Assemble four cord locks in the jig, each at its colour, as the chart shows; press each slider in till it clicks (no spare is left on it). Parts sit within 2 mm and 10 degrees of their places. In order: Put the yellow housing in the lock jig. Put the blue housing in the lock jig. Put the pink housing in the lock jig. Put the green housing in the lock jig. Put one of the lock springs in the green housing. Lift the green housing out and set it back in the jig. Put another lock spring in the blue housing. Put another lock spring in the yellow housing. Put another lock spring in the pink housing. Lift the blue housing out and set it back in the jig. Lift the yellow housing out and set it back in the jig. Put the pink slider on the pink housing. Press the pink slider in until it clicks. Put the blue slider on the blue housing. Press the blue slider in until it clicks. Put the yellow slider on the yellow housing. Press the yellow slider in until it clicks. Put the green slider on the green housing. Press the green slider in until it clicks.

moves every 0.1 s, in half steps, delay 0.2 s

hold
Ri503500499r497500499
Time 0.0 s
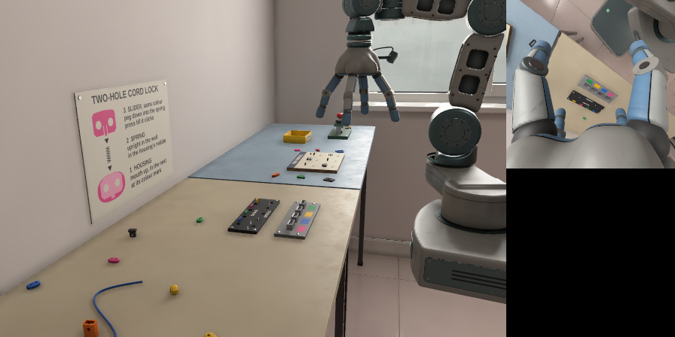C515 R563542518500600500455500411161t500407658i593500658m500593658r407500658e630486502

Ri511500495r489500495
Ri518500490r482500490
Ri521500487r479500487
hold
Ri512500491r488500491
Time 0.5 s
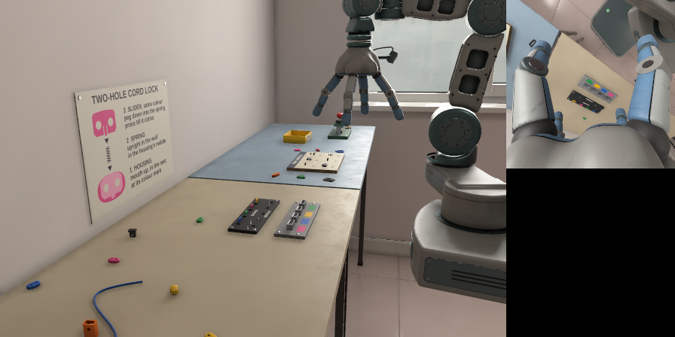C515 R563542518500600500455500410161t500407658i609500649m500593658r391500649e630486502

Ri509500493r491500493
hold
Ri504500496r496500496
B500500502
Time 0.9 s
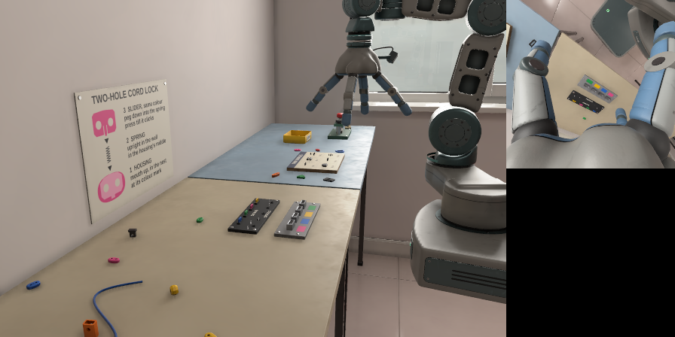C515 R563542518500600500455500410161t500407658i623500639m500593658r377500639e630486502

Ri501500499r499500499 B500500506
B500500513
B500500521
B500500528
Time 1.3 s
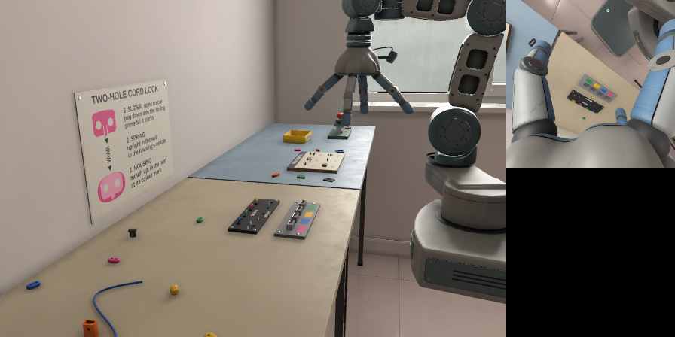C515 R561542517500600500458500409161t500407658i624500638m500593658r376500638e630486502

B500500534
R499500499 B500500539
B500500545
B500500550
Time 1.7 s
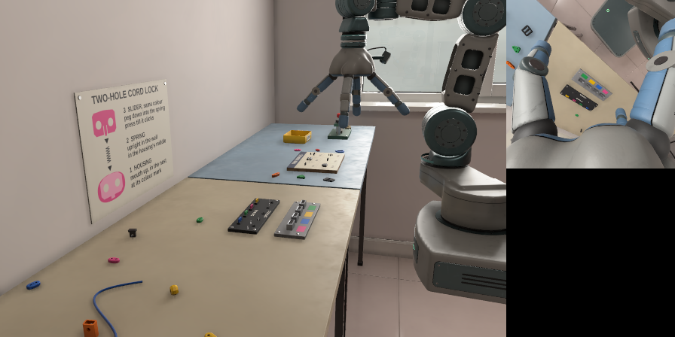C515 R556542510500600500466500406161t500407658i624500638m500593658r376500638e625486502

B500500555
B500500560
B500500565
B500500569
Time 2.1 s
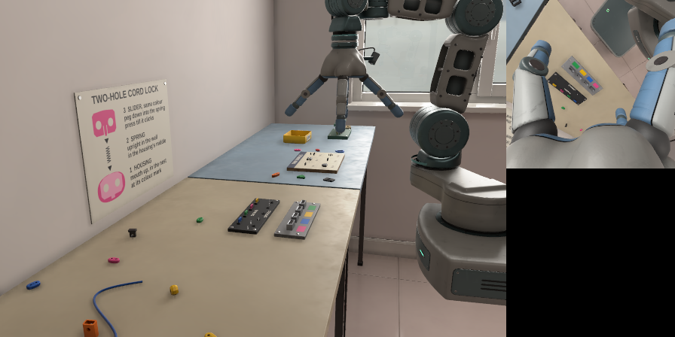C515 R549542498500600500482500402161t500407658i624500638m500593658r376500638e618486501

B500500573
B500500576
B500500579
B500500581
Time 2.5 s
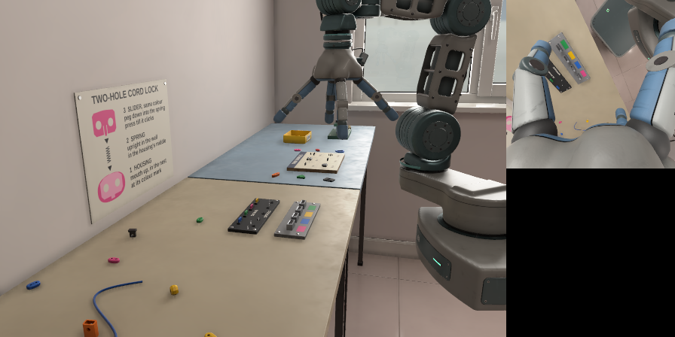C515 R542542479500600500504500400161t500407658i624500638m500593658r376500638e609486497

B500500583
B500500585
B500500586
B500500586
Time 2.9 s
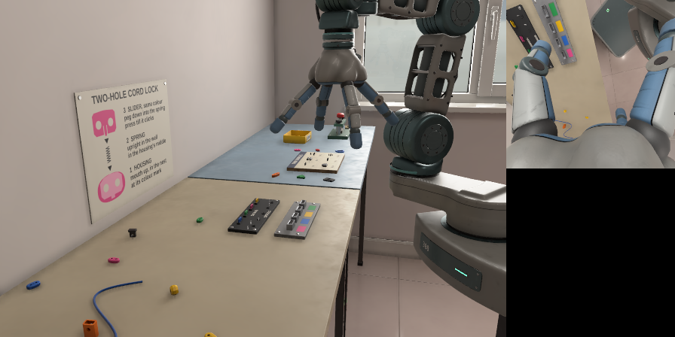C515 R540542454500600500531500405161t500407658i624500638m500593658r376500638e600486491

B500500585
R501500499 B500500585
B500500583
B500500582
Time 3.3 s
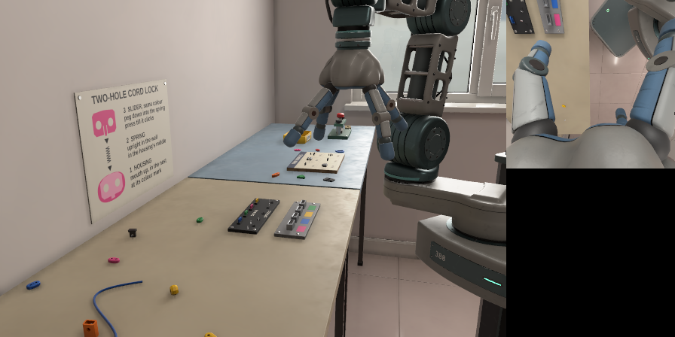C515 R544542431500600500554500416161t500407658i624500638m500593658r376500638e593486483

B500500579
B500500576
B500500573
B500500569
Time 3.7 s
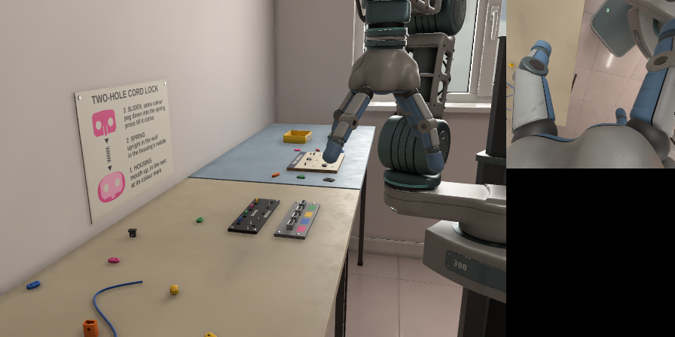C515 R552542414500600500571500429161t500407658i624500638m500593658r376500638e588486473

B500500565
B500500560
R499500501 B500500555
B500500550
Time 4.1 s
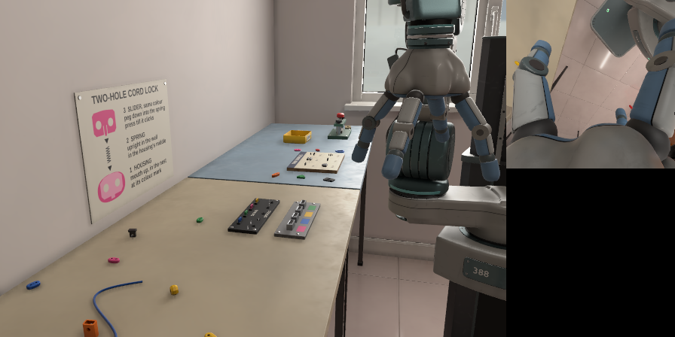C515 R563542398500600500584500446161t500407658i624500638m500593658r376500638e586486465

B500500544
B500500539
B500500532
B500500526
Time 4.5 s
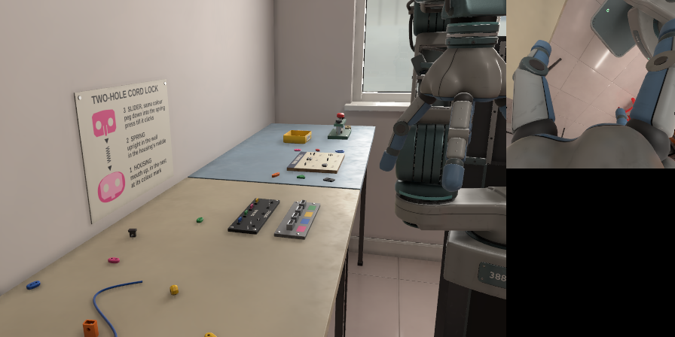C515 R571542391500600500590500457161t500407658i624500638m500593658r376500638e586486459

B500500520
B500500514
R499500501
B500500499
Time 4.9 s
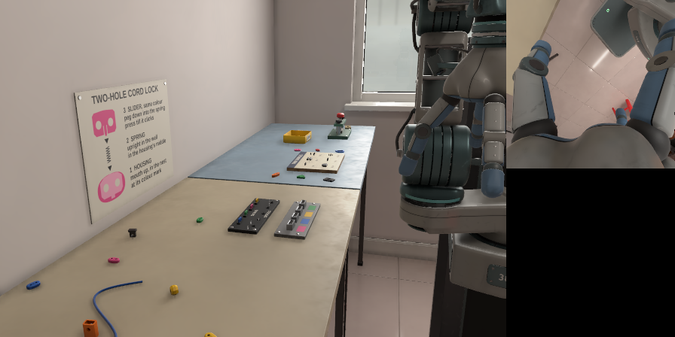C515 R576542387500600500593500463161t500407658i624500638m500593658r376500638e586486456

B501500491
B503500482
B505500473
R499500499 B506500466
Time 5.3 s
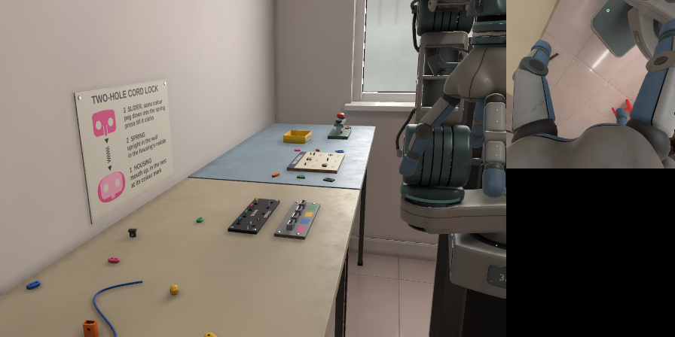C515 R574542388500600500592500461161t500407658i624500638m500593658r376500638e586486457

B507500459
B508500451
R499500501 B509500445
B510499439
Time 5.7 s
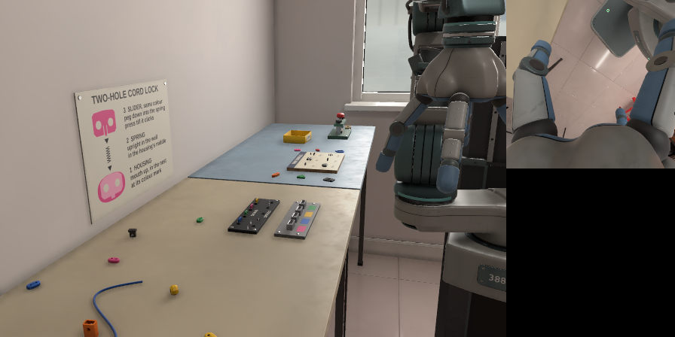C515 R564542393500600500587500450161t500407658i624500638m500593658r376500638e585486459

B511499434
B512499429
B513499425
B514499421
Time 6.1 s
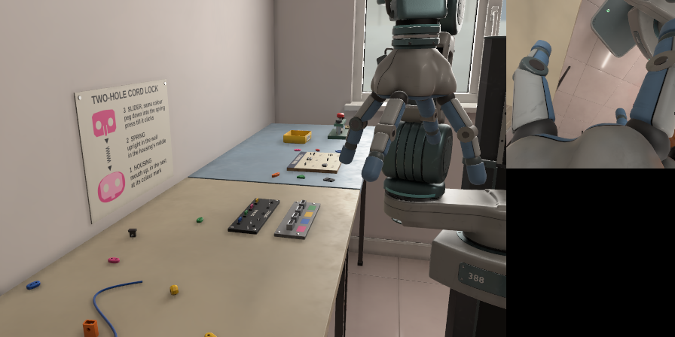C515 R550542403500600500575500434161t500407658i624500638m500593658r376500638e583486464

B514499419
B514499418
B514499417
B514499417
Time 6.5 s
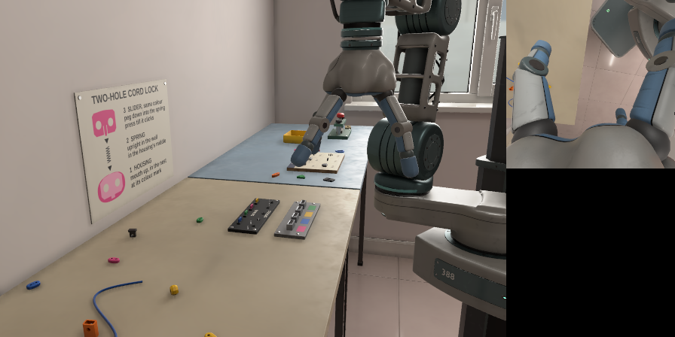C515 R535542420500600500554500416161t500407658i624500638m500593658r376500638e583486469

B513499418
B513499420
B513499423
B513499426
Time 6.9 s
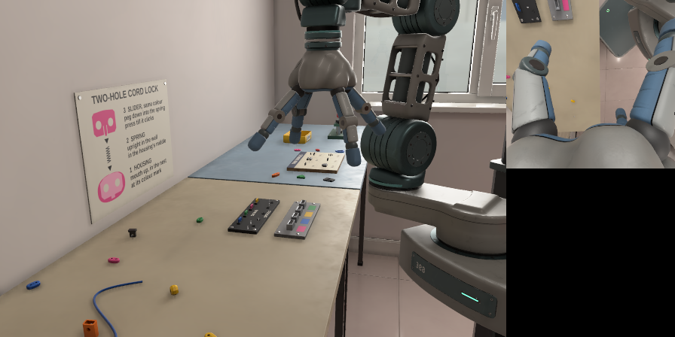C515 R526542437500600500535500406161t500407658i624500638m500593658r376500638e584486475

B512499431
B511499436
B510499443
B509499449
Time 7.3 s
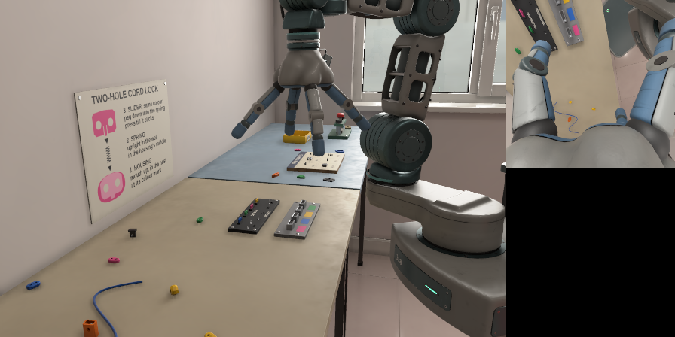C515 R521542457500600500512500401161t500407658i624500638m500593658r376500638e586486480

B507499456
B506499462
B505499470
B504499478
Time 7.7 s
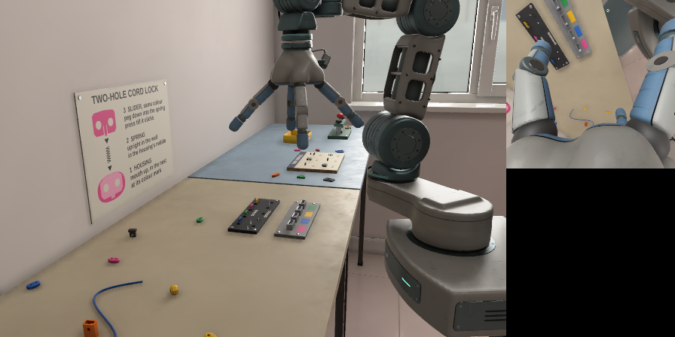C515 R521542468500600500499500400161t500407658i624500638m500593658r376500638e588486482

B502499487
R500500497
hold
hold
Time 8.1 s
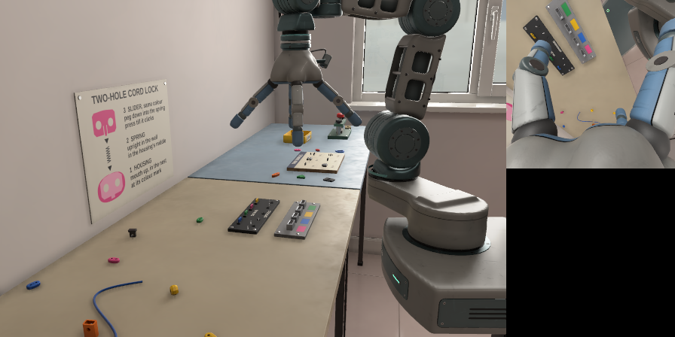C515 R521542471500600500496500400161t500407658i624500638m500593658r376500638e589486483

hold
B500500500
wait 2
R493506487t500506500m500494500
R487512471t500512500m500488500
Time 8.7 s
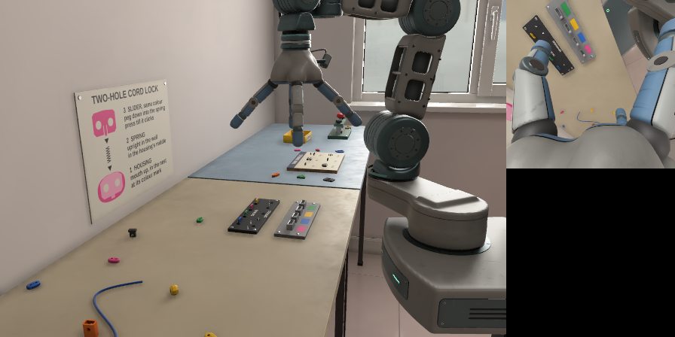C515 R520542470500600500496500400161t500407658i624500638m500593658r376500638e589486483

R479520451500496500500t500511500m500489500
R475524438500492500500t500511499m500489499
R469528427501490501500t500511500m500489500
R465532420501486501500t500511500m500489500
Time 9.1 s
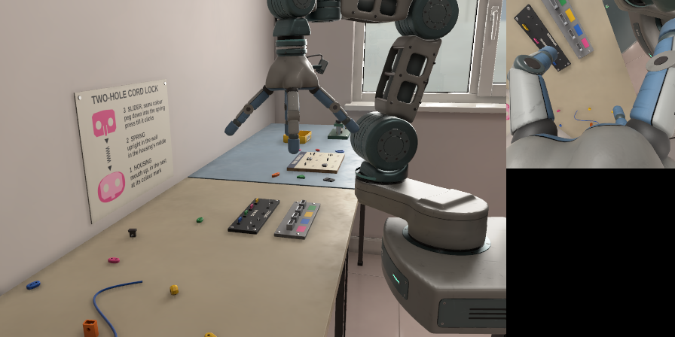C515 R517546462501600499499499400142t500420658i624500638m500581658r376500638e585488480

R464532416501482501500t500512500m500489500
R464534416500480500500t500511500m500489500
R463534414500478500500t500512500m500489500
R463534414500478500500t500512500m500489500
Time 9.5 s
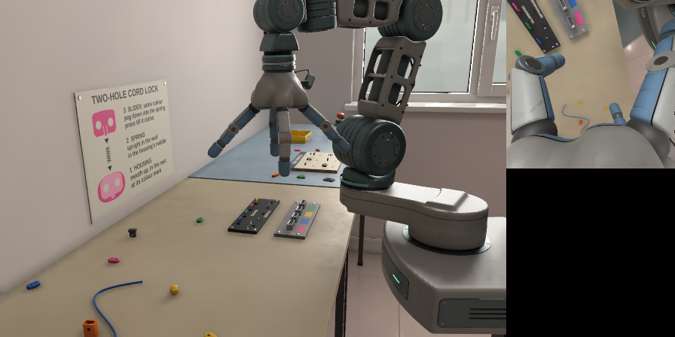C515 R508554442501600500512500401110t500437658i624500638m500566658r376500638e574487476

R463534414499476501500t500512500m500489500
R463536414499476501500t500512500m500488500
R463536414499476501500t500512490m500488500
R461536415499474501500t500512480m500488491
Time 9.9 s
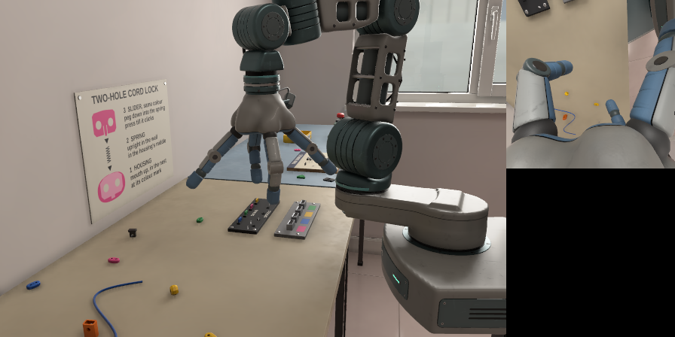C515 R500561424501600501529500404081t500452657i624500638m500552658r376500638e560485466

R463534417499474501500t500513473m500487481
R463534417499476501500t500511480m500487473
R463534414499478501500t500511489m500489477
R463536414499478501500t500508496m500490486
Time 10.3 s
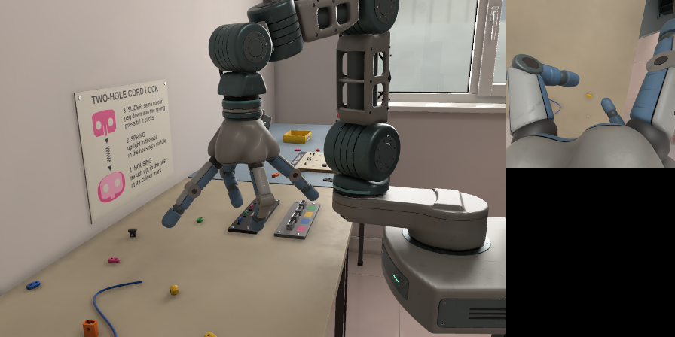C515 R493568408501600501544500410051t500467631i624500638m500538641r376500638e546485453

R463538417499478501500m500490494
R464542421499480501500t500504498i499500501m500496496r501500501
R471556434499482501500t500501500i501500500m500496499r499500500
R479570451499484501500t500502499i498500502m500496498r502500502
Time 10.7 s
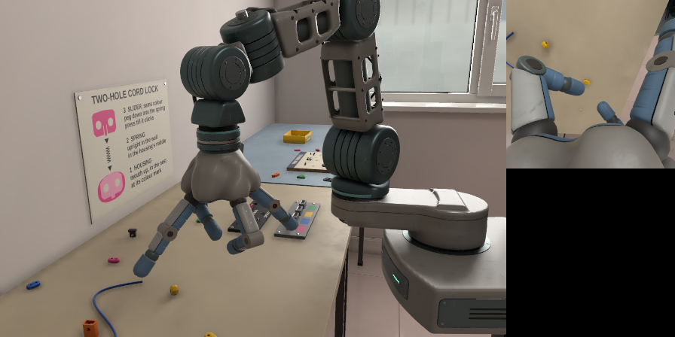C515 R485577389501600501559500419031t500476627i624500638m500526627r376500638e535488438

R487574474499488501500t500499501i501500500m500498501r499500500
R493568493499492501500t500502499i498500502m500498499r502500502
R499552501t500499501i501500499m500500501r499500499
R501534501
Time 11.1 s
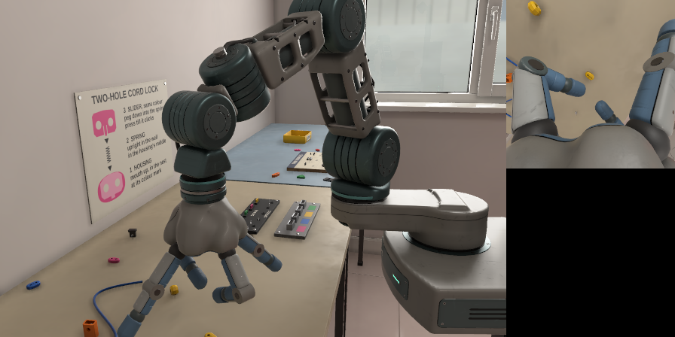C515 R483592384501600501566500425028t500477626i623500639m500524626r377500639e528492429

R500516500
hold
R499500501
hold
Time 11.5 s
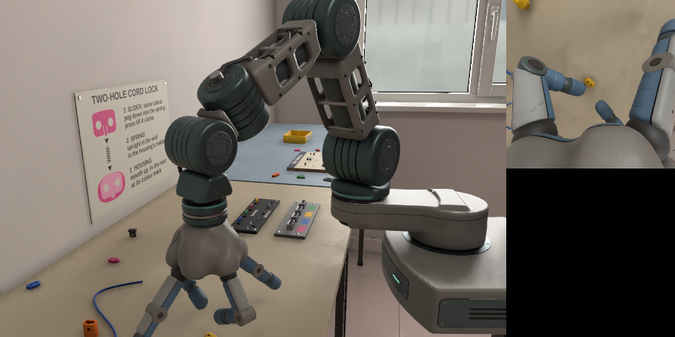C515 R483595384500600500566500425029t500476627i624500638m500524627r376500638e526493428

hold
R501516501
R501532501500498500500
R500542500
R500544500
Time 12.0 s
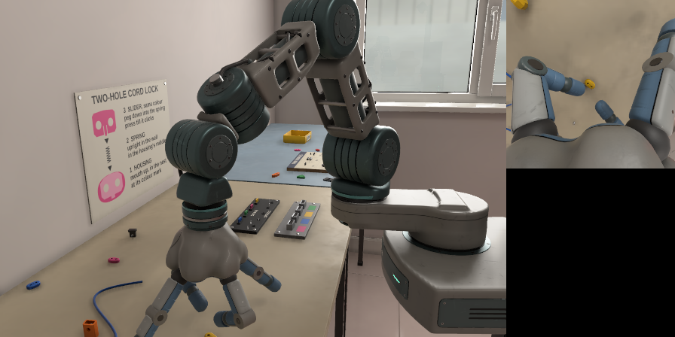C515 R483599384500600500566500425029t500476627i624500638m500524627r376500638e525494427

R500540500
R500532500
R501524501i499500500r500500499
hold
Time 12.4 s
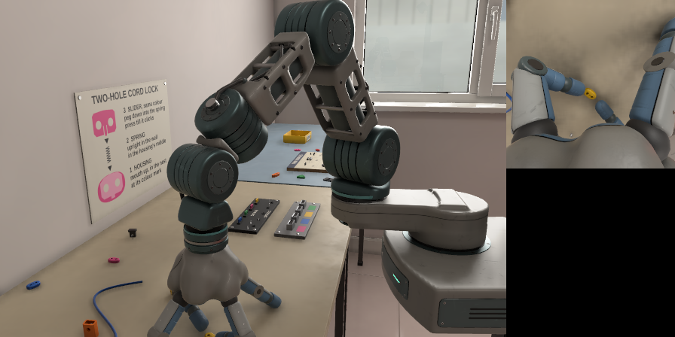C515 R483605384500600500566500425029t500476627i627500635m500524627r374500636e523496425

Ri496500504r502500502
Ri497500503
Ri497500503r504500504
Rt500505500i495500505m500495500r505500505
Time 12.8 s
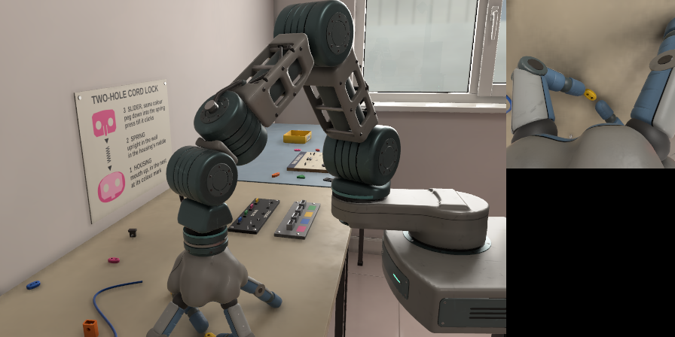C515 R482605384500600500566500425029t500476627i628500633m500524627r372500634e523497424

Ri495500505r504500504
Rt500505500i496500505m500495500
Rt500505500m500495500
Rt500505500m500495500
Rt500505500m500495500
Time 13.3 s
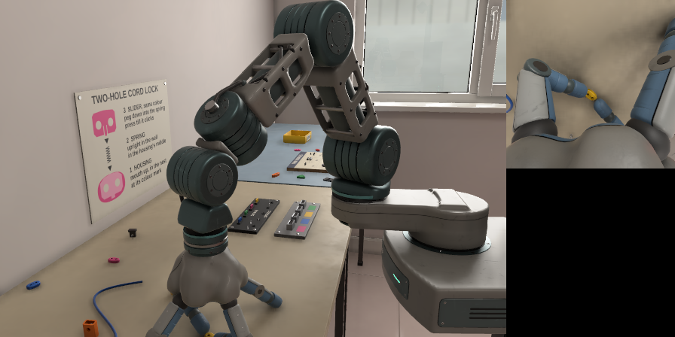C515 R482605384500600500566500425018t500482628i629500633m500518627r372500634e523497424

Rt500500499i495500505m500499499r505500505
Ri494500506r506500506
Ri493500507
Rr507500507
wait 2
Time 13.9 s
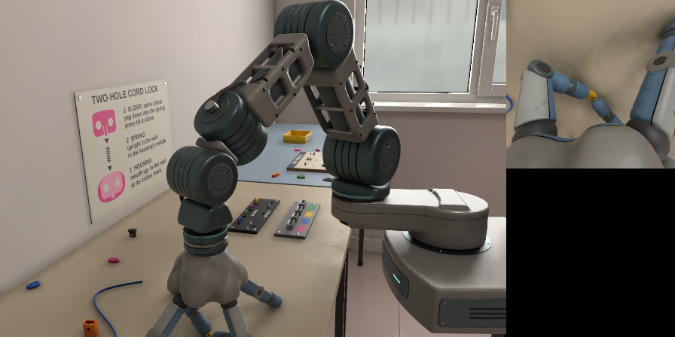C515 R483605384500600500566500425015t500483627i628500634m500517627r372500634e523497424

R503500503r507500507
R503478503
R503450503i493500507r507500507
R503424509r505500505
R513422534
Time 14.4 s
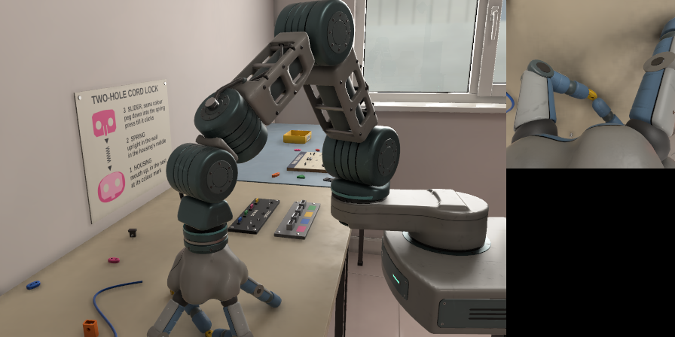C515 R483600384500600500566500425015t500483627i622500640m500517627r378500640e525495426

R524438563
R533464587
R536488599
R538500601
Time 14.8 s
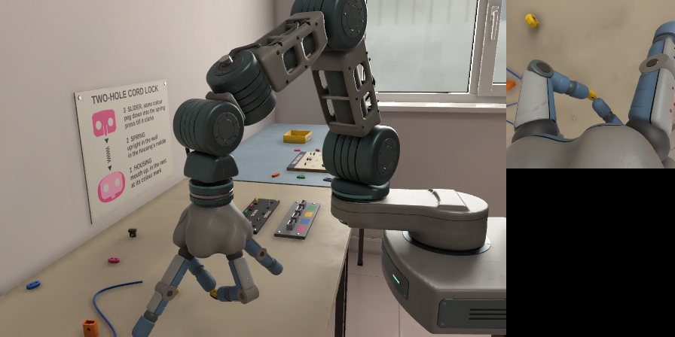C515 R486588393500600500566500425015t500483627i620500642m500517627r380500642e534488439

R540500603
R540500603
R538502604
R540502603
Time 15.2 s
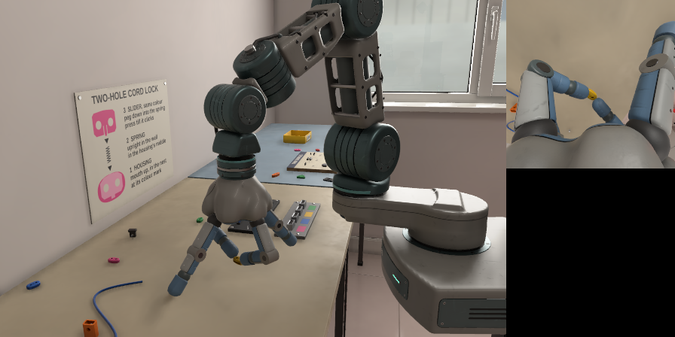C515 R494587414500600500566500425015t500483627i620500642m500517627r381500642e545485455

R538500601
R538500601
R538500601e558500558
R538500601e558500558
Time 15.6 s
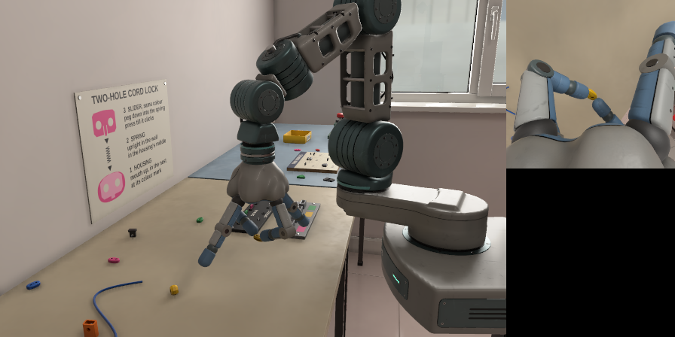C515 R503588439500600500566500425015t500483627i620500642m500517627r381500642e558484468

R540500603500502500500e557500554
R538500601e557500545
R538500601e557500534
R538500604e554500526
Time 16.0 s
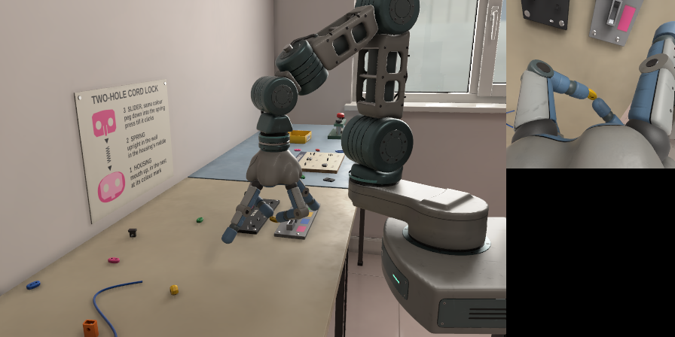C515 R511588458500600499566500425015t500483627i620500642m500517627r381500642e570484480

R538500604e550500521
R540500603
R540500603
R538500601
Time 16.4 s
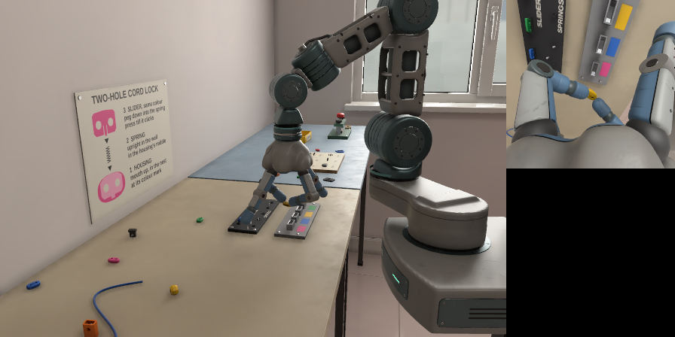C515 R520588482500600499566499425015t500483627i620500642m500517627r381500642e581484484

R538500601
R538502601
R537508597
R530528579
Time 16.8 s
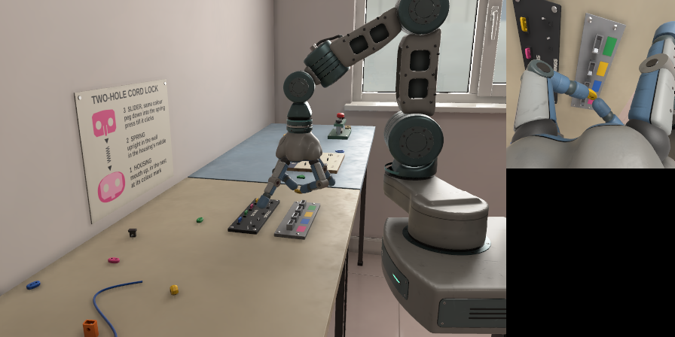C515 R528588503500600499566499425015t500483627i620500642m500517627r381500642e587484486

R521546554503502500500
R509548527
R503538509
R500520500
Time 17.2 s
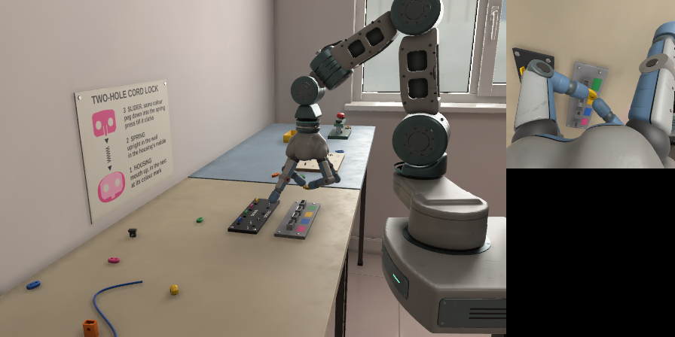C515 R533594515500600499565499424015t500483627i620500642m500517627r381500642e583485490

hold
hold
R499506499
R499510499
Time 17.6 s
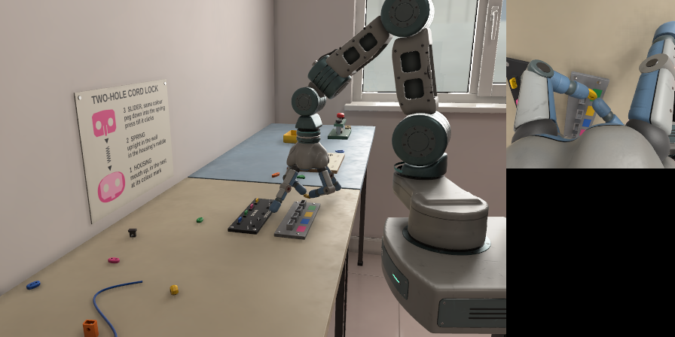C515 R533598516500600500565500424015t500483627i620500642m500517627r381500642e581485491

R500510500
R500508500
R500508500
R499508499
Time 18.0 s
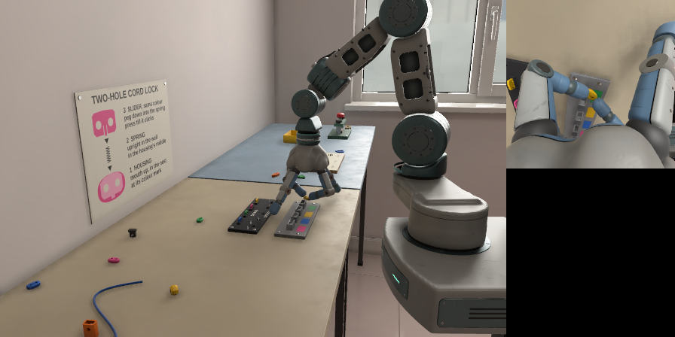C515 R533600516500600500565500424015t500483627i620500642m500517627r381500642e580486492

R499508499
R500506500
hold
R500498500
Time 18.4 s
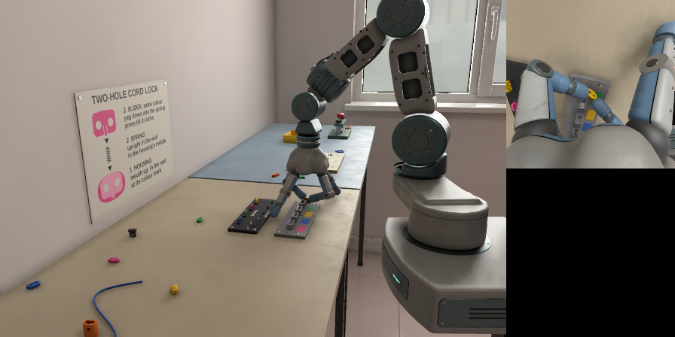C515 R532601516500600500565500424015t500483627i620500642m500517627r381500642e579486492

R500484500
R500468500500502500500
R497454491500520500500t500501500
R492452483500540503500
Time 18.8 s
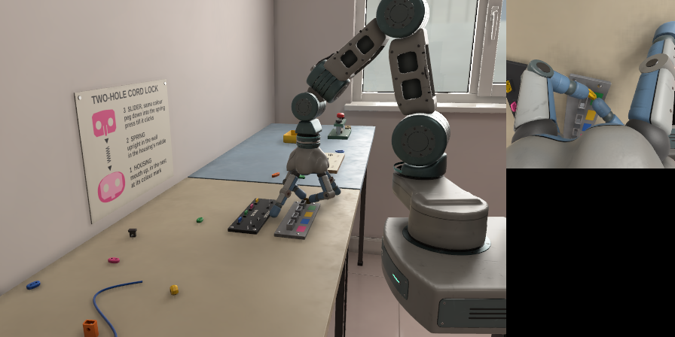C515 R533599516500600500565500424015t500483627i620500642m500517627r381500642e581485491

R485468470501558504500
R481488463500568506500
R477500458498570507500e507500496
R478502460498572507500e506502503
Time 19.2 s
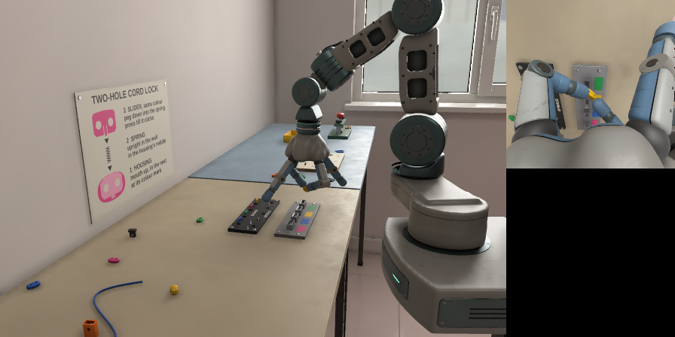C515 R530591511497600501538502408015t500483627i620500642m500517627r381500642e586484486

R483510461496572507500e500502503
R483520464496566507500e491502503
R489528477497546506500e486504505
R497528491498524504500e487504507
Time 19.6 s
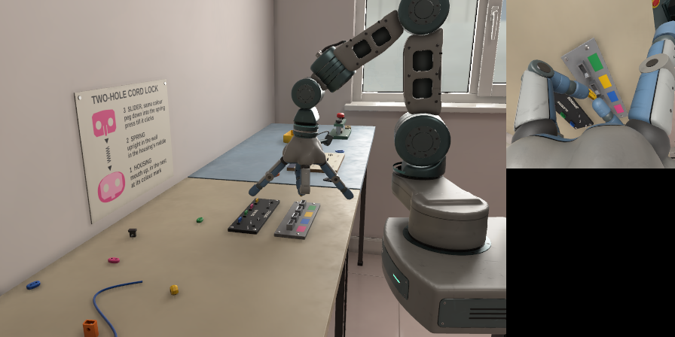C515 R526593503493600502487501401015t500483627i620500642m500517627r381500642e586485487

R500518500499510501500
R500506500
hold
hold
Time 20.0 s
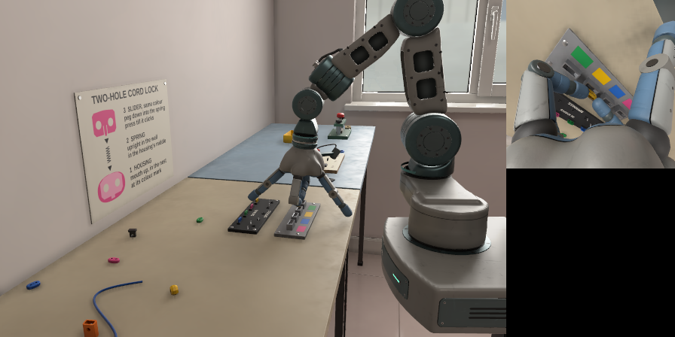C515 R525598501492600503470500405015t500483627i620500642m500517627r381500642e584485488

hold
R500502500
R501504501
R503506500
R503506500
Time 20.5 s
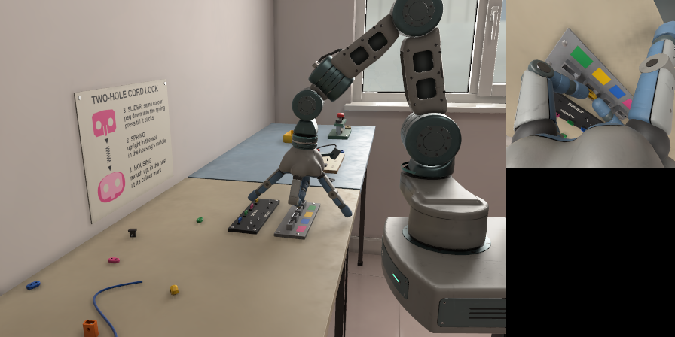C515 R525598501492600503470500404015t500483627i620500642m500517627r381500642e584485488

R500506500
R500506500
hold
hold
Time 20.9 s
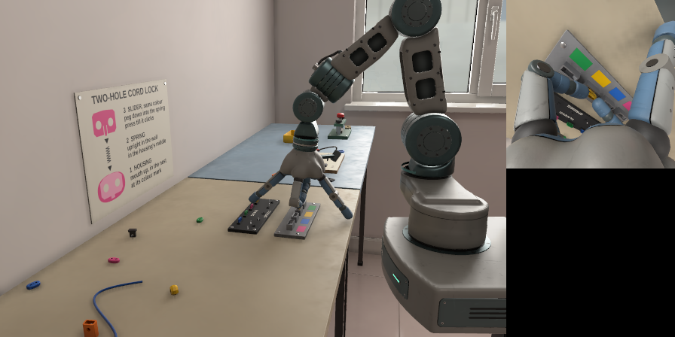C515 R525599501492600503470500404015t500483627i620500642m500517627r381500642e583486488

hold
hold
Rt500500499m500500501
Rt500498500m500502500
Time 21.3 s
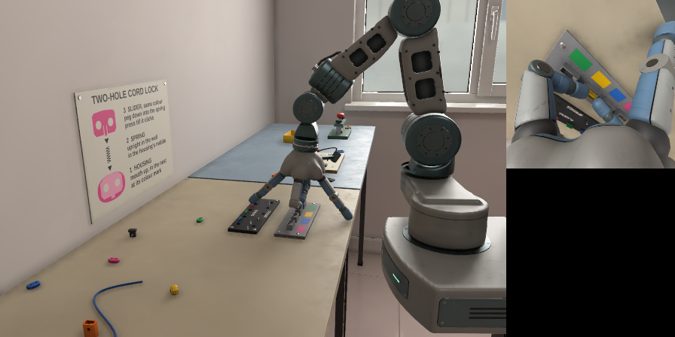C515 R525599501492600503471500404015t500483627i620500642m500517627r381500642e583486488

Rt500496500m500504500
Rt500496501i501500499r499500499
Rt500497500i503500498r497500497
Ri503500497r496500497
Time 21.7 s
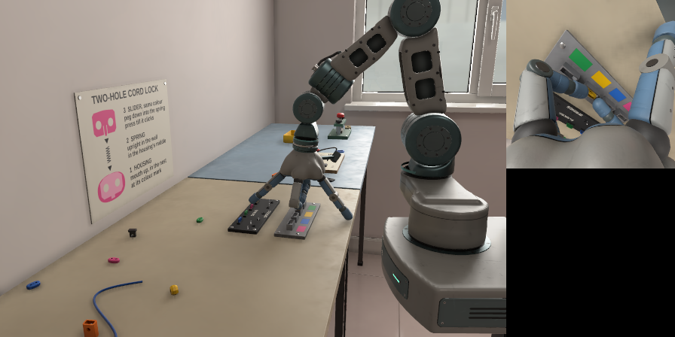C515 R525599501492600503470500404021t500480627i620500642m500520627r381500642e583486488

Ri503500497m500501500r497500497
Rr498500498
hold
Rr499500499
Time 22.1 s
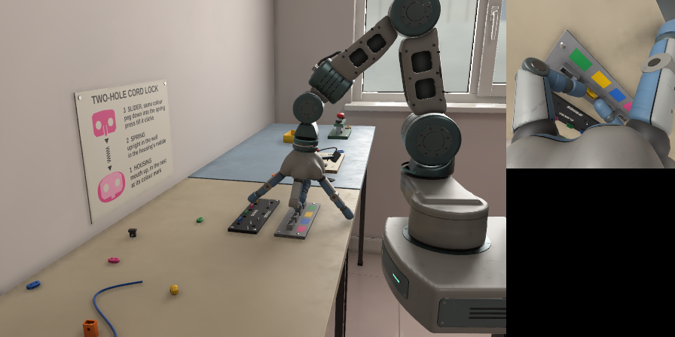C515 R525599501492600503471500404024t500479627i623500639m500521627r377500639e583486488

hold
hold
R500482500t500497500m500503500
R499462499
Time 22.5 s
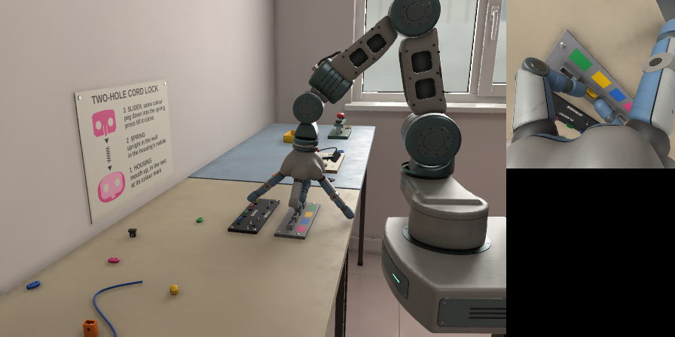C515 R525599501492600503470500404024t500479627i624500638m500522627r376500638e583486488

R489442491499512499500
R476436481497524500500
R451450463496538498500
R429472446496548496500
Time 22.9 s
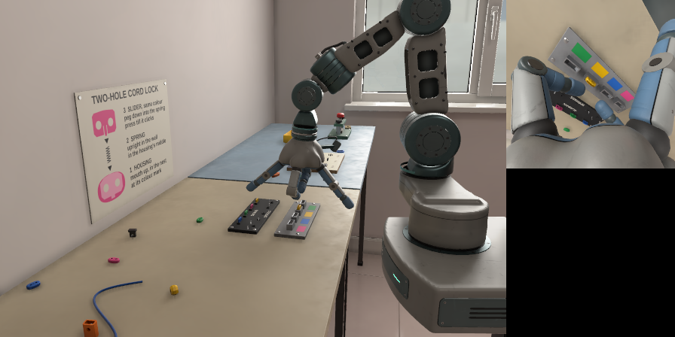C515 R523589499492600503463499407030t500476627i624500638m500524627r376500638e588485486

R415490437496556496500
R413498434496562496500
R415500434496568496500
R414500435497572497500
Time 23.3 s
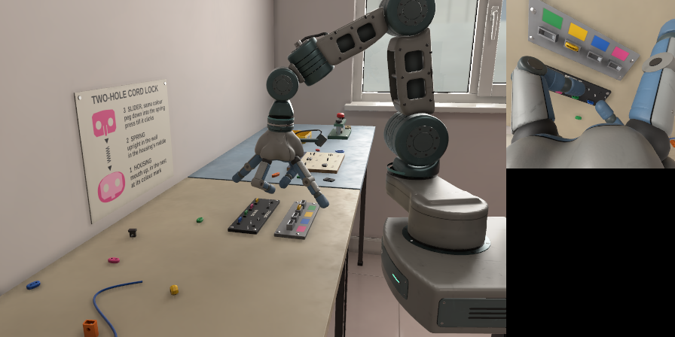C515 R507585487496600502430499429030t500476627i624500638m500524627r376500638e573485485

R417500436497574497500
R418500437499576496500
R420502438499576496500
R420500438500576497500e419526470
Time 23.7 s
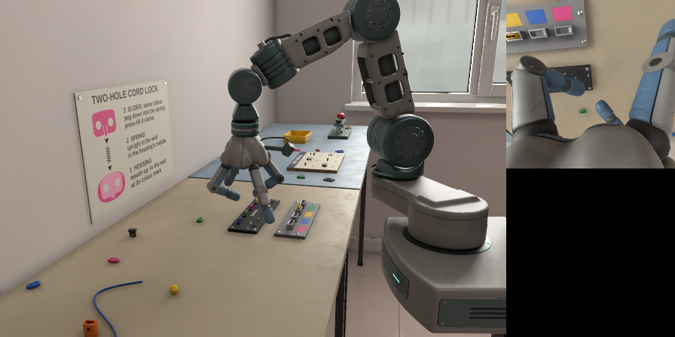C515 R488585472502600502402502482030t500476627i624500638m500524627r376500638e554488480

R421500440503576497500
R421500440503576497500
R420500438503576497500
R420500438503576497500
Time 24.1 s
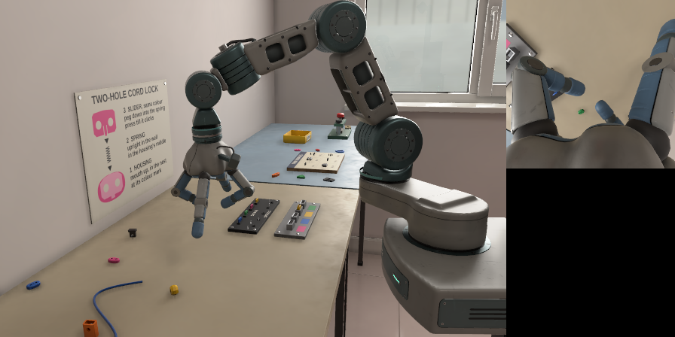C515 R471585459506600502407504536030t500476627i624500638m500524627r376500638e536494472

R418502437504576496500
R417502436506574497500
R415500434506570497500
R415500434506566497500
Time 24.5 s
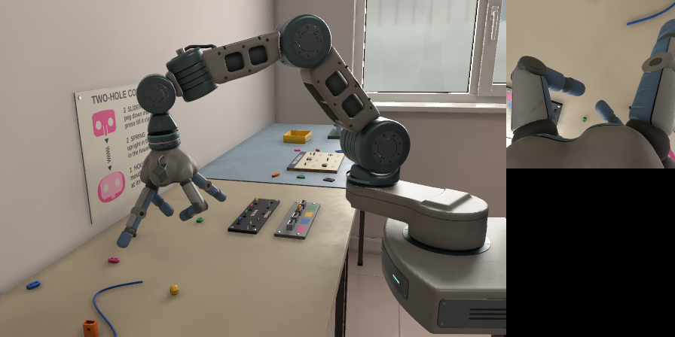C515 R456585447510600502435505576030t500476627i624500638m500524627r376500638e518501462

R415502434506560497500
R417502436506552497500
R427506443504542499500
R440514455506532500500
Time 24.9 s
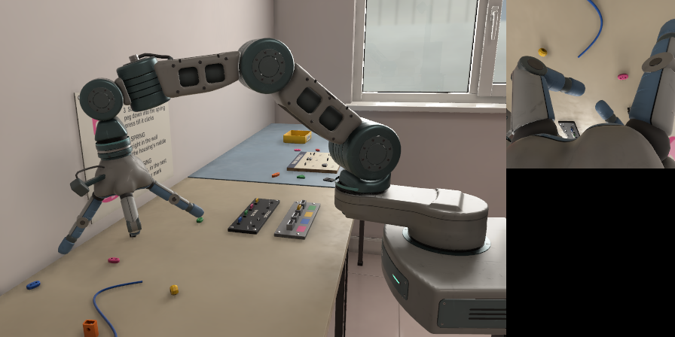C515 R438585434513599501473502596030t500476627i624500638m500524627r376500638e499512449

R463520472503520500500
R481524485
R490518495500502503500
hold
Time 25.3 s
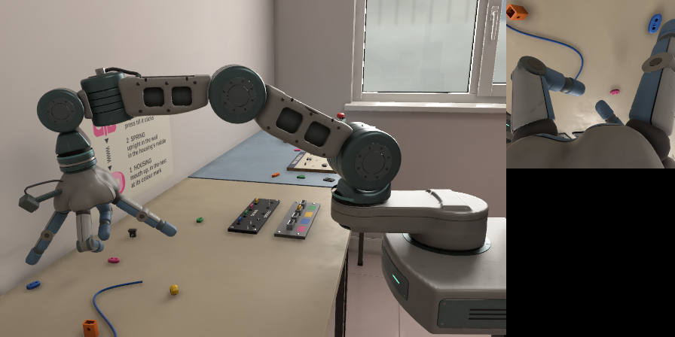C515 R430589426515599501489500599030t500476627i624500638m500524627r376500638e491520439

hold
R501498499500500500500
hold
hold
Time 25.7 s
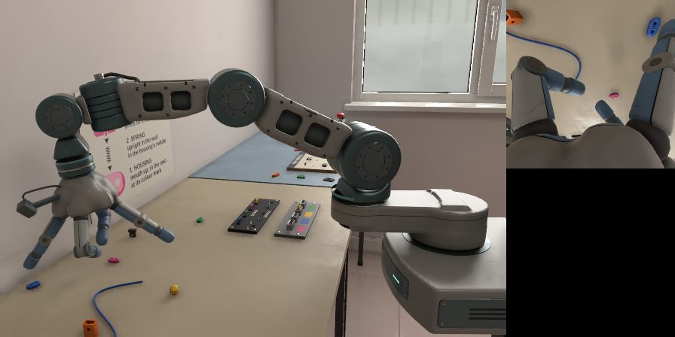C515 R430590426514599501489500599030t500476627i624500638m500524627r376500638e491521440

R497518500
R497536500e494520508
R497544500e493526510
R500536503
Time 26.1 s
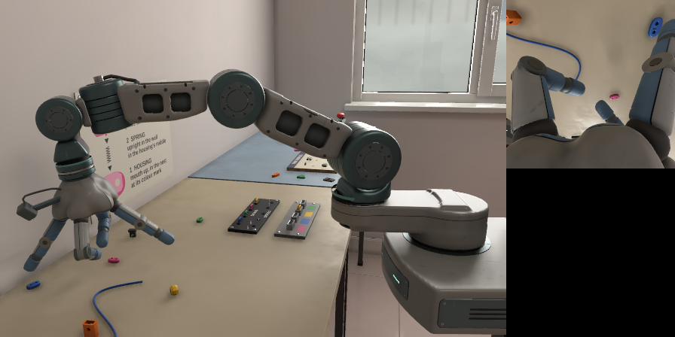C515 R429595426514599501490500599030t500476627i624500638m500524627r376500638e490523440

R510522502
R524508505i501500499
R541504511i500500499
R551502513
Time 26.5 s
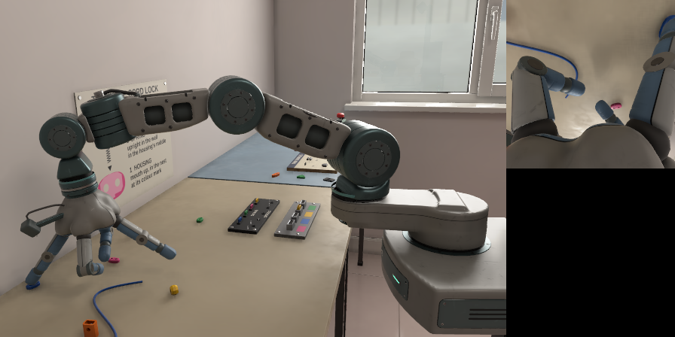C515 R431599427513599501490500599030t500476627i626500636m500524627r376500638e492523442

R558500514i499500501
R558500514i498500502
R558500514i497500503
R556500513
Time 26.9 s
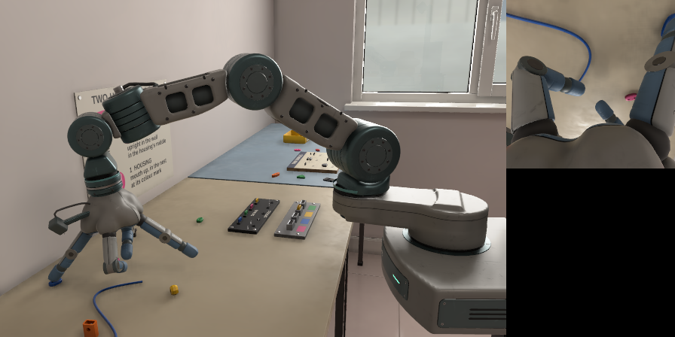C515 R442599430513599501489500599030t500476627i627500635m500524627r376500638e500513447

R556500513i496500503
R553500513i496500503
R545500513i495500505
R534500509i495500504
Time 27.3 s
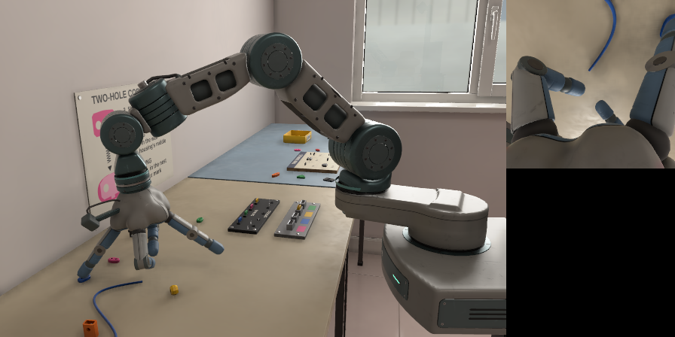C515 R454599432513599501490500599030t500476627i626500636m500524627r376500638e509505451

R517502503i497500503
R507502502i495500504
Ri497500503
Ri496500503
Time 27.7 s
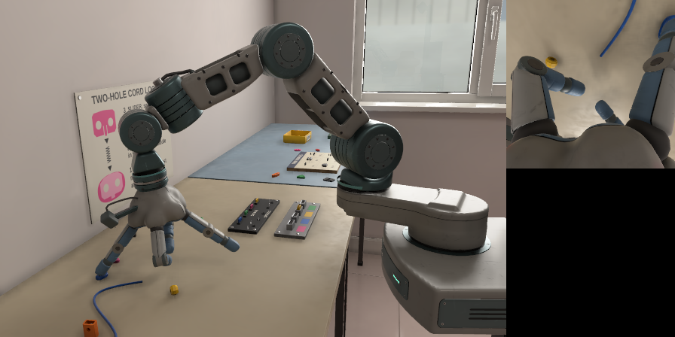C515 R459599434513599501490500599030t500476627i625500637m500524627r376500638e512502453

Ri495500504
R499494499i495500504
R499478499i494500505
R489460500501508499500i494500505e501500504
R473448498503520503500i501500499
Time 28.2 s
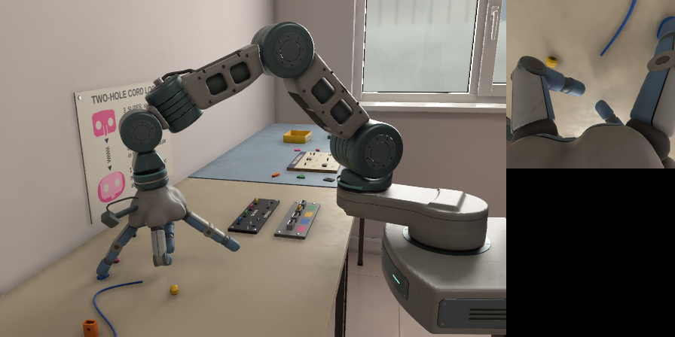C515 R459597434513599501489500599030t500476627i621500640m500524627r376500638e513502453

R449454496504536507500i503500497
R424472489504554510500i504500497
R407490489504564513500
R404500492502566514500
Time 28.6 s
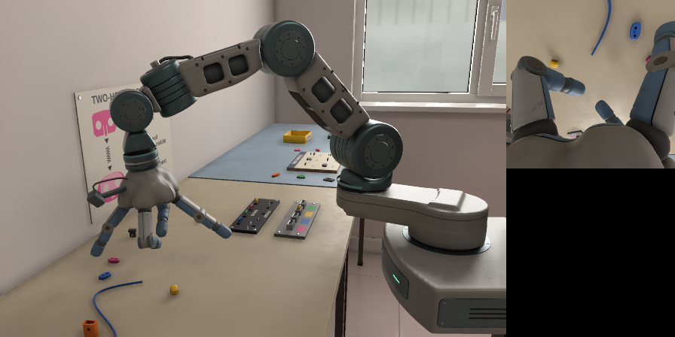C515 R451588433510600501509498600030t500476627i621500640m500524627r376500638e509503451

R414510491501558513500i501500499
R432526493501544510500
R455536496501526507500
R479536498
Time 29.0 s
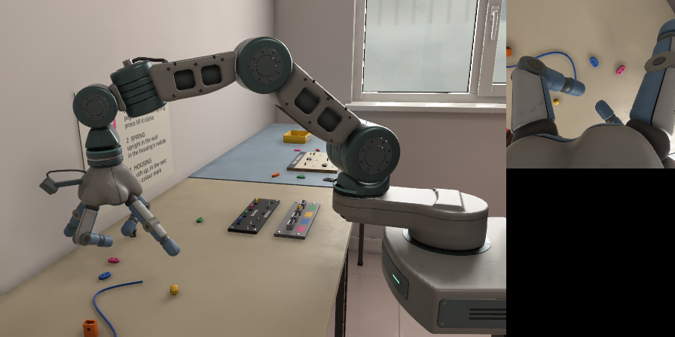C515 R431590431502600500554499584030t500476627i624500638m500524627r376500638e499512446

R493524498500502503500
R499512499
hold
R501500501500500500500
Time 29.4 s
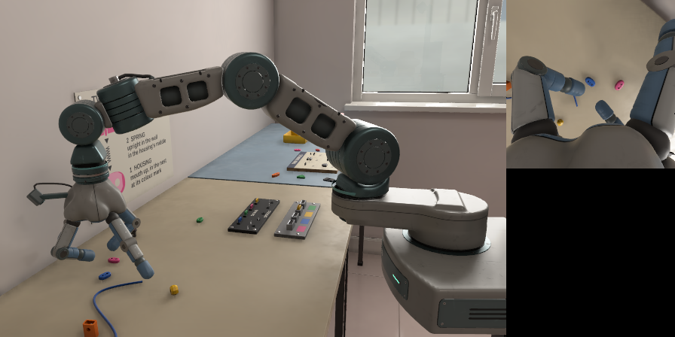C515 R428595430500600500558500582030t500476627i624500638m500524627r376500638e497515445

hold
R501502499
R501516499
R501530499
R503540500
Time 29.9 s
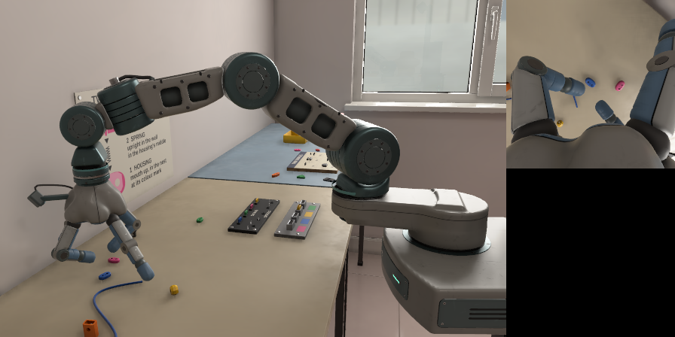C515 R428596430500600500558500582030t500476627i624500638m500524627r376500638e497515445

R503544500
R503540500
R504532502
R504524502i499500502e500510506
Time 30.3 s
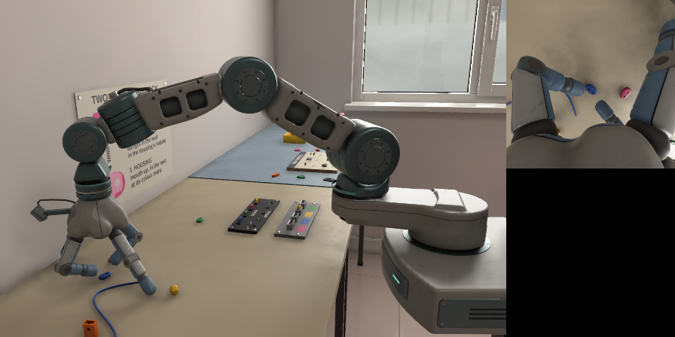C515 R429604430500600500558500582030t500476627i624500638m500524627r376500638e496517445

hold
hold
Rr503500503
Ri496500504
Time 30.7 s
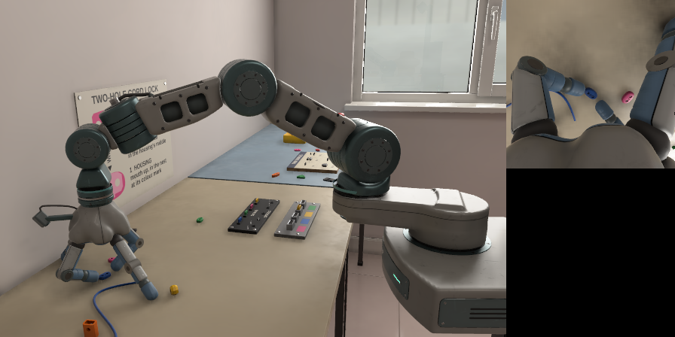C515 R429605430500600499558501582030t500476627i627500635m500524627r373500636e495518446

Rt500505500i497500503m500495500
hold
Rt500505500m500495500r502500502
Rt500505500m500495500
Rt500505500m500495500
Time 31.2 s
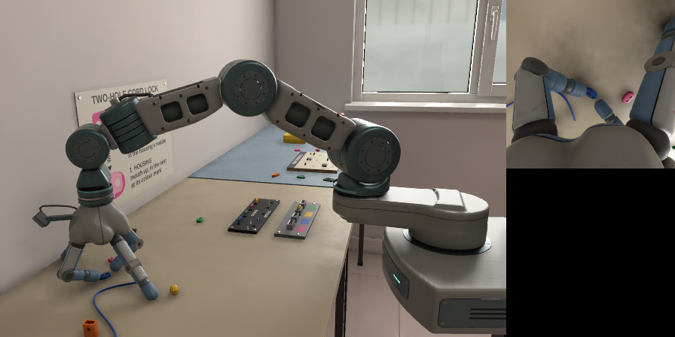C515 R429605430500600499558501582022t500480627i627500635m500521627r373500636e495518446

Rt500505500m500495500
Rt500503500m500498500
Rt500500499i496500504m500498498r504500504
Ri495500505r505500505
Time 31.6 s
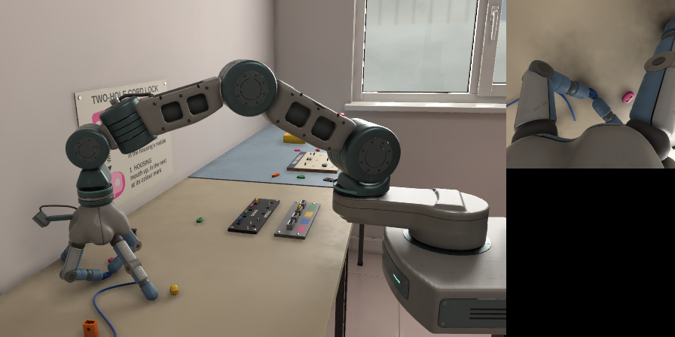C515 R429605430500600499558501582014t500484629i627500635m500517629r373500635e496518446

Ri494500506r506500506
Rt500501499r507500506
hold
hold
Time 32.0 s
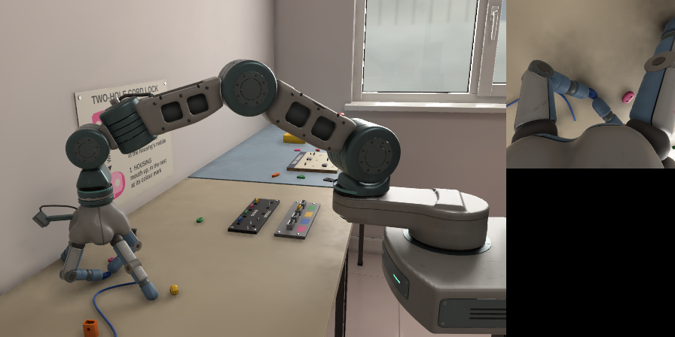C515 R429605430500600499558501582015t500483628i627500636m500517628r373500635e496518446

R503502500i493500507r506500506
R503480500501498499500
R504452502500490500500
R508426503500480500500r505500504
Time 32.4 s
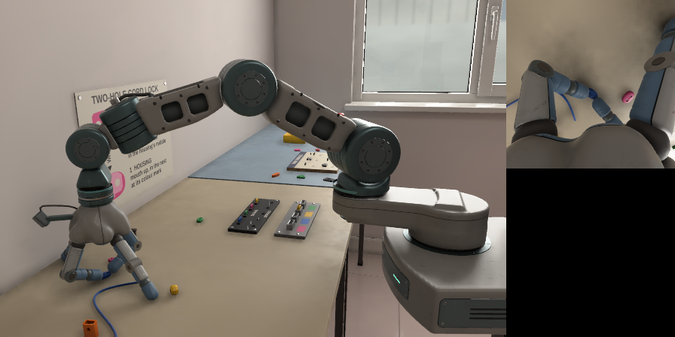C515 R429604430500600500558500582015t500483628i625500637m500517628r375500637e496517445

R532422516500466500500
R559436527500452500500
R582462540500442500500r503500503
R592486545501434499500
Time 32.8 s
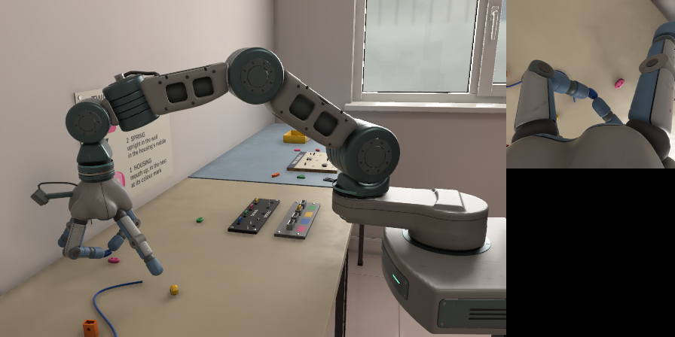C515 R433591432500600500541500591015t500483628i620500642m500517628r381500642e504507449

R596500546501428499500
R596502546500426497500r499500499e578462553
R595500545500424497500e575470550
R591500543500424497500
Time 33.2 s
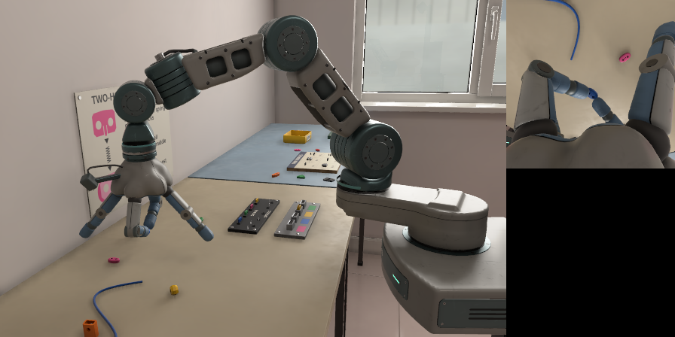C515 R452587442499600500493500600015t500483628i620500642m500517628r383500645e521497459

R588500541499424499500
R587500542499422499500
R588500543501422499500
R588500543501424499500
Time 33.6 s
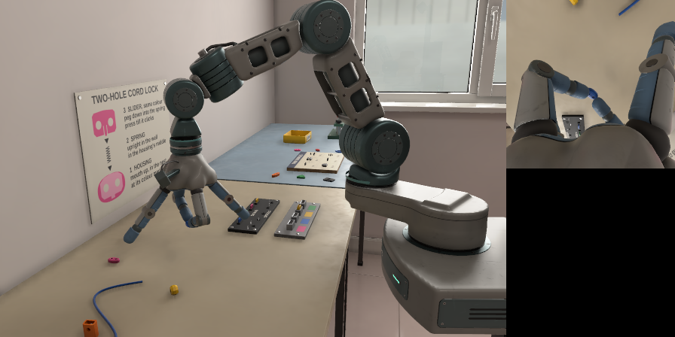C515 R471587451499600500441500581015t500483628i620500642m500517628r382500643e537490468

R591500543501424499500
R592500545500424497500
R595500545500428497500
R596500546500432497500
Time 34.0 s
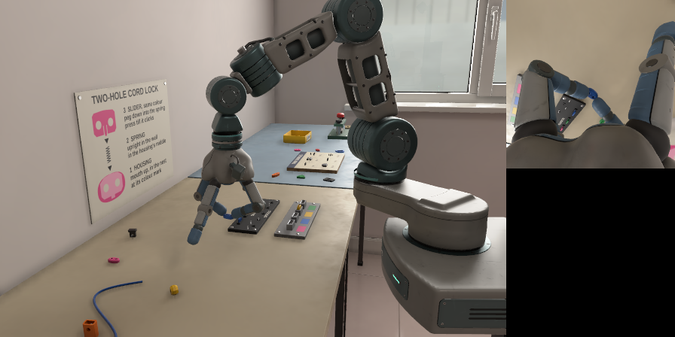C515 R490587460499600500407499537015t500483628i620500642m500517628r382500643e554486476

R598502548501438499500
R592510545501446499500
R571528534501462499500
R549544523500476497500
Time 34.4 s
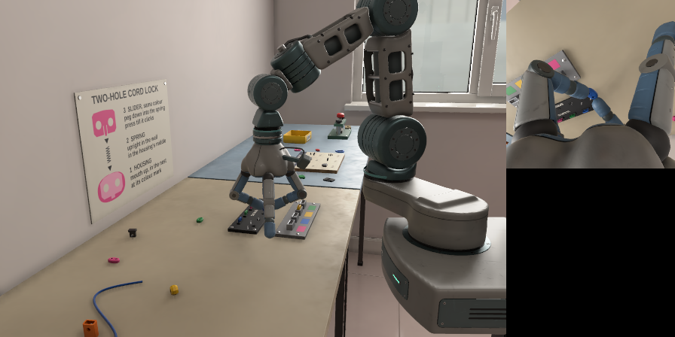C515 R511588470499600500401499490015t500483628i620500642m500517628r382500643e573485482

R525546512500488497500
R510538505
R500520500500500500500e487506504
R499508499
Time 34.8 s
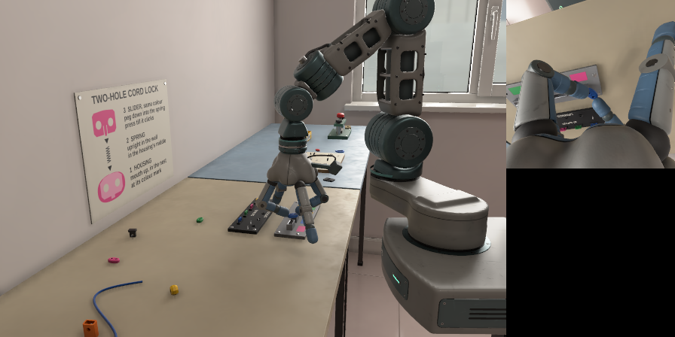C515 R520597474500600500403500474015t500483628i620500642m500517628r382500643e574485483

hold
hold
hold
hold
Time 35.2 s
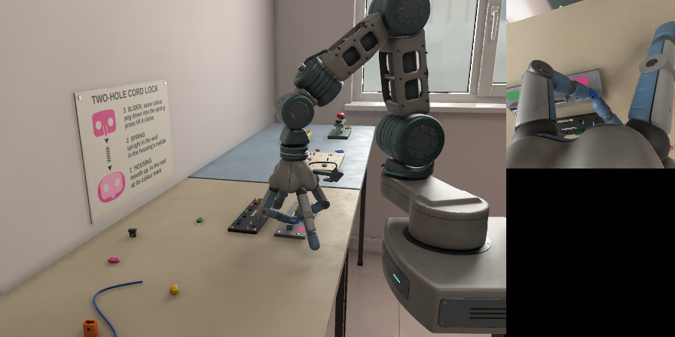C515 R520598474500600500403500474015t500483628i620500642m500517628r382500643e573485483

R500504503
R498508504
R498510504
R500508503
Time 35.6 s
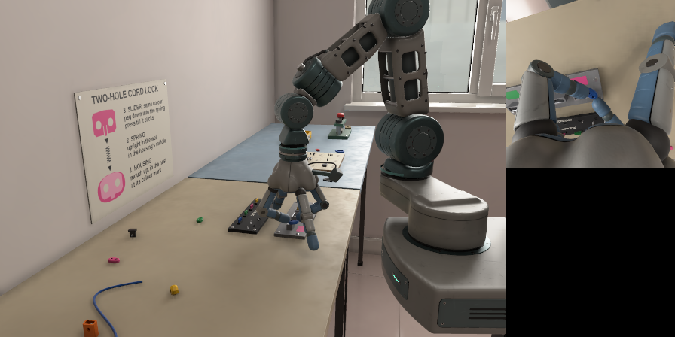C515 R520598474500600500403500474015t500483628i620500642m500517628r382500643e573485483

R500508500
R500508500
R500508500
R500506500
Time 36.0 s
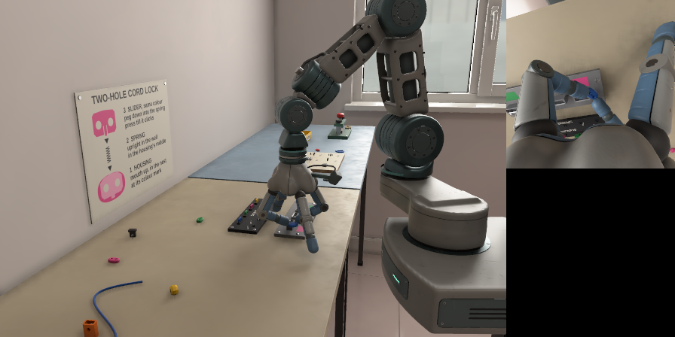C515 R520600475500600500403500474015t500483628i620500642m500517628r382500643e571486483

R500504500
R500500500
R500484500
R501468501500496500500
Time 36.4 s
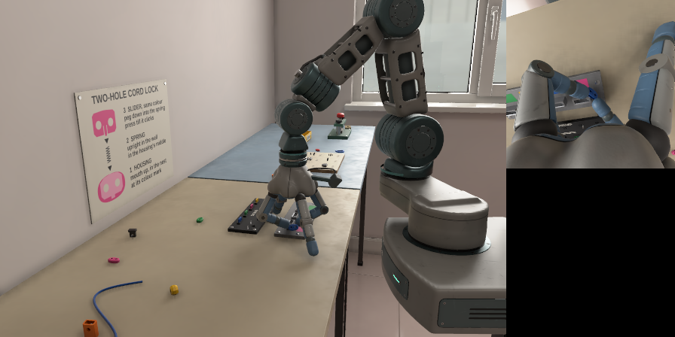C515 R520601475500600500403500474015t500483628i620500642m500517628r382500643e571486483

R501454507501480501500
R502452517501460504500
R502468531501444504500
R505488543504434504500
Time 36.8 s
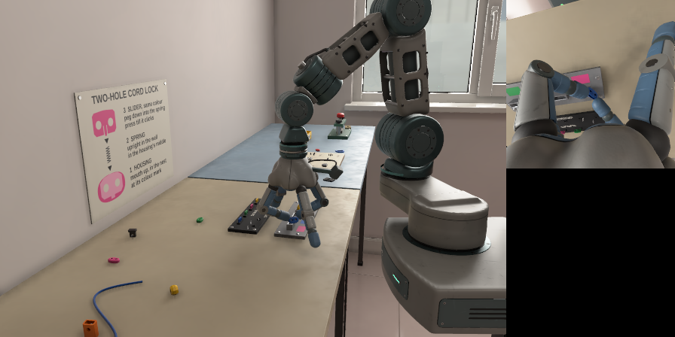C515 R520594476499600501406499465015t500483628i620500642m500517628r382500643e578485484

R504498545504428504500
R506502544507428504500
R506510541507430504500
R505520537507434504500
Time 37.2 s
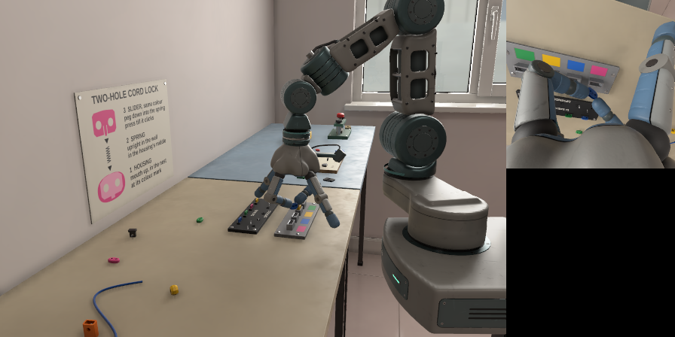C515 R521591485495600501439498421015t500483628i620500642m500517628r382500643e583485485

R504526524506452503500
R501528510504474502500
R500520500
hold
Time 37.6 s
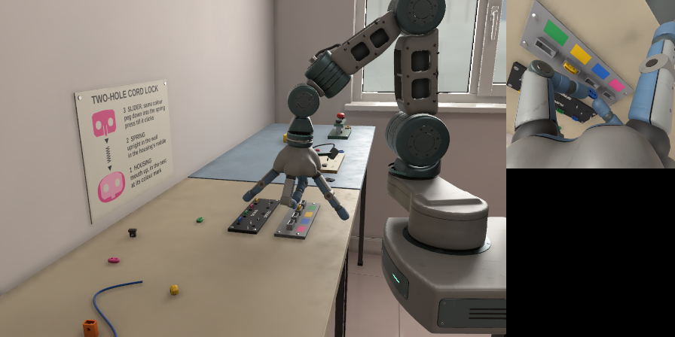C515 R521596491492600502469499405015t500483628i620500642m500517628r382500643e582485486

hold
R500498500500500500500
hold
hold
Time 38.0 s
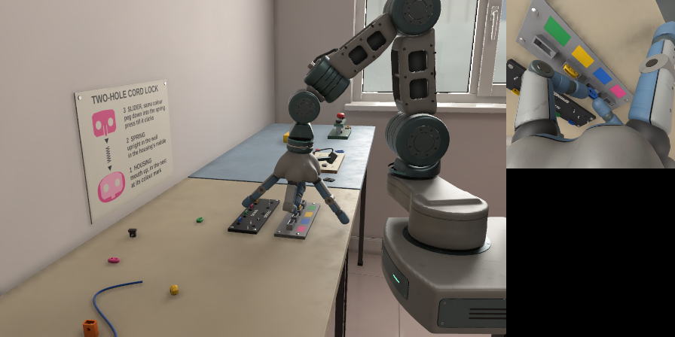C515 R521597490492600503471500404015t500483628i620500642m500517628r382500643e581485486

R500502500
R500506500
R500506500
R500506500
R500506500e500506503
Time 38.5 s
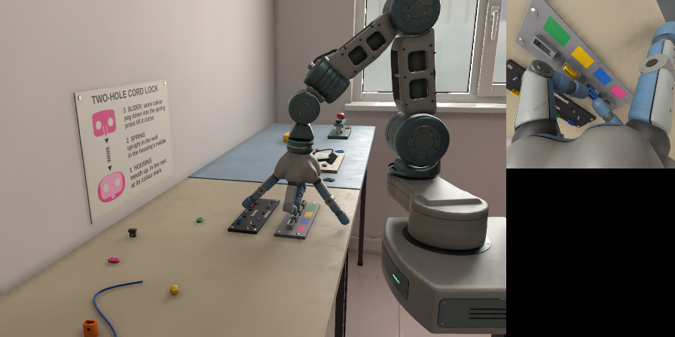C515 R521598491492600503471500404015t500483628i620500642m500517628r382500643e580485486

R500506500e501506501
hold
hold
hold
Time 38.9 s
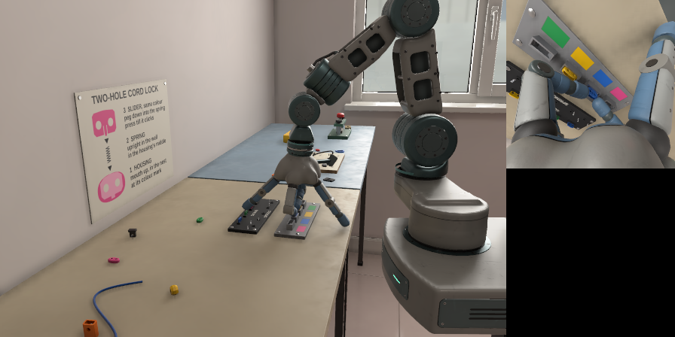C515 R521599490492600503471500404015t500483628i620500642m500517628r382500643e580486486

hold
Rm500499499
Rt500501500m500501500
R501500499t500498500m500502500
Rt500495500m500504500
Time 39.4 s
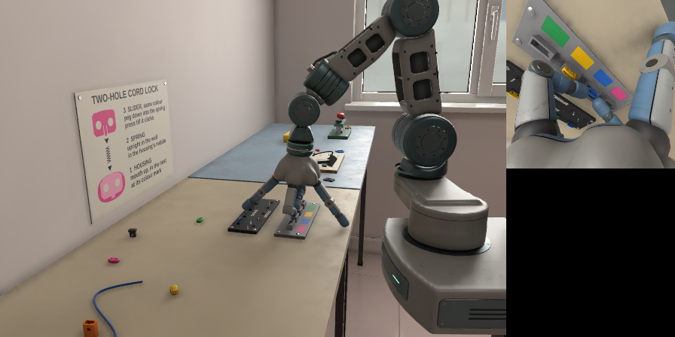C515 R521599491492600503471500404015t500484628i620500642m500517628r382500643e580486486

Ri501500499m500504500r498500499
Ri503500498r496500497
Ri503500497r496500496
Ri503500497r496500496
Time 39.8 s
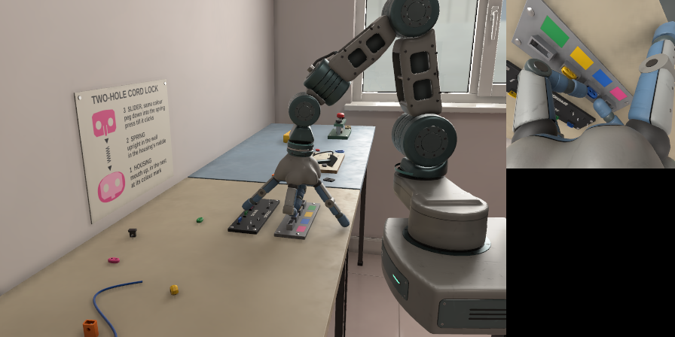C515 R521599490492600503471500404023t500479628i620500642m500521628r381500643e580486486

hold
hold
R503492500t500497500i501500499m500502500r499500499
R503484500
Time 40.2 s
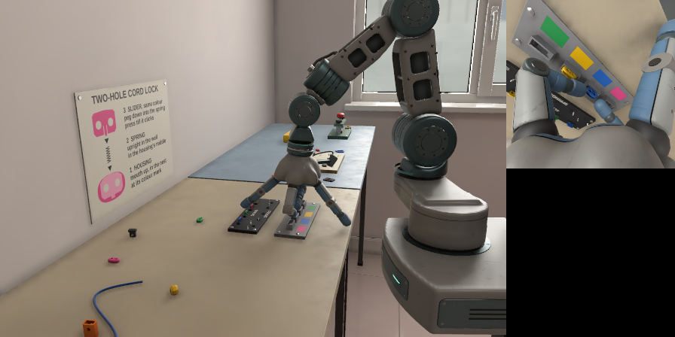C515 R521599490492600503471500404024t500479628i623500639m500522628r377500639e580486486

R503486500
hold
hold
hold
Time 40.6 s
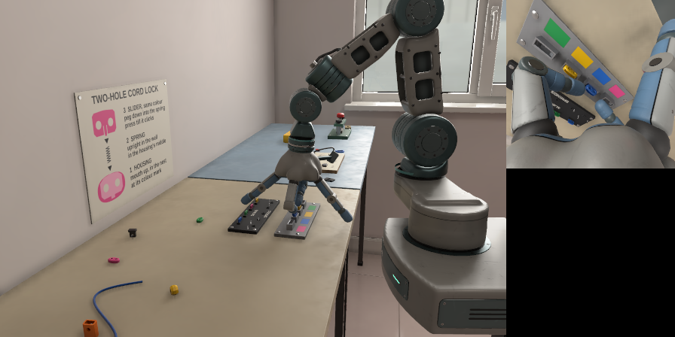C515 R522597490492600503471500404029t500476628i624500638m500523628r376500638e582485486

R500512500
R500522500
R500518500
hold
hold
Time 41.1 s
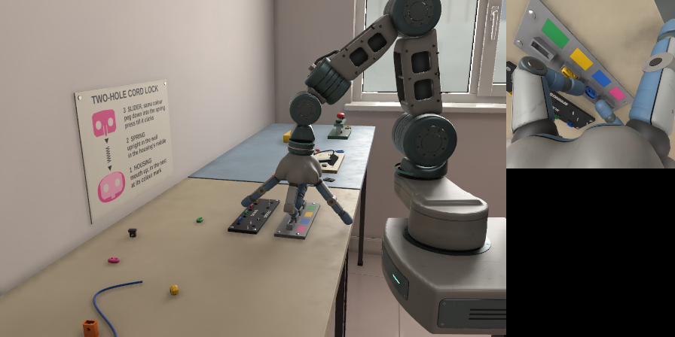C515 R522600490492600502471500404029t500476628i624500638m500524628r376500638e580486486

hold
Rt500505500m500495500
hold
Rt500505500m500495500
Rt500505500m500495500
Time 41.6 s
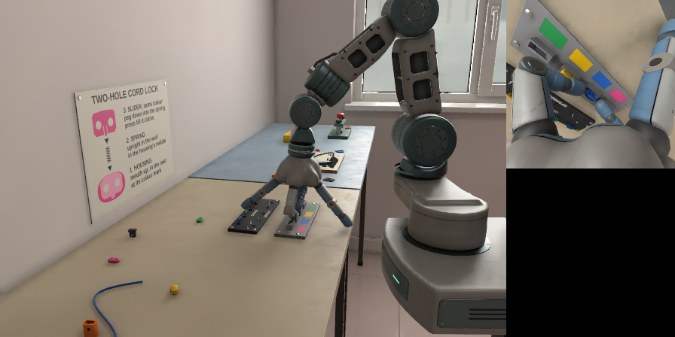C515 R522600490492600503471500404024t500478628i624500638m500521628r376500638e580486486

Rt500505500m500495500
Rt500505500m500495500
Rt500501499m500499499
Rt500501498i499500501m500498497r501500501
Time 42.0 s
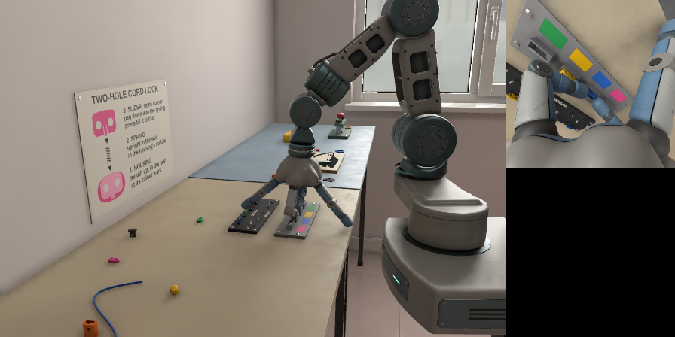C515 R522600490492600503471500404014t500484629i624500638m500517629r376500638e580486486

Ri497500502r503500502
Ri497500503r503500503
Ri496500503r504500503
Ri495500504r505500504
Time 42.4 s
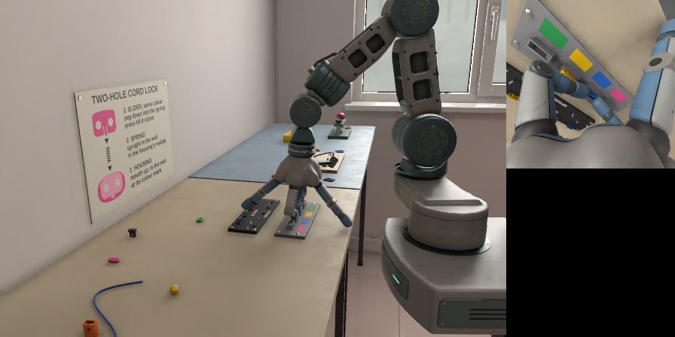C515 R522600490492600503471500404015t500484628i622500640m500517628r378500640e580486486

hold
R500498500
R500494500
R500490500
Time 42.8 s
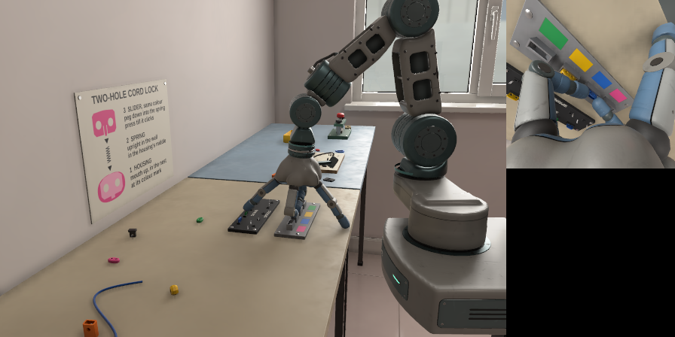C515 R522600490492600503471500404015t500484628i618500643m500517628r382500643e580486486

R500488500
R500488500
R499492499
hold
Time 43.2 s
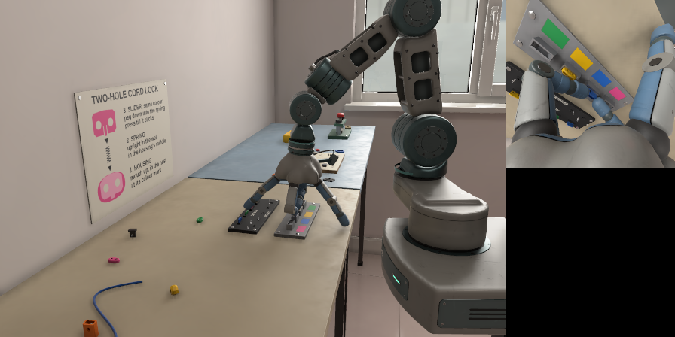C515 R522598490492600503471500404015t500484628i617500644m500517628r383500644e582485486

R500500500
hold
hold
R499482496
R497464489500504500500
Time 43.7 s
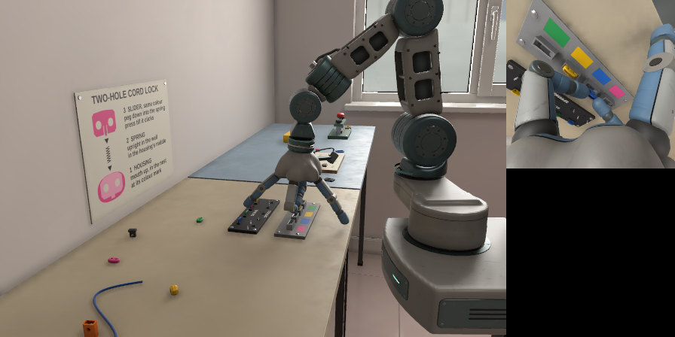C515 R522597490492600503471500404015t500484628i617500644m500517628r383500644e582485486

R496464473497522500500
R494478462494546497500
R494490462493564496500
R494496467494576494500
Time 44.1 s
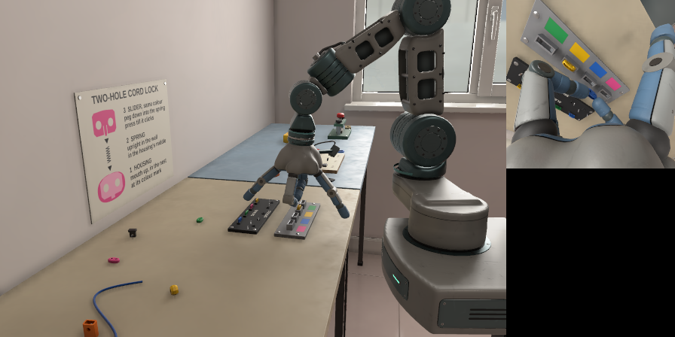C515 R521591485493600502455499411015t500484628i617500644m500517628r383500644e585485485

R495500472494580494500
R494504473494580494500
R495514469496572496500
R494524467496558496500
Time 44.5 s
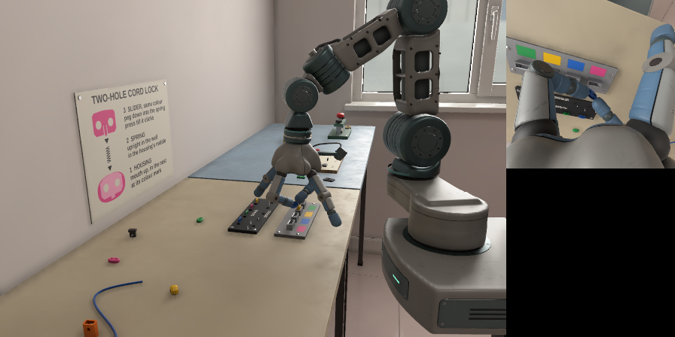C515 R520591480497600501418498442015t500484628i617500644m500517628r383500644e581485485

R496532476497534497500
R499534490
R500522497
hold
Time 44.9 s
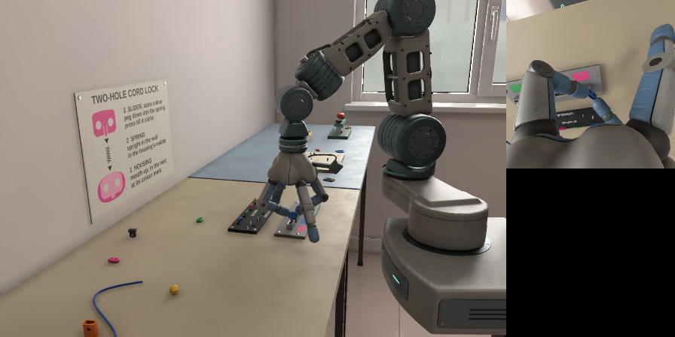C515 R520597474500600500403500474015t500484628i617500644m500517628r383500644e574486483

hold
hold
R500506503
R500510503
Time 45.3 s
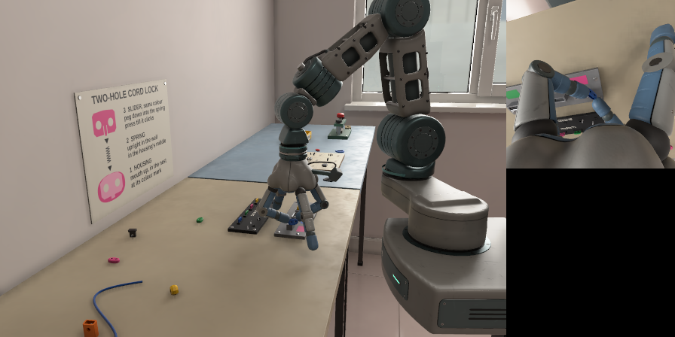C515 R520598474500600500403500474015t500484628i617500644m500517628r383500644e574486483

R499510501
R500508500
R500508500
R500506500
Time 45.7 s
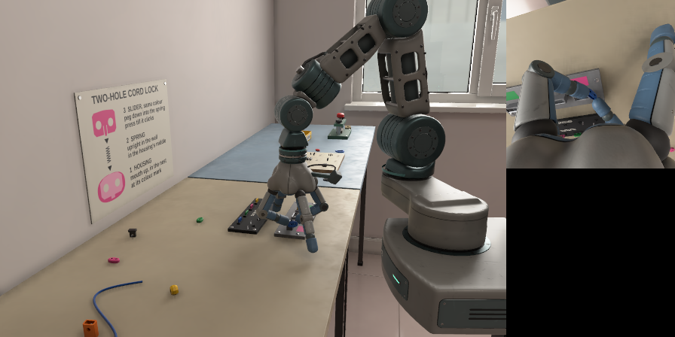C515 R519600474500600500403500474015t500484628i617500644m500517628r383500644e572486483

R500506500
R500506500
hold
R500500500
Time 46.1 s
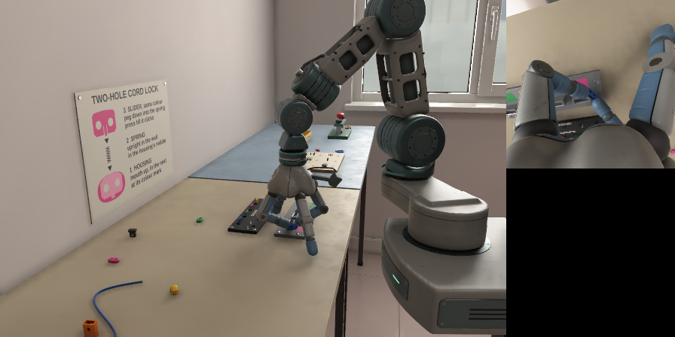C515 R519601474500600500403500474015t500484628i617500644m500517628r383500644e571486483

R500484500
R500468500500498500500
R501454507501480501500
R502452517503460503500
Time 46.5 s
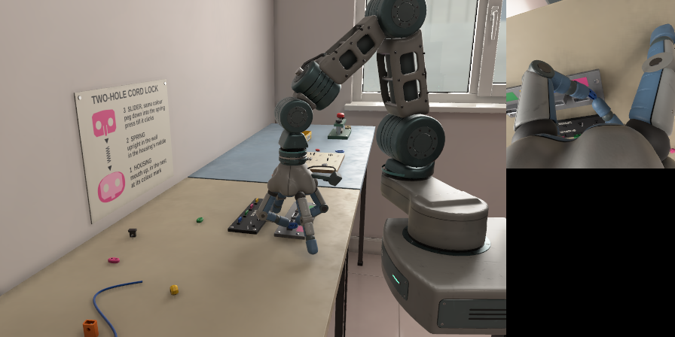C515 R519598474500600500404500473015t500484628i617500644m500517628r383500644e574486483

R505468531501444504500
R506488541504434504500
R506500547504428504500
R506502544507428504500
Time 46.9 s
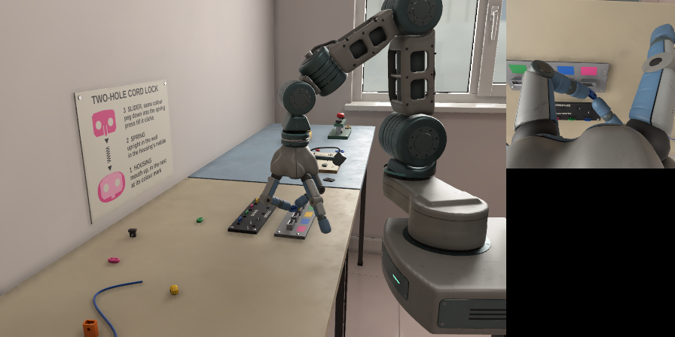C515 R520591482496600501424498435015t500484628i617500644m500517628r383500644e581485485

R505510543507430504500
R505520537507434504500
R504528524506452503500
R503528509504474502500
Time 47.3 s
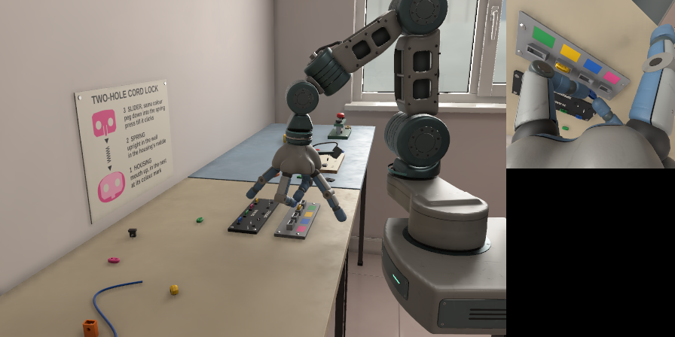C515 R521594489493600502460499409015t500484628i617500644m500517628r383500644e583485486

R500518500
R500506500500498500500
hold
hold
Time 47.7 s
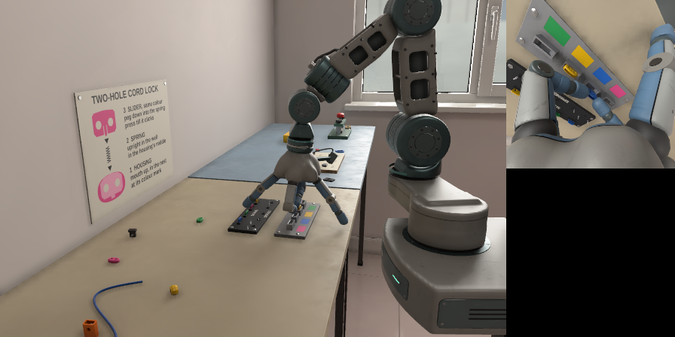C515 R521597490492600502471500404015t500484628i617500644m500517628r383500644e581485486

hold
R501502499
R501504499
R501506499
R501506499
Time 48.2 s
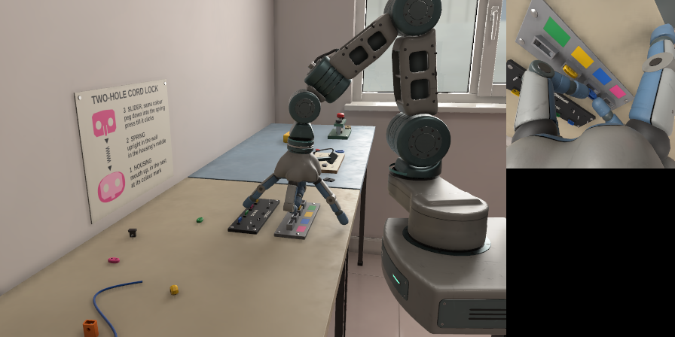C515 R522598490492600502471500404015t500484628i617500644m500517628r383500644e581485486

R501506499
R500506500
hold
hold
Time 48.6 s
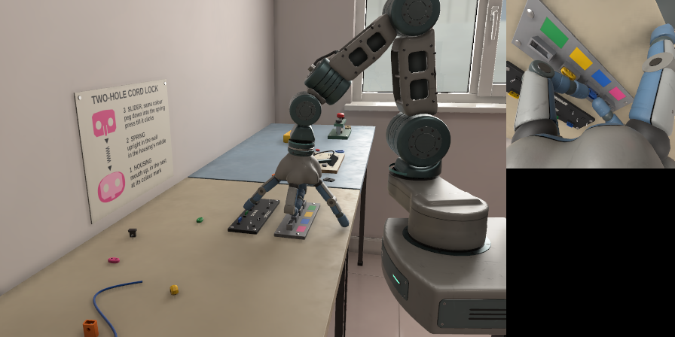C515 R522599490492600502471500404015t500484628i617500644m500517628r383500644e580485486

hold
Rt500500499m500499499
Rt500500501m500500501
Rt500498500m500502500
Rt500495500m500505500
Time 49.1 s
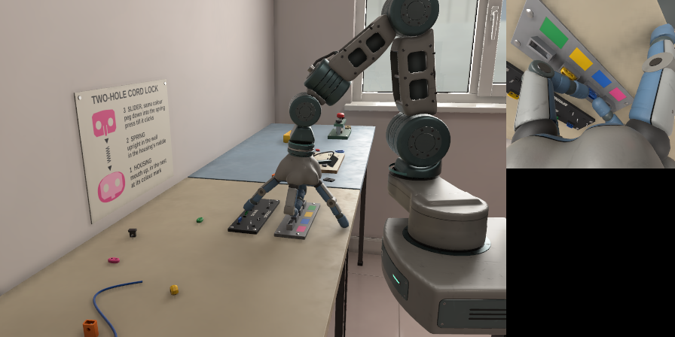C515 R522599490492600502471500404015t500483628i617500644m500517628r383500644e580485486

Ri503500498r497500498
Ri505500496r495500496
Ri505500495m500501499r495500495
Ri504500496r496500496
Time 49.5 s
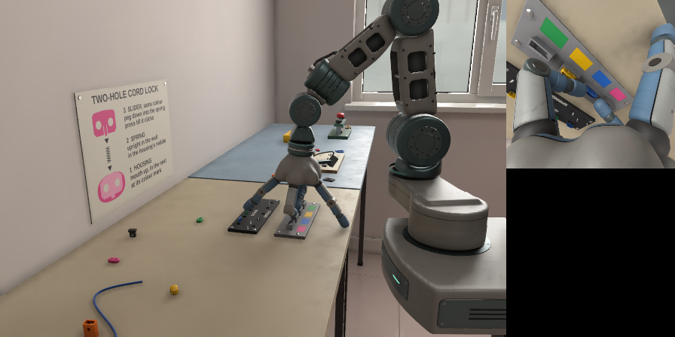C515 R522599490492600502471500404024t500479628i620500642m500522628r380500642e580485486

hold
Rr498500498
Ri501500499
hold
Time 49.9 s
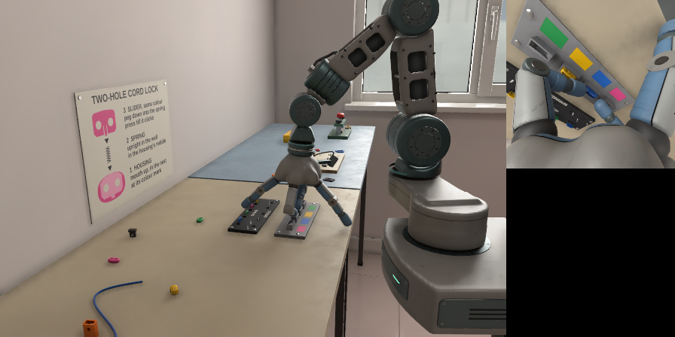C515 R522599490492600502471500404024t500478628i624500638m500521627r376500638e580485486

hold
R499482499t500497499m500503500
R497462497500502500500
R480448491500508500500t500498500
R459446481500516500500
R432462468499526499500
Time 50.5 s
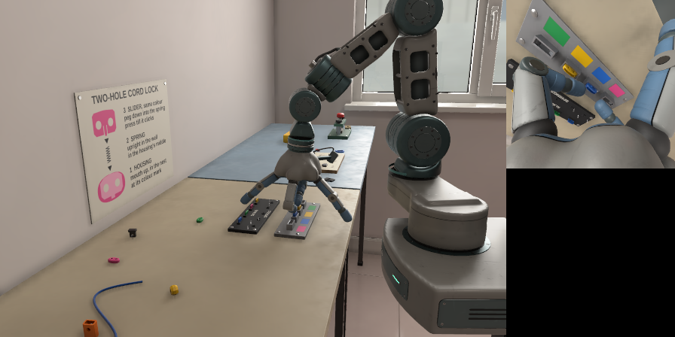C515 R520593489492600502468500405029t500476627i624500638m500524627r376500638e584485485

R412482459496534498500
R401498453496540498500e405518490
R399500452496544498500e404520486
R404500454496546498500
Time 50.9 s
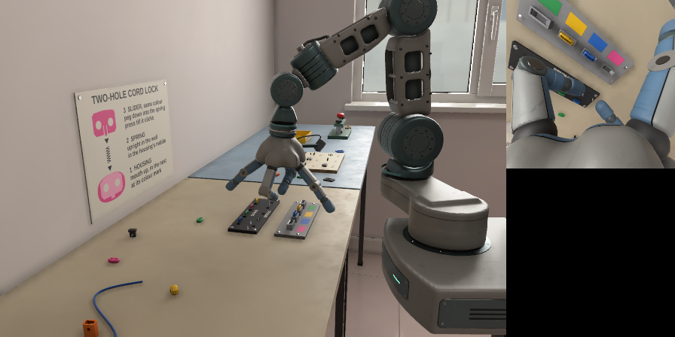C515 R503587482493600502447499415030t500476628i624500638m500524627r376500638e570486484

R398500453496548501500
R401502453497552500500
R402500455497554500500
R401500453496552498500
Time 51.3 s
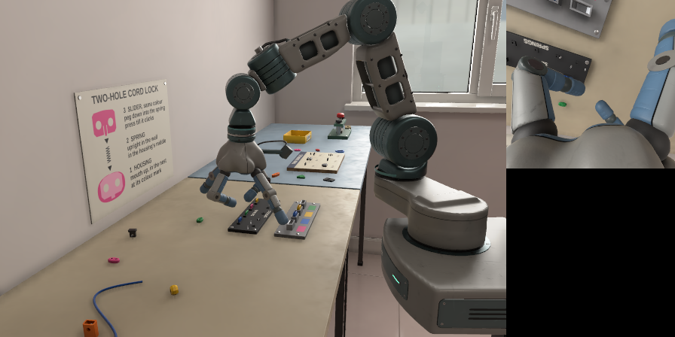C515 R485587473495600502424498435030t500476628i624500638m500524627r376500638e550491479

R402500455497552500500
R402500455497552500500
R401500453497552500500
R402500455497548500500
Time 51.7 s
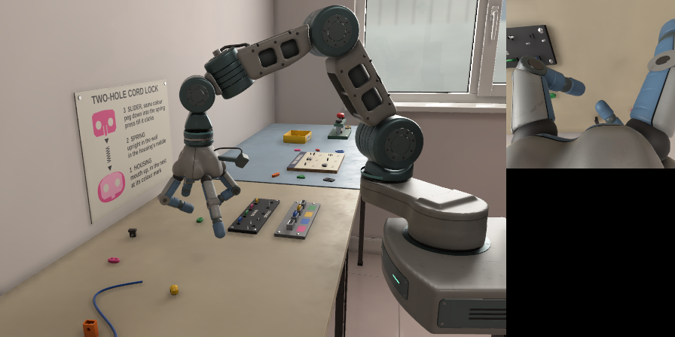C515 R462587462498600501404498474030t500476628i624500638m500524627r376500638e530497472

R404500454499544499500
R402502452499540499500e413556458
R404506454500536500500e416562455
R419516464501528501500
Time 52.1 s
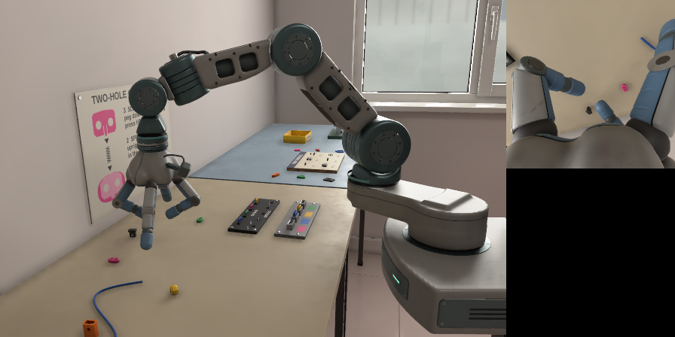C515 R441587452500600500400500507030t500476628i624500638m500524627r376500638e511507464

R437528471500520503500
R464536485499512501500
R485534495
R497520500
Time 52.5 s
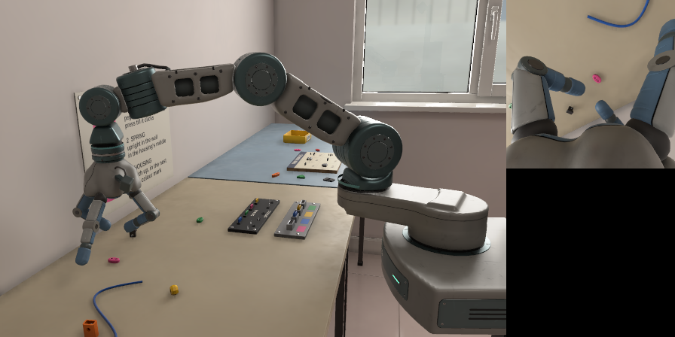C515 R429592446501600500402500522030t500476628i624500638m500524627r376500638e498518457

hold
hold
hold
hold
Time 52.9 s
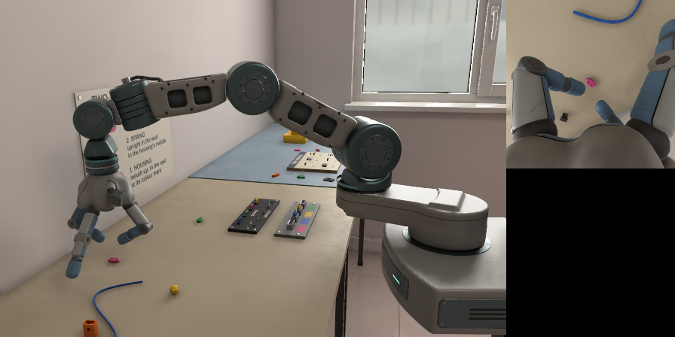C515 R428595446500600500403500523030t500476628i624500638m500524627r376500638e498519457

R500514500
R501532501500498500500
R501544501
R501546501501498501500
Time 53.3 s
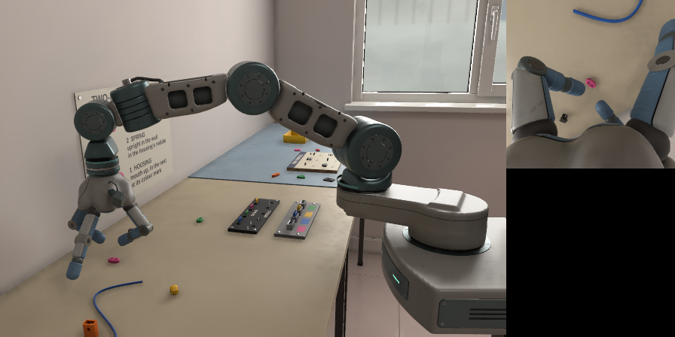C515 R428600446500600500403500522030t500476628i624500638m500524627r376500638e498519457

R503542500
R501532501
R501524501
hold
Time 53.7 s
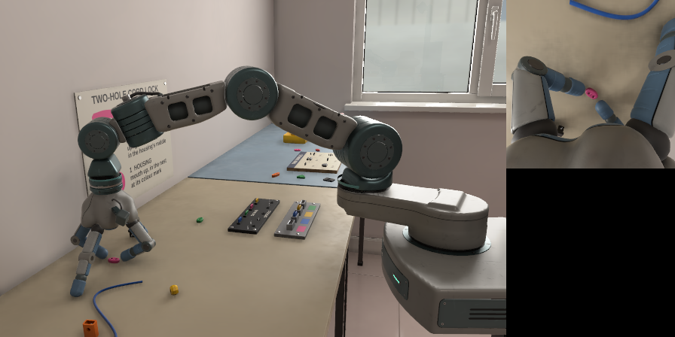C515 R428605446499600500402499522030t500476628i626500636m500524627r374500636e497521457

Ri496500504r504500505
Ri495500505r505500505
Rr502500503
Rt500505500i498500502m500495500
R501522501
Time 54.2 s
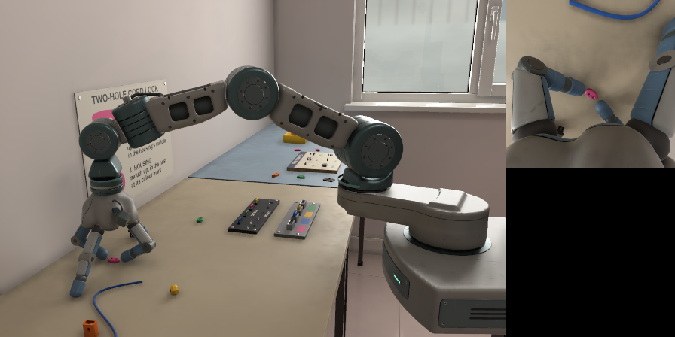C515 R428605446499600500402499522030t500476628i626500636m500524627r374500636e497521457

R501522501500500497500t500505500m500495500
Rt500505500m500495500
Rt500505500m500495500
Rt500505500m500495500
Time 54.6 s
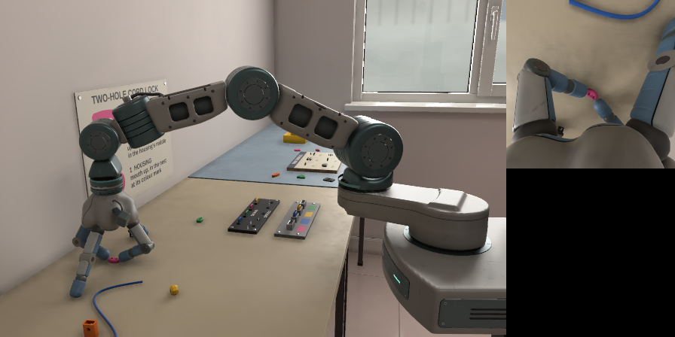C515 R428605446499600500402499522019t500481628i627500635m500519627r373500635e497521457

Rt500501500m500499500
Rt500501498i496500504m500498498r504500504
Ri495500505r506500505
Ri494500505r506500506
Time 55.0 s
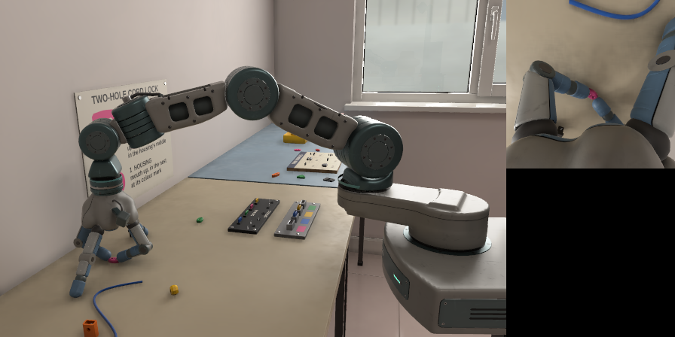C515 R428605446499600500402499522015t500484628i627500635m500517628r373500635e497521457

Ri494500506
hold
hold
R501502501r507500507
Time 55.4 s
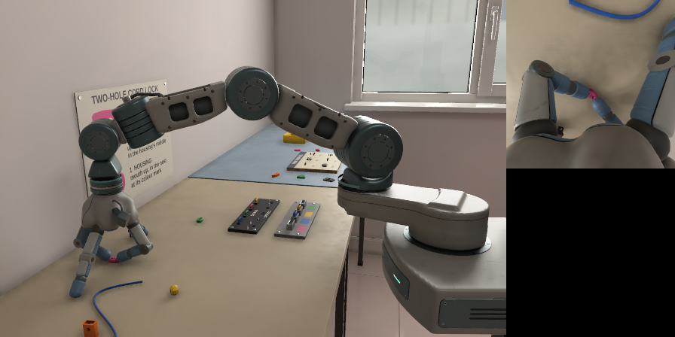C515 R428605446499600500402499522015t500484627i627500635m500517628r373500636e497521457

R501482501i493500507
R503450500499498499500
R510424502500496500500e520474506
R535422511500492500500
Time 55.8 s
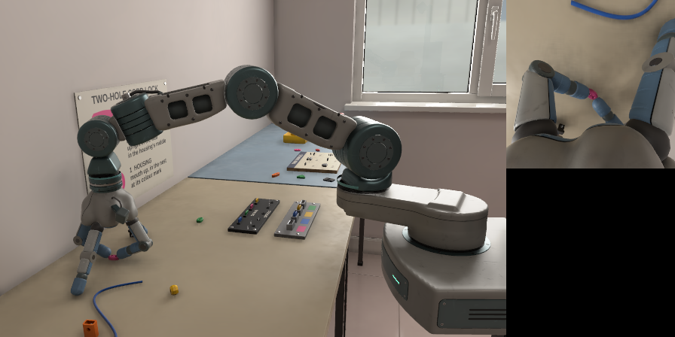C515 R428600446500600500402500521015t500484627i621500641m500517628r379500641e498519457

R566438520500490500500
R590462528499486499500
R601486531499486499500
R605500533500484497500
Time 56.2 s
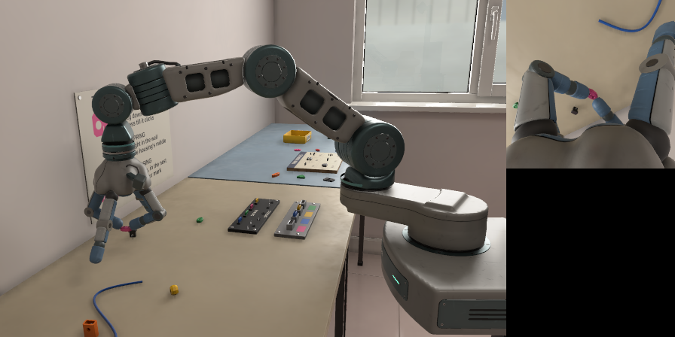C515 R440587450499600500401499514015t500484627i620500642m500517628r380500642e510508463

R608502533501484499500
R607500531501482499500
R607500531499482499500
R605500533499482499500
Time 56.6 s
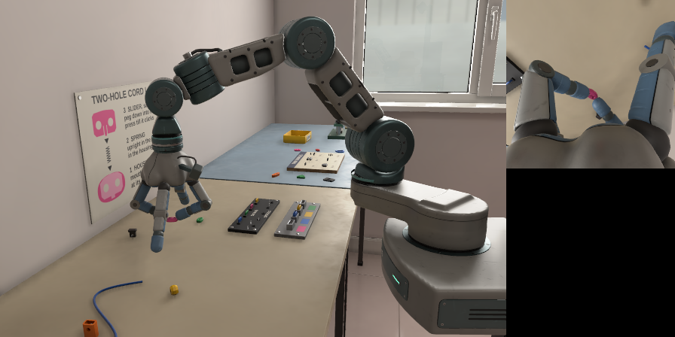C515 R465587457499600501400499500015t500484627i620500642m500517628r380500642e529497470

R605500533500484497500
R605500533500484497500
R605500533500484497500
R605500533500484497500
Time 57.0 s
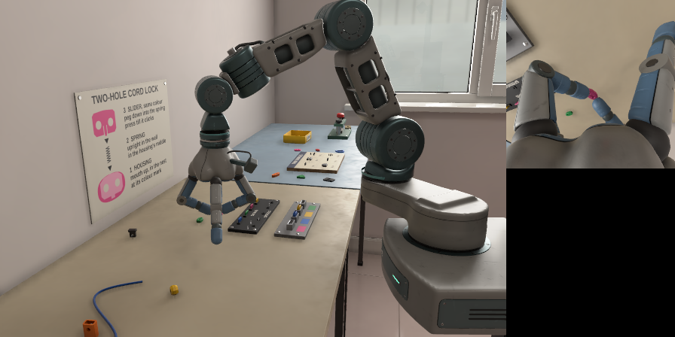C515 R487587464499600500401499488015t500484627i620500642m500517628r380500642e548490476

R604500531500484497500
R604504531500486497500
R601508531499488499500
R581526525499492499500
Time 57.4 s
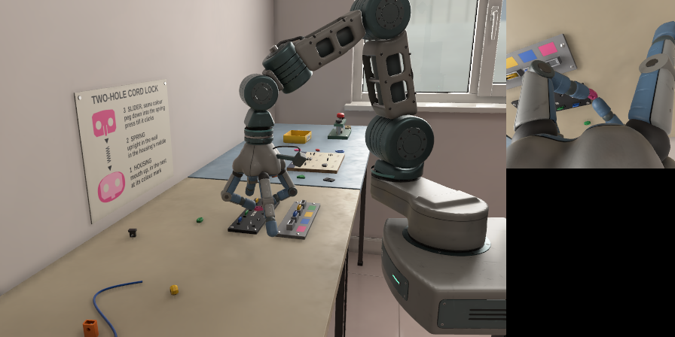C515 R507588470499600500402499478015t500484627i620500642m500517628r380500642e568486482

R555544517501496499500
R527548508501498499500
R510538502
R501522501
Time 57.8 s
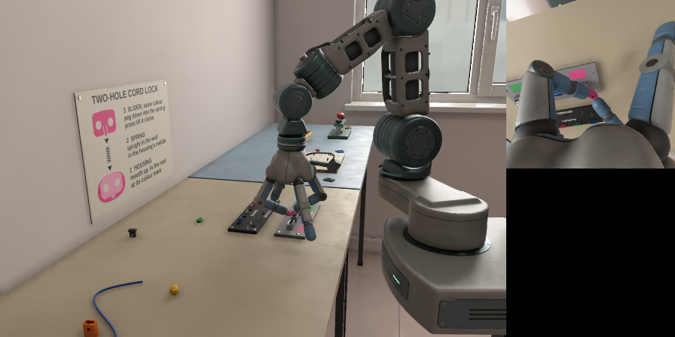C515 R519595474499600500403499474015t500484627i620500642m500517628r380500642e576485483

hold
hold
hold
R500504500
R500510503
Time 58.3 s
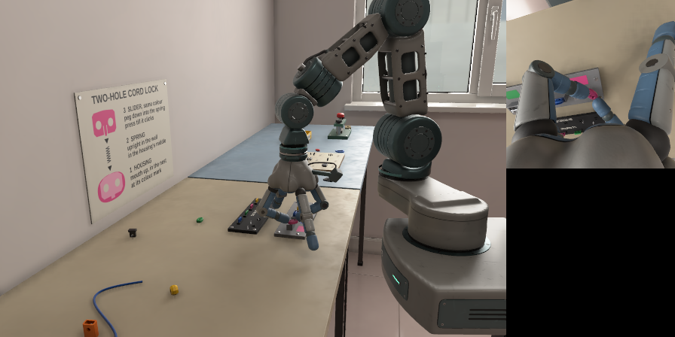C515 R520598474500600500403500474015t500484627i620500642m500517628r380500642e574485483

R500512503
R500508500
R500506500
R500508500
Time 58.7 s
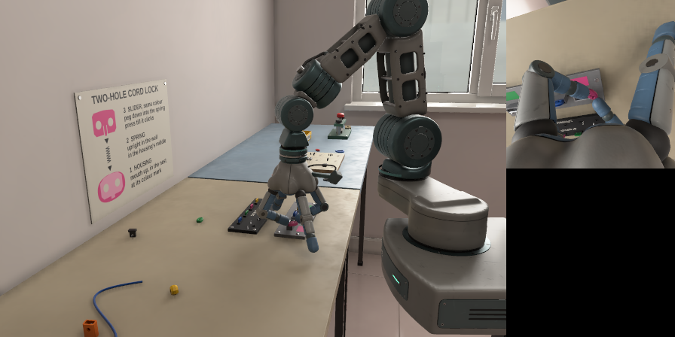C515 R520600474500600500403500474015t500484627i620500642m500517628r380500642e572486483

R500510500
R500508500
hold
R500498500
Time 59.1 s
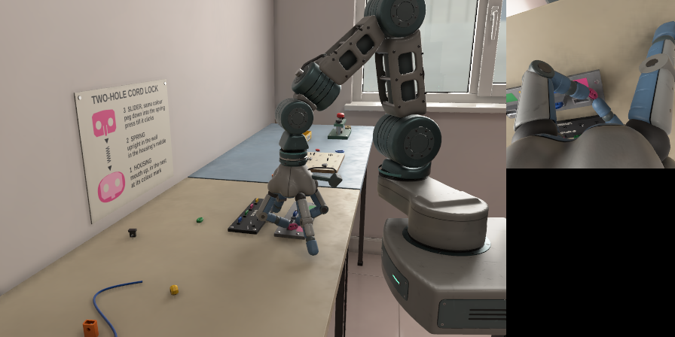C515 R520601474500600500403500474015t500484627i620500642m500517628r380500642e571486483

R500480500
R500464500500494500500
R498466504501470501500
R498476510503442503500
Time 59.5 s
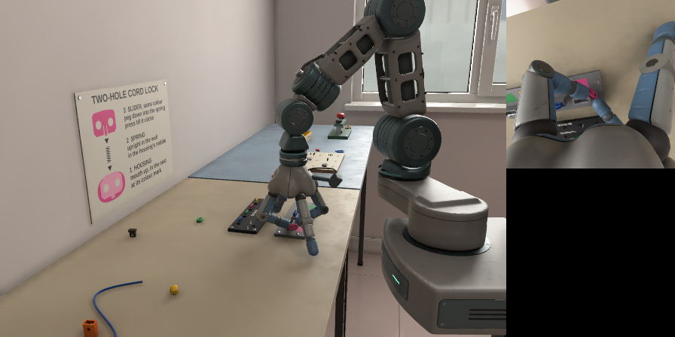C515 R520598474499600500404499473015t500484627i620500642m500517628r380500642e574485483

R497488514504424504500
R497496514506420506500
R494502514506418506500
R495504513507422504500
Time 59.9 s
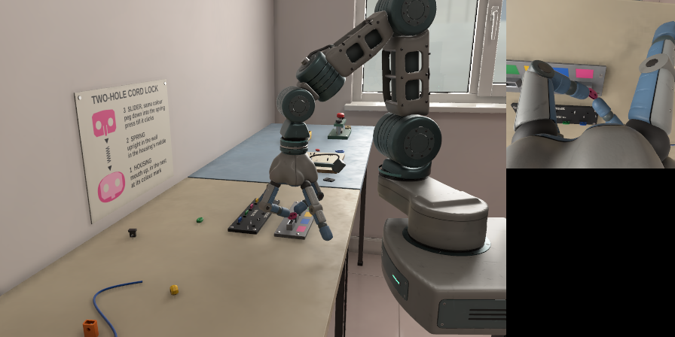C515 R519595477496600501423498436015t500484627i620500642m500517628r380500642e578485484

R498512513507438504500
R498518510506456503500
R498512504503476500500
hold
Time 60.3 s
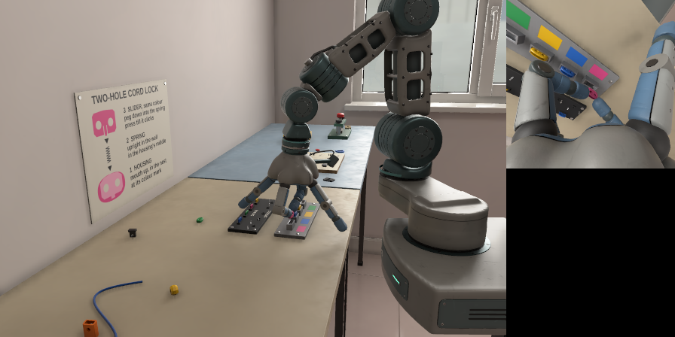C515 R518596479492600503464499407015t500484627i620500642m500517628r380500642e578485484

hold
hold
R500502500
hold
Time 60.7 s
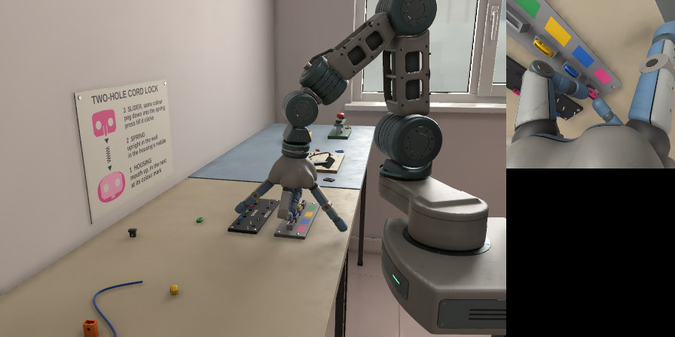C515 R518597480492600503470500404015t500484627i620500642m500517628r380500642e577485484

hold
R500502500
R500504500
R500504500
R499504499
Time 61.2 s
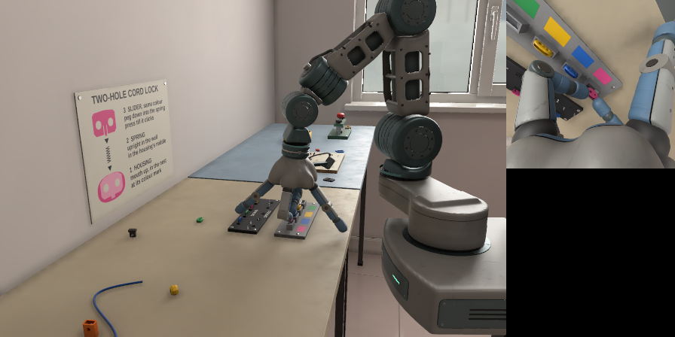C515 R518598480492600503470500405015t500484627i620500642m500517628r380500642e577485484

R499506499
R500506500
hold
hold
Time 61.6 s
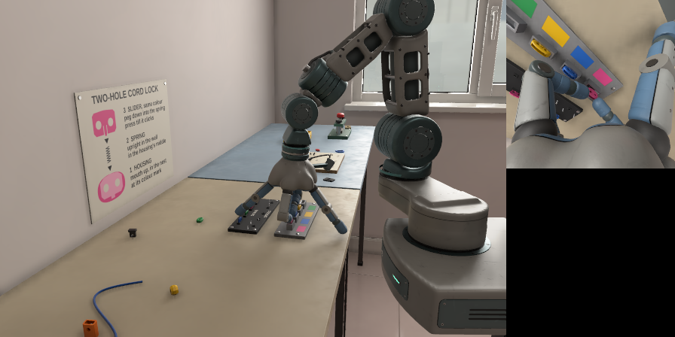C515 R518599479492600503470500405015t500484627i620500642m500517628r380500642e576485484

R501500499
hold
R500500500
Rt500501500m500499499
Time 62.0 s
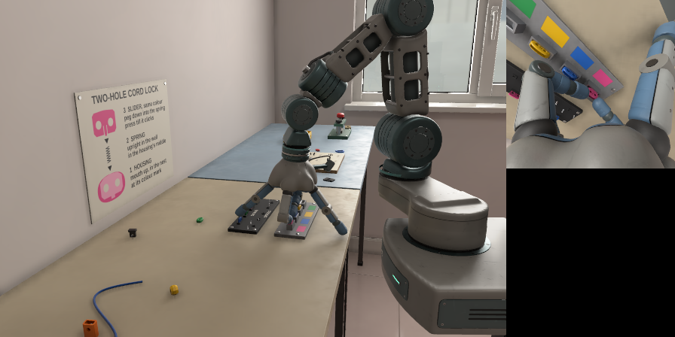C515 R518599479492600503470500405015t500484627i620500642m500517628r380500642e576485484

Rt500500499m500500499
Rt500498500m500502500
Rt500495500m500505500
Ri501500499m500504500r499500499
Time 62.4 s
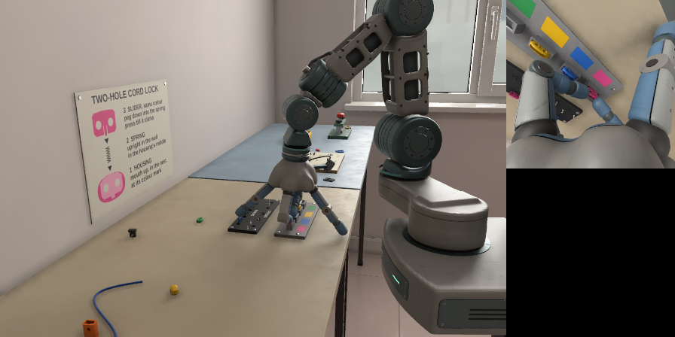C515 R518599479492600503470500405015t500484627i620500642m500518628r380500642e576485484

Ri503500498r497500498
Ri503500497r497500497
Rt500499500i503500497r497500497
hold
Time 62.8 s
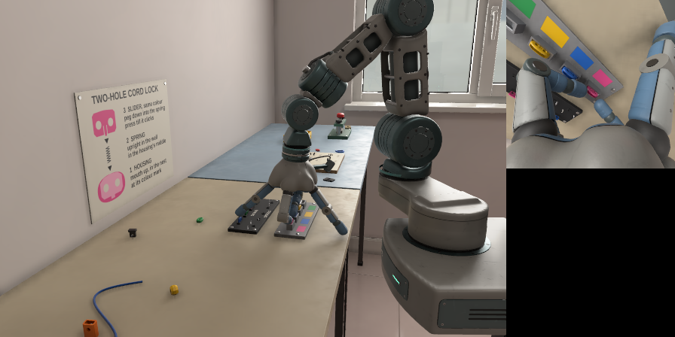C515 R518599479492600503470500405024t500479627i622500640m500522628r378500640e576485484

hold
R500480500t500497500i501500499m500503500r499500499
R500462500499504501500
R496454501497532500500
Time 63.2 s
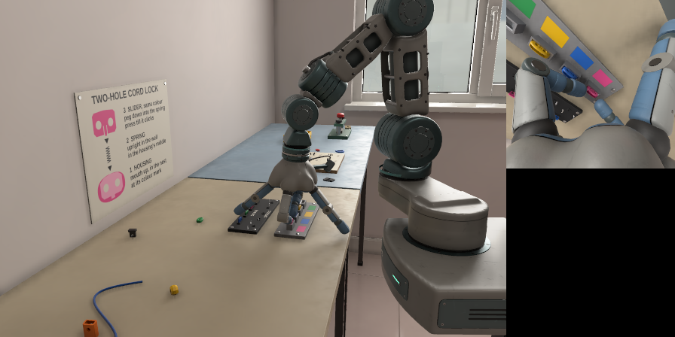C515 R518598479492600503470500405026t500478627i624500639m500522628r376500639e577485484

R493460504494562497500
R487466504493578496500
R487472507493582496500
R483480508494582494500
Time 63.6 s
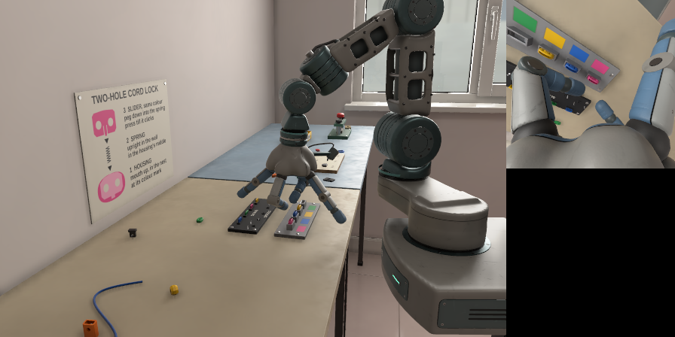C515 R517589480494600502438498422030t500476627i624500638m500525628r376500638e581485484

R480486511496580496500
R477490511497580494500e476506504
R479492509497582494500
R481496509497582494500
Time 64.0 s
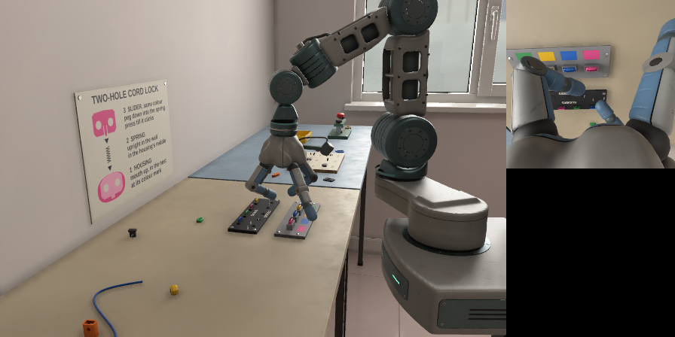C515 R513586482499600501405499470030t500476627i624500638m500525628r376500638e577485484

R476498509499580496500
R477500511502580496500
R480500511502582496500
R477500511502582493500
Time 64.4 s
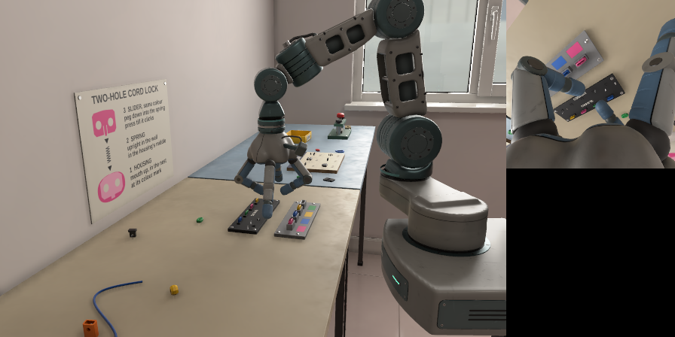C515 R508585484503600500404503529030t500476627i624500638m500525628r376500638e570486485

R477500511502580493500
R477500511503580494500
R477500511506580494500e470510506
R476502512506580494500
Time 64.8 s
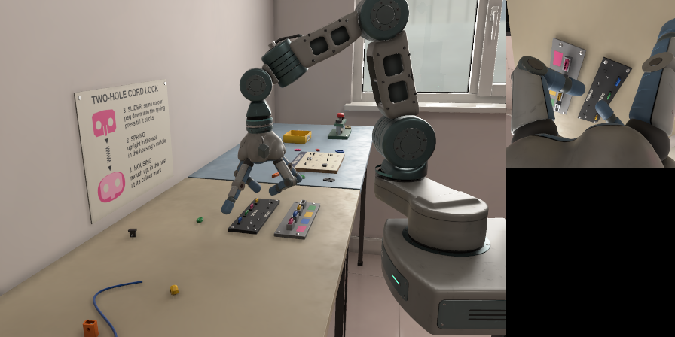C515 R503585486508600498443506582030t500476627i624500638m500525628r376500638e563487485

R476504512506580494500
R471508513507580493500
R469512513507578493500
R477520511506556494500
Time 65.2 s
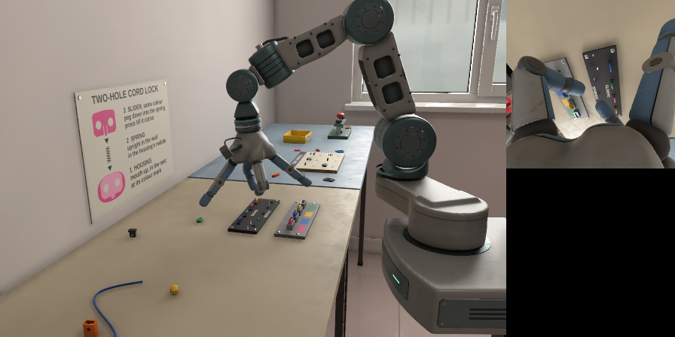C515 R498586489511599498491503600030t500476627i624500638m500525628r376500638e556489486

R487526507503532497500
R494518503503514500500
hold
hold
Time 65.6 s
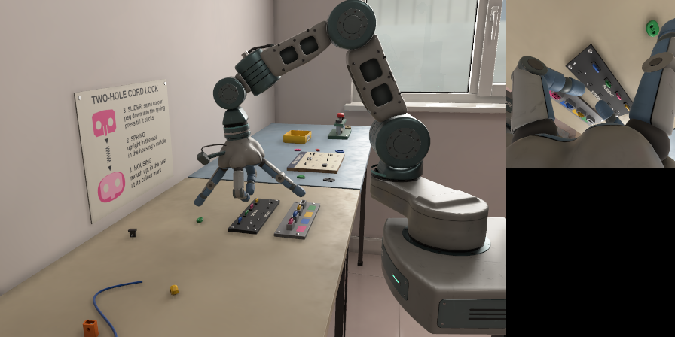C515 R495590490514599497521500598030t500476627i624500638m500525628r376500638e549491486

R500510500
R499524501
R499534501
R497534500
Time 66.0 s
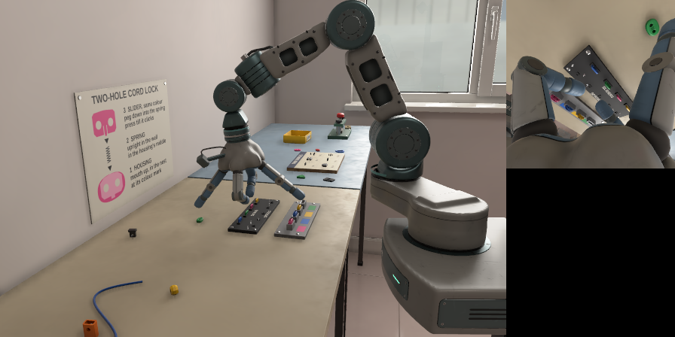C515 R495593491513599498520500598030t500476627i624500638m500525628r376500638e549492486

R497530500
R501524499
R514512498
R528506495499500499500
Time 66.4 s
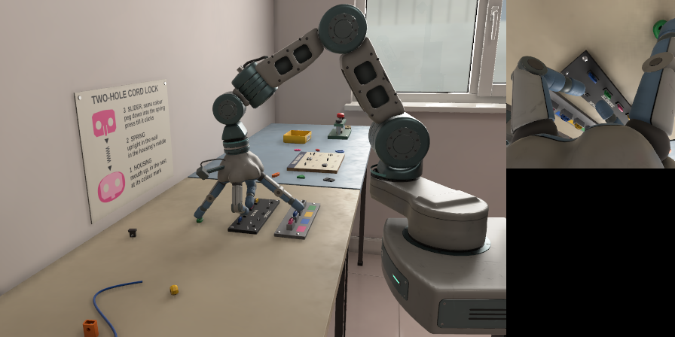C515 R495599490513599498520500598030t500476627i626500636m500525628r376500638e545493487

R543502493
R553502491i497500503
R550502491
R538502494i496500504
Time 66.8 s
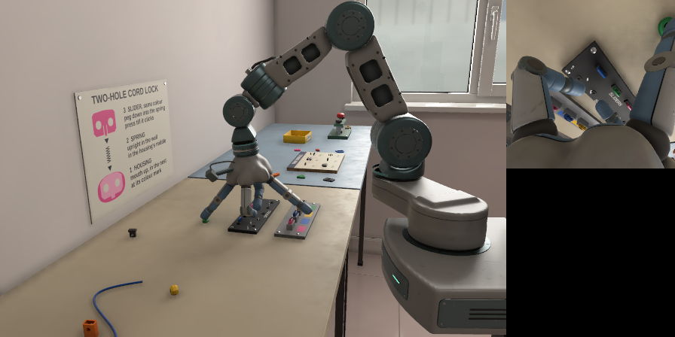C515 R502599489512599497520500598030t500476627i627500635m500525628r376500638e552491486

R521502496
Ri495500504
hold
hold
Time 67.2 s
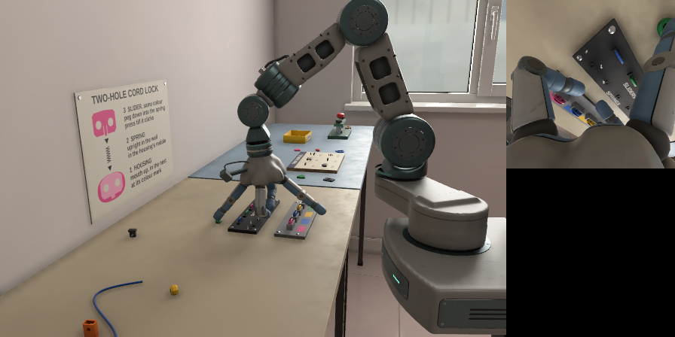C515 R507599488512599497520500598030t500476627i626500636m500525628r376500638e556489486

hold
Ri498500502
Ri498500502
Ri497500503
hold
Ri496500504
Ri494500506
R500496500
R500482500i492500507
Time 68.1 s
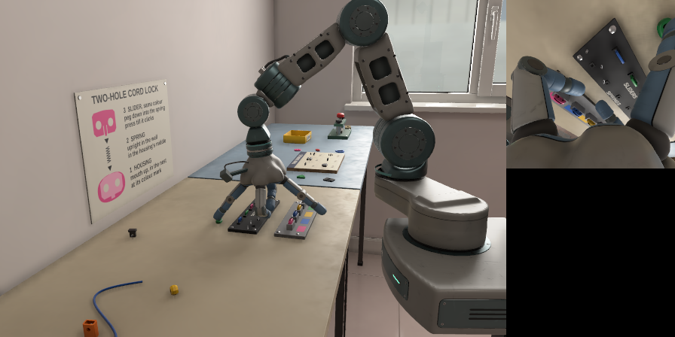C515 R507599488512599497520500598030t500476627i626500636m500525628r376500638e556490486

R496466501
R482450504500500500500i497500502
R460448507501502504500i503500497
R433462514503504509500i505500496
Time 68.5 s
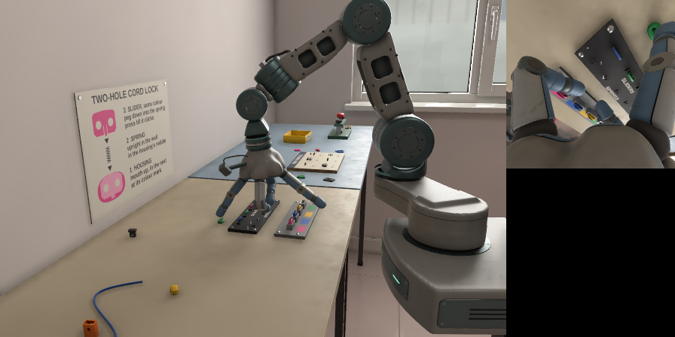C515 R506593489513599497520500598030t500476627i619500642m500525628r376500638e558488486

R415482518503504511500e457516505
R405496519504504513500e448522506
R410506519504504513500
R426522515503502511500
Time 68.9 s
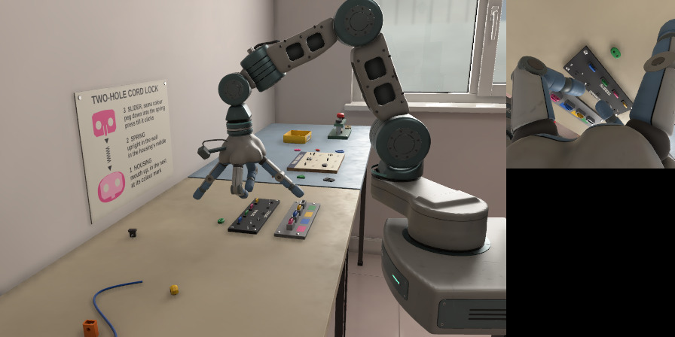C515 R489587492505600499523500597030t500476627i624500638m500525628r376500638e550491487

R447534511
R474536505501500504500
R490530501
R500516500
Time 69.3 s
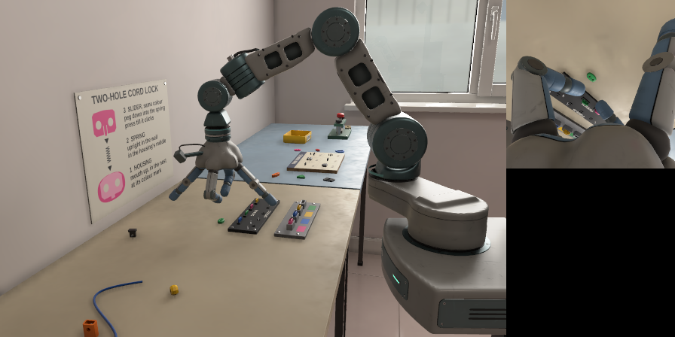C515 R477593495501600500524500597030t500476627i624500638m500525628r376500638e541495487

hold
hold
R501516499
R503532497
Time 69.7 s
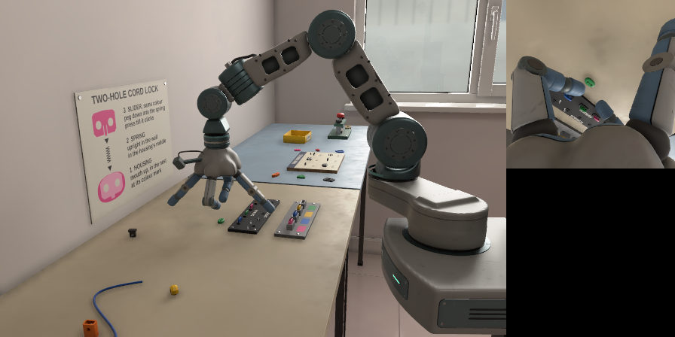C515 R477595495500600500524500597030t500476627i624500638m500525628r376500638e540495487

R506544497
R506546497
R504542499
R503534497
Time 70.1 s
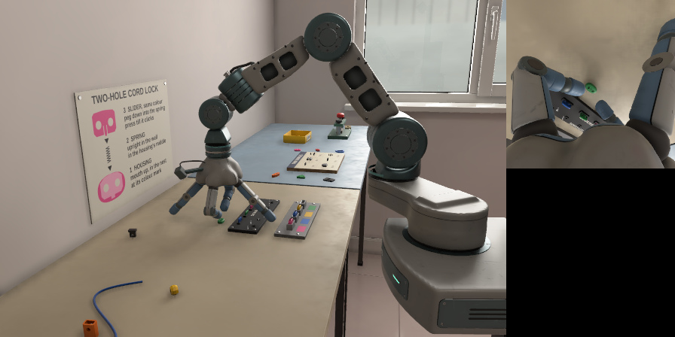C515 R478603494500600500524500597030t500476627i624500638m500525628r376500638e537497487

R504526499i501500499r501500500
R504524499r501500501
Ri498500502r504500504
Rr506500506
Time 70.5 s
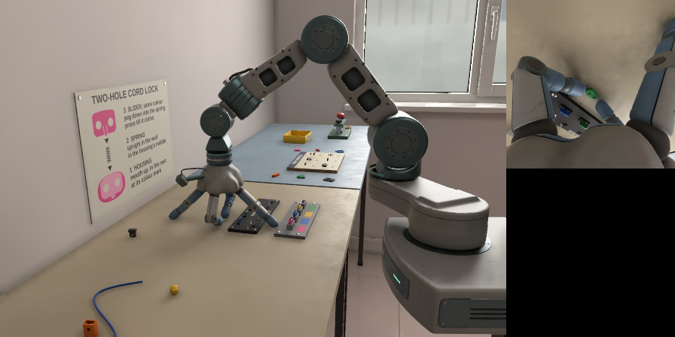C515 R478605494500600500524500597030t500476627i628500634m500525628r371500633e536498488

Ri496500504r506500506
Rt500505500i495500505m500495500
hold
Rt500505500i495500505m500495500
Rt500505500m500495500
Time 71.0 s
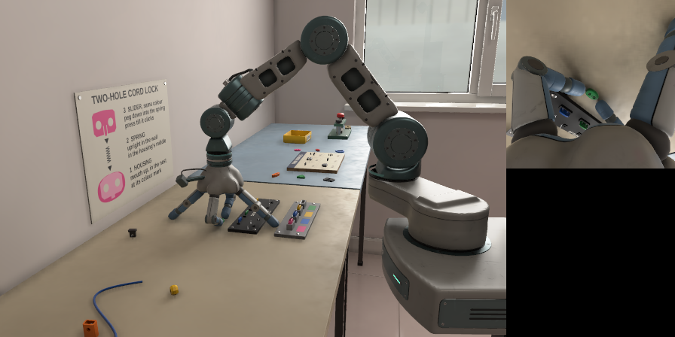C515 R478606494500600500524500597026t500478628i629500633m500523628r370500632e536498488

Rt500505500m500495500
Rt500505500m500495500
Rt500500499i494500506m500499498
Rr507500507
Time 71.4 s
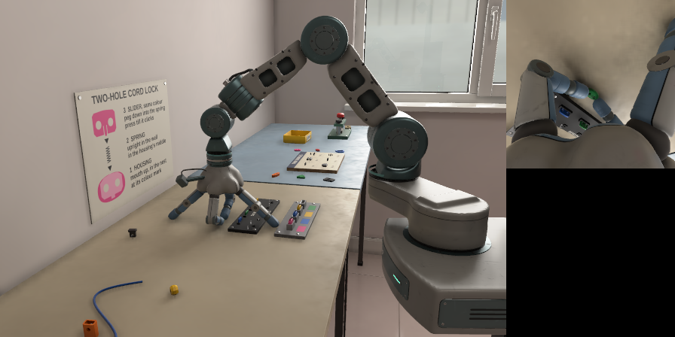C515 R478605494500600500524500597015t500484628i629500634m500518629r371500633e536498488

hold
Rm500499499
Rr507500507
hold
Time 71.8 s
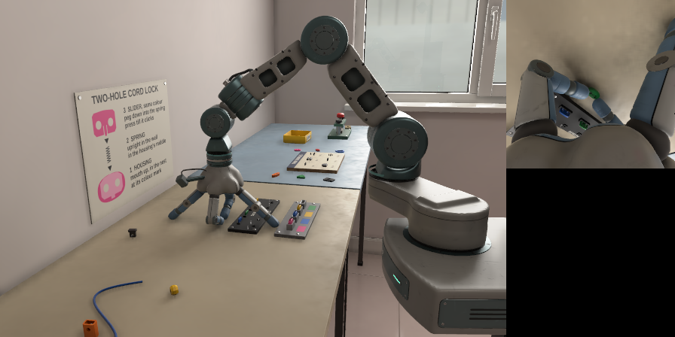C515 R478606494500600500524500597015t500483627i629500633m500517627r370500632e536498488

hold
R501516499i493500507
R501514499
Rt500501500
Ri493500507
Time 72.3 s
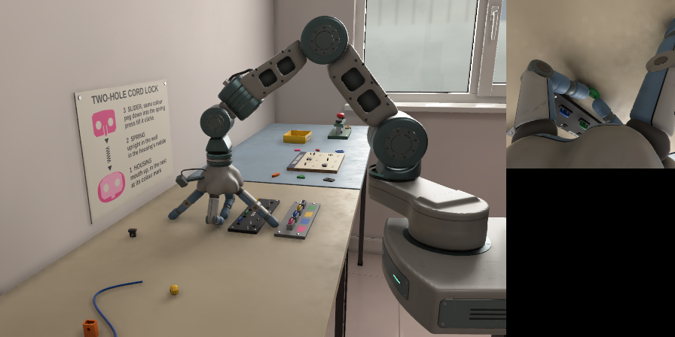C515 R478605494499600500524500597015t500483627i628500634m500517627r370500632e536498487

Rr506500506
hold
Ri493500507
R504514499r507500507
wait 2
R504496499
R504474499499496499500
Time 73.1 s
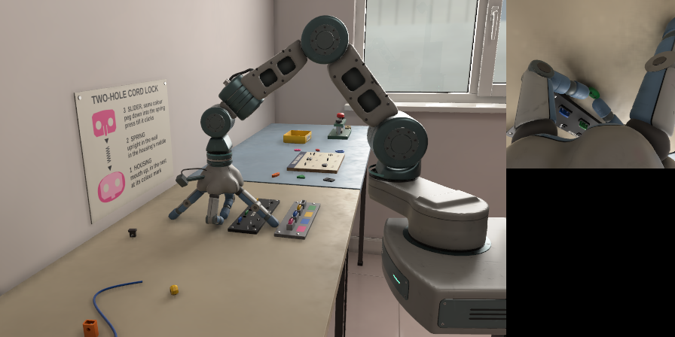C515 R478605494499600500524500597015t500484627i628500635m500517627r370500632e537498487

R504444499500480500500i493500507r506500506
R506422497500462500500r506500506
R522426488500442500500r507500506
R539446480501428499500
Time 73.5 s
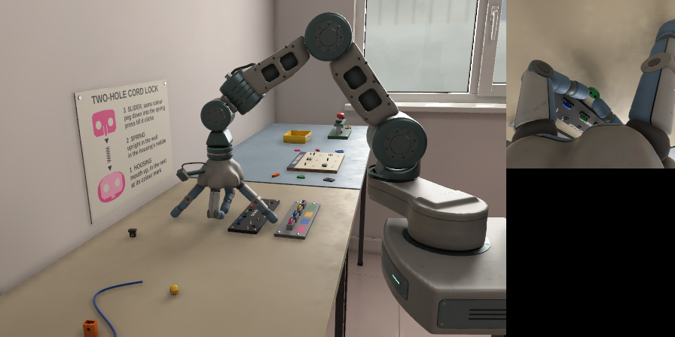C515 R479595494499600500510500599015t500484627i620500641m500517627r377500639e542494487

R552468476501422499500r502500502
R556486475501422499500r502500502
R554498473499420499500e551492499
R554500473499420499500r499500499
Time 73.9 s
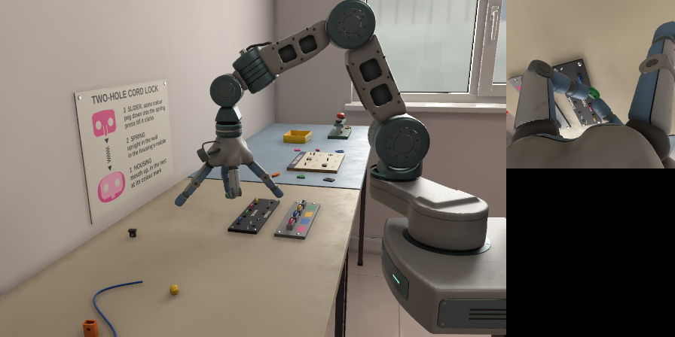C515 R489587489499600500457499590015t500484627i620500642m500517627r382500644e554489485

R553500475501420499500
R553500475501420499500
R554502473499422499500
R557502473499422499500
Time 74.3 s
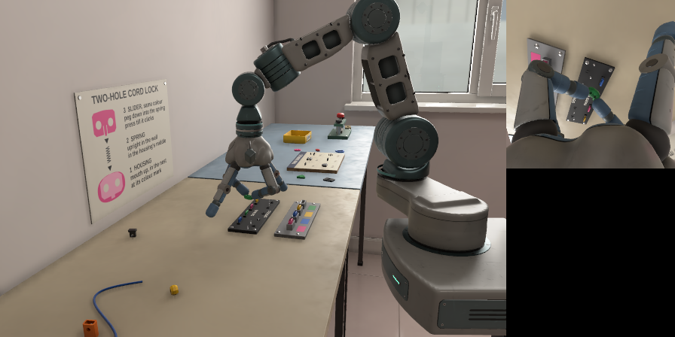C515 R500587484499600501414499551015t500484627i620500642m500517627r382500643e564488484

R562502469500420500500
R563508468500422500500
R559526472501436499500
R547544477500454497500
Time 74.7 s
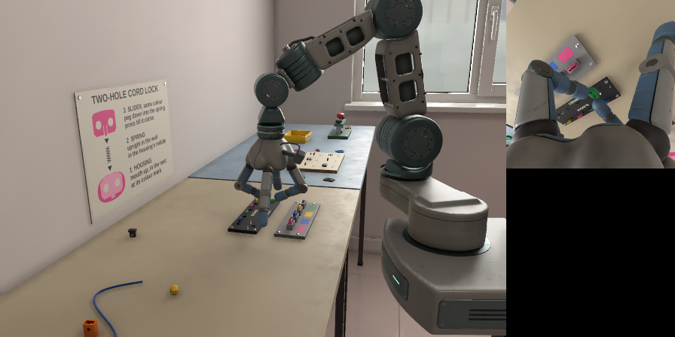C515 R511588478499600500400499503015t500484627i620500642m500517627r381500643e575486484

R529548487499474499500
R511540495
R501522499
hold
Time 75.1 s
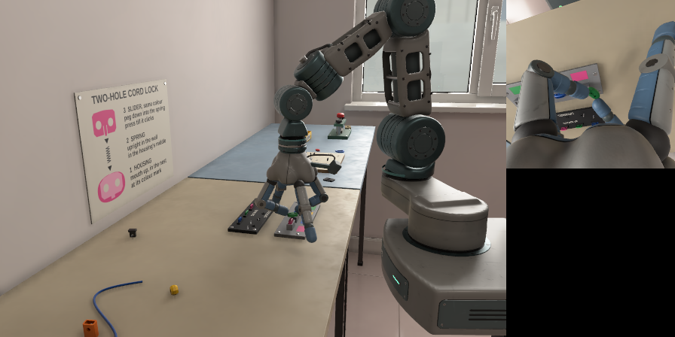C515 R520596474499600500404499474015t500484627i620500642m500517627r381500643e575486483

hold
hold
R497506506
R498512510501500499500
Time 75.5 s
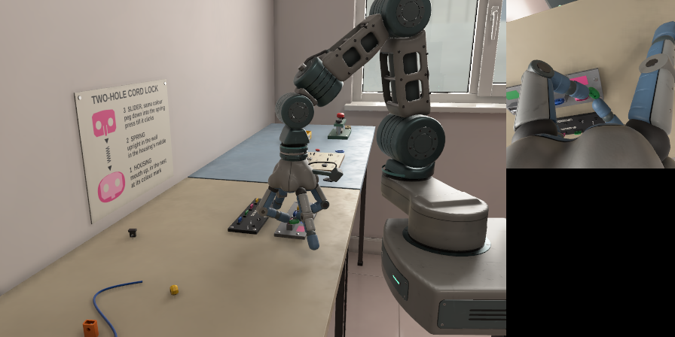C515 R520598474500600500403499474015t500484627i620500642m500517627r381500643e574486483

R498512507
R500508503
R499506501
R500508500
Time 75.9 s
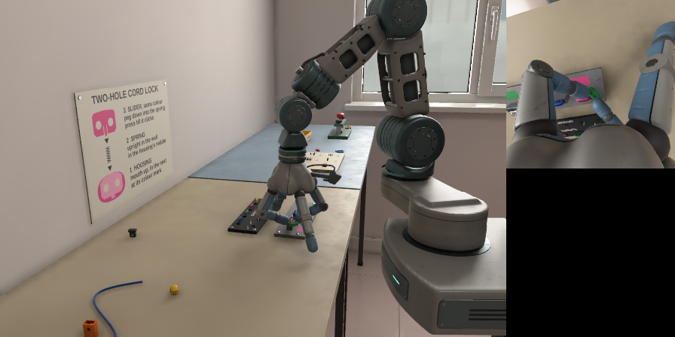C515 R519600475500600500403500474015t500484627i620500642m500517627r381500643e572486483

R500508500
R500506500
R500504500
R500500500
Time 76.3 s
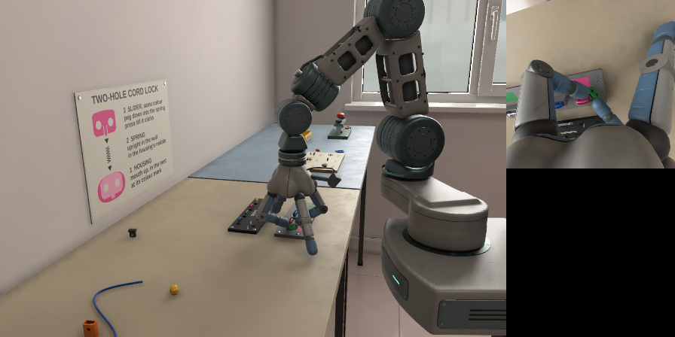C515 R519601475500600500403500474015t500484627i620500642m500517627r381500643e571486483

R501484499
R501468501500498500500
R503454511500490503500
R505450528500478503500
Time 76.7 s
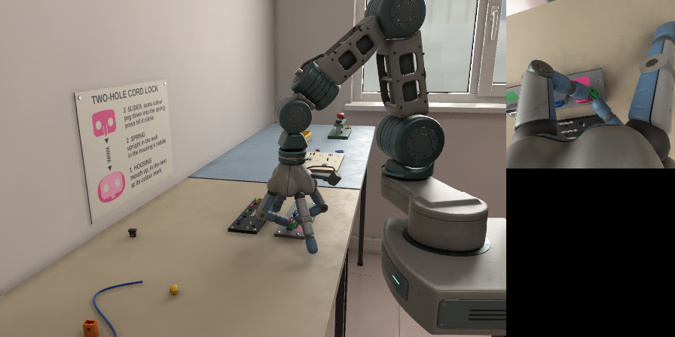C515 R519598475500600500404500474015t500484627i620500642m500517627r381500643e573486483

R513466557503458503500
R516488581503440503500
R520500591504432504500
R522500590506430506500
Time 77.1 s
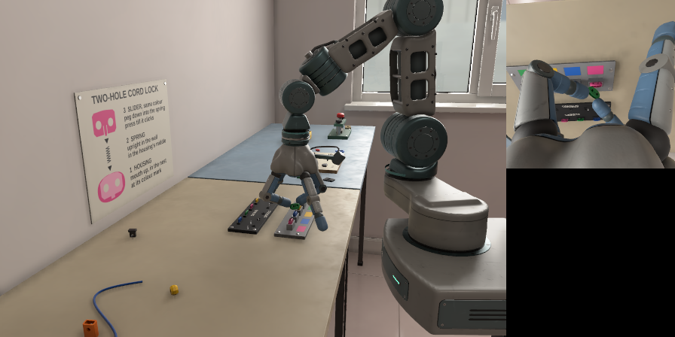C515 R521591486497600500415498448015t500484627i620500642m500517627r381500643e583485485

R520500588507430504500
R517502588508432503500
R516512575508444503500
R513520557506458503500
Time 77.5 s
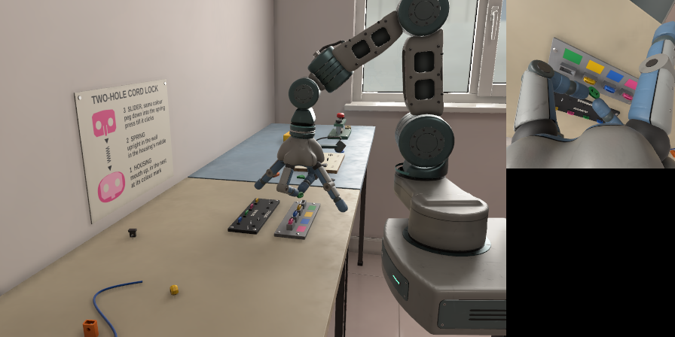C515 R525592505494600501451498413015t500484627i620500642m500517627r381500643e587485487

R506526530504474502500
R501528510503488500500
R500518500
hold
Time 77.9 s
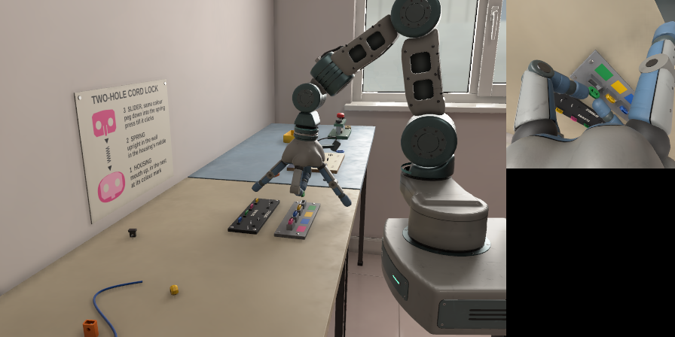C515 R527597513492600502470500404015t500484627i620500642m500517627r381500643e584486490

R499500499
hold
hold
R500502500
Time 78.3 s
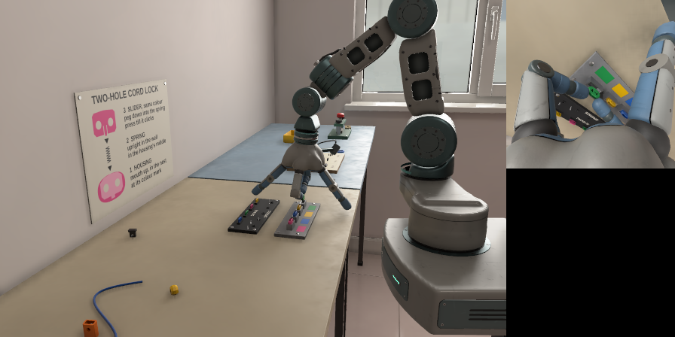C515 R527597513492600503470500404015t500484627i620500642m500517627r381500643e584486490

R500506500
R499506499
R499506499
R500506500
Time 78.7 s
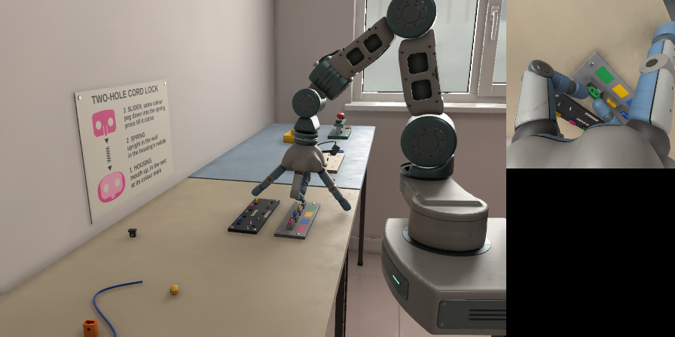C515 R527598513492600503470500404015t500484627i620500642m500517627r381500643e583486490

R503506500
hold
hold
hold
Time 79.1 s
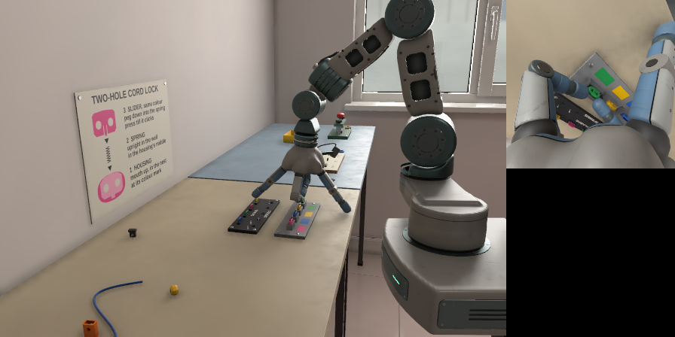C515 R527599513492600503470500404015t500484627i620500642m500517627r381500643e582486491

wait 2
Rt500498500m500502500
Rt500496500m500504500
Rt500495500i501500499r499500499
Ri502500498r497500497
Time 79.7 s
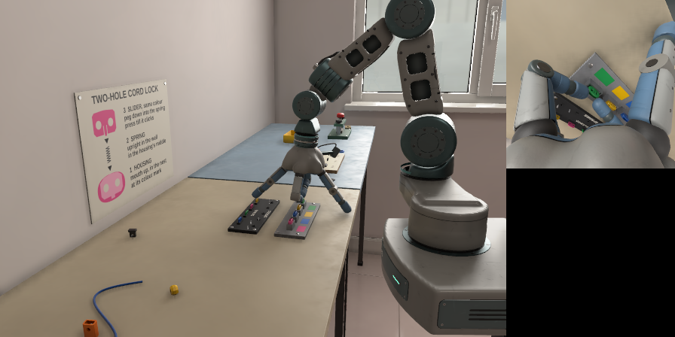C515 R527599513492600503470500404020t500481627i620500642m500520627r381500643e582486490

Ri503500497r496500496
Ri503500497r496500496
hold
Rr498500498
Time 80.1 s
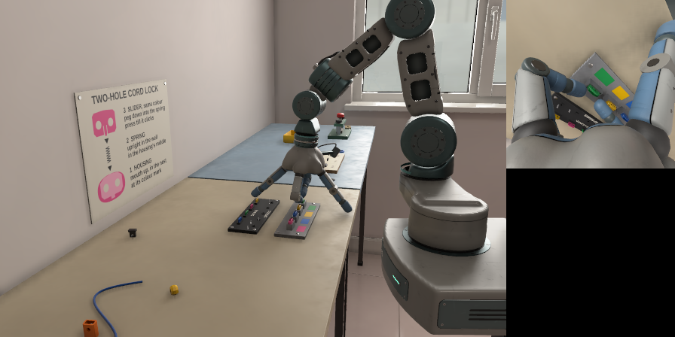C515 R527599513492600503470500404024t500478627i622500640m500521627r378500640e582486490

Ri501500499
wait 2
R500482500
R496462498499504501500
R479450490497524500500
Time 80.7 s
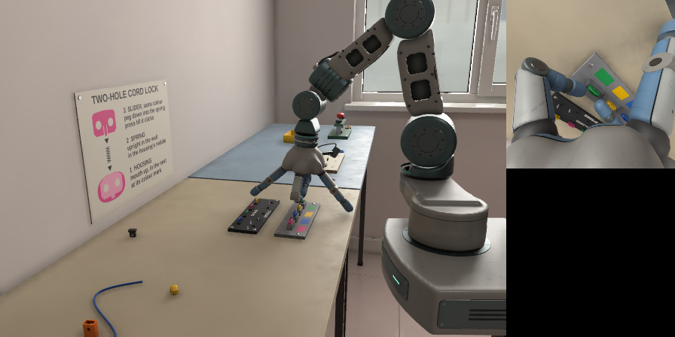C515 R527598513492600503470500404024t500478627i624500638m500521627r376500638e583486490

R459454481494548497500
R440472472493566493500e457504505
R430490467493574493500e436510508
R429500466494574494500
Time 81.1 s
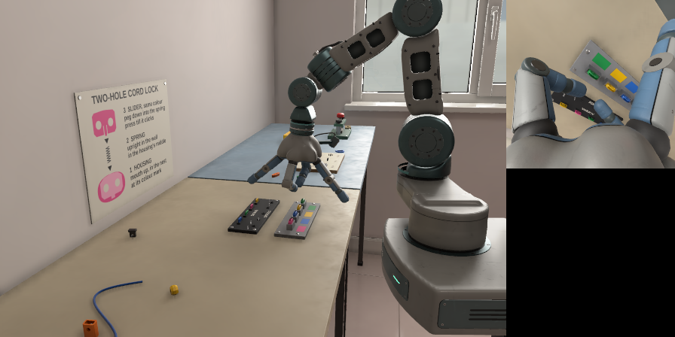C515 R520589509494600502443498418024t500478627i624500638m500521627r376500638e582486489

R430502467496568496500
R446506474497550494500
R465510484497530497500
R483508491500514500500
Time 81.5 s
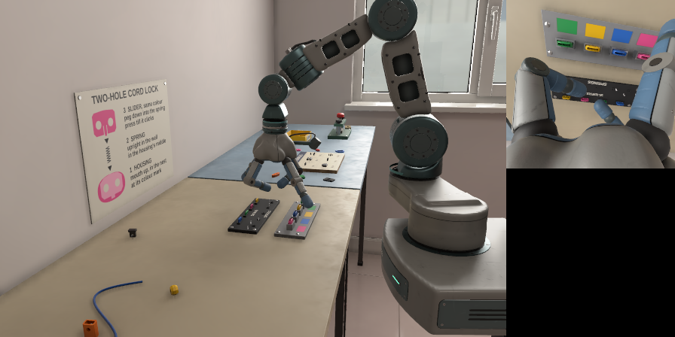C515 R507589503499600501414499450024t500478627i624500638m500521627r376500638e567488489

hold
R500500500
hold
hold
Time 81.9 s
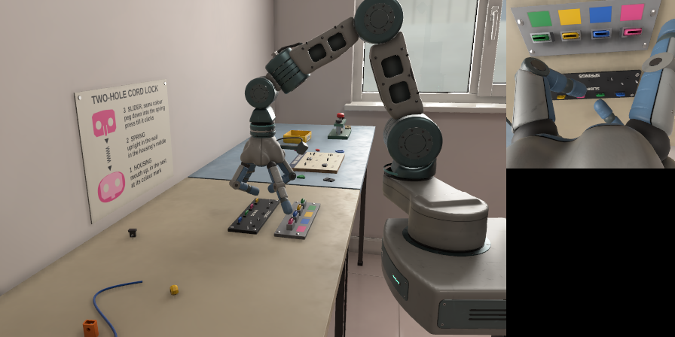C515 R504591501500600501409500458024t500478627i624500638m500521627r376500638e565488489

R499486501
R494470503
R476464509
R456470517
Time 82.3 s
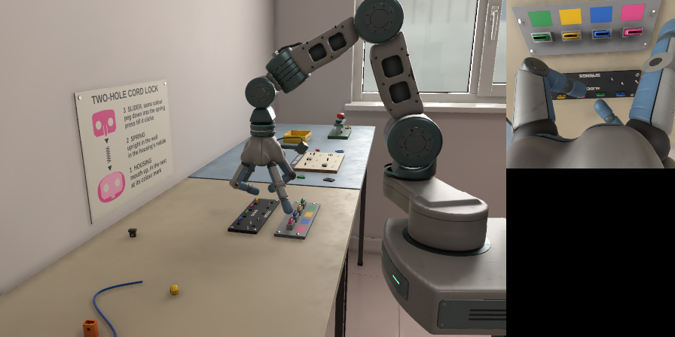C515 R504589502500600500409500458024t500478627i624500638m500521627r376500638e566488489

R441482522499500499500
R441492522
R453498517
R467500512
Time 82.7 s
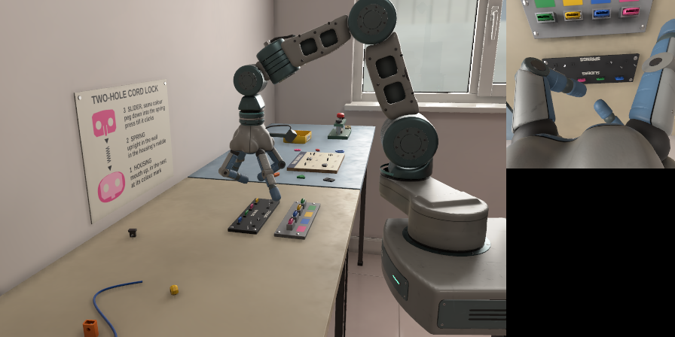C515 R494583505500600500409500458024t500478627i624500638m500521627r376500638e557490491

R484500507
hold
hold
hold
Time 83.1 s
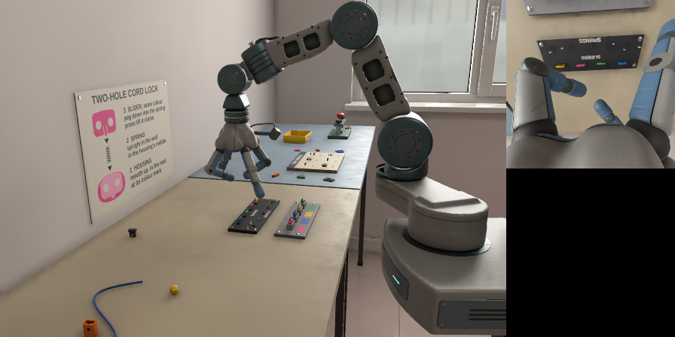C515 R488583507500600500409500458024t500478627i624500638m500521627r376500638e553491491

R511504509500488500500t500505500m500496500
R524508519500472500500
R532510525500452500500t500505500m500496500
R533512526500436500500t500504500m500496500
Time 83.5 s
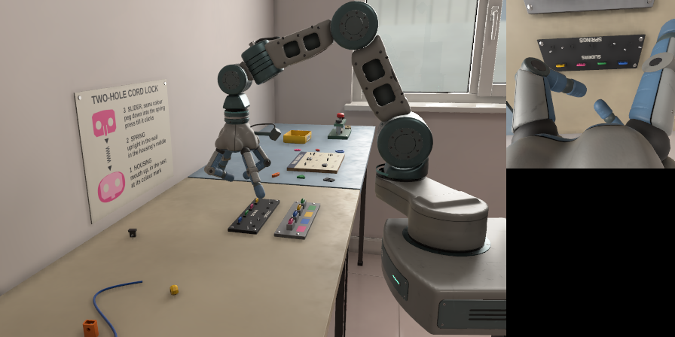C515 R490584508500600500412500453020t500481627i624500638m500520627r376500638e555491492

R530512523500428500500t500501499m500498499
R526510522501426501500t500503497i497500502m500494496r503500502
R525510520501426501500t500501499i500500499m500499499r501500500
R525508520500428500500t500503499i497500502m500496498r503500503
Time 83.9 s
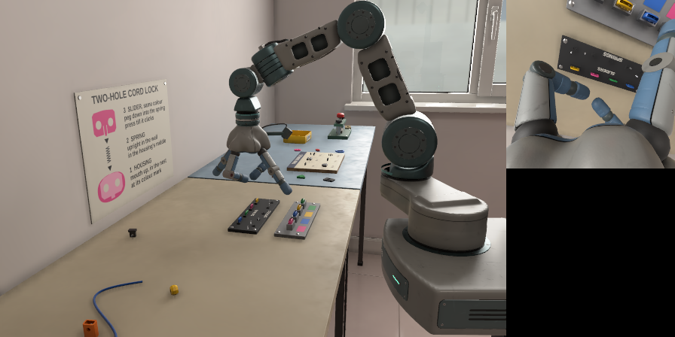C515 R497586514500600500442500418012t500485627i624500638m500516626r376500638e559491494

R525508520501428499500t500498502i502500498m500502503r498500498
R526510519501426499500t500501500i501500500m500499500r500500501e518506510
R526514519500426500500t500499502m500501503r498500498
R526520522500430500500i501500499
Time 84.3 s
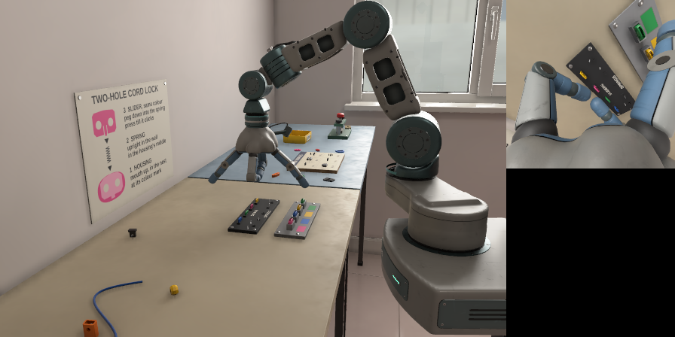C515 R502588518500600500492500400008t500486626i623500639m500513626r377500639e563491496

R518534516500438500500
R512546510500450500500
R507544504501470501500
R503534500
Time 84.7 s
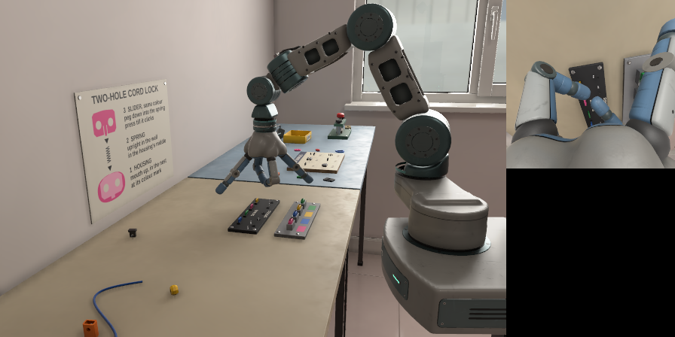C515 R507595522500600499543499410009t500486628i624500638m500514628r376500638e563493498

R500518500
R500506500
hold
hold
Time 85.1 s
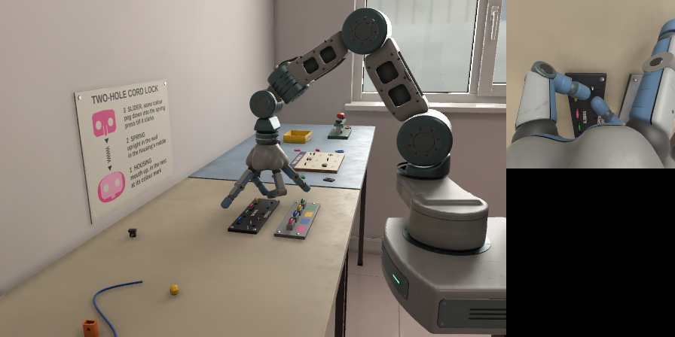C515 R507600522500600500547500412009t500486628i624500638m500514628r376500638e562494499

R500500500
hold
R500506500
R500512500
R500516500
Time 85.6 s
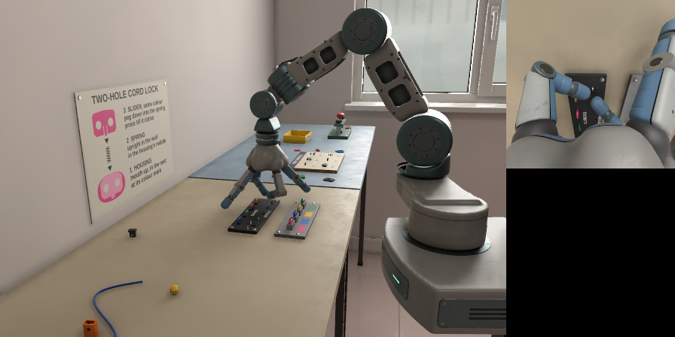C515 R507600522499600500547500412009t500486628i624500638m500514628r376500638e562494499

R500514500
hold
hold
hold
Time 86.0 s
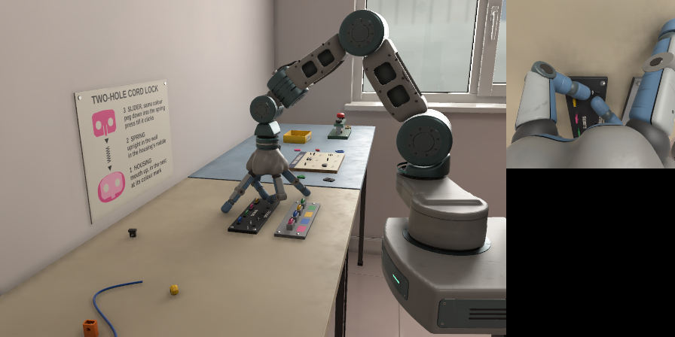C515 R507603522500600500547500412009t500486628i624500638m500514628r376500638e561495499

R500500500t500505500m500495500
hold
Rt500505500m500495500
Rt500503500
Rt500502499i499500501m500498498r501500501
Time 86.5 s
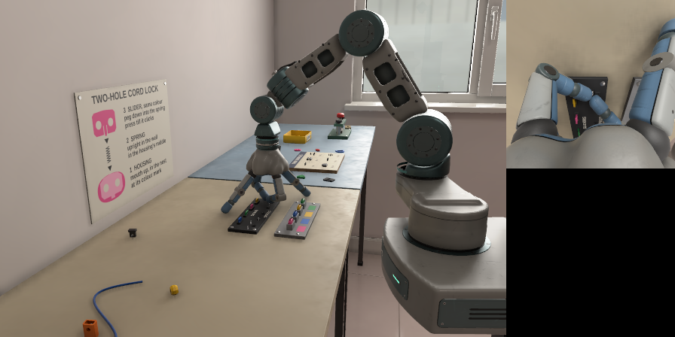C515 R507603522500600500547500412000t500491628i624500638m500509628r376500638e561495499

Rt500503497i496500504m500495496r504500503
Rt500503497i493500506m500494495r507500506
Rt500501499i493500506m500498498r507500506
Ri493500506m500499499r507500505
Rr507500505
Ri496500503r505500504
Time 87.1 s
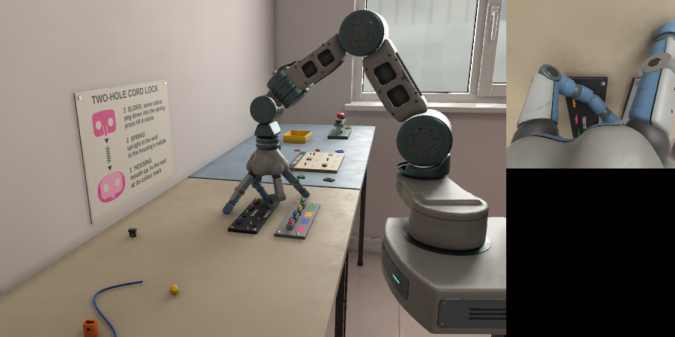C515 R507603522499600500547500412000t500492627i620500642m500508627r381500643e561495499

R500502500t500500499m500499499r507500505
R500494500i498500502
R500484500r505500503
R501470499r504500503
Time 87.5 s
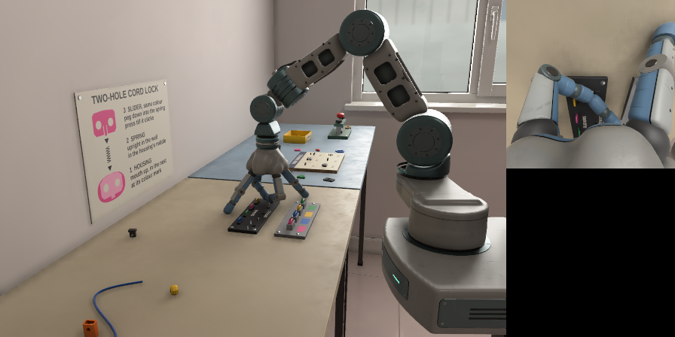C515 R507602522499600500547500412000t500492627i618500643m500508627r385500645e561495499

R500460500499504499500t500501500
R500456500499524499500
R503462503500544500500
R508470506500556500500
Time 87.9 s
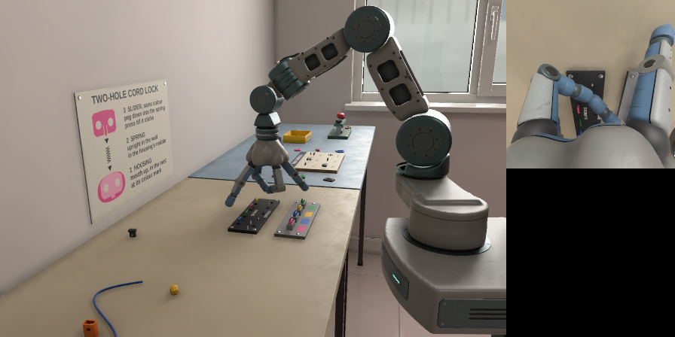C515 R507595522500600500541500409000t500492627i617500644m500508627r389500648e564492498

R514480509500560500500
R519492512499562499500
R521498513499560499500
R521500513500550500500
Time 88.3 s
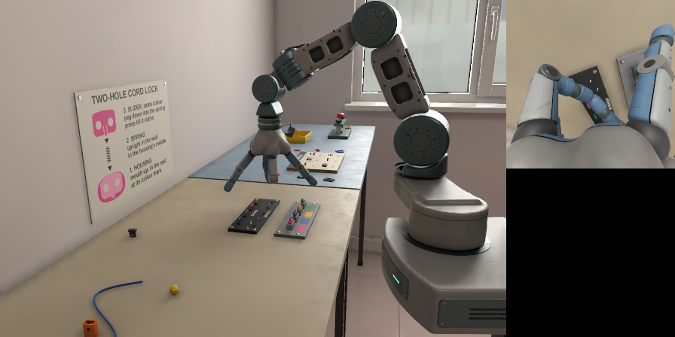C515 R510590524500600500499500400000t500492627i617500644m500508627r389500648e567490497

R518500513500538500500
R513500507500522500500
hold
hold
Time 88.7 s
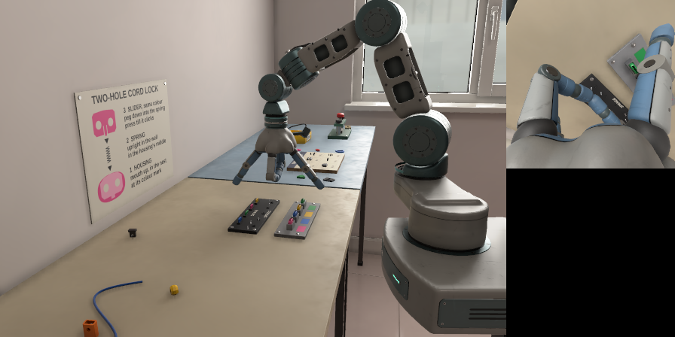C515 R513590526500600500470500405000t500492627i617500644m500508627r389500648e569490497

R500500500
Re503506503
hold
hold
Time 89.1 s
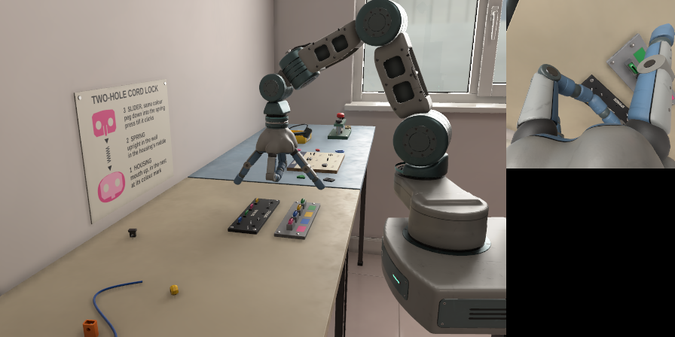C515 R513590526500600500471500404000t500492627i617500644m500508627r389500648e570490498

hold
R490500493500486500500t500500499i501500499r499500499
R479500487500470500500t500497500i503500497m500502500r494500495
R475502485500452500500t500494500i505500495m500506500r489500491
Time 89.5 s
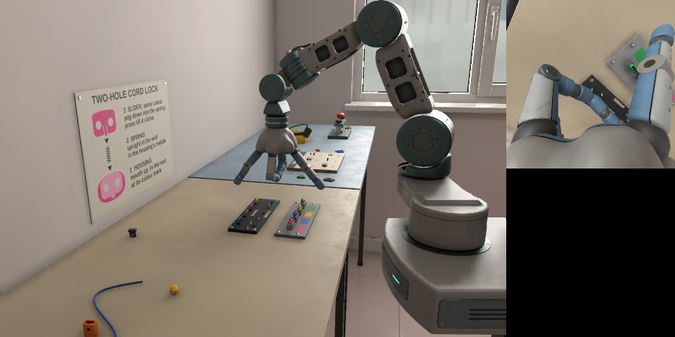C515 R512590525500600500477500403000t500492627i617500644m500508627r388500648e570490498

R479504487500438500500i505500495r489500491
R485510490500430500500i505500496r493500494
R488516490500432500500r496500497
R490526493500442500500
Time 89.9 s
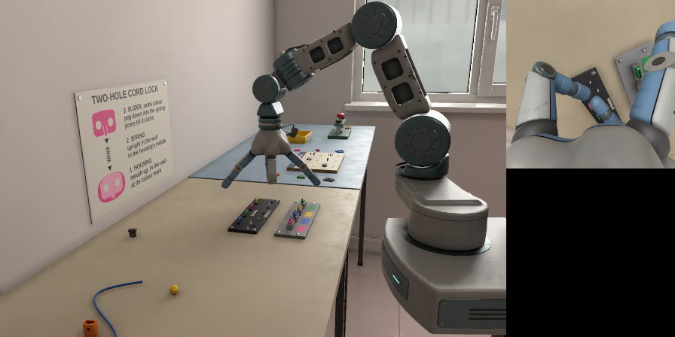C515 R508591523500600500515500401008t500486627i623500639m500513627r378500639e566491497

R494534497501456501500
R497536500501476501500
R501530499500492500500
R501516499
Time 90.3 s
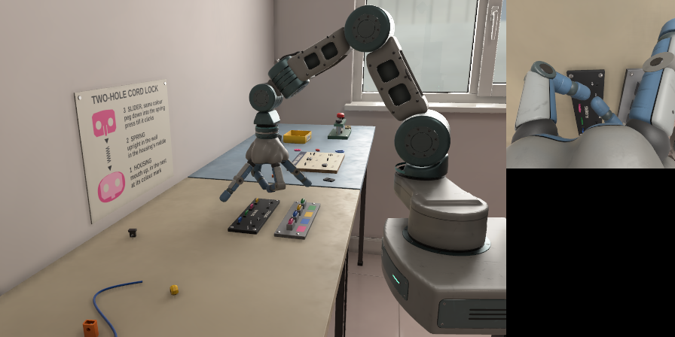C515 R507599522500600500547500412009t500486627i624500638m500514627r376500638e563493498

R500506500
hold
hold
hold
R500506500
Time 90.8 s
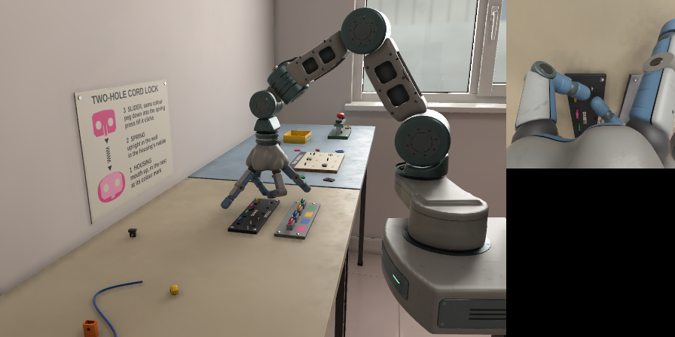C515 R507600522500600500547500412009t500486627i624500638m500514627r376500638e562494499

R500512500
R500514500
R500512500
R500508500
hold
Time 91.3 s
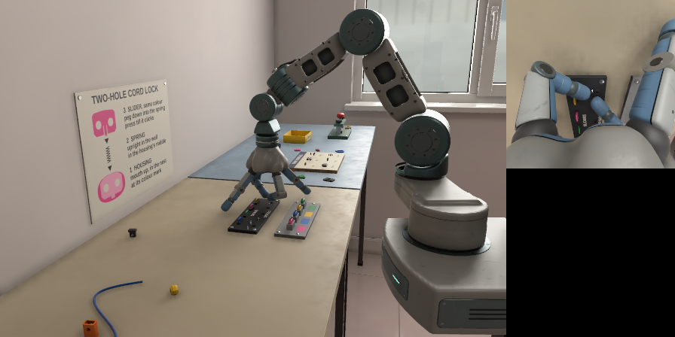C515 R507603522500600500547500412009t500486627i624500638m500514627r376500638e560495499

hold
hold
Rt500505500m500495500
hold
Rt500505500m500495500
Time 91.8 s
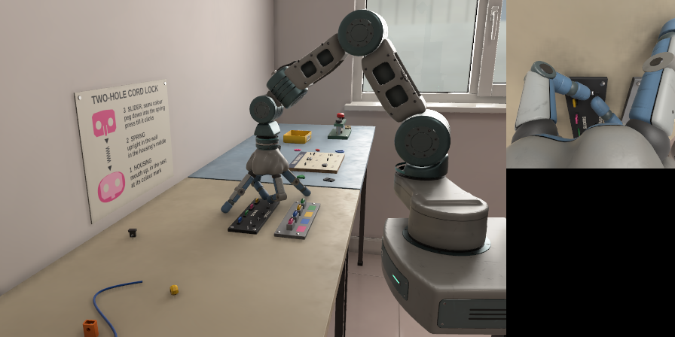C515 R507603522500600500547500412007t500487627i624500638m500513627r376500638e560495499

Rt500505500m500495500
Rt500501499m500499499
Rt500502498i497500502m500497497r502500502
Rt500501499i495500505m500497498r505500504
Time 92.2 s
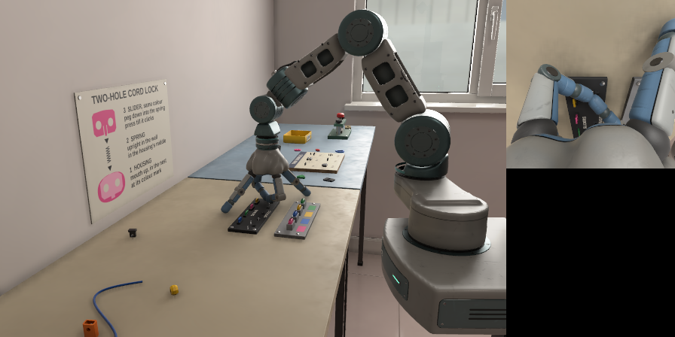C515 R507603522500600500547500412000t500492628i624500638m500508628r376500638e560495499

Ri494500505r505500505
Ri493500505m500498499r505500504
Rr506500505
Ri493500505r504500503
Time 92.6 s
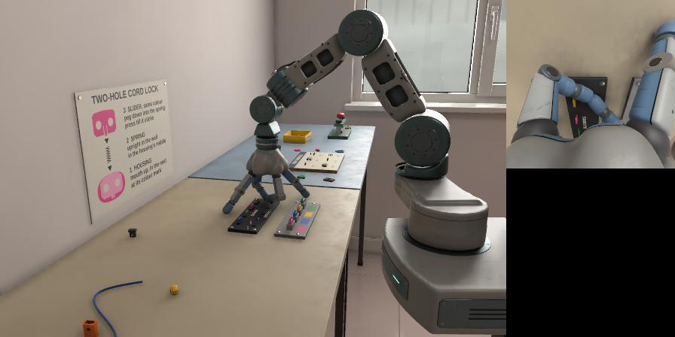C515 R507603522500600500547500412000t500492627i619500642m500508627r381500642e560495499

Ri496500503r505500504
R500494500r504500503
R500484500r504500503
R500470500i497500503
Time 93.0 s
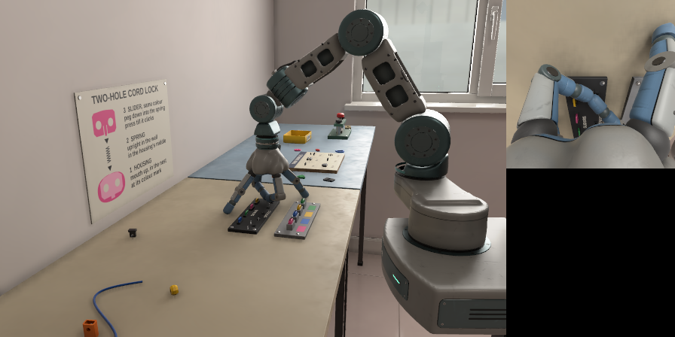C515 R507602522500600500547500412000t500492627i616500644m500508627r384500645e561494499

R500458500500504500500t500501499i497500503r503500502
R500456500500522500500i496500503m500499498r503500502
R501460501500544500500i498500502r503500502
R507470504500556500500i499500500
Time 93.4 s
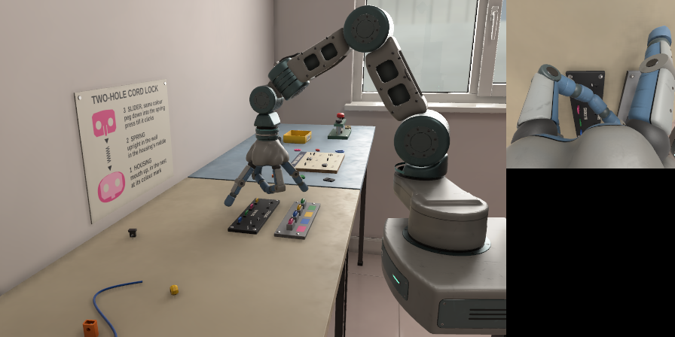C515 R507594522500600500537500407000t500492627i612500648m500508627r387500647e564492498

R514480509500560500500e518498499
R519490512500560500500i503500498e518500502
R522498515499560499500t500500499i504500497e515500505
R521500513499552499500
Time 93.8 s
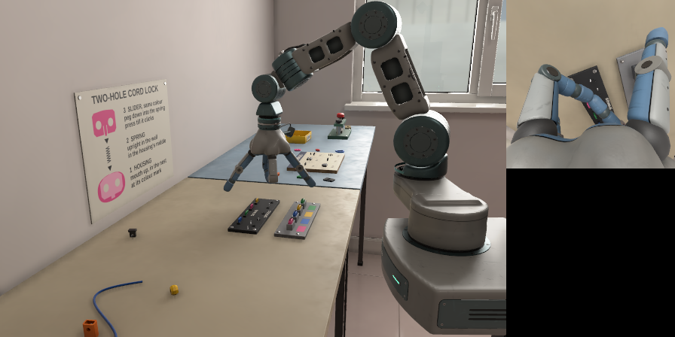C515 R510590524500600500500500400000t500492627i613500647m500508627r388500648e568491497

R519500512500538500500m500499499
R513500507500522500500
Rt500501500
hold
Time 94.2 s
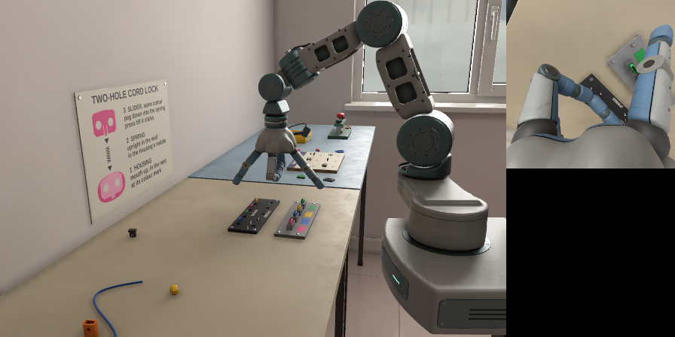C515 R514590526500600500470500405000t500492627i616500645m500508627r388500648e570490498

hold
hold
R487500493500486500500i501500499r499500499
R479500487500468500500t500497500i504500497m500502500r494500496
R476504484500450500500t500494500i506500495m500505500r489500492
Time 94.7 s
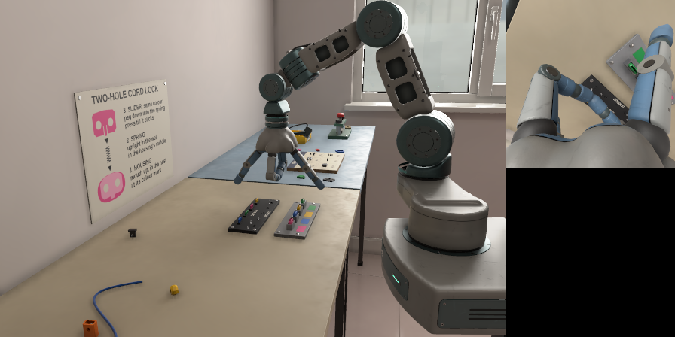C515 R513590526500600500471500404000t500492627i616500645m500508627r388500648e569491498

R481506488500438500500t500494500m500506500r489500491
R485510490501432501500i505500496m500504501
R486516491501432501500
R490528493500442500500
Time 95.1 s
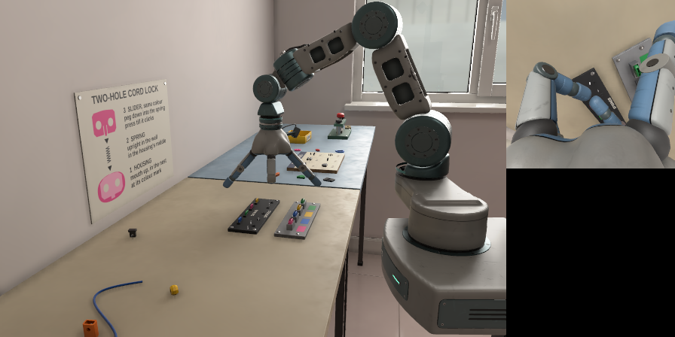C515 R508591523500600500515500401009t500486627i622500640m500513627r377500639e566491497

R494536497500456500500
R499536499500474500500
R501530499
R500518500
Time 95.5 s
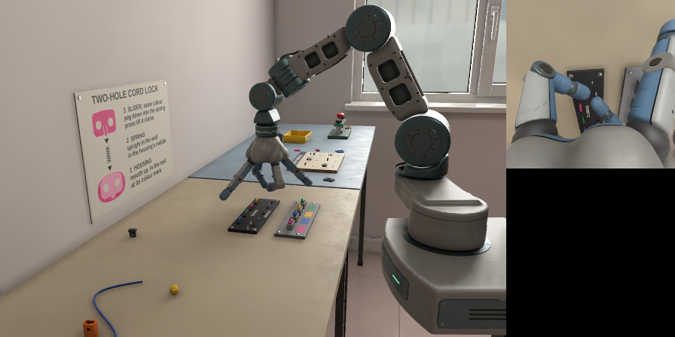C515 R507597522500600500546500411009t500486627i624500638m500514628r376500638e563493498

hold
hold
hold
R500506500
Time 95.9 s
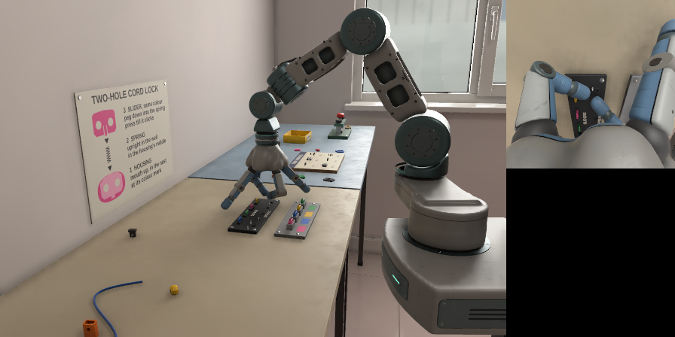C515 R507600522500600500547500412009t500486627i624500638m500514628r376500638e562494499

R500512500
R500514500
R500512500
R501508499
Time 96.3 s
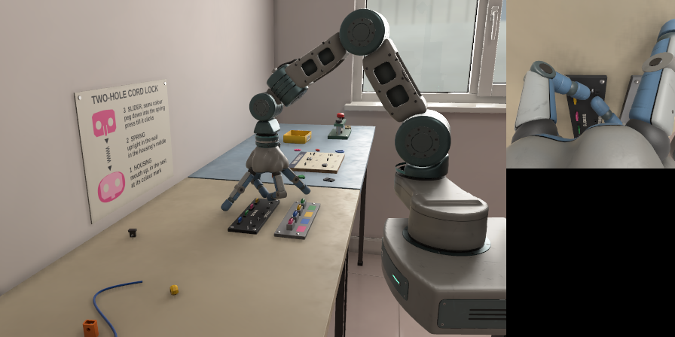C515 R507602522500600500547500412009t500486627i624500638m500514628r376500638e561495499

hold
hold
hold
Rt500505501m500495500
hold
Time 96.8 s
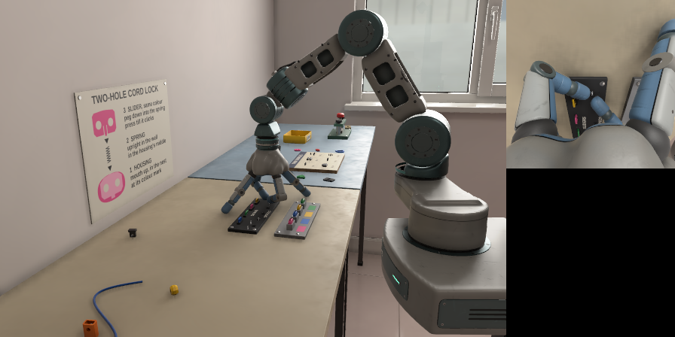C515 R507603522500600500547500412009t500486627i624500638m500514628r376500638e560495499

Rt500505500m500495500
Rt500505500m500495500
Rt500502498m500498498r501500500
Rt500503497i497500503m500496496r503500503
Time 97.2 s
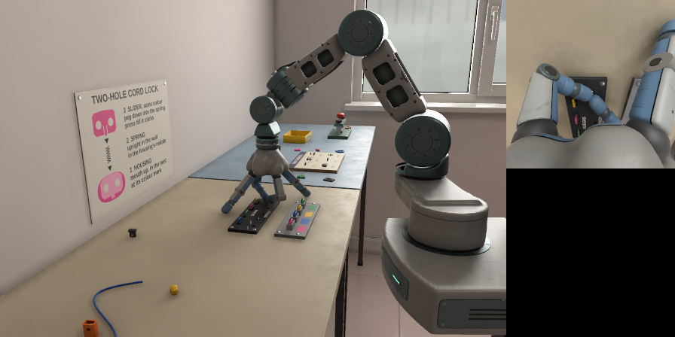C515 R507603522500600500547500412000t500492628i624500638m500508628r376500638e560495499

Rt500503497i493500506m500494495r507500506
Ri493500506
Ri493500506r507500505
Ri493500505m500495496r507500505
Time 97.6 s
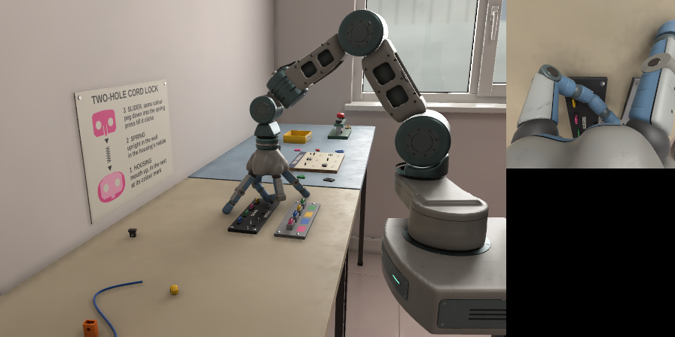C515 R507603522500600500547500412000t500493627i620500642m500507627r380500642e560495499

Ri493500505r507500505
R500502500i493500505r507500505
R500496500i493500505r507500505
R500486500i493500505
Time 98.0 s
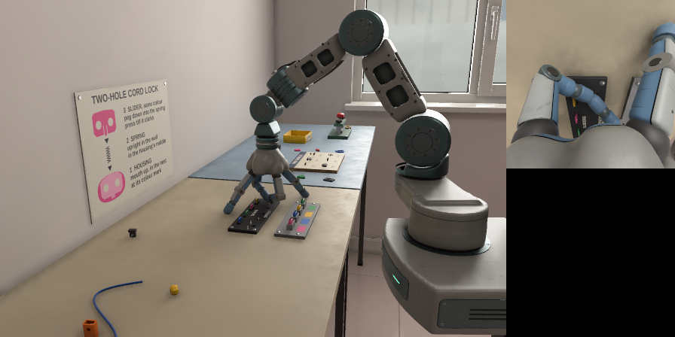C515 R507603522500600500547500412000t500493627i618500643m500507627r383500643e561495499

R500470500i493500505r507500505
R500458500500504500500i493500505r507500505
R500456500500524500500i493500505r507500504
R501460501500544500500i493500504r507500504
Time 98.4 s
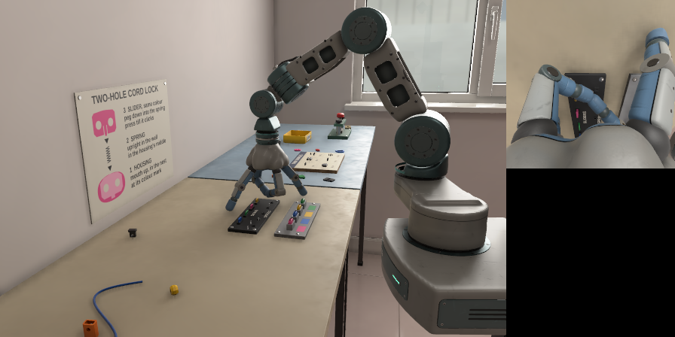C515 R507596522500600500544500410000t500493627i609500650m500507627r392500650e563493498

R507470504500556500500i493500504r508500504
R513480507500560500500r507500504
R518490510500562500500i495500502r506500503
R521496513499560499500e518500505
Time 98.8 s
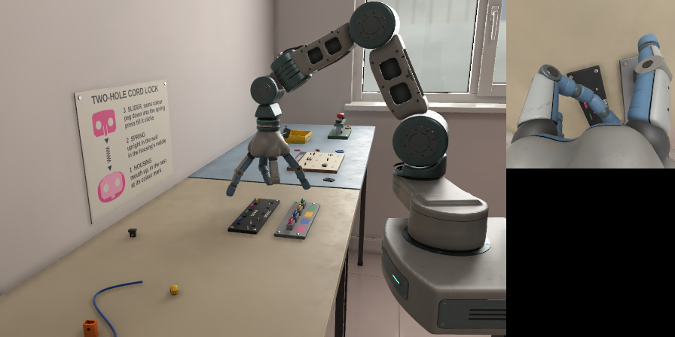C515 R508591523500600500511500401000t500493627i602500654m500507627r399500654e566491497

R522500515499550499500i497500501
R521500513500538500500i498500501
R513500507500522500500
hold
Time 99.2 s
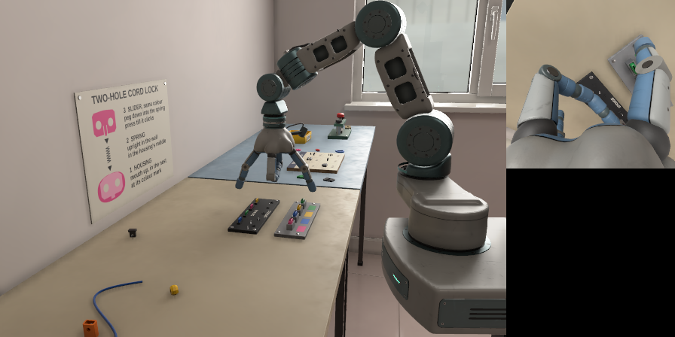C515 R513590526500600500474500403000t500493627i598500655m500507627r402500656e570490497

hold
hold
R512500486499500501500
R528502471497504503500
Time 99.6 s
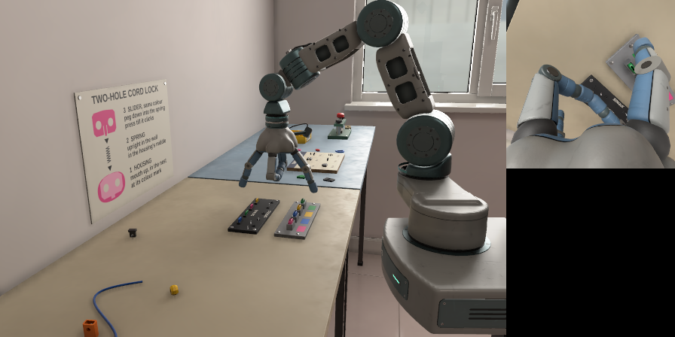C515 R514590526500600500471500404000t500493627i598500656m500507627r402500656e570490497

R546500456493506507500
R557502446490508510500
R554512449491508508500
R544526459493506504500
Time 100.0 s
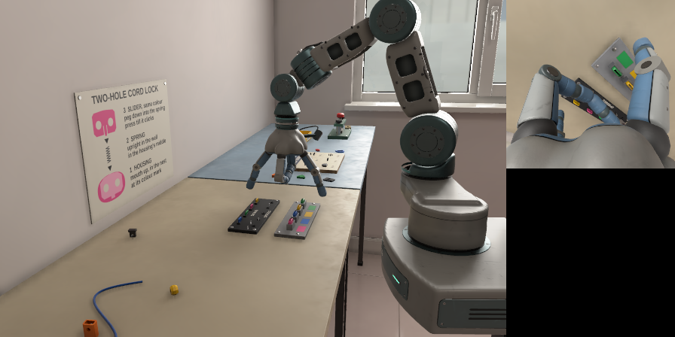C515 R522590518495600496467495406000t500493627i598500656m500507627r402500656e580487494

R525532477
R509530492
R501518499
hold
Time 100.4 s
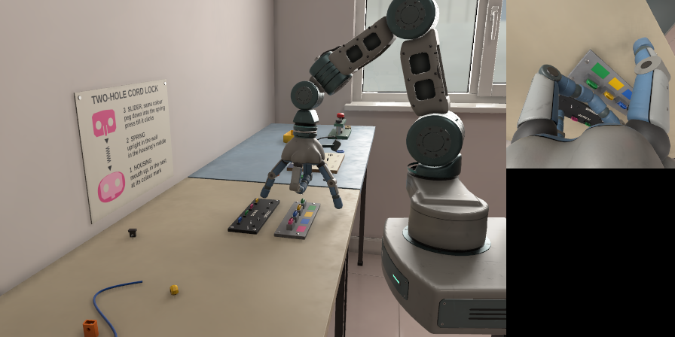C515 R528596512493600493464491407000t500493627i598500656m500507627r402500656e584487493

R500500500
hold
hold
hold
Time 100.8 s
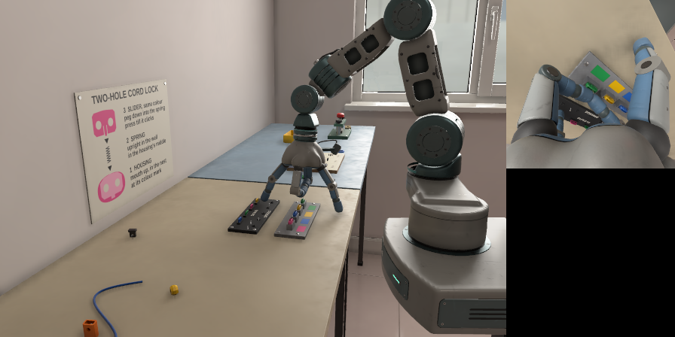C515 R528597512494600493464491407000t500493627i598500656m500507627r402500656e583487493

R501500501499500501500
hold
R500500500499500501500
hold
R500500500
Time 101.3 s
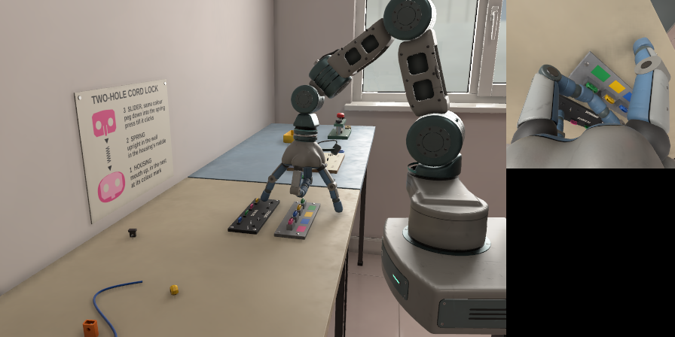C515 R528597512493599492465490407000t500493627i598500656m500507627r402500656e583487493

hold
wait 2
R500504500
R500506500
hold
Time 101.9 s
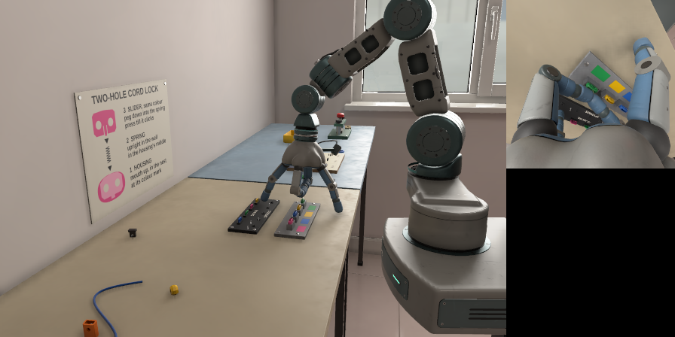C515 R528598512493599492465490407000t500493627i598500656m500507627r402500656e583487493

hold
hold
R499500499
hold
hold
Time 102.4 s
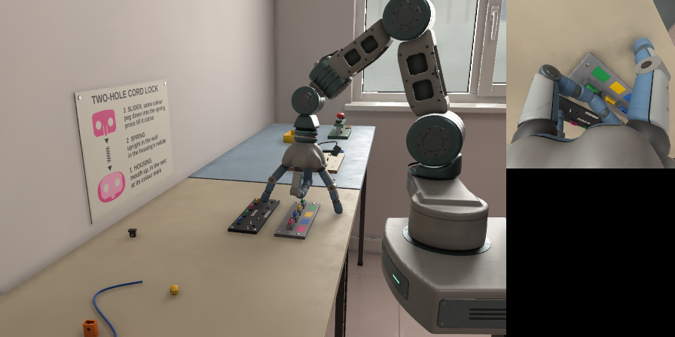C515 R528598512493599492465490407000t500493627i598500656m500507627r402500656e583487493

hold
hold
R500500500501486501500
R500500500501476501500
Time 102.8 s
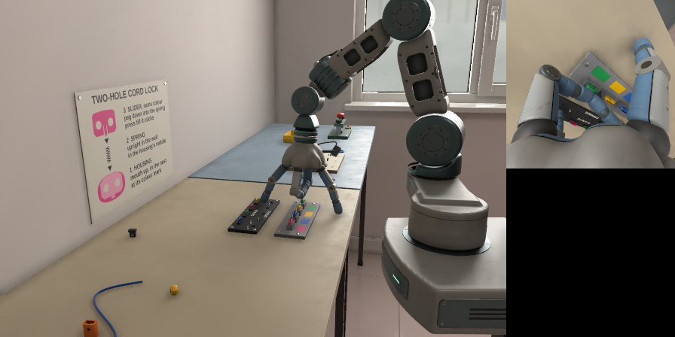C515 R528598512493599492465490407000t500493627i598500656m500507627r402500656e583487493

R500500500501482501500
hold
R500500500500498500500
hold
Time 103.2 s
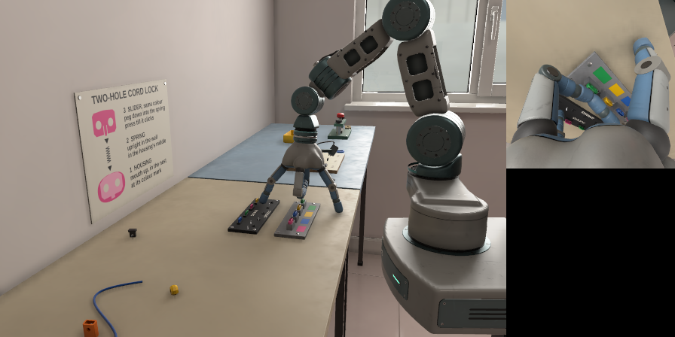C515 R528598512493599492476490403000t500493627i598500656m500507627r402500656e583487493

hold
hold
R499500499500508500500
R499500499499512499500
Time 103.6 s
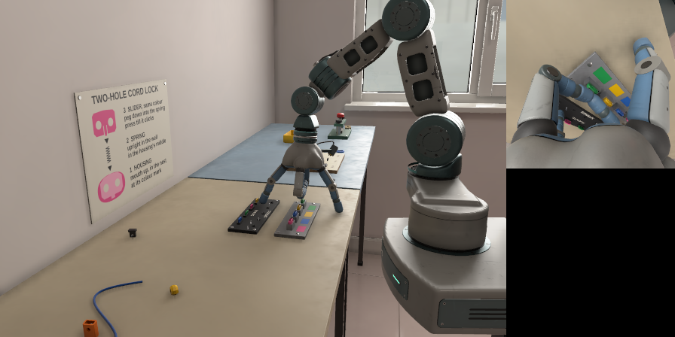C515 R528598512493599492476490403000t500493627i598500656m500507627r402500656e583487494

R500500500499510499500
R500500500500504500500
hold
R500498500
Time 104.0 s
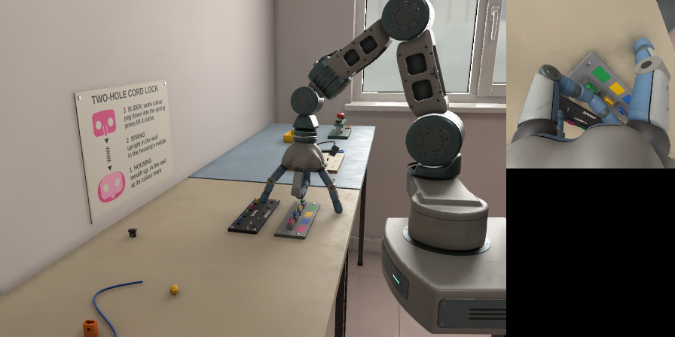C515 R527598512493599492470490405000t500493627i598500656m500507627r402500656e582487493

hold
hold
hold
R500500500500496500500
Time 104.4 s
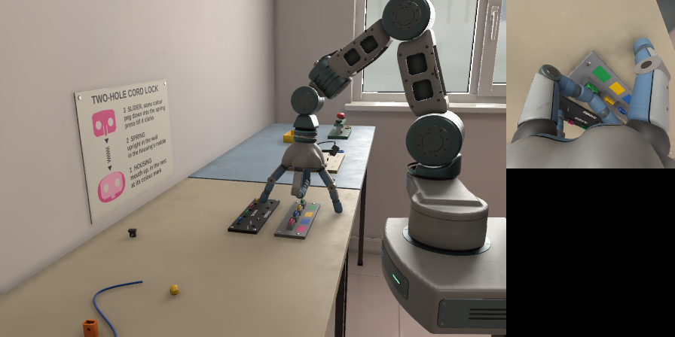C515 R527598512493599492470490405000t500493627i598500656m500507627r402500656e583487493

R500500500500492500500
R500500500500492500500
hold
hold
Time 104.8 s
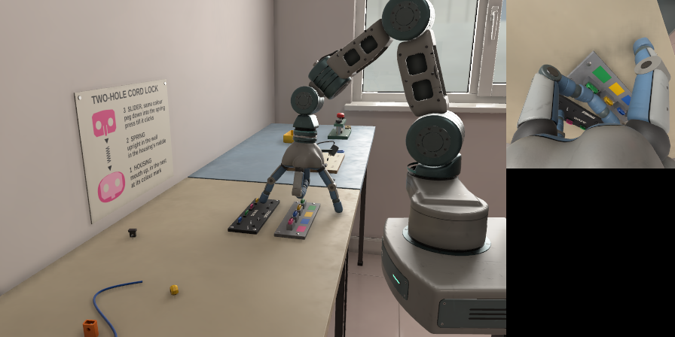C515 R527598512493599492474490404000t500493627i598500656m500507627r402500656e582487494

hold
hold
hold
hold
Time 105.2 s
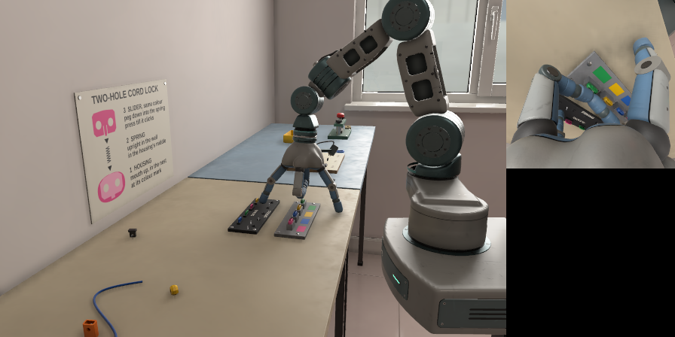C515 R527598512493599492475490404000t500493627i598500656m500507627r402500656e582487494

hold
R500502500
hold
hold
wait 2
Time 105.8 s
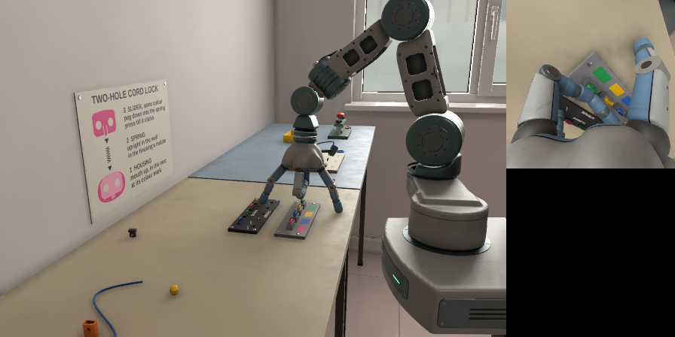C515 R527598512493599492475490404000t500493627i598500656m500507627r402500656e582487494

hold
Rm500496496
hold
hold
hold
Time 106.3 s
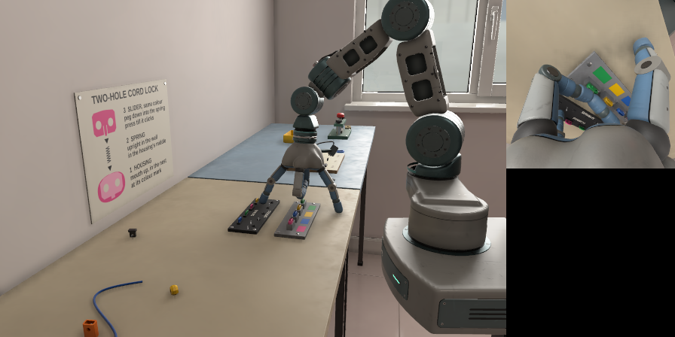C515 R527598512493599492475490404000t500493627i598500656m500507627r402500656e582487494

hold
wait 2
Rt500503498m500496497
hold
hold
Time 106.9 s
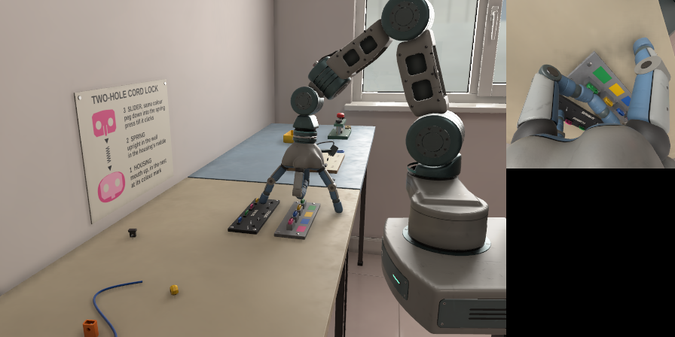C515 R527598512493599492475490404000t500493627i598500656m500507627r402500656e582487494

hold
hold
hold
hold
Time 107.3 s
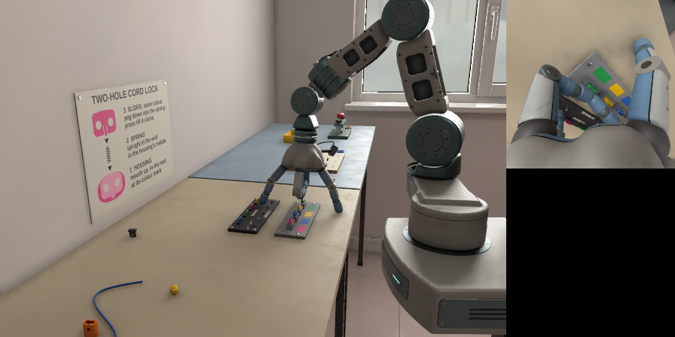C515 R527598512493599492475490404000t500493627i598500656m500507627r402500656e582487494

hold
R500494500
R500488500
R500486500t500501499i503500498m500498498r497500499
R500488500i508500496m500499498r492500496
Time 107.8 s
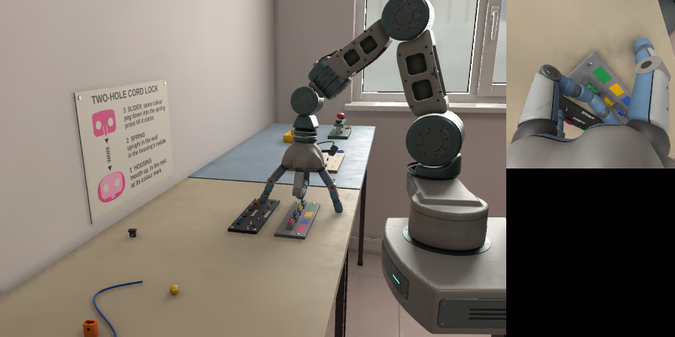C515 R527597512493599492475490404000t500493627i598500656m500507627r402500656e583487493

R500492500t500500499i510500495r490500495
Ri509500495m500499498r491500495
Ri506500496r494500496
Ri504500497r496500497
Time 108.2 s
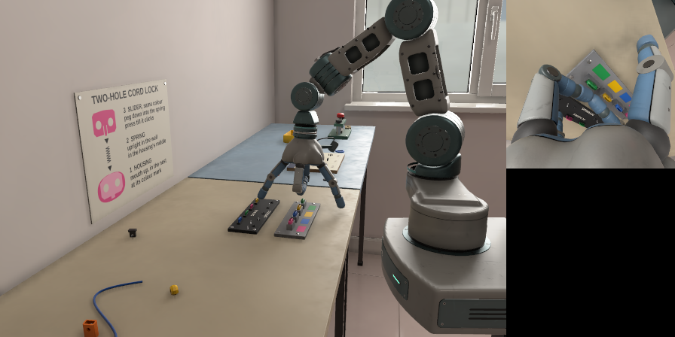C515 R528595512493599492475490404000t500492627i605500652m500508627r395500652e584487493

hold
R499492499t500500499i503500498m500500499r497500498
R496478498t500497500i507500496m500503500r493500495
R483472494504500499500t500494500i512500491m500506500r490500493
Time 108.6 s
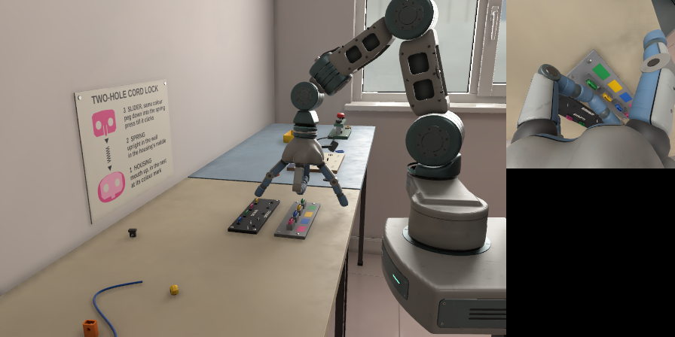C515 R527595512493599492475490404000t500492627i610500648m500508627r390500648e584487493

R464476485507500496500t500494501i511500492m500507501r490500492
R447486476509500492500i507500494m500505501r492500493
R443494474510500490500
R450498476509500492500
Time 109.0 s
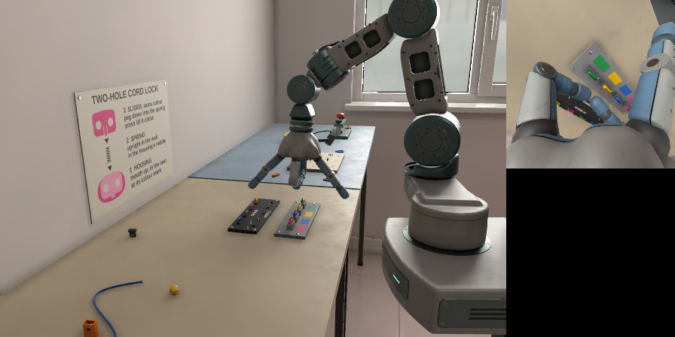C515 R521590509496600496474495404010t500486628i622500640m500514628r379500640e581486491

R462500483i501500499m500499500
R478500491501500499500t500501500
R492500497
hold
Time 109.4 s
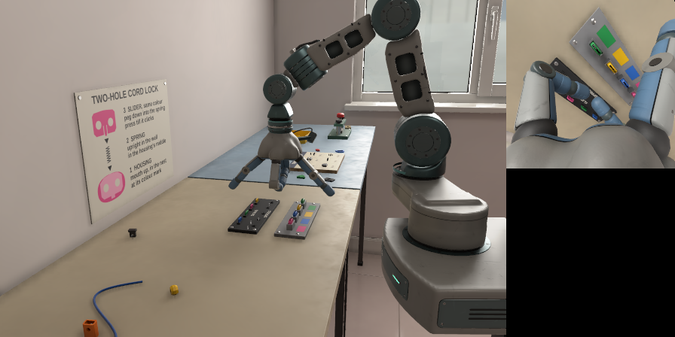C515 R513590506500600500474500403010t500485628i624500638m500515628r376500638e573487490

hold
R500500500
R499500501
R494500511500494500500
R488502522500484500500
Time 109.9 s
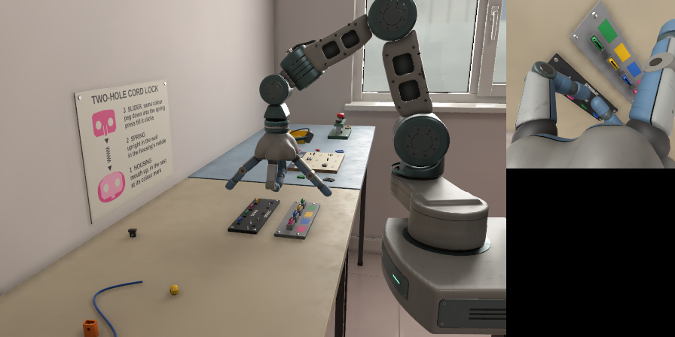C515 R512589506500600500474500403009t500486628i624500638m500514628r376500638e572487490

R482504531500466500500
R479504533500448500500
R479510531501440501500
R484520526501442501500e481516515
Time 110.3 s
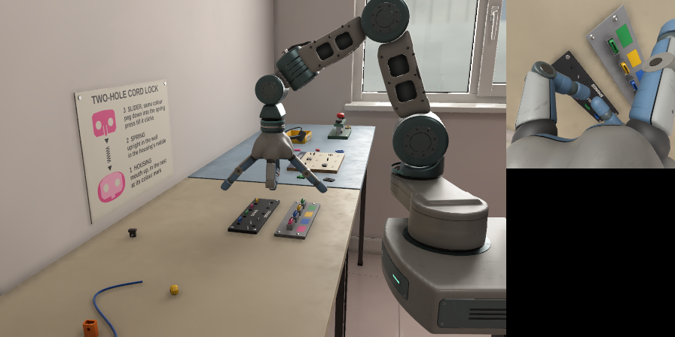C515 R509590511500600499497499400009t500486628i624500638m500514628r376500638e568489493

R491532517503454500500e481518512
R495540510500470500500
R497538503500486500500
R499528501
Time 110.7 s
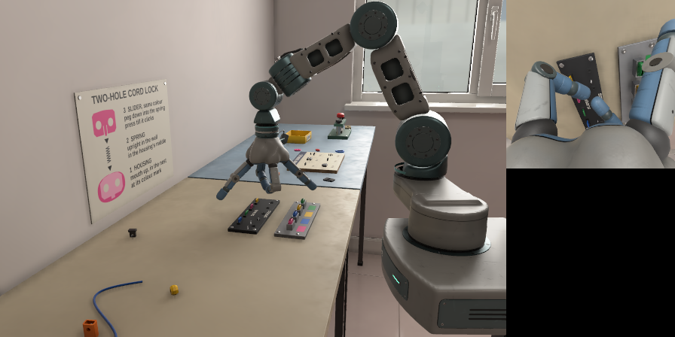C515 R507596515500600500531500405009t500486628i624500638m500514628r376500638e564492495

R501514499501500501500
hold
hold
R500500500
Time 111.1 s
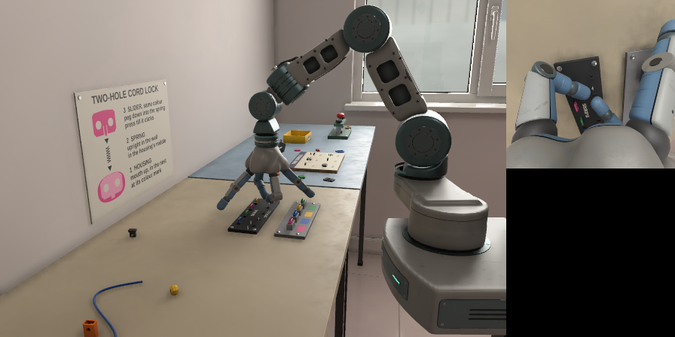C515 R507600515500600500533500405009t500486628i624500638m500514628r376500638e562493496

hold
R500504500
R500510500
R500514500
R500514500
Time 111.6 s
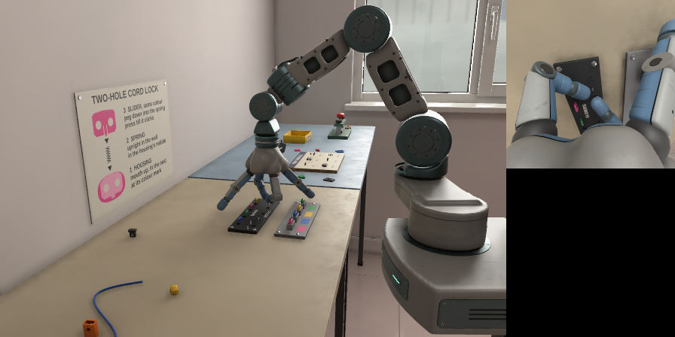C515 R506601515500600500532500405009t500486628i624500638m500514628r376500638e562493496

R500510500
R500506500
hold
hold
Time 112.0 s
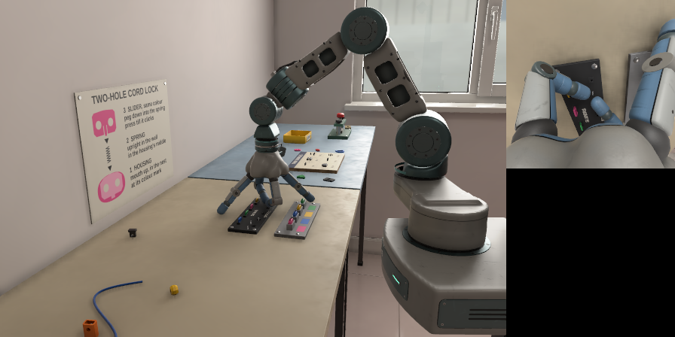C515 R506603515500600500532500405009t500486628i624500638m500514628r376500638e561494497

hold
Rt500505500m500495500
hold
Rt500505500m500495500
Rt500505500m500495500
Rt500501499m500498498r500500501
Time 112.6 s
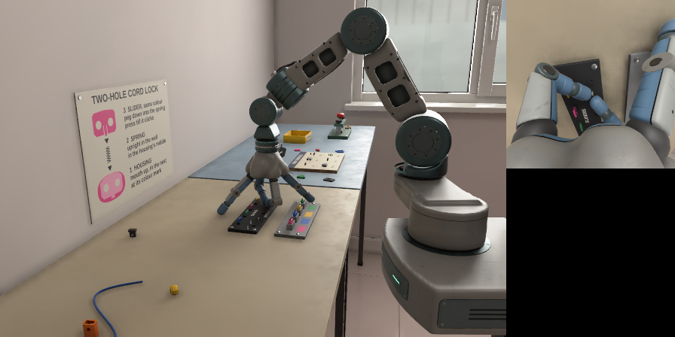C515 R507603515500600500532500405000t500491628i624500638m500510628r376500638e561494497

Rt500503497i497500502m500496496r502500502
Rt500503497i493500506m500494495r507500506
hold
Ri493500505m500496497r507500505
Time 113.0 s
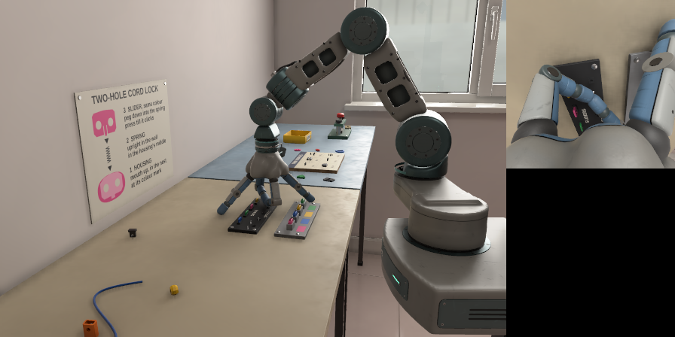C515 R507603515500600500532500405000t500493626i622500639m500507626r377500639e561494497

Rt500503498i493500505r507500505
Ri493500505r507500505
Ri493500505m500495496r507500505
R500502500i493500505r507500505
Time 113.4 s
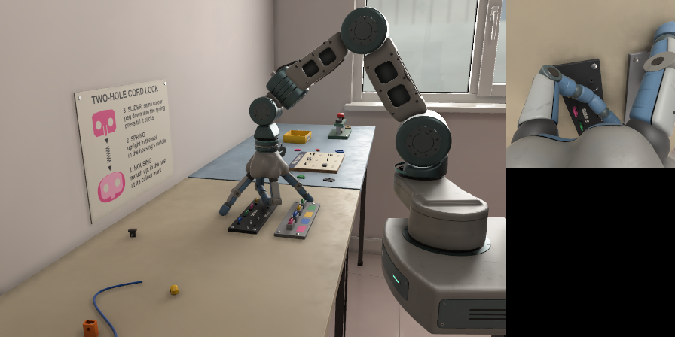C515 R506603515500600500532500405000t500493627i619500642m500507627r382500643e561494497

R500496500r507500505
R500490500t500501499i493500505m500498499r507500505
R500480500i494500505m500499499r506500504
R500468500500502500500t500500499i496500503r504500503
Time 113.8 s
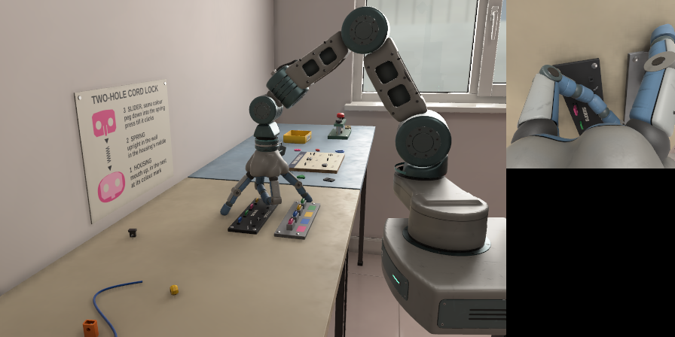C515 R507602515500600500532500405000t500493627i614500646m500507627r387500646e561493496

R500462500500516500500i496500503m500499498
R500464500500532500500i498500501
R501470501500544500500i500500501r499500500
R504474502500550500500i501500499
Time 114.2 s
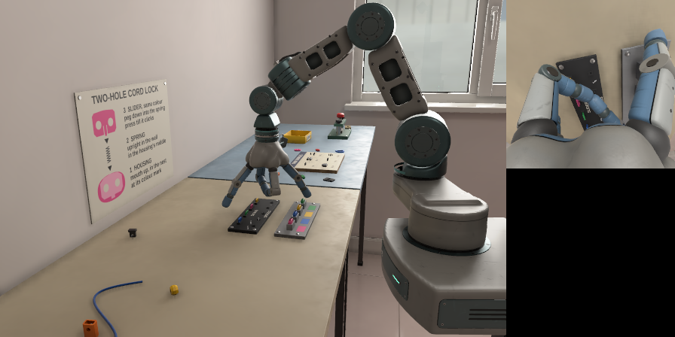C515 R507595515500600500521500402000t500492627i610500649m500508627r391500649e565491495

R510482505499552499500i501500499r499500499
R517488509499550499500i504500497m500499499
R518494510500542500500i506500496
R517498509500530500500r499500500
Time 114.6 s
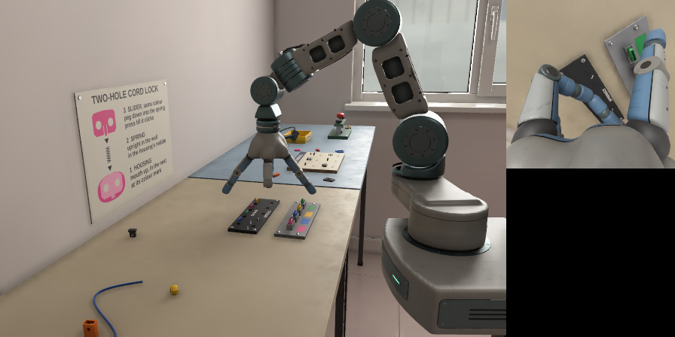C515 R509590517500600500481500402000t500492627i613500648m500508627r389500648e567490494

R510500505500516500500r499500500
hold
hold
Rr500500499
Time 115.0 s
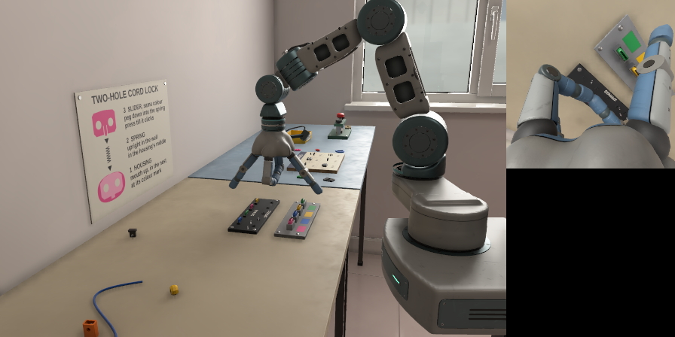C515 R511590518500600500470500404000t500492627i616500645m500508627r388500648e569489494

hold
R507500499t500499499i501500499m500501499r498500499
R517500495t500492500i504500497m500508500r494500496
R531500490500500503500t500487501i506500495m500515501r490500493
R544500486503500506500t500486500m500516501r491500492
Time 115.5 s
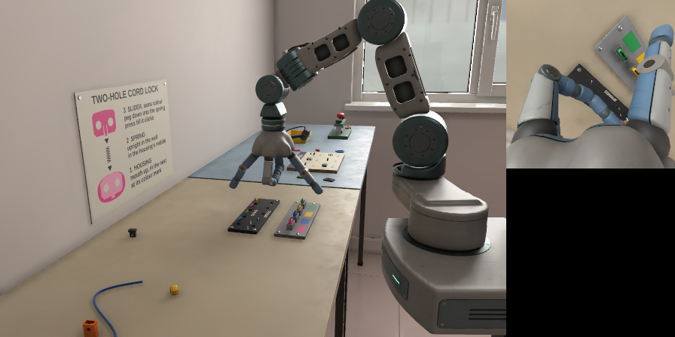C515 R512590517500600500471500404001t500490627i618500644m500510627r386500646e570489494

R557500482503500509500t500490500i505500496m500510500r493500494
R566500479504500510500r496500496
R557508482503500509500m500501500
R539524488501500507500
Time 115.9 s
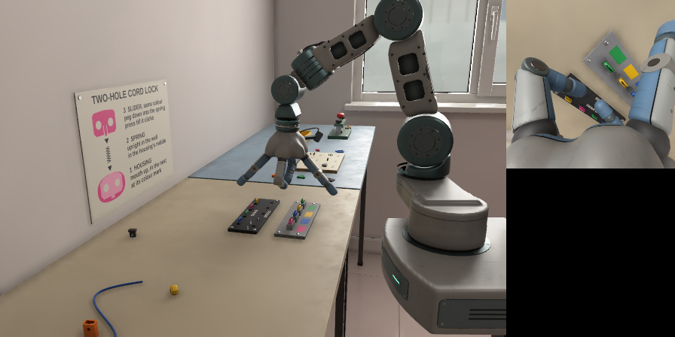C515 R522591514495600502471500404029t500476627i623500639m500524627r377500639e583486490

R520532495500500506500
R509530497t500501500m500499500
R501520499
hold
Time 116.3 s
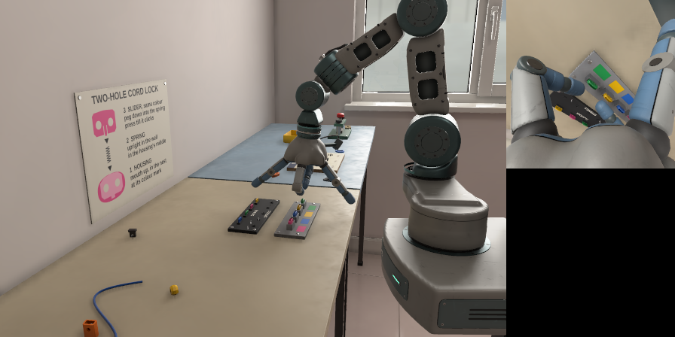C515 R529595512490599503471500404031t500475627i624500638m500525627r376500638e587486489

R500502500
hold
hold
R500512500
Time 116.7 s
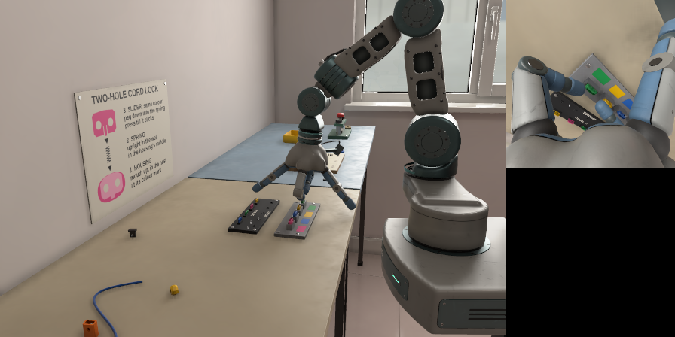C515 R529597512490599503471500404029t500476627i624500638m500524627r376500638e587486489

R500520500
R500516500
hold
hold
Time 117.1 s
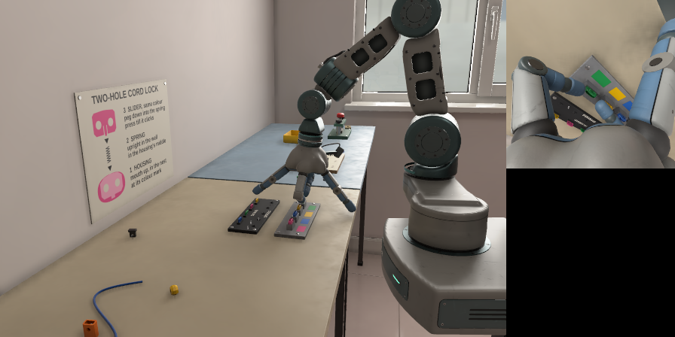C515 R529600512490599503471500404029t500476627i624500638m500524627r376500638e585486490

hold
Rt500505500m500495500
hold
Rt500505500m500495500
Rt500505500m500495500
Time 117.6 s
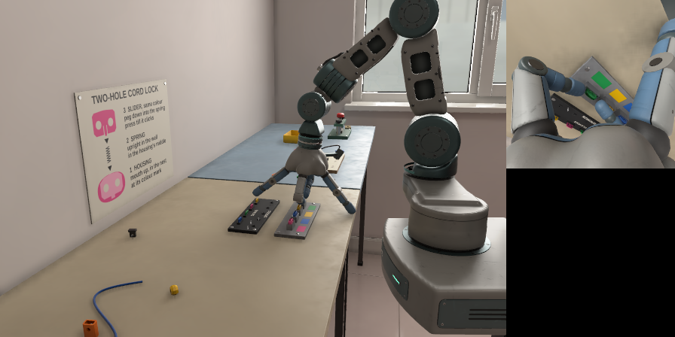C515 R529600512490599503471500404024t500479627i624500638m500522627r376500638e585486490

Rt500505500m500495500
Rt500505500m500495500
Rt500500499m500499499
Rt500500498i498500501m500498497r502500502
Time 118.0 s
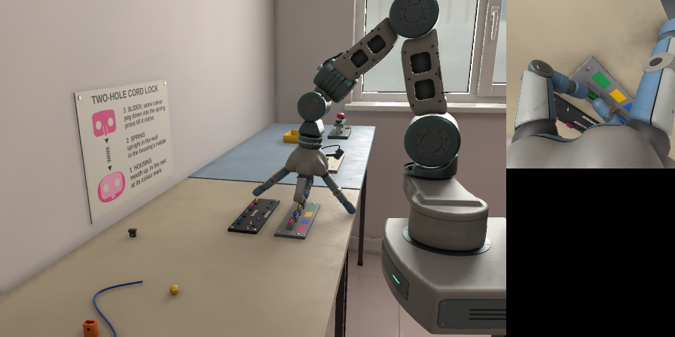C515 R529600512490599503471500404014t500484628i624500638m500517628r376500638e585486490

Ri497500502r503500503
Rt500501499i496500504
Ri496500503m500499499r503500502
Ri496500504
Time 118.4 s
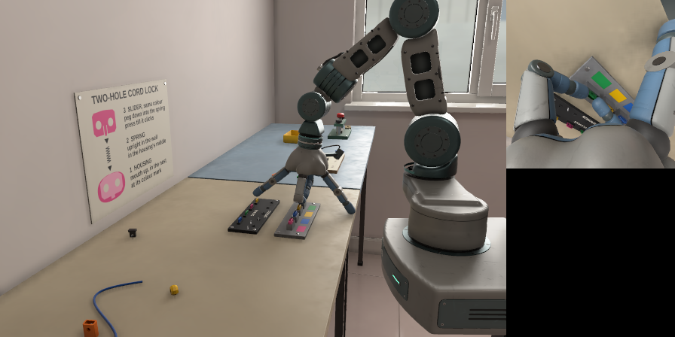C515 R529600512490599503471500404015t500483627i622500640m500517627r378500640e585486490

Ri495500504r502500502
Rr504500503
Ri497500502
R499498501i496500503
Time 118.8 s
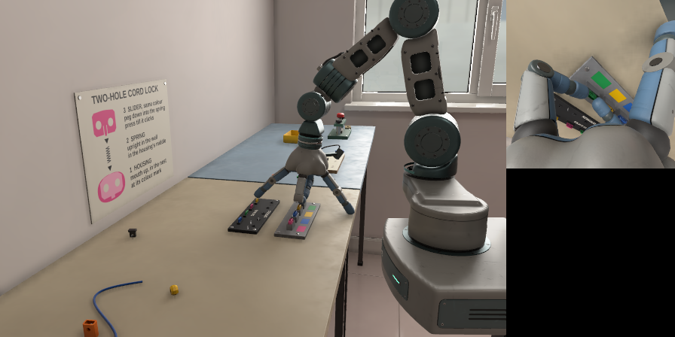C515 R529600512490599503471500404015t500483627i620500642m500517627r381500642e584486490

R499496501
R499496499
R500496500
R501498499
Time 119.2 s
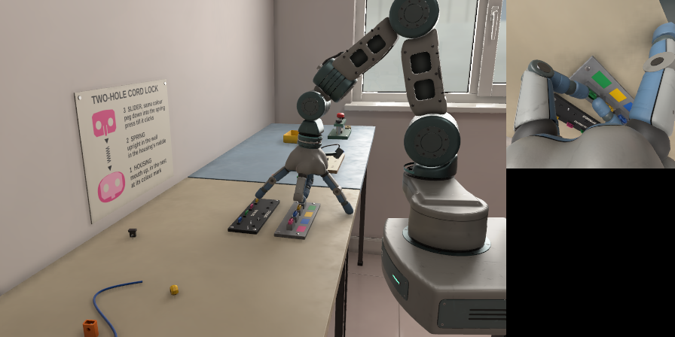C515 R529599512490599503471500404015t500483627i618500643m500517627r384500645e585486490

R503500500
R504500499
hold
R504500499
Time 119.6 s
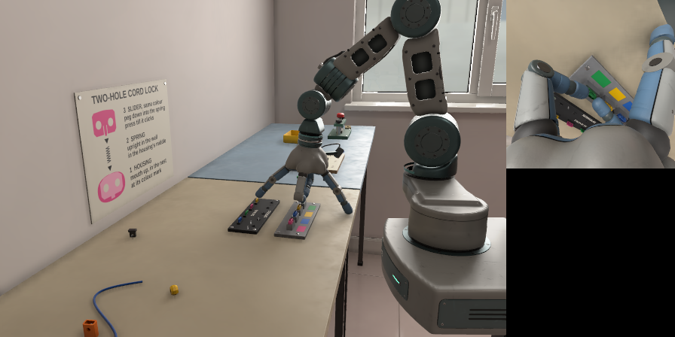C515 R529599512490599503471500404013t500484627i616500645m500516627r384500645e586486490

hold
hold
hold
hold
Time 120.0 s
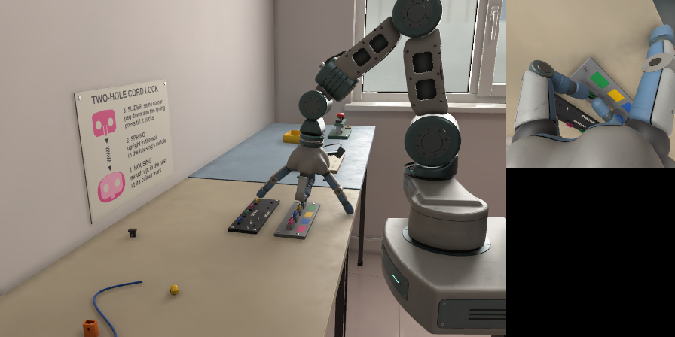C515 R530599512490599503471500404013t500484627i616500645m500516627r384500645e586486490

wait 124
Rt500499500i502500499m500501500r498500498
Rt500496501i505500496m500504501r494500496
Rt500495501i507500494m500505501r493500495
Ri506500495r494500495
Rt500498500m500503500
hold
Rr499500499
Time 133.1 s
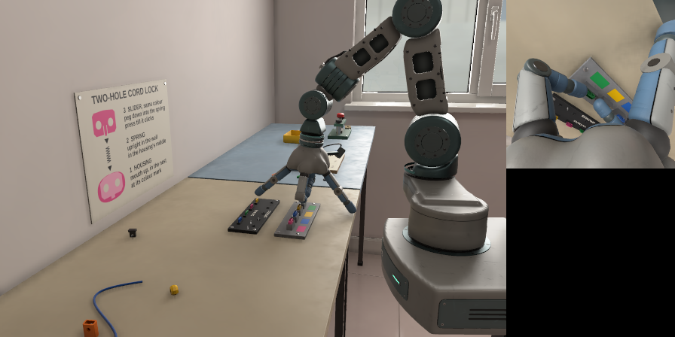C515 R530599512490599503471500404023t500479628i623500639m500521628r377500639e586486490

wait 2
R496500501
R493500501
R493504501
R497510500
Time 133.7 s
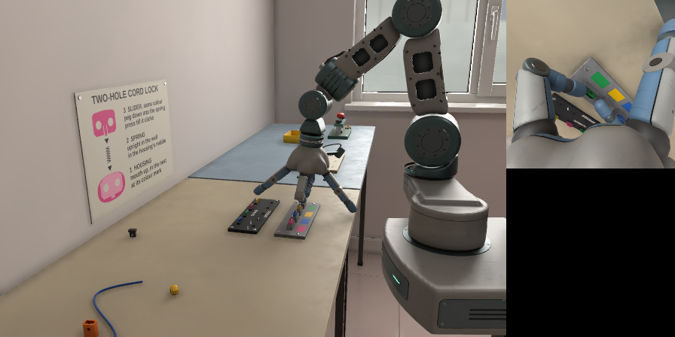C515 R529599512490599503471500404024t500479628i624500638m500522627r376500638e585486490

hold
hold
hold
Rt500505500m500495500
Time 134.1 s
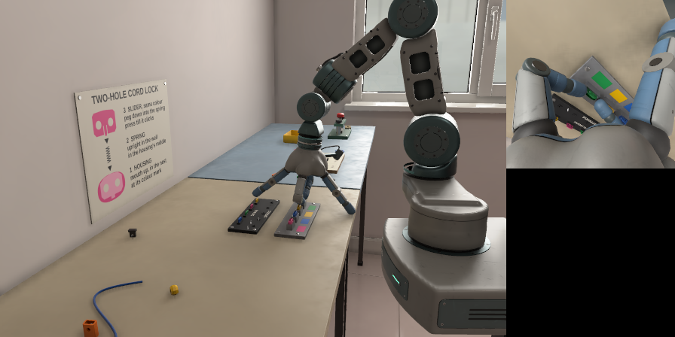C515 R529600512490599503471500404024t500479628i624500638m500522627r376500638e584486490

hold
Rt500505500m500495500
Rt500505500m500495500
Rt500500499m500498500
Rt500501498i499500501m500499498r501500501
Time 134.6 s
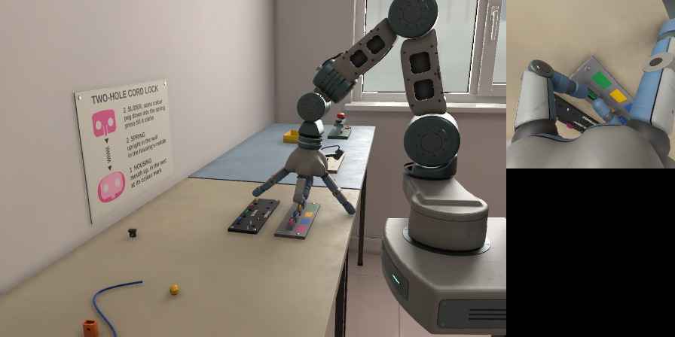C515 R529600512490599503471500404015t500484628i624500638m500517628r376500638e584486490

Ri498500502r502500502
Rt500501499i497500503m500499498r503500503
Ri497500503
hold
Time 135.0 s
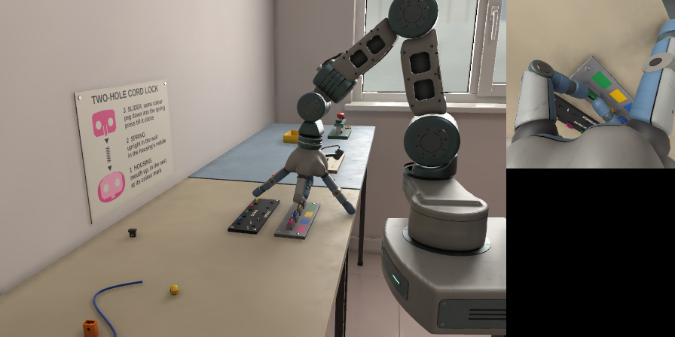C515 R529600512490599503471500404015t500484627i623500639m500517627r377500639e584486490

hold
R500498500i497500502r501500501
R500496500
R500496500
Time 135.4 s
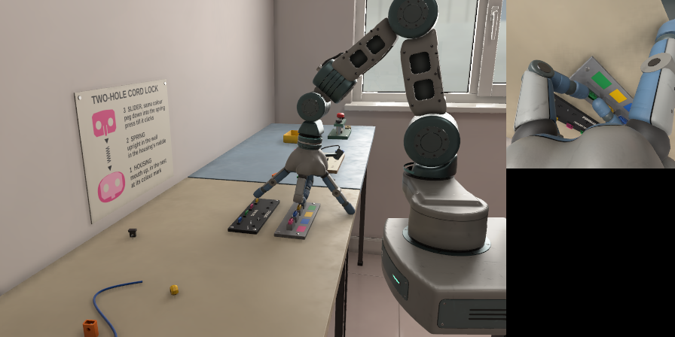C515 R529600512490599503471500404015t500484627i622500640m500517627r379500641e584486490

R500496500i495500504
hold
hold
hold
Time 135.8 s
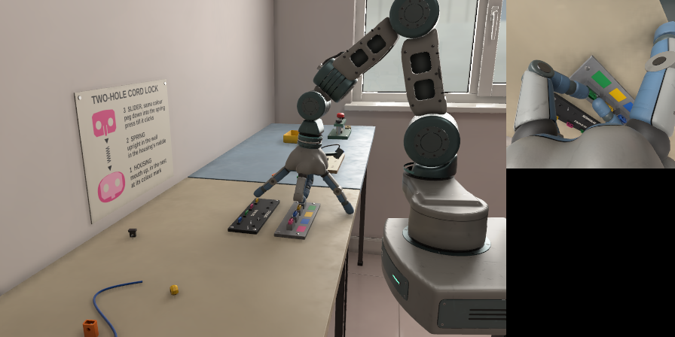C515 R529599512490599503471500404015t500484627i618500643m500517627r380500642e585486490

hold
Ri497500502m500498499r501500501
R501498499i496500503r502500502
Ri496500503
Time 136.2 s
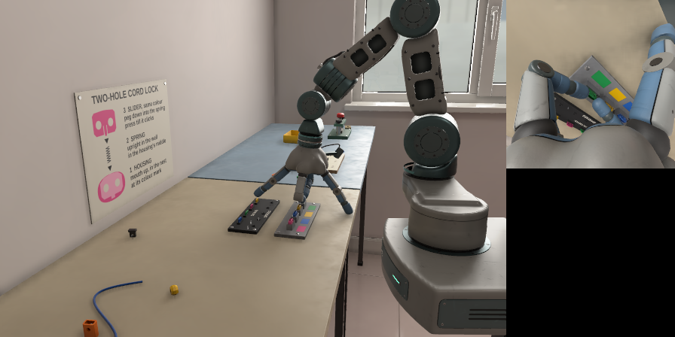C515 R529599512490599503471500404015t500484627i617500644m500517627r380500642e585486490

Ri496500503
hold
hold
Rt500502499i496500503m500498498r501500501
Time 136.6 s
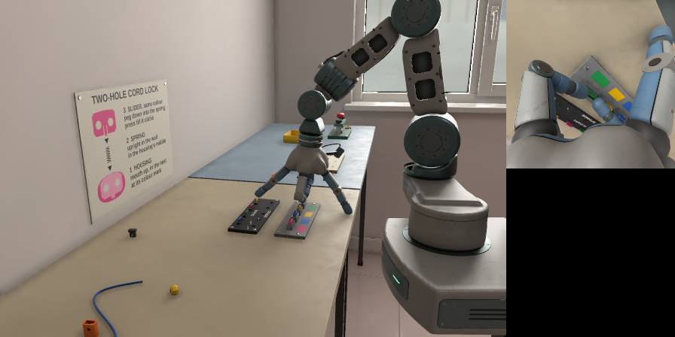C515 R529599512490599503471500404015t500484627i615500646m500517627r382500644e585486490

R500500500i495500504r502500501
R503500500i494500504m500497498r502500502
Ri495500503r502500502
Ri496500502r504500503
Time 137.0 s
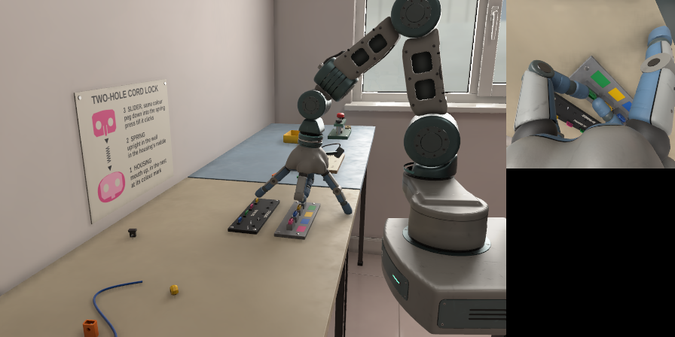C515 R529599512490599503471500404015t500484628i614500646m500517628r384500645e586486490

R500502500i495500503r502500501
hold
Rr502500501
Rr505500503
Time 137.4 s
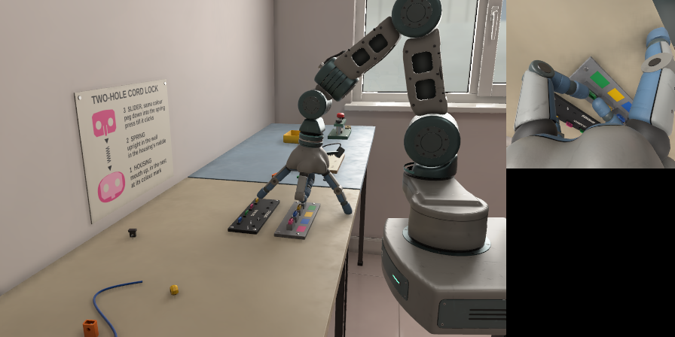C515 R530599512490600503471500404014t500484628i612500647m500517628r387500647e586486490

hold
R499498501
R497496500
R497496500
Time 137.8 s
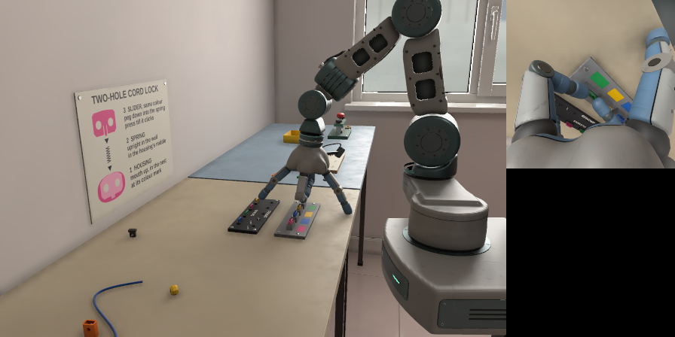C515 R530599512491600503471500404014t500484628i612500647m500517628r391500649e586486490

R500488500
R500470500
R499448501
R494428500
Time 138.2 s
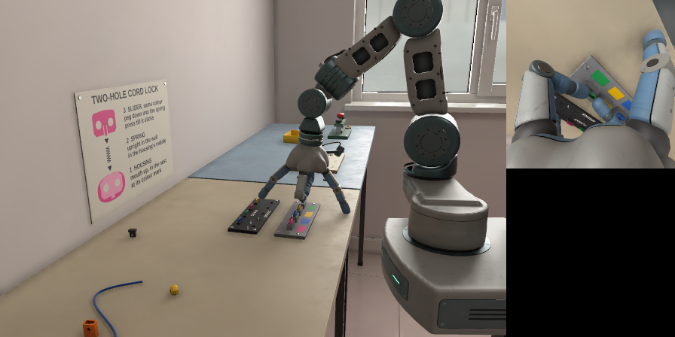C515 R529597512490599503471500404014t500484628i609500650m500517628r391500650e588485489

R476426504503496497500
R449438510507490493500
R425460516513484488500
R410482519516480485500
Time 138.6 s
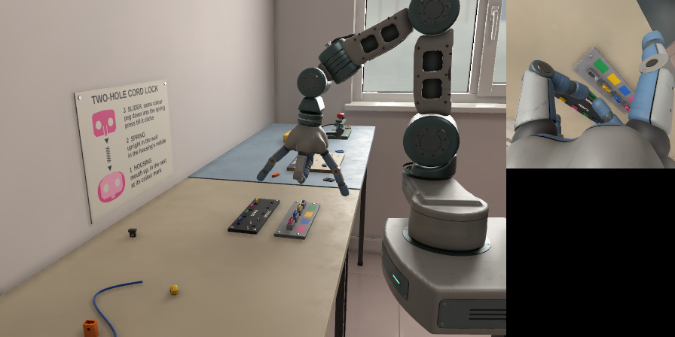C515 R526582513491599504472502404014t500484628i608500650m500517628r391500650e591485487

R406494517519476482500e387516511
R405496519522474479500e378522502
R405496519522472477500e369528492
R402498519522470477500
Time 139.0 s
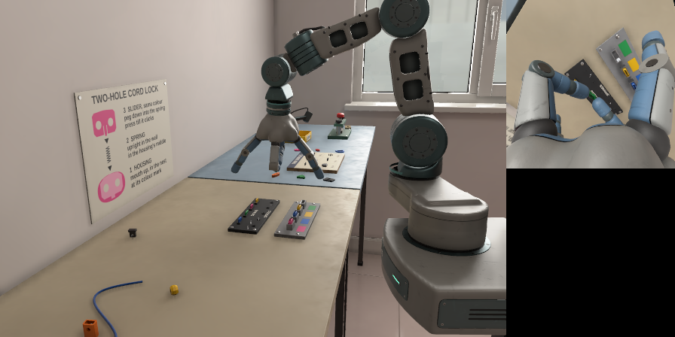C515 R508578517501599515488515402014t500484628i608500650m500517628r391500650e568488489

R405498519520470475500
R405496519520474475500
R406498517518476475500
R412498517515480478500
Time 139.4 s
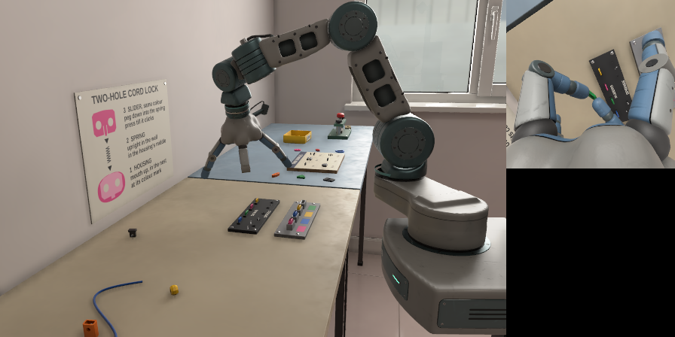C515 R489577521513595529513527405014t500484628i608500650m500517628r391500650e539495484

R433498514510486485500
R459500509509492492500
R476498509506496494500e457510478
R480498508504496496500e463492466
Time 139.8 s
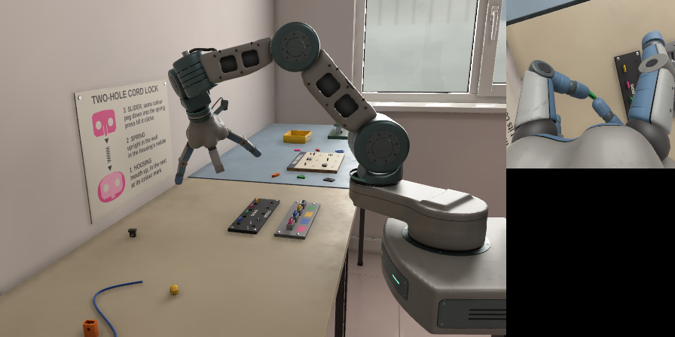C515 R473576524521590538528532409014t500484628i608500650m500517628r391500650e516503478

R484500501e476486463
R494500497e491492476
hold
hold
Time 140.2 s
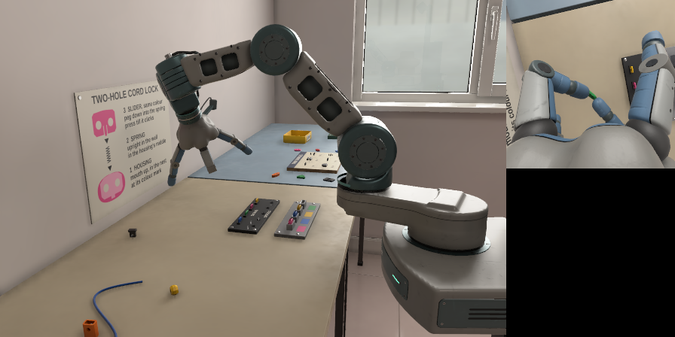C515 R469576525522589540531533411014t500484628i608500650m500517628r391500650e511502472

hold
R500498500503502500500
R500498500504504502500
R499498499504504502500
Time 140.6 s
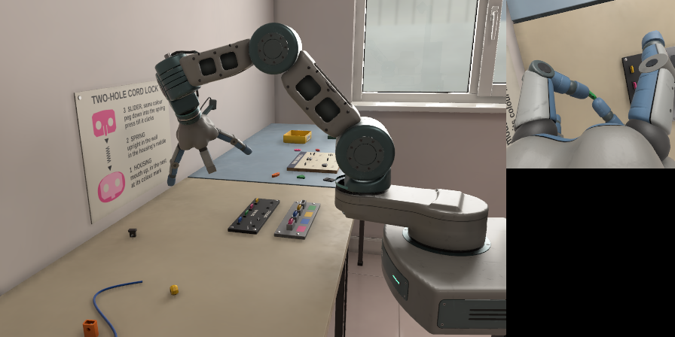C515 R469576525522589541530533411014t500484628i608500650m500517628r391500650e511502472

R500498500504504502500
R500500500
hold
hold
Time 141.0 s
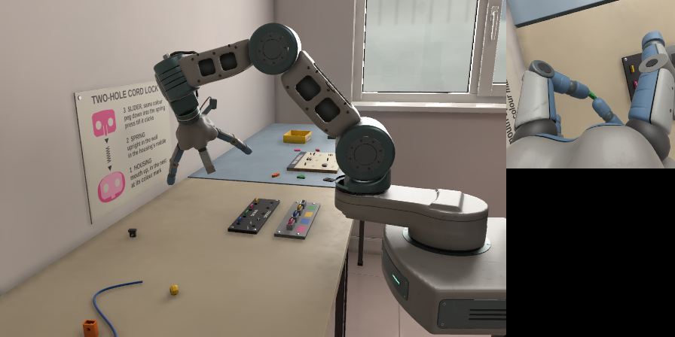C515 R469576526522588543527536411014t500484628i608500650m500517628r391500650e510502471

hold
hold
hold
hold
hold
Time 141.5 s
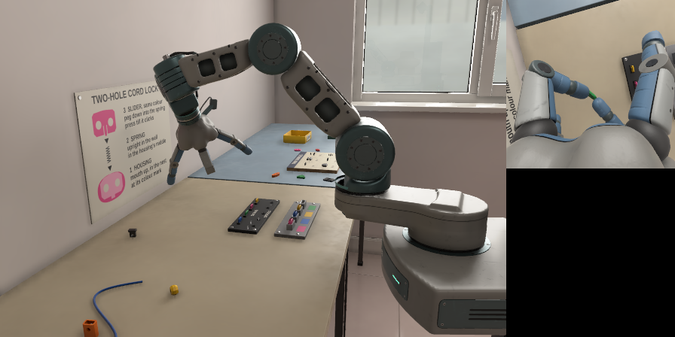C515 R469576525522588543527536411014t500484628i608500650m500517628r391500650e510502471

hold
R500496500511500503500
R501492499522500506500
R500488494531500509500
R502486496535500511500
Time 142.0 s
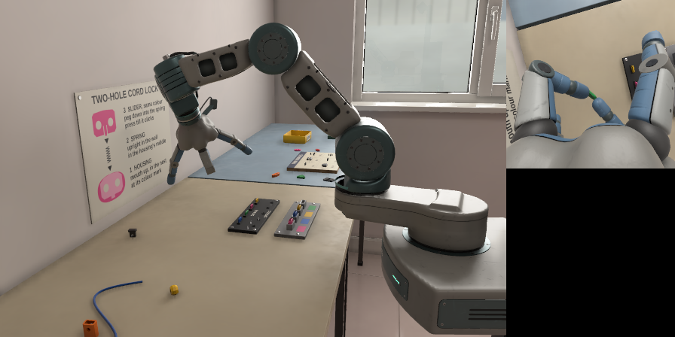C515 R469575526521586547527541413014t500484628i608500650m500517628r391500650e512500469

R500486497538500511500
R500484497539500510500
R500484497539500510500
R502482496539500510500
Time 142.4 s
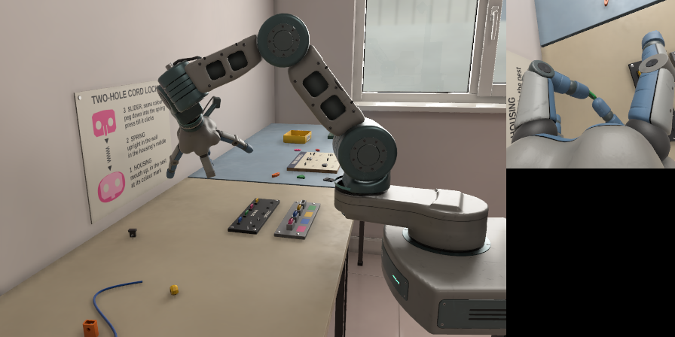C515 R469572526514570570522567429014t500484628i608500650m500517628r391500650e514498462

R502480496541500511500
R500482497541500511500
R500482497539500510500
R501482499538500511500
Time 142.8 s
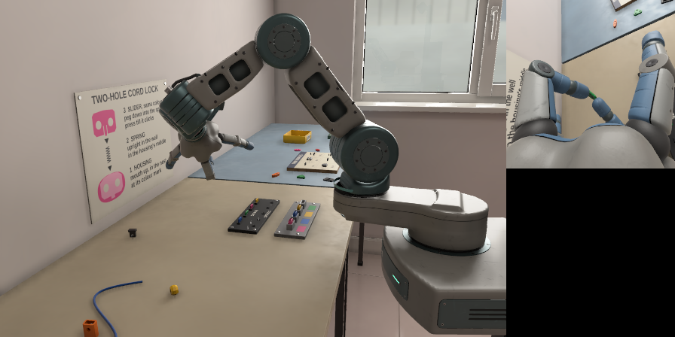C515 R469568525510551585517584448014t500484628i608500650m500517628r391500650e511500456

R500482497534500509500
R500486500527502508500e468520469
R499488501524502505500e464516459
R497488497521500505500e466516452
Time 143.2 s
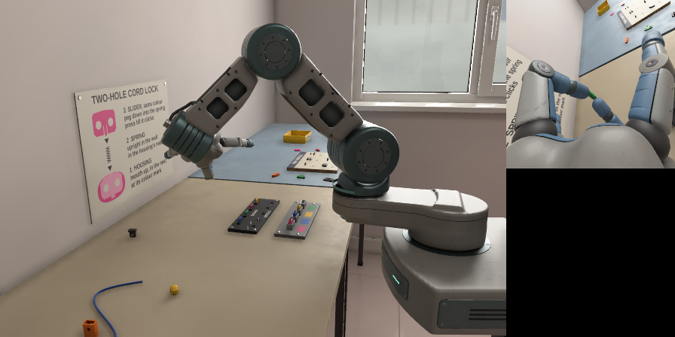C515 R469563526507527596509596472014t500484628i608500650m500517628r391500650e505504450

R500490497520500503500e473520451
R503490497518500505500e483530453
R501490499520500506500e494538456
R501488499520500506500e504552458
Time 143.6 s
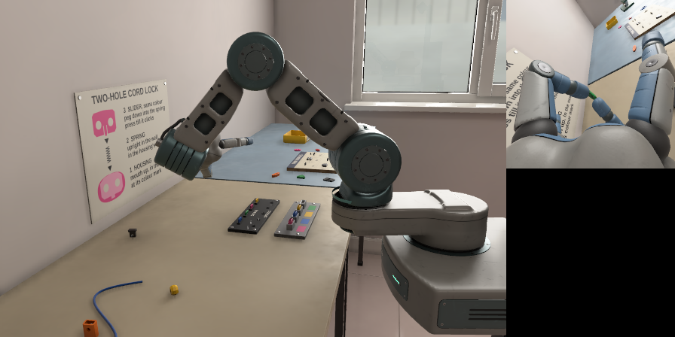C515 R469561525507515599506599485014t500484628i608500650m500517628r391500650e499509440

R501488501521500505500e512570461
R501488501522500506500e524584464
R503486500522500506500e535594467
R501484501525500506500
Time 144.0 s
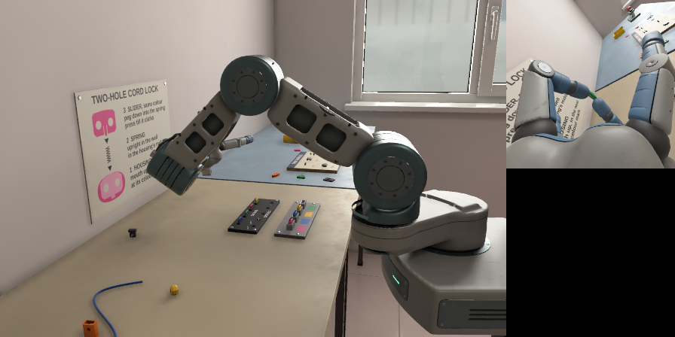C515 R469557525506499600501600501014t500484628i608500650m500517628r391500650e501522432

R501482501528500506500
R501484504529500508500
R503480500529500508500
R503482500527500508500
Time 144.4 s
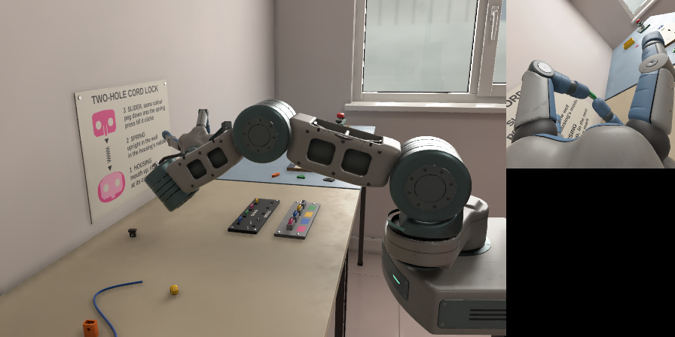C515 R469553526507480598496598520014t500484628i608500650m500517628r391500650e507544429

R501490501518500505500
Re510540499
R500498500e507520499
hold
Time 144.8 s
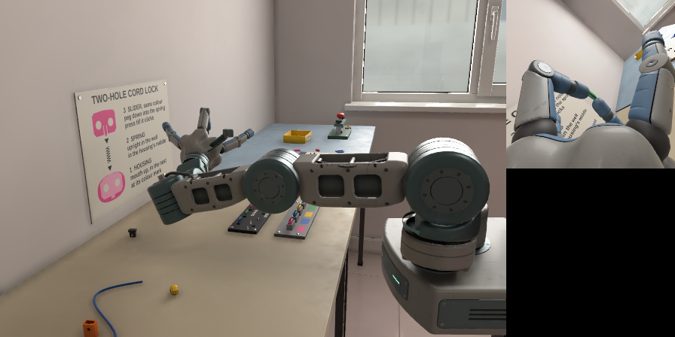C515 R469551525508468595493594532014t500484628i608500650m500517628r391500650e509558429

hold
hold
hold
R504510499485498495500
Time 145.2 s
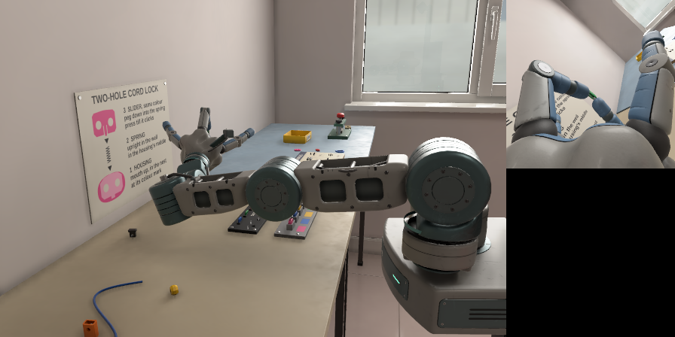C515 R469550525508468594493594533014t500484628i608500650m500517628r391500650e509560429

R507522499469500491500
R513524496461500488500
R508528500458500488500
R510524499458500490500
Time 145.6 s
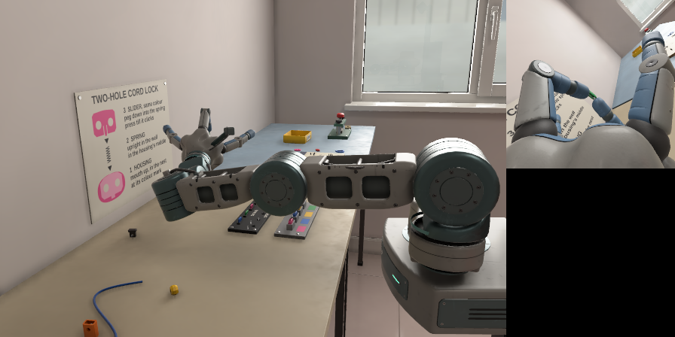C515 R470553525507481598497598519014t500484628i608500650m500517628r391500650e513553426

R510524499459500489500
R510524499459500489500
R510522502459500489500
R508520500459500489500
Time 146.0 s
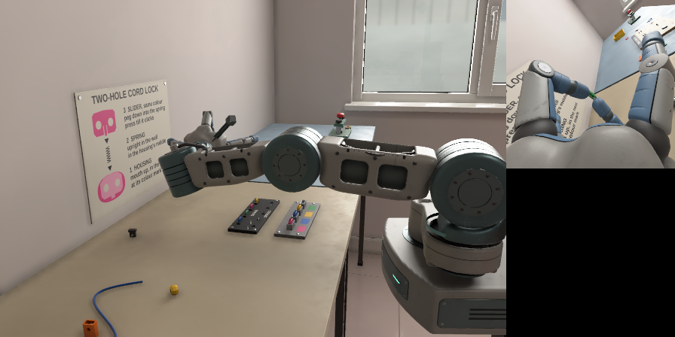C515 R473561525506513599506599487014t500484628i608500650m500517628r391500650e518542425

R508520500459500489500
R508520500459500489500
R510520502459500492500
R510518502458502496500
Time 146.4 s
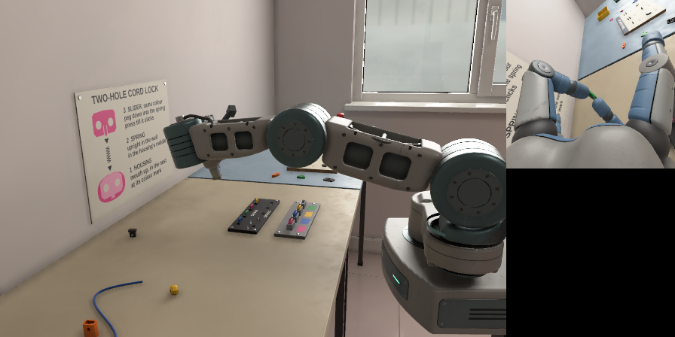C515 R474565525508537593513592462014t500484628i608500650m500517628r391500650e519531428

R511518503458502499500
R511518503456502503500
R511516503455502507500
R511514503454504510500
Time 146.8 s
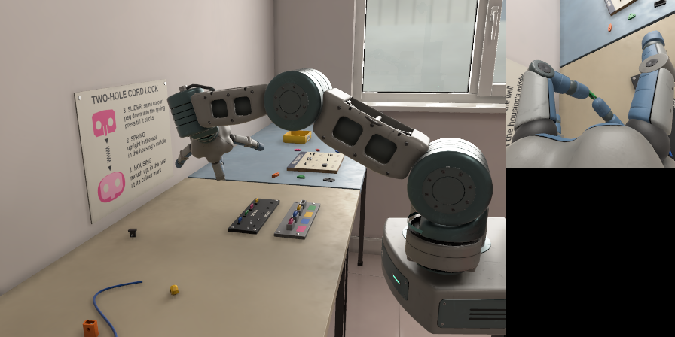C515 R476570525510562578516576437014t500484628i608500650m500517628r391500650e519518434

R511516503456504512500
R510514505457506516500
R510512505459506517500
R511514506458508520500
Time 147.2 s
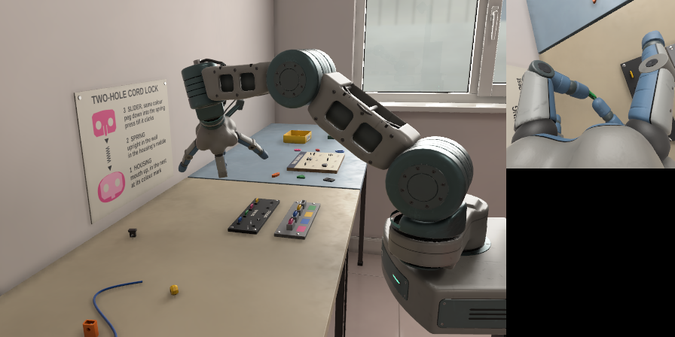C515 R479574524507584554509554416014t500484628i608500650m500517628r391500650e521513442

R511512503460510522500
R511508503466510519500e531468545
R510506505471508516500
R507506504474508516500
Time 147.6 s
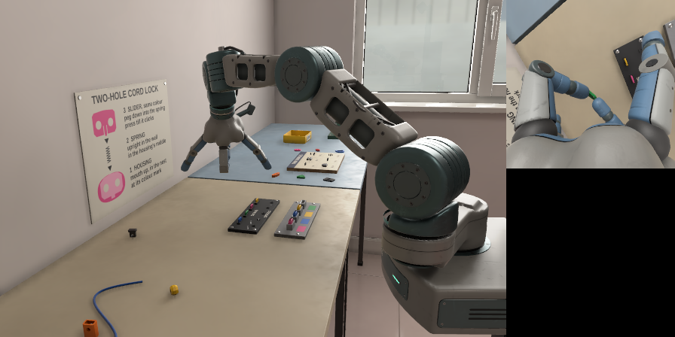C515 R481577524497597526497526403014t500484628i608500650m500517628r391500650e527510451

R506504503478508515500
R504502502
R501502501494502506500
hold
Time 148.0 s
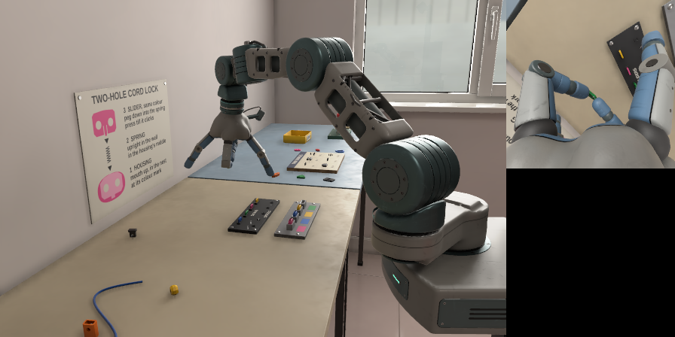C515 R482578524490599513490512401014t500484628i608500650m500517628r391500650e531509458

hold
hold
R500500503495500510500
R500500503491500520500
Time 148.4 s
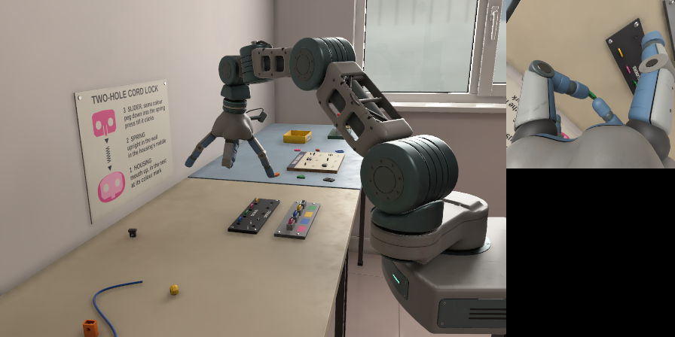C515 R482578524488599511490510401014t500484628i608500650m500517628r391500650e532509458

R503500503489500524500
R503500500489500524500
R503500500488500525500m500497497r501500501
R503500503488500525500
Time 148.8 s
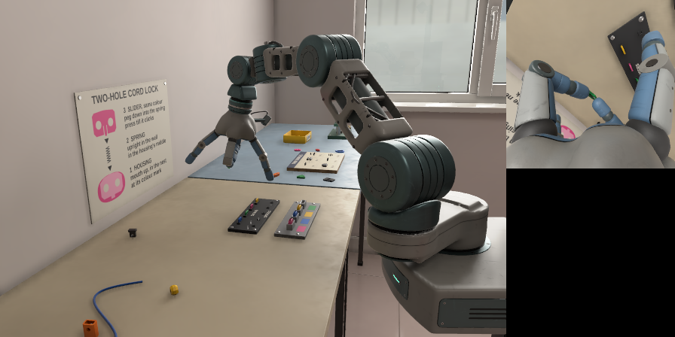C515 R482578524474597505489502401014t500484628i608500650m500517628r391500650e537507462

R503502503488500525500
R500502500489500524500
R501500501493500515500
hold
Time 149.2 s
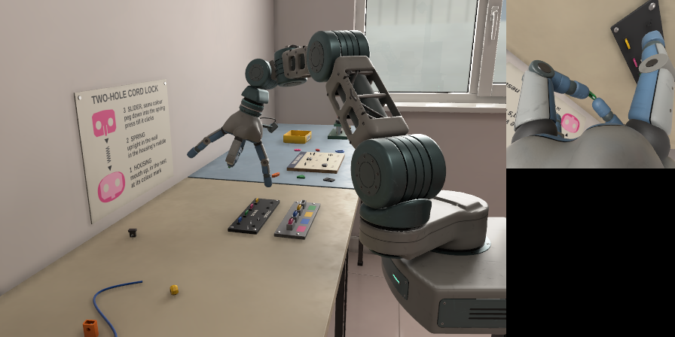C515 R482578524458591498489493401014t500484628i608500650m500517627r392500650e542506467

hold
R499500499
hold
hold
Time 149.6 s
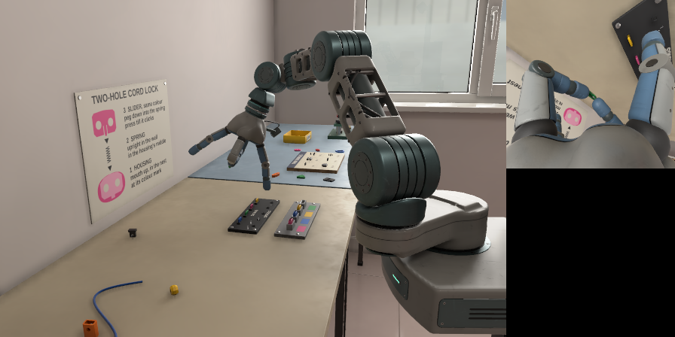C515 R482578524456590496489491401014t500484628i608500650m500517627r392500651e542506468

hold
hold
hold
hold
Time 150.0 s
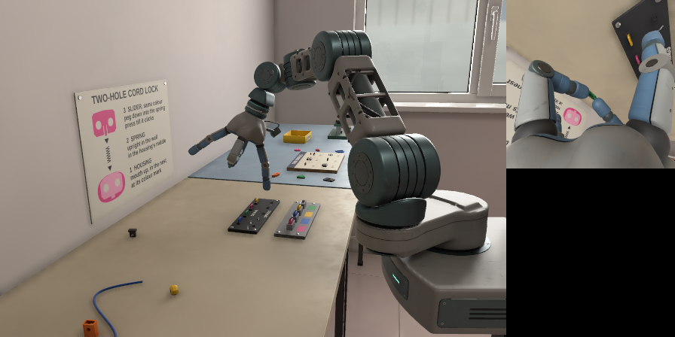C515 R482578524456590496490491401014t500484628i608500650m500517627r392500651e542506468

hold
hold
hold
hold
hold
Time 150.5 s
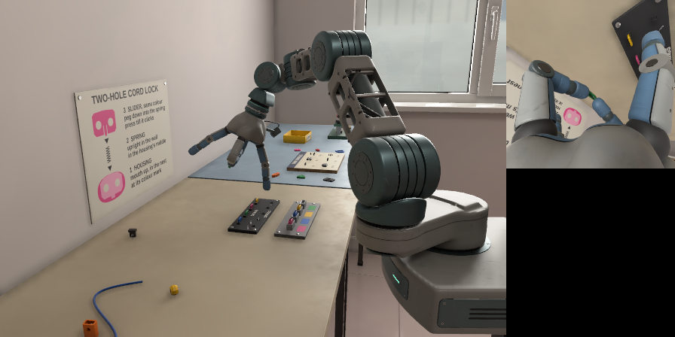C515 R482578524456590496489491401014t500484628i608500650m500517627r392500651e542506468

hold
R500500500496500501500
R501500501
R501500501496500501500
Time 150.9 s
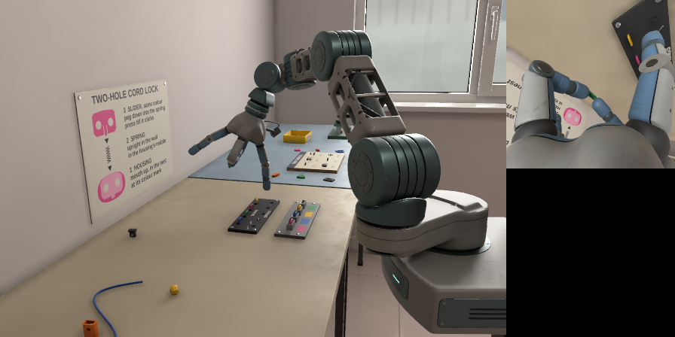C515 R482578524456590496490491401014t500484628i608500650m500517627r392500651e542506469

hold
hold
hold
hold
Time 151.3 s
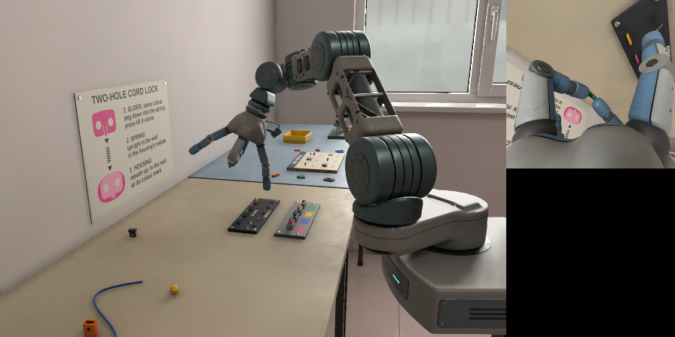C515 R482578524455589494490488401014t500484628i608500650m500517627r392500651e542506470

hold
hold
hold
hold
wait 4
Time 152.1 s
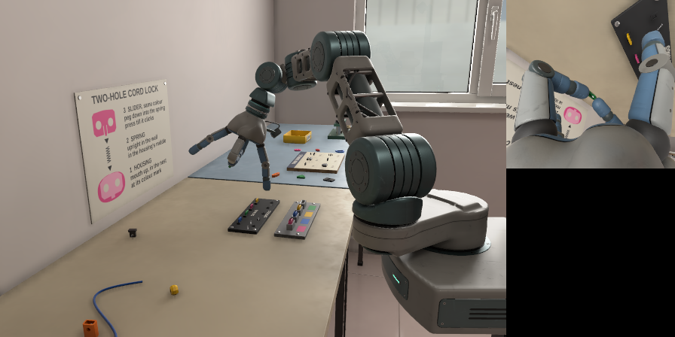C515 R482578524455589494490488401014t500484628i608500650m500517627r392500651e542506470

hold
hold
hold
hold
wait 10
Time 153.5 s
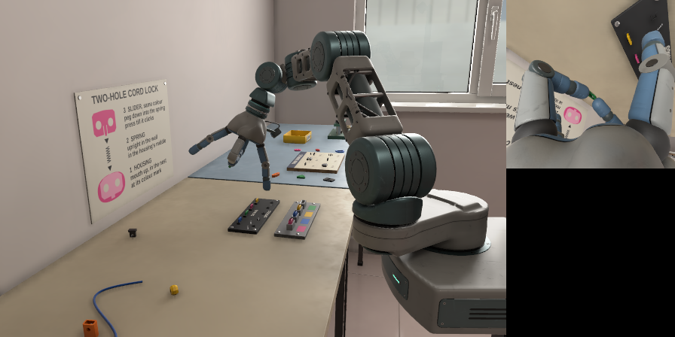C515 R482578524455589494490488401014t500484628i608500650m500517627r392500651e542506470

hold
hold
hold
hold
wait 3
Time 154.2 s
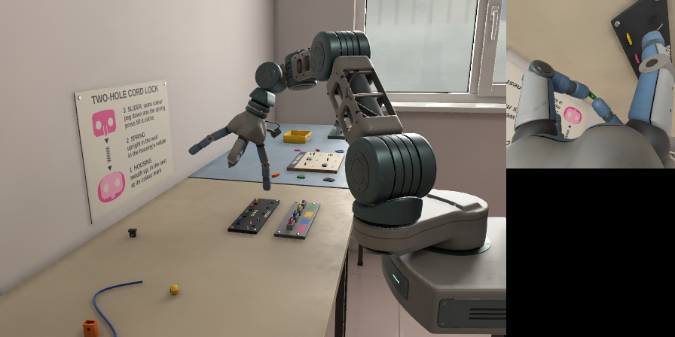C515 R482578524455589494490488401014t500484628i608500650m500517627r392500651e542506470

hold
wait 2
R499498501501500501500
R496496501503500506500t500502498m500498498
R496494501503502511500
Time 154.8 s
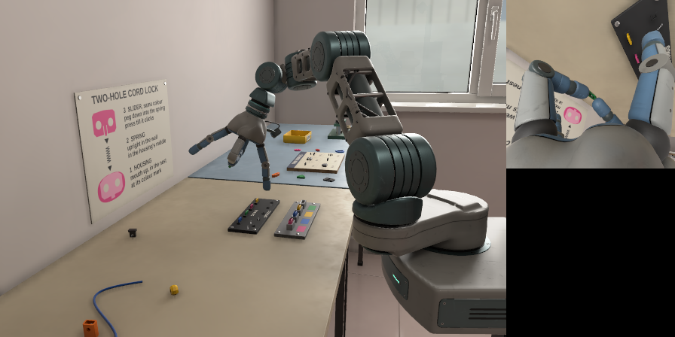C515 R482578524455589494490488401014t500484628i608500650m500517627r392500651e542506470

R494492503504502516500
R490488504505502520500
R487486504506502524500
R487484504506502527500
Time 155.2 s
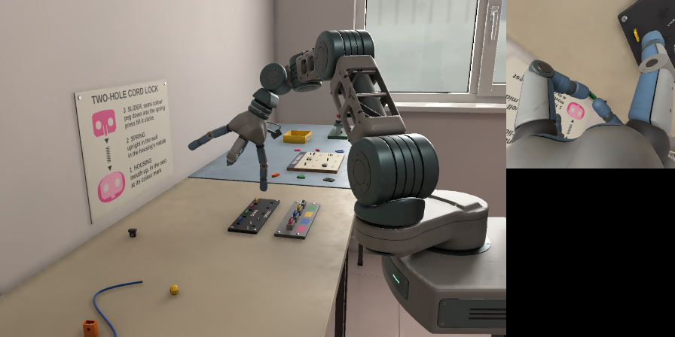C515 R480576525446584497490490401015t500484627i608500650m500517627r392500651e544505469

R486484505508504529500
R484484504509504530500
R484484504509502530500
R489484505508502529500
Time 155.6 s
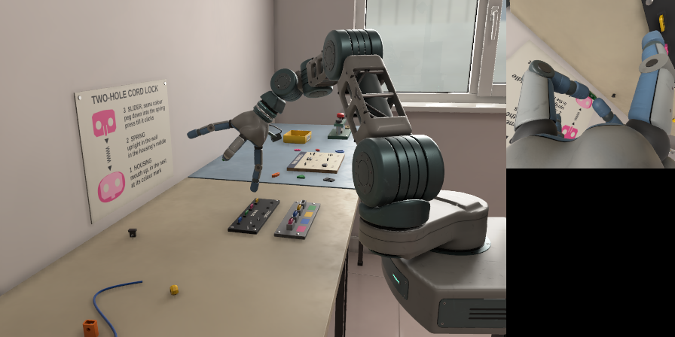C515 R476572526428569504489494401015t500484627i608500650m500517627r392500651e548506467

R489486505506502527500
R490488504507502521500
R491492503505500517500
R493494501504500510500
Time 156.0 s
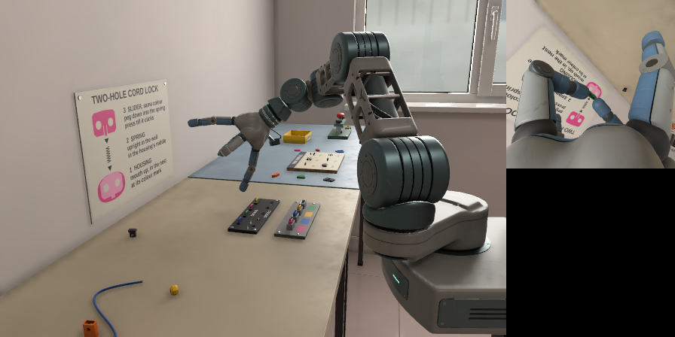C515 R473569527417556508489497401015t500484627i608500650m500517627r392500651e551507467

R496498501503500506500
hold
hold
hold
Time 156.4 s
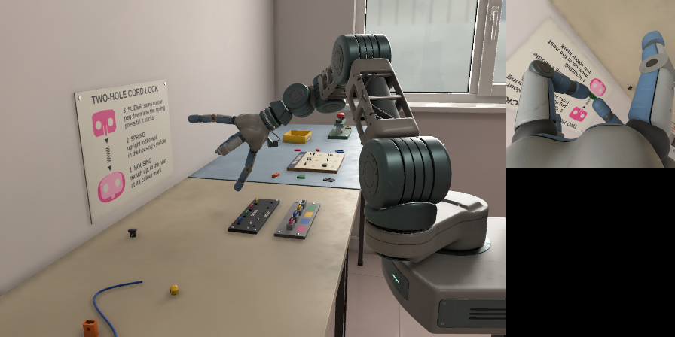C515 R472568527415552508489498401015t500484627i608500650m500517627r392500651e552508468

hold
R500500500496500501500
R500500500493500501500
hold
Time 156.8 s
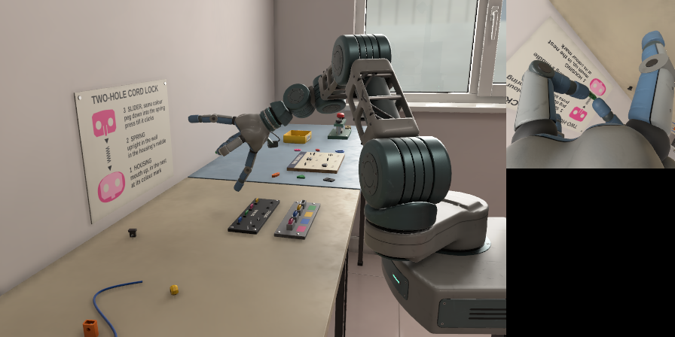C515 R472568527415552507489496401015t500484627i608500650m500517627r392500651e552508468

hold
hold
hold
hold
hold
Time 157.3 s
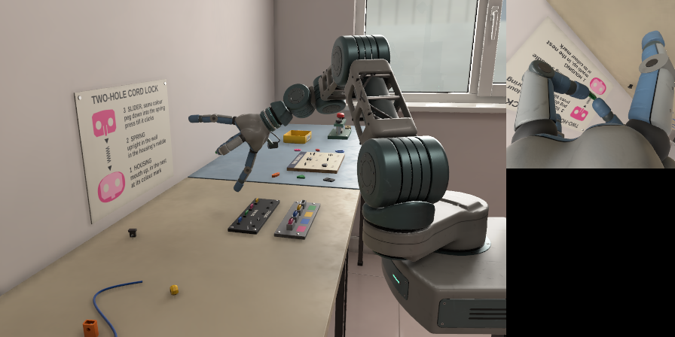C515 R472568527415552507489495401015t500484627i608500650m500517627r392500651e552508469

hold
hold
hold
R500500500493500501500
R500500500489500503500
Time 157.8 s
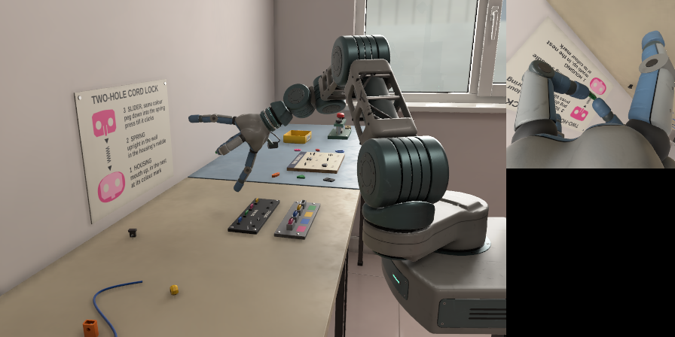C515 R472568527415552507489495401015t500484627i608500650m500517627r392500651e552508469

R501500501490500501500
hold
R500500500500500500500
hold
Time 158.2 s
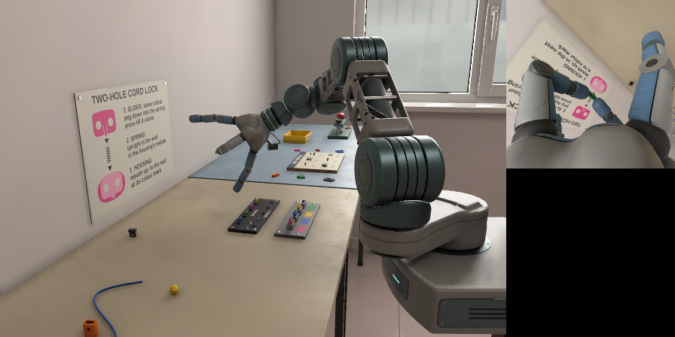C515 R472568527414552504489489401015t500484627i608500650m500517627r392500651e551509471

hold
hold
hold
hold
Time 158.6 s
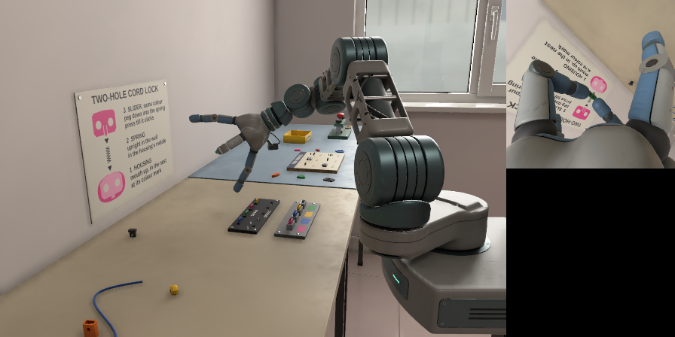C515 R472568527414552504489489401015t500484627i608500650m500517627r392500651e551509471

hold
R497496500498500504500
R496494501498500507500
hold
R500500500500500503500
hold
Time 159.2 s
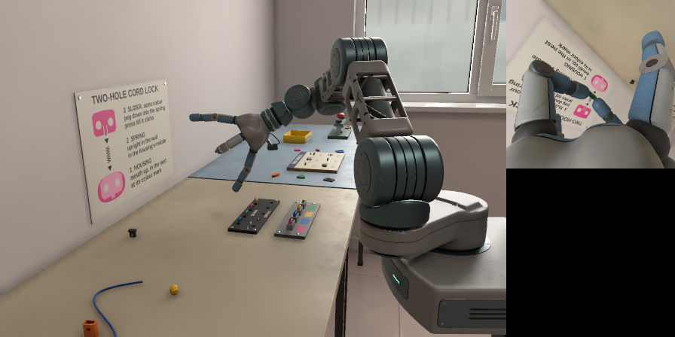C515 R472567527413549503489488401015t500484627i608500650m500517627r392500651e551509472

hold
hold
hold
hold
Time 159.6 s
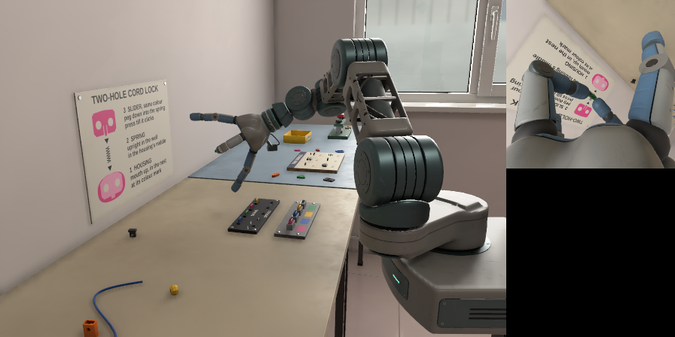C515 R472567527413548503490488401015t500484627i608500650m500517627r392500651e552510472

hold
hold
hold
hold
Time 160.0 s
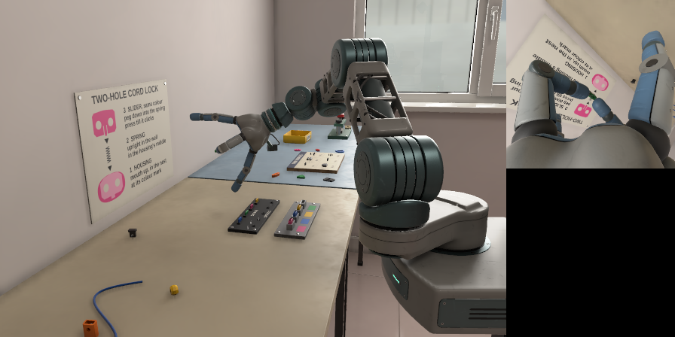C515 R472567527413548503490488401015t500484627i608500650m500517627r392500651e552510472

hold
hold
hold
hold
hold
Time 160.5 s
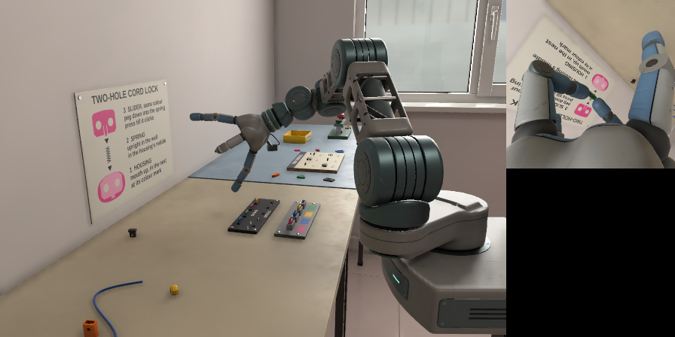C515 R472567527413549503490488401015t500484627i608500650m500517627r392500651e552510472

hold
hold
hold
hold
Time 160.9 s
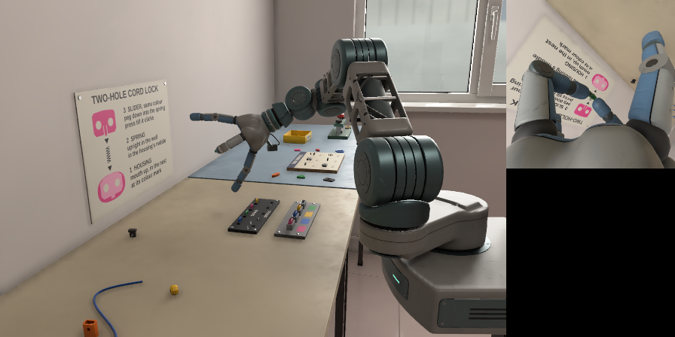C515 R472567527413549503490488401015t500484627i608500650m500517627r392500651e552510472

hold
hold
hold
hold
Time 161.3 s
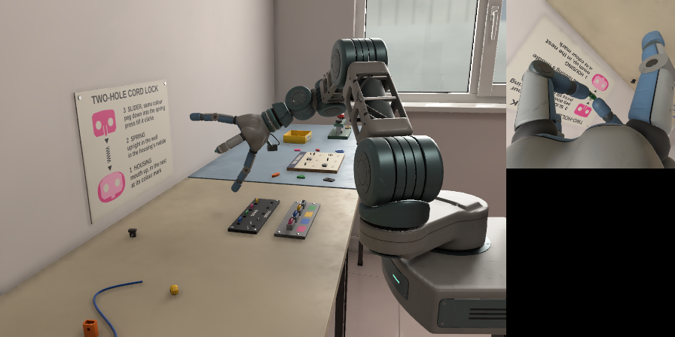C515 R472567527413549503490488401015t500484627i608500650m500517627r392500651e552510472

hold
hold
Rt500501499m500497497
hold
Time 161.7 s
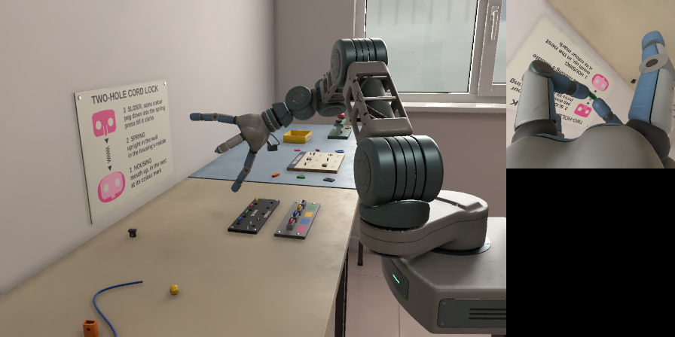C515 R472567527413549503490488401015t500484627i608500650m500517627r392500651e552510472

hold
hold
hold
hold
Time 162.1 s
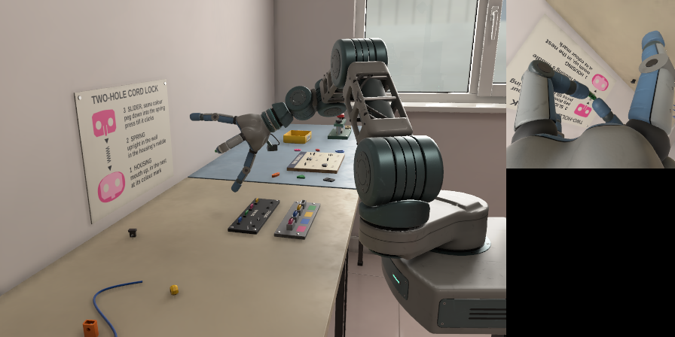C515 R472567527413549503490488401015t500484627i608500650m500517626r392500651e552510472

hold
hold
hold
hold
hold
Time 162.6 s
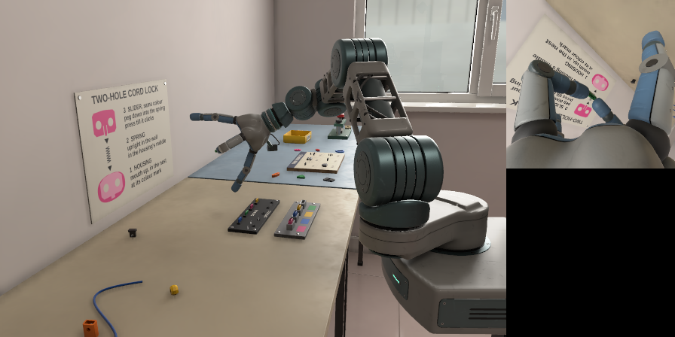C515 R472567527413549503490488401015t500484627i608500650m500517626r392500651e552510472

hold
hold
hold
hold
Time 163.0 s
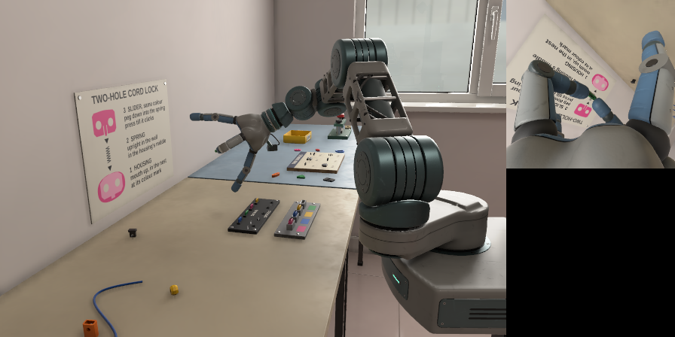C515 R472567527413549503490488401015t500484627i608500650m500517626r392500651e552510472

hold
hold
R500500500500500497500
R501502499502500496500
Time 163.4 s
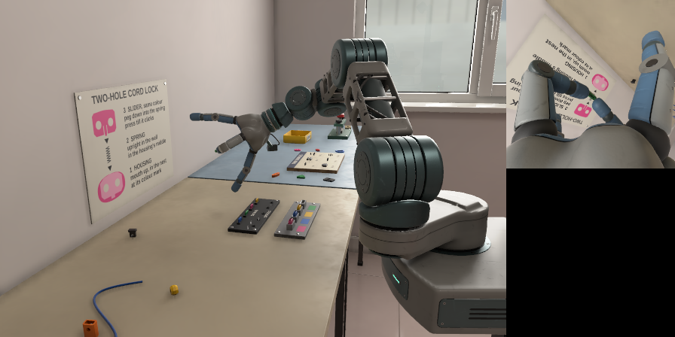C515 R472567527413549503490488401015t500484627i608500650m500517626r392500651e552510472

R503504497503500494500t500502499m500498499
R504504499505500490500
R504504499509500489500
R504502499512500489500
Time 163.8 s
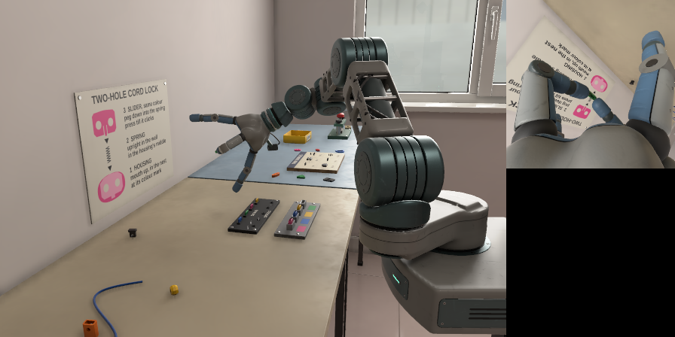C515 R472568527414551504489490401015t500484628i608500650m500517627r392500651e551509470

R506504497513500490500
R504502499514500492500
R501502499510500493500
R501502499509500495500
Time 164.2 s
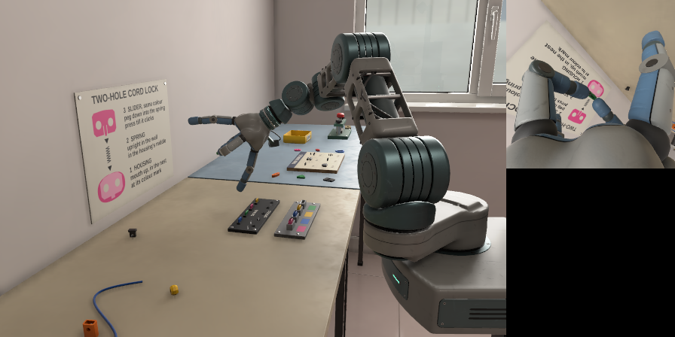C515 R474569527419557509489501401015t500484628i608500650m500517627r392500651e551506466

hold
R501500499501500499500
hold
hold
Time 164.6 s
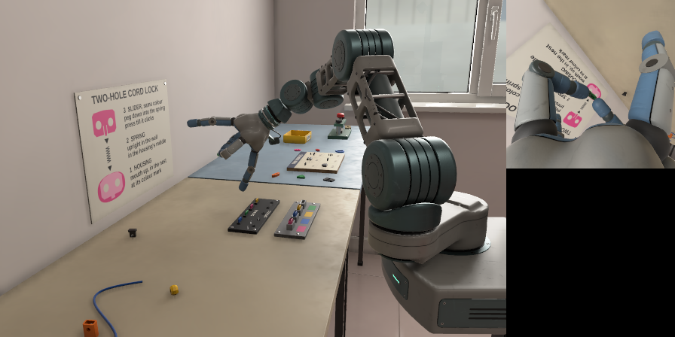C515 R474569527420559511489505401015t500484628i608500650m500517627r392500651e552506464

hold
R503502500500500494500
R506506500499500487500
R510512496501500477500
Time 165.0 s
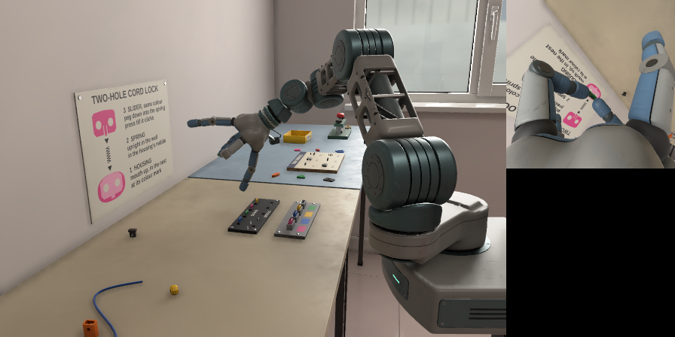C515 R474570526420560511489504401015t500484628i608500650m500517627r392500651e551505464

R514516495499502470500
R517518492500502465500
R519520493498502460500
R517522492498502460500
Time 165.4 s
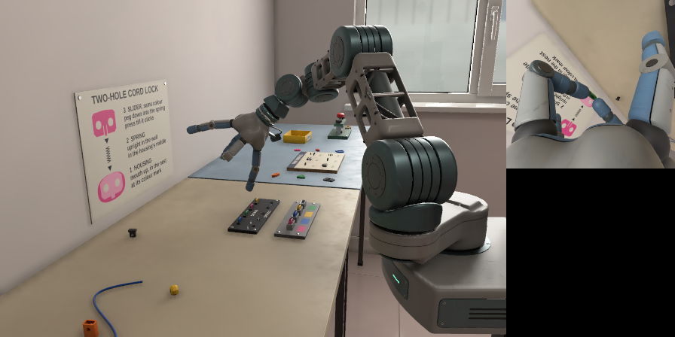C515 R477573526434575512490506401015t500484628i608500650m500517627r392500651e549503461

R516520493498504460500
R511514495498504460500
R507506496498502463500
R510502496499502476500
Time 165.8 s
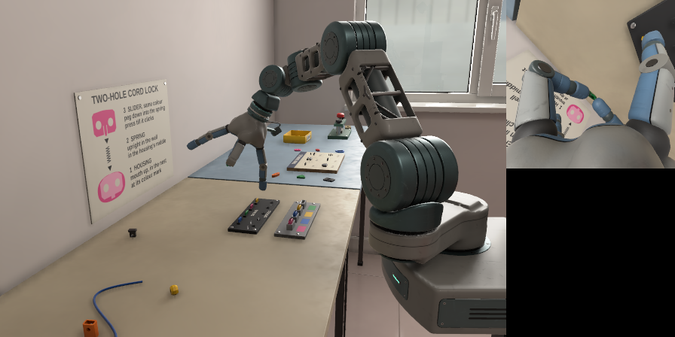C515 R481577524455588512490508401015t500484628i608500650m500517627r392500651e543502458

R521502493497504489500
R536504491497504494500
R547504489497504494500
R556504486495506491500
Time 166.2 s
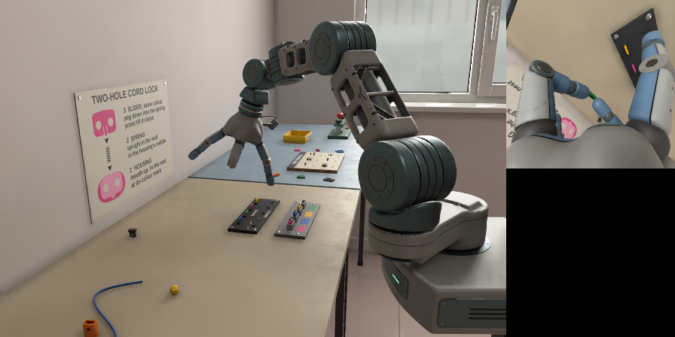C515 R485578523469594511489507401015t500484628i608500650m500517627r392500651e542501456

R564504483492510488500
R567508483492510486500
R568506482492510486500
R568506482492510486500
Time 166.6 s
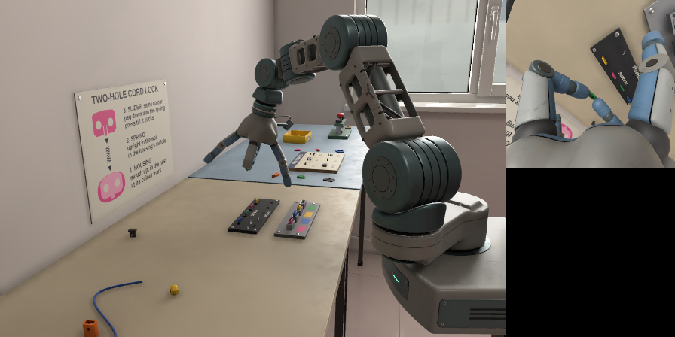C515 R499580520477597508483504402015t500484628i608500650m500517627r392500651e546499453

R568506482493512484500
R568506482493512484500
R568506482495510486500
R567514483495508489500
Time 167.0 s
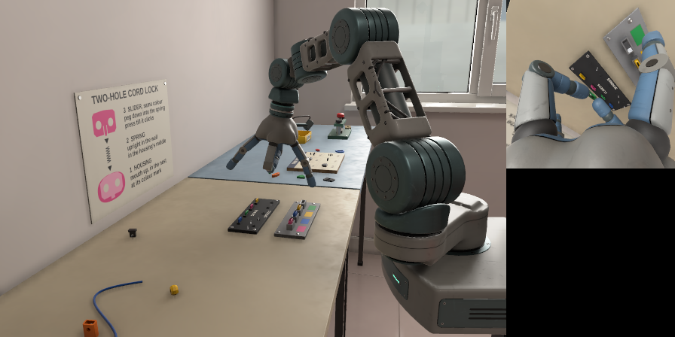C515 R512581516486599505476502403015t500484628i608500650m500517627r392500651e550496449

R563522485496506490500
R548538487497504494500e506494497
R534552492e498496507
R518554496e495502515
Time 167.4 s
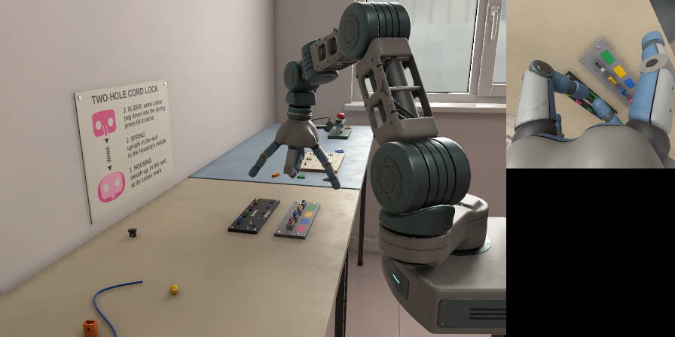C515 R527586512493600502471500404015t500484628i608500650m500517627r392500651e553495447

R507548496
R501536499
R500526500
R500514500
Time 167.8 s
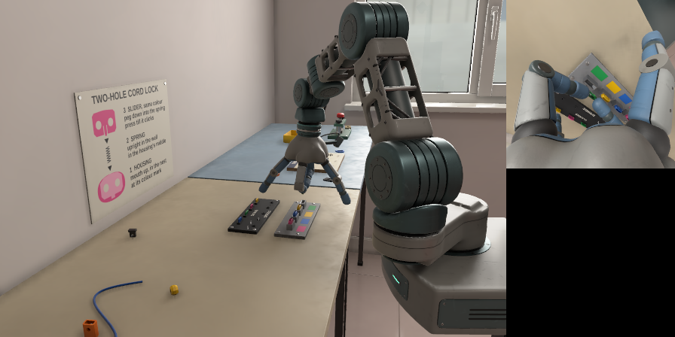C515 R529595512494600502471500404015t500484628i608500650m500517627r392500651e552496450

hold
hold
hold
R499500501
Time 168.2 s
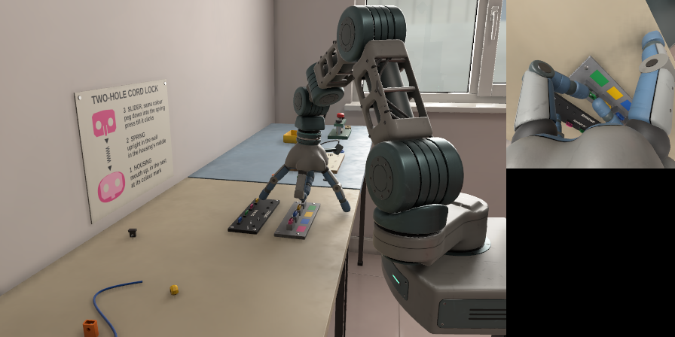C515 R529598512494600502471500404015t500484628i608500650m500517627r392500651e552496451

R499502501
R501504501
R501504501
hold
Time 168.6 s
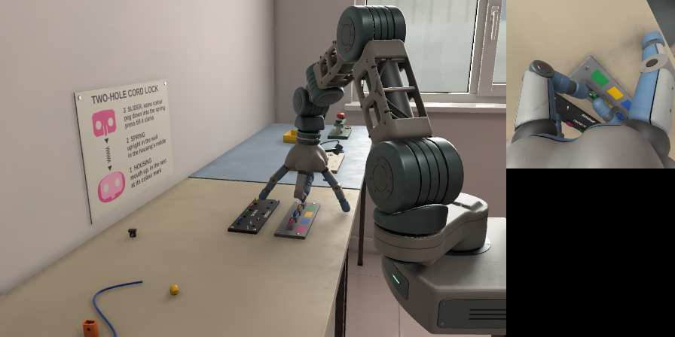C515 R529598512494600502471500404015t500484628i608500650m500517627r392500651e552496451

R499502501
R499502499
R499502499
R500502500
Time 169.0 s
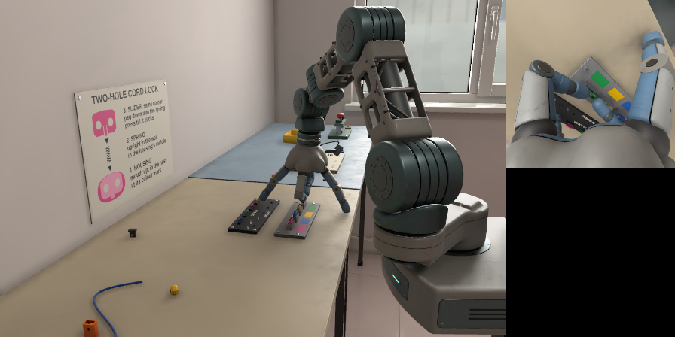C515 R529598512494600502471500404015t500484628i608500650m500517627r392500651e551497451

hold
R500502500
R500502500
hold
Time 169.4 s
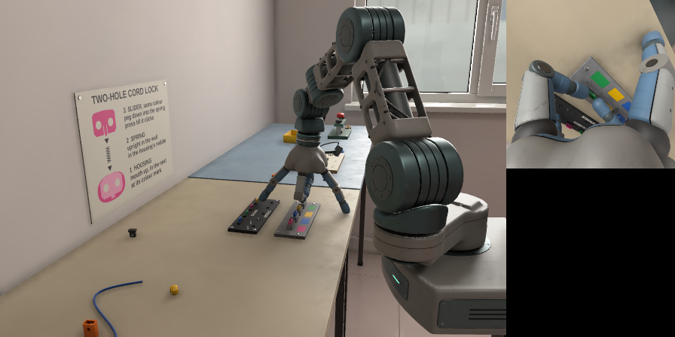C515 R529599512494600502471500404015t500484628i608500650m500517627r392500651e551497451

hold
hold
R499502501
Rt500502498i501500500m500498499r499500499
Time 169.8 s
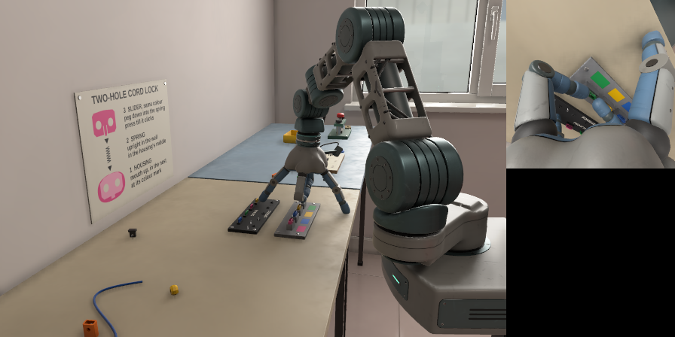C515 R529599512494600502471500404015t500484628i608500650m500517627r392500651e551497452

R497502500i502500499r498500499
R497502500500500500500r497500498
Rt500500501i502500499
R500504500t500500501i502500499m500499500r498500498
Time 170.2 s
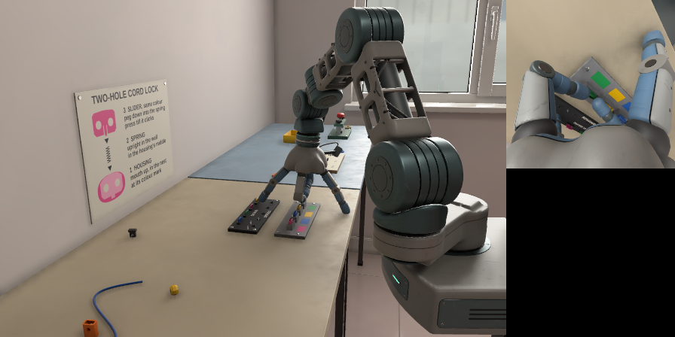C515 R529599512494600502470500404011t500486626i610500649m500516626r391500650e551497452

Ri502500499
Ri501500499r498500499
Ri502500498
Ri502500498
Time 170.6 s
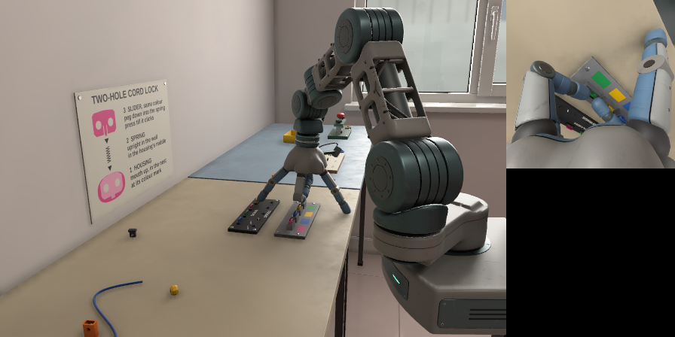C515 R529599512494600502470500404011t500486626i612500648m500516626r389500648e551497452

Ri501500499
hold
hold
R500500500
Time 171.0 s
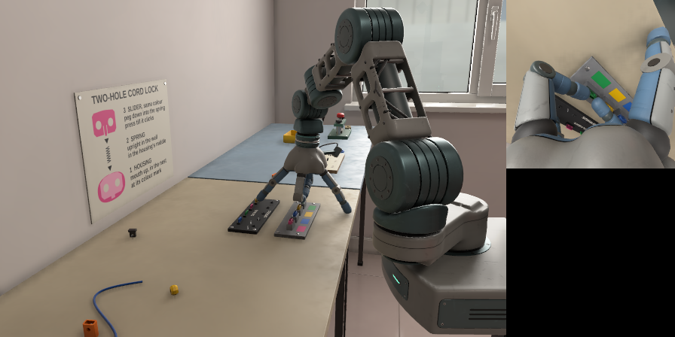C515 R529599512494600502470500404011t500486626i613500647m500516626r387500647e551497452

R500500500500500503500m500500499
R500496500501500504500t500498500m500502500
R500492500501500504500t500495500m500505500
R500488500t500494500i503500498r497500498
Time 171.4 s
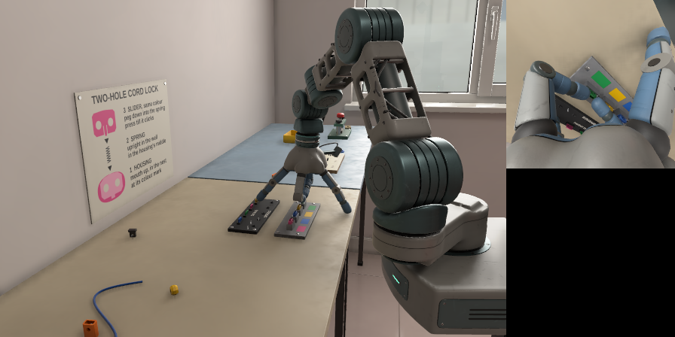C515 R529599512493600502470500404011t500485627i613500647m500515626r387500647e552497452

R500484500i507500495m500504501r493500494
R500480500500500497500i508500494r492500493
R500480500499500496500t500499501i507500494r493500494
R500488500r495500496
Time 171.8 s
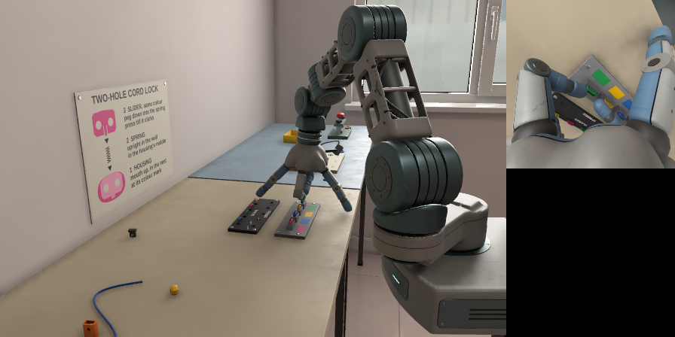C515 R529596512492600503470500404022t500479627i619500642m500521627r382500643e552496450

R500494500i503500497r497500497
Rr498500498
hold
hold
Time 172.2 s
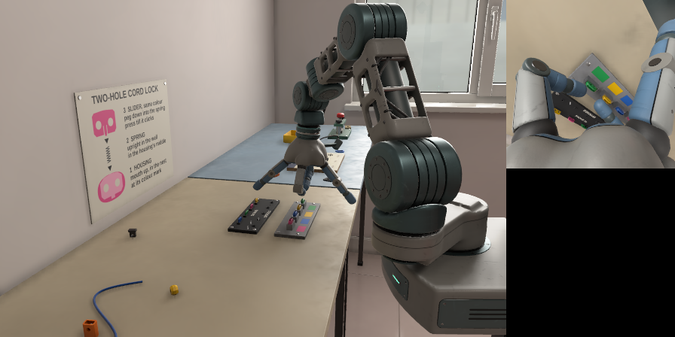C515 R529594512493600502470500404023t500479628i623500639m500521627r377500639e552495450

R494486497500504500500t500505500m500495501
R485474490499510499500
R462476475499526499500t500505500m500495500
R443490460496542498500t500501499m500498499
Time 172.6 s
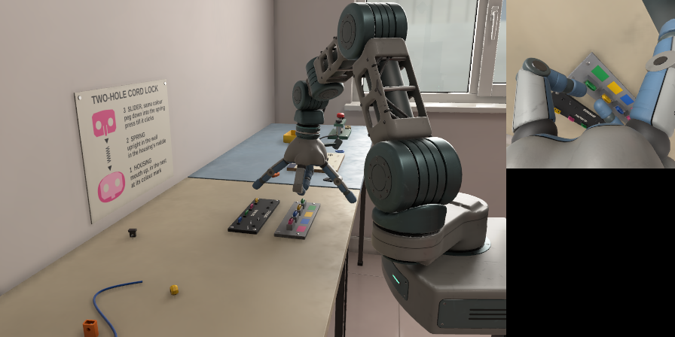C515 R527591511494600502467500405017t500483628i624500638m500518628r376500638e551494448

R426498449494558497500t500504497i496500504m500495496r503500503
R419500444496568496500t500502499i500500501m500498498r500500501
R417500441496572496500t500503498i495500504m500495497r505500504
R421504443496568496500t500499501i502500498m500501501r498500499
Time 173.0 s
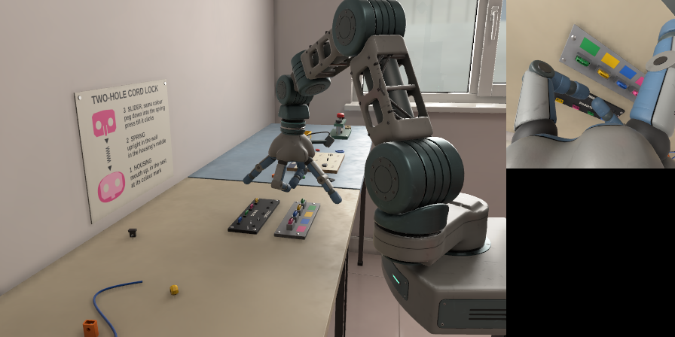C515 R516590503496600501439499421010t500486626i623500640m500514626r377500639e547493443

R440526457497552497500t500501500i499500500m500498500r501500500
R461544473499534499500t500499502i503500497m500502503r497500497
R483546488499516499500
R494536497e491516508
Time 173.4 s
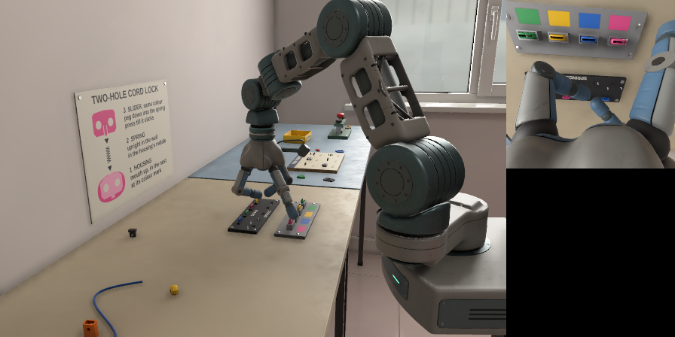C515 R501595492500600501410501456007t500487626i622500640m500513626r378500640e540495442

R500520500499500501500e500512506
R500506500
hold
hold
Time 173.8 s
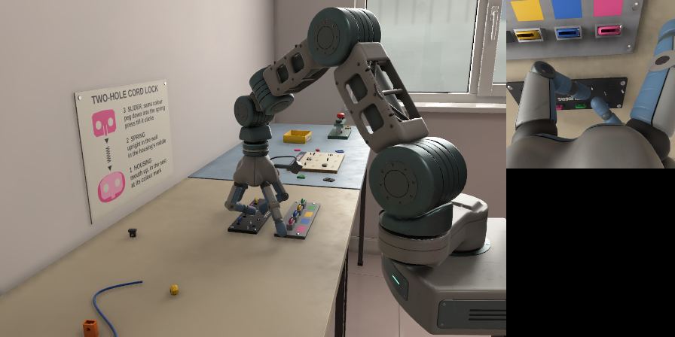C515 R500600491500600500409500458009t500486627i623500638m500514628r376500638e539498443

hold
R501506501
R501514501
R500516500
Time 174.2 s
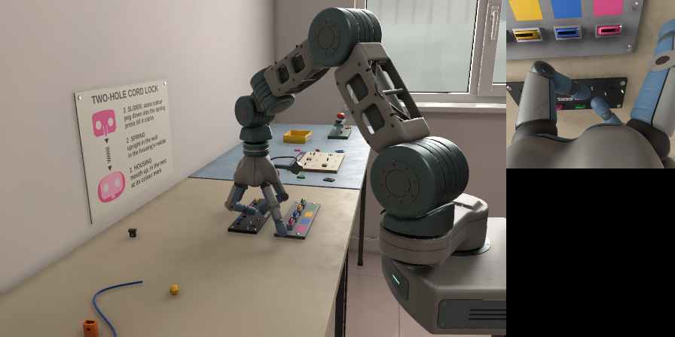C515 R500601492500600500409500458009t500486627i623500638m500514628r376500638e539498444

R500514500
R500508500
hold
hold
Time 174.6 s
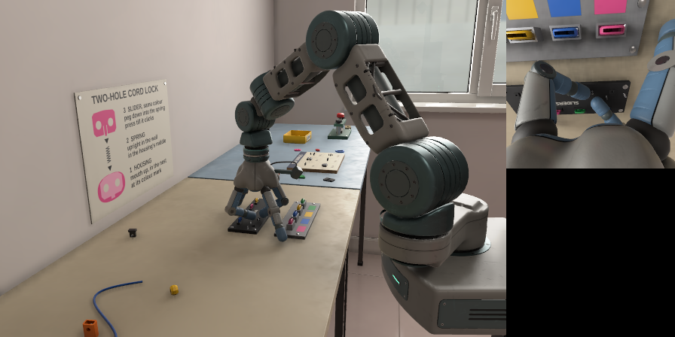C515 R500603492500600500409500458009t500486627i623500638m500514628r376500638e538499445

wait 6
R501502499
hold
hold
hold
R499500501
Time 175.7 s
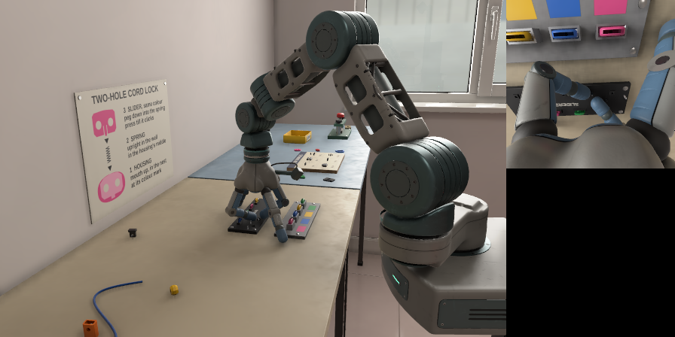C515 R500603491500600500409500458009t500486627i623500638m500514628r376500638e538499444

R499500501499500499500
hold
hold
hold
Rt500505500m500495500
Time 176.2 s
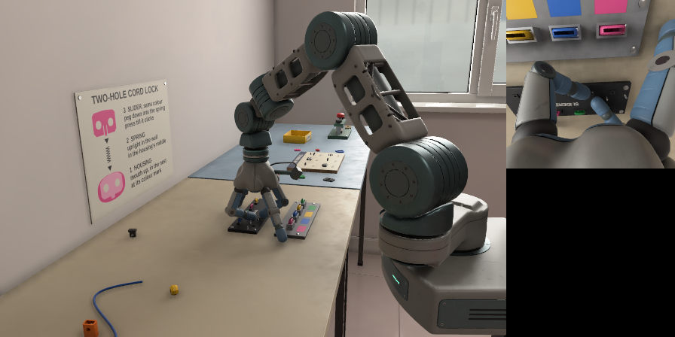C515 R500603491501600499409500458009t500486627i623500638m500514628r376500638e538499445

hold
Rt500505500m500495500
Rt500505500m500495500
Rt500501499i500500501m500498498r500500501
Rt500502498i497500503m500496497r503500503
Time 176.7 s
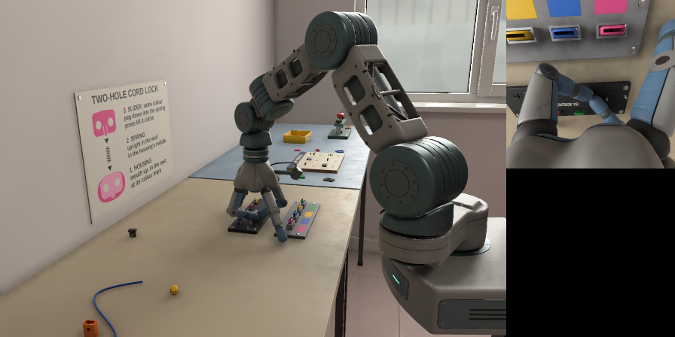C515 R500603491501600499409500458000t500491628i623500638m500509628r376500638e538499445

Rt500503497i493500506m500494495r507500506
hold
Ri493500505r507500505
Ri493500505r507500505
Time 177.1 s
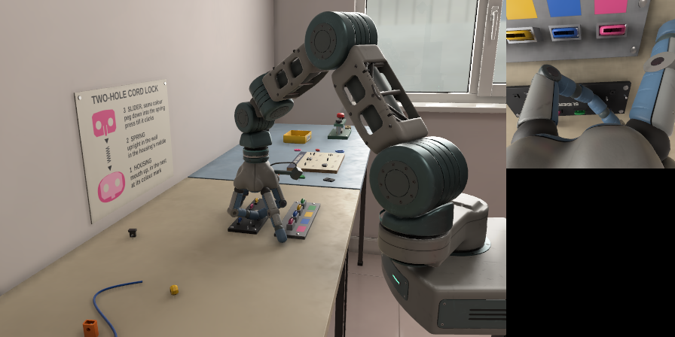C515 R500603492501600499409500458000t500493627i620500641m500507627r378500640e538499445

Ri493500505r507500505
R500500500i493500505r507500505
R500494500i493500505r507500505
R500484500i493500505r507500505
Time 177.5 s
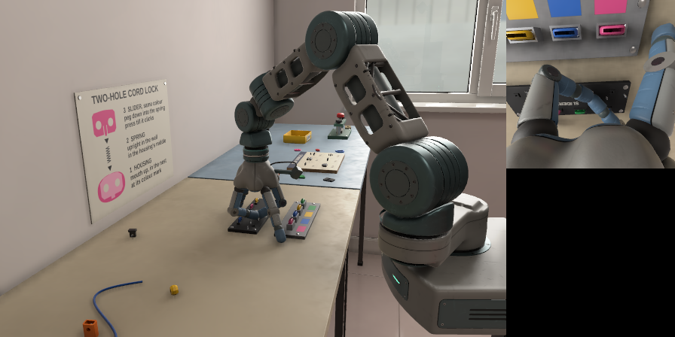C515 R500603492501600499409500458000t500493627i617500644m500507627r382500642e538499445

R500466500i493500505r507500505
R500452500499496501500i493500505r507500505
R503450503499476501500i493500504r507500504
R504458507499454499500i493500504r507500504
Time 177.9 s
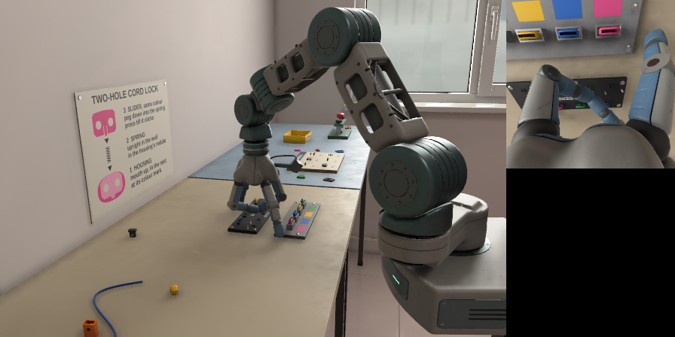C515 R500596491500600499410500457000t500493627i609500650m500507627r390500648e539496443

R508474514499440499500i492500504r506500504
R512488522500436500500i493500504
R516496526499434501500r505500503
R516500526499436501500r506500503
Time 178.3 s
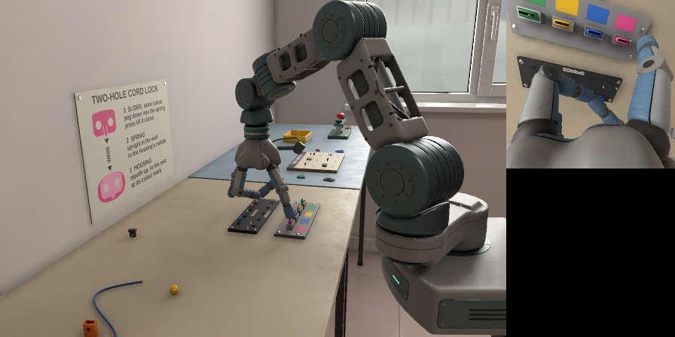C515 R502590495501600499438499422000t500493627i599500655m500507627r397500653e541495443

R515502524500446500500e503508511
R512500522501460501500e505512509
R510498513500478500500e503506506
R504500507500492500500
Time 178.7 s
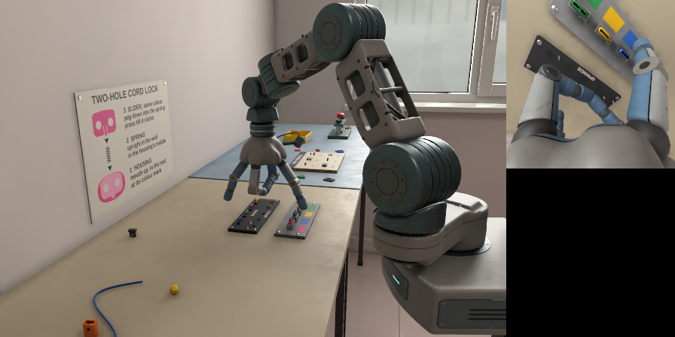C515 R505590500500600498469499405000t500493627i597500656m500507627r402500656e541496445

hold
hold
hold
R514500489501498501500
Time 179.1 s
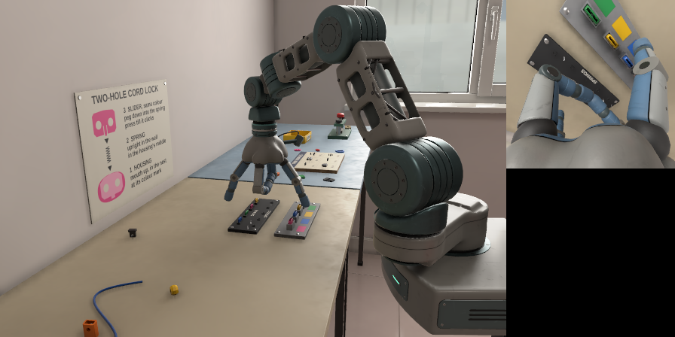C515 R505590500501600498470499405000t500493627i597500656m500507627r402500656e541496446

R532500478501494501500
R552498467504490504500
R563502462504486504500
R559514463503488506500
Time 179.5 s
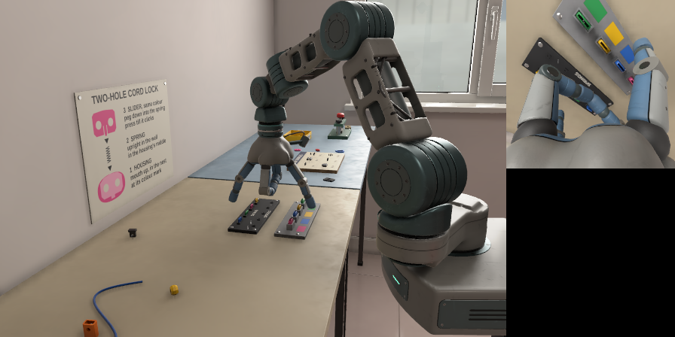C515 R511590496499600500474500403000t500493627i597500656m500507627r402500656e546494441

R545528471501492504500
R524532485500496500500
R509528495
R500518500
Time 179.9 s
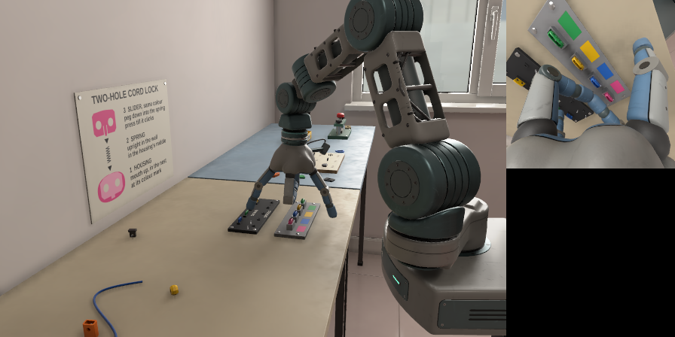C515 R521595490496600501481500402000t500493627i597500656m500507627r402500656e553492436

hold
hold
hold
R501500501501500504500
R500500500503500506500
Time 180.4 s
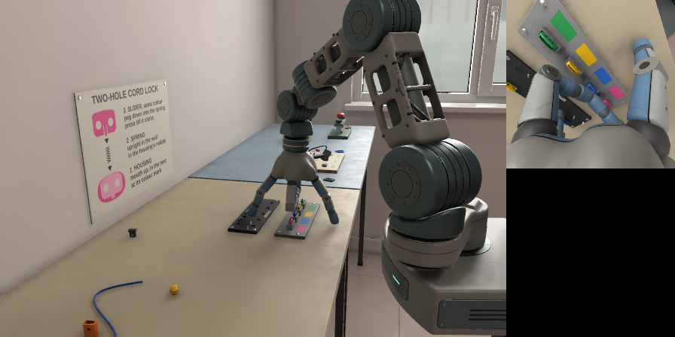C515 R521597490496600501481500402000t500493627i597500656m500507627r402500656e552492437

hold
hold
hold
hold
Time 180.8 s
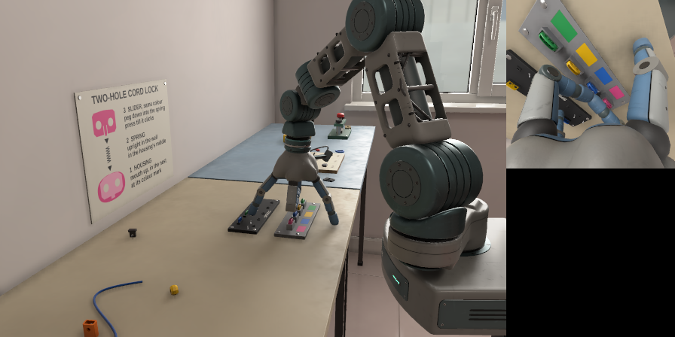C515 R521597490494600502481501402000t500493627i597500656m500507627r402500656e553492436

R500500500499500496500
R500500500497500494500
R500500500499500496500
hold
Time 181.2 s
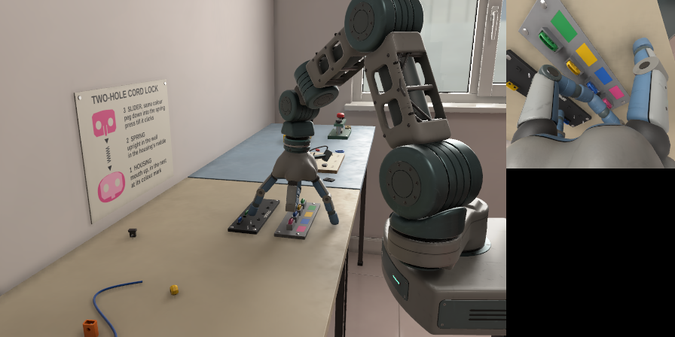C515 R521597490496600501481500402000t500493627i597500656m500507627r402500656e552492437

hold
hold
R500502500500494500500
R500504500500490500500
R501502501500492500500
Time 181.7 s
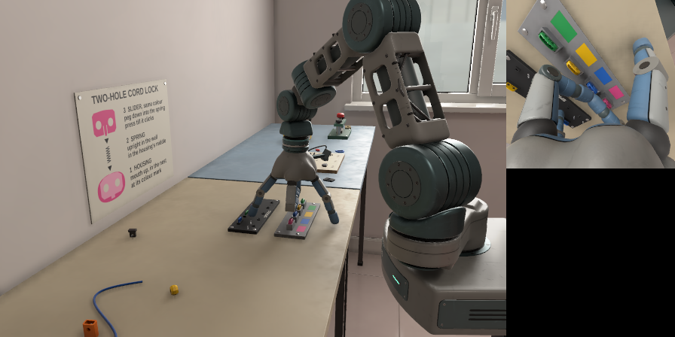C515 R521597490497600501482501402000t500493627i597500656m500507627r402500656e552492437

hold
R500500500
hold
hold
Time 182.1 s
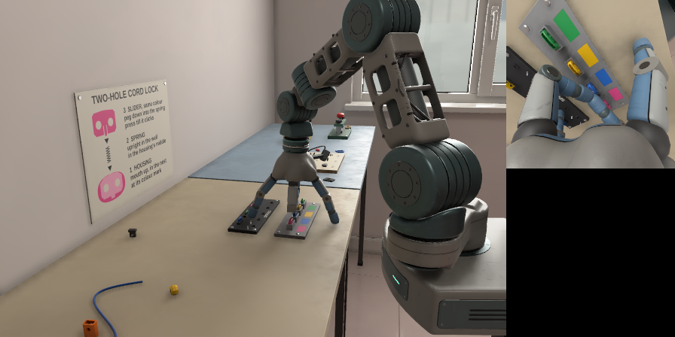C515 R521598490497600501486501401000t500493627i597500656m500507627r402500656e552492437

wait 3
R500502500
hold
R499500501
hold
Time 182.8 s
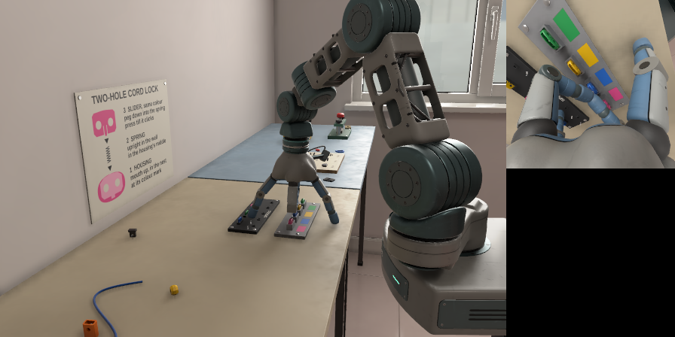C515 R521598490497600501486501401000t500493627i597500656m500507627r402500656e552492437

hold
hold
hold
R499500501500506500500
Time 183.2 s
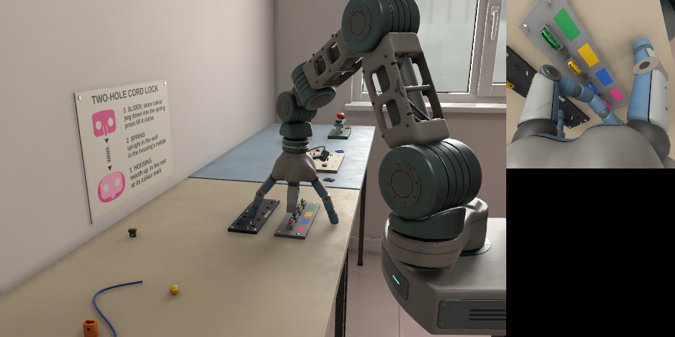C515 R521598490497600501486501401000t500493627i597500656m500507627r402500656e552492437

R499500501500510500500
R499500501500508500500
hold
hold
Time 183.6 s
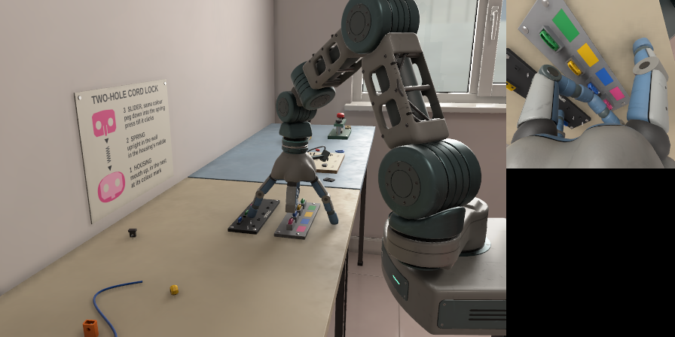C515 R520598491497600501481501402000t500493627i597500656m500507627r402500656e552492437

R501500499
hold
hold
hold
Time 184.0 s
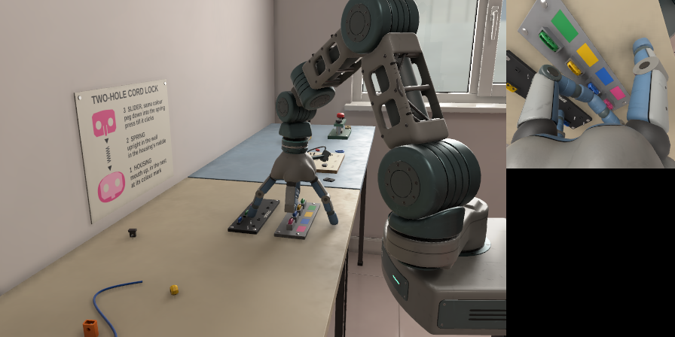C515 R521598490497600501481501402000t500493627i597500656m500507627r402500656e552492437

hold
hold
R501500499
hold
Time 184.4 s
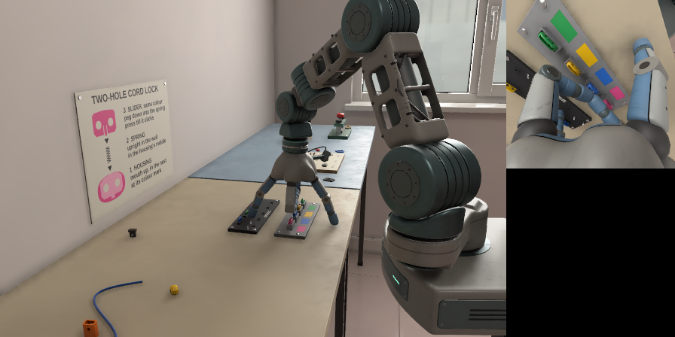C515 R521598490497600501481501402000t500493627i597500656m500507627r402500656e552492437

hold
hold
hold
hold
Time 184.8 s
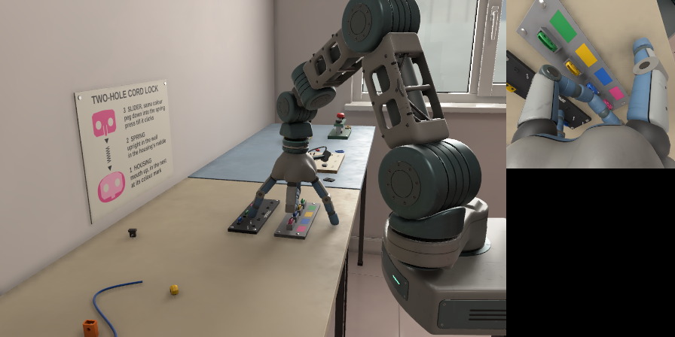C515 R521598490497600501481501402000t500493627i597500656m500507627r402500656e552492437

R501502501
hold
hold
hold
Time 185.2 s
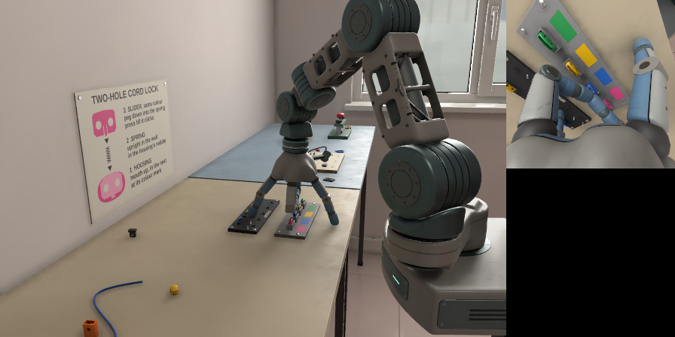C515 R521598490497600501481501402000t500493627i597500656m500507627r402500656e552492437

hold
hold
hold
R497500500
hold
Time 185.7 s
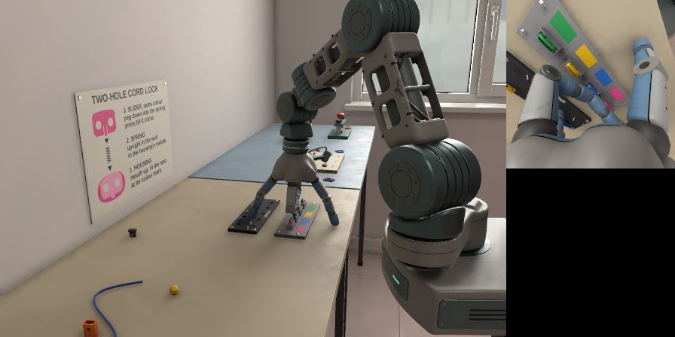C515 R521598490497600501481501402000t500493627i597500656m500507627r402500656e552492437

hold
R499500501
hold
hold
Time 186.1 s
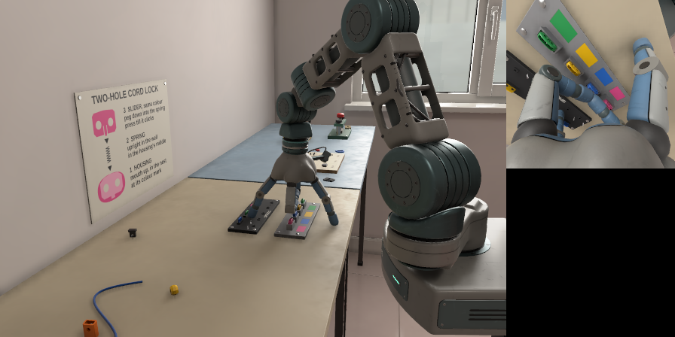C515 R520598490497600501481501402000t500493627i597500656m500507627r402500656e552492437

hold
hold
hold
R499500499
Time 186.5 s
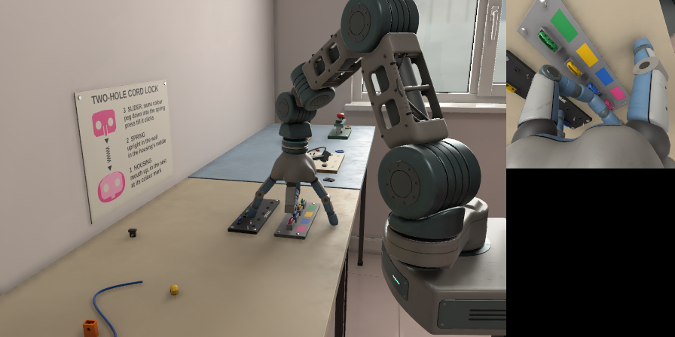C515 R520598490497600501481501402000t500493627i597500656m500507627r402500656e552492438

hold
hold
hold
hold
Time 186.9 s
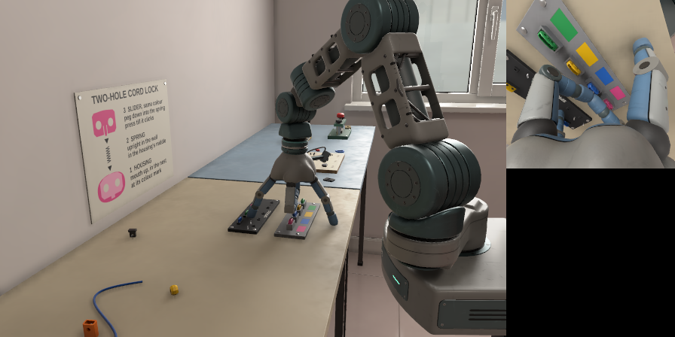C515 R520598490497600501481501402000t500493627i597500656m500507627r402500656e552492437

R501500499
hold
hold
hold
hold
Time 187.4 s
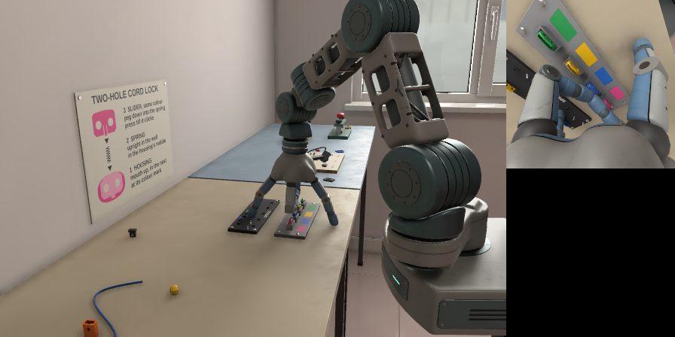C515 R520598490497600501481501402000t500493627i597500656m500507627r402500656e552492437

R501500501500504500500
R501500501500508500500
hold
hold
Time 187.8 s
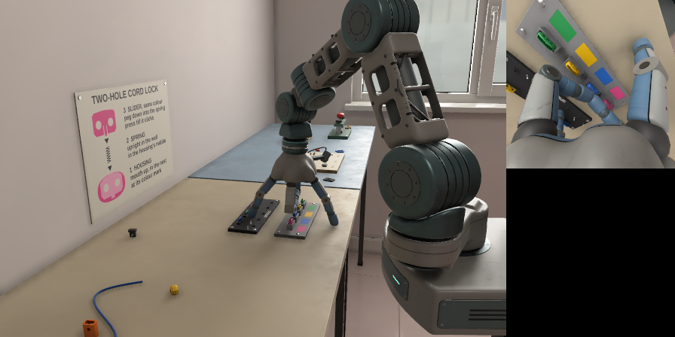C515 R521598490497600501477501403000t500493627i597500656m500507627r402500656e552492437

hold
R500500500500490500500
R500500500500480500500
R500500500500484500500
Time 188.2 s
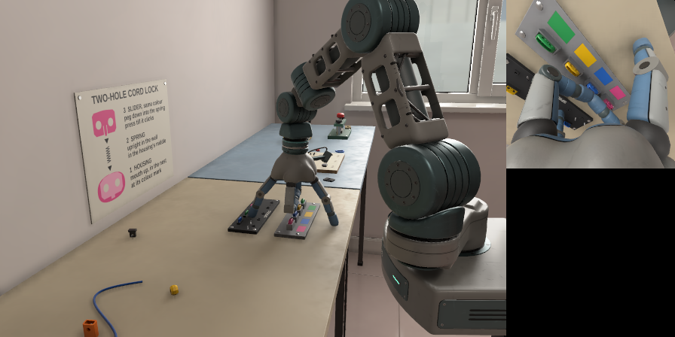C515 R521598490497600501480501402000t500493627i597500656m500507627r402500656e552492437

hold
hold
R501500501500512500500
R501500501500522500500
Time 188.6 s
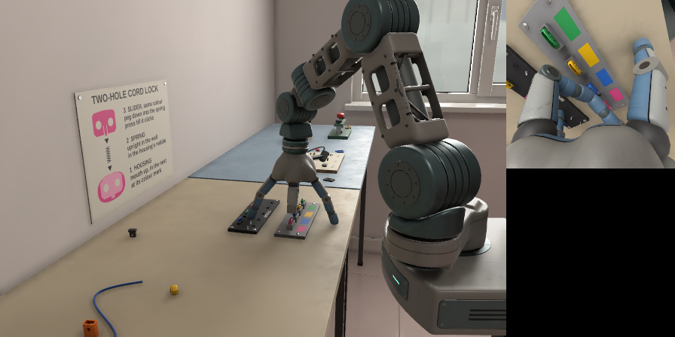C515 R521598490497600501487501401000t500493627i597500656m500507627r402500656e552492437

R501500501500518500500
hold
R500500500
hold
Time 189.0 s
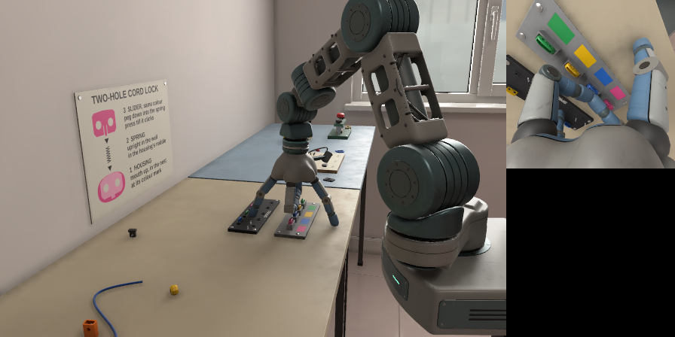C515 R521598491497600502476501403000t500493627i597500656m500507627r402500656e552492437

hold
hold
hold
R499500501501500499500
hold
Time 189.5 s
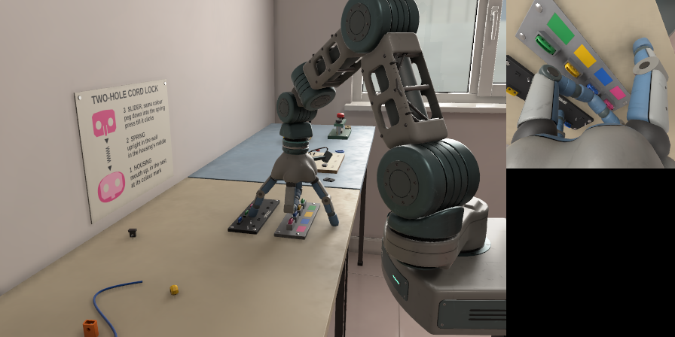C515 R521598490497600501476501403000t500493627i597500656m500507627r402500656e552492437

R497500500504500499500
hold
hold
R499500501501502499500
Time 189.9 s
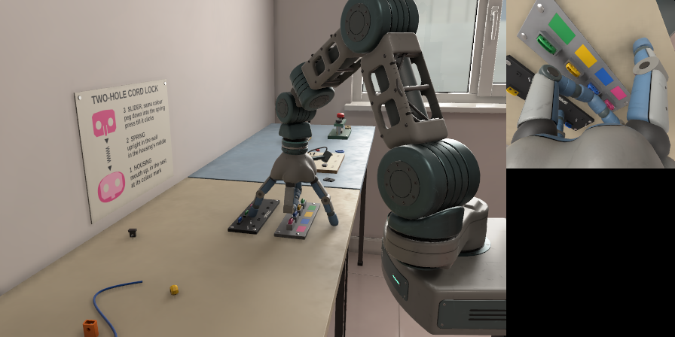C515 R520598491498600504476503403000t500493627i597500656m500507627r402500656e551492437

R497500503504502499500
hold
hold
hold
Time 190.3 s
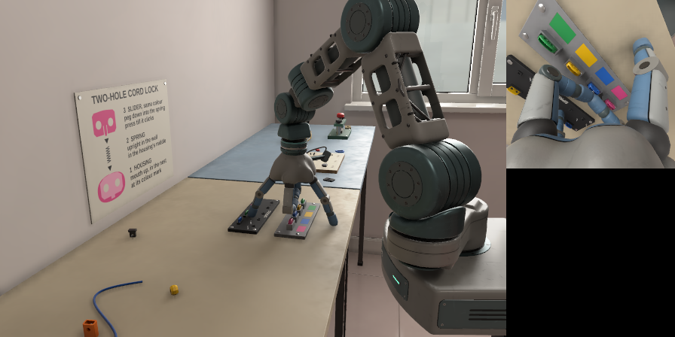C515 R520598491498600506475505403000t500493627i597500656m500507627r402500656e551492436

hold
hold
R500494500
R500488500
R500486500t500501499i499500500m500499499r501500501
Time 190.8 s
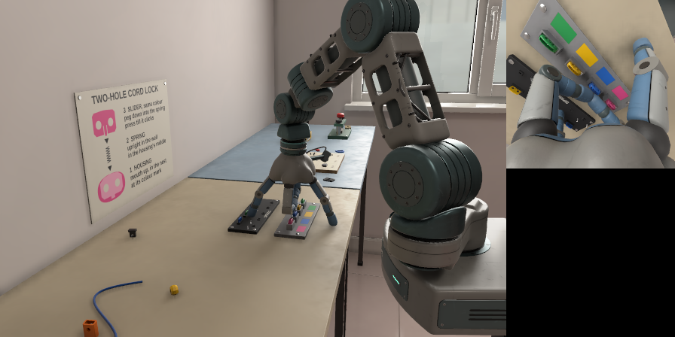C515 R520598491498600506475505403000t500493627i597500656m500507627r402500656e551492436

R500488500i505500497r495500498
R500492500t500500499i509500495m500500499r491500496
Ri511500494r490500494
Ri509500495r492500495
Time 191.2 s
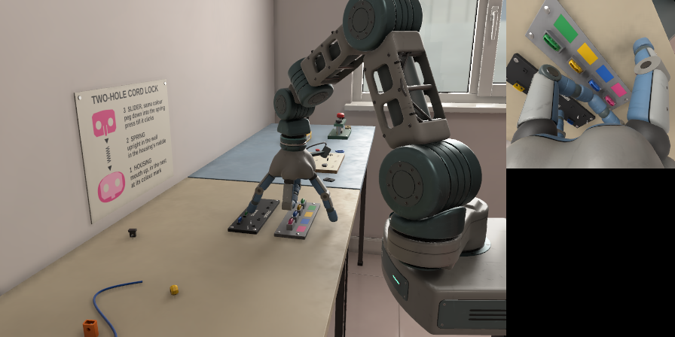C515 R520595491498600506475505403000t500492627i601500654m500508627r399500654e552491435

Rr494500496
Ri504500498
R497490497500502500500t500500499i503500498m500500499r497500498
R490474495497506500500t500497500i507500495m500503500r493500495
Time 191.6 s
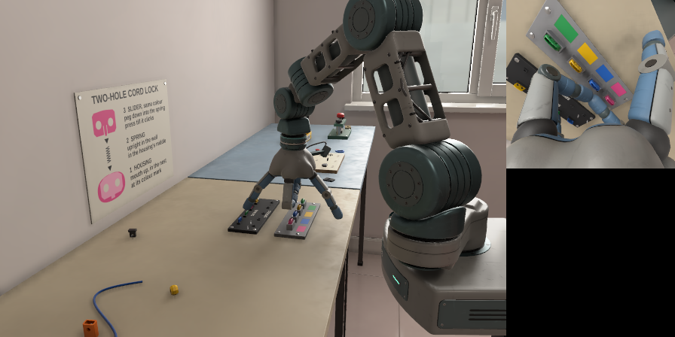C515 R520595491498600506475505403000t500492627i611500649m500508627r390500649e552491435

R469470488497518500500t500494500i511500491m500506500r488500491
R441480476497534500500t500494501i512500490m500507501r488500491
R416492464496548501500m500505501r492500493
R402498458493560501500
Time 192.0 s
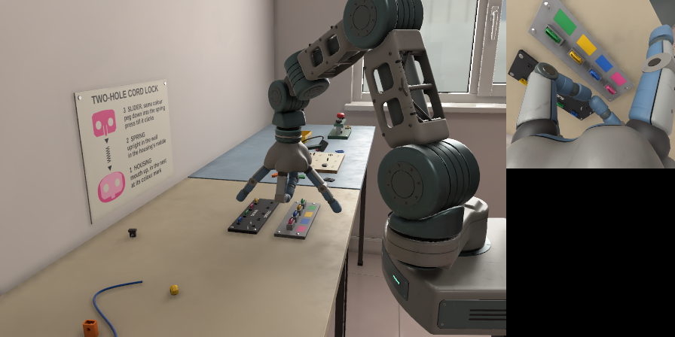C515 R514590488499600504463504407007t500487627i620500642m500513627r380500642e550491433

R409514462493558501500
R430534470494544500500m500499500e457524516
R458546482497526500500t500501500e470528515
R483546494499512501500e483522514
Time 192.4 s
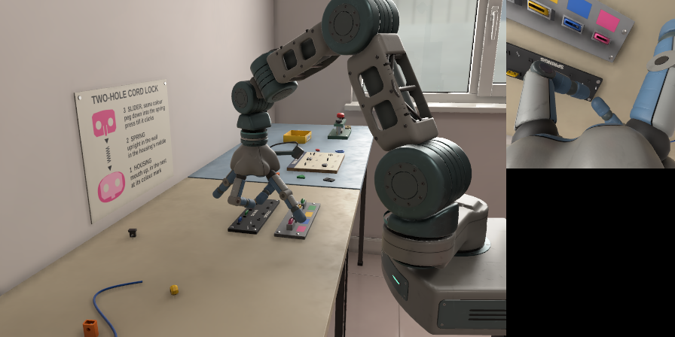C515 R496593480500600501430501428011t500485628i624500638m500515628r376500639e541494435

R497532500e493512510
R501516501e500502503
hold
hold
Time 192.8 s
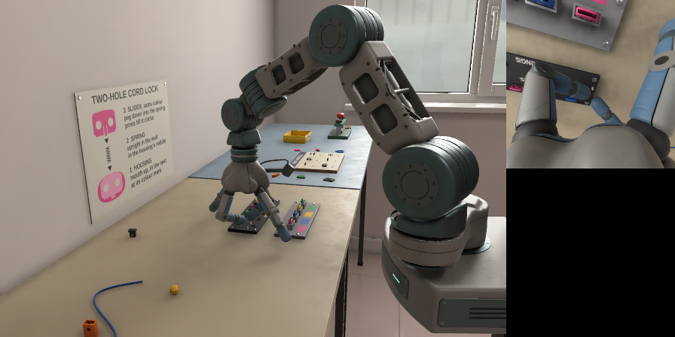C515 R493600479500600500427500432009t500486628i624500638m500514628r376500638e538497437

hold
R500506500
R500512500
R500516500
R500514500
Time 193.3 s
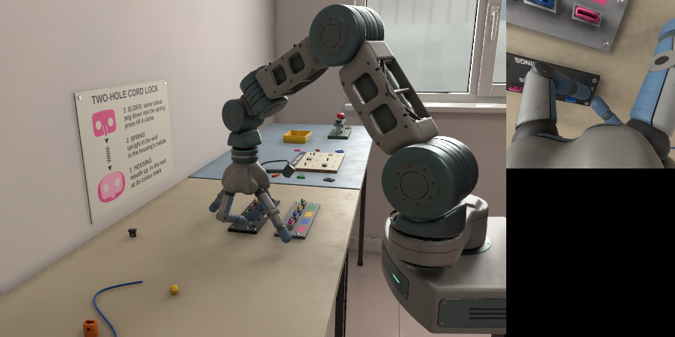C515 R493601479500600500427500432009t500486628i624500638m500514628r376500638e538497437

R500508500
hold
hold
R500500500501500501500
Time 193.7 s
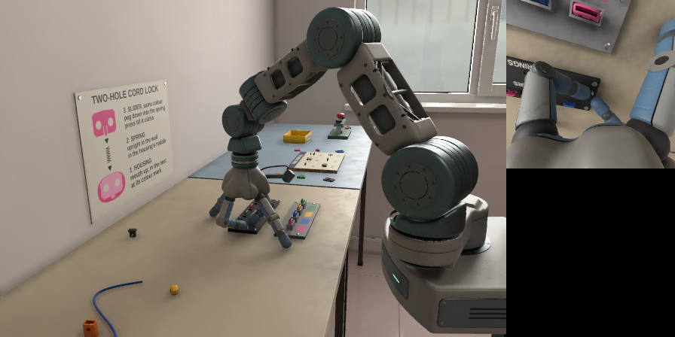C515 R493603479500600500427500432009t500486628i624500638m500514628r376500638e537498438

R500500500503500503500
hold
hold
hold
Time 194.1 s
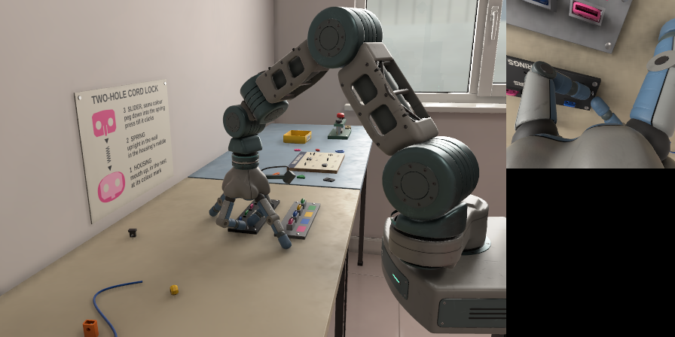C515 R493603479499600501427500432009t500486628i624500638m500514628r376500638e538498437

hold
R500502500
hold
Ri499500501
hold
Ri498500502
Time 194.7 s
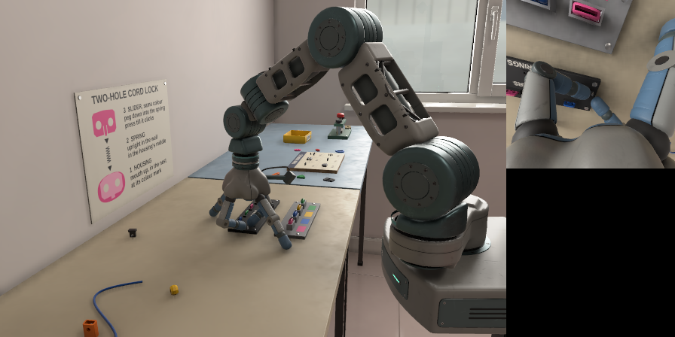C515 R493603479499600501427500432009t500486628i624500638m500514628r376500638e538498438

hold
Ri499500501
hold
R500500500501500501500
R500500500503500503500
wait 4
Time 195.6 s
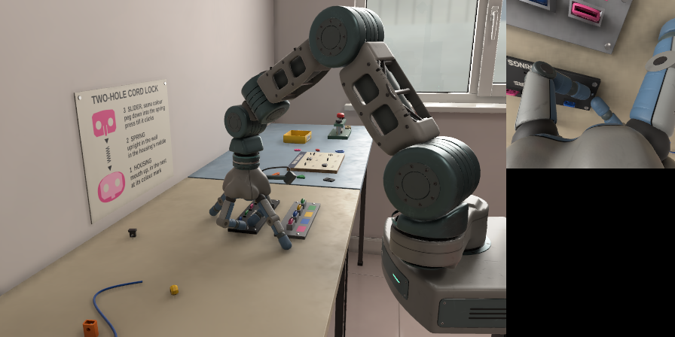C515 R493603479498600502427500432009t500486628i624500638m500514628r376500638e538498437

Rt500505500i500500501m500495500
hold
Rt500505500m500495500
Rt500505500m500495500
Rt500501498m500498498
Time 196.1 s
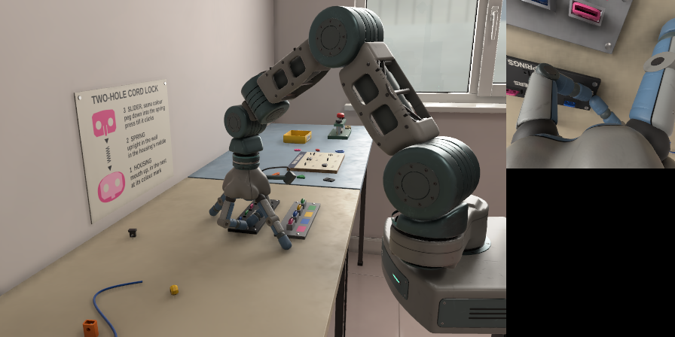C515 R493603479498600502427500432000t500491628i624500638m500509628r376500638e538498437

Rt500503497i497500503m500496496r503500502
Rt500504497i493500506m500494495r507500506
Rt500504498i493500506
Ri493500506r507500505
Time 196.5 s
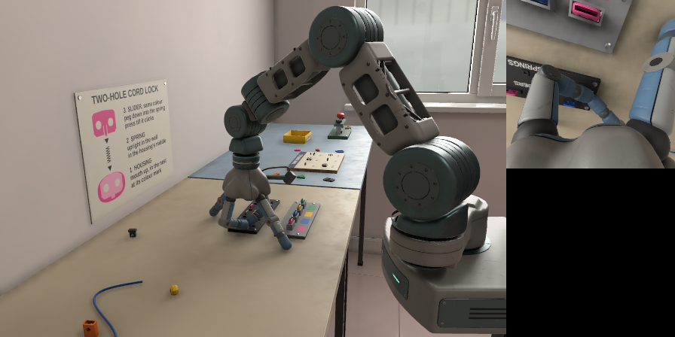C515 R493603479498600502427500432000t500493627i624500639m500507627r379500641e538498437

Rr507500505
Rr507500505
Rr507500505
R500500500
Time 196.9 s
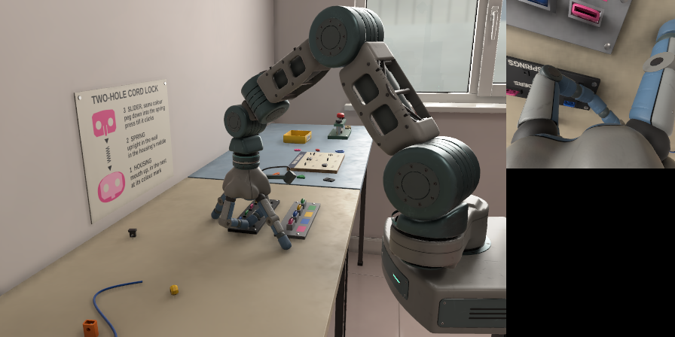C515 R493603479498600502427500432000t500493627i623500639m500507627r385500645e538498437

R500498500r507500505
R500496500503500500500
R499494501i493500506r507500505
Rr507500505
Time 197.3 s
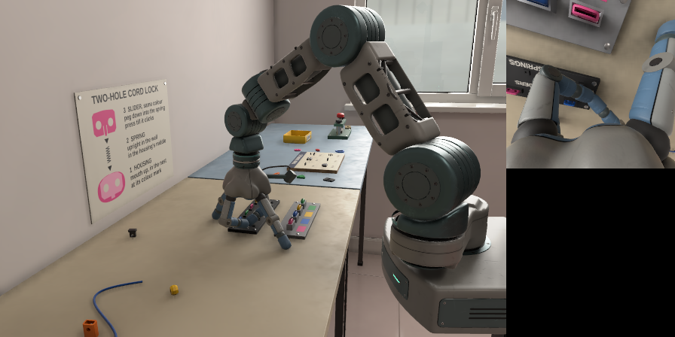C515 R493602479498600502427500432000t500493627i621500641m500507627r389500648e539497437

Ri493500505r507500504
Ri492500506r504500502
hold
Rr505500503
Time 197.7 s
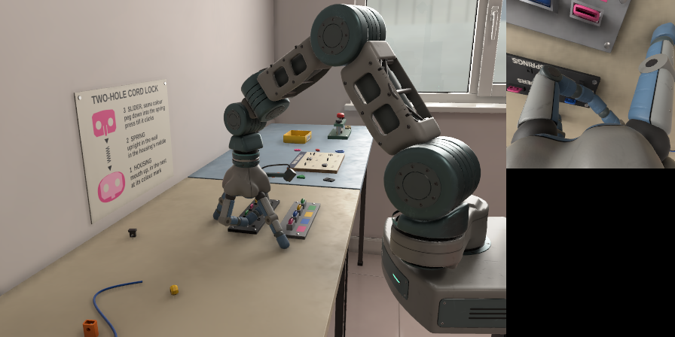C515 R493602479498600503427500432000t500493627i617500644m500507627r393500651e539497436

R500494500i493500505r506500503
R500478500
R503456503i493500505
R508438506500498500500i493500505r504500502
R528444521500488500500i493500505r504500502
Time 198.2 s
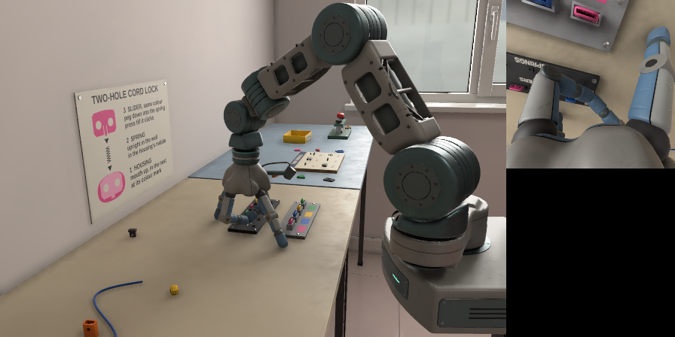C515 R493599479498600503427500432000t500493627i612500648m500507627r399500654e540495435

R557470540500472500500i496500502
R579492557499458501500i501500499
R585498563499450501500i504500497
R585500560499448499500
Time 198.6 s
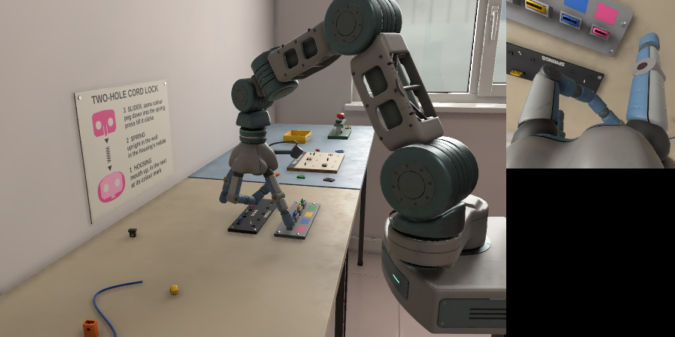C515 R502589485497600503437500422000t500493627i605500653m500507627r402500656e547492435

R583500559501450499500
R571510551500458500500
R550526535500472500500
R528536521501486499500
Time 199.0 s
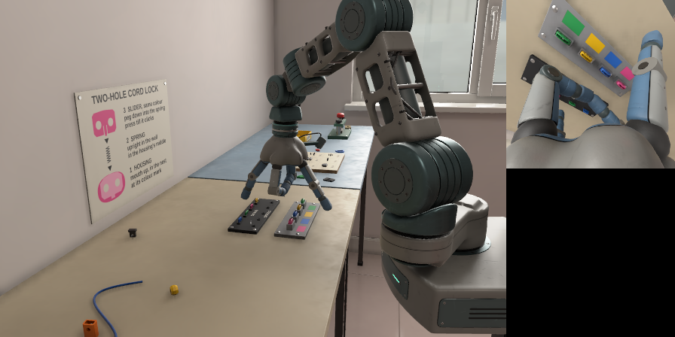C515 R521590499496600500472499404000t500493627i609500650m500507627r403500656e551492441

R510536507501496499500
R501524501e500514508
hold
hold
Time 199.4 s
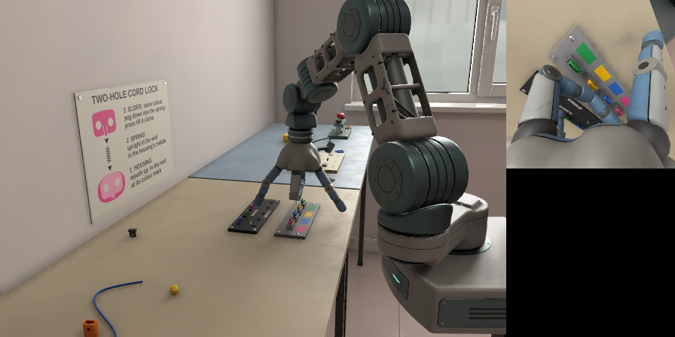C515 R524596502496600500478499403000t500493627i609500650m500507627r403500656e551494445

R500500500
hold
hold
hold
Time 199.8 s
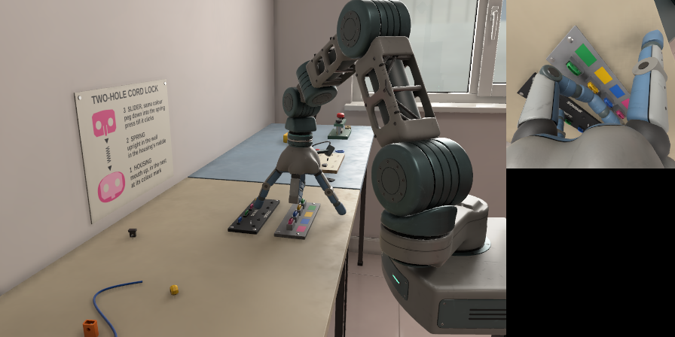C515 R524597501496600501477500403000t500493627i609500650m500507627r403500656e551494444

R500500500499500499500
R500500500499500496500
hold
hold
hold
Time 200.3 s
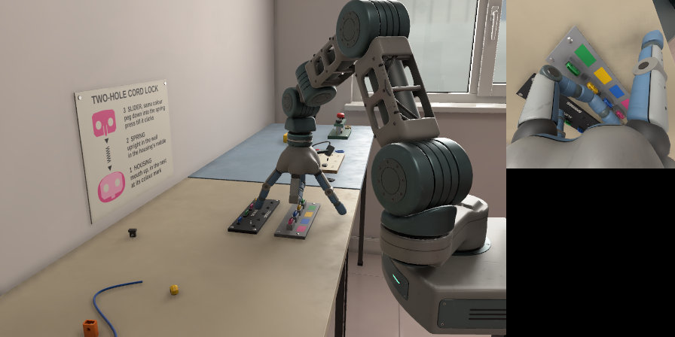C515 R524597501498600500477499403000t500493627i609500650m500507627r403500656e550495445

R501500501499530501500
R501500501499556501500
R501500501500546500500
hold
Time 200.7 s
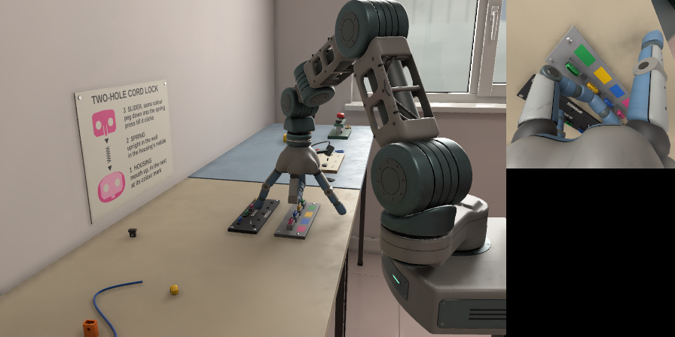C515 R524597502497600500459499409000t500493627i609500650m500507627r403500656e550494445

hold
hold
hold
R499500499
hold
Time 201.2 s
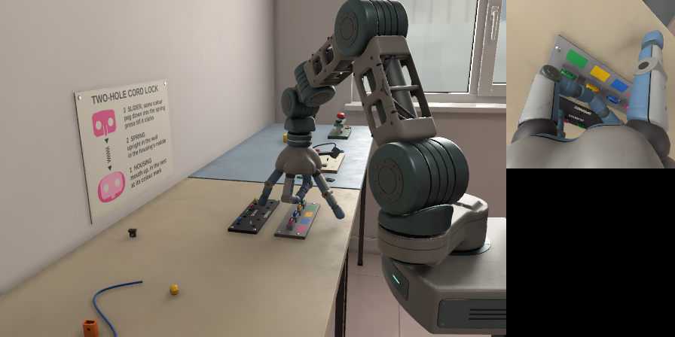C515 R524597502498600500451499413000t500493627i609500650m500507627r403500656e550494445

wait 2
R500500500499508501500
R500500500499512501500
R500500500500510500500
hold
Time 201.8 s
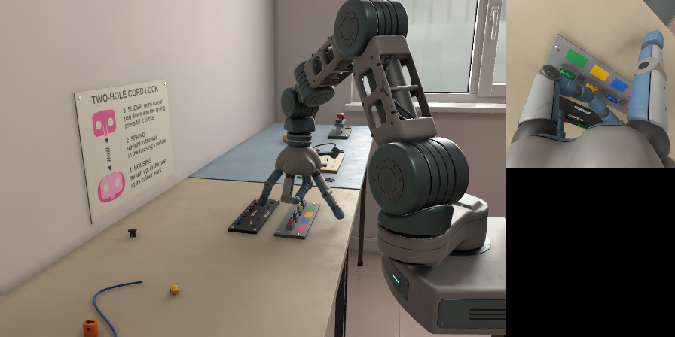C515 R524597501497600500449498414000t500493627i609500650m500507627r403500656e550494445

hold
hold
R501500501500484500500
R500500503499472501500
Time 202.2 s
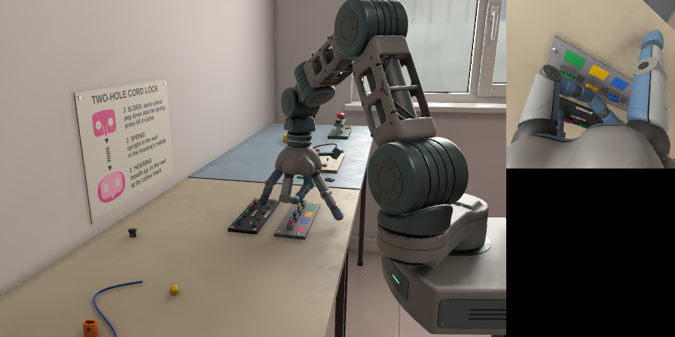C515 R524597501497600500446499416000t500493627i609500650m500507627r403500656e550494445

R500500503499478501500
hold
hold
hold
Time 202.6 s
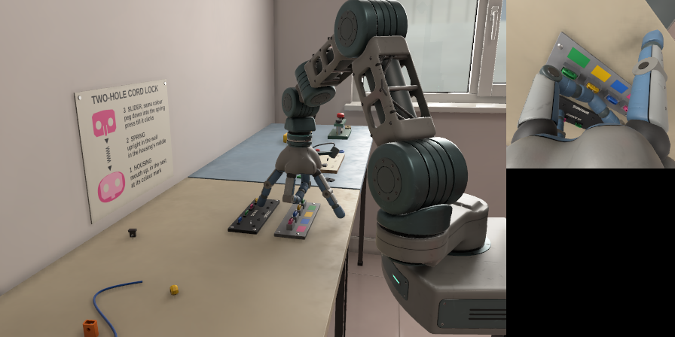C515 R524597502497600499458498409000t500493627i609500650m500507627r403500656e550494445

R500500497
hold
hold
hold
hold
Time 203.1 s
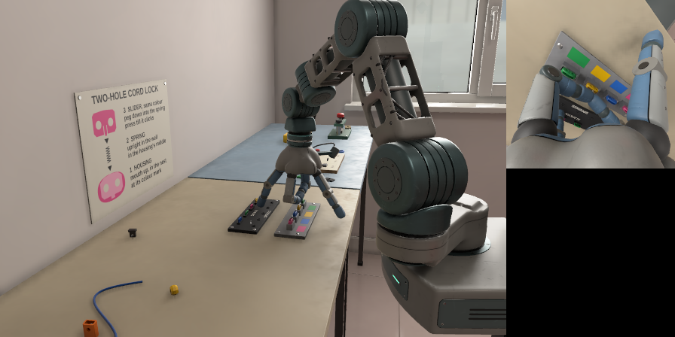C515 R524597501497600499458498409000t500493627i609500650m500507627r403500656e550494445

R500500503
hold
hold
hold
hold
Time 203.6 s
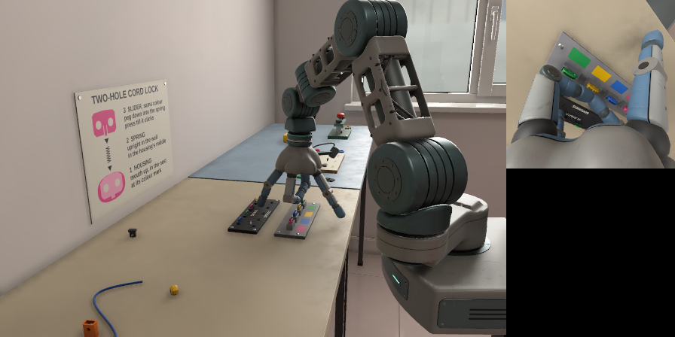C515 R524597502497600499458498409000t500493627i609500650m500507627r403500656e550494445

hold
hold
hold
R500502500
hold
R500502500
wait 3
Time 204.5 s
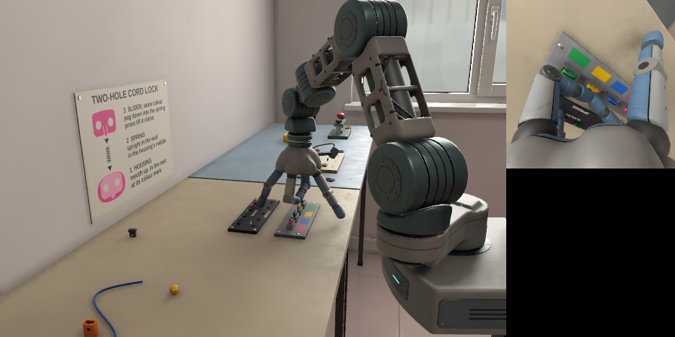C515 R524597502497600499458498409000t500493627i609500650m500507627r403500656e550494446

R500502500
hold
hold
hold
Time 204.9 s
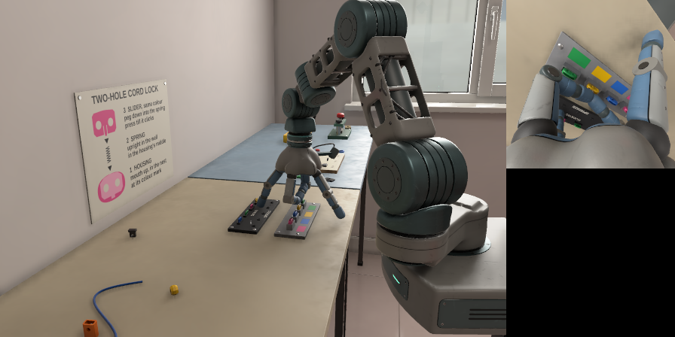C515 R524598502497600499458498409000t500493627i609500650m500507628r403500656e550494446

hold
hold
hold
hold
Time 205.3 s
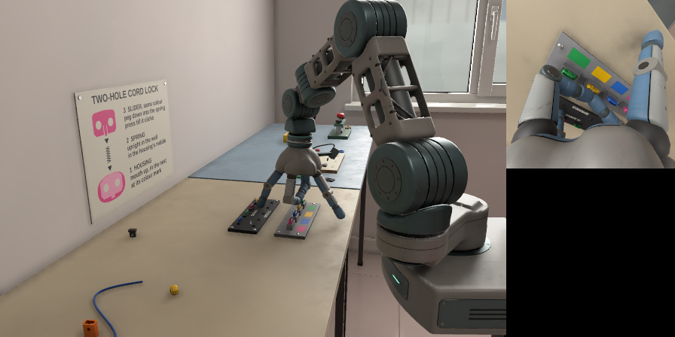C515 R524598502497600499458498409000t500493627i609500650m500507628r403500656e550494446

R500500500500502500500
R500500500500506500500
R500500500499508499500
R500500500499508499500
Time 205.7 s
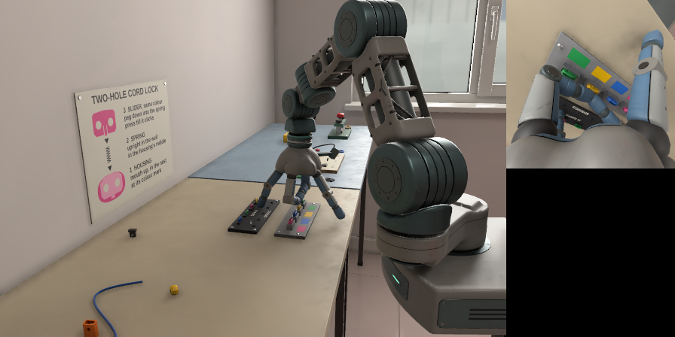C515 R524598502497600499456498410000t500493627i609500650m500507628r403500656e550494446

hold
hold
hold
hold
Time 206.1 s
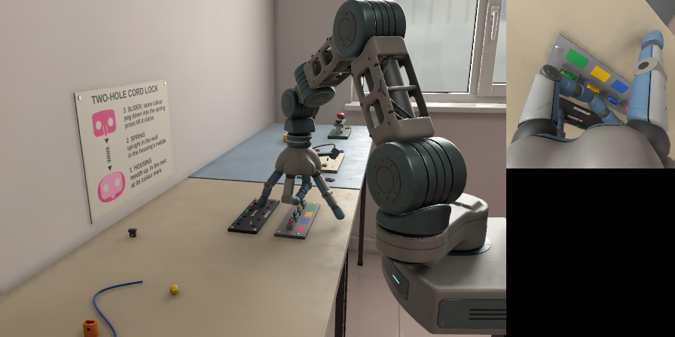C515 R524598502497600499453498412000t500493627i609500650m500507628r403500656e550494446

hold
hold
hold
hold
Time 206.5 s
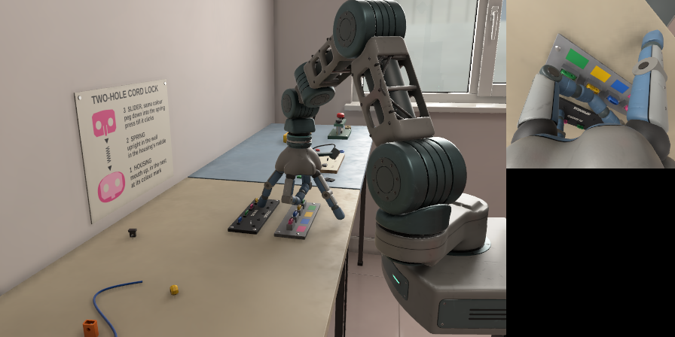C515 R524598502497600499453498412000t500493627i609500650m500507628r403500656e550494446

R500500500500508500500
R500500500500514500500
R500500500500516500500
R500500500500514500500
hold
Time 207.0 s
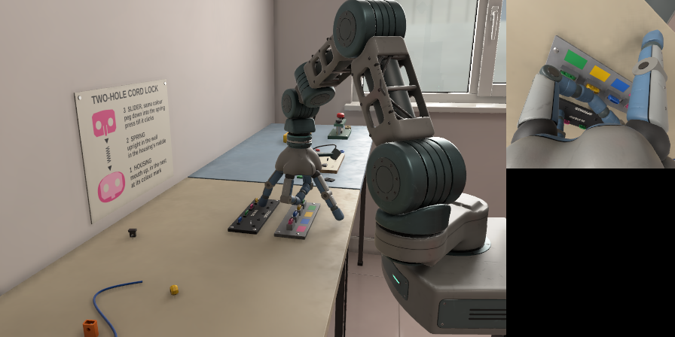C515 R524598502497600499445498416000t500493627i609500650m500507628r403500656e549494446

hold
hold
hold
hold
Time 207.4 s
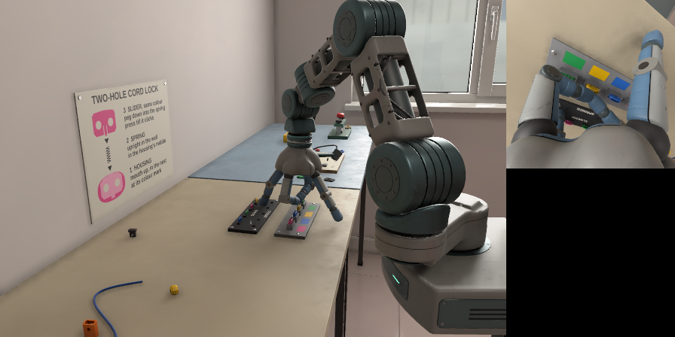C515 R524598502497600499444498417000t500493627i609500650m500507628r403500656e549494446

R500500500500498500500
R500500500500496500500
R500500500500496500500
hold
hold
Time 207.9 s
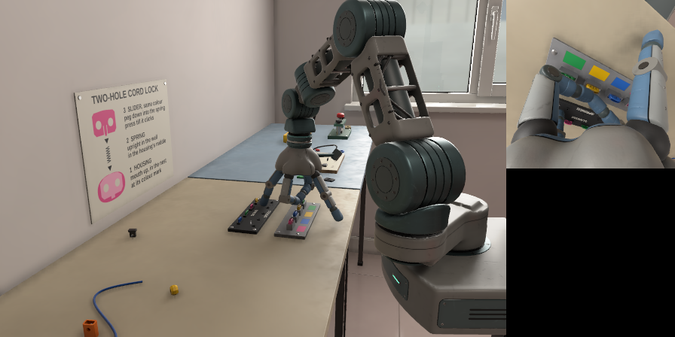C515 R524598502497600499445498416000t500493627i609500650m500507628r403500656e550494446

hold
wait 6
Rm500495496
hold
hold
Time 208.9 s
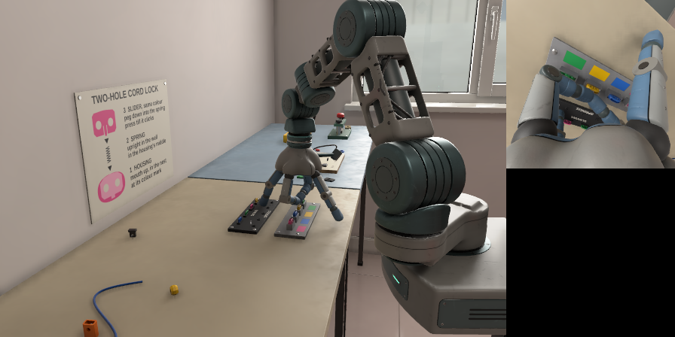C515 R524598502497600499445498416000t500493627i609500650m500507628r403500656e550494446

Rt500503498m500496496
Rt500502499i502500499m500497498r497500499
Ri504500497m500498498r493500496
Ri505500496r491500495
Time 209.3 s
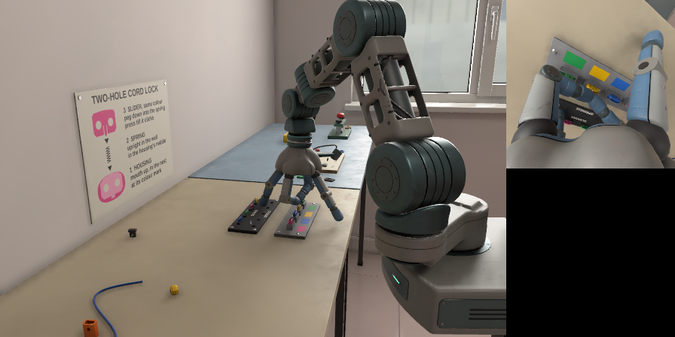C515 R524598502497600499445498416000t500493628i609500650m500507628r403500656e550494446

Rt500502498m500497497
Rm500496497r497500498
R500496500t500503497i499500501m500495496r502500501
R500492500i497500502r505500503
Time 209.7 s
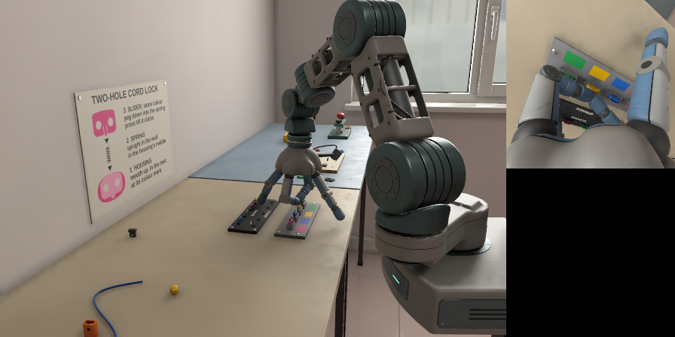C515 R524598502497600499446498416000t500493628i614500647m500508628r394500651e549494446

R500488500r506500503
R500486500t500502499m500497498r504500502
R500488500t500501499m500498498r497500498
Rr493500496
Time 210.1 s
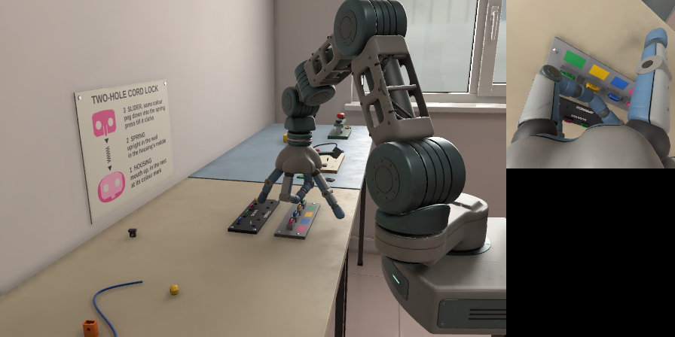C515 R524596502497600499446498416000t500493628i611500649m500508628r399500654e550493445

Rt500500498i501500499m500498497r492500496
Rr494500497
Rm500499498r496500498
R499498501r497500498
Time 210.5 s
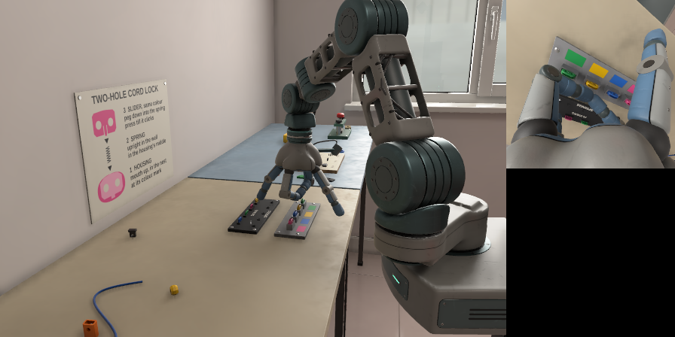C515 R524595502497600499446498416000t500492627i611500648m500508627r392500650e550493445

R496484498t500499500i503500498m500501499r495500497
R489474494500504500500t500495500i508500494m500505500r490500493
R467476482501510499500t500493500i511500491m500507500r488500491
R441486470500514497500i510500492r492500493
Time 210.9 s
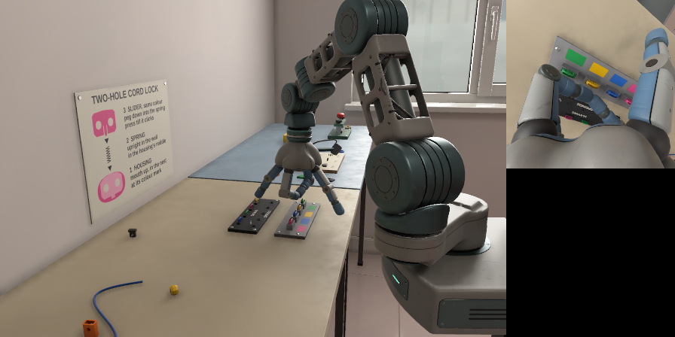C515 R524593501497600499445498416000t500491627i613500647m500509627r387500647e550492443

R422494461500520497500r494500495
R415500457499526499500
R411502455499526499500
R415508457500524500500
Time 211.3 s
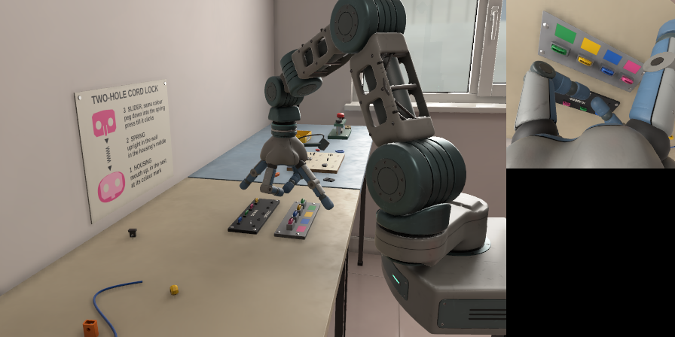C515 R509590494499600500433499426011t500485627i624500638m500515627r376500639e545493440

R439526470501518499500t500501500m500499500e470518498
R467544482500512500500e477524508
R486546494
R496536498
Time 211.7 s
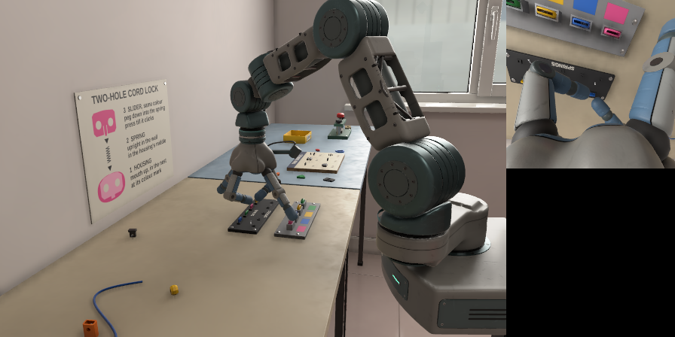C515 R495595487501600500424501436010t500486627i624500638m500515627r376500638e538496440

R500520500
hold
hold
hold
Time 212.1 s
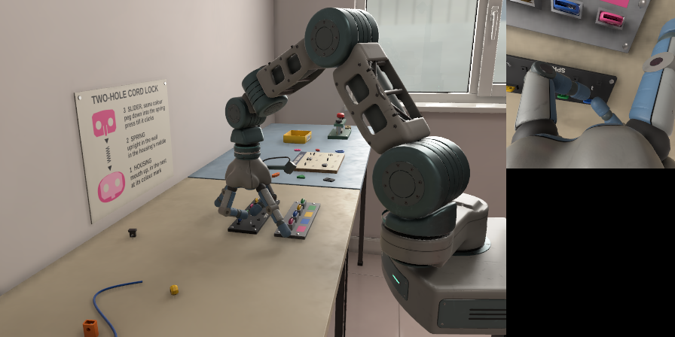C515 R495600487500600500423500436010t500486627i624500638m500514627r376500638e537498441

R501506499
R501512499
R500516500
R500514500
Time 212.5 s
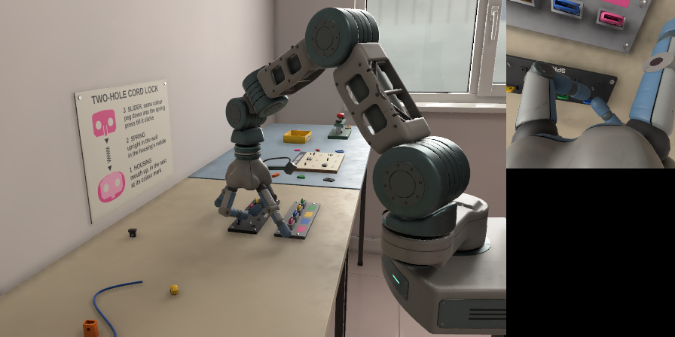C515 R495601487500600500423500436010t500486627i624500638m500514627r376500638e537498442

R500510500
hold
hold
hold
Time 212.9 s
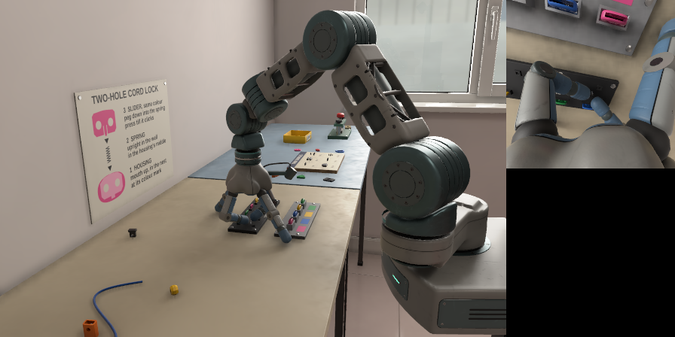C515 R495603487500600500423500436010t500486627i624500638m500514627r376500638e536499442

R500498500
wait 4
Rt500505500m500495500
hold
Rt500505500m500495500
Rt500505500m500495500
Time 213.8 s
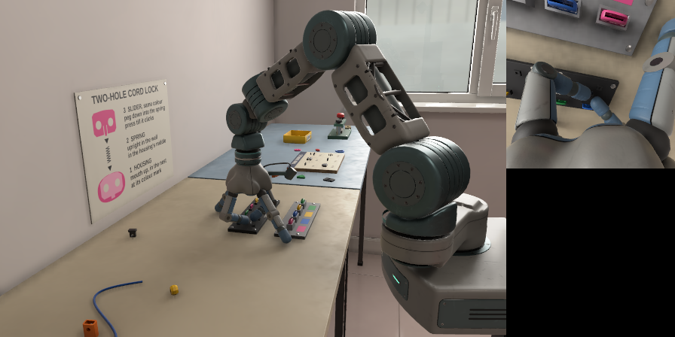C515 R495603487500600500423500436001t500490627i624500638m500510627r376500638e536499442

Rt500501500m500499500
Rt500501499i498500502m500497498r502500501
Rt500503497i495500505m500495496r505500505
Ri493500506m500495496r507500506
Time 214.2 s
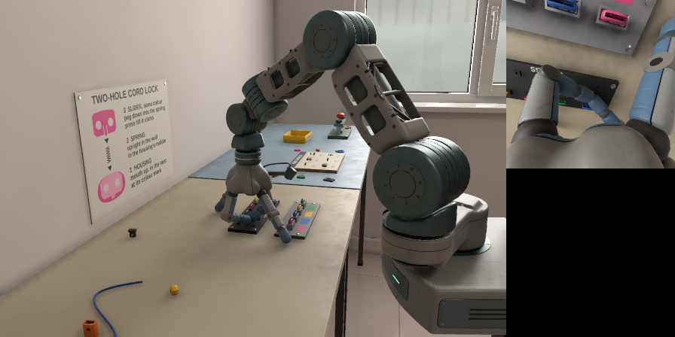C515 R495603487500600500423500436000t500492627i624500638m500508627r376500638e536499442

Ri493500506r507500505
Ri493500506r507500505
Rr507500505
Ri492500506r507500505
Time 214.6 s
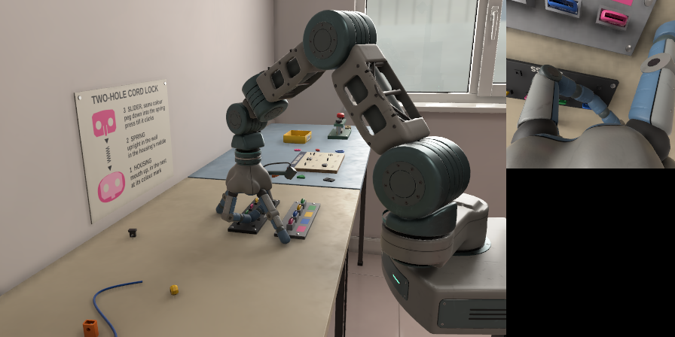C515 R495603487500600500423500436000t500493627i620500642m500507627r382500643e536499442

R500500500i492500506r507500505
R500498500r507500505
R500496500r507500505
R500496500i493500505r507500505
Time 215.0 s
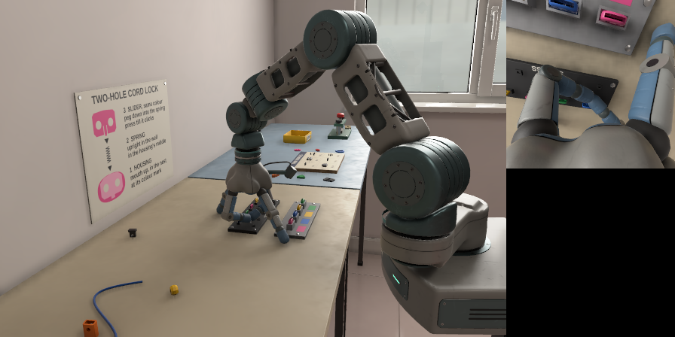C515 R495602487500600500423500436000t500493627i617500644m500507627r385500645e537498442

Ri493500505r507500505
R500500500i493500505r507500505
Ri493500505r507500504
Rr507500504
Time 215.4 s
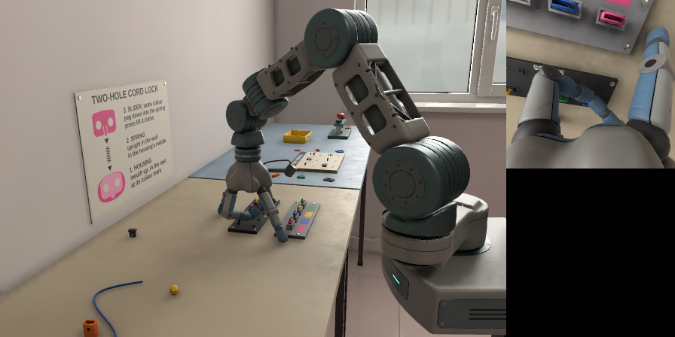C515 R495601487500600500423500436000t500493627i612500648m500507627r389500649e537498442

Ri496500503r507500504
R500494500i498500502r507500504
R500478500r507500504
R504458499r508500504
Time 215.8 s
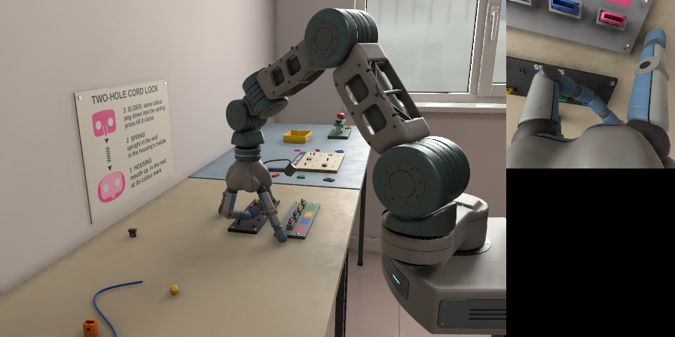C515 R495601487500600500423500436000t500493627i610500649m500507627r393500651e537498441

R509440497500496500500r507500503
R530446491500480500500
R559470480499456501500
R580490474498438504500r501500501
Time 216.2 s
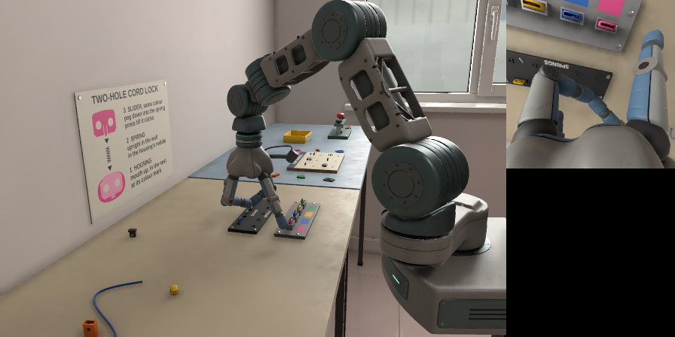C515 R499590485499600500430500428000t500493627i609500650m500507627r402500655e542494437

R583498474498430507500
R570510478500440506500
R551526484500458503500
R530536491500478500500
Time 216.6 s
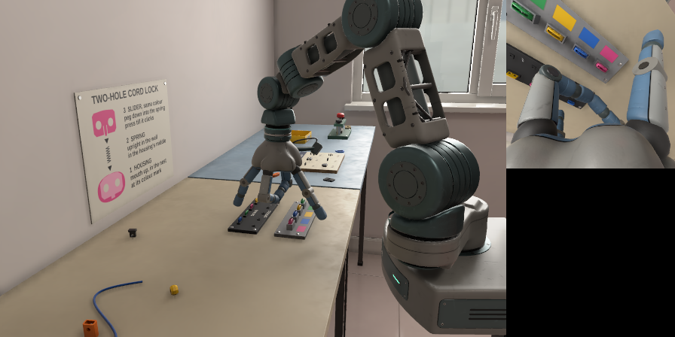C515 R514590481495600499464497407000t500493627i609500650m500507627r403500656e553489430

R513534496
R501524499
hold
R500502500500500500500
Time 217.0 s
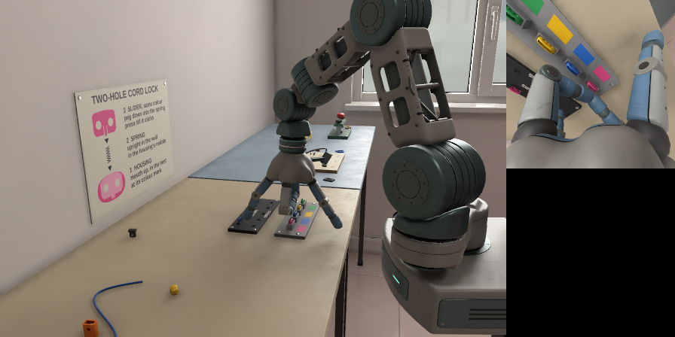C515 R517597479495600498474497404000t500493627i609500650m500507627r403500656e554490432

hold
hold
hold
R499500501500492500500
R499502501500484500500
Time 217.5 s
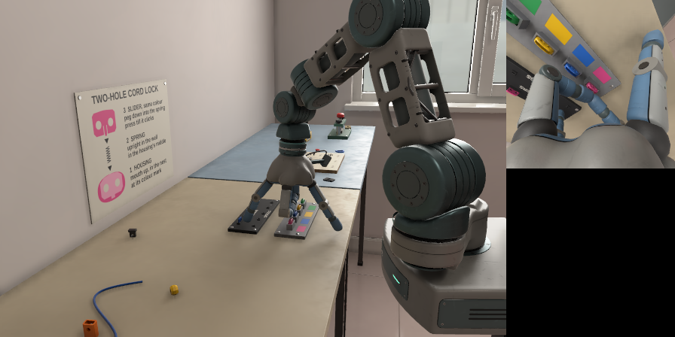C515 R517597479495600498474497404000t500493627i609500650m500507627r403500656e554490432

R499502499500482500500e504506499
R499500499501482501500
hold
R500500500500496500500
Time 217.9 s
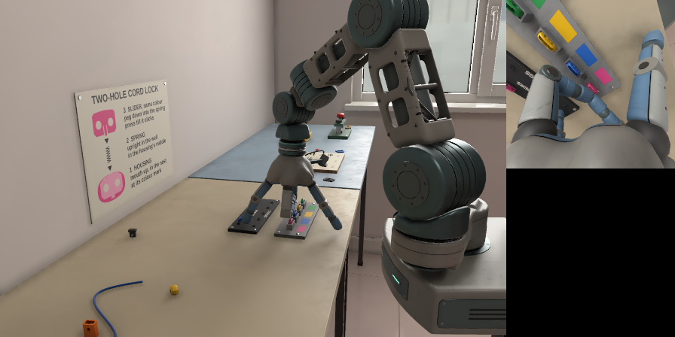C515 R517597479495600498484497401000t500493627i609500650m500507627r403500656e554491432

hold
hold
hold
hold
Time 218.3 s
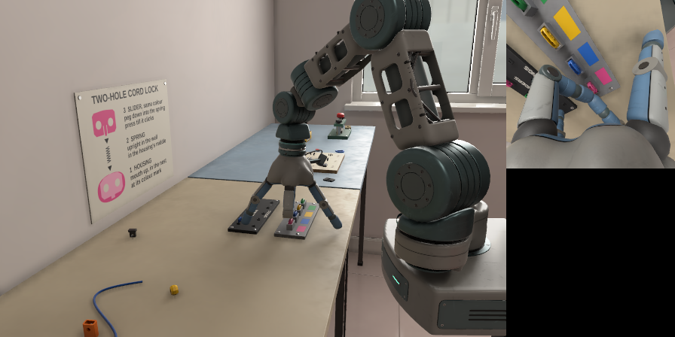C515 R517597479495600498488497401000t500493627i609500650m500507627r403500656e554491432

R500500500501500501500
hold
hold
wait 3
R500500500499500499500
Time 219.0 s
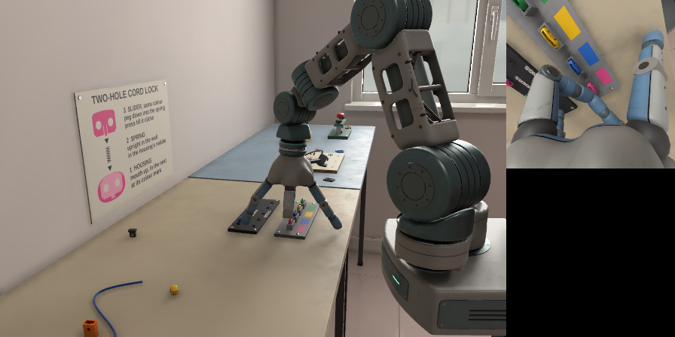C515 R517597479494600498488498401000t500493627i609500650m500507627r403500656e554491431

R500500500499500496500
hold
hold
hold
hold
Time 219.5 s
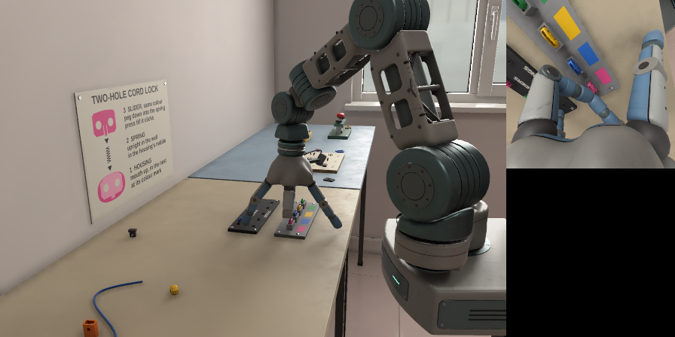C515 R517597479496600498488497401000t500493627i609500650m500507627r403500656e554491432

hold
R501500501499526501500
R501500501500546503500
R501500501500536503500
hold
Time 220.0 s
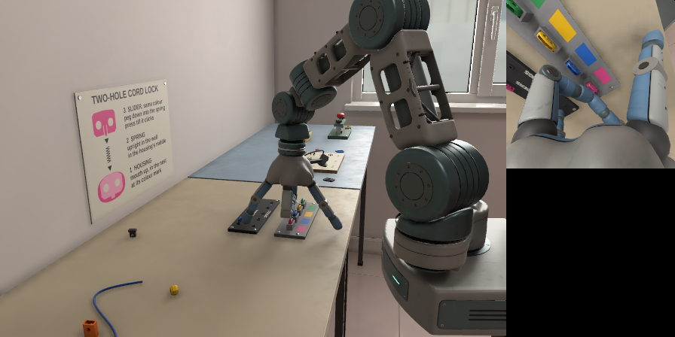C515 R517597479495600498468497405000t500493627i609500650m500507627r403500656e554491432

hold
hold
R500500500500500500500
hold
hold
R499500499
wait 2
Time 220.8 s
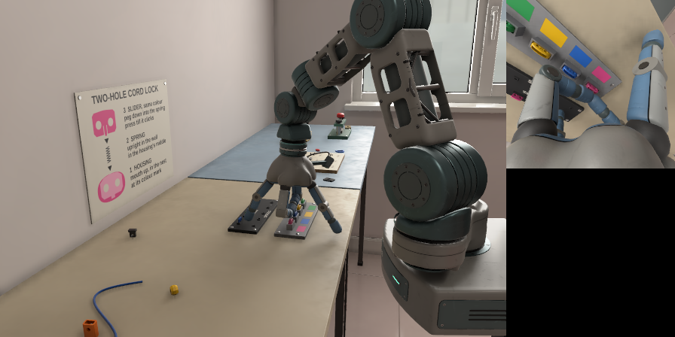C515 R517597479494600498466497406000t500493627i609500650m500507627r403500656e554490431

hold
hold
R500502500
R500504500
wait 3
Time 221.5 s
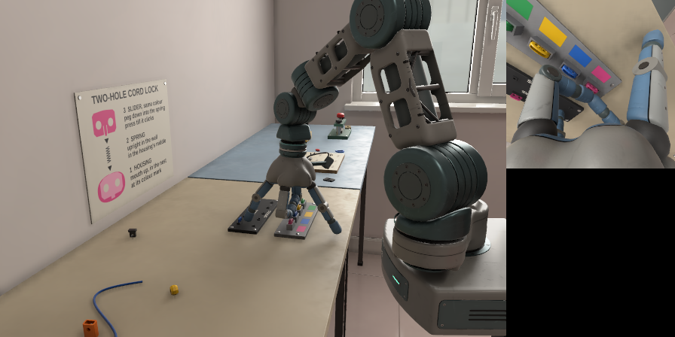C515 R517598479494600498466497406000t500493627i609500650m500507627r403500656e554491432

hold
R500498500
hold
R499498499
hold
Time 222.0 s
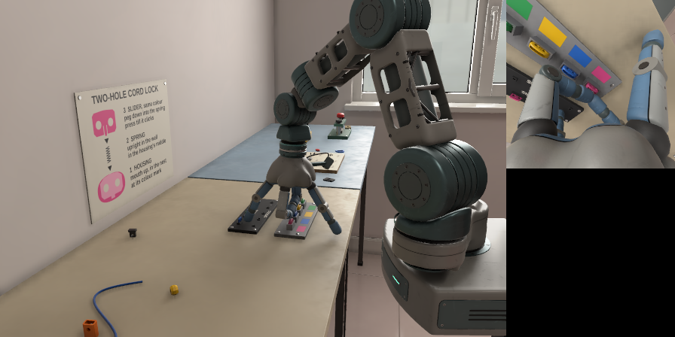C515 R517597479494600498466497406000t500493627i609500650m500507627r403500656e554490431

hold
hold
R500500503
hold
R500500503
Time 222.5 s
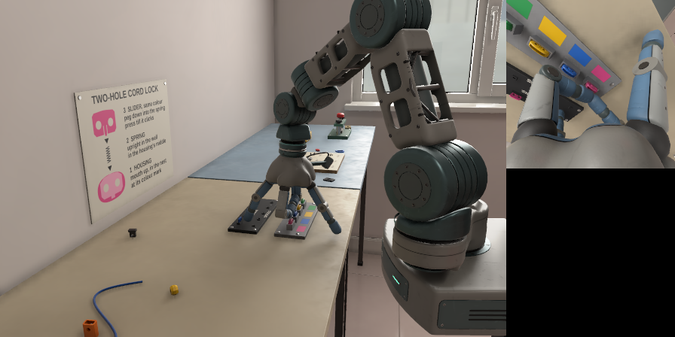C515 R517597479494600498466497406000t500493627i609500650m500507627r403500656e554490431

hold
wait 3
R500500500500500503500
hold
hold
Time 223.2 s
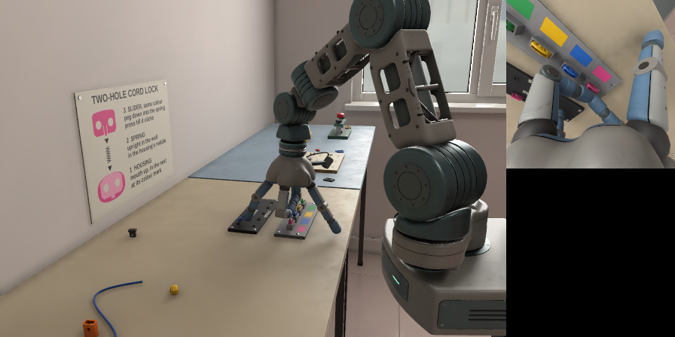C515 R517597479494600498466497406000t500493627i609500650m500507627r403500656e554490432

hold
hold
hold
R501500501499518499500
R501500501499532499500
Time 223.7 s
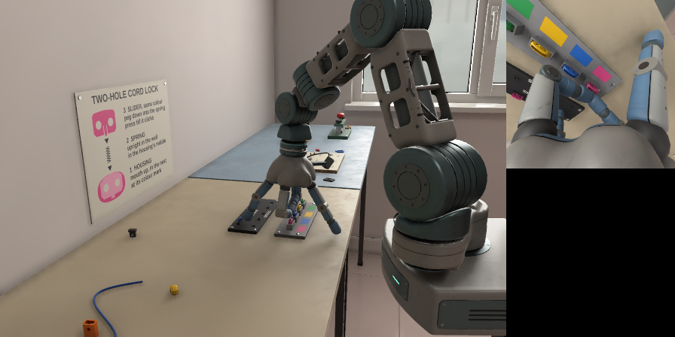C515 R517597479493600498465496406000t500493627i609500650m500507627r403500656e554490432

R501500501499526499500
hold
hold
hold
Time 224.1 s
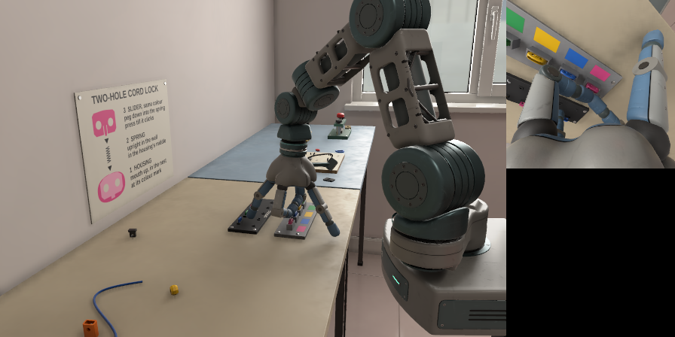C515 R517597480494600499451496413000t500493627i609500650m500507627r403500656e554490432

hold
hold
R499500499
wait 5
R500502500
R500504500
hold
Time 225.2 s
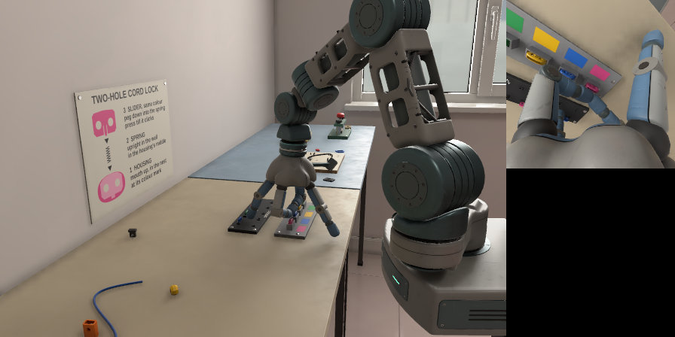C515 R517597479494600499451496413000t500493627i609500650m500507627r403500656e554490432

hold
hold
hold
hold
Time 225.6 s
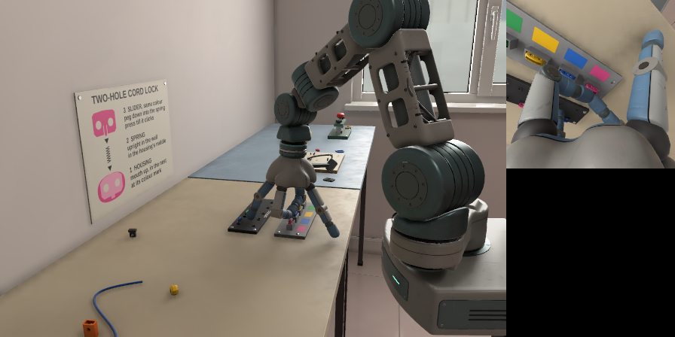C515 R517598479494600499451496413000t500493627i609500650m500507627r403500656e554490432

hold
hold
hold
R500500500501488501500
R500500500501474501500
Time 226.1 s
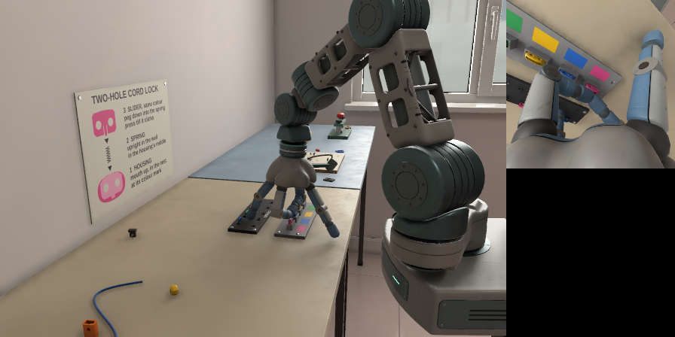C515 R517598479494600499451496413000t500493627i609500650m500507627r403500656e554490432

R500502500501468501500
R501502501501472499500
R501500501501482499500
hold
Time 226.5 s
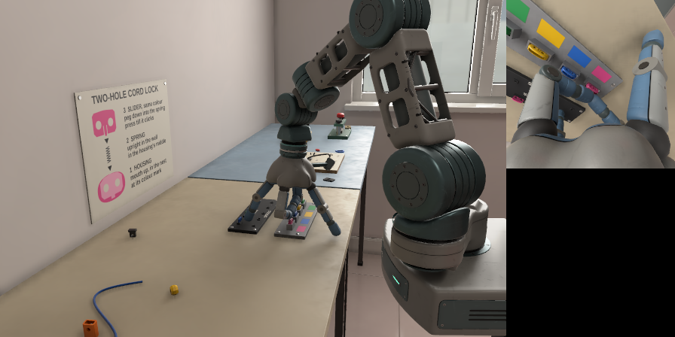C515 R517598479493600498467496406000t500493627i609500650m500507627r403500656e554491432

hold
hold
hold
hold
hold
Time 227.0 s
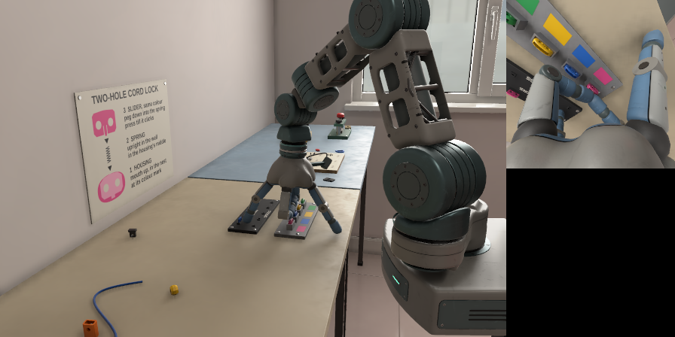C515 R517598480494600498472497404000t500493627i609500650m500507627r403500656e554491432

R499500499
hold
hold
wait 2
R501500501497492503500
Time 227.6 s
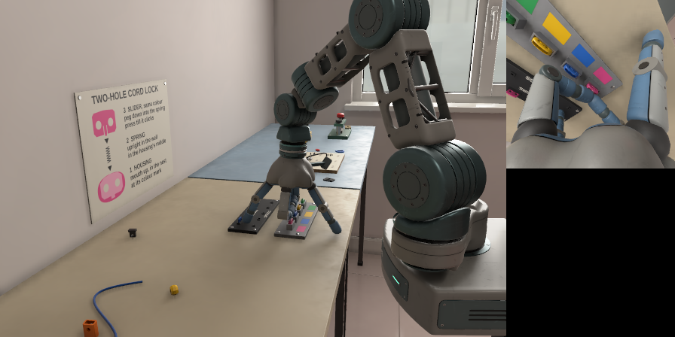C515 R517598479494600498472497404000t500493627i609500650m500507627r403500656e554491432

R501500501496486504500
R500500503497488503500
hold
hold
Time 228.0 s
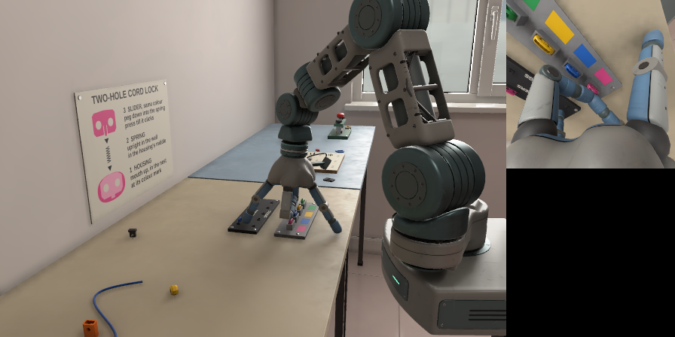C515 R517598480492600496479495402000t500493627i609500650m500507627r403500656e554491433

hold
hold
R500500500499510499500
R500500500499518499500
R500500500499514499500
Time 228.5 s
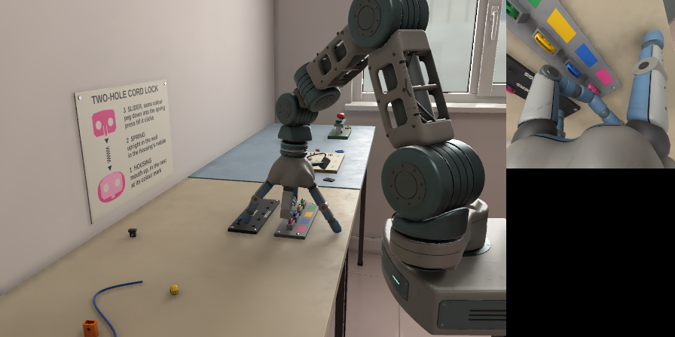C515 R517598480492600496477494403000t500493627i609500650m500507627r403500656e554491433

hold
hold
hold
hold
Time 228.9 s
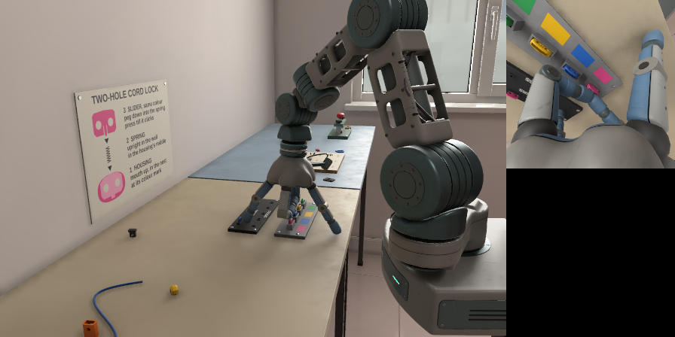C515 R517598480493600496471494404000t500493627i609500650m500507627r403500656e553491433

hold
R501500499
hold
hold
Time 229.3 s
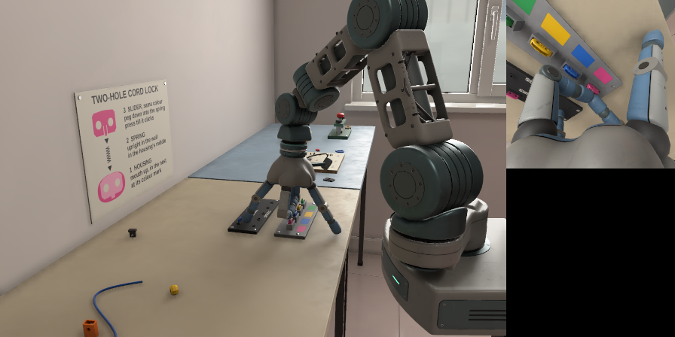C515 R517598479493600496471494404000t500493627i609500650m500507627r403500656e553491433

hold
hold
hold
R500500500500504500500
hold
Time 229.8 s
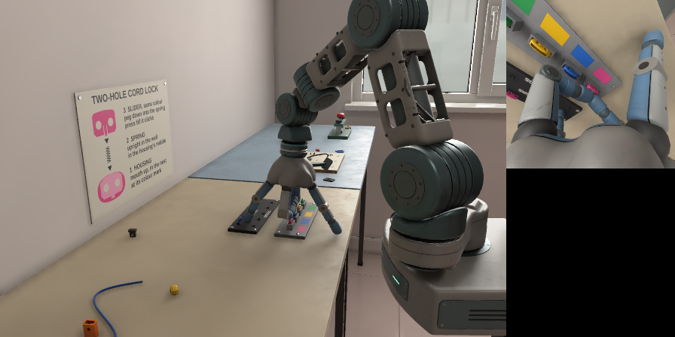C515 R517598479493600496471494404000t500493627i609500650m500507627r403500656e553491433

R500500500500504500500
hold
hold
hold
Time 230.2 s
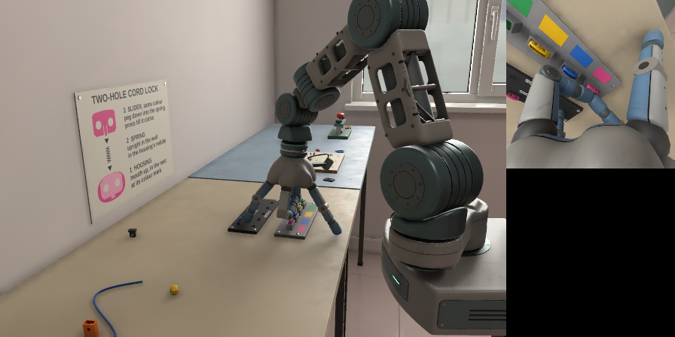C515 R517598479493600496469494405000t500493627i609500650m500507627r403500656e554491433

hold
R500500500500498500500
hold
R500500500500498500500
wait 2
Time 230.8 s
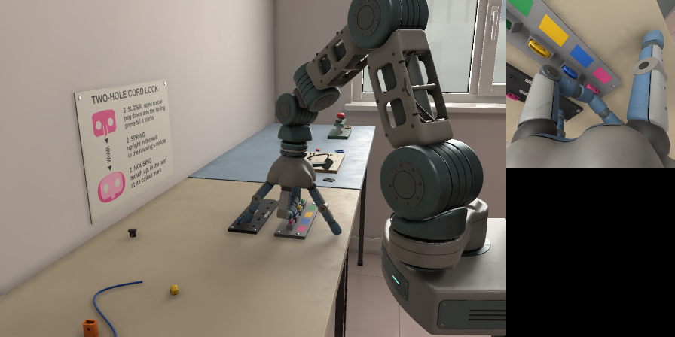C515 R517598479493600496470494405000t500493627i609500650m500507627r403500656e553491433

hold
hold
hold
R500500500500498500500
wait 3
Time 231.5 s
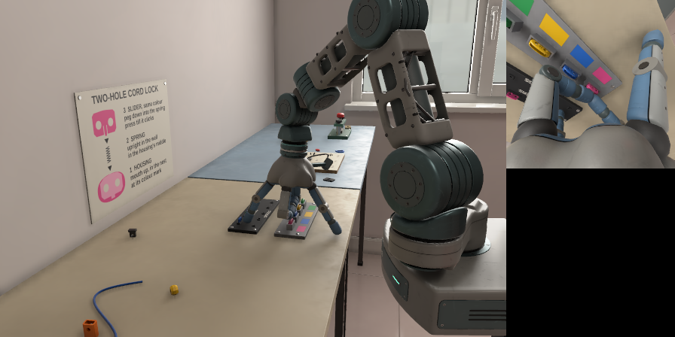C515 R517598479493600496471494405000t500493627i609500650m500507627r403500656e553491433

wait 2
R500500500500496500500
R500500500500494500500
hold
R500500500500498500500
hold
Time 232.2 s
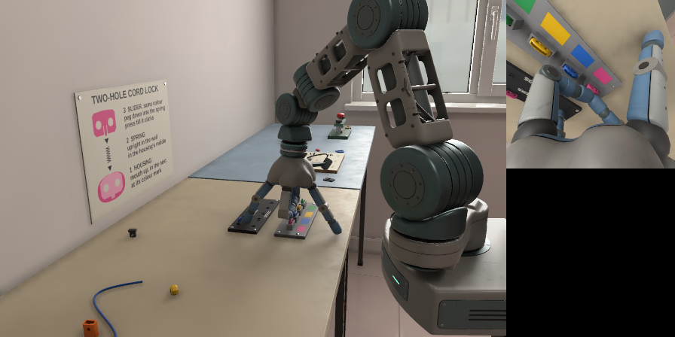C515 R517598479493600496473494404000t500493627i609500650m500507627r403500656e553491433

hold
hold
hold
hold
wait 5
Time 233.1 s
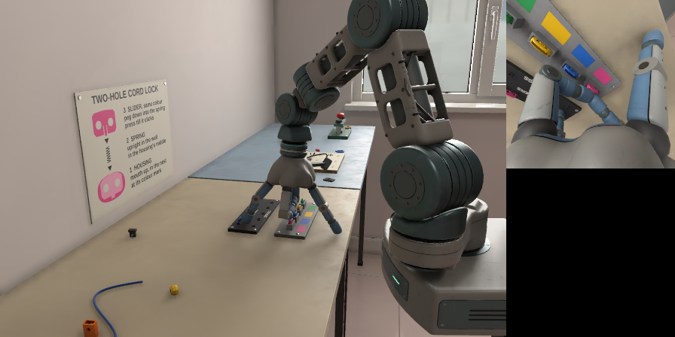C515 R517598479493600496474494404000t500493627i609500650m500507627r403500656e553491433

Rt500502498
Rm500496497
hold
hold
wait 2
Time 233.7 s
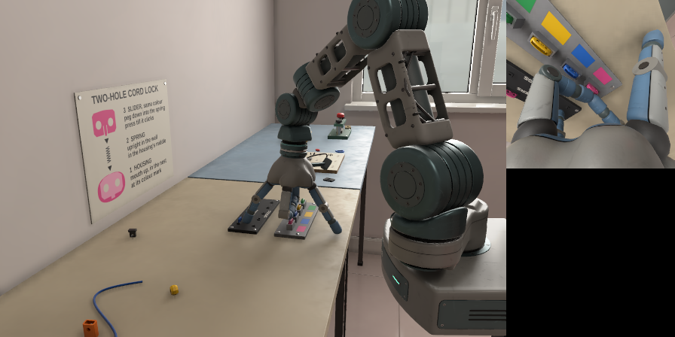C515 R517598479493600496474494404000t500493627i609500650m500507627r403500656e553491433

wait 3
R500494500
R500488500t500501500i501500499m500499499r498500499
R500484500i504500497r493500496
R499486501t500500499i505500496m500499499r490500495
Rt500500499i505500496r490500495
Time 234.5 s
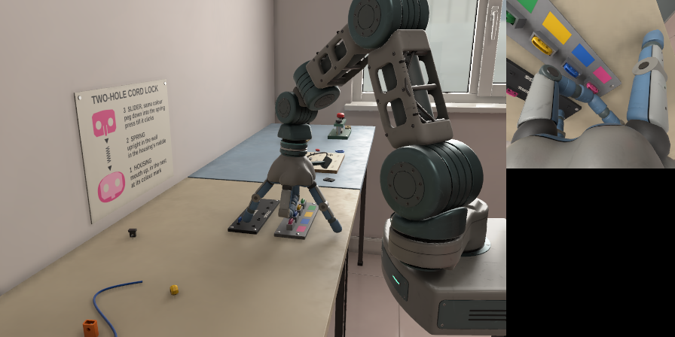C515 R517596479493600496474494404000t500493627i611500649m500508627r401500655e554490432

R500498500m500499498r493500496
Ri502500498r496500497
Ri502500499
Ri501500499m500499499r498500499
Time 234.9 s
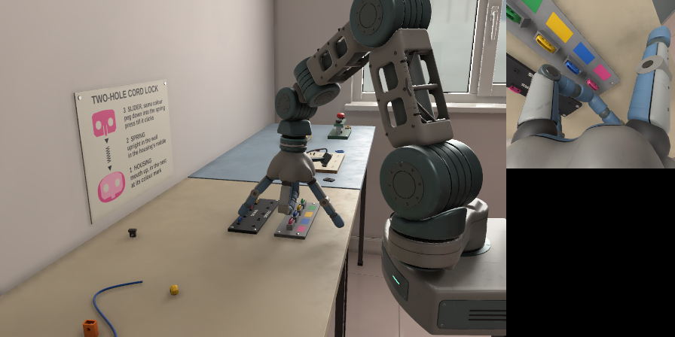C515 R517595479493600496474494404000t500492627i615500646m500508627r391500650e554490432

R500492500t500500499m500500499r497500498
R497478500t500497500i503500497m500503500r493500495
R483470494503500497500t500494500i507500494m500506500r489500491
R462476483503500494500t500494501i507500494m500506501r489500491
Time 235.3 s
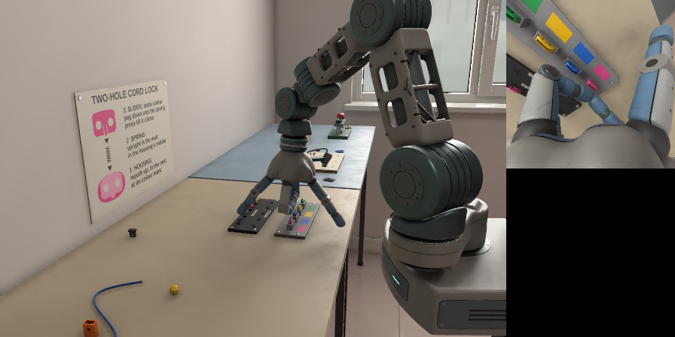C515 R517594479493600496474494404000t500492627i616500645m500509627r388500648e555489431

R445486477504500493500
R441494476506500492500
R448498477504500493500m500499500
R461500482502500496500i501500499m500499500
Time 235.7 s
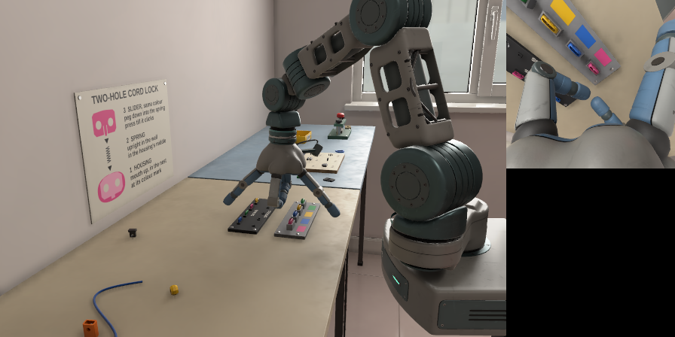C515 R509590476497600499473498404010t500486628i623500639m500515628r377500639e551490428

R476500489t500501500
hold
R499500499500498500500
hold
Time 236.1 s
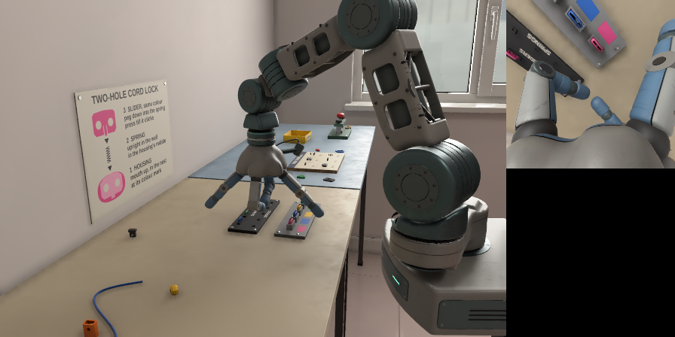C515 R502590473500600500473500404009t500486628i624500638m500514628r376500638e548491428

R500500500500500500500
R503500503t500494500m500506500
R511500512t500490500m500510500
R523502522t500491500
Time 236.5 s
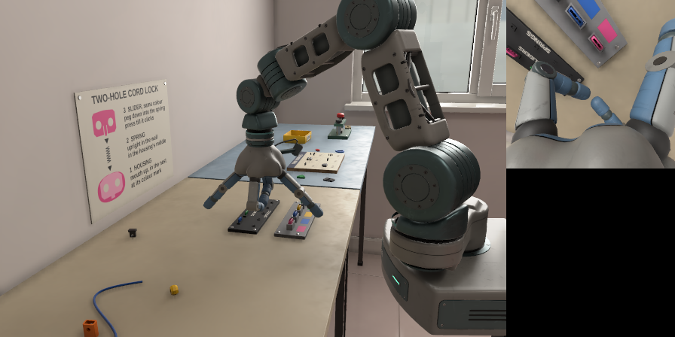C515 R502590473500600500474500404009t500486628i624500638m500514628r376500638e548491428

R539504535501502504500
R550506544503502509500e525498509
R559508551503502509500e531502512
R565510554504504510500e528500515
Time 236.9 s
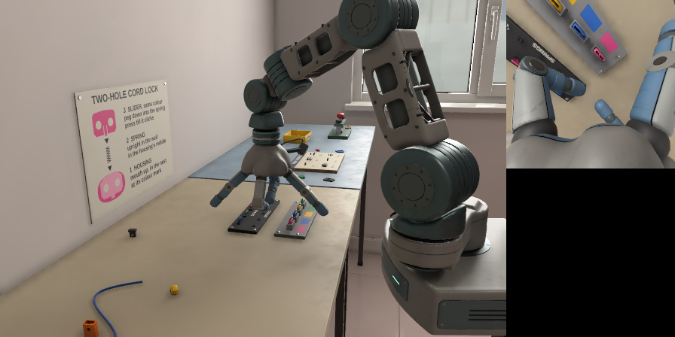C515 R508590478498600501473500404028t500476628i624500638m500523628r376500638e551490430

R557516548504504510500
R544522538
R523526522501502501500
R507526507
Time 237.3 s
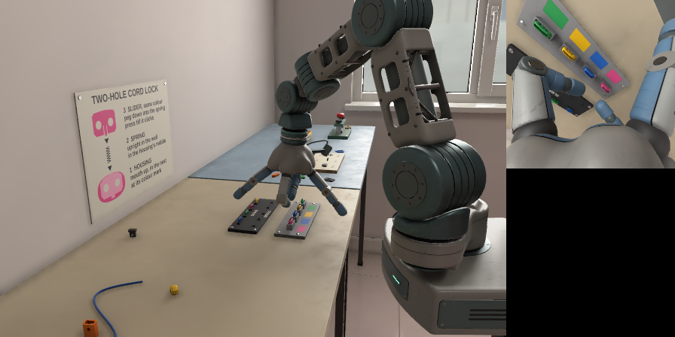C515 R521594489491600503471500404029t500476628i624500638m500524628r376500638e555490434

R500518500501500501500
hold
hold
hold
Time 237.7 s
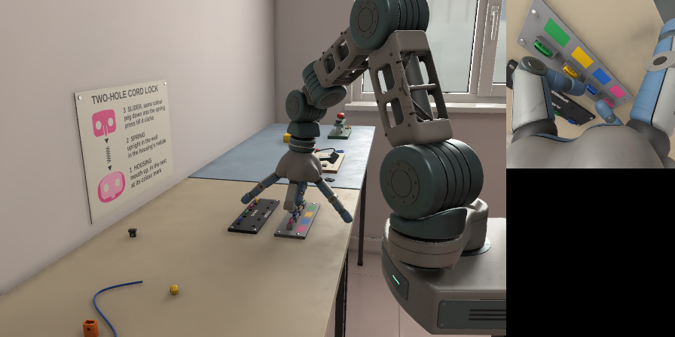C515 R522597490490599503471500404029t500476628i624500638m500524628r376500638e555491436

R500510500
R501520499
R501518499
hold
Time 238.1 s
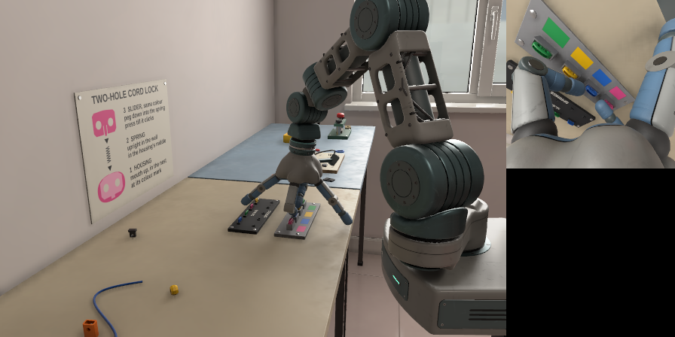C515 R522600490490599503471500404029t500476628i624500638m500524628r376500638e555492437

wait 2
Rt500505500m500495500
hold
Rt500505500m500495500
Rt500505500m500495500
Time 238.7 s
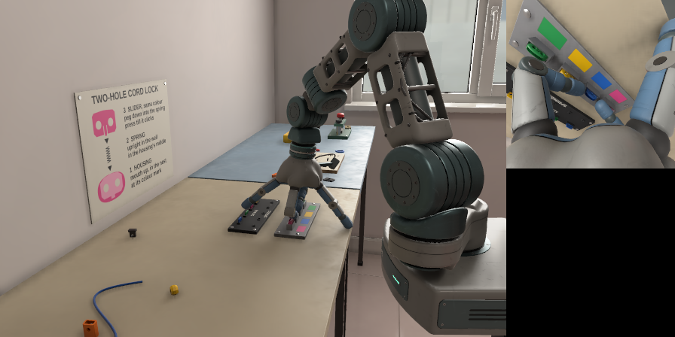C515 R522600490490599503471500404024t500479628i624500638m500522628r376500638e554492437

Rt500505500m500499500
Rt500505500
Rt500501499i498500502m500498498r501500501
Ri496500504r504500503
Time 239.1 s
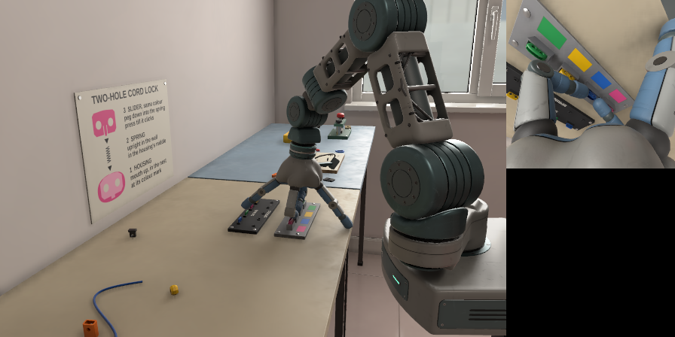C515 R522600490490599503471500404017t500484629i624500638m500519629r376500638e554492437

Rt500499498i494500505r505500505
Ri496500504r505500504
Rr504500503
Ri496500503r503500502
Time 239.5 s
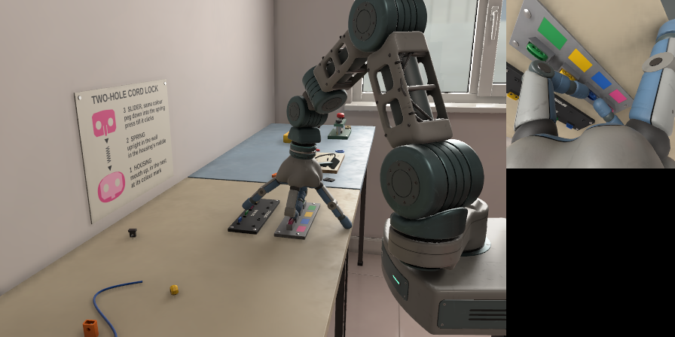C515 R522600490490599503471500404017t500483627i622500640m500519628r381500642e554492437

Ri498500502
Rr501500501
R499498501i496500503
R499496501i498500502
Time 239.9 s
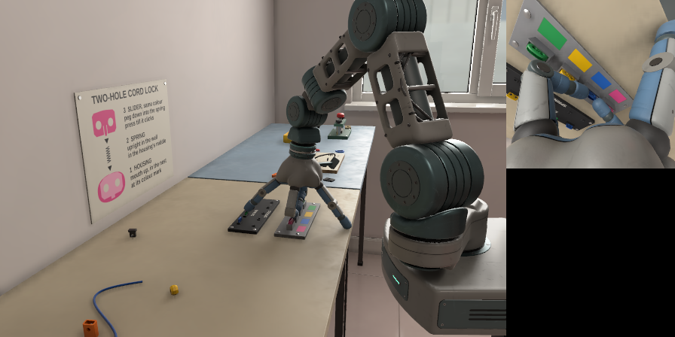C515 R522600490490599503471500404015t500483627i622500640m500517627r383500644e554492437

R500496500i498500502
R500496500i497500503
Ri499500501
hold
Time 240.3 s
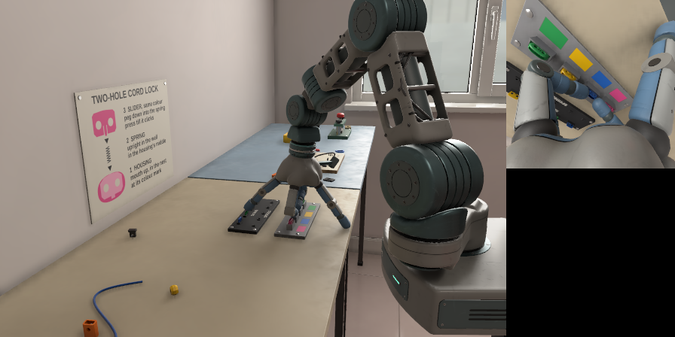C515 R522599490490599503471500404015t500483627i619500642m500517627r384500645e555492436

hold
hold
Rt500504501i505500495m500496501r492500493
hold
Rt500505500m500495500
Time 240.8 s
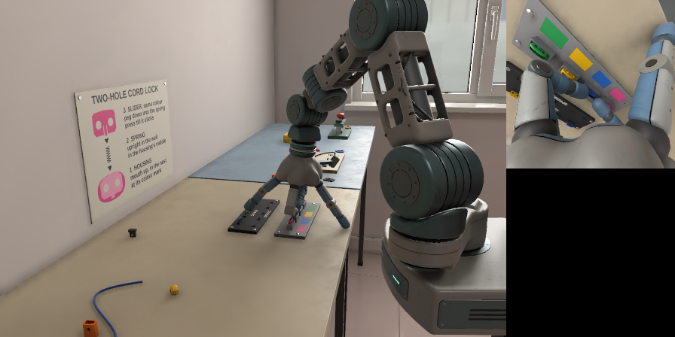C515 R522599490490599503471500404012t500485627i621500641m500516627r381500642e555492436

Rt500500499m500499499r498500498
Rt500500499i499500500r501500501
Ri499500501m500500499
Rt500498501m500502501
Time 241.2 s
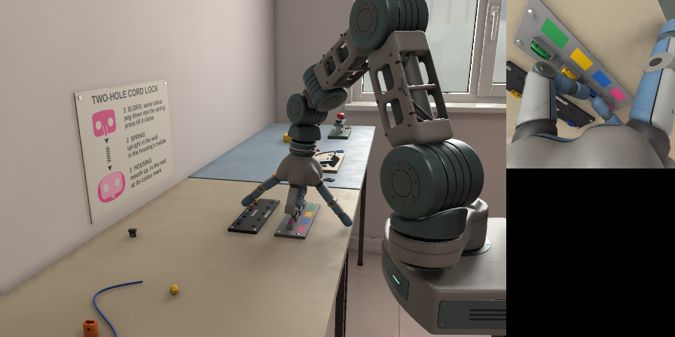C515 R522599490490599503471500404010t500486627i623500639m500515627r377500639e555491436

Rt500495501m500505501
Rt500493501m500506501
Ri501500499m500504500r499500499
Rt500498500r498500499
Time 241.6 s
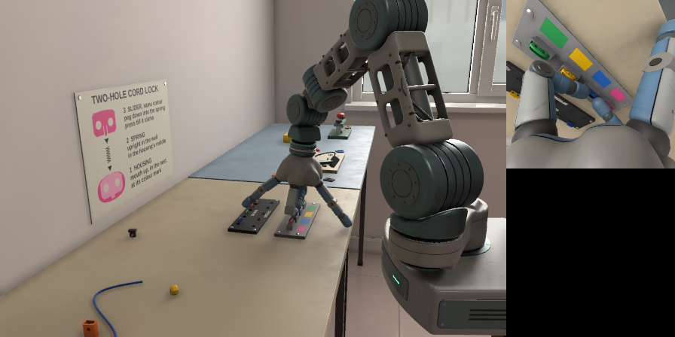C515 R522599490490599503471500404020t500481628i623500639m500520628r378500640e555492436

hold
Rr499500499
hold
hold
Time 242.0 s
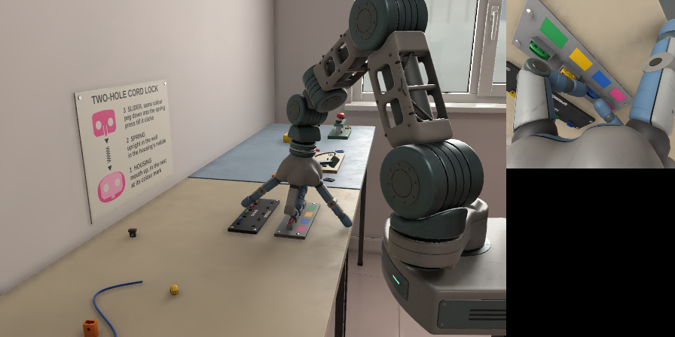C515 R522599490490599503471500404022t500480628i624500638m500520628r376500638e555492436

R500502500
R500504500
R500506500
R500506500
hold
Ri501500499
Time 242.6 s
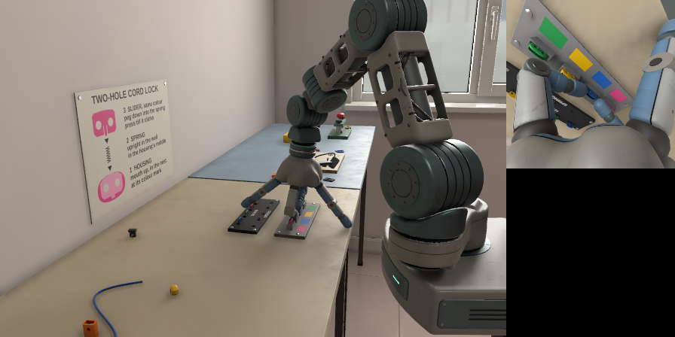C515 R522600490490599503471500404022t500480628i624500638m500520628r376500638e554492437

Ri502500498
hold
Ri499500500
Rt500505499i499500501m500495499
hold
Rt500501499m500499499
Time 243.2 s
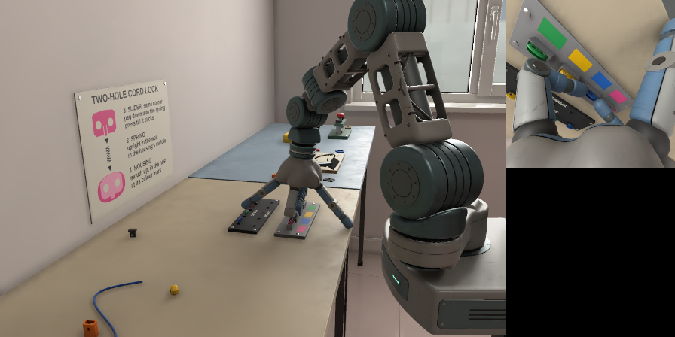C515 R522600490490599503471500404021t500480628i624500637m500520628r376500638e554492437

Rt500501498i497500503m500498497r501500501
Rr503500502
Ri496500503r503500503
Ri496500503r504500503
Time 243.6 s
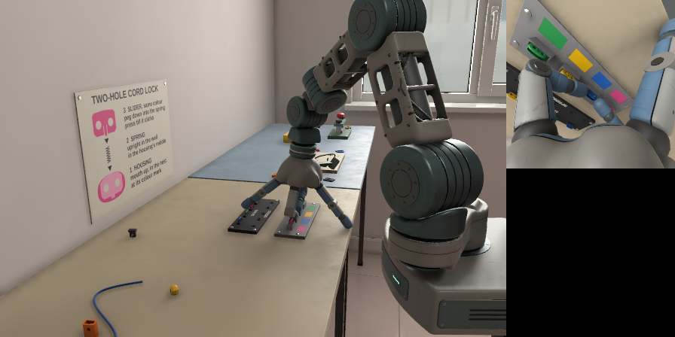C515 R522600490490599503471500404021t500480628i624500638m500520628r377500639e554492437

Ri496500503r505500504
Ri494500505
Ri496500504m500498499
hold
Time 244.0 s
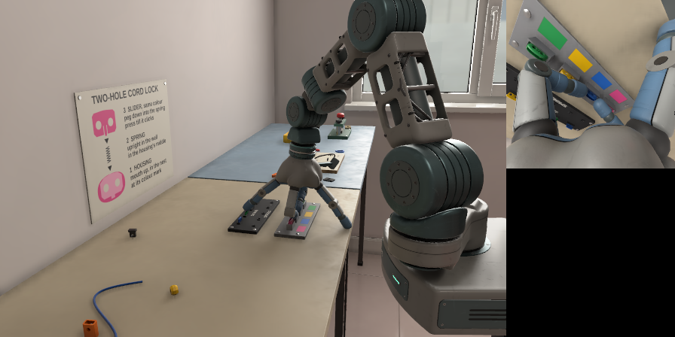C515 R522600490490599503471500404021t500480628i622500640m500520628r382500643e554492437

R499498499i494500505r502500501
Ri497500502
Ri498500501r501500501
Ri496500503
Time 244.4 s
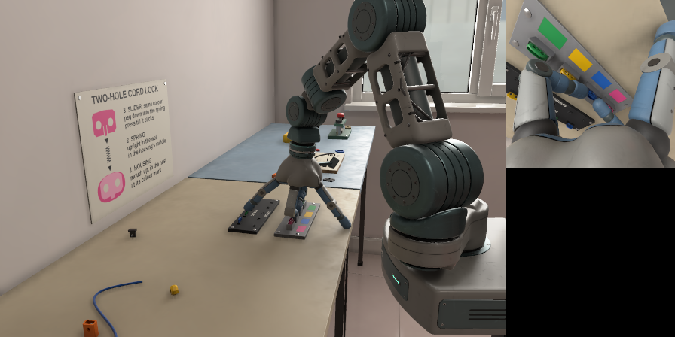C515 R522600490490599503471500404017t500482627i620500642m500518627r384500644e554492437

hold
Ri496500503
Ri496500503
Ri496500503
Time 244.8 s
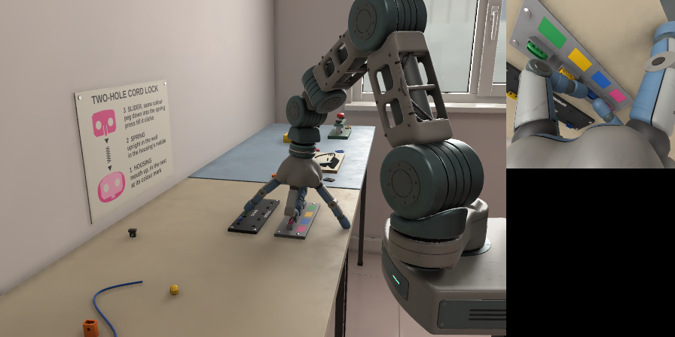C515 R522600490490599503471500404017t500482627i619500642m500518627r384500645e554492437

Ri497500503
hold
Ri496500503
Ri497500502
R500502500i498500502
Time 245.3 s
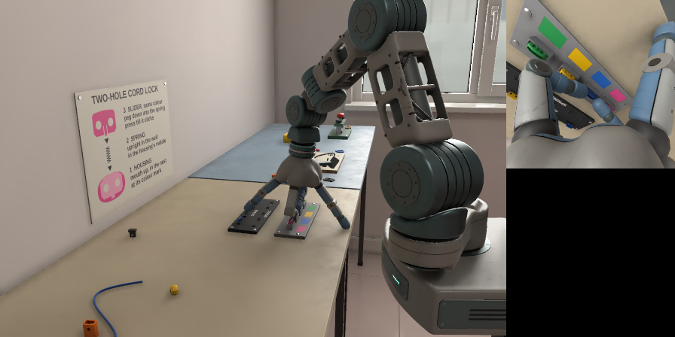C515 R522600490490599503471500404017t500482627i619500642m500518627r384500645e554492437

Ri497500503
hold
Ri499500501
Ri500500499
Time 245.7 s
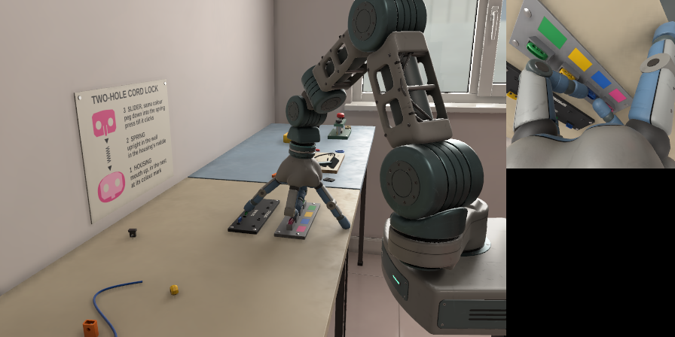C515 R522600490491600503471500404017t500482627i619500642m500518627r384500645e554492437

hold
hold
hold
hold
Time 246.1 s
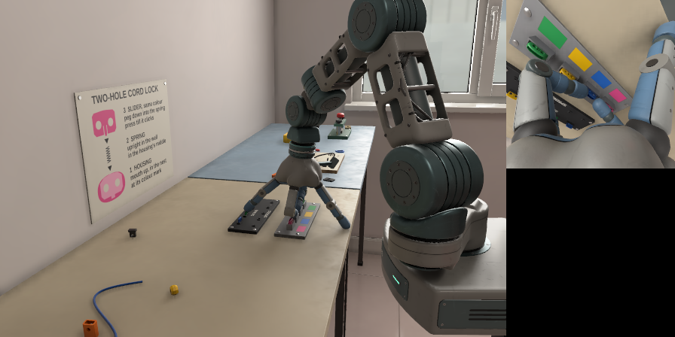C515 R522600490490599503471500404017t500482627i620500642m500518627r384500645e554492437

hold
hold
hold
hold
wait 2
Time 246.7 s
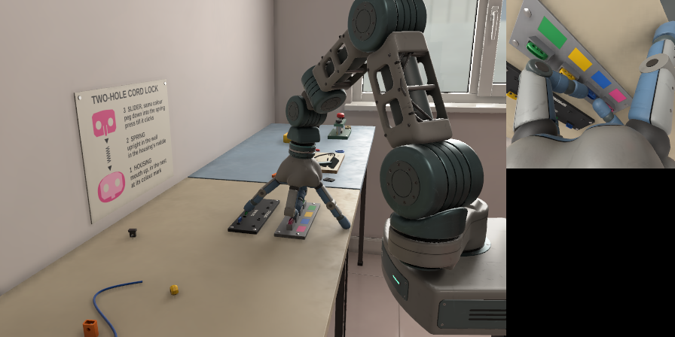C515 R522600490490599503471500404017t500482627i620500642m500518627r384500645e554492437

hold
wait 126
R500500500501500504500r498500499
Rt500498500i502500498m500502500r495500496
R501500501501500504500t500497501i503500497m500503501r493500494e499494501
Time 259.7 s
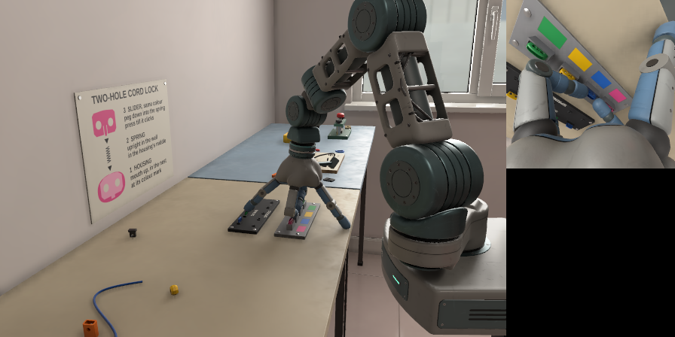C515 R522600490490599503471500404017t500482627i620500642m500518627r383500644e555492437

Ri504500497m500503501r494500495
Ri502500498
Ri502500498
Ri502500498
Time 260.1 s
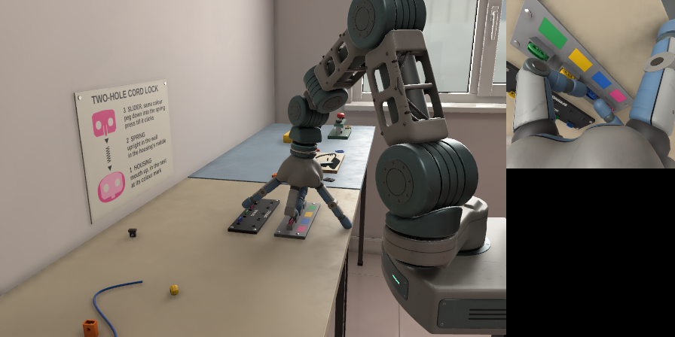C515 R522600490489599504471500404023t500479628i623500639m500521627r377500639e554491437

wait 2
R500502500i499500500
Ri499500501
hold
Ri501500500
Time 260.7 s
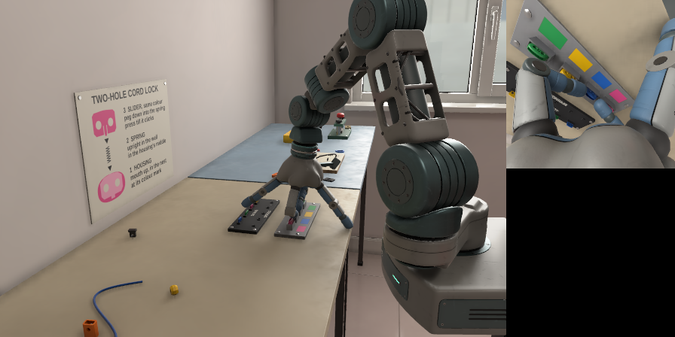C515 R522600490488599504471500404023t500479628i625500637m500521627r376500638e554491437

Ri499500501
hold
Ri498500502
hold
Rt500505500m500495500
Ri499500501
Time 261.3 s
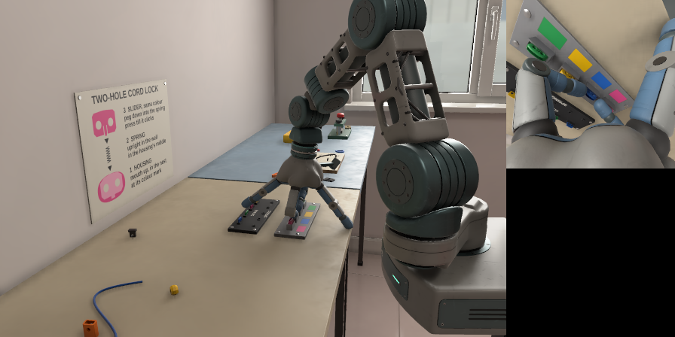C515 R522600490488599504471500404023t500479628i625500637m500521627r376500638e554491437

Rt500505500m500495500
Rt500505500m500495500
Rt500501499m500499499
Rt500501498i498500502m500498498r501500501
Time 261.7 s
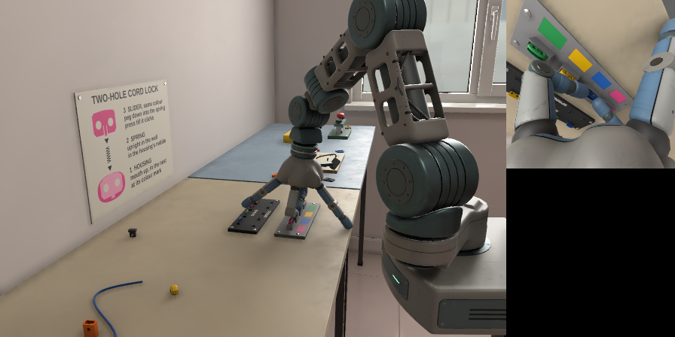C515 R522600490488599504471500404014t500484629i625500638m500517629r376500638e554491437

Ri497500503m500498497r503500502
Ri496500504r503500503
Rr504500503
Rr505500504
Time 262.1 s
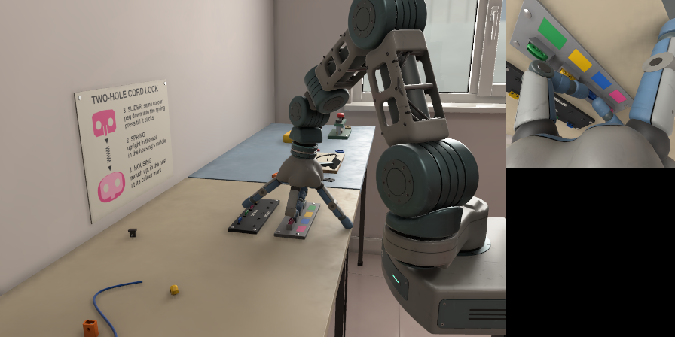C515 R522600490488599504471500404015t500484628i624500638m500517628r379500640e554491437

hold
hold
R499498501
R499496501
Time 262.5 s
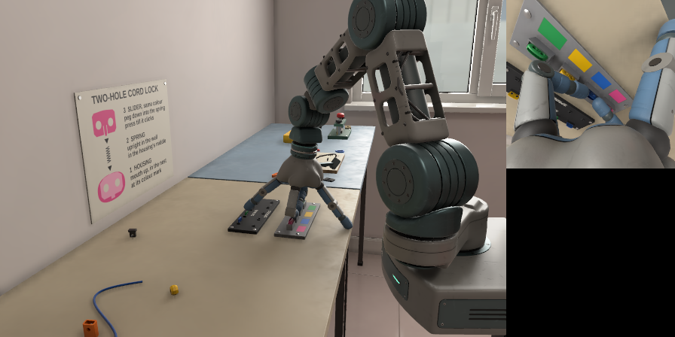C515 R522600490489599504471500404015t500484628i623500639m500517628r383500644e554491437

R500496500
R500496500
hold
R500498500
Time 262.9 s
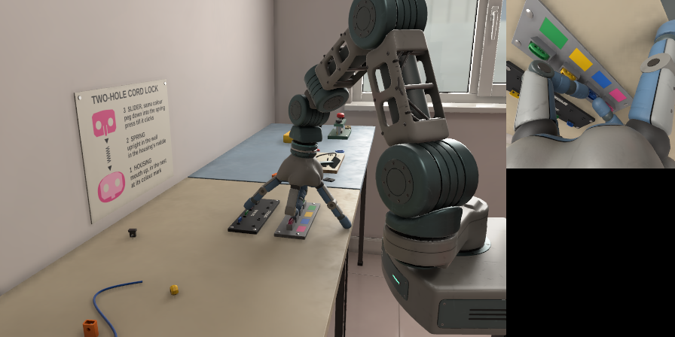C515 R522599490488599504471500404015t500484628i621500641m500517628r383500644e554491436

hold
hold
hold
Ri498500501r502500502
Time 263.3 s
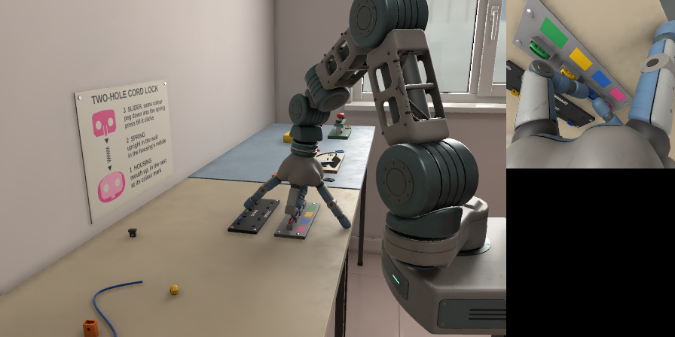C515 R522599490488599504471500404015t500484628i621500641m500517628r383500644e555491436

R501500501499500499500i498500502r503500502
R503500500499500496500i497500503m500497498r504500503
Ri494500504r502500501
Ri497500502r502500501
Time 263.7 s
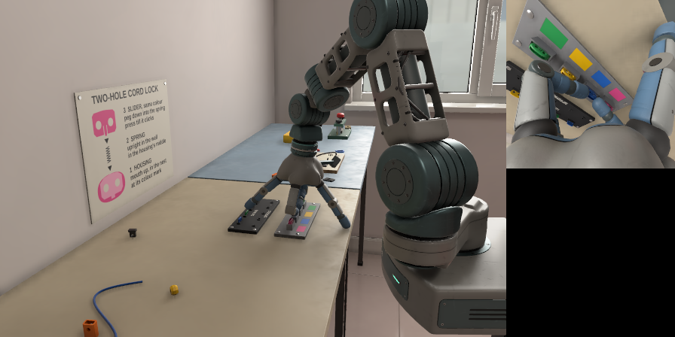C515 R522599490490599503471500404015t500484628i618500643m500517628r386500647e554491436

hold
R500500500i496500503r501500501
hold
hold
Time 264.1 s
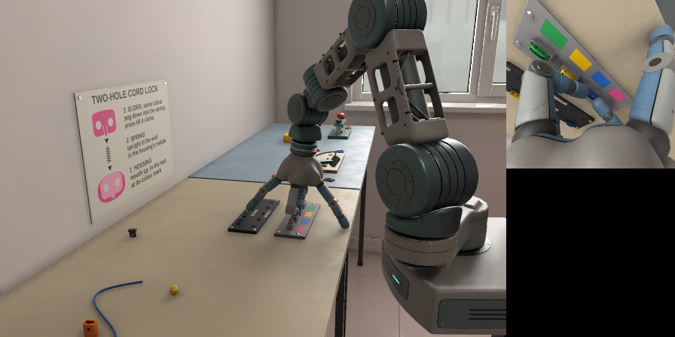C515 R522599490490599503471500404015t500483628i616500645m500517628r388500647e554491436

R500500500499500499500i496500503r502500501
R501500499i496500503m500497497
R503500500i496500503r503500502
R503500500500500497500i497500502
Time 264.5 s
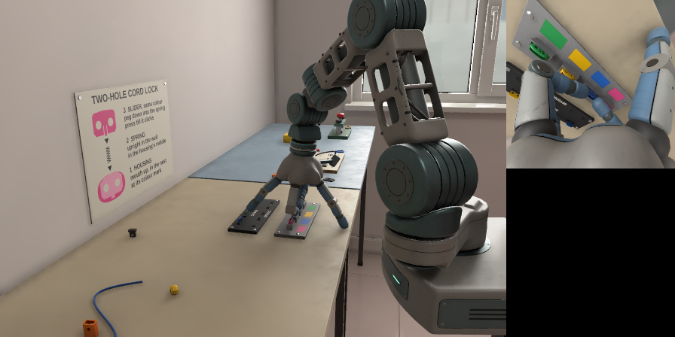C515 R522599490491600503471500404015t500483628i613500647m500517628r389500648e554491436

Ri498500501
R500502500500500500500
Ri498500501r501500501
hold
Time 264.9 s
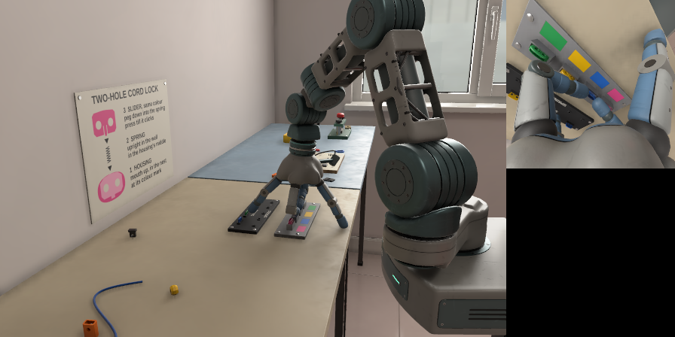C515 R523599490492600503471500404015t500483628i611500649m500517627r391500650e554491436

hold
Ri497500502r499500499
R501500499
hold
Rt500502498m500498498r501500500
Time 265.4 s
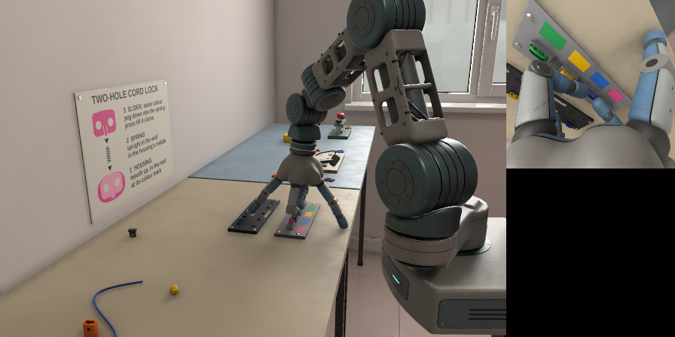C515 R523599490492600503471500404015t500483628i610500649m500517627r391500650e554491436

hold
hold
R500498500
R500496500
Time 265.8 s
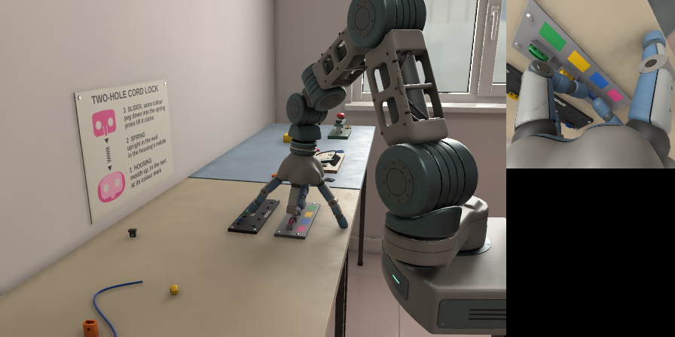C515 R523599490492600503471500404015t500483628i609500649m500517627r392500650e554491436

R499494501
R499494501
R500494500
hold
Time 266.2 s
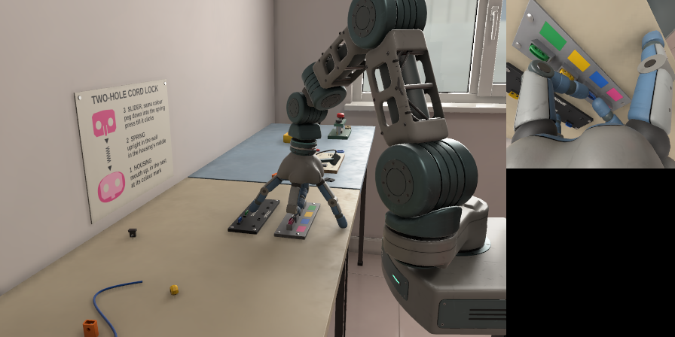C515 R523598490492600503471500404015t500483627i608500650m500517627r392500650e554490436

R500500500
hold
hold
R500480500
R497460503
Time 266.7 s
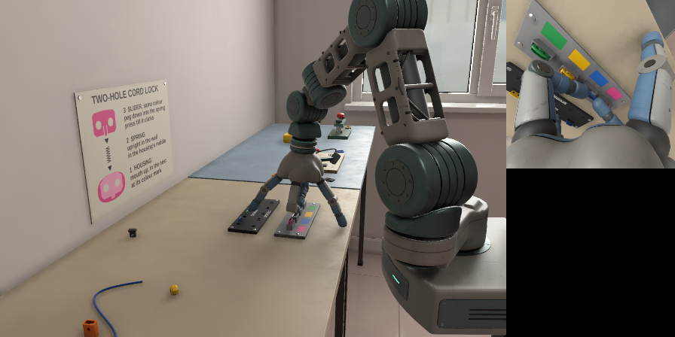C515 R523597490492600503471500404015t500483627i608500651m500517627r392500650e554490436

R483442511504496499500
R464436523509492495500
R442450535514488492500
R425468549519482491500
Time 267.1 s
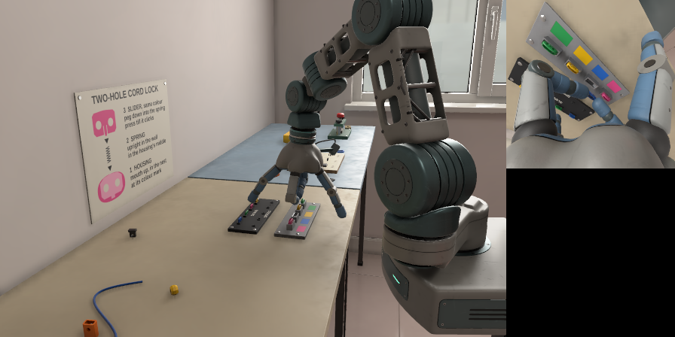C515 R519587492493600506473504404015t500483627i608500651m500517627r392500650e554489432

R416482554523478486500
R414486554526476484500
R412486553527476482500
R412486553529474481500
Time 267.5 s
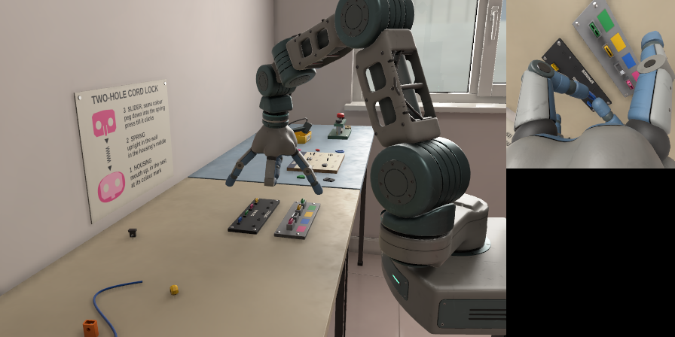C515 R505582502499598518486518402015t500483627i608500651m500517627r392500650e543492436

R414488554527476480500
R414488554526478478500
R415488556523480478500
R418488553520482481500
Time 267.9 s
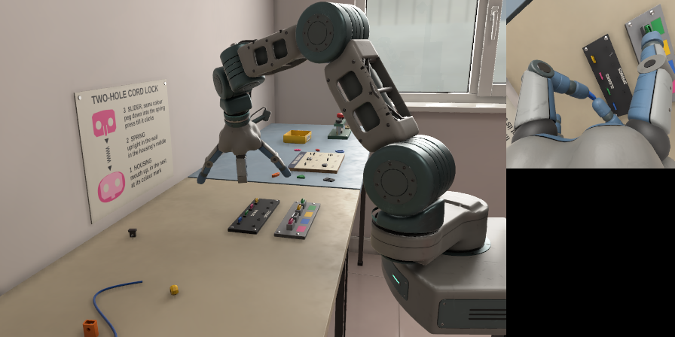C515 R485578515509592539510538408015t500483627i608500651m500517627r392500650e526499442

R429490545515486486500e431520543
R448490535512492492500e454498544
R473490520518496499500e484488512
R490488504530498505500
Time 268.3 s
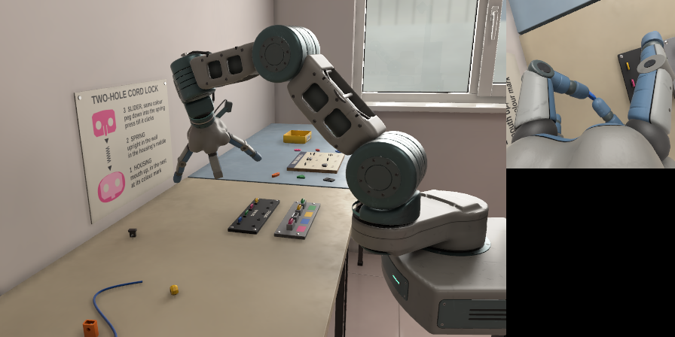C515 R472576524514586549523545414015t500483627i608500651m500517627r392500650e511503451

R497486491534498509500
R500488494535500511500
R500488497535500511500
R499486496537500509500
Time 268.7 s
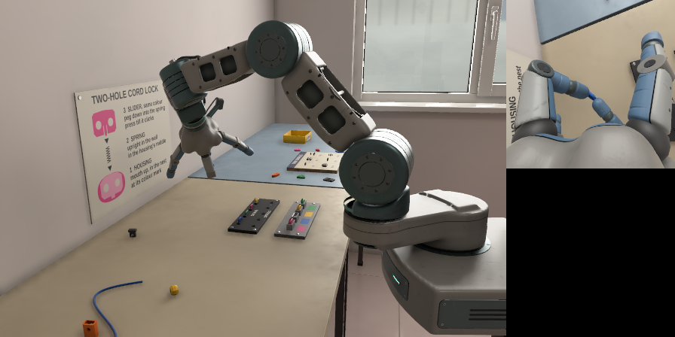C515 R469573526510573567521564426015t500483627i608500651m500517627r392500650e512501445

R499484496534500509500
R501484499534500509500
R502484496535500508500
R502486496535500508500
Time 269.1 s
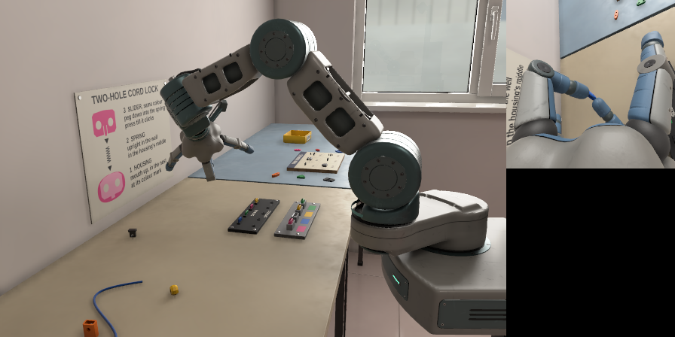C515 R469569526506555583515582445015t500483627i608500651m500517627r392500650e513502438

R500484497534500509500
R500484500535500511500
R500482500537500509500
R500482500535500508500
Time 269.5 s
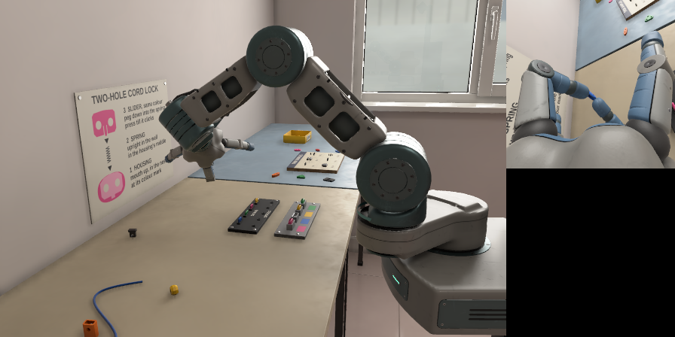C515 R469566526503536593510593464015t500483627i608500651m500517627r392500650e510506434

R501482499534500509500
R501482499534500509500
R500480500535500508500e473556498
R497480500535500508500e492576488
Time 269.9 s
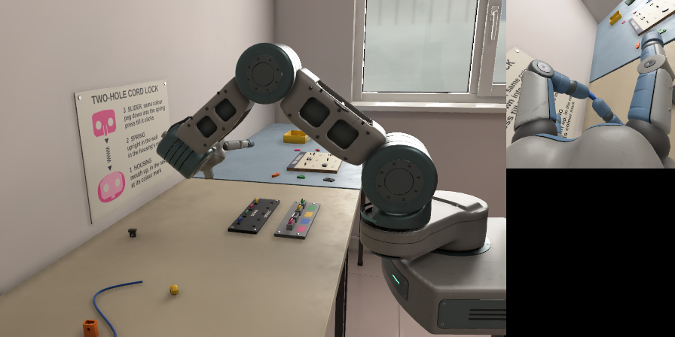C515 R469560525501509600502600491015t500483627i608500651m500517627r392500650e504514433

R496482498534500509500e518602478
R500482500534500509500e536622477
R504480502532500508500e539626483
R504482502529500508500
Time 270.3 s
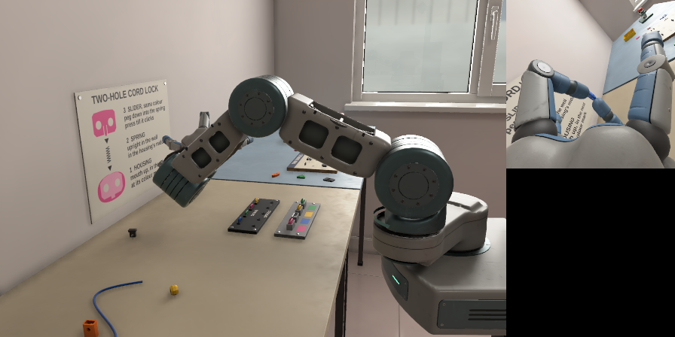C515 R468556525501485599495599515015t500483627i608500651m500517627r392500650e506534429

R501484501525500506500
R500486503521500505500
R503492500514500503500
hold
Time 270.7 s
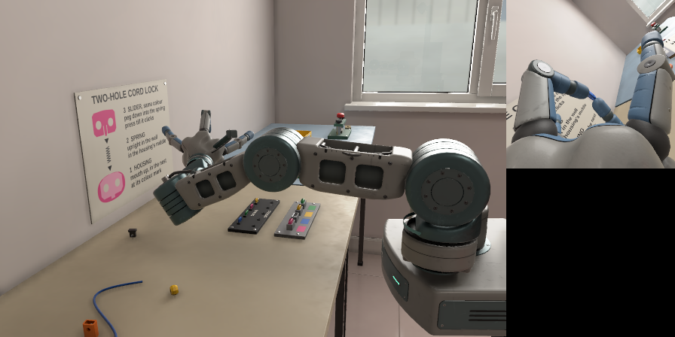C515 R469552526502469595491595531015t500483627i608500651m500517627r392500650e510552429

hold
hold
R500510500486500497500e517492489
R500518500471500492500
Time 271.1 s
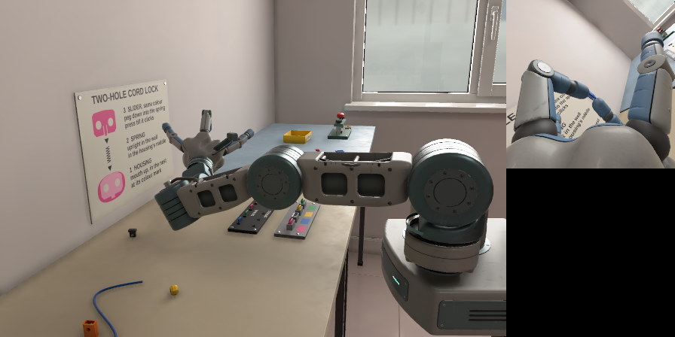C515 R469551525503465594490593535015t500483627i608500651m500517627r392500650e510555429

R501520499463500491500
R500524500463500491500e524454485
R499524501462500489500
R500522500462500489500
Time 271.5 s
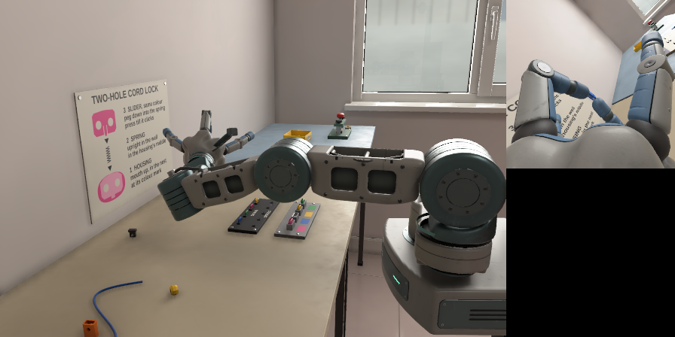C515 R469555526502484599496599516015t500483627i608500651m500517627r392500650e515547426

R501520501462500489500
R500520500463500491500
R501518499463502491500
R503520500463504491500
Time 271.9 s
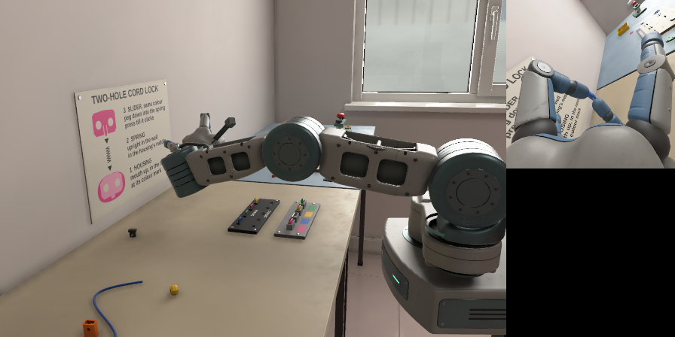C515 R469562526501513599504599487015t500483627i608500651m500517627r392500650e518538426

R508518500462508492500
R511518500462512492500
R511518500462514492500
R513518502462514495500e475422535
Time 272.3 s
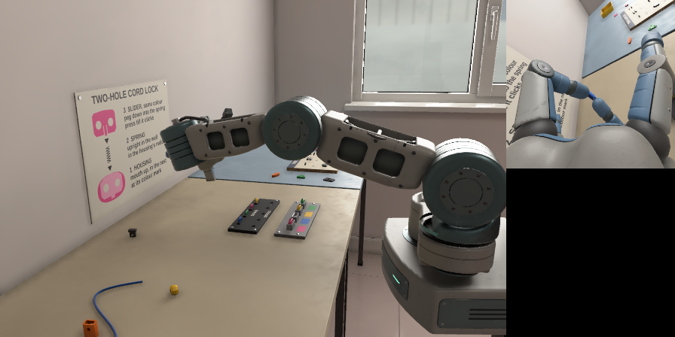C515 R471566525507535593509593464015t500483627i608500651m500517627r392500650e515530428

R514516503462514495500e478414540
R517516503462514495500e479438545
R513516502462512495500e479462548
R513514502460512496500e482466553
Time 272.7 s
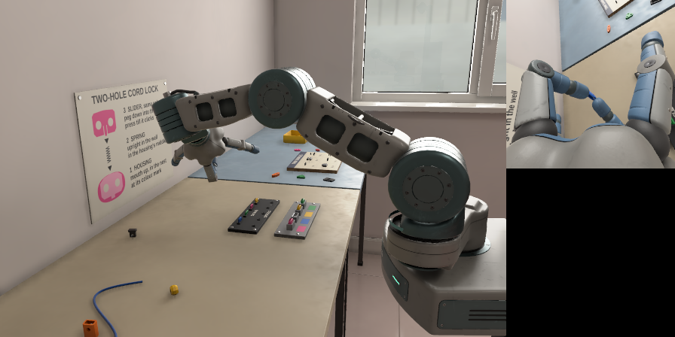C515 R474571525519561577508577437015t500483627i608500651m500517627r392500650e510517436

R514514503460514499500e484468559
R514514503462514500500e488472561
R514512503462514500500e491474566
R514512503462514500500e492476573
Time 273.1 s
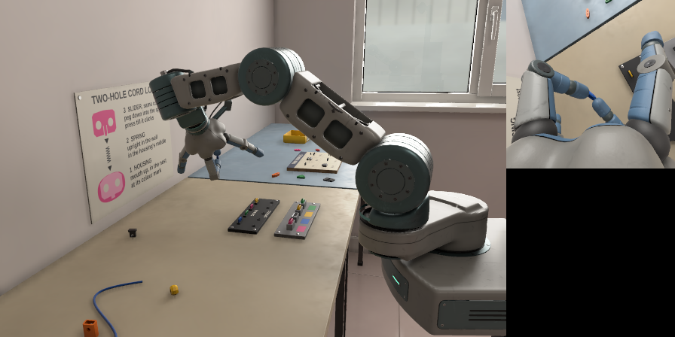C515 R477574525526577559503560420015t500483627i608500651m500517627r392500650e507511447

R514512506462514500500e498478579
R515510505460512502500e503482582
R515508505462512503500t500501500m500497497e509486582
R514508503465512503500e512492580
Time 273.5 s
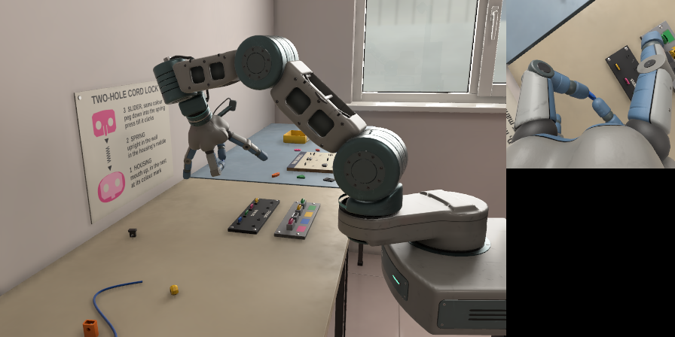C515 R480577524530589534495537407015t500483627i608500651m500517627r392500650e506506462

R508506503476510504500e509498553
hold
hold
hold
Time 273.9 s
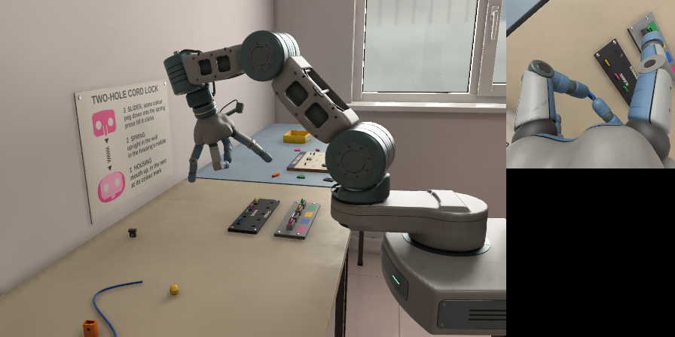C515 R482578524530595512487517402015t500483628i608500651m500516626r392500650e508505473

hold
hold
R500500503500500508500
R503500503499500520500t500502498i501500500m500498499e543474462
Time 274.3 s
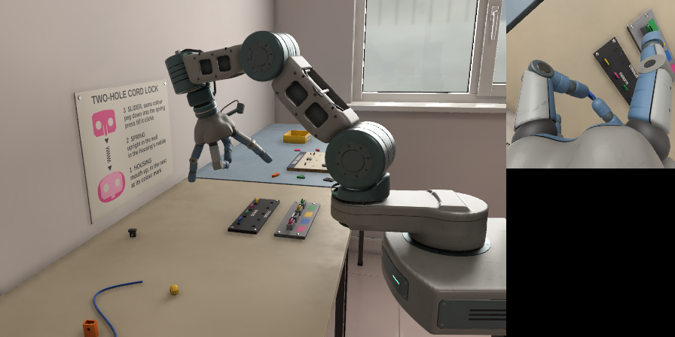C515 R482578524530595512487516402015t500483628i608500651m500516626r392500650e508505473

R504498499499500525500i501500499m500498500r499500500
R504496499499500531500i501500499
R503498500498500535500i503500498r498500499
R504496499498500538500i502500499m500498498
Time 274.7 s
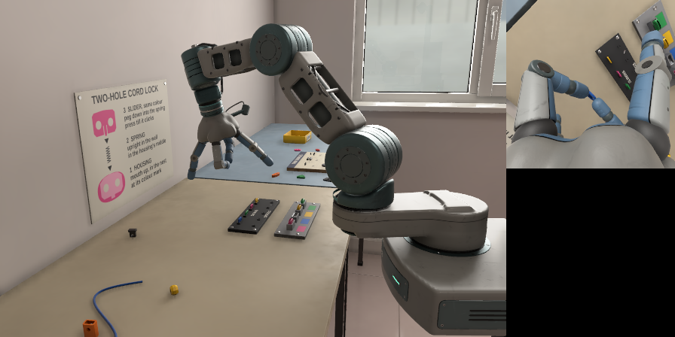C515 R482578525514598511485513402015t500483628i608500650m500517628r391500650e518500466

R504498499497502541500
R503500500497502541500
R504498499496500540500i501500499r499500499
R503500500498500538500
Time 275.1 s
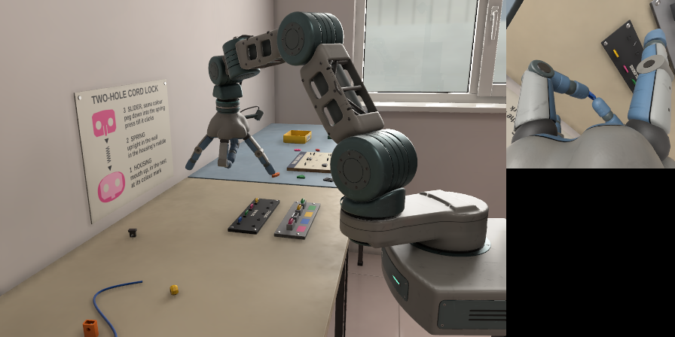C515 R482578524491599510482508402015t500483628i611500649m500517627r390500649e531496461

R503500500498502538500
R504500499496502540500
R504500502496500537500
R501500501498500524500
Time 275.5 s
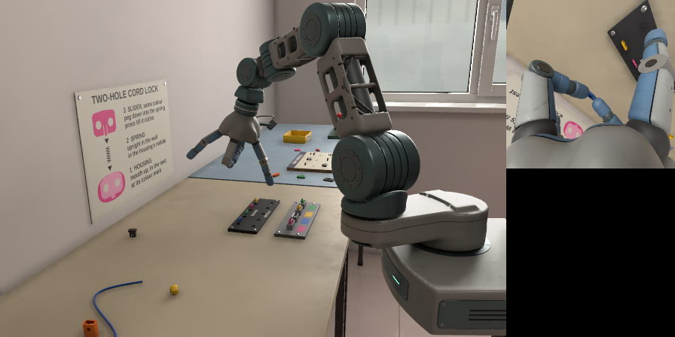C515 R482578524462592508480500402015t500483628i611500648m500517627r389500648e539493461

R500500500
R500500500500500503500
hold
hold
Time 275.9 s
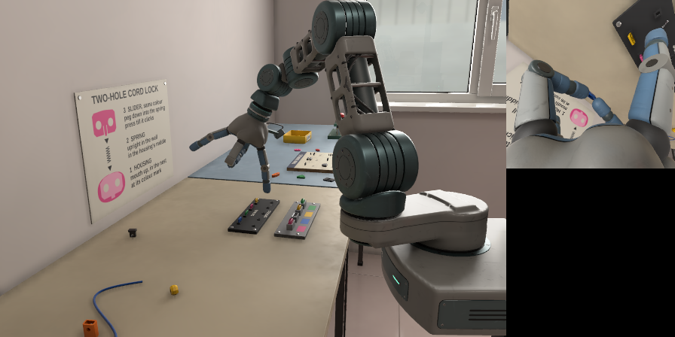C515 R482578524452588507480497402015t500483628i612500648m500517627r389500648e542493462

R500500500493496501500
R500500500486492502500
R500502503487494501500
hold
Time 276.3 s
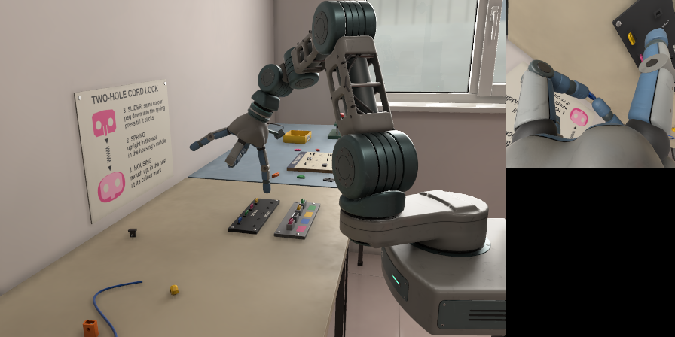C515 R482578524452587504482494402015t500483628i612500648m500517627r389500648e542494466

hold
R500498500
hold
hold
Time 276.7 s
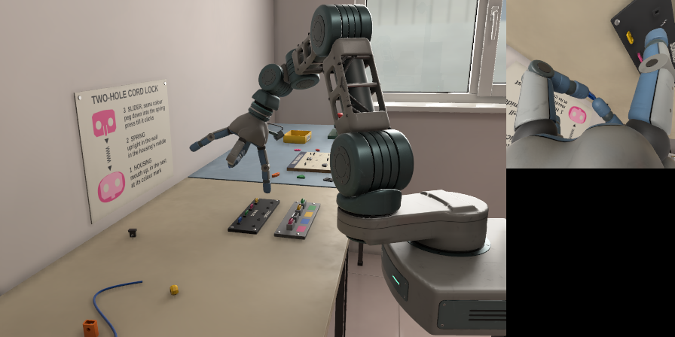C515 R482578524451587499484490402015t500483628i612500648m500517627r389500648e542494468

R500500500
hold
hold
hold
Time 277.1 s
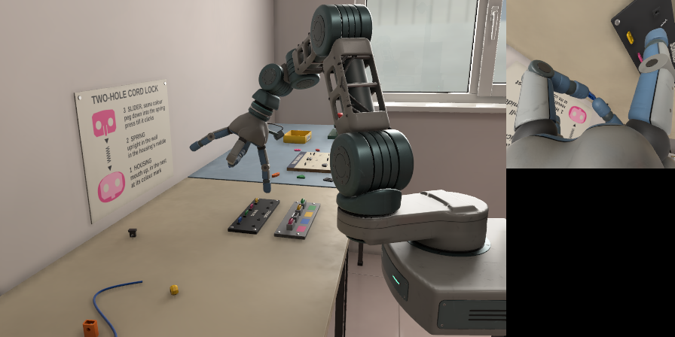C515 R482578524451587499484490402015t500483628i612500648m500517627r389500648e542494468

hold
hold
hold
hold
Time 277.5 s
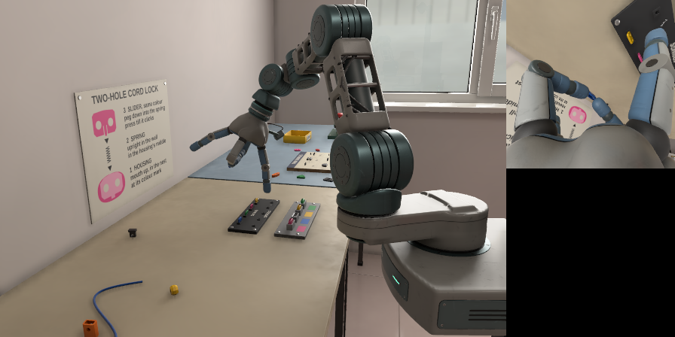C515 R482578524451587499484490402015t500483628i612500648m500517627r389500648e542494468

hold
R499498501497498503500
R499498501494496506500
hold
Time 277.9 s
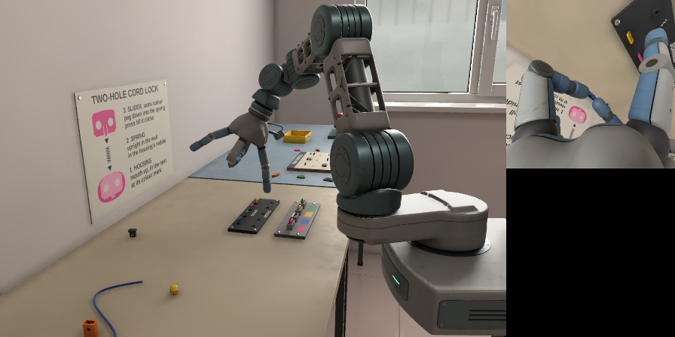C515 R482578524450587498485489402015t500483628i612500648m500517627r389500648e542494468

hold
hold
hold
hold
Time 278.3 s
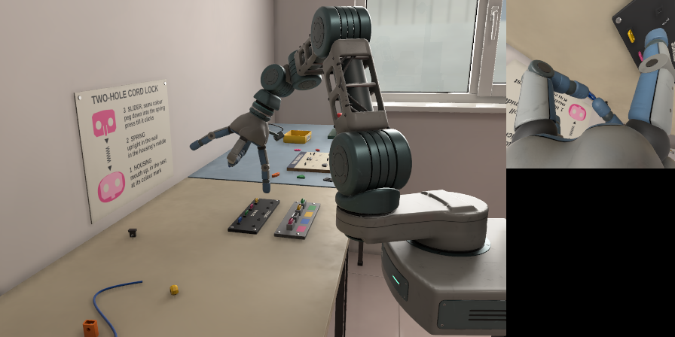C515 R482578524449586496486487402015t500483628i612500648m500517627r389500648e542495470

hold
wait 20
R500498500500500503500
R496496501501500507500
R494492503502502514500
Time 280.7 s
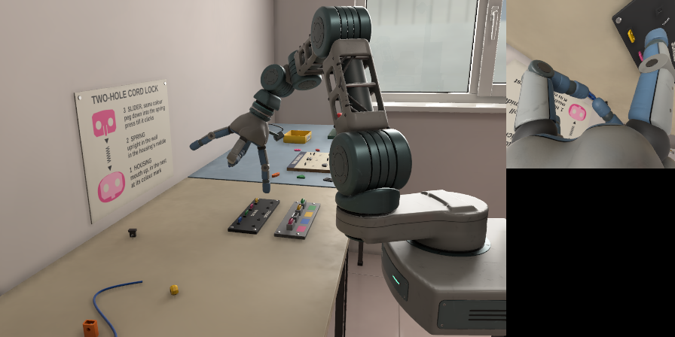C515 R482578524449586496486487402015t500483628i612500648m500517627r389500648e542495470

R491492503502502517500
R491490503501502518500
R490490504502502517500
R493490504504502518500
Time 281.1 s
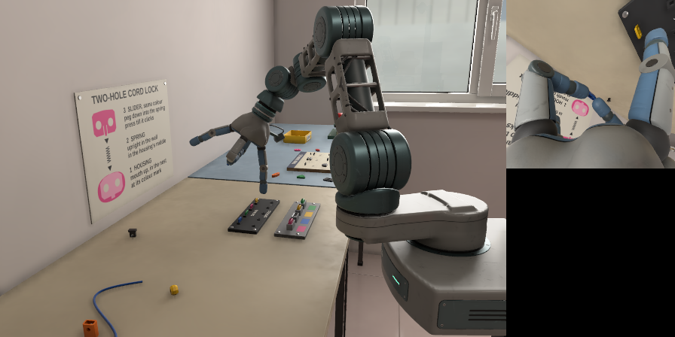C515 R480576525441581498486487402015t500483628i612500648m500517627r389500648e544495471

R492490500504502518500
R491490503501504518500
R491492503501502518500
R491492505502502517500
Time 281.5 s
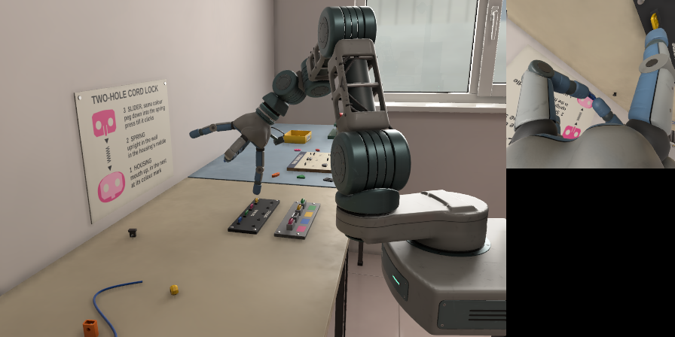C515 R478574525431572501486487402015t500483628i612500648m500517627r389500648e546495471

R491490503502502517500
R490490501504502518500
R491490503502502520500
R491490503501504518500
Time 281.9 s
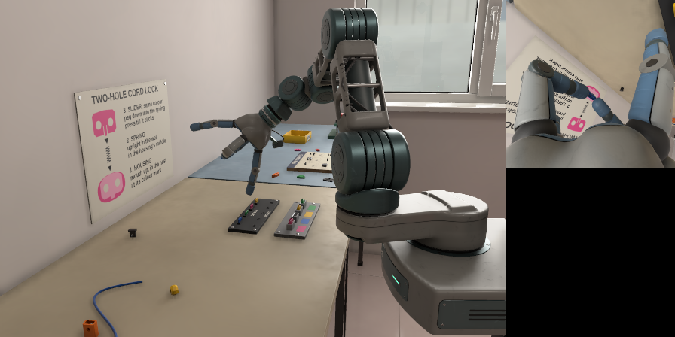C515 R475571526421561503486487402015t500483628i612500648m500517627r389500648e547496473

R491492503502504517500
R490490501502502517500
R490492504501502518500
R491492505502502517500
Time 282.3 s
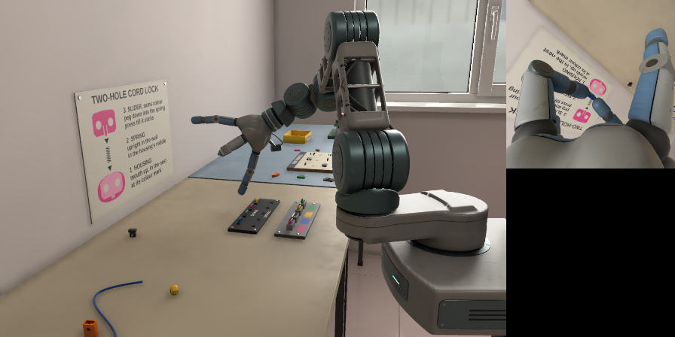C515 R473569527414551506486487402015t500483628i612500648m500517627r389500648e548497475

R496494501503502511500
hold
hold
hold
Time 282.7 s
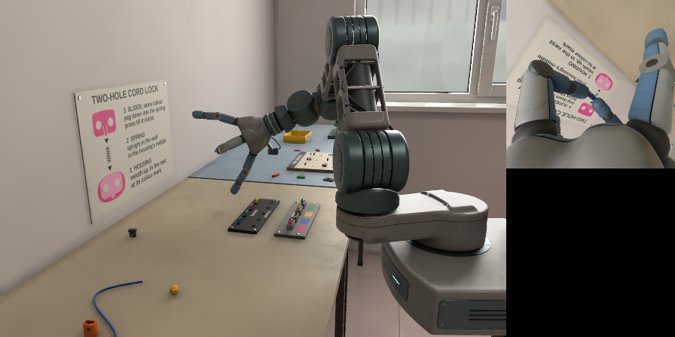C515 R472567527410543508485487402015t500483628i612500648m500517627r389500648e549499477

hold
hold
hold
hold
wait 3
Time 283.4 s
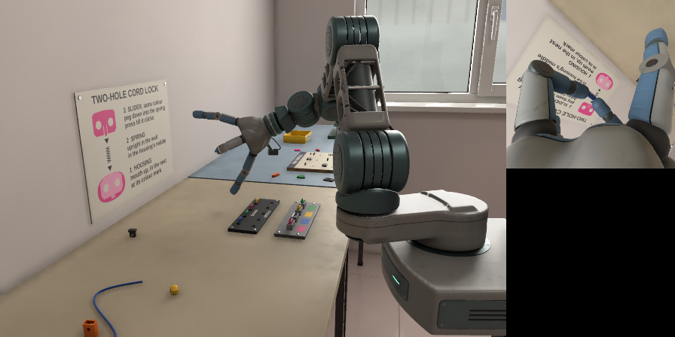C515 R472567527410543508485487402015t500483628i612500648m500517627r389500648e549499477

hold
hold
hold
hold
hold
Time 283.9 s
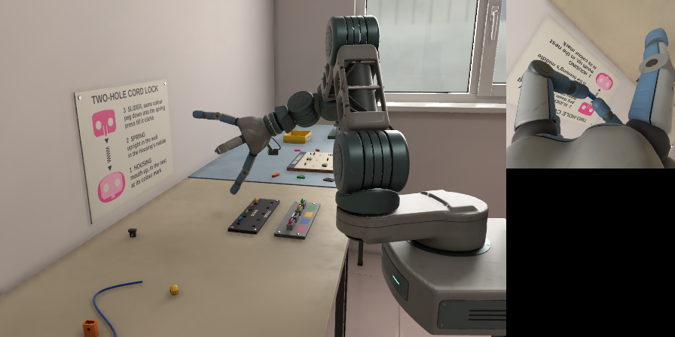C515 R472567527410543508485487402015t500483628i612500648m500517627r389500648e549499477

hold
hold
hold
hold
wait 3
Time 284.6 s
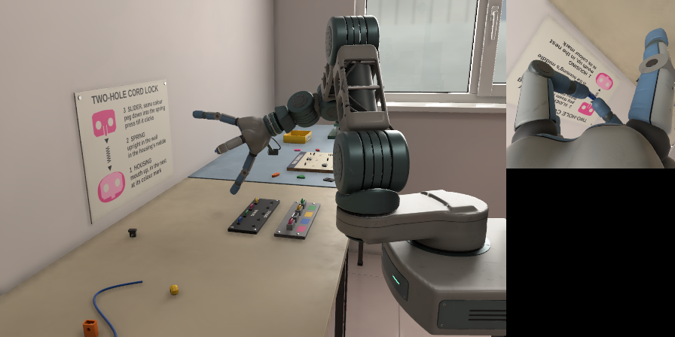C515 R472567527410543508485487402015t500483628i612500648m500517627r389500648e549499477

hold
hold
hold
hold
hold
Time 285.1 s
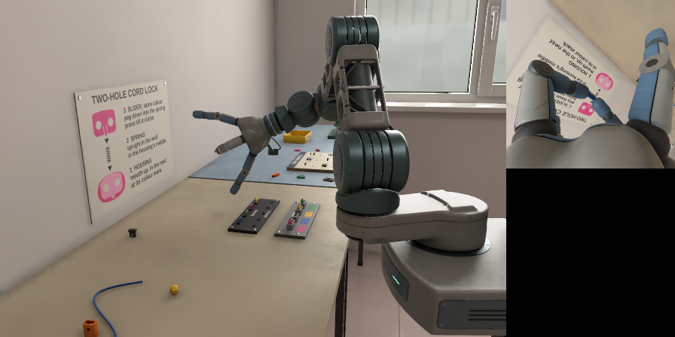C515 R472567527410543508485487402015t500483628i612500648m500517627r389500648e549499477

hold
hold
hold
hold
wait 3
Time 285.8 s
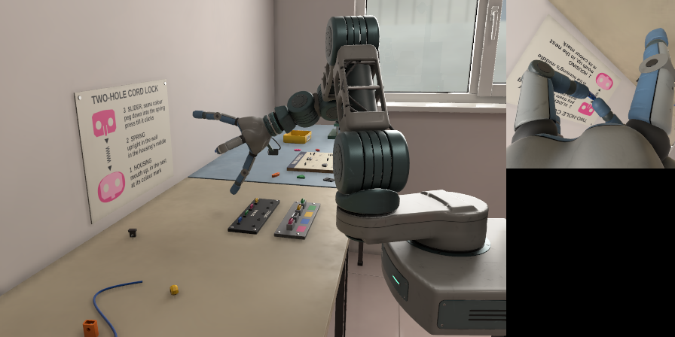C515 R472567527410543508485487402015t500483628i612500648m500517627r389500648e549499477

hold
hold
hold
hold
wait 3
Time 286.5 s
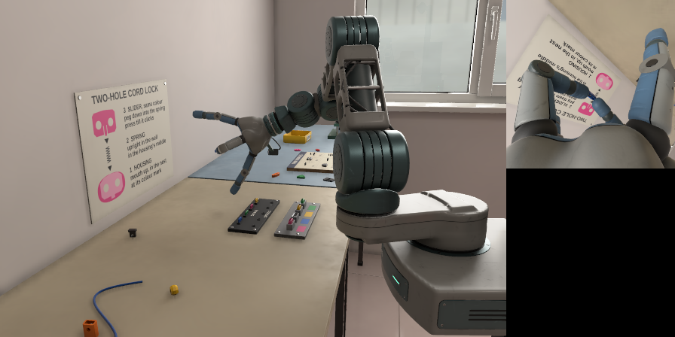C515 R472567527410543508485487402015t500483628i612500648m500517627r389500648e549499477

hold
hold
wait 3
R503502500503500494500
R504504499506498492500
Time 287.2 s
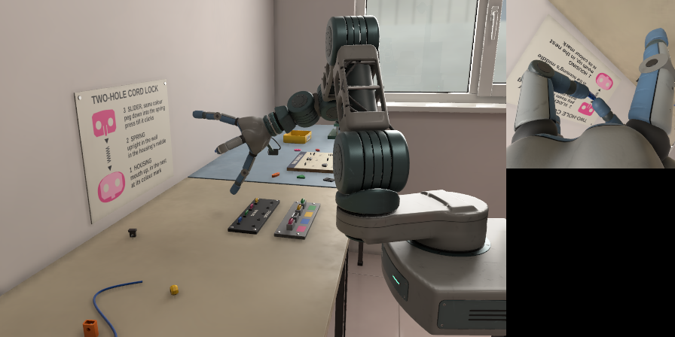C515 R472567527410543508485487402015t500483628i612500648m500517627r389500648e549499477

R503504497507498490500
R504504499509500489500
R506504497509500489500
R506504497509500489500
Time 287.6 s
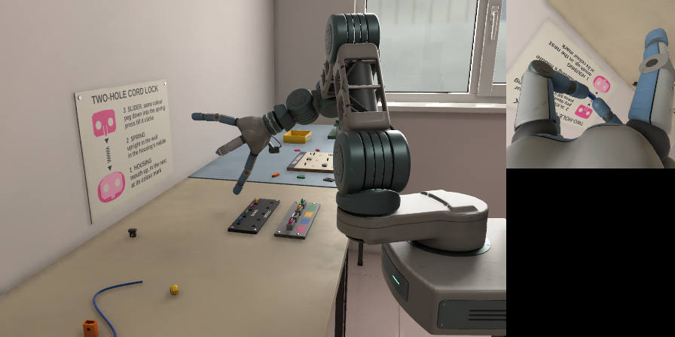C515 R473568527414550510485494401015t500483628i612500648m500517627r389500648e548497474

R504504499509500489500
R506504497509500489500
R506506497506500489500
R504504499506500489500
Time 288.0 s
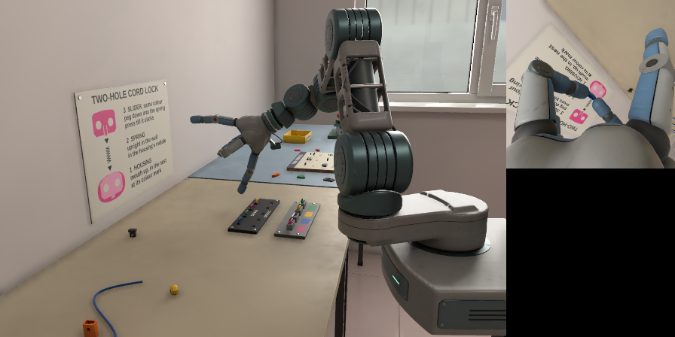C515 R474569527417555512485500401015t500483628i612500648m500517627r389500648e548495469

R503502500504500493500
hold
R500500500
hold
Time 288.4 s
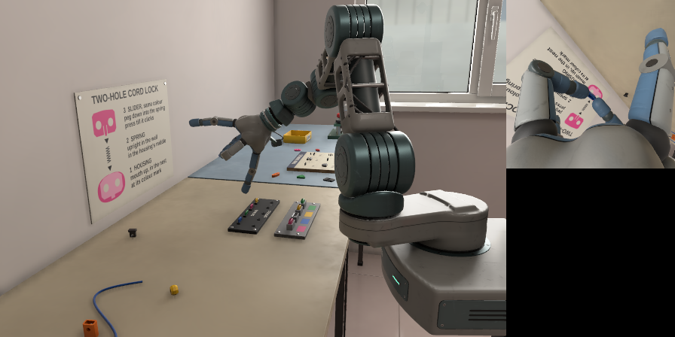C515 R475570526420558514485504401015t500483628i612500648m500517627r389500648e547494467

hold
hold
hold
hold
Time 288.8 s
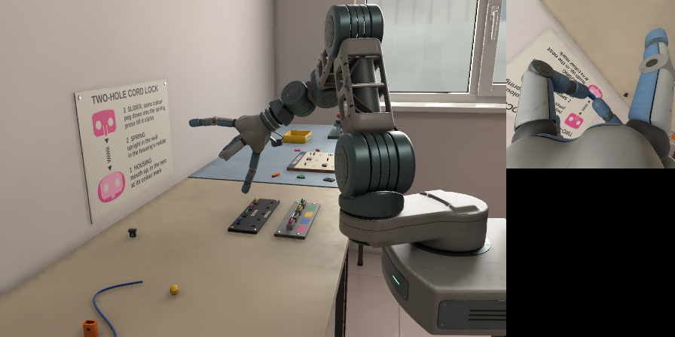C515 R475570526420559514485504401015t500483628i612500648m500517627r389500648e547494467

hold
R506506497499500487500t500501500m500497497
R514510495498500474500
R516508493495500469500
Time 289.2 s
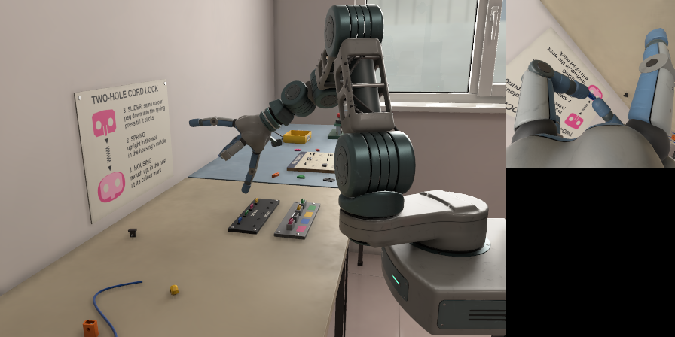C515 R475571526422561514485504401015t500483628i612500648m500517627r389500648e547494466

R517508495495502469500
R516510496497502467500
R516510493497500467500
R516510493495500469500
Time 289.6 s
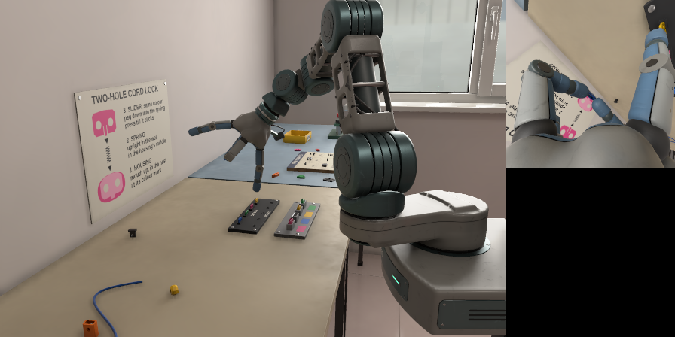C515 R479573525438577512486504401015t500483629i612500648m500516626r389500648e545492461

R517510495495502469500
R517510495497502467500t500502498m500498499
R516510496497502467500
R514510495497502467500
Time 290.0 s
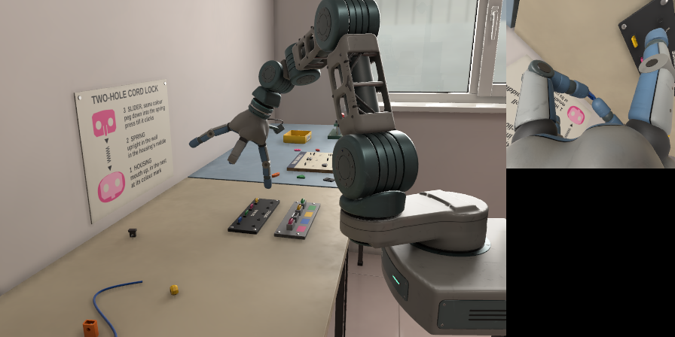C515 R483576524457590510486504401015t500483629i612500648m500516626r389500648e542491459

R516510493497502470500
R522510485496502479500
R529510475
R539508463497504494500
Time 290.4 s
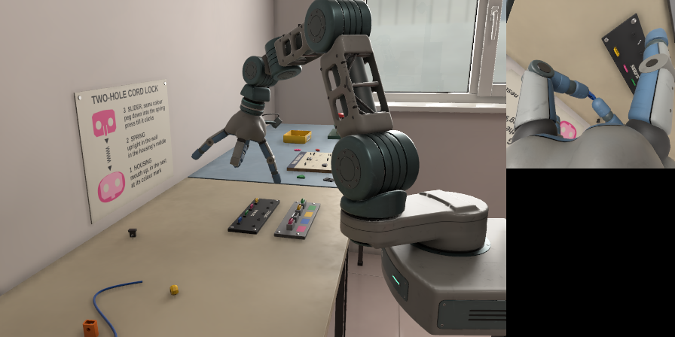C515 R488578521477597508485504401015t500483628i612500648m500517627r389500648e538492459

R549510453497506494500
R558514448495508491500
R564516442493510490500
R564514439495510489500
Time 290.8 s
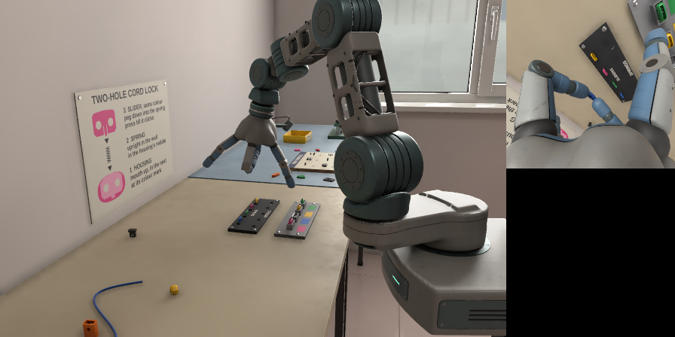C515 R499581511481598506481502402015t500483628i612500648m500517627r389500648e542489450

R564514439495510489500
R565516441495510489500
R564518442495510489500
R558526445496508490500
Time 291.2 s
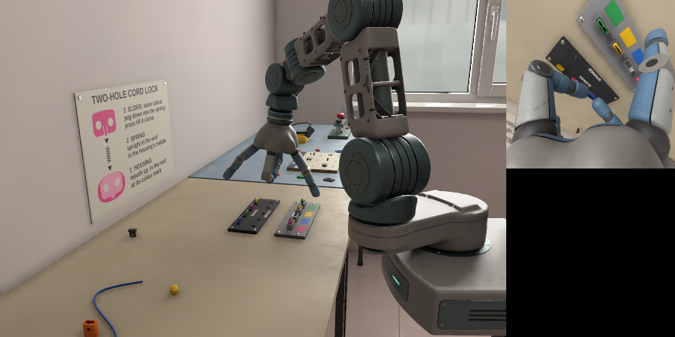C515 R511584500488599504475501403015t500483628i612500648m500517627r389500648e548487440

R549538453496506493500
R535546470
R519548485
R506540494
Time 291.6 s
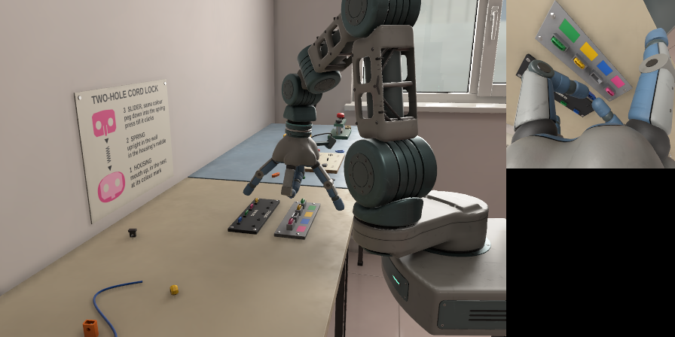C515 R522591491492600502470500404015t500483628i612500648m500517627r389500648e551486434

R500530500
R500516500t500502498m500498499
hold
hold
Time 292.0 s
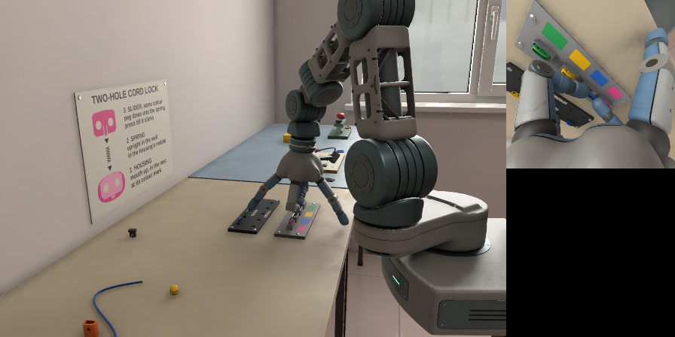C515 R523598490493600502470500404015t500483628i612500648m500517627r389500648e549487437

hold
R499500501
R499502501
R499504501r499500499
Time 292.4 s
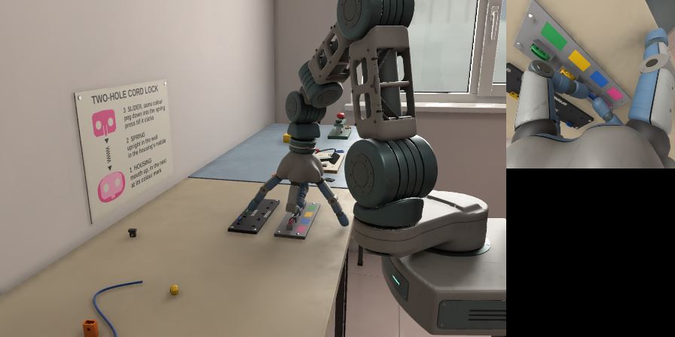C515 R523598490493600502470500404015t500484628i612500648m500517628r389500648e549487437

R500504500i501500499
R500504500r498500499
R500504500
hold
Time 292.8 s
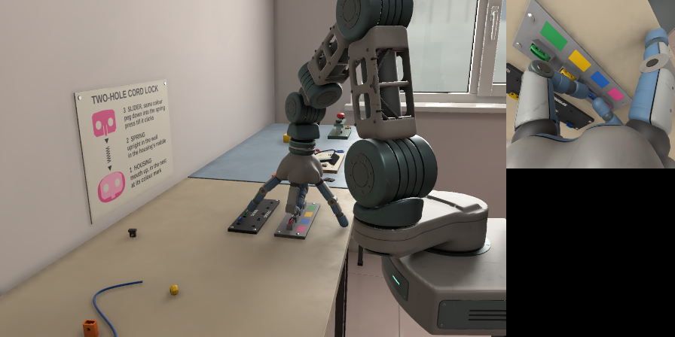C515 R523599490493600502470500404015t500484628i612500647m500517628r388500647e549487438

R497502500
hold
R500502500
hold
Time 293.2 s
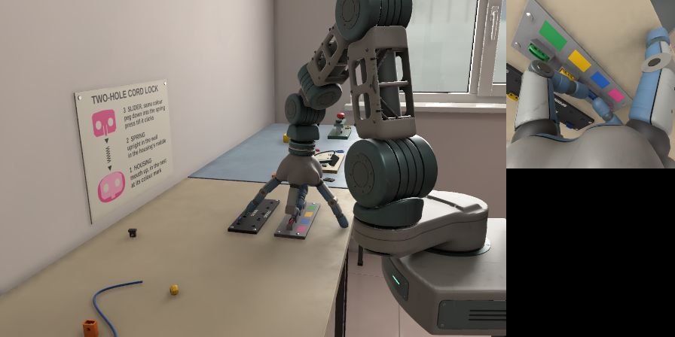C515 R522599490493600502470500404015t500484628i612500647m500517628r387500647e549487438

hold
hold
R499500501
hold
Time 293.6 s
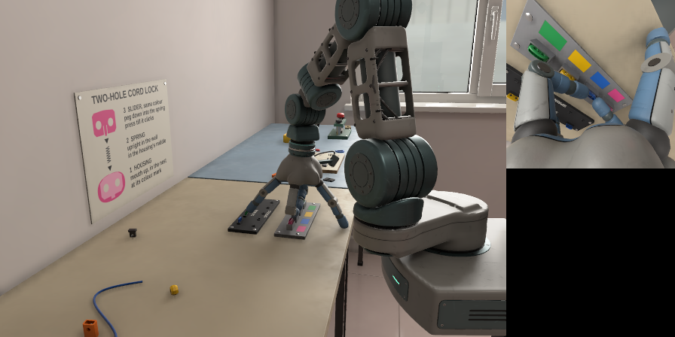C515 R522599490493600502470500404015t500484628i612500647m500517628r387500647e549487438

R497502500
hold
hold
hold
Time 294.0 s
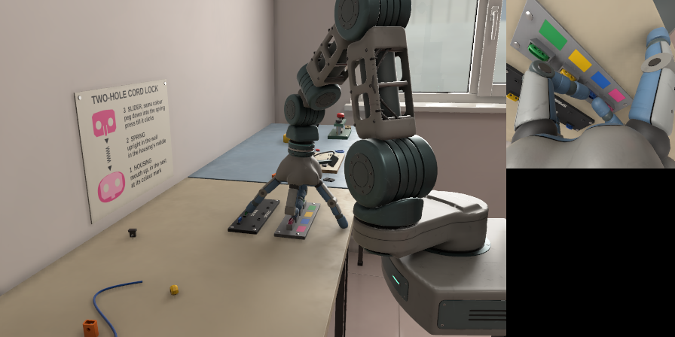C515 R522599490493600502470500404012t500485626i613500647m500515626r387500647e549487439

R499502501
Ri499500501
hold
hold
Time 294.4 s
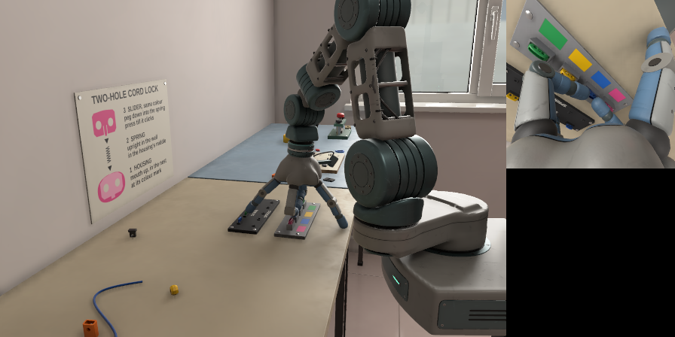C515 R522600490493600502470500404012t500485626i613500647m500515626r387500647e549487439

hold
hold
R500500500501500501500i499500500
R500496500501500504500i500500499
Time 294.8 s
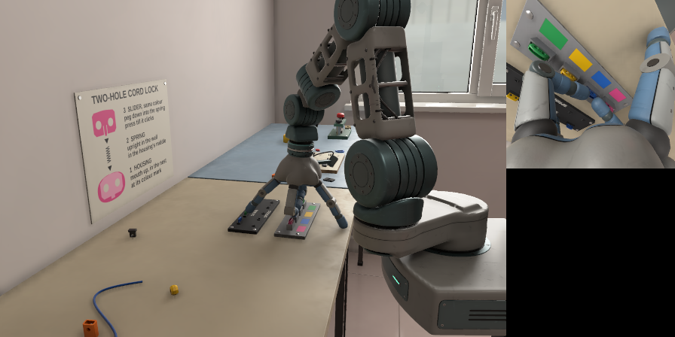C515 R522600490493600502470500404012t500485626i613500647m500515626r387500647e549487439

R500494500503500506500t500498500i500500501m500502500
R501492501503500506500t500495500m500505500
R501488499501500504500t500495500m500506500
R501486501501500504500m500504500
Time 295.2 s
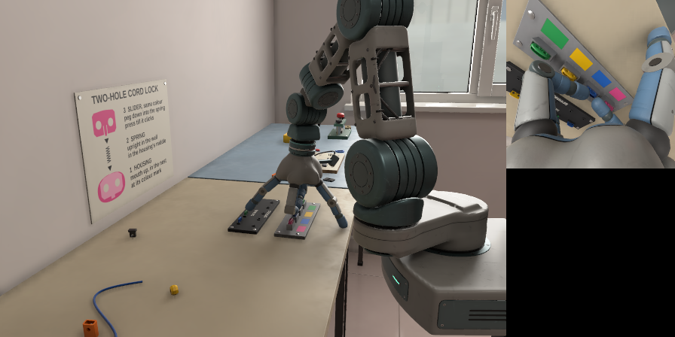C515 R522598490490599504470500404015t500483626i614500647m500517626r387500647e550487437

R504484513t500498501i504500496m500502501r495500496
R508484526m500501501r492500494
R510490540499500501500t500499501i505500496m500501501r491500493
R514498547i505500495
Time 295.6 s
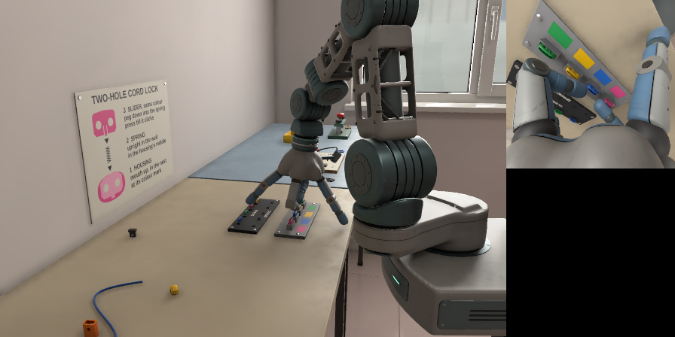C515 R523595493488599504470501404023t500479627i616500645m500521627r383500644e550486437

R512510541i505500495r496500497
R506518527i505500495
R503514511
Rr499500499
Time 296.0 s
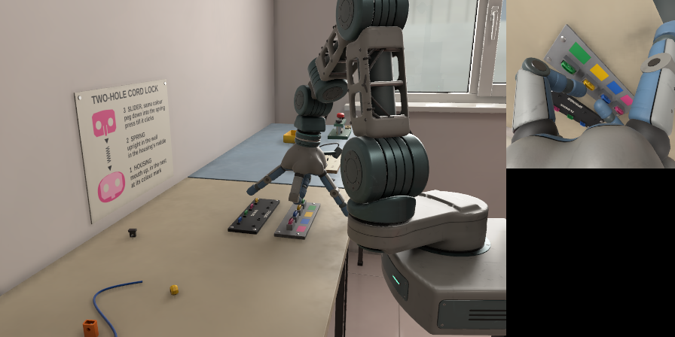C515 R525597501487599503471499404024t500479627i622500640m500521627r377500639e549487444

hold
R500500500
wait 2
R500506500
R500512500
R500514500
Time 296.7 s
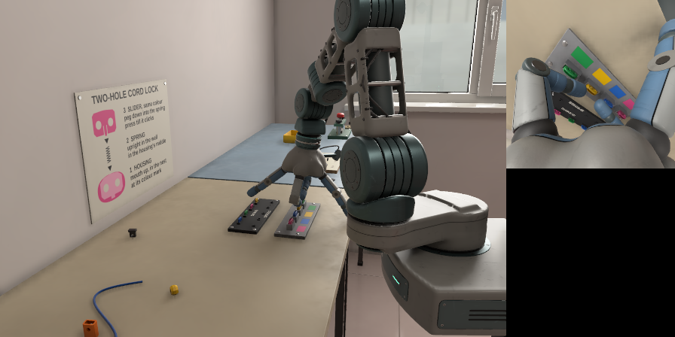C515 R525598501487599504470500404024t500479627i624500638m500521627r376500638e549488445

R501512499
R501508499
Ri501500499
hold
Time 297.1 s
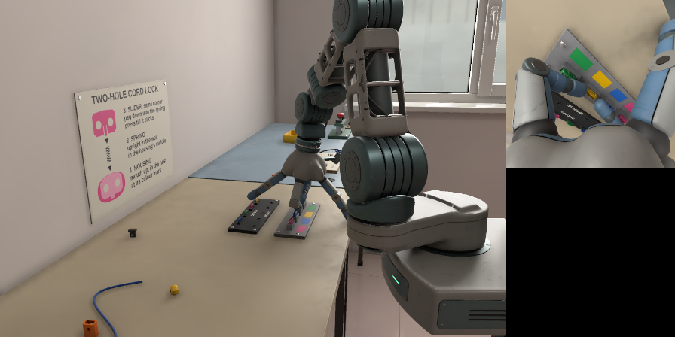C515 R525600501488599504471500404024t500479627i624500638m500521627r376500638e548488446

Ri501500499
Ri501500499
Ri501500499
Ri501500499
Rt500505500i499500501m500495500
hold
Rt500505500m500495500
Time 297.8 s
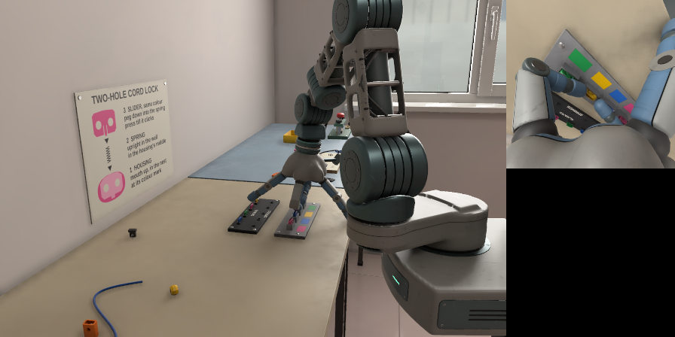C515 R525600501488599504471500404019t500481627i625500637m500519627r376500638e548488447

Rt500505500m500495500
Rt500500499m500499500
Rt500501498i498500502m500499498r501500501
Ri497500503r503500502
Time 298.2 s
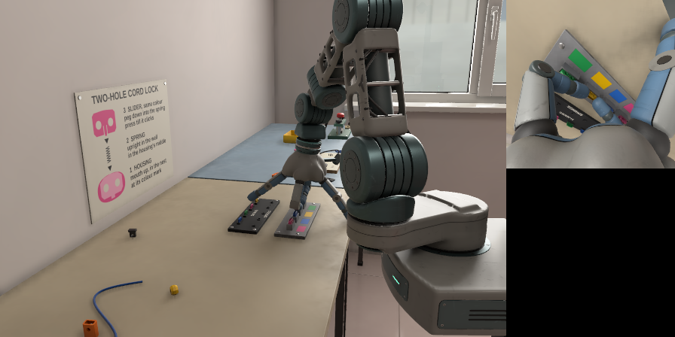C515 R525600501488599504470500404015t500484628i625500637m500517629r376500638e548488446

Rt500501499r503500503
Ri496500504r504500503
Ri495500504r505500504
Ri494500505
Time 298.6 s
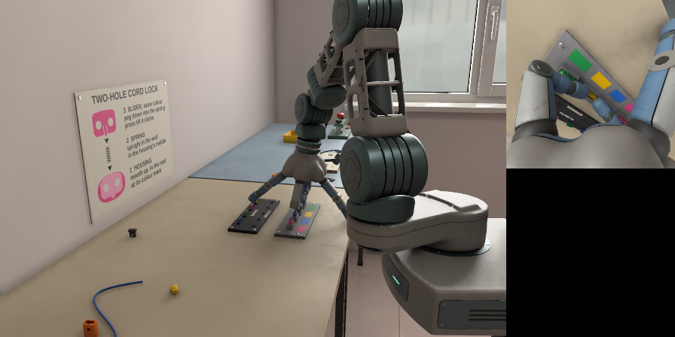C515 R525600501488599504470500404015t500484627i624500638m500517627r379500641e548488447

hold
R497500500
R499496501
hold
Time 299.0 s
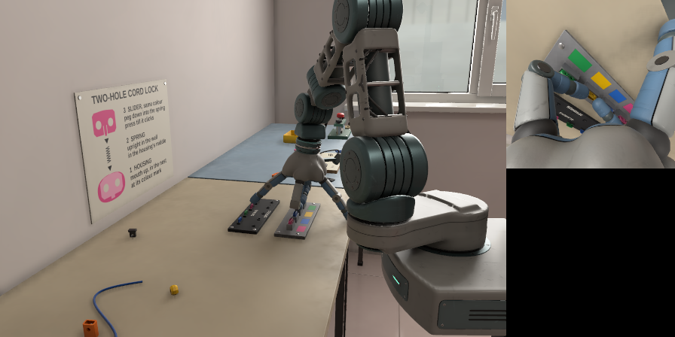C515 R525600501488599503470500404015t500484627i623500639m500517627r383500644e548488446

R500496500r501500501
Ri497500503
Ri497500503
Ri496500503
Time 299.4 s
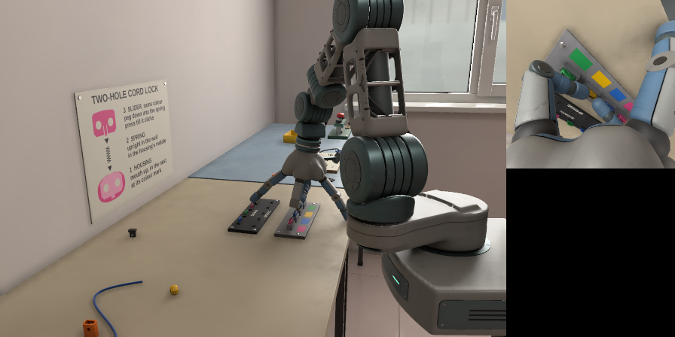C515 R525599501488599504470500404013t500484627i620500641m500516626r384500645e549488446

Ri496500503
hold
hold
hold
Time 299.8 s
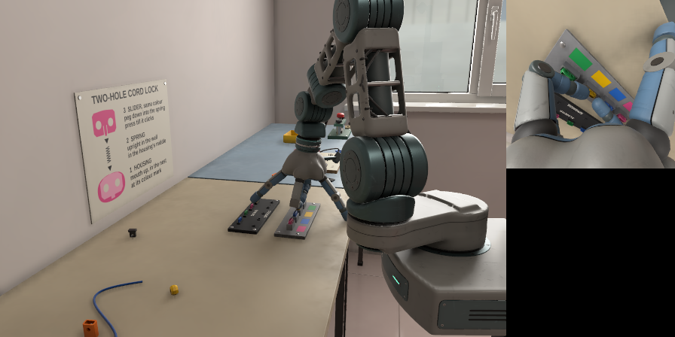C515 R525599501488599504471500404013t500484627i619500642m500516626r384500645e549488446

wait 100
Rt500499500i498500501r499500499
Rt500497501i502500499m500502501r495500496
Rt500496501i505500496m500504501r493500494
R500500500t500496501r493500494
Ri504500497
Rt500499500
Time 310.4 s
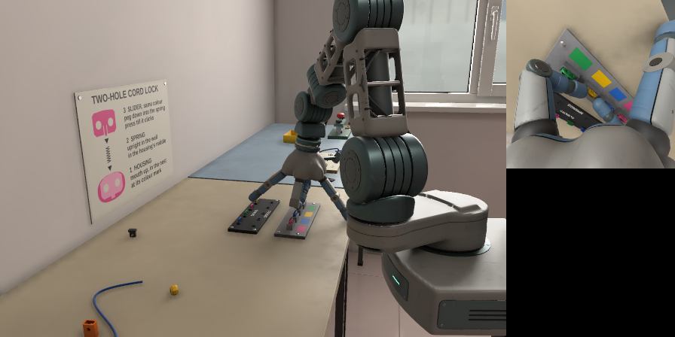C515 R525599501488599504471500404020t500481628i623500639m500519627r378500640e549488446

Ri501500499
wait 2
R500502500
R499504501500500497500
R499506501
R499506501
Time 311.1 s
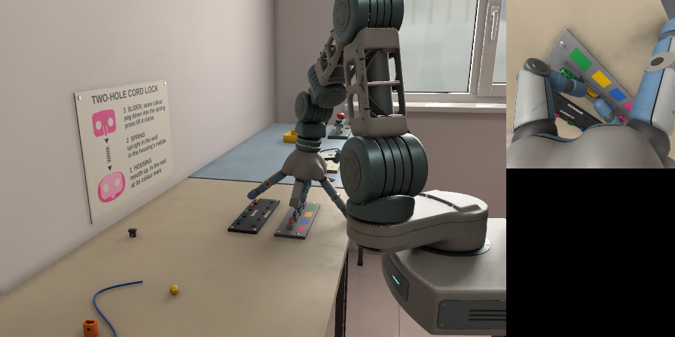C515 R525599501488599504470500404022t500480628i624500638m500520627r376500638e548488446

hold
hold
hold
Rt500505500m500495500
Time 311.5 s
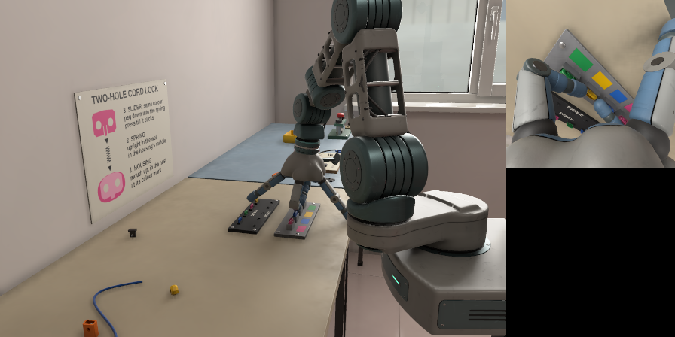C515 R525600501489599504470500404022t500480628i625500637m500520627r376500638e548488447

hold
Rt500505500m500495500
Rt500503500
Rt500501498i498500502m500498497r502500502
Ri496500504m500498497r504500504
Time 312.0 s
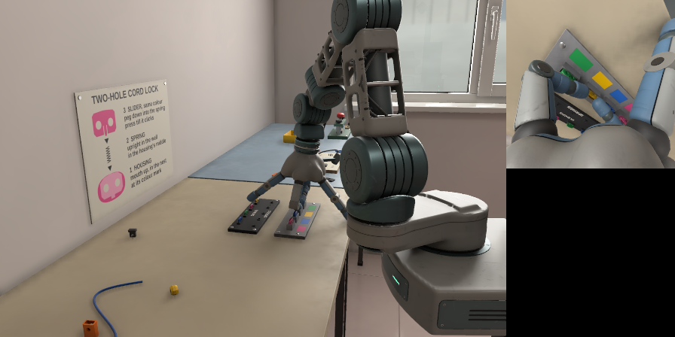C515 R525600501489599504470500404014t500484628i625500637m500517628r376500638e548488447

Ri495500504r505500504
Rt500501499i495500504
Ri495500504r503500502
Ri493500506r505500504
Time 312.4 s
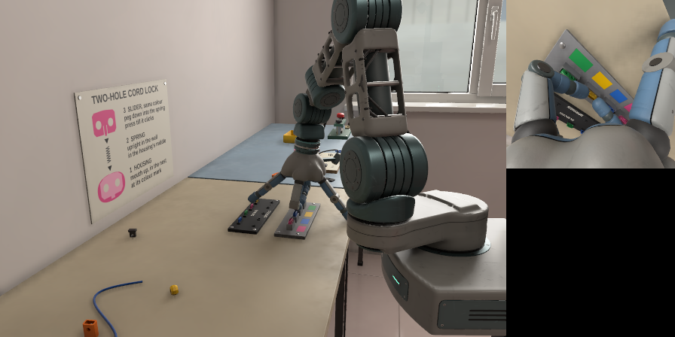C515 R525600501489599504470500404015t500483627i623500639m500517627r380500642e548488447

hold
hold
R500500500i493500505r503500502
hold
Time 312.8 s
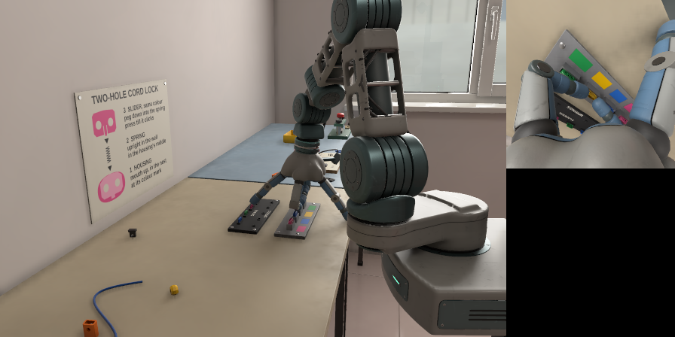C515 R525600501489599503470500404015t500483627i622500640m500517627r385500646e548488447

hold
hold
R499498501i496500503
hold
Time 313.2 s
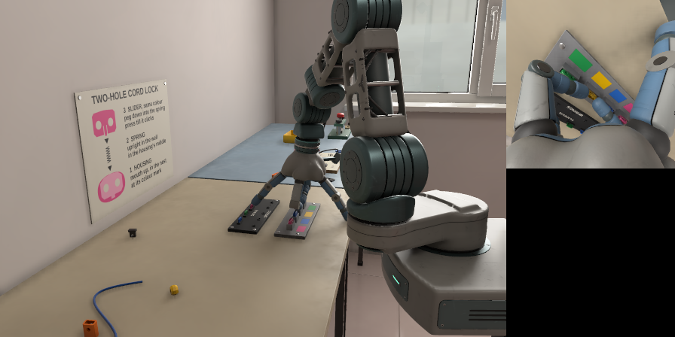C515 R525600501489599503470500404015t500483628i620500641m500517627r387500647e548488447

R500496500
hold
R500498500
hold
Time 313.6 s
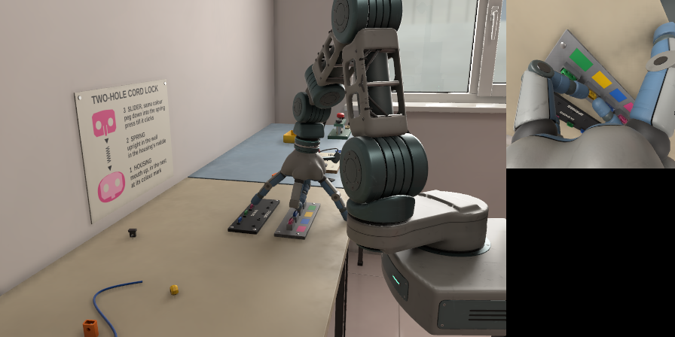C515 R525599501489599504471500404015t500483628i618500643m500517627r387500647e548488446

hold
R501500499499500499500i498500502r501500501
Rr502500501
Ri497500503m500497498r503500502
R503500500499500499500i495500504
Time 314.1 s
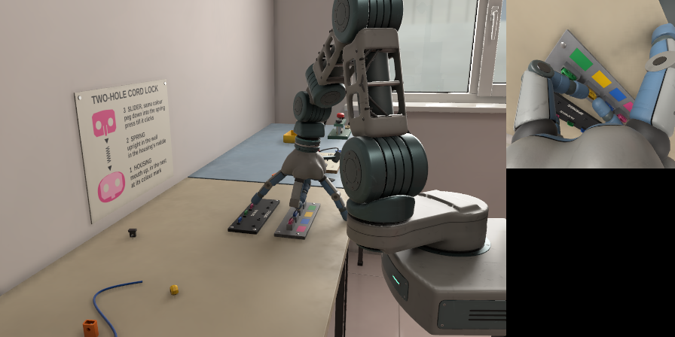C515 R525599501489599503471500404015t500483628i617500644m500517627r388500647e548488446

R503500500500500497500t500502499i494500505
R501500499500500497500
R501500499
Ri501500499r501500501
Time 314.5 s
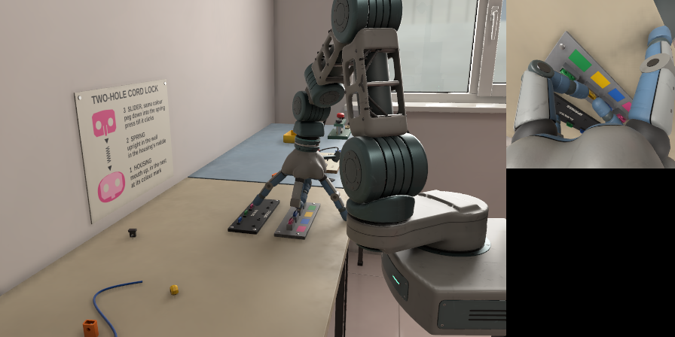C515 R526599501491600503470500404015t500483628i614500647m500517627r390500649e548488446

R500500500500500500500i503500498
R500500500
hold
hold
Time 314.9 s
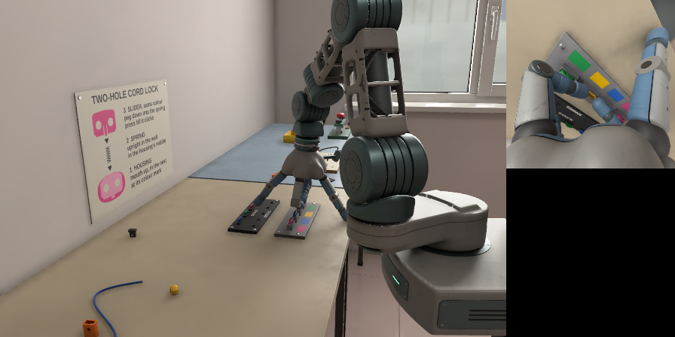C515 R526599501492600503471500404014t500483628i615500646m500517627r391500650e548488446

R500498500
R500494500
R500492500
R499492501i501500499m500498499r499500499
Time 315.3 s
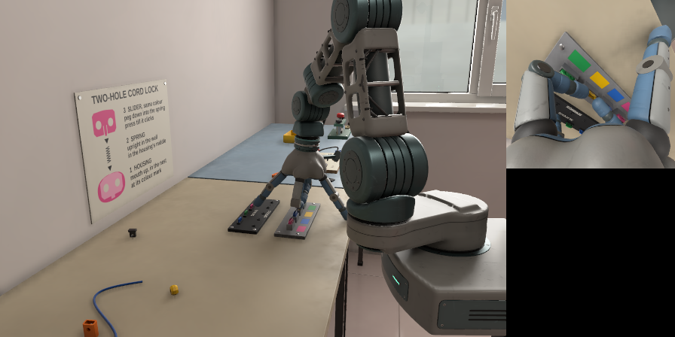C515 R526599501492600503471500404014t500483628i615500646m500517627r391500650e548488446

hold
hold
Rm500498498r499500499
hold
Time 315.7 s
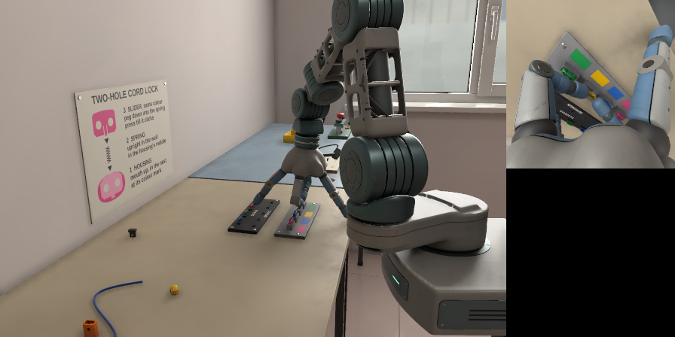C515 R526597501491600503471500404014t500484628i616500645m500517628r391500649e548488445

hold
R500482500
R497462500
R483444505503496497500
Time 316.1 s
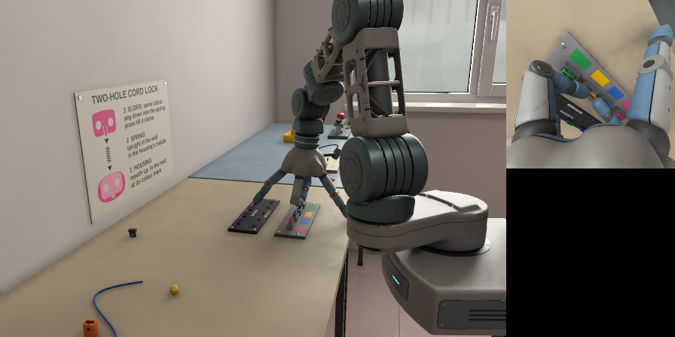C515 R526596501492600503471500404014t500484628i616500645m500517628r390500649e548488444

R466438513506492494500
R441448525513488490500
R421466533517484486500
R408480537520478484500
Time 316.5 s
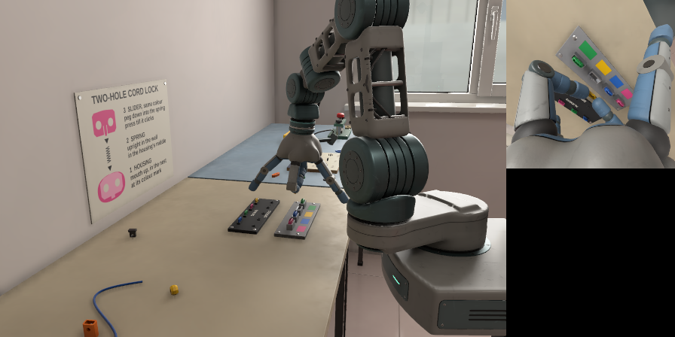C515 R521586503494600506474504403014t500484628i616500645m500517628r390500649e548487440

R406486537523476481500e443524518
R407486536523474478500
R407486536525474477500
R408486540523476475500
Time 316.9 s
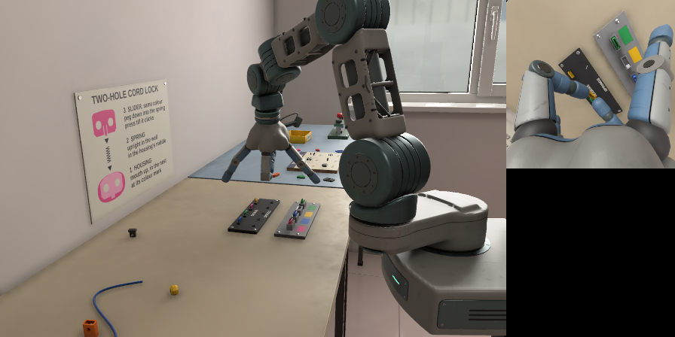C515 R503581511505598520491521403014t500484628i616500645m500517628r390500649e536491444

R411488537520478475500
R424490528515482481500
R443492524512488486500
R451492521509492489500
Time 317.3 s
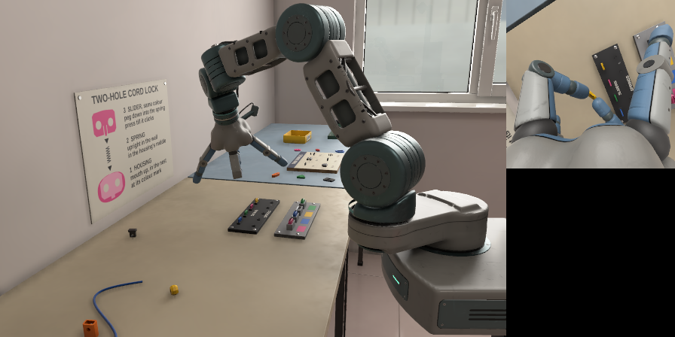C515 R484578519516592536513534407014t500484628i616500645m500517628r390500649e519498450

R453494520507492490500e457512536
R457496519506492492500e471500544
R466494519506494494500e479498550
R471494511509496497500e488500539
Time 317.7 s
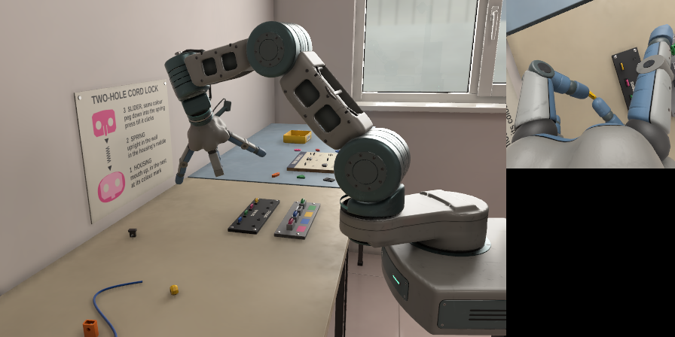C515 R474576523521588542521538410014t500484628i616500645m500517628r390500649e509501457

R484492504518498502500e503490506
R496488498529498508500
R497486491535498511500
R499486493535500511500
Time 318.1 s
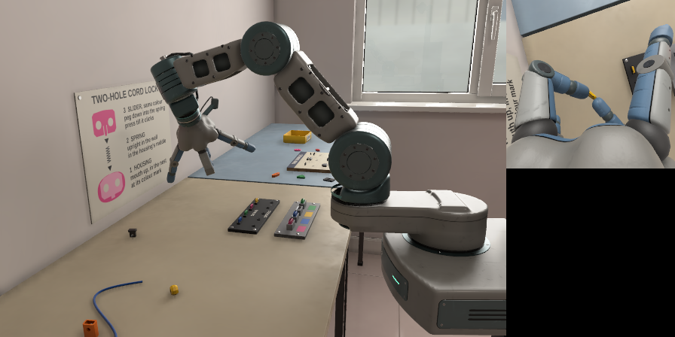C515 R470575526521583551523547415014t500484628i616500645m500517628r390500649e509500460

R500486497534500509500
R500486497534500509500
R502486496534500509500
R502486496535500508500
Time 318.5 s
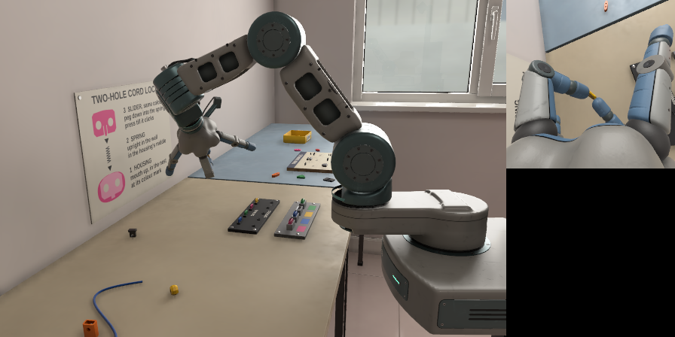C515 R469571526515569571519568429014t500484628i616500645m500517628r390500649e511498452

R500484497535500508500
R500484497534500509500
R501482499534500509500
R501482499535500508500
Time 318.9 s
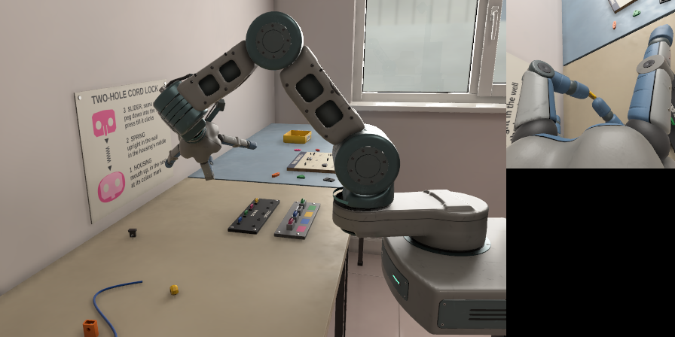C515 R469568525511550586514585448014t500484628i616500645m500517628r390500649e508499446

R499482499535500508500
R499482499534500509500
R500482497534500509500
R499484499532500508500e470546474
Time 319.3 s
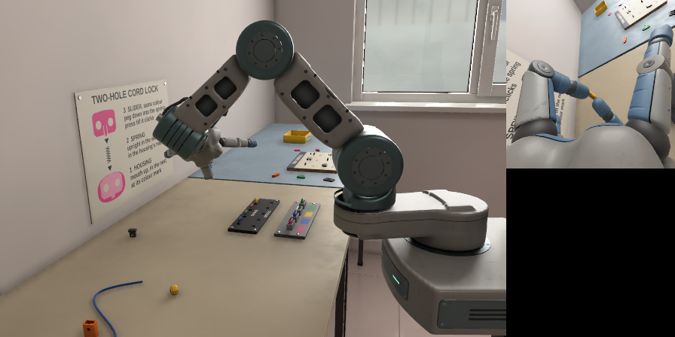C515 R469563526508529595508595471014t500484628i616500645m500517628r390500649e503504442

R496486498528500506500e483552461
R499486496522500506500e498558458
R503488500520500506500e512566461
R504486502522500506500e525584462
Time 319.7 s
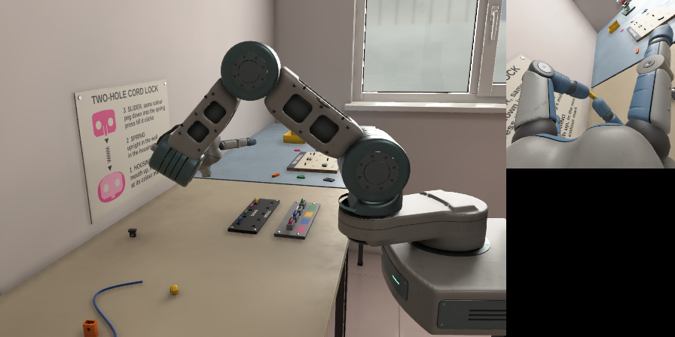C515 R468559525507507600501600493014t500484628i616500645m500517628r390500649e499514436

R501484501525500506500e536608466
R503484503528500506500e539624474
R504482504529500508500e534628484
R504482502528500506500
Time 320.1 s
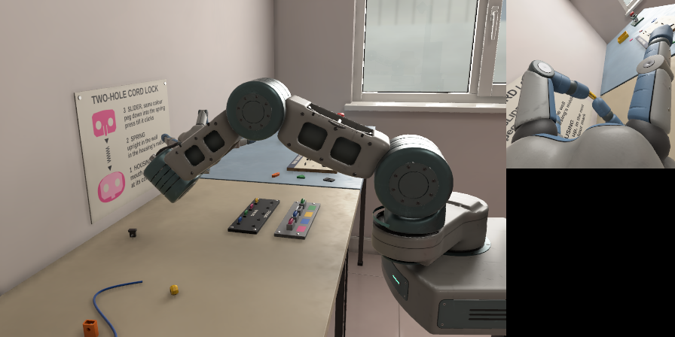C515 R468555525507490599496599510014t500484628i616500645m500517628r390500649e505535429

R503486500524500505500
R501488501518498505500
R503494500
R500496500504500502500
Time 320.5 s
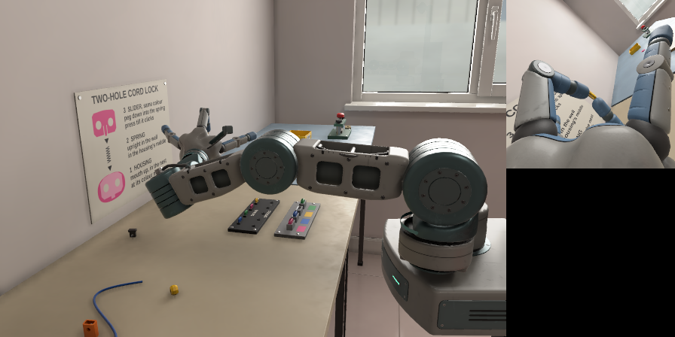C515 R469552526508475596492596526014t500484628i616500645m500517628r390500649e508552429

hold
hold
R500496500506500500500
R500494500510500502500
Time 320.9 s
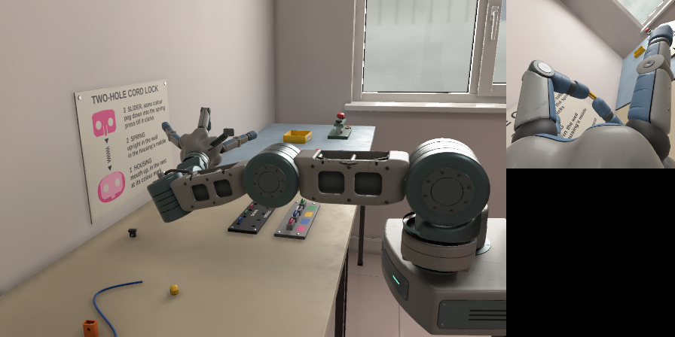C515 R469551525508472596491595529014t500484628i616500645m500517628r390500649e508554429

R500496500508500503500
Re506528500
hold
hold
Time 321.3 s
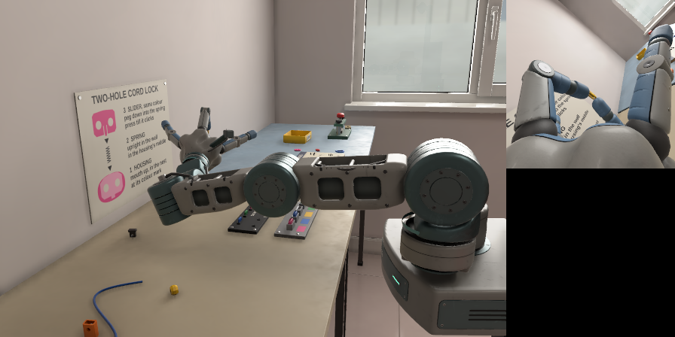C515 R469550525509468594490594533014t500484628i616500645m500517628r390500649e509560429

hold
R500510500487500495500
R500518500473500492500
R500520497466500491500
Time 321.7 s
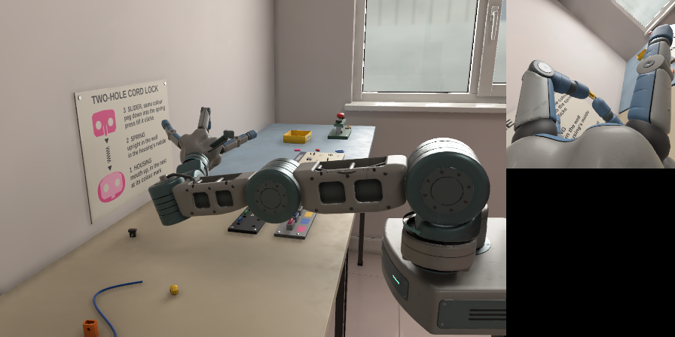C515 R469551526508470595491595530014t500484628i616500645m500517628r390500649e510560428

R500522500466500491500e517464486
R500520500466500491500
R501518501466500491500
R500520500465500492500
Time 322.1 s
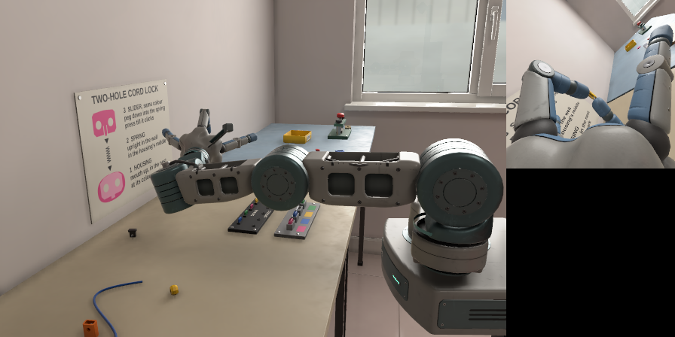C515 R469556525507493599498600507014t500484628i616500645m500517628r390500649e513552426

R503520500466502493500
R504520499468506492500
R508518500466508491500
R508518500465510492500
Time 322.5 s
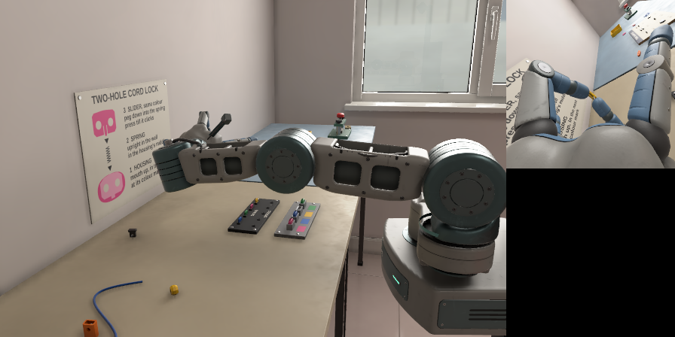C515 R470560525508513599503599487014t500484628i616500645m500517628r390500649e513544426

R510516502466510493500
R510518502466508493500
R510516502466506496500e491410525
R511514500465502500500e508410523
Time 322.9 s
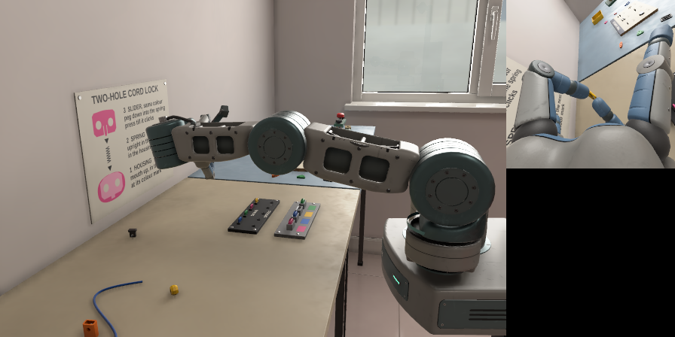C515 R472565525516536592507593463014t500484628i616500645m500517628r390500649e510535430

R513516502465498503500e516430523
R513516502464496506500e528448521
R511512503464496509500e526450525
R513514502464496509500e529454525
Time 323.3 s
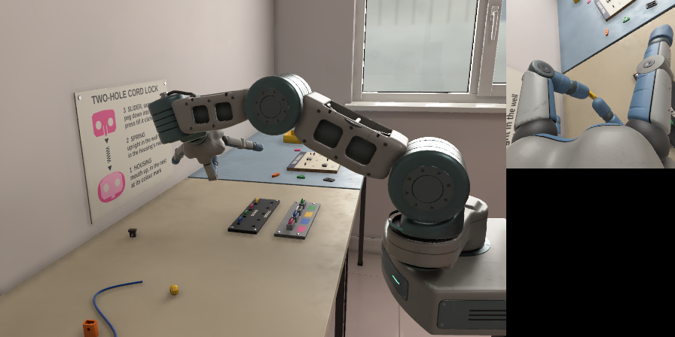C515 R474569525516559579507579439014t500484628i616500645m500517628r390500649e512519434

R513512502464498509500e526458528
R511512500464498512500e528462529
R511512503464498515500
R513512502464500515500
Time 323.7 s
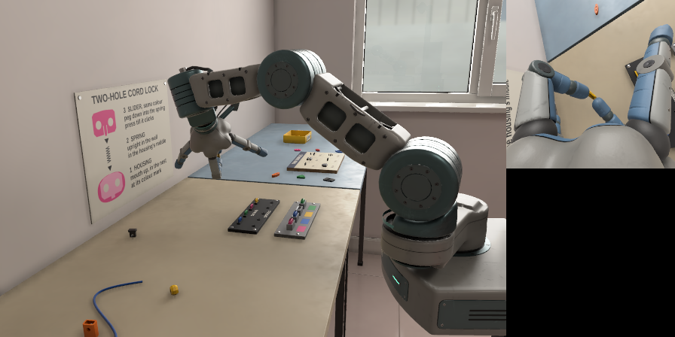C515 R476572525511576564504564423014t500484628i616500645m500517628r390500649e518511440

R513512502464500515500
R511512503466502516500
R513510505466502519500
R511508506467504520500
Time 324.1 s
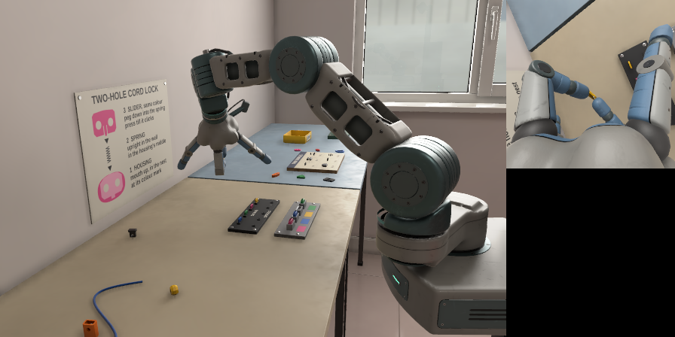C515 R479576524501592540498540408014t500484628i616500645m500517628r390500649e524508446

R513508505467504520500
R511508503467506520500
R511506503470506520500
R510504502480504514500
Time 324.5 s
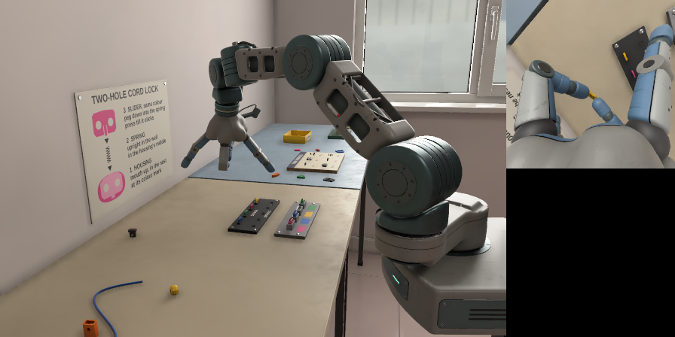C515 R481578524491597521492520402014t500484628i616500645m500517628r390500649e531508455

R504502502490502507500
hold
hold
hold
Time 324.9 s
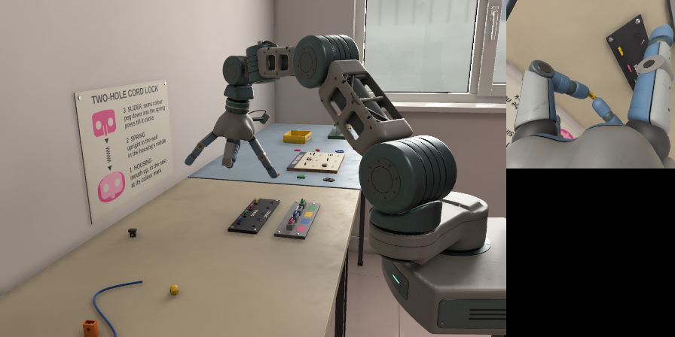C515 R482578524484598509488507401014t500484628i616500645m500517628r390500649e533508460

R501500501494500511500
R501500501488502522500
R504500504484504526500
R501500501484502526500
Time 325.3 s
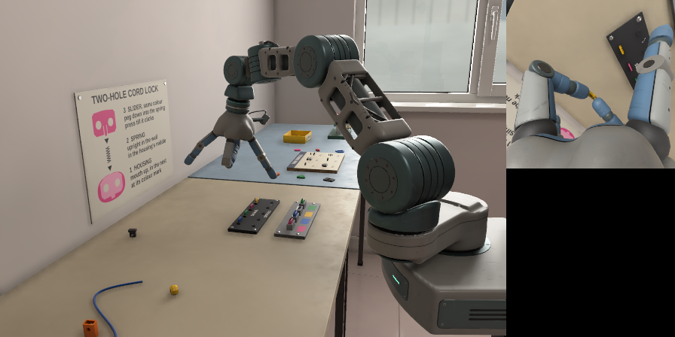C515 R482578524479598507487504401014t500484628i616500645m500517628r390500649e536507462

R500500503485502528500
R501498501485502528500
R500498500490500518500
hold
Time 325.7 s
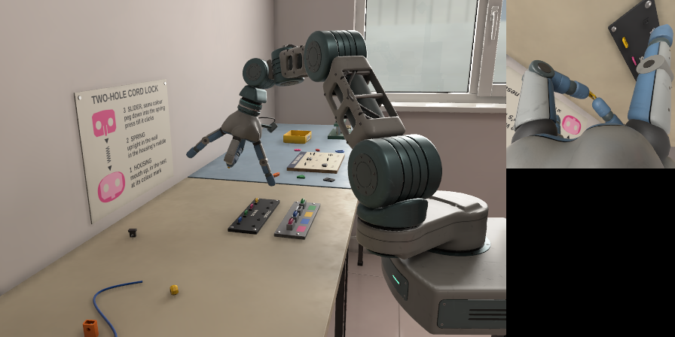C515 R482578524462592497486491401014t500484628i616500645m500517628r390500649e541505469

hold
hold
Rt500501499m500497497r499500500
hold
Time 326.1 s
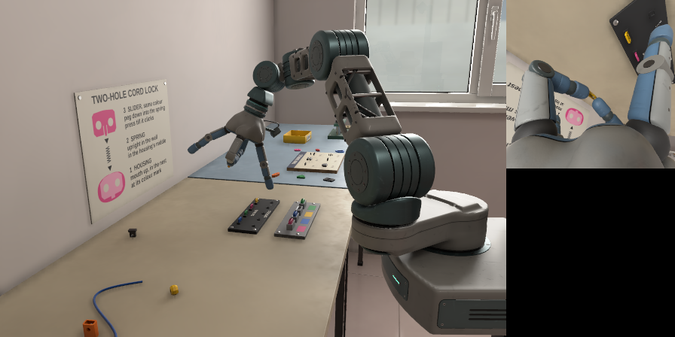C515 R481578524457590494486487402014t500484628i616500645m500517628r390500649e541505470

hold
hold
hold
hold
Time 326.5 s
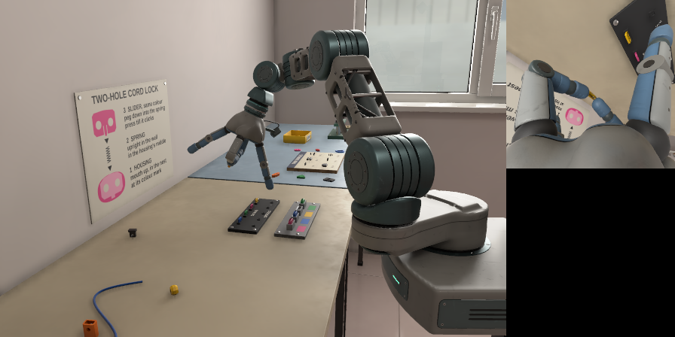C515 R481578524457590494487487402014t500483628i616500645m500517627r389500648e541505470

hold
Rr499500499
hold
hold
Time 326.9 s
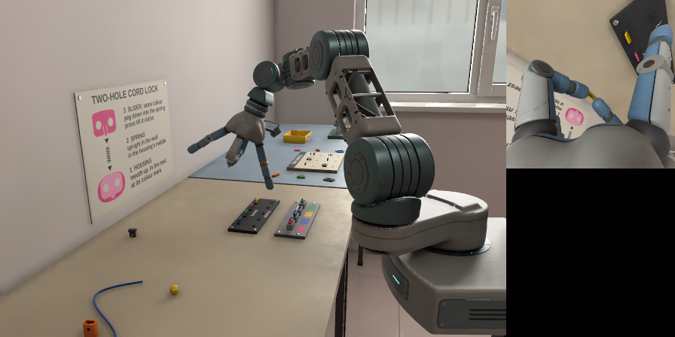C515 R481578524457590494487487402014t500483628i616500645m500517627r388500648e541505470

Rm500498499r501500500
hold
hold
hold
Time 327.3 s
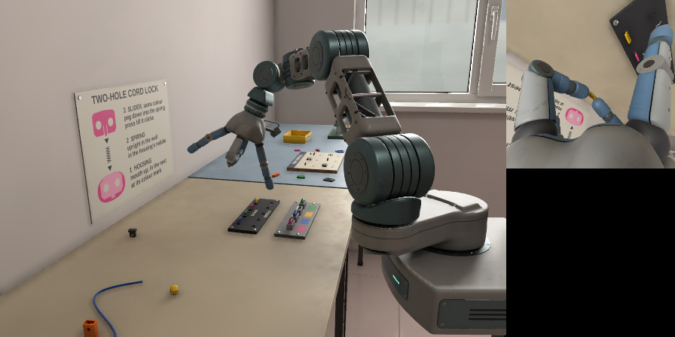C515 R481578524457590494487487402014t500483628i616500645m500517627r389500648e541505470

hold
hold
hold
hold
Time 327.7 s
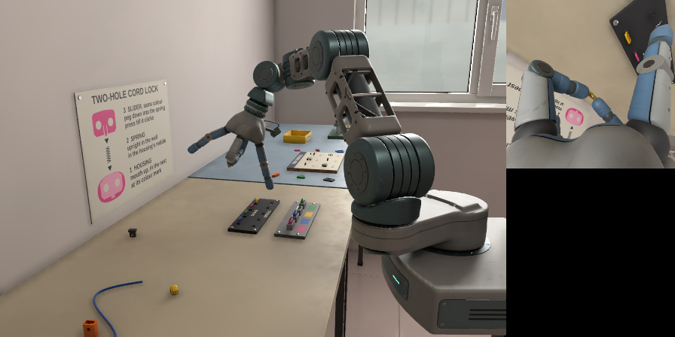C515 R481578524457590494487487402014t500483628i616500645m500517627r389500648e541505470

hold
hold
hold
hold
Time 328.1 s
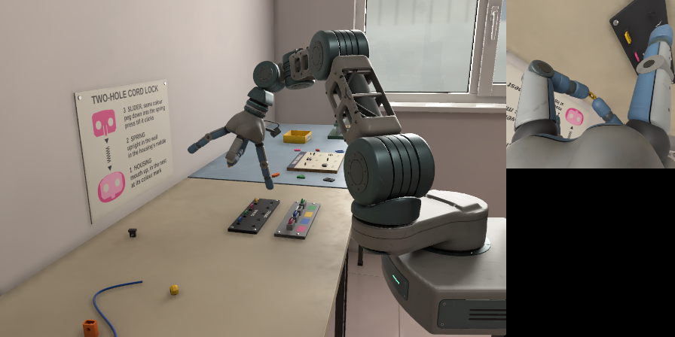C515 R481578524457590494487487402014t500483628i616500645m500517627r389500648e541505470

hold
R494494500517504509500
R490488501532508519500
R490482498529508528500e538496439
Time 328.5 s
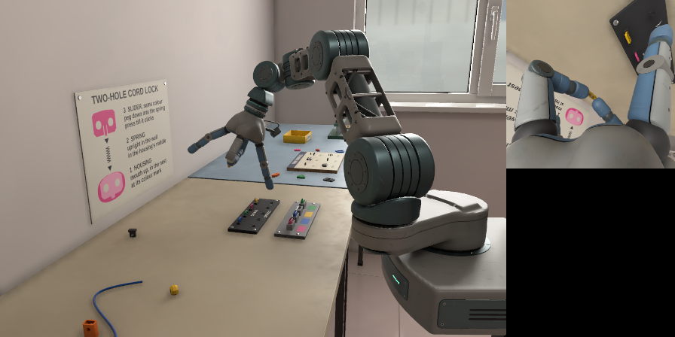C515 R481578525455589498486490401014t500483628i616500645m500517627r389500648e542505468

R487482507516504532500
R483482511506502536500
R480478505502502537500
R483480505499502537500e514498517
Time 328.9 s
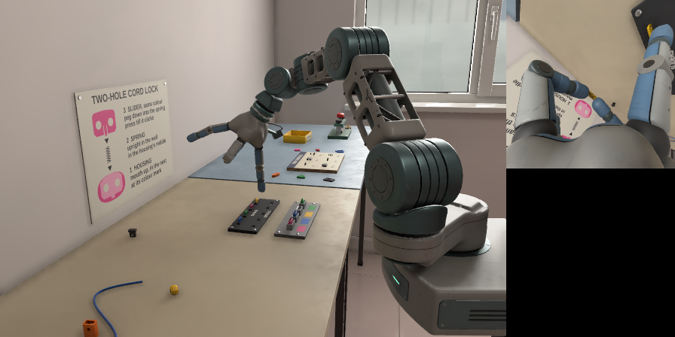C515 R477573526434574512483500401015t500483628i616500645m500517627r389500648e549505460

R483482508498502538500e509498524
R483484508496502537500e506502527
R484484504495502532500e505510528
R491488503497500520500
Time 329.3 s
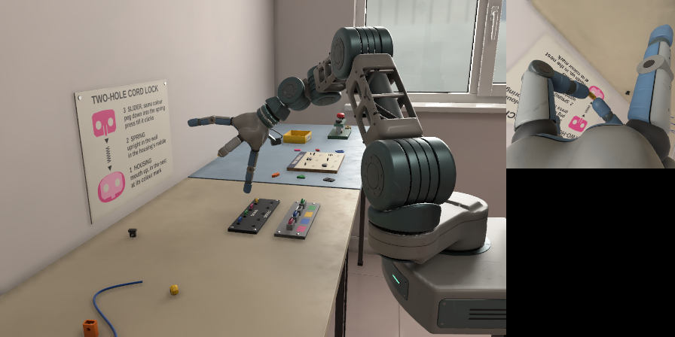C515 R473568527417555512482494402015t500483628i616500645m500517627r389500648e551505464

hold
R500500500499500501500
hold
hold
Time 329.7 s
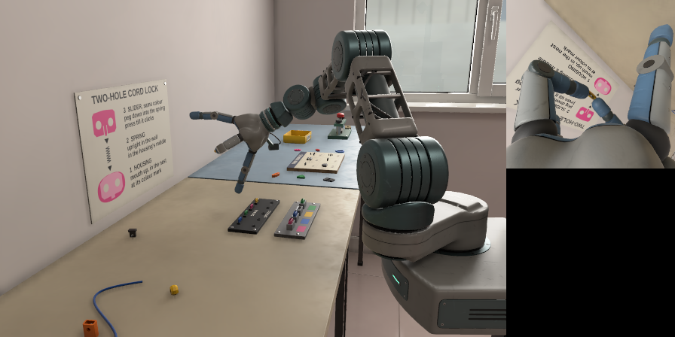C515 R472567527414550511482491402015t500483628i616500645m500517627r389500648e551506467

hold
R501500501496500501500
R501500501493500501500
R500500500494500500500
hold
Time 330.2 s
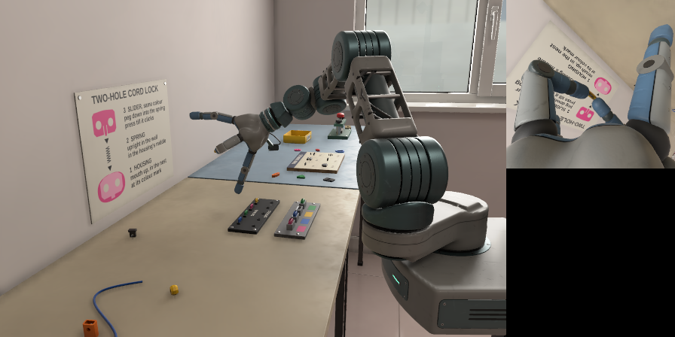C515 R472567527414550510482489402015t500483628i616500645m500517627r389500648e551506468

R500500500
hold
hold
hold
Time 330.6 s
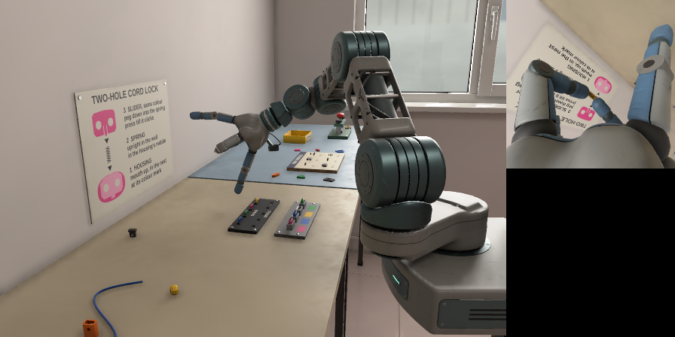C515 R472567527414550509482487402015t500483628i616500645m500517627r389500648e551506468

hold
hold
hold
hold
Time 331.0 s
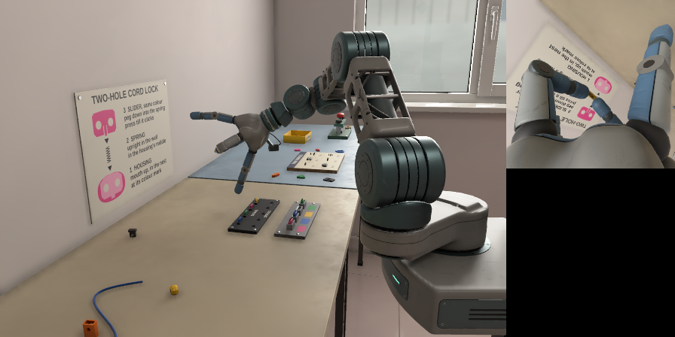C515 R472567527414550509482487402015t500483628i616500645m500517627r389500648e551506468

hold
hold
hold
hold
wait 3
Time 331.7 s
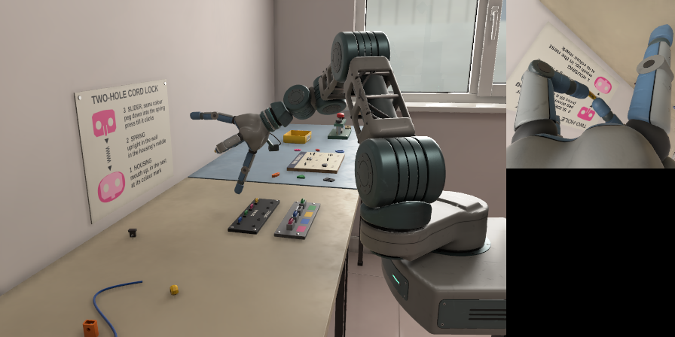C515 R472567527414550509482487402015t500483628i616500645m500517627r389500648e551506468

hold
hold
hold
hold
hold
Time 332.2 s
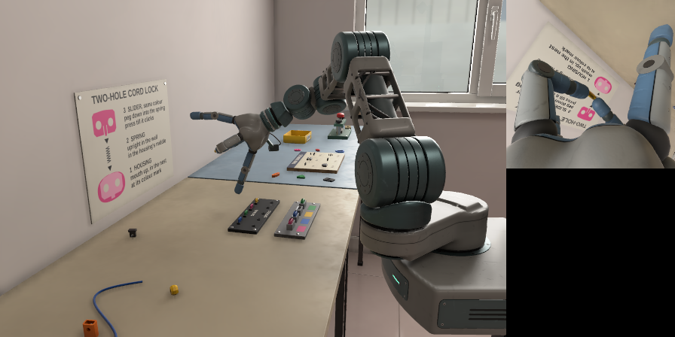C515 R472567527414550509482487402015t500483628i616500645m500517627r389500648e551506468

hold
hold
hold
hold
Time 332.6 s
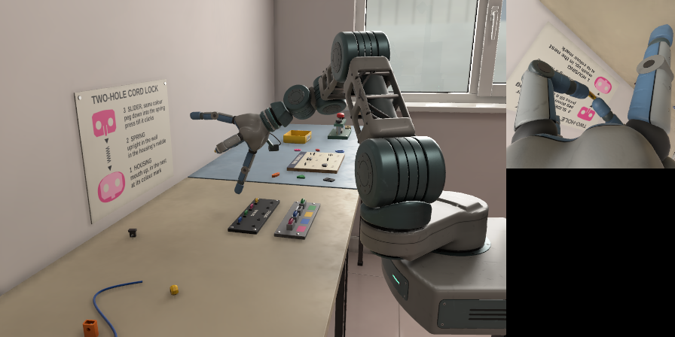C515 R472567527414550509482487402015t500483628i616500645m500517627r389500648e551506468

R501502499502500496500
R504504499506500492500
R506504497507500490500
R506504497509500489500
R504504499507500487500
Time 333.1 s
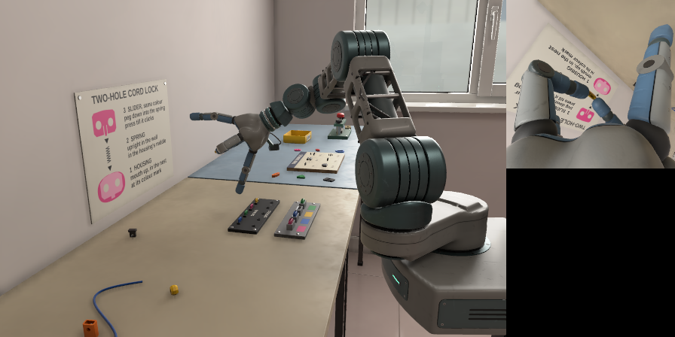C515 R473568527416554511482491402015t500483628i616500645m500517627r389500648e551505466

R504504499506500489500
R503504497507498490500
R506504497509498489500
R506504497507500487500
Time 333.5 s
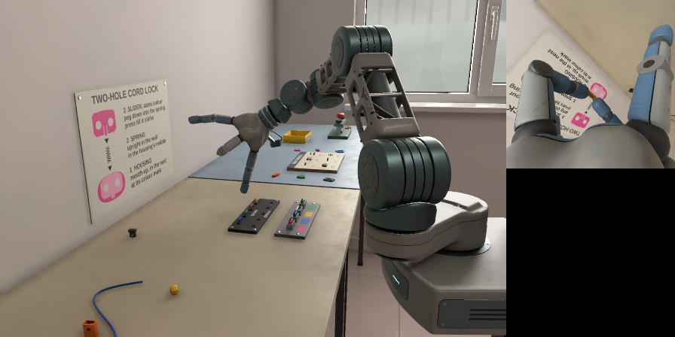C515 R474569527421560513482498402015t500483628i616500645m500517627r389500648e551504463

R504504499506500489500
R501504499
hold
hold
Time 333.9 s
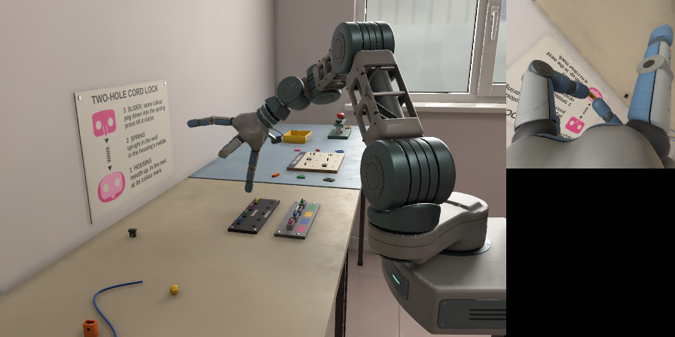C515 R475570526425564516482503402015t500483628i616500645m500517627r389500648e550502460

hold
hold
hold
hold
hold
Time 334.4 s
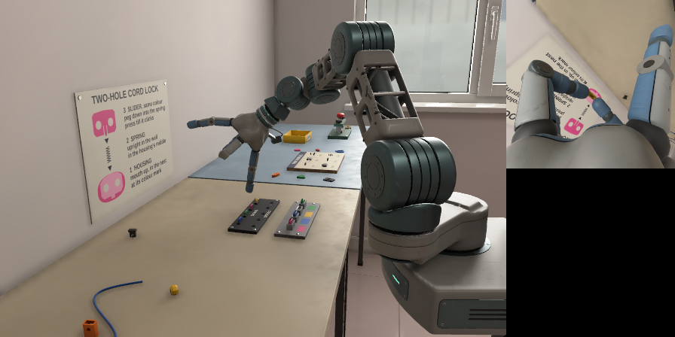C515 R475570526425564516482503402015t500483628i616500645m500517627r389500648e550502460

Rt500502498m500499500
hold
hold
R506504497499500487500
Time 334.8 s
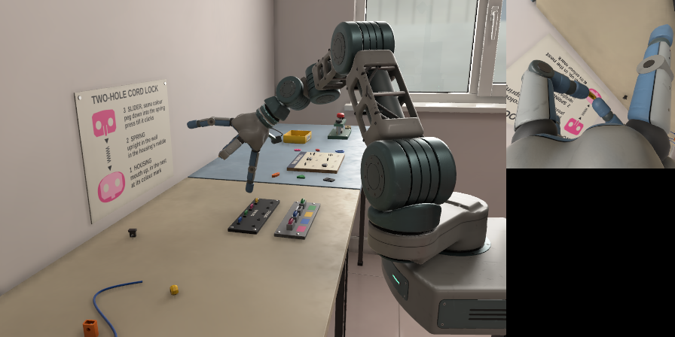C515 R475570526425564516482503402014t500484627i616500645m500517628r389500648e550502460

R513508496498500474500
R516508493498500469500m500497498
R517508495497502467500
R516510493497502467500
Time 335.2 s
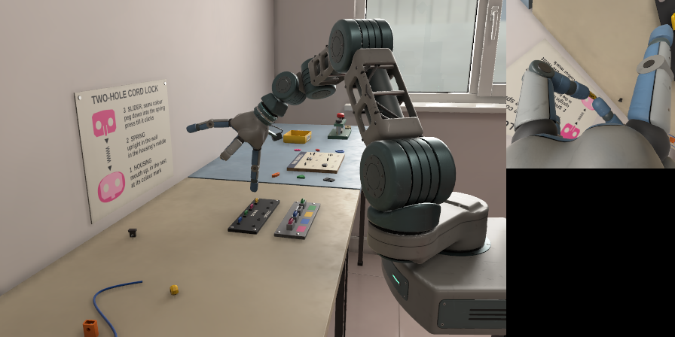C515 R478572525437576515483505402014t500484627i616500645m500517629r389500648e548501458

R514510495497500467500
R516510493497500467500
R517510495497502467500
R517510495497502467500
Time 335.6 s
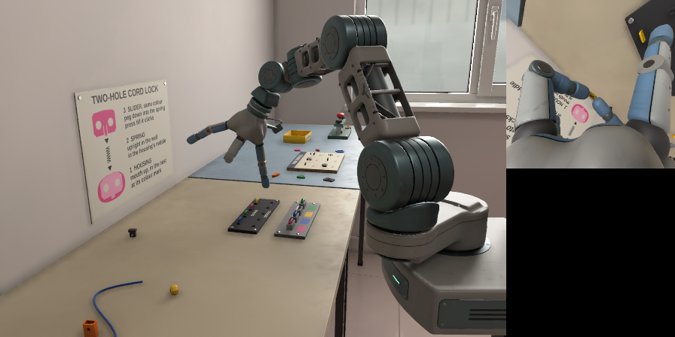C515 R482575524457589513484506402014t500484627i616500645m500517629r389500648e544500457

R516512496497500467500
R514512495497500467500
R516510493497500470500t500501500m500497497
R522510488498502480500
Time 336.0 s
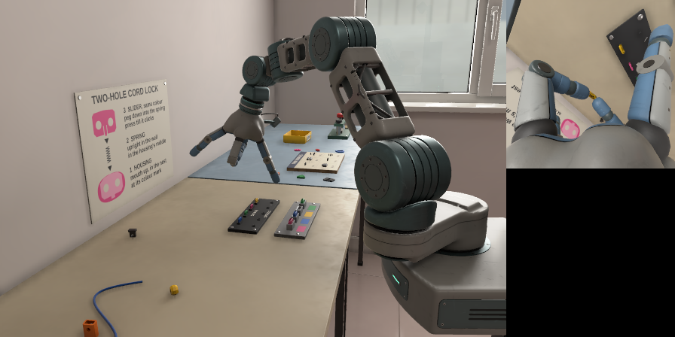C515 R485577523476596511485507401014t500484627i616500645m500517629r389500648e539501457

R532510484
R545508474499504496500
R555510470496506496500
R563514465494508494500
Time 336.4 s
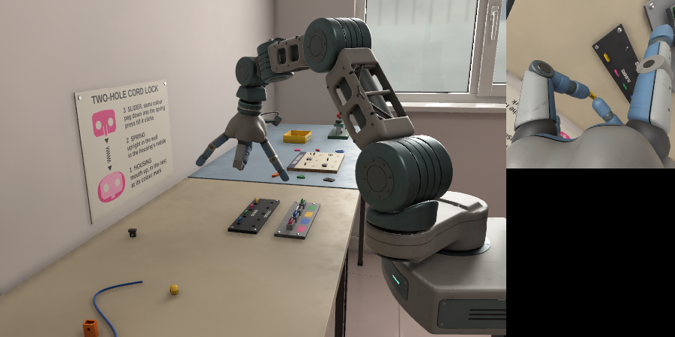C515 R494579519485598510483507402014t500484628i616500645m500517628r389500648e539500454

R570516461493510496500e539490469
R573514458493510496500
R575514460493510493500
R573516461493510493500
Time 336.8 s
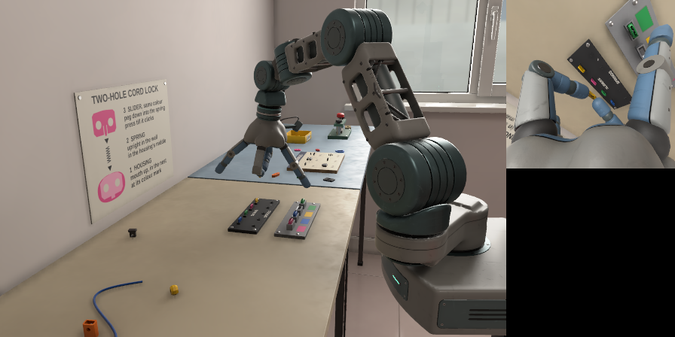C515 R506582512488599506477504403014t500484628i616500645m500517628r389500648e547497447

R572518459493508493500
R565528464496506496500e519480479
R553540472497504497500e509482489
R533548482
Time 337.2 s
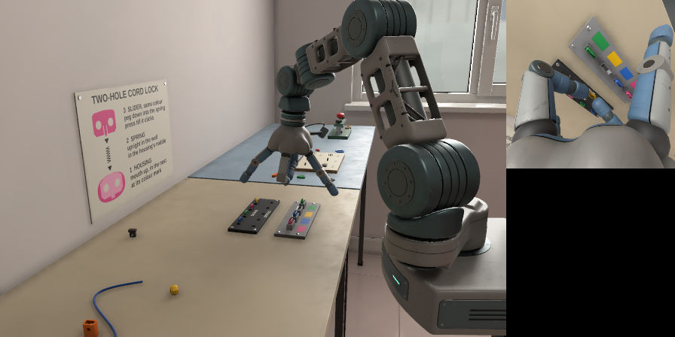C515 R523588503492600503471501404014t500484628i616500645m500517628r389500648e553493441

R516546491
R504538496499500499500
R500526500
R500514500
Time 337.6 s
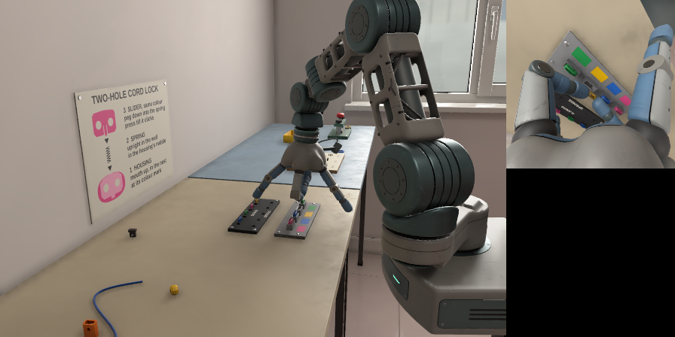C515 R526596501493600502471500404014t500484628i616500645m500517628r389500648e553493442

R500504500
hold
hold
R500502500
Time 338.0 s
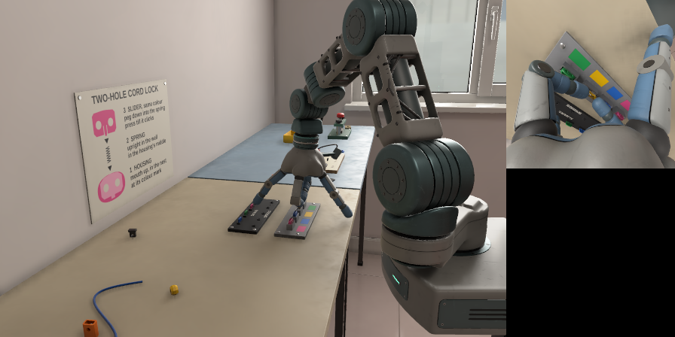C515 R526598501493600502471500404014t500484628i616500645m500517628r389500648e553493443

Rt500501499i501500499r499500500
R499504501
R499504501
R500504500r499500499
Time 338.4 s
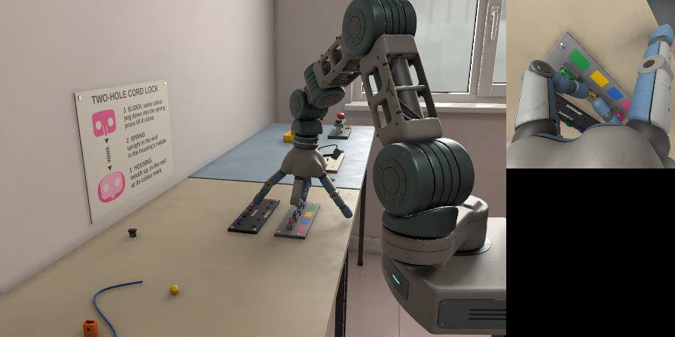C515 R526598501493600502471500404014t500484628i617500644m500517628r388500648e553494443

R500504500
hold
R499502501
hold
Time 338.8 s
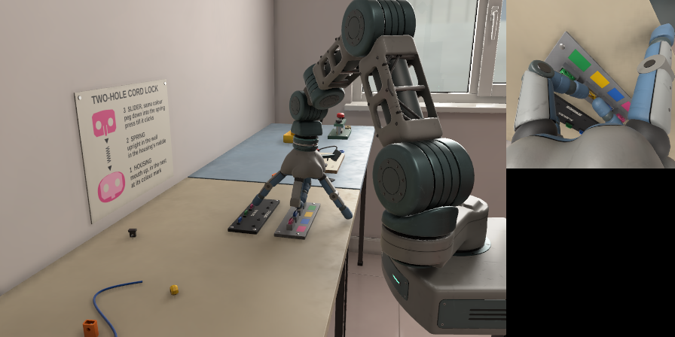C515 R526599501493600502471500404014t500484628i617500644m500517628r388500647e553494444

R500502500i501500499m500498498r499500500
hold
hold
hold
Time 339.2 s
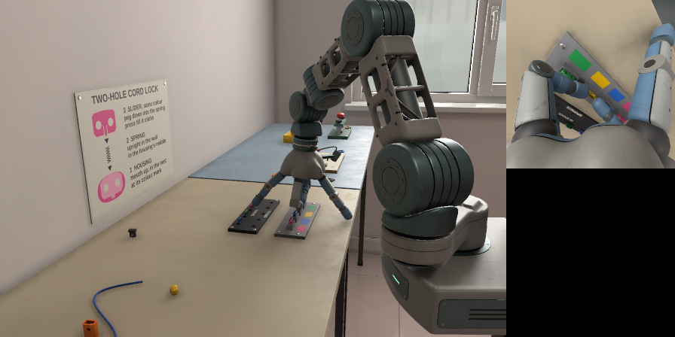C515 R526599501493600502471500404014t500484628i618500644m500517627r386500647e553494444

R497500500r498500499
R497500500501500501500
R497502500r498500498
Rm500499500r498500498
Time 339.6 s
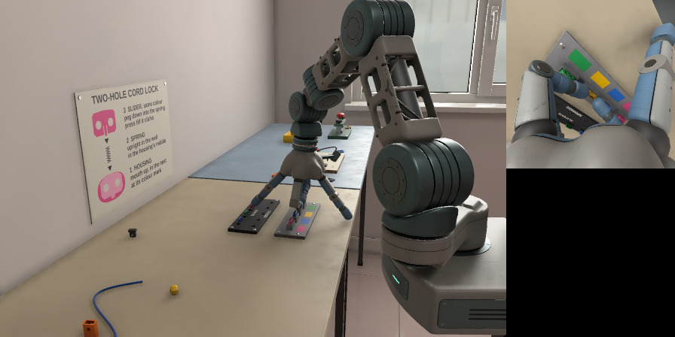C515 R525599501492600503471500404012t500484627i618500644m500515626r385500646e553494444

R499502501t500504501i506500494m500497502r491500492
Rt500500501m500496502r492500493
Rt500500499m500499500
Ri499500501m500499498r501500500
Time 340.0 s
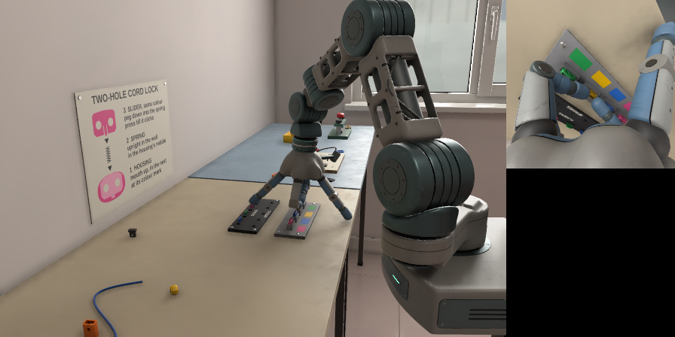C515 R525599501492600503471500404011t500485628i622500640m500515628r378500640e553494444

Ri496500503r503500503
Ri495500504r506500505
Ri496500503r507500505
Ri493500505r505500504
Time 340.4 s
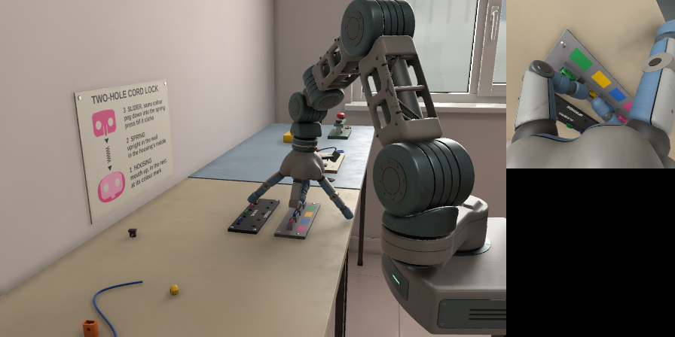C515 R525599501492600503471500404011t500484627i620500642m500515626r380500641e552494444

Rt500501500r505500504
Ri499500501r501500501
R500498500t500499500i504500497m500499500r498500498
R500494500500500503500t500497500m500502500
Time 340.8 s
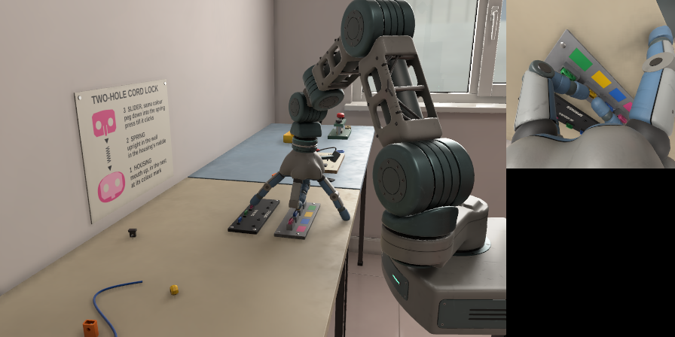C515 R525599501492600503471500404011t500485627i615500645m500515626r386500646e552494444

R500492500501500507500t500494500m500506500r497500497
R503490500i504500497m500507501r495500496
R500488500501500504500i505500496r495500496e500488492
R500484500501500504500t500499501e497486491
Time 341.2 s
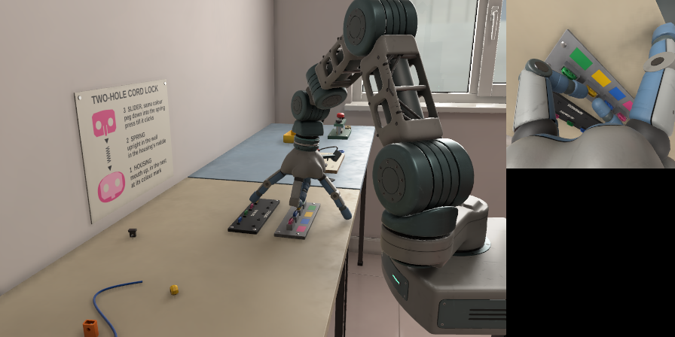C515 R525598501489599503471500404022t500479627i620500641m500520627r381500642e554493443

R500480500i503500498r496500497e502490490
R499474499500502500500
R497468500500504500500i501500499
R482472501497518497500
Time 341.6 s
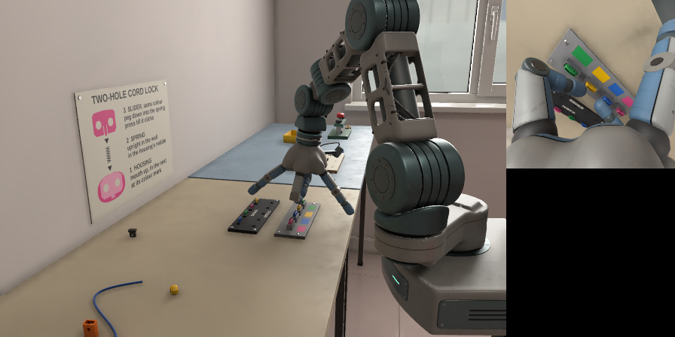C515 R525594501488599504470500405024t500478628i624500639m500521627r377500639e554491441

R460480502493540496500
R446492501490558493500
R443500501490568493500
R445504503492570491500
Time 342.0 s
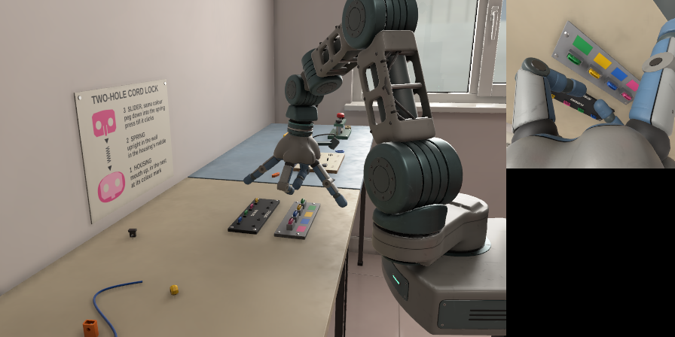C515 R518589501492600503447498415024t500478628i624500638m500521627r376500638e550491441

R443506501495568491500
R449506501496556493500
R459504500499538496500
R474502502499522499500
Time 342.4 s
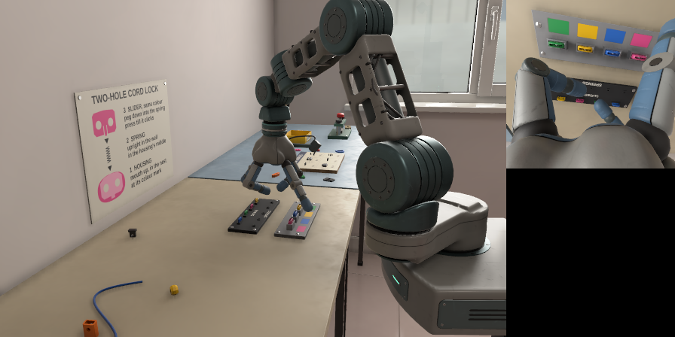C515 R506590501500600500412500452024t500478628i624500638m500521627r376500638e542493446

R489502500
R497500500
R500500500500500500500
hold
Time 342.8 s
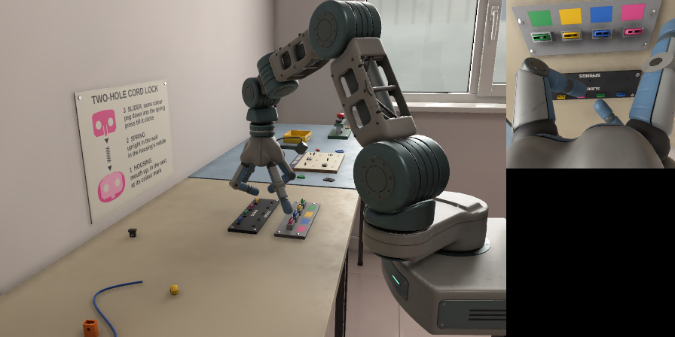C515 R504591501500600500409500458024t500478628i624500638m500521627r376500638e539494447

hold
R503490500
R501480499
R500478500
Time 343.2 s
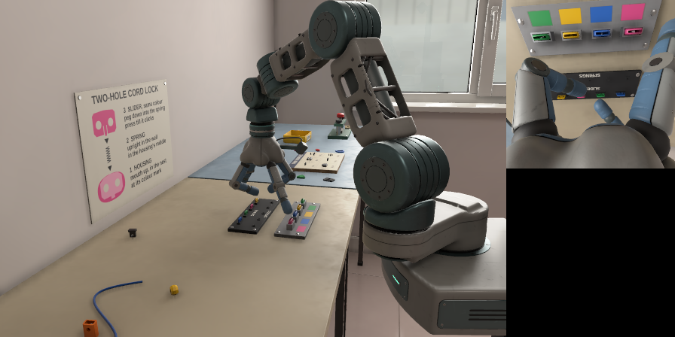C515 R504589501500600500409500458024t500478628i624500638m500521627r376500638e540494447

R499484501
R500490500
hold
hold
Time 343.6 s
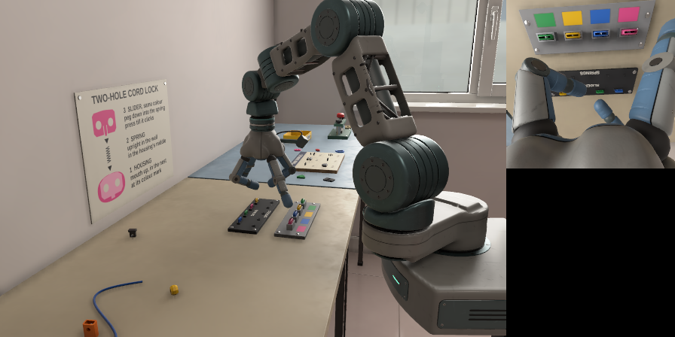C515 R504587501500600500409500458024t500478628i624500638m500521627r376500638e540493446

hold
Rm500501501
Rt500493510m500507511
Rt500473526m500529527
Rt500450530m500555530
Rt500442518m500563518
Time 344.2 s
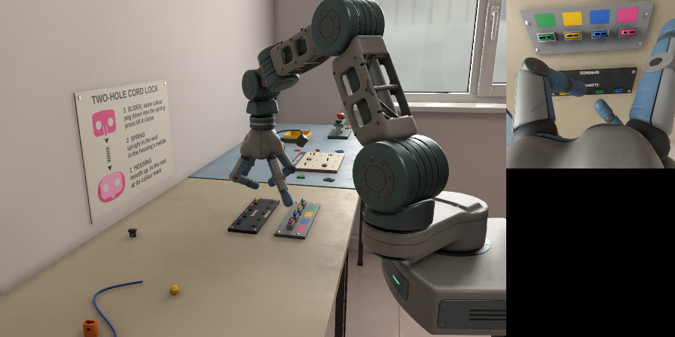C515 R504586501500600500409500458032t500474634i624500638m500525634r376500638e540493446

Rt500455504
Rm500523498
Rt500492498m500509498
hold
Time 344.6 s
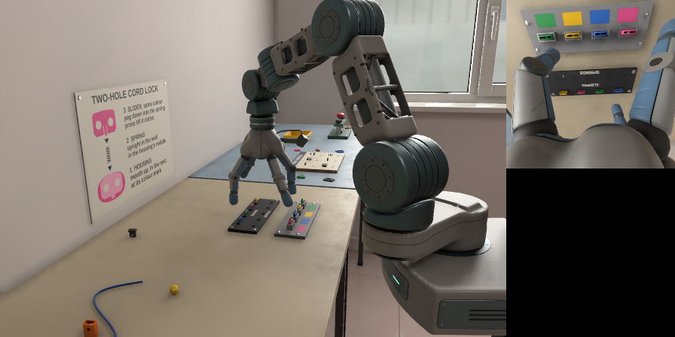C515 R504586501500600500409500458159t500411659i624500638m500588659r376500638e540493446

R500500503t500505500m500495500
R498500504t500512500m500488500
R494502506t500511500m500488500
R493502507500502500500t500510499m500489499
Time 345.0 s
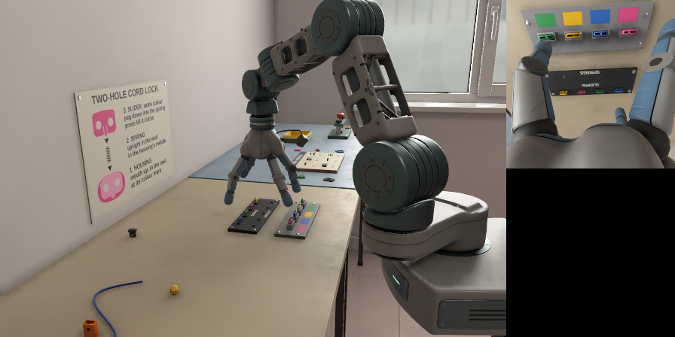C515 R504586502500600500409500458155t500413658i624500638m500587658r376500638e540493446

R491502508500506500500t500510499m500489499
R493502510500514500500t500511500m500489500
R493502510500518500500t500512500m500488500
R493502510500522500500t500512500m500487500
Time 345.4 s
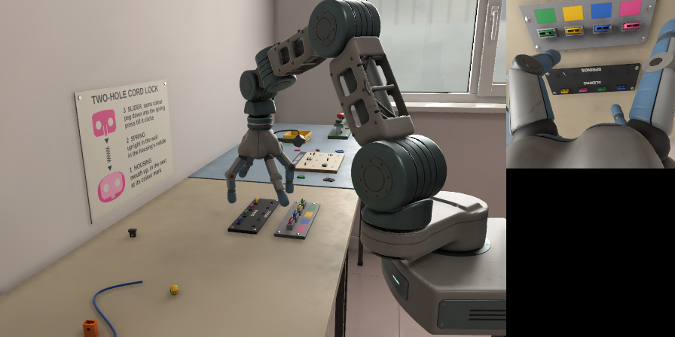C515 R502587503500600500407500463127t500427657i624500638m500573657r376500638e539494448

R493502507500522500500t500512500m500488500
R493502507500522500500t500512500m500488500
R494502508500522500500t500512500m500488500
R494502508500522500500t500512500m500488500
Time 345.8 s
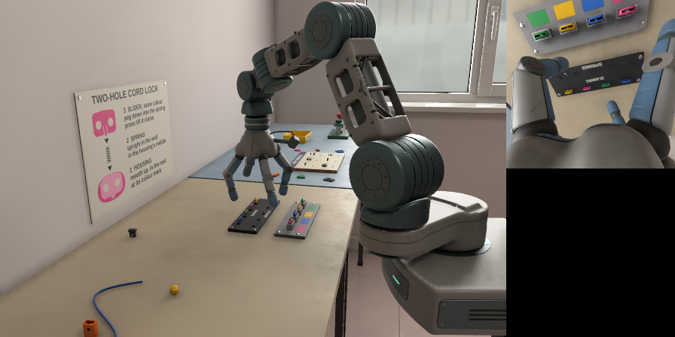C515 R500587505500600500402500478098t500442658i624500638m500559657r376500638e537495449

R496500507501522501500t500512500m500488500
R494500506501522501500t500512500m500488500
R494502506499522501500t500512500m500488500
R493502507499522501500t500512500m500488500
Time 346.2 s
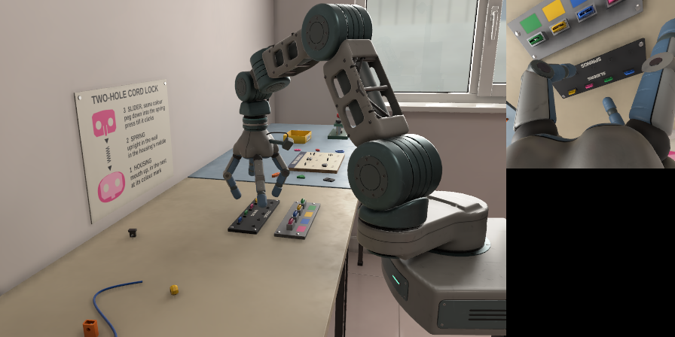C515 R499587507500600501400500494068t500458658i624500638m500544658r376500638e537495451

R494502508500524500500t500512500m500488500
R494502508500524500500t500512500m500488500
R494504508500522500500t500513500m500488500e494510506
R494506508500522500500t500512500m500488500e496510504
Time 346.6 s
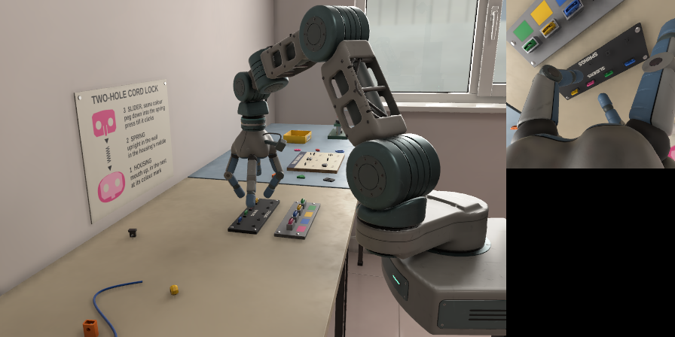C515 R498588508500600500401500512039t500473658i624500638m500530658r376500638e535496452

R494506506500522500500t500506500m500489500e494508508
R493508507500518500500t500504500m500494500e494506506
R493510507500512500500t500502499m500498499
R496508504t500505498i499500501m500494497r501500501
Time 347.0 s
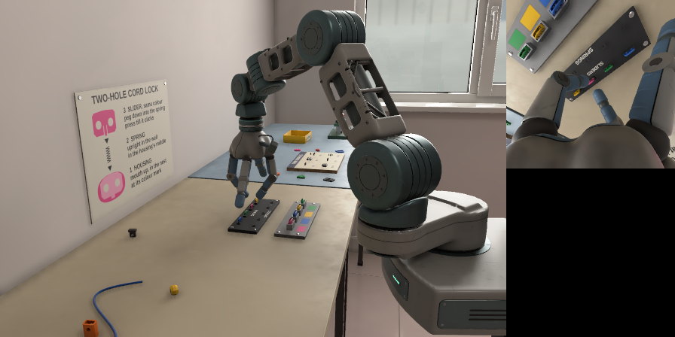C515 R496590510500600500404500528015t500484658i624500638m500518658r376500638e534498454

R500508503500502500500t500501500i500500499m500498500r500500499
R501508501t500499501
R500506500t500498501i501500499r499500499
R500504500
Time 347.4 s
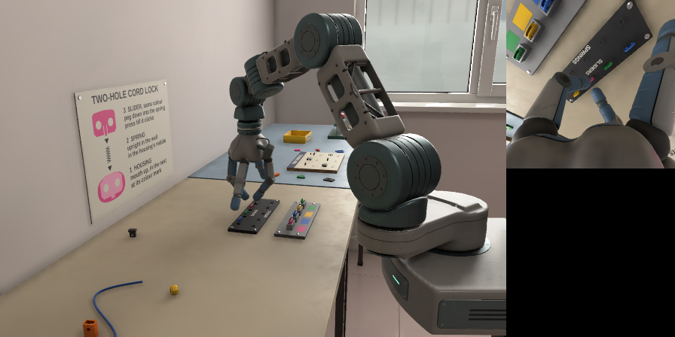C515 R496591510500600500404500529011t500485658i623500638m500515657r377500638e533499455

hold
hold
hold
R500508500
R500518500
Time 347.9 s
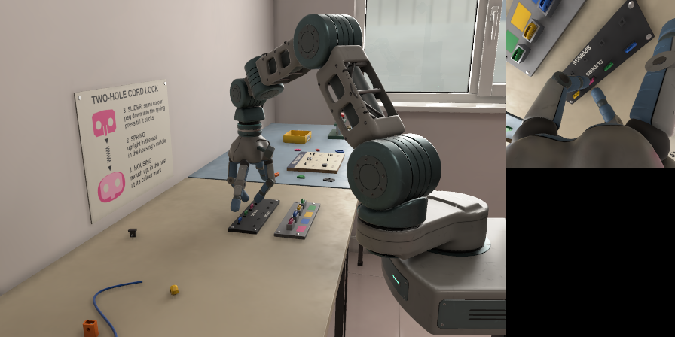C515 R496592510500600500404500529012t500485658i624500638m500516658r376500638e533499455

R500522500
R500520500
R500512500
hold
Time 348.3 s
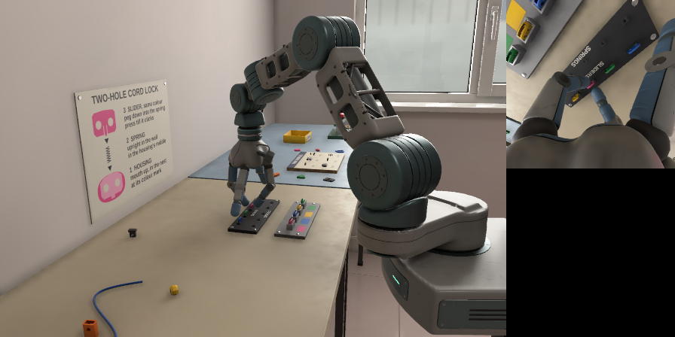C515 R496596510500600500404500529012t500485658i624500638m500516658r376500638e533500456

hold
Rt500505500m500495500
hold
Rt500506500m500495500
Rt500506500m500494500
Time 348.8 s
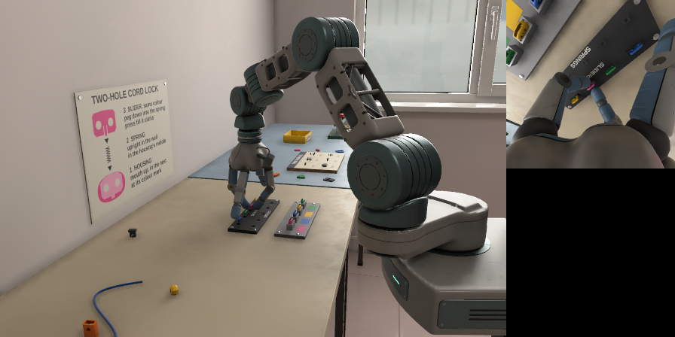C515 R496596510500600500404500529004t500489658i624500638m500512658r376500638e533500456

Rm500495500
Rt500502498i498500502m500497498r502500502
Ri496500504m500497497r504500504
Ri495500504r505500504
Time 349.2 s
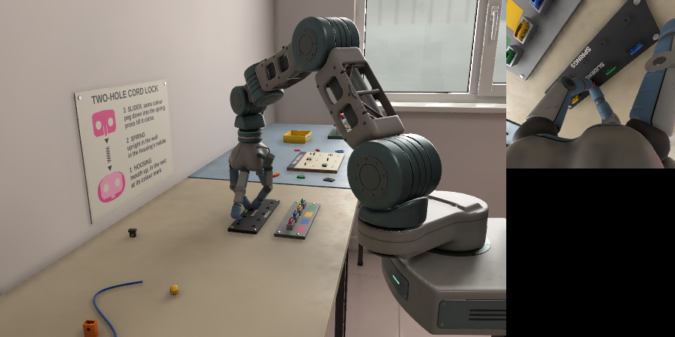C515 R496596510500600500404500529000t500491659i624500638m500510659r376500638e533500456

Ri497500503r503500502
Ri498500502r502500502
R500492500i496500503r503500503
R500476500i499500501
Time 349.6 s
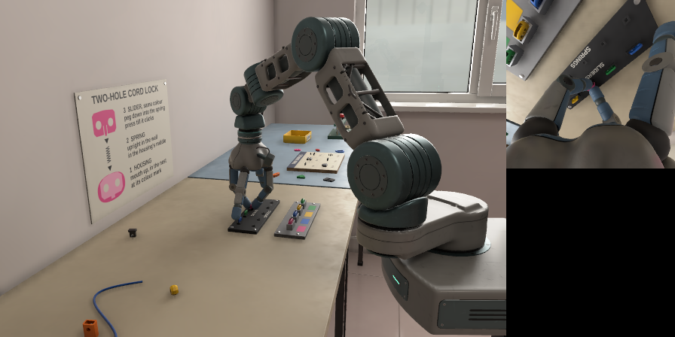C515 R496596510500600500404500529000t500491657i620500642m500510657r380500642e533500456

R509464489r501500501
R523464470i499500501r498500498
R538472447i500500499r498500498
R551486429
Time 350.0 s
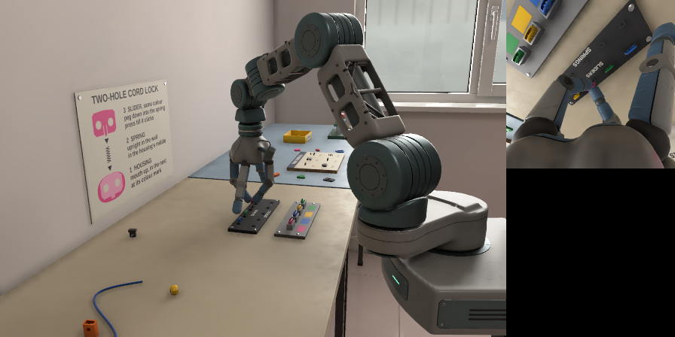C515 R498590508500600500404500529000t500491657i618500643m500510657r382500644e535497452

R559496420500500500500i500500499
R562500417i498500502r503500502
R556500422i499500501
R548500432i498500502
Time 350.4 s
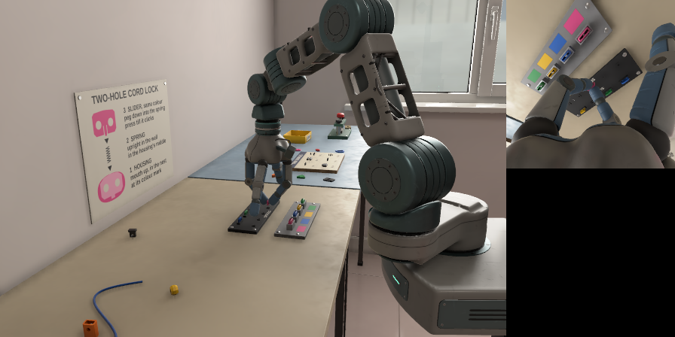C515 R510588492499600501404499529000t500491657i618500643m500510657r381500643e546491438

R537502449
R525508465
R513508482
R506504492
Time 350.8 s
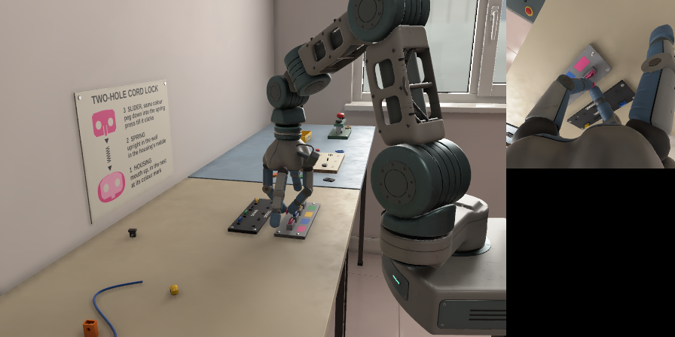C515 R518589480500600500404500529000t500491657i616500645m500510657r384500644e553488428

hold
hold
hold
R499504501
R500506500
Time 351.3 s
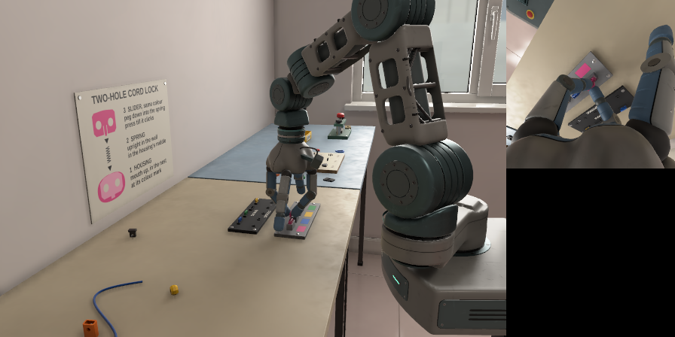C515 R519590479500600500404500529000t500491657i616500645m500510657r384500644e554488428

R500508500
R501508501
R500508500
R500508500
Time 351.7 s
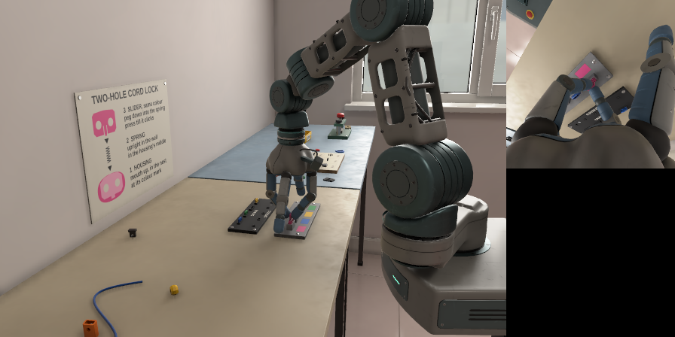C515 R519591479500600500404500529000t500491657i616500645m500510657r384500644e553488428

R500506500
hold
hold
hold
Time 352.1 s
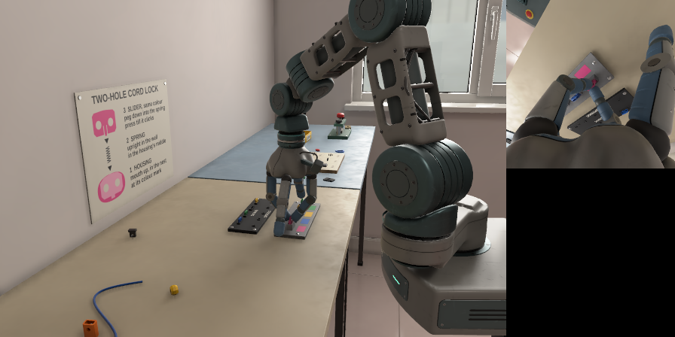C515 R519592479500600500404500529000t500491657i616500645m500510657r384500644e553488429

Rt500501500m500499500
Rt500499500m500499500
Rt500498500m500502500
Rt500496500m500504500
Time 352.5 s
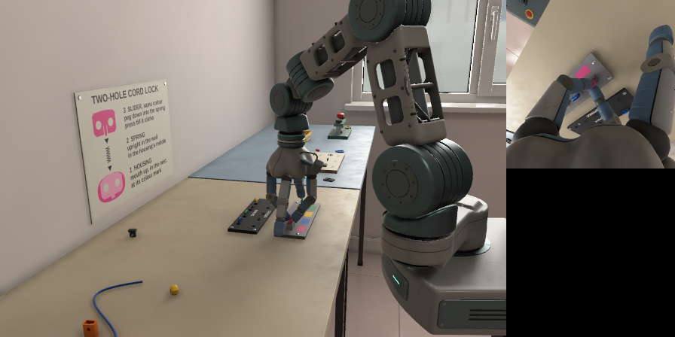C515 R519592479500600500404500529001t500490657i616500645m500510658r384500644e553488429

Rt500496500m500505500
Rt500496500i503500498r497500498
Ri505500496r495500496
Ri506500495r494500495
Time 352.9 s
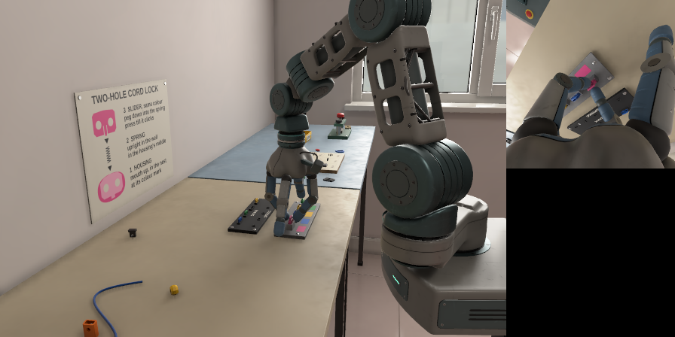C515 R519592479500600500404500529010t500485657i617500644m500515658r382500643e553488429

Ri505500496
Ri504500497r497500497
hold
hold
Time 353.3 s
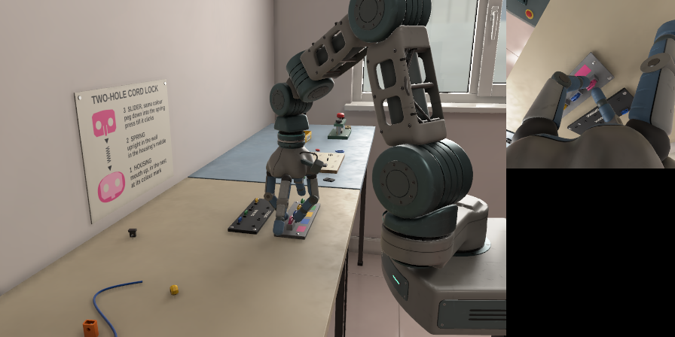C515 R519592479500600500404500529012t500485657i623500639m500515658r377500639e553488429

R503484500i501500499r499500499
R507472499
R514482495
R520500492
R516508496
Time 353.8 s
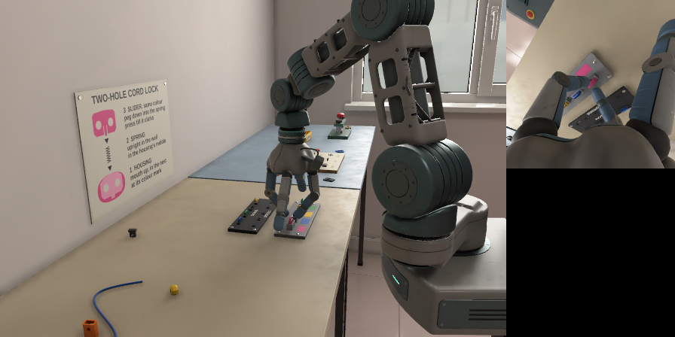C515 R520589479500600500404500529012t500485657i624500638m500515658r376500638e555487427

R507508499
R500510500
R500510500
R500508500m500503501
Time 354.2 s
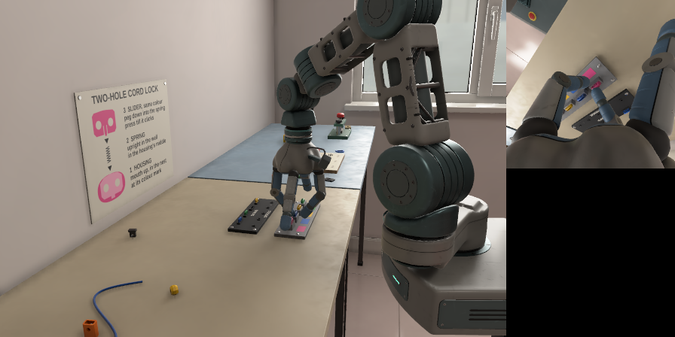C515 R522590478500600500404500529010t500485657i624500638m500514657r376500638e555487426

hold
Rm500504502
hold
Rm500505502
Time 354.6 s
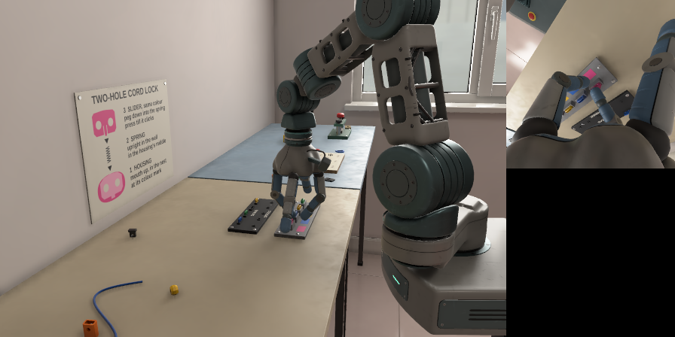C515 R522591478500600500404500529009t500485657i624500638m500513656r376500638e555487427

Rm500505503
Rm500506503
R499500501
R499494501m500507503
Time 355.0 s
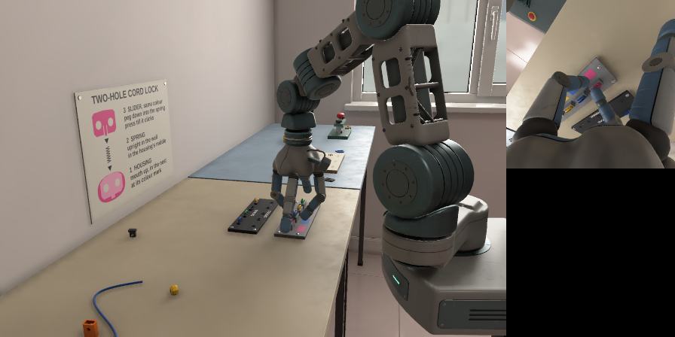C515 R522591478500600500404500529009t500485657i624500638m500513656r376500638e555487427

R499490501m500507503
R500488500
R500490500m500503501
R500494500m500498499
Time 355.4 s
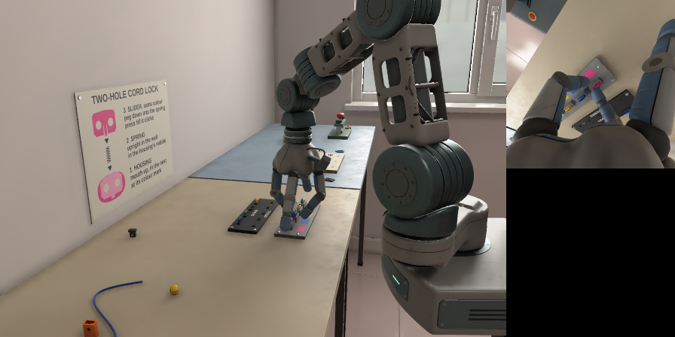C515 R522590478500600500404500529014t500485657i624500638m500518659r376500638e556487426

Rm500497498
hold
Rm500498499
R497500500
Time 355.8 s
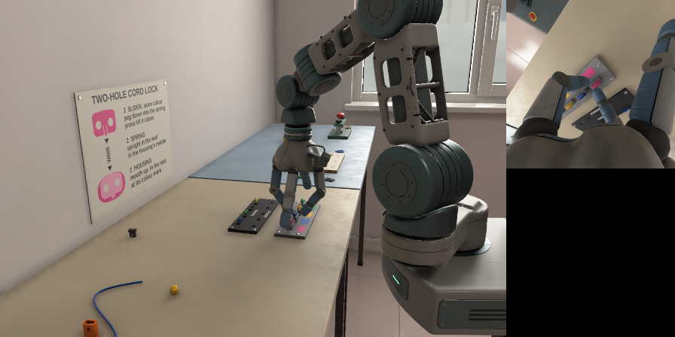C515 R522588478500600500404500529013t500485657i624500638m500517657r376500638e556487426

R483500505
R464500512
R443500518
R424500522
R410500527
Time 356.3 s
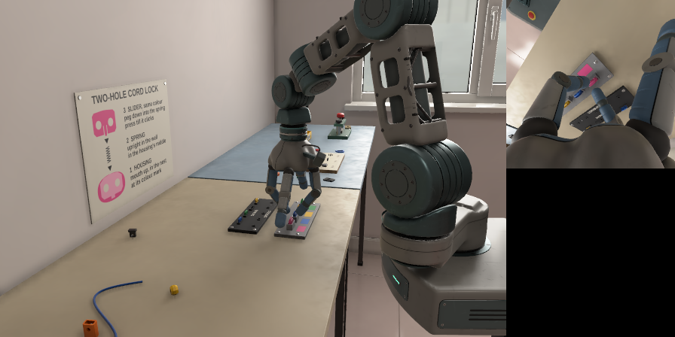C515 R517588480500600500404500529012t500485657i624500638m500516657r376500638e552488429

R404502530e445530544
R410502527
R424504522
R450514517
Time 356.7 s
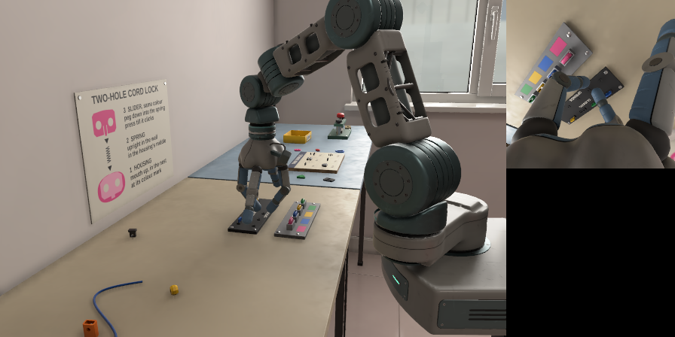C515 R497589486501600500404501529012t500485657i624500638m500516657r376500638e540493438

R474522508
R490514501
hold
hold
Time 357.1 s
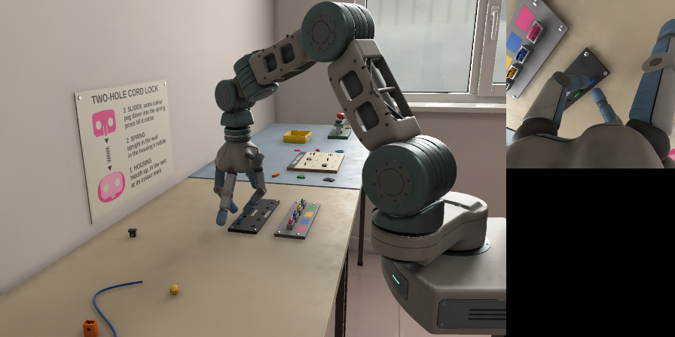C515 R489592488501600500404501529012t500485657i624500638m500516657r376500638e535496442

hold
hold
R501510501
R501520501
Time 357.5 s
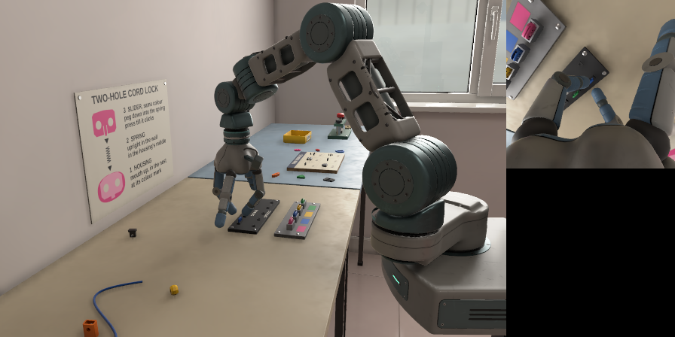C515 R489592488500600500404500529012t500485657i624500638m500516657r376500638e535496442

R501524501
R501518501
R500510500
R500504500
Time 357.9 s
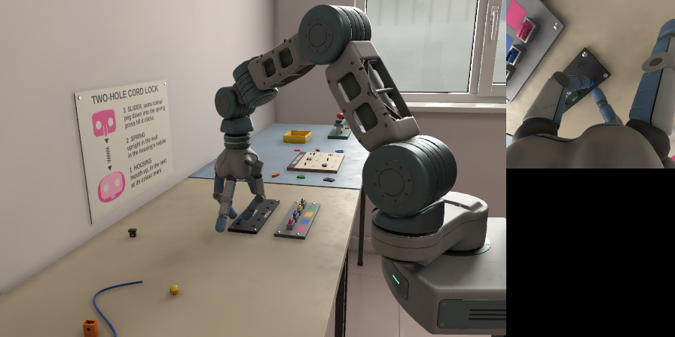C515 R489596489500600500404500529012t500485657i624500638m500516657r376500638e534497443

hold
hold
Rt500505500m500495500
hold
Rt500505500m500495500
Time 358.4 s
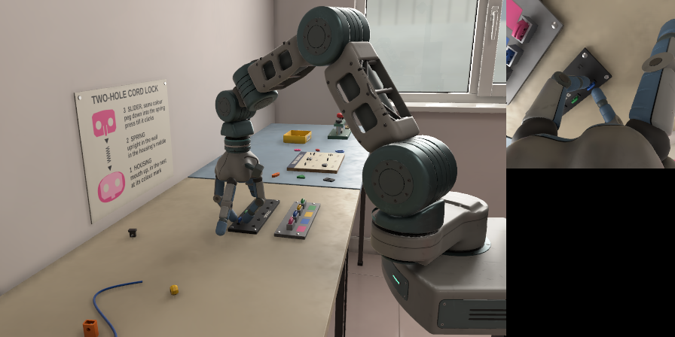C515 R489596489500600500404500529008t500487657i624500638m500514657r376500638e534497443

Rt500505500m500495500
Rt500505500m500495500
Rt500501500m500499500
Rt500502498i499500501m500497497r501500501
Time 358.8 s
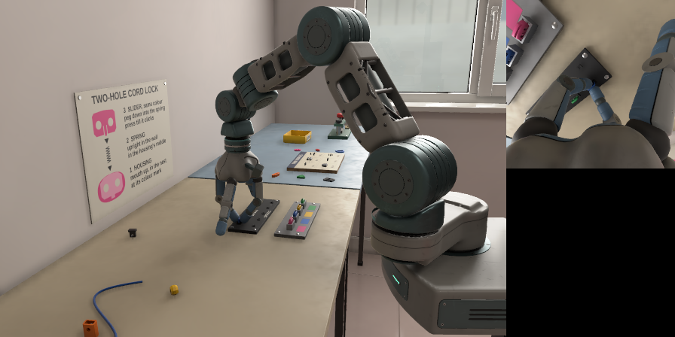C515 R489596488500600500404500529000t500491658i624500638m500510658r376500638e534497443

Ri498500502r502500502
Ri497500503m500497498
Rr503500503
Ri498500502r504500503
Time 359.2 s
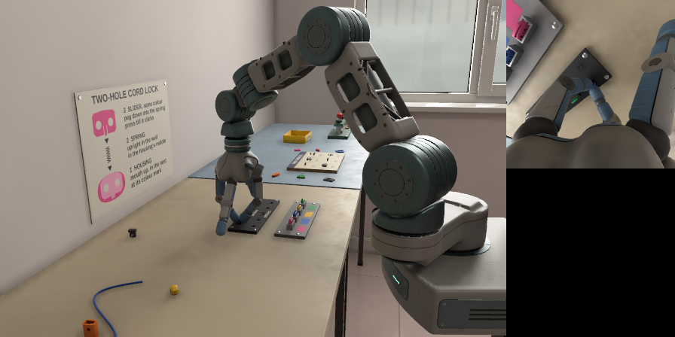C515 R489596488500600500404500529000t500491657i622500640m500510657r378500640e534497443

Rr505500504
hold
R500498500
R500482500
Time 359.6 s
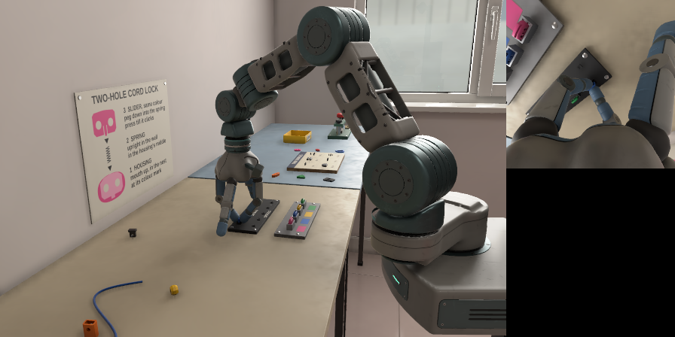C515 R489596488500600500404500529000t500491657i620500642m500510657r382500643e534497443

R506464500
R534460501
R568470505r501500501
R593484505
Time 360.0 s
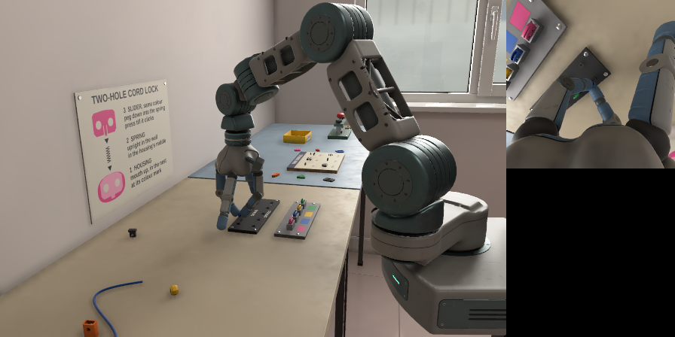C515 R492591489500600500404500529000t500491657i620500642m500510657r383500644e537495441

R605494506
R600498504
R588500505
R564506503
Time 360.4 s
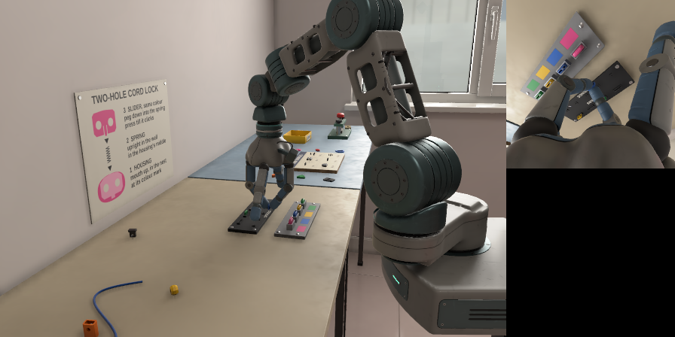C515 R515588490499600500404499529000t500491657i620500642m500510657r384500645e548490436

R541510503
R518508502
hold
R500500500
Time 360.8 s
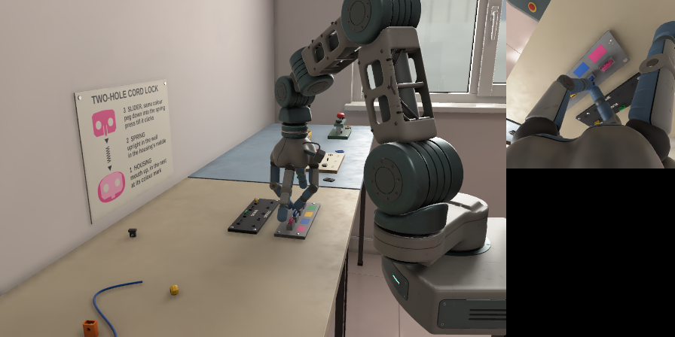C515 R522590490500600500404500529000t500491657i620500642m500510657r384500645e551489435

hold
hold
R500502500
R501504501
R501506501
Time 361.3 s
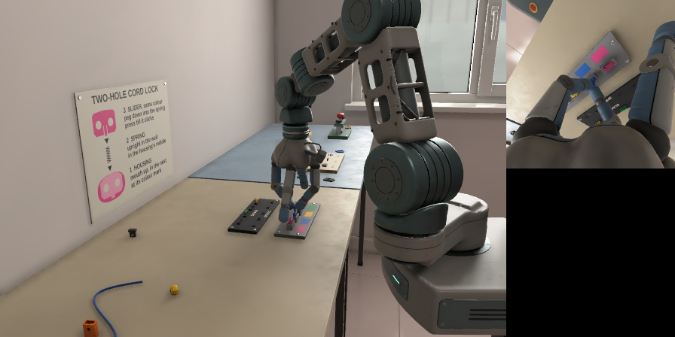C515 R522590490500600500404500529000t500491657i620500642m500510657r384500645e551489435

R500508500
R500510500
R500508500
R500506500
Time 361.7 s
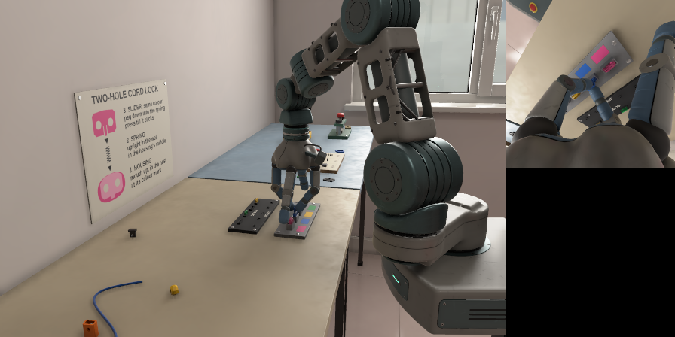C515 R522591490500600500404500529000t500491657i620500642m500510657r384500645e551489435

hold
hold
hold
hold
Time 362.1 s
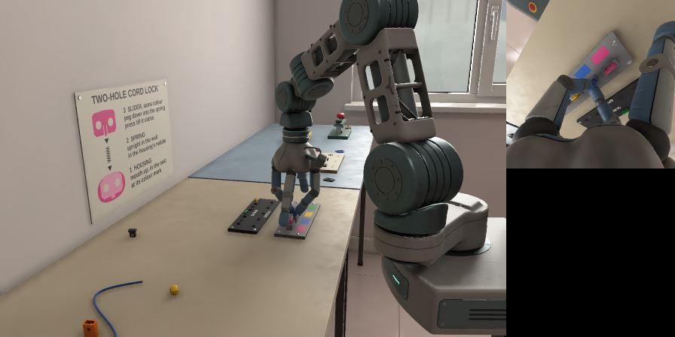C515 R522592490500600500404500529000t500491657i620500642m500510657r384500645e551489436

hold
hold
Rt500501500
Rm500499500
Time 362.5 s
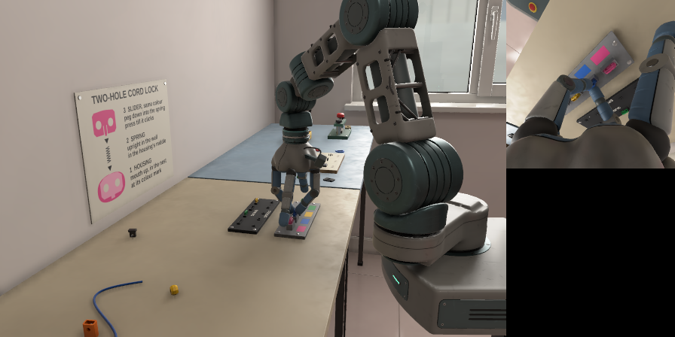C515 R522592490500600500404500529000t500491657i620500642m500510657r384500645e551489436

Rt500499500m500501500
Rt500497500m500503500
Rt500495500m500505500
Rt500495500
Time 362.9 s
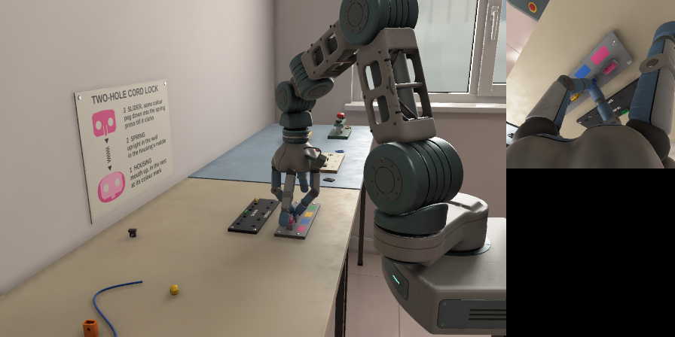C515 R522592490500600500404500529002t500490658i620500642m500511658r384500645e551489436

Ri502500498r496500497
Ri503500497m500501500r494500495
Rr494500495
Ri502500498
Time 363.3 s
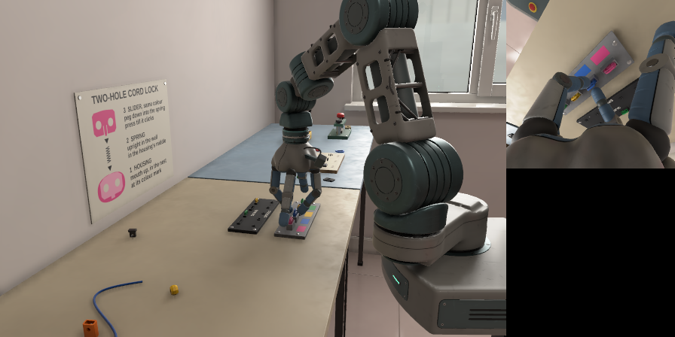C515 R522592490500600500404500529011t500485658i621500641m500515658r382500643e551489436

Rr497500498
Ri501500499
Ri501500499r499500499
hold
R501492499
R504478499
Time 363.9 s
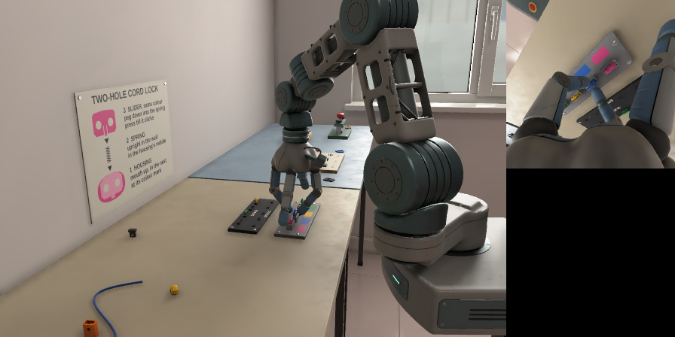C515 R522592490500600500404500529012t500485658i624500638m500515658r376500638e551489436

R510474496
R517490495
R517504492
R510508496
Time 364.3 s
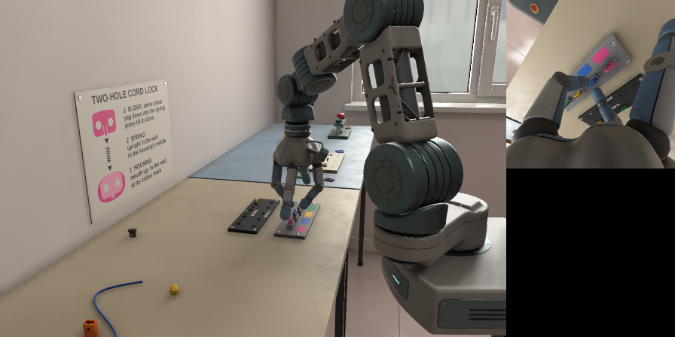C515 R525589489500600500404500529012t500485658i624500638m500515658r376500638e552488433

R503508500
R500510500
R500508500
hold
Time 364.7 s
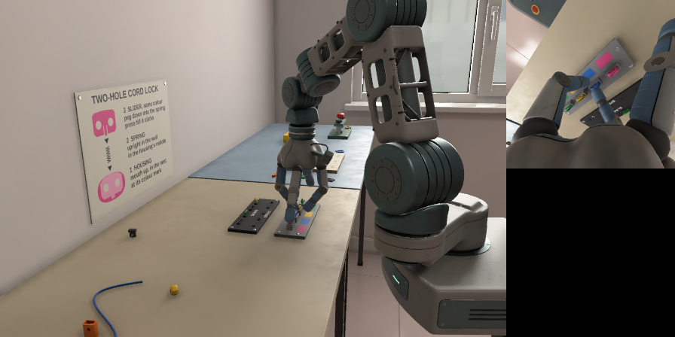C515 R525590489500600500404500529010t500485658i624500638m500514657r376500638e553488433

Rm500502501
hold
hold
R501498499m500503502
R501492499
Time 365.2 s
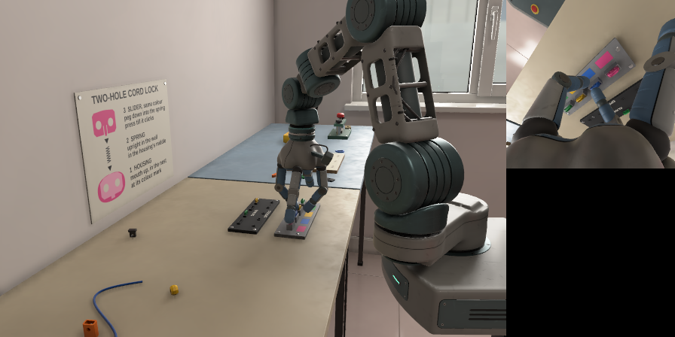C515 R525590489500600500404499529010t500485658i624500638m500514657r376500638e553488433

R500488500m500503502
R499486501m500501500
Rm500499499
hold
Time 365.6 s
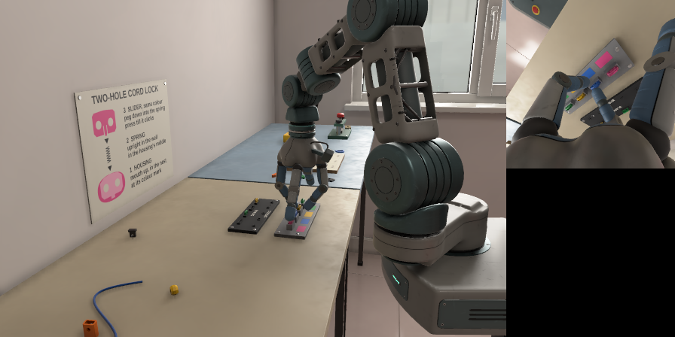C515 R525588489500600500404500529013t500485658i624500638m500517658r376500638e553488432

hold
R501504501
R501510501
R503512500
R500510500
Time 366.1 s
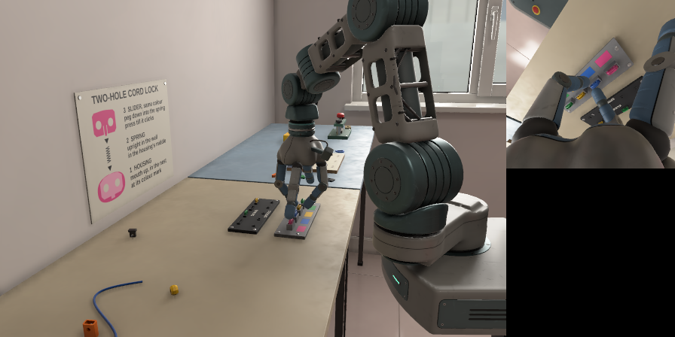C515 R526589489500600500404500529012t500485658i624500638m500516657r376500638e553488433

R500510500
R500510500
R501512499
R501512499m500501501
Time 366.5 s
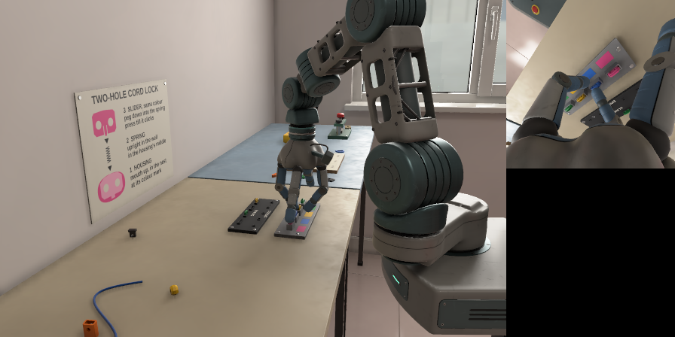C515 R525591489500600500404500529011t500485658i624500638m500515657r376500638e552488434

R501512499
hold
Rm500503503
Rm500504503
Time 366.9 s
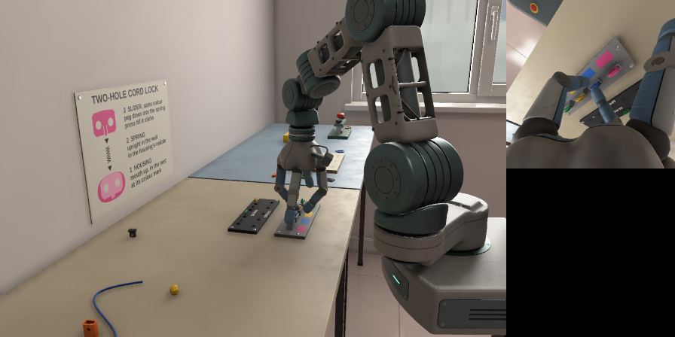C515 R525591489499600501404499529009t500485658i624500638m500513656r376500638e552488434

hold
Rm500505504
hold
R503508497m500506504
R503500497
R503494497m500506504
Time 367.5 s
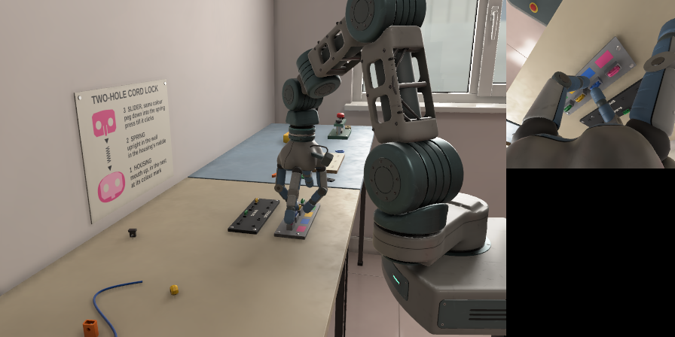C515 R525591489499600501404499529010t500485658i624500638m500514657r376500638e553488433

R501488499m500505503
R500488500
Rm500499499
Rm500497498
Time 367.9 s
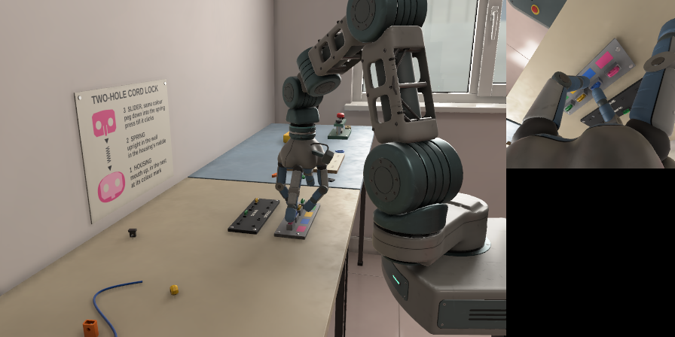C515 R526589489500600500404500529015t500485658i624500638m500519660r376500638e553488433

Rm500497497
Rm500498498
R499500501
R490500512
R479500528
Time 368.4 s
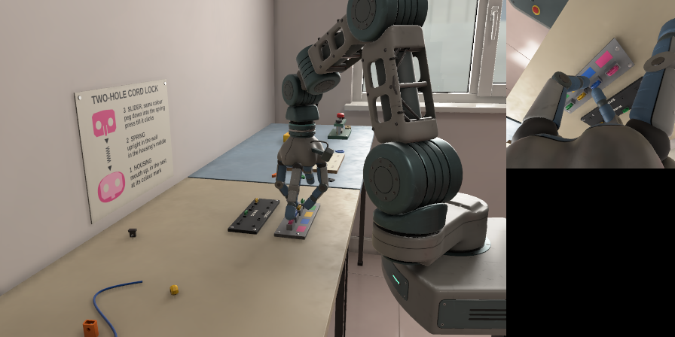C515 R525589489500600500404500529012t500485658i624500638m500516657r376500638e553488433

R466500543e478518538
R456500555
R446500565
R439500575
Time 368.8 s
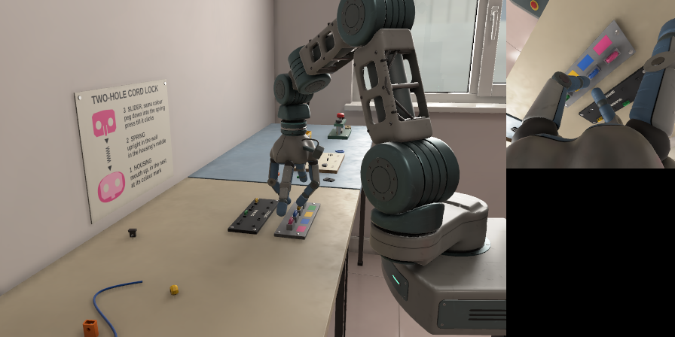C515 R518588499500600500404500529012t500485658i624500638m500515657r376500638e548491440

R437500576
R439500575
R447502567
R456506555
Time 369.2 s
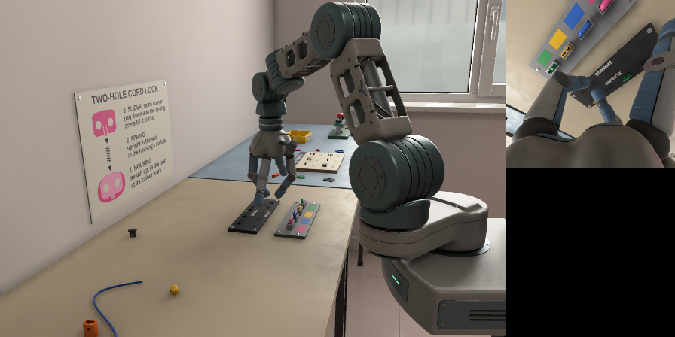C515 R506588513501600500404501529012t500485658i624500638m500515657r376500638e538496454

R472514535
R485520517
R496514507
hold
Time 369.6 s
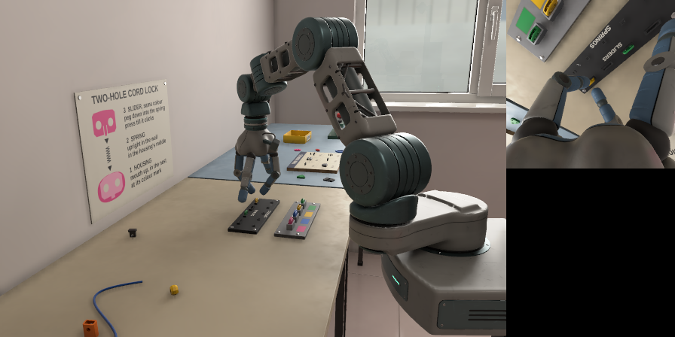C515 R500591521500600500404501529012t500485658i624500638m500516657r376500638e533500462

hold
hold
R500510500
R499520501
R499522501
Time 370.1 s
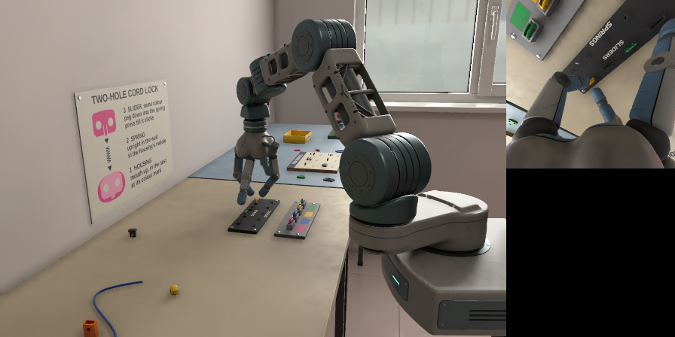C515 R499592521500600500404500529012t500485658i624500638m500516657r376500638e533501463

R499518501
R500510500
R500504500
hold
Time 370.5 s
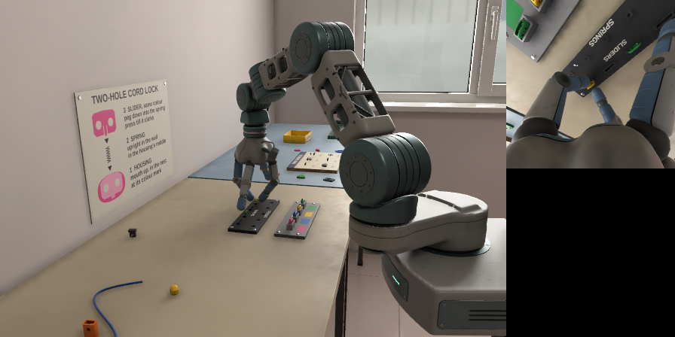C515 R499596522500600500404500529012t500485658i624500638m500516657r376500638e532502464

hold
Rt500505500m500495500
hold
Rt500505500m500495500
Rt500504500m500495500
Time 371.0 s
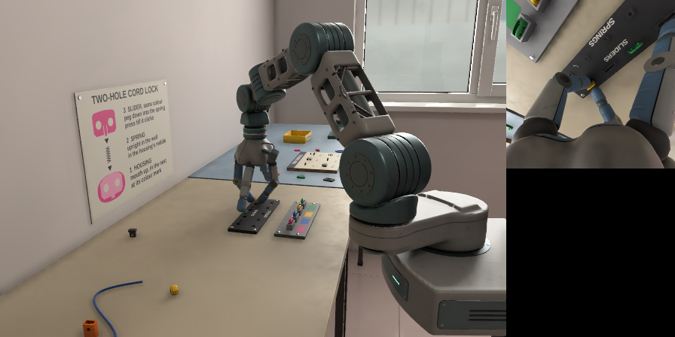C515 R499596522500600500404500529004t500489658i624500638m500512657r376500638e532502464

Rt500500499m500495500
Rt500502499m500498499
Rt500503498i497500503m500498498r502500502
Rt500505498i496500504m500498498r503500503
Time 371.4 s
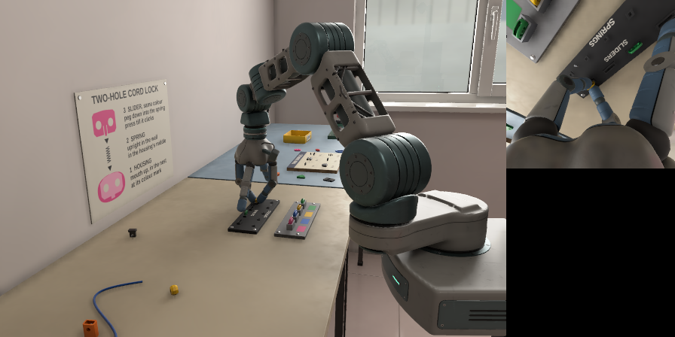C515 R499596522500600500404500529001t500489658i624500638m500509658r376500638e532502464

Rt500504499r503500503
hold
Rr502500501
hold
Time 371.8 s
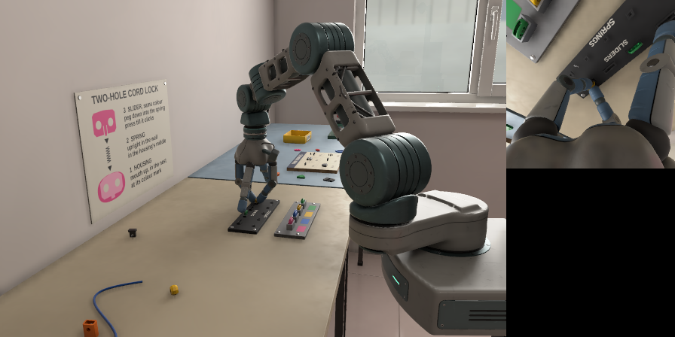C515 R499596522500600500404500529000t500491658i620500642m500509657r379500641e532502464

Rr502500501
R500498500r504500503
R500482500
R504466496
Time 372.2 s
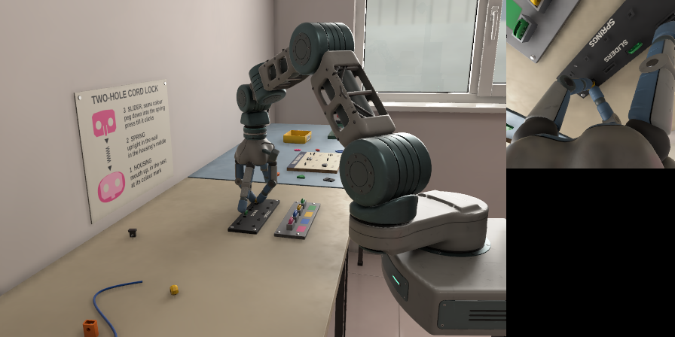C515 R499596522500600500404500529000t500491658i620500642m500510657r382500643e532502464

R527462480
R553470458
R575482443
R584494434
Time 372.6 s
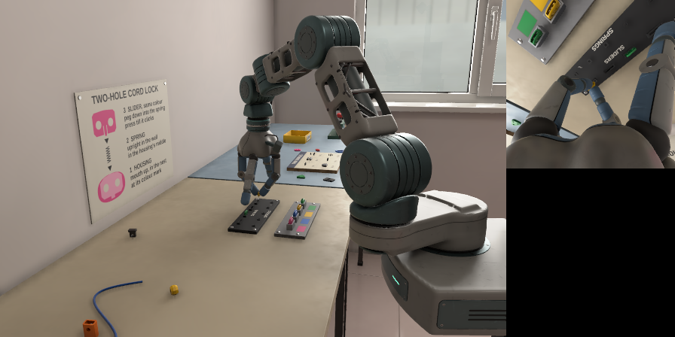C515 R507589516500600500404499529000t500491658i620500642m500510657r384500645e537497458

R581500437
R569500445
R551504460
R532510475e520498478
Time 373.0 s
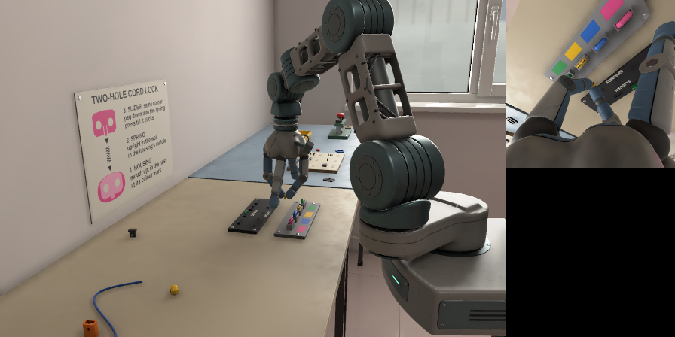C515 R522589503499600501404499529000t500491658i620500642m500510657r384500645e547491445

R516508488
hold
hold
hold
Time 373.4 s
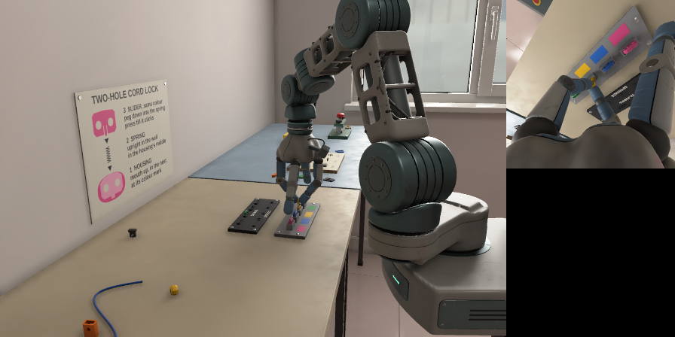C515 R525590501500600500404500529000t500491658i620500642m500510657r384500645e550491442

hold
R501502501
R501504501
R501506501
R500508500
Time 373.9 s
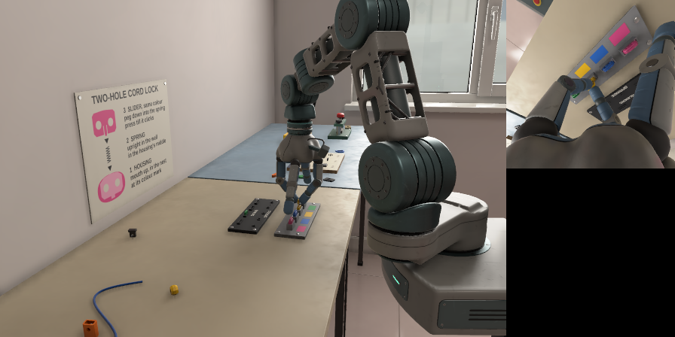C515 R526590501500600500404500529000t500491658i620500642m500510657r384500645e549491442

R500510500
R500510500
hold
hold
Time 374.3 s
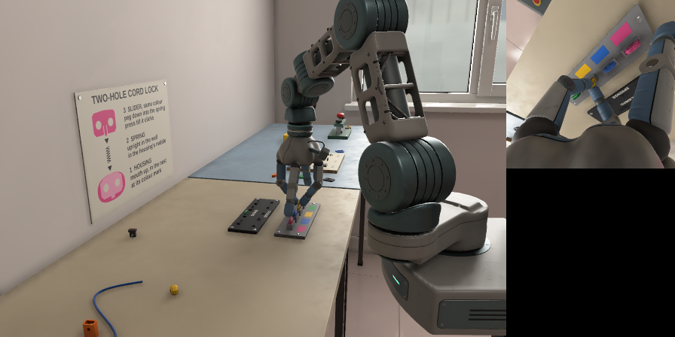C515 R526592501500600500404500529000t500491658i620500642m500510657r384500645e549491443

hold
Rt500501499m500498499
Rt500501500m500501500
Rt500498500m500502500
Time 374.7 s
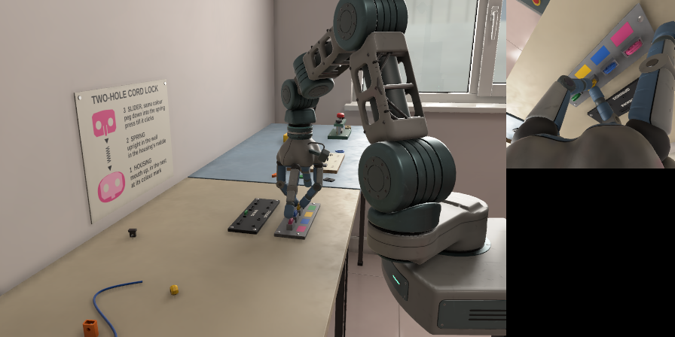C515 R526592501500600500404500529000t500491658i620500642m500510657r384500645e549491443

Rt500496500m500504500
Rt500493500i501500499m500506500r498500498
Ri503500498m500504500r495500496
Rt500497500i503500497m500502500r494500495
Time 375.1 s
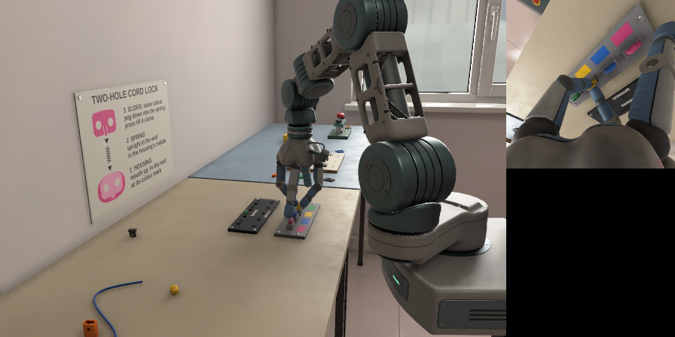C515 R526592501500600500404500529006t500488658i620500642m500513658r384500645e549491443

Ri503500497
Rr496500497
hold
Ri501500499
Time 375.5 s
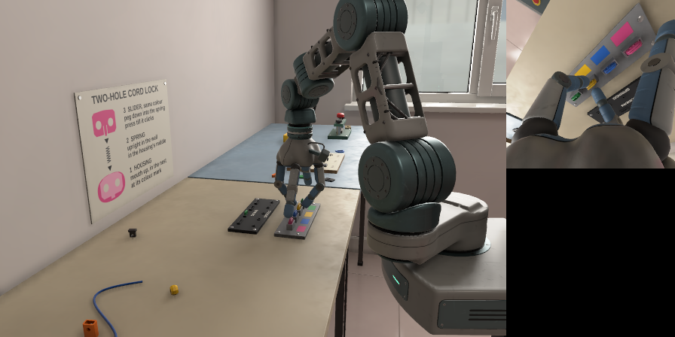C515 R526592501500600500404500529013t500484658i623500639m500516658r377500639e549491443

Rr499500499
hold
R500498500
R503484497
R507472496
R516482493
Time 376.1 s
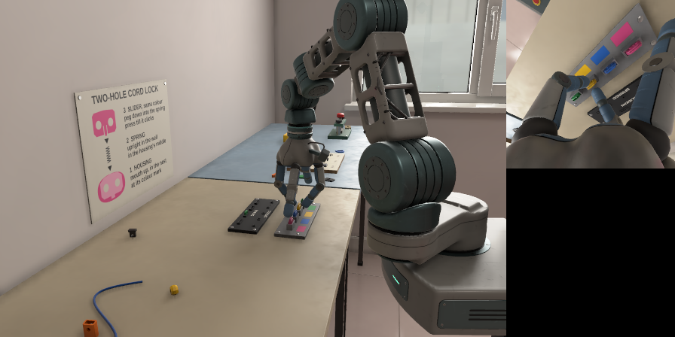C515 R526591501500600500404500529013t500484658i624500638m500516658r376500638e549491442

R519500493
R513512493
R506514497
R500512500
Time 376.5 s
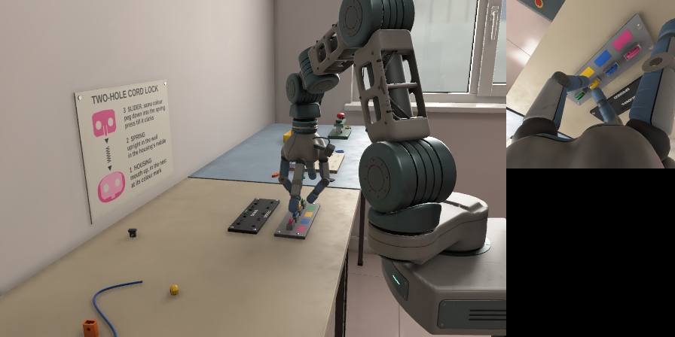C515 R529590500500600500404500529013t500484658i624500638m500516658r376500638e551490440

R500512500
hold
hold
hold
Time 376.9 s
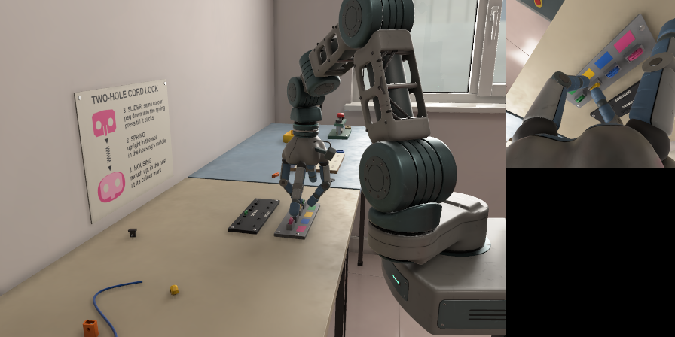C515 R529591500499600500404499529011t500484658i624500638m500514656r376500638e551490441

R501502499m500503502
R501494499
R501488499m500503502
R500486500m500501501
R500490500
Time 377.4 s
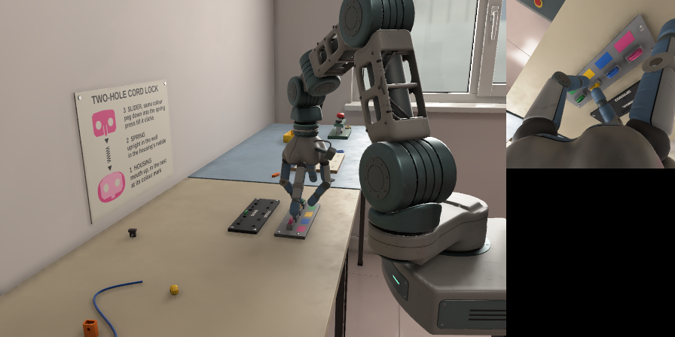C515 R529590500500600500404500529013t500484658i624500638m500516658r376500638e551490440

Rm500499499
hold
hold
R482500501
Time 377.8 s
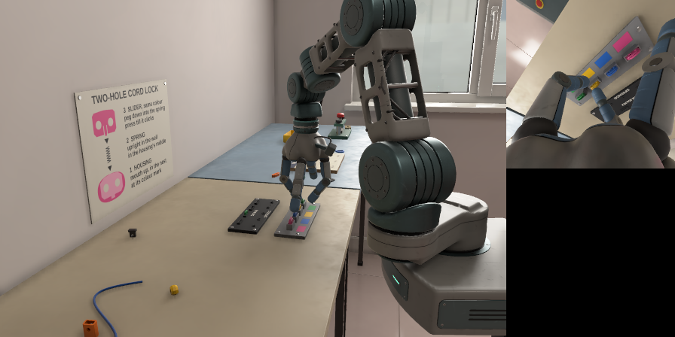C515 R529588500500600500404500529013t500484658i624500638m500516658r376500638e551490440

R460500502
R436500500
R418500498
R401500497
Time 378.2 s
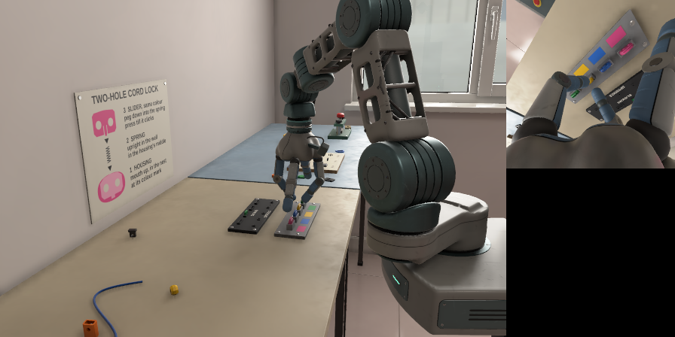C515 R519588500500600500404500529013t500484658i624500638m500515657r376500638e548491441

R394502499
R402502499
R417504499
R445514500
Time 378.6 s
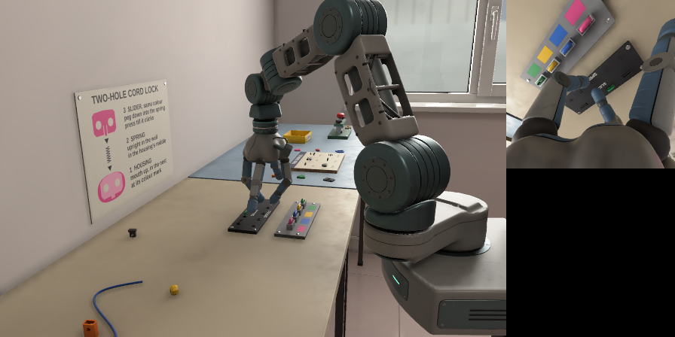C515 R501589499501600500404501529013t500484658i624500638m500516657r376500638e539494446

R470522501
R489516500
hold
hold
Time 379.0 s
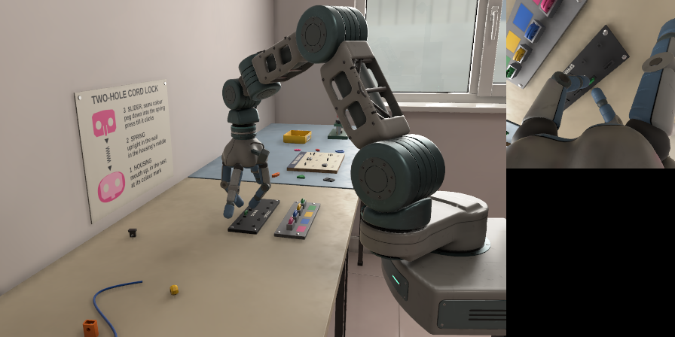C515 R493592499500600500404500529013t500484658i624500638m500516657r376500638e534496448

hold
hold
R501510501e500508500
R501518501e497512500
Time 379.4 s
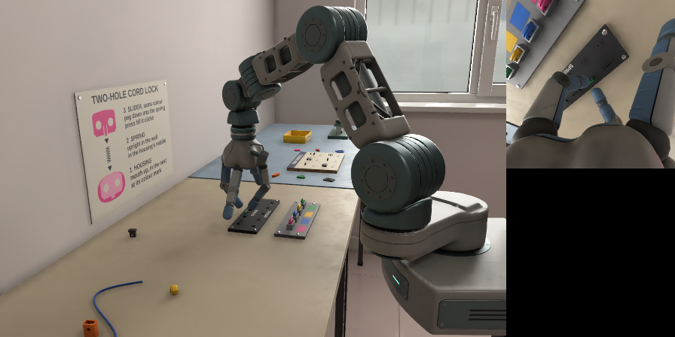C515 R493592499500600500404500529013t500484658i624500638m500516657r376500638e534496448

R501522501
R501518501
R500512500
hold
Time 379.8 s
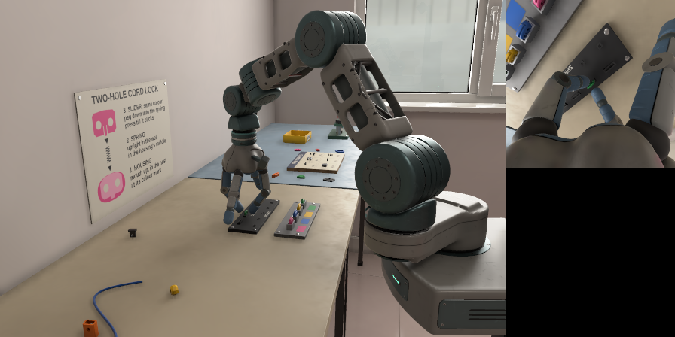C515 R493596500500600500404500529013t500484658i624500638m500516657r376500638e533498449

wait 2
Rt500506499m500495500
hold
Rt500505500m500495500
Rt500504500m500495500
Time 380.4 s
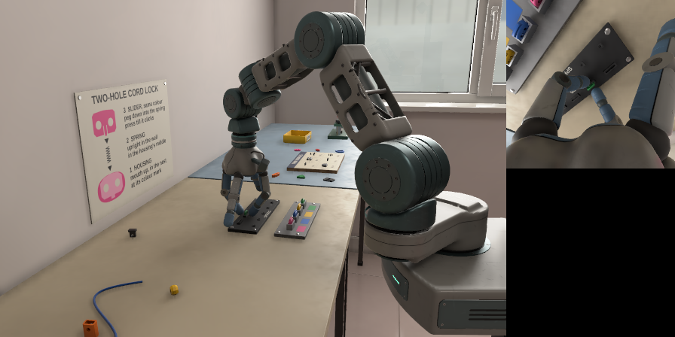C515 R493596499500600500404500529005t500488657i624500638m500512657r376500638e533499449

Rt500504500m500495500
Rt500501499m500499499
Rt500502499i499500501m500497498r503500503
Ri497500502r505500504
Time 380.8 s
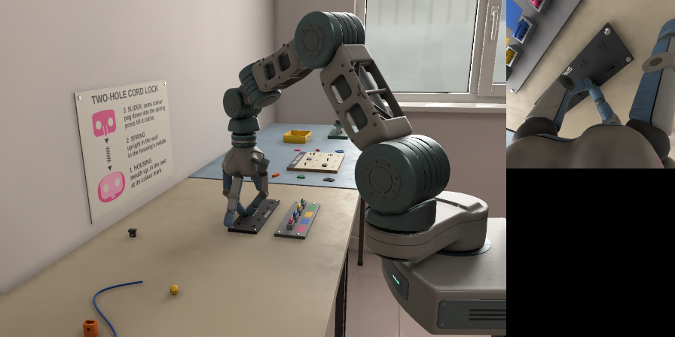C515 R493596499500600500404500529000t500491658i624500638m500510658r376500638e533498449

Rt500503499i497500503m500496498r506500505
Ri496500503
Ri495500504r503500503
hold
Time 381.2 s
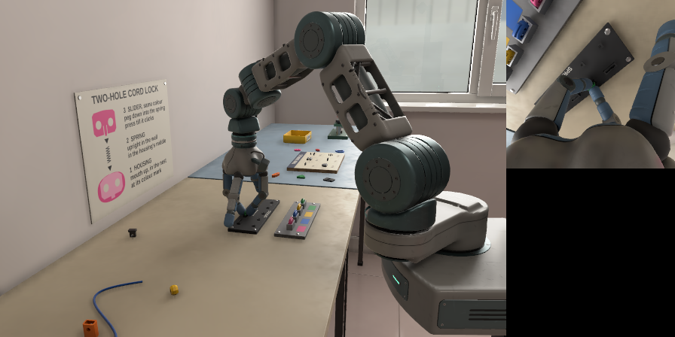C515 R493596499500600500404500529000t500491658i621500640m500510658r381500642e533499449

hold
R500484500r499500499
R504468502
R524462508
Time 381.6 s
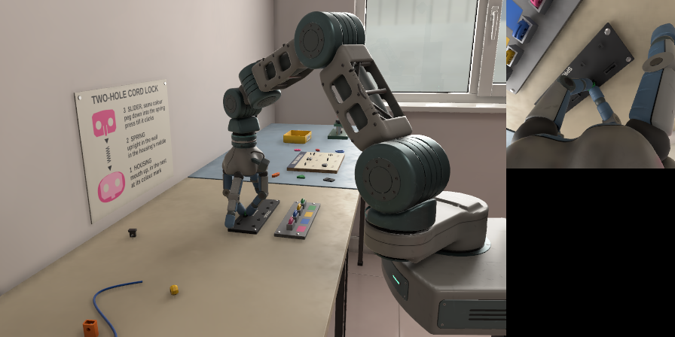C515 R493596499500600500404500529000t500491658i617500644m500510658r383500644e534498449

R549466517
R574480526
R591492532
R597500535
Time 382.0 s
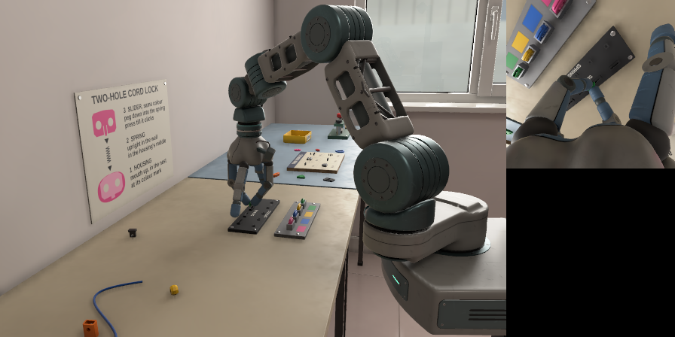C515 R500589502500600500404500529000t500491658i617500644m500510658r382500643e539495447

R594500535
R583500529
R570500525
R552504517
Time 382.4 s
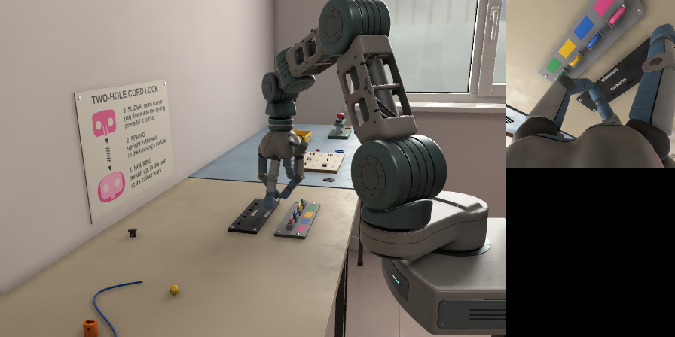C515 R521588510499600500404499529000t500491658i617500644m500510658r382500643e546492449

R532508511
R515508505
hold
hold
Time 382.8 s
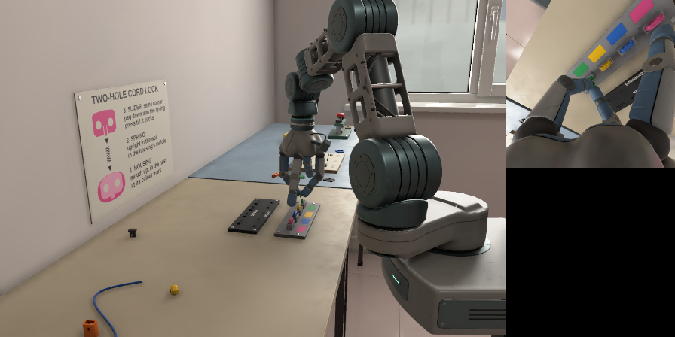C515 R529590512500600500404500529000t500491658i617500644m500510658r382500643e548492450

hold
R497502500
R497504500
R500506500
R500508500
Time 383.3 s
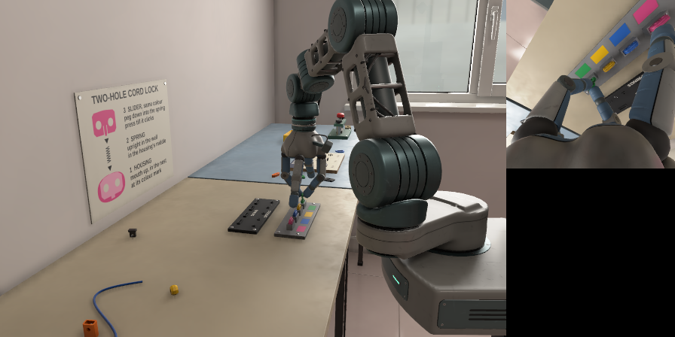C515 R529590512500600500404500529000t500491658i617500644m500510658r382500643e547492451

R500510500
R500508500
R500506500
hold
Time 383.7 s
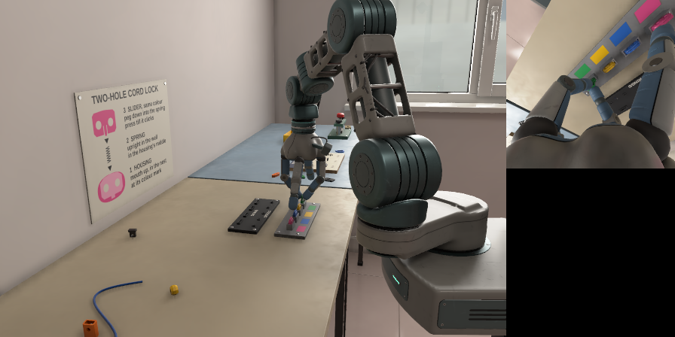C515 R529592512500600500404500529000t500491658i617500644m500510658r382500643e547493451

hold
hold
Rt500501499m500498499
Rt500501500m500499500
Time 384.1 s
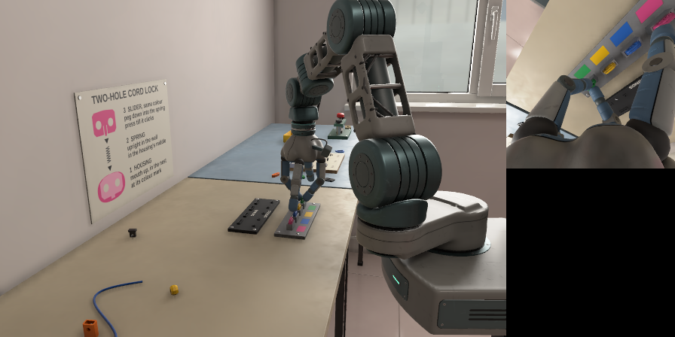C515 R529592512500600500404500529000t500491658i617500644m500510658r382500643e547493451

Rt500498500m500502500
Rt500496500m500505500
Rt500493500i502500498m500506500r498500499
Ri504500496m500504500r496500497
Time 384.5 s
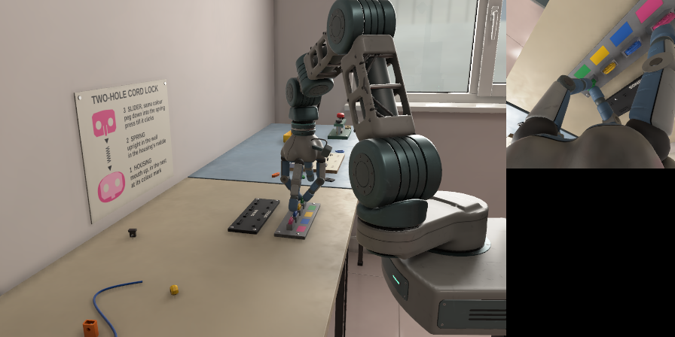C515 R529592512500600500404500529002t500490658i617500644m500511658r382500643e547493451

Rt500497500i506500496r496500496
Rr496500496
Ri503500497
hold
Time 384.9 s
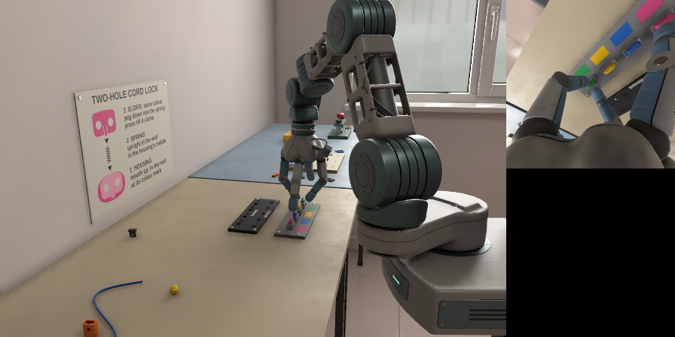C515 R529592512500600500404500529013t500484658i622500640m500516658r378500640e547493451

Rr499500499
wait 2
R504484499
R509472497
R517480495
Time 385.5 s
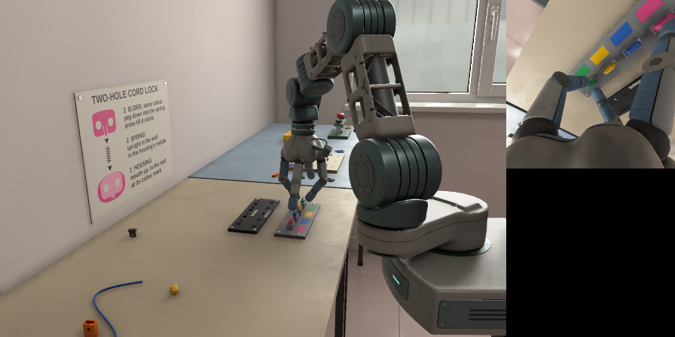C515 R529590512500600500404500529013t500484658i624500638m500516658r376500638e547492451

R521500493
R514510495
R506512497
R500512500
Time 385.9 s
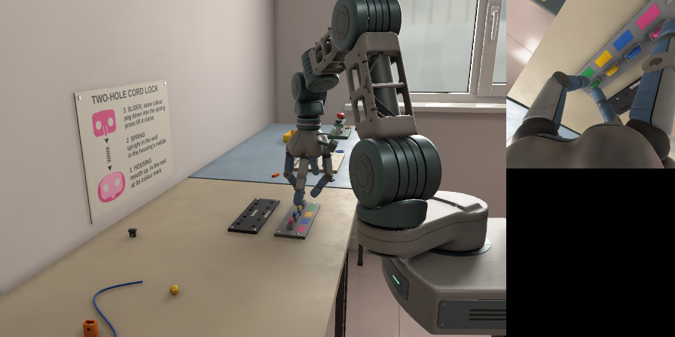C515 R532590511500600500404500529013t500484658i624500638m500516658r376500638e549491449

R500512500
hold
R501510499
hold
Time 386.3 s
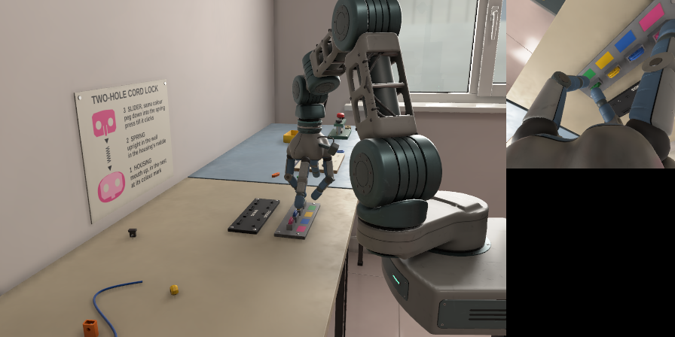C515 R532591511499600501404499529011t500484658i624500638m500514656r376500638e549492449

Rm500503502
R501508499499502499500m500504502
Rm500504503
Rm500505503
R501504499
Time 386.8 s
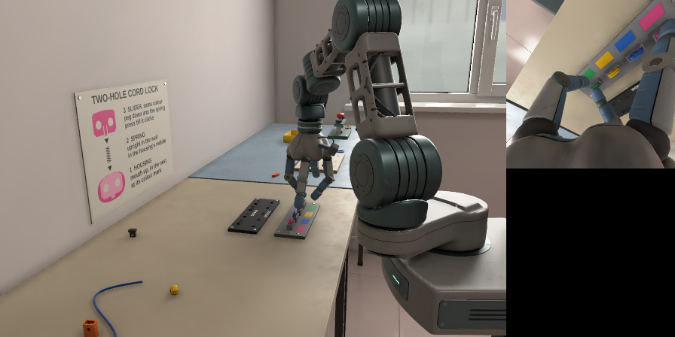C515 R532591511499600501404499530010t500484658i624500638m500513656r376500638e549492449

R501498499
R501492499m500505503
R500486500
R500486500m500501500
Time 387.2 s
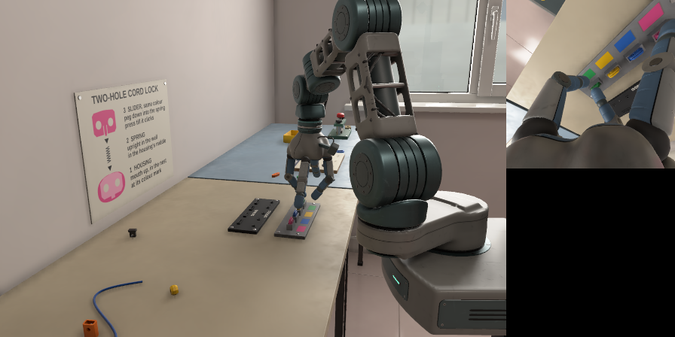C515 R533590511500600500405500530013t500484658i624500638m500516658r376500638e549491449

Rm500498499
hold
Rm500498499
hold
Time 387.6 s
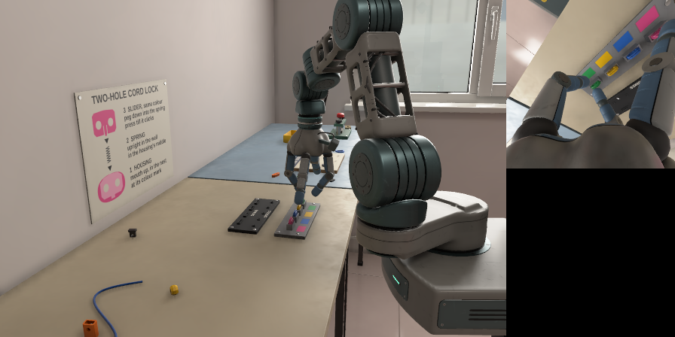C515 R533588511500600500405500530013t500484658i624500638m500516658r376500638e549491448

R500498500t500495500m500505499
R500484500t500491500m500508500
R494470497500496500500m500508500
R482464484500482500500
R468466472500466500500e505498470
R463478466500450500500
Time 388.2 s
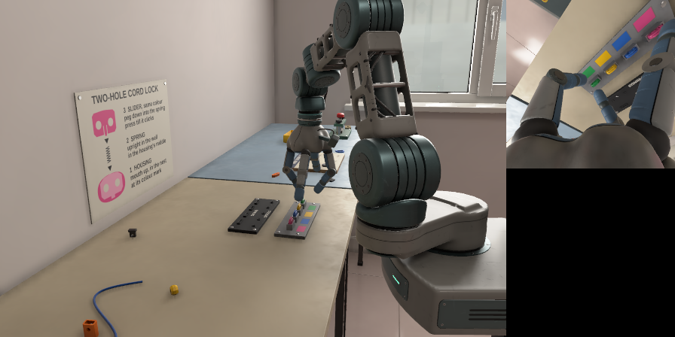C515 R532584510500600500404500528028t500476658i624500638m500523658r376500638e549490446

R463490464500438500500
R461500465500434500500
R461500465500436500500
R468500469500450500500
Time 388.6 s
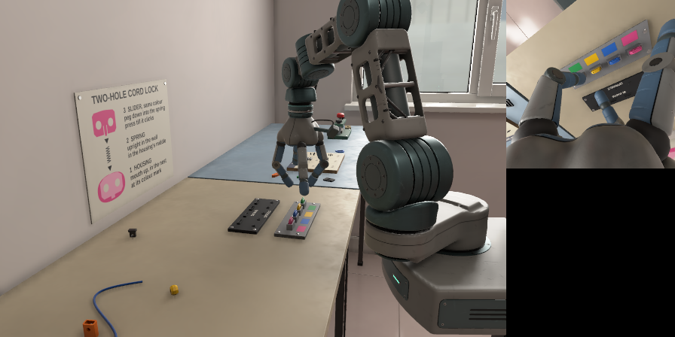C515 R524580503500600500401500489031t500475658i624500638m500525658r376500638e550490440

R477500478500468500500
R486500488500486500500
R494500497500496500500
hold
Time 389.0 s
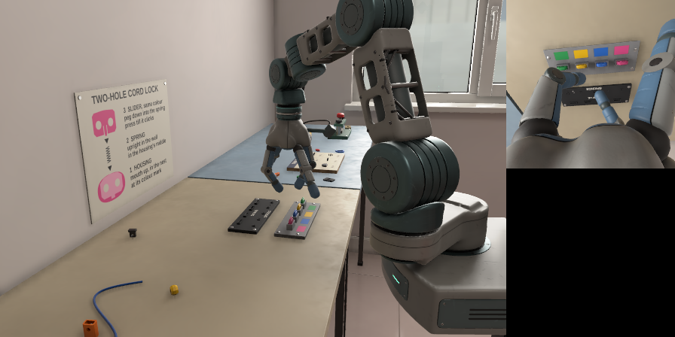C515 R518580497500600500409500459031t500475658i624500638m500525658r376500638e549489437

hold
hold
hold
hold
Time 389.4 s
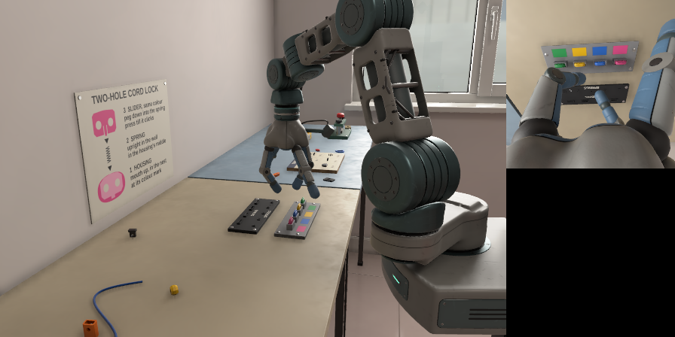C515 R518580497500600500409500458031t500475658i624500638m500525658r376500638e549489438

hold
hold
hold
hold
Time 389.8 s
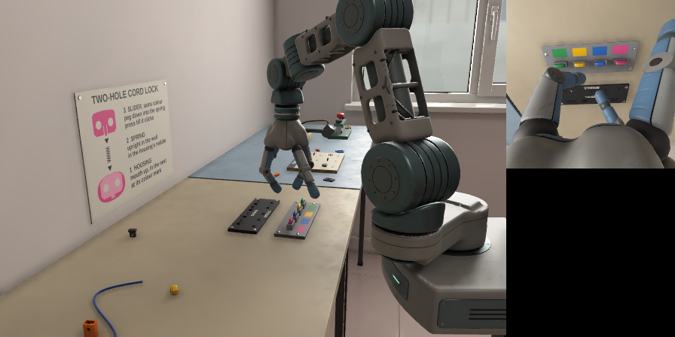C515 R518580497500600500409500458031t500475658i624500638m500525658r376500638e549489438

hold
hold
hold
hold
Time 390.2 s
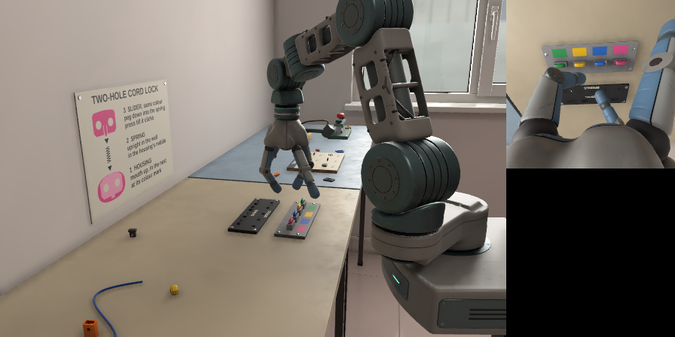C515 R518580497500600500409500458031t500475658i624500638m500525658r376500638e549489438

done
